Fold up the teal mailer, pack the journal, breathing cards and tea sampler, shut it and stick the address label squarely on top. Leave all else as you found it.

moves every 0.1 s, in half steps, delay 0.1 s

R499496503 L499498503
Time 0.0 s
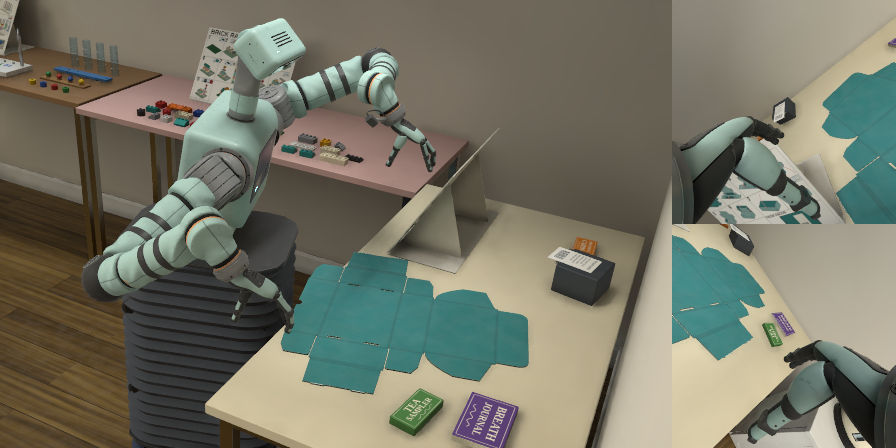C528 R474702542500600500599500486081t513490603i518589604m503590605e397700569 L551678678500600500401500514081t513510603i518411604m503410605e532639757

R497490503e487476501 L497490503e492484501
R496476502499500498500e466434502 L494474502499500498500e479450502
R494460502e460404502 L493456503e470428502
R493448503e465394500 L493446505e468422501
R494444502e474400496 L497444503e471426497
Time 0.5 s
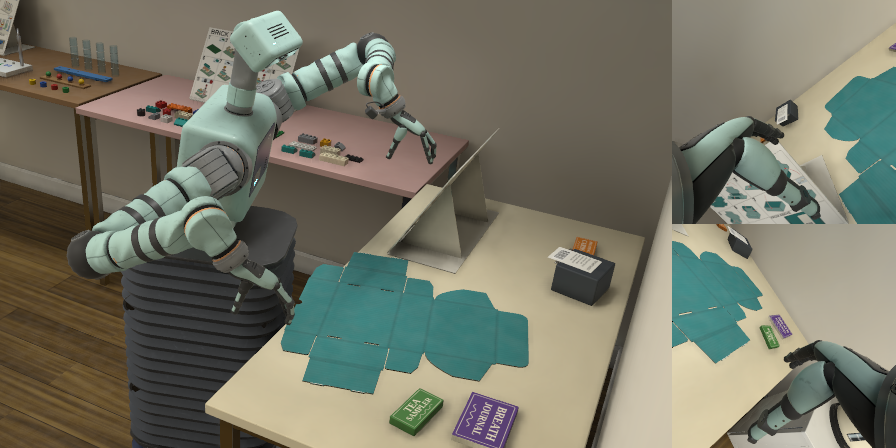C528 R474695542500600500599500486081t513490603i518589604m503590605e389681569 L551670678501600500401501514081t513510603i518411604m503410605e526625757

R499452503e485420496 L499454503e479440496
R503456501e489428494 L503458501e481444495
R503458501e489430496 L503460501e481446495
R501466502500500500500e490440498 L501468502e485454496
R499480503e492454497 L500482504500500500500e491464495
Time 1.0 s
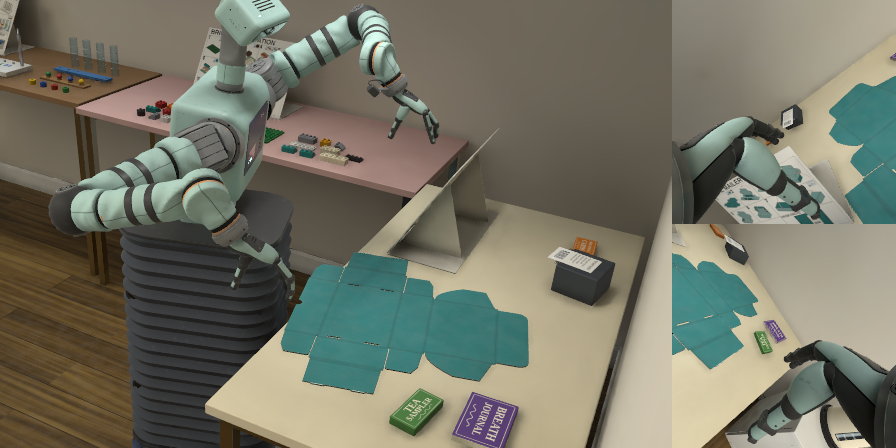C528 R474683542500600500599500486081t513490603i518589604m503590605e385660568 L551659678500600500401500514081t513510603i518411604m503410605e520609757

Re496474500 L499494503e497482497
L499500503e499496498
hold
hold
hold
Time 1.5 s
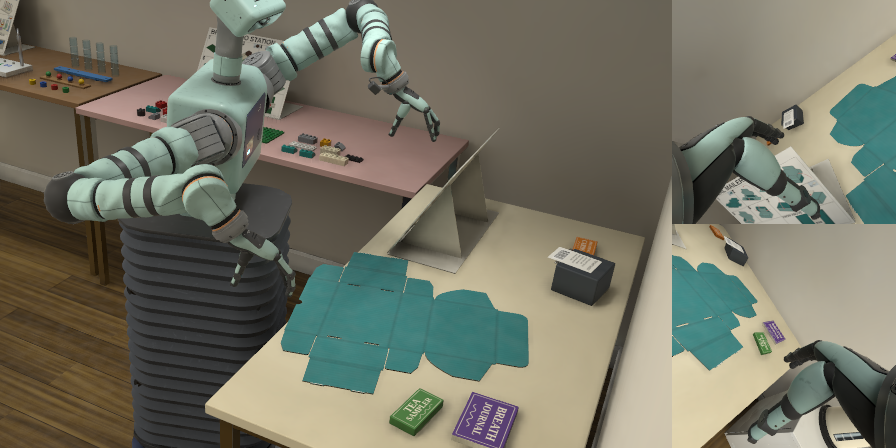C528 R474683542500600500599500486081t513490603i518589604m503590605e385657568 L552659678500600500401500514081t513510603i518411604m503410605e520607756

B499496499
B495487498
L495494498500500500500 B490475496
B486463493
B483453491
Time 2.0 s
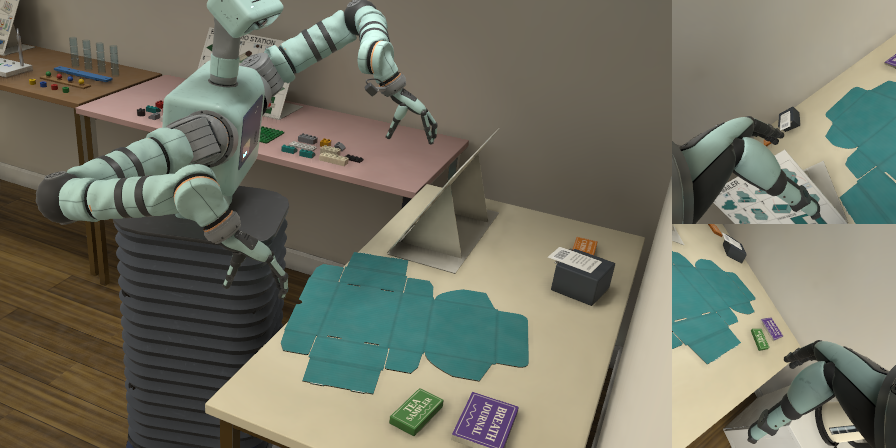C528 R468682534500600499599500484081t513490603i518589604m503590605e377657559 L547659669500600499401500516081t513510603i518411604m503410605e515607745

B480446490
R498500496 B479443490
L499498503 B479444490
B480447490
B483453491
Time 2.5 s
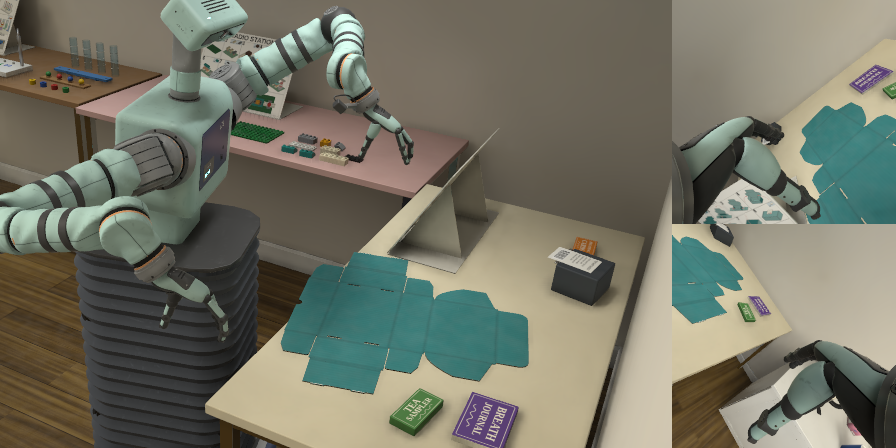C528 R445683502501600500598500481081t513490603i518589604m503590605e357657533 L529658634500600500402500519081t513510603i518411604m503410605e502607715

B486462493
L503498507 B490473495
B495486497
hold
hold
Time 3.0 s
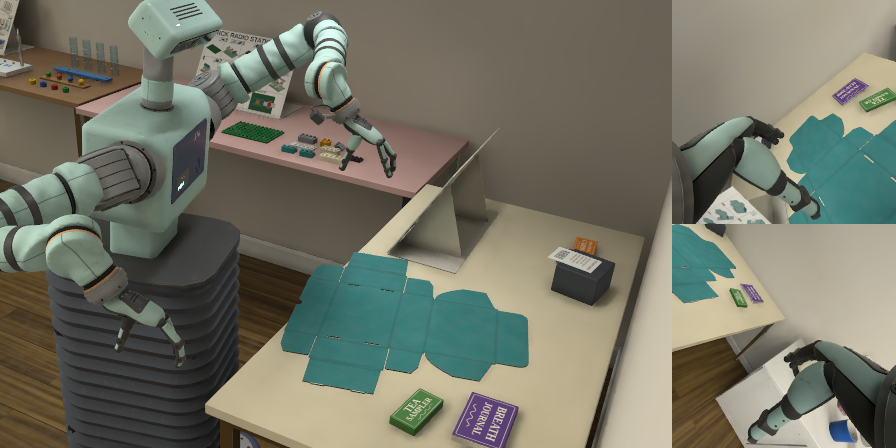C528 R436683491501600500598499479081t513490603i518589604m503590605e348657523 L522658621500600500402500521081t513510603i518411604m503410605e496607703

hold
hold
hold
hold
hold
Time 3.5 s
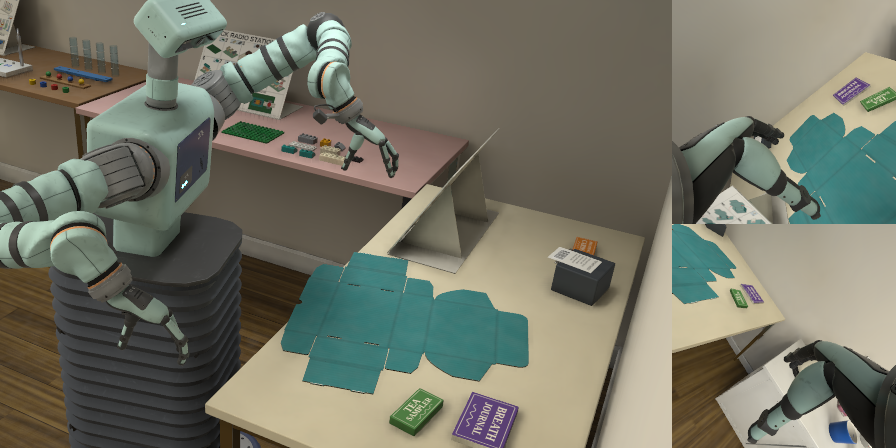C528 R436683491500600500598500479081t513490603i518589604m503590605e349657523 L522658621500600500402500521081t513510603i518411604m503410605e496607702

hold
hold
hold
Lm500501500
Li498500500m500516499
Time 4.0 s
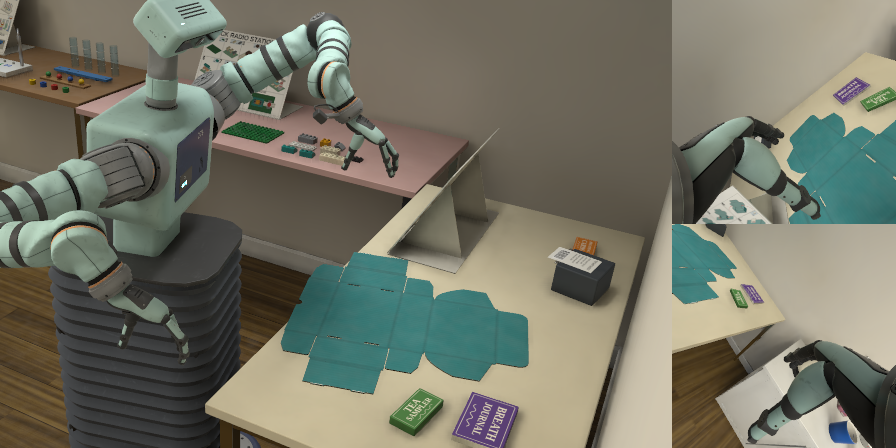C528 R437683491500600500598500479081t513490603i518589604m503590605e349657523 L523658622500600500402500521081t513510603i518411604m503411605e496607702

Li497500500m500537488
Li496500500m501547468
Li497500500m502535463
Lm501515474
hold
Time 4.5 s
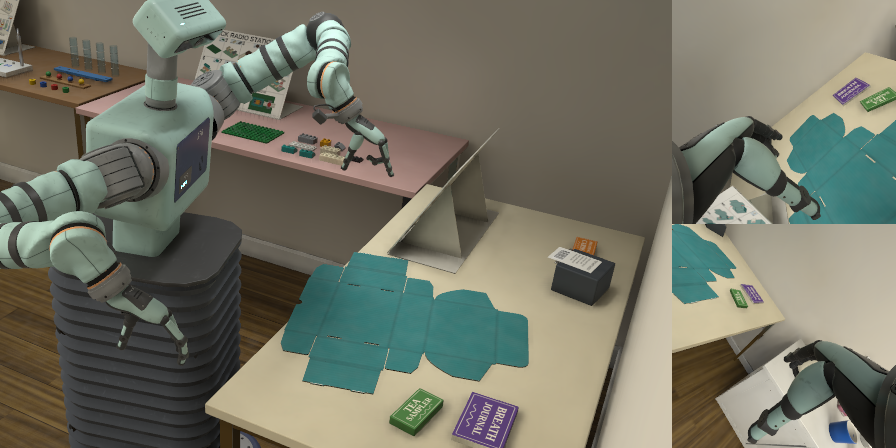C528 R436683491500600500598500479081t513490603i518589604m503590605e349657523 L523658622500600500402500521061t513510603i513411604m505463569e496607702

Lm500501495
Lm500500496
Rm500498500
Ri498500500m500484499
Ri496500500m500463488
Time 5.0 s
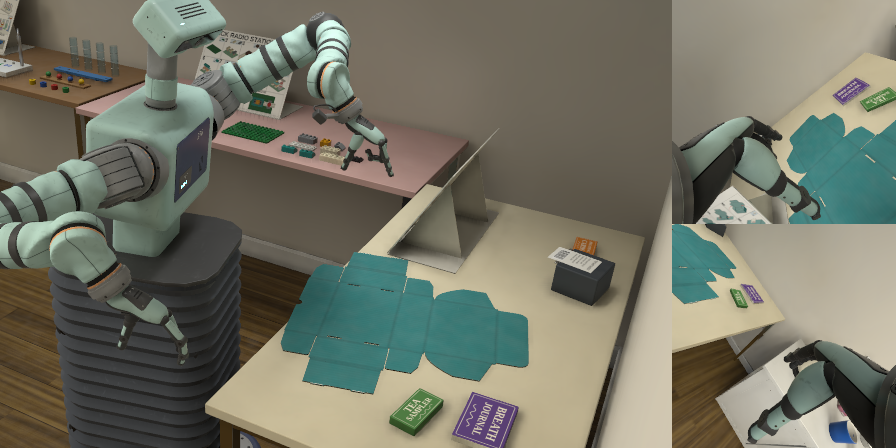C528 R436683491500600500598500479081t513490603i517589604m503584605e349657523 L522658622500600500402500521060t513511603i513412604m505463563e496607702

Ri496500500m501454468
Ri497500500m502466463
hold
hold
Rm500499494
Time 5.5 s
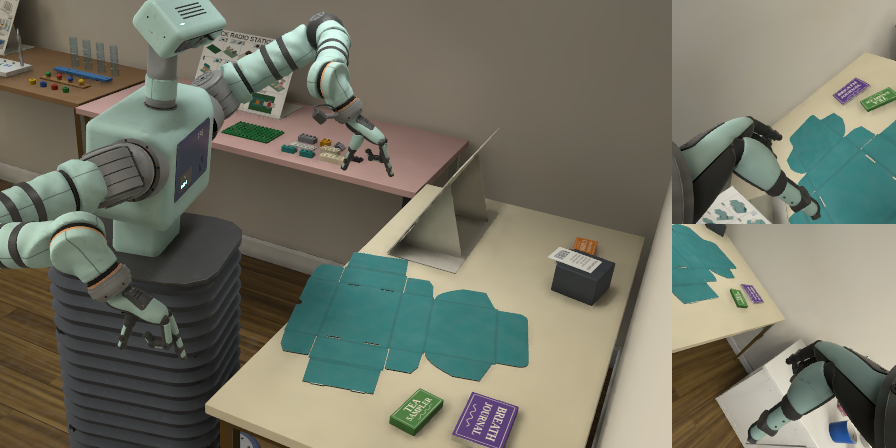C528 R436683491500600500598500479061t513490603i513589604m505537567e349657523 L522658622500600500402500521060t513511603i513412604m505463563e496607702

Li500501500
R520512522499492498500t500506501i500495501e515528489 L508518525499516498500t500494501i499506501
R555536552499480498500t500509500i500490498 L523552560498542494500t500491500i499510496
R577548573498472496500t500512495i500488493 L535576585497554493500t500488495i500511491
R583550582500470496500t500513488i500487486e550530470 L536586593496554495500t500487488i500509488
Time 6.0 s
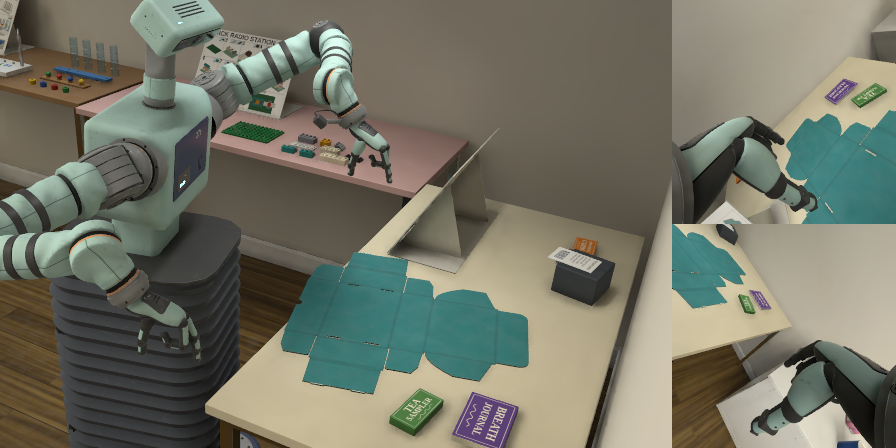C528 R447690500502600500600498492045t513499603i513577602m505536563e354662519 L527669632503600499411504545044t513501603i513425602m505463563e498619718

R582550580500470496500t500511487i500491489 L532588591496548495500t500489488i500506490
R580554574500470496500t500508499i500493499m500500499 L527588584496542495500t500492499i501506499m500500499
R579554573502470495500t500500498i500499499 L524588581497538497500t500500498i500500497
R580554574502470495500t500503498i500498499 L525588583497534497500t500497498i500502499
R580554574502470495500t500512495i501489495m500500498e587520469 L523590584497530497500t500489496i501511496m500500498
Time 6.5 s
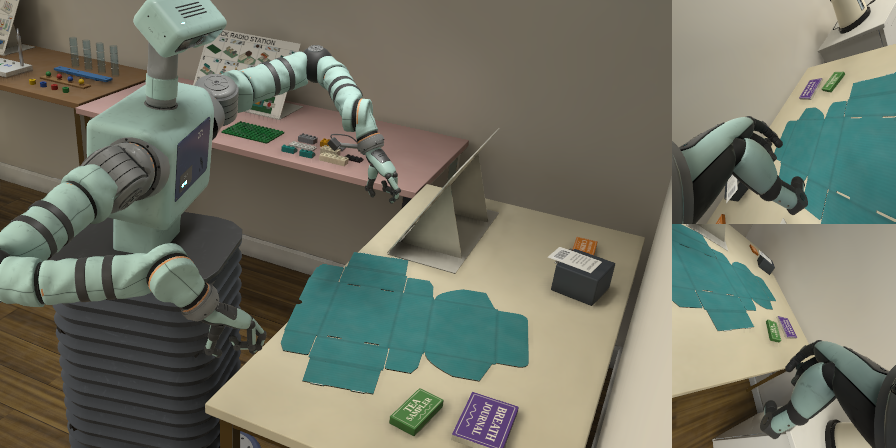C528 R470706521504600501598496520029t513510593i513567593m505536562e373666509 L536694655505600493435508576030t513490594i513431593m505463562e489638742

R581552576501470493500t500498499i500501499m500500501e593536478 L521592585497528497500t500502499i500500499m500500501
R581552576501472493500t500497499m500500501e597554489 L519592585497524497500t500498498i500501498m500500501
R580552574502472495500t500494499e599572503 L517592584499522498500t500505499i499494500
R583552575502470495500e603582517 L512592584499520498500
R583552575502470495500e602582530 L510590585499516498500t500503499
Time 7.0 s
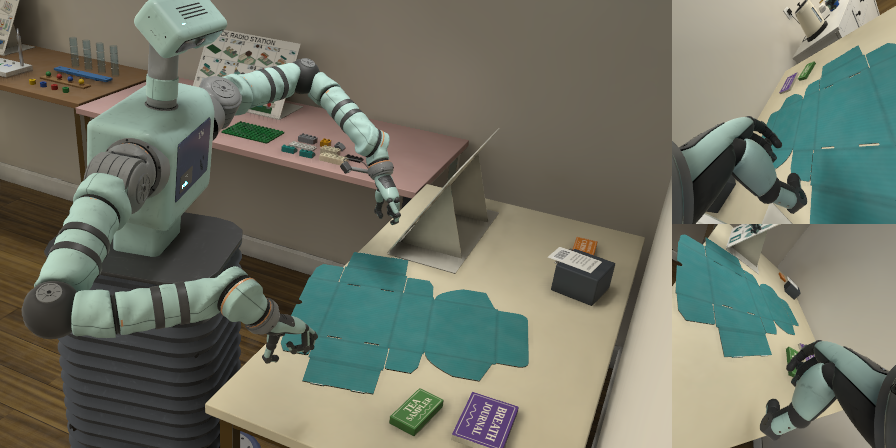C528 R493721541507600504589492546029t513510591i513568591m505536562e400681507 L541720678504599490454511588028t513488591i513433591m505463562e482651751

R581554576502470495500e600576540 L507588577499514498500
R581554576502470495500e599566549 L504580566499510498500
R570550568503474497500e587556550 L500580541499506498500
R553546551503480497500 L497582514
R531556532501488497500 L496560502
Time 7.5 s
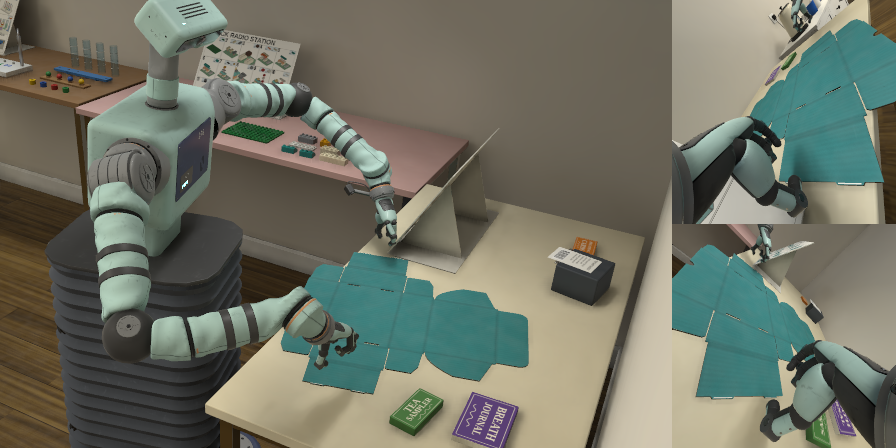C528 R513736559508599508574489566030t513510591i513568591m505536562e424697518 L543744692504599488461513591029t513490591i513432592m505463562e478669751

R511570515 L497522497
R500558504
R496526502
hold
hold
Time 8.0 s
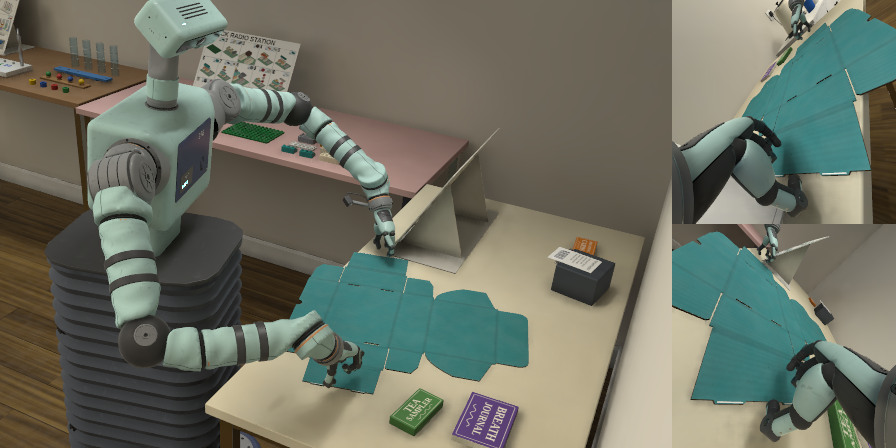C528 R515748561509599508573488568030t513510591i513568591m505536562e425702523 L542747692504599488461512591029t513490591i513432592m505463562e478671750

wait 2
R497496499
R497494499 L497492499
R497494499
L497496499
hold
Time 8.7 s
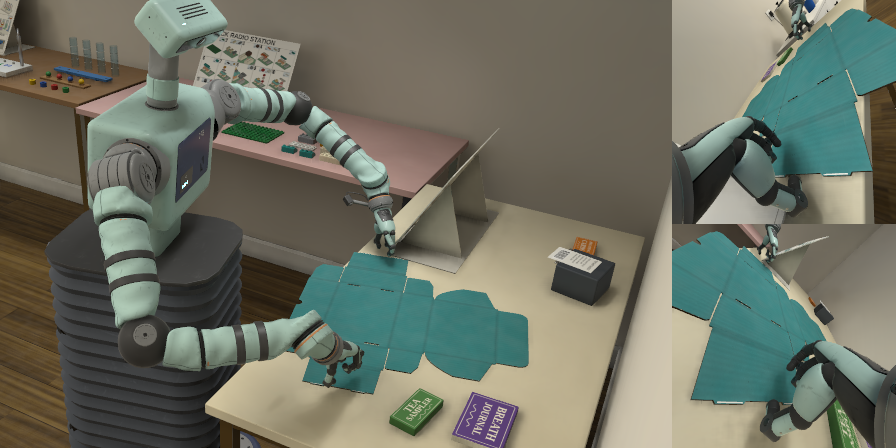C528 R515747561509599508573488568030t513510591i513568591m505536562e425702523 L542747692504599489461512591029t513490591i513432592m505463562e478670750

hold
R497498499
R497502499 L497502499
R497506499 L497506499
R497508499 L497506499
R498508501 L497506499
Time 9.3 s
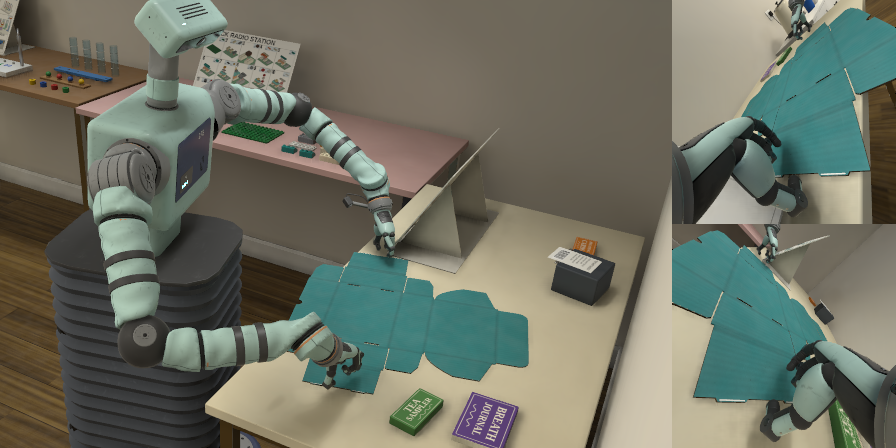C528 R515749561509599508573488568030t513510591i513568591m505536562e425703524 L542749692504599488461512591029t513490591i513432592m505463562e478672750

R498508501 L498508501
R497506499 L498508501
R497506499 L497506499
R500508500 L497506499
R500508500 L500506500
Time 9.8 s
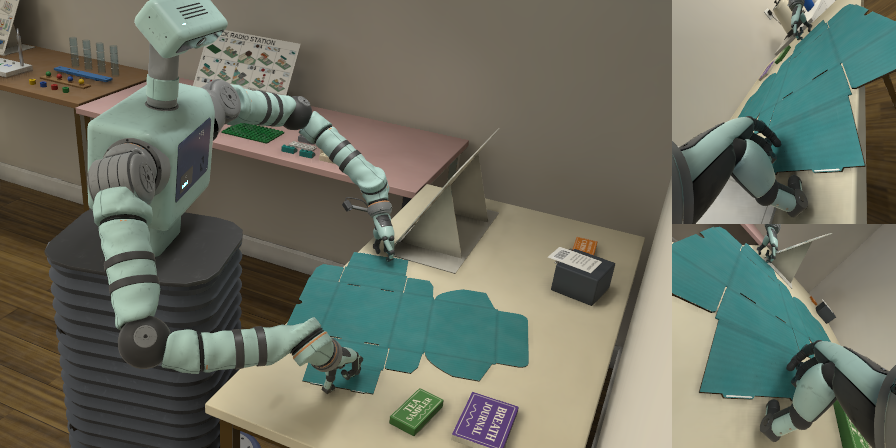C528 R515751561509599508573488568030t513510591i513568591m505536562e425704525 L542751692504599488461512591029t513490591i513432592m505463562e478674749

R497498499 L497496499
hold
L502496499
L500496500
hold
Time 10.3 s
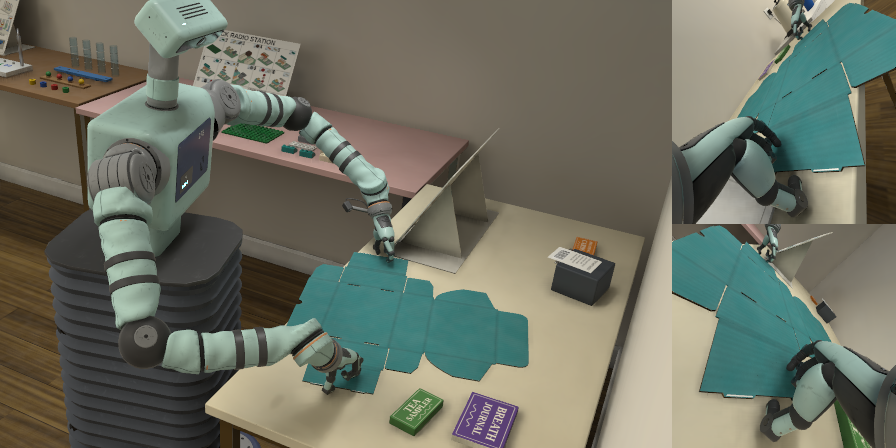C528 R515751561508599508573488568030t513510591i513568591m505536562e425704525 L542751692504599488461512591029t513490591i513432592m505463562e479674749

Rt499500500
hold
Le493516499
L499496498e484534498
Le477546497
Le476552495
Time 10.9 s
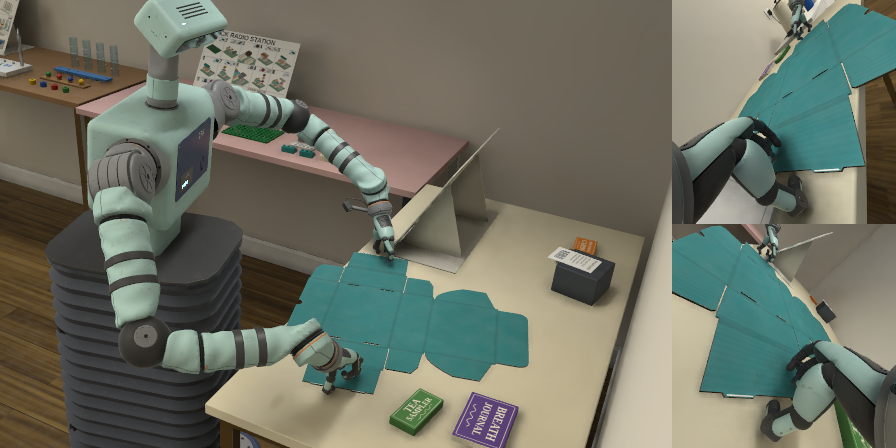C528 R515751561509599508573488568030t513510591i513568591m505536562e425704525 L542751691504599488461512591029t513490591i513432592m505463562e475680749

Le475554491
Le474556485
Le475558478
Le479550476
L498498501
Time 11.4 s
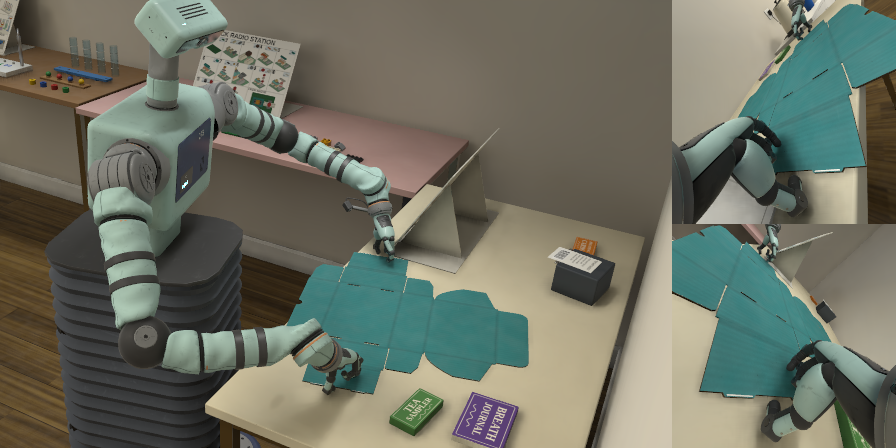C528 R515751561509599508573488568030t512510591i513568591m505536562e425704525 L542751692504599488461512591029t513490591i513432592m505463562e468694745

hold
Rt501499500
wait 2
L497498499
R496500500 L496502500
R495502504 L494502496
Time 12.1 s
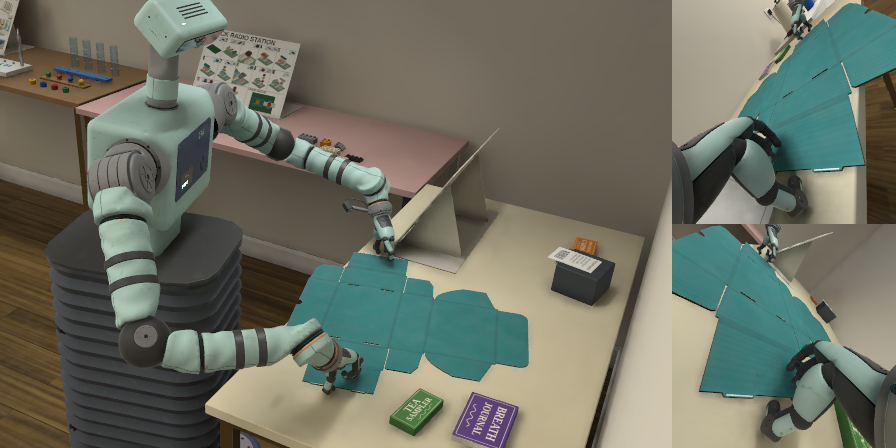C528 R515751561509599508573488568030t513510591i513568591m505536562e425704525 L542751692504599488461512591029t513490591i513432592m505463562e468695745

R498502512 L495502489
R502500514 L496502486
R500502511502500499500 L498502490
R501502506t502500500 L497502493
R500502504
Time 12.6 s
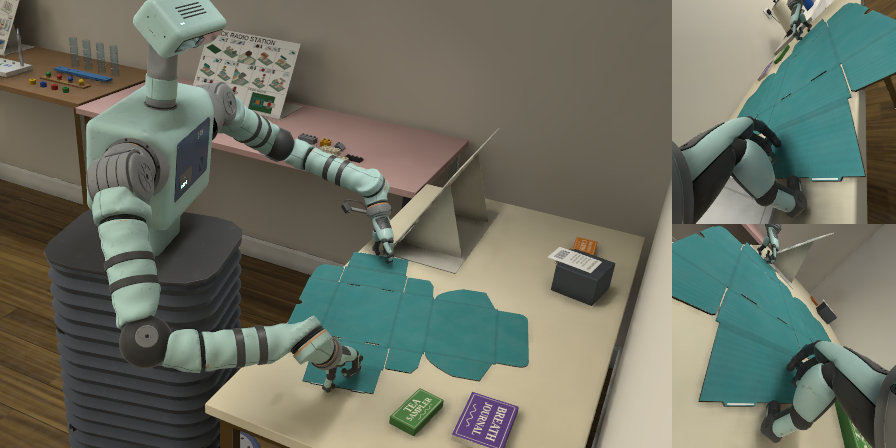C528 R515751563509599508573488568030t512509591i513568591m505536562e425704525 L542752690505599489461512591030t512490591i513432592m505463562e468695744

R500500504 L498498496t502501501
R500496504 L498494496
R496492502 L495492493t503500500
R492492497 L491492489
R484492487t503502500 L483492481
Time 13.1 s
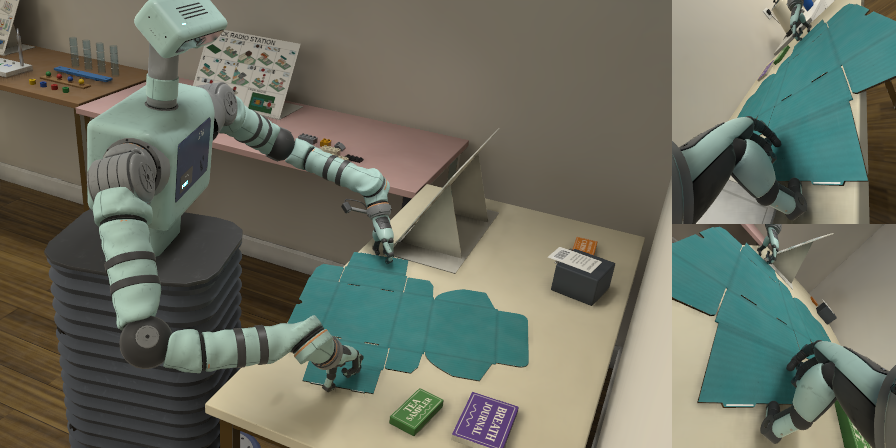C528 R515751563509599508573488568031t512509591i513568591m505536562e424704525 L541751689504599489461512591031t512492592i513432592m505463562e467695745

R477490477 L475492472
R471492469 L469492463t503498499
R468494466t502503499 L467492458
R468494466 L468492457t503497499
R471494469 L470492461500500500500
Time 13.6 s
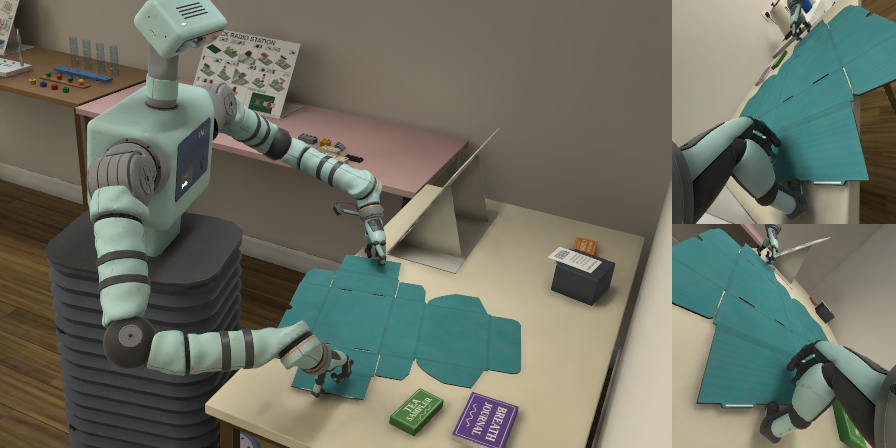C528 R508750555509599508573488568031t512509592i513568591m505536562e417701520 L535750681505599489461512591031t512492591i513432592m505463562e465695746

R478488479 L475488467t503497498
R485478491t503503498 L482480473t503497498
R490474502t503503498 L486474478
R496474511 L489474481t504497498
R502474514t505502498 L493474483t505497498
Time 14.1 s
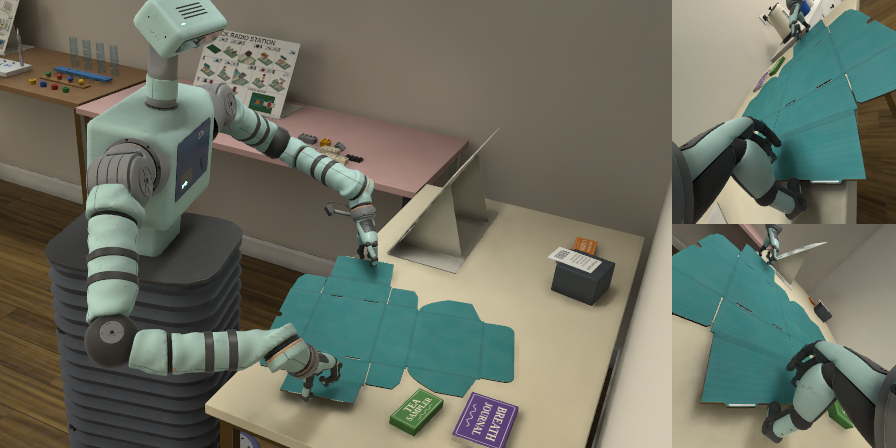C528 R503745550509599508572488568029t511511591i513568591m505536562e413697517 L530745674505599489461512592030t512490591i513432592m505463562e466694747

R503474512t501499500 L497474488t501500500e504500498
R501476513t499498501 L497478488t498502501
R500480515t498498501 L496480486
R501484517 L496484485
R502488519t499499500 L494488481
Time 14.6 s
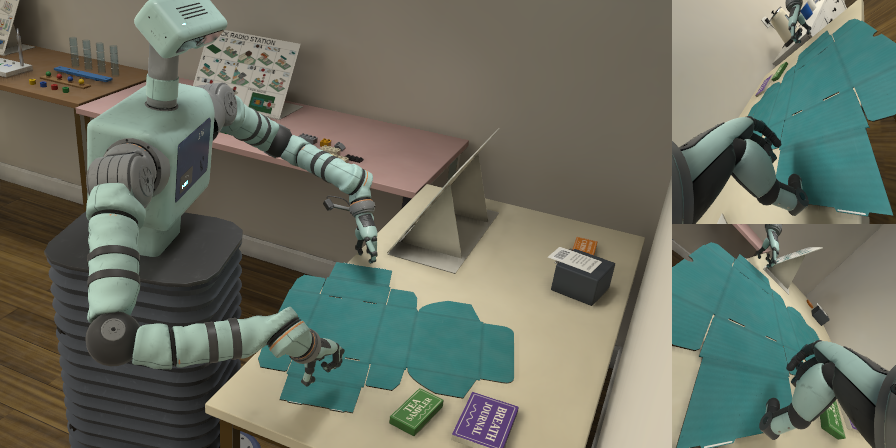C528 R504740554509599508573488568029t513511591i513568591m505536562e415696516 L529740670505599489461512591029t513489591i513432592m505463562e467693746

R503490523 L492490477
R505494526 L493492473
R505494533 L491494469
R505494537 L492496466
R504496535 L492496466
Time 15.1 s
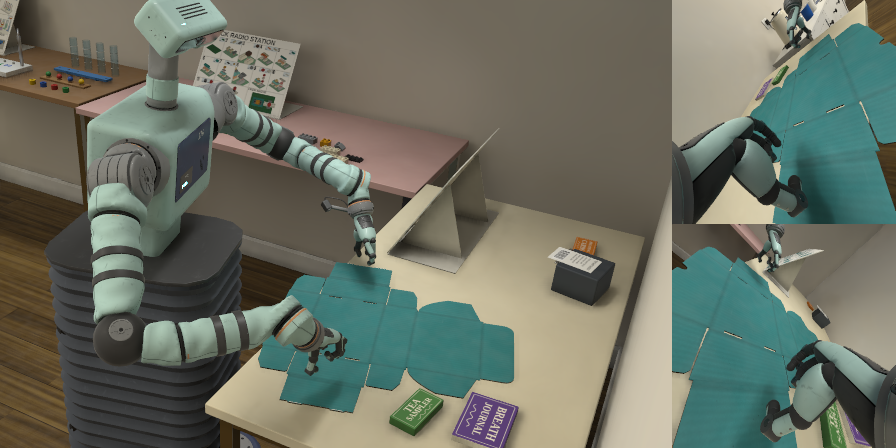C528 R506739562509599508573488568030t513510591i513568591m505536562e418697517 L528739663505599489461512591029t513489591i513432592m505463562e470695743

R505498533 L490496467
R503498523e510514513 L492498477
R500496511
R494498487 L500498515
R489500459 L507500543
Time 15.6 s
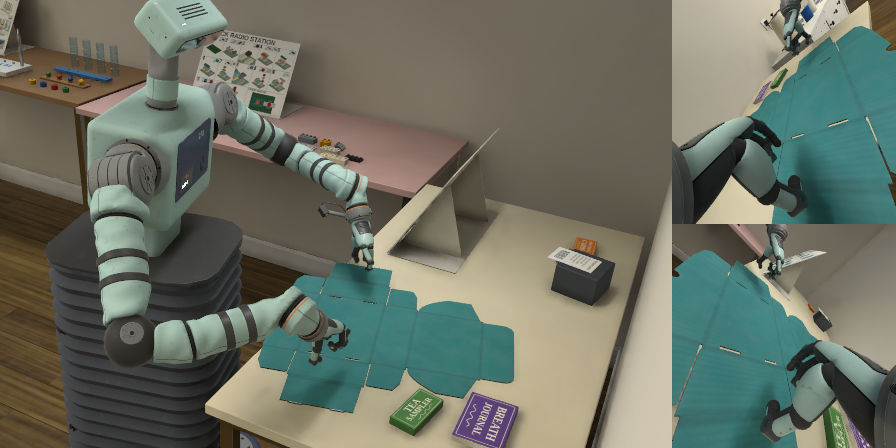C528 R507739567509599508573488568030t513510591i513568591m505536562e420699519 L526739657505599489461512591029t513489591i513432592m505463562e471696741

R485506445 L509506557
R485514441 L510514559
R488506446 L510504554
R490486452 L509484546
R495456478 L503458523
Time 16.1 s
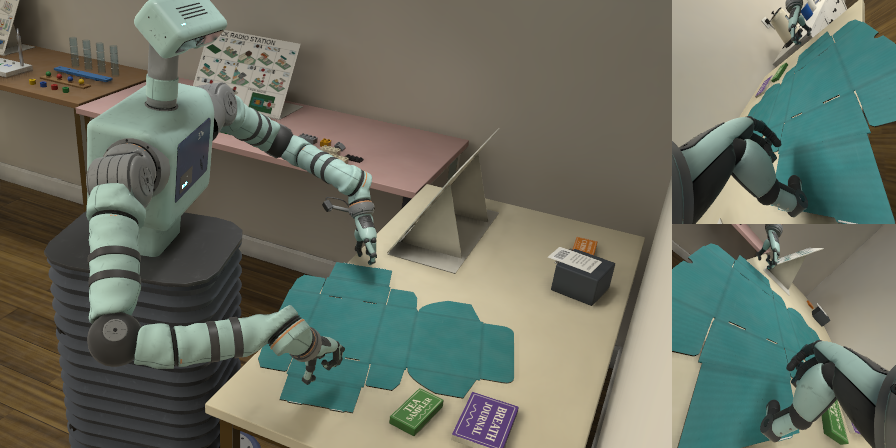C528 R504740553509599509573487568030t513510591i513568591m505536562e414695515 L530740672505599489461512591029t513489591i513432592m505463562e467691748

R502428514 L495430489
R531436530500502500500 L515436459
R573470527500504500500 L556470443500496500500
R598494525500504500500e593518538 L581494439498494501500
R600500525500506500500e591516546 L583500440500494500500
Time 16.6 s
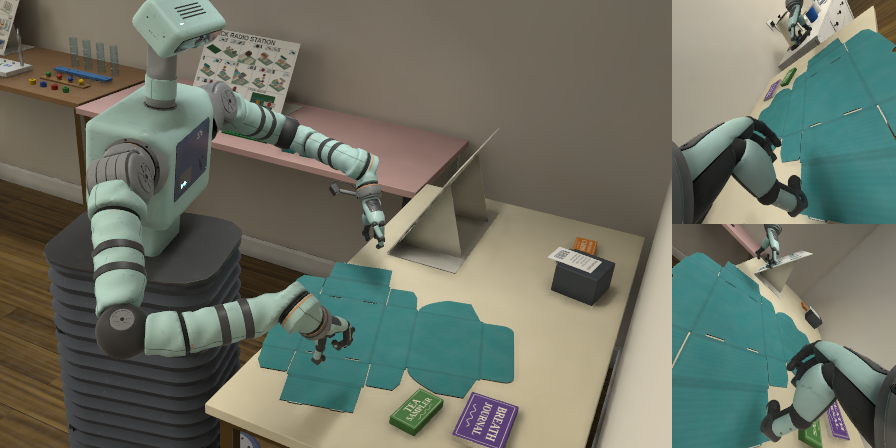C528 R514729556509599508574488566030t513510591i513568591m505536562e428692516 L537729664505599489459512591029t513489591i513432592m505463562e479689740

R585508520499506498500e575512544 L571508448499494498500
R565522515499506498500e560514544 L554520457499494498500
R548542514499506498500 L539540468501494497500
R538562512499506498500 L531562476501494497500
R525572509 L521574482
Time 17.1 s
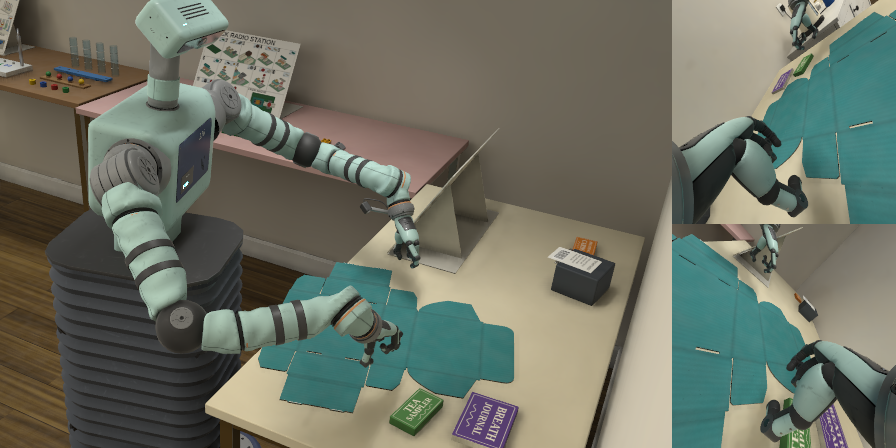C528 R535736561509599508577488562030t513510591i513568591m505536562e444696528 L554736652505599489455512589029t513489591i513432592m505463562e488693723

R511572506499502498500 L509574490
R502552504 L501552497501498497500
R496522502 L496520502
hold
hold
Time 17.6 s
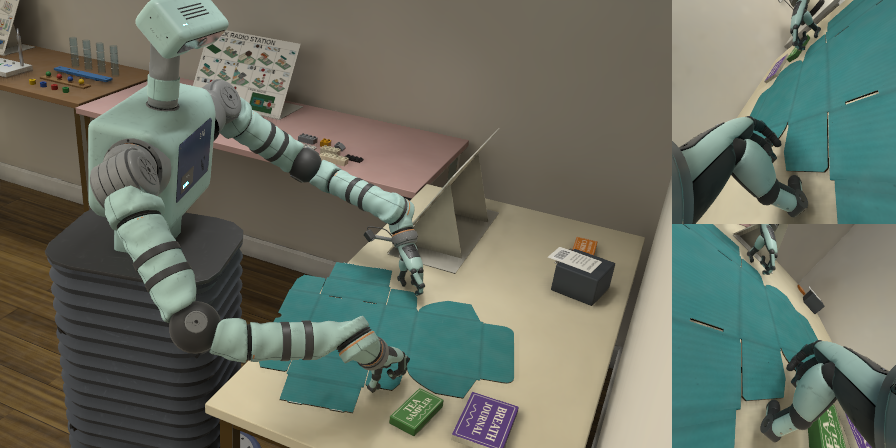C528 R537750561509599508578488561030t513510591i513568591m505536562e445700533 L556750650505599490454512588029t513489591i513432592m505463562e486698718

hold
hold
hold
R499496503 L498498501
hold
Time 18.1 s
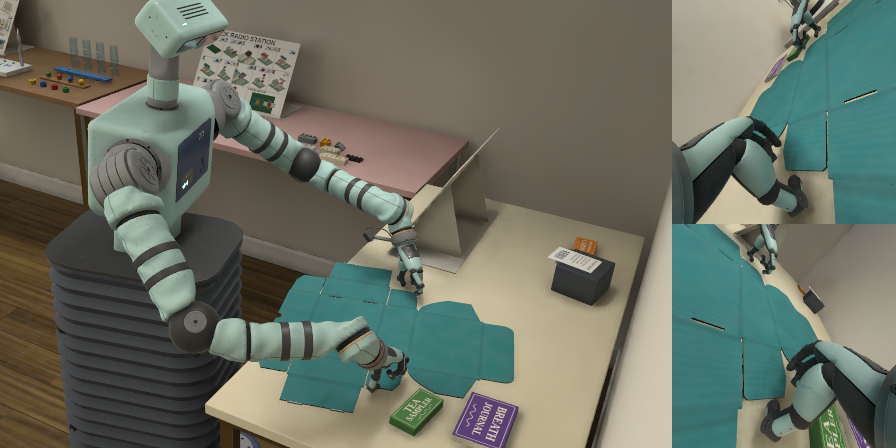C528 R537750561509599508578488561030t513510591i513568591m505536562e445700533 L556750650506599490454512588029t513489591i513432592m505463562e486698718

hold
R500498500 L498498501
R502506499 L500506500500498500500
R504514500 L499512498
R504510505 L497508493
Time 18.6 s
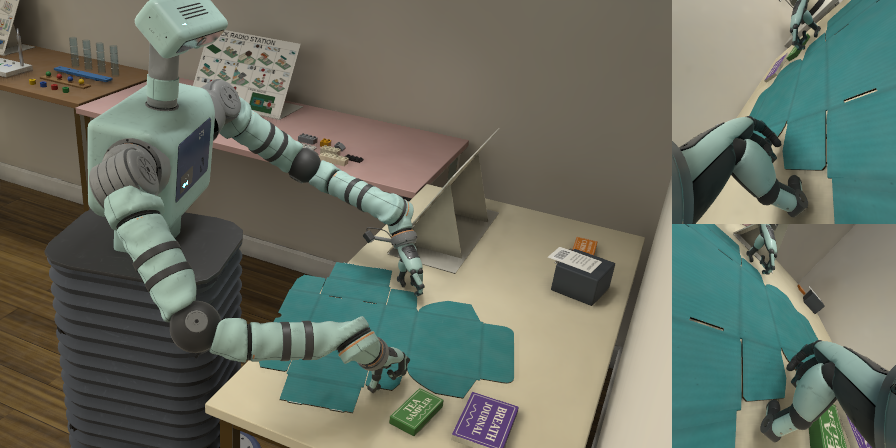C528 R538751562509599508578488561030t513510591i513568591m505536562e446701534 L557751650505599490453512587029t513489591i513432592m505463562e486699718

R501502513 L494502487t499501500
R502502514 L496502486
R502502510 L498502490
R501502506t502500500 L498502494t502500500
hold
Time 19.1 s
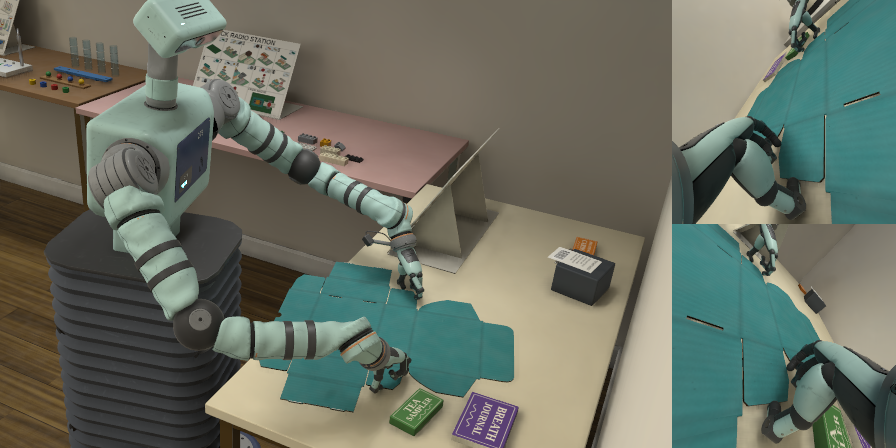C528 R539751564509599507578488561030t511509591i513568591m505536562e447701536 L556751648506599490453511587030t510491591i513432592m505463562e487699716

R500498504t503501500 L498498496t504499500
R500494504 L498494496
R500488504t504501500 L498488494t505499500
R498480505 L495482493t504499499
R498474510t504502499 L494474492
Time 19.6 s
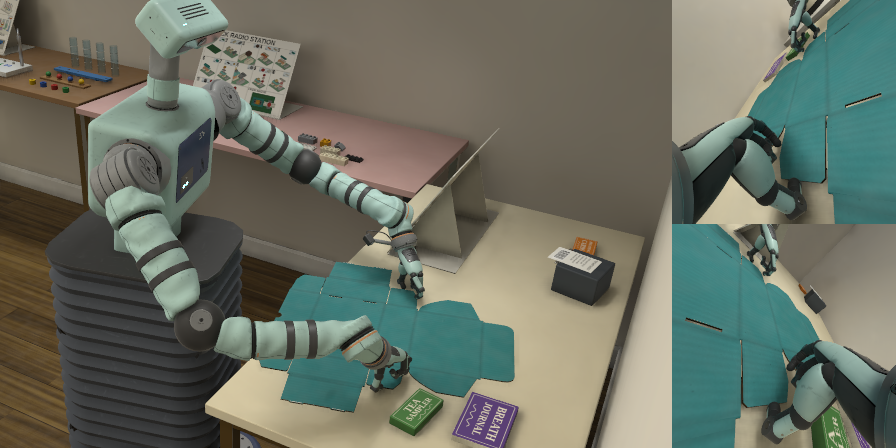C528 R539750564509599507578488562031t511509591i513568591m505536562e446700534 L556750648506599490453511588031t511491591i513432592m505463562e487698717

R498472512 L493470490t504498499
R500470515 L494470487
R503472516500500500500t506503498 L496474486t506497499
R503474516 L496474485t506497498
R502476519t507503498 L497476482
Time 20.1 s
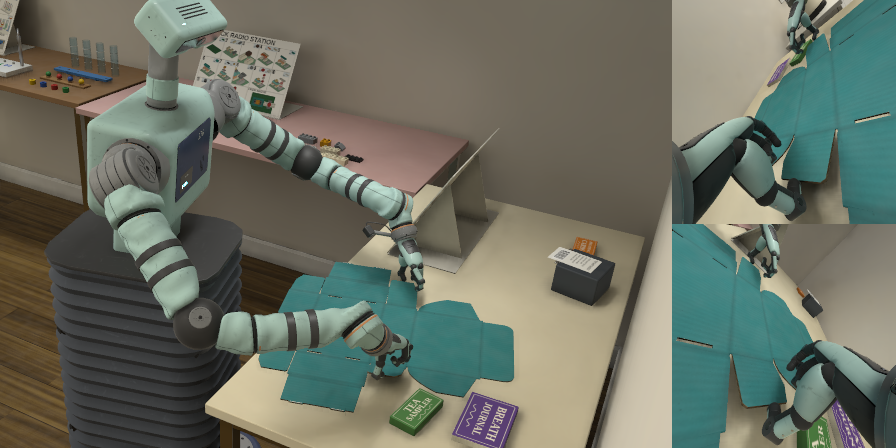C528 R539743565509599507578488562030t511509591i513568591m505536562e447698533 L556743646506599490453511588031t511491591i513432592m505463562e488696718

R502480521 L495480478t506497498
R503486523 L495484478
R504492524 L493490475
R505496526t507502499 L494496472t506498499
R505502533 L495502467
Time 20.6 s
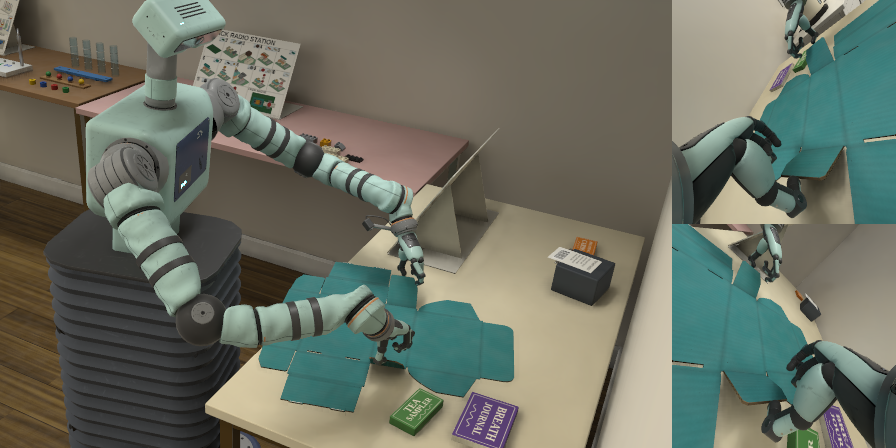C528 R540737569509599506578489562029t512511590i513568591m505536562e449696533 L555738643506599491453511588029t512489590i513432592m505463562e490694717

R507508536 L492508462
R508516540 L493514457t507499499
R511524541t508499499 L494522455
R514530542 L495530452496496500500t508502500
R514536542504506498500t507494501 L497536451496494500500
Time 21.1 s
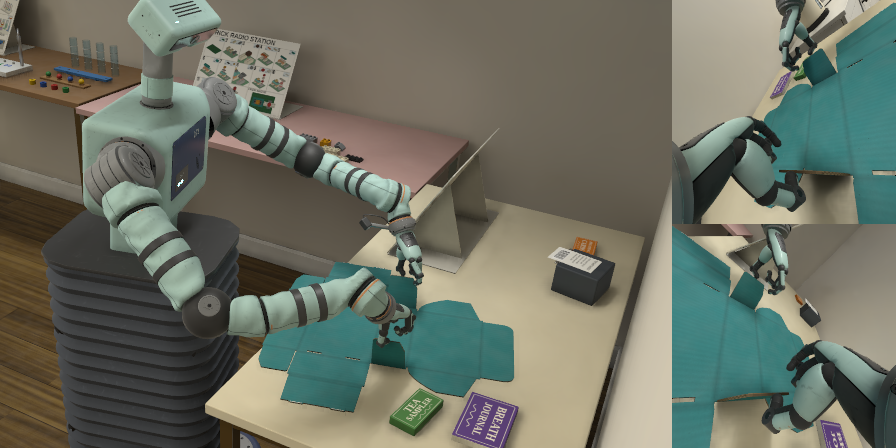C528 R541734579509599507577489562022t516518588i513568591m505536562e454696537 L552734633506599490453512587022t515483588i513432592m505463562e492693711

R514538538506510493500t504490502 L498540455494490496500t505508502
R514524538510514487500t501490502 L500530459488486492500t501510502
R505508537509514485500t496497501 L491506465484486489500t496504501
R498504536508514483500 L482504469484486487500t496501500
R496510532508514483500t496501500 L486510473486486487500t495500500
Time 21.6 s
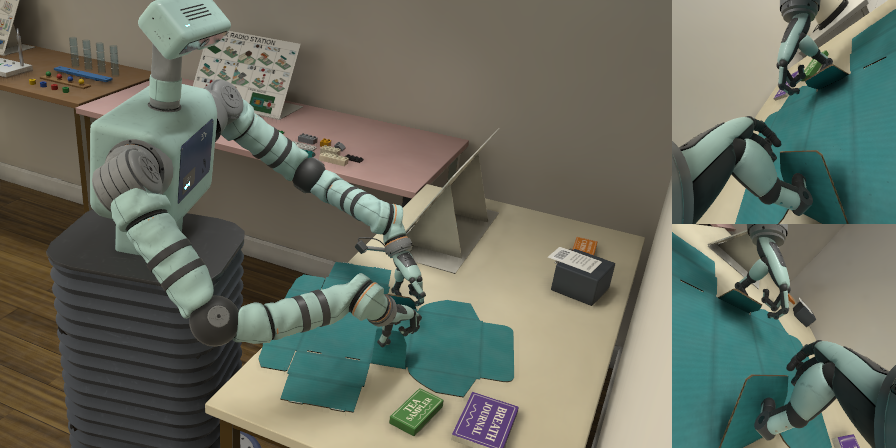C528 R545741589519598512583478552031t516509591i513568591m505536562e450704543 L552741622513597482444522580031t516491591i513432592m505463562e487702706

R502518525509512485500t496501500 L492518477486488488500t496499500
R505524517508512488500t496501499 L497524484488488492500
R503524512506510489500t497501499 L500524489491490493500
R500512504503506492500t498501499 L499512494495494493500
R497494499500500500500 L497494499500500500500
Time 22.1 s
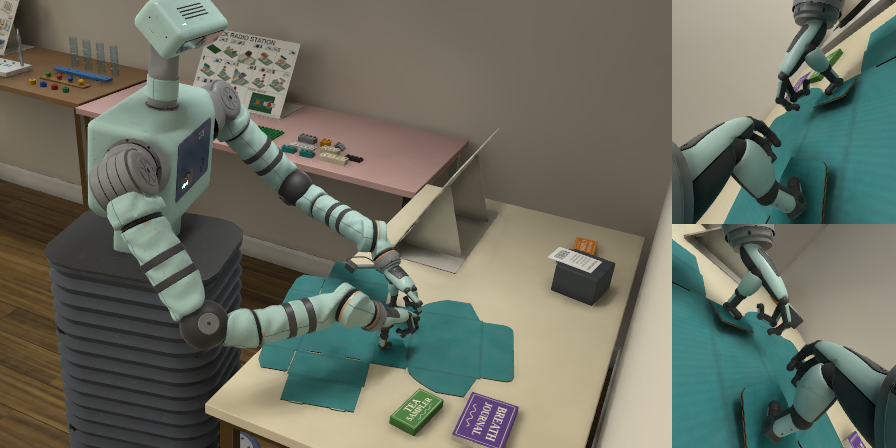C528 R546746593530594515584466542029t511510591i513568591m505536562e446710549 L551746618522594474439534572030t512490591i513432592m505463562e481709702

R496452491491486515500 L498452512513514510500
R491416480483474527500t501500500 L501416523526526519500e565428520
R485416470483474527500 L498416536525526518500t501500500e556430524
R476436458488480518500t502499500 L492436547518520512500
R459462439493486509500 L484462570509514507500
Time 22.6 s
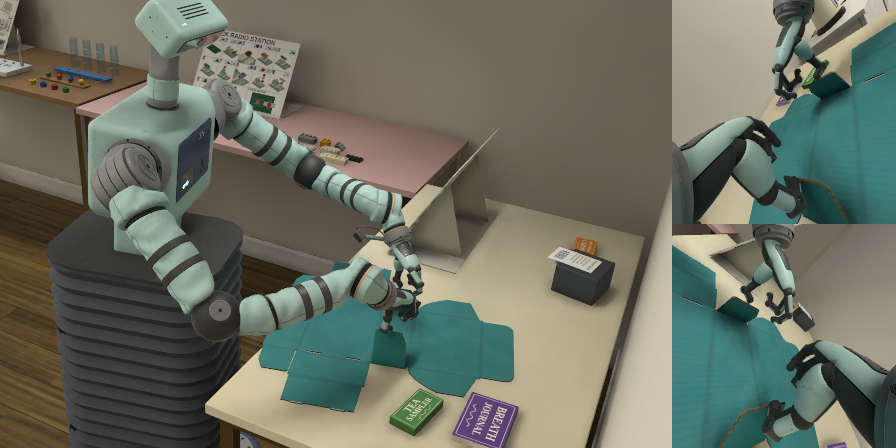C528 R543731586512599508580486559029t512511591i513568591m505536562e454697538 L551731626508599488450515585030t512490591i513432592m505463562e492695709

R443480422498490505500 L477480593503510503500
R433490411501492502500 L472492606501508502500
R430500408501492502500e428498444 L470500613501508502500
R426516414501492502500 L462514610501508502500
R422530420501494502500 L457530603501506502500
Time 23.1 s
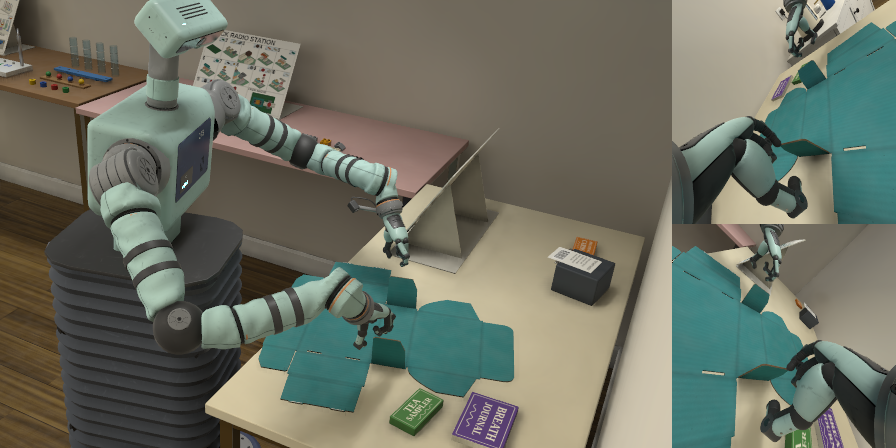C528 R525730564510599508575487565030t513510591i513568591m505536562e435695522 L543730654506599489456513589030t512490591i513432592m505463562e482692733

R418536422498494501500 L455536602501506502500
R420538426498494501500 L455538598501506502500
R436540443501496502500 L462540578
R455544461501496502500 L473544553501504502500
R476554480 L486554528
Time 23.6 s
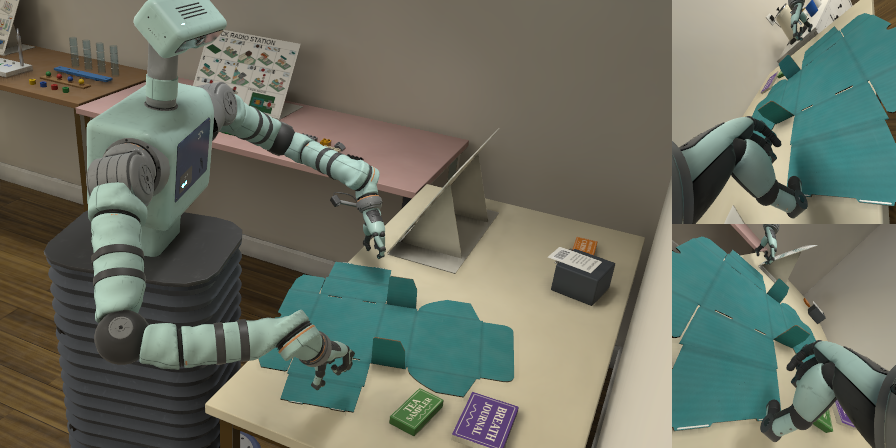C528 R507741547509599509572487568030t513510591i513568591m505536562e416696516 L533741676505599489460512591030t512490591i513432592m505463562e467692747

R491558495 L495558509
R496538502 L498538501
hold
hold
hold
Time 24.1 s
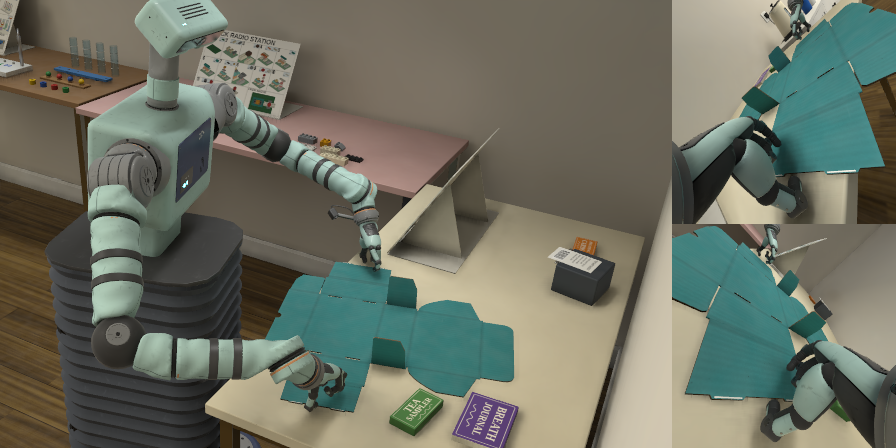C528 R506750546509599509572488568030t513510591i513568591m505536562e415699518 L533750677504599489461512591030t512490591i513432592m505463562e465696746

hold
R500498500
R500504500 L496502502
R499510503 L493510505500498500500
R499510507500498500500 L494512501
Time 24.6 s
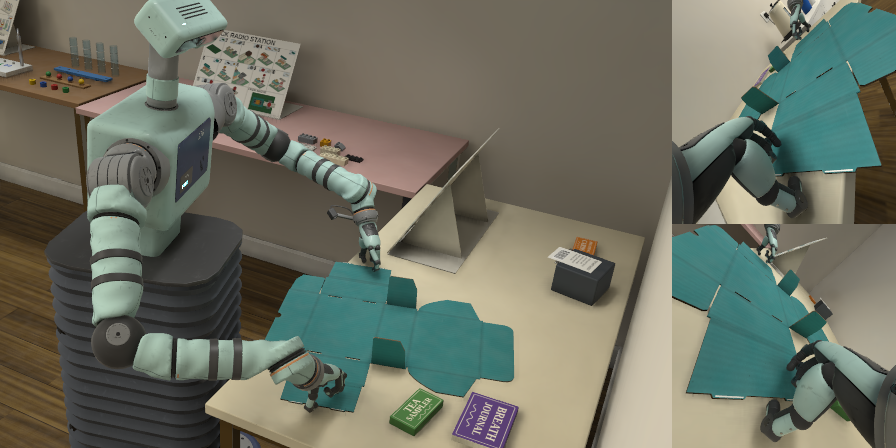C528 R506751546509599508572488568030t513510591i513568591m505536562e416700519 L532751677504599489460512591030t512490591i513432592m505463562e465696746

R500504511 L494506492
R501502513 L494502487
R502502510 L497502488t502500500
R501502508t501500500 L499502492
hold
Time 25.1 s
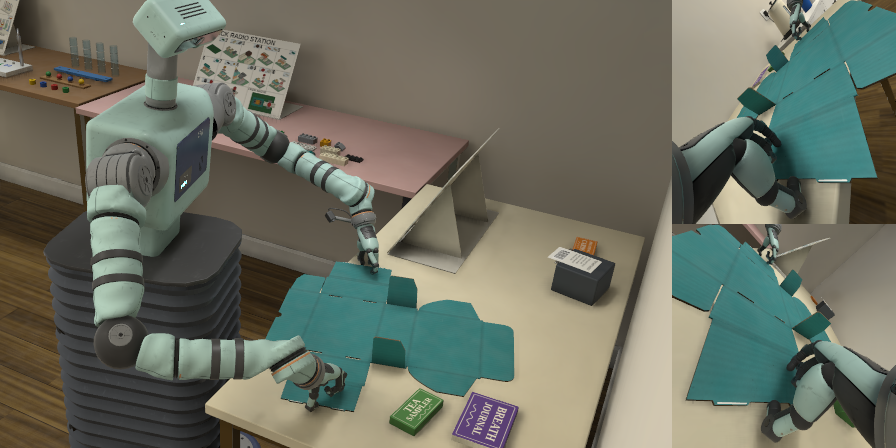C528 R506751549508599508571488569030t512510591i513568591m505536562e417701520 L531751676505599490460511591030t511490591i513432592m505463562e465697745

R500500504 L498500496t503500500
R500496504 L498496496
R500490504t502501500 L498492496
R500484504 L497486497e497504499
R498478505t503501500 L496478495t503499499
R498474510t503502499 L494474492t503498499
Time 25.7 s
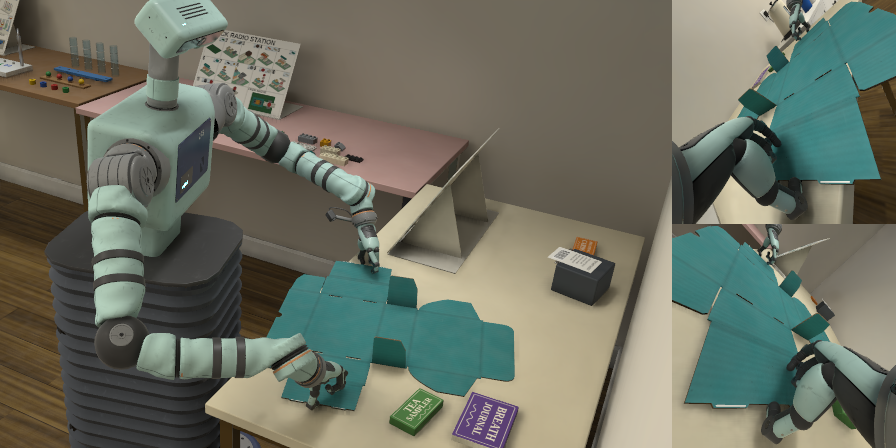C528 R507750549508599508571488569031t511509591i513568591m505536562e416700518 L531750675504599489460512591031t512491591i513432592m505463562e465697745

R498472512t504502499 L495472489
R501472513 L496472486
R503474516 L496472485t504497498
R502476519t505503498 L496474485t505497498
R502478519t505504498 L497478482t505496498
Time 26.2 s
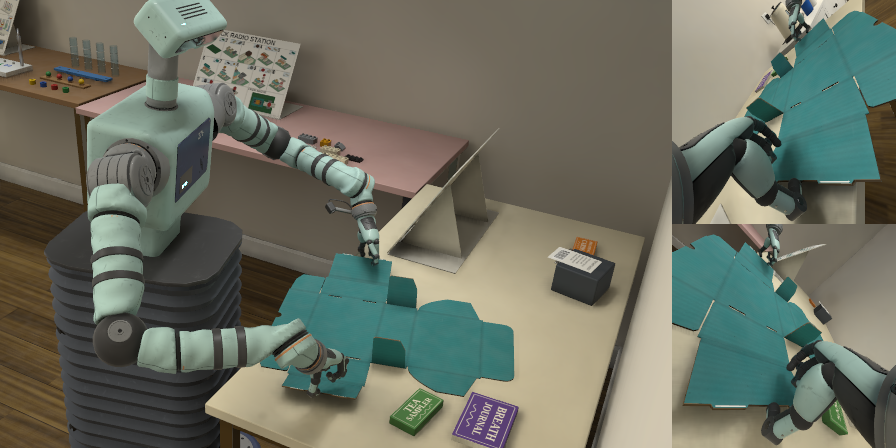C528 R507743551508599508571488569032t511508591i513568591m505536562e417697517 L531743674505599490460511591031t511491591i513432592m505463562e466694747

R502482521 L495482478
R504488524t506504498 L494488476
R505492526e507512510 L495494474
R505498533 L495498467
R508504538t507503499 L494502461t506496498
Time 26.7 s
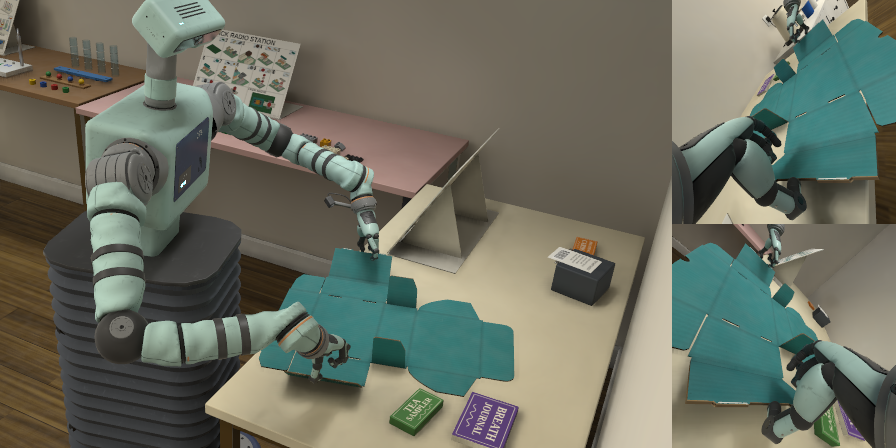C528 R507737555508599507571489570030t511510591i513568591m505536562e419696517 L530738670505599490460511591031t511491591i513432592m505463562e469692746

R509512542t507503499 L494510455
R511520545t508502499 L494518450t508497499
R513528545 L495526452t508498499
R513532540t508497501 L498534455t507502500
R512534528t506493502 L501534467t505506502
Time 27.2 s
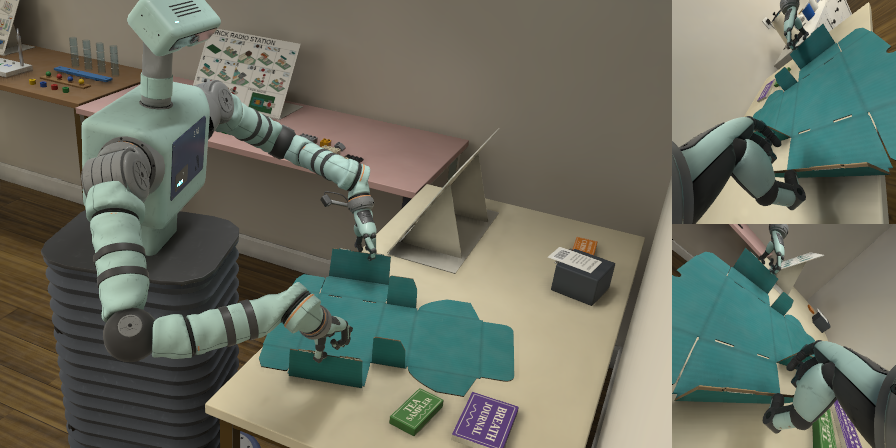C528 R509734565508599507571489569020t515520587i513568591m505536562e424697519 L527734660505599490460511591021t516481587i513432592m505463562e473694741

Rt503487503 L503530486t501510503
R499506487t501492501 L503506512t501507501
R488506462t496496501 L504506540t498505501
R485512445t494500500 L507512558t495502501
R485522441m500501504 L508522560
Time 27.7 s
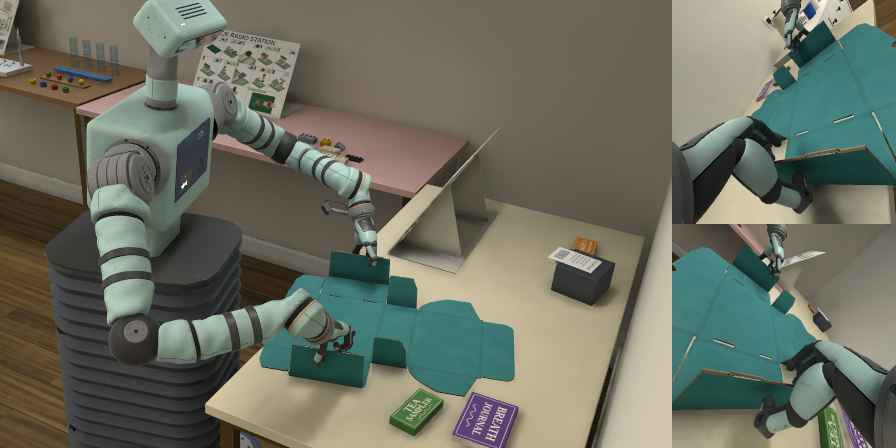C528 R509738562509599508571488569031t517508591i513568591m505536559e421698518 L529738662505599489460512591031t517491591i513432592m505463559e470694744

R487516445t497501500 L507518556500500500500t496499500m501499504
R490492452m500500504 L508488549m500500502
R492458475m500500501 L503458527
R497430512m500500499 L494430492
R497438549499504498500m500500499e513486494 L487434449m500500499e528488488
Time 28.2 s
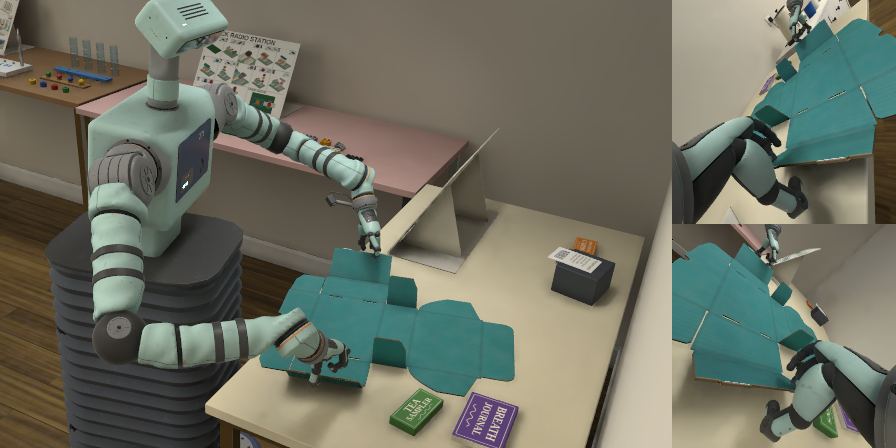C528 R507735551509599508571488569030t513510591i513568591m505537563e418692513 L531735673505599489460512591030t513490591i513432592m505463563e468688749

R490478583501510497500e508518514 L481468410e538518457
R485504598504514498500e505538526 L480496389501510502500e548532436
R482510599506514498500e504546535 L480506382504526500500
R474514587506512498500e496548537 L482512388509540501500
R465516570504510498500 L484518398509552501500
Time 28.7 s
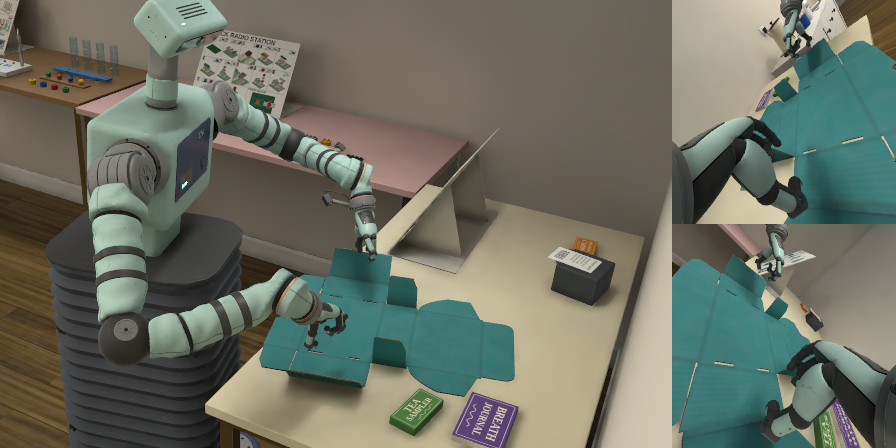C528 R504731574511599509578485561030t513510591i513568591m505537563e418701520 L526730647503600491472509596030t513490591i513432592m505463562e482694731

R449520563506508499500 L487520403509558501500
R432530564509508501500 L488520407512560502500
R423536568512508502500 L489514429509546501500
R422536571512508502500 L492504466504522498500
R427538577514504503500
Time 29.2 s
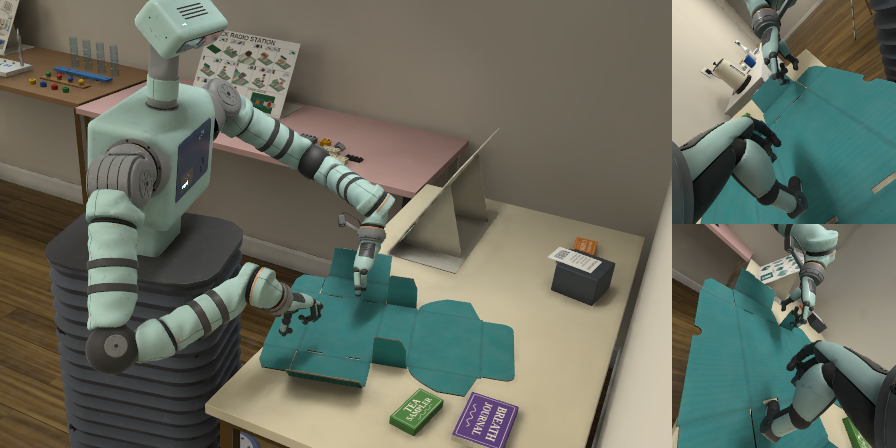C528 R488740593512598516583481553030t513510591i513568591m505537563e404713532 L523736624500600500519500598030t513490591i513432592m505463562e494693709

R436540584518500501500
R457530567515498500500
R480514530e480512524
R494504507
L499498498
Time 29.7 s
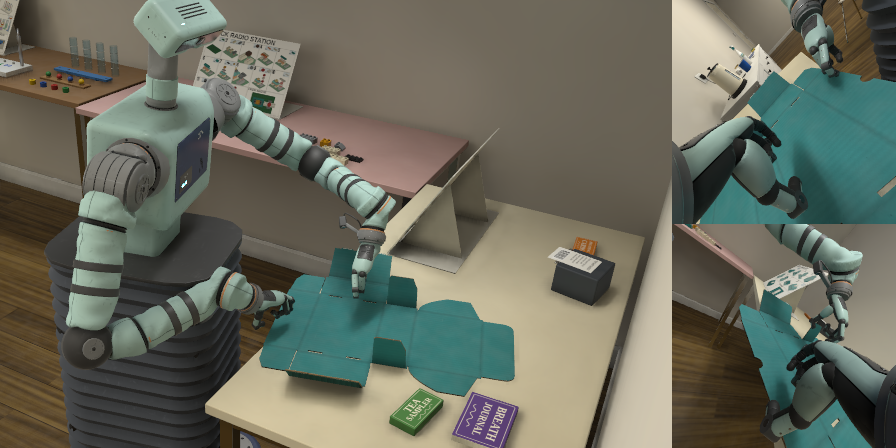C528 R476747608512596527583476550030t513510591i513568591m505537563e394719541 L523736624500600500520500598030t513490591i513432592m505463562e494693709

hold
Li500499501m500500501
Lt501503506i500495508m500499510
Lt503510511i502487512m499491527
Lt500516511i504484510m498467539
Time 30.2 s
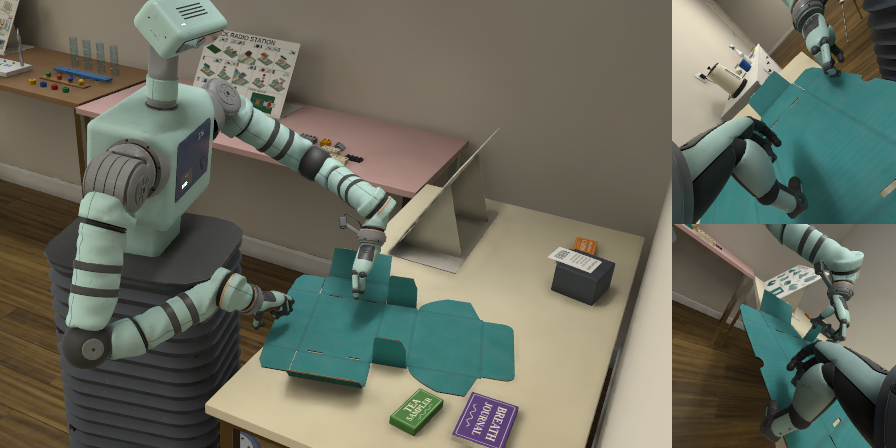C528 R476747608512596527583476550030t513510591i513568591m505537563e394719541 L523736624500600500520500598034t513492595i513427597m505463569e494693709

Lt500516506i504489505m499450531
Lt501510501i503496501m500463514
Lt499503500i502498500m500476502
Lt499502500
hold
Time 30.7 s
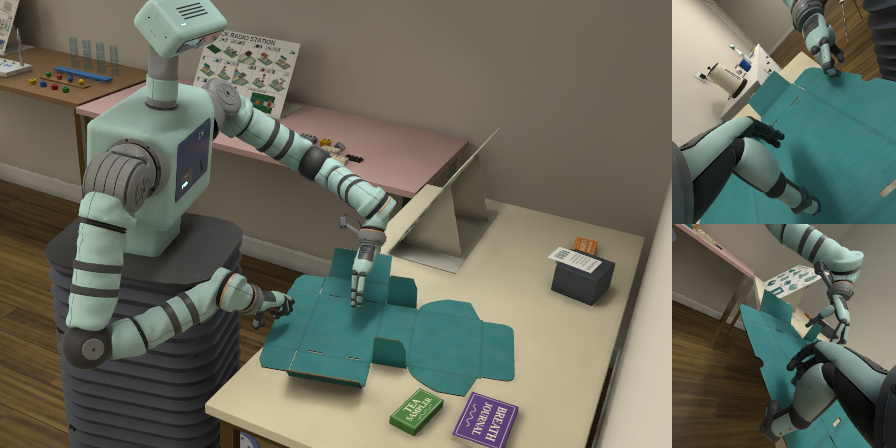C528 R476747608511596527583476550030t513510591i513568591m505537563e394719541 L523736624500600500520500598081t514509603i517413605m504414606e494693709

hold
R504518498 L501536502500498500500
R507536497 L503570501
R504526498502498499500 L500562500
R502508499 L498538501500500500500
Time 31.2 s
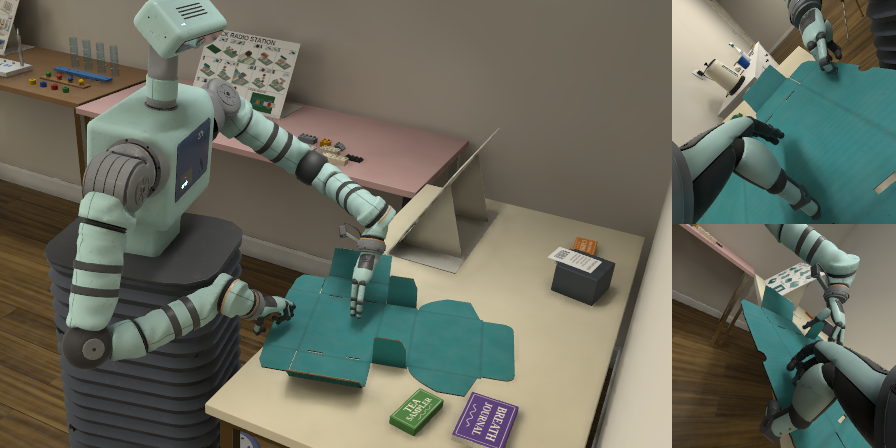C528 R478752608511596527583476550030t513510591i513568591m505537563e394719541 L524746624500600500519500598081t513511603i518411604m503411606e491698707

R506498499500500500500 L498524501
R513496499 L497522503m500499500
R514498498 L499522503
R512496497
R507492497497500499500 Lm500500502
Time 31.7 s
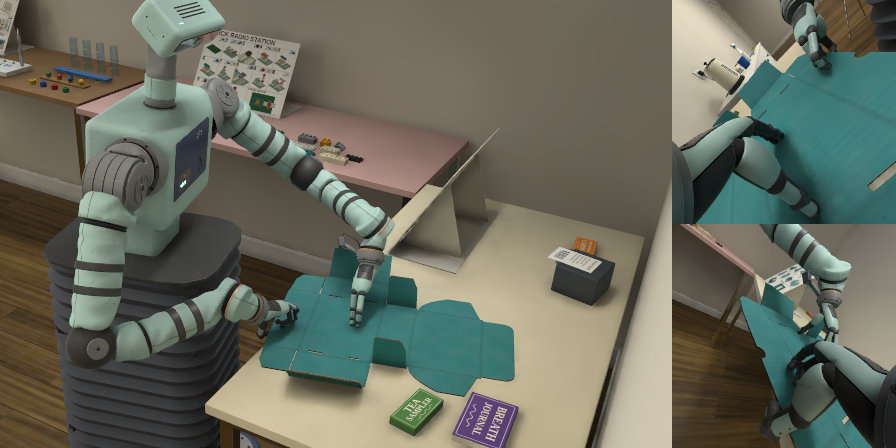C528 R480753608511596527583476550031t514509591i513568591m505537563e397719541 L524749624500600497519503598081t513512603i518411604m503410604e490699706

R507488497496502500500t499501499
R510484498494502501500t498502499 Lt500498501
R514480498494500501500t497502499
R518476497492500501500 Lm500499503
R520470496489502500500t497502499
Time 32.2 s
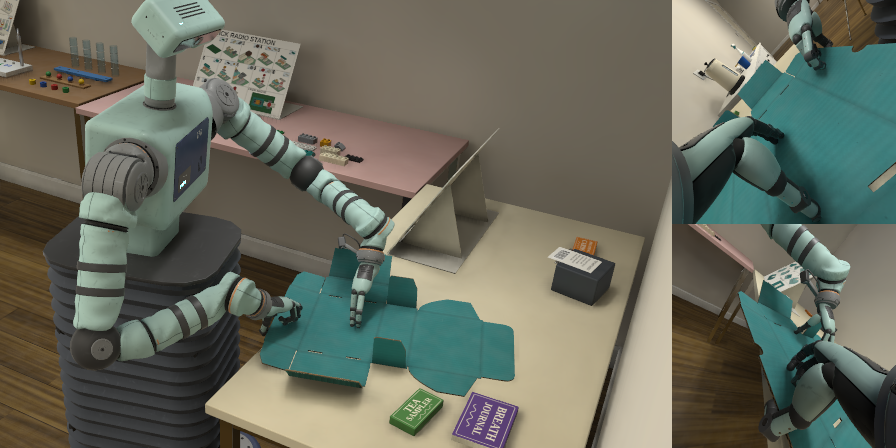C528 R482749607512597522584478551031t514509591i513568591m505537563e400720542 L524749624500600497519503598081t513512603i518411604m504411604e490699706

R524464496488502497500 Lt500498501
R532460493487502495500
R538458488489502496500
R545462483489502496500t497503499 L498522501
R552468480
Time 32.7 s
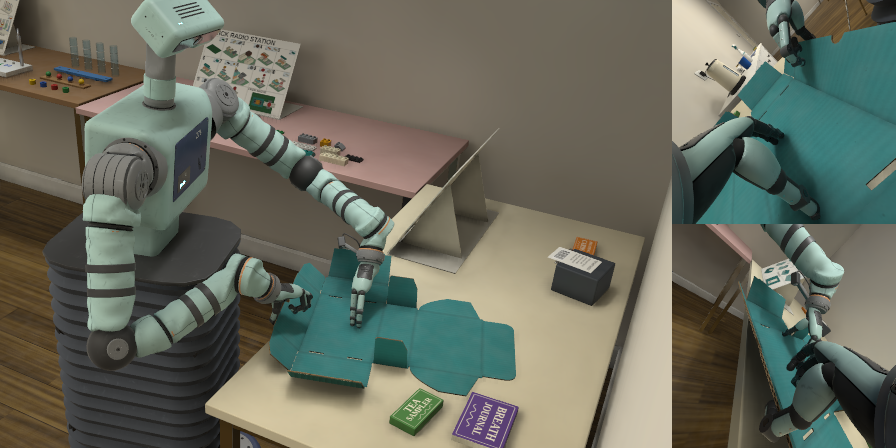C528 R489740605515598512584481550030t514510591i513568591m505537563e409720543 L524749624500600496518503598081t512510603i518411604m502410605e489699706

R558476477499500498500 Lm502500502
R559488475502500495500t496502499
R558498473504500489500t496501499 Lm502500501
R554508473508500488500 Lm502500501
R550516474508498488500e506496498
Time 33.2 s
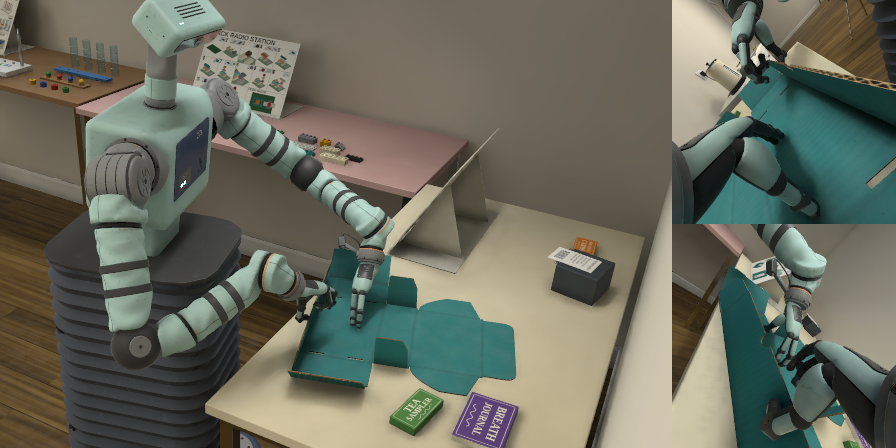C528 R503737599521597512583476550029t513511590i513568591m505537563e418717540 L524749624500600496518504598081t513511603i518411604m503410605e490699706

R541526480506498489500e501500502 Lm503500501
R532530484504500489500t498500500
R523530488503500492500
R523536492503500497500t495500500
R519534494t494499500 Lm505501502
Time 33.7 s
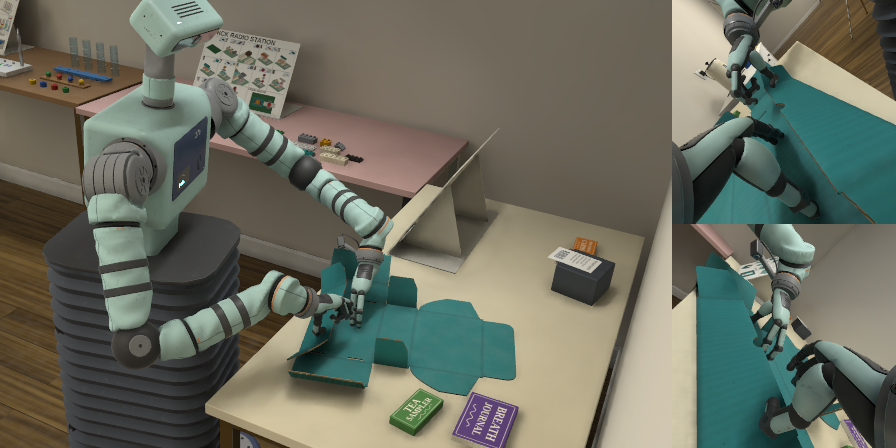C528 R510741596529594517581467549028t516512590i513568591m505537563e418717540 L523749624501600497518503598081t511510603i518411604m501409605e489699706

R517530495 Lt503499501
R510516498498500501500t492498500 Lm506502502
R498500501497500503500 Lt504499501
R476490500495502509500t492497500 Lt504499501m505503502
R451482493491504515500
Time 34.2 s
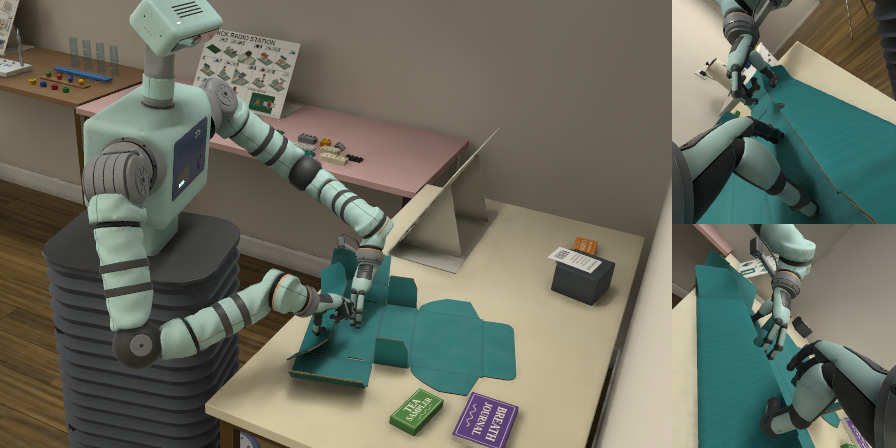C528 R509740596525596515583471548029t511511590i513568591m505537563e418718540 L524749624500600496518503598081t513511603i518411604m505409605e490699706

R433484476492504517500t497498500
R430490463493502514500t499499500 Lm501503502
R435502456t501500500
R444510461t502500500 Lt500498501
R466506477t504501500 Lm501504502
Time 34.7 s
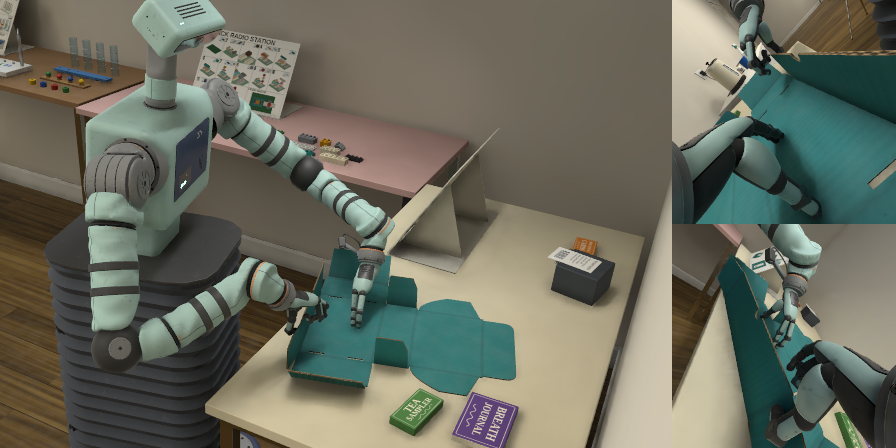C528 R492739588516598508586482548031t508509591i513568591m505537563e404714533 L524749624500600496518503598081t514511603i518411604m505409605e490699706

R490500491t504501500
Lt500498501m500504502
hold
Lt500497501
Lm500504501
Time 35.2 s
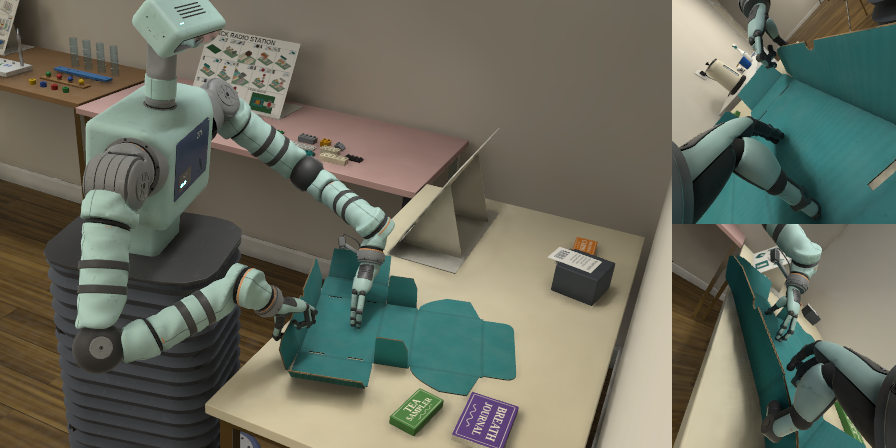C528 R489739586515598508586483548030t512510591i513568591m505537563e403713532 L524749624500600496518503598081t513511603i518411604m504410605e489699706

R502500499 Lt500497501
hold
R502500499 Lt500496501
Lm500504503
hold
hold
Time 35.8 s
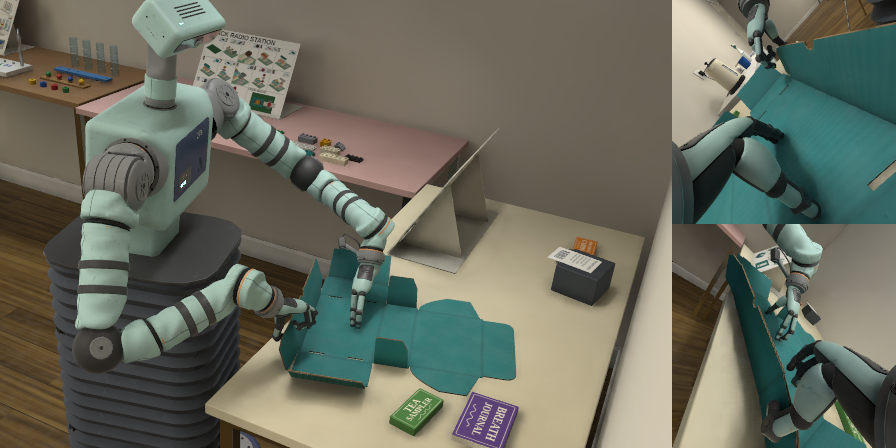C528 R489739586515598508586483548030t512510591i513568591m505537563e403713532 L524749624500600497518503598081t513512603i518411604m504410604e490699706

Lt500495501
hold
Lm500505503
Lt500495502
hold
Lm500506503
R501500497
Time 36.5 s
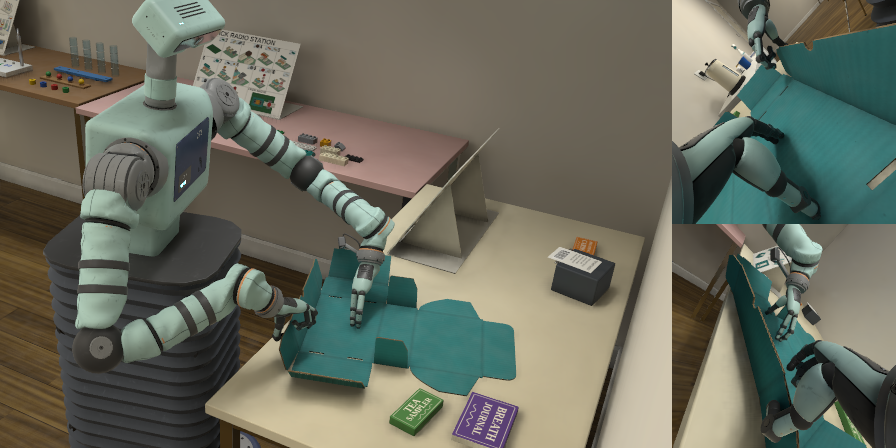C528 R489739586515598508586483548030t512510591i513568591m505537563e403713532 L524749624500600497519503598081t513511603i518411604m504410605e490699706

R497504473499498503500
R494510446499496503500
R510504452499490503500
R533494475499484503500
R549488497500472500500e565476479 Lm501506502
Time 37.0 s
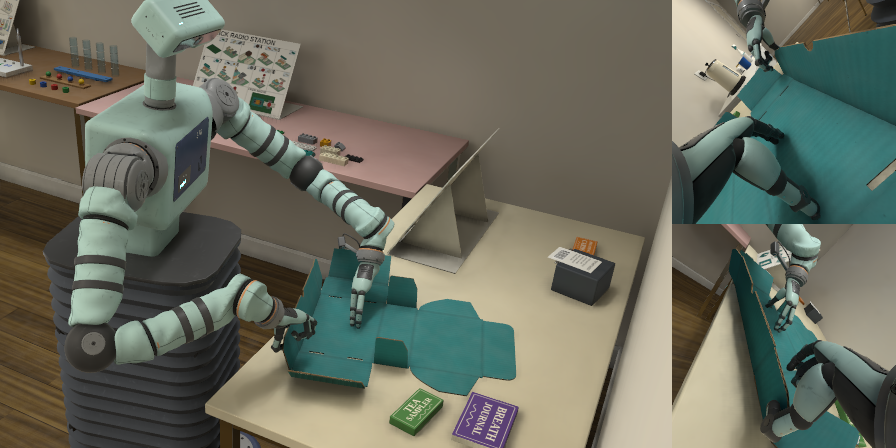C528 R492740577513599509583485554030t513510591i513568591m505537563e405706523 L524749624500600496519503598081t512511603i518411604m503410606e489699706

R552488510500460500500e577474482
R550492520503454503500e587472489
R548498530508452508500e591476504
R540504542508448514500t500501500e596486522
R530510550511442519500e601492537 Lt500495501
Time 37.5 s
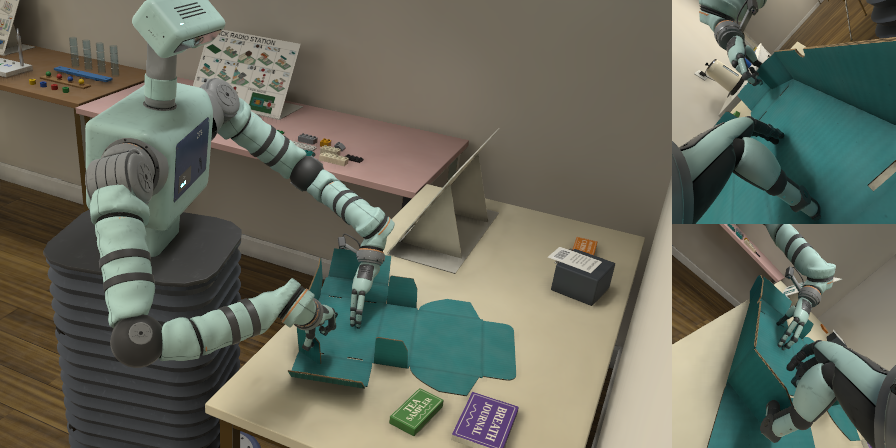C528 R504740584502599516553485584030t513510591i513568591m505537563e429700523 L524749623500600496518503598081t513511603i518411604m504410605e489699706

R520512557511444521500
R508510560509452520500 Lm500506502
R494506557504464515500
R485502552502474510500 Lt500494502
R479502546502480504500
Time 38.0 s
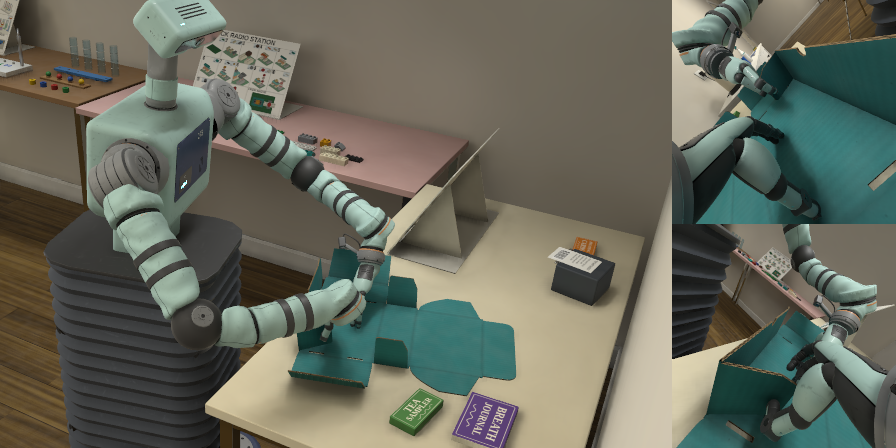C528 R504742599479596519517485597030t513510591i513568591m505537563e448699535 L524749623500600497519503598081t513511603i518411604m504410605e490699706

R474502540500484500500 Lt500493502
R473504529500488500500
R476504521501490502500 Lt500493502
R484502513
R495500504500498500500 Lt500492502
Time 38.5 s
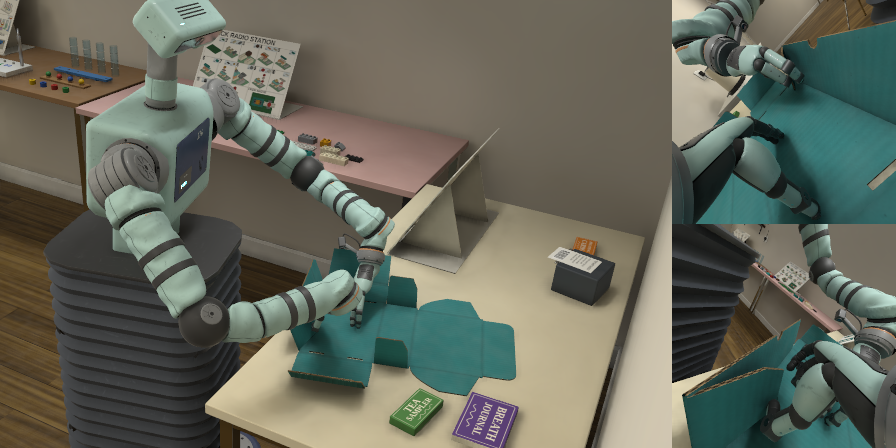C528 R498743607477596517506484599030t513510591i513568591m505537563e449701538 L524749624500600497519503598081t513511603i518411604m504410605e490699706

R513496501500502500500
R533492501500508500500
R543490503500510500500 Lm500507503
R547488504500508500500t501500500 L499518503t500492502
R533492501500506500500 L508486503
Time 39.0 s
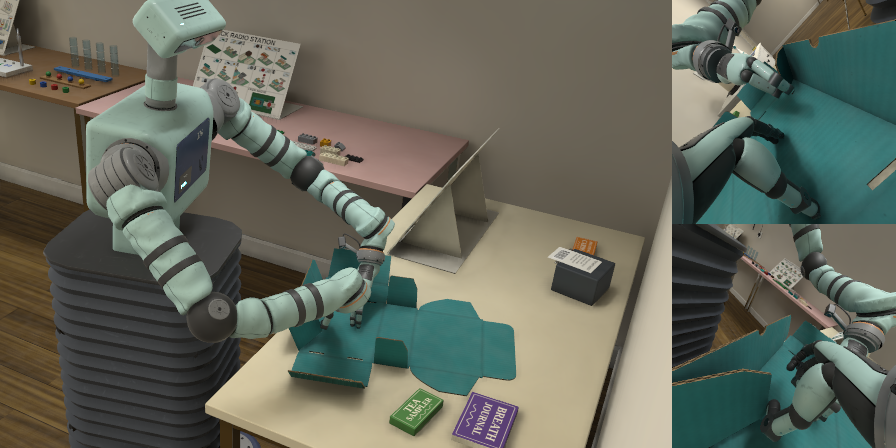C528 R506742608477596518512485598030t513510591i513568591m505537563e454699541 L524749624500600497519503598081t513510603i518411604m504409605e490699706

R513496501499504498500 L521444504507498501500t500492502
R500498504490516491500t500499500 L531422506508498499500t500499500m500502500
R494498511479534483500 L537428515514498496500t500505499m500496498
R492496517476544480500 L553440527523500497500t500507499m500495498
R495498519475546478500e480512493 L570448537529500496500
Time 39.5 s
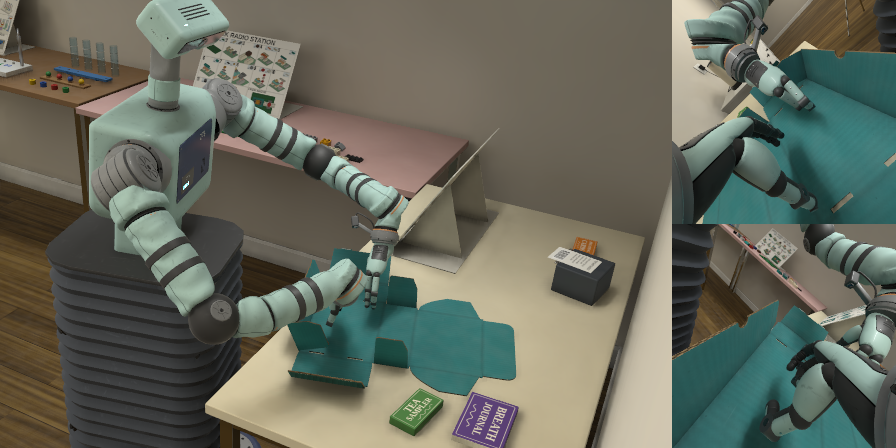C528 R508742609490599509533495594030t513510591i513568591m505537563e451699537 L534733628502600509518491598081t513508604i518411604m504412606e498687705

R503514527481536482500 L575458537528500494500m500498499
R509532535489522490500 L570468535528500494500
R507542532495510493500t500501500 L548496525520500496500
R505540522 L521526513510500498500
R499534513 L504526505
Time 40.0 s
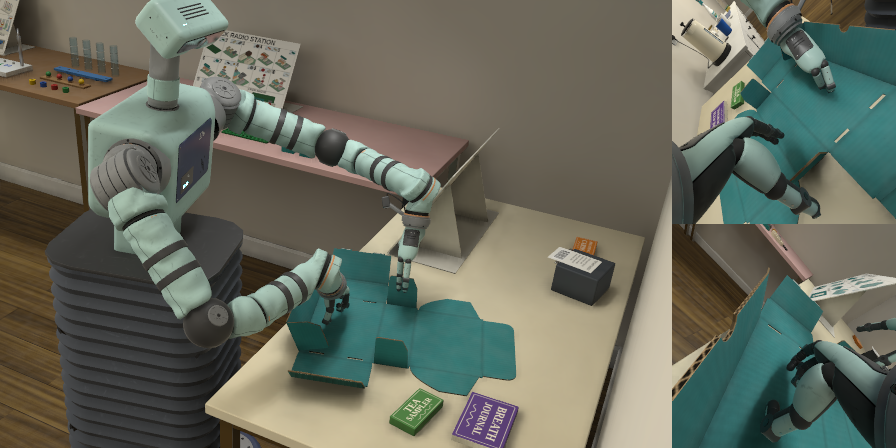C528 R511750617500600500550500587030t513510591i513568591m505537563e449705544 L550730636504596528517472594081t513510603i518411604m504410605e504677697

R496528506
R496520500498500501500
hold
R500520500t501499500 L503502501
Ri500500501
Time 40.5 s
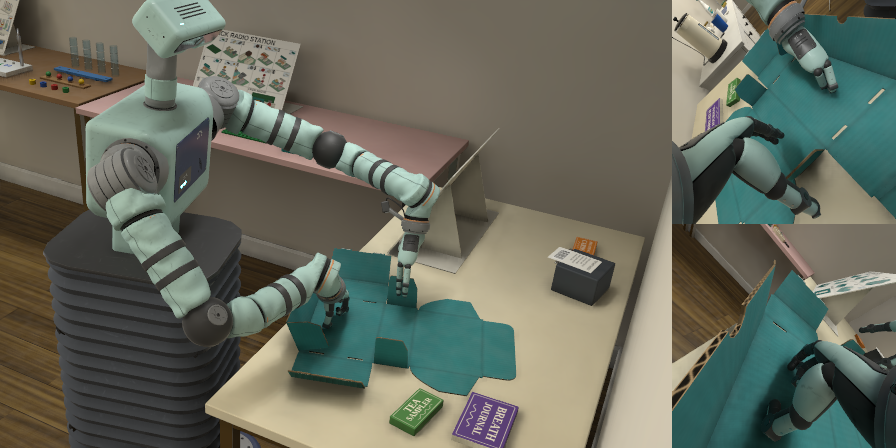C528 R511752617500600499550500586029t512511591i513568591m505537563e449706545 L550731636505596529517471594081t513510603i518411604m504410605e503678696

Rt501499500
hold
Rt501499500
L503500501
Rt501498501
Ri499501502
hold
Ri499502502
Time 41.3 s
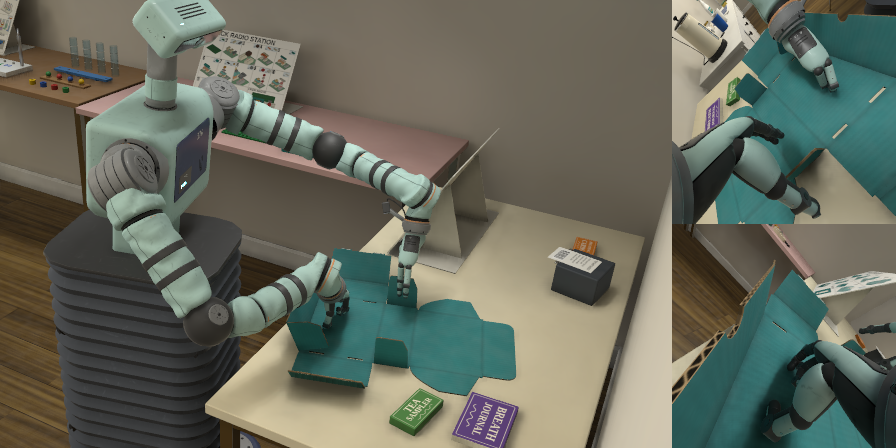C528 R511752617500600499550501587030t512510591i513567591m505537563e450706545 L550731636505596528517471594081t513510603i518411604m504410605e503678695

hold
hold
Ri499503502
hold
hold
Rt502499500i499504502
hold
hold
Ri499505502
hold
hold
Rt502499500
Ri499505502 L501498502
Ri499506502
hold
Rt503499500
hold
hold
hold
Ri498506502
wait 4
Rt503498501i498507502
hold
hold
hold
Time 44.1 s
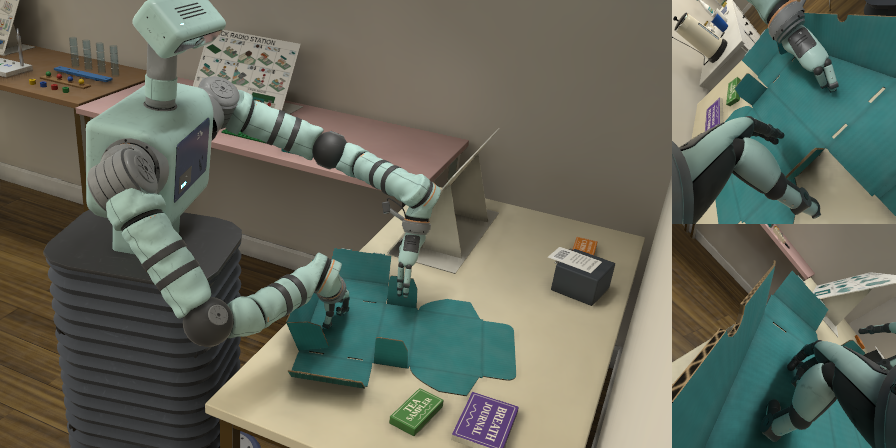C528 R511752617500600500550500587030t513510591i513569591m505537563e450706545 L550731636505596529517471594081t513510603i518411604m504410605e503678696

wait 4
Rt502498500
hold
hold
Rt503497500
hold
hold
L502512506
L502532510
Ri499506503 L502530510
hold
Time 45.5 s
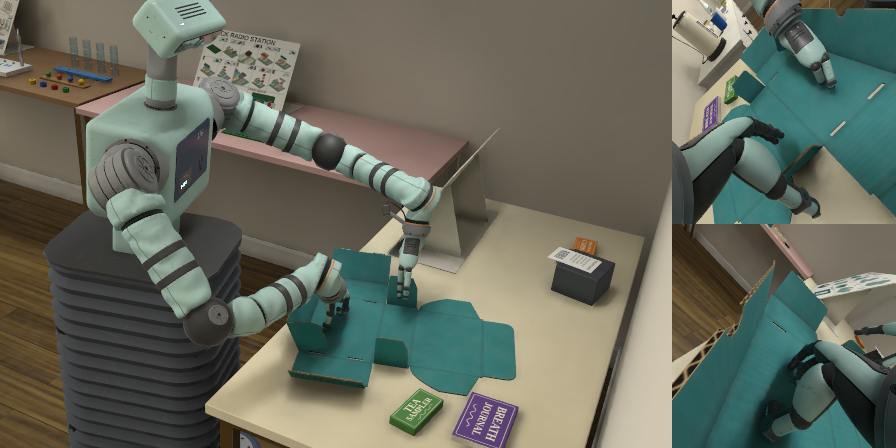C528 R511752617500600500550500587030t513510591i513569591m505537563e450706545 L550736637505596529517471594081t513510603i518411604m504410605e503680695

hold
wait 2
Lt501495501i500503501
Lt503479501i500504501
Lt504469501i501516503
Lt503469501i502521503
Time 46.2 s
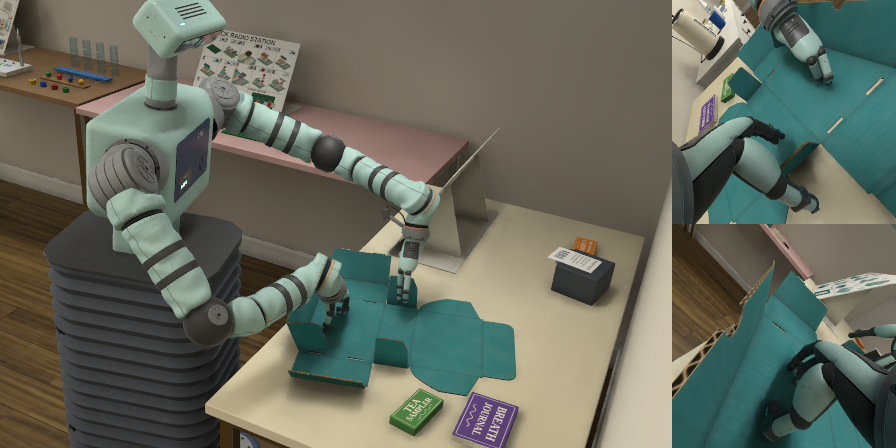C528 R511751617501600500550500587030t513510591i513569591m505537563e449706545 L550736637505596528517471594072t515498605i518415606m504410605e502680695

Lt502477499i502521501
Lt502482498i500521498
Ri498506502 Li498520496
Li498520494
Rt503498500 Li498518492
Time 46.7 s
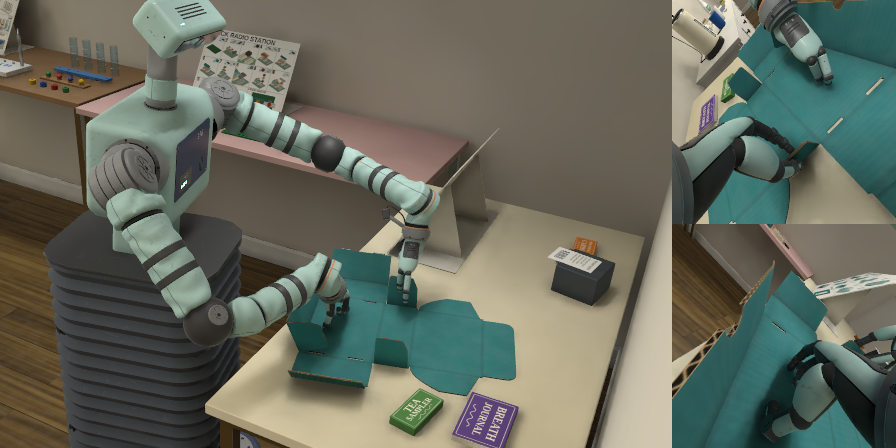C528 R511751617501600500550500587030t513510591i513569591m505537563e449706545 L550736637505596529517471594023t518466604i518450605m504410605e502680695

Lt499498500i498518491
Lt498493498i498517490
Lt498486495i498517489
Lt497481492
Lt497479491
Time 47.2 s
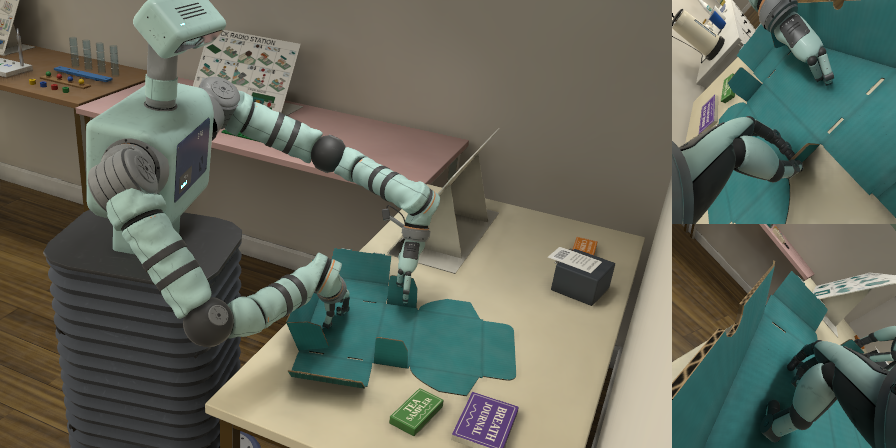C528 R511752617501600500550500587030t513510591i513569591m505537563e449706545 L550736637505596528517471594022t517469605i518458602m504410605e502680696

L502498504502500499500t496477489
hold
hold
hold
L499498503
L496496502
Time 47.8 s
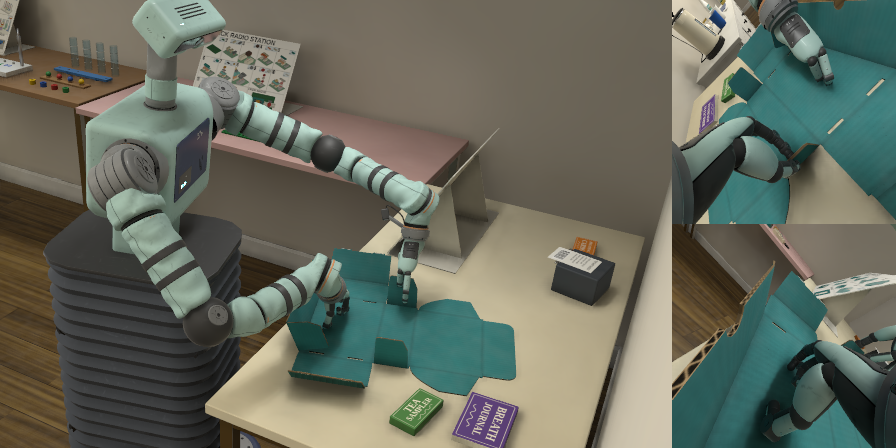C528 R511752617501600500550500587030t513510591i513569591m505537563e450706545 L550736637505596528516471594021t515467604i518457602m504410605e502680696

L490494502
L484490503500502500500
L477490503
Ri499506502 L473492503501502502500
L470494502
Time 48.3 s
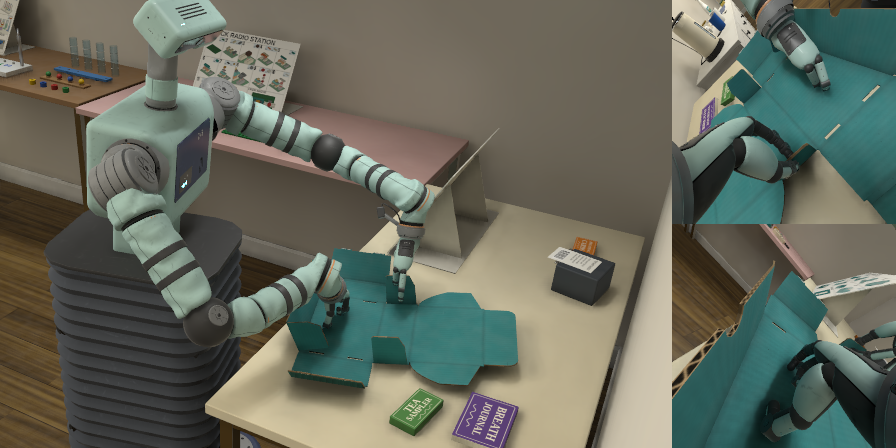C528 R511752617500600500550500587030t513510591i513569591m505537563e449706545 L546735637506596528517471594020t513467604i518457602m504410605e502681700

L466496502501500502500
Rt502498501 L461500501501498502500
L462504503501496502500
Ri498506502 L462510503501494502500
R497522499 L464516502501494502500
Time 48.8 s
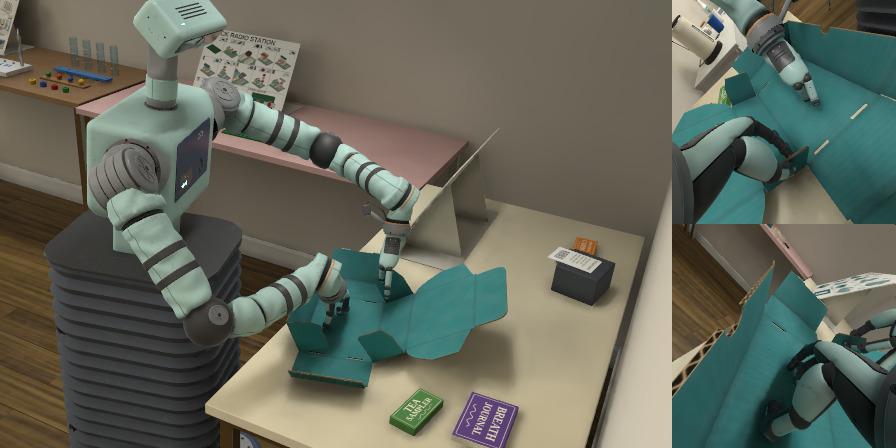C528 R511751617500600500550500587030t513510591i513569591m505537563e450706545 L538735638505596529514471595020t510467604i518458601m504410605e500682707

Rt502499500 L467520499499494503500
L470522500499492503500
L474524500501492502500
L477528501501490502500
L479530502501490502500
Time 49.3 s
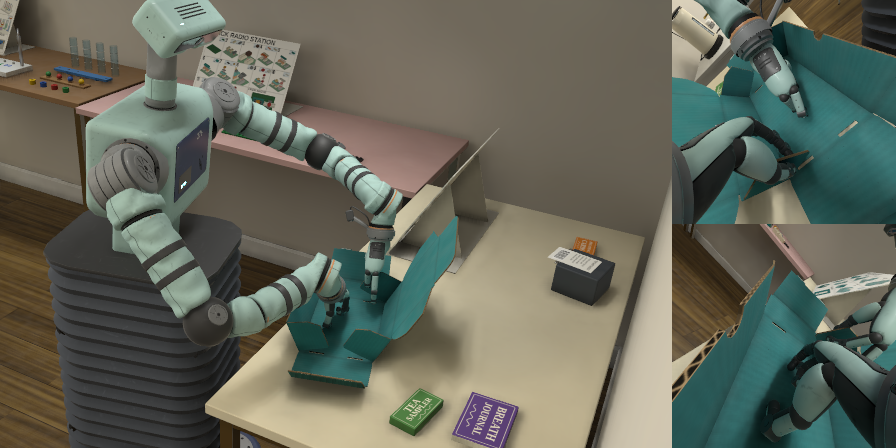C528 R511752617501600500550500587030t513510591i513569591m505537563e449706545 L530739638503596529507470595020t509467604i518458601m504410605e497686711

L483530501499494503500
L487526501498496501500
L494520501
L500516500
L501514502501502502500t501494499
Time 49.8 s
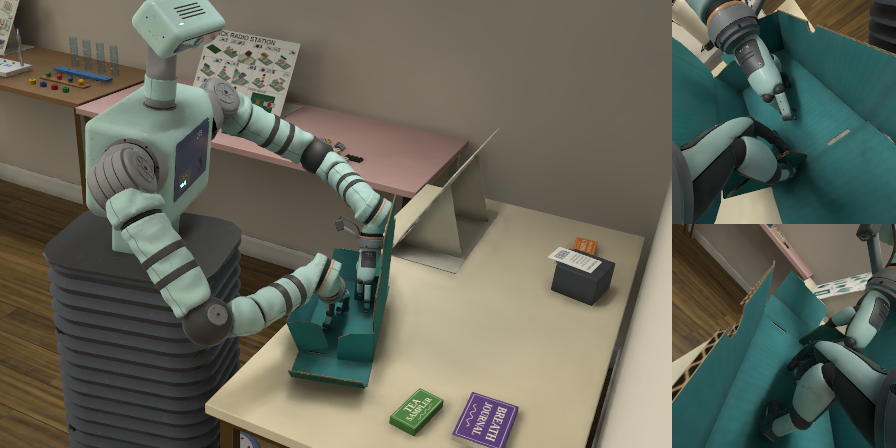C528 R511752617501600500550500587030t513510591i513569591m505537563e449706545 L526745638501596529501471596020t509467604i518459601m503411605e495689712

L501516502t503491498m500498500
Lt505485496
Rt502498501 L502514504t507478492
Ri499505502 Lt509474490m500498501
Lt509472488
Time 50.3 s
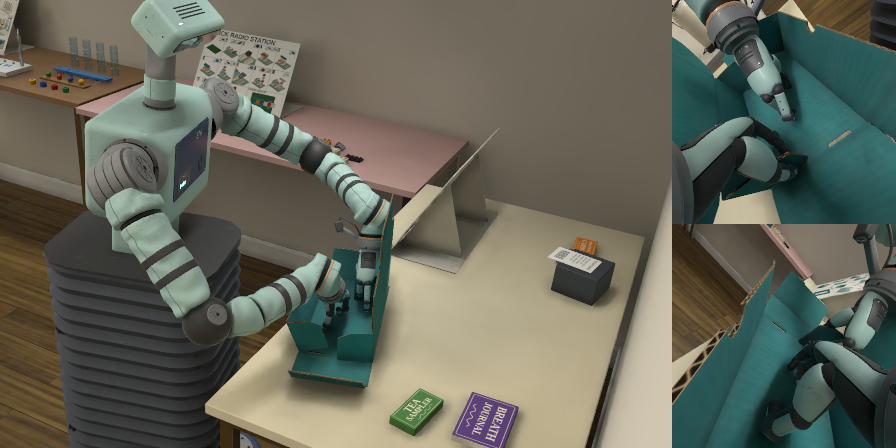C528 R511752617501600500550500587030t513510591i513569591m505537563e450706545 L526745638502596527502473596020t510469605i518461600m503413604e495690712

R499494498
R498446496t501498500
R499402494t499500500i500501501
R497390484500498500500i501496499
R497410462498492501500i501495498
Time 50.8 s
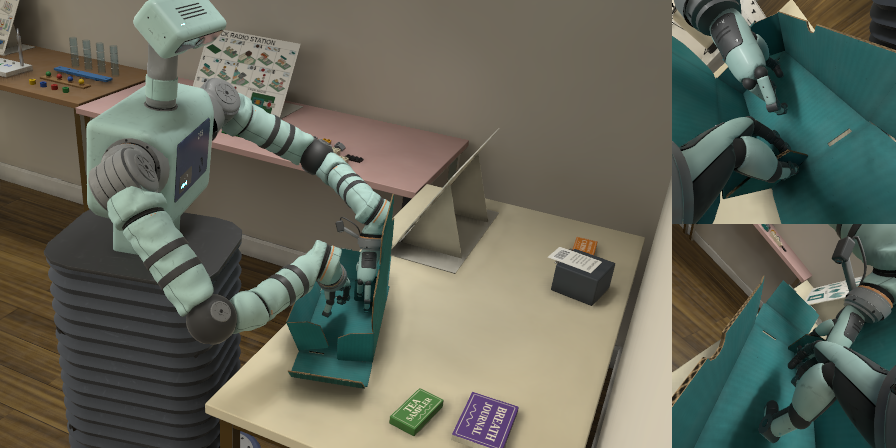C528 R510738616500600500550500587034t513509591i512573593m505537563e453699540 L527745638501596527502473596019t511468605i518459600m504412605e495689712

R496442430499484503500t500501499
R493468403497480503500e475464441
R492482386495476504500e464468441
R492488381495474504500
R492490379494474502500
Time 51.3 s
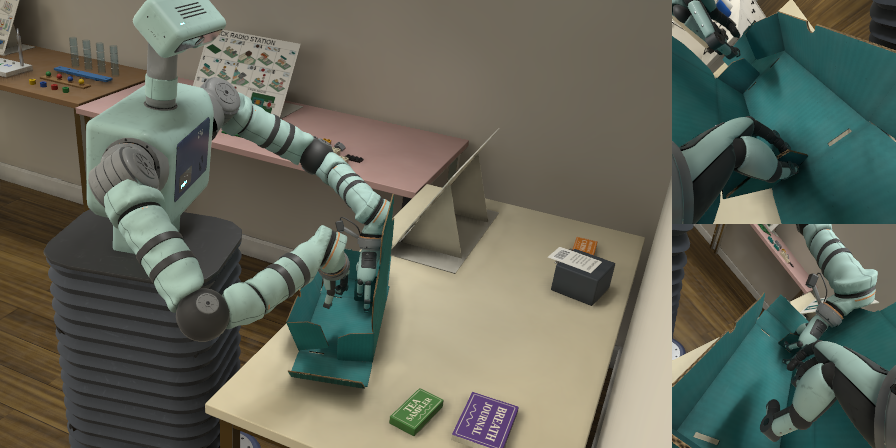C528 R508726593500600497535503594030t513510591i513569591m505537563e447688524 L527745638501596527502473596019t511468605i518459600m504412605e495689712

R490490380494476502500
R490492380493480503500
R488496381491486504500
R484500383491492504500
R482502382488498503500
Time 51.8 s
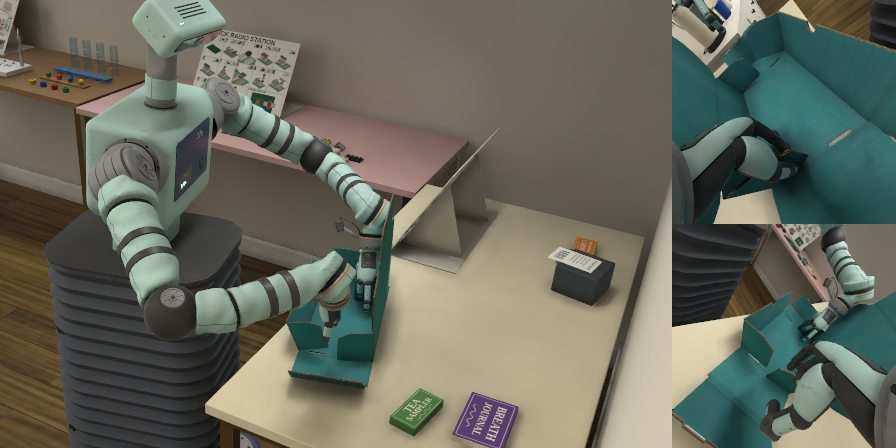C528 R505725560499600491518509598030t513510591i513569591m505537563e436679513 L527745638501596527502473596019t511468605i518459600m504413605e495689712

R480500382488500503500
R481500384488498503500
R481502384488500503500
R485500410490500502500
R493500457
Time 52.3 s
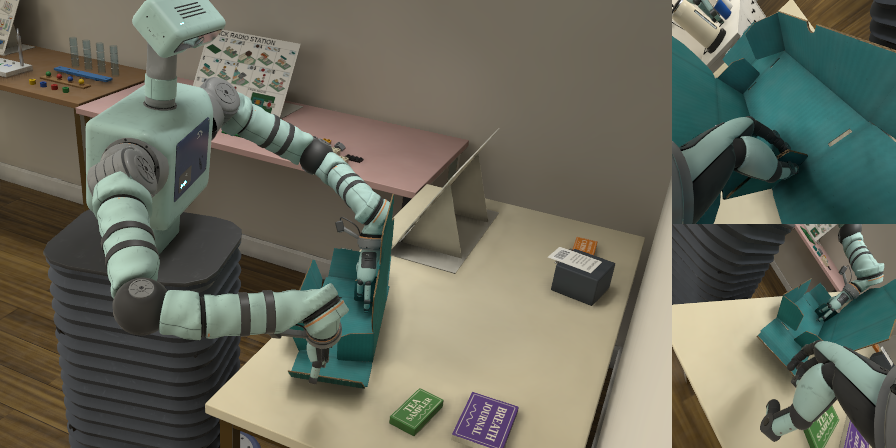C528 R499726529497598481517519597030t513510591i513569591m505537563e428673508 L527745638501596527502473596019t511468605i518459600m504413605e495689712

hold
hold
hold
hold
hold
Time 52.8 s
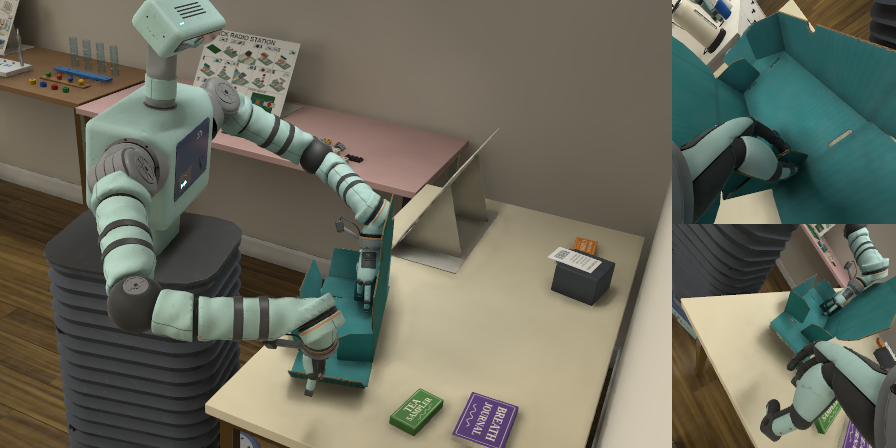C528 R499726526497598480517520596030t513510591i513569591m505537563e428673507 L527745638501596527502473596019t511468605i518459600m504413605e495689712

R501496502
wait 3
Rt503501501i500502501m500500501
Rt523513504i500515504m500501513
Rt540531498i502534501m498522537
Rt541547485i507542493m498566537
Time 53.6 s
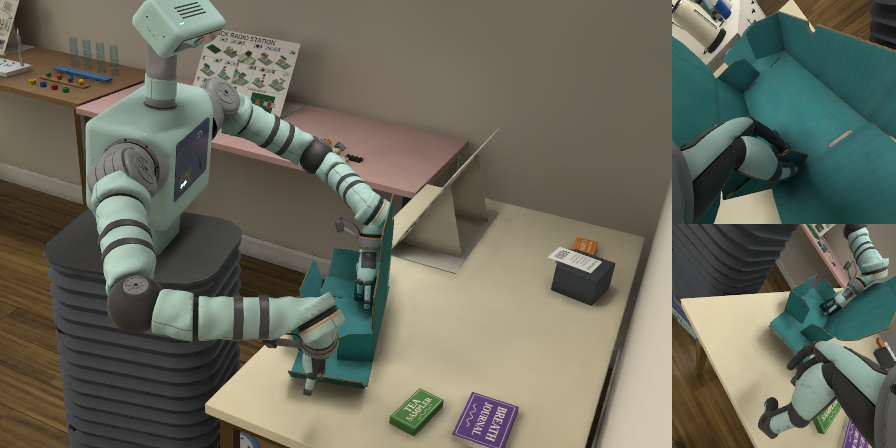C528 R499726526497598480517521596029t527516594i513579595m505537572e428673507 L527745638501596527502473596019t511468605i518459600m504413605e495689712

Rt522555473m499583512
Rt498550471i507515491m501569484
R501498502t485533481i504507494
Rt485515493i503505495
Rt491504500
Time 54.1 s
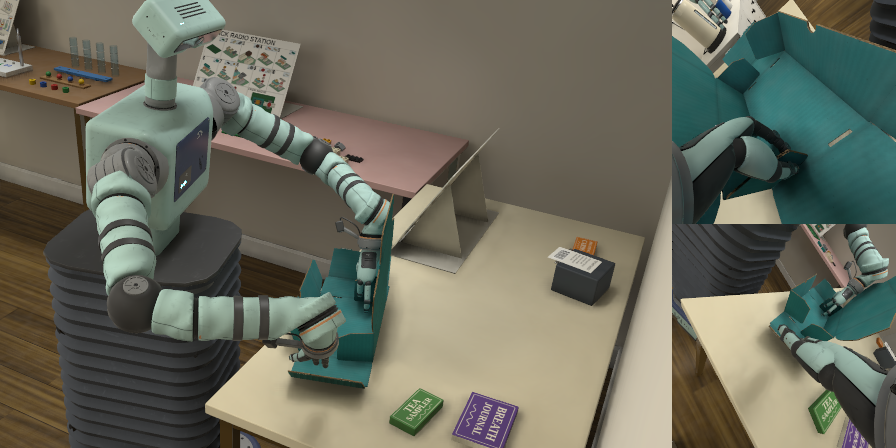C528 R499726526497598480517521596025t553585562i522618584m504627587e428673507 L527745638501596527502473596019t511468605i518459600m504413605e495689712

R499506498492500501500t496501500
R498520490476500506500t498501500i500501499
R499532492470500506500
R501540502473500503500e511522510
R504550514483500501500
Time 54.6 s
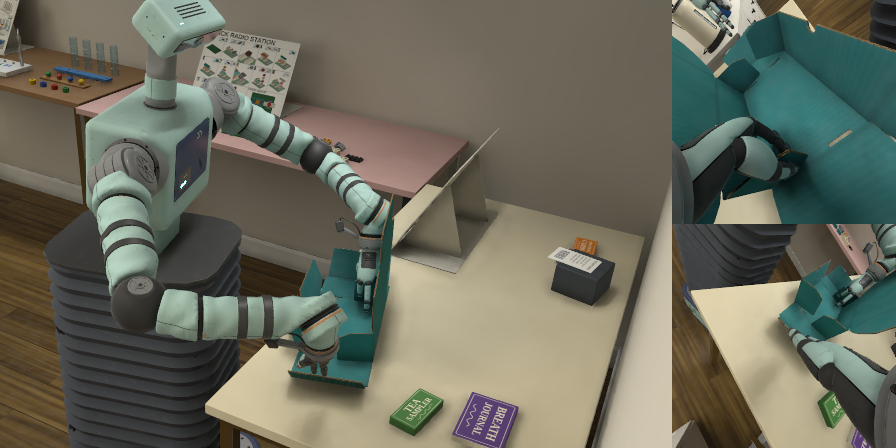C528 R498731524494593464516536592025t547587562i523620581m504629586e430675509 L527745638501596527502473596019t511468605i518459600m504413605e495689712

R503558523496500502500
R504556529510500498500
R505548533522500495500t501500500
R506538534530500494500
R505530533533500495500
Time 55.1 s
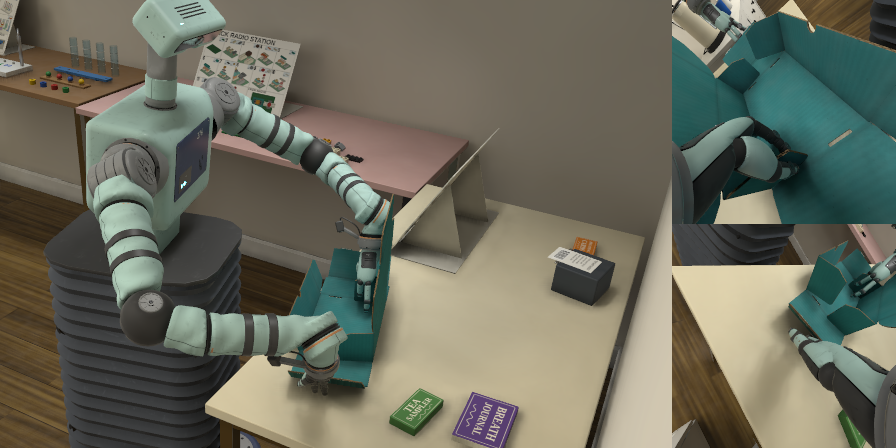C528 R499746531495595471517530594025t547587562i523620581m504629586e430685513 L527745638501596527502473596019t511468605i518459600m504413605e495689712

R506526530531500495500t498501500
R506522528528500494500t497501501
R504520524524500494500
R502514521518500497500
R502508521512500497500t501499500
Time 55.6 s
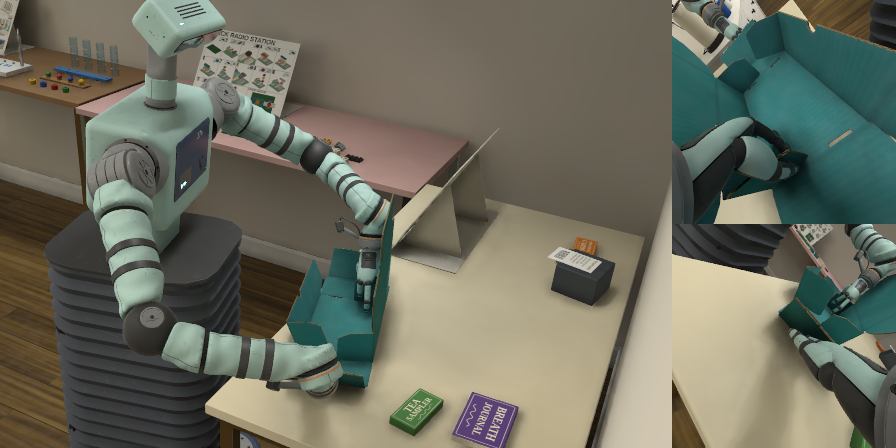C528 R501753539499600497518503598023t545588563i523620581m504627587e430692517 L527745638501596527502473596019t511468605i518459600m504413605e495689712

R503502523t501500500m500503497
R504496524t502500500
R504494524m500503496
R506488524503498501500m500503497 Lt503492497
R504480520508498499500 Lt505488495
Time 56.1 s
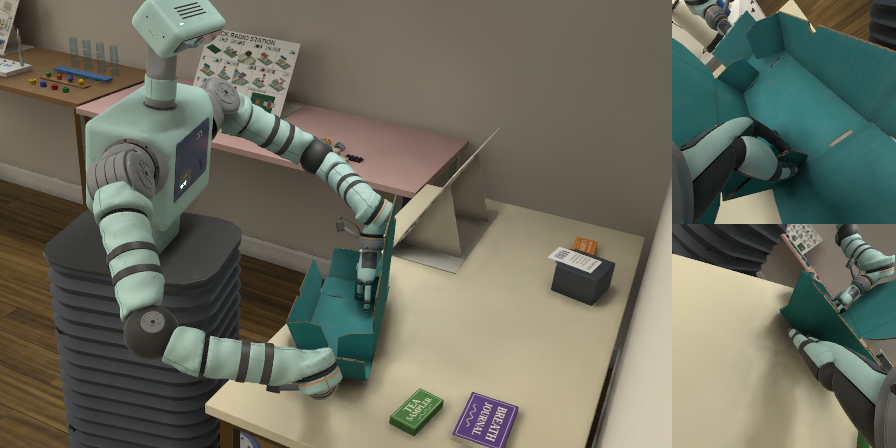C528 R502753544500600501518499598023t547587563i523620581m504626589e431694519 L527745638501596528502472596019t511468605i518460600m504413605e495689712

R504474520514500498500m500504496 Lt506485494
R505472526516500497500m500504495 Lt507480493
R505474531518500497500m500504495 Lt508474490
R505478533518500497500 Lt508471488
R506482534518500497500
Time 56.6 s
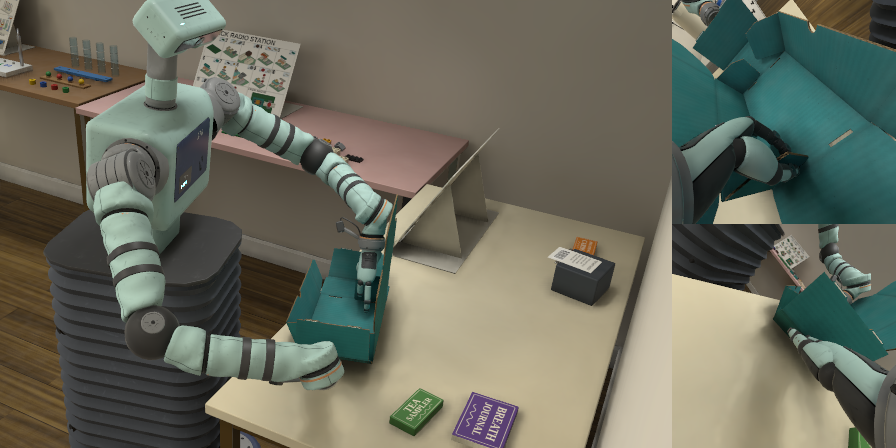C528 R503748550503599516517484597024t547587563i523620581m504628587e430695519 L527745638501596527502473596020t512469605i517461600m504413605e495689712

R505488537518500497500m500504494
R505490537516500497500
R506492534514500498500m500503495
R504482524510500498500m500504494
R502462510510500498500m500504493 Lt502494498
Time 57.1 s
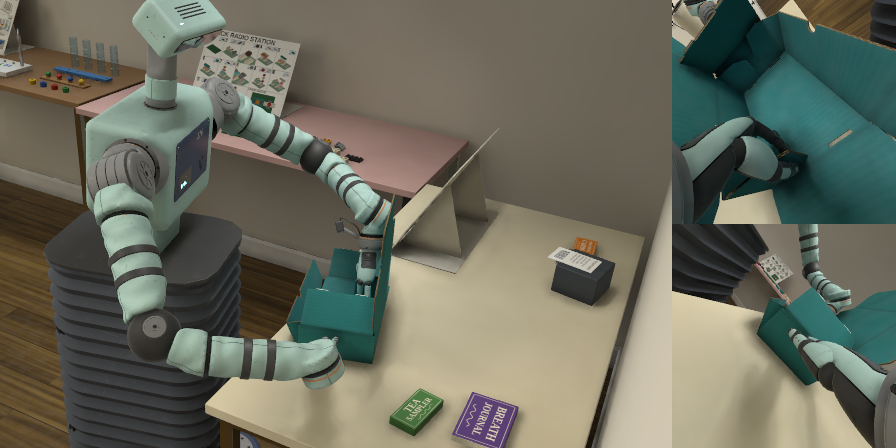C528 R505745560505595530517470594024t547587563i523620581m504628587e430698522 L527745638502596527502473596019t512468605i518460600m504413605e495689712

R502448504510500498500m500504493 Lt503490496
R501444506508500499500m500504493 Lt505485494
R499454509506498499500m500502494 Lt506479493
R501478506504498500500m500503494 Lt507474490
R501494502m500502494 Lt508471488
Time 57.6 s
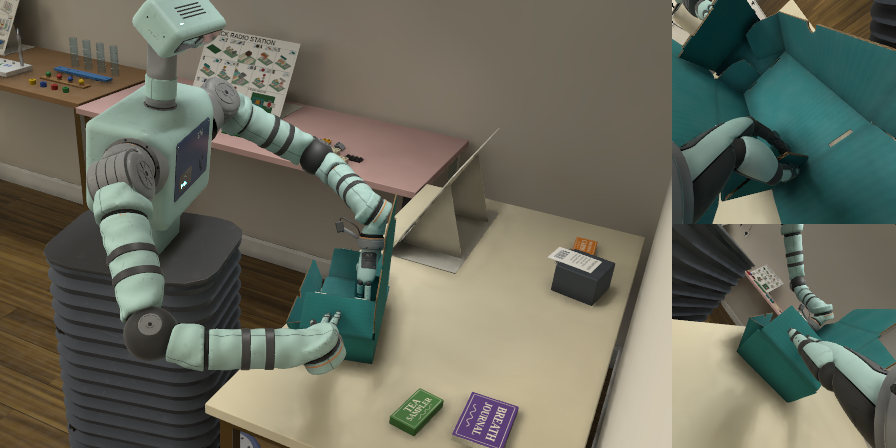C528 R505733562507593537516463592026t547587563i523620581m504631582e430695519 L527745638501596527502473596020t512470605i517461599m504413605e495689712

Rm500500497
Rm500499500
Rm499499502
Rm500497507
Rt505497501i499498502m500497507
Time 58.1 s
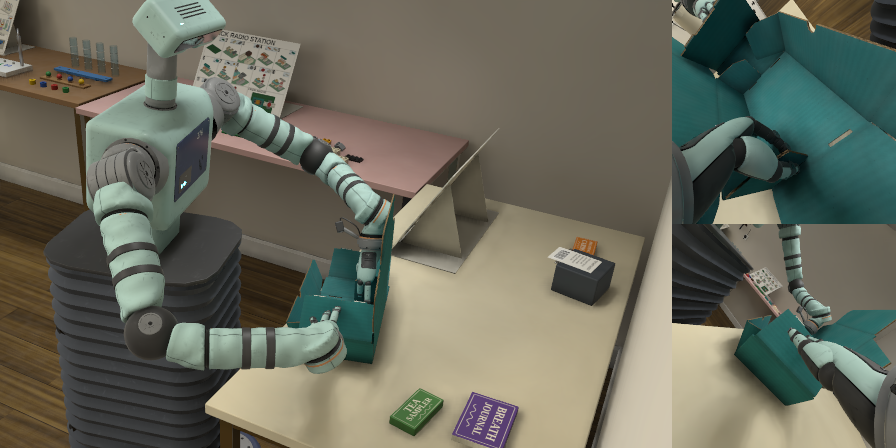C528 R505733562507593537516462591026t547587563i523620581m503631580e430695519 L527745638502596526502473596019t512468605i518460600m504413605e495689712

Rt517480512i498490510m500494508
Rt516455528i497483515m500478517
Rt493433537i497477517m500466519
Rt456423530i497478513m500472514
Rt452443515i498485508m500480507
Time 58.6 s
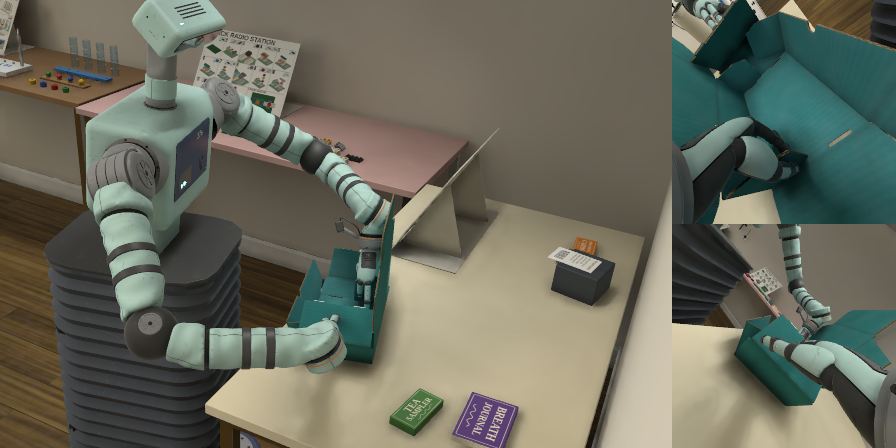C528 R505732562507593537516462591055t557535596i519600599m504605601e430695519 L527745638502596526502474596019t512468605i518460600m504413605e495689712

Rt469468502m500487503
Rt489486497m500489502
Rt493495498m500492501
hold
hold
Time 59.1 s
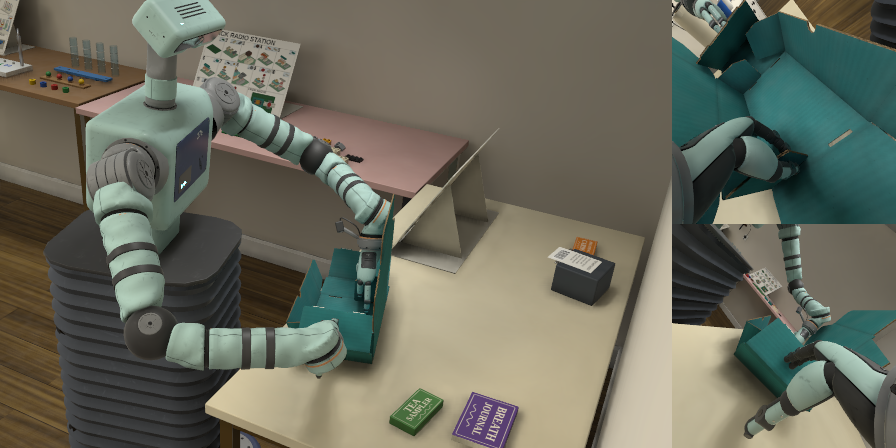C528 R505732562507592538516462591081t515490603i518589604m504586605e430695519 L527745638502596526502474596019t512468605i518460600m504413605e495690712

Rt499500500m499500500
R499498507498504501500m499501500
R490494526500526500500m499502500
R480490544502550499500m500503500
R471490543502560499500m500503500
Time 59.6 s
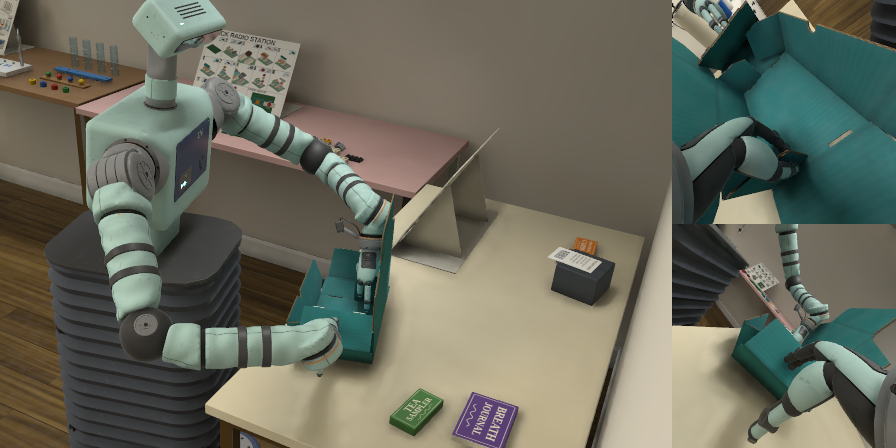C528 R504732565512592536528462588081t513490603i518589604m503586605e421697518 L527745638501596526502474596019t513468605i518460600m504413605e495690712

R467494534502562499500m500503500
R465496530503560497500
R465496530503560497500m501501500e419524515
R471496534503560497500e423560553
R476496536502560495500e426592597
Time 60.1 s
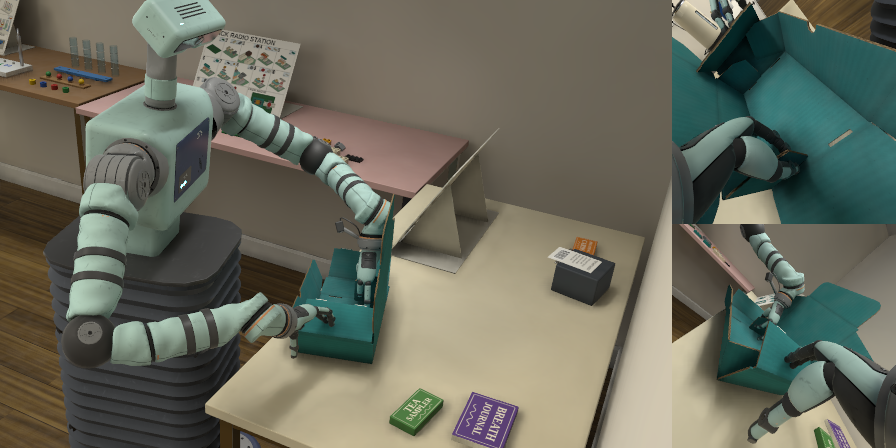C528 R495731573531592525571460558081t513490603i517590604m503590605e398704521 L527745638502596526502474596019t513468605i518460600m504413605e495690712

R481496532500560496500i501499500e431604639
R487496530500562496500i502499500
R489496531500564496500
R488498529499564498500e462546684
R495500528499564498500e480522655
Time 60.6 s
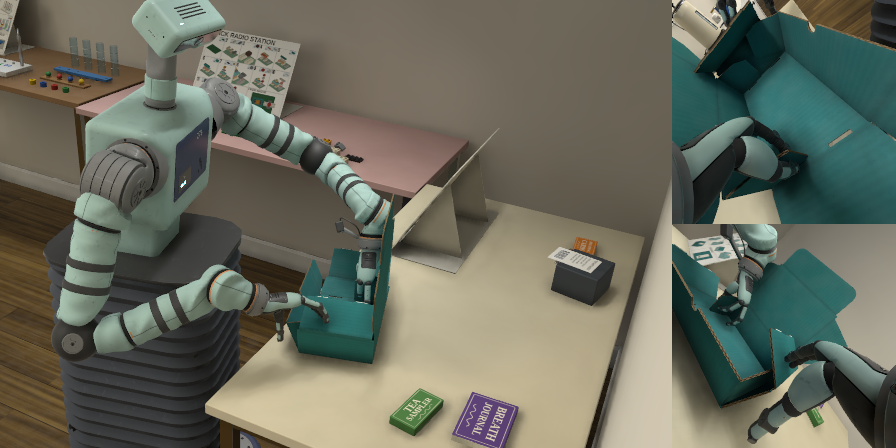C528 R491731581543590505590456509081t513490603i518590604m504590605e384725565 L527745638502596526502474596019t513468605i518460600m504413604e495690712

R504498529499562498500e500508626
R515496524499554498500i500498501e520504596
R524496520497544499500e537504565
R535498511497526499500e549508523
R542498502499508498500i500498500e552510484
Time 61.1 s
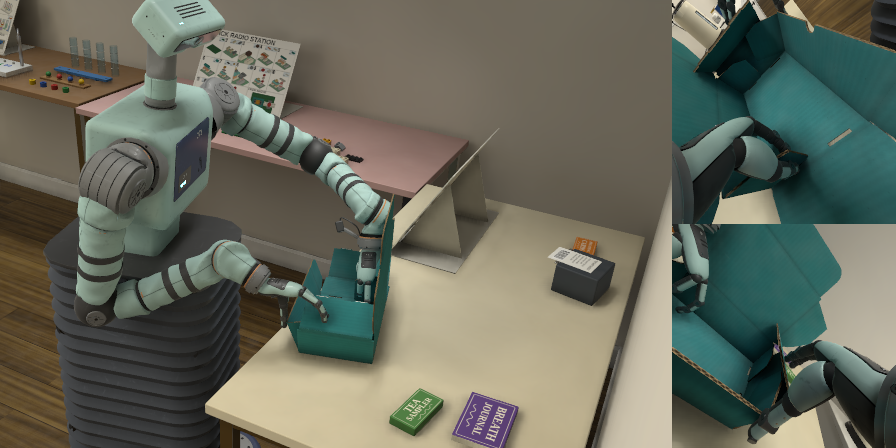C528 R495730587542589483583455467081t513489603i518589604m504590605e390727586 L527745638502596526502474596019t512468605i518460600m504412604e495690712

R531496502500490500500i501498500e539510453
R514496507500478500500i501497500e522506430
R505498511500470500500i501497501e516500415
R503502512501464502500i500495502e513496414
R505506511501462506500i500494502e515492424
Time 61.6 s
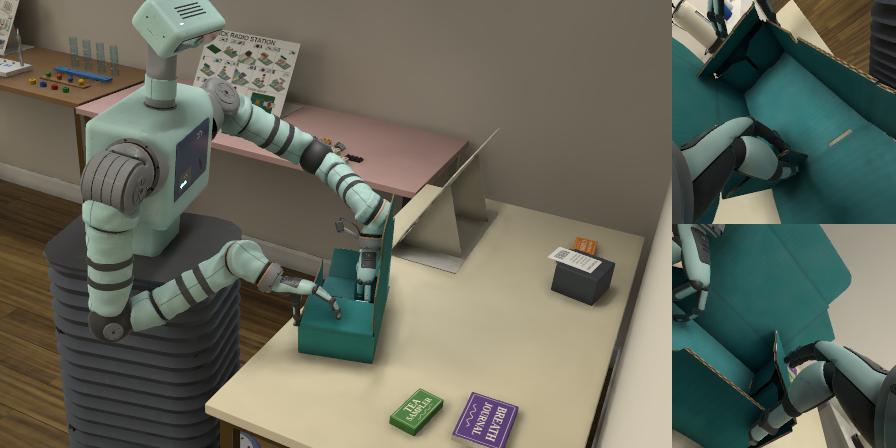C528 R500730589544589490587454481081t512489603i518586604m504590605e397728568 L527745638502596526502474596019t512468605i518460600m504413604e495690712

R505508511500464511500t501501500e522490434
R504512509502472514500i501495501e525488448
R505516507502478514500i501495501e525492463
R503518503501484517500e524494474
R499518498499486518500t500502500
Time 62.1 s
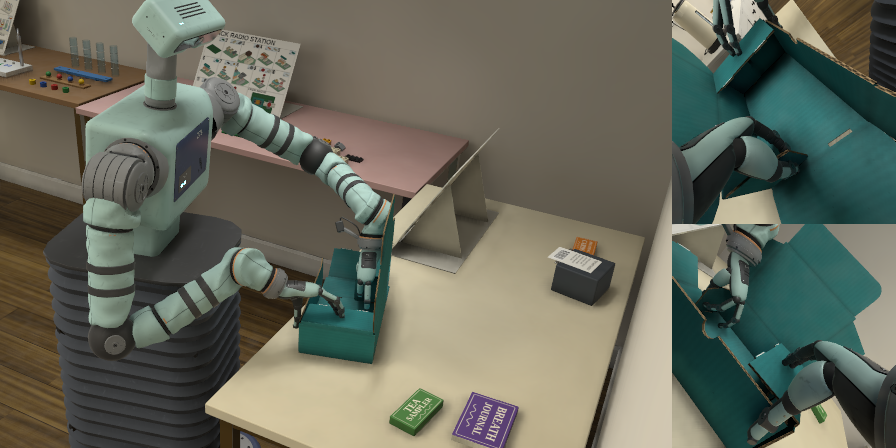C528 R501734592536593502593464505081t513489603i518581606m504590605e403726556 L527745638502596526502474596019t512468605i518460600m504413605e495690712

R490512491498472516500t500501500m500499500
R483510486497454514500t499499499
R491506480498444510500t499497498
R503504477500442504500t499496498m500497501
R509502476501442502500m500497501
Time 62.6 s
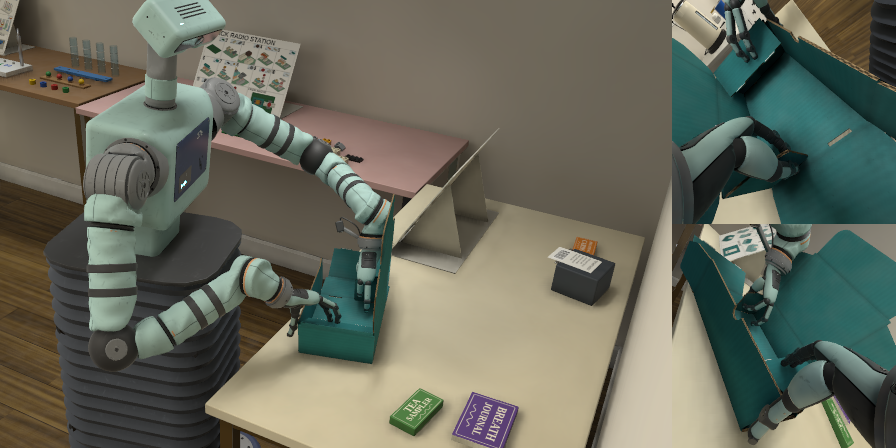C528 R498737589523597509588475540081t513488601i518580606m504591605e410714532 L527745638502596526502474596019t512468605i518460600m504413605e495690712

R514502477501442502500t500501502i499497501
R521502478501442502500t499504502e560422437
R524502479501442502500t500503502m500498500e563440464
R528502479499444503500e564460488
R531502482499444503500i498495500e566478506
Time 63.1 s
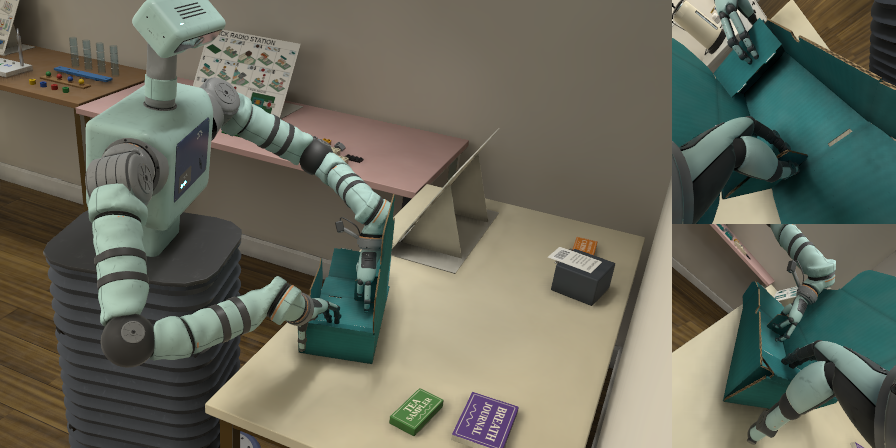C528 R502737584514597520554476581081t513489603i519583606m504589605e425696518 L527745638502596526502474596019t512468605i518460600m504412604e495690712

R530502485501444502500m499499500
R529502486500448500500i497494501
R518500490500466500500m499500500
Ri497492502m500501500
R501502497i498491502
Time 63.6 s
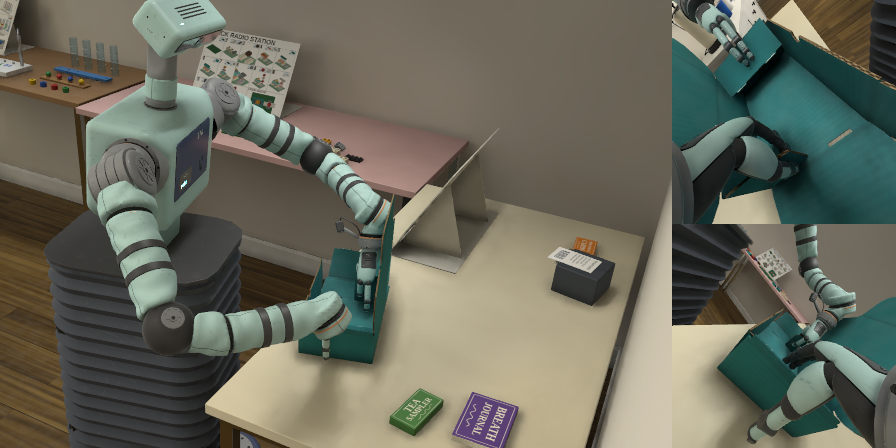C528 R508737581504597525517474595081t513489603i518585605m503588605e438694522 L527745638501596526502474596019t512468605i518460600m504413604e495690712

Ri498490502
Rt500503501i499493502m500497500
R503504501t500505501i500498500m500495500
R502504504496500502500i501500500m500495500
R502504504t500505500i500502499m500495500
R502504504t500506500m501500500
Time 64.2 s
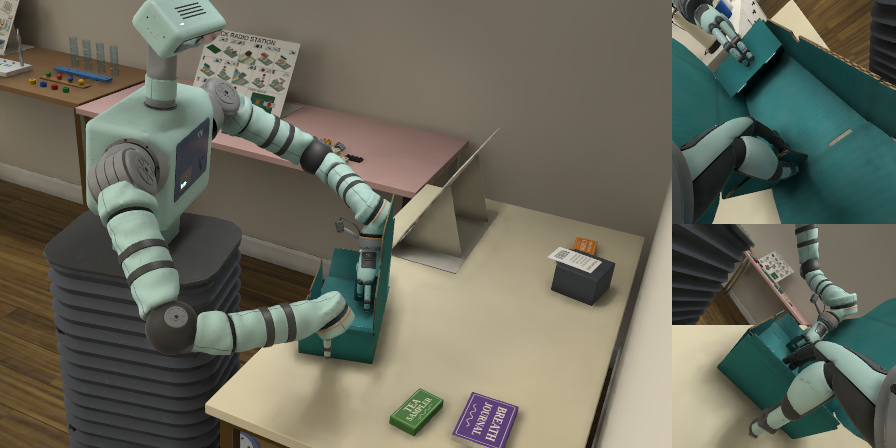C528 R508737582504597524517475596079t513494604i518585605m503585605e438694522 L527745638502596526502474596019t512468605i518460600m504413605e495690712

R500504504496500500500t500506500m500501500
R500504504t499506500
R500506504t499506500
R500508504496500502500t500506500
R500508504t500507500
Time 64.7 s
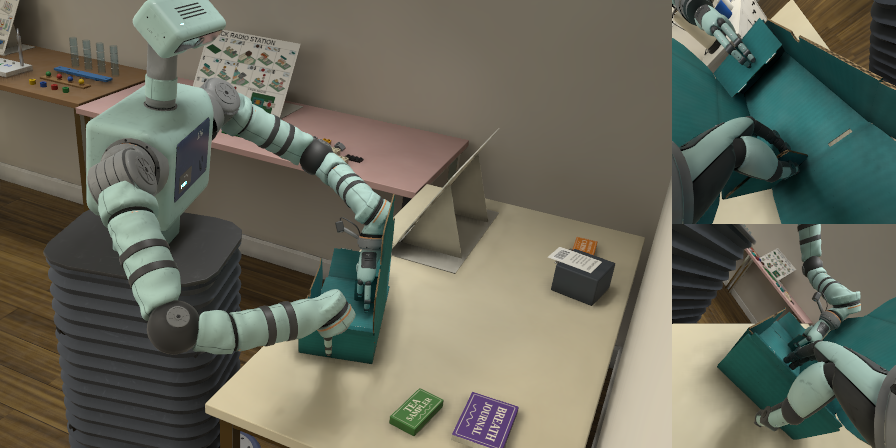C528 R508738582504597523517477596071t513503604i517587604m503587605e439694523 L527745638502596526502474596019t512468605i518460600m504413605e495690712

R502508504496500500500t500508500
R502510504496500500500t500508500i500499501
R500510504494500501500t500508500
R500512504t500507500
R501514502494500502500t500506500i500498501
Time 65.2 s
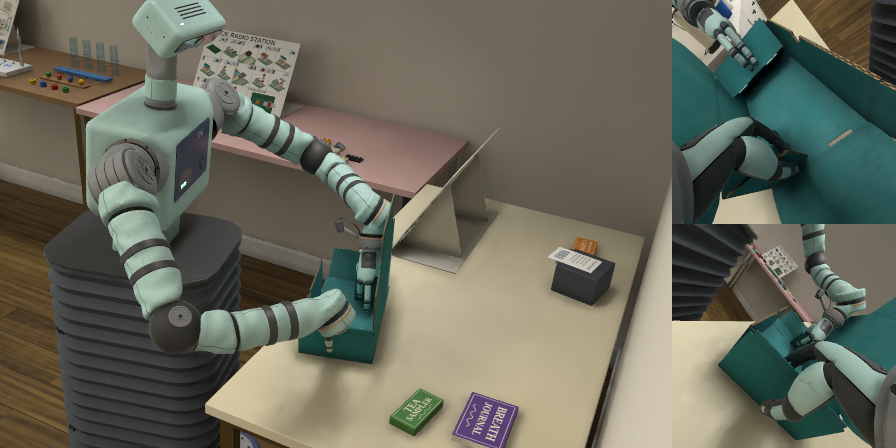C528 R508739583504598520517480596061t513515604i517589604m503588604e440694523 L527745638502596526502474596019t512468605i518460600m504413605e495690712

R500514500t500505500i501500500
R500516500494500501500t500504500
R499520503492500501500t500503500i500499500
R498524501491500504500t500503500
R500528496491500504500i500498501
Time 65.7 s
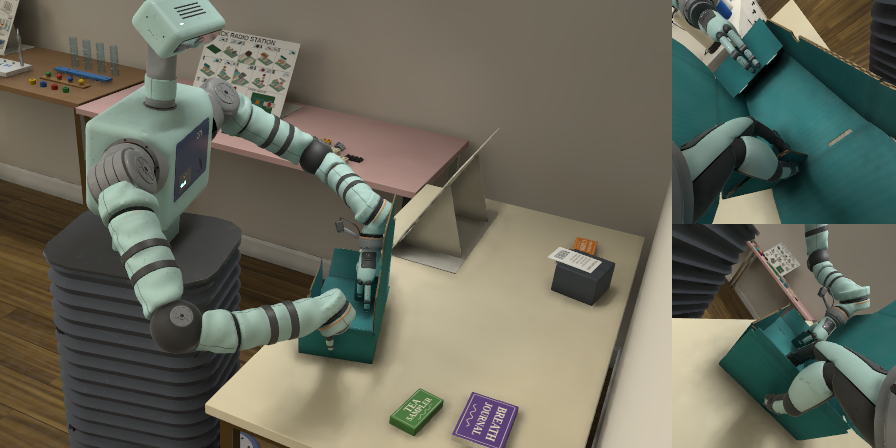C528 R508740584504598519517481597057t513521604i518591603m503591603e440694524 L527745638502596526502474596019t512468605i518460600m504412604e495690712

R501532491490500502500
R501532491t500502500
Rm500493503
hold
Rt499502500
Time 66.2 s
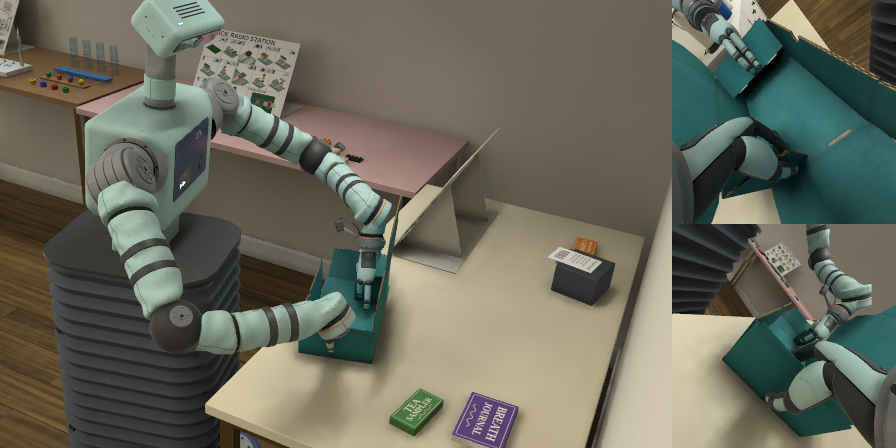C528 R509742583504598519516480597060t513524604i518596601m504596601e440695524 L527745638502596526502474596020t512468605i518460600m504412604e495690712

Rm500492504
Rt500503500
Rt500504500m500492504
hold
Rt500504500
Rt500504500
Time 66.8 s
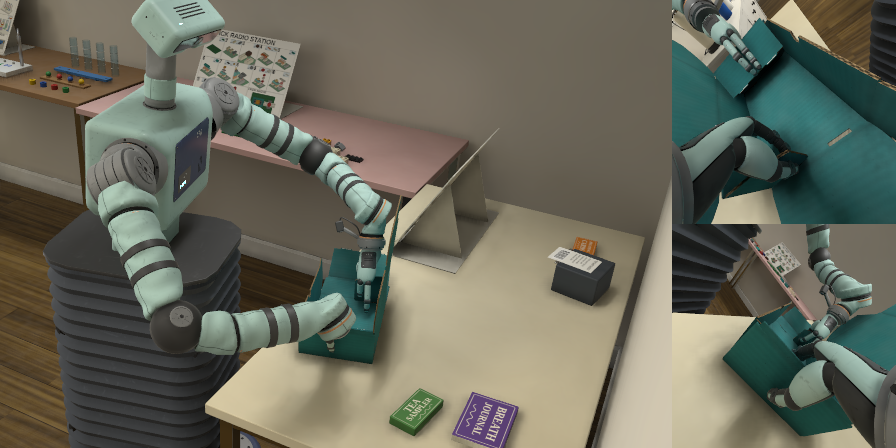C528 R509742583504598519516480597057t513529605i518597601m504599602e440695524 L527745638502596526502474596019t512468605i518460600m504412604e495690712

hold
Rt500499500
Rt501505498i499487505m499488504
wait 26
R499524498t500502499i500494503m500494502
Rt500501500i500499500m500500501
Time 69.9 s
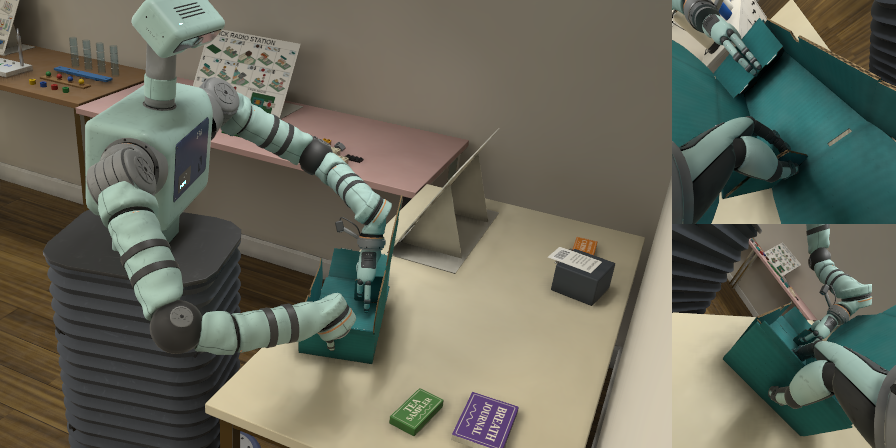C528 R509742583504598519516481597055t513531604i518597601m504599602e440695524 L527745638502596526502474596019t512468605i518460600m504412604e495690712

Rt500499500i500499500m500499500
R500522500t500498500i500498501
R500520500t500497500
R499520498t500496500
R498522496t500486500i500490505m500491504
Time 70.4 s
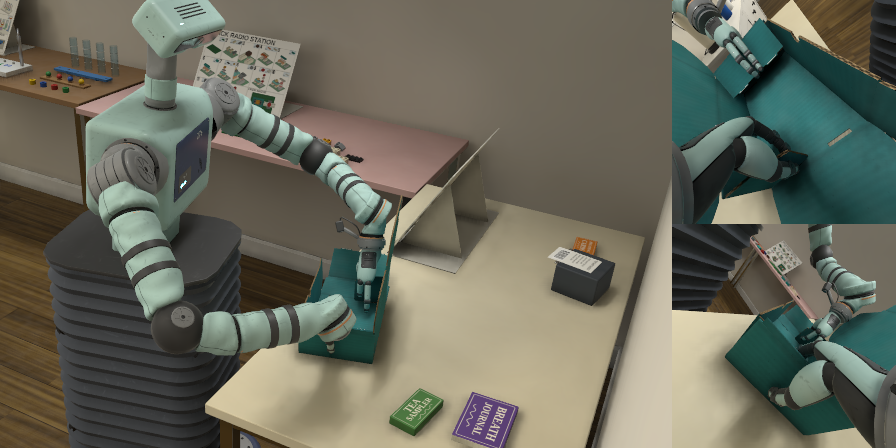C528 R509744583503598518517482597062t513529604i518603597m504603600e440696525 L527745638501596526502474596019t512468605i518460600m504412604e495690712

R498528496t500481500i499485507m500486505
R498532496t500478500i499481509m500484506
R499538494490502502500t500481500i499477510m500482505
R498540490i500474510m500482505
R497540488i499472510m500483504
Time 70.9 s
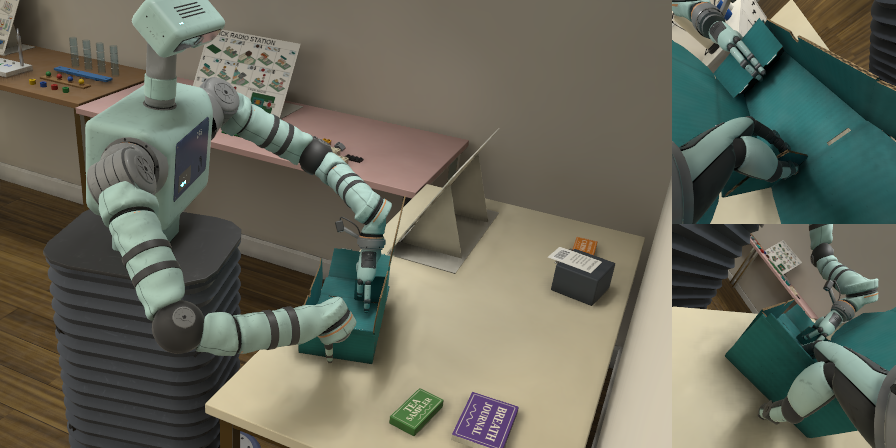C528 R509745584504598519517481597081t513503605i518602598m504595604e440697526 L527745638502596526502474596020t512468605i518460600m504411604e495690712

R498542486t500497500i499470510m499483503
R497542484i499468510
R497542484486500504500i499465510m499483503
R497542484i499463510m500483503
Ri499462510
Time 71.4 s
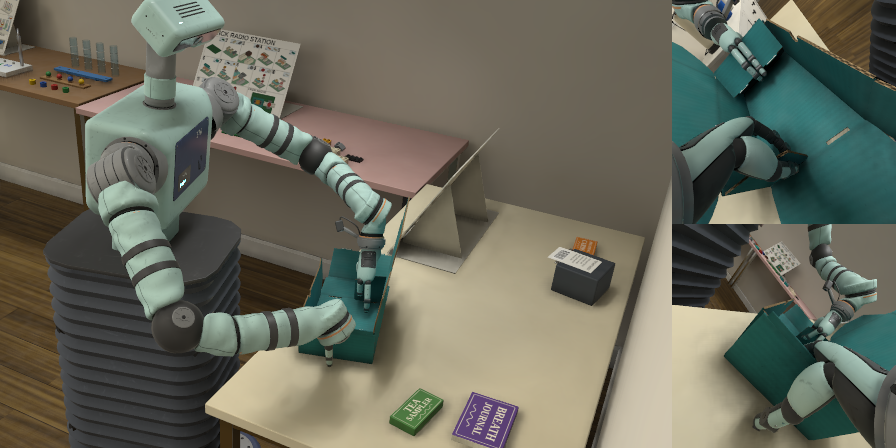C528 R509746585504598520517479596081t513498604i518600599m503591605e440698527 L527745639502597526502474596020t512468605i518459600m504410604e495690712

R504502494500500500500t500495500 L504500494500500500500
Rm500485502
Ri500477503m500501500 Lt503496499
Ri500481502m500511498 Lt504494497
Ri500483502m500512498 Lt505492496
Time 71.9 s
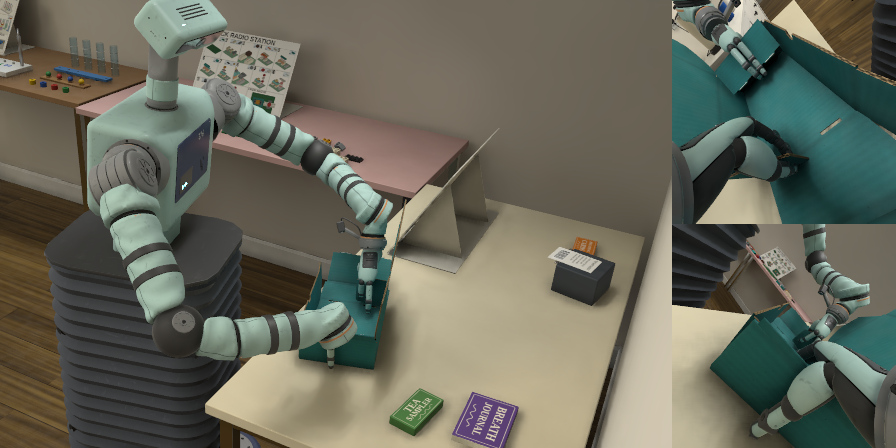C528 R510745584505597524517476596077t512491604i518582606m503579607e439698526 L527745637502597525502475597020t511468605i518460600m503411605e495690712

Rt500503501i500485502 L497502503503500501500
Ri500496501m500496500 Lt507485494i499512492
Ri500503499m500495500 Lt509479492
R496502502i500503499m500491500
R497488503m500489500 L499504503
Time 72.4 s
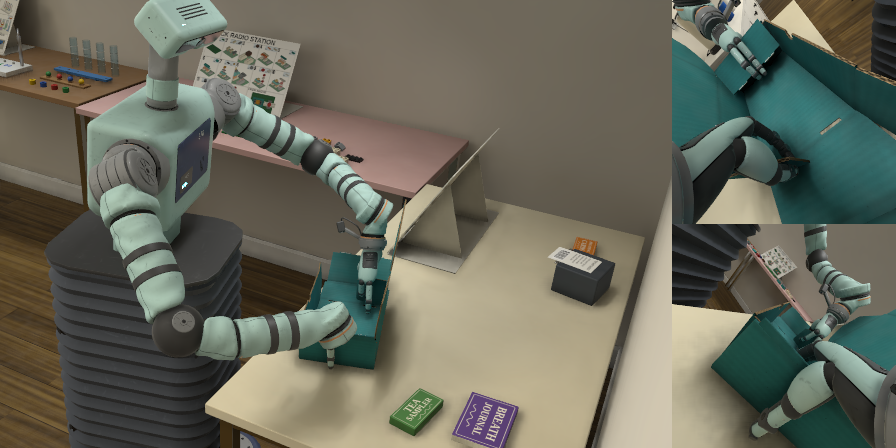C528 R510745584505597523517477596080t512492604i518587605m503583605e439697526 L527745637502597525502475597021t511469604i517462600m503410605e495690713

R497476503t500501500m500488500
R499468503496500502500m500488500
R500472500500500500500t500502501m500500499
R499482498506500499500t500515503i500493502m500497499
R498488494510500498500t501531502i499484503m500491498
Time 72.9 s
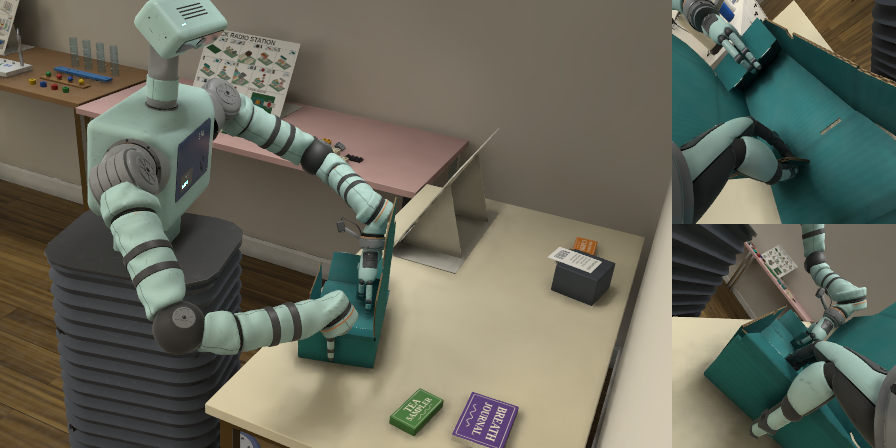C528 R510739584505597522516477596075t512493604i518586605m503576605e440695524 L527745638501597525502475597021t511469604i517461600m503410605e495690713

R499488494512500497500t502543498i499473502m500483497
R499488494513500499500i499471502m500480497
R498486496513500499500m500480496 L497506503
R498484496514500496500i499475501
R498482494514500496500t502536496m501482496
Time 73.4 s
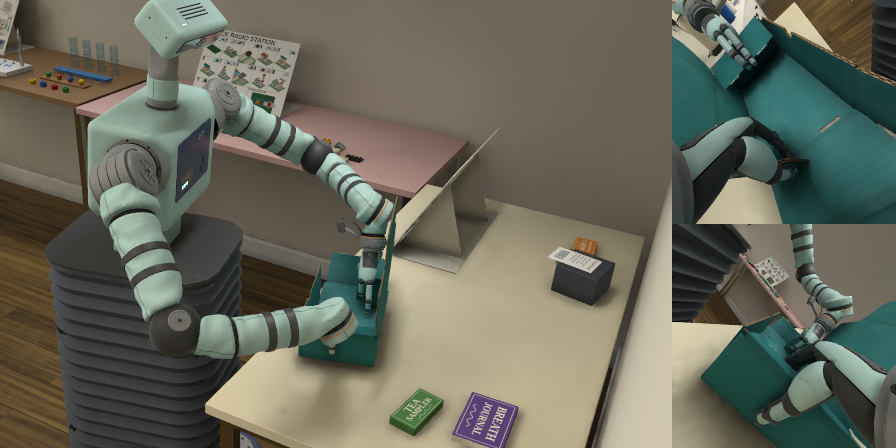C528 R510737583505595532516468593063t512502606i517581607m503575606e438697524 L527745637501597524502476597021t511469604i517461600m503408604e495690713

R499482494516500497500
R499484494516500497500
R498484494515502496500i500477501m500483496
R498484494516502497500
R498484496514500496500
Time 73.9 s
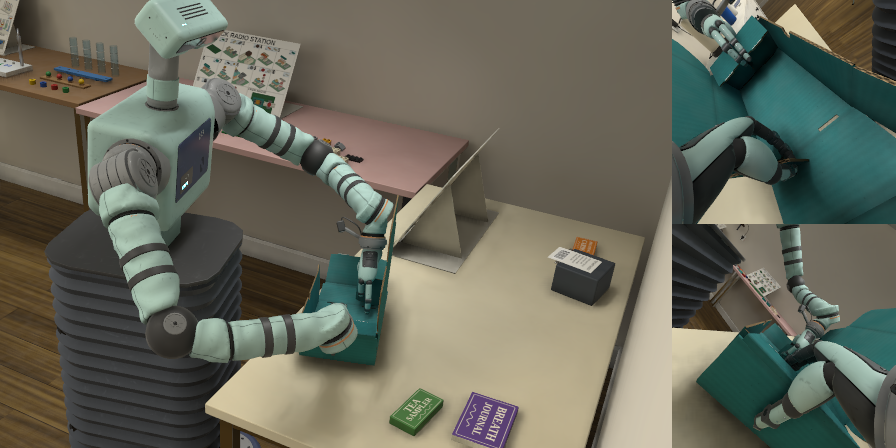C528 R510735582507591542515458589065t512499606i518580607m504574606e436698525 L527745637501597523502477597022t511468604i517460600m504407604e494690713

R500490500506500498500
R499496503494500501500t503540497i499478501
R500500504481500502500
R499502509473500503500
R500506511466502506500 L501508506m500502501
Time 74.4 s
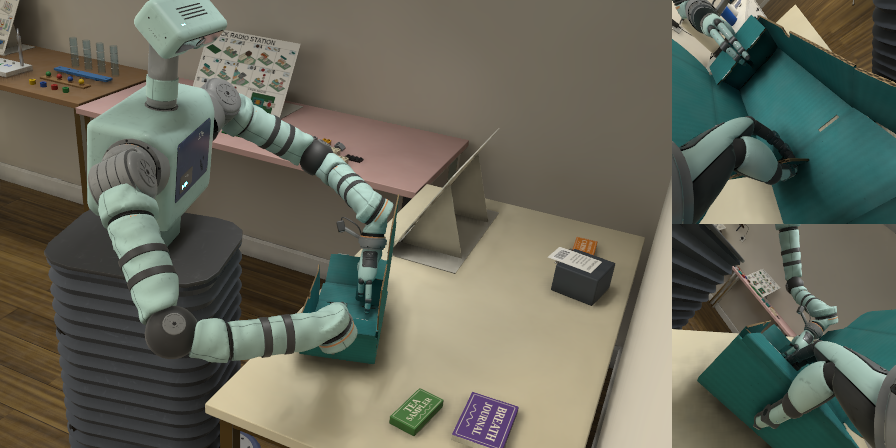C528 R510734582506593536515463592064t512502606i517583606m503574605e438696524 L527745637501597523502477597021t511468604i517460600m503409604e494690713

R502510510461502506500t502535497i500472502 Lm500499500
R502516510459500507500
R501514508461500506500
R501512506465502504500
R500510504473502503500
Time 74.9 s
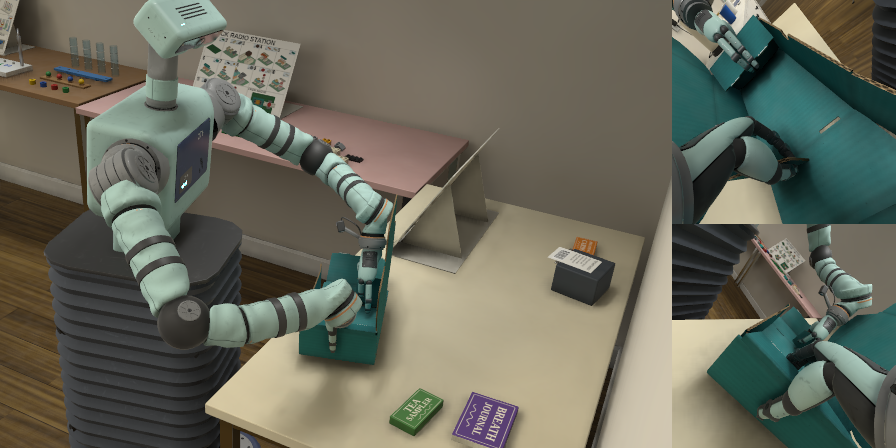C528 R510738583501600508516492598057t513510607i518582606m503575606e445690524 L527745637501597524502476597021t511468604i517460600m503410604e494690713

R501508506479500502500
R501504506487500501500m500481496
Lm500497500
hold
hold
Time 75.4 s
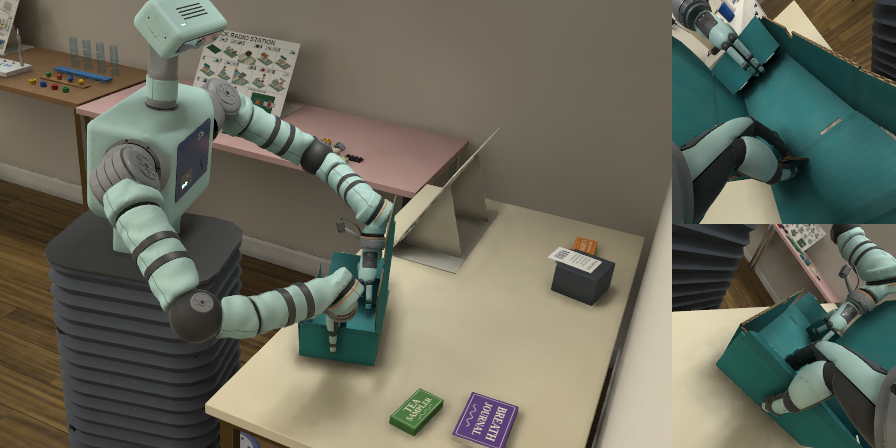C528 R510741582499600495516505599050t513516607i518581607m503575606e447688524 L527745638502597525502475597020t511469604i517460600m503411604e495690713

R500500504t501511499i499487502m500490499
R500504504t500499500i500499500m500499500
R500504504i501500500m500501500
R499504503t500499500i500499500m500501499
Rt500500501i500499500m500500499
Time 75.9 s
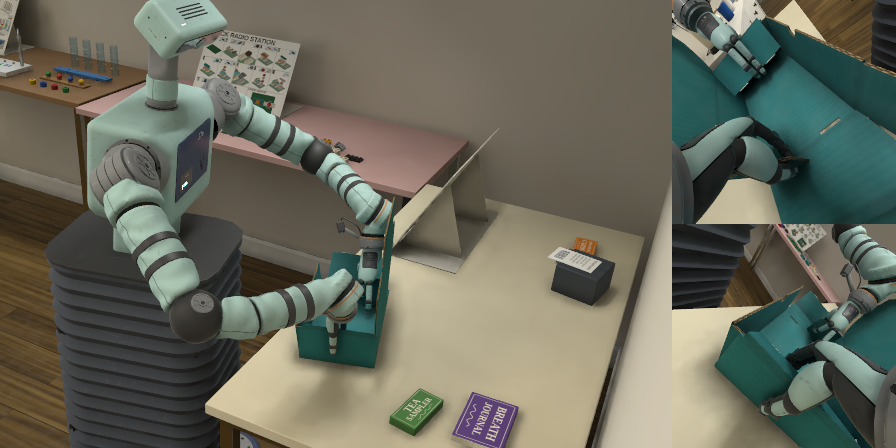C528 R510742583499600495516505599058t513512606i518586605m503578607e447689525 L527745638502597525502475597020t511469604i517461600m503411604e495690712

R499498503498500501500t500499501m500501500
R499498503t500489499i500499500m500510499
Rt500483497i500501500m500513499
Rt500480495m500512498
Rt500483494i499501499m500503499
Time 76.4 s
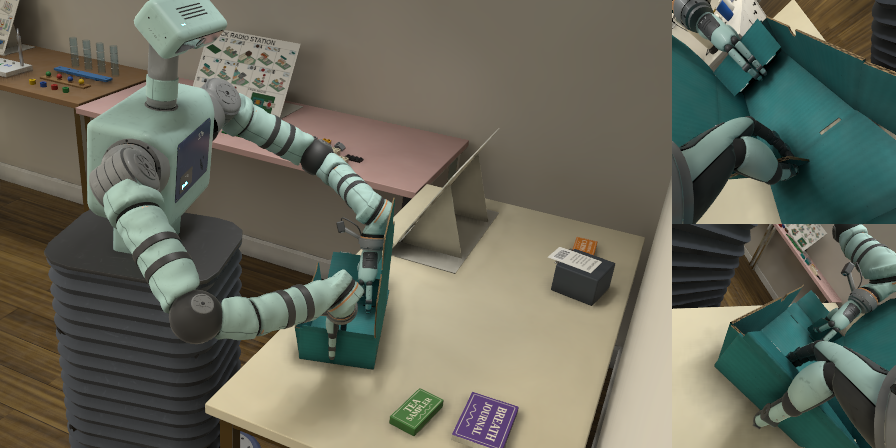C528 R510742583499600495516505599081t513494605i518589604m503591605e447689525 L527745638502597526502474597020t511469604i517461600m503411604e495690712

Rt500488496
R498494501502500499500t500499500
R499476503510500498500t500504502i500502499m500499500
R497456503518500497500i500503499
R496448502528500494500
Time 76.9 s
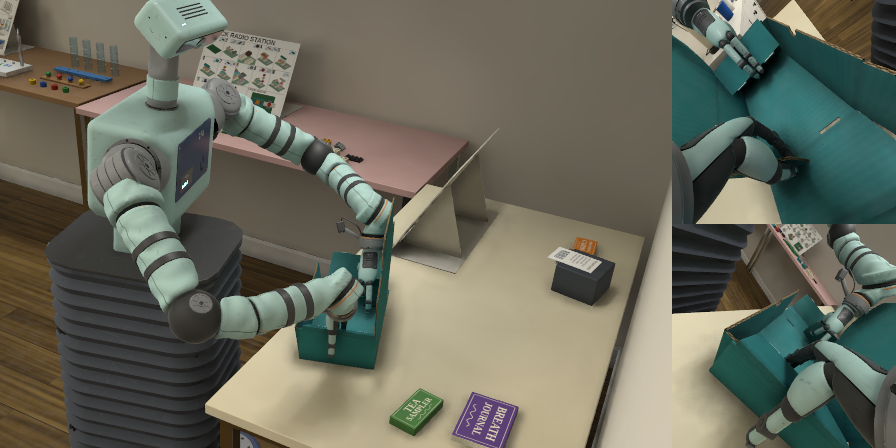C528 R510737584501600502516498599081t513488603i517588604m503590605e446689523 L527745638501597526502474597021t511469604i517461600m503410604e495690712

R497448497537500495500
R496454485545500494500
R495460474547500493500t500501500
R496474480531500495500i500499500
Rt500502500
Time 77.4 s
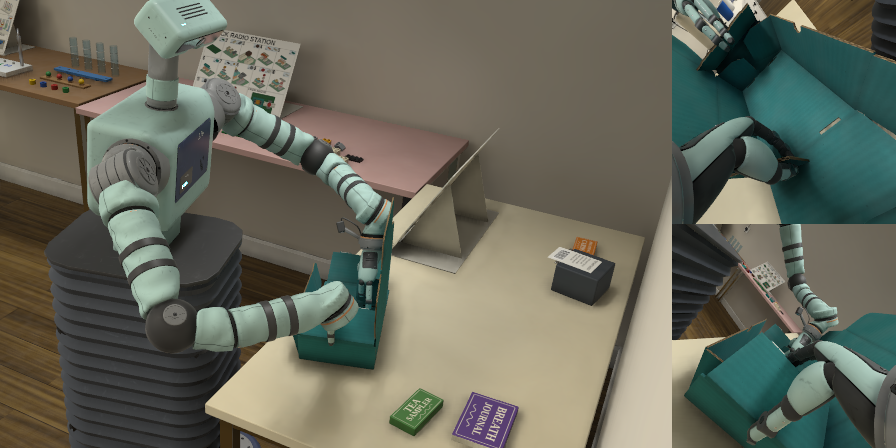C528 R509726581506593536515463592081t513489603i517589604m503590605e437692520 L527745638502597526502474597020t511469604i517461600m503411604e495690712

Lm500497500
hold
Rt500501501
Ri501504499
hold
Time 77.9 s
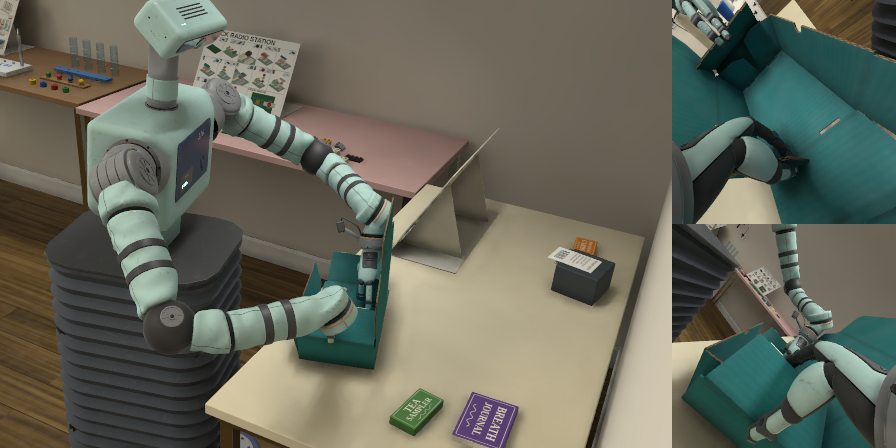C528 R509726581506593537515463591081t513489603i517586605m503590605e437692520 L527745638502597525502474597020t511469604i517461600m503411604e495690712

Rt500502500
hold
hold
hold
Rt500502500
hold
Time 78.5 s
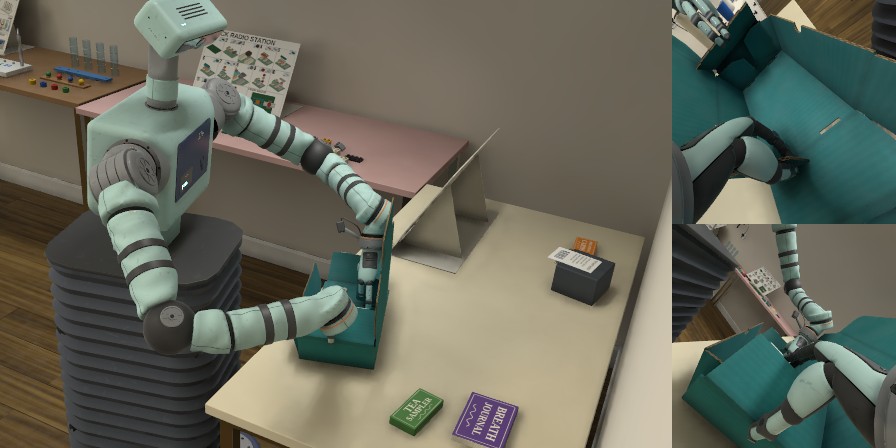C528 R509726581506593537515463591081t513490603i518589604m503590605e437692521 L527745638502597525502475597020t511469604i517461600m503411604e495690712

Rt500502500
Rt500503501
Rt500504501
Rt501504501
Rt501504501
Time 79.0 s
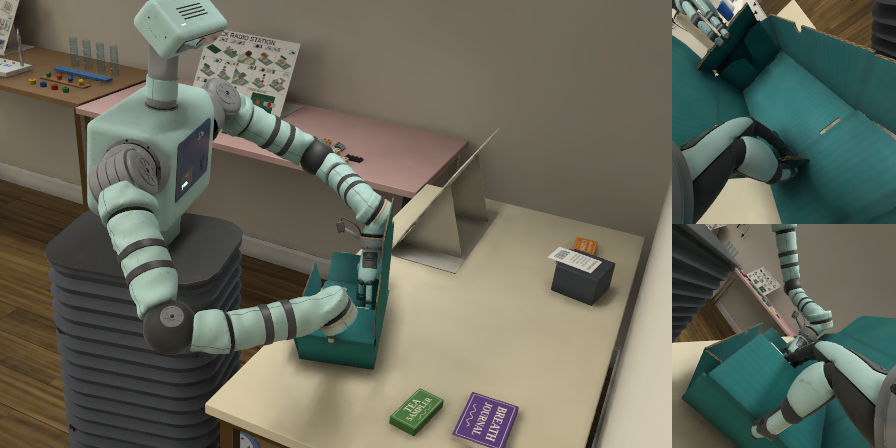C528 R509726581506593537515462591081t513493603i518589604m503590605e437692521 L527745638502597525502475597020t511469604i517461600m503411604e495690712

hold
Rt500501500
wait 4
Rt501500500
hold
Rt501501500
hold
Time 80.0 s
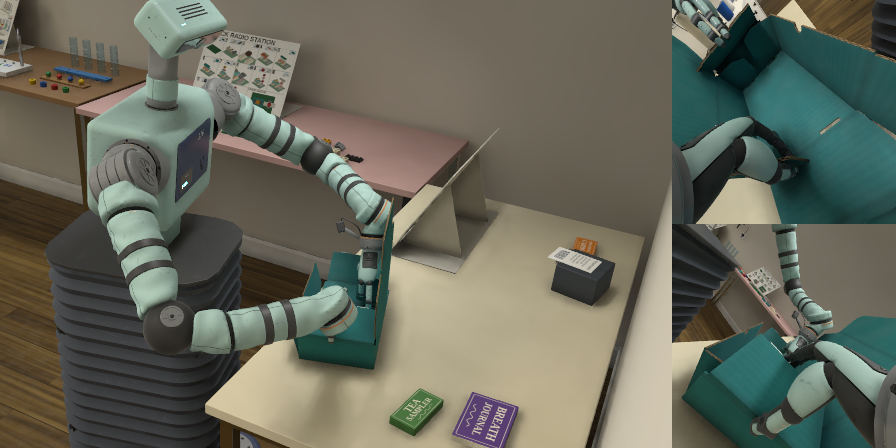C528 R509726581506593537515462591081t514494603i518589604m503590605e437692521 L527745638502597525502475597020t511469604i517461600m503411604e495690712

hold
hold
hold
hold
hold
hold
hold
Rt500501500
hold
hold
hold
hold
hold
hold
hold
hold
hold
hold
Rt499501501
hold
hold
hold
Rt500501500
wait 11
Rt501501500
hold
hold
hold
hold
hold
hold
hold
Rt500501500
hold
hold
hold
hold
hold
hold
hold
hold
hold
Rt499501501
hold
hold
hold
Rt500501500
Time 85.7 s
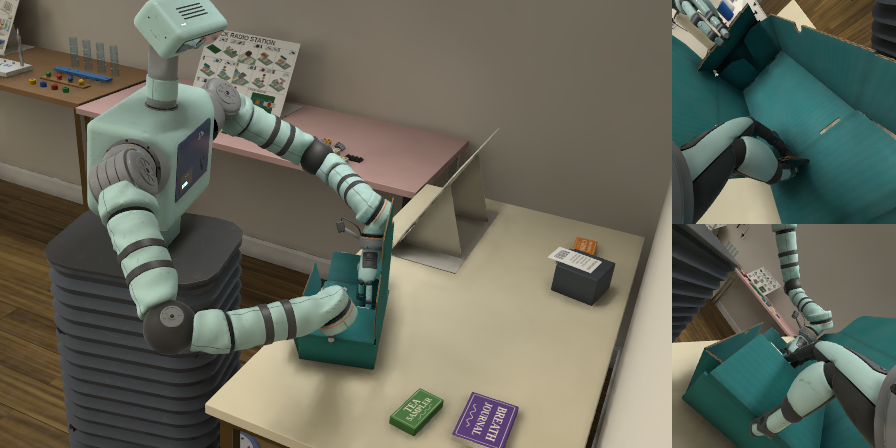C528 R509726581506593537515463591081t513494604i518589604m503590605e437692520 L527745638502597525502475597020t511469604i517461600m503411604e495690712

Rt500501499
hold
hold
hold
hold
hold
hold
hold
hold
hold
hold
Rt501500500
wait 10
Rt500501500
hold
R494488501500496500500t499507503i500495501m500494500
R486468497502492499500t499505502i500490501m500488500
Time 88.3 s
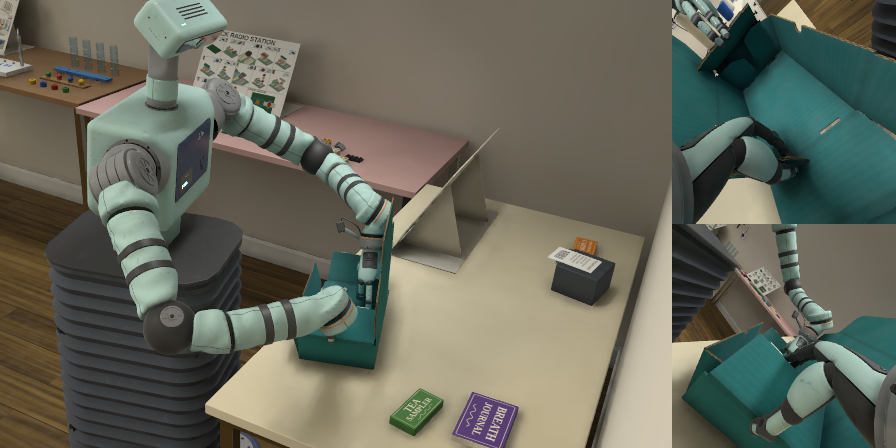C528 R509726581506593537515462591081t514494603i518589604m503590605e437692520 L527745638502597525502475597020t511469604i517461600m503411604e495690712

R468462492504478500500i500488500m500487500
R441476484506456499500t499500500i500491499m500488500
R423494483502444499500t500499500i500498500m500495501
R417510494488444498500t500501500i500499500m500500501
R429526507474454496500t501511501i500493500m500498500
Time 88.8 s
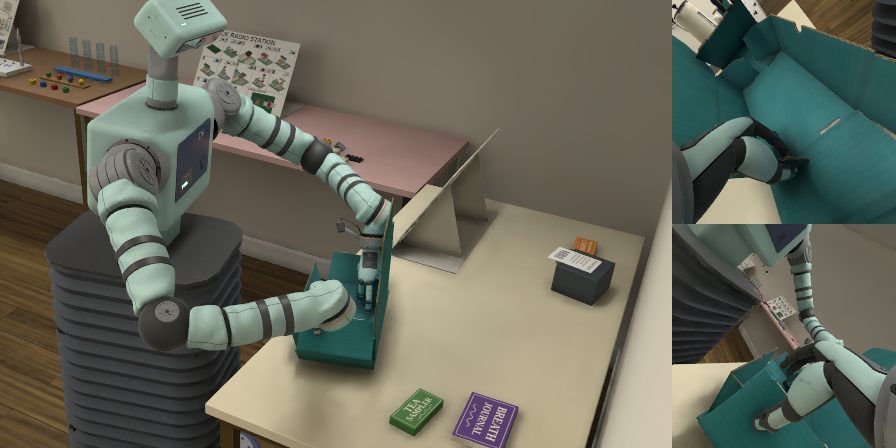C528 R494721578494592538483461591065t512498605i518576606m503574605e436687517 L527745638502597525502475597020t511469604i517461600m503411604e495690712

R455542513461472491500t500501500i500499500m500498500
R483548516458486488500t500501500i500499500m500499500
R504542515464496487500t500506500i500496500m500497500
R521530517474500490500t499510500i500494499
R528524520484500494500i500494500
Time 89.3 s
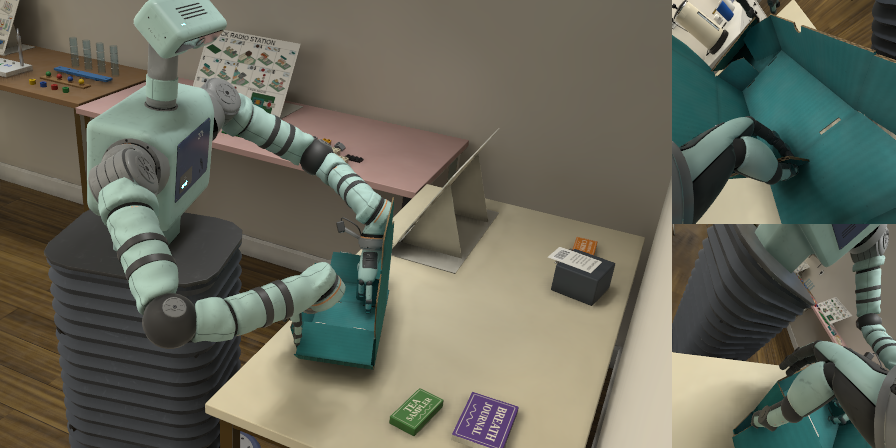C528 R488731580499600506465494593058t516500605i518570605m505572604e440686519 L527745638502597526502474597020t511469604i517461600m503410604e495690712

R531526526491500499500t497513500i500496500m498497502
R527526532t497515500 Lm500498500
R517526530t495517499i500497499
R511524519t491521499
R505518511513498505500t489520500i500499500
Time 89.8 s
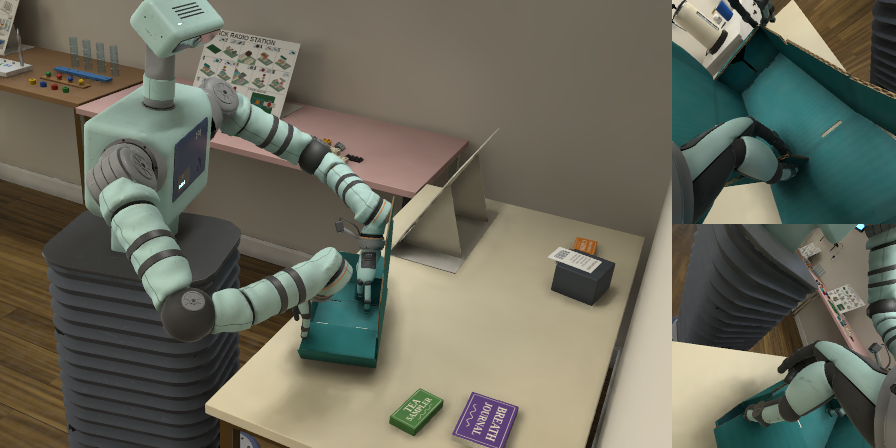C528 R493731586501600499465501594048t525499604i518564605m504555598e447687523 L527745637502597526502474597020t512469604i517461600m502411605e495690712

R503510503537498515500t489516501i500503501m499515507
R504502500553498521500t489514501i500505501
R505500496560500522500t488513501m500507502
R508502494561506520500t493508501i500507500m500504501
R509506496555510518500t491510501m500503500
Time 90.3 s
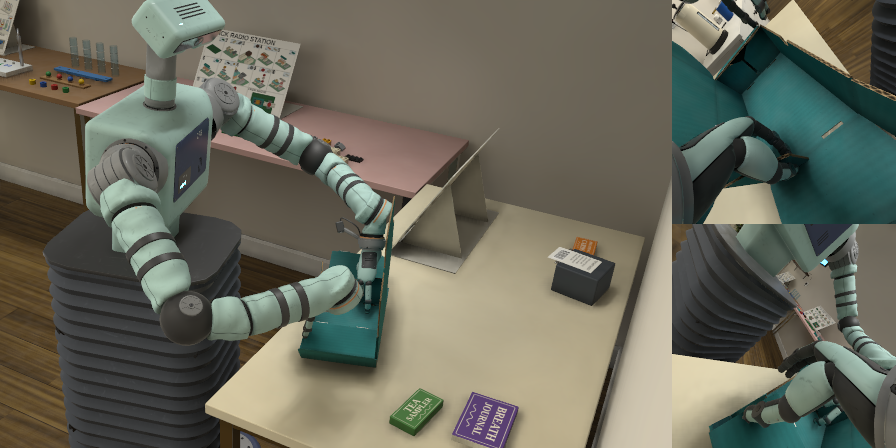C528 R494727585488594531469466589058t525499604i518568606m503570605e443690523 L527745638502597526502474597020t512469604i517461600m503411605e495690712

R506510504540506511500t489510501
Rt487511501i500501500
Rt486509501
R498514510t483506500
Rt481502499
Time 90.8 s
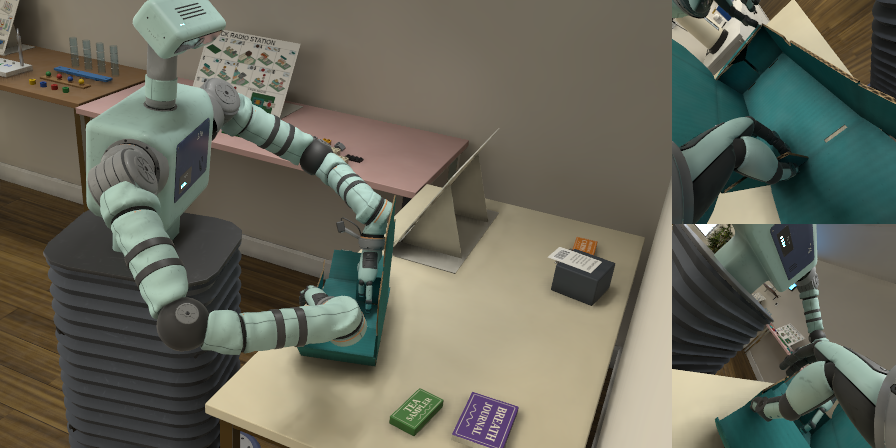C528 R495727584484586549475449582049t521512604i518573605m503573605e442693524 L527745638502597526502474597020t512469605i517461600m503412605e495690712

R499510509507500501500t480499499
R499508509t482495499
Rt486491499
R501498502500500500500t488488500 L501498502500500500500
Rt490485500
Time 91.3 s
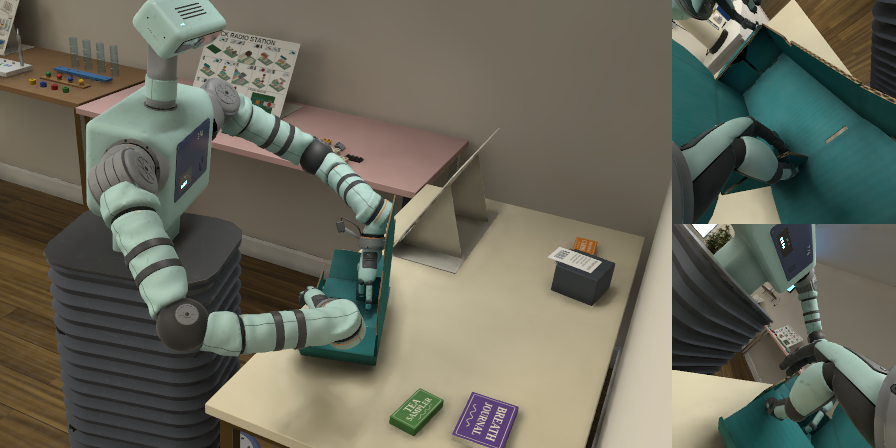C528 R495727584484585550475447581042t508518603i518573605m503573605e442693524 L527745638502597526502474597020t512469605i517461600m503412605e495690712

Rt494484499
Rt496484499
Rt498483499
Rt501483499
R501508502507500501500t503482499
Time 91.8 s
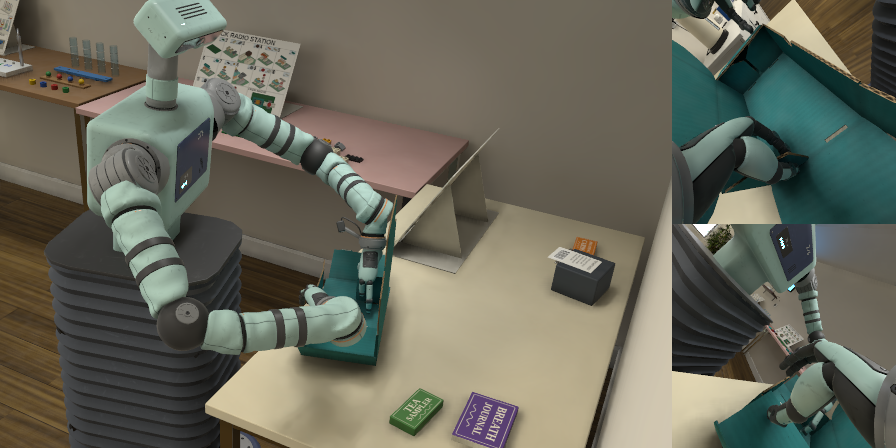C528 R495726585484585550475448581049t504512604i518573605m503573605e442693524 L527745638502597526502474597022t512469605i517461600m503409604e495690712

R503512503512506503500t504482499
R518514501510522502500t505482499
R530514500504538500500t505482499
R539514499500544500500t502480498
R542514497496542500500t497478498
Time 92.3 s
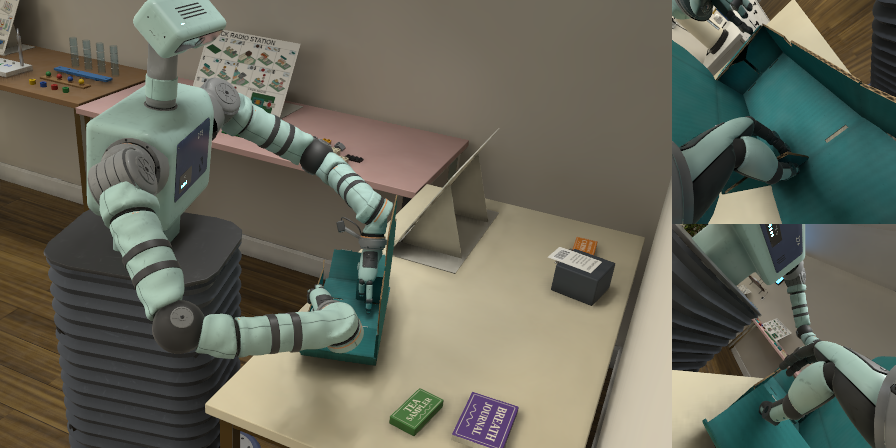C528 R500726585494583555491444583049t518512604i518573605m503573605e438696524 L527745638502597526502474597022t512469605i517461600m503408604e495690712

R544516496491538499500t492478498
R540516498491532499500t489479498
R526516500496518500500t486480497
Rt483481497
Rt482483497
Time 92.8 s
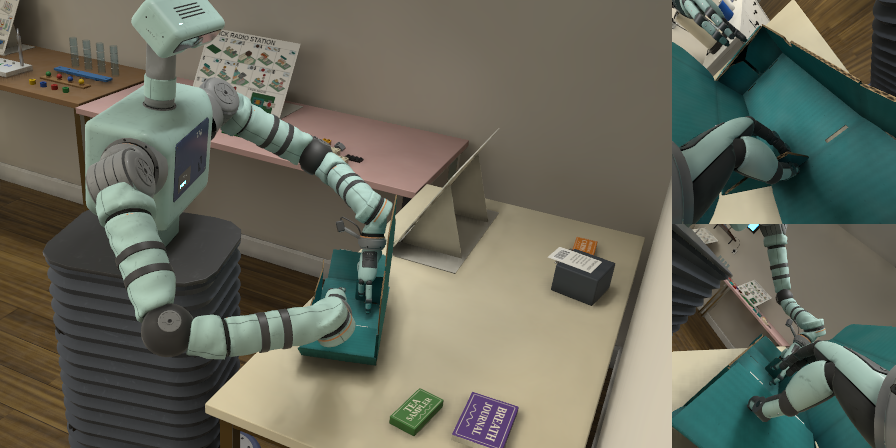C528 R509726584507587548515451586054t527506603i518573605m503573605e436696523 L527745638502597526502474597022t512469605i517461600m503408604e495690712

Rt479486497
R504510498t479489497
R501480493503496497500t478492497
R496448486503490497500t482497496
R478444475499480498500t490500498
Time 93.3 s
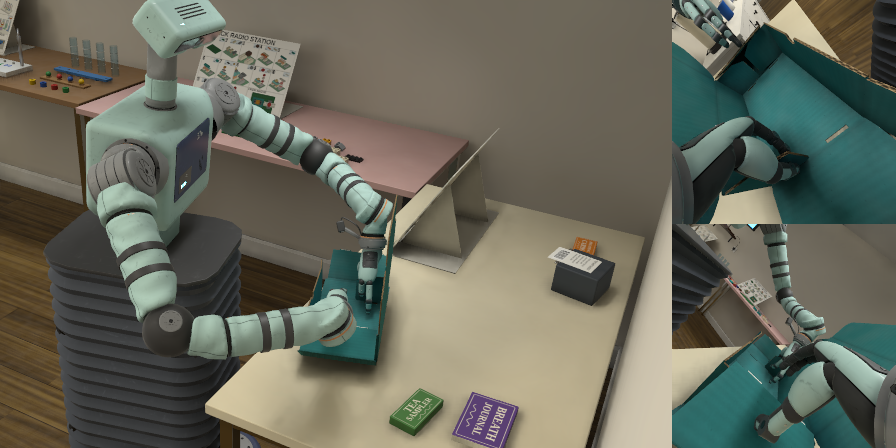C528 R509724582506587548513451586064t506496600i518573605m503573605e437693521 L528745638502597526502474597022t513469605i517461600m503408604e495690712

R458460464495470498500t503507503
R448484455491464499500t511509505
R445506448488462498500t512509504
R444524441487462499500t507504502
R448532446487464499500
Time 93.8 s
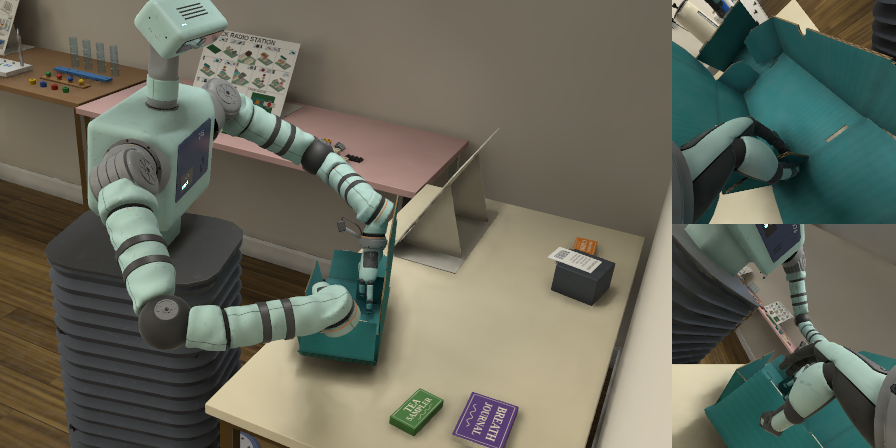C528 R497719570495591541486458590055t511505604i518573605m503573605e435686515 L528745638502597526502474597022t513469605i517461600m503408604e495689712

R467520469492478501500t501500500
R487504490496492502500
hold
hold
R490528513492476497500 L496504502
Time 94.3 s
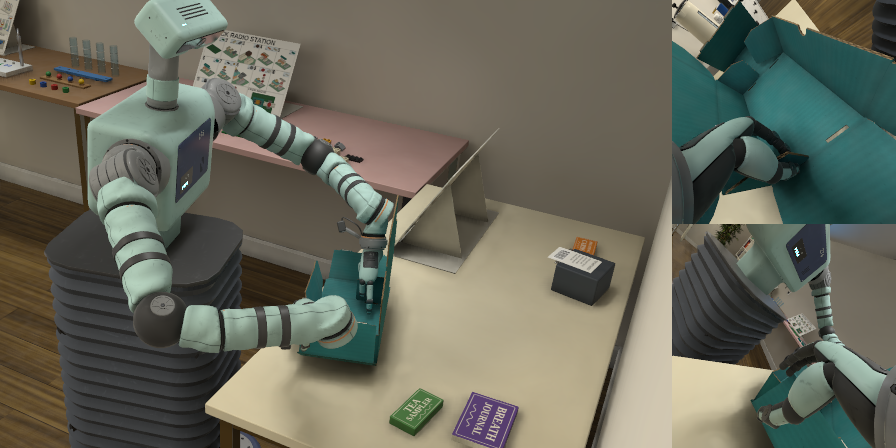C528 R492723564489593536474463589054t512506604i518573605m503573605e435684515 L528745638502597526502474597022t513469605i517461600m503408604e495689712

R482558523483452492500 L496506502
R484564529480446489500
R490558533482452488500 L497506503
R495538539485468491500
R502514545491486493500
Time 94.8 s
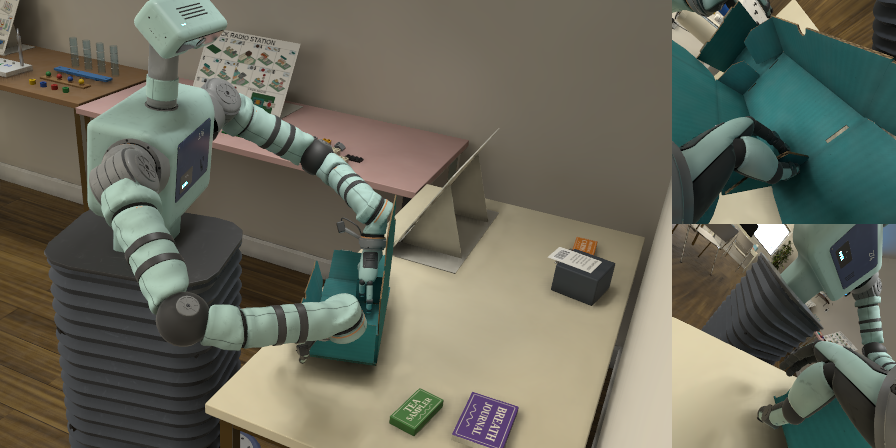C528 R488738571486597518438478575054t512506604i518573605m503573605e445689524 L528745638502597525501475597022t513469605i517461600m502409604e495690713

R504494544492498492500
R503482542489504490500
R504480540484512489500
R508482538484520487500
R513486536486530488500t500501501
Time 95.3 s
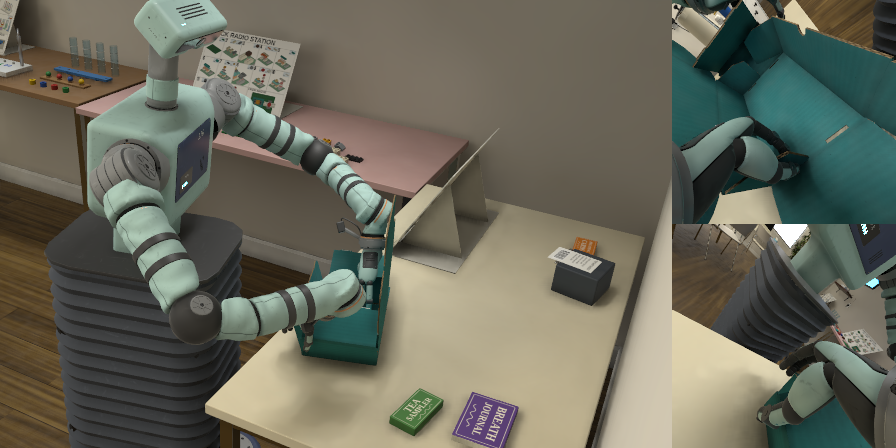C528 R490736581495600506439492579055t513505604i518573605m503573605e447690526 L528745638502597525501475597022t513469605i517461600m502409604e495690713

R516490532491534493500
R517494530497532497500
R516494526499528498500t499501500
R509496516500516500500
hold
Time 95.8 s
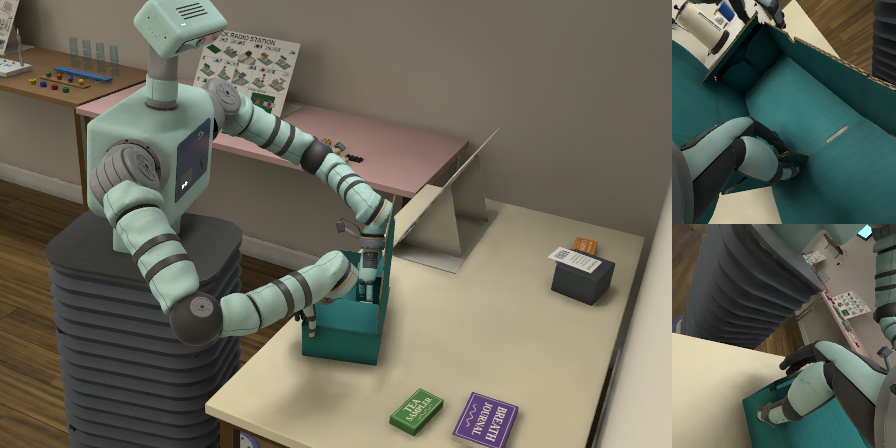C528 R494734589500600500463500593055t514505605i518573605m504573605e447692527 L528745638502597525501475597022t513469605i517461600m502409604e495690713

hold
Rt497502500
R501496502504500500500
R501488497523500508500
R502480495545498518500t497502499m500499500
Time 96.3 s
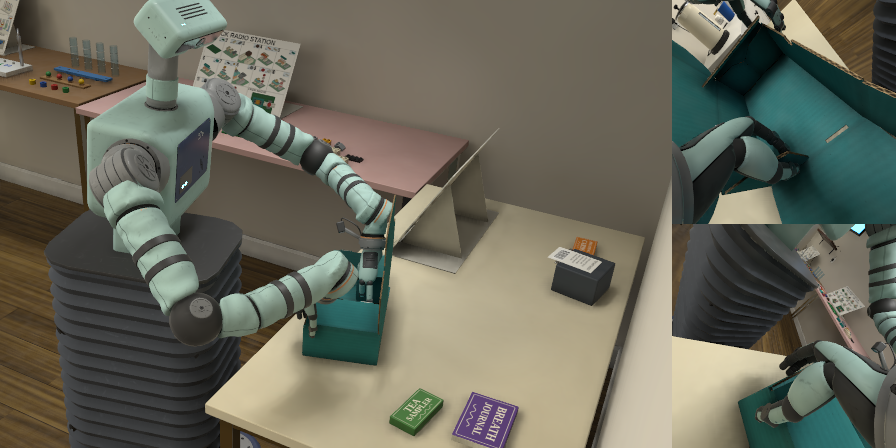C528 R495734589497600507464492593055t513505605i518573605m504573605e446692527 L528745638502597525501475597022t513469605i517461600m502408604e495690713

R505478491553500521500t497503499
R506478489552504519500
R509482490548508516500
R513488490541514515500
R519492494525526509500
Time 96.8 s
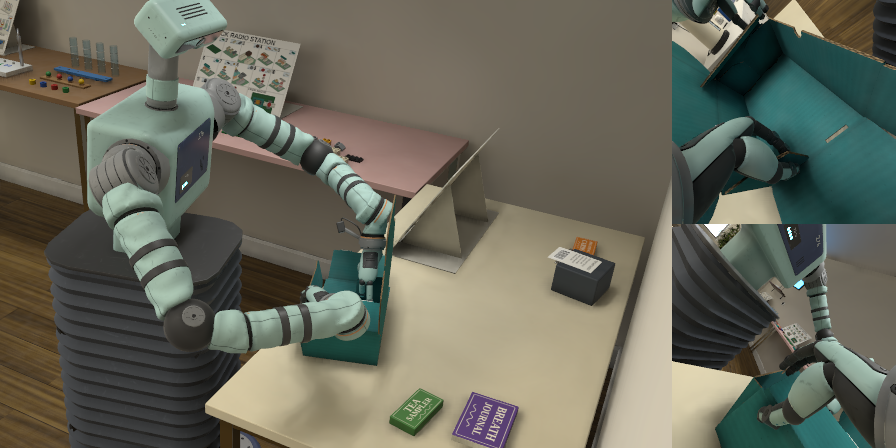C528 R497729587483584551474446580056t512505604i518572605m505573605e444697528 L528745638502597525501475597022t513469605i517461600m502408604e495690713

R530496498509540501500m499500500
R534498503497544499500t501505501m498499500
R535500505491542499500
R534502507485540500500t504507501
R530502509483536501500t506509501m496500500
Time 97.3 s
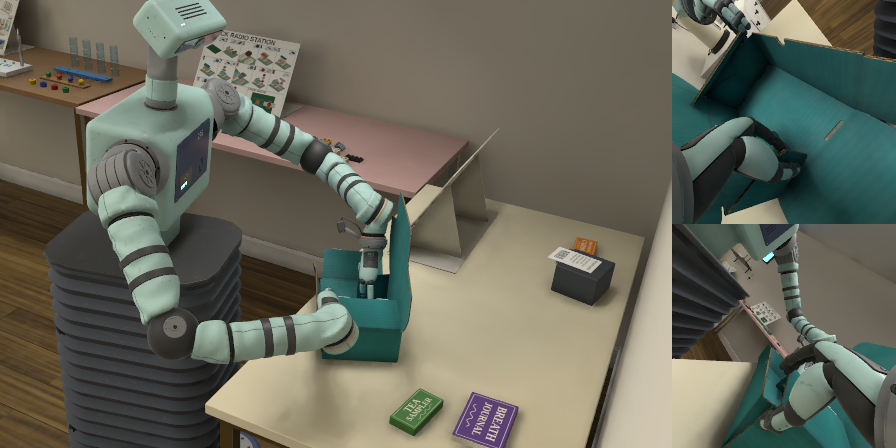C528 R505729586503586551504448586058t507501604i518572605m507571605e436700527 L528745638502597525501475597023t514471605i517461600m501411604e495690713

R519500509489522500500t508511501
R507498506496508502500t507512501m496503501
R502498506t506510500m496506501
Rm495508501
hold
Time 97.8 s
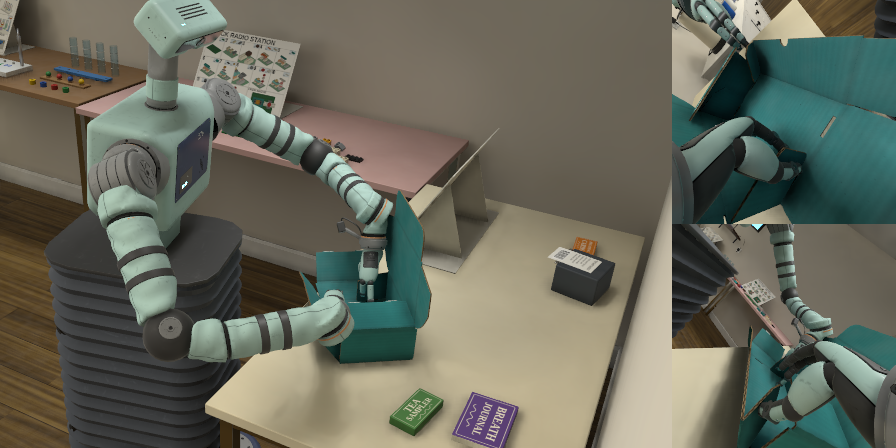C528 R508729587506588547512453587047t514511604i518572605m503569605e435700526 L528745638502597525501475597024t515471605i517461600m501408604e494690713

Rt502501500m497508500
Rt501499500m498508500
Rt501498500m498509500
Rt500497500
Rt500496500m499509500
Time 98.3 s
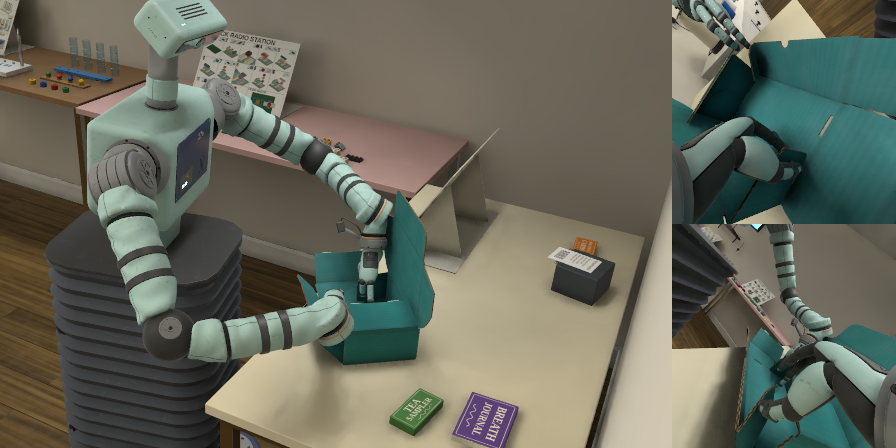C528 R508729587507588547512452587049t514511604i518572605m502571605e435700526 L528745638502597525501475597024t515471605i517461600m501408604e494690713

Rt500496500
Rt500496501
Rm500505501
Rt499498500
hold
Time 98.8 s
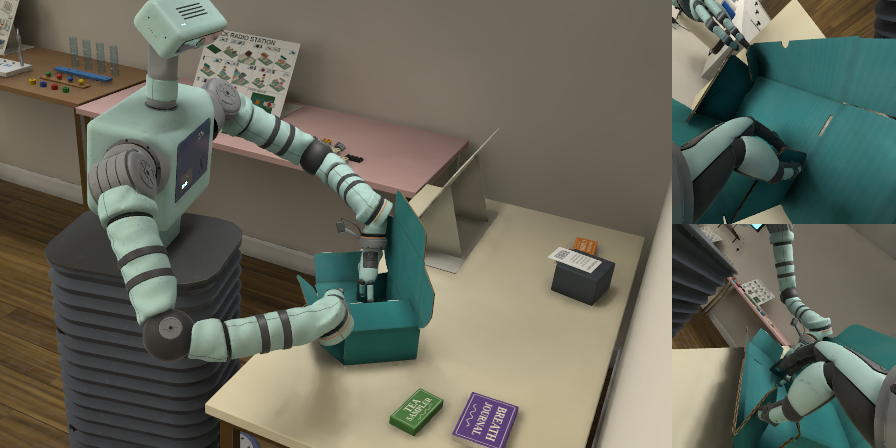C528 R508729587507588547512452587056t513506605i518572605m503575606e435700526 L528745638502597525501475597024t515471605i517461600m501408604e494690713

Rm500503500
Rm501498500
Rm501495500
hold
R498482501498502501500m500497500
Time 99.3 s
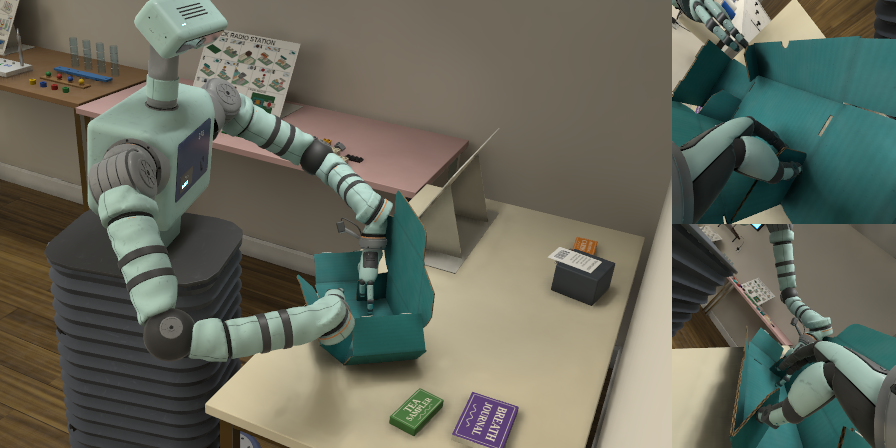C528 R508729587507588547513453587056t513505605i518572605m503574606e435700526 L528745638502597525501475597024t515471605i517461600m501408604e494690713

R501452502494504502500
R512444512486512504500
R535466535473524509500t500501500
R554490555464534513500
R563502564459538516500
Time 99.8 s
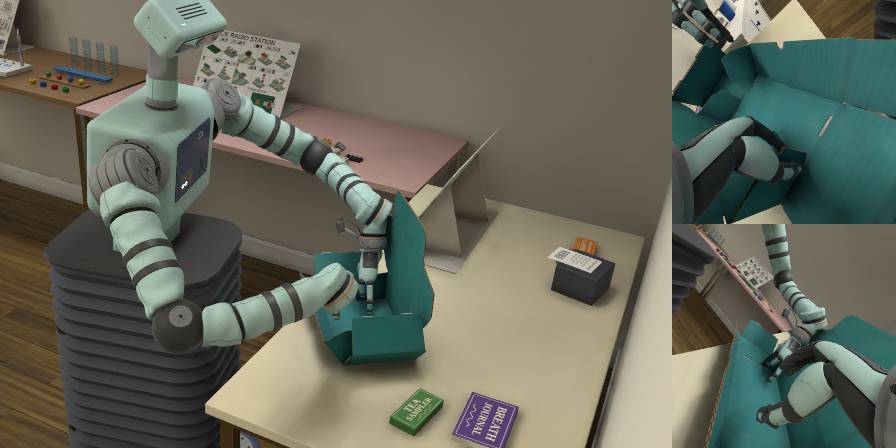C528 R515721593506596528531472591055t513505605i518572605m503573606e445691524 L528745638502597525501475597024t515471605i517461600m501408604e494690713

R562508563458538514500
R553518551464534511500
R535538535475524507500
R516566517
R502584506496504500500
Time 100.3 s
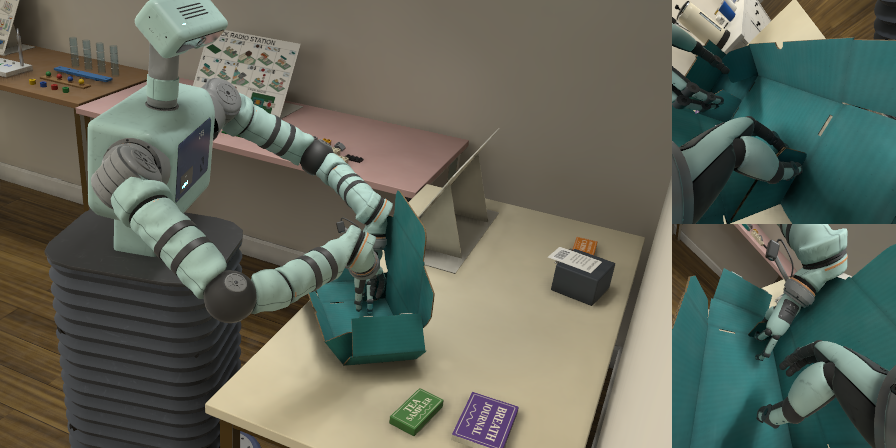C528 R527731604500600501554500584055t513506605i518572605m503573606e460687536 L528745638502597525501475597024t516471605i517461600m501407604e494690713

R497588499
R497578499 L498504501
R497556499 L498500501
R498532501 L498498501
R498512501
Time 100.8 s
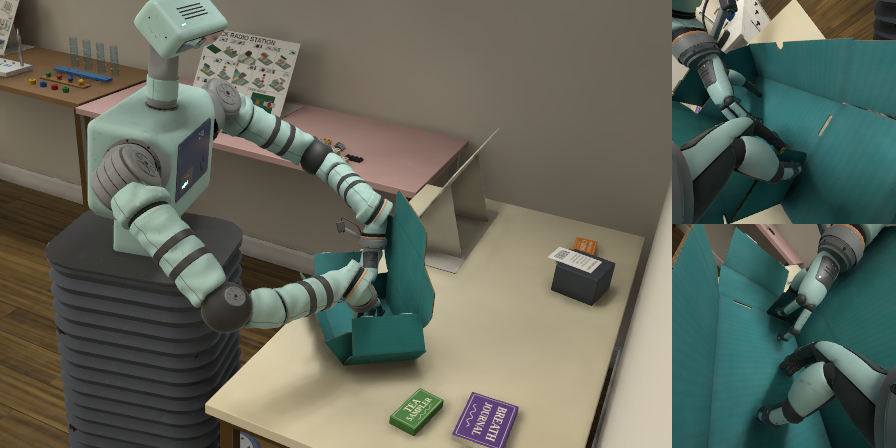C528 R527748604500600500555500584054t513506605i518572605m503572605e458695541 L528745638502597525501475597024t515471605i517460600m502408604e495690713

R495508498m500501500 L497500499
R493508499498502501500
R488508498498506501500
R480508500501512502500t501500500
R475508502501516502500
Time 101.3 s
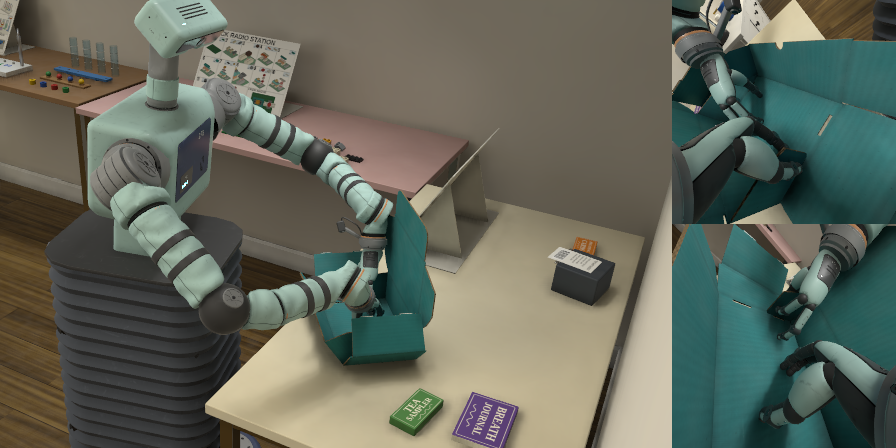C528 R526748604500600500559499581054t509507604i517573605m503573605e456696540 L528745638502597525501475597024t515471605i517460600m502408604e495690713

R471508504498520501500t504499501m501500501
R467508505498522501500t506499501
R464508507501524502500m501499501
R465508509501526502500t505499500
R466508508499524503500t505499500
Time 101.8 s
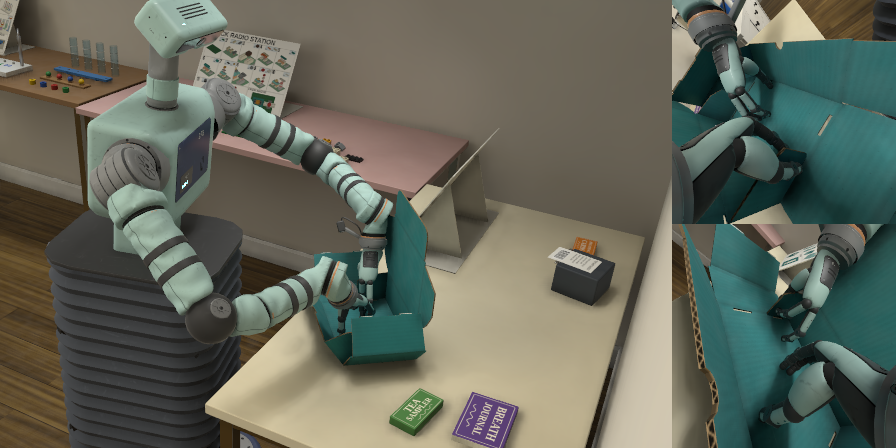C528 R519748606501600500575499566055t511506605i518573605m503575605e450700538 L528745638502597525501475597024t515471605i517460600m502408604e495690713

R469508509499522503500t505499500m501497500
R473508509501518502500t504499500m501496501
R478508509501514502500m501495501
R483508507499510503500m501495500
R489508505499506503500
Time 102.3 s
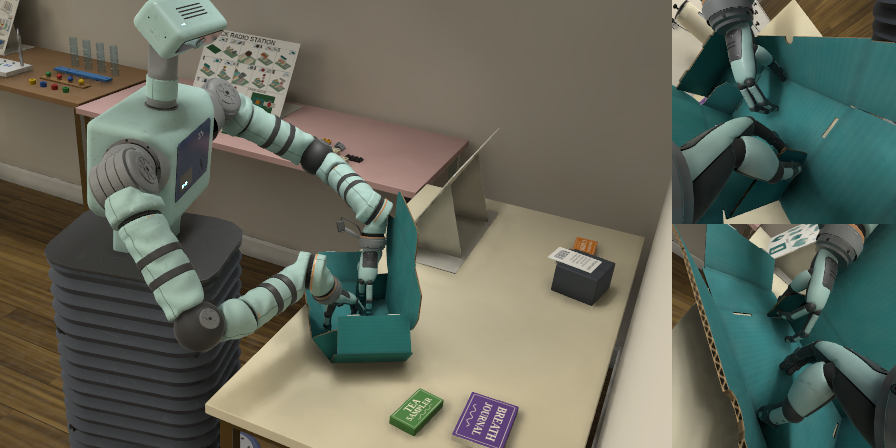C528 R513748608501600500584499554055t513506605i518573605m504575605e446705539 L527745638502597525501475597024t515471605i517460600m502408604e495690713

hold
Rm500495500
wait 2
R494502501
R494498501
R494496501t504498500
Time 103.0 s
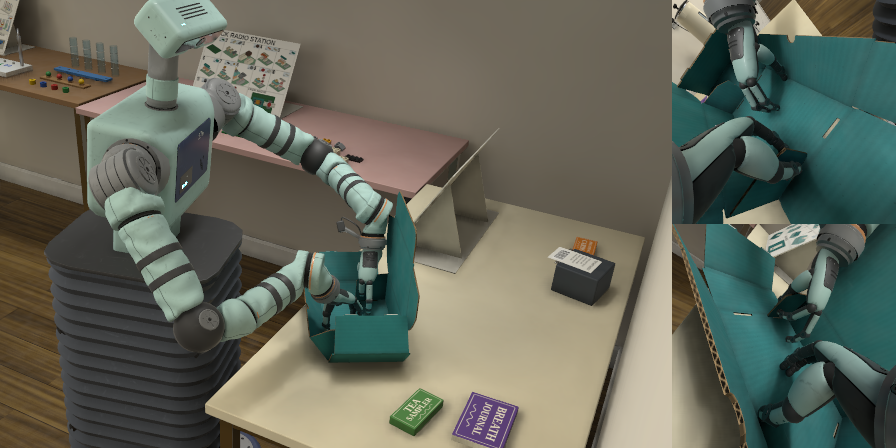C528 R513748608500600500585500553052t514507605i518573605m504570605e446705539 L527745638502597525501475597024t515470605i517461600m502408604e495690713

R494498501500502500500m500501501
R494498501500504500500t501497500m500503501
R492498501500506500500t500497500m500503500
R487498506500510500500
R484498509500512500500t499496500
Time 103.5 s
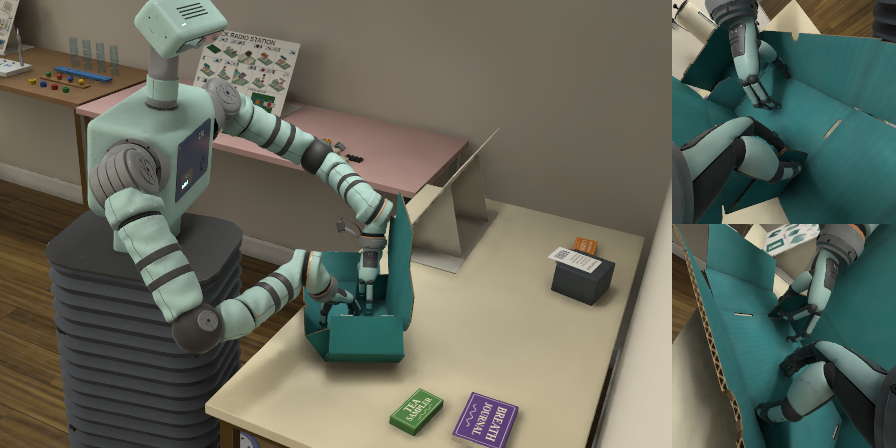C528 R511748609500600500587500550053t515507605i518573605m504572606e444706540 L528745638502597525501475597023t515470605i517461600m502408604e495690713

R481498512500516500500
R478498514500520500500t499497500
R478498516500522500500t499498499
R478500516500520500500
R482500514500518500500
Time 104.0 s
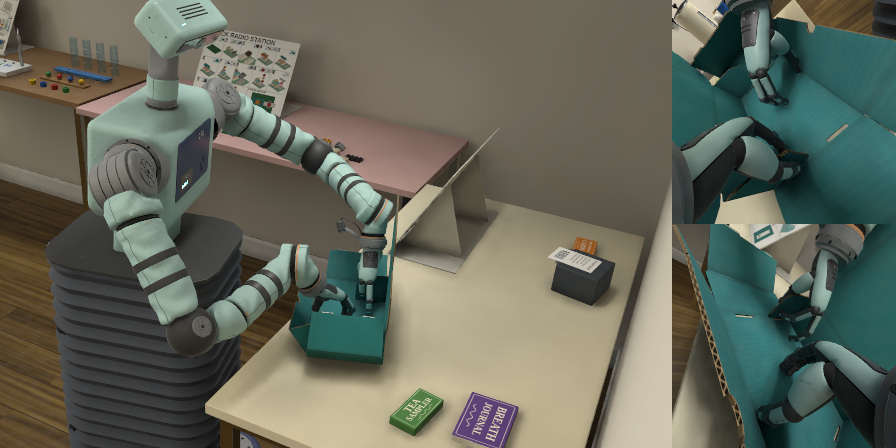C528 R506748612500600500594500534054t512506604i518573605m504572605e440712545 L528745638502597526502474597023t515469605i517461600m502408604e495689713

R484498513500516500500t501497500
R487498510499512498500
R492498506
R495500504500502500500
hold
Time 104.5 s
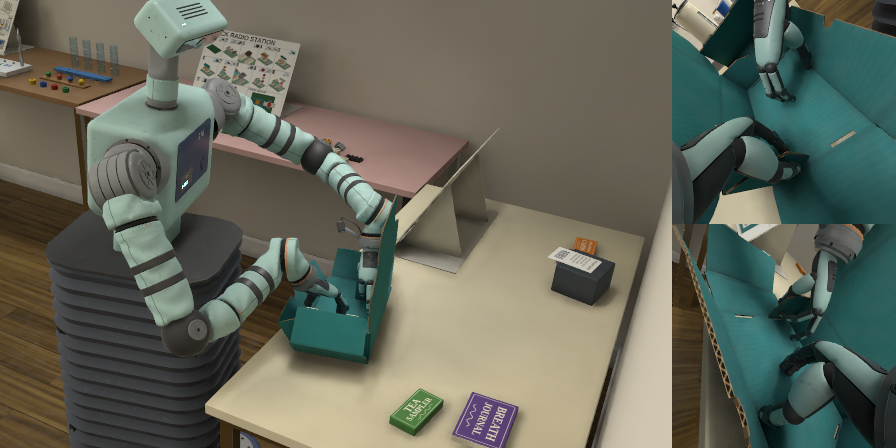C528 R504748615500600500597500524053t512507604i518573605m504572605e438715549 L527745638502597526502474597022t514469605i517461600m502408604e495689712

Rt502496501
Rt503496501
R499492498
R504460494499494498500 L498504501
R508422488501488497500t503496500 L498506501
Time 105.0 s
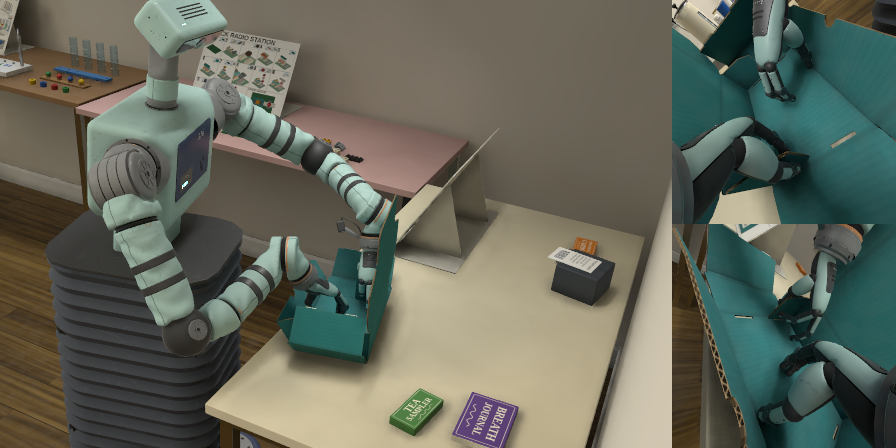C528 R504744614500600500597500526056t514504605i518573605m504572605e439714549 L527745638502597525502475597022t514469605i517461600m502408604e495690712

R500406480502478495500t500501500
R487410475503470492500t499502500 L501506502
R474432481504468494500
R465460489504470494500t499502500
R442482497506462493500
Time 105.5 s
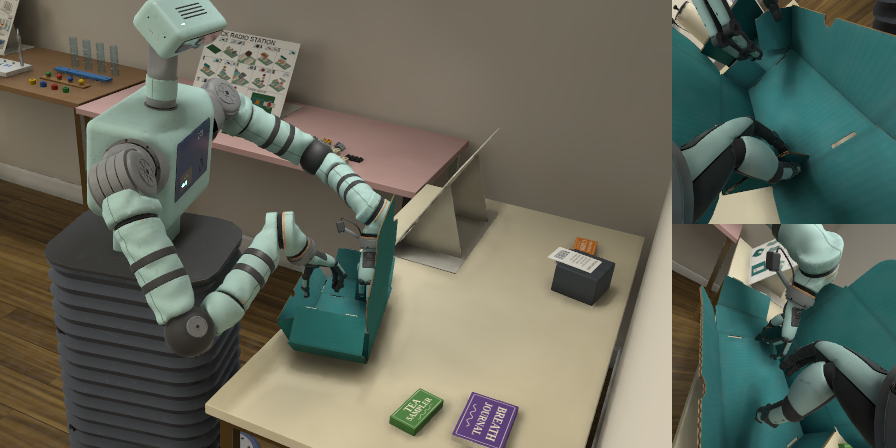C528 R500725610506600504587493549055t513505605i518573605m504572605e440707537 L527745638502597525502475597022t514469605i517461600m502409604e495690712

R418496501509450490500 Lm500499500
R418506501512452486500
R432514499516462487500
R457530497523474482500
R482542493529484477500
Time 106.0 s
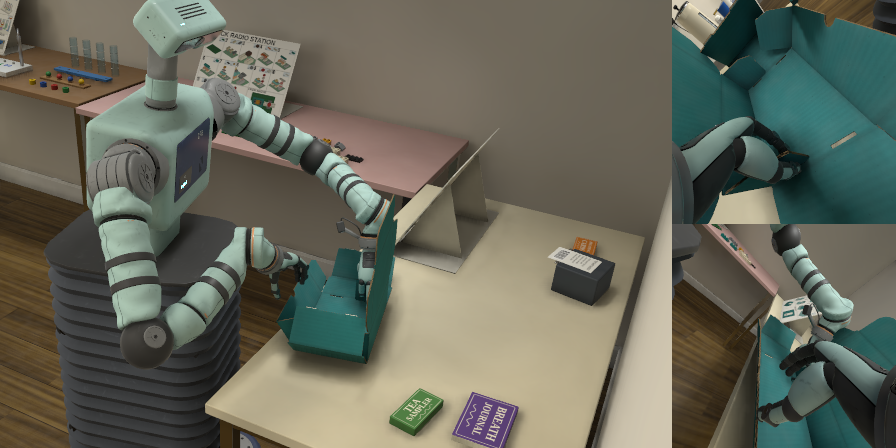C528 R482727610517597520561474575054t513506605i518573605m504572605e420706525 L527745638502597525502475597022t515469605i517461600m502409604e495690712

R508534488523492483500
R531520487513498490500
R541506489
R540498492
R538494492498500501500t499500499
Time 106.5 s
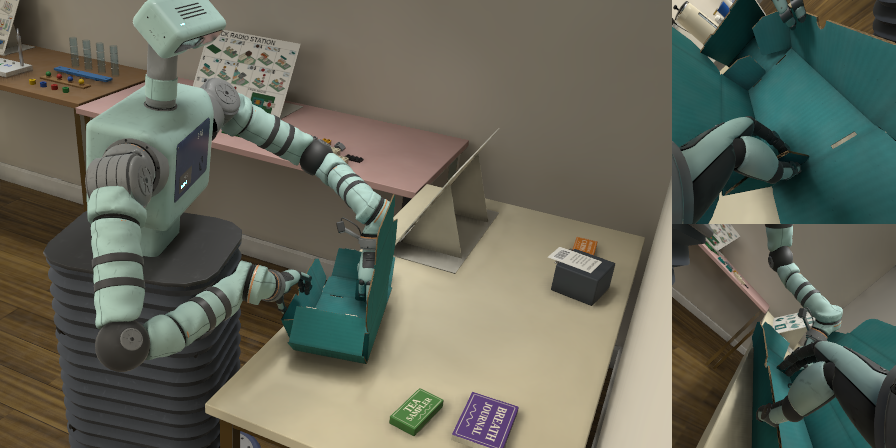C528 R489732607524592532555460573054t513506605i518572605m504572605e418703522 L527745638502597525502475597022t515469605i517461600m502409604e495690712

R534494494
R521496498
R503494501498500501500
R476486504497498503500
R452476505492496506500
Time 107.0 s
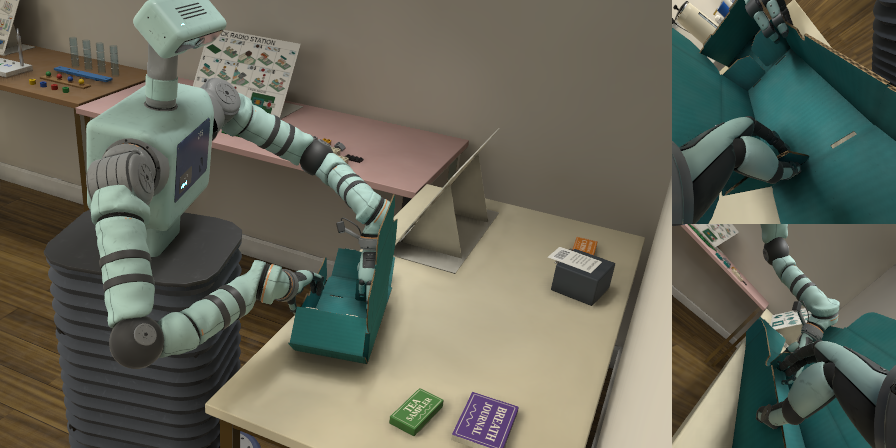C528 R492731607523592531556462574054t513506604i518572605m504572605e422701521 L527745637502597525502475597022t515469605i517461600m502409604e495690712

R447458499486488508500
R452446484481480512500
R458456459485474511500
R463470435492472506500e483406444
R466480417497470503500e458406448
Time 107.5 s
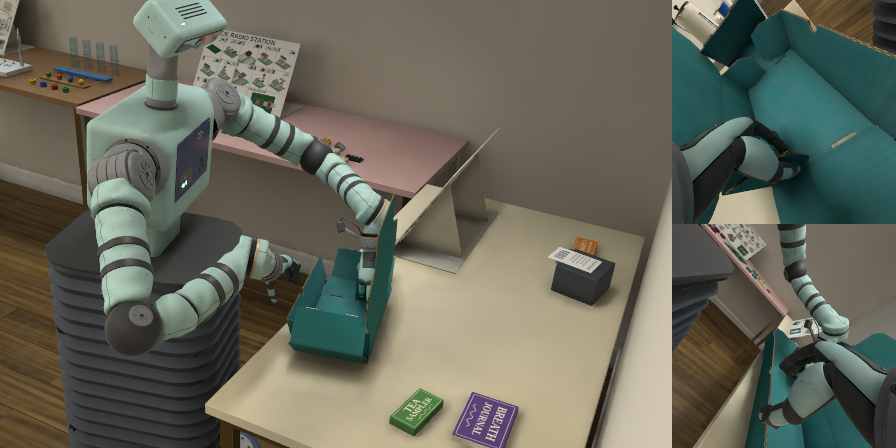C528 R479721598511597522543476587054t512506604i518572605m504572605e422684510 L528745638502597525502475597022t515469605i517461600m502408604e495690712

R471484408501470502500e450412459
R487490414508478499500
R505498426515490496500
R527506427527502493500
R549514427536512489500
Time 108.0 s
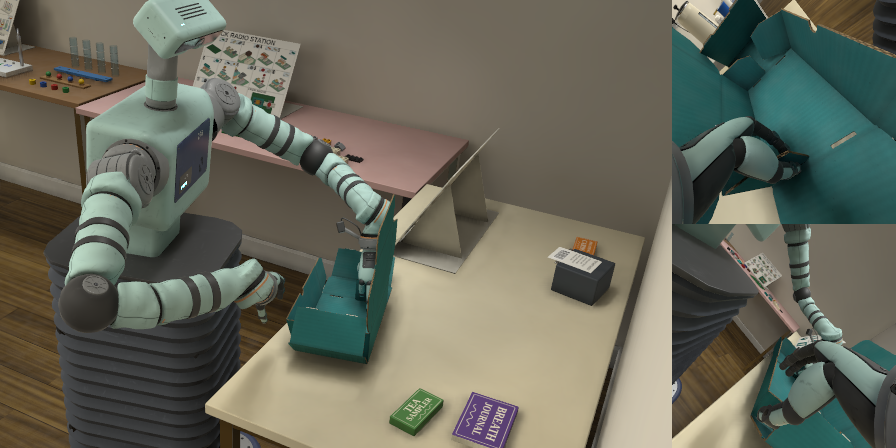C528 R477719576511593534529464589054t512506604i518572605m504572605e407673504 L527745638502597525502475597022t515469605i517461600m502408604e495690712

R562520441536518487500
R571524457531520487500
R583528471530524485500e514604553
R587530480527524486500e521612569
R554522490516516491500e517572549
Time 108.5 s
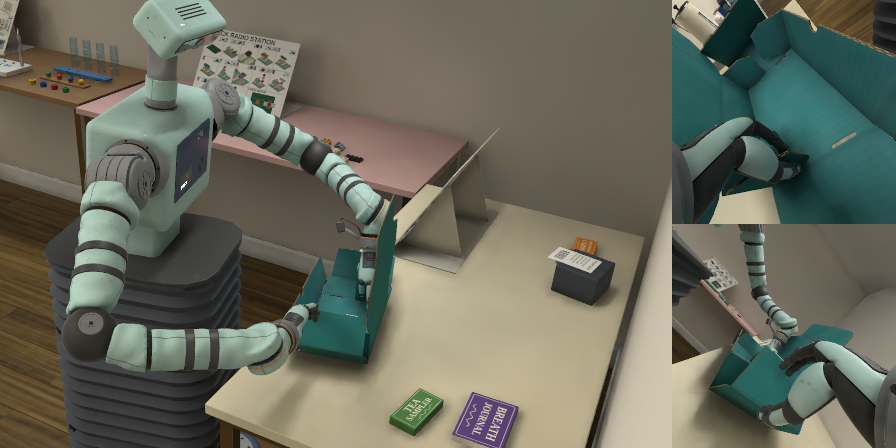C528 R498726565530576557536435567054t512506604i518572605m504572605e408697516 L527745637502597525502475597022t515469605i517461600m502409604e495690712

Re504524520
hold
R501498502500502500500
R502500504500500500500
R508504518504492498500
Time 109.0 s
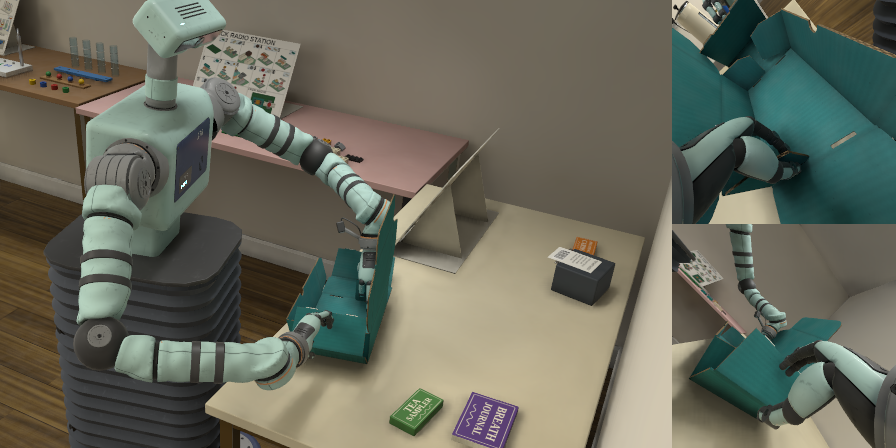C528 R501727565533574558537433564054t512506604i518572605m504572605e409701518 L527745637502597525502475597022t515469605i517461600m502409604e495690712

R514510533506486498500
R517510539506484498500e540526526
R513508540505484496500e535528531
R510504539504486498500e532520528
R510502537502488499500e531510521
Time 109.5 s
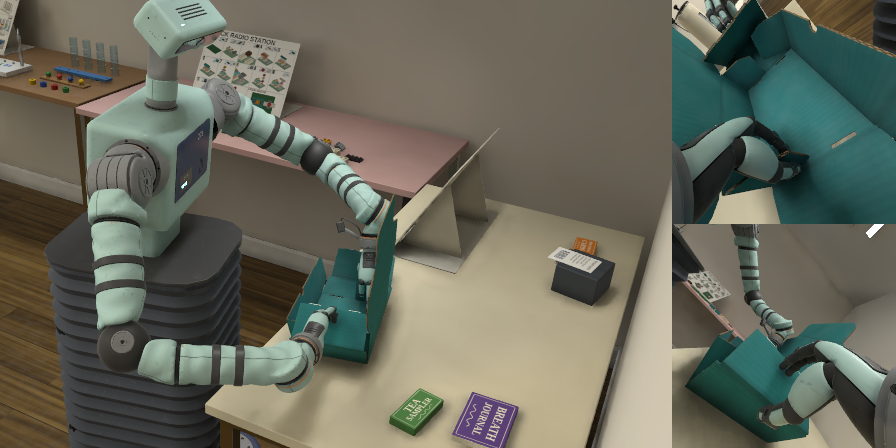C528 R504730575526570566526429565054t512506604i518573605m504572605e418707525 L527745637502597525502475597022t515469605i517461600m502409604e495690712

R510502537500488500500e532504514
R509500535496486502500
R508498534496486500500
R507498532494488501500m499501500
R506498528490490502500
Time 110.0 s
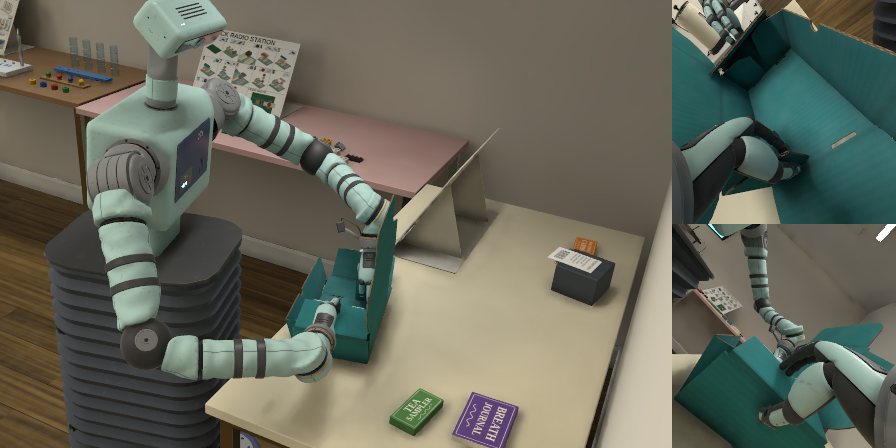C528 R507730584518572567518430570055t512505604i518573605m504573605e426707528 L527745637502597525502475597022t515469605i517461600m502409604e495690712

R504496524490494502500t501501501
R502496514494498502500
R501498506
hold
Rt501502500
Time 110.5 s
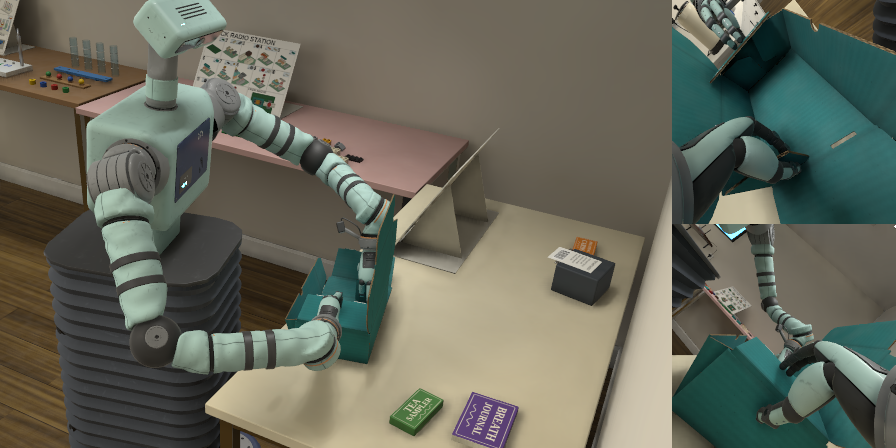C528 R507730587515575564517434573055t512505605i518573605m503573605e429706528 L527745637502597525502475597022t515469605i517461600m502409604e495690712

R499500503496500500500
R501502508480500504500
R501504513465500509500t501502500m501499500
R501508513455500511500t500501500
R500516511450498511500
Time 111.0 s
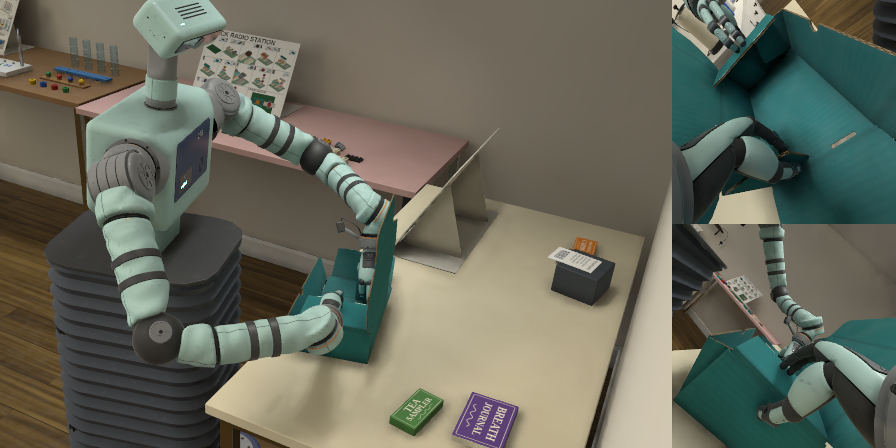C528 R507730588511588546520453586055t513507605i518574605m503575604e433699524 L527745637502597525502475597022t514469605i517461600m502409604e495690712

R500526511451498512500t499499500m501496501
R501538513451500512500
R500548511451500512500t500499500i500495501m501493502
R506500504500500500500m501492503 L503502503
Ri499495502m501492503 L505502502
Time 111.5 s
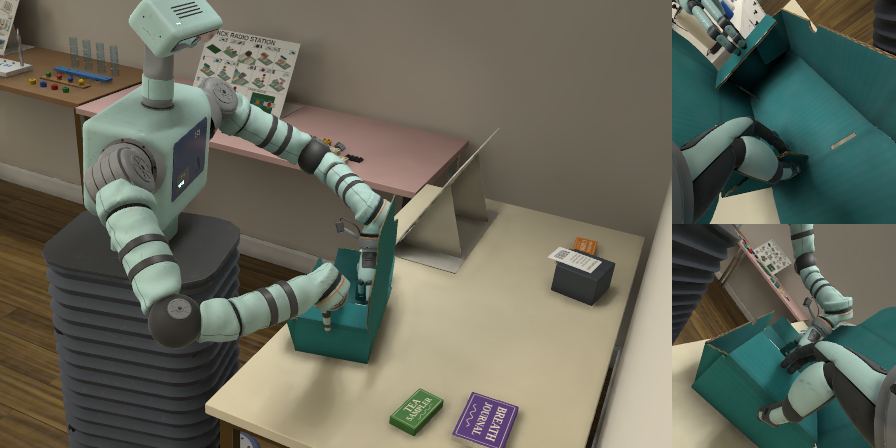C528 R507728588507596526522473594055t513506605i518573605m503574605e439691521 L527745638502597525502475597022t514469605i517461600m502408604e495690712

L503500503500500500500
Ri500501500
R496504500m499497501
hold
hold
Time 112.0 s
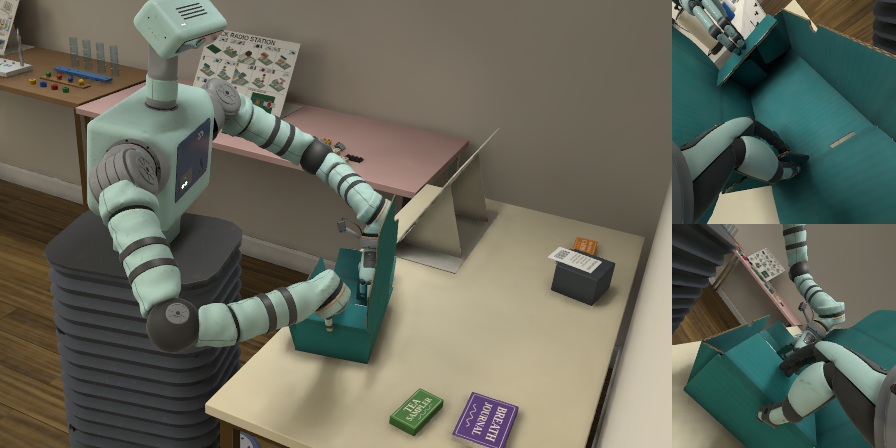C528 R508728588507596527521472594054t513506605i518572606m504572606e439691521 L528745638502597525502475597023t514469605i517461600m503407604e495690713

Rm499497500
hold
Rm499498500
hold
hold
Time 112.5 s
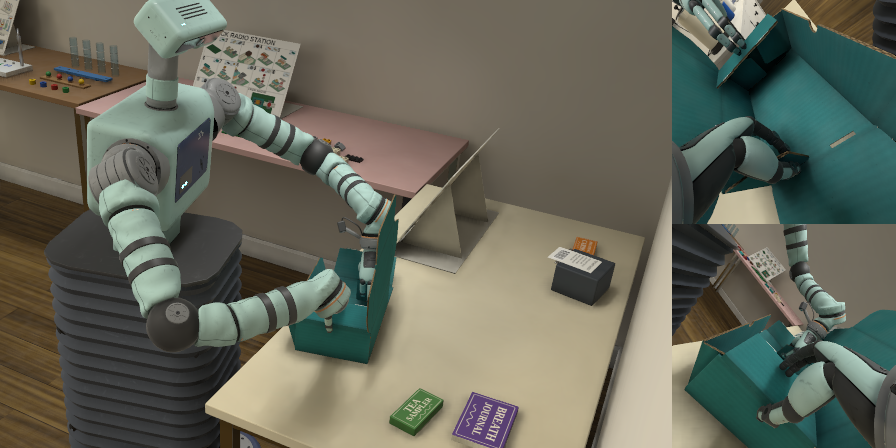C528 R508728588507596527521472594054t513506605i518573606m503572605e439691521 L528745638502597525502475597023t514469605i517461600m503407604e495690713

hold
Rm499498500
hold
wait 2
Rm500499500
hold
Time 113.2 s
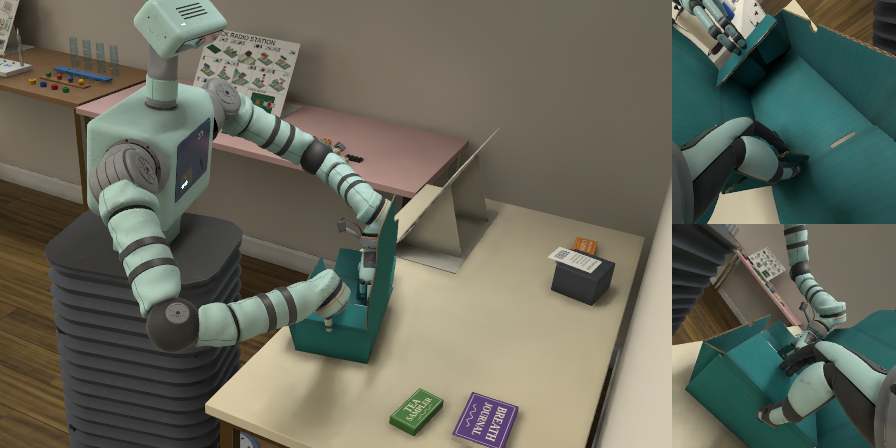C528 R508729588507596527521473594054t513506605i518573606m503572605e439691521 L528745638502597525502475597023t514469605i517461600m503407604e495690713

hold
hold
hold
hold
Rm500499501
hold
hold
hold
Rm499499501
hold
hold
hold
hold
hold
hold
hold
hold
hold
hold
hold
hold
Rm500499501
hold
hold
hold
hold
hold
hold
Rm499500501
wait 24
Rm500500501
Rm500501500
Rm500501500
Rm499500500
Rm500500501
hold
hold
hold
Rm499500501
hold
hold
hold
hold
hold
hold
hold
hold
hold
Rm500499501
hold
hold
hold
hold
Rm499500501
hold
hold
hold
hold
hold
Rm499500500
hold
hold
hold
hold
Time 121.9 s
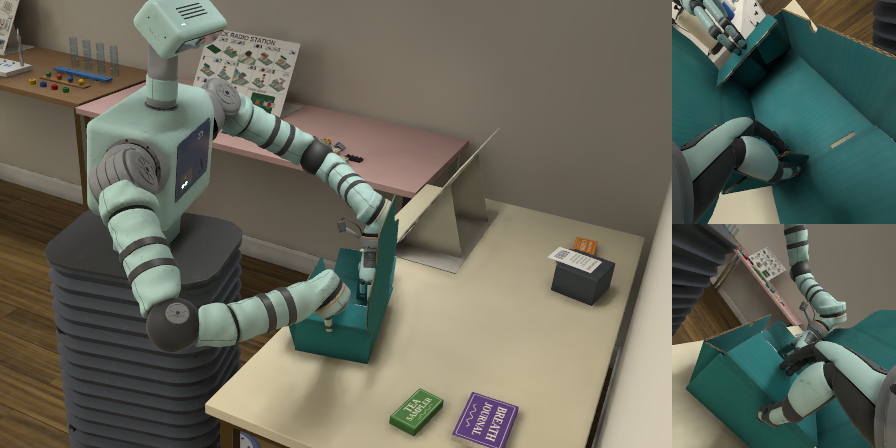C528 R508729588507596526521473594054t513506605i518573606m504573605e439691521 L528745638502597525502475597023t514469605i517461600m503408604e495690713

hold
Rm500499501
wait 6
R495496498487508506500t500495500i500505500m499505501 L500500500504500498500
R488488497478518509500t500492500i500508500m499510501 L500500500506500499500
R480486498478530509500m500509501 L500500500506500499500
R471488499480542509500m500507500 L501500502508500499500
R462490503483556507500e474486481 L499500503508498499500
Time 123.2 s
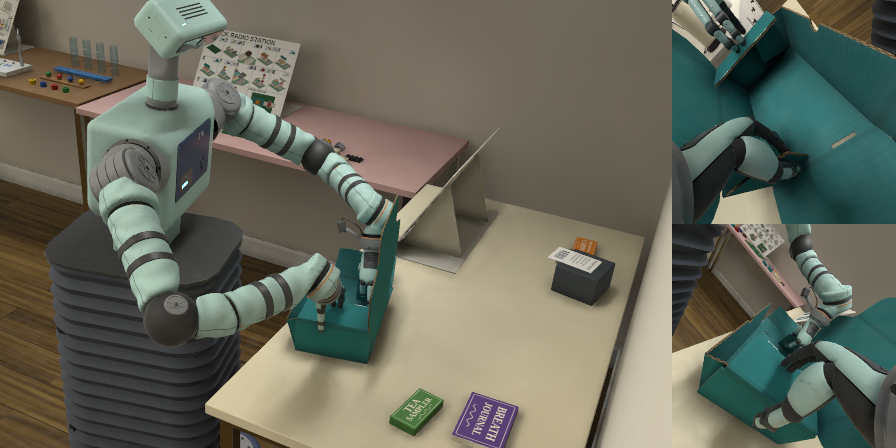C528 R504727587504599510543490589071t513498605i518580606m503583606e437684516 L528745637503596528502471596022t514469605i517460600m503408604e496689711

R459494511490568507500m501502499e470508491 L499502503507498497500
R461496521495576504500m501500500e477532508 L501502502509500496500
R466498528498580501500m501498500e487556525 L501502502510500498500
R474500531501582497500m500497500e496574547
R480502535502582495500m500497500
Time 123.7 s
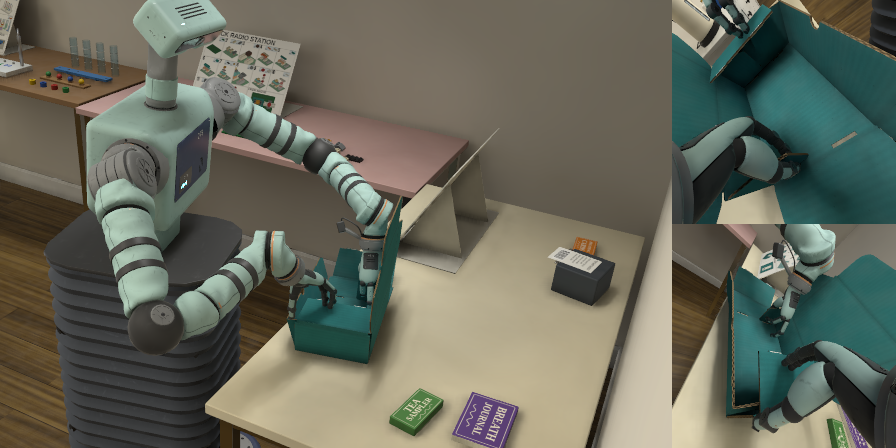C528 R494726592505600502592494539072t513498605i518581606m504584606e432694520 L528744637504595532501468595022t514469605i517460600m504408604e497688710

R485504535502578484500m500497500
R487508530501568471500
R489514520499546461500e464562559
R494518511496524456500e469524520
R506514504496510465500e488502497
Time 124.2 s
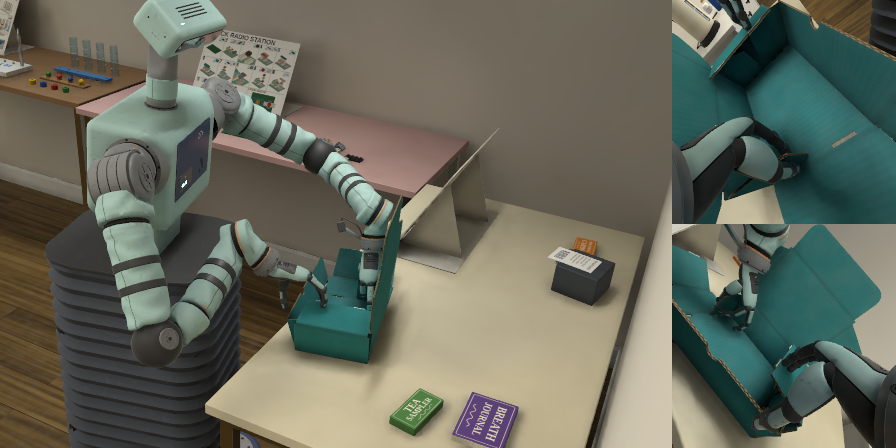C528 R493729598533594497593466489070t513498605i518581606m504581606e426713536 L528744637504595532501468595023t514469605i517460600m504407604e497688710

R518508497496502480500e505492491
R524504494
R524502496
R516500497500500500500
Rt500502500
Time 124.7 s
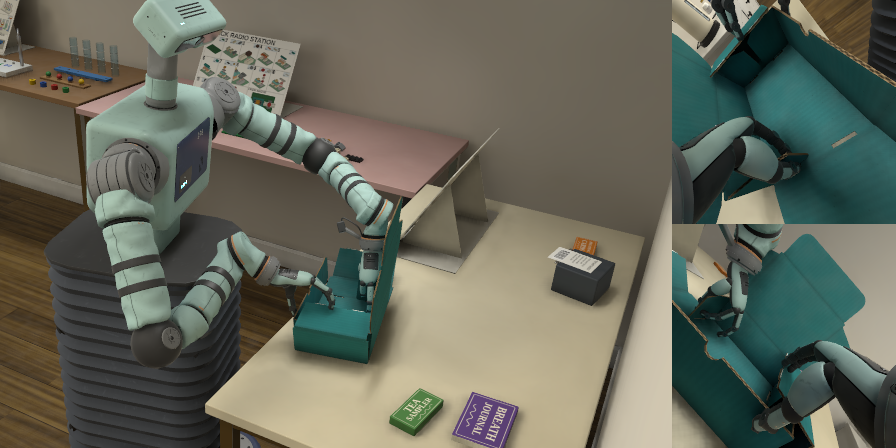C528 R498730597542591495590458488072t513497604i518581606m504581605e428711535 L528744637504595532501468595022t514469605i517460600m504408604e496688709

hold
hold
R501502502501500508500
R503504503502500519500
R505506502502502525500t500502501
R506506499502502525500
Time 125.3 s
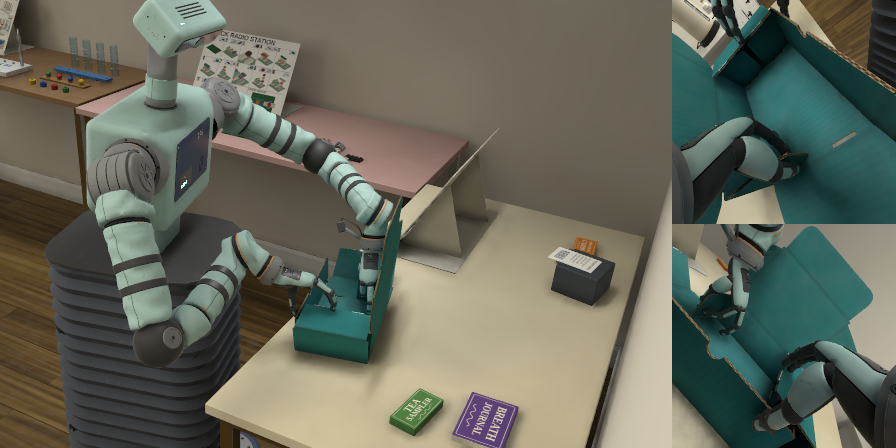C528 R498731597533594496593467488071t513498604i518581606m504581605e429712537 L528744637504595532501468595022t514469605i517460600m504408604e496688710

R506504499503500523500e517498508
R504502498503500518500t500502500m500500499
R502500499502500510500t500505501i500498501m500498500
R500500500500500504500t500512501i500493501m500496500
R500502500t500517501i500489501m500494501
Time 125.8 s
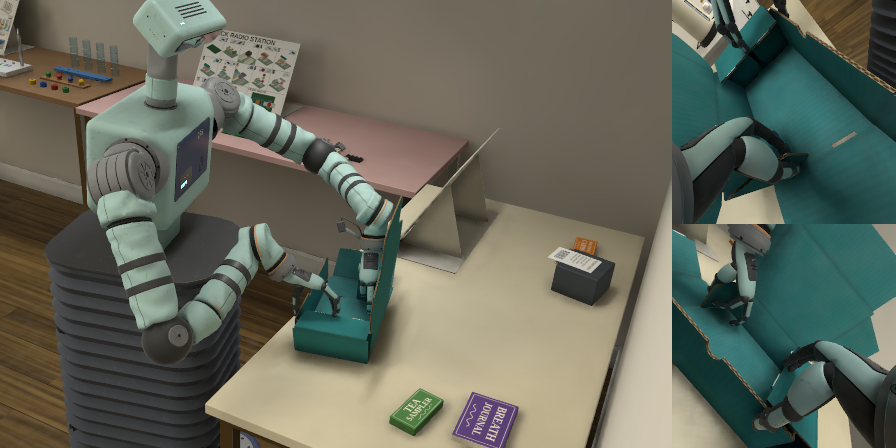C528 R499732597518598498597482487069t513499605i518580606m504581605e432712539 L528744637504595532501468595022t514469605i517460600m504407604e496688709

Rt500517500i500491500m500493500
Rt501512500
Rt501507500i500500499
R502500499502500504500t500502500i500505500m500495501
R506494498502500521500t500500499i500506500m500496501
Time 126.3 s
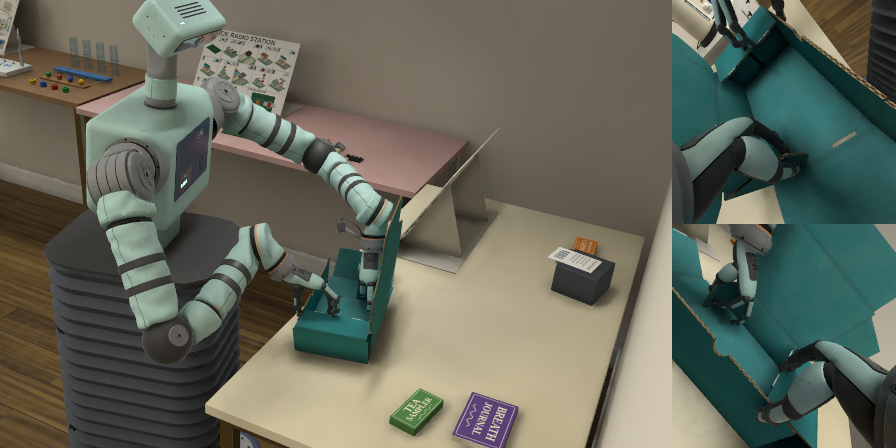C528 R499732597517598498598482487058t513505605i518570606m504581604e432712539 L528744637504595532501468595022t514469605i517460600m504407604e496688709

R506488498504500540500t500499500i500506500
R507486495505494548500t500499500m499498501e542496528
R506486493503482549500i500501499m499497501
R502490484500456535500t500495499i500504499m499500501
R499496477499430518500
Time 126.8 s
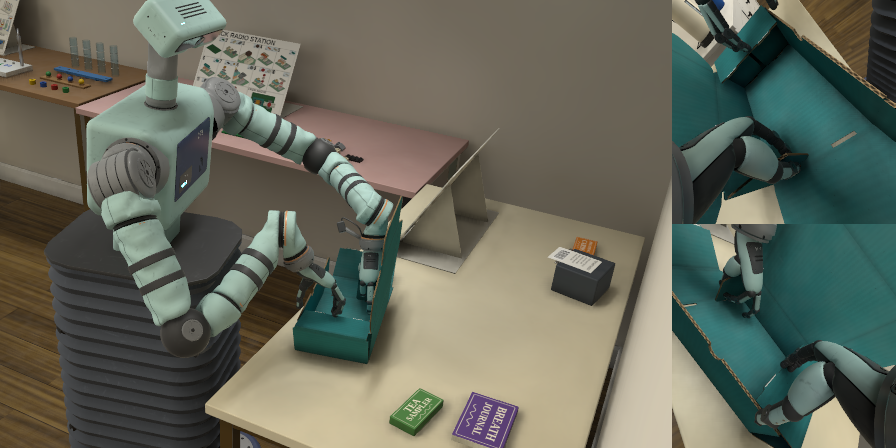C528 R499728596483598500598517498063t513502605i518577606m504580605e441709542 L528744637504595532501468595023t514469605i517460600m504407604e497688710

R499498477499434509500m499501501e494480466
R500500485502464504500
hold
R499502498498500501500
Rm499502500
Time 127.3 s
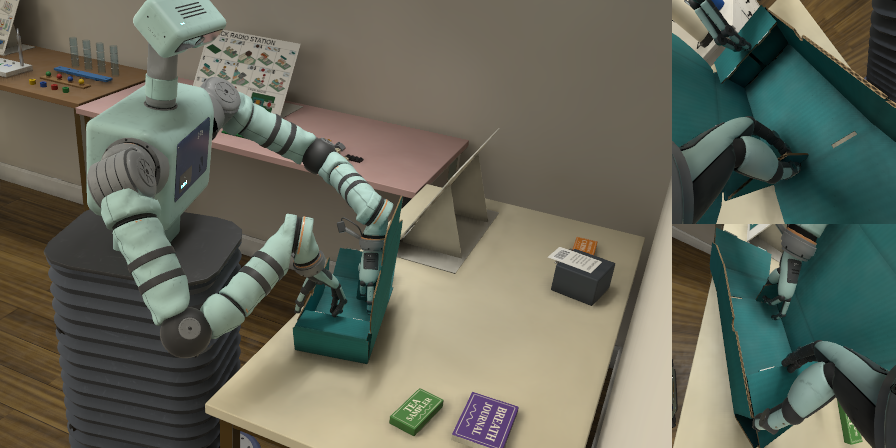C528 R499728592479598493591522534069t513498604i518580605m504580605e441706537 L528744637504595532501468595022t514469605i517460600m504408604e496688710

hold
R500498500500500500500 L500498500500500500500
hold
hold
Rm500502500
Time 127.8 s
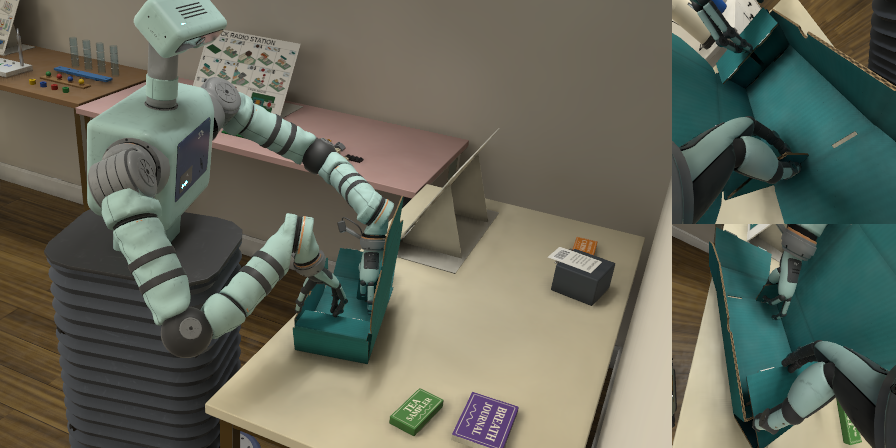C528 R500728593479598492591522534070t513498604i518580605m503580605e441706537 L528744637503595531502469595022t514469605i517460600m502407604e496688710

hold
R498500496500492500500
R499500487500468500500
R502502480499444503500m500502501
R509502475499424503500e504486485
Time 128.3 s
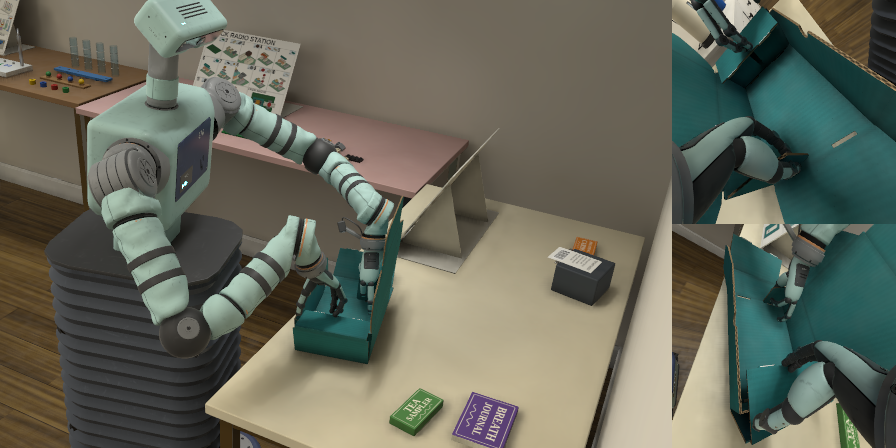C528 R500728590481597487581522554070t513498604i518580605m503581605e440704534 L528744637503595531501469595023t514469605i517460600m502407604e496688710

R513502475500414500500e510488493
R517504478504414498500e514488498
R517506478513424494500e508496503
R510514483532450488500e477522508
R503520486548474486500m499502500e452542514
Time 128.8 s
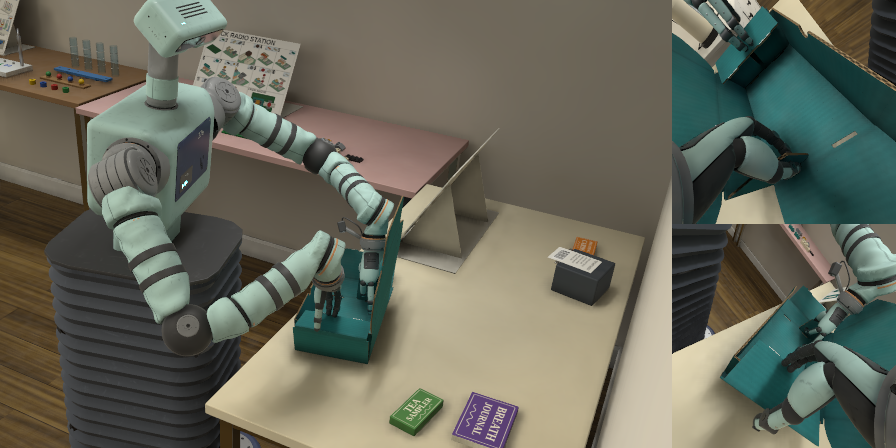C528 R504729584497600492528508596070t513498604i518580605m503581606e440704534 L528744637503595531501469595022t514469605i517460600m502408604e496688710

R500522489555490485500e442548523
R499520492549498488500e450542526
R497512497527500493500m500499500
R498504501m500498500
hold
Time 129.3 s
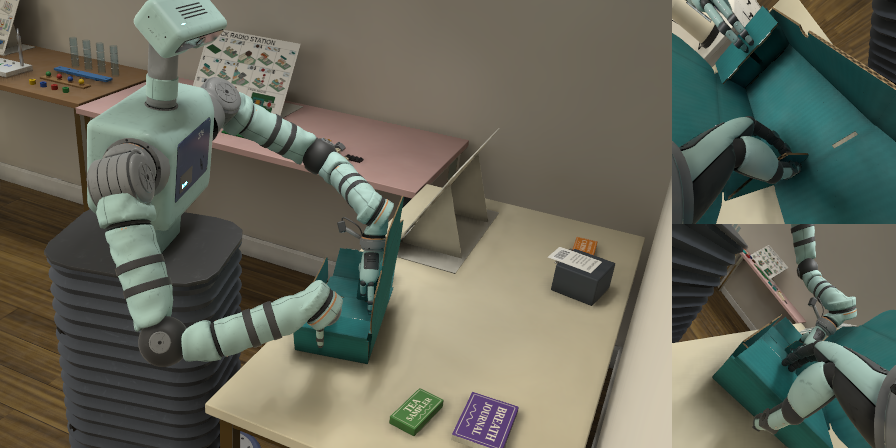C528 R505733584506597525523474594071t513498604i518581605m503583606e430713538 L528744637503595531501469595022t514469605i517460600m502408604e496688710

Rm501497499
R498498501500500500500t500505500i500495500m501496500
R502498504502500499500t500506500i500494500m500491500 L498500501
R502498506504500498500t500506500i500494500m500489500 L498502501
R502498506t500506500i500494500m500495500
R501498506i500495500m500495500
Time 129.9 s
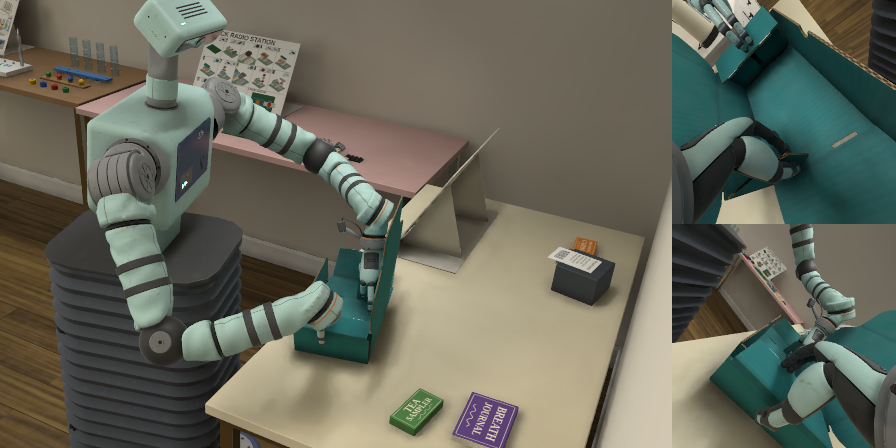C528 R505733585507596527522472593060t513504604i518575605m503577605e430713539 L528744637503595531501469595022t514469605i517460600m502408604e496688710

R501498506m500495500
R501496506t500503500m500499500
R501496506t501515499i500491500m500496500
R501496506t501526496i500484498m500492499
Rt501526495i500484498m500492499 Lm500499500
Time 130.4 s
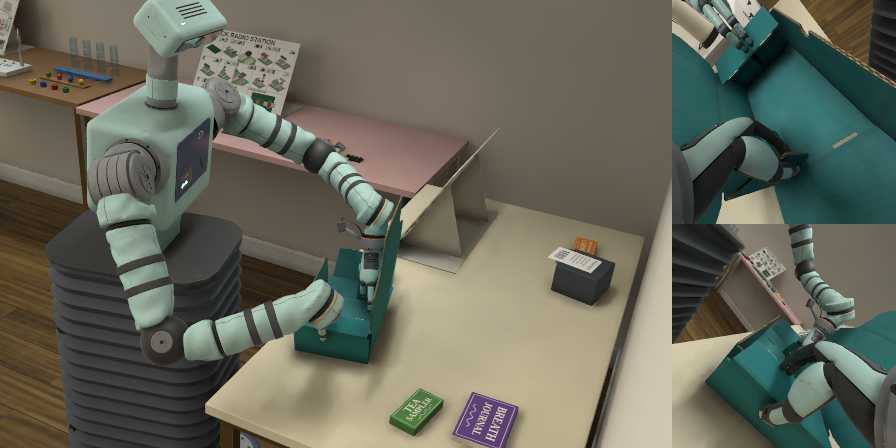C528 R505733586507596527522472593045t513513604i518568605m504572605e431713539 L528744637503595531501469595022t515469605i517460600m502408604e496688710

R500498504498500501500t501514498i500491499
R500498511490500502500t500503500i500494500m500494500
R502500514485500504500t500501500i500497500m500496500
R502506514482500503500t500499500i500499500m500499500
R502510514480500504500t499500500i500502501m500501501
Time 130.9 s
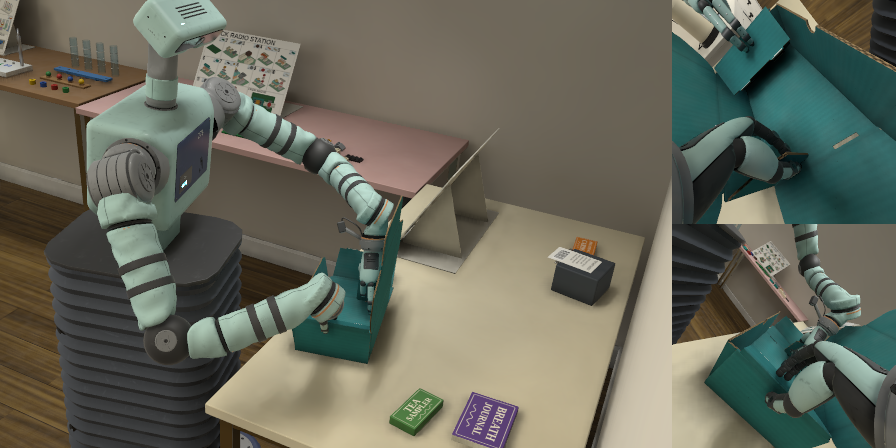C528 R506733587505598519523480595027t513521604i518557604m504563604e434711539 L528744637504595531501469595022t515469605i517460600m502409604e496688710

R502514514480500504500t499500500i500503501m500502501
R503516512480500504500i500503501
R502518510480500504500t500503500
R501518508485500504500t501504500m500501500
R500516504t500505500
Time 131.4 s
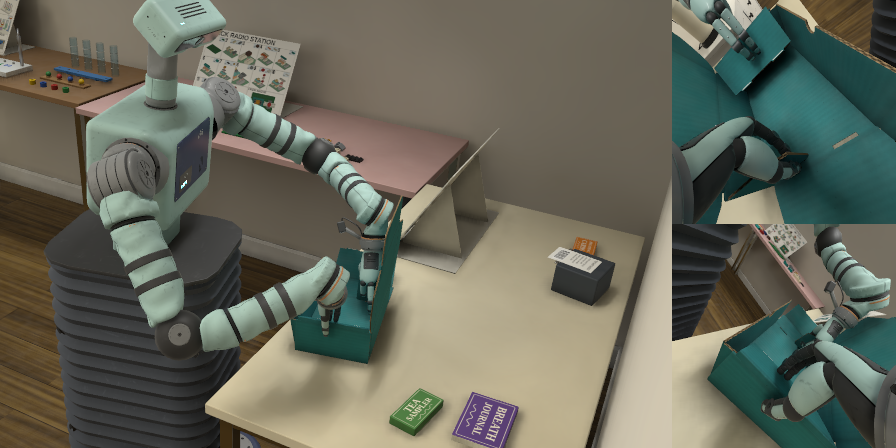C528 R506735590501600502524498597039t513512604i518563605m504565605e439709539 L528744637504595531501469595022t514469605i517460600m502408604e496688710

Rt500506500
hold
hold
Rt499490500i500499500
Rt497482499i500499500
Rt496478497i500499500
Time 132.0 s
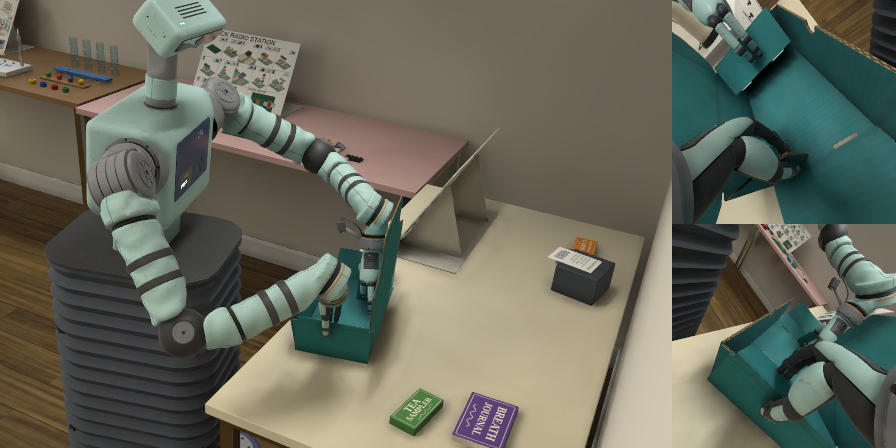C528 R507735590500600501524499597046t512506605i518564605m504566605e439709540 L528744637503595531501469595022t515469605i517460600m502408604e496688710

Rt497478494i500499500
Rt498481492
hold
hold
Ri500499500
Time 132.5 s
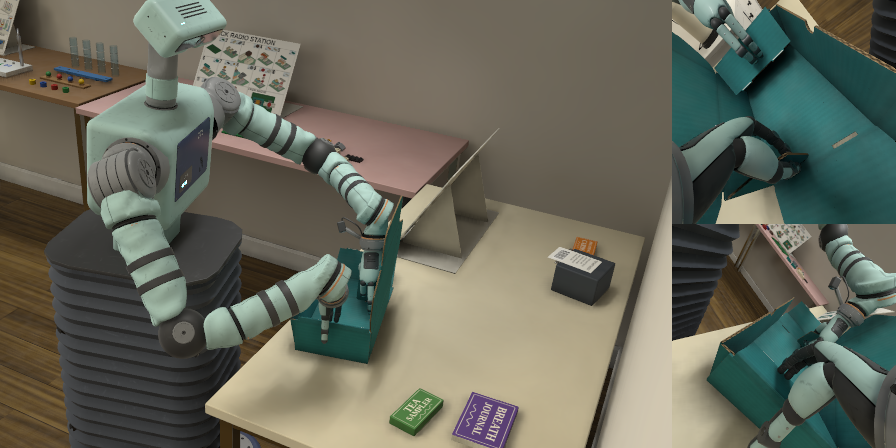C528 R507736591500600502524498597076t508477597i518564605m504566605e439709540 L528744637504595531501469595022t515469605i517460600m502408604e496688710

hold
hold
R498504501481500497500
R497500503465502495500m500499500
R496498506462506497500e527486506
R497496508462508497500
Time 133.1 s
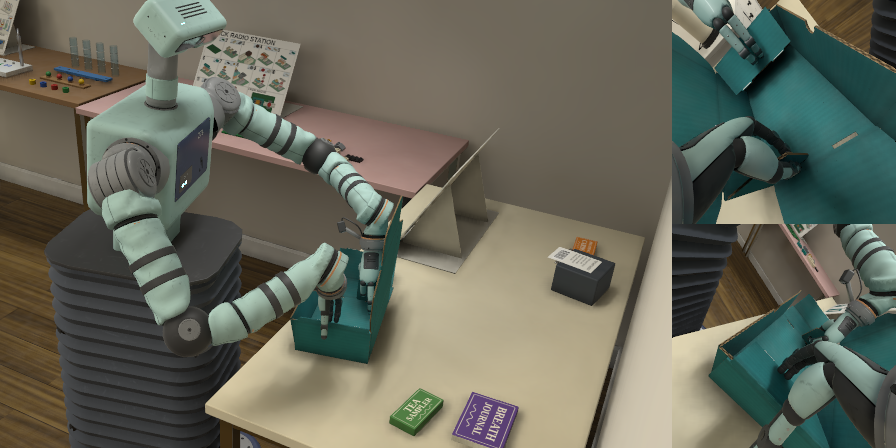C528 R506735591502599483526516595077t508476596i518565605m504566605e442707540 L528744637503595531501469595022t515469605i517460600m502408604e496688710

R497496508462512497500
R494498507463516494500
R494498507466520493500
R494498507470522491500
R493498505474526490500e516502522
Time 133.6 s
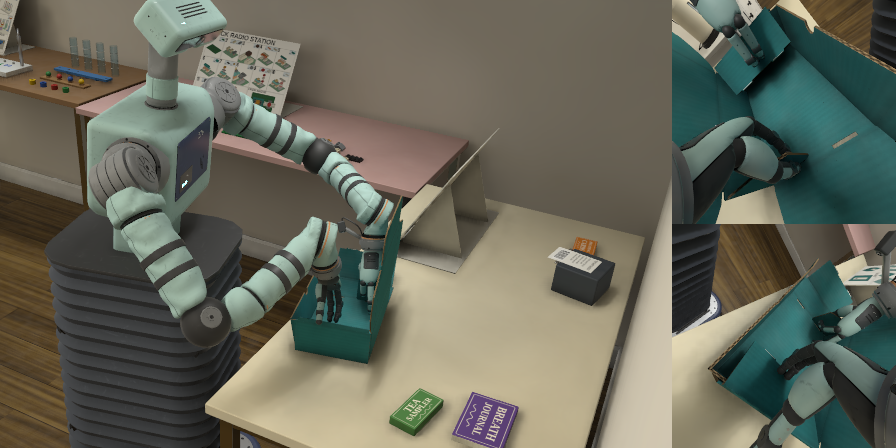C528 R505733593502588453541542581076t508476596i518563605m504565605e450703543 L528744637503595531501469595022t515469605i517460600m502408604e496688710

R493500503477530488500
R493500505482532488500
R495500504486532487500
R494500502489534485500
R493500503491536484500
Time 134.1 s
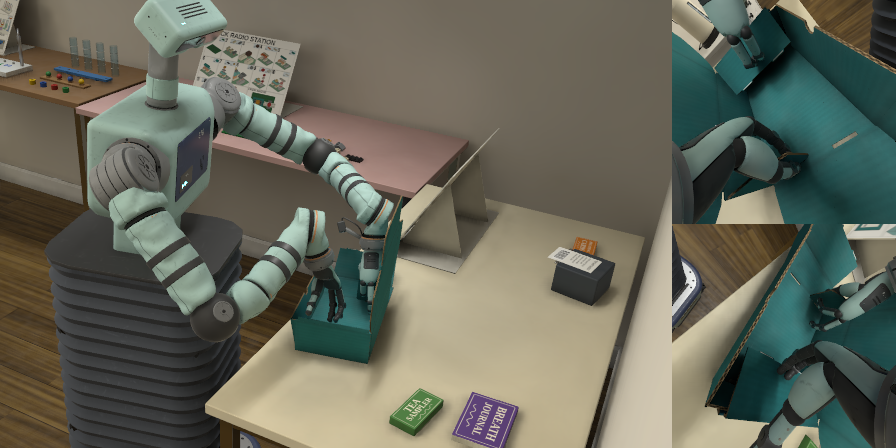C528 R504733594496580440568546557075t508476596i518562605m504565605e452705548 L528744637503595531501469595022t515469605i517460600m502408604e496688710

R493502503493534483500
R493502503494534481500
R493502503496534480500
R493502503497534482500
R494502502496534480500
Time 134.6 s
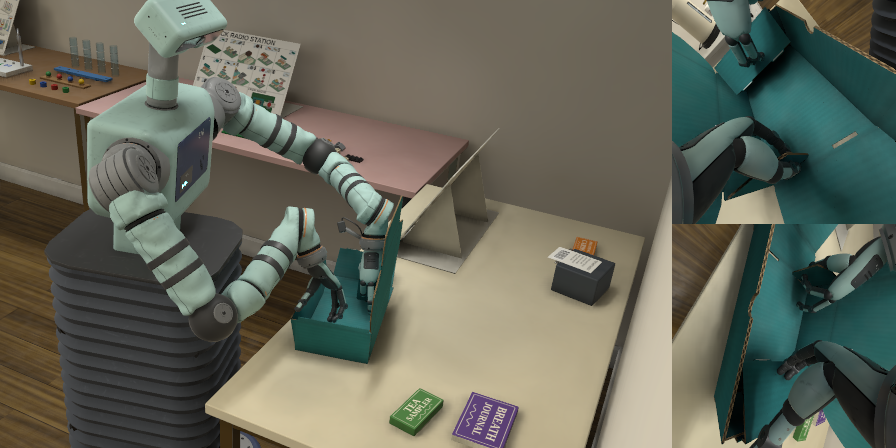C528 R502734596490579439589535530075t508476596i518562605m504565605e449710555 L528744637503595531501469595022t515469605i517460600m502408604e496688710

R494502502498532479500
R494502502503528477500
R494504501509526475500
R493504499512524471500
R496504500515522470500
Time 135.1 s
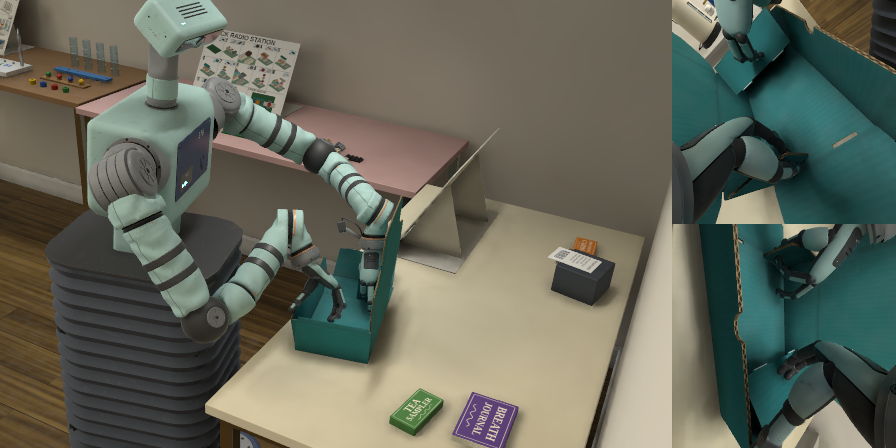C528 R501735597493584446599512505075t508476596i518562605m504565605e444715559 L528744637503595531501469595022t515469605i517460600m502408604e496688710

R497502499517520469500
R497502499516518471500
R497504499510512483500t501501500i500501500
Rt501501501
Rt503501501
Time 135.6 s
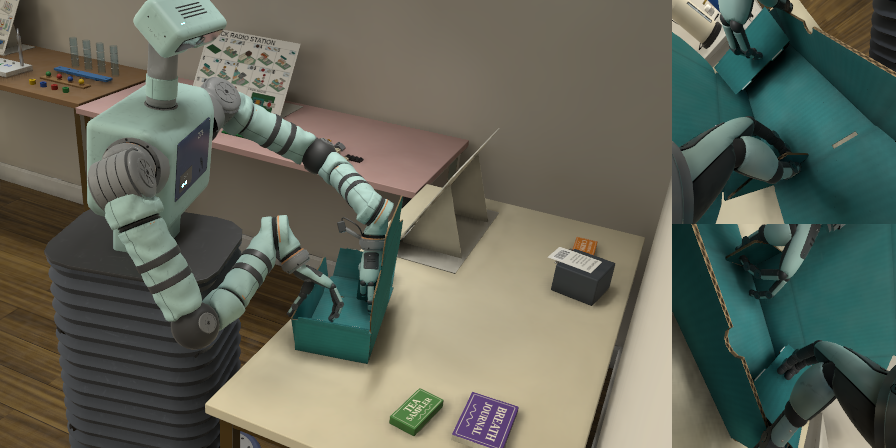C528 R501735598503589455600493493076t505476596i518564605m504566604e441716556 L528744637504595531501469595022t515469605i517460600m502408604e496688710

R499502498
R499502498499500498500t503500500
Rt503503502
hold
hold
Rt503501501
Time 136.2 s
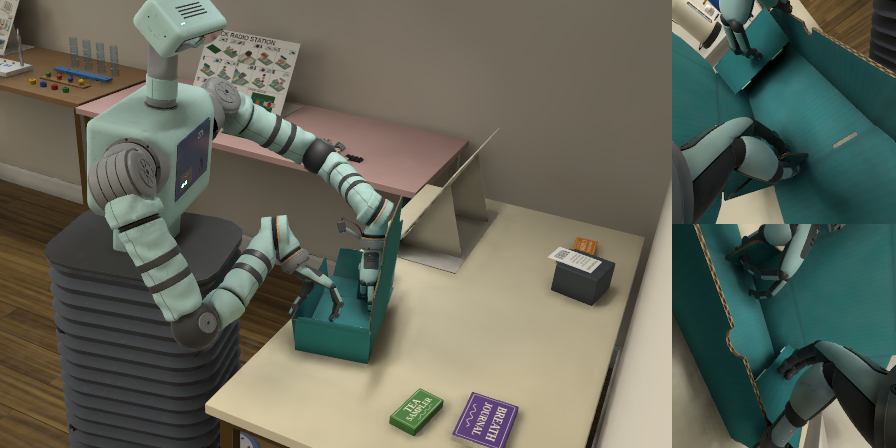C528 R501735597503589455600493493073t505479597i518564605m504565604e441716556 L528744637504595531501469595022t515469605i517460600m502408604e496688710

Rt503500501
Rm500501500
hold
Rt501500500
Rt500501500
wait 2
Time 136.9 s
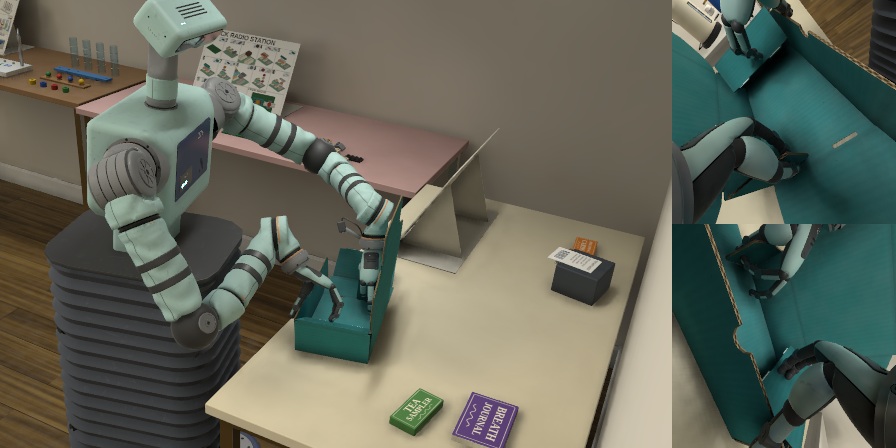C528 R501736597504589455599492493071t507481599i518564605m504565604e441716556 L528744637503595531501469595022t515469605i517460600m502408604e496688710

Rt501501501
Rt501497499
Rt502505503
Rt503516506
Rt504528508
Rt505532506
Rt504528503
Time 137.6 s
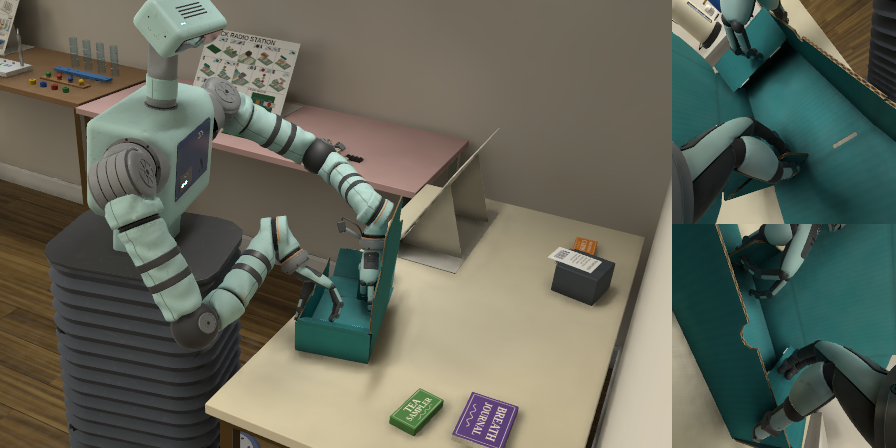C528 R501736597504589455599492493052t510500606i518564605m504567604e441716555 L528744637504595531501469595022t515469605i517460600m502408604e496688710

Rt502518502
Rt500502501
Rt498484497
Rt496468490
Rt496467488
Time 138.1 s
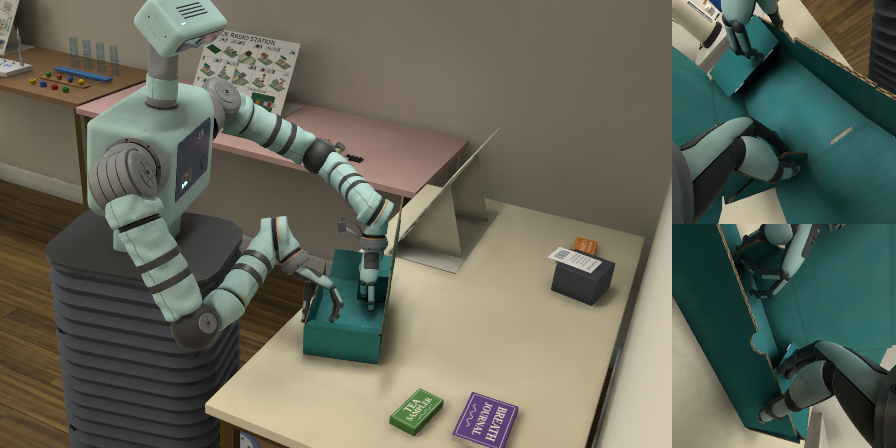C528 R501736597504589455599493493056t508496605i518564605m504566604e441716555 L529744637503595531501469595023t515469605i517460600m502407604e496688710

Rt500487496
Rt502505502
Rt503511505
Rt502508503
Rt501505502
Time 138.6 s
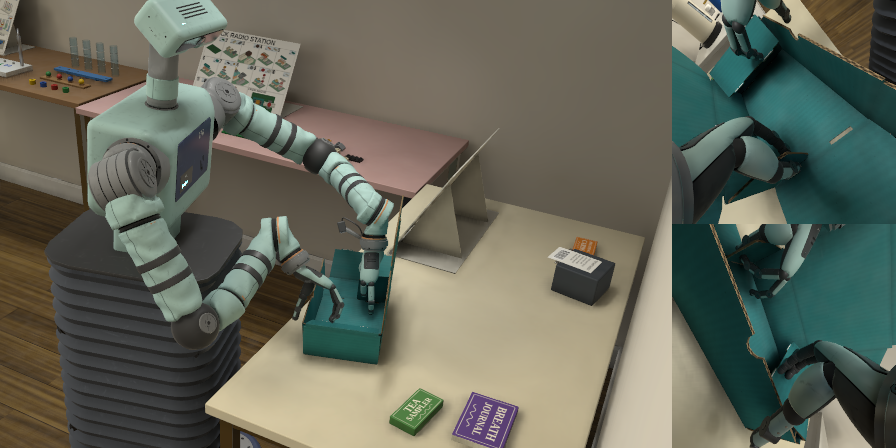C528 R501736597504589455599492493063t509489603i518564605m504566604e441716555 L529744637504595531501469595023t515469605i517460600m502407604e496688710

R497498497
hold
hold
hold
R500496496507498512500e506496498
R502494495516498526500
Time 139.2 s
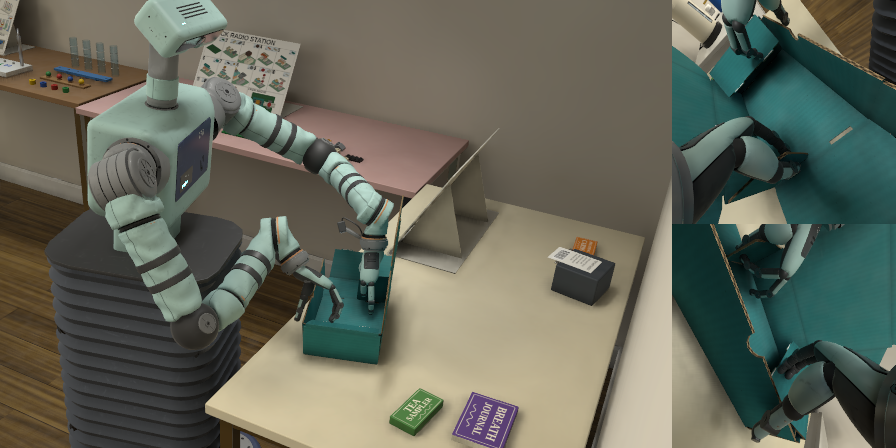C528 R501736597503590456600494493061t510492604i518564605m504566604e441715555 L529744637504595531501469595023t515469605i517460600m502407604e496688710

R502492495515498530500
R502492495513498531500e507502521
R504492494513492531500
R503492492511484530500
R501494491507476525500
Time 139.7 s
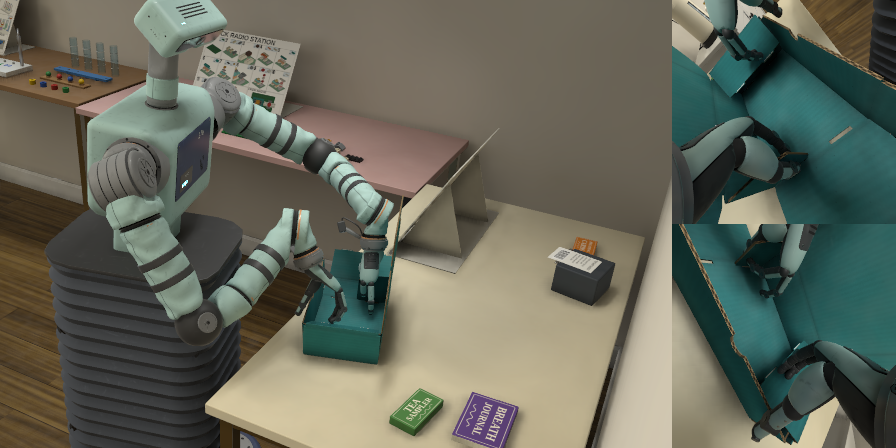C528 R502734596478592468597523500060t510492604i518564605m504565604e443716560 L528744637504595531501469595023t515469605i517460600m502407604e496688710

R501494491503472523500
R501494491501470522500
R499494492500468520500
R499494492500466515500
R499496492501464513500
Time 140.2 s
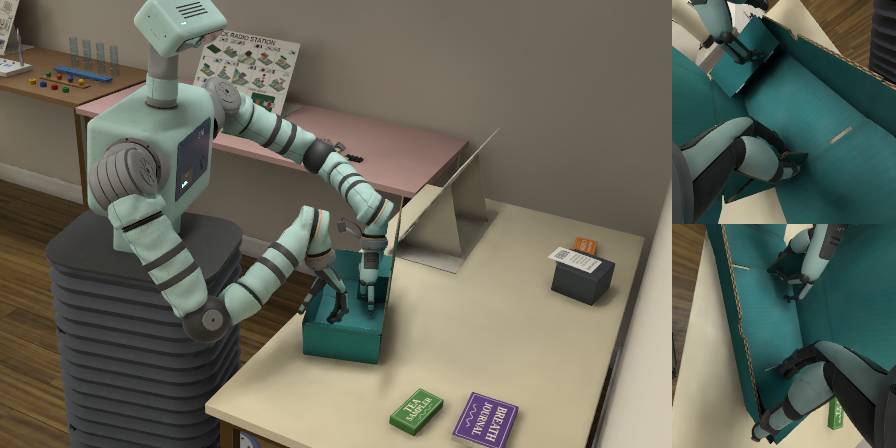C528 R502733594469587462586542527060t510492604i518564605m504565604e447713557 L528744637504595531501469595023t515469605i517460600m502407604e496688710

R501496491502464510500
R500496489503464507500
R500498489507464506500
R497498488512464503500
R499498487516464502500
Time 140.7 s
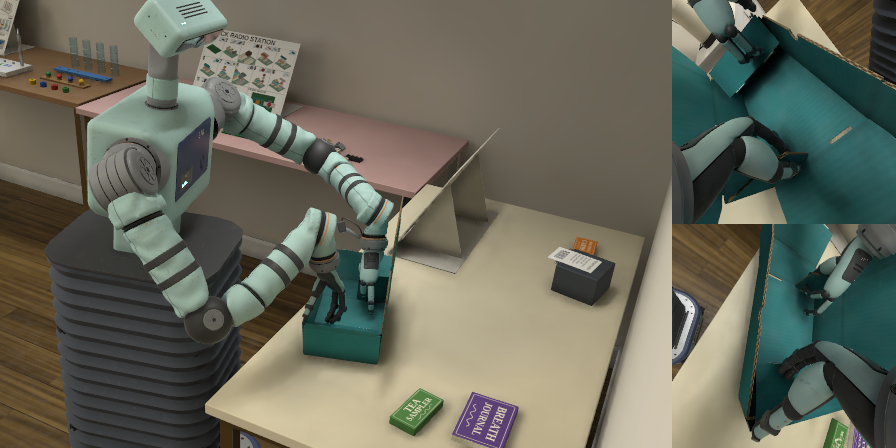C528 R502732592477587456568546557060t510492604i518564605m504565604e447711552 L528744637504595531501469595023t515469605i517460600m502407604e496688710

R499500487520464500500e480510489
R499502487522466499500e477512492
R501500487521468498500e479508492
R501500487523468497500e482508493
R501502487525468498500e482508495
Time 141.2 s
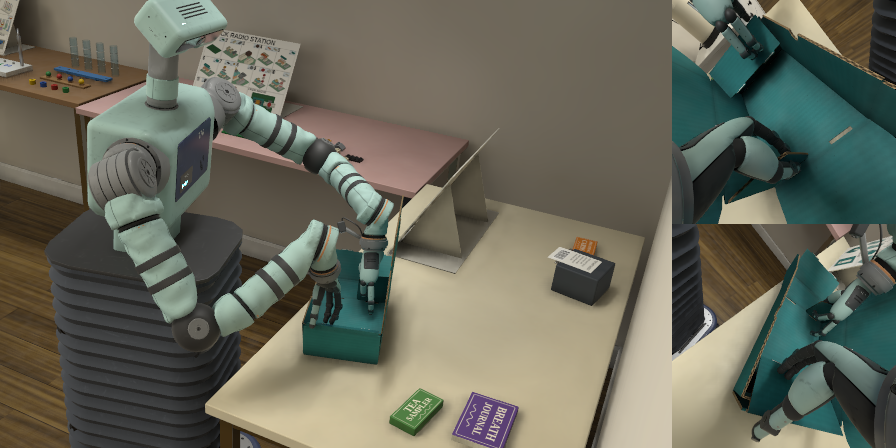C528 R503733589491595469545532584060t510492604i518564605m504566604e441713550 L528744637504595531501469595023t515469605i517460600m502407604e496688710

R501504487525472498500
R500504489525476498500
R501504493525480498500
R502502495523482499500
R499504494523484497500
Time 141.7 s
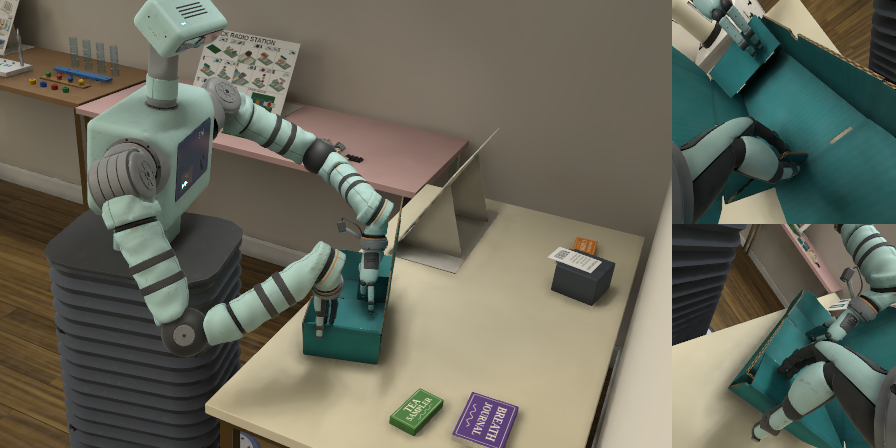C528 R504734587499600492523508597061t510492604i518564605m504566604e438715549 L528744637504595531501469595023t515469605i517460600m502407604e496688710

R499504494523488497500
R498502496516494497500
hold
hold
R498500501496500502500t503504501i500501500m500500501
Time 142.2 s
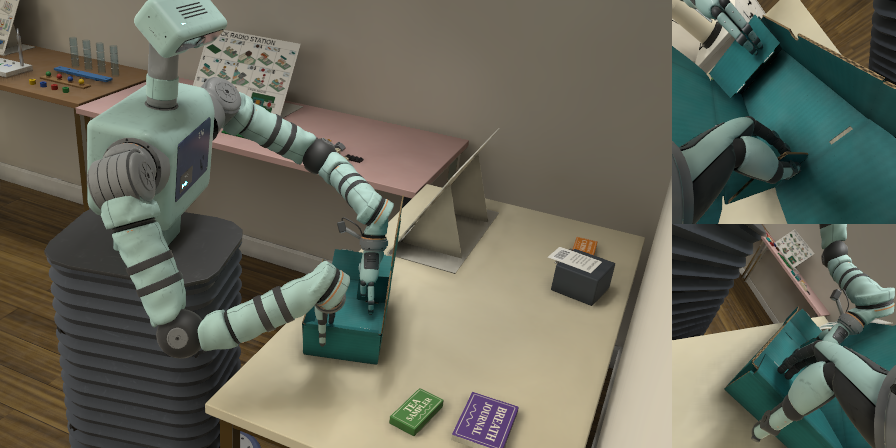C528 R504735587501600506516494599061t510492604i518565605m504566604e436716549 L528744637504595531501469595023t515469605i517460600m502407604e496688710

R500500500494498501500t503510501
R500500500t502513500m500501500
R498502501496500500500t501511500
R498502501494500502500t500510499
R498498501494500502500t500501500i500497500m500498500
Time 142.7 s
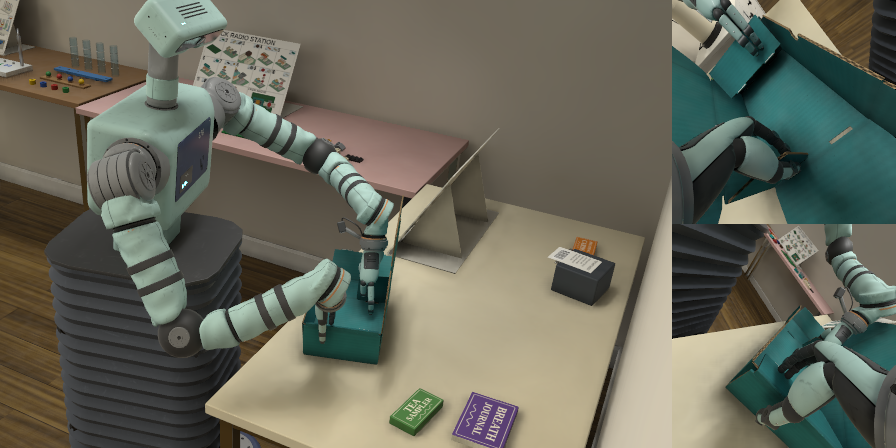C528 R504736587500600502515498599048t513506605i518566605m504567605e437715549 L528744637504595531501469595023t515469605i517460600m502407604e496688710

Rt500502500i500495500m500497500
Rt500504500i500492499m500494500
hold
Rt500503500i500504500m500502500
hold
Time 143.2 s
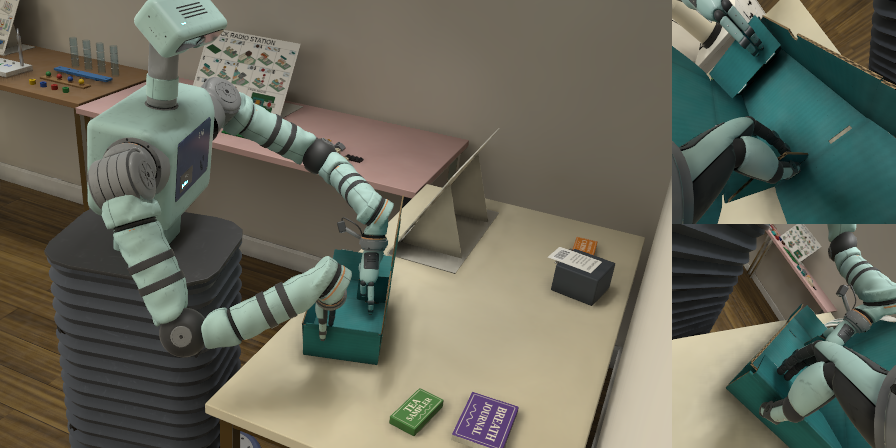C528 R504735587500600500515500599039t512511604i518562605m504564605e437715548 L528744637504595531501469595023t515469605i517460600m502407604e496688710

Ri500506500
R498500501497500499500m500502501e501504508
R499500503496500500500i500501500e502502510
R499502503i500499501
R500504504496500500500i500499500
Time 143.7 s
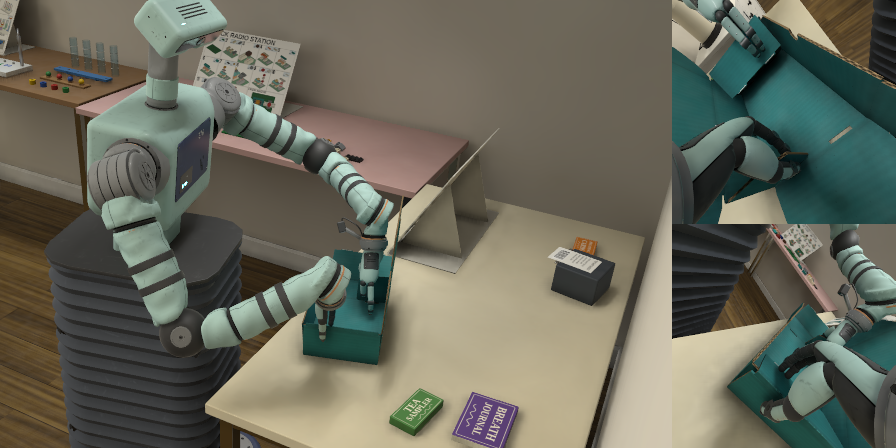C528 R504736587500600498515502599044t512512605i518568605m504568606e437715550 L528744637504595531501469595023t515469605i517460600m502407604e496688710

R500506504494500501500i500499500m500499500
R500504504
R500506504496500502500
R500506504494500501500m500499500
R499506503494500501500i500499500
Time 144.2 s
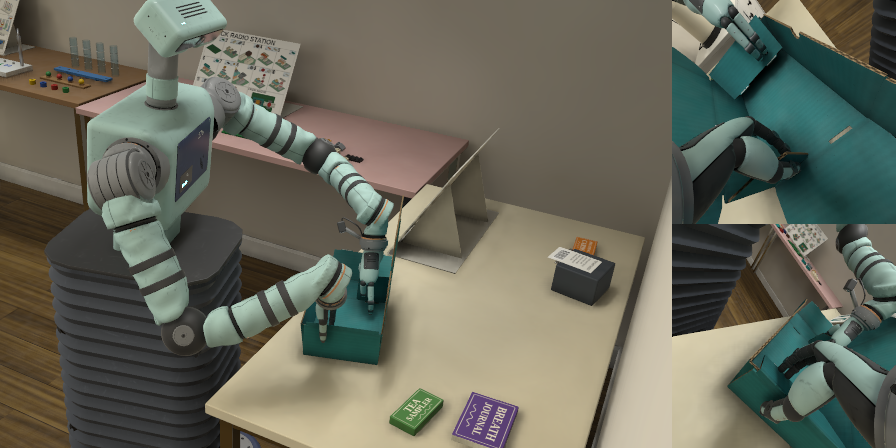C528 R504738588499600494515506599043t512511605i518567605m504568606e438715551 L528744637504595531501469595023t515469605i517460600m502407604e496688710

R499504503m500498500
R499502503498500501500t501502500
hold
hold
R497500497502500499500t500501500i500497500
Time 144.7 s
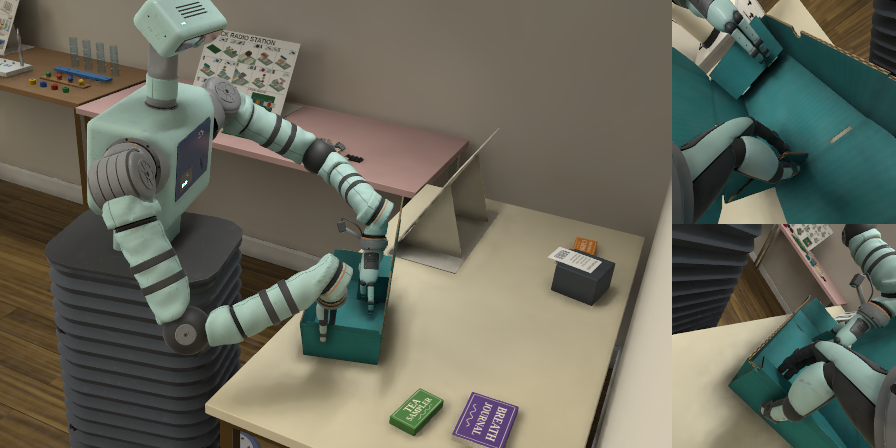C528 R505739588499600492515509599043t513511605i518566605m504566605e438715551 L528744637504595531501469595023t515469605i517460600m502407604e496688710

R497502493504500498500i500495500
R497504493504500500500i500499500
R497504493504500500500t500507499i500496499m500497499
R498506490506500499500t500508499m500496499
R498506490508500499500
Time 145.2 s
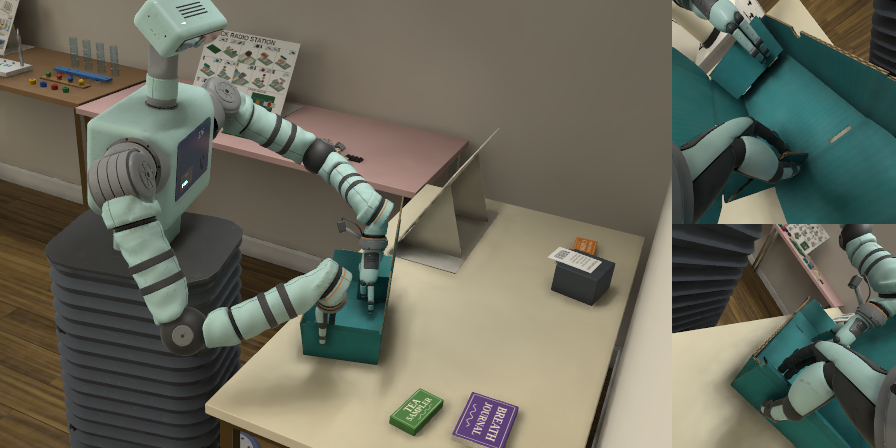C528 R504740587499600496515504599039t513514604i518565605m503566605e436716551 L528744637503595531501469595023t515469605i517460600m502407604e496688710

R498506490508500499500t500503500i500495500
R497508488508500499500
R495510489508500499500
R498510490508500499500
R497510488506500499500
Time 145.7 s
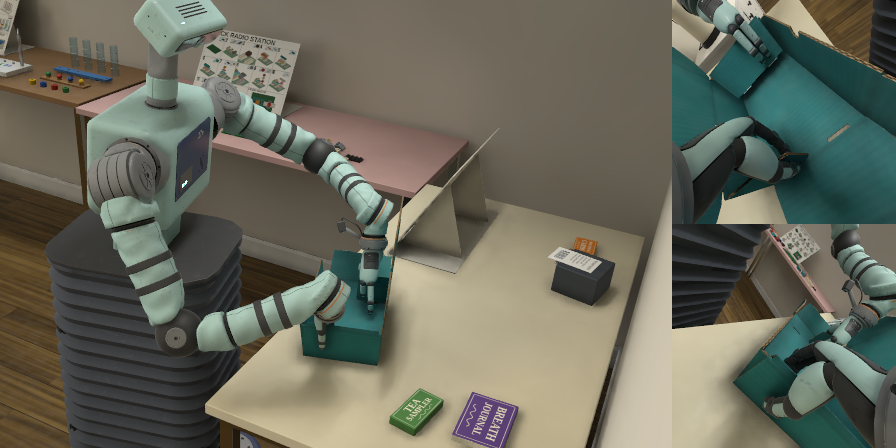C528 R504742586501600505515495599035t513517604i518565605m503565605e434717551 L528744637503595531501469595023t515469605i517460600m502406604e496688710

R498512486506500499500t500501500i500496500
R500512485506500499500t500501500
R498512486506500498500m500498500
R498514486506500498500
R501514487m500497500
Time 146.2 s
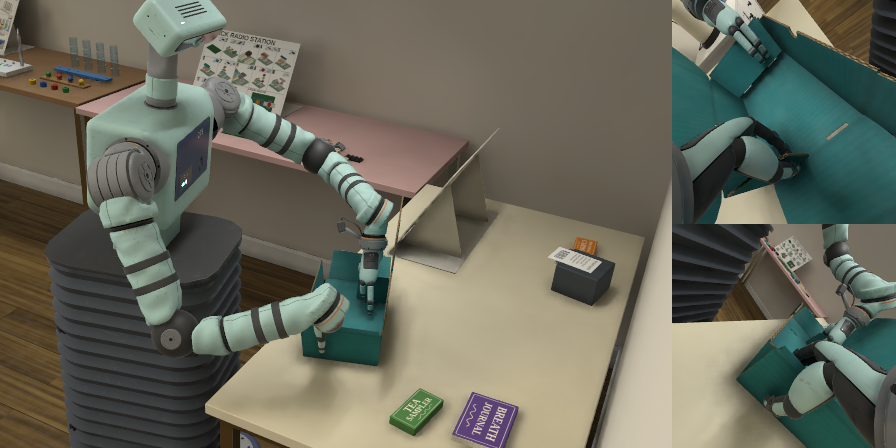C528 R504743584502599512514487598035t513519604i518566605m504566605e432718551 L528744637504595531501469595023t515469605i517460600m502406604e496688710

R500512489500502500500t500502500i500493500m500496500
Rt500503499i500492499
R498504496498500501500t500504499m500496500
Rt500504499i499492499
R499498498500500500500t500504499m500496499 L499498498500500500500
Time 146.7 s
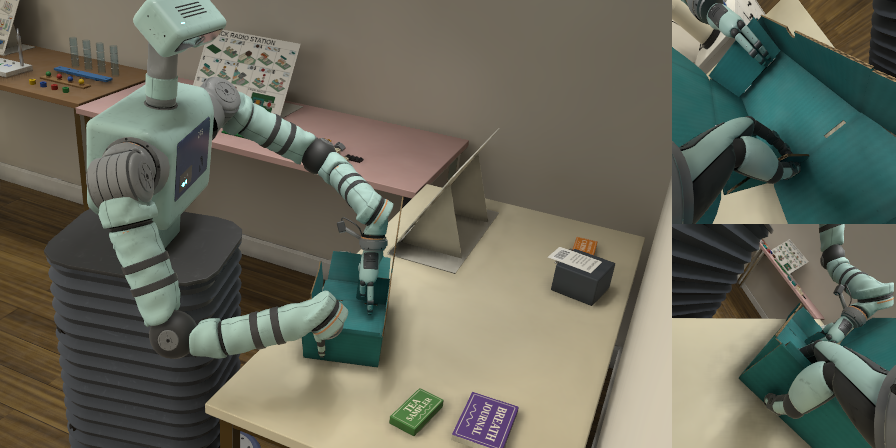C528 R504744583502599514515485598031t513521603i518565605m504565605e432718551 L528744637503595530501469595023t514469605i517460600m502407604e496688710

Rt500504499i500492499m500496499
Rt501509498i500489498m500493499
Rt501511497i500489498
Rt501512497i500488498m500493499
Rt501513497m500493499
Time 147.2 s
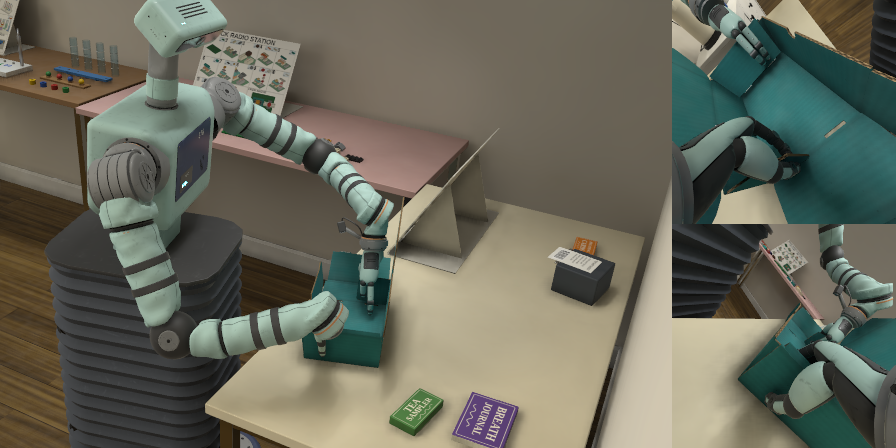C528 R504744583502599515515485598027t513522603i518562605m503562605e432718551 L528744637503595530502470595023t514469605i517460600m502407604e496688710

Rt501514497i499488498m500493499
Rt501516495i499487497m500493498
R497500499t502518495i499486497m500492498
R498504496498500501500
Rt502519494i500485496m500491498
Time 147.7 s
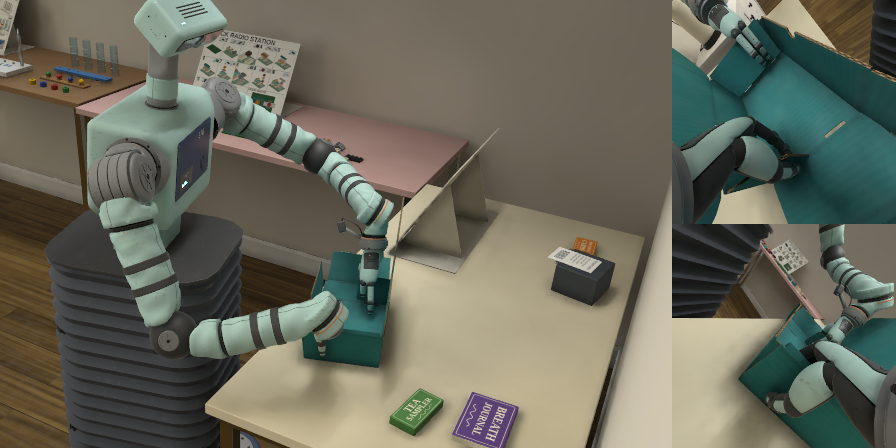C528 R504744583502599514515485598024t513523603i517560605m503561605e432718551 L528744637503595530502470595023t514469605i517460600m502407604e496688710

hold
Rt502520493i499483495 L498498501
hold
Rt502521492i499482495m501490497
R499502498500498500500t502522492
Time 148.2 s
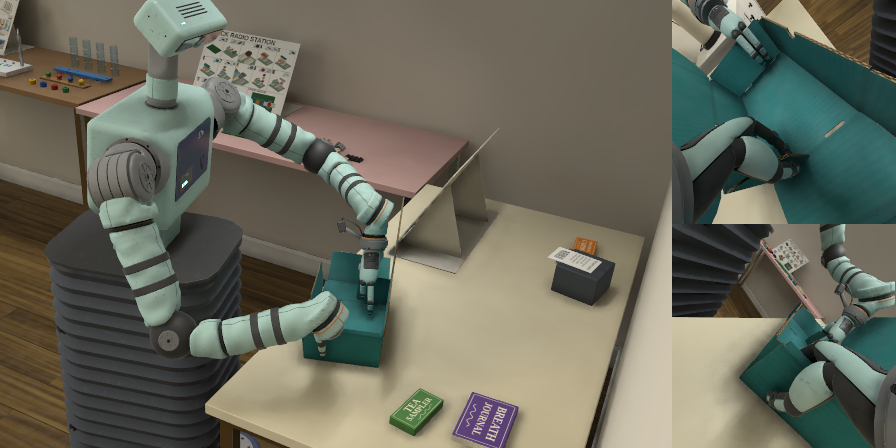C528 R504744582502599514515486598023t513525603i517559605m503560605e432718551 L528744637503595530502470595023t514469605i517460600m502407604e496688710

R498502496t503523491i500481494
R498502496500498500500
R498504496t503524490i500480493m500489496
R498504496
R498502496t502525489i499479492m500488496
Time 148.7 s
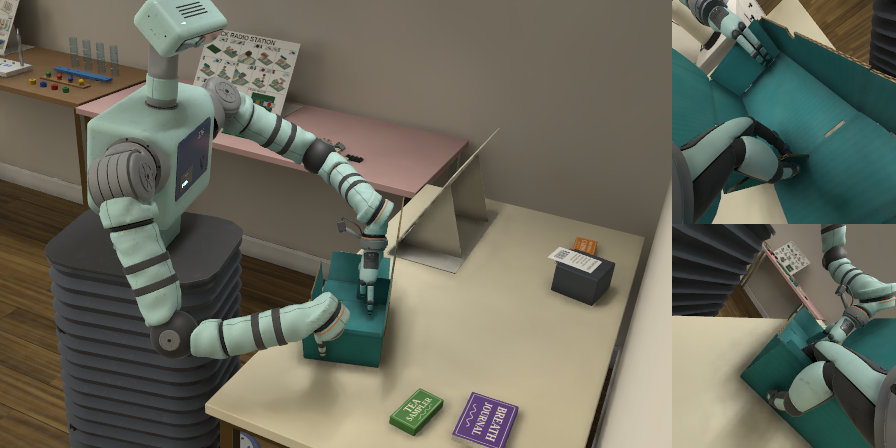C528 R504745582502599514513486598021t513526603i518559605m504560605e432718550 L528744637503595530502470595023t514469605i517460600m502407604e496688710

hold
Rt503526488i498478492
Rt502524489i499479493
R498502496t501511497i500490498m500495499
R498502494t500499500i501500500m501500500
Ri500501500m500501500
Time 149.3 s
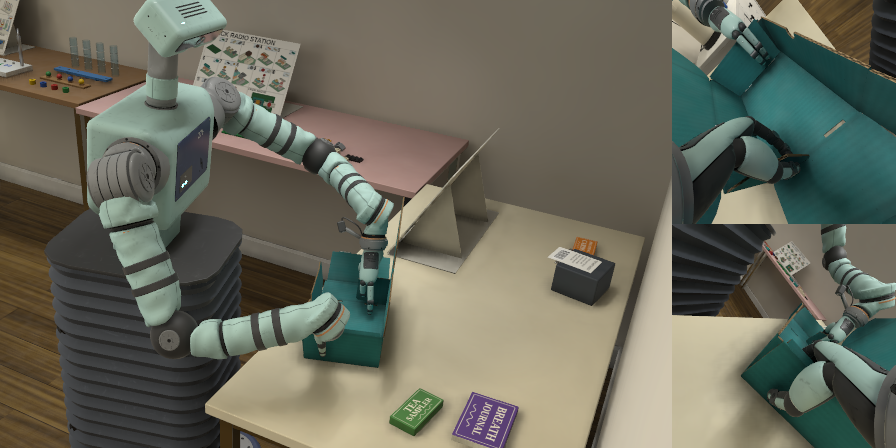C528 R504745582502599514513486598022t513526603i518561606m503561605e432718550 L528744637503595530502470595023t514469605i517460600m502407604e496688710

Rt500498500m500500499
R498502496t500498500i500500499m500500499
Rt500496500i500501499m500501499
R499508498m500501500
R498514501
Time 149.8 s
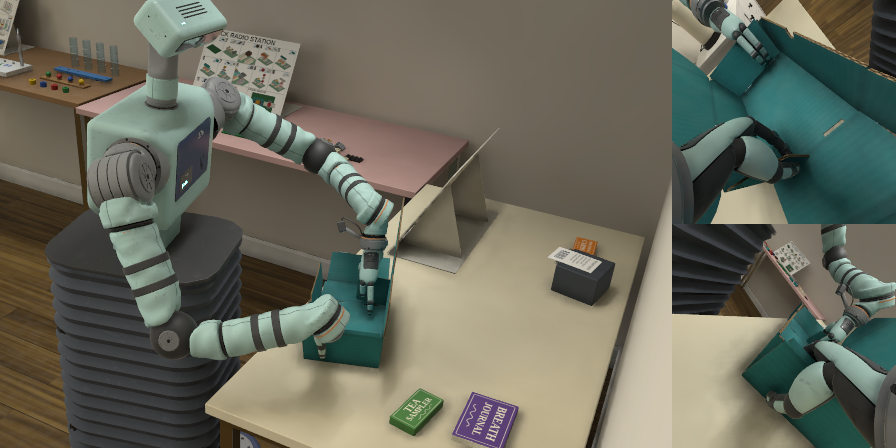C528 R504746581502599514513486598030t513522603i518565605m503565605e432718550 L528744637503595530502470595023t514469605i517460600m502407604e496688710

R497516499
R497518499i501498500
R497518499i501497500
R498520496m500498500
R498522496
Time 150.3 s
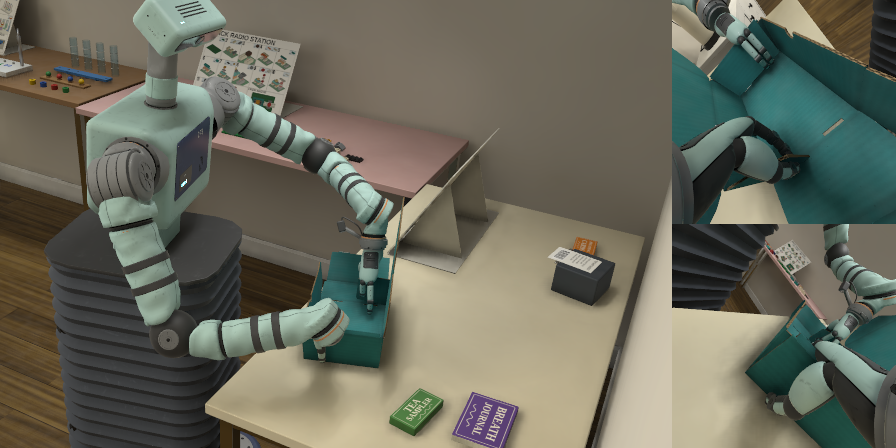C528 R504748582502599514513486598031t513521603i519564605m503565605e432718551 L528744637503595530502470595023t514469605i517460600m502407604e496688710

Ri500498500
R498522496i499498501
hold
hold
R496522495
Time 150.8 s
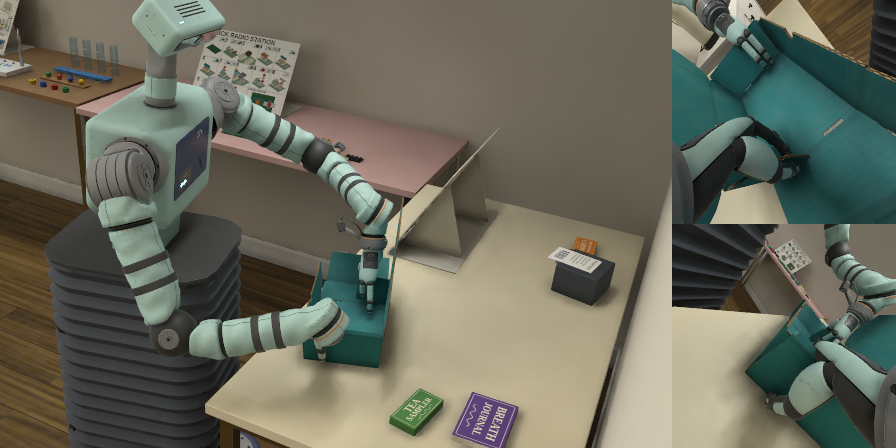C528 R504748582502599513513486598030t513521603i518563606m503564605e432718551 L528744637503595530502470595023t514469605i517460600m502407604e496688710

Rt500498502i499497500m500499501
R498516494t500500502i500498500m500495501
R498508494t500501501m500495500
R497498497t500503500i500499499m500500499
R497490497t500504500
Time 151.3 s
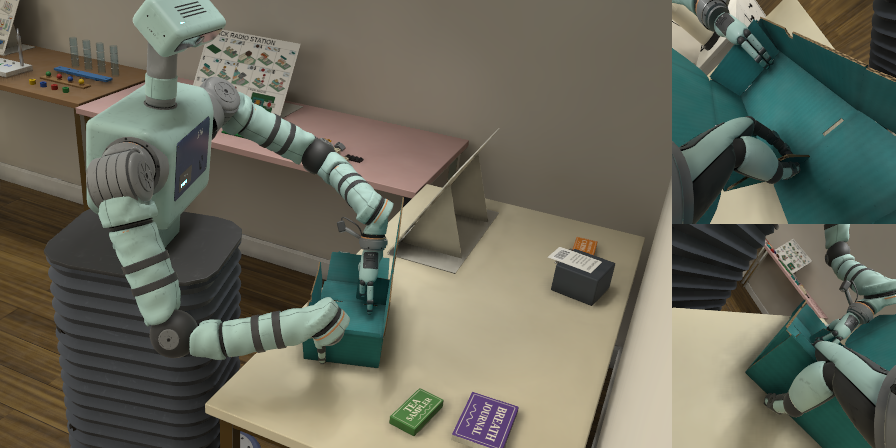C528 R504747582502599513513487598029t513521604i518563606m503563606e432718551 L528744637503595530502470595023t514469605i517460600m502407604e496688710

R498486496
R497486499t500503500i500499500
R498488501t500508498i500493499m500496499
Rt502522491i499483496m500491497
Rt504534483i499475492m500487496
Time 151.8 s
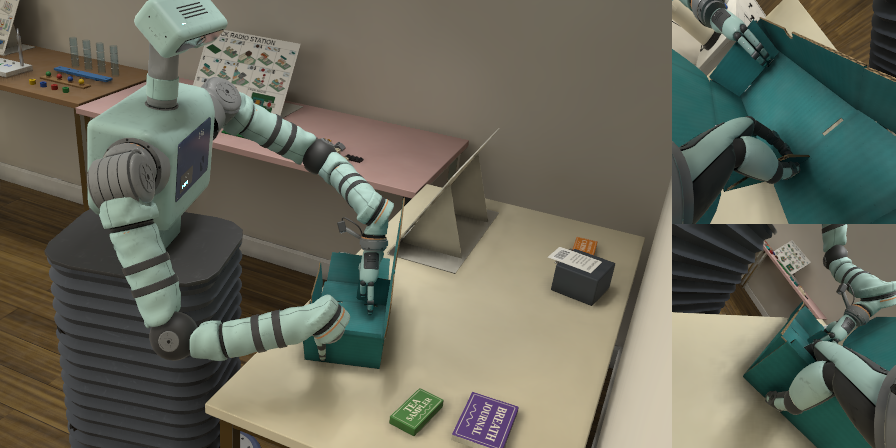C528 R504745581502599514513486598020t513528603i518560605m503561604e432718549 L528744637503595530502470595023t514469605i517460600m502407604e496688710

Ri499477492m500488497
Rt504529484i500479491m501490497
Rt505529484i500480492m501491498
Rt505530483i500480491m500491497
Rm500491497
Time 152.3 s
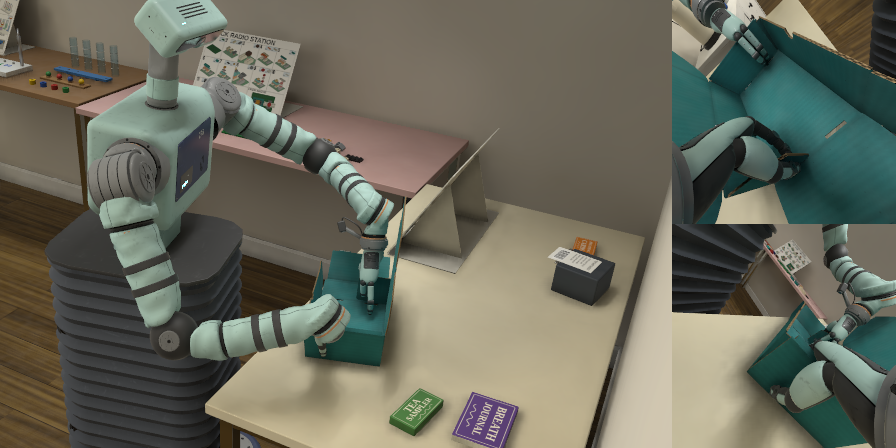C528 R504745581502599513513487598009t513533602i518553604m504554604e432717549 L528744637503595530502470595023t514469605i517460600m502407604e496688710

hold
hold
hold
R496494502
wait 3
R500504500
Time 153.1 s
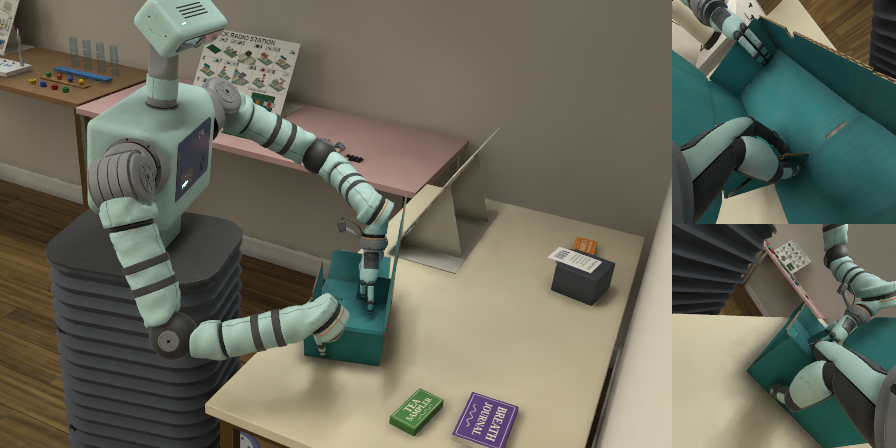C528 R504745581502599513513487598008t514533602i519553604m504554604e432718549 L528744637503595530502470595023t514469605i517460600m502407604e496688710

R498512501e502504514
R497514499e499506513
R497518497
R497524497
R497528497
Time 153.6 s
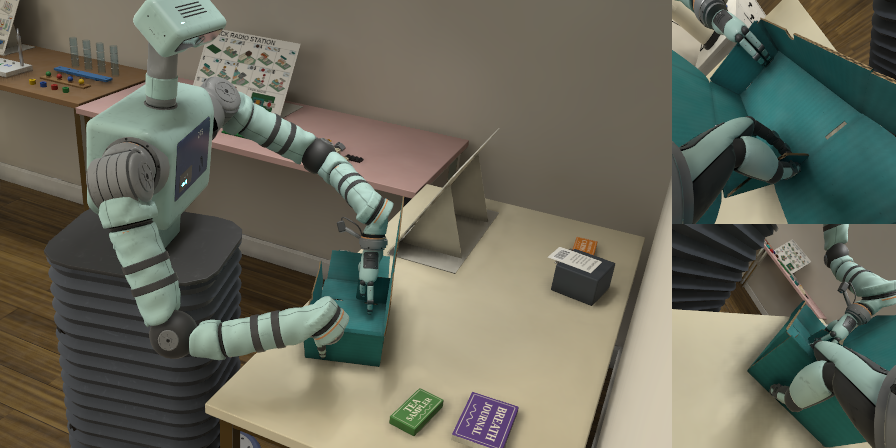C528 R504747581503599513513486598007t514533602i519553604m504554604e432718551 L528744637503595530501470595023t515469605i517460600m502407604e496688710

R497532497
R497534497
hold
hold
hold
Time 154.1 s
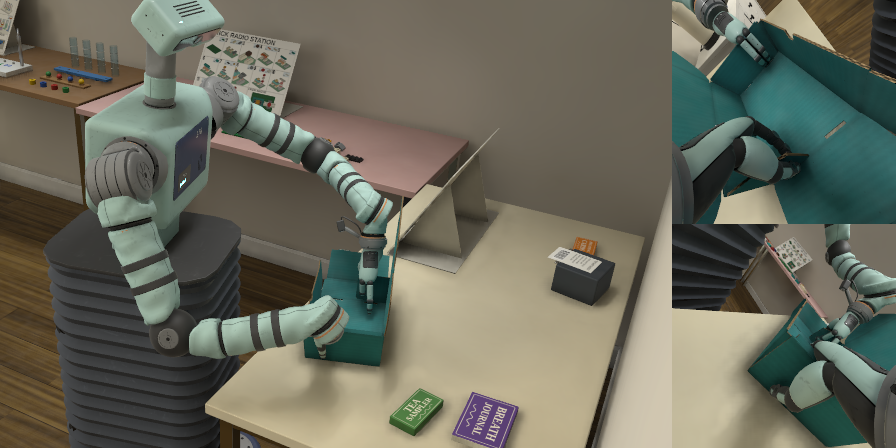C528 R504747581503599512514488598007t513533602i519551603m504552603e433718551 L528744637503595530501470595023t514469605i517460600m502407604e496688710

R497534497t503524487i498486495m500495498
Rt502520491i498490497m500497499
Rt502517493i498492498m500499500
Rt502515495i499494498
Rt501513495i499494498m500500501
R498534494t501512496i500495498
Rt501511496i500496499
Rt501511497
Rt501514495i500494498m500499499
R498532494t503525488i499486495m500495498
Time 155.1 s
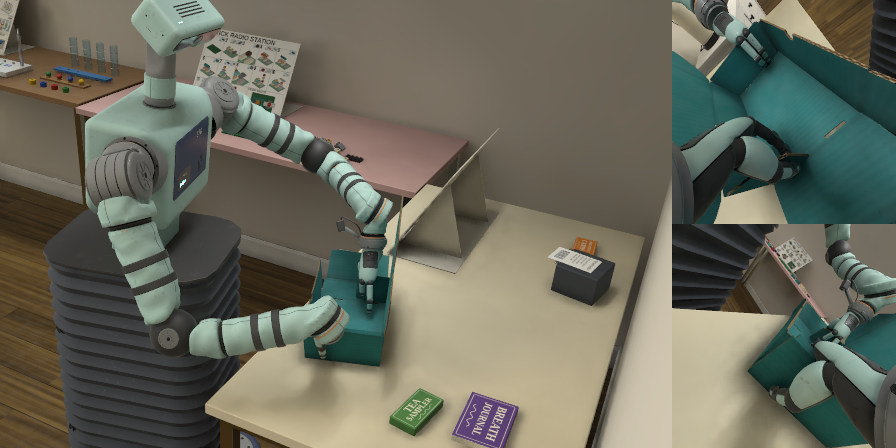C528 R504747581502599512513488598009t513531603i518552604m504553604e433718551 L528744637504595530501470595023t514469605i517460600m502407604e496688710

Rt505532482i499483492m500493496
Rm500494497
Rt505533481i500485493m500495498
Rm500496499
hold
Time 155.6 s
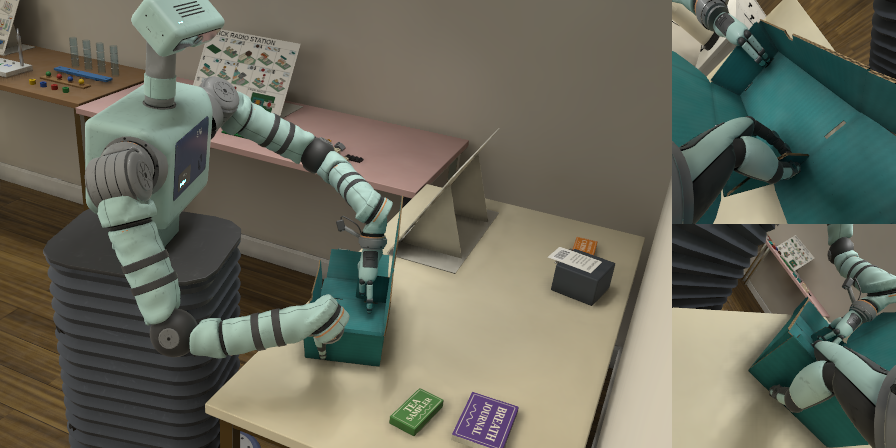C528 R504747581502599511513489599004t513531603i517548603m504549602e433718551 L528744637504595530501470595023t514469605i517460600m502407604e496688710

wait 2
Rt504527486i500489495m500498499
Rt503522490i500493497m501500500
Rt502519492i500495498m500501501
Rt502517494i500496499m500502501
Rt502515495i500497499
Rt501514495i500498499
Rt501513495i500499499m500501500
Rt501513496i500499500m500501501
Rt501509497i500499500
Rt500503499i500499500m500499500
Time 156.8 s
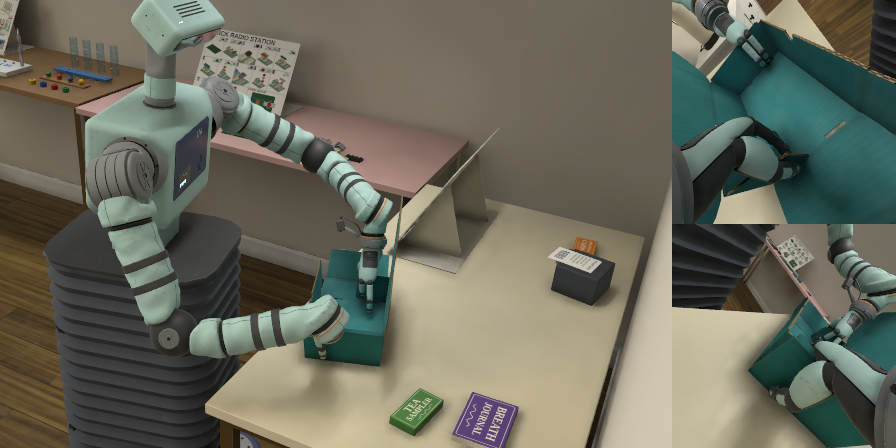C528 R504747582502599511513489598008t513530603i517549603m504552604e433718551 L528744637504595530501470595023t515469605i517460600m502407604e496688710

R498528494t500500499i500499500m500500499
R498528494t500499500i500501500
Ri500502500m500503500
Rt500499500i500502500m500503500
Rt500494500i500507500m500507501
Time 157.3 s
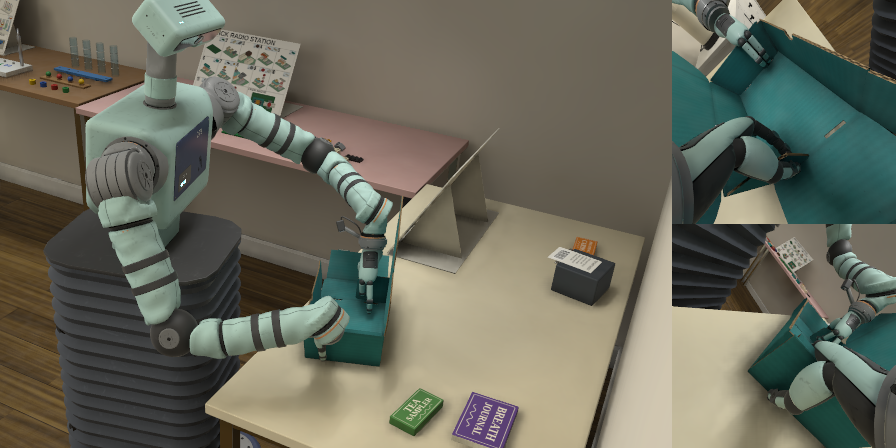C528 R505748582503599512513487598013t513527604i517551604m504553603e433718552 L528744637503595530501470595023t515469605i517460600m502407604e496688710

Rt500489500i500510501m500508501
Rt500489501m500507502
Rt500494500i500505501
Rt500499501
Rt500499500m500501500
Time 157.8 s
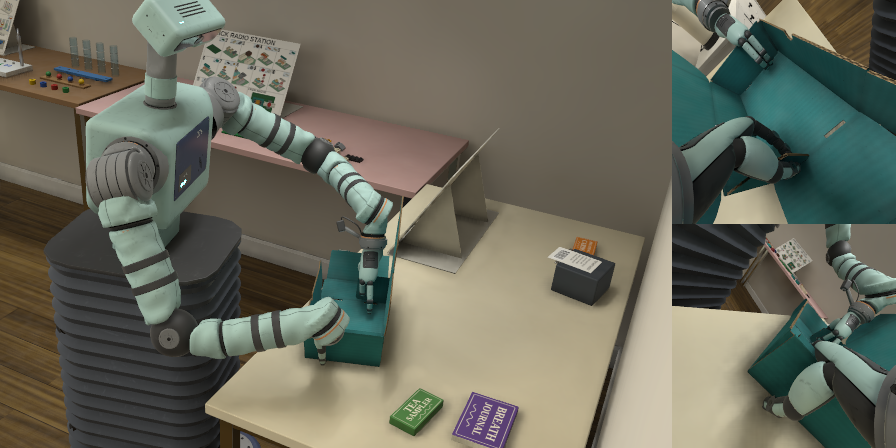C528 R505748582503599513513487598033t513517604i517562606m504562605e432718552 L528744637503595530501470595023t515469605i517460600m502407604e496688710

Rt500499501i500501501
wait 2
R497514493t500505500i500494500m500495500
R495504493
R497494493t500505500i500493500m500495500
R496488495t500505500i500494500m500495500
R495486498t500504500i500499499m500501500
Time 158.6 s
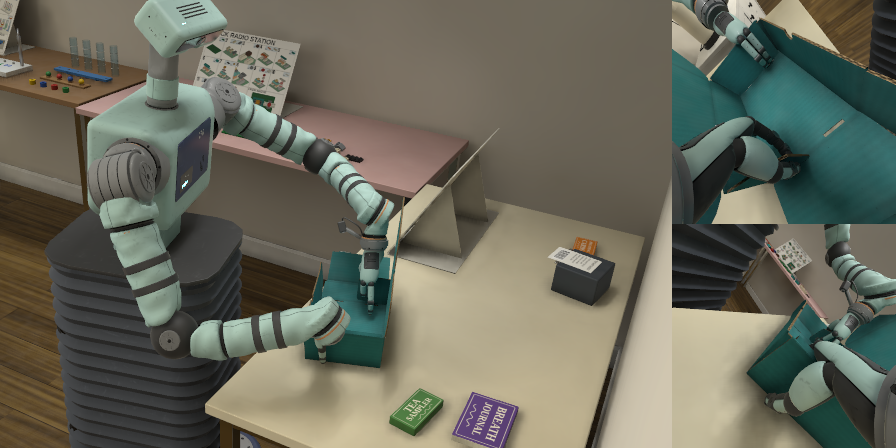C528 R505747581502599513513486598021t513523605i517556606m504557605e432718550 L528744637503595530502470595023t514469605i517460600m502407604e496688710

R496486500t500504500
Rt500505500
Rt500501500i500498500m500499500
Rt501514495i500488497m500494498
Rt503528487i499479492m500489496
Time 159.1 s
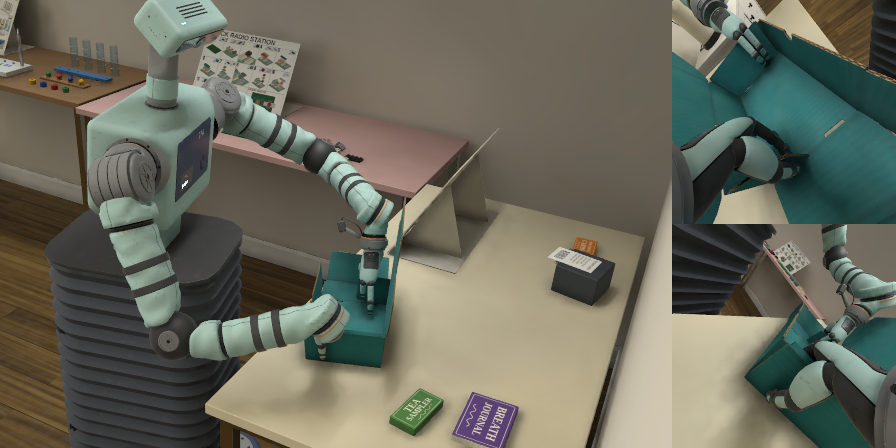C528 R504745581502599514513486598016t513527604i518555605m504557605e432718550 L528744637503595530502470595023t514469605i517460600m502407604e496688710

Rt505535480i499475489m500487495
Rt504527484
Rt504527484i500479490
Rm501492497
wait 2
R498504501t503522488i500483493m500493497
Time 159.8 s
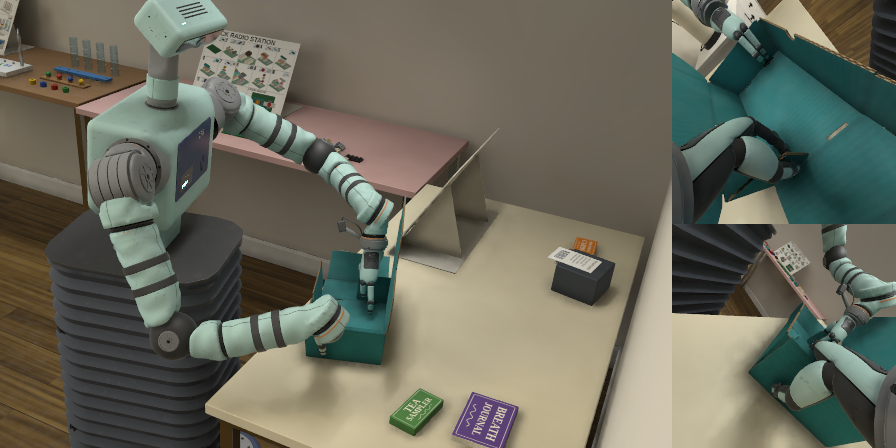C528 R504745581502599514513486598003t513535602i517550604m504551603e432718550 L528744637503595530501470595023t515469605i517460600m502407604e496688710

R498510501t503518492i500486495m500495498
R498514501t502515493i501488495m500496498
R497520499t502513495i501489496m500497499
R497524499t501511495i500490496e500506515
R497528499t502511495i499491497m500498500
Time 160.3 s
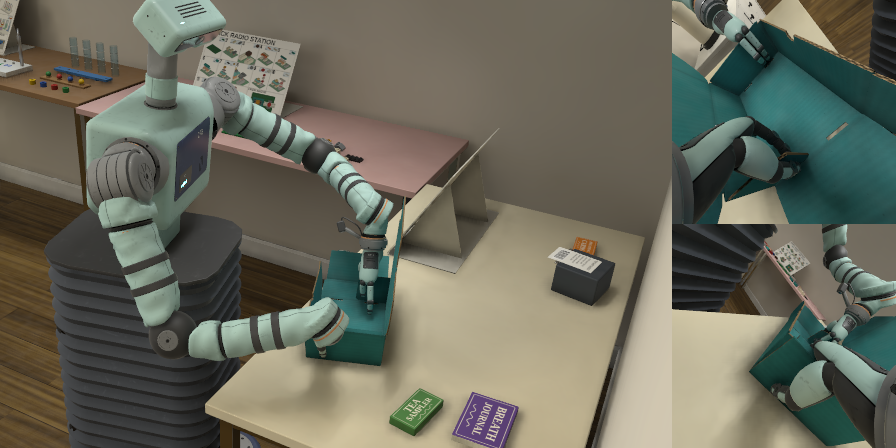C528 R504747581503599515513485598004t513534602i518550604m504551603e432718551 L528744637503595530501470595023t515469605i517460600m502407604e496688710

R497530499t502510496i499492497
R497532499
R497532499t501509497
Ri500493498
Rm500498500
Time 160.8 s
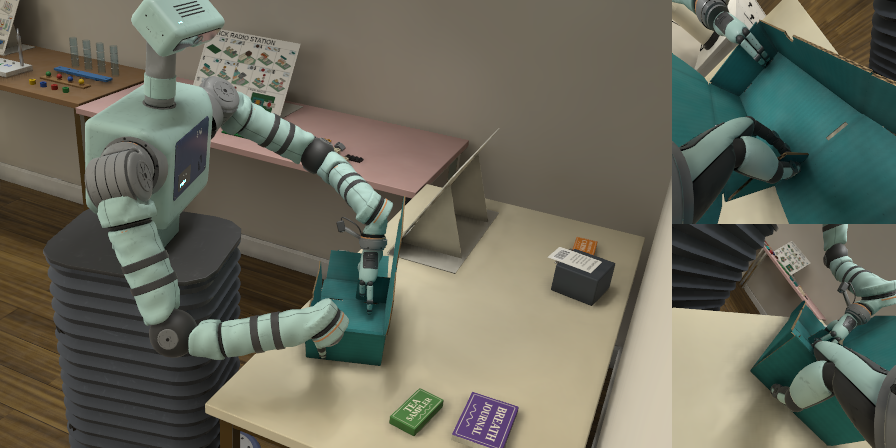C528 R504747581503599515513485598005t513534602i517550604m504552604e432718551 L528744637503595530501470595023t515469605i517460600m502407604e496688710

hold
hold
Rt503518492i500487495m500495498
Rt504528484i499480490m500491495
Ri499479490
Rt505529483m500491496
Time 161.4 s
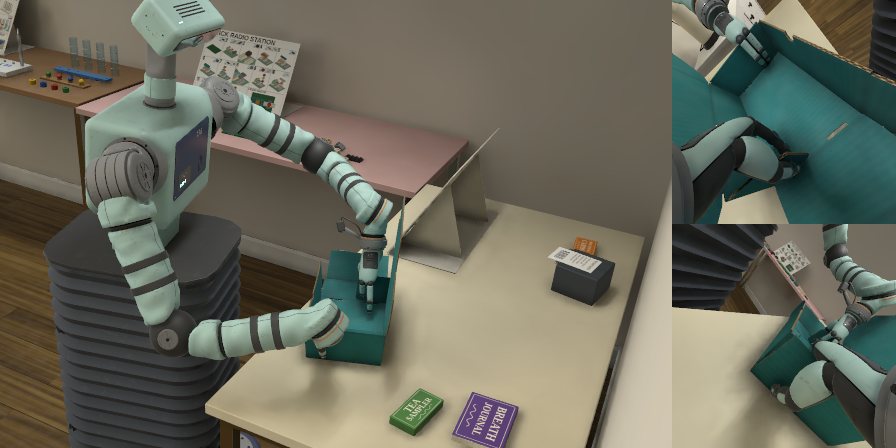C528 R504747581503599515513485598003t513534602i519550604m503551604e432718551 L528744637503595530501470595023t515469605i517460600m502407604e496688710

hold
Rm501491496
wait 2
Rt503523488i499483492m500493497
Rt503519491i499486494m500495498
Rt502516494i497489496m500496499
Rt501513495i495491497m500497499
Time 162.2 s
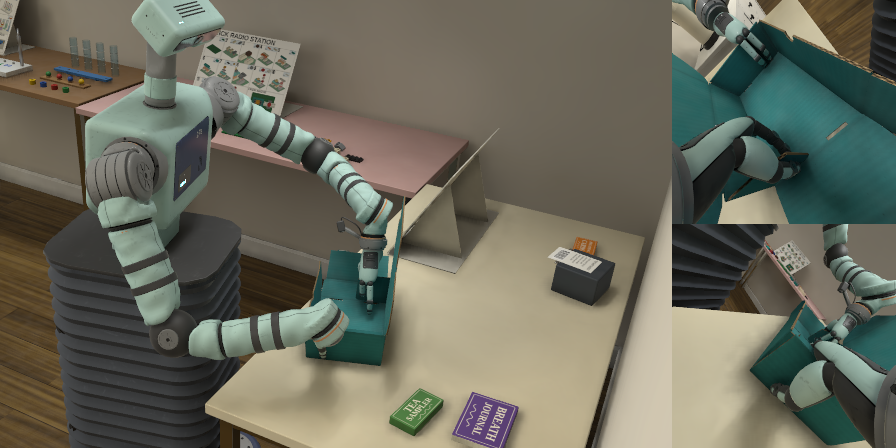C528 R504747581503599514513485598004t514534602i521550604m504551604e432718551 L528744637503595530501470595023t515469605i517460600m502407604e496688710

Rt501512496i498491497m500497499
Rt501510496i499492497m500498499
hold
Rt501509497i499493498
Rt501507498i499495498m500499499
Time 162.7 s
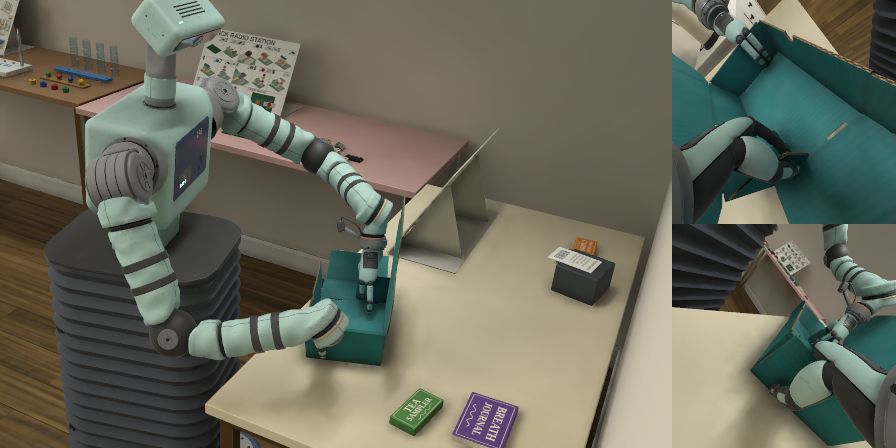C528 R504747581503599515513485598005t513534602i518550604m504551604e432718551 L528744637503595530501470595023t515469605i517460600m502407604e496688710

R497530499t500502500i500498500m500499500
Rt500499500i501500500m500501500
Ri500501500
Rt500499500i500502500m500502500
Rt500499500i500503500m500503500
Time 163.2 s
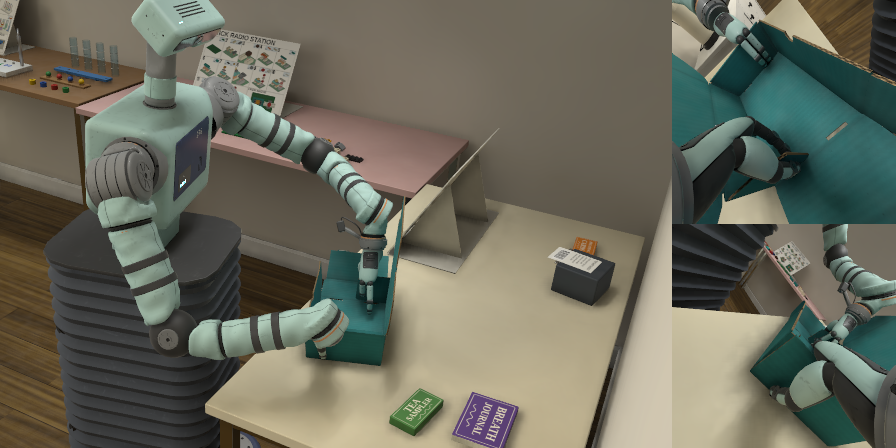C528 R504747581503599515513485598008t513531603i518551605m504552604e432718552 L528744637503595530501470595023t515469605i517460600m502407604e496688710

R497528499t500493500i500506500m500506500
Rt500486501i500509500m500509501
Rt500486501m500507501
Rt500491501i500505501
hold
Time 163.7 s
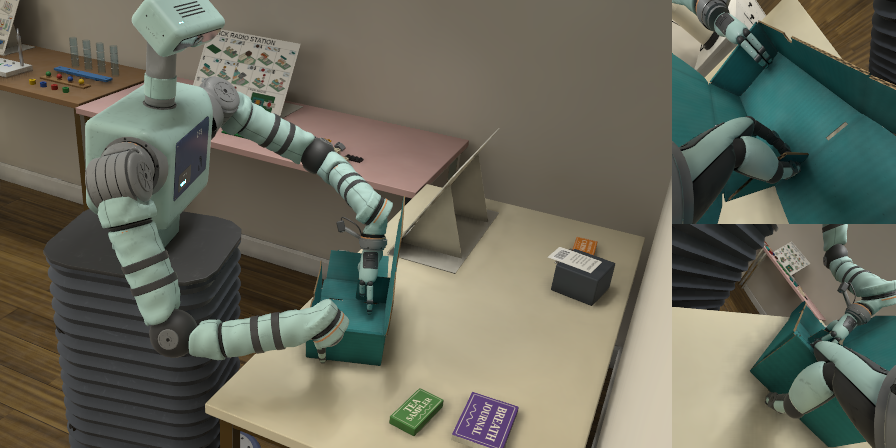C528 R504748582503599515513485598031t513518604i518561605m504562605e432718552 L528744637503595530501470595023t515469605i517460600m502407604e496688710

hold
Ri499500500
hold
hold
R497516497t500505500i500494500m500496500
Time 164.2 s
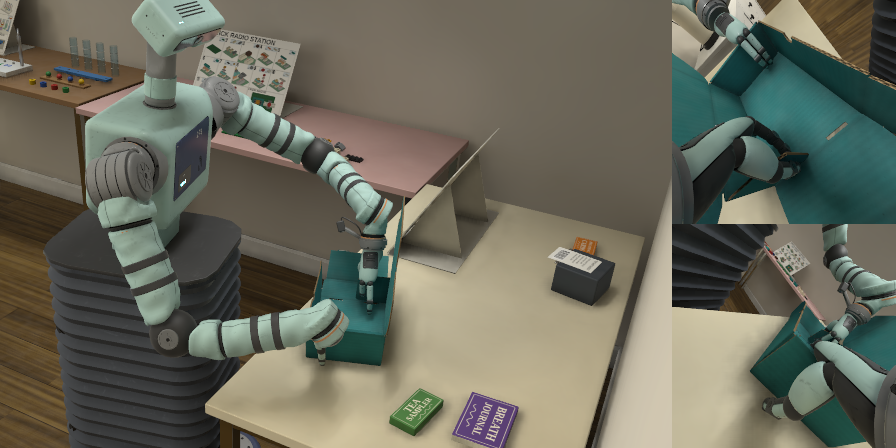C528 R504748582503599515513485598034t512516604i517562606m504562605e432718552 L528744637503595530501470595023t515469605i517460600m502407604e496688710

R497506497
R499498498i500494500m500495500
R497490499t500504500i500494499m500495500
R496488500i500494499m500496500
R496488500t500504500i500495500m500495500
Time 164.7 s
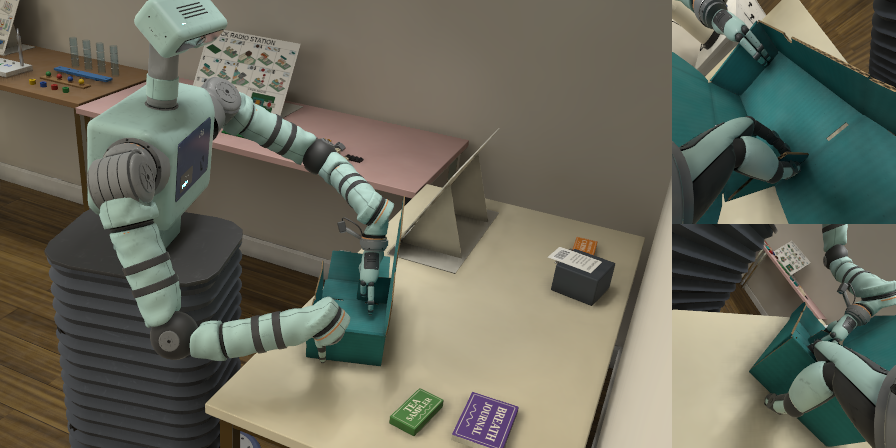C528 R504746581502599514513486598020t513522604i518553605m504555605e432718550 L528744637503595530501470595023t515469605i517460600m502407604e496688710

Rt500504500i500500501m500495500
R498496501t500504500i500502500m500495500
Rt500504500m500495500
Rt500504500m500501500
Rt500504500m500501500
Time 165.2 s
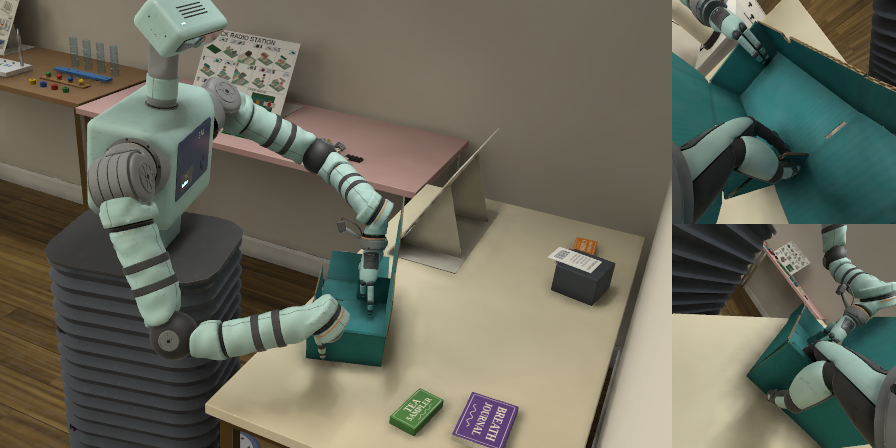C528 R504745581502599514513486598012t513528604i518554605m504550606e432718550 L528744637503595530501470595023t515469605i517460600m502407604e496688710

Rt500504500
Rt500504500
Rt500506498i500496499m500497499
Rt502520491i499487495m500492496
Rt504531483i499479491m500487494
Rt505532480i499479490m501486493
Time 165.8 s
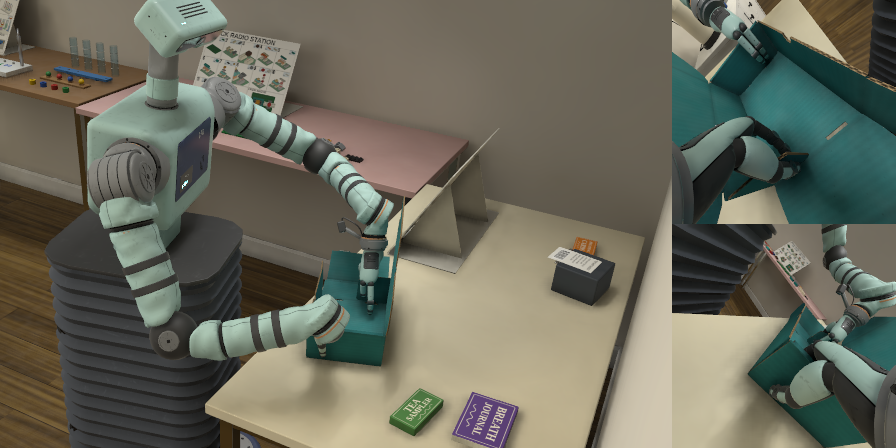C528 R504745581502599514513486598004t513534603i517550604m503550605e432718550 L528744637503595530501470595023t515469605i517460600m502407604e496688710

Rm501486493
R499496503
Ri498479490
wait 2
R498496501500498500500t502517492i499489495m500493497 Lt502490497i500507496
R498494501500496500500t501500500i501500500m500499500 Lt500499500i500501500
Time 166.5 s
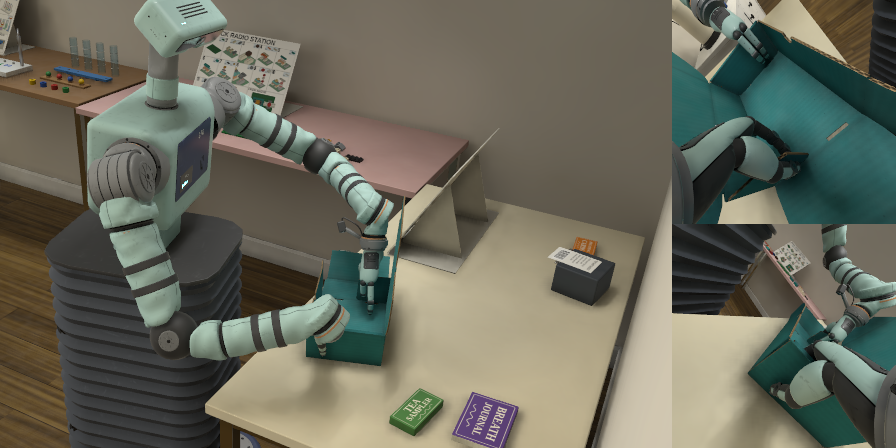C528 R504745581502599514513486598003t513534603i518550604m503550605e432718550 L528744637503595530501470595023t515469605i517460600m502407604e496688710

Rt500499500i501501500m500501500 Lt500501500i500499500
Rt500499500i501502500m500502500 Lt500501500i499498500
Rt500499500i500502500m500502500 Lt500501499i500498500
Rt500499500i500502500m500503500 Lt500502500i500497501
Rt500489500i499509500m500508500 L498494501t499514500i500481504m501501501
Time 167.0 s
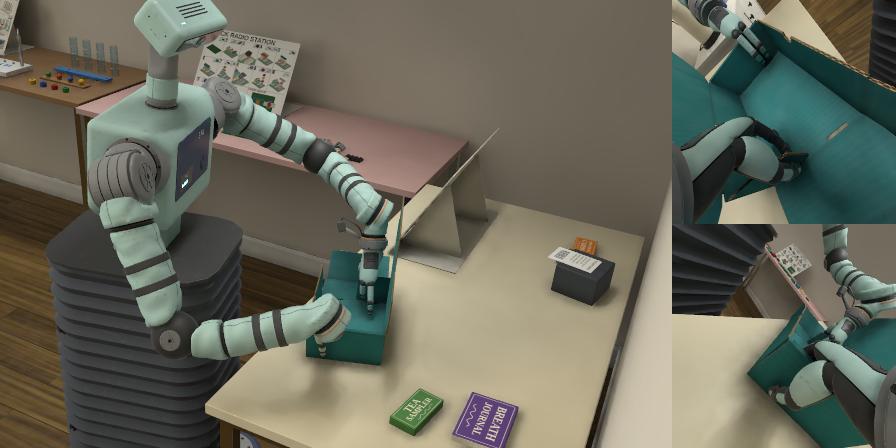C528 R504745581501599514511486598010t513531604i519553605m503553605e433717550 L528744637503595530501470595027t515472605i518457600m502407604e496688710

Rt499483501i499515501m500513500 L498490501t499522500i500474505m501502501
R498496501t499480501i499519501m500516500 L498482501i500478503m501503501
R498486501t500480500i500519500m500517500 L496472502t499511499i500487500
R498450501t500484500i500514500m500513500e512490486 L486442502i500494500
R499416503i500506500e520478472 L474416505500498500500
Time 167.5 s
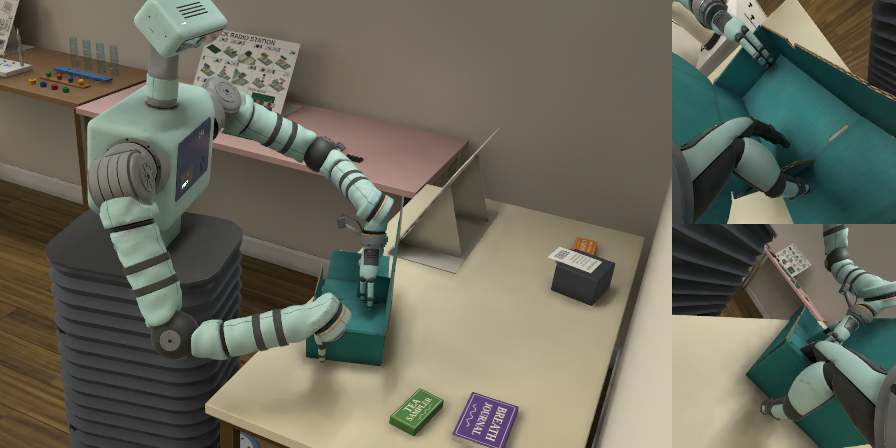C528 R504742581501599514511486598055t513507605i518576606m503573606e434716548 L528739637503595530501469595060t513493605i518430605m503410605e498684712

R502408504i499500500e529470466 L467420510495492498500
R509418511498500501500i500498500e537466475 L462438514488482498500
R529446531494500501500e553470501 L459464522483470496500
R547472549489500500500e566474528 L458486529478460494500
R560488563486500502500e573476547 L459498531473458492500
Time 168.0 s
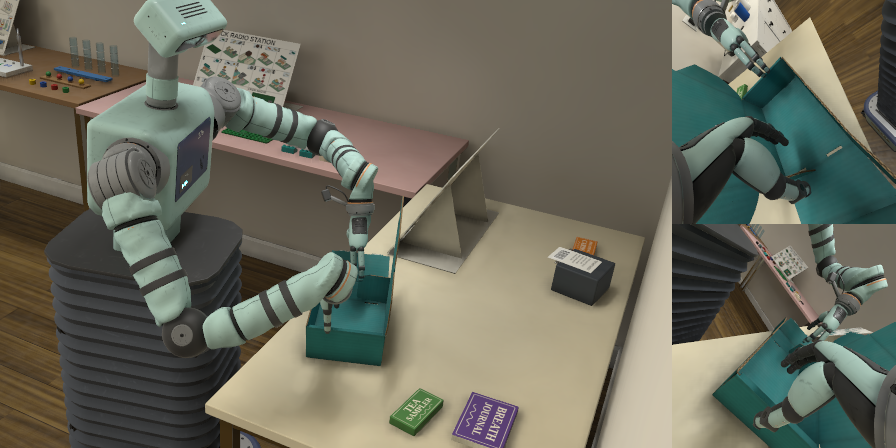C528 R509724586501599510511490599066t513500605i518578606m503578606e445709545 L518724640503598521483479596062t513494604i518428605m503410605e494680726

R564498568486500502500 L459502531473458492500m500501500
R552518554489500500500 L456504530473456494500m500503500
R532540534493500499500 L455506528475456491500m500504500
R516566517 L456512525475458491500m500504500
R504586505 L464522522477462492500m500504500
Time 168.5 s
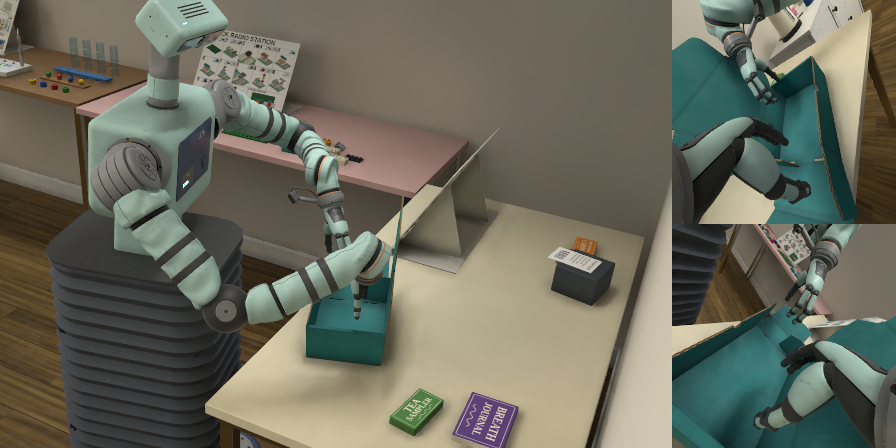C528 R523729599499600500511500599066t513500605i518578606m503578606e456706558 L508725648506600497445506583060t513494604i518428605m503413605e476690742

R498586501e485516511 L480544515484474494500m500505500
R498574501 L501560506492488497500m500505500
R499556498 L520542500497502499500m500505500
R499538498e496504502 L533514495500514500500m500504500
R498518496e499500494 L540500487502530499500m500504500
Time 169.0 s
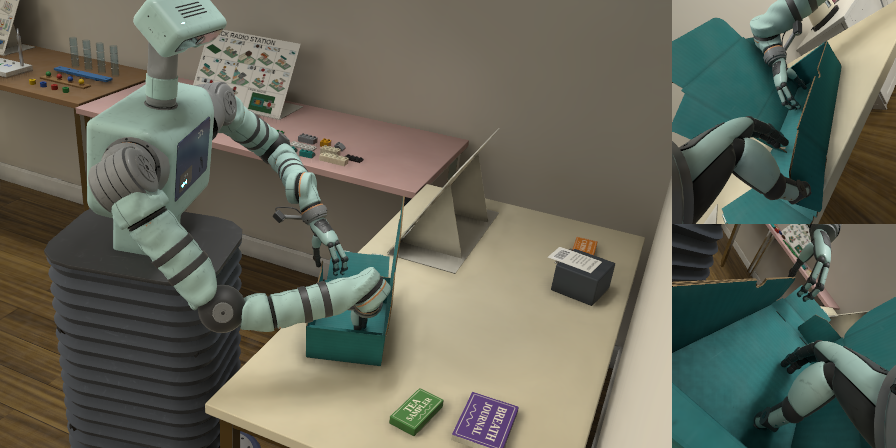C528 R523748600500600501511499599066t513499605i518578606m504577605e454708560 L507736650510599488435516574057t513494604i518428605m504421605e468696744

R496518495 L545498474500544500500m500504500
Rt500501500m500502501 L544496461500550500500t499500500m500505500
R498518494 L536494452500552500500
Rt500502500 L522494445500554500500e566464450
Ri500500499m499503501 L510494441498554501500e554480444
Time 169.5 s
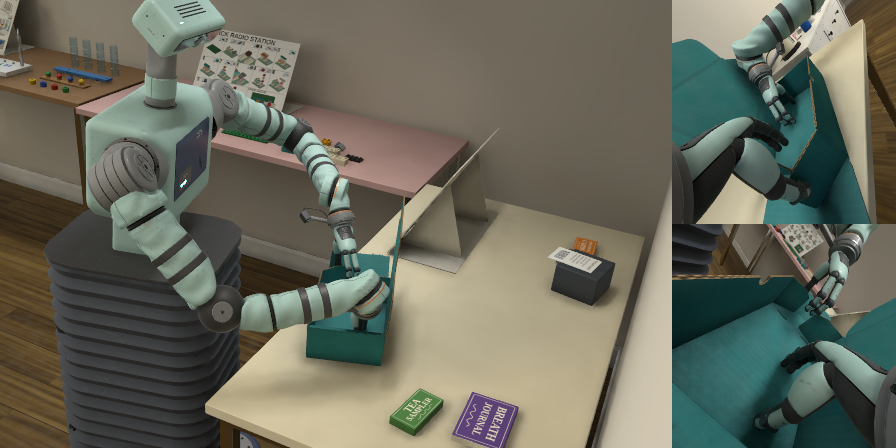C528 R523748600501600501511499599066t513499604i518578606m504577605e454708559 L517736641505599486472515595055t513495604i518428605m504427605e486683735

L496494441498548501500t498498501
L485494441500538500500
L479496446500524500500
Ri500500501m499503502 L473498453500512500500t499497500
Rt499502501 L468498461500506500500t500497500
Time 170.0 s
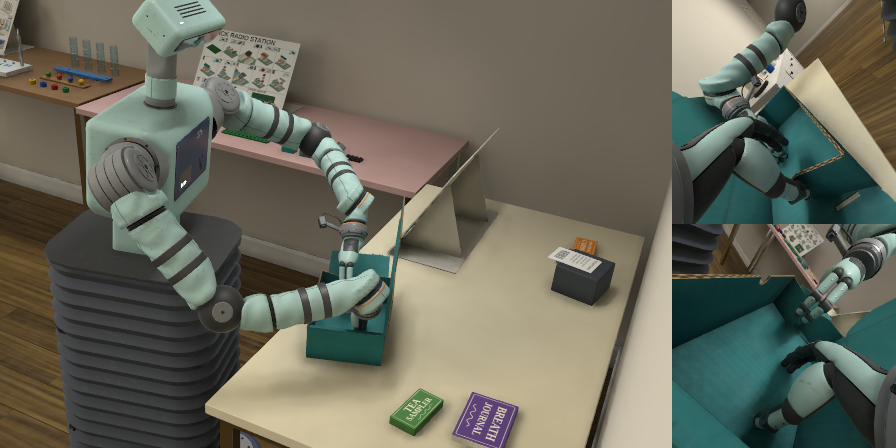C528 R523748600501600501511499599066t513499604i518578605m504578604e454708559 L514736626499599484506516599055t512495605i518428605m504427605e494684722

Rm498504502 L465498469500506500500
Rt499502500 L466498477500506500500t501497500
L470498485500504500500
L482498493t501498499
L497498497
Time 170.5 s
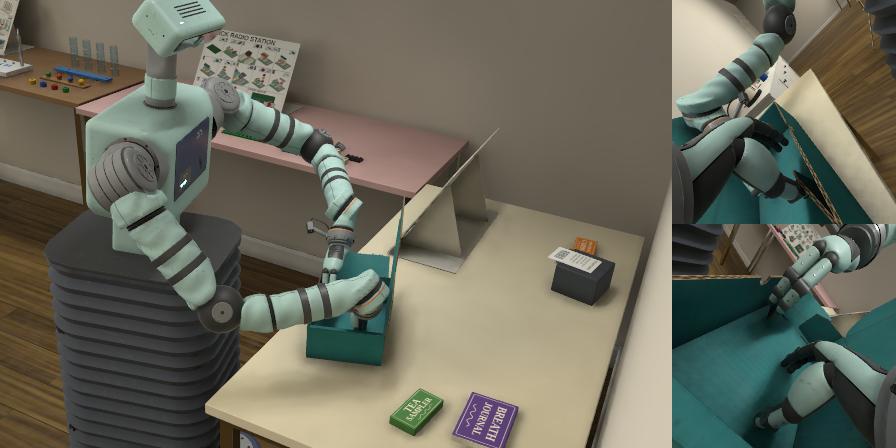C528 R523748600501600501511499599066t513500604i518579606m504578605e454708559 L505736620499599485511516598053t512493605i518428605m504427605e495685719

L516498506
L532498514500496500500t502500500
Rt500502501 L542498526500492500500
Ri499500499 L542496536500492500500
Rm498504502 L534496544500492500500t501501500
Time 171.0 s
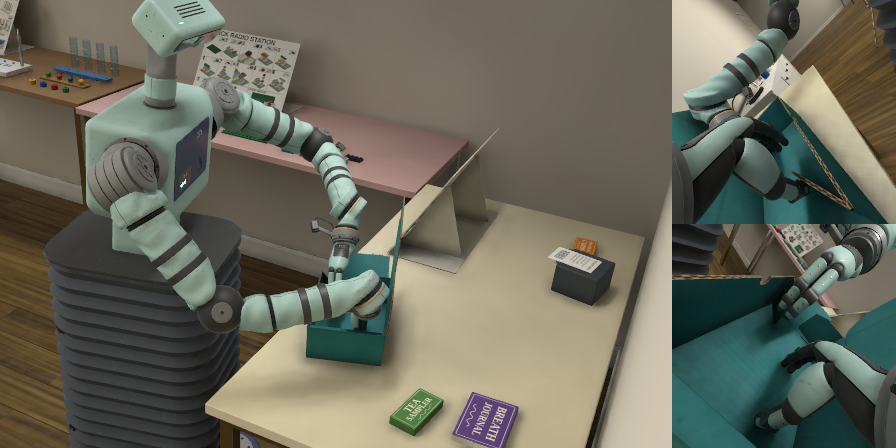C528 R523748600501600501511499599066t513500604i518578606m504578605e454708559 L512736624499599484507516598052t513493604i518428605m504427605e494684722

L526494550500490500500t500501500
L519466549501488502500
Ri501500501m498505502 L513440546503486501500
L512450558508492499500
L514476577513502499500
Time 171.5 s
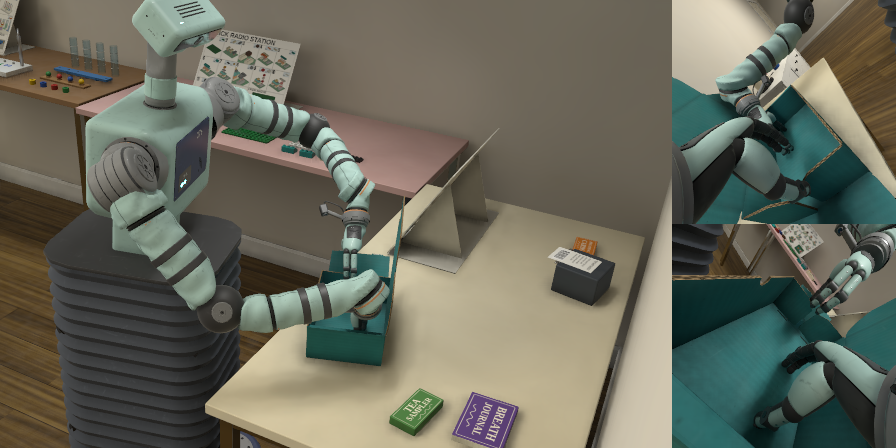C528 R523748600501600501511499599066t513500605i518579605m504578605e454708559 L518727638501599486497514599053t513493604i518428605m504427605e491675734

L517492595516510502500
Rt500503500i500498500m499500500 L521498609518514501500
Rt500509501i500494501m500497500 L521500615520516500500
Rt501516500i499490500m500495499 L519500616522516501500
Rt500515500i499492500m500496500 L519500616522512501500
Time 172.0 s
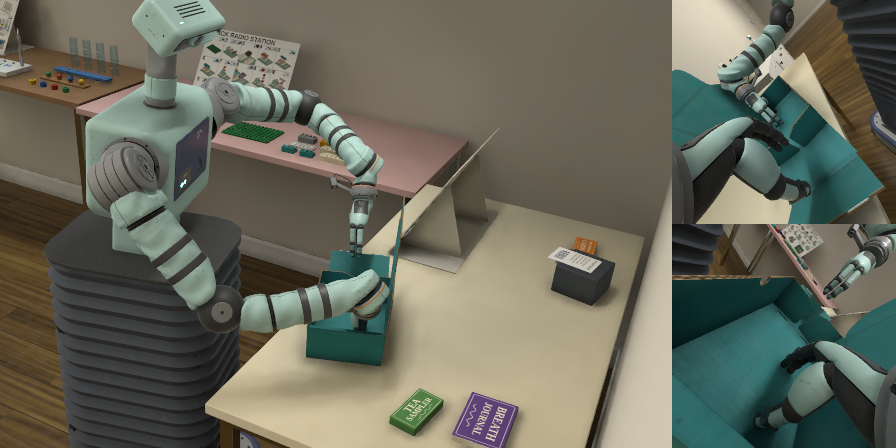C528 R523748600501600501511499599065t513500605i518577606m504578605e454708559 L523726667501600501507499600053t513493604i518428605m504427605e484665747

Rt500513500i499493500 L518500617522506499500
Rt500511500i499495500m500499500 L513498616522502499500
Rt500508501i499496501m500500501 L512498608522502499500
Rt500506501i500498501 L507500567515500500500
Rt500504500i500499500 L502500521
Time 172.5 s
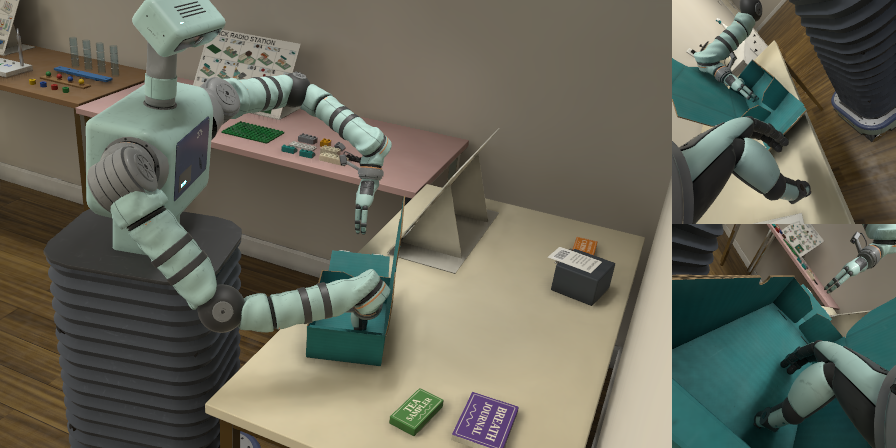C528 R523748600500600501511499599064t513501605i518577606m504576605e454708559 L527726698502598519511481597053t513493604i518428605m504427605e477657754

Rt500503500m500501500 L503498501
Rt500502500
Ri499500500m500502501 Li500499500
Lt513494501i500491499m500497501
Lt536474495i501481496m500485501
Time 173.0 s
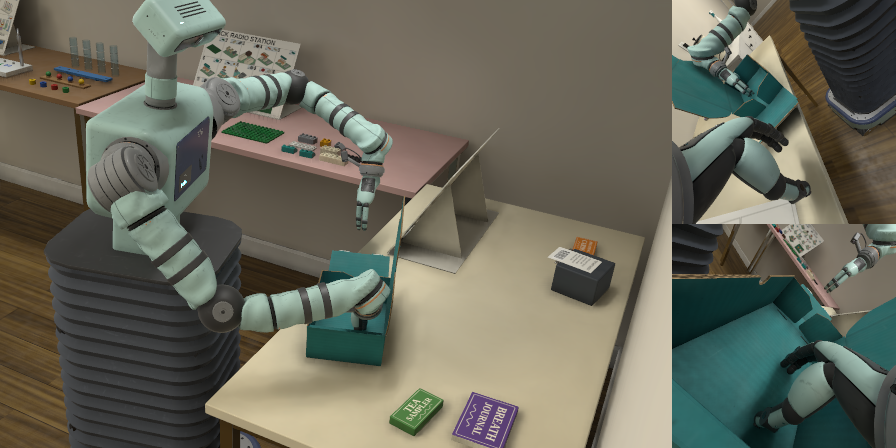C528 R524748600500600501511499599064t513500604i518577605m504576604e454708559 L527726699502598521511479597053t514493604i518427605m504427605e477657754

Lt545453481i503465486m500465495
Lt530440466i504465482m500457487
L499498498t500442463i503476485m500466484
Lt488462474i502489491
Lt486483489m500491492
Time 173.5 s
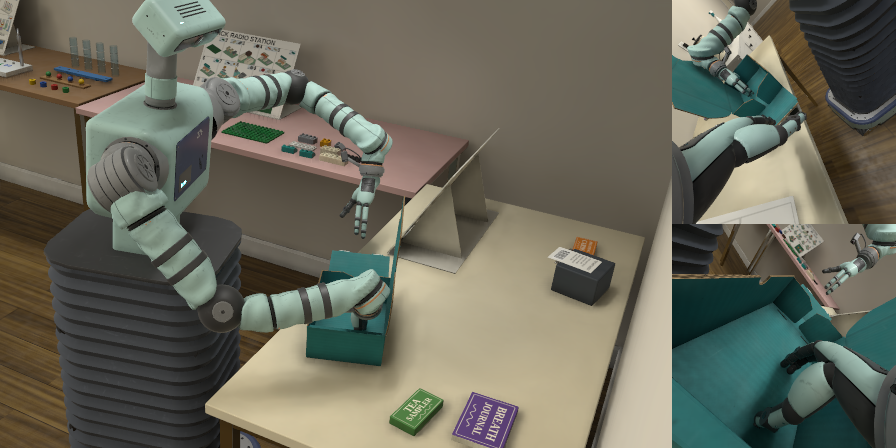C528 R524748600500600501511499599064t513500604i518577605m504576605e454708559 L527726699502598521511479597029t560423568i522385587m503379593e477657754

Lt491495498i500498497m500494494
L500500500502502499500t495498500i500497497
Rt500502500 L501516506514502498500i500497496
Rt500501500 L503532512529500496500
Ri499501500 L502540506531498495500
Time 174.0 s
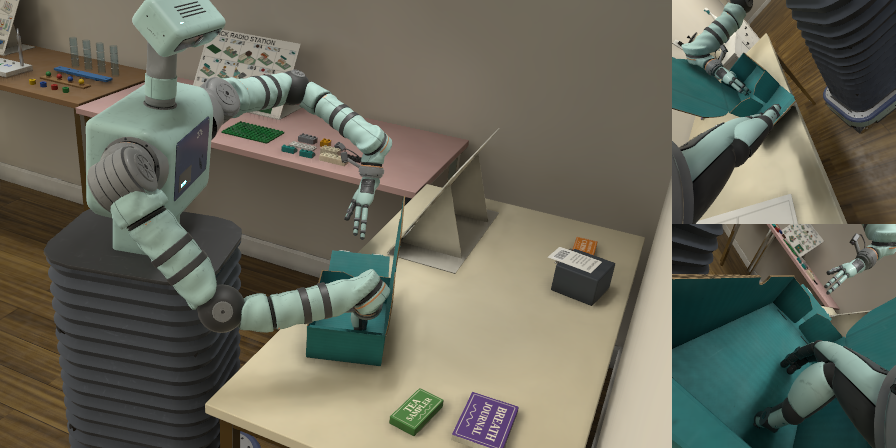C528 R523748600501600501511499599064t513500604i518577605m504576605e454708559 L527729700503596528511472595025t547413563i522380583m503372586e478658753

L501544491523500497500i500501500
L498550481i500501500
L497554473496500502500i500497497
L497548467483500501500
L496538465472500501500
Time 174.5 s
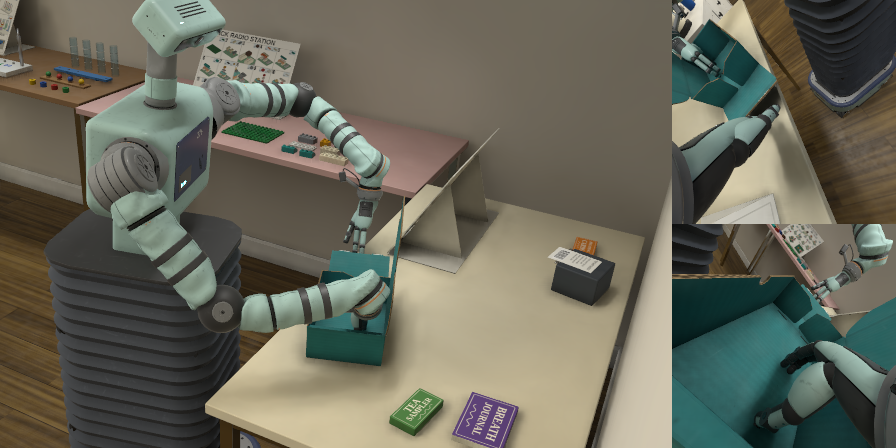C528 R524748600501600501511499599064t513500604i518577605m504576605e454708559 L527743697504593537511463592024t547413563i522382585m503372586e482667748

L496532465468500503500i500500499
L496528465468500503500i500500499e491532495
L497526467470500502500i501500500
L498522470473500503500i500501500
L497516477479500502500i500498497m500499499
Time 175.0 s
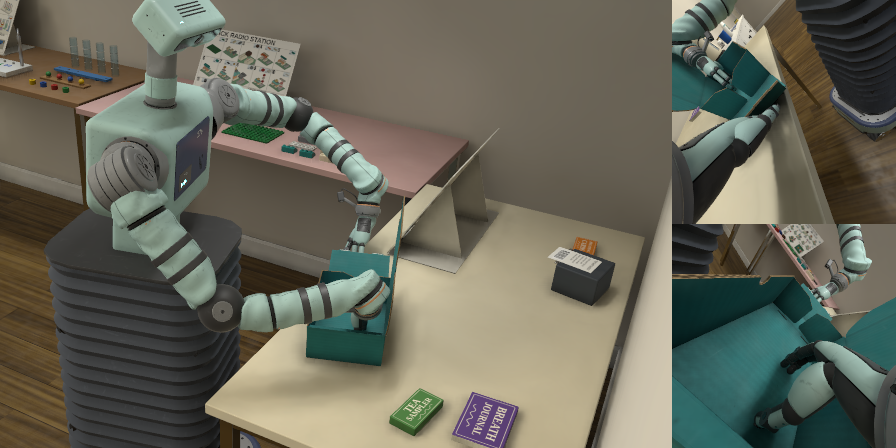C528 R523748600501600501511499599064t513500604i518577605m504576605e454708559 L526752687501600510511490599024t547413563i522382585m503372586e479677746

L498510479485500500500
L498504479491500499500m501499499
L498498479i501497496
L497494477
L497492477500500500500m500498497
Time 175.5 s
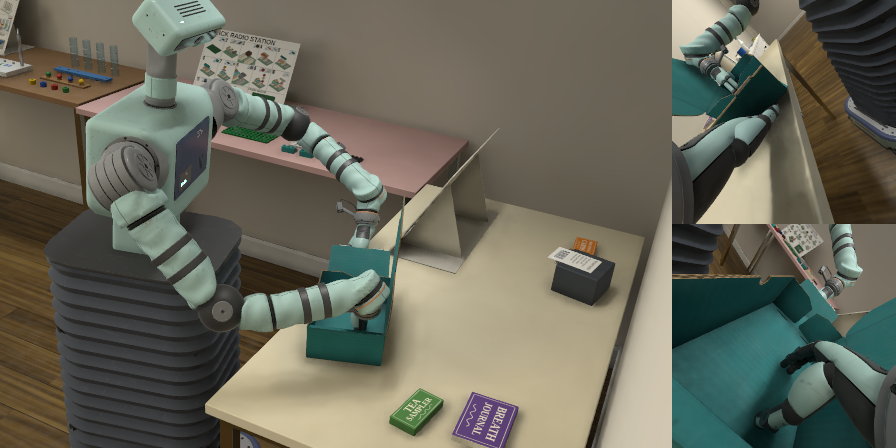C528 R524748600501600501511499599064t513500604i518577605m504576605e454708559 L525754682500600500511500599023t547413563i522382585m504373588e479680745

L498484479494500502500m500497497
L498476481486500502500m500496496
L499476478481500502500m500497496
L497476473481500502500m500499499
L497478468482500503500m499498497
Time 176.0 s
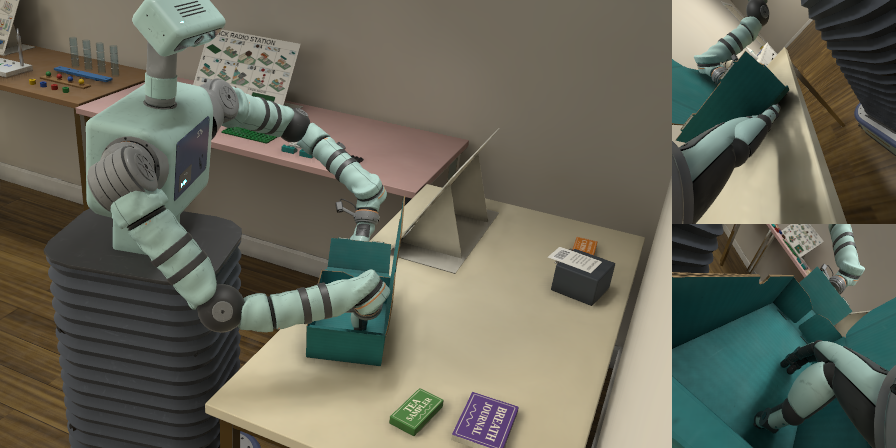C528 R523748600501600501511499599064t513500604i518577605m504576605e454708559 L524749676499599489511511599023t547413563i522382585m504372587e478682745

L497482467482500503500
L496486465481500502500m499496494
L497488462483500501500i500501500m499495493
L498490464486500502500i500498497m499494492
L497490468487500501500i500497496m499494491
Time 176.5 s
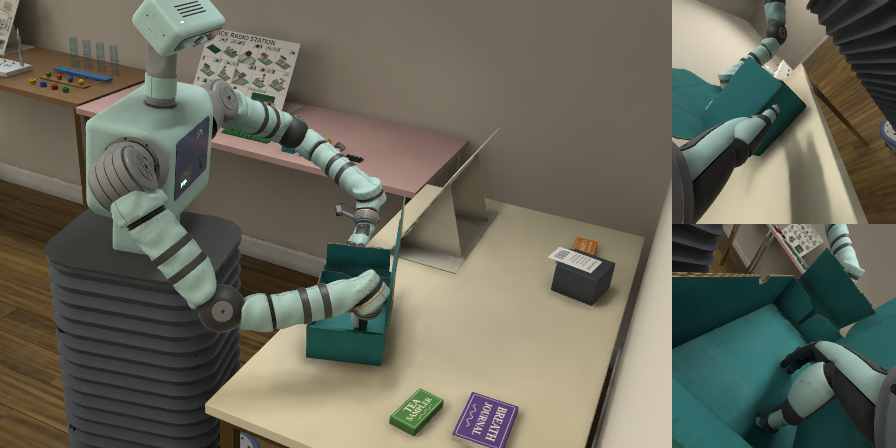C528 R524748600501600501511499599064t513500604i518577605m504576605e454708559 L523745666497596473511527596022t547413563i522383586m504374589e477686743

L497474482489500500500m500494491
L498454494492500501500m500495492e501482513
L500444496492500501500m500498496e504474515
L501446491492500501500m500500498
L499466492m500500498
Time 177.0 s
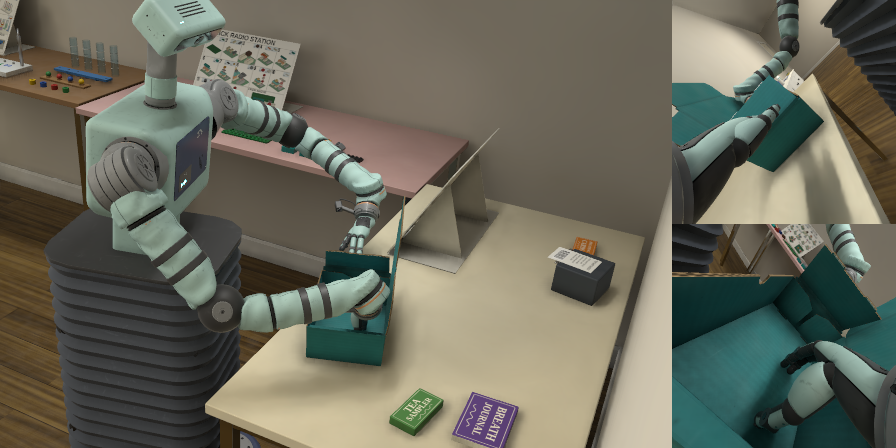C528 R523748600501600501511499599064t513500604i518577605m504576605e454708559 L523735663496593464511536593024t547413563i522382584m503371586e477683745

Li500501500m500497494
L501496497i500498497m500497493
hold
Lm501499494
Lm501499497
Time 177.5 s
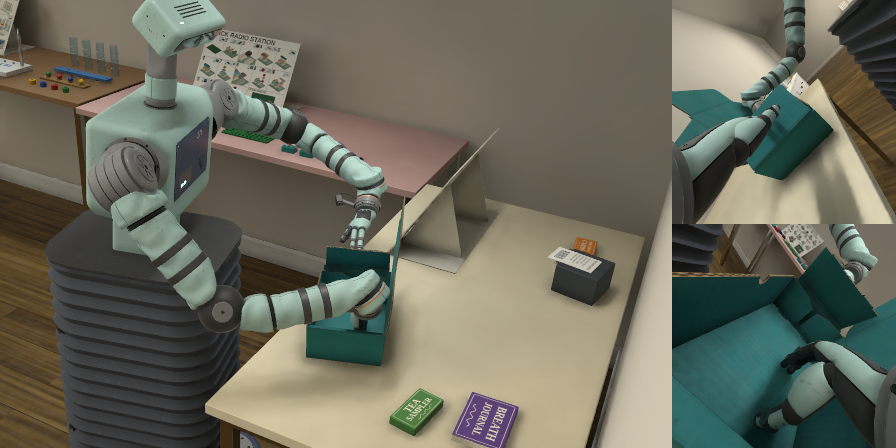C528 R524748600501600501511499599064t513500604i518577605m504576605e454708559 L523732662496593463510537592024t547413563i522382585m503370582e478682745

hold
L498498496m500500501
Lm500500502
hold
Lm500501502
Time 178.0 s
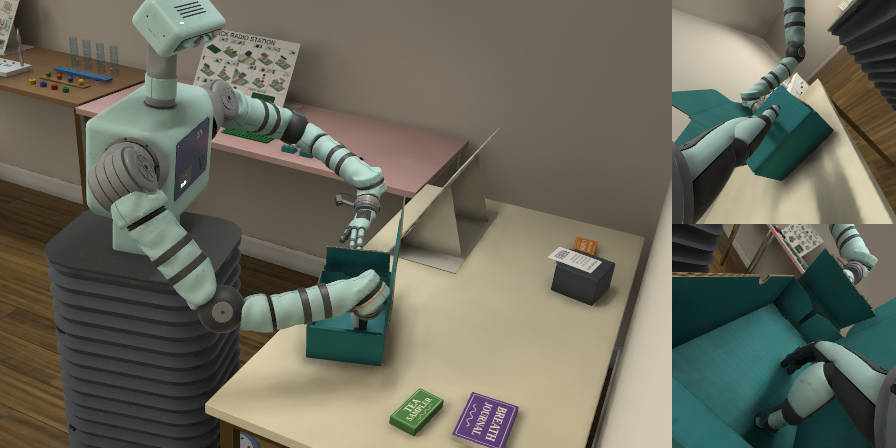C528 R524748600501600501511499599064t513500604i518577605m504576605e454708559 L522732662496593463510537592025t547413563i522382585m504369581e478682745

Lm500501502
Lm500501502
Lm500502504
Lt507505503i500501501m500503505
Lt519525515i498510509m500511511
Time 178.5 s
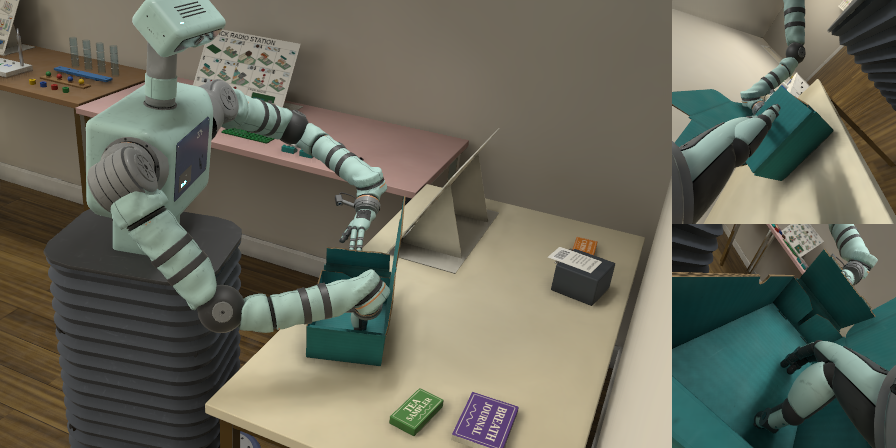C528 R524748600501600501511499599064t513500604i518577605m504576605e454708559 L522732662496593463510537592025t547413563i522382585m504370584e478682745

Lt513550531i497520516m500524517
L501500497500500500500t487570537i497521514m500527515
Lt454573527i498517509m500525511
Lt456548513m500516506
Lt472529500m500516504
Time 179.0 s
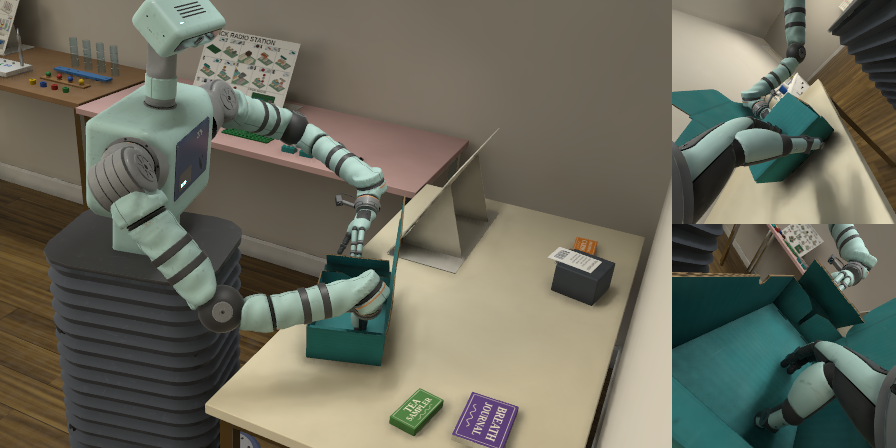C528 R523748600501600501511499599064t513500604i518577605m504576605e454708559 L523732662496593462510538592075t535492606i518408603m504400603e477683745

Lm500513502
Lt493506498m500511500
hold
Lm500501500
Lm500495500
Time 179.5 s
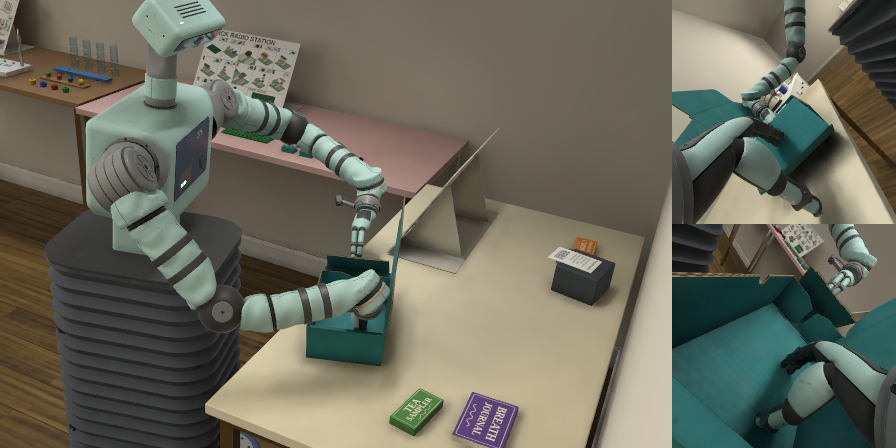C528 R523748600501600501511499599064t513500604i518577605m504576605e454708559 L523733662496593463510538592081t514510603i518410604m504416605e478683745

L498498496t499494501i500503501m500503500
L496492480t500491501i500505501m500505500
L492486462t500492501i500507501
L493484457t500494500i500507500m500505500
L494486461t500495500i500506500m500505500
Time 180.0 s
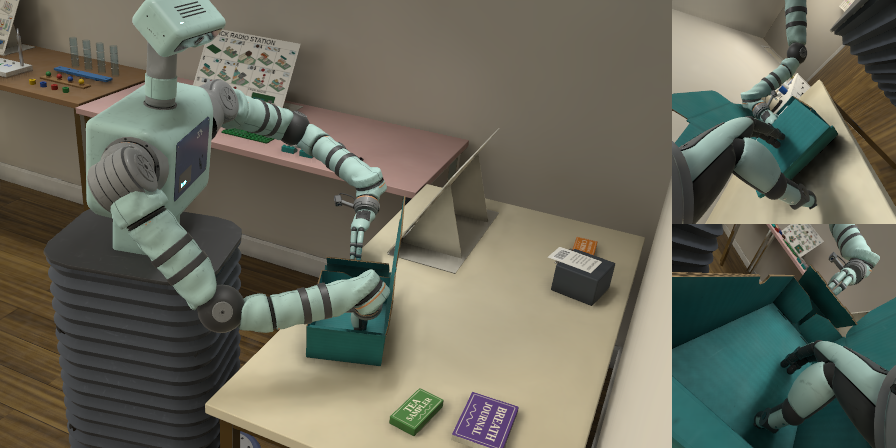C528 R523748600501600501511499599064t513500604i518577605m504576605e454708559 L521731657496593463510538592070t513502605i518417605m504420605e480683743

L498484464t499495500i500505500m500505500
L496484465t500494500i500506500m500505500
L495488463t500495500i500506500m500505500
L498494464t500495500i500506500m500505500
L497498467498500501500t500496500i500506500m500505500
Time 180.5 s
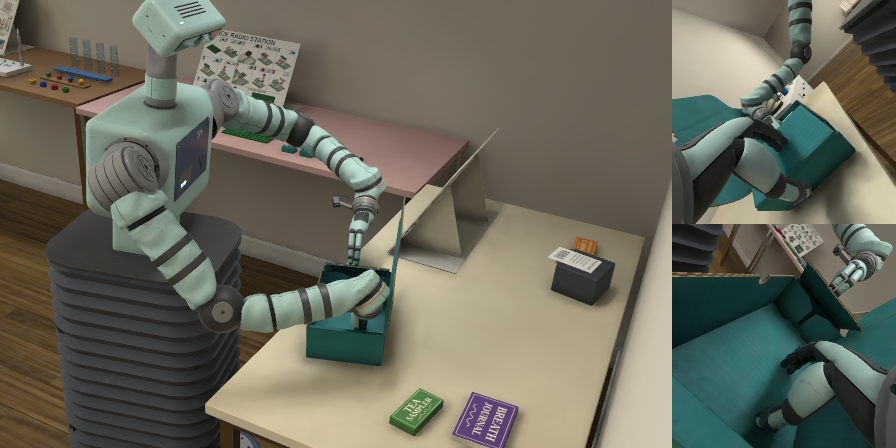C528 R524748600501600501511499599064t513500604i518577605m504576605e454708559 L520727647496593463510537592053t513494604i518427605m504429605e483683739

L497504468496500500500t500496500i500506500m500505500
L496510471496500500500t500496500i500505500m500505500
L497514473496500502500t500496500i500505500m500504500
L497516477498500501500t500496500i500505500m500504500
L498516481t500496500i500505500m500504501e505506487
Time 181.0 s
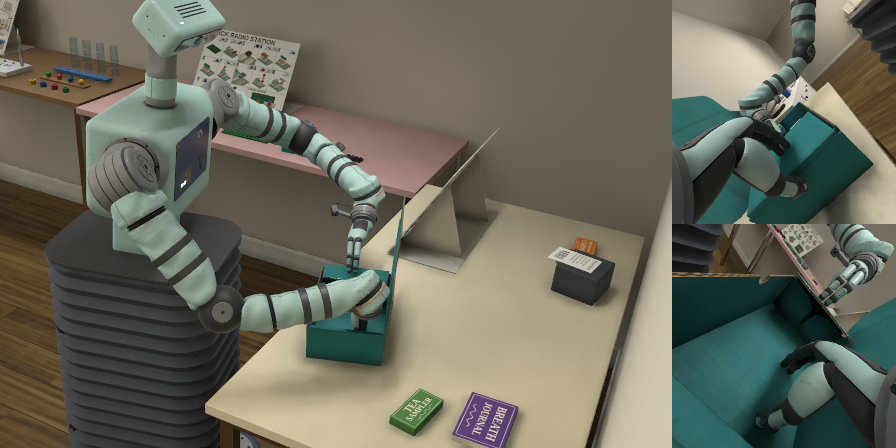C528 R523748600501600501511499599064t513500604i518577605m504576605e454708559 L519730639495591460510541591040t513488605i518435605m504436605e485687734

L498516486506500499500t500496500i500505500m500504501
L500516489513500499500t500496500i500504500m500499500
L501516491523500497500t500496500i500504500m500498500
L499516494532500497500t500496500m500502500
L500516496536500498500t500494499i500503500m500504500
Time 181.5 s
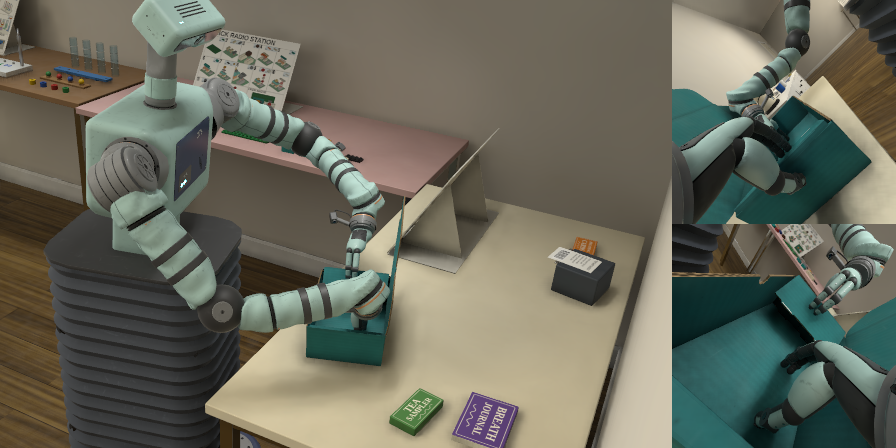C528 R523748600501600501511499599064t513500604i518577605m504576605e454708559 L519734637497596471511529595031t513483605i518441605m504437605e490682731

L501518497535500496500t500493498i500503499m500505499
L500518500529500496500t500494499i500504499m500504499
L501518502519500498500i500505499
L502520504506500499500t501496500m500502500
L501522508496500500500t501495499i500505499m500503500
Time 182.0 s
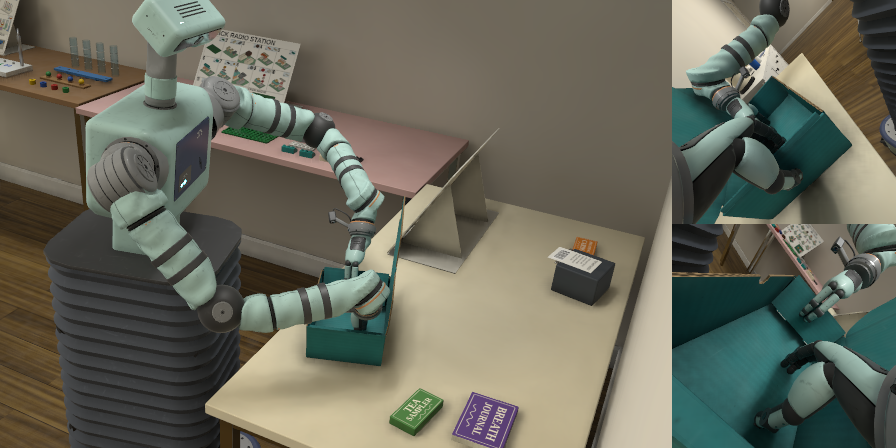C528 R523748600501600501511499599064t513501604i518577605m504577605e454708559 L519739637499600495511505599021t513478604i518444604m504443604e495677726

L504526514489500500500t501494499i500506499
L505526517486500502500t500494499i500507499
L505520517490500502500t500495499i499508499m500504499
L506514513t500494498i499507498
L504508509t500495498i499508498
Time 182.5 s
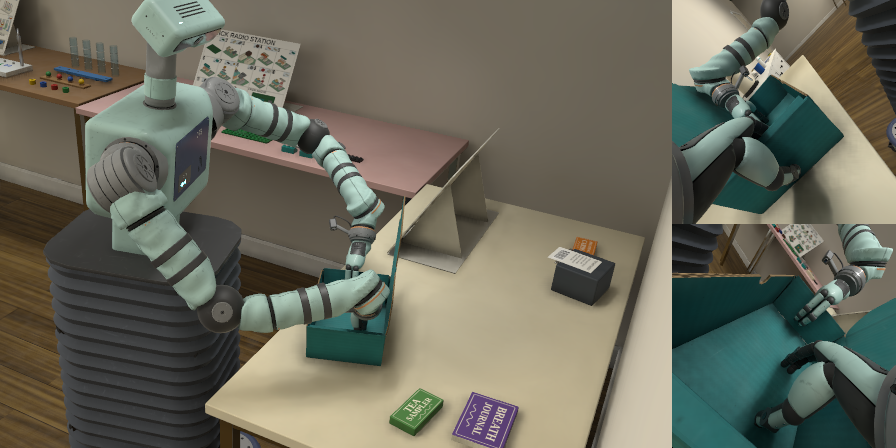C528 R523748600501600501511499599064t513501604i518578605m504577605e454708559 L520744640498599486511514598014t513471603i518444605m504444605e492682728

Lt501495498
Li500509498m500504499
L502504506t501493498i500512496m500507498
Li500513496m500508498
Lt501492497i499513496
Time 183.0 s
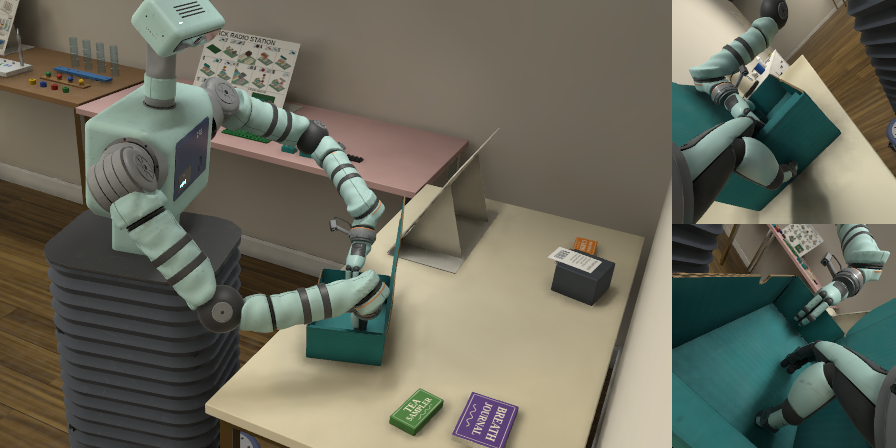C528 R523748600501600501511499599064t513501604i518578605m504577605e454708559 L520744640498599486511514598008t514467601i518446604m503446604e491683728

Lt501491497i499513496
Lt501490496i499513496m500507498
Lt501489496i499513496
Lt501487495i499514495m500507498
Lt501486495i499515495m501508498
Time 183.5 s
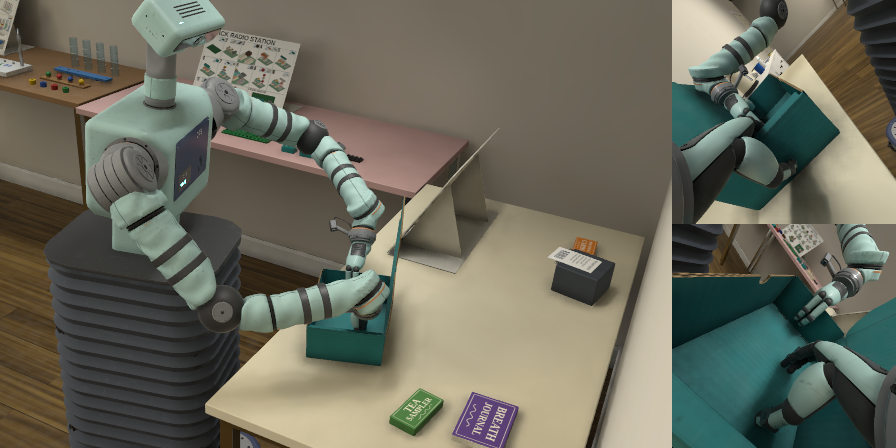C528 R523748600501600501511499599064t513501604i518578605m504577605e454708559 L520745640498599487511514598004t514466601i517449604m503448604e491683728

Lt502485493i500516494
Lt502484493m501509497
Lt502484492i500517493m500509496
Lt502483491i498518492
hold
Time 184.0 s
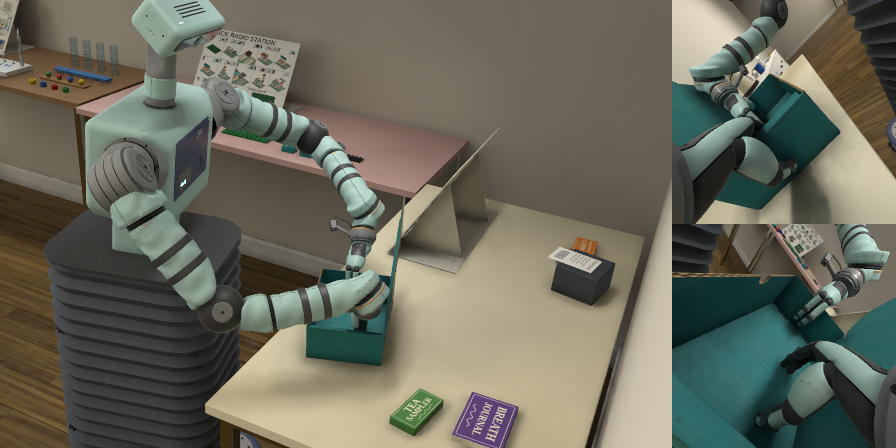C528 R523748600501600501511499599064t513501604i518578605m504577605e454708559 L520745640498599486511514598003t514465601i517450605m504449605e491682728

Lt502481491i500519492m500510496
Lt503480490i504519492
L506504504i503520491
L506512504t503483492i504517493m501509496
L504520505t502487494i503515494m501508497
L502526504500500500500t500489495i498513495m501507497
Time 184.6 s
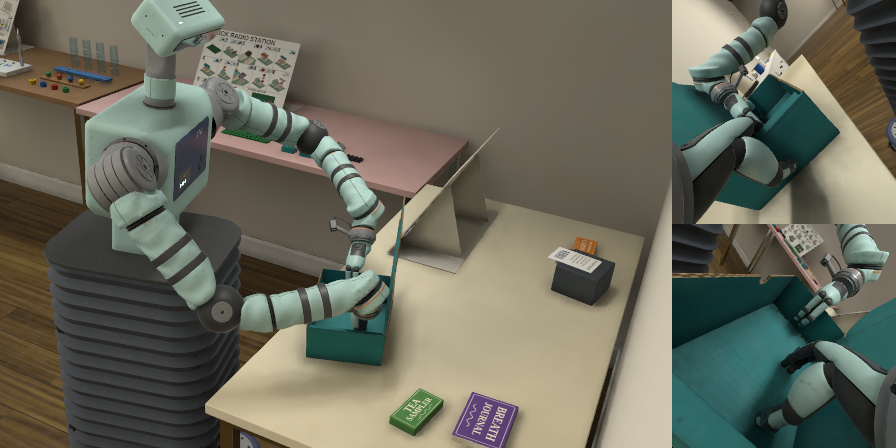C528 R523748600501600501511499599064t513501604i518578605m504577605e454708560 L520745640498599486511514598003t514465601i521450605m503449604e491683728

L500532504t500490496i496512496m500506498
L500534504t500491497i497511496
L502530504t501492497m500506498
L502532504t501493498i499511496m500505498
L502532504i500510496
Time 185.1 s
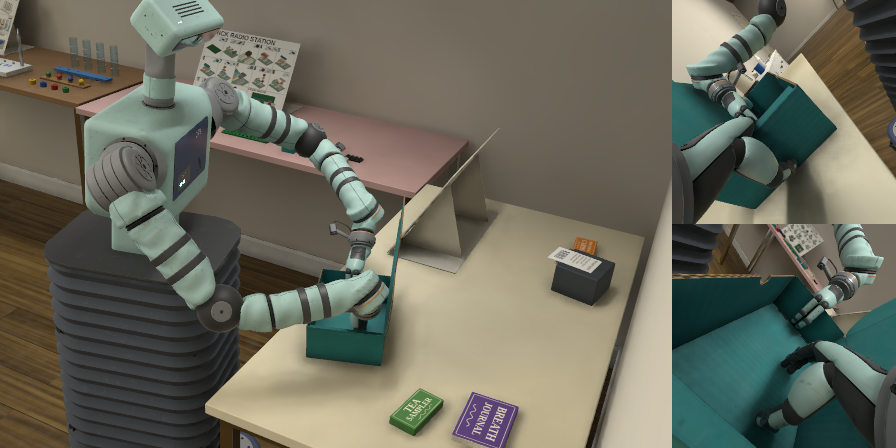C528 R523748600501600501512499599064t512501604i517578605m503577605e454708560 L520747640499599485512515598004t513466601i518450605m503449605e491685727

L502532504t501493498
L502532506
hold
hold
hold
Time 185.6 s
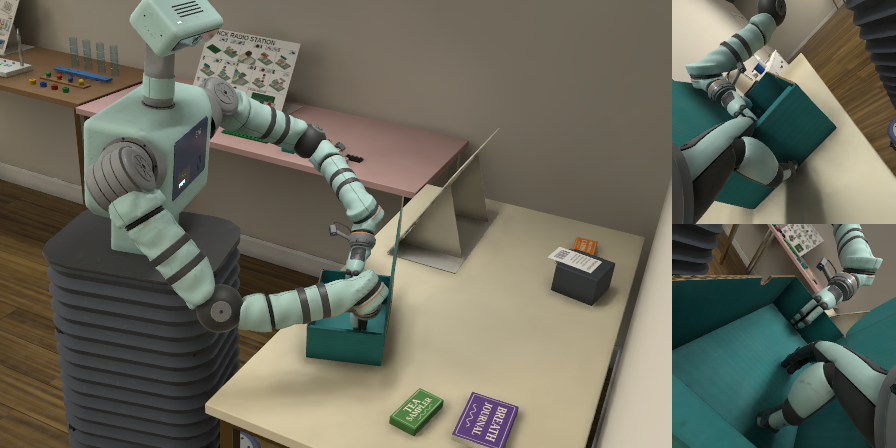C528 R523748600501600501512499599064t512501604i517578605m503577605e454708560 L520747640499599485512515598004t513467602i519450605m503449604e491685727

L501530506t501496498i499505498m500503499
Lt500499500i500501500m500501500
Lt500501500i500499500m500499500
Lt500502500i500499500m500498500
Lt500502500i500498500m500498500
R499512498 Lt500503500i500498500m500498500
R499478498 Lt500509501i500492500m500493500
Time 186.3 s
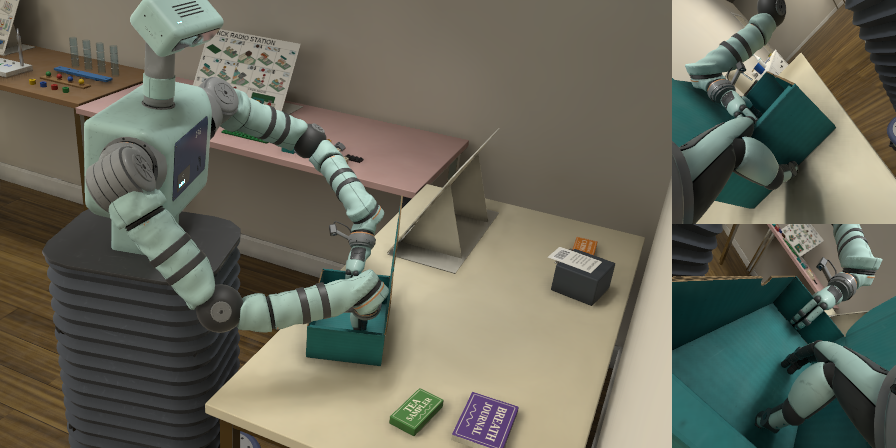C528 R523748600501600501512499599064t512501604i517578605m503577605e454708559 L520748640498599485511515598009t513469602i518447605m503447605e491685727

R499438498 L501528506t500516502i500487500m500487500
R502410499t500499500 L501518506t500521502i500483500m500483500
R502406499 L500504504t500522502i499482501m500482501
R498414490498502501500 L500492504t500521500i499482500m500482500
R491420478500508500500 L499476503t500515500i499487500m500487500e507480506
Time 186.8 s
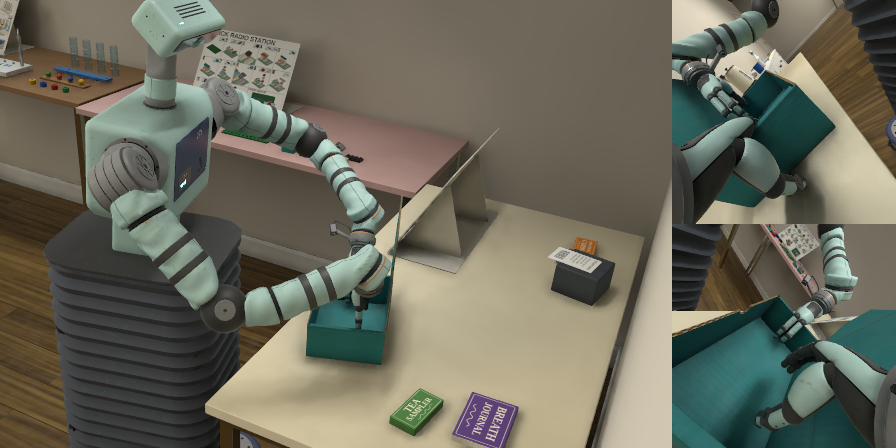C528 R523730599501600500512500599065t513501604i517578605m504578606e457702552 L520747641498599487512514598056t513494605i518425606m503426605e491684728

R481416456503516501500 L497442499
R474410435501522502500e487472438 L496412500
R470408426501528502500e482468434 L494404502t500501500
R472408425503532501500e479462431 L497408512500498500500
R479410426502540499500e478456433 L503412542500492500500
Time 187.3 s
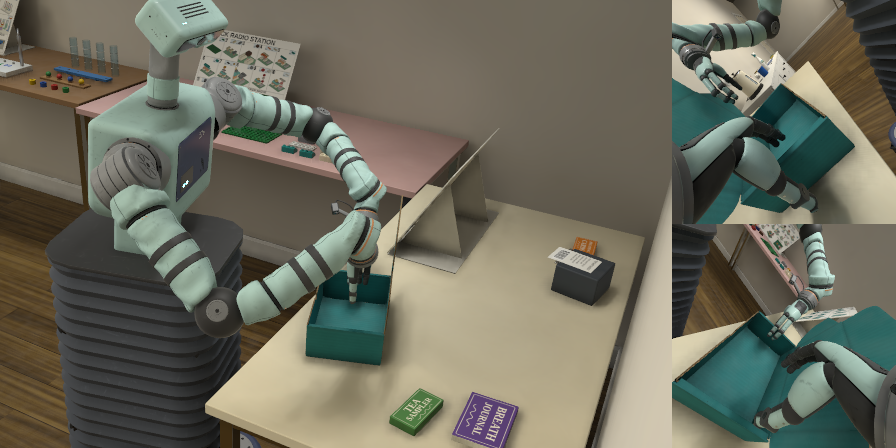C528 R518706584501600500531500595065t513500604i517578605m504578606e453694535 L520728642499599486511514598078t513506605i517415605m503416605e493670734

R489412429500550500500e479452437 L506412576499488503500
R502424438501556502500e486456452 L506414591499486503500
R517440449503558501500e495464469 L505414592500484500500
R537458456502558499500e506472489 L506414591500484500500
R556478458499558498500e519480503 L506416591499484503500
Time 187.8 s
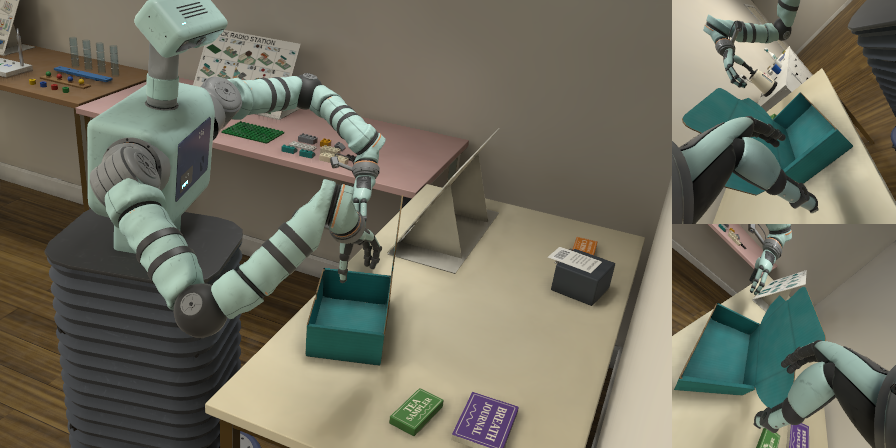C528 R519686567501600501573498568065t513500604i517578605m504578606e450683524 L522704663501599486498514599078t513506605i517415605m503416605e480651752

R577494460499560498500e532488519 L506414591499484503500
R593504464499558498500e543490534 L508420584501484502500
R604510464499554498500e551488543 L505448552
R609518464498550496500e554484551 L502482519
R610524463498546496500
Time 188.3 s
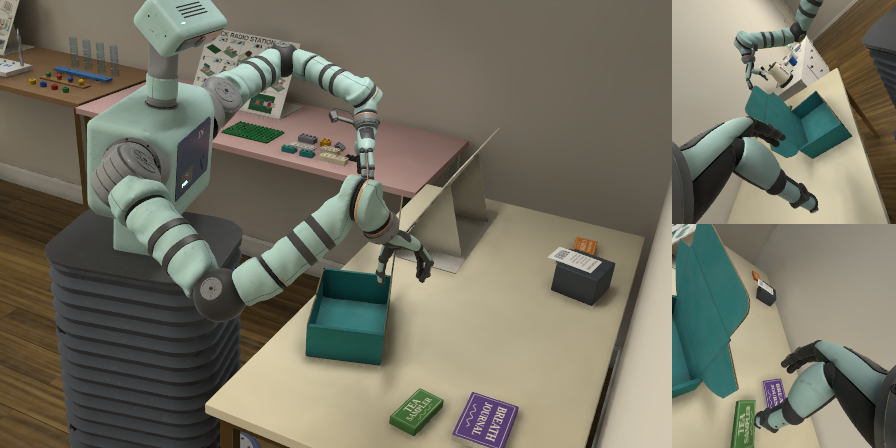C528 R543686556501600501598499521065t513500604i517578605m504578606e462679532 L524687682502599486486514598078t513506605i517415605m503416605e468639759

R609522464497540497500
R607522465497538497500
R599520468496534495500
R559512481496520495500
hold
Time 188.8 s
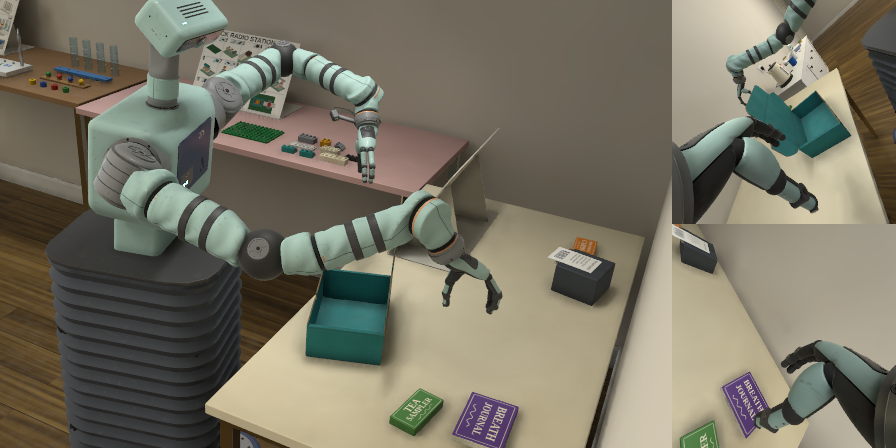C528 R572692547501600501599499486065t513500604i517578605m504578606e477664549 L524687682502599486487514598078t513506605i517415605m503416605e468639759

L495496498
R495500498
hold
hold
R496500500 L498498501
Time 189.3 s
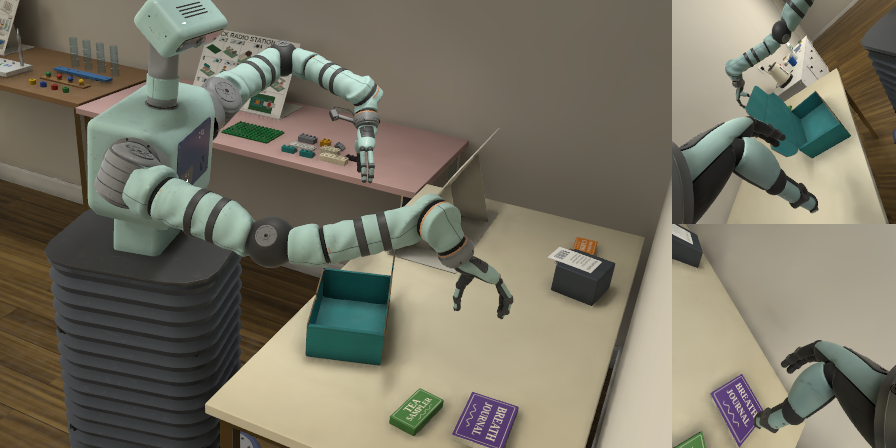C528 R573692546503600499599497485065t513500604i517578605m504578606e477664549 L524686682502599486487514598078t513506605i517415605m503416605e468639759

R496500500
hold
hold
R495500498 L497498499
R497508499e504510505 L497508499e504518500
R497522499e506530504 L497520499e507536501
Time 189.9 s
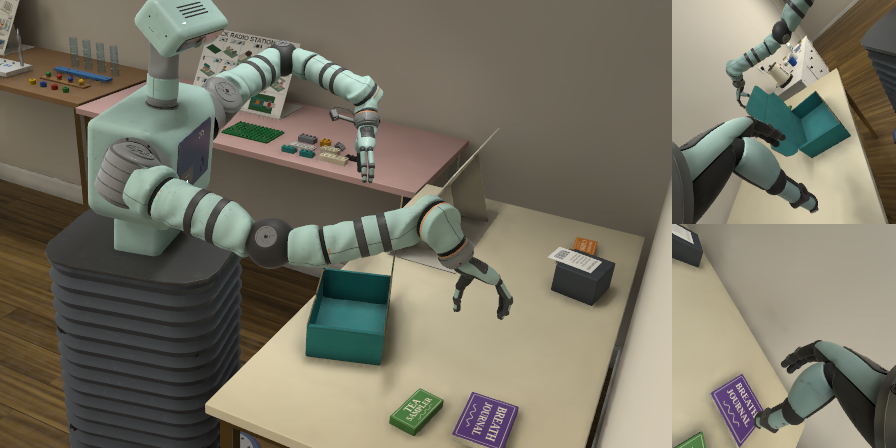C528 R573693546503600499599497485065t513500604i517578605m504578606e477666549 L524687682502599486487514598078t513506605i517415605m503416605e468640759

R497538499e507550501 L499534498e507550501
R499548498501500502500e509558501 L502544499e509556501
R499550498e509562496 L500548500501500502500e507556501
R497544499e508564494 L497544499e507552501
R496538500e508562494 L497538497e505546502
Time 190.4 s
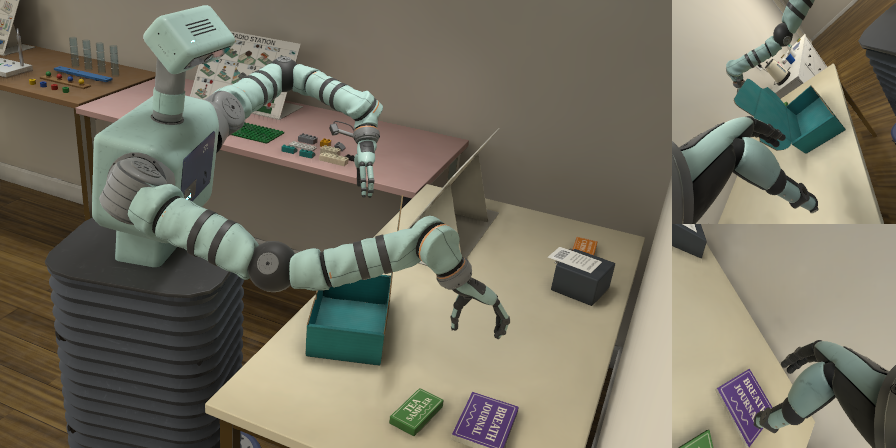C528 R574706546502600500599498485065t513500604i517578605m504578606e478682548 L525699682501599487486513598078t513506605i517415605m503416605e469654760

R496536500e508558494 L496536500e504542500
R496536500e511556495 L496536500e504540500
R497536499e511556495 L497536499e506540499
R497536499e511558495 L497536499e506540499
R497536499e511560495 L497534499e504536500
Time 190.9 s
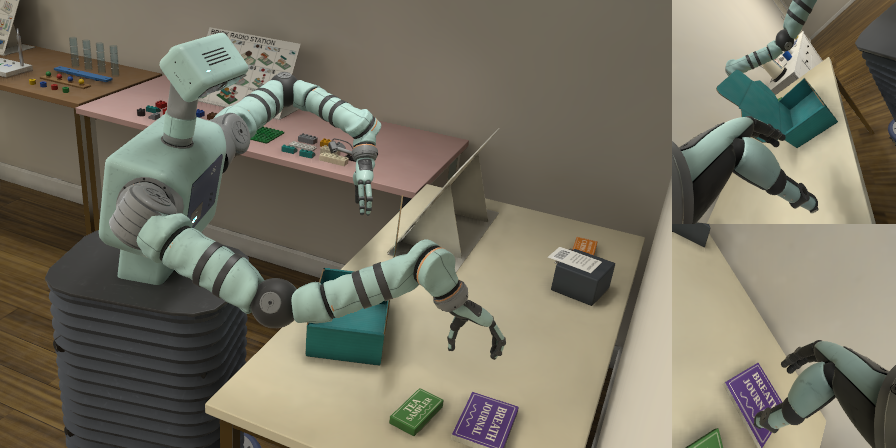C528 R573717546502600499599498485065t513500604i517578605m504578606e480699545 L524710682501599487486513598078t513506605i517415605m503416605e470664760

R495534498e511560495 L497534499e504532498
R495530498e512558497 L496532500e504526498
R496520500e514554498 L496524500499500498500e500512496
R496506500499500498500e514540498 L494510501e497496493
R496494500 L494498501
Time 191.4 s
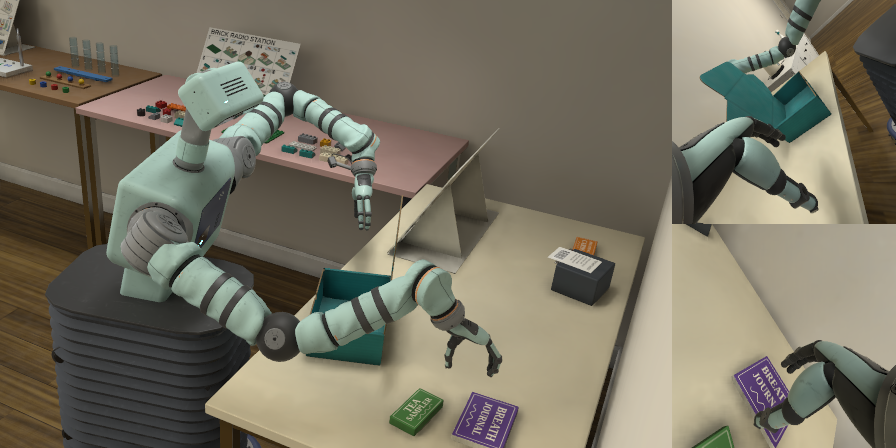C528 R573726546502600499599498485065t513500604i517578605m504578606e483715544 L524719682502599486486514598078t513506605i517415605m503416605e469666758

hold
hold
hold
hold
R523526473500522500500
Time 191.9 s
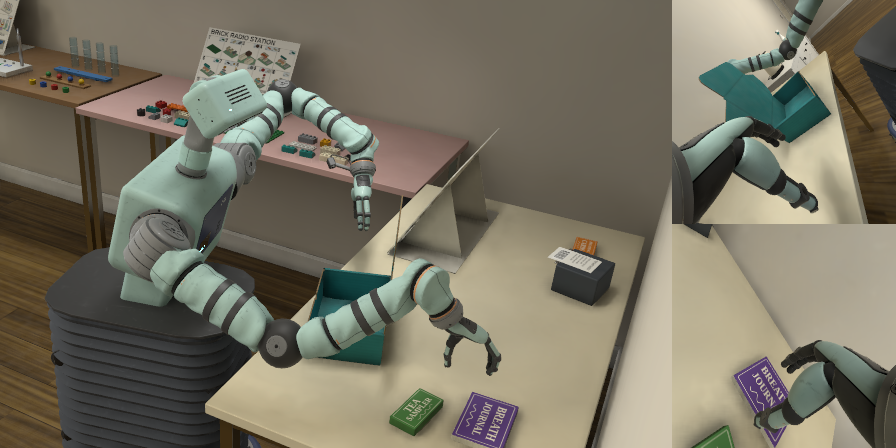C528 R573725546503600499599497485065t513500604i517578605m504578606e483715544 L524719682502599486487514598078t513506605i517415605m503416605e469665758

R545550448502544499500
R539558455501540497500
R524554470499526498500
R509534485499512498500
hold
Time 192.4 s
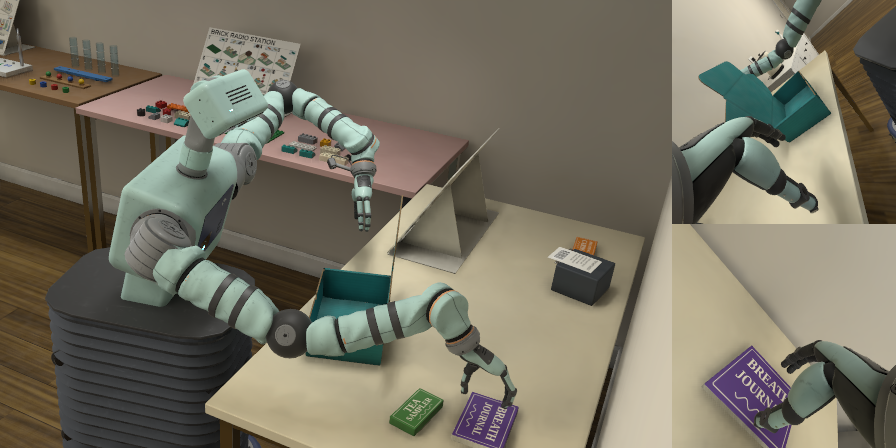C528 R582738537502600499591498459065t513500604i517578605m504578606e487711548 L524719682502599486486514598078t513506605i517415605m503416605e469665758

hold
hold
Ri501501500
Rt500496500i501506498m500502499
Rt500485498i500516495m500511497
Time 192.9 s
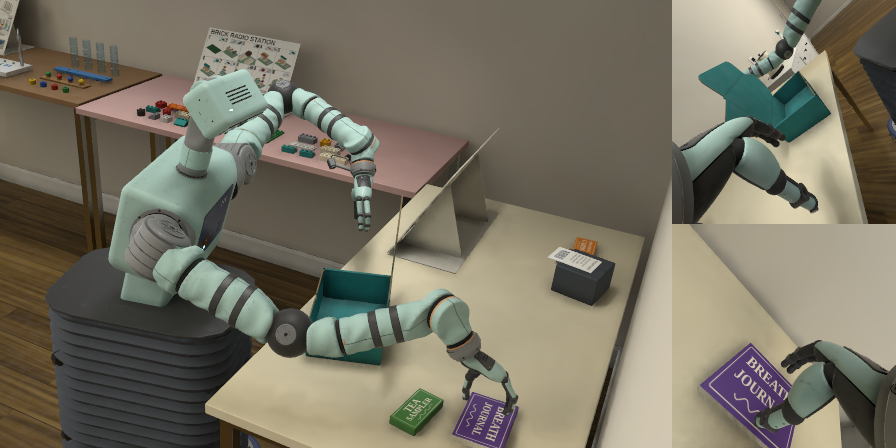C528 R582738537503600499591497458067t513499604i518580605m504579605e486711547 L524719682502599486486514598078t513506605i517415605m503416605e469665758

Rt499476492i500525489m500520493
Rt499476487i500525486m500526488
Rt499483488
Rt501491492m500513492
hold
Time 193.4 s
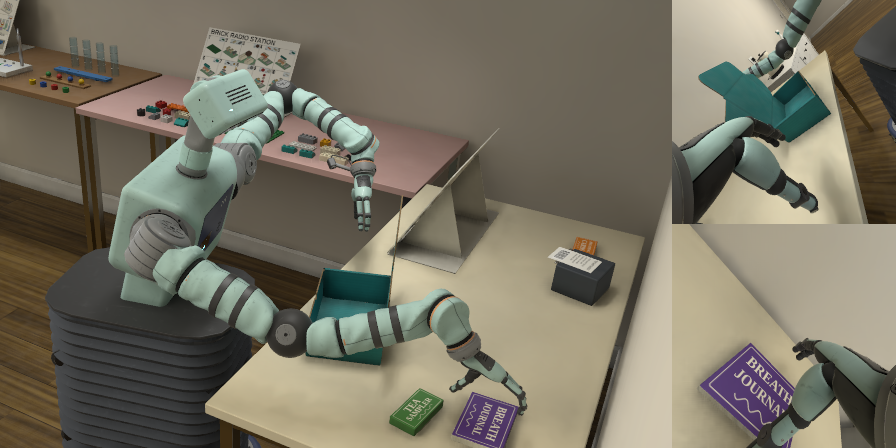C528 R582738537503600499591497458081t512471591i518609590m504608593e486711547 L524719682502599486486514598078t513506605i517415605m503416605e469665758

Rt501498497
R497502499t500502501i500498502m500497502
R497524497t500505504i500495504m500495504
R496546495m500495504
R496550495i500495504m500495504
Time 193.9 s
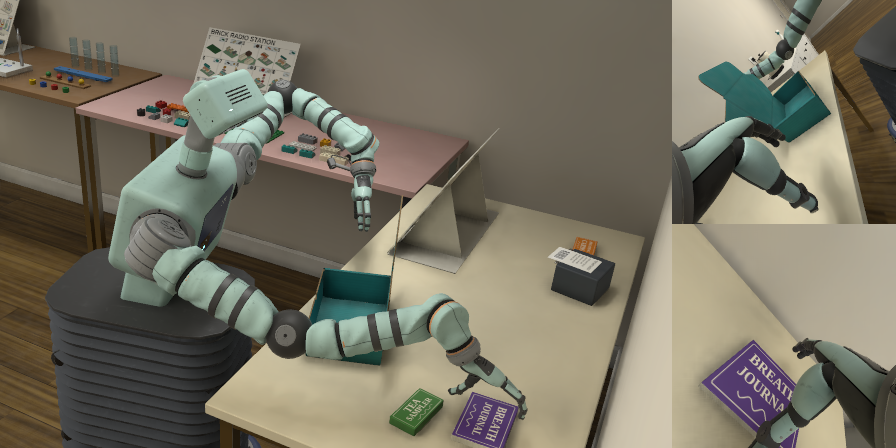C528 R582744536503600499591497458081t513473593i518606593m504606595e486713548 L524719682502599486486514598078t513506605i517415605m503416605e469665758

R497540497i500496503
R496518500t500501501
R496504502t500501501
Ri500498501m500499501
Rt500509505i500492504m500495502
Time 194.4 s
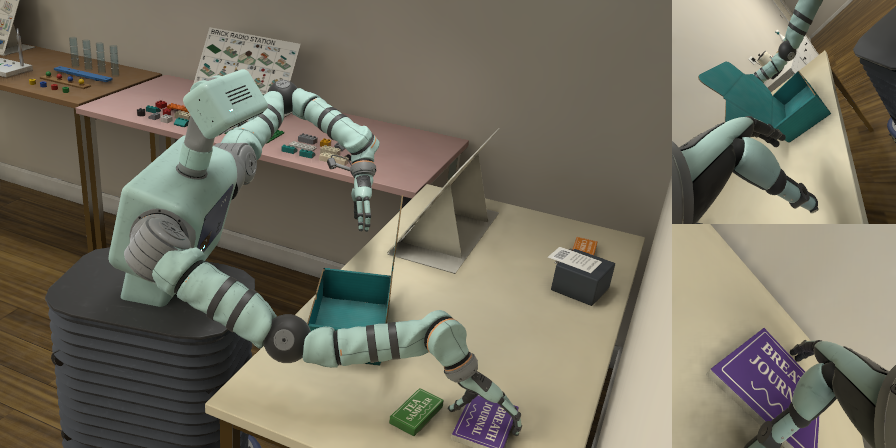C528 R582750536503600499591497458081t513476595i518602596m504602597e485715548 L524719682502599486486514598078t513506605i517415605m503416605e469665758

Rt500501500i500500501m500499500
Ri500503499m500502499
R495496498t500496498i500504498
R495494498
hold
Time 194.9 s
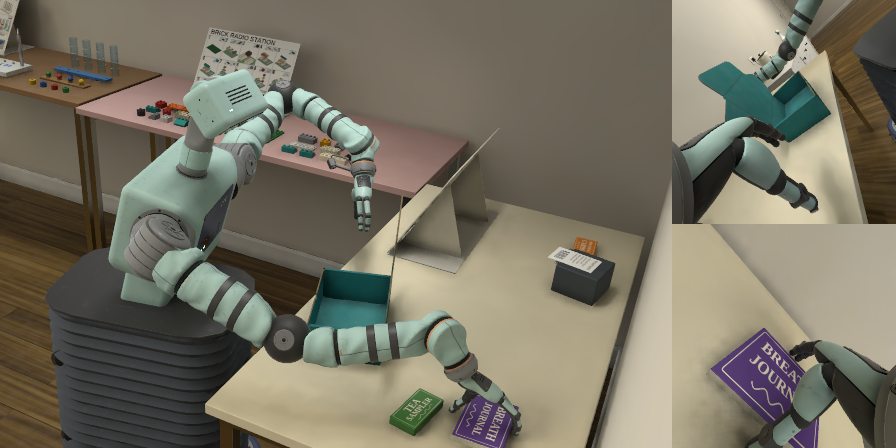C528 R582749536503600499591497458081t513477596i518602596m504603597e485715548 L524719682502599486486514598078t513506605i517415605m503416605e469665758

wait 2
Rt500505503i500494504m500494504
Rt500511506i500488507m500489507
Rt500511506i500487507m500488507
Rt500508504i500494503m500488504
Rt500501501i500504498m500495502
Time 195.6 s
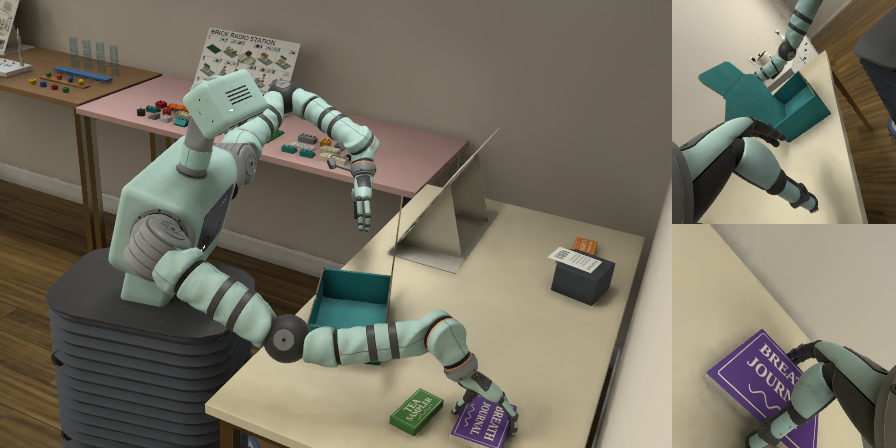C528 R582749536503600499591497458081t513485601i518593602m504592604e485715548 L524719682502599486486514598078t513506605i517415605m503416605e469665758

Rt500496498i500498501m499500500
Rt500501499i500494502m500499500
Rt500507501i500490503m500496500
Rt500508502i500491502
Rt500509503i499491504m500495502
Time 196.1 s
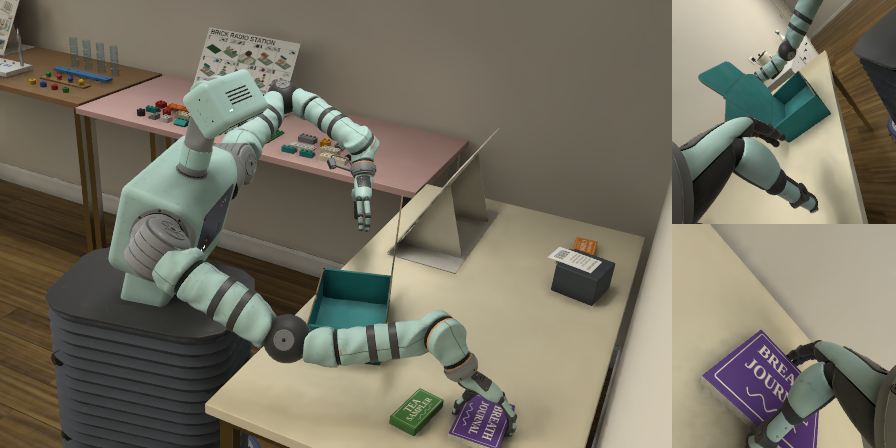C528 R582749536503600499591497458081t513486601i518590603m504590604e485715548 L524719682502599486486514598078t513506605i517415605m503416605e469665758

Rm500494502
hold
Ri500489503m500495501
R496488500
R494468501
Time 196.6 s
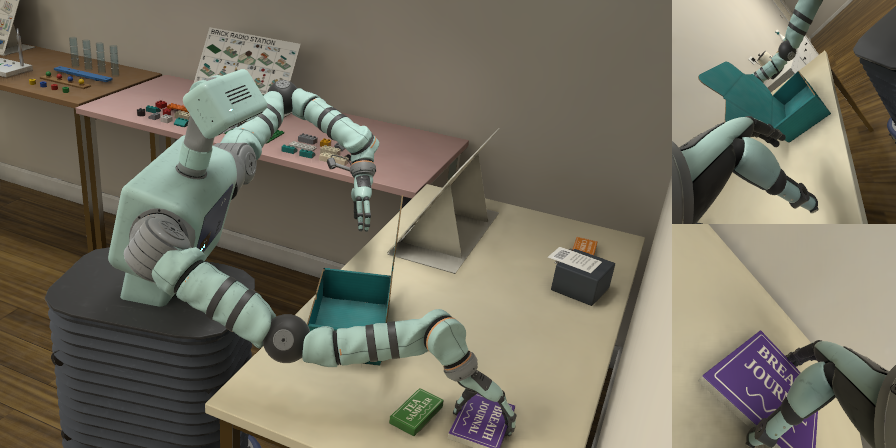C528 R582748536503600499591496458081t513486601i518591604m503589605e485715548 L524719682502599486486514598078t513506605i517415605m503416605e469666758

R484440503500498500500
R465414504500496500500
R454402509500496500500
R453398518500494500500
R459416542501494502500
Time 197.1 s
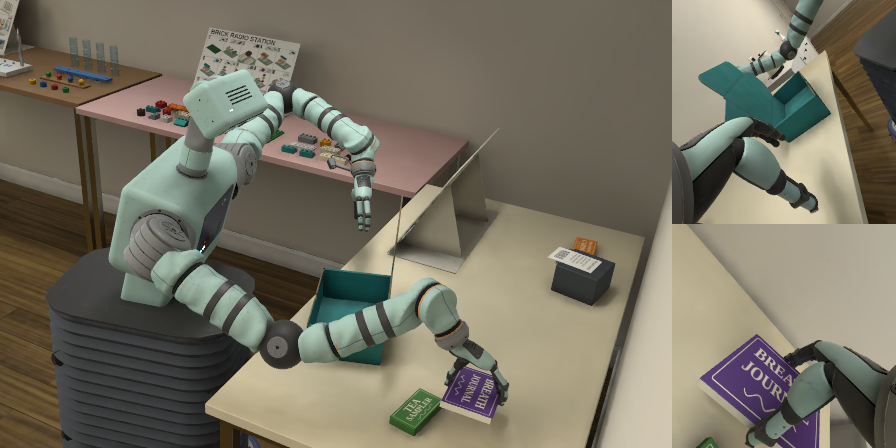C528 R573727539504600498592495462081t513486601i518589604m503589605e483716545 L524719682502599486486514598078t513506605i517415605m503416605e469665758

R468446573501496502500e511502526
R478470570e509504527
R488486538501498502500
hold
hold
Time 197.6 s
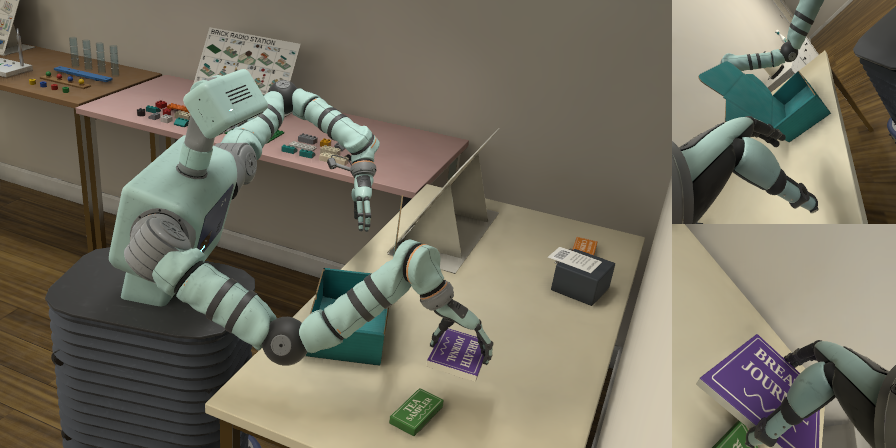C528 R569720551503600499593496464081t513486601i518589604m503589605e484717549 L524719682502599486486514598078t513506605i517415605m503416605e469665758

hold
R498490501 L494492502
R496478502e500480511 L494480502499500498500e499510507
R494462501499500498500t498508502i499492502e495462518 L493464503e499520513
R494448501e491446519 L491452504e500520515
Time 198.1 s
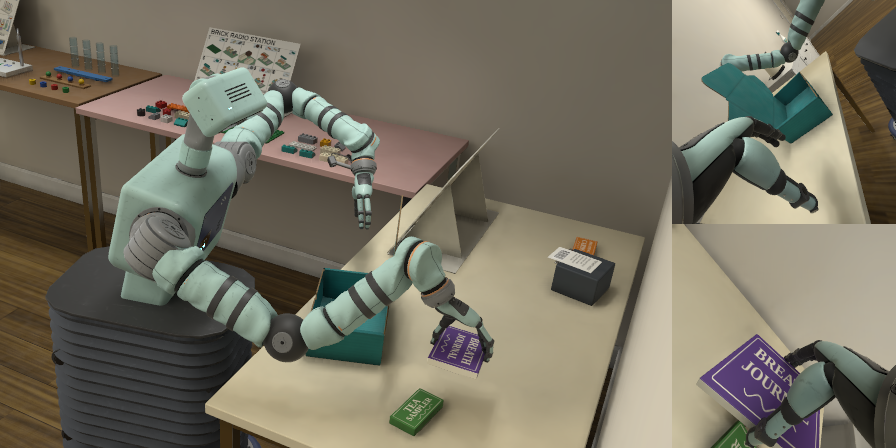C528 R569716551504600499593496464081t513486601i518589604m503589605e484713551 L524715682502599486487514598078t513506605i517415605m503416605e468665760

R494444501e493438518 L491446504e504516509
R496446500e494438516 L494446501e504508505
R497454499e493442514 L497454499e505500502
R498462496e490446511 L499462498e504496500
R498458496e491444510 L497458499e504490498
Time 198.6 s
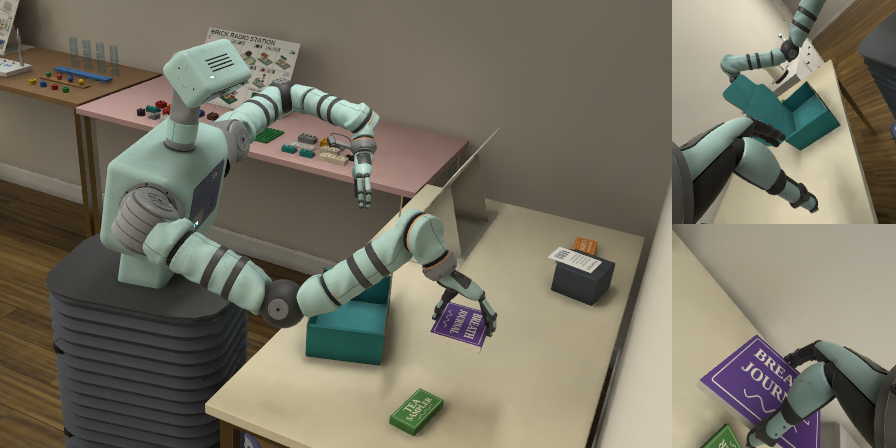C528 R569702551504600499593496464081t512486601i518589604m503589605e482697555 L524702682502599486487514598078t513506605i517415605m503416605e469665761

R497460499e491446508 L496460500e503488497
R496462500e491448508 L496462500e503486497
R496462500e491446510 L497462499e505484496
R497462499e491444510 L499460498e504482494
R497460499e493442509 L499458498e504478494
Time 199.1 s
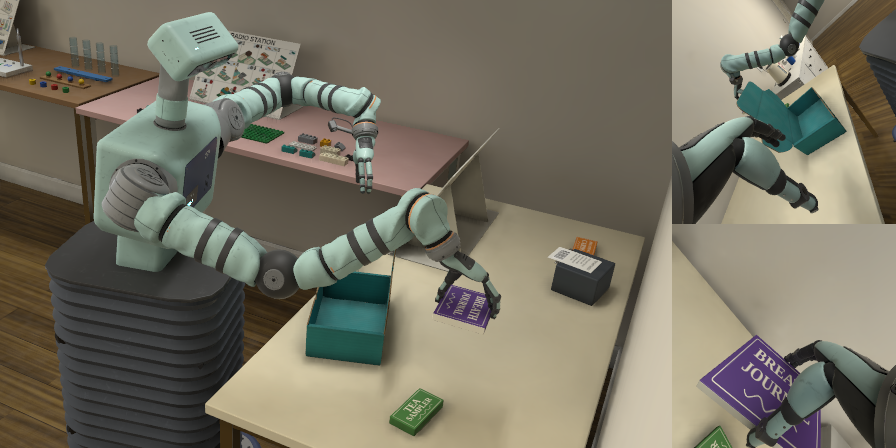C528 R569692551504600499593496464081t512486601i518589604m503589605e479683558 L524692682502599486487514598078t513506605i517415605m503416605e469659760

R497460499e494444511 L497460499e504478494
R497466499e495446513 L497464499e502480495
R497476499500500500500e492450512 L497474499e504484494
Re498470510 L499488498
hold
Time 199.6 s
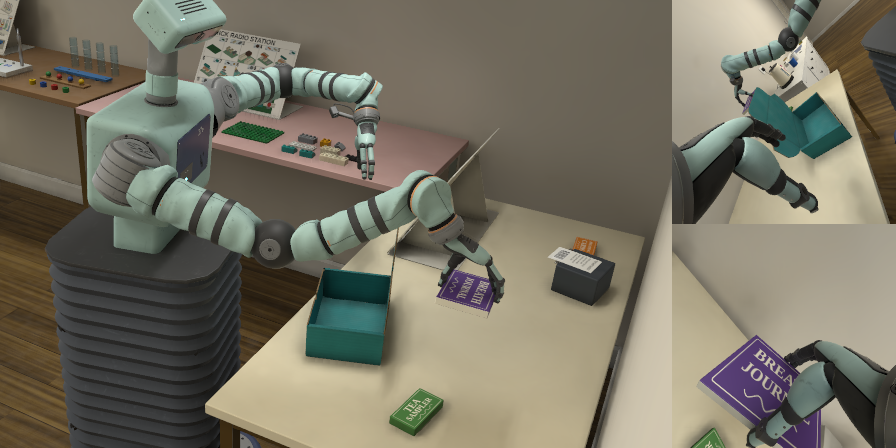C528 R569685551504600499593496464081t512486601i518589604m503589605e477670561 L524684682502599486487514598078t513506605i517415605m503416605e468654759

R498500496
R498494496500500500500t500508502
hold
hold
R462480497500498500500
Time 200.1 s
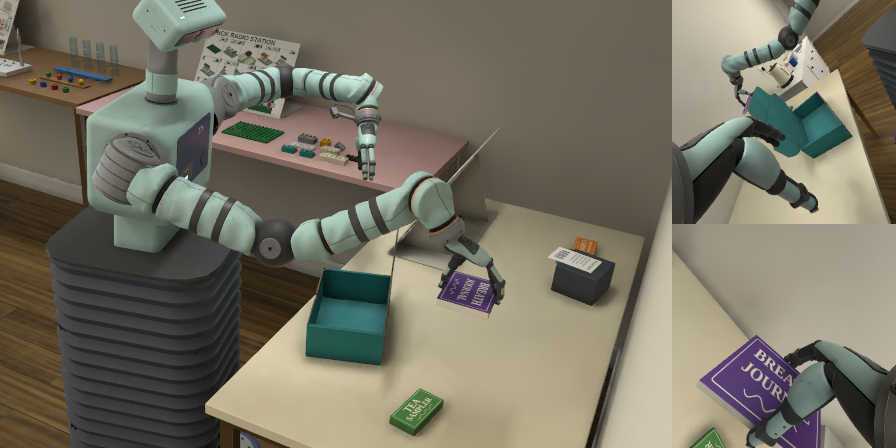C528 R569686551503600499593497464081t512486601i518589604m503589605e477671561 L524685682502599486487514598078t513506605i517415605m503416605e469654759

R415466489500494500500
R383466487500494500500e464578492
R376472495501494502500e461570486
R376484505501492502500e458562483
R377496518502492504500e456558493
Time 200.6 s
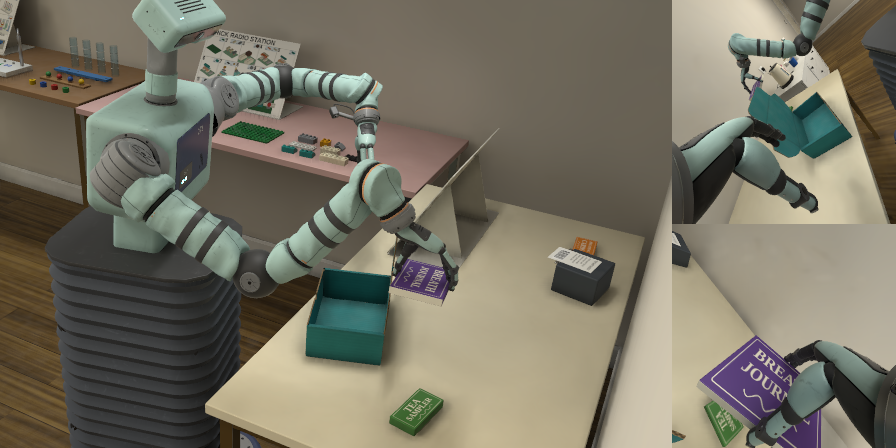C528 R541679551505600499595495470081t513486601i518589604m503589605e467691558 L524685682502599486487514598078t513506605i517415605m503416605e469654759

R383510531500492504500e454556498
R390522543500492504500e448554496
R403534557502492504500e442548477
R418546568501492502500e437536451
R437562577502490504500e443524444
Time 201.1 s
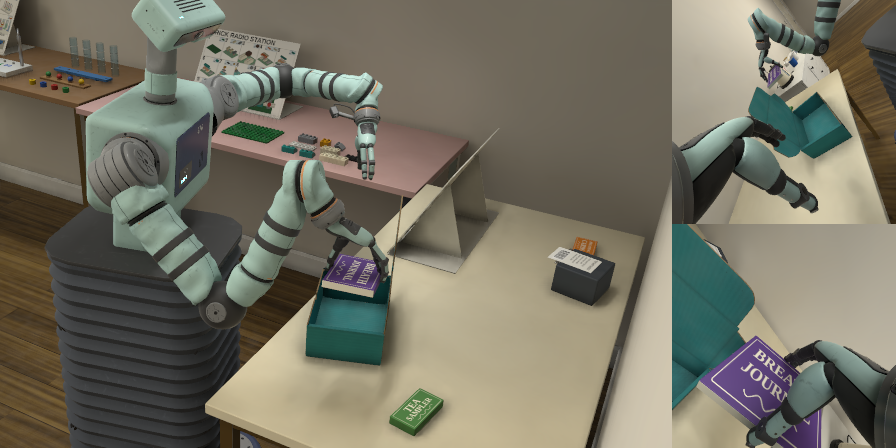C528 R513687565506600498597494477081t513486601i518589604m503589605e451705552 L524685682502599486487514598078t513506605i517415605m503416605e469654759

R457570586502490506500e456508449
R476574591502492504500e473502468
R493576595503494503500e486510502
R508576595503492501500
R521572593
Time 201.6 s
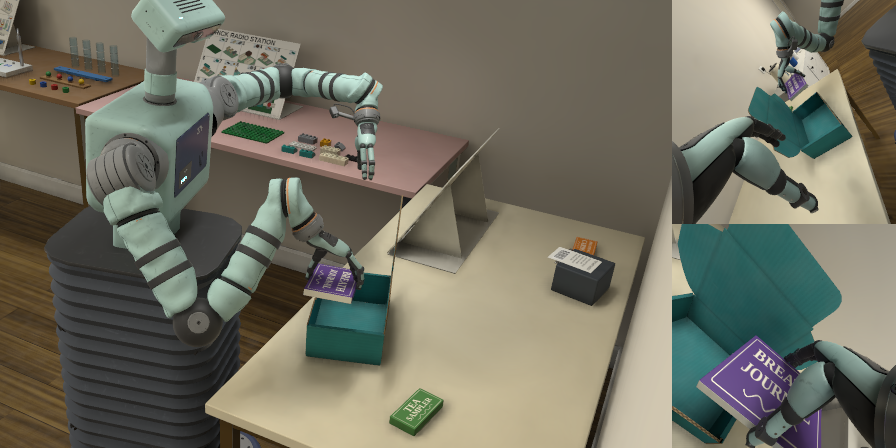C528 R509708590503600499599496484081t513486601i518589604m503589605e444708549 L524685682502599486487514598078t513506605i517415605m503416605e469654759

R532570591502494499500e515510544
R539568586502494499500e524500542
R536564567502496499500
R525558544502496499500
R512558523
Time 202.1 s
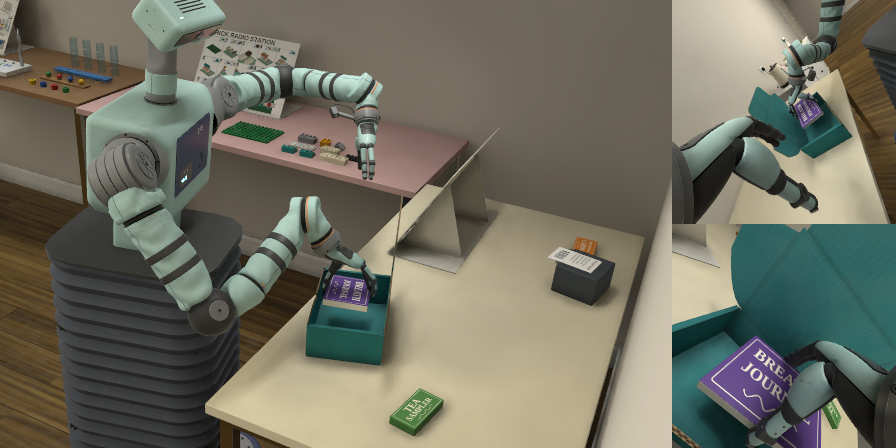C528 R518727610503600499599497488081t513486602i518589604m503589605e449709558 L524685682502599486487514598078t513506605i517415605m503416605e469654759

R501564508
R497568499
R497568497e490502487
R497556499
R499540498
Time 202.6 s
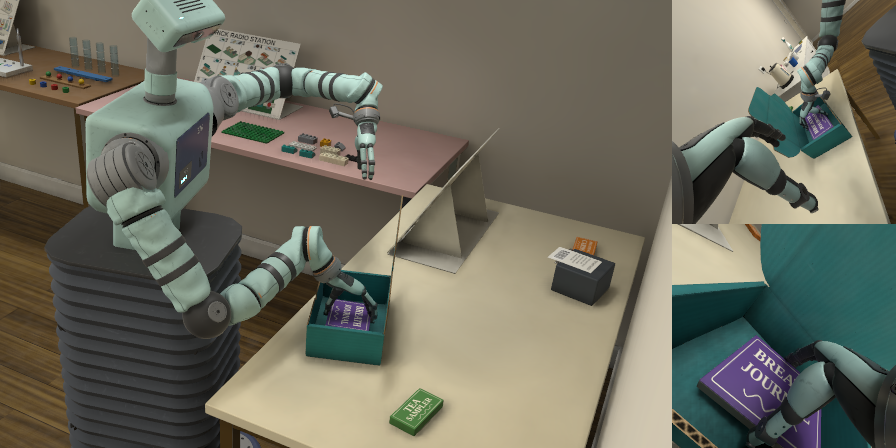C528 R519745611503600499599497488081t513486602i518589604m503589605e446710556 L524685682502599486487514598078t513506605i517415605m503416605e469654759

R497522499
hold
hold
hold
R499502498t498505501i501494502m500496500 L487490521500490500500t500501500i500499500m500499500
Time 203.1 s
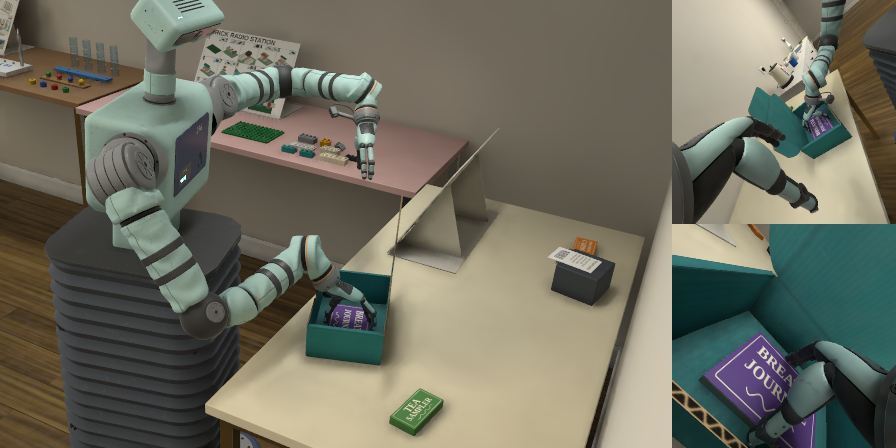C528 R519747611504600499599495488081t513486602i517590604m503590605e446710556 L524685682502599486487514598078t513506605i517415605m503416605e469654759

Rt500501500i500499500m500499500 L472482542502482499500
R497498499t500499500i500501500m500501500 L465478550502480499500
Rt500499499i500502499m500502499 L467480549502480499500
Rt500499499i500503499m500502499 L471484543502482499500e436446514
Rt500498498i500503498m500503498 L472486536504484498500e448506516
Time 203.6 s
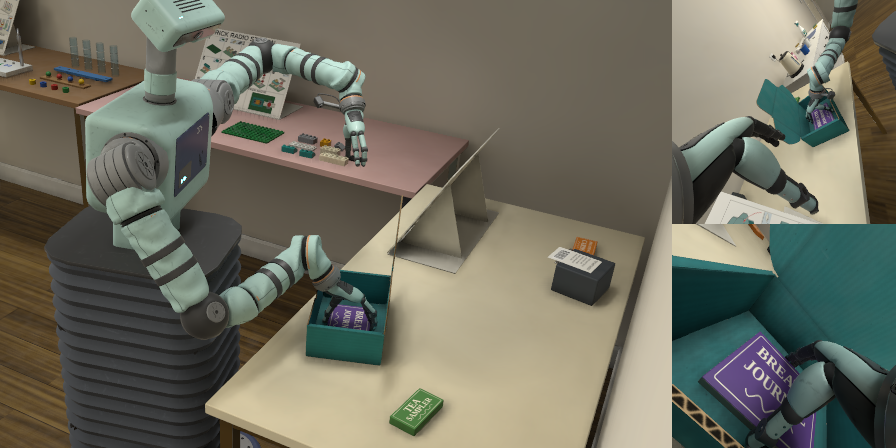C528 R519748611504600499599496488081t513484600i517592603m503592604e446710556 L517680695506599488469514594079t513507604i517414605m503415605e451638766

Rt500494496i500512493m500508495 L472488540504484498500e450546520
R497496499t498494497 L471488545502482499500
Rt500498499i501506495 L471488545502480499500
Ri501502498 L461486560504472498500
Ri501499499 L444484587506460498500
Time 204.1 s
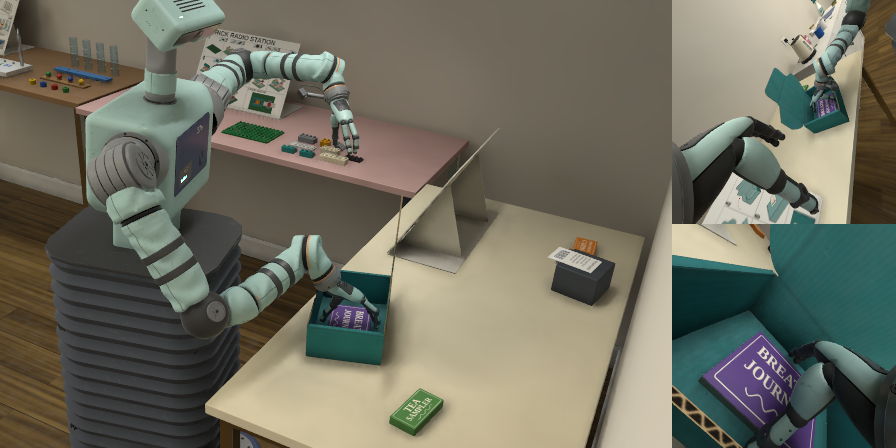C528 R519748611503600499599497488081t512479598i518600598m503600599e446710556 L509677708510599491452513587080t513507604i517414605m503415605e435652770

R497490497 L436486604506450499500
R497482499 L434490609506444499500
R499456498 L435494611509442501500
R499422498 L437500612509440501500
R497406497e518492505 L440504609510438502500
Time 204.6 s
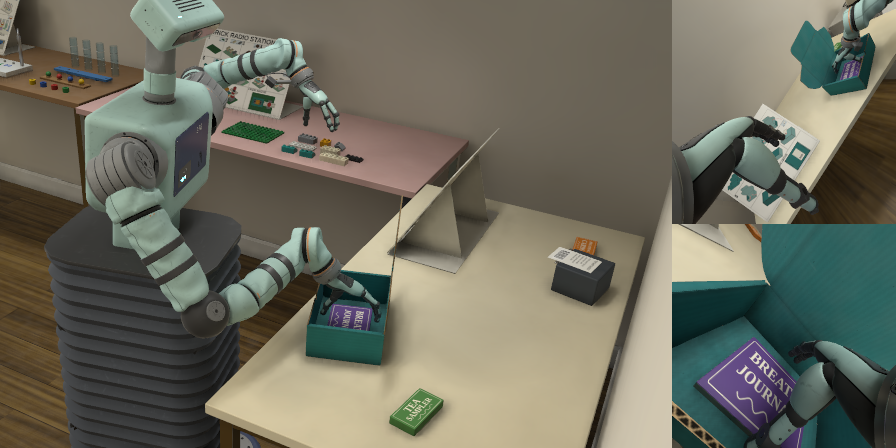C528 R518738611503600500599497488081t513480598i518599598m503600599e447710557 L493675738514599503415510552080t513507604i517414605m503415605e403663766

R494408496500496500500 L442506608510436502500e422528466
R467422475500480496500 L444510607510434502500e444536465
R431436447500460489500 L445512604511434504500e461538469
R409446430501450487500 L447512599509434505500e472532475
R403450426502446488500 L450512596509434505500e479514483
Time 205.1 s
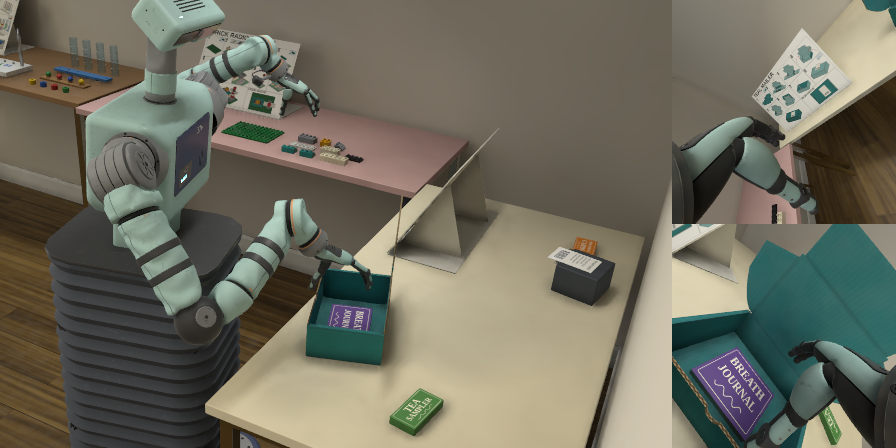C528 R506718601511599502598489514081t513480598i518599598m503600599e440706540 L478678768505598517400506495080t513507604i517414605m503415605e389671758

R430464449501460493500 L456514595509436505500e493514490
R470484480 L459514596507434506500e503514497
L463516596506434508500e504496505
L467516595506434508500e511488510
L468512592506434508500e526500515
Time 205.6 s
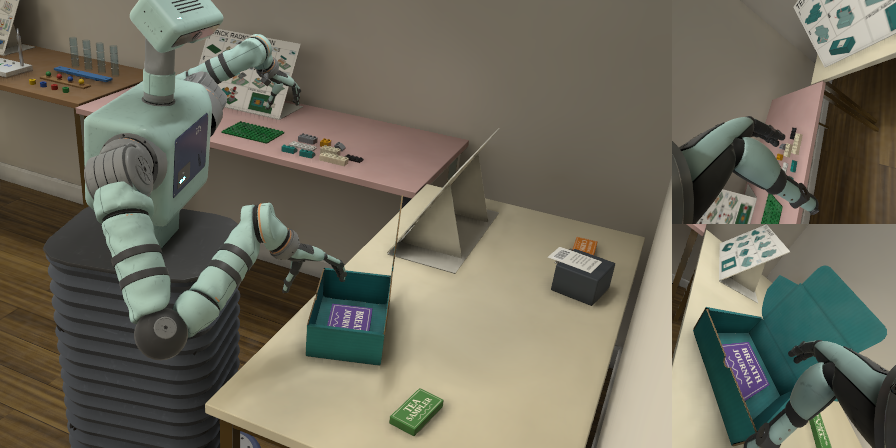C528 R497714595513599504594486531081t513480598i518599598m503600599e432702529 L467682795488597520421503439080t513507604i517414605m503415605e388671758

L464508589504436509500e533490521
L467504586502436510500e533474525
L469502585502436510500
L478502560503454507500
L491502524503480503500
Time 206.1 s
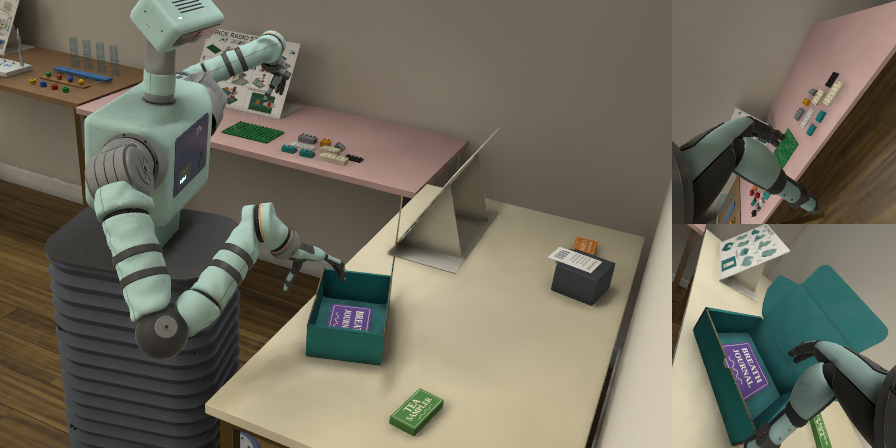C528 R497714595513599504594486530081t513480598i518599598m503600599e432702529 L459683817471595510464499407080t513507604i517414605m503415605e397664764

hold
L497498497
hold
hold
hold
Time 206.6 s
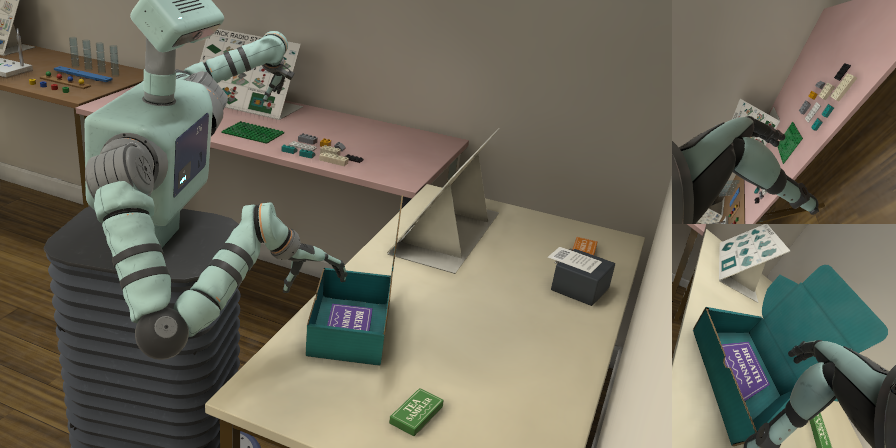C528 R497714595513599504594486530081t513480598i518599598m503600599e432702529 L458683817471595511466500406080t513507604i517414605m503415605e398665764

R502498499
hold
hold
R497498497
R497492497e497492499 L497490499e498490501
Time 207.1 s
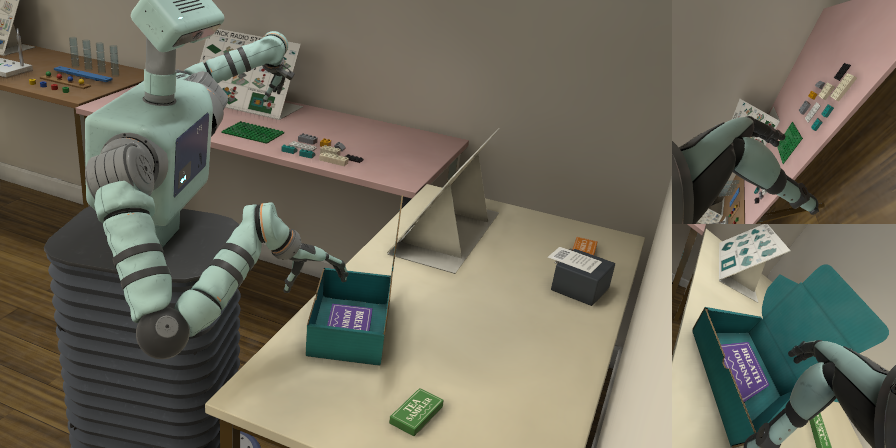C528 R498714595513599504594486530081t513480598i518599598m503600599e432702529 L458683817471595511466500406080t513507604i517414605m503415605e398665764

R497478499e498474496 L497478499e493466503
R497462499e498456496 L497464497e489444505
R497450499e498446496 L497452497499500498500e489434505
R497442499e501440497 L497442499e492430506
R499448498e498444496 L497446499e494436507
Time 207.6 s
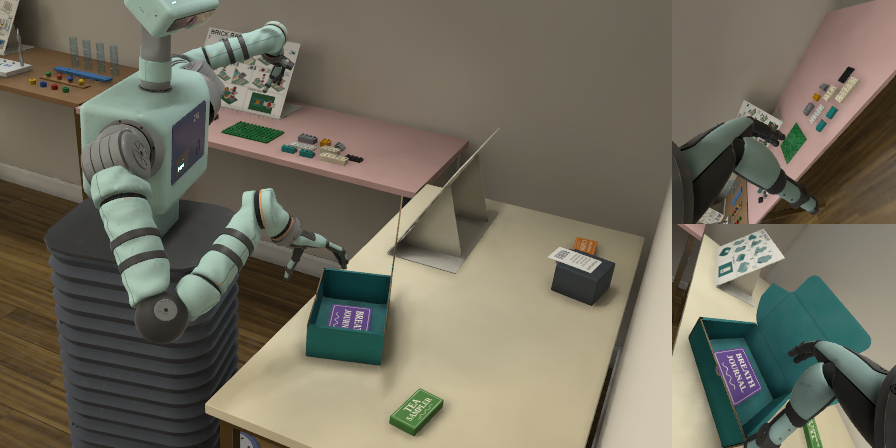C528 R497703595513599504594486531081t513480598i518599598m503600599e432690528 L458673817471595510466500406080t513507604i517414605m503415605e395650766

R501458497e495450498 L499454498e495444504
R501460497e495452498 L501456497e495446504
R499460498e495452498 L501458497e495448504
R499464498e493454499 L498460496e497448503
R499472498e489460500 L498468496501500502500e496454502
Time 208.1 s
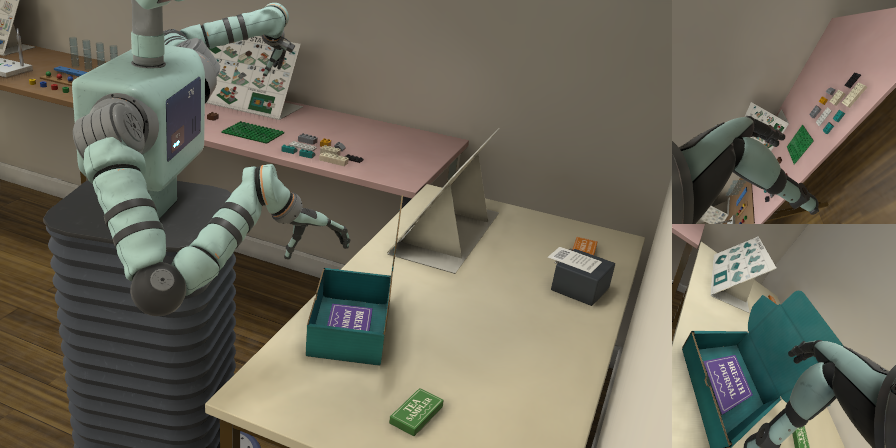C528 R498692595513599504594486530081t513480598i518599598m503600599e431676527 L458662817471595510466500406080t513507604i517414605m503415605e394635767

Re493476499 L499484498e498470501
hold
hold
L501494497
hold
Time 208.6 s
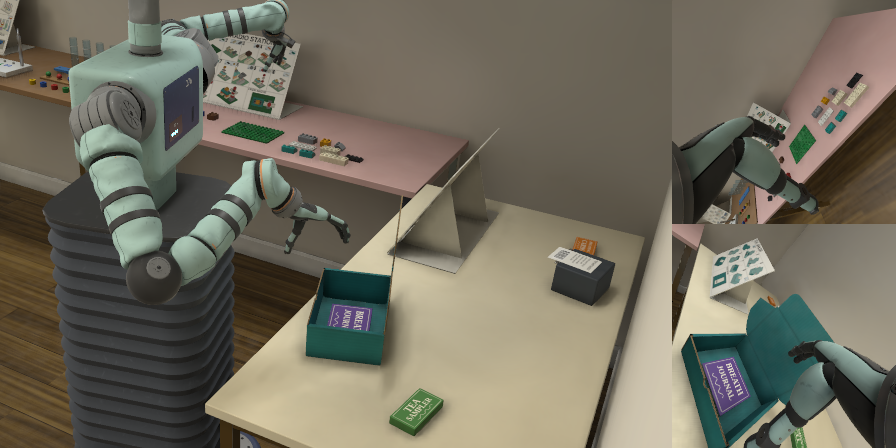C528 R498691595513599504594486530081t513480598i518599598m503600599e430673527 L458660817471595510466500406080t513507604i517414605m503415605e394631767

hold
L501500497
L509512496499500498500
L523530492497500497500e513498505
L534550488495500498500e520496507
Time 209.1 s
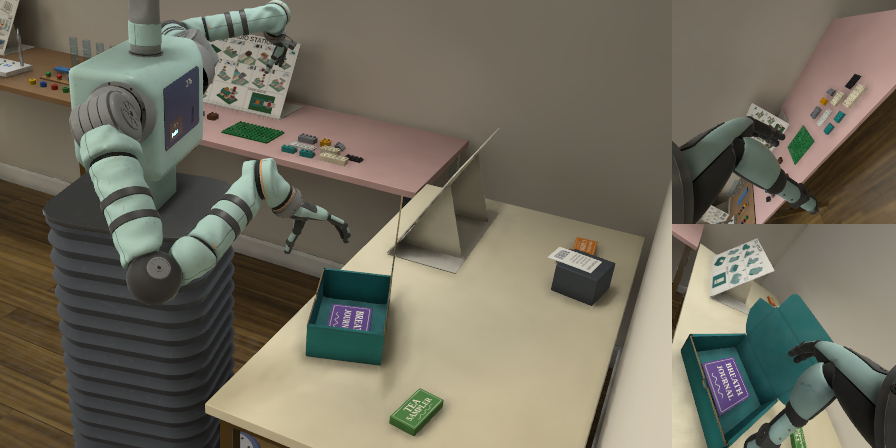C528 R497691595513599504594486530081t513480598i518599598m503600599e430673527 L461664817472595509466499406080t513507604i517414605m503415605e395631768

L543568484495500498500e527500508
L546582480495500498500e534500509
L544596477493502499500e539500509
L539606474494502496500e541500509
L528612475497500497500e543500508
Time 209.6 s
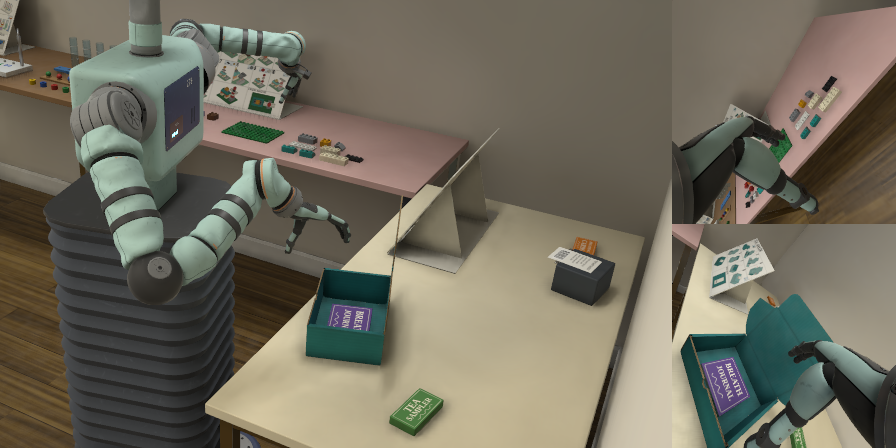C528 R498691595513599504594486530081t513480598i518599598m503600599e430673527 L473689812472596504466494406080t513507604i517414605m503415605e405631770

Re504506500 L515614478497500499500e547496508
Re501504502 L498610486e546492506
Re497500503 L481600495500502500500e545486504
Re495500504 L462588508503504501500e543484503
L446570521504504500500e540480502
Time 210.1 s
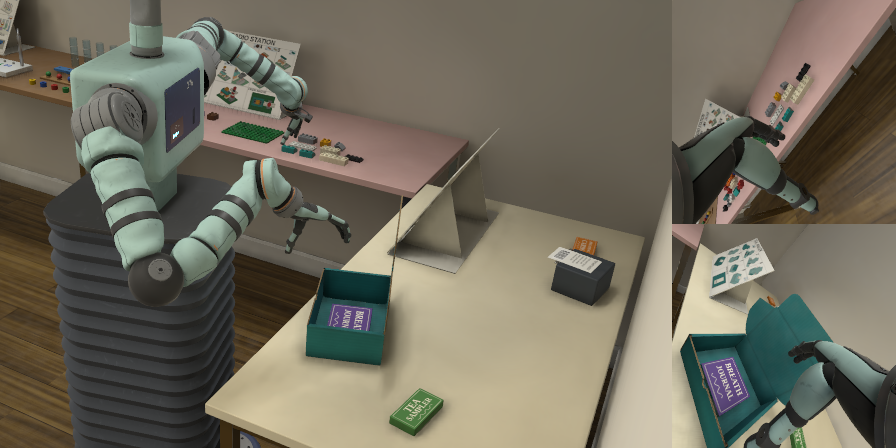C528 R498691595513599504594486531081t513480598i518599598m503600599e430674528 L470719810470595504465494406080t513507604i517414605m503415605e419628772

Re500494496 L434550535505502502500e539476500
L426530545506502504500e541474500
L423506553506502504500e534470498
L421490558507502506500e527474497
L423474559507500506500e524472496
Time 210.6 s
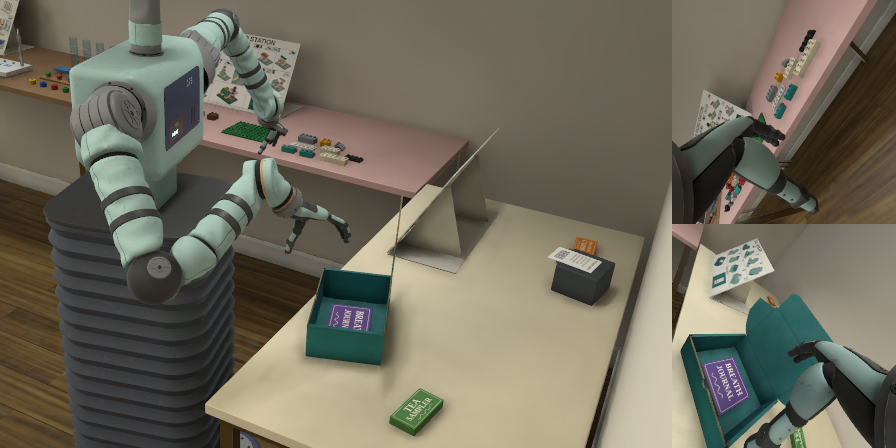C528 R498691595513599504594486530081t513480598i518599598m503600599e430673527 L451727823467594510463498407080t513507604i517414605m503415605e428621771

L429462557505498507500e522472495
L437456551505498507500e517474495
L448458540504498505500e514480496
L459460531504498505500e509482496
L470470522e507488497
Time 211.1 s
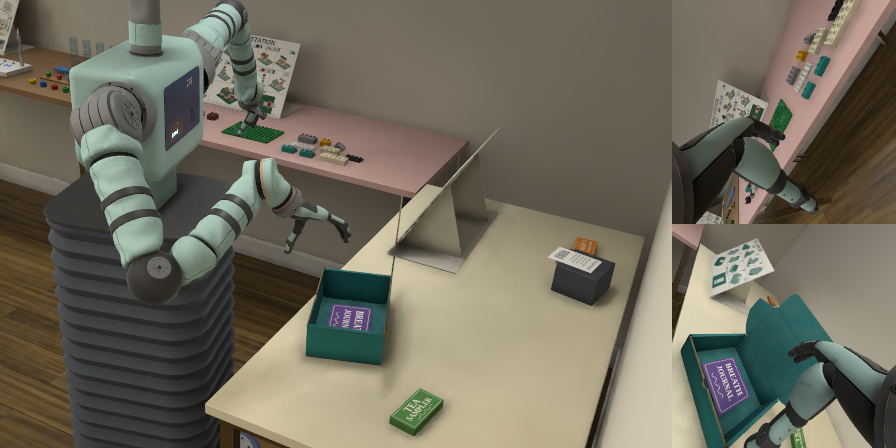C528 R498691595513599504594486530081t513480598i518599598m503600599e430673527 L435717837463592514465500406080t513507604i517414605m503415605e433615770

L483482512
L494490502
L497496499
hold
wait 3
L498494496
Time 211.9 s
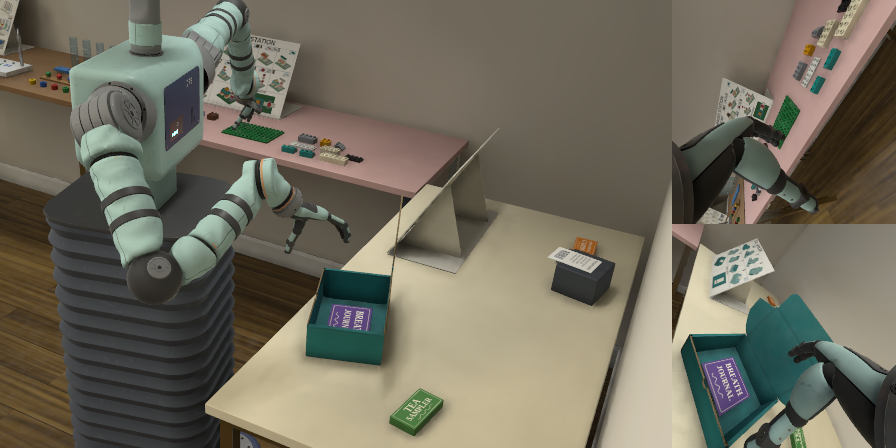C528 R498691595513599504594486530081t513480598i518599598m503600599e430673527 L433715839462592514465500406080t513507604i517414605m503415605e433614770

hold
hold
L498496496501500502500
hold
hold
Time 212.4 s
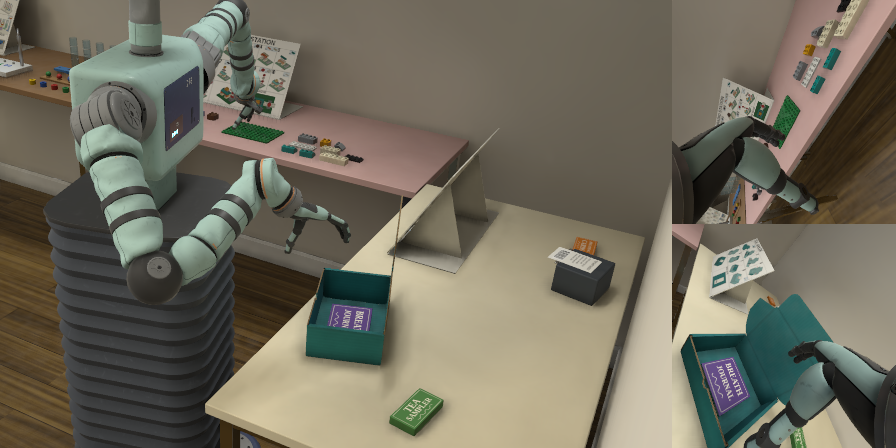C528 R498691595513599504594486530081t513480598i518599598m503600599e430673527 L433715838462591514465500406080t513507604i517414605m503415605e433613770

B500502498
B498507492
B497514484
B496521475
B494528467
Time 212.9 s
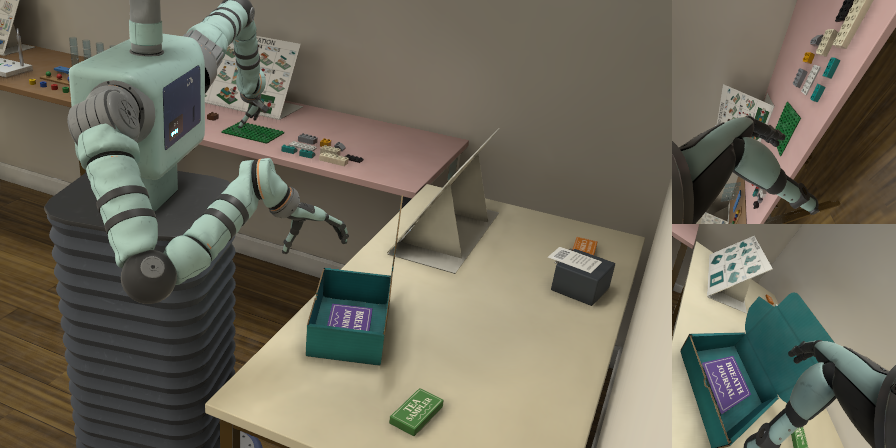C528 R495691596513599504596486526081t513480598i518599598m503600599e425673532 L442714842462591516461500408080t513507604i517414605m503415605e440614774

B493536459
B492542451
B491547445
B490553439
B490558433
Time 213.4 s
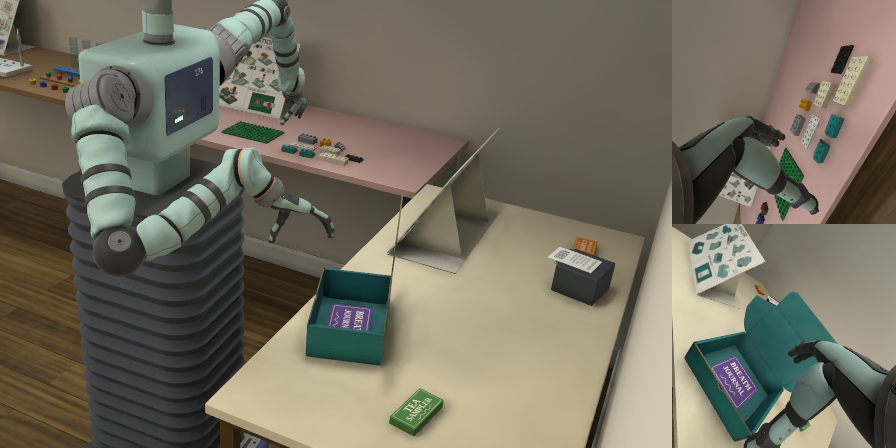C528 R487691605514599501599486507081t513480598i518599598m503600599e406673555 L483714856466591523444500417080t513507604i517414605m503415605e467614790

B490561429
B489565425
B489567423
B489569421
B489570419
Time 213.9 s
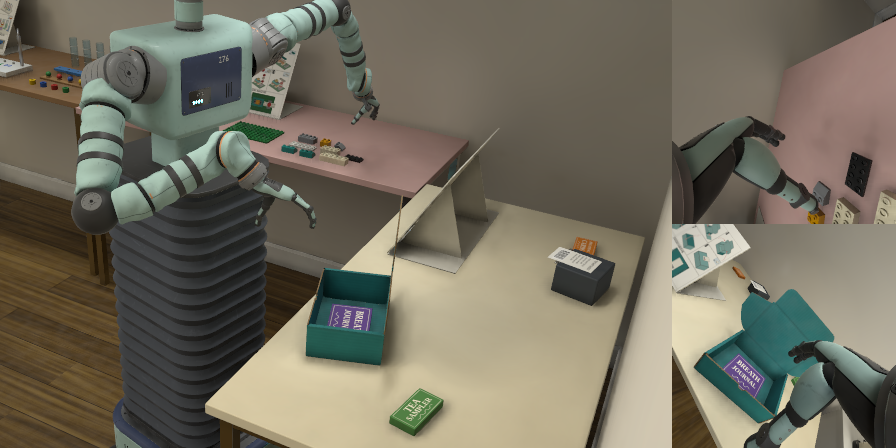C528 R479690620514599497597486479081t513480598i518599598m503600599e387673595 L546715862474591532422500437080t513507604i517414605m503415605e513614802

B489570419
B489569421
B489567423
B490564426
B490562429
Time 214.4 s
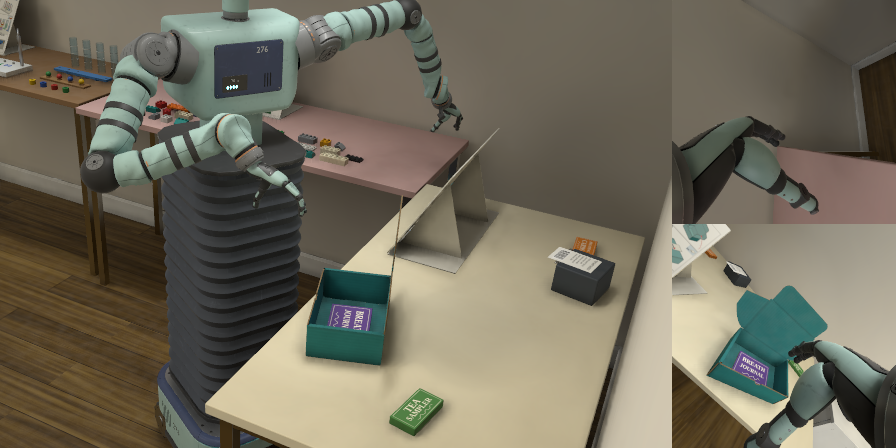C528 R476690637512599493586486451081t513480598i518599598m503600599e380673640 L612715848485591538407500463080t513507604i517414605m503415605e562613801

B490557434
B491552439
B492547445
B492541452
B493535460
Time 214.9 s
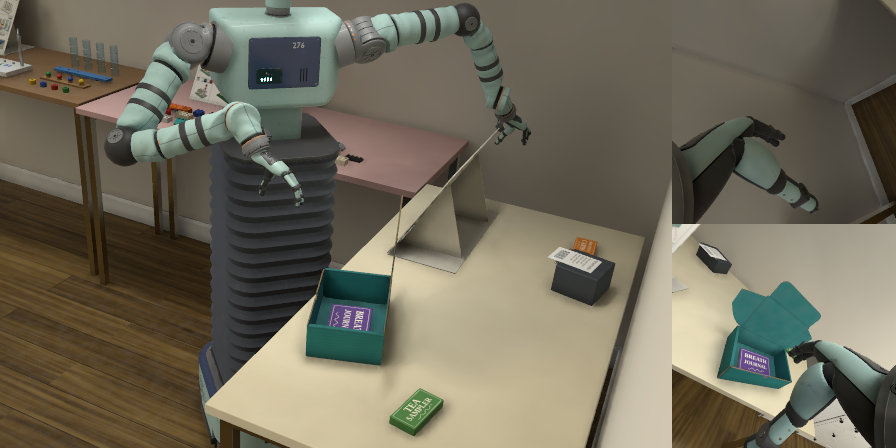C528 R476690649510599490573486433081t513480598i518599598m503600599e383673674 L656715824493591540401500485080t513507604i517414605m503415605e597613790

B495528468
B496521476
B497514484
B498506492
B500501492
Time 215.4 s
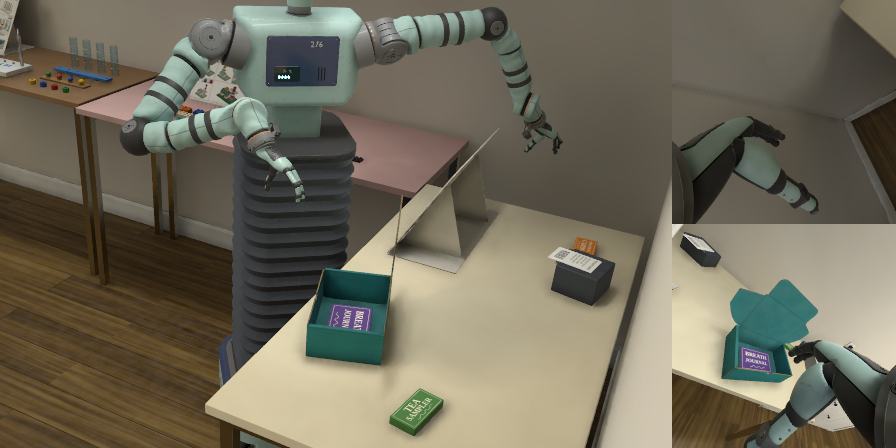C528 R477690653509599490567486427081t513480598i518599598m503600599e386673686 L672715813497591541400499493080t513507604i517414605m503415605e609613784

B500502482
B499504467
B499505454
B500507443
B500508435
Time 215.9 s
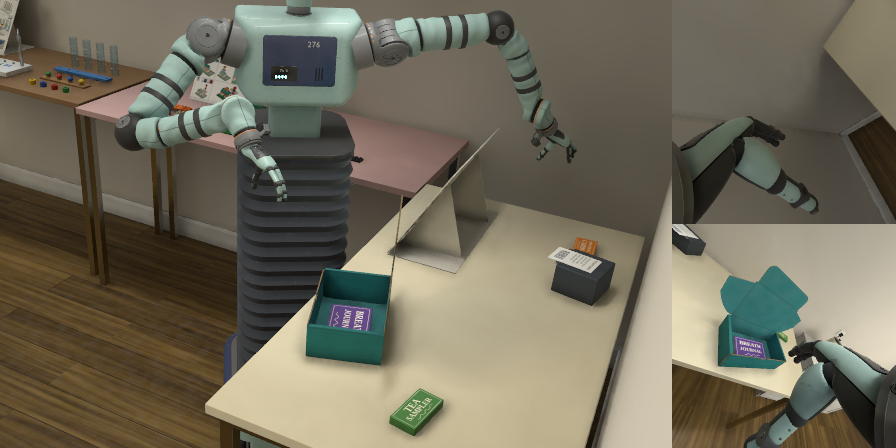C528 R465691655508599488556486418081t513480598i518599598m503600599e381673700 L679715786503591541400500507080t513507604i517414605m503415605e614614766

B499508431
B499508431
B499508434
B499507441
B499506451
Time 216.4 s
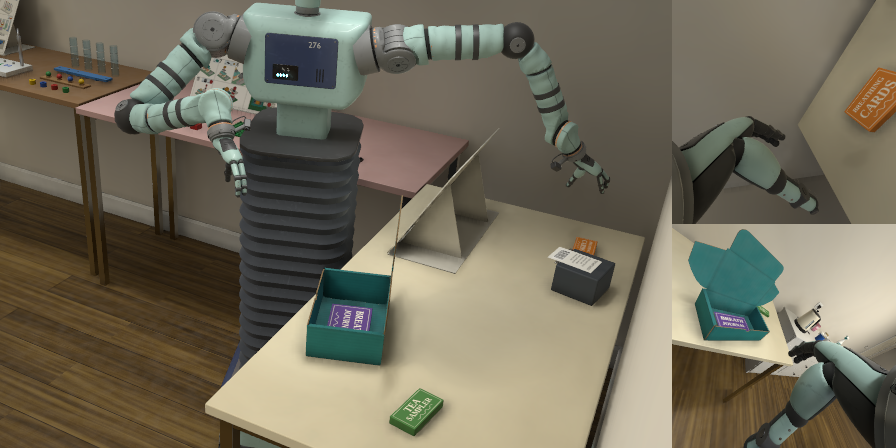C528 R445691662505599487534486407081t513480598i518599598m503600599e375673727 L685714736513591539405500532080t513507604i517414605m503415605e617613733

B500504464
B500503479
hold
hold
hold
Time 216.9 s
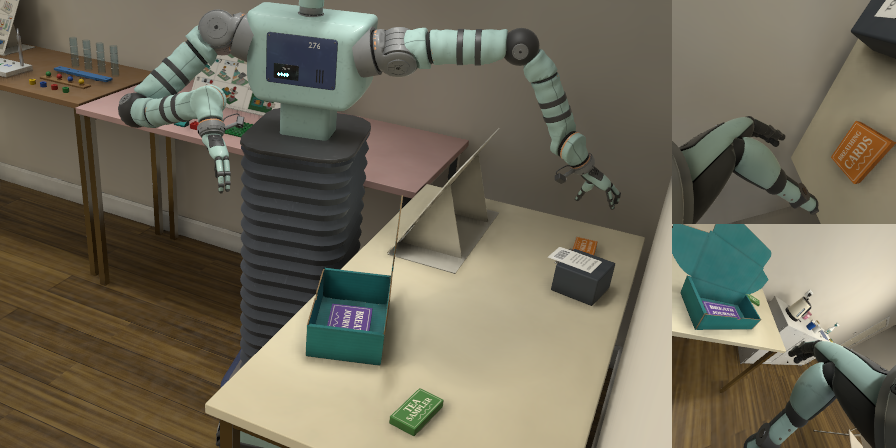C528 R440691665504599487527486405081t513480598i518599598m503600599e374673735 L685715721515591538408500538080t513507604i517414605m503415605e617613723

hold
hold
R498498501
hold
hold
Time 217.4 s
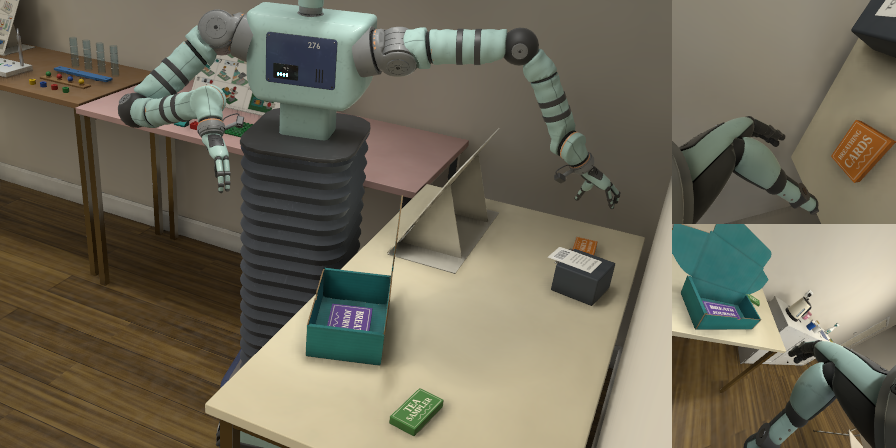C528 R440691665504599487527486405081t513480598i518599598m503600599e374673735 L685715721515591538408500538080t513507604i517414605m503415605e617613723

hold
L493528490500502500500
L489562479
L489572479500502500500
L493570483
L494564492499502498500
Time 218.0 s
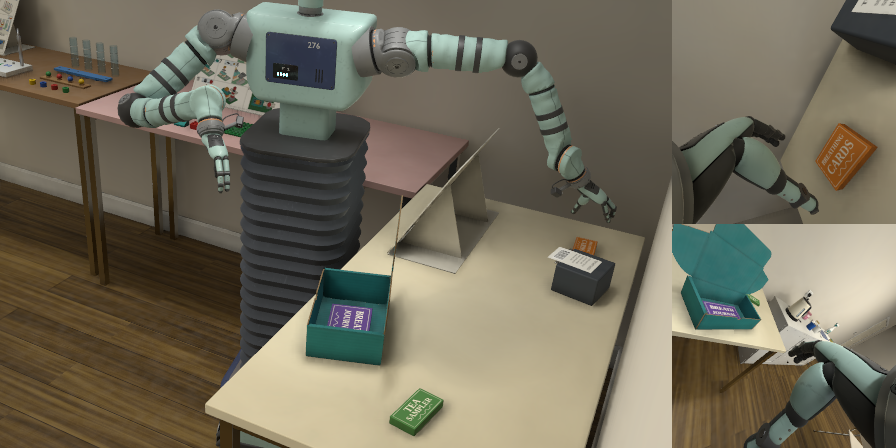C528 R440691665504599487527486405081t513480598i518599598m503600599e374673735 L683728717515591538408499539080t513507604i517414605m503415605e618628727

L497556497
L497532499
hold
hold
L499496503
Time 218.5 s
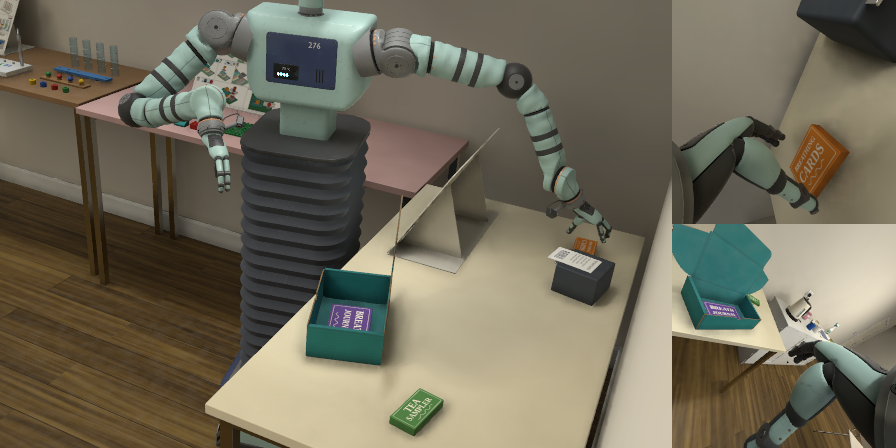C528 R440691665504599487527486405081t513480598i518599598m503600599e374673735 L683738716516591538408500540080t513507604i517414605m503415605e618636728

L499500503
L496520502
L494542501
L496544502
L498534501
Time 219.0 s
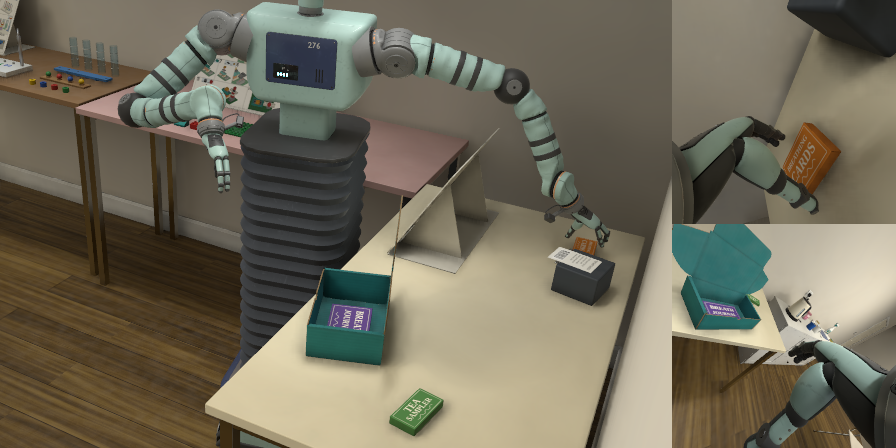C528 R440691665504599487527486405081t513480598i518599598m503600599e374673735 L682744716516591538408500540080t513507604i517414605m503415605e616645729

L498518501
L498504501
hold
hold
hold
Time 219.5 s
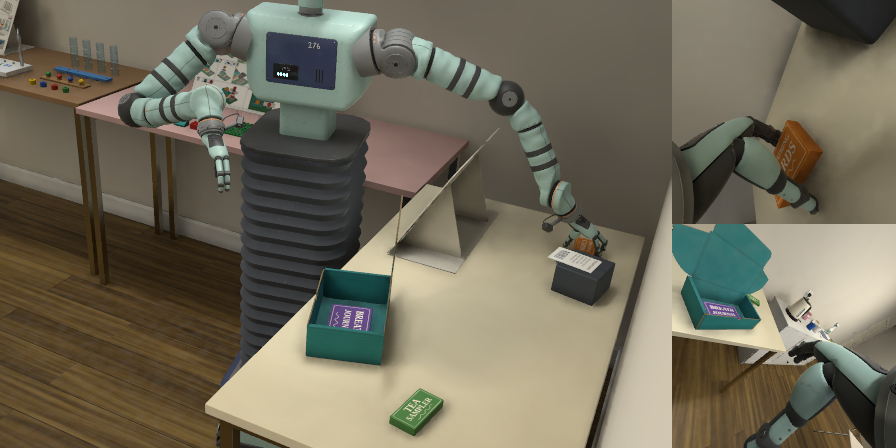C528 R440691665504599487527486405081t513480598i518599598m503600599e374673735 L682748716516591538408500540080t513507604i517414605m503415605e615648729

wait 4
L501496502t500494500i500504500m500506500
Lt500489500i500509500m500512500
L498496501t500489500i500510500m500512500
Lt500490499i500510499m500507500
Lt500496500i501504500m500499500
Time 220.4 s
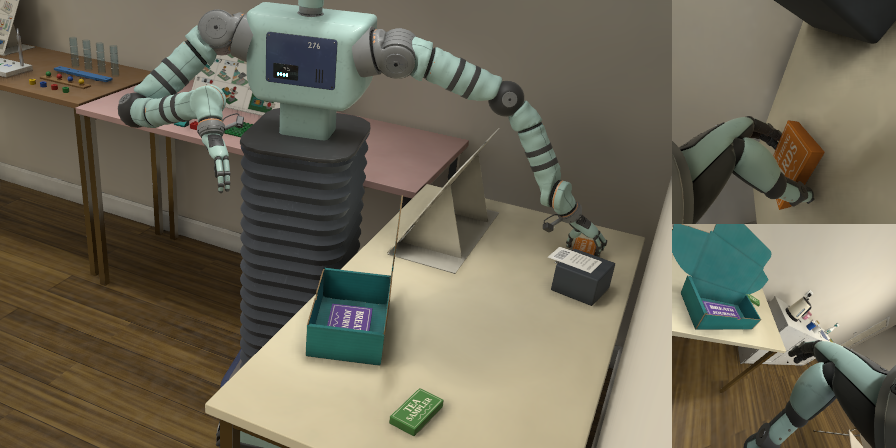C528 R440691665504599487527486405081t513480598i518599598m503600599e374673735 L683748716516591538408500540058t513496605i517424606m503426605e615649729

Lt500501500i501504500
Lt500495500i500502500m500502500
Lt500487500i500506500m500505500
Lt500481499i500510500m501507500
Lt501482498i500511500
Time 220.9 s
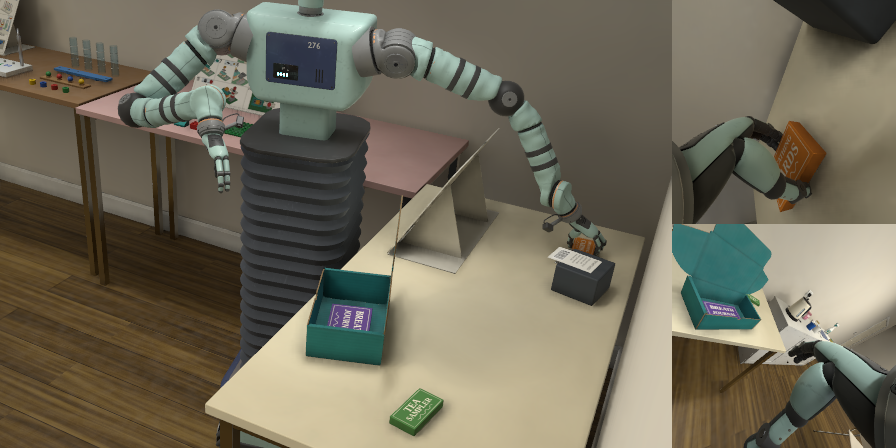C528 R440691665504599487527486405081t513480598i518599598m503600599e374673735 L683748716516591538408500540054t513493605i517427605m503426605e615649729

Lm500507499
hold
hold
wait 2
L496498502
hold
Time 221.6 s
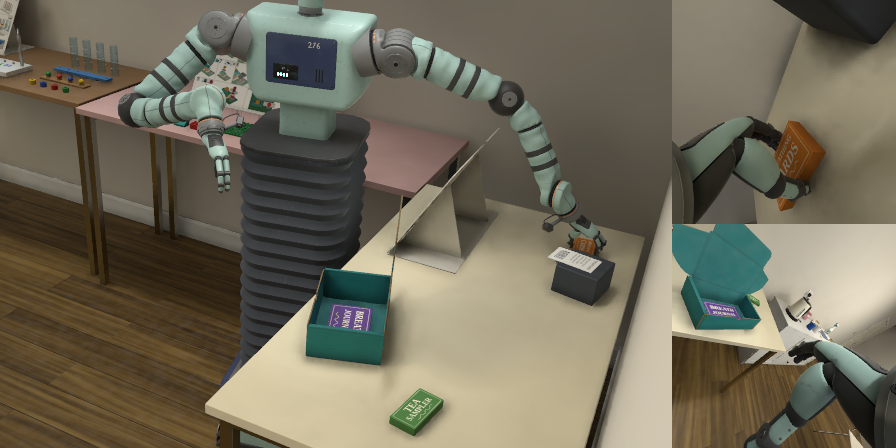C528 R440691665504599487527486405081t513480598i518599598m503600599e374673735 L683748716517591538408500540053t513492605i517427605m503426605e615649729

hold
L496468502
L496434502
L499404503
L499384503
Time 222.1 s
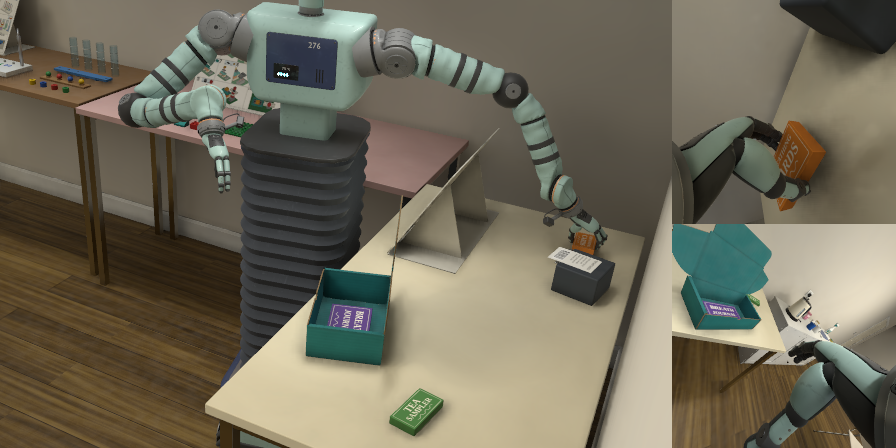C528 R440691665504599487527486405081t513480598i518599598m503600599e374673735 L683740716517591537408500540053t513492605i518427605m503426605e618635729

L496376502
L496386502
L496428502501500502500
L496472502
L499492503
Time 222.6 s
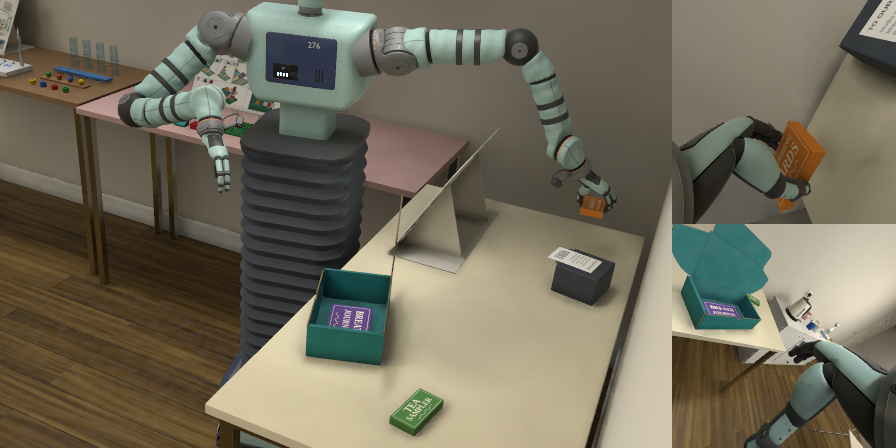C528 R440691665504599487527486405081t513480598i518599598m503600599e374673735 L682715716517591537409500541053t513492605i518427605m503427605e616613723

hold
hold
hold
L497492503
hold
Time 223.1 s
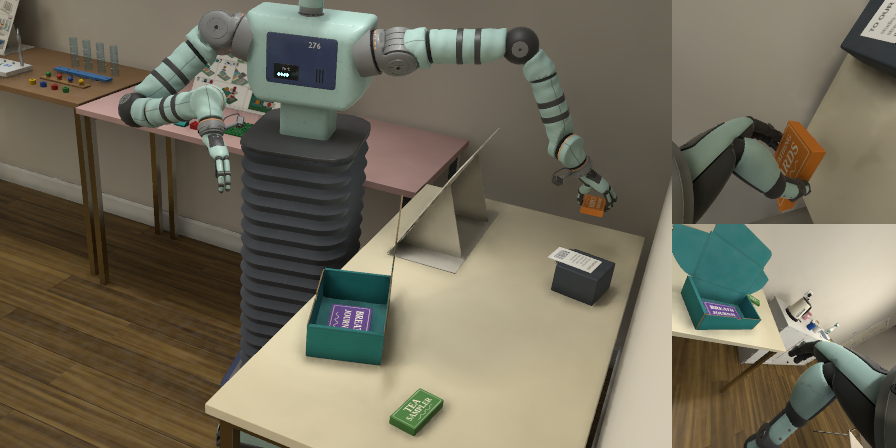C528 R440691665504599487527486405081t513480598i518599598m503600599e374673735 L682715716516591537409500540053t513492605i518427605m503427605e616612722

hold
hold
B500500503
B501498514
B501496528
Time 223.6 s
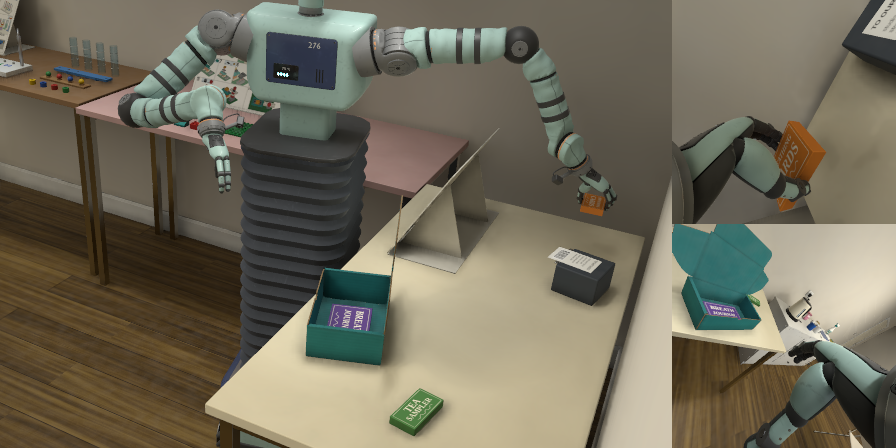C528 R441691664504599487529486405081t513480598i518599598m503600599e374673733 L683715720515591538408500539053t513492605i518427605m503427605e616612725

B501495542
B502493554
B503492563
B503491569
B503491571
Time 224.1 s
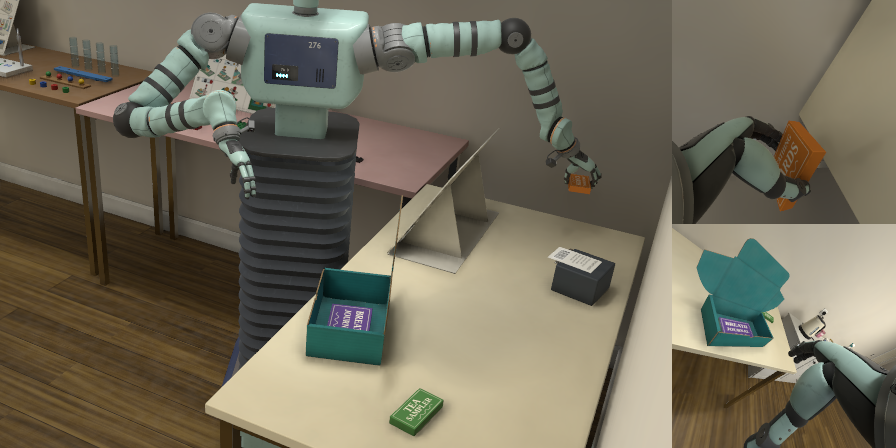C528 R457691657507599488548486413081t513480598i518599598m503600599e377673710 L682714762507591540402500518053t513492605i518427605m503427605e616612752

B503491570
B503492566
B503493558
B502494547
B501495535
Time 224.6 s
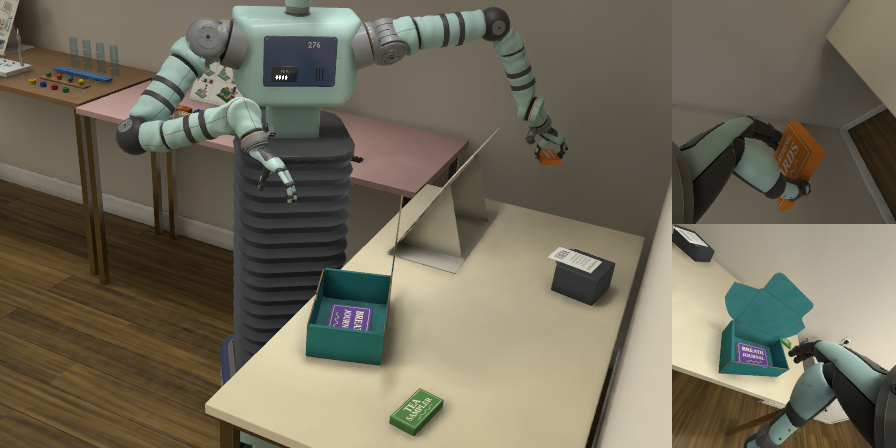C528 R476691652509599490567486427081t513480598i518599598m503600599e386673685 L670714806498591541400500495053t513492605i518427605m503427605e608612782

B501497521
hold
B500496505
Lt499484498m501507499 B501491511
L494492501 B502485518
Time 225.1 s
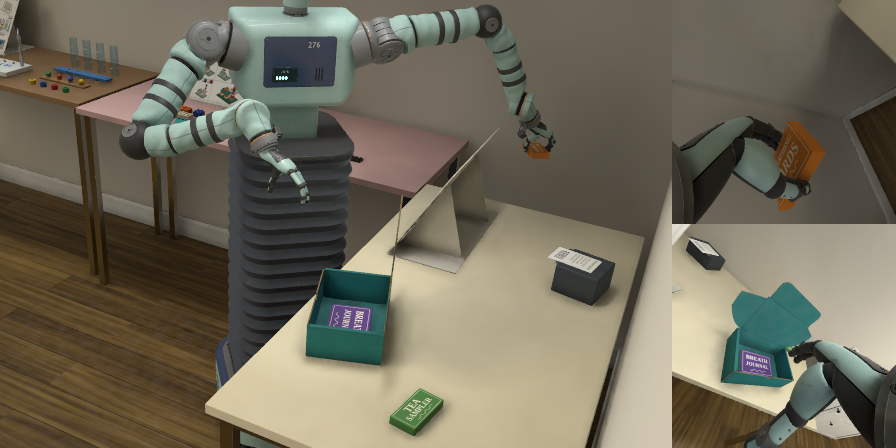C528 R480690651509599490571486431081t513480598i518599598m503600599e388673679 L665715816495591540401499490053t513492605i518427605m503427605e604612788

B502480524
B503474531
B504469537
B504465543
Lt502483498 B505460549
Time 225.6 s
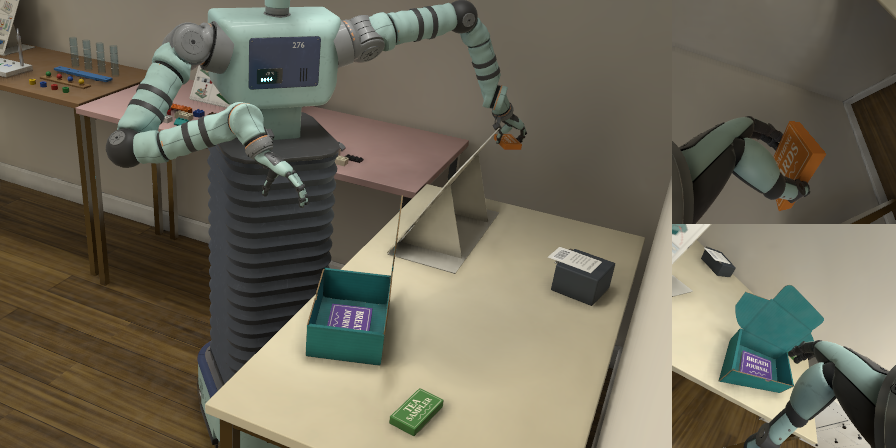C528 R478691646511599492579486440081t513480598i518599598m503600599e383673663 L641714833490591540403500477053t512492604i518427606m504427605e585612798

B506456555
B506452560
B507448564
B508444568
B509442572
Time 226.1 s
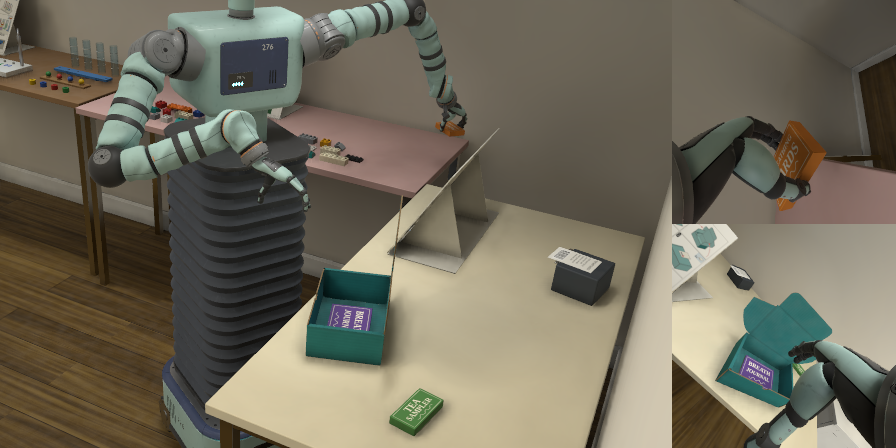C528 R478690638513599494591486460081t513480598i518599598m503600599e382673631 L593715858481591536411500455053t513492604i518427606m504427605e546612810

B509439575
B509437577
B510435580
B511434582
B511433583
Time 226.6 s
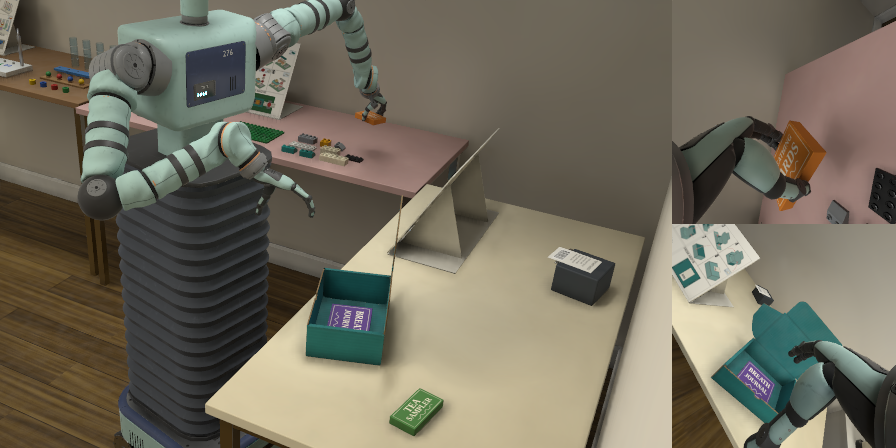C528 R480690627514599498598486489081t513480598i518599598m503600599e391673592 L525715871472591529428500431053t513492604i518427606m504427605e495612811

B511433584
B511432584
B510433582
B510434581
B511436580
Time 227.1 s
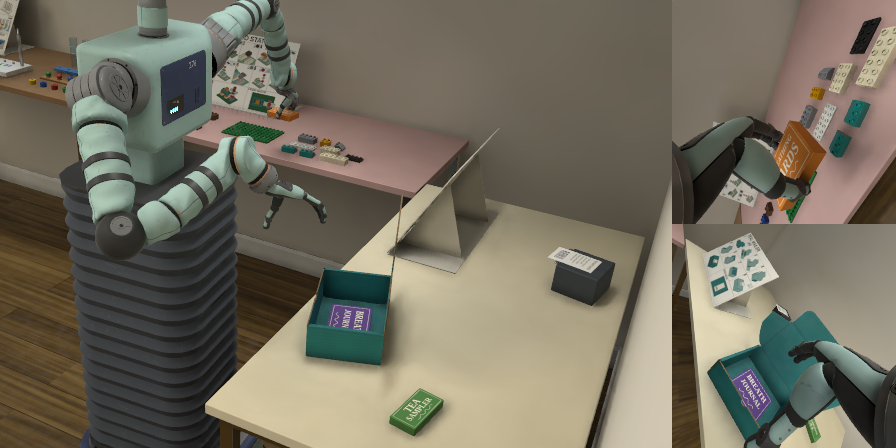C528 R487690616514599503597486521081t513480598i518599598m503600599e413673556 L451714862464591519454500411053t513492604i518427606m504427605e442612796

B510438577
B509440574
B509442571
B508445568
B507448564
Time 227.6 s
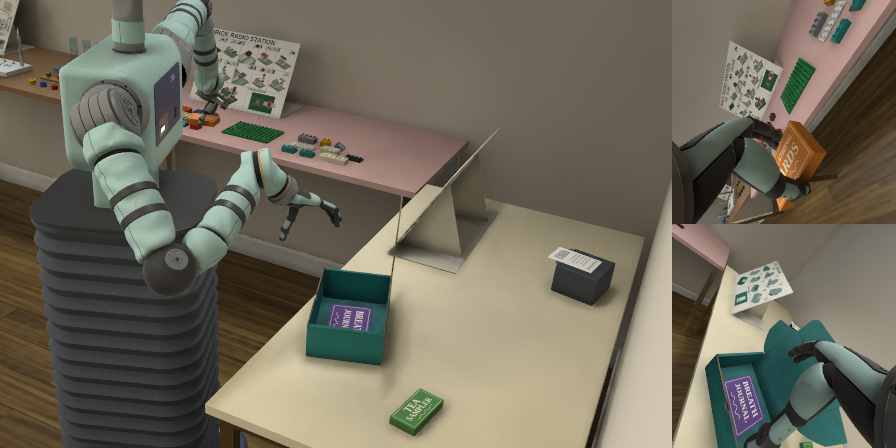C528 R495691609512599506587486547081t513480598i518599598m503600599e441673530 L393714835460591508480500402053t513492604i518427606m504427605e402612769

B507452559
B506456554
B505461548
B504466543
B504470537
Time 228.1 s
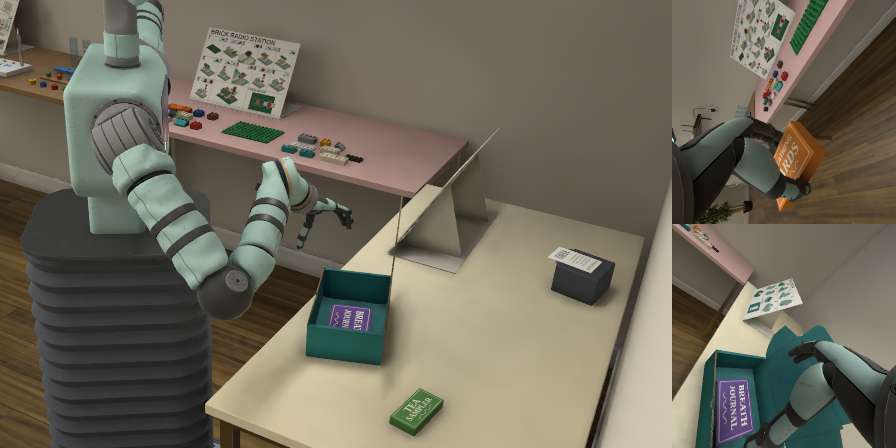C528 R502691606511599509576486563081t513480598i518599598m503600599e465673518 L357714806459591500500500400053t513492604i518427606m504427605e378612744

B503475530
B502480524
B501486518
B501492511
hold
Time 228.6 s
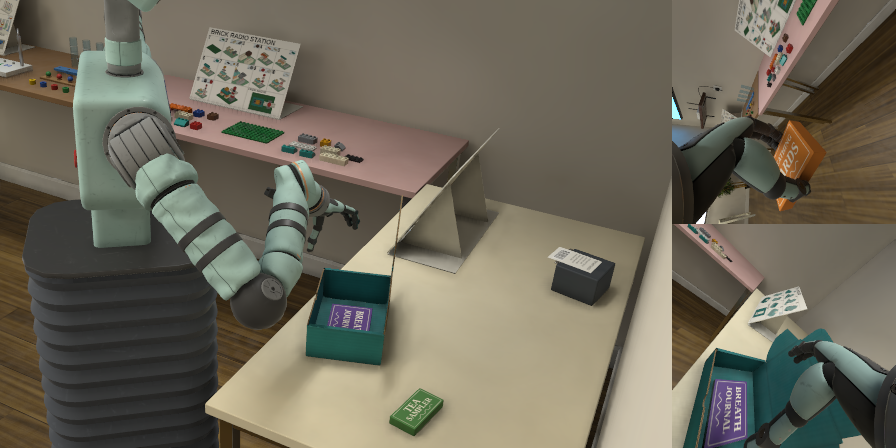C528 R505691605510599510570486570081t513480598i518599598m503600599e476673514 L343714792459591497509500400053t513492604i518427606m504427605e370612732

hold
hold
hold
hold
hold
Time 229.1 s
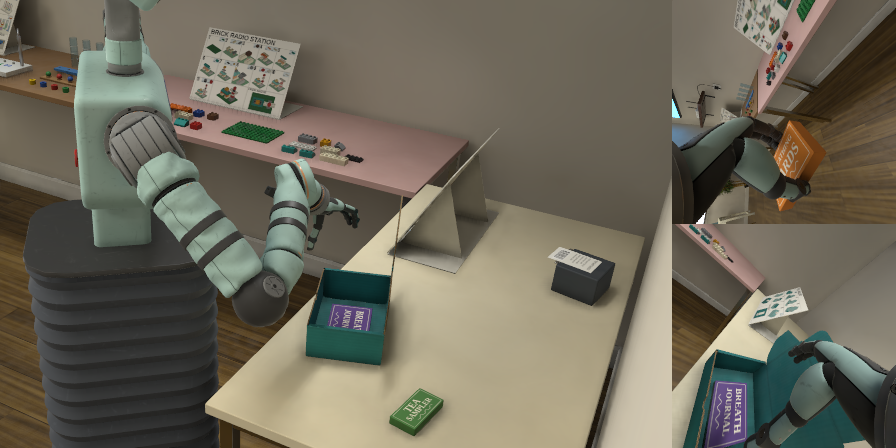C528 R505691606510599510570486570081t513480598i518599598m503600599e476673514 L343715793459591496509500400053t513492604i518427606m504427605e370612732

R500502496 L500498496
R499514498e503514503 L499512498e500516500
R500528500e507532501 L499528498e504532500
R500542500e507546501 L499540498e507544501
R502550499e504548500 L502546499t502483498i499511499e505550502
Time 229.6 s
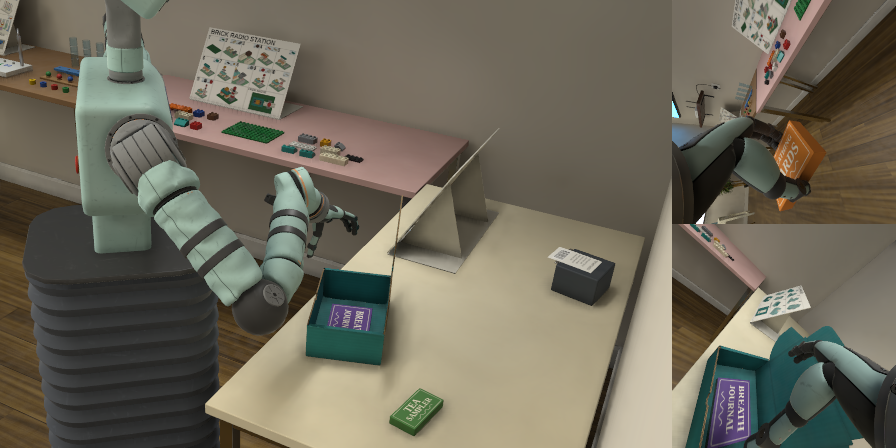C528 R505697605510599510570486570081t513480598i518599598m503600599e476679514 L343721793459591496509500400053t513492604i518427606m504427605e371619732

R501550497e502548499 L501546497e503552501
R498542496e504546500 L499538498e505544502
R498538496e507544501 L497534499e510542502
R501538497e508544503 L499534498e510542502
R501538497e508544503 L501536497e510542502
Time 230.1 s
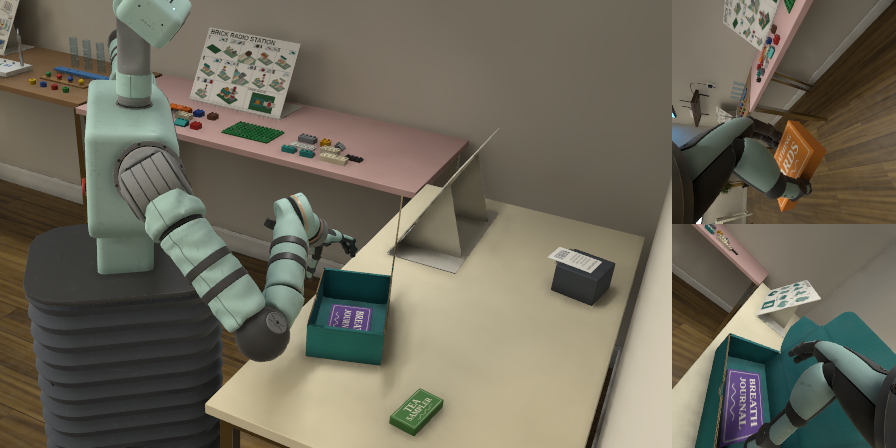C528 R505710605510599510570486570081t513480598i518599598m503600599e477692514 L343734793459591496509500400053t515493605i517427605m504427605e372631733

R499536498e510544502 L499536498e510542502
R499530498e512544503 L499532498e512538502
R499520498e515536504 L501520497e516528502
L501506497t499483499
hold
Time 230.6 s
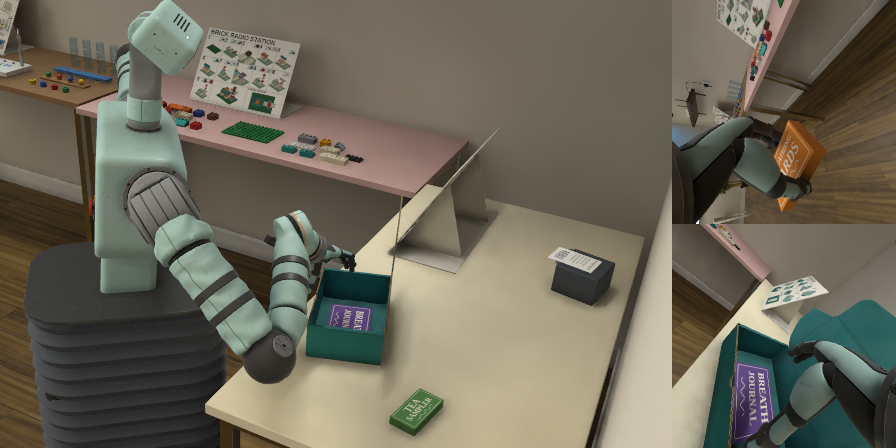C528 R505718605510599510570486570081t513480598i518599598m503600599e480702514 L344741793459591496509500400053t515493605i517427605m504427605e376639733

R497496497
hold
hold
R516506462495476498500t500502501i500498501m500497502 L539506474487522510500
R532512427491452495500t500508504i500493505m500492505 L578516449473544518500
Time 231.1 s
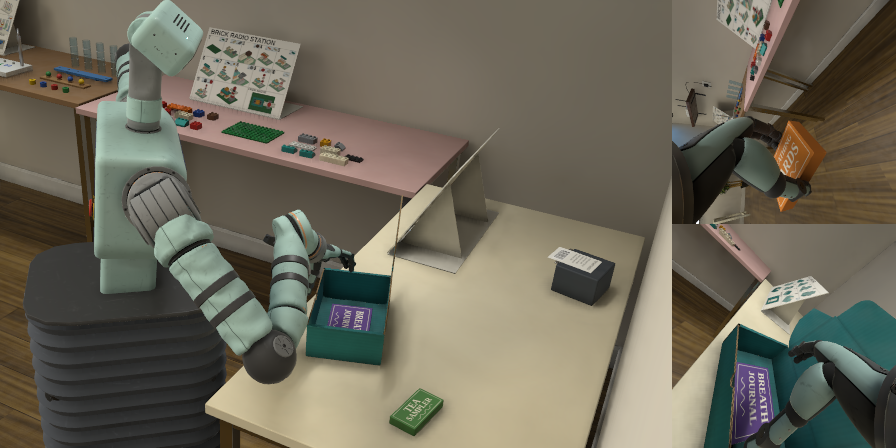C528 R506718603510599508565487575081t513480598i518599598m503599600e480698510 L347743791457590495502496400053t514493605i517427605m504427605e377638734

R535512413491442495500t500511506i500489507m500488506 L593514434469552520500
R529510411491442495500i500488506m500489504e477420421 L597512426470552517500
R524508414492444492500t500506503i500493503m500495502e474428435 L597514421471550514500
R519508418494444492500t500504501i500496501m500497500e476436449 L598514419472548512500
R519510418494442492500t500504501e477450462 L599512416473546507500
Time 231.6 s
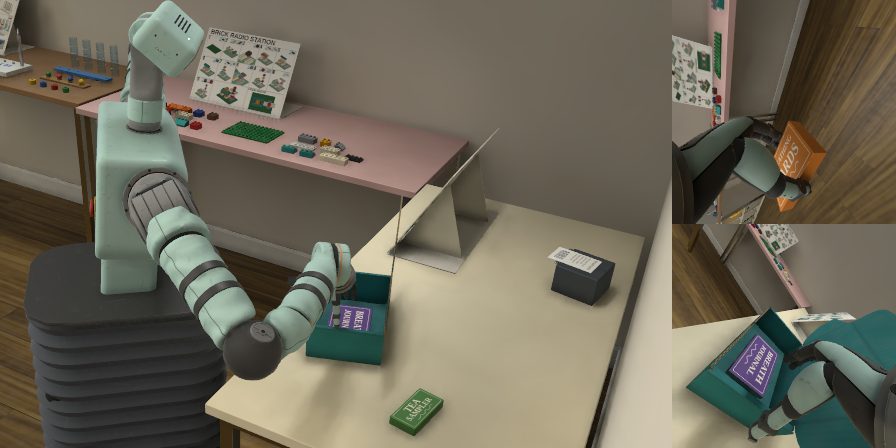C528 R514721580513599506516492598081t512491604i518586605m503587606e473678489 L373747771440580498459468415053t514493605i517427605m504427605e385633734

R523510416495442489500t501517503i499490502m500493500e478470475 L597508417476544504500
R527512416498444490500t500503501i499497501m500499500 L595504413477542501500
R531514421498444490500t500497499i500502500m500501500 L595502413478542501500
R543516423497442488500t500492498 L595498411478542499500
R554520424498442490500 L595496411480542498500
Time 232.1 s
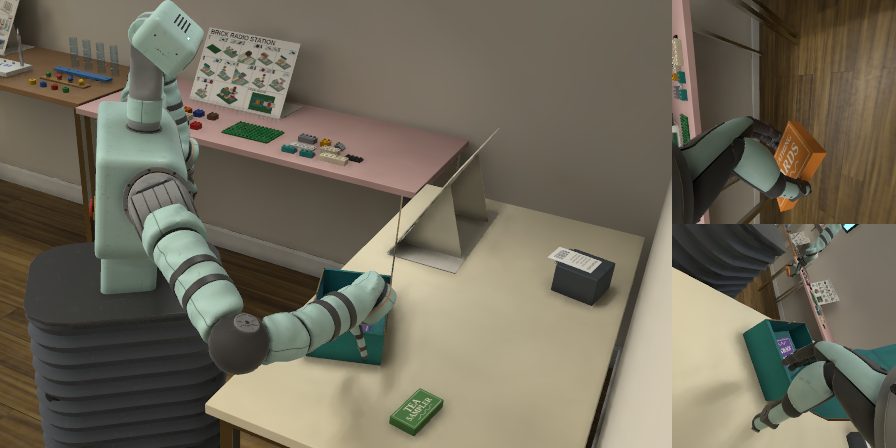C528 R523726558518598512462495592077t513495605i518585606m503585605e471674486 L399748748439579506431452446053t514493605i517427605m504427605e387632734

R570522431500444489500 L593492412481544497500
R583522436502446488500 L592488410481544495500
R594522444502450490500 L591484408482544493500
R592524456501458491500 L589480409483546492500
R562528473499472494500 L586476411483550492500
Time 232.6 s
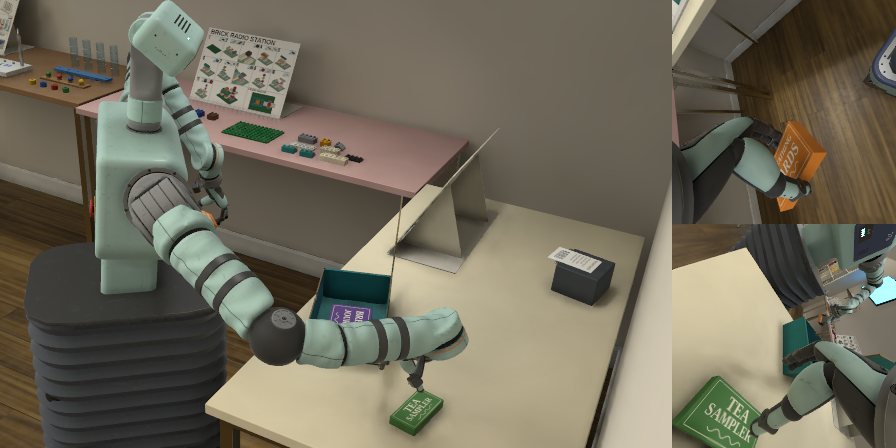C528 R546732542518595525423498564079t513493604i518585606m503585605e488679504 L425745724448583518415449487053t514493605i517427605m504427605e381643736

R528532490496488495500 L586472411484550489500
R507520497497496497500 L583470410486552487500
R499504498 L580468409486554487500
L583464410487554486500
L584462412489554485500
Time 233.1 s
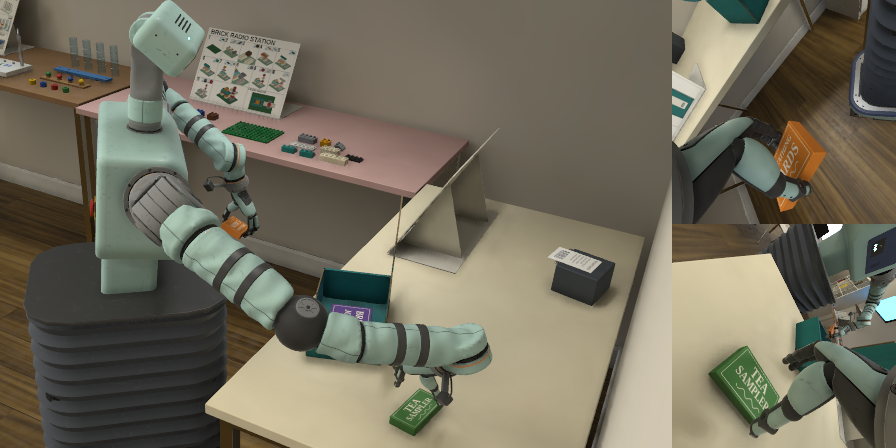C528 R550737541518595525420499560079t513493604i518585606m503585605e492680511 L449738700469591528416460537053t514493605i517427605m504427605e387664737

L582462412490552482500
L583462414489552481500
L581464415489550481500
L580464413491548480500
L579464411491546478500e587556469
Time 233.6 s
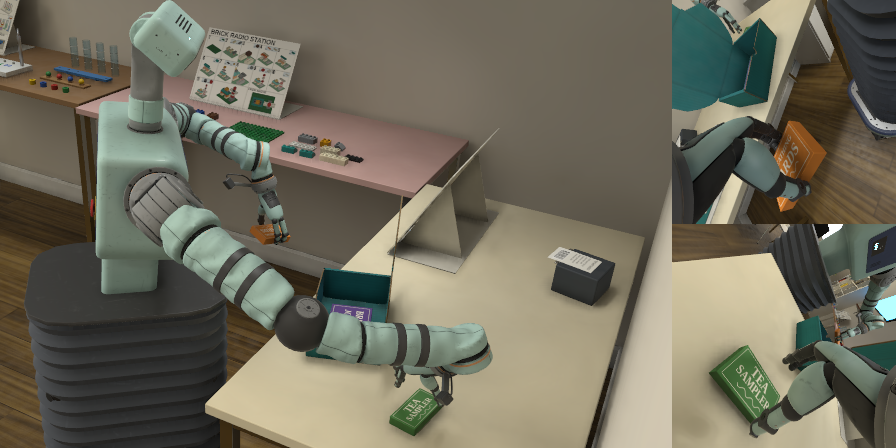C528 R550737541518595525420500560079t513493604i518585606m503585605e492680511 L473728676499596529439477576053t514493605i517427605m504427605e409681734

L578466412489544479500e587552460
L577470410489540481500
L575472407489538481500
L572476404490536482500
L568482401489534485500
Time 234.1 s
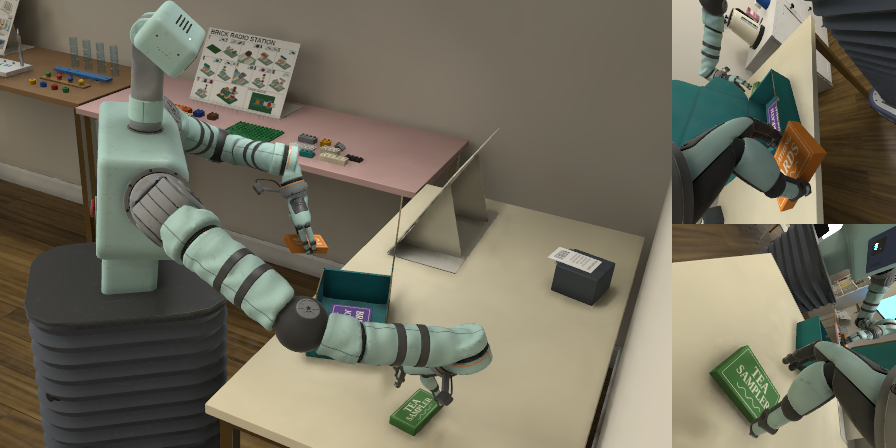C528 R550737541518595525420500560079t513493604i518585606m503585605e492680510 L495721650524596516471492595053t514493605i517427605m504427605e434691721

L564486396489532485500e577530426
L559490394492530486500e571528417
L551498391493528488500t500483498i500510500m499506500
L546506389493526490500
L539516388496524491500
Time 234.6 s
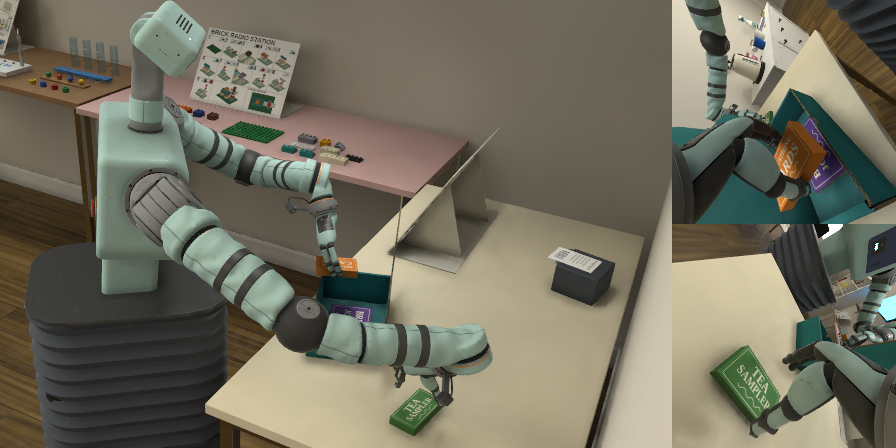C528 R550737540518595525420500560079t513493604i518585606m503585605e492680510 L511720619537593500500500600053t513492605i517427605m503427605e454696698

L530526393499522492500
L518546420499516494500
L509564450498508496500
L504572479499504498500
L499570498e477536477
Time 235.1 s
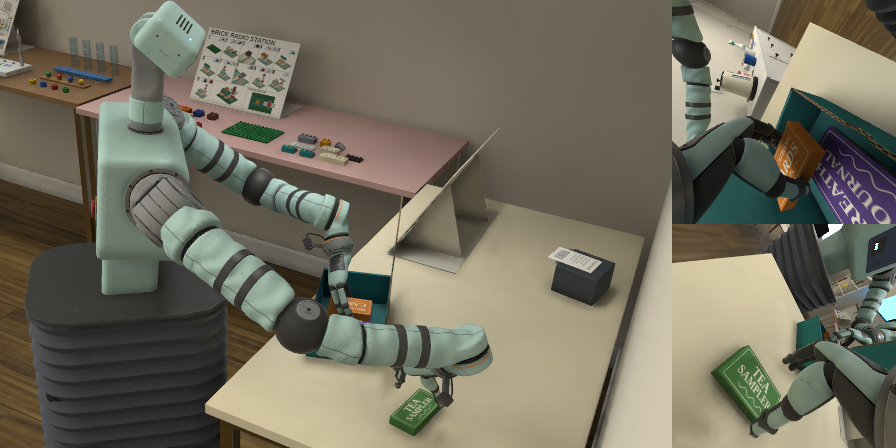C528 R550737540518595525420500560079t513493604i518585606m503585605e492680510 L517734600540592495514499599053t513492605i517427605m503427606e459700680

L497556503e476530484
L496540502e484518489
L497520503
hold
hold
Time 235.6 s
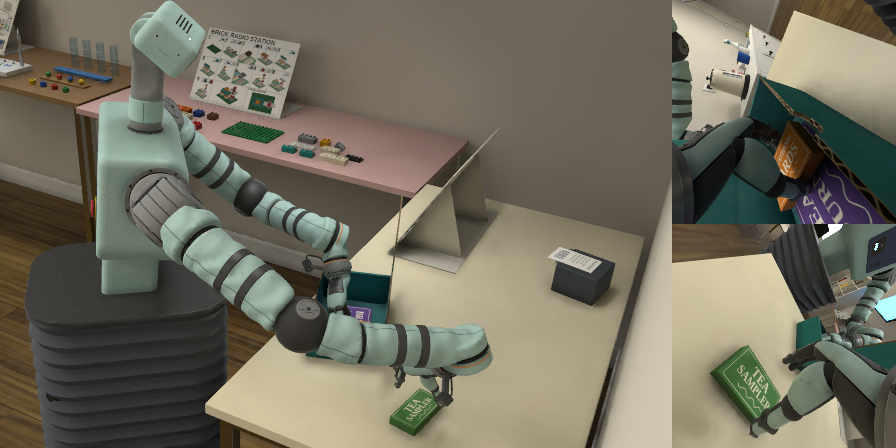C528 R550737540518595525420500560079t513493604i518585606m503585605e492680510 L517743600540591495514500599053t513492605i517427605m503427606e455705678

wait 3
R494496502 L495498504
R495494504 L496500506
hold
hold
R496500502 Lt500484498m501506499
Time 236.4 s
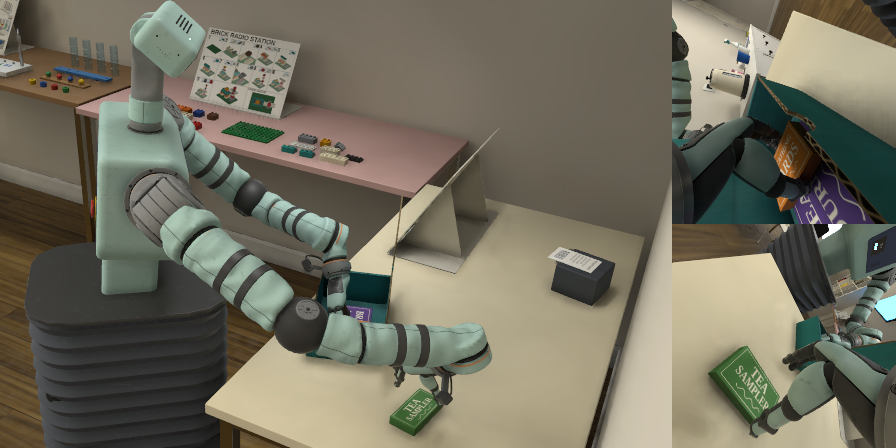C528 R550737541518595525420500560079t513493604i518585606m503585605e492680510 L516744601540591495513500599053t513492605i517427605m503427606e455705679

R495524504 Lt500492500i500505500m500503500
R496546506500498500500 Lt500501500i500499500m499500500
R496548506 Lm500499500
R497536503 Lt500501500i500498500m500498500
R497518503 Lt500501500i500498500m500497500
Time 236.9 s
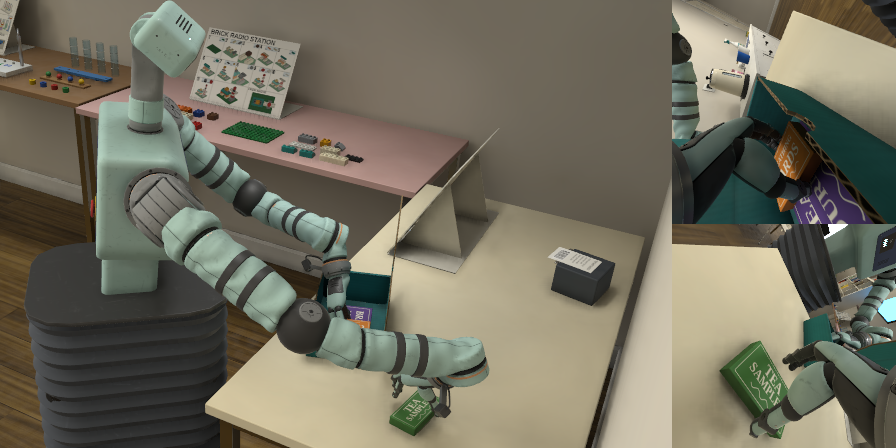C528 R549747541517595526419499559079t513493604i518585606m503585605e493685516 L517744601540591495513500599056t513494605i517425605m503425606e455705679

R496502502 Lt500503500i500497500m500496500
L496488502t500507500i500495500m500495500
L496476502
L498446501t499504500m501498500
L498418501
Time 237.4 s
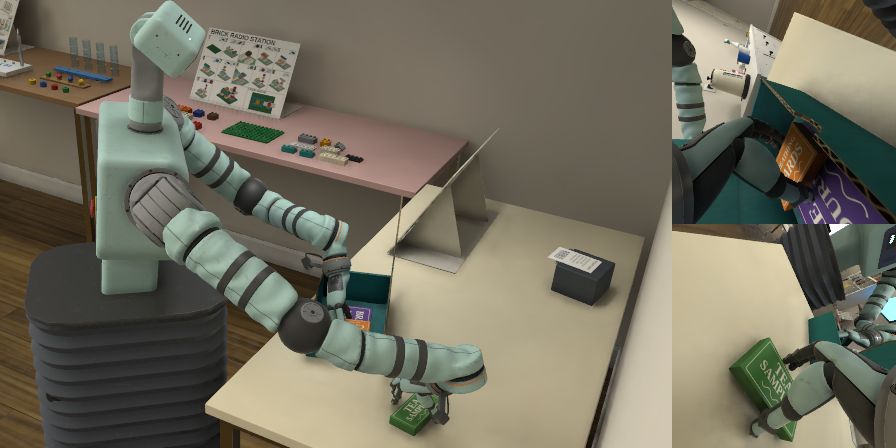C528 R549748542518595525419499559079t513493604i518585606m503585605e493685516 L516740601540591495513500599069t513501605i518420605m503420606e457703680

L496420511498500501500
L495436528499498503500
L491456560498496505500
L487470591494494507500
L485476611495494509500
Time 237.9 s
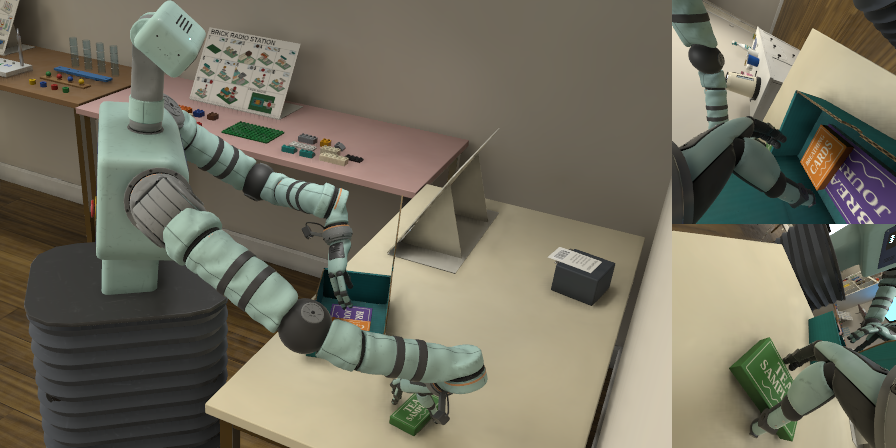C528 R550749541518595525419499559079t513493604i518585606m503585605e493685516 L515724610538592494511501599069t513502605i517420605m504420606e457697693

L484476620495494509500e458486579
L485476622495494509500e453484577
L488476623496492511500e455478572
L498478623496492511500
L510480624495490509500
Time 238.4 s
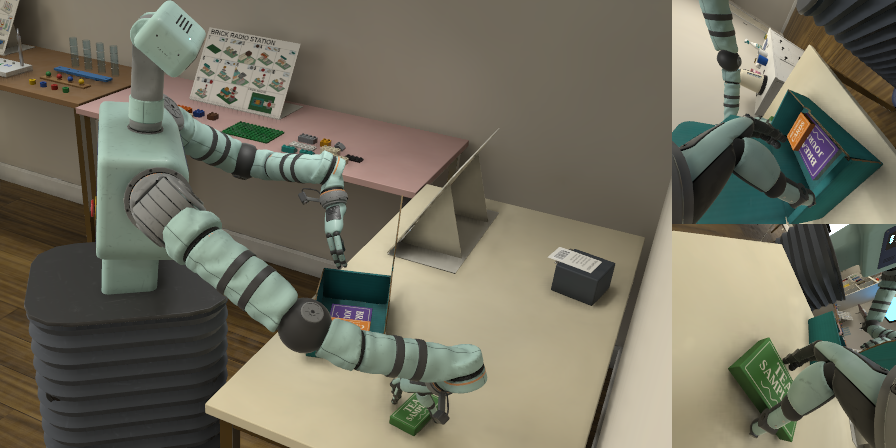C528 R549748542518595525419499559079t513493604i518585606m503585605e493685516 L512717642531595492504507600069t513502605i517420605m504420606e445691713

L519482625495488509500
L519482614497490508500
L510488570497494503500
L501494523
hold
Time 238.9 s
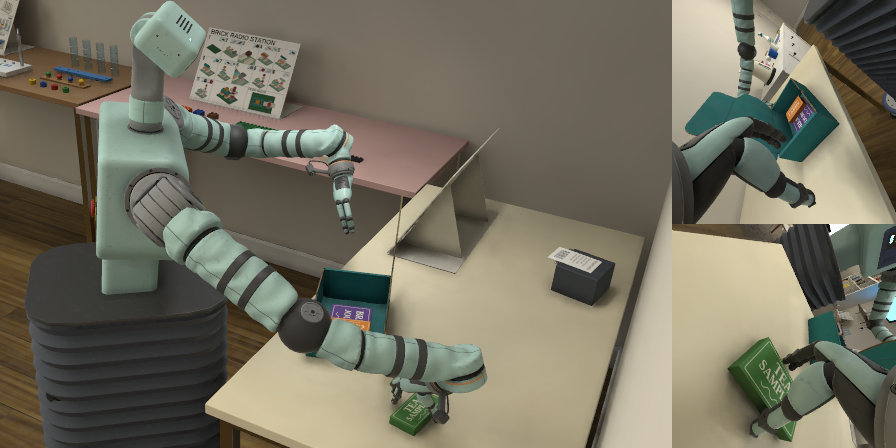C528 R549748542518595525419499559079t513493604i518585606m503585605e493685516 L516714668526596490496511599069t513502605i517420605m504420606e439686721

hold
hold
hold
hold
L497500499
hold
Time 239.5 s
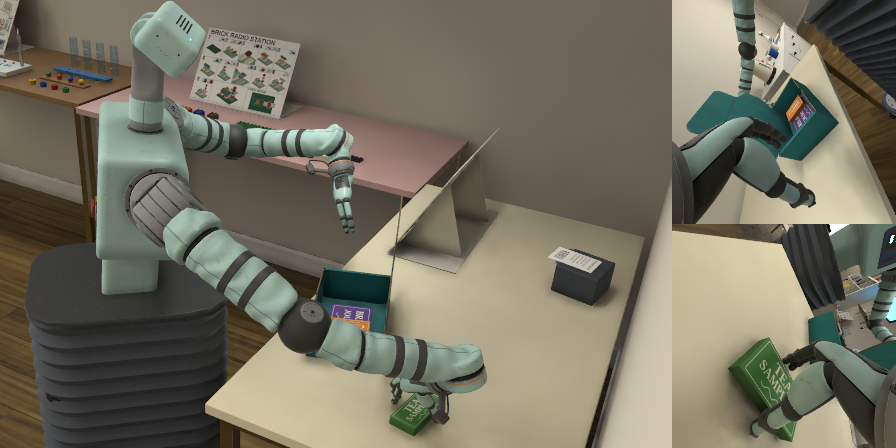C528 R549748542518595525419499559079t513493604i518585606m503585605e493685516 L516714668526596491496511599069t513502605i517420605m504420606e439686721

hold
hold
Rt500507500i500497500m500494500
Rt500512500i500491500m500489500
Rt500512500i500490500m500488500
Rt500510500i500491499m500490500
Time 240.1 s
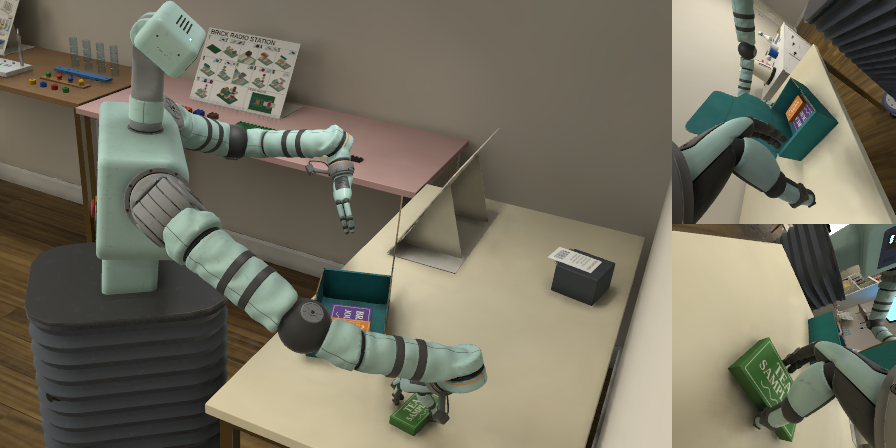C528 R549748542518595525419499559060t513504605i518577606m503575605e493685516 L516714668526596491496511599069t513502605i517420605m504420606e439686721

Ri500497500m500495500
Rt500501500i500496500m501500500
Rt500504500i500498500m500499500
Rt500511500i500494500m500496500
Rt500517498i500491499m500494499
Rt501518498i500490499m500493499
hold
Ri499489500m500493499
hold
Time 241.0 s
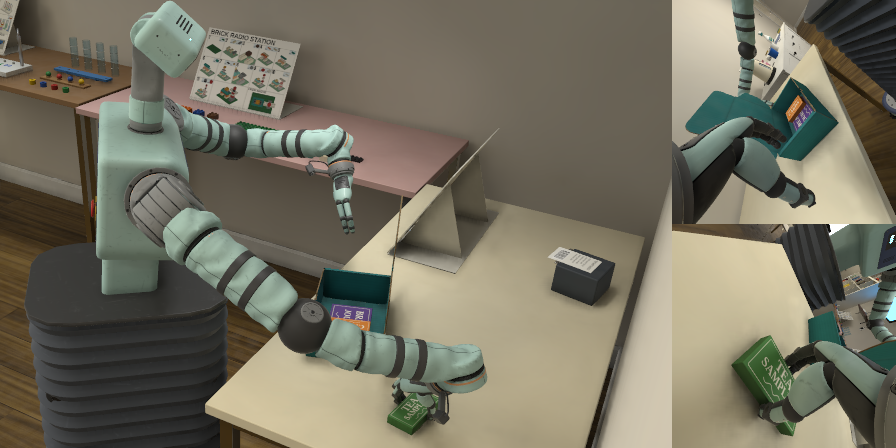C528 R549748542518595525419499559051t513508605i518572605m503572605e493685516 L516714668526596491496511599069t513502605i517420605m504420606e439686721

hold
R494476501499502498500
R482458499499504498500
R450458495500512500500
R415464495500522500500 L497496499
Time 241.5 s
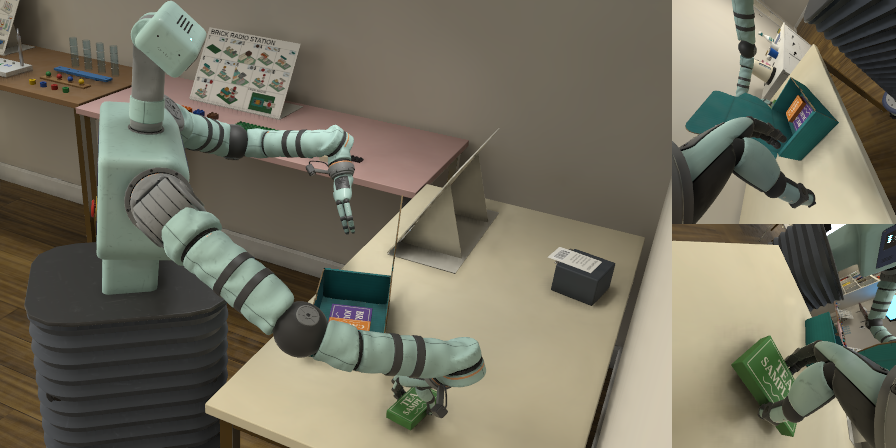C528 R547743542519595524421501561051t513508605i517572606m503572605e487684505 L516714668526596491496511599069t513502605i517420605m504420606e439686721

R390464504503530501500e403478391
R383458516503536501500
R390452537503540501500
R401448558503540503500
R419448580503542503500
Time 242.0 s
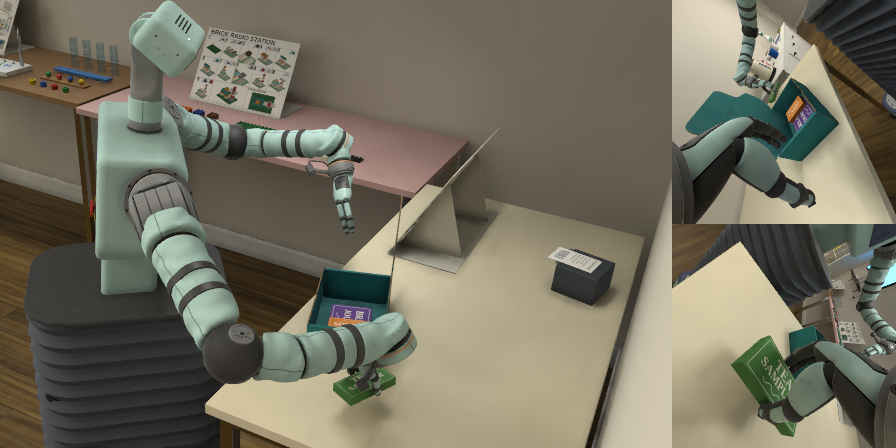C528 R519732546527595516445502583051t513508605i517572606m503572605e462674481 L516714668527596491496511599069t513502605i517420605m504420606e439686721

R440452598503542501500
R461458611503538501500
R479462618504536500500e551534537
R494472622504534500500e567560560
R506480626503532501500e578572584
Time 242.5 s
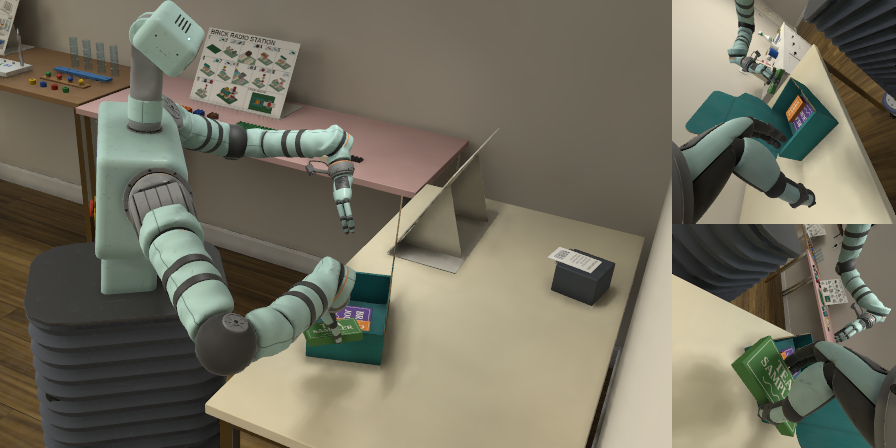C528 R508722574530595506479501598051t513508605i517572606m503572605e471677487 L516714668526596491496511599069t513502605i517420605m504420606e440686721

R517488626502528499500e579572603
R523496625501526497500e571566615
R527506623502524499500e559560623
R531512617502522499500
R527518599501520497500
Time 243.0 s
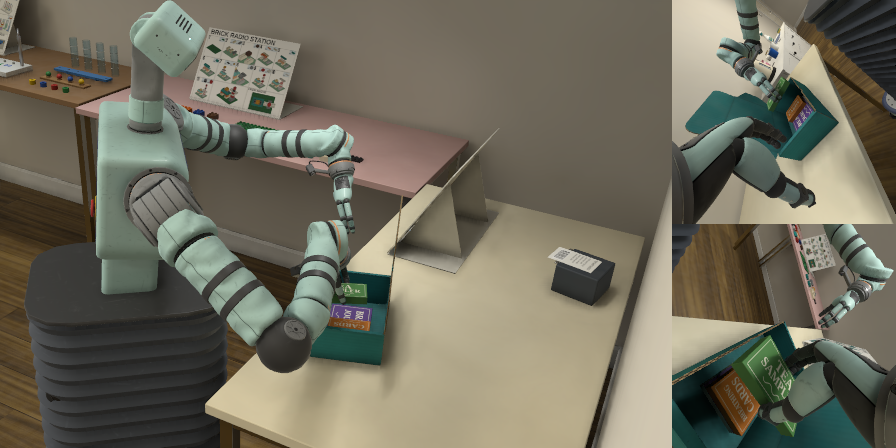C528 R515722607530595498504501600051t513508605i517572606m503572605e489693518 L516714668526596491496511599069t513502605i517420605m504420606e439686721

R520524576501514497500
R513536545501508497500t500517498i500490499
R505548517
R500560504
R498562501502500499500
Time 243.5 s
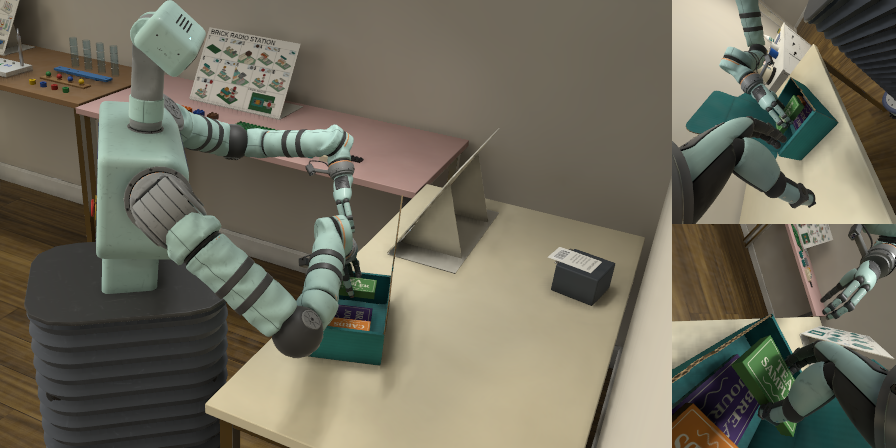C528 R519733622530595495513501599051t513508605i517572605m503572605e488701530 L516714668527596491496511599069t513502605i517420605m504420606e439686721

R499552498
R497536499
R497516499
hold
hold
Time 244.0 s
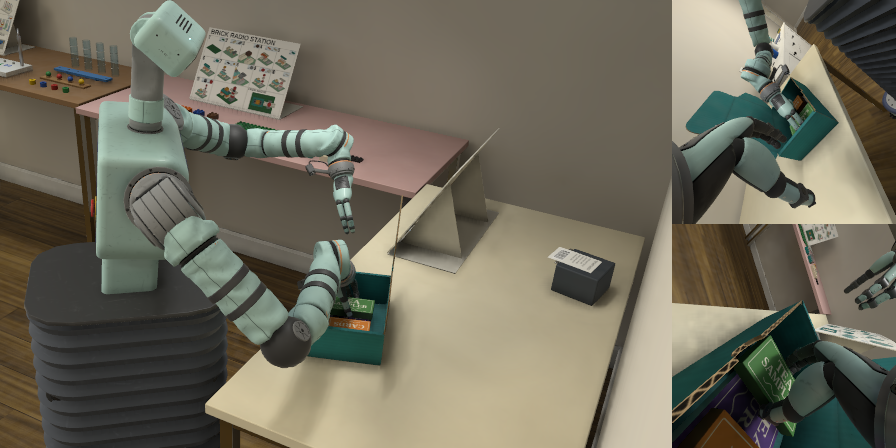C528 R519744622530595496513500599051t513508605i517572605m503572605e485704530 L516714668527596491496511599069t513502605i517420605m504420606e439686721

hold
hold
R499498498
R500498496
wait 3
Rt500509500i500495500m500496500 L475488507505502476500t500497500i500505500m500504500
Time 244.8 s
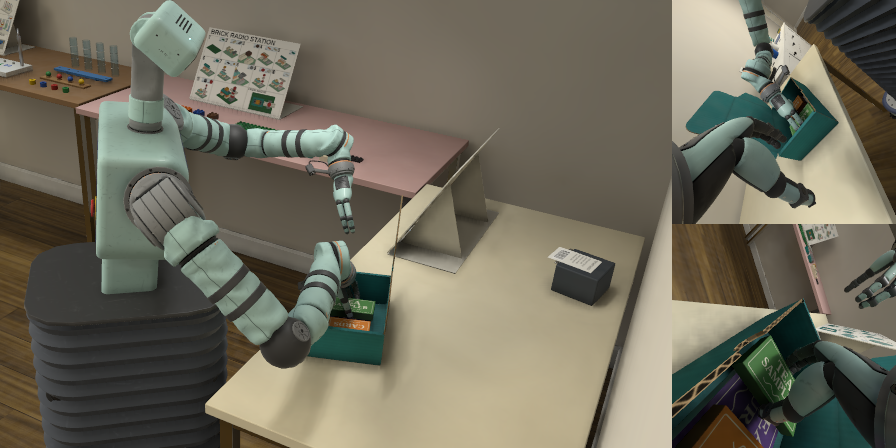C528 R519744621530595496513500599051t513508605i517572605m503572605e485704530 L516714668526596491496511599069t513502605i517420605m504420606e439686721

Rt500501500i500499500m500499500 L452480516507504451500
Rt500499500i500501500m500501500 L443478520508506442500t500497500i500504500m500504500e398542520
Rt500499500i500502500m500502500 L443478520507506440500t500497500i500504500m500504500e394548506
Rt500499500i500502500m500503500 L447480518505508441500m500504500e391550495
Rt500498500i500503500m500503500 L452482516505508446500t500497500
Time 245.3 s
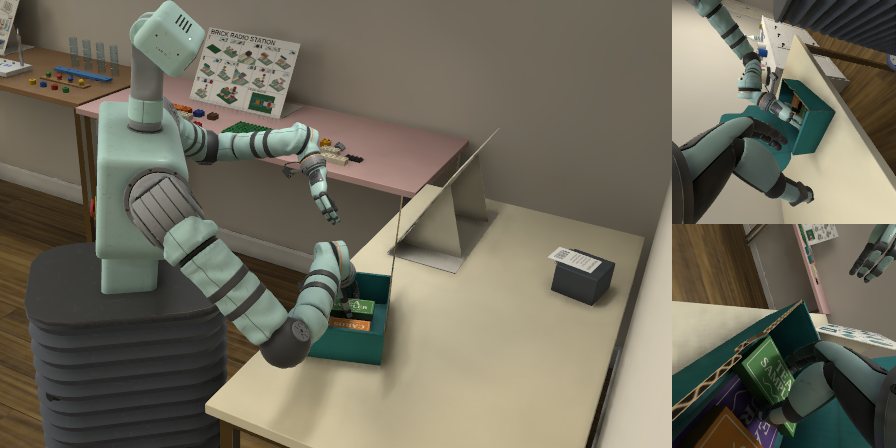C528 R519744621530595496513500599055t513506605i518574605m503574605e485704530 L505709673566575494504505600059t513498605i517426605m504425606e412696725

R500490500t500492500i500507500m500507500 L472488510503504466500
R499478498i500506500m500505500 Lt500497500
R501454497 Lt500494500i500505500m500503499
R499430498 Lt500500499i501500500m500500499
R498422496501498497500 Lt500496500i500503500m500502500
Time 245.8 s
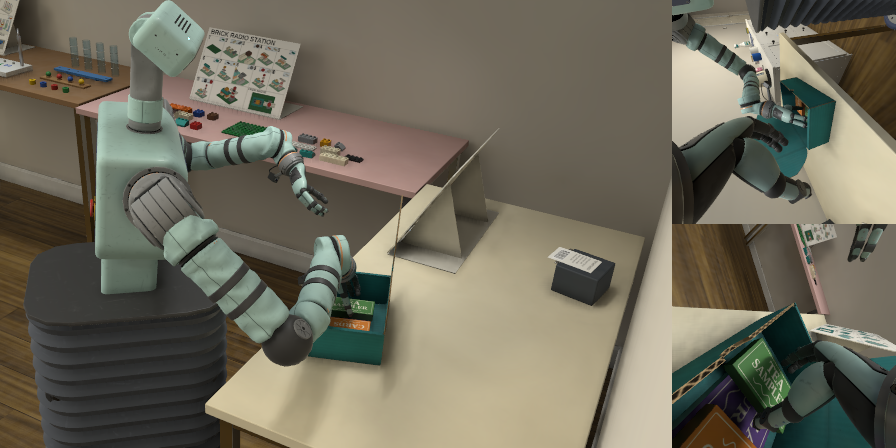C528 R519737621530595496513500599070t513498605i518580605m503580605e488701529 L501707675580560492508502600051t513492605i517430605m504429605e404700723

R501426491502496495500 Lt500502500i500498500m500499500
R502444475504484483500 Li500498500
R507462456504470470500
R509468446507466465500e477484425
R508470449510468467500e471484428
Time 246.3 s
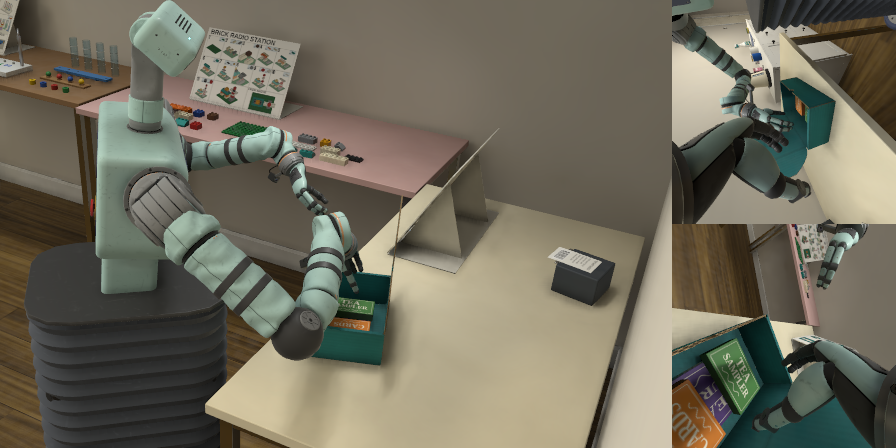C528 R521721615546589505497496600070t513498605i518581605m503580605e488694517 L500707675580560492508503600053t513494605i518428605m504428605e404700723

R505482467507480480500
L497498499
R500498500
R498498501500500500500
hold
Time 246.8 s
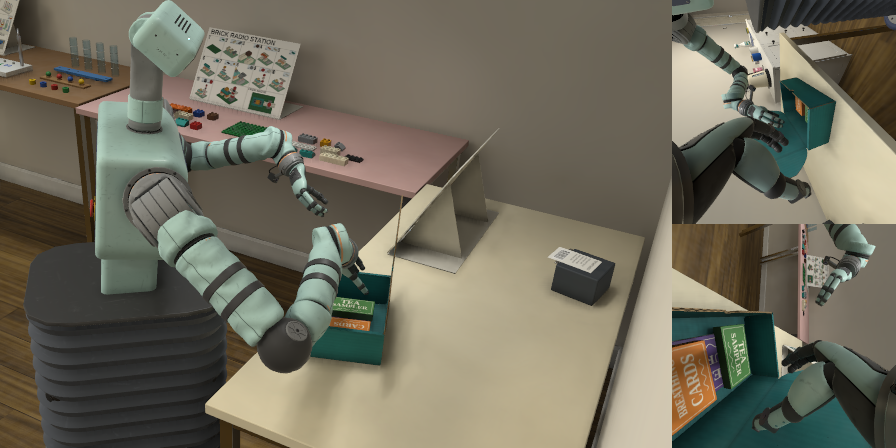C528 R523718610555582514484494599070t513498605i518581605m503580605e486692511 L500707675580560492508503600054t513494605i518427605m504428605e404700723

hold
hold
L498496496
hold
hold
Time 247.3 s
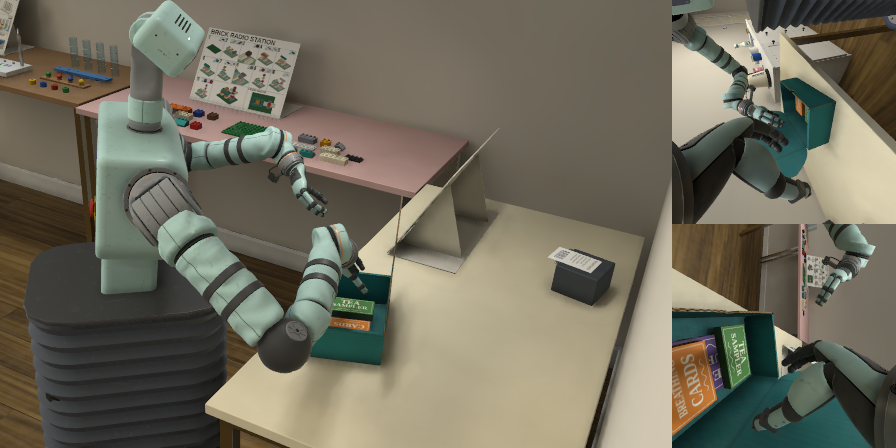C528 R522718610556582514484494599070t513498605i518581605m503580605e486692511 L500707674580560492508502600054t513494605i518427605m504428605e404700723

R497498499
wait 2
B501501496
B502506485
R500498500 B504513469
B506519454
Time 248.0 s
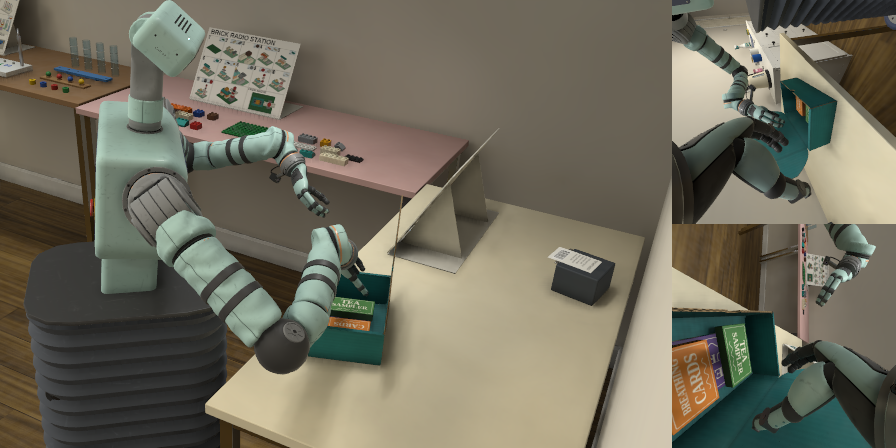C528 R523718607556582513487493599070t513498605i518581605m503580605e481692510 L503706672579560490511502599054t513494605i518427605m504428605e410700726

R499498507500500500500 B508523442
L498498505 B509526436
B510527434
B510525436
B508522443
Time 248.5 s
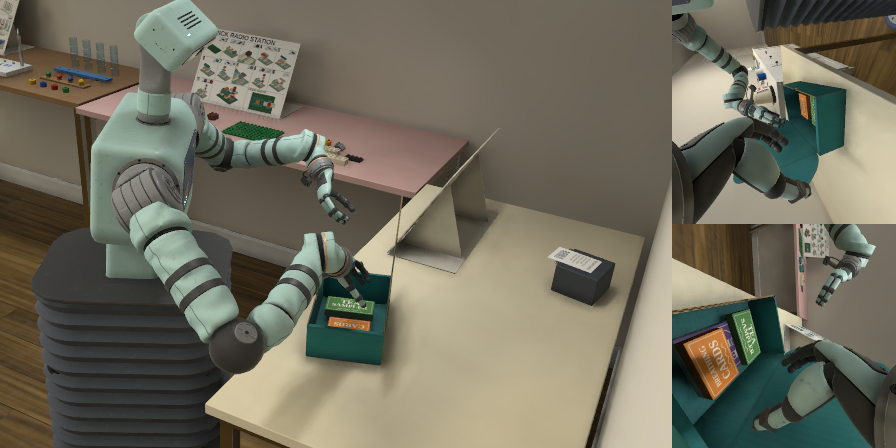C528 R523718595557582499510494599070t513498605i518581605m503580605e460692509 L518707663575560472533503594054t513494605i518427605m504428605e441700736

B506518456
B504512471
B502505486
R496496495
hold
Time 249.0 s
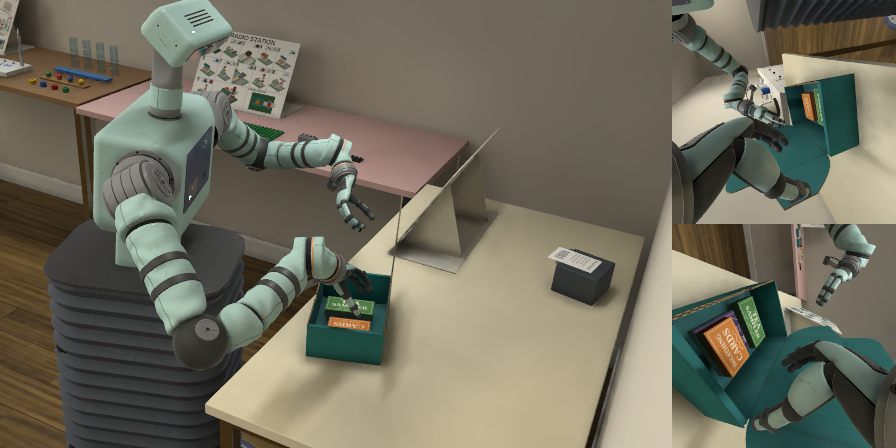C528 R522718588557582492522494597070t513498605i518581605m503580605e451692510 L526707656571560463544503590054t513494605i518427605m504428605e454700737

hold
hold
hold
R494482472496484485500 L520502481496502486500
R490468441491468469500 L540504461494504476500
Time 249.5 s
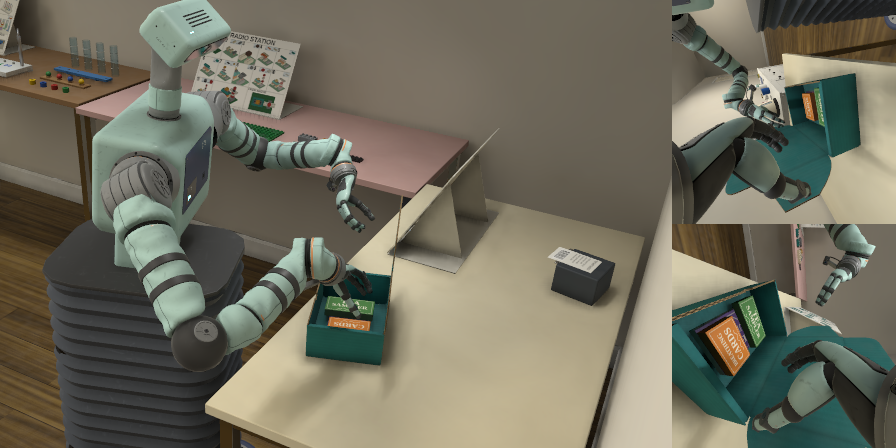C528 R522718587558581493520494598070t513498605i518581605m503580605e449690507 L526707656572559463544502590054t513494605i518427605m504428605e455702735

R488466431492464462500 L543500464497504482500
R488470436494464461500 L539498479
R487472449498464464500 L523496492499500498500
R491474458499468468500e462440468
R512480471500480476500e481490491
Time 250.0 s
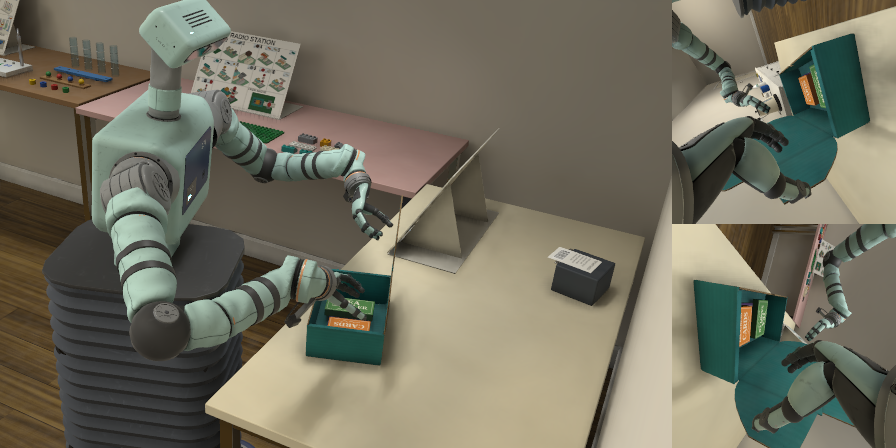C528 R520709571581557513485498599070t513498605i518581605m503580605e435671493 L536707649577550460547500588054t513494605i518427605m504428605e460705729

R536490487499490487500
R533496497
R515496500
hold
hold
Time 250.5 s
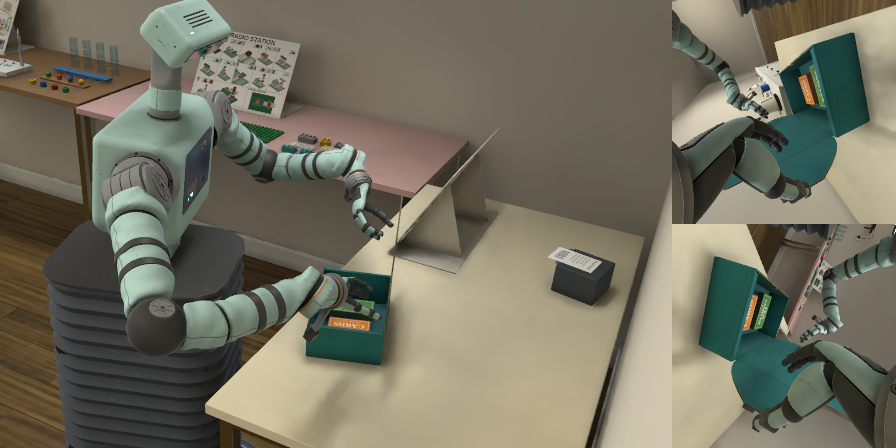C528 R526707569584550519478500598070t513498605i518581605m503580605e437674495 L536707649577550460546500589054t513494605i518427605m504428605e460705729

hold
hold
L500498500
L501500502
R498498501
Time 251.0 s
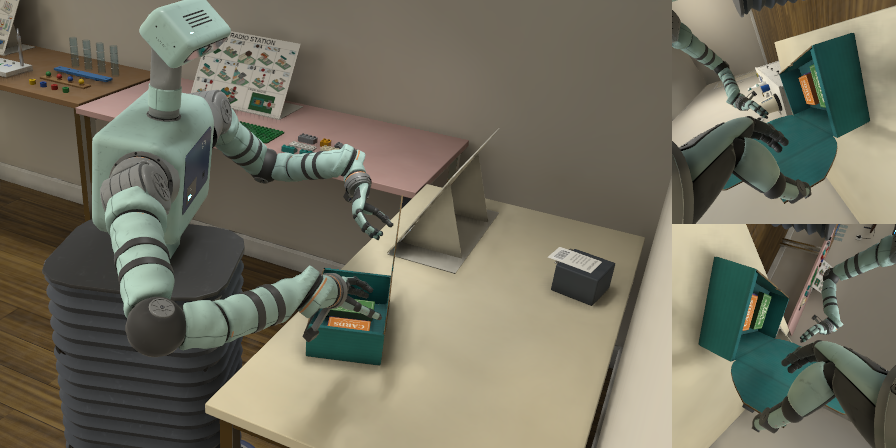C528 R525707569584550519478500598070t513498605i518581605m503580605e437674495 L536707649577550460546500589054t513494605i518427605m504428605e460705729

hold
hold
R516496502i500499500m501499500 L516496497
R534498503t500504500i500495500m501495500 L534496494
R533498510 L529498487
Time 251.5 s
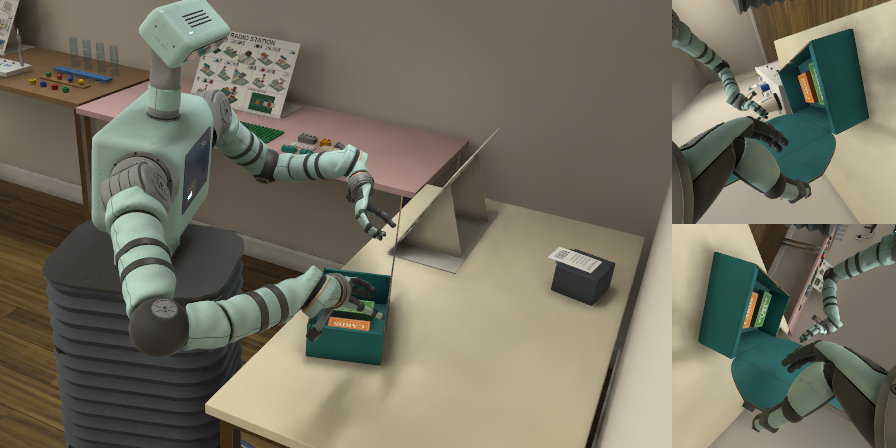C528 R529707569584550519478500598068t513499605i518579605m504579605e440676496 L540707649577550460547500588054t513494605i518427605m504428605e463704727

R518496516t500504500i500495500m500495500 L514498481
R505496517t500504500 L501496482
R498496516500504500500i500497500 L494494485500498500500
R494498511500514500500t501516500i500490500m500495500 L492496491500488500500
R490498511500522500500t501529497i500482499m500491499 L489498494500476500500e482520488
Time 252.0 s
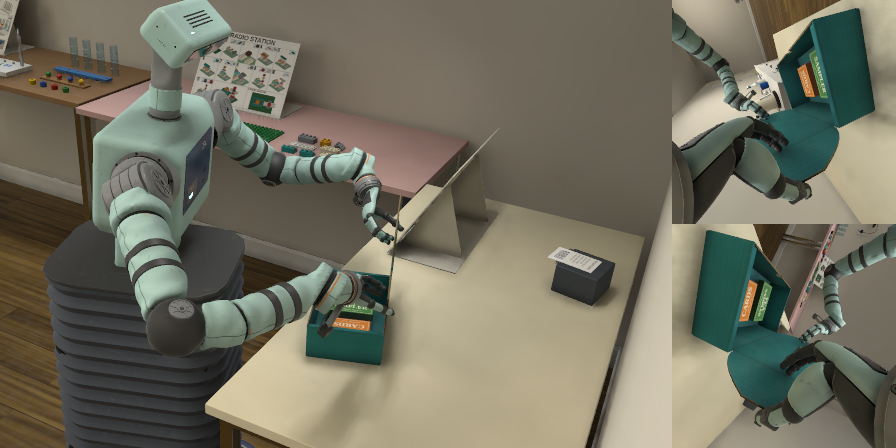C528 R532708572585550514483500599056t513503605i518571605m504573605e444675498 L542707644578550463543500590056t513496605i518427605m504428605e465705725

R487498514500528500500t501529496i500484498m500491498 L487498495500470500500t500497500
R487496514502532499500t499495500i500509500m500504500 L486498493499468498500t500493500i500504500m500501500
R488496514502536499500t499485500 L483498492499466498500t500480500i500509500m500505500
R490496513499536498500t499483500 L483496490500464500500t501469497i499516498m500508499
R488496512499536498500t499492499m500502500 L484496487500464500500t502471497m500507499
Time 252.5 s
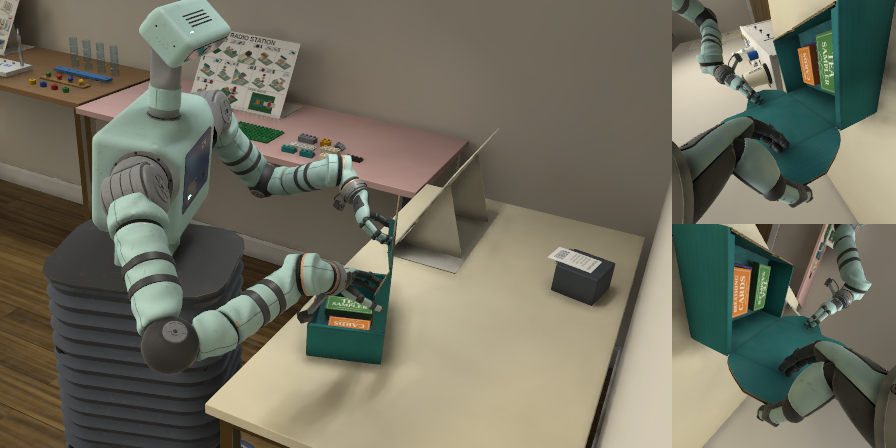C528 R529708575586550489512500599060t513500604i518572605m504573605e440692504 L539708644586550488514500599043t512490604i518437605m504432605e459714718

R486496513500534500500 L483496486500468500500t501483498i500507499m500505500
R479496518500520500500t499502500 L477496486500482500500t500507501i501491501m500498501
R475496522499504498500t500504500 L470496485500498500500t499519501i501484501m500491501
R473496529499496498500t500505500 L466498482500506500500t500520500i500486501e484512489
R473496533500492500500t499506500 L466498477499508498500t500513499e488510488
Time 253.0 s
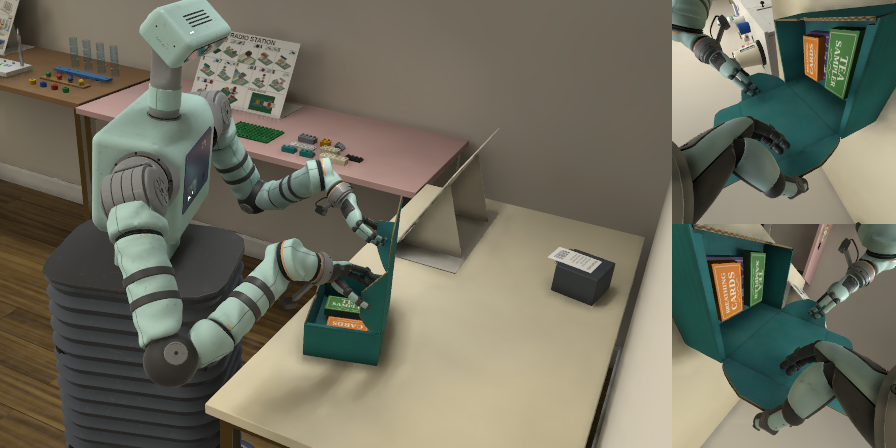C528 R524707579584550478525500597061t513500604i518573605m504574605e438703512 L532707640587550499502500600055t513497604i518430605m504429605e454720710

R476498536500492500500t499506500 L470498471500508500500e495506489
R482498538500492500500 L473498468500508500500t500501500e501504487
R487498540500490500500t499505501 L479498466500508500500t500497500e504504483
R493498540500490500500 L483498466498508501500t500495501e507504482
R498498536500492500500 L488496468498508501500t501494501e508502483
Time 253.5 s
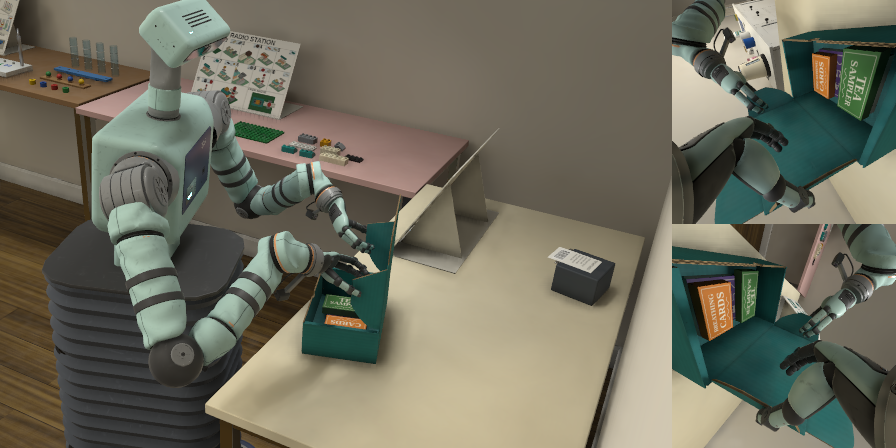C528 R520707590586550485517500599058t512504604i518573605m504574605e441706516 L526707631586550492509500600062t512501604i517427605m504427605e454721706

R499498529500494500500t500505500 L493498475500508500500t501493501e509502485
R499496518 L496498485t501492500e508500492
R500496500 L498498501500500500500t501492500
R498498470500504500500 L506496528500494500500t501493500
R498498444500510500500 L512498554500490500500t501494500
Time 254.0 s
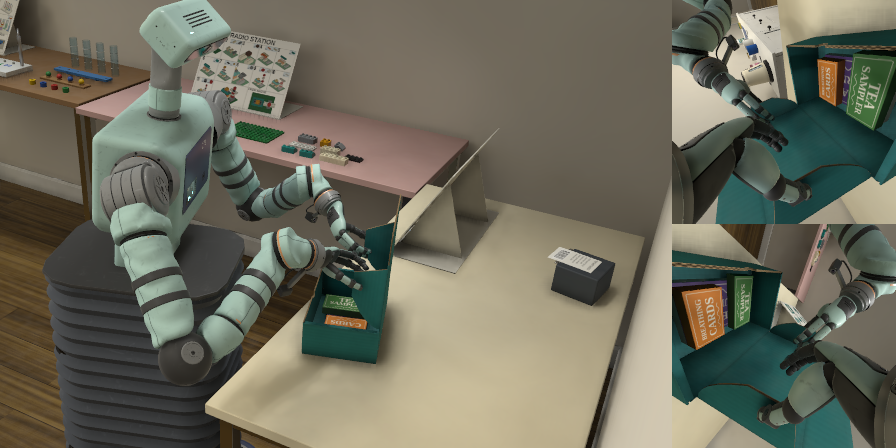C528 R520707591586550486516500599055t512506604i518573605m504574605e442706516 L526707630586550491510500599055t513494604i517427605m504427605e454721705

R502496434500514500500 L519498564500488500500
R503498436500512500500 L521496563500488500500t500497500e486492532
R482498453500508500500t500499500 L496496552500492500500t500499500
R463496475500506500500t500497500 L469498535500494500500t499502500
R469496489 L471498519t499503500
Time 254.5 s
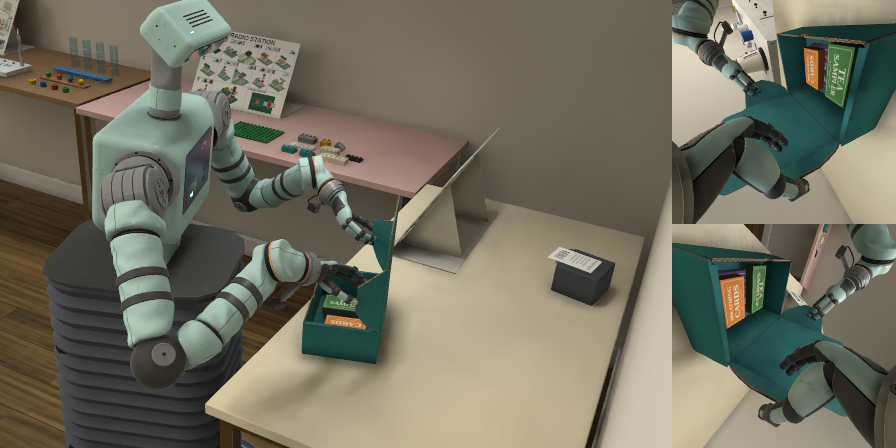C528 R517707576584550479524499597054t512507604i518573605m504574605e432702508 L526707645586550498502500600051t513491604i517427605m504427605e448720715

hold
R498498501 Lt500502500
hold
hold
hold
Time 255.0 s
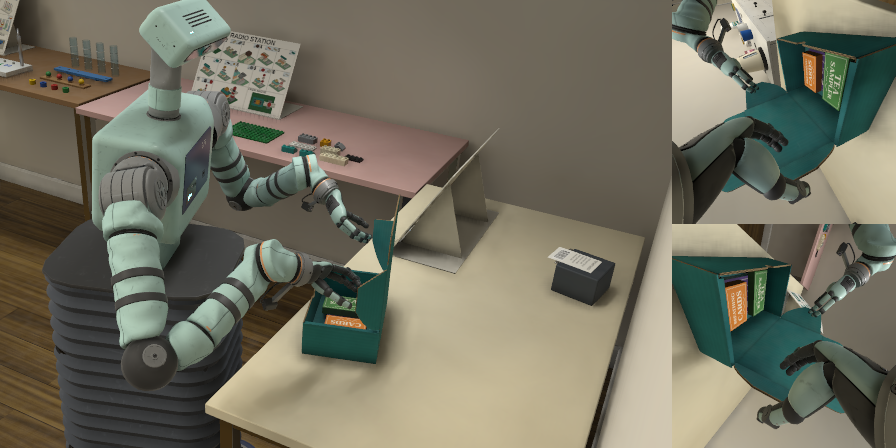C528 R516707576584550479525500597056t512505604i518573605m504574605e431702508 L525708646586550499502500600054t513494604i517427605m504427605e447720715

L494496501
R496496502
L498496501
hold
hold
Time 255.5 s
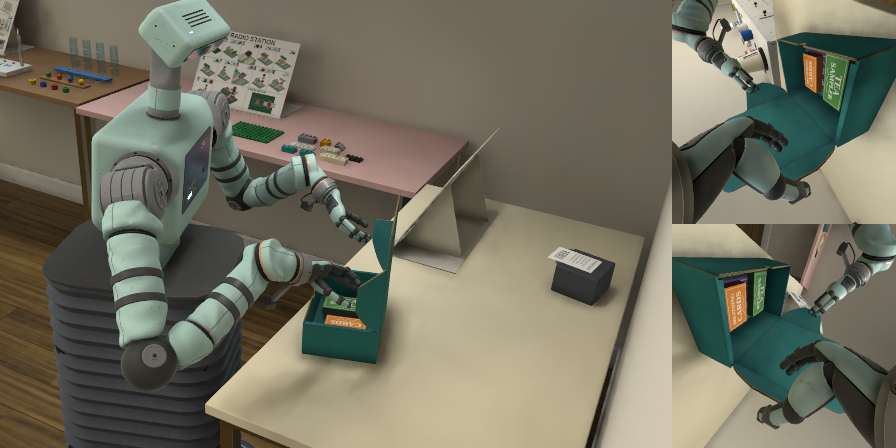C528 R516707576584550479525500597056t512505604i518573605m504574605e431702508 L525707646586550499502500600054t513494604i517427605m504427605e447720715

hold
R495460513511508519500 L483480460499512483500
R492422527522516541500 L470464421497522467500
R489408531527520547500 L479464415497520467500e502520454
R491410530527520547500 L493472423495514469500
R500416530528520545500 L513478418495508467500
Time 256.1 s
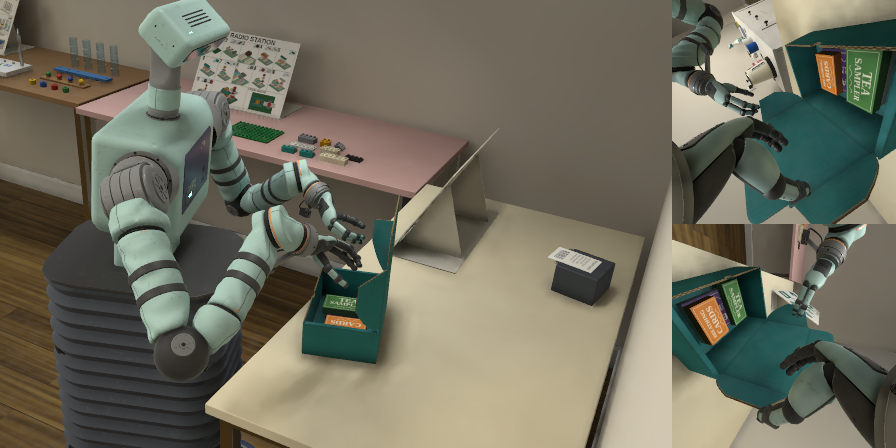C528 R513693581564574480537493592056t512505604i518573605m504574605e453692511 L521701630594531487514500599054t513494604i517427605m504427605e447724706

R512426532529522542500 L530480413497502467500
R524436535533526540500 L539484424497500473500
R534442538534528538500 L539488444497500484500
R541446539533528536500 L525492472
R543450540534528533500 L508494492499502498500
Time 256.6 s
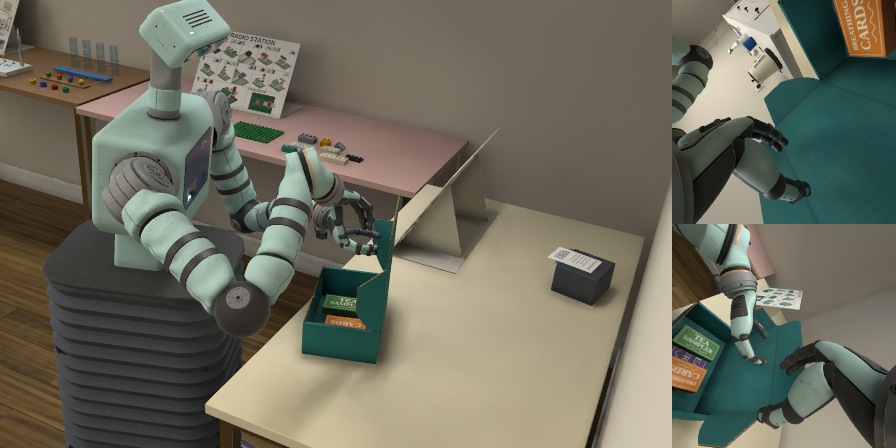C528 R519676591527596495562487577056t512505604i518573605m504574605e472673518 L530696610598509485515500599054t513494604i517427605m504427605e454725691

R545462539526524524500e540478542
R551476537517520514500e535490546
R553496532509514507500e528502545
R546514526502508499500
R527534517
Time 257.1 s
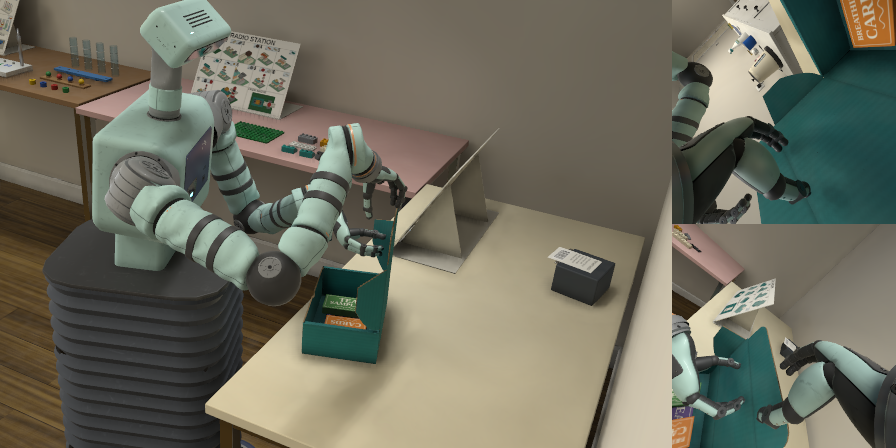C528 R532671601509599509578487562056t512505604i518573605m504574605e481670529 L531696610598509484516500599054t513494604i517427605m504427605e455725692

R508544509501498497500
R499532503
hold
R498498501499500498500
hold
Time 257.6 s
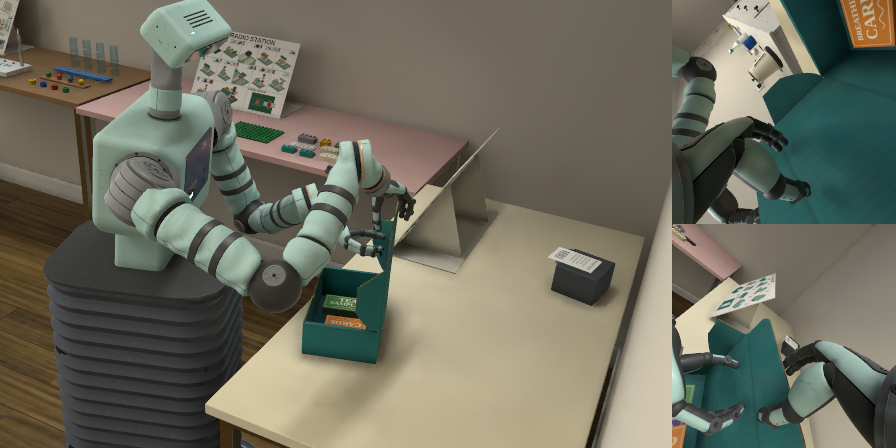C528 R535678602511599509577486562056t512505604i518573605m504574605e480675530 L531696610598509484516500599054t513494604i517427605m504427605e455725692

L499498503
hold
R498498501
hold
R498498501
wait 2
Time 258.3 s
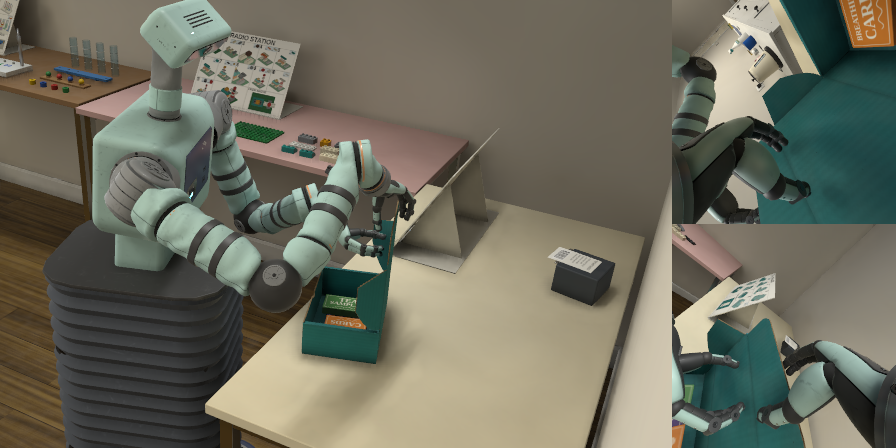C528 R535678603511599509577486562056t512505604i518573605m504574605e480675530 L531696610598509484516500599054t513494604i517427605m504427605e455724692

R497496497500484500500 L508498499
R493496494500470500500 L516498497
R493498494500472500500 L512498497
R495500498500480500500 L502498499
R490500502500488500500 L496500502
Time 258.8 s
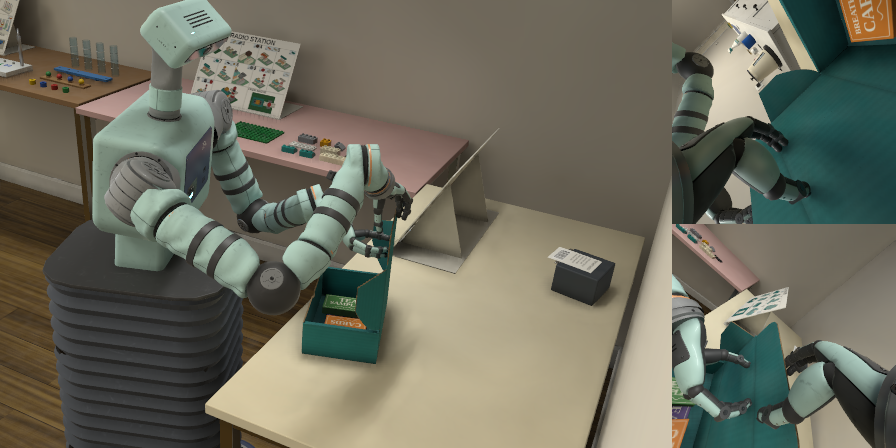C528 R534678602509599511564486576056t512505604i518574605m504574605e479676529 L534697610598509484516500599054t513494604i517427605m504427605e457724692

R486500504 L496502502
R486502502 L498502501
R486504502 L498504501
R486504502 L500506500
R486504504i501499500e496512502 L500506500
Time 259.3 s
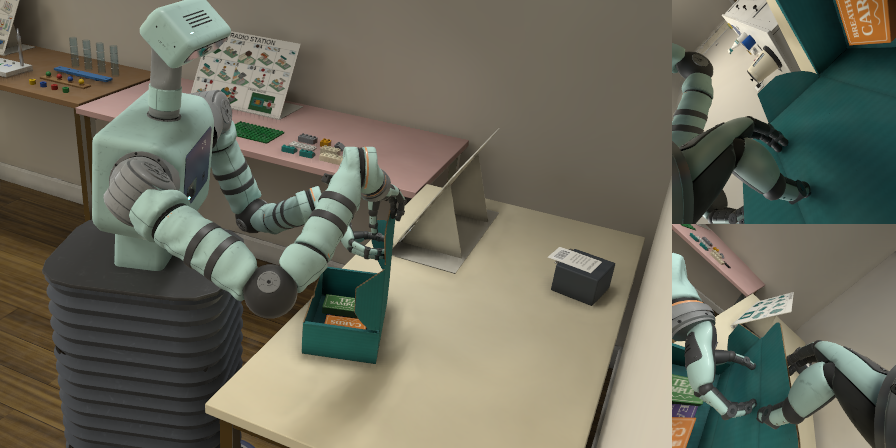C528 R531679602509599511563486577057t512505604i517575605m504574605e478677528 L533698610598509484517500599054t513494604i517427605m503427605e456724692

R486506504i501498500 L501506502m500500501
R486508504 L503506501500498500500
R485508504i502497500 L503508501
R485510504i502496501 L503510501
R484510503i502495501 L503510501
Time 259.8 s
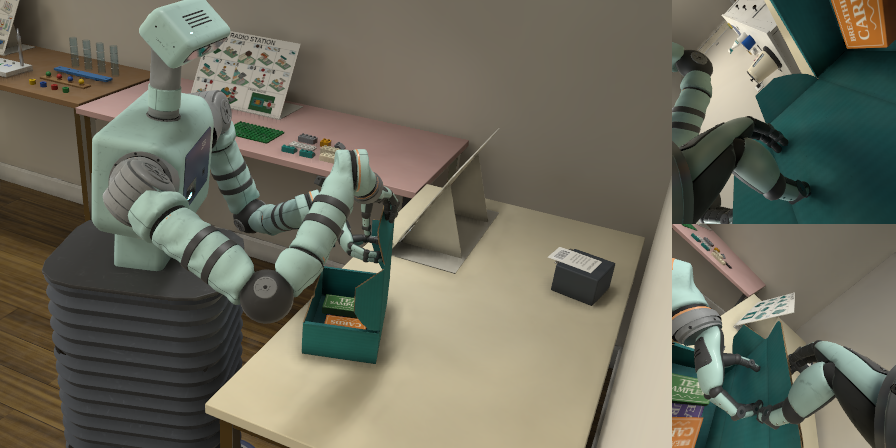C528 R528681603509599511563485577058t512505604i517576605m504574605e477680527 L533700610598508484516500599054t513494604i517427605m503428605e454724692

R482512503 L504508500
R483514505i502494501 L504508500
R483514505i502493501 L504510500m501499501
R484516503 L504512500
R484518503i502494500 L504512500
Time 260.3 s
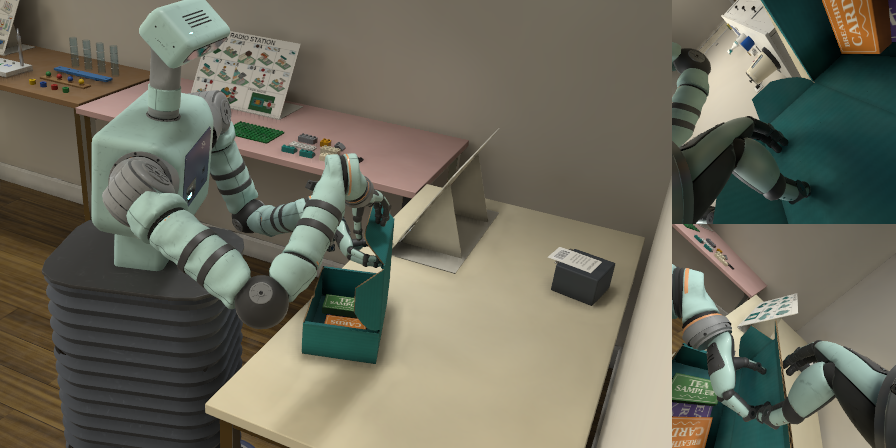C528 R524684603509599512563485577057t512505604i518575606m504574605e475682526 L533703610598508484516500599054t513494604i517427605m503428605e454725693

R484520503 L504514500
R484522503i501493500 L504516500m502499501
R488524503 L499514503
R492524501 L490512507
R494526501i500496500 L478512516e471504513
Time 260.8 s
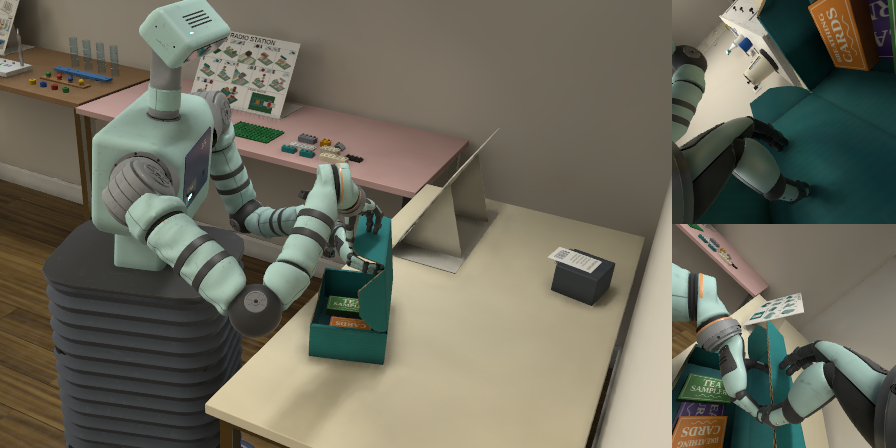C528 R520690604509599512562485577056t513504604i519572605m504574605e472686525 L532707610598509484516500599054t513494604i517427605m505427606e451725694

R496526500 L470514526m499500499e462504523
R498526501i499497500 L468514531m499501499e462504529
R500528500 L468516531e463502531
R504528500t498502500i499503500 L473512529e470500531
R506524499t500501500i499504500 L479508527e475498528
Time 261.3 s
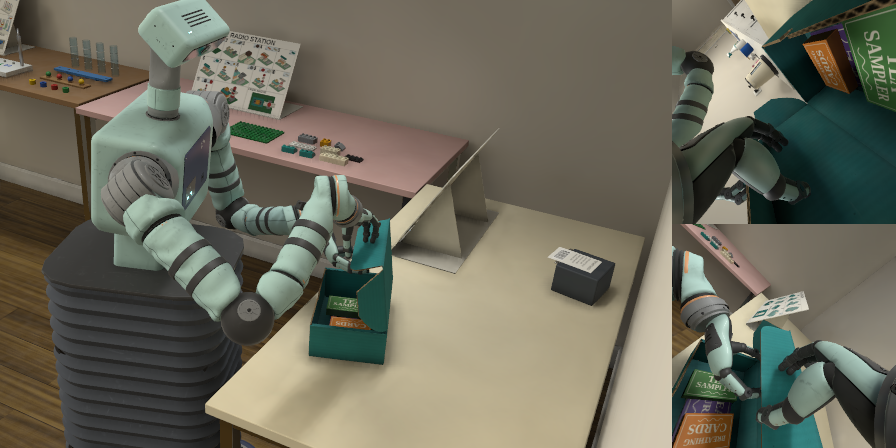C528 R520696604510599512562485577055t512505604i518570605m504574604e469690526 L524711618598509484516500599054t513494604i517427605m504427605e441726702

R508522499m499499502 L484506524e480498524
R506520499 L488504523e485496522
R504512498i500501500 L493502514e490496513
R501496497 L494496507500500504500
R499448498e522468501 L490486522504500524500
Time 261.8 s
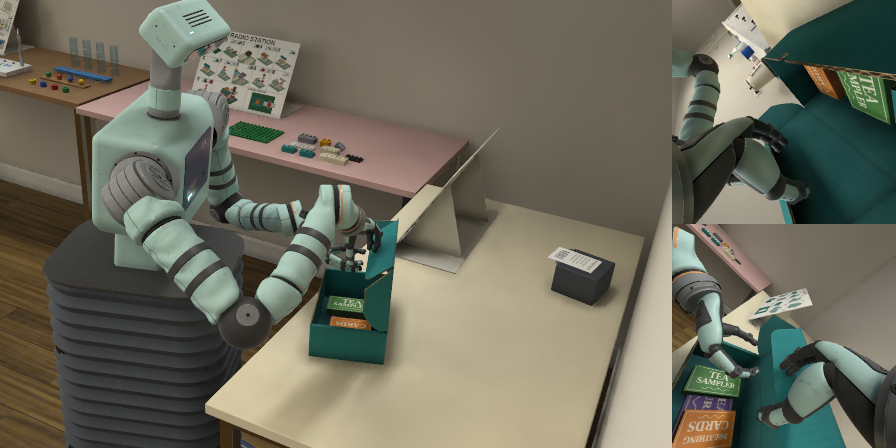C528 R522699604509599511562486577055t513505604i518573605m503573606e468692526 L521713623598510484516500599054t513494604i517427605m504428605e438725706

R503402497501502502500e540438496 L481476543505500546500
R515394480508506503500e529436486 L481472552500500556500
R524412455519512505500m500501499e502462475 L487472556495500559500
R521456421536520508500e458516457 L495474554488498558500
R515496393550526511500e419560448 L500478555481494556500
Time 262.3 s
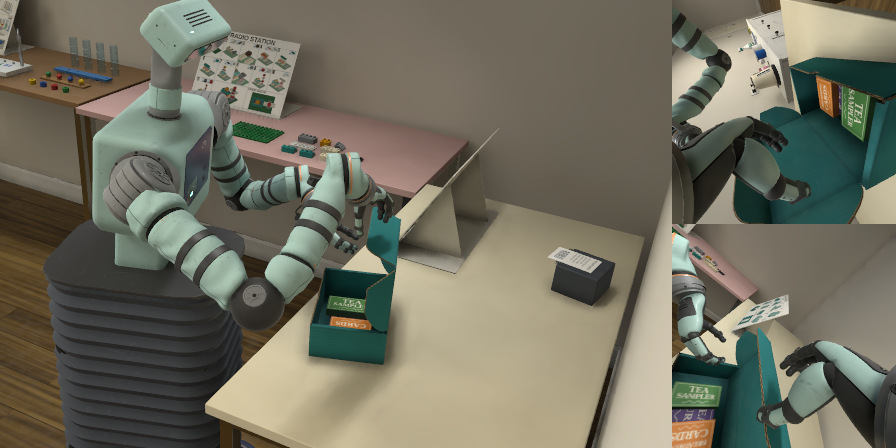C528 R526677595506596526570477568056t513505604i518573605m503574605e470683520 L518708637582555483514511599054t513494604i517427605m504428605e448718718

R510516380555530511500e403574457 L503478553477494553500
R508526383555530511500e403574472 L506480554477494553500
R508540398550528511500e412572492 L507482558475492554500
R509552420543526510500 L510482559475492554500
R508562462527516506500 L516482552475492552500e513460536
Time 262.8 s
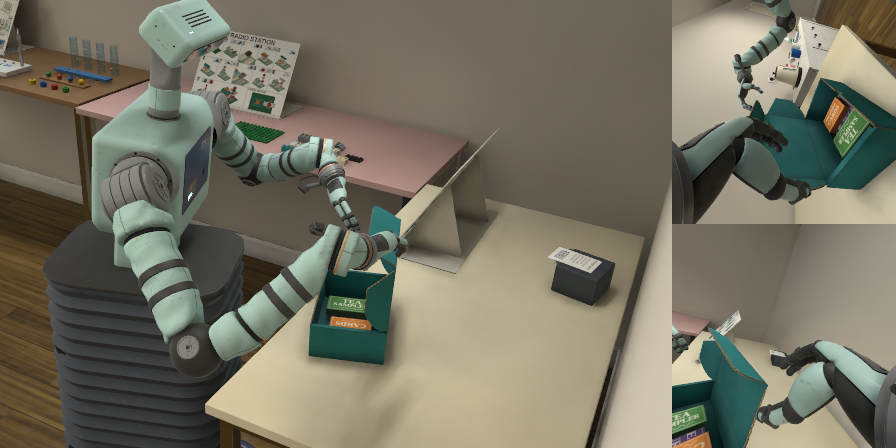C528 R529685567510574566586460532056t513505604i518573605m503574605e446701514 L518704651546584471495534594054t513494604i517427605m504428605e453705733

R504568500512508503500 L523482543472490551500e516472522
R504568520 L532484530474486550500e522478510
R501562523 L541486519473482549500
R499536513 L549486507472478547500
L554486499471476545500
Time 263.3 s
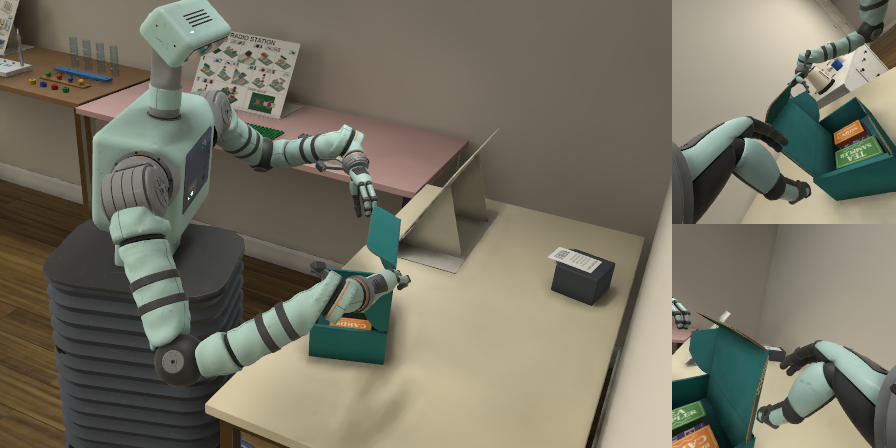C528 R530701570511571570588460526056t513505604i518573605m503574605e440711522 L528701658510587452462548579054t513494604i517427605m504428605e460699735

L557486495473474544500
L559488494473474544500
L552494489475476539500
L542498482477478534500
L523508468487486521500
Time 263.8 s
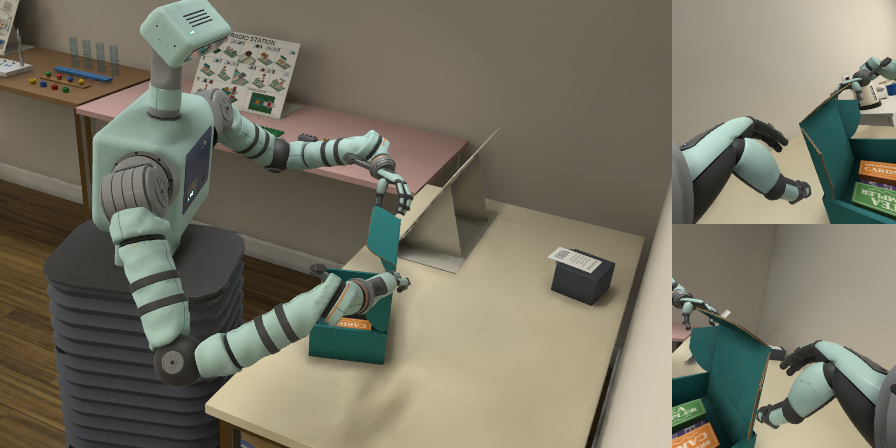C528 R530701570511571570588460526056t513505604i518573605m503574605e440711522 L542699655489573432428542556054t513494604i517427605m504428605e469698730

L504516459495494509500
L495512469
hold
hold
hold
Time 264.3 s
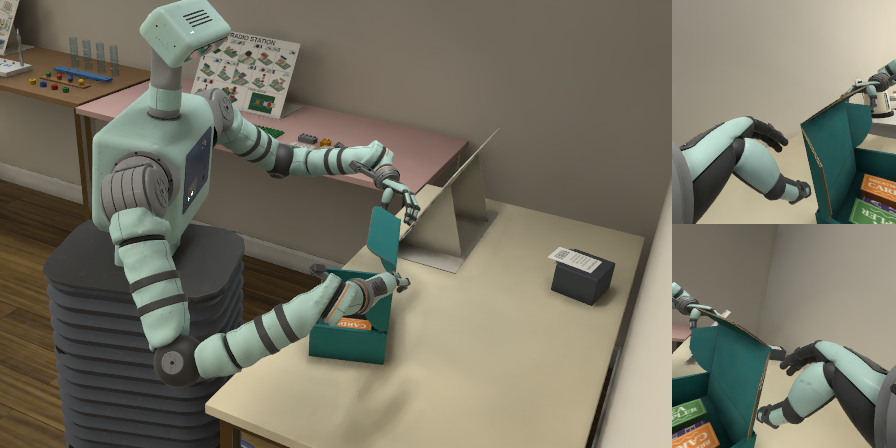C528 R530701570511571570588460526056t513505604i518573605m503574605e440711522 L543701649488571430425540553054t513494604i517427605m504428605e470700727

R516498511500496500500t500496500i500504500m500504500 L500498485499496498500t500504500i500496500m500496500
R528498520500492500500 L502498469499492498500
R516498528500494500500 L493496464
R496496532 L481496467
R486494532t500499500 L477496471
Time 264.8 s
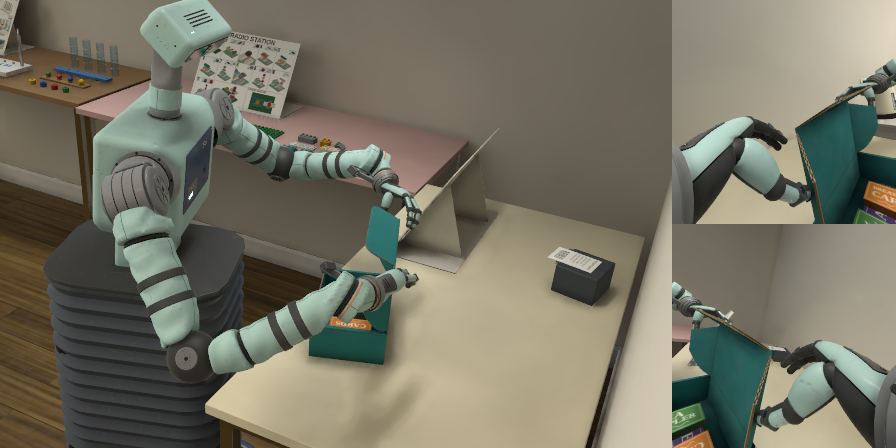C528 R534701576508571570587460530063t512502604i518577605m503578605e445710524 L542701642491571430423540550061t512498604i517424605m504424605e471701725

R482496529 L476496475500500500500
R487498530 L480496474e502510488
R491498530t502500500 L486496471e504512483
R497498529 L490498472
R499496529e509508520 L493498473t502500501
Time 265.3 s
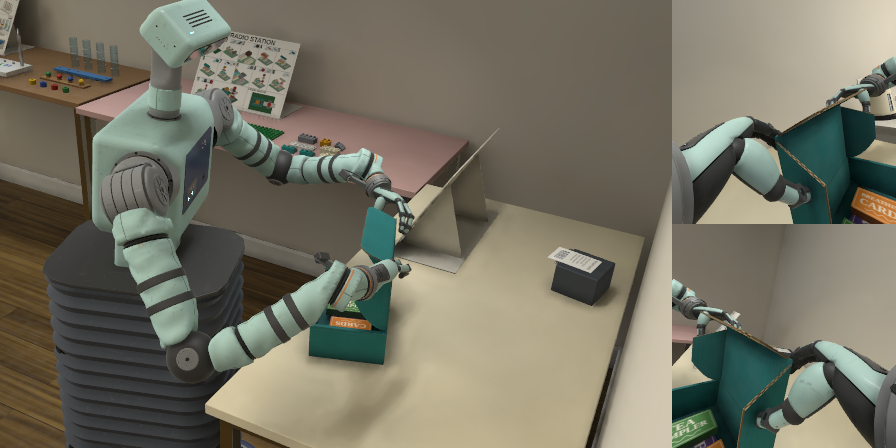C528 R532701584508571570587460530065t512500604i518577605m503578605e445712527 L538701635491571430423540550062t511499604i517423605m504424605e471703722

R499496518 L495498483t502499501
hold
Rt503502501 Lt503499500
L497496499t503499500
R496498500t503503501 L496498500
R486504502 L487504499t503498500
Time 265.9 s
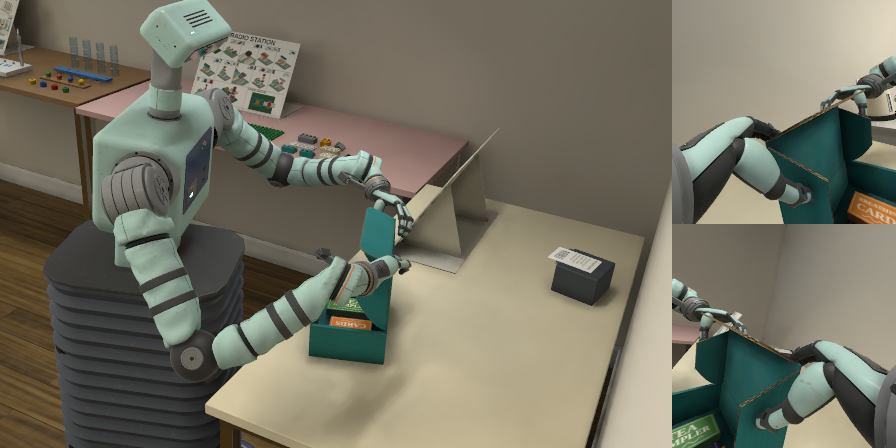C528 R532701586508571570587460530065t512500605i518577605m503578605e446713529 L537701632491571430423540550062t512499604i517423605m504424605e471704721

R476510504 L477508501
R471514504t503503500 L468514503
R469518505 L467518503
R467524503t502501500 L467524503
R467528503 L469528505
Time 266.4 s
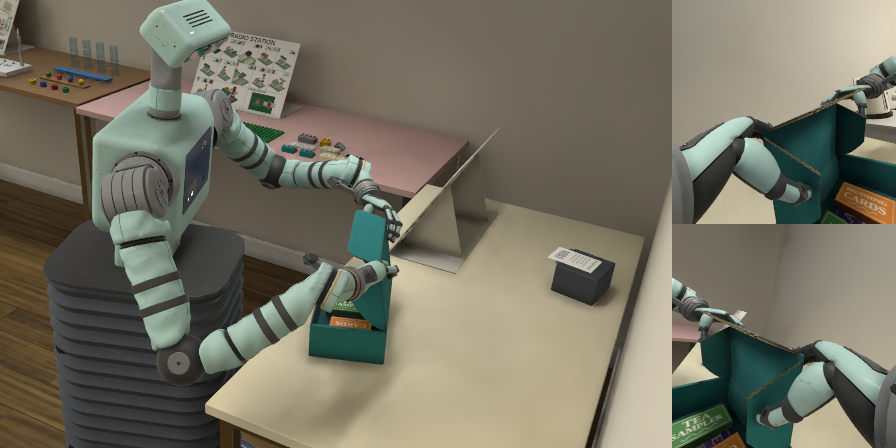C528 R524706587509571570587460530062t514503605i518577605m503578605e438717529 L530706633491571430423540550061t514497604i517423605m504424605e464707723

R470530502 L472530506
R471532499t501499500 L472530506t501500500
R470528500494500501500e468512507 L469528505506500499500i500502500
R467524503487500501500t500499500 L467526505513500499500
R468524503484500503500t500499500 L468526507517500499500t500500501
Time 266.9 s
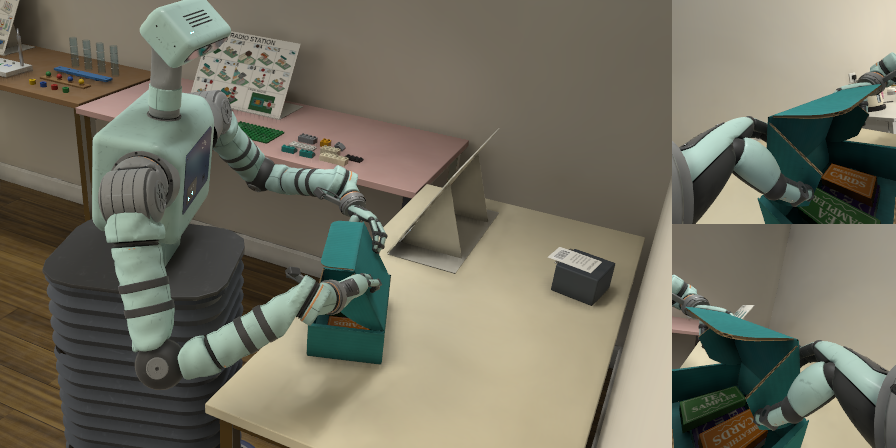C528 R516715587509574567587462531064t514502605i518579605m503578605e428720530 L522715635492574433423539552062t514498604i518422605m504424605e457710726

R473524498479500502500i500498500 L475524507521500498500i500503500
R481522495477500503500 L481520506523500497500t499500500
R484516487479500502500i500497500 L486518508523500499500
R485494456486498502500t500501500m501499500 L492510508t500494500i500506501m500503500
R487468429i499497500e489470450 L497502503504500500500
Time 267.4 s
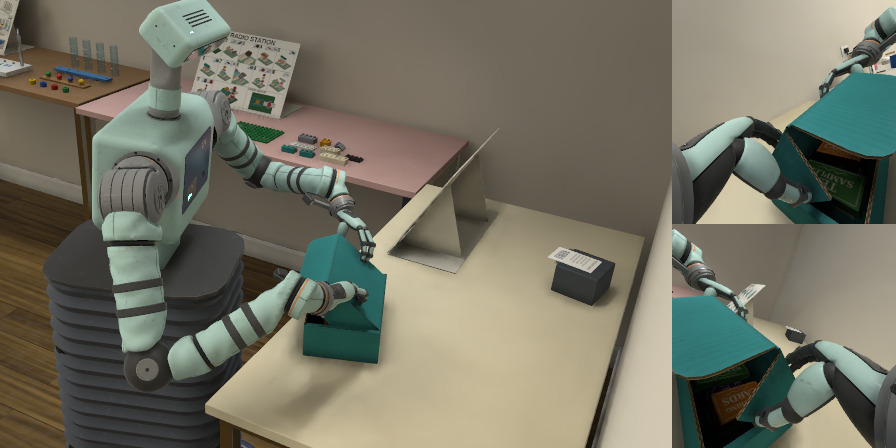C528 R511719582507585553587470538065t514501605i518578605m503578605e425717525 L518721638494584447424531557062t513497605i518422605m504422605e456708728

R486442443i500499500m500499500e499468452 Lt500501500i499501501m499501501
R487422469t499500500i500501500e514462452 Li499501500m499500500
R486406488500502500500e528456453
R487402506498504501500e541452458
R490426542493510505500e558460477
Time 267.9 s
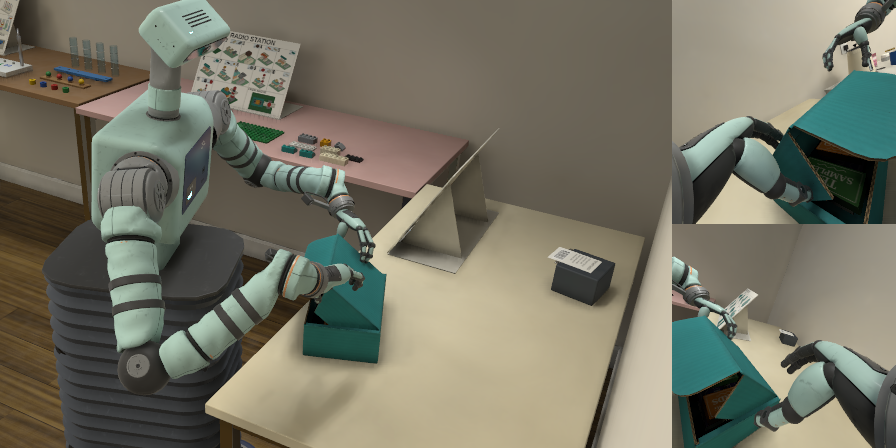C528 R507699574507585551588470537064t513501605i518577605m503578605e430706512 L518721638494585447424530558063t513498605i518422605m503422605e456708728

R491456576486516508500e580468503 Lm500502501
R493478601480522509500e606474528
R496490617478528509500e629474558 Li499503501
R496494622479530511500e640468588 Lm500502500
R495494620479530511500e636458609
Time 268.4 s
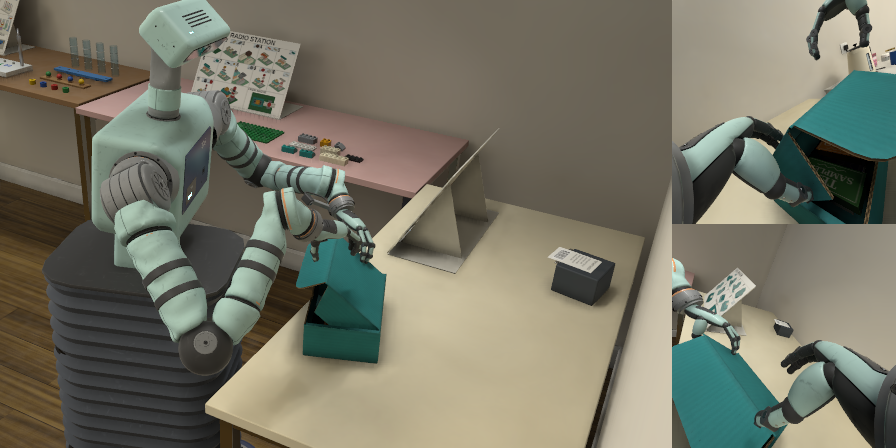C528 R506694601508594533597485520064t513501605i518577605m503578605e460698523 L518721638494585447424530558063t513498605i518422606m504423606e456708728

R496496606482526508500e611454611
R495500585485520504500e577460598 Li500504500
R495518550490514502500e532490560
R498534520496506502500
R497524503498502501500 L497498497
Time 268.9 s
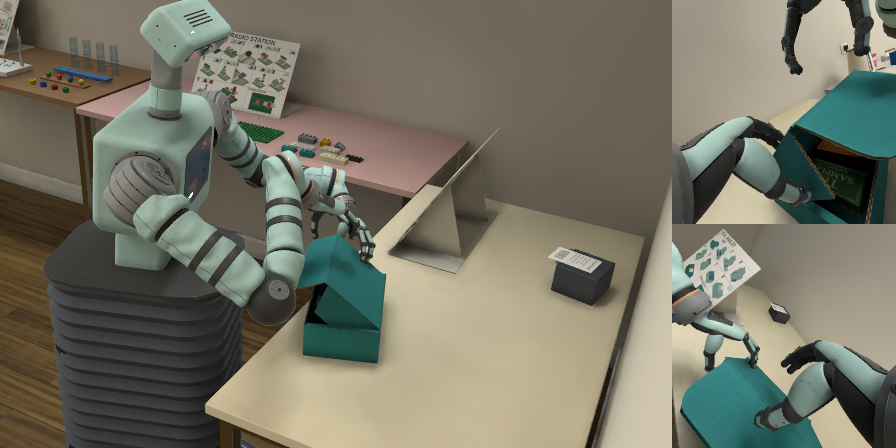C528 R506698620508598520599491505064t513501605i518577605m503578605e477693543 L518721638494585447424530558063t513498605i518423605m504423605e456708728

R497506499500500500500 Li499504500m499502500
R497498499
Lm500502500
hold
Li500504500
R494512501502500504500t500502500i500498500
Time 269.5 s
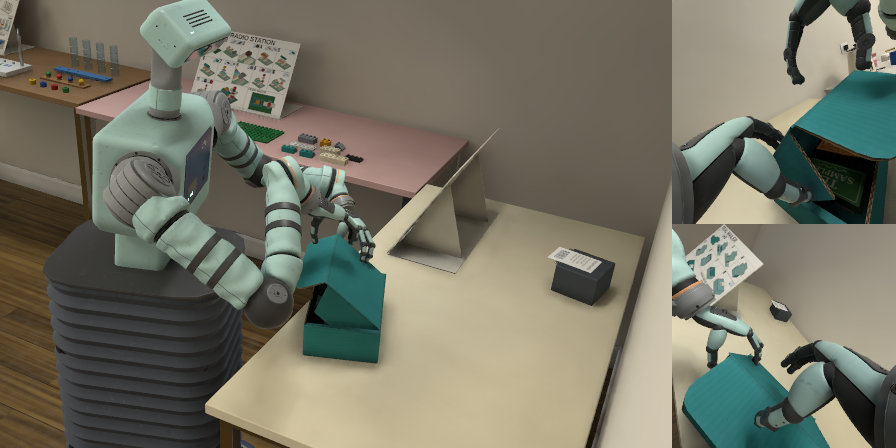C528 R506699620508598520599491505064t513501605i518577605m503578605e476693543 L518721638494585447424530558062t513498605i517423605m503423605e456708728

R486540502502496510500t500510501i500492501m500496500
R484544503t500502500i500497500m500498500 L508492503497510497500m500502500e507496501
R489524500499498498500t500506500i500495500m500497500 L529482512487524490500
R496508500498500490500t501519498i500487499m500493500 L548480510487534484500m500501500
R497504499498500486500t500501500i500497500m500499500 L555490496498538479500i500499500m500499500
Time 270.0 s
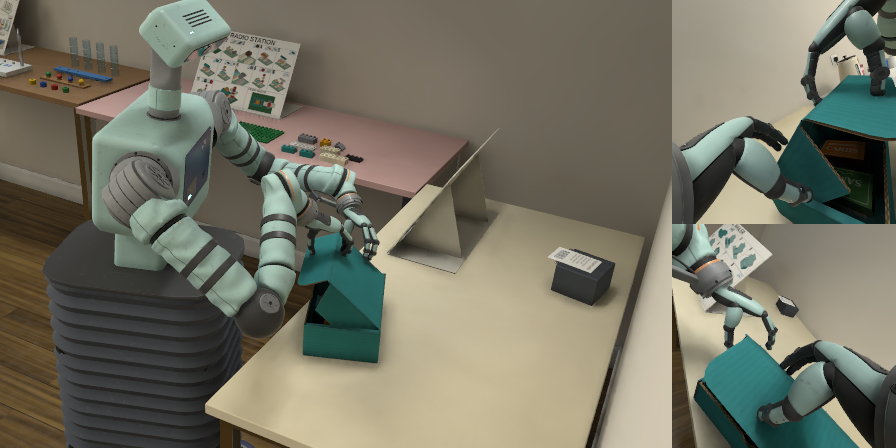C528 R504707620507598520599492507048t513511605i518570605m503573605e472698542 L524718640491582443436539567060t513498605i517426605m503425605e461705729

R497506499500500485500t500500499i500498500m500499500 L560502478511540476500i500497500
R498506496500500485500t500496500m500501500 L564508466518544471500
R498506496498500486500t500506500i500493500m500494500 L559514459520546470500m500499500
R499506498498500486500t500504500i500494500 L550526454518546471500
R502506499499500487500t499503500i500496500m500496500 L535542444512542471500
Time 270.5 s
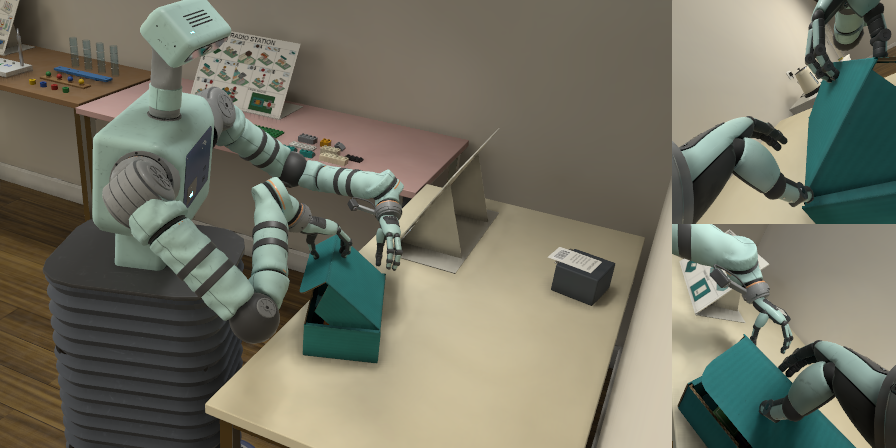C528 R505709620520596518597478508041t514513605i518566605m503568605e470700541 L540723631491591459481539590062t513498605i518424605m503424605e482700711

R504506498500500489500 L514562431506538473500
R504506498499500492500t499501500 L493564438504528479500
R504508498499500494500 L481548465503514488500
R506514499499500494500t499500500 L481528486502506495500
R510522498499500492500 L488510497
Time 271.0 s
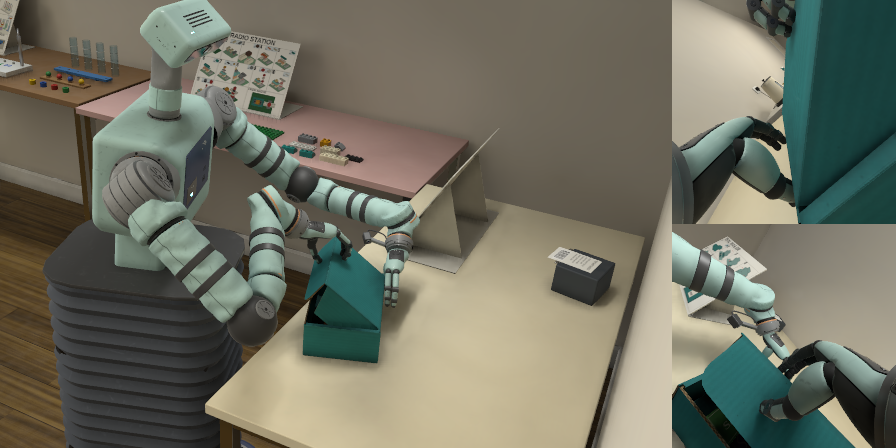C528 R506712620528594518595471508042t514512605i518565605m503567605e469700539 L540737619496593463508538592062t513498605i517424605m503424605e485703696

R514528496i499500500
R518528497500500500500
R516526497501500502500 Li501500500
R512524497500500500500
R503524497499500492500t499503500i501500500 Lt501499500i502500501
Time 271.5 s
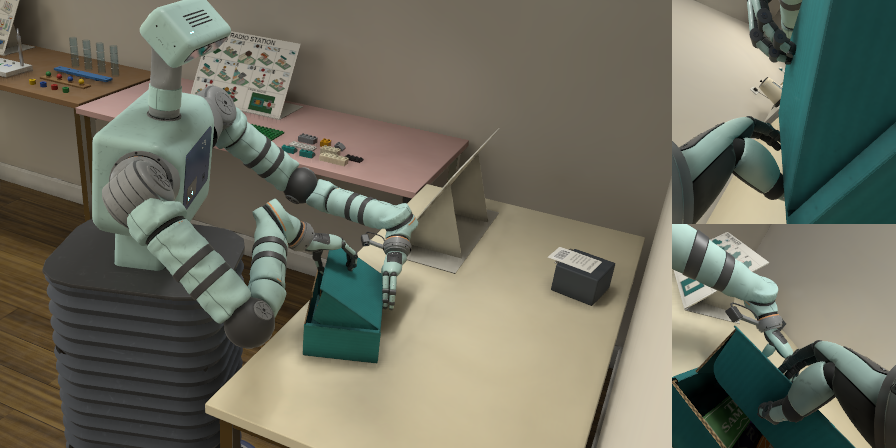C528 R510719620529594518595469508045t514508605i517565605m503567605e468700537 L539738619496593463508537592062t512498605i517423605m503424605e485703696

R495526498498500481500
R487528499496500471500e485514496 L497498499
R478528501495500463500e484516498 Li502501500
R473518503498500479500 L503490503t501500500
R468502507503500512500 L515472509
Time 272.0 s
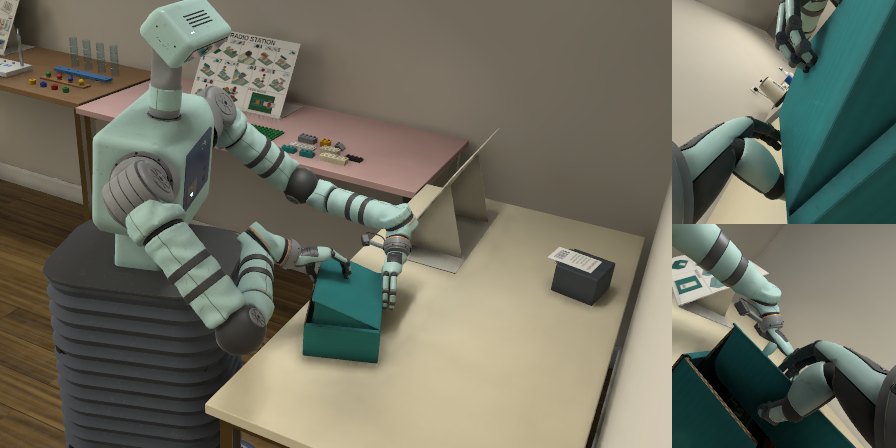C528 R506725620549586515586449509048t514508605i518568605m503569606e464704536 L540737619496593463508537592061t513497605i518423606m503424605e486703697

R468496507505500537500 L515458520
R468496507503500549500i499496500e494512516 L507456536i499500500
R472500506503500547500e497508514 L500456546t500501500
R479504502503500538500t500494500i500508500m500504500e498506510 L497456549
R486508502504500529500 L496458547
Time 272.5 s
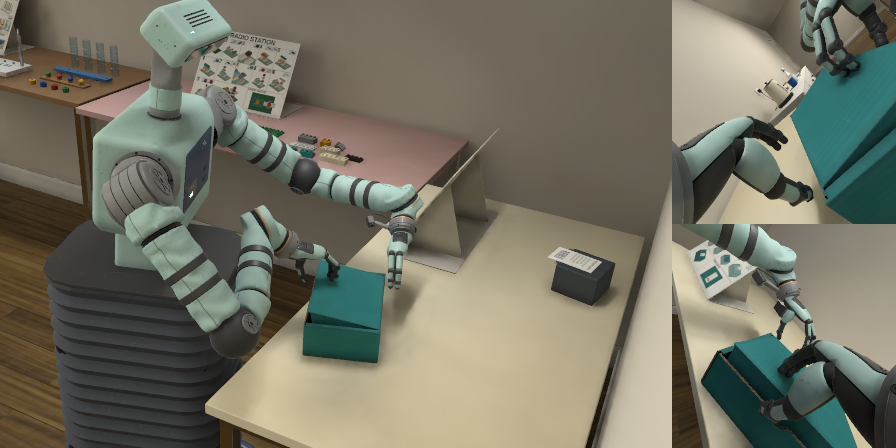C528 R498725621514597519599485508046t513510605i517567606m503571605e462708540 L542726629497593463508537592062t513498605i518423606m503424605e487698705

R493506499502500514500m500504500 L497474528
Rm501502500
hold
R497498499 L497496499
R496502500501500502500 L498488510
R496508502501500506500 L498476525
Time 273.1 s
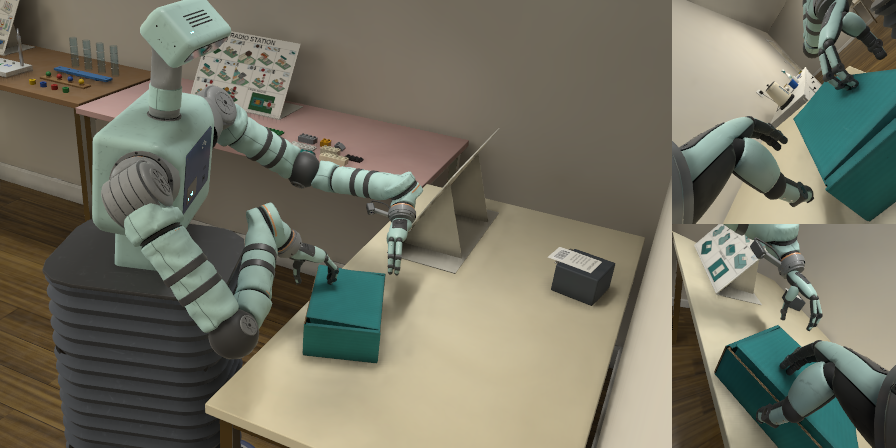C528 R497727621507598520599491507057t513505605i518574605m504575605e461708540 L542723633497593463508537592062t513498605i518423606m503424605e486697708

R496512502499500509500m499499500 L499478522
R494512501500500504500
R496510500m500498500 L498496501
Rm500497500
Rm500497500
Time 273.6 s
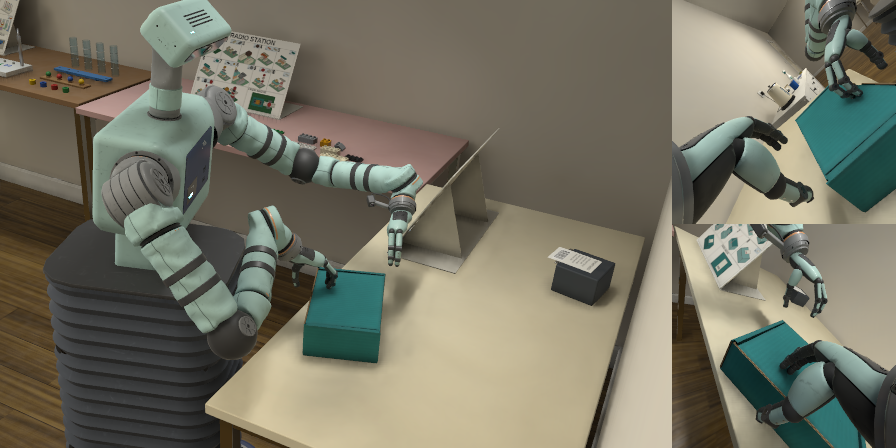C528 R496730622504598520600495507057t513505605i518574605m503576605e460709540 L542720636497593463508537592062t513498605i518424606m503424605e486695711

hold
Rm500496500
hold
R497498499i500499500 Lm500501500
R497480497t500505500i500494500m500494501 L485490504504500498500t500494500i500505500m500507500
R498452496503498501500t500511500i500488500m500489501 L468482512510500498500t500489500i500510500m500512500
R502444488509496505500i500489500m500489500 L458476514513502499500t500489500i500510500m500511500
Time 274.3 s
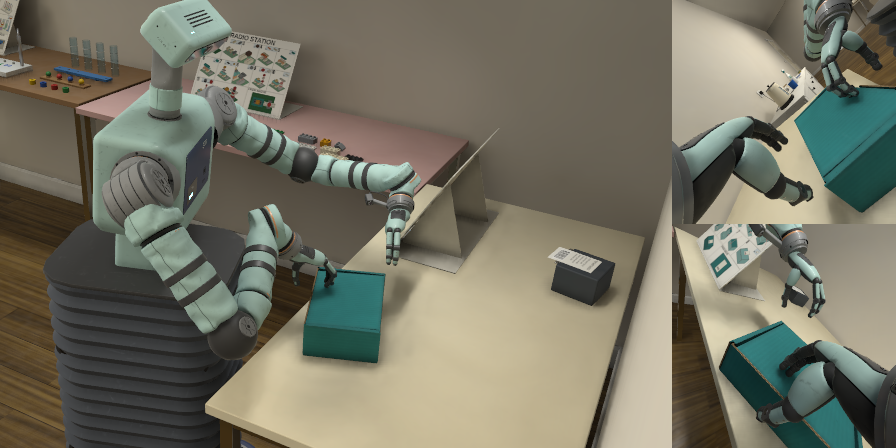C528 R496725621503598521600495508046t513509605i518568606m504568606e461708540 L539718638498594466508534594051t513493605i518428606m503430605e485695714

R504452474516492511500t500509500i500495500m500494500 L456474515513502501500t500496500i500504500m500505500
R509460459522486517500t500503500i500497500m500497500 L456476515513502501500t500497500i500504500m500503500
R514464451528482519500i500499500m500499500 L458476514513502499500t500497500m500501500
R515466448530482520500t500508498i500493499m500496499 L458474514513502499500t500494499i500505499m500503499
R513466449531482521500t500502500i500499500m500499500 L458474514513502501500t499500500i500501500m500501500
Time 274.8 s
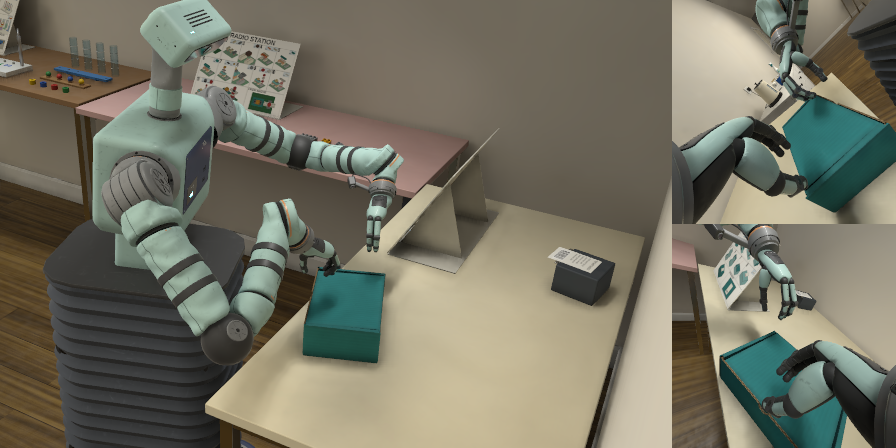C528 R499714611485590540597507521030t513518605i518560605m504561605e458700523 L528712642499598478509522597036t513485605i518436605m503437605e482690724

R509474466523488514500 L470482511511502500500t499500500m500499500
R504486485 Lt500501500i500499500m500499500
L496496502
hold
hold
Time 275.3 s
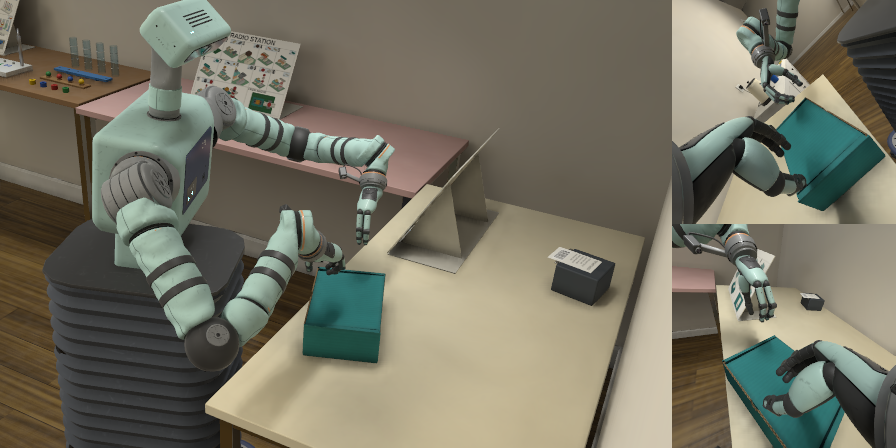C528 R500711607477584548596510527029t513518605i518560605m504560606e455698517 L524710644499599483510517598036t513485604i518436605m503437605e482687726

R496500500501500502500
R495500498505498502500
R493502494512498503500e481502486
R493504490520498507500e467504479 L497498499
R495502483529500507500e453510477
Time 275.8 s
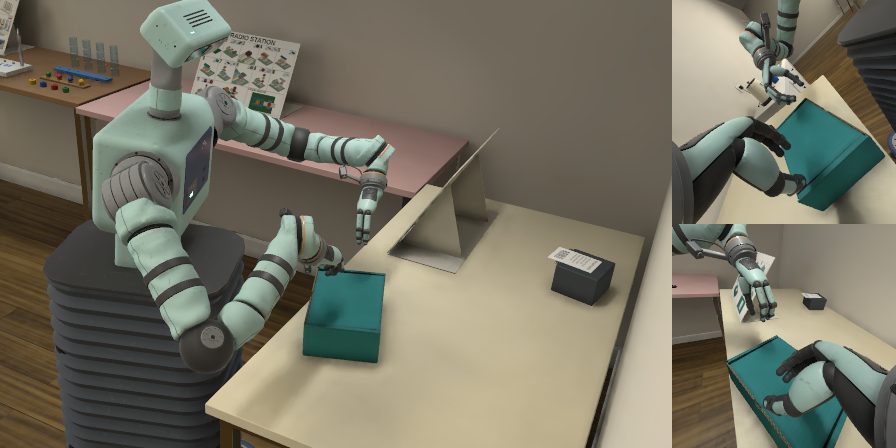C528 R499712606473579555595511530029t513518605i518560605m504560606e451698515 L524710644498599483510517598036t513485604i518436605m503437605e482687726

R499500472537504504500e438512472
R505496461542508497500e426512469
R513492444544516492500e416506467
R523492422545528487500e407500466
R533492394541542480500e401492467
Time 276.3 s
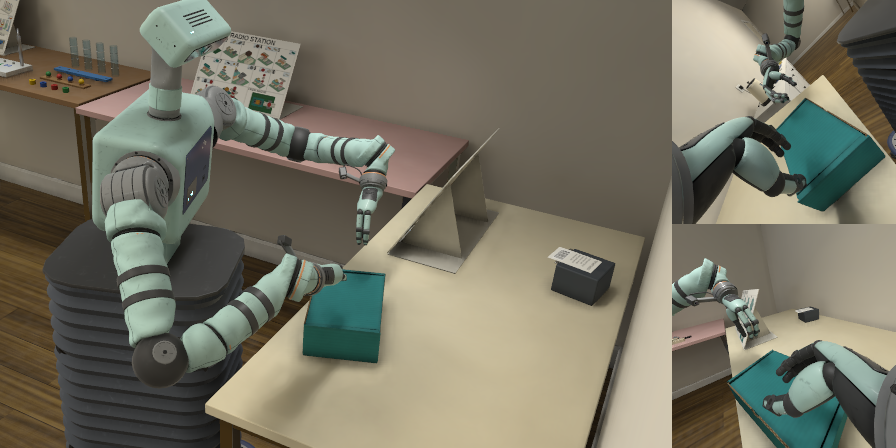C528 R503710594485552584598497519029t513518605i518560605m504560606e430700506 L524710644498598483510517598036t513485604i518436605m503437605e482687726

R538496366534556472500e395484469
R537500334524568470500e397474473
R527506305511578469500e401464477
R511512282494586472500e405456482
R489514267482590479500e415446484
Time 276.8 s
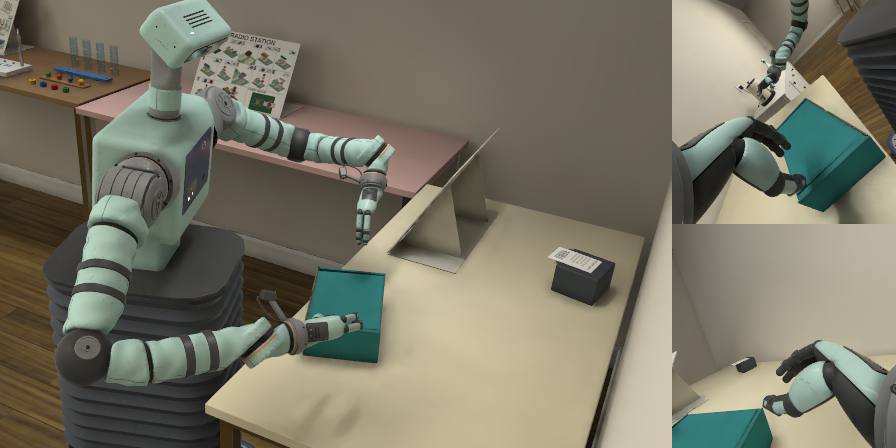C528 R513710545553534578585471456029t513518605i518560605m504560606e402691499 L524710644498599483510517598036t513485604i518436605m503437605e482687726

R464514265472590486500e428440485
R443510272465590495500
R424504289464584502500
R412498311462578508500e459448496
R410492341465570511500e472454497
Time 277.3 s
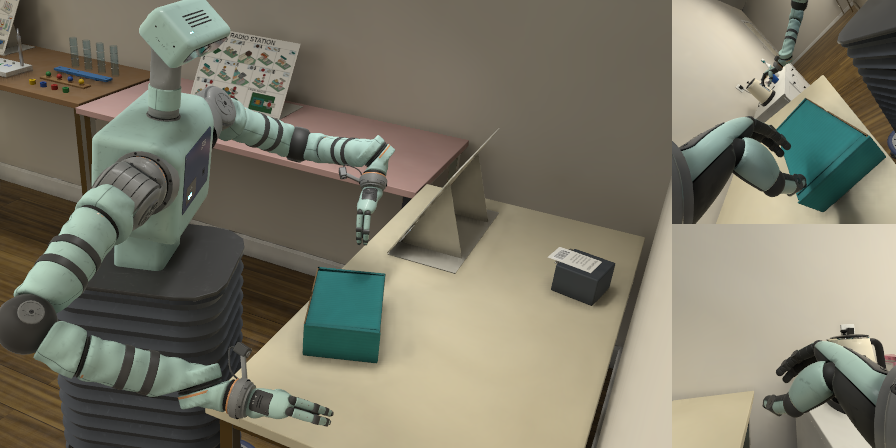C528 R497713484589546506533447422029t513518605i518560605m504560606e385674496 L524710644498599483510517598036t513485604i518436605m503437605e482687726

R414490371471560513500e483460496
R425488402475548513500e488472498
R441488429481538511500e493480499
R460490458488526507500e497488499
R479492483
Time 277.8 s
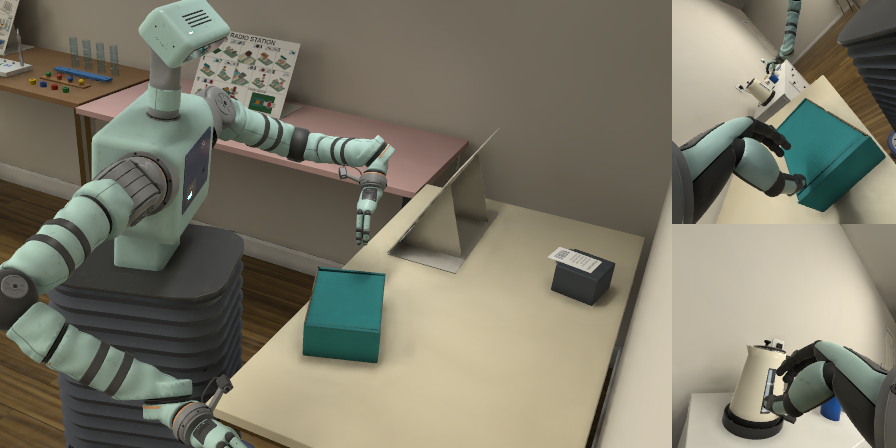C528 R479711457577552462508434426029t513518605i518560605m504560606e382665495 L524710644498599483510517598036t513485604i518436605m503437605e482687726

R494496496
R498496501
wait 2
R499496503
hold
R500496504
hold
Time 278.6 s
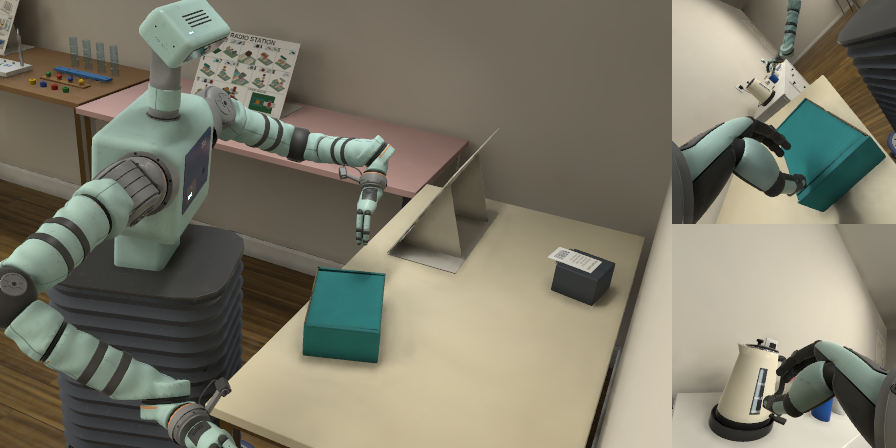C528 R478711456576552461507433426029t513518605i518560605m504560606e381665495 L524710644498599483510517598036t513485604i518436605m503437605e482687726

hold
hold
B501501502
B505505509
B510510520
B515515530
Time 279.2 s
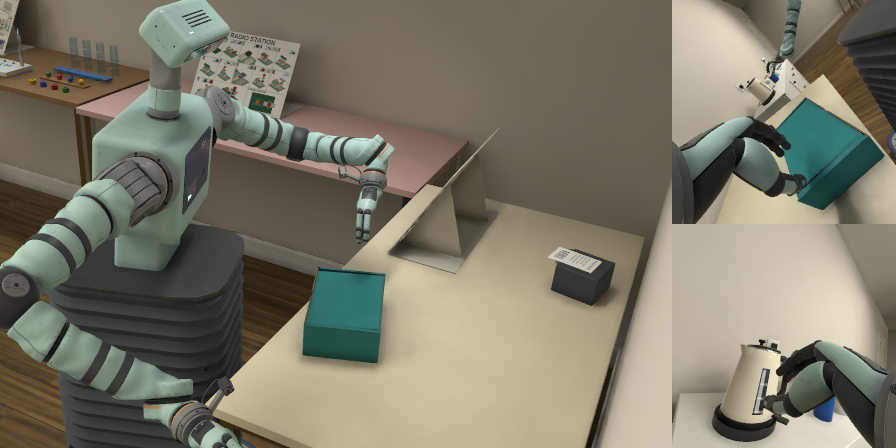C528 R482711459577552462509433426029t513518605i518560605m504560606e388665496 L524710647499599483508517598036t513485604i518436605m503437605e481687730

B519520539
B523525548
R500494504 B527530557
B530533564
B532536569
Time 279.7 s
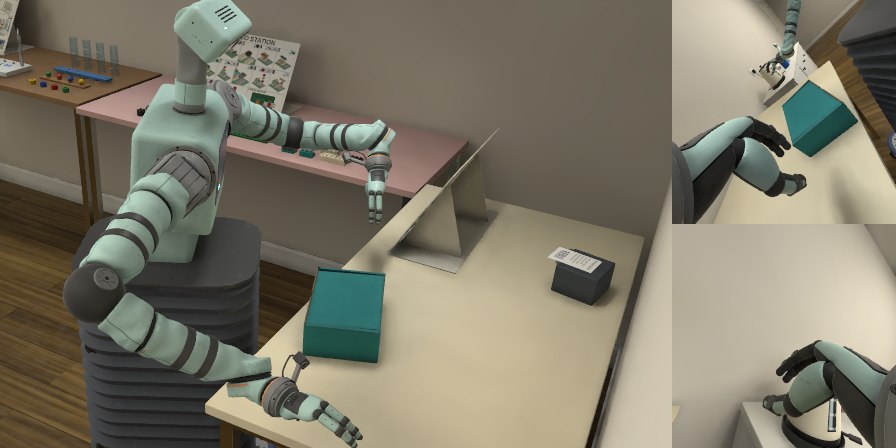C528 R525711487582552477522433429029t513518605i518560605m504560606e428665508 L533710680502599483491517598036t513485604i518436605m503437605e474687755

B535539573
B536540576
B536541579
B537542580
B537541578
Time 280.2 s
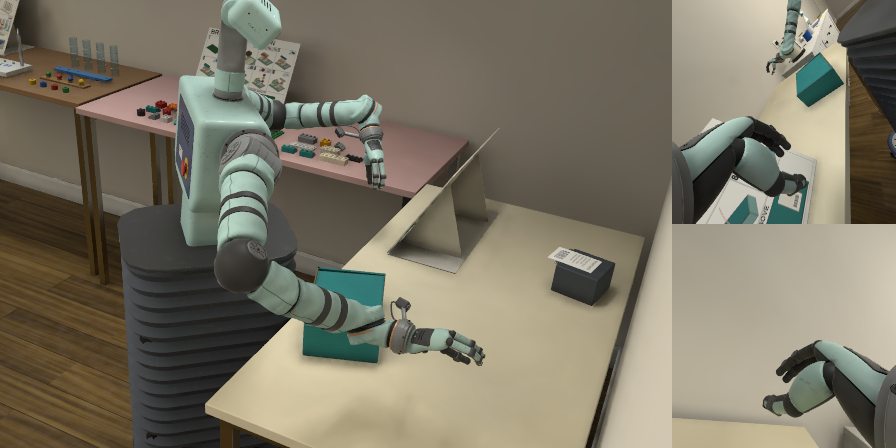C528 R580711547585552501541433438029t513518605i518560605m504560606e481664539 L533710733507599484463517591036t513485604i518436605m503437605e454687789

B535540575
B533538571
B531534565
B528531559
B525527552
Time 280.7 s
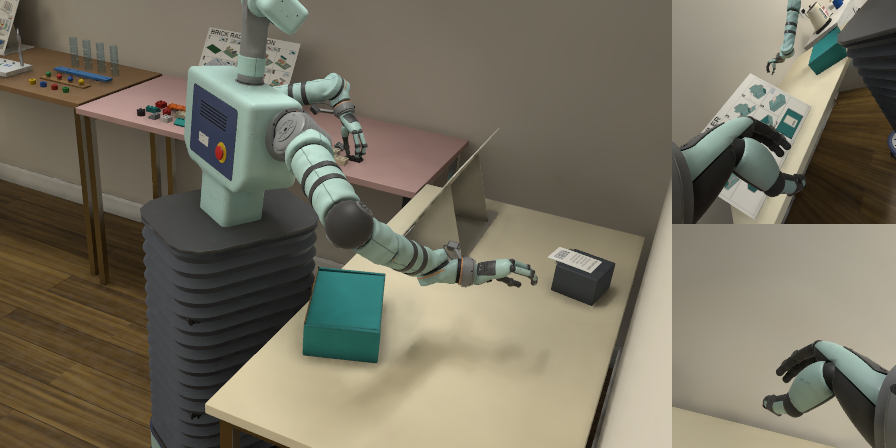C528 R614710615582552524556433452029t513518605i518560605m504560606e520664580 L518710782511598486440517578036t513485604i518436605m503437605e428687814

B521522544
B517517534
B512512524
B506507514
hold
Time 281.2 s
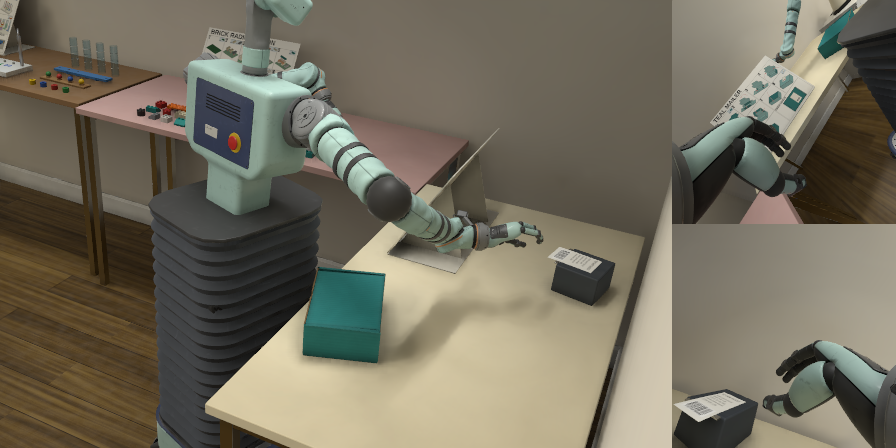C528 R624710653578552535563433460029t513518605i518560605m504560606e534664601 L506710805512598488430517569036t513485604i518436605m503437605e415687823

hold
hold
L500498500
hold
hold
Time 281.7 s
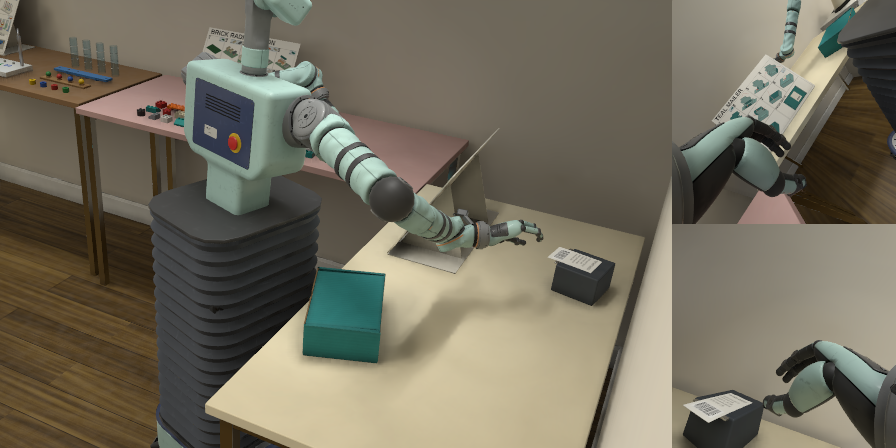C528 R624710653578552535563433460029t513518605i518560605m504560606e534665601 L505710804512599488429517569036t513485604i518436605m503437605e415687822

hold
hold
hold
hold
R513518529498504496500
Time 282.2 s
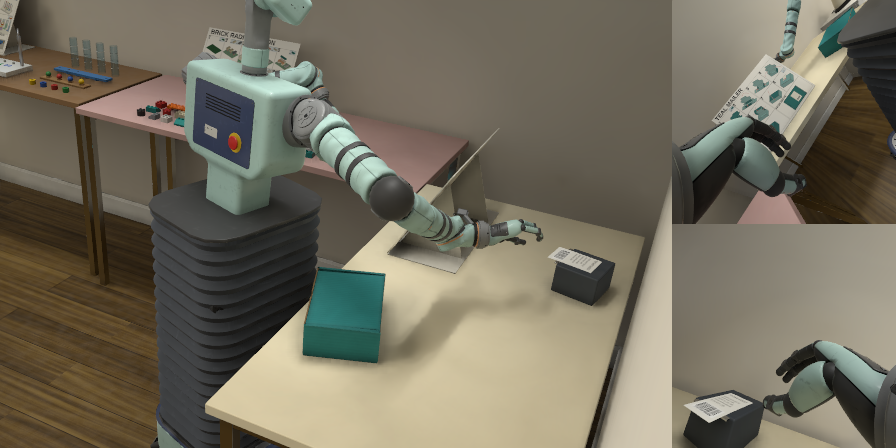C528 R624710653578552535563433460029t513518605i518560605m504560606e534665601 L505710804512599488429517569036t513485604i518436605m503437605e415687822

R527540558495508493500
R534550568495508493500
R532550569495506493500
R531546567495506493500
R530540564495506493500
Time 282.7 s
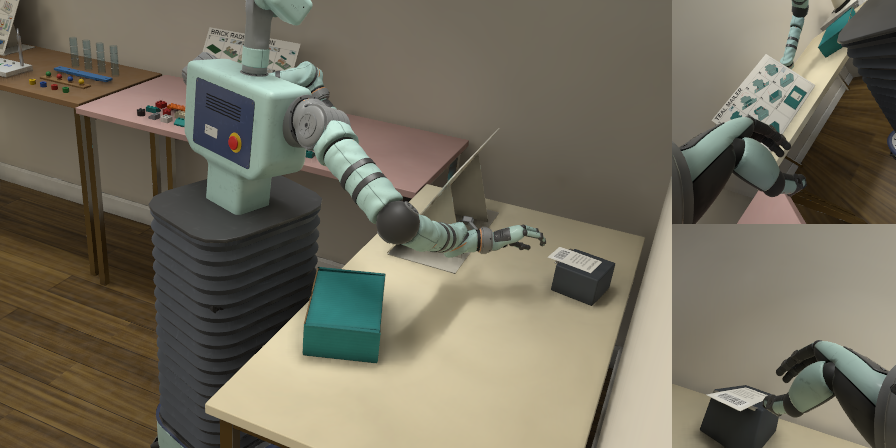C528 R632722668583548528556428459029t513518605i518560605m504560606e541690616 L506710805512599488429517569036t513485604i518436605m503437605e415687822

R530532555
R531524547499502498500
R533520540
R530516535
R517506519
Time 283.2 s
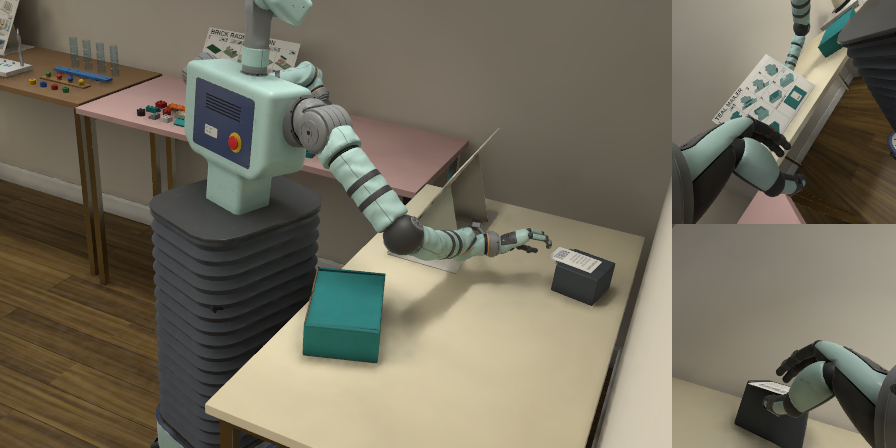C528 R642731682585546525552425459029t513518605i518560605m504560606e547701632 L505710805512599488429517569036t513485604i518436605m503437605e415687822

hold
R497496499
hold
R501496497
R513498490
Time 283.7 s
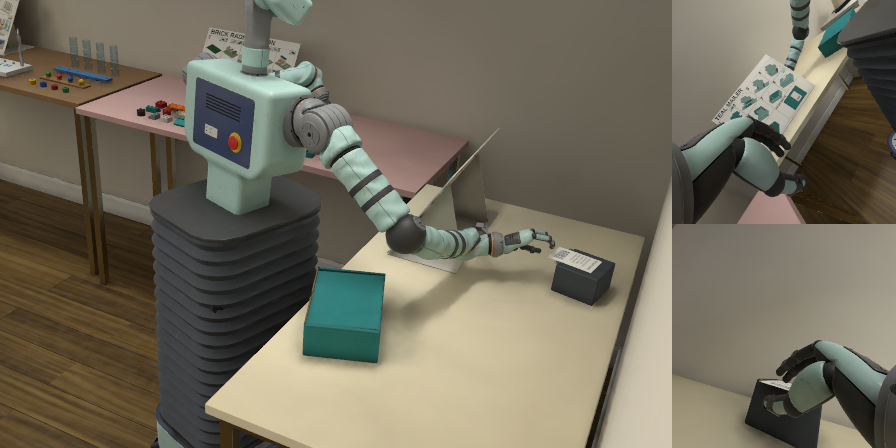C528 R644732683585546525553426459029t513518605i518560605m504560606e547701633 L505710804512599488429517569036t513485604i518436605m503437605e415687822

R525500483
R527500477
R525498478
R513496486
R502496495
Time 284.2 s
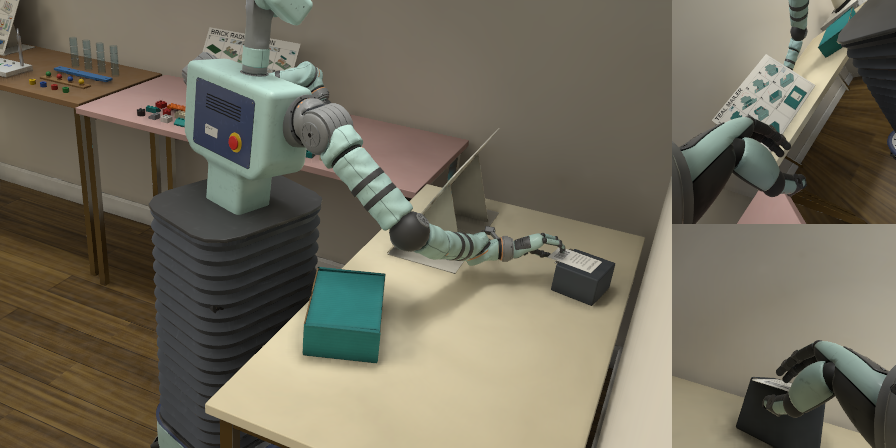C528 R650732679585546525553426459029t513518605i518560605m504560606e550699634 L505710805512599488429517569036t513485604i518436605m503437605e415687822

hold
hold
Rt500504500i500497500m500497500
Rt500506500i500494500m500494500
R497494499t500506500
Rt500506500i500494500m500494500
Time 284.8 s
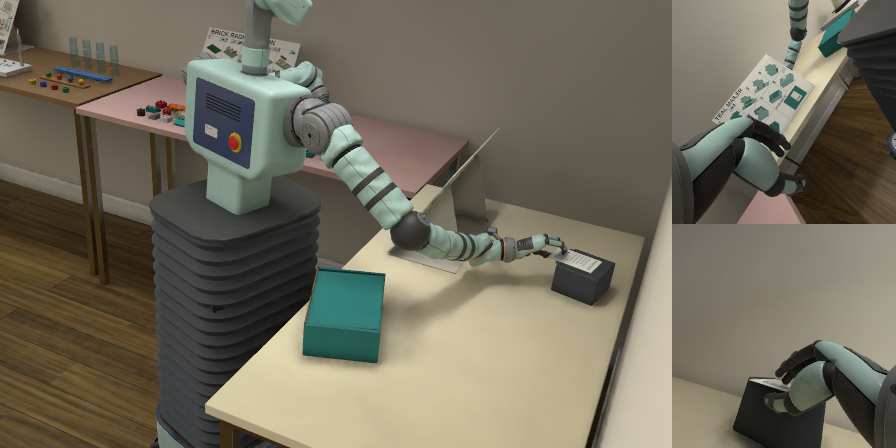C528 R650732678585546525553426459020t513523605i518555606m504555606e550699634 L505710805512599488429517569036t513485604i518436605m503437605e415687822

Rt500506500i500494500m500494500
Rt500506500i500494500m500494500
Rt500506500i500494500m500494500
Rt500507499i500494500m500499499
R500498500t500502499i500493499
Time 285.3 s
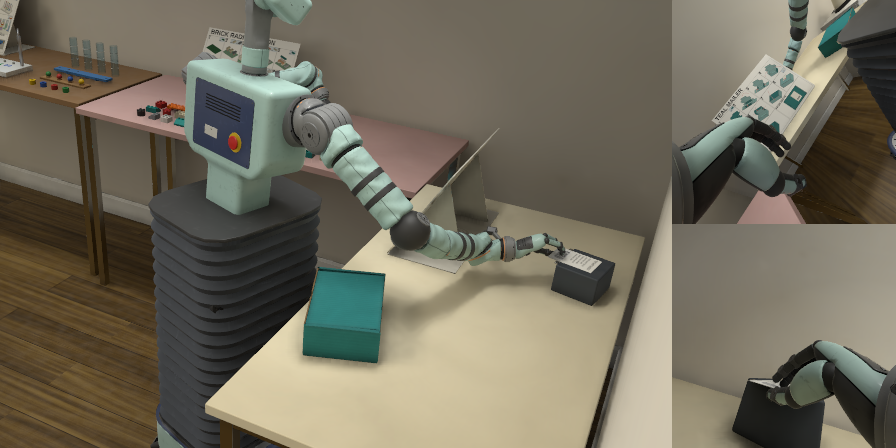C528 R650732678585546525552426459007t513529605i518547606m504552607e549699634 L505710805512599488429517569036t513485604i518436605m503437605e415687822

Rt500510497i499495498m500493497
Rt502523490i499488493m500488495
Rt504534481i498482489m500484493
Rt504535478i498479487m501482491
hold
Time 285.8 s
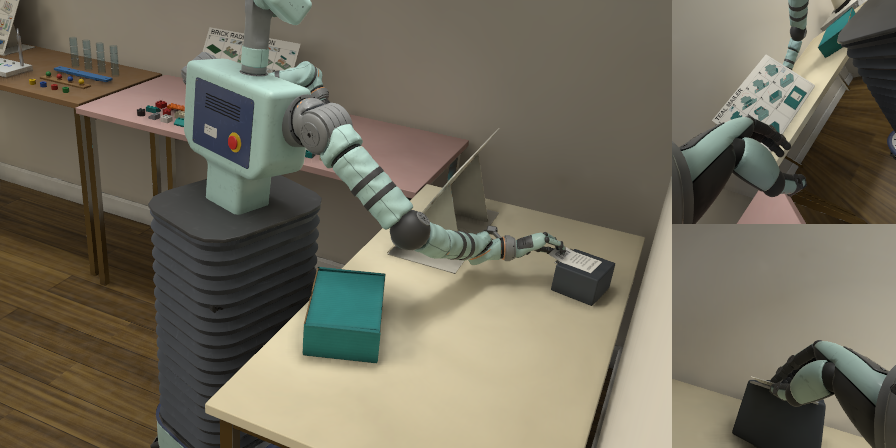C528 R650731679585546525552425459000t513536603i518542604m501551606e550699634 L505710805513599488429517569036t513485604i518436605m503437605e415687822

R498504496t506531480m503481491
hold
R498504496
R498504496
hold
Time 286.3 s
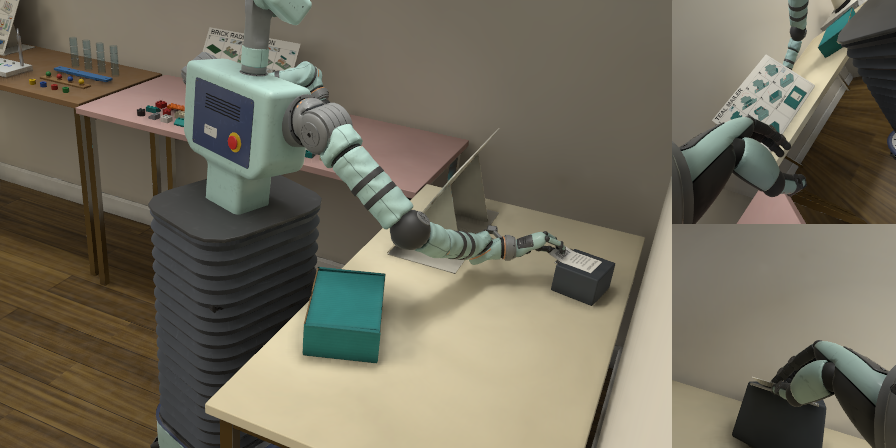C528 R651731679586545525552425459000t512536603i517542604m501551606e550699634 L505710805513599488429517569036t513485604i518436605m503437605e415687822

R498504496
hold
hold
R498488496
R499472494
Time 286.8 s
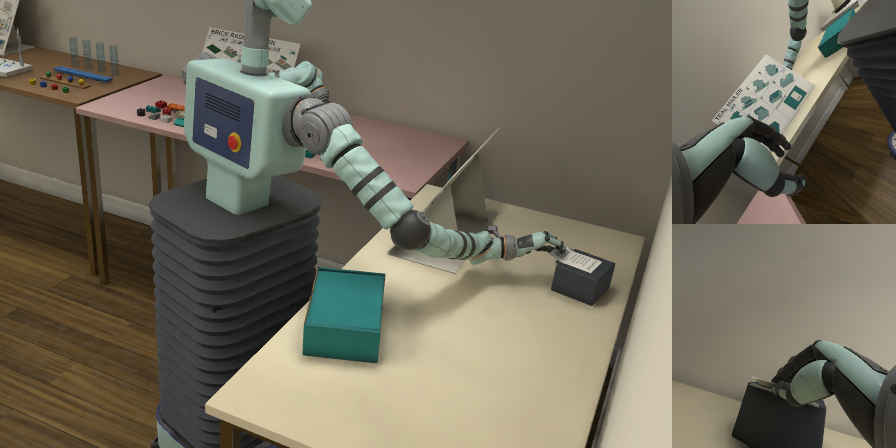C528 R651730678585546525552425459000t512536603i517542604m501548606e550698633 L505710805512599488429517569036t513485604i518436605m503437605e415687822

R503458492
R505446491i498478486m503489493
R505438491t505529482i499479487m502491494
R504434494t503522488i499483491m501495497
R501428497t502521489e513458479
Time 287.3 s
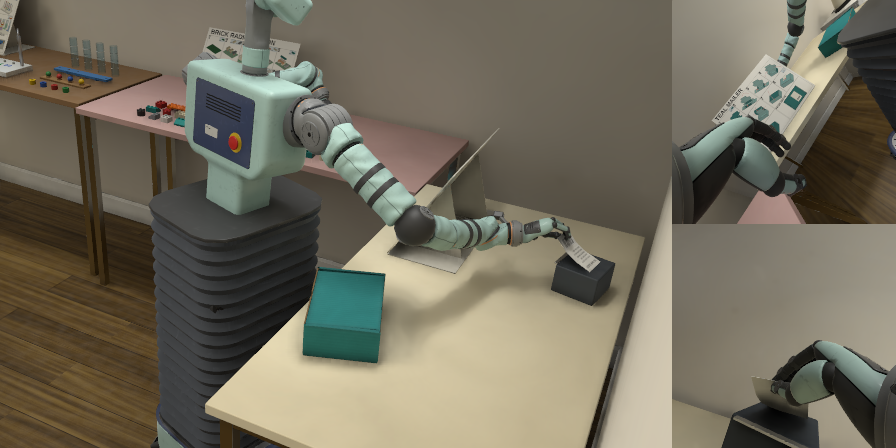C528 R653716676585546525553426459000t513537603i517543604m503544604e551691628 L505710804512599488429517569036t513485604i518436605m503437605e415687822

R495424498i499483491
R476428491500496500500
R458438479500494500500
R441460469500492500500t503524486i499480488m500493496
R432480459499492498500t504527484i498478487m500492496
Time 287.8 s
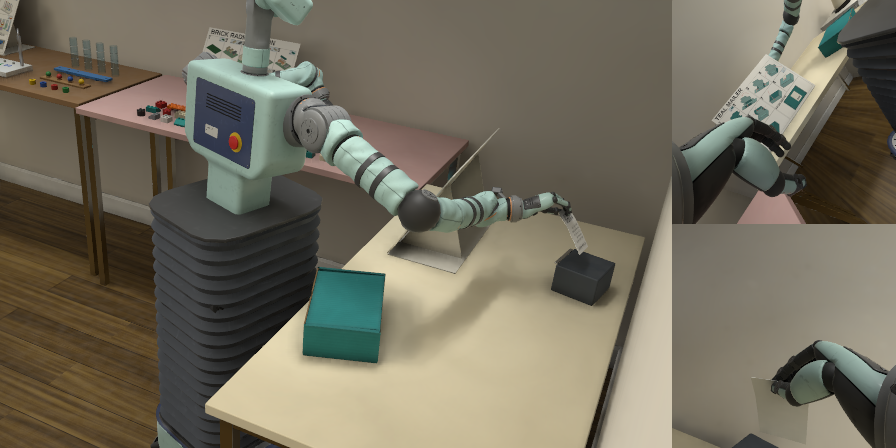C528 R645700672584547528555426461000t513537603i517543604m504545604e549676615 L505710804512599488429517569036t513485604i518436605m503437605e415687822

R429488457499492498500t505530481i498476485m500491495
R428490455500490500500
R428492455502490499500
R434492459501492497500
R458492474
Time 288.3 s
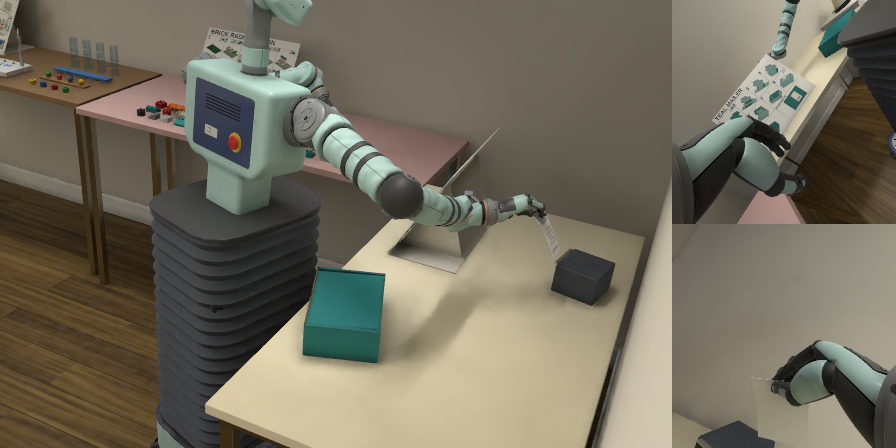C528 R625698661581547535558426466000t513537603i518543604m503545604e536663602 L505710804512599488429517569036t513485604i518436605m503437605e415687822

R484494489499498498500
Rt504527483i498477486m501492496
Rt503521489i498482489m501494497
Ri498482490m501495498
hold
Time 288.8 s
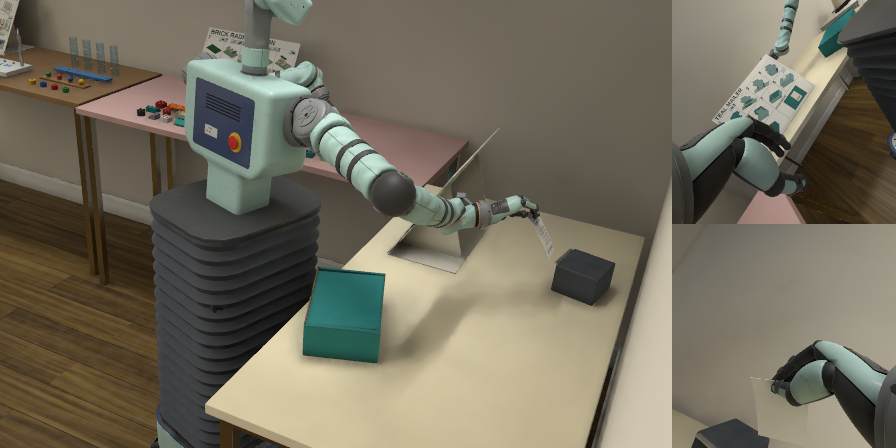C528 R624698660581547536558426467000t514537603i518543604m504546605e534662601 L505710805512599488429517569036t513485604i518436605m503437605e415687822

Ri498482490m500494497
hold
R497498499
hold
hold
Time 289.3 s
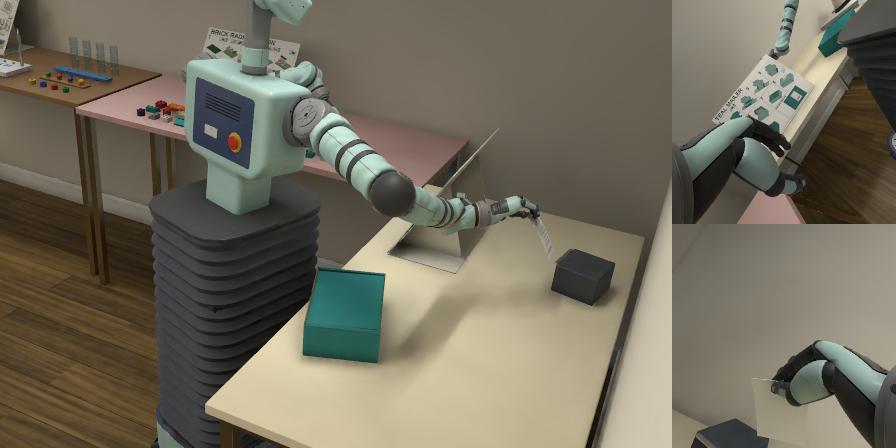C528 R624698660581547536558426467000t513537603i517543604m503546605e534662600 L505710805512599488429517569036t513485604i518436605m503437605e415687822

hold
B499499498
B495496491
B490492480
B485489470
B479485461
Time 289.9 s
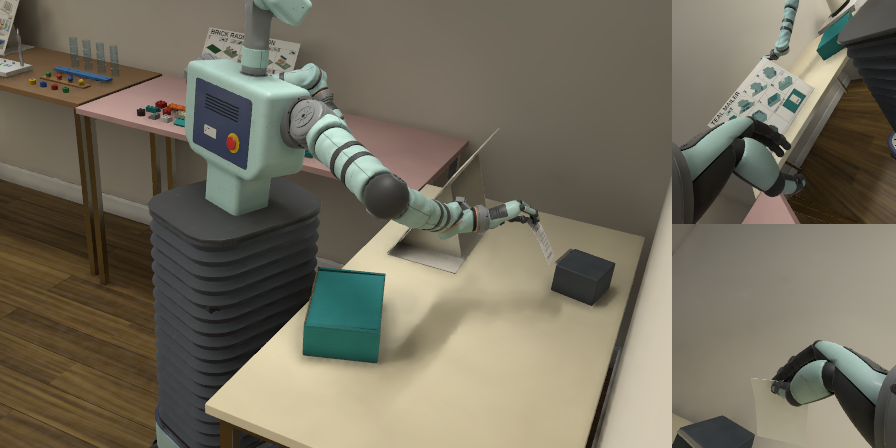C528 R620698646583547531556425464000t513537603i517543604m503546605e527662591 L510710797512598487433517573036t513485604i518436605m503437605e421687819

B474481451
B470479443
B467477437
B464475431
B461473426
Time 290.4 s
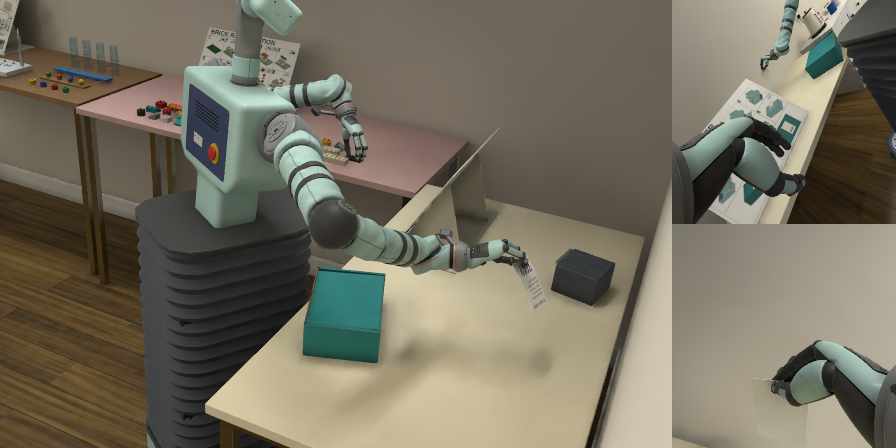C528 R598698588588547512546426452000t513537603i517543604m503546605e495662556 L525710760509599485451517586036t513485604i518436605m503437605e442687803

Rt503520490i499481489 B459472423
B458471422
B458471421
B459472423
B460473426
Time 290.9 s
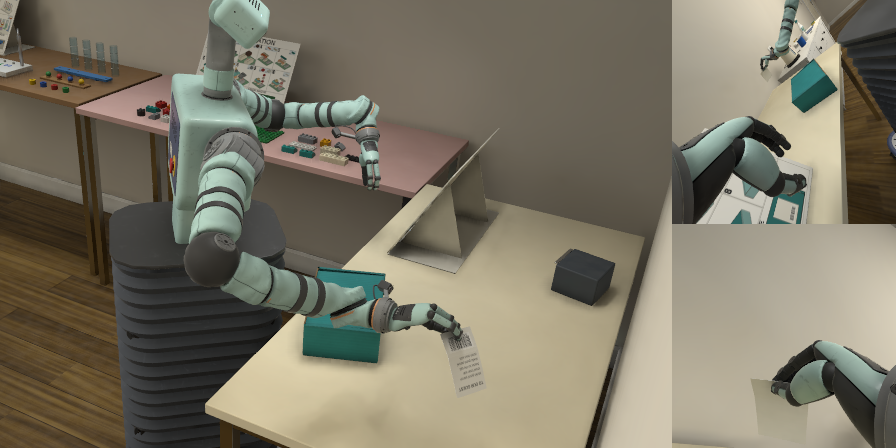C528 R550698522587547486530426440000t513537603i517543604m503545605e443662523 L530710709504599484479517596036t513485604i518436605m503437605e464687774

B462474430
B466476435
B470479442
B473482450
B478484459
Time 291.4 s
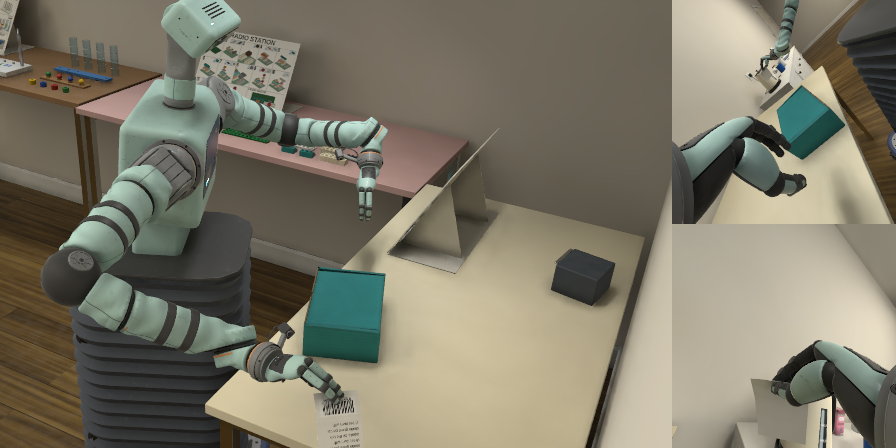C528 R499698483582547466515426435000t513537603i517543604m503545605e395662508 L524710668500599483502517599036t513485604i518436605m503437605e475687747

Rm501495498 B483487468
B489492478
B494496488
hold
hold
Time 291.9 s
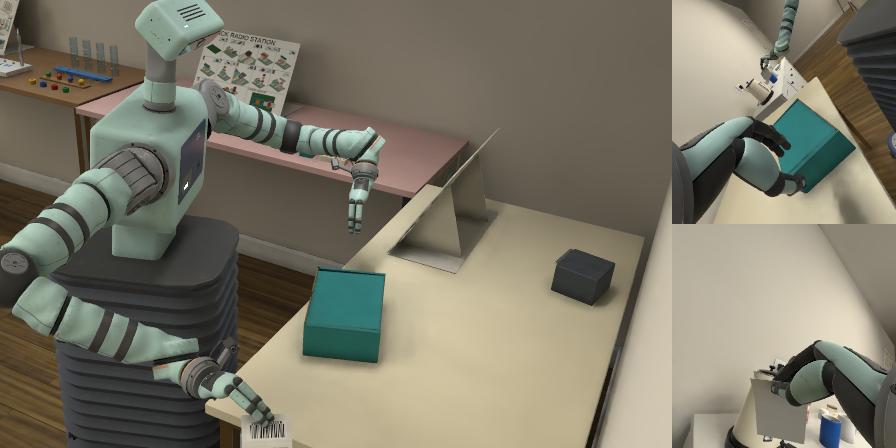C528 R482698473579546460510426434000t513537603i517543604m504546605e380662506 L520710656499599483509517598036t513485604i518436605m503437605e477687738

hold
hold
hold
hold
hold
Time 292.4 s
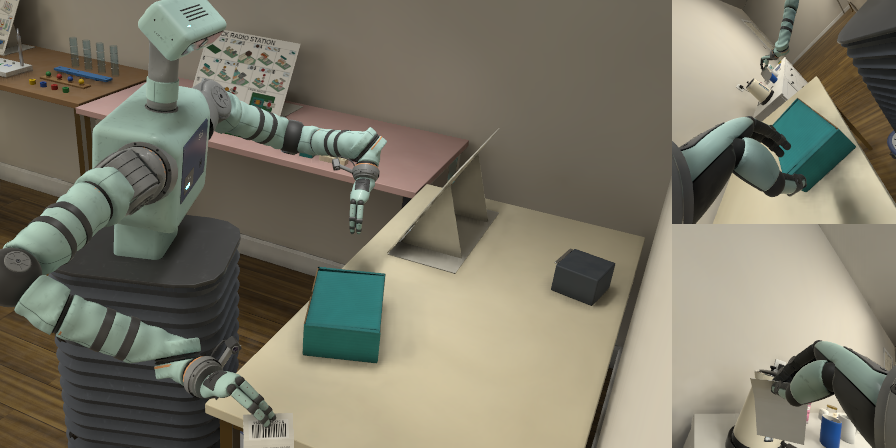C528 R482698473579547460510426434000t513537603i517543604m504546605e380662506 L520710657499599483509517598036t513485604i518436605m503437605e477687738

hold
R520496550502486499500
R538498599503472497500
R545498615503468497500t504522488i499479487
R545498615503466497500t505525486i499477486m500493497
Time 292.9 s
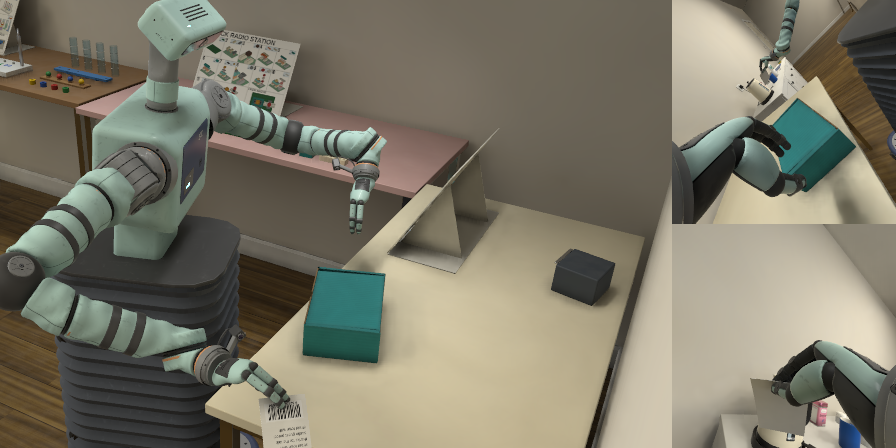C528 R490698490585546473520426435000t513537603i517543604m504546605e382665506 L520710657499599483509517598036t513485604i518436605m503437605e477687738

R545496615503466497500t505528483i499475484m500492496
R545496615504466498500t506530482i498475483m500491495
R542498617504464498500
R538498619504464498500
R534498620504466498500
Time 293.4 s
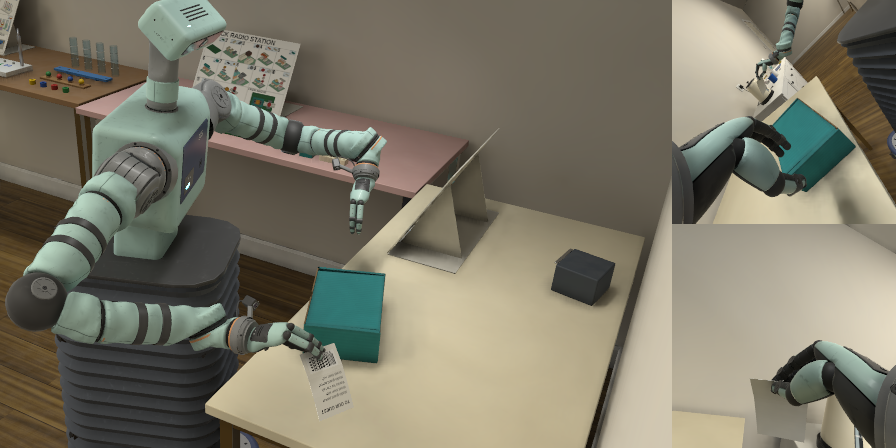C528 R502699523590544502537428442000t513537603i518543604m503545605e391675505 L520710657499599483509517598036t513485604i518436605m503437605e477687738

R531498622503466497500
R524496622503466497500
R521496624504466498500
R517498626504466498500
R513498625504466498500
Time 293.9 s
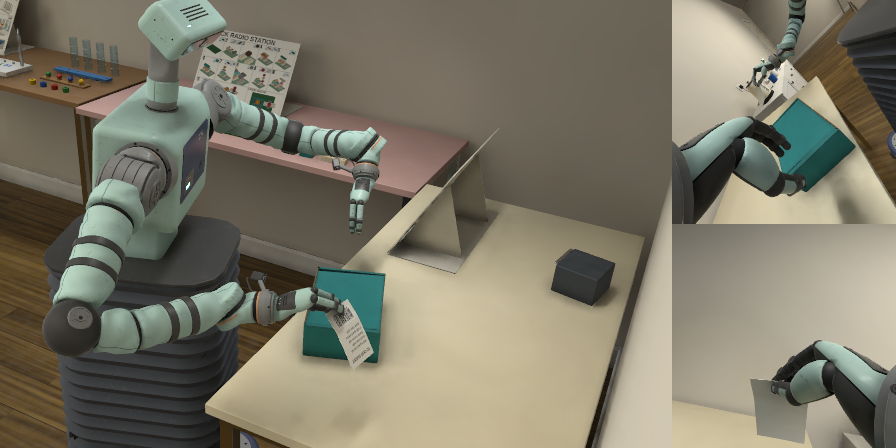C528 R510699557586542529551428453000t513537603i518543604m503545605e403689509 L520710657499599483509517598036t513485604i518436605m503437605e477687738

R508498625504466498500
R505498624504466498500
R505498624503466497500
R505498624503468497500e561546541
R505498618504470498500e560540544
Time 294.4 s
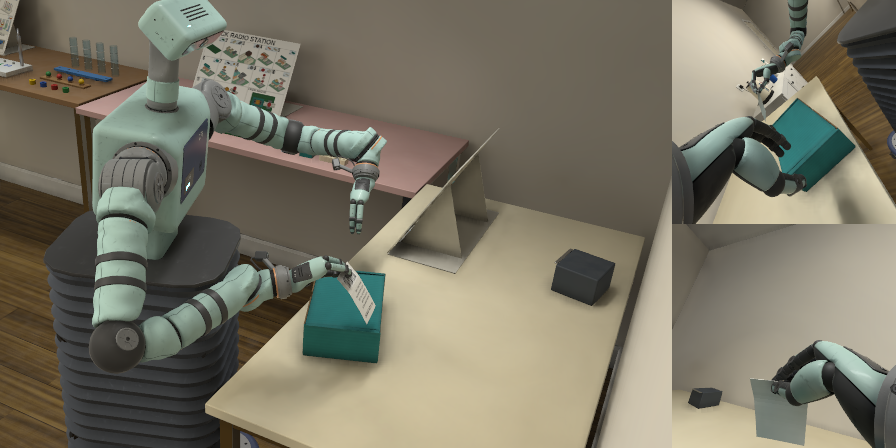C528 R512699591575538554561428467000t513537603i518543604m503545605e419702518 L520710657499599483509517598036t513485604i518436605m503437605e477687738

R504504601502472499500i498474482m501492496e554530540
R502522566500480500500
R502542534500490500500
R495546513501496497500t505527484i498476484m501493496
R486544504500498496500t504520490i499480488m500496498 L499498492501500497500
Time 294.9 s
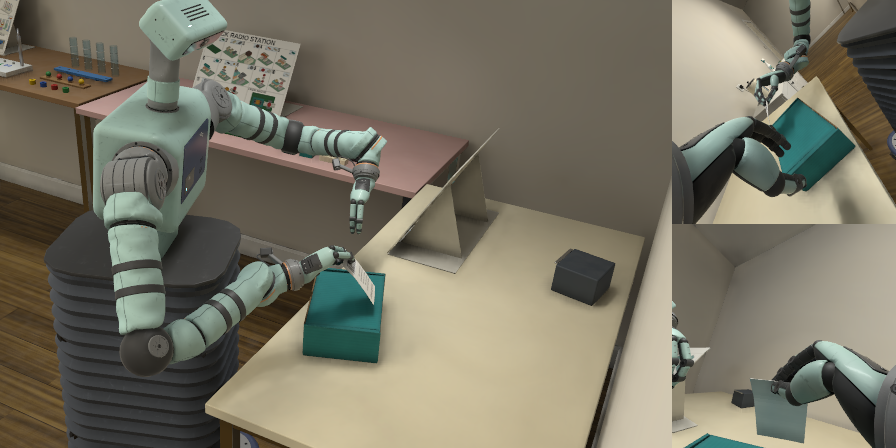C528 R513707608567537565564427476000t513537603i517543604m504545605e423711527 L520710657499599483509517598036t513485604i518436605m503437605e477687739

R481540502499500494500 L509504455510500487500
R478536501499500492500 L519510413519500474500
R478534499501500491500 L525510396523500468500
R478534501500500489500 L524510394521500469500
R479534502499500487500 L521512397520502470500e541502404
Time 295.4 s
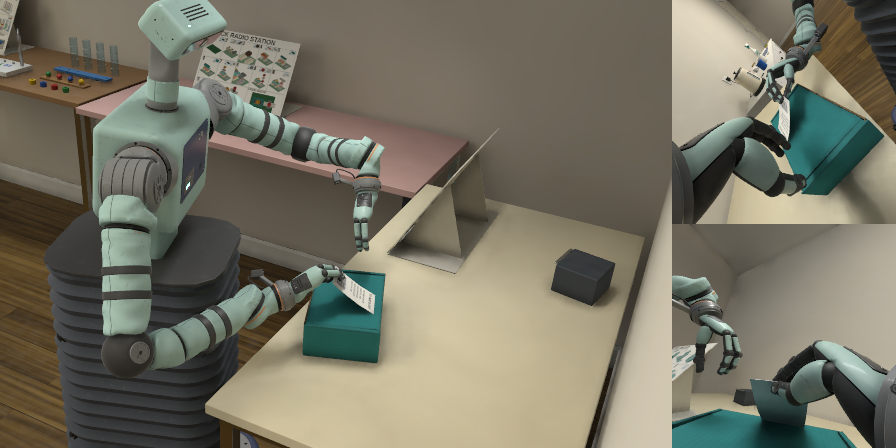C528 R508718608570532564558422476000t513536603i517543604m503546605e414716532 L526714636519598499511499599036t513485604i518436605m503437605e488687721

R479530502499498487500 L518514405519502472500e532504403
R486516502499498492500 L511518419515500478500
R494502502498500496500 L501526432509500485500
R497498503 L494532441502500490500
L489532450
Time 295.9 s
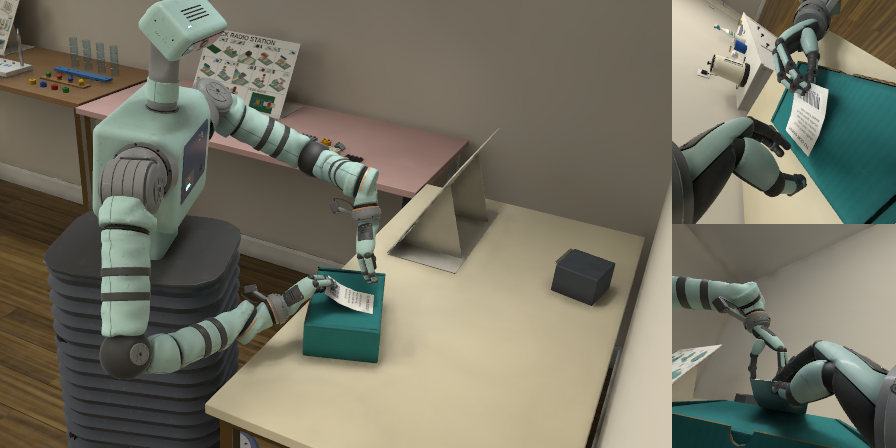C528 R505723608571528564552418477000t513536603i517543604m503546605e414716532 L529720615535593509511486598036t513485604i518436605m503437605e493688700

L490520472
hold
L498498501
L499496503500500500500
hold
hold
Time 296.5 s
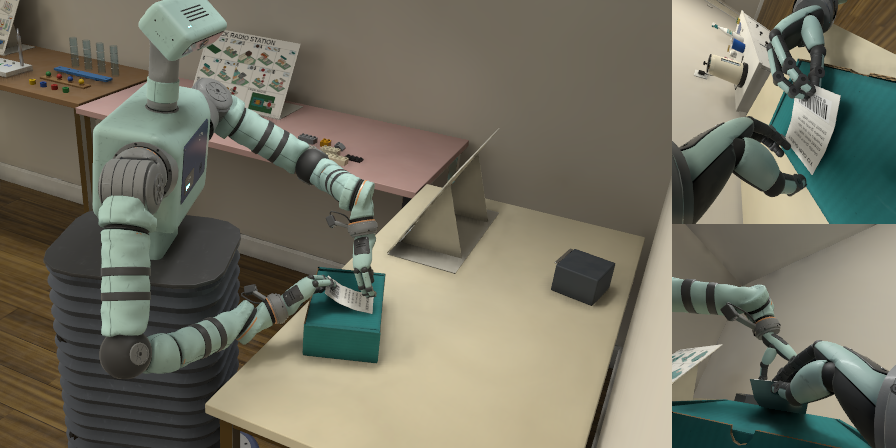C528 R505723608571528564553418477000t513536603i517543604m503546605e414716532 L528723611535593509511486598036t513485604i518436605m503437605e493690697

L498498501
hold
R500498500 L501498502
hold
L498498501
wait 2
L497510503502498514500
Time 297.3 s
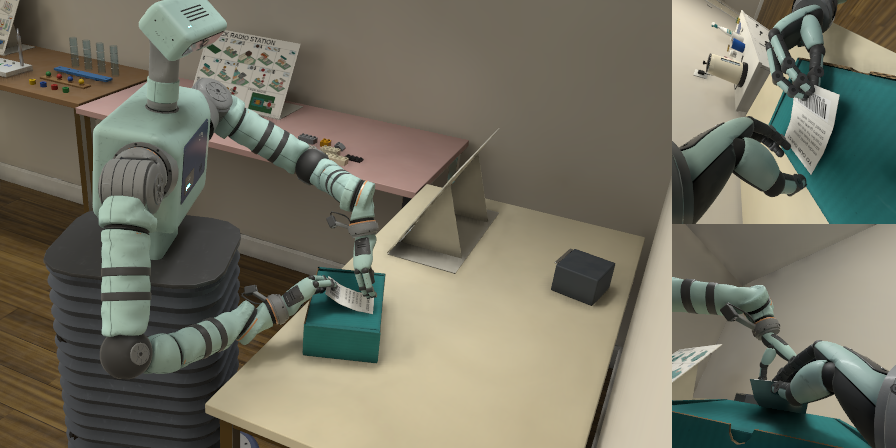C528 R505723608571528564553418477000t513536603i517543604m503546605e414716532 L529724611535593509511486598036t513485604i518436605m503437605e493690697

L498522505503496527500
L500522504501496523500
L499516503500498515500
R498502501501500506500 L491510504
R498506501501500513500 L483508505
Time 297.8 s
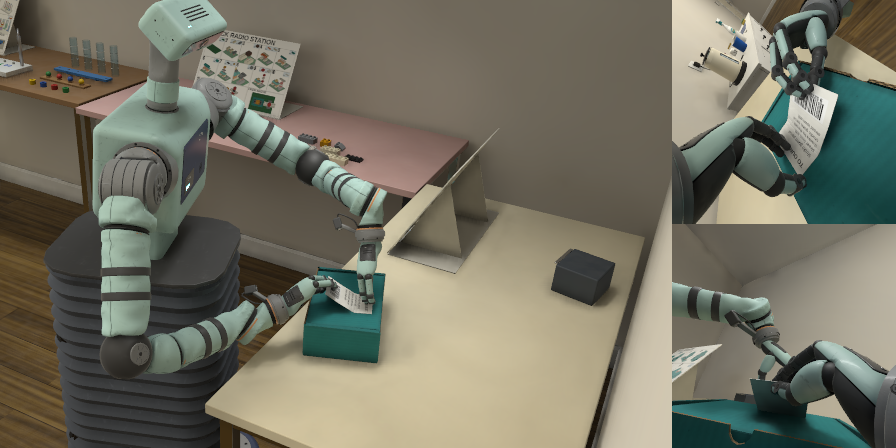C528 R505723608571528564553418477000t513536603i517543604m503546605e414716532 L528728612519598511511487599036t513485604i517437605m503437605e493690695

R498508501502500514500 L479508507
R501508502502500514500 L478506505
R501508502500500515500 L476506506i502497501
R500506500502500514500t504520490i499479487m501497498 L476506506i502496501
R498502501501500508500 L476506506
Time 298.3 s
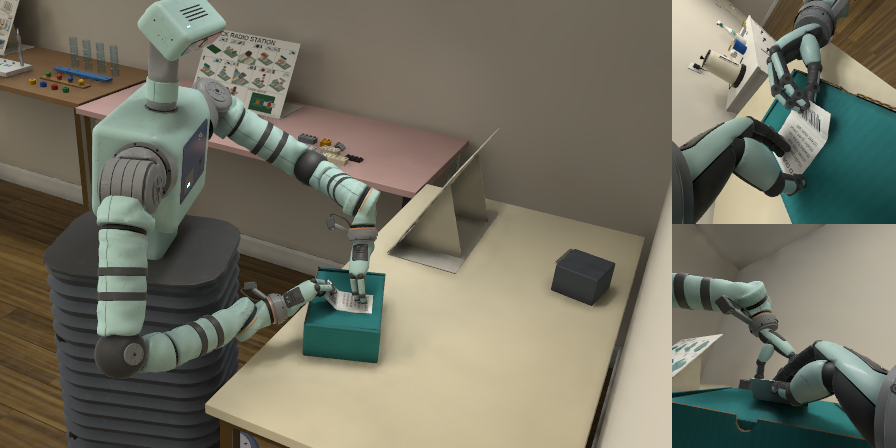C528 R505726608566537565564427476000t514536603i517543604m503545605e411717533 L523728612519598511511487599035t513485604i517439605m503437605e492691697

Rt504523488i499477485m501495498 L478506505i502495501
Ri498478486m500495498 L486506502
Rt503520490i499479487m500496498 Li502494502
Li502493502
Rt504520490
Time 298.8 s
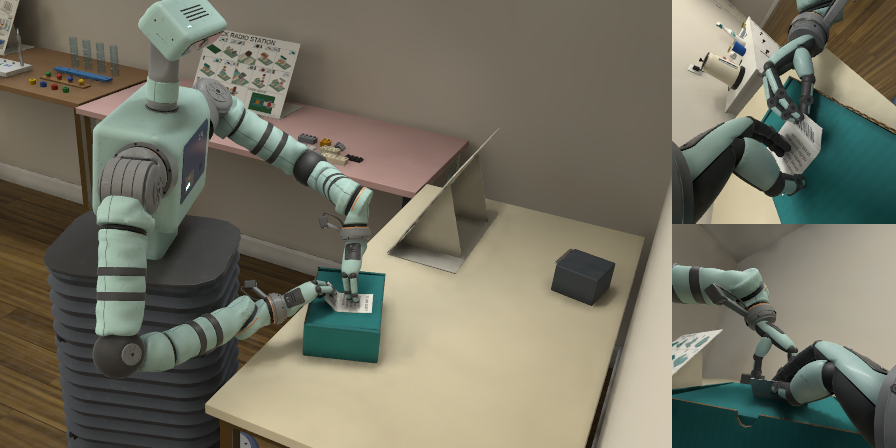C528 R505727608566538565566429476000t513536603i517543604m504545605e411717533 L520728613519598510511487599035t513485604i517439605m503437605e491692698

L495506504i502492501
Li502491501
Rt503515493i499484491m500498499 Li503491501
Rt501505498i500494497m500499499
Rt500499500i500501500m500501500 Li503491500
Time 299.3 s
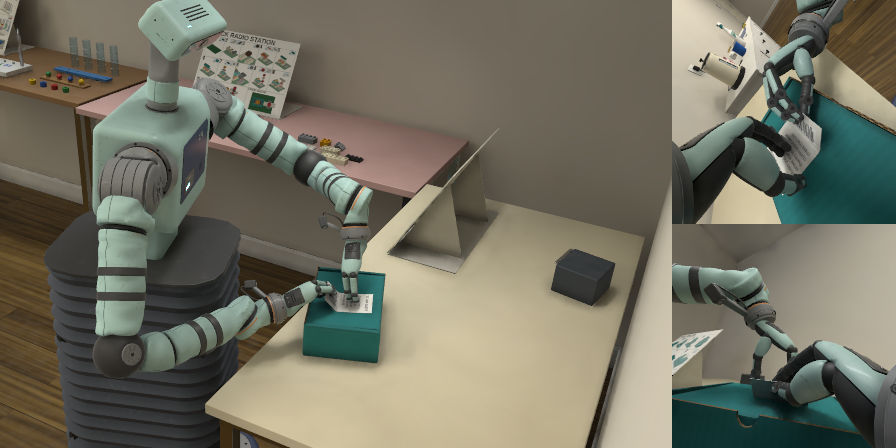C528 R505727608566538565566429476000t513536603i517543604m504546605e411717533 L520728613519598510511487599035t513485604i518438606m503437605e491692698

Rt500499500m500501500 Li503490500
Rt500498500i500502500m500502500
Rt500498500i500502500m500503500 Li502491501
Rt501494500i500506500m500506500
Rt501490501i500508501m500506501 Li501491501
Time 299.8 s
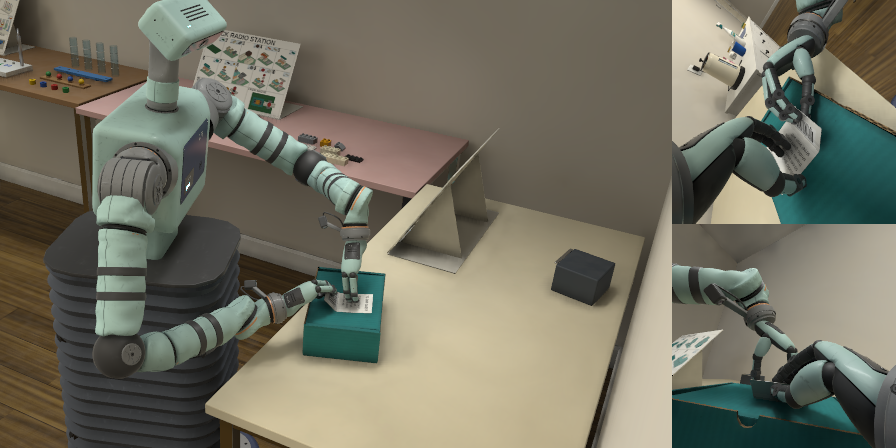C528 R505726608566538565566429476002t512533603i517546604m504549605e411717533 L519728613519598510511487599036t513485604i518437605m503437605e491692698

Rt501489501i500507501m500505500
Rt501490501
Rt502492501i500502500 Li501490501
hold
R499498503
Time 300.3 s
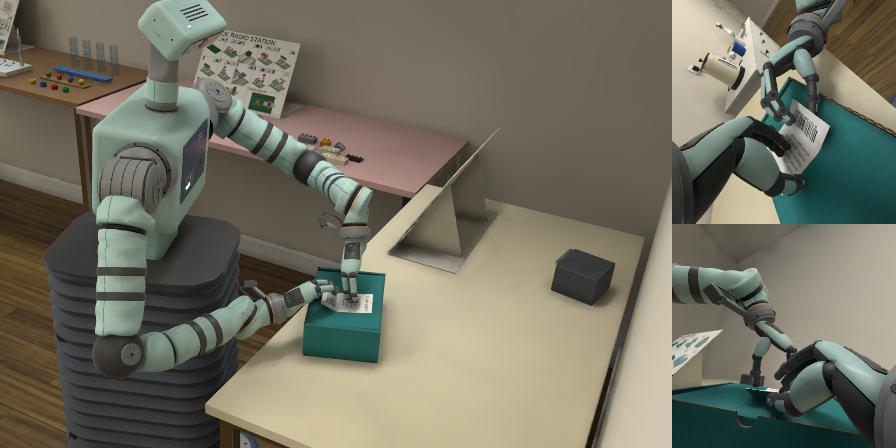C528 R505726608566538565566429476020t511521604i517554605m504554605e411717533 L519728613519598511511487599036t513485604i518437605m503437605e491692698

Rt503498500
Rt504499500
R499494503t504500500
R499492503t504501501
R498490501t504501501e494504507 Li501489501
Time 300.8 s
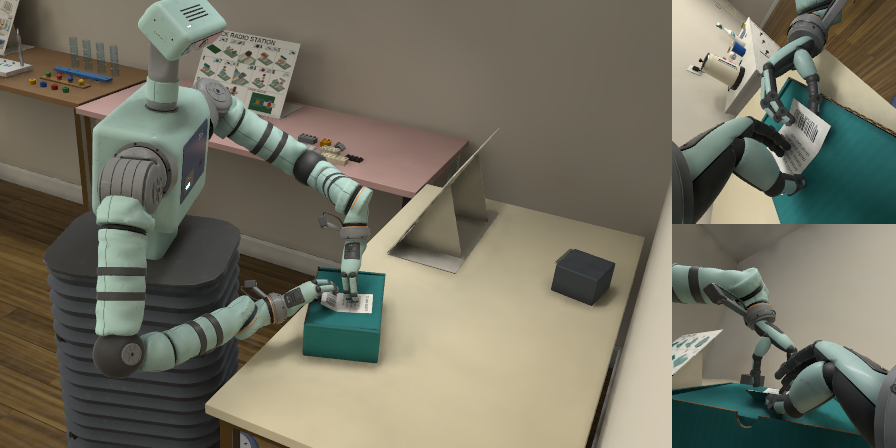C528 R505726608566538565566429476021t512521604i517554605m504555605e411717533 L519728613519598510511487599036t513485604i518437605m503437605e491692698

R496490500t501503500e492502506
R486494497t498503499
R475498491
R469496483t498501500
R471492469
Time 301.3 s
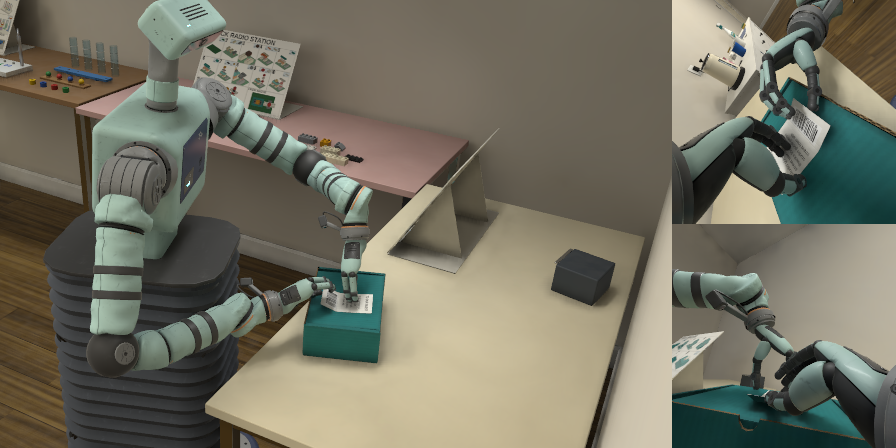C528 R501725607566538565566429476018t513524604i517554605m504555605e406716532 L519728613519598510511487599036t513485604i518436606m503437605e491692698

R479482431
R486472393 L496508500
R493464377 L485508500
R499458376 L472508501
R504454378 L467508505i502491500
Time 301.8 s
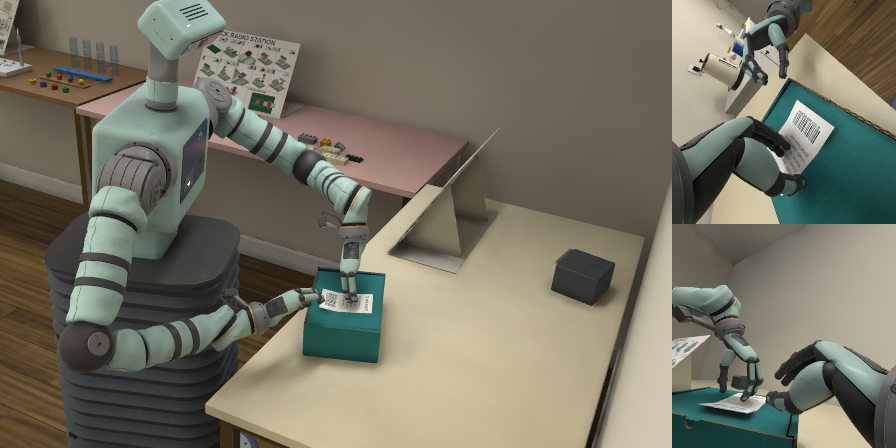C528 R497719582565539565566429476018t512524604i517554605m504555605e401693511 L517728613519598510511488599037t513485604i517435606m503437605e491692699

R507454390 L466508506
R505470435 L466508506i503495500
R502488480 L466508506i503497500
L466508508i503500500e491514504
L468508507i503501500
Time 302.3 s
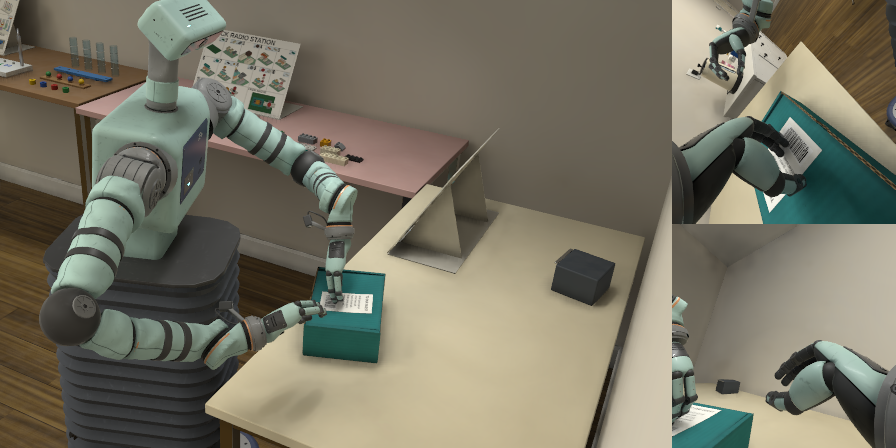C528 R498711564565538565566429476018t512524604i517554605m504555605e402678504 L509728614519598510510488599039t513485604i517430605m503437605e489695702

L478506505i503503500
L493506505i502503500
L519506503i502503501
L541504500i501504501
L555504500i500503501
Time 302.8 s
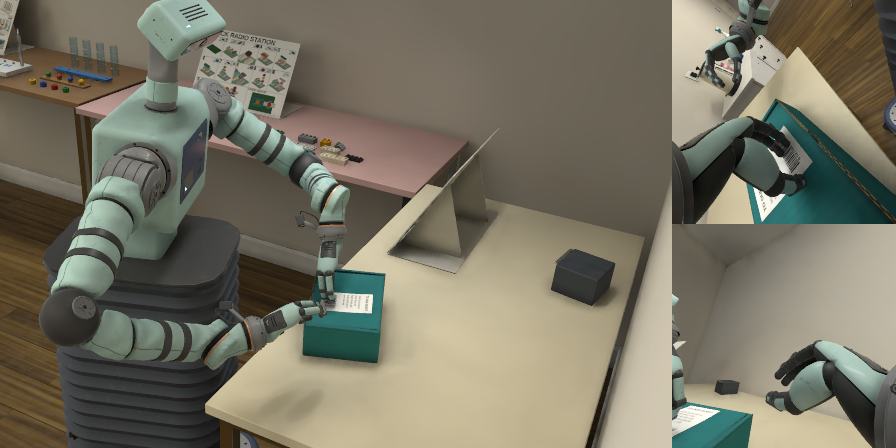C528 R497711564566538565566429475018t512524604i517554605m504555605e401678504 L509728613518598510511488599037t513485604i520434605m503437605e489694701

L558506499i499502500
L552506499
L546506500
L539506500i499498501
L535506500i499497501
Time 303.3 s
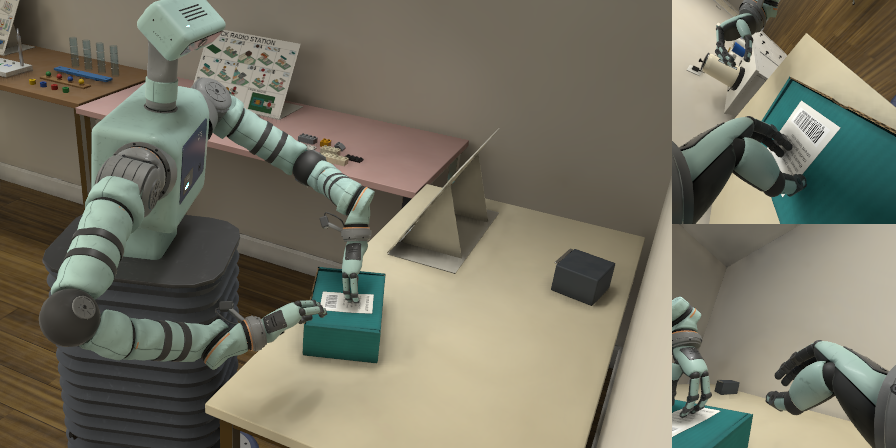C528 R498711564566538565566429475018t512524604i517554605m504555605e402678504 L522728612518598511511487599035t513485604i520440605m503437605e492691697

L533506501i498495501
L531506502i498494501
L523508503i498493501
Li498493501
Li498492501
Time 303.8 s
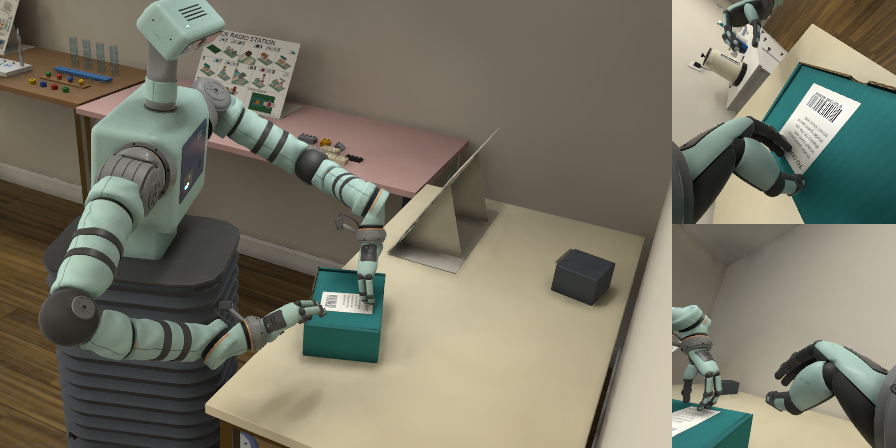C528 R497711564566538565566429475018t512524604i517554605m504555605e402678504 L528728611518598510511487599034t513485604i518440605m503437605e493689694

hold
Li499491501
hold
Li500491501
Li500490501
hold
R502498499 Li500489501
hold
R501498502 Li500488501
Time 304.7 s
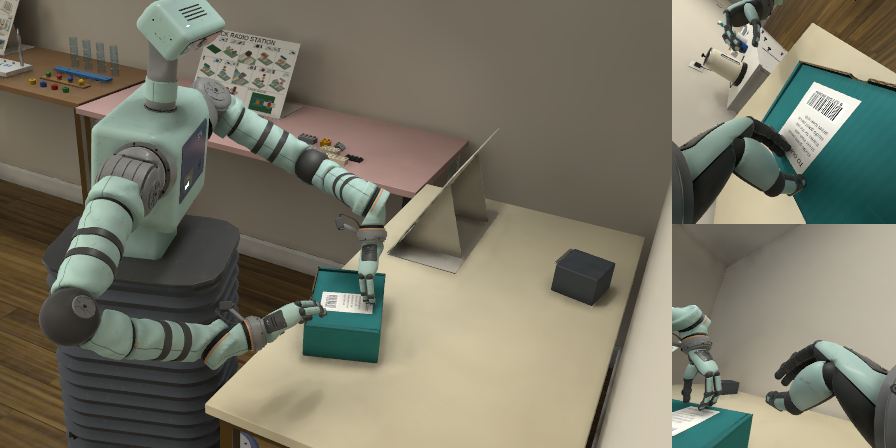C528 R498711564566538565566429476018t512524604i517554605m504555605e402678504 L529728612518598510511487599035t513485604i517439605m503437605e493689694

hold
hold
Rt500494500i500507500m500506500 L500482504502498499500t500505500i500481500m500494500
Rt500488500i500512500m500512500 L499458513500496500500t500511500i500473498m500489500
Rt500484500i500516500m500516500 L488452538494488502500t500516500i500484498m500484500
Rt500482500i500517500m500517500 L475462569488480503500t500517500i500492500m500483500e485510581
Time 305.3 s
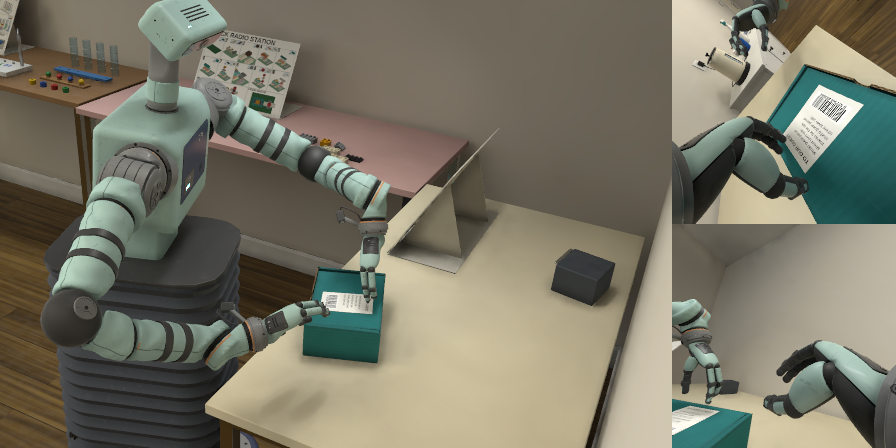C528 R498712563565538565566429475039t512514605i517565605m504566605e402678504 L528722615517598510507489599062t513495605i517415604m503426605e494687699

Rt500483500i500516500m500516500 L468468599481472506500i500499501e464522609
L464470618478466509500i500502501e448520627
L462470625476464510500e432514631
L462472623476464510500e418506629
L462472623476464510500e407496623
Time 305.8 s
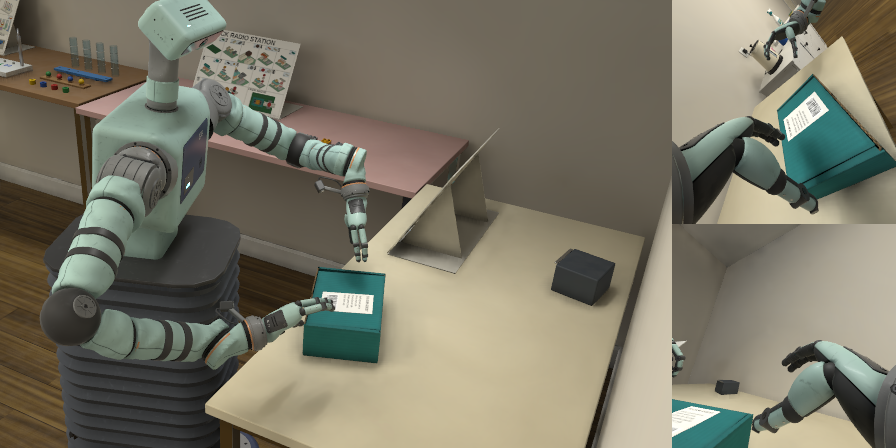C528 R498711564565538565566429476072t512497605i517581605m504581605e402678504 L519714645510599493476509597080t513507604i517415605m503414605e478691733

L463474616478466509500e402488607
L474484572488480507500
R498498501
L499498503
hold
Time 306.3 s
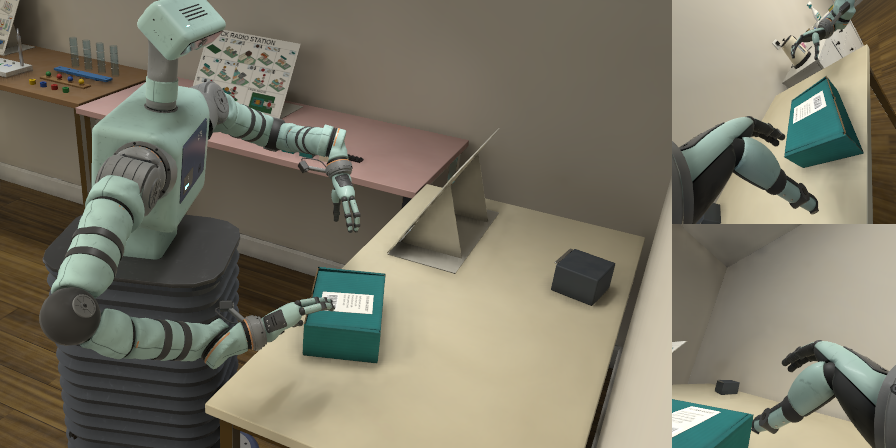C528 R498712564566538565566429476072t512497605i517581605m504581605e402679504 L514710661507598484461517590080t513507604i517415605m503414605e465689748

hold
hold
R494496502
R494496502 L497496503
R496496502
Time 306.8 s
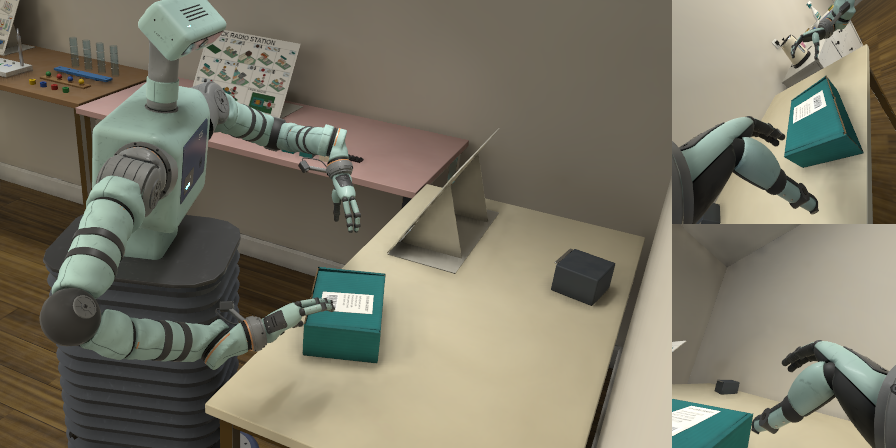C528 R497712564566538565566429476072t512497605i517581605m504581605e401678504 L514710661507599484461517590080t513507604i517415605m503414605e465689748

hold
hold
hold
hold
hold
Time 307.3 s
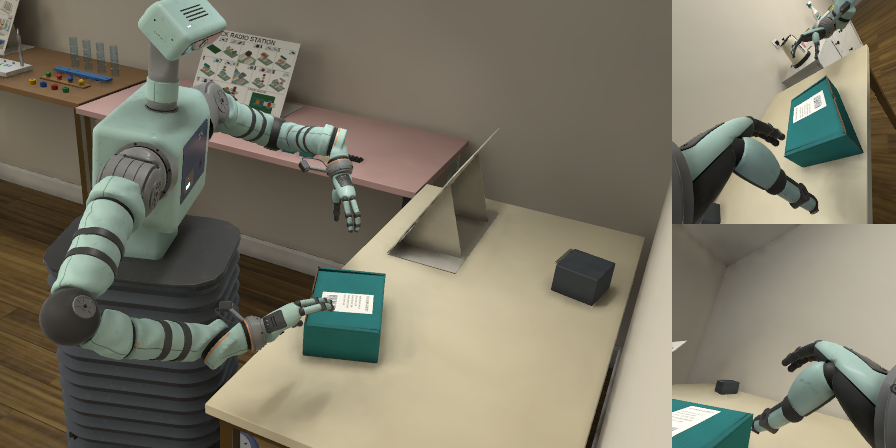C528 R497711564566538565566429476072t512497605i517581605m504581605e401678504 L514710661507599484461517590080t513507604i517415605m503414605e465689748

hold
hold
hold
hold
hold
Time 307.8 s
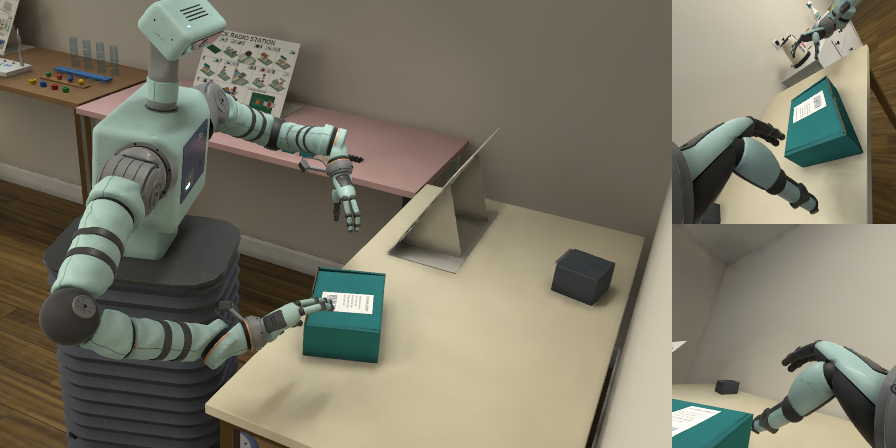C528 R497711564566538565566429476072t512497605i517581605m504581605e401678504 L514710661507599484461517590080t513507604i517415605m503414605e465689748

done
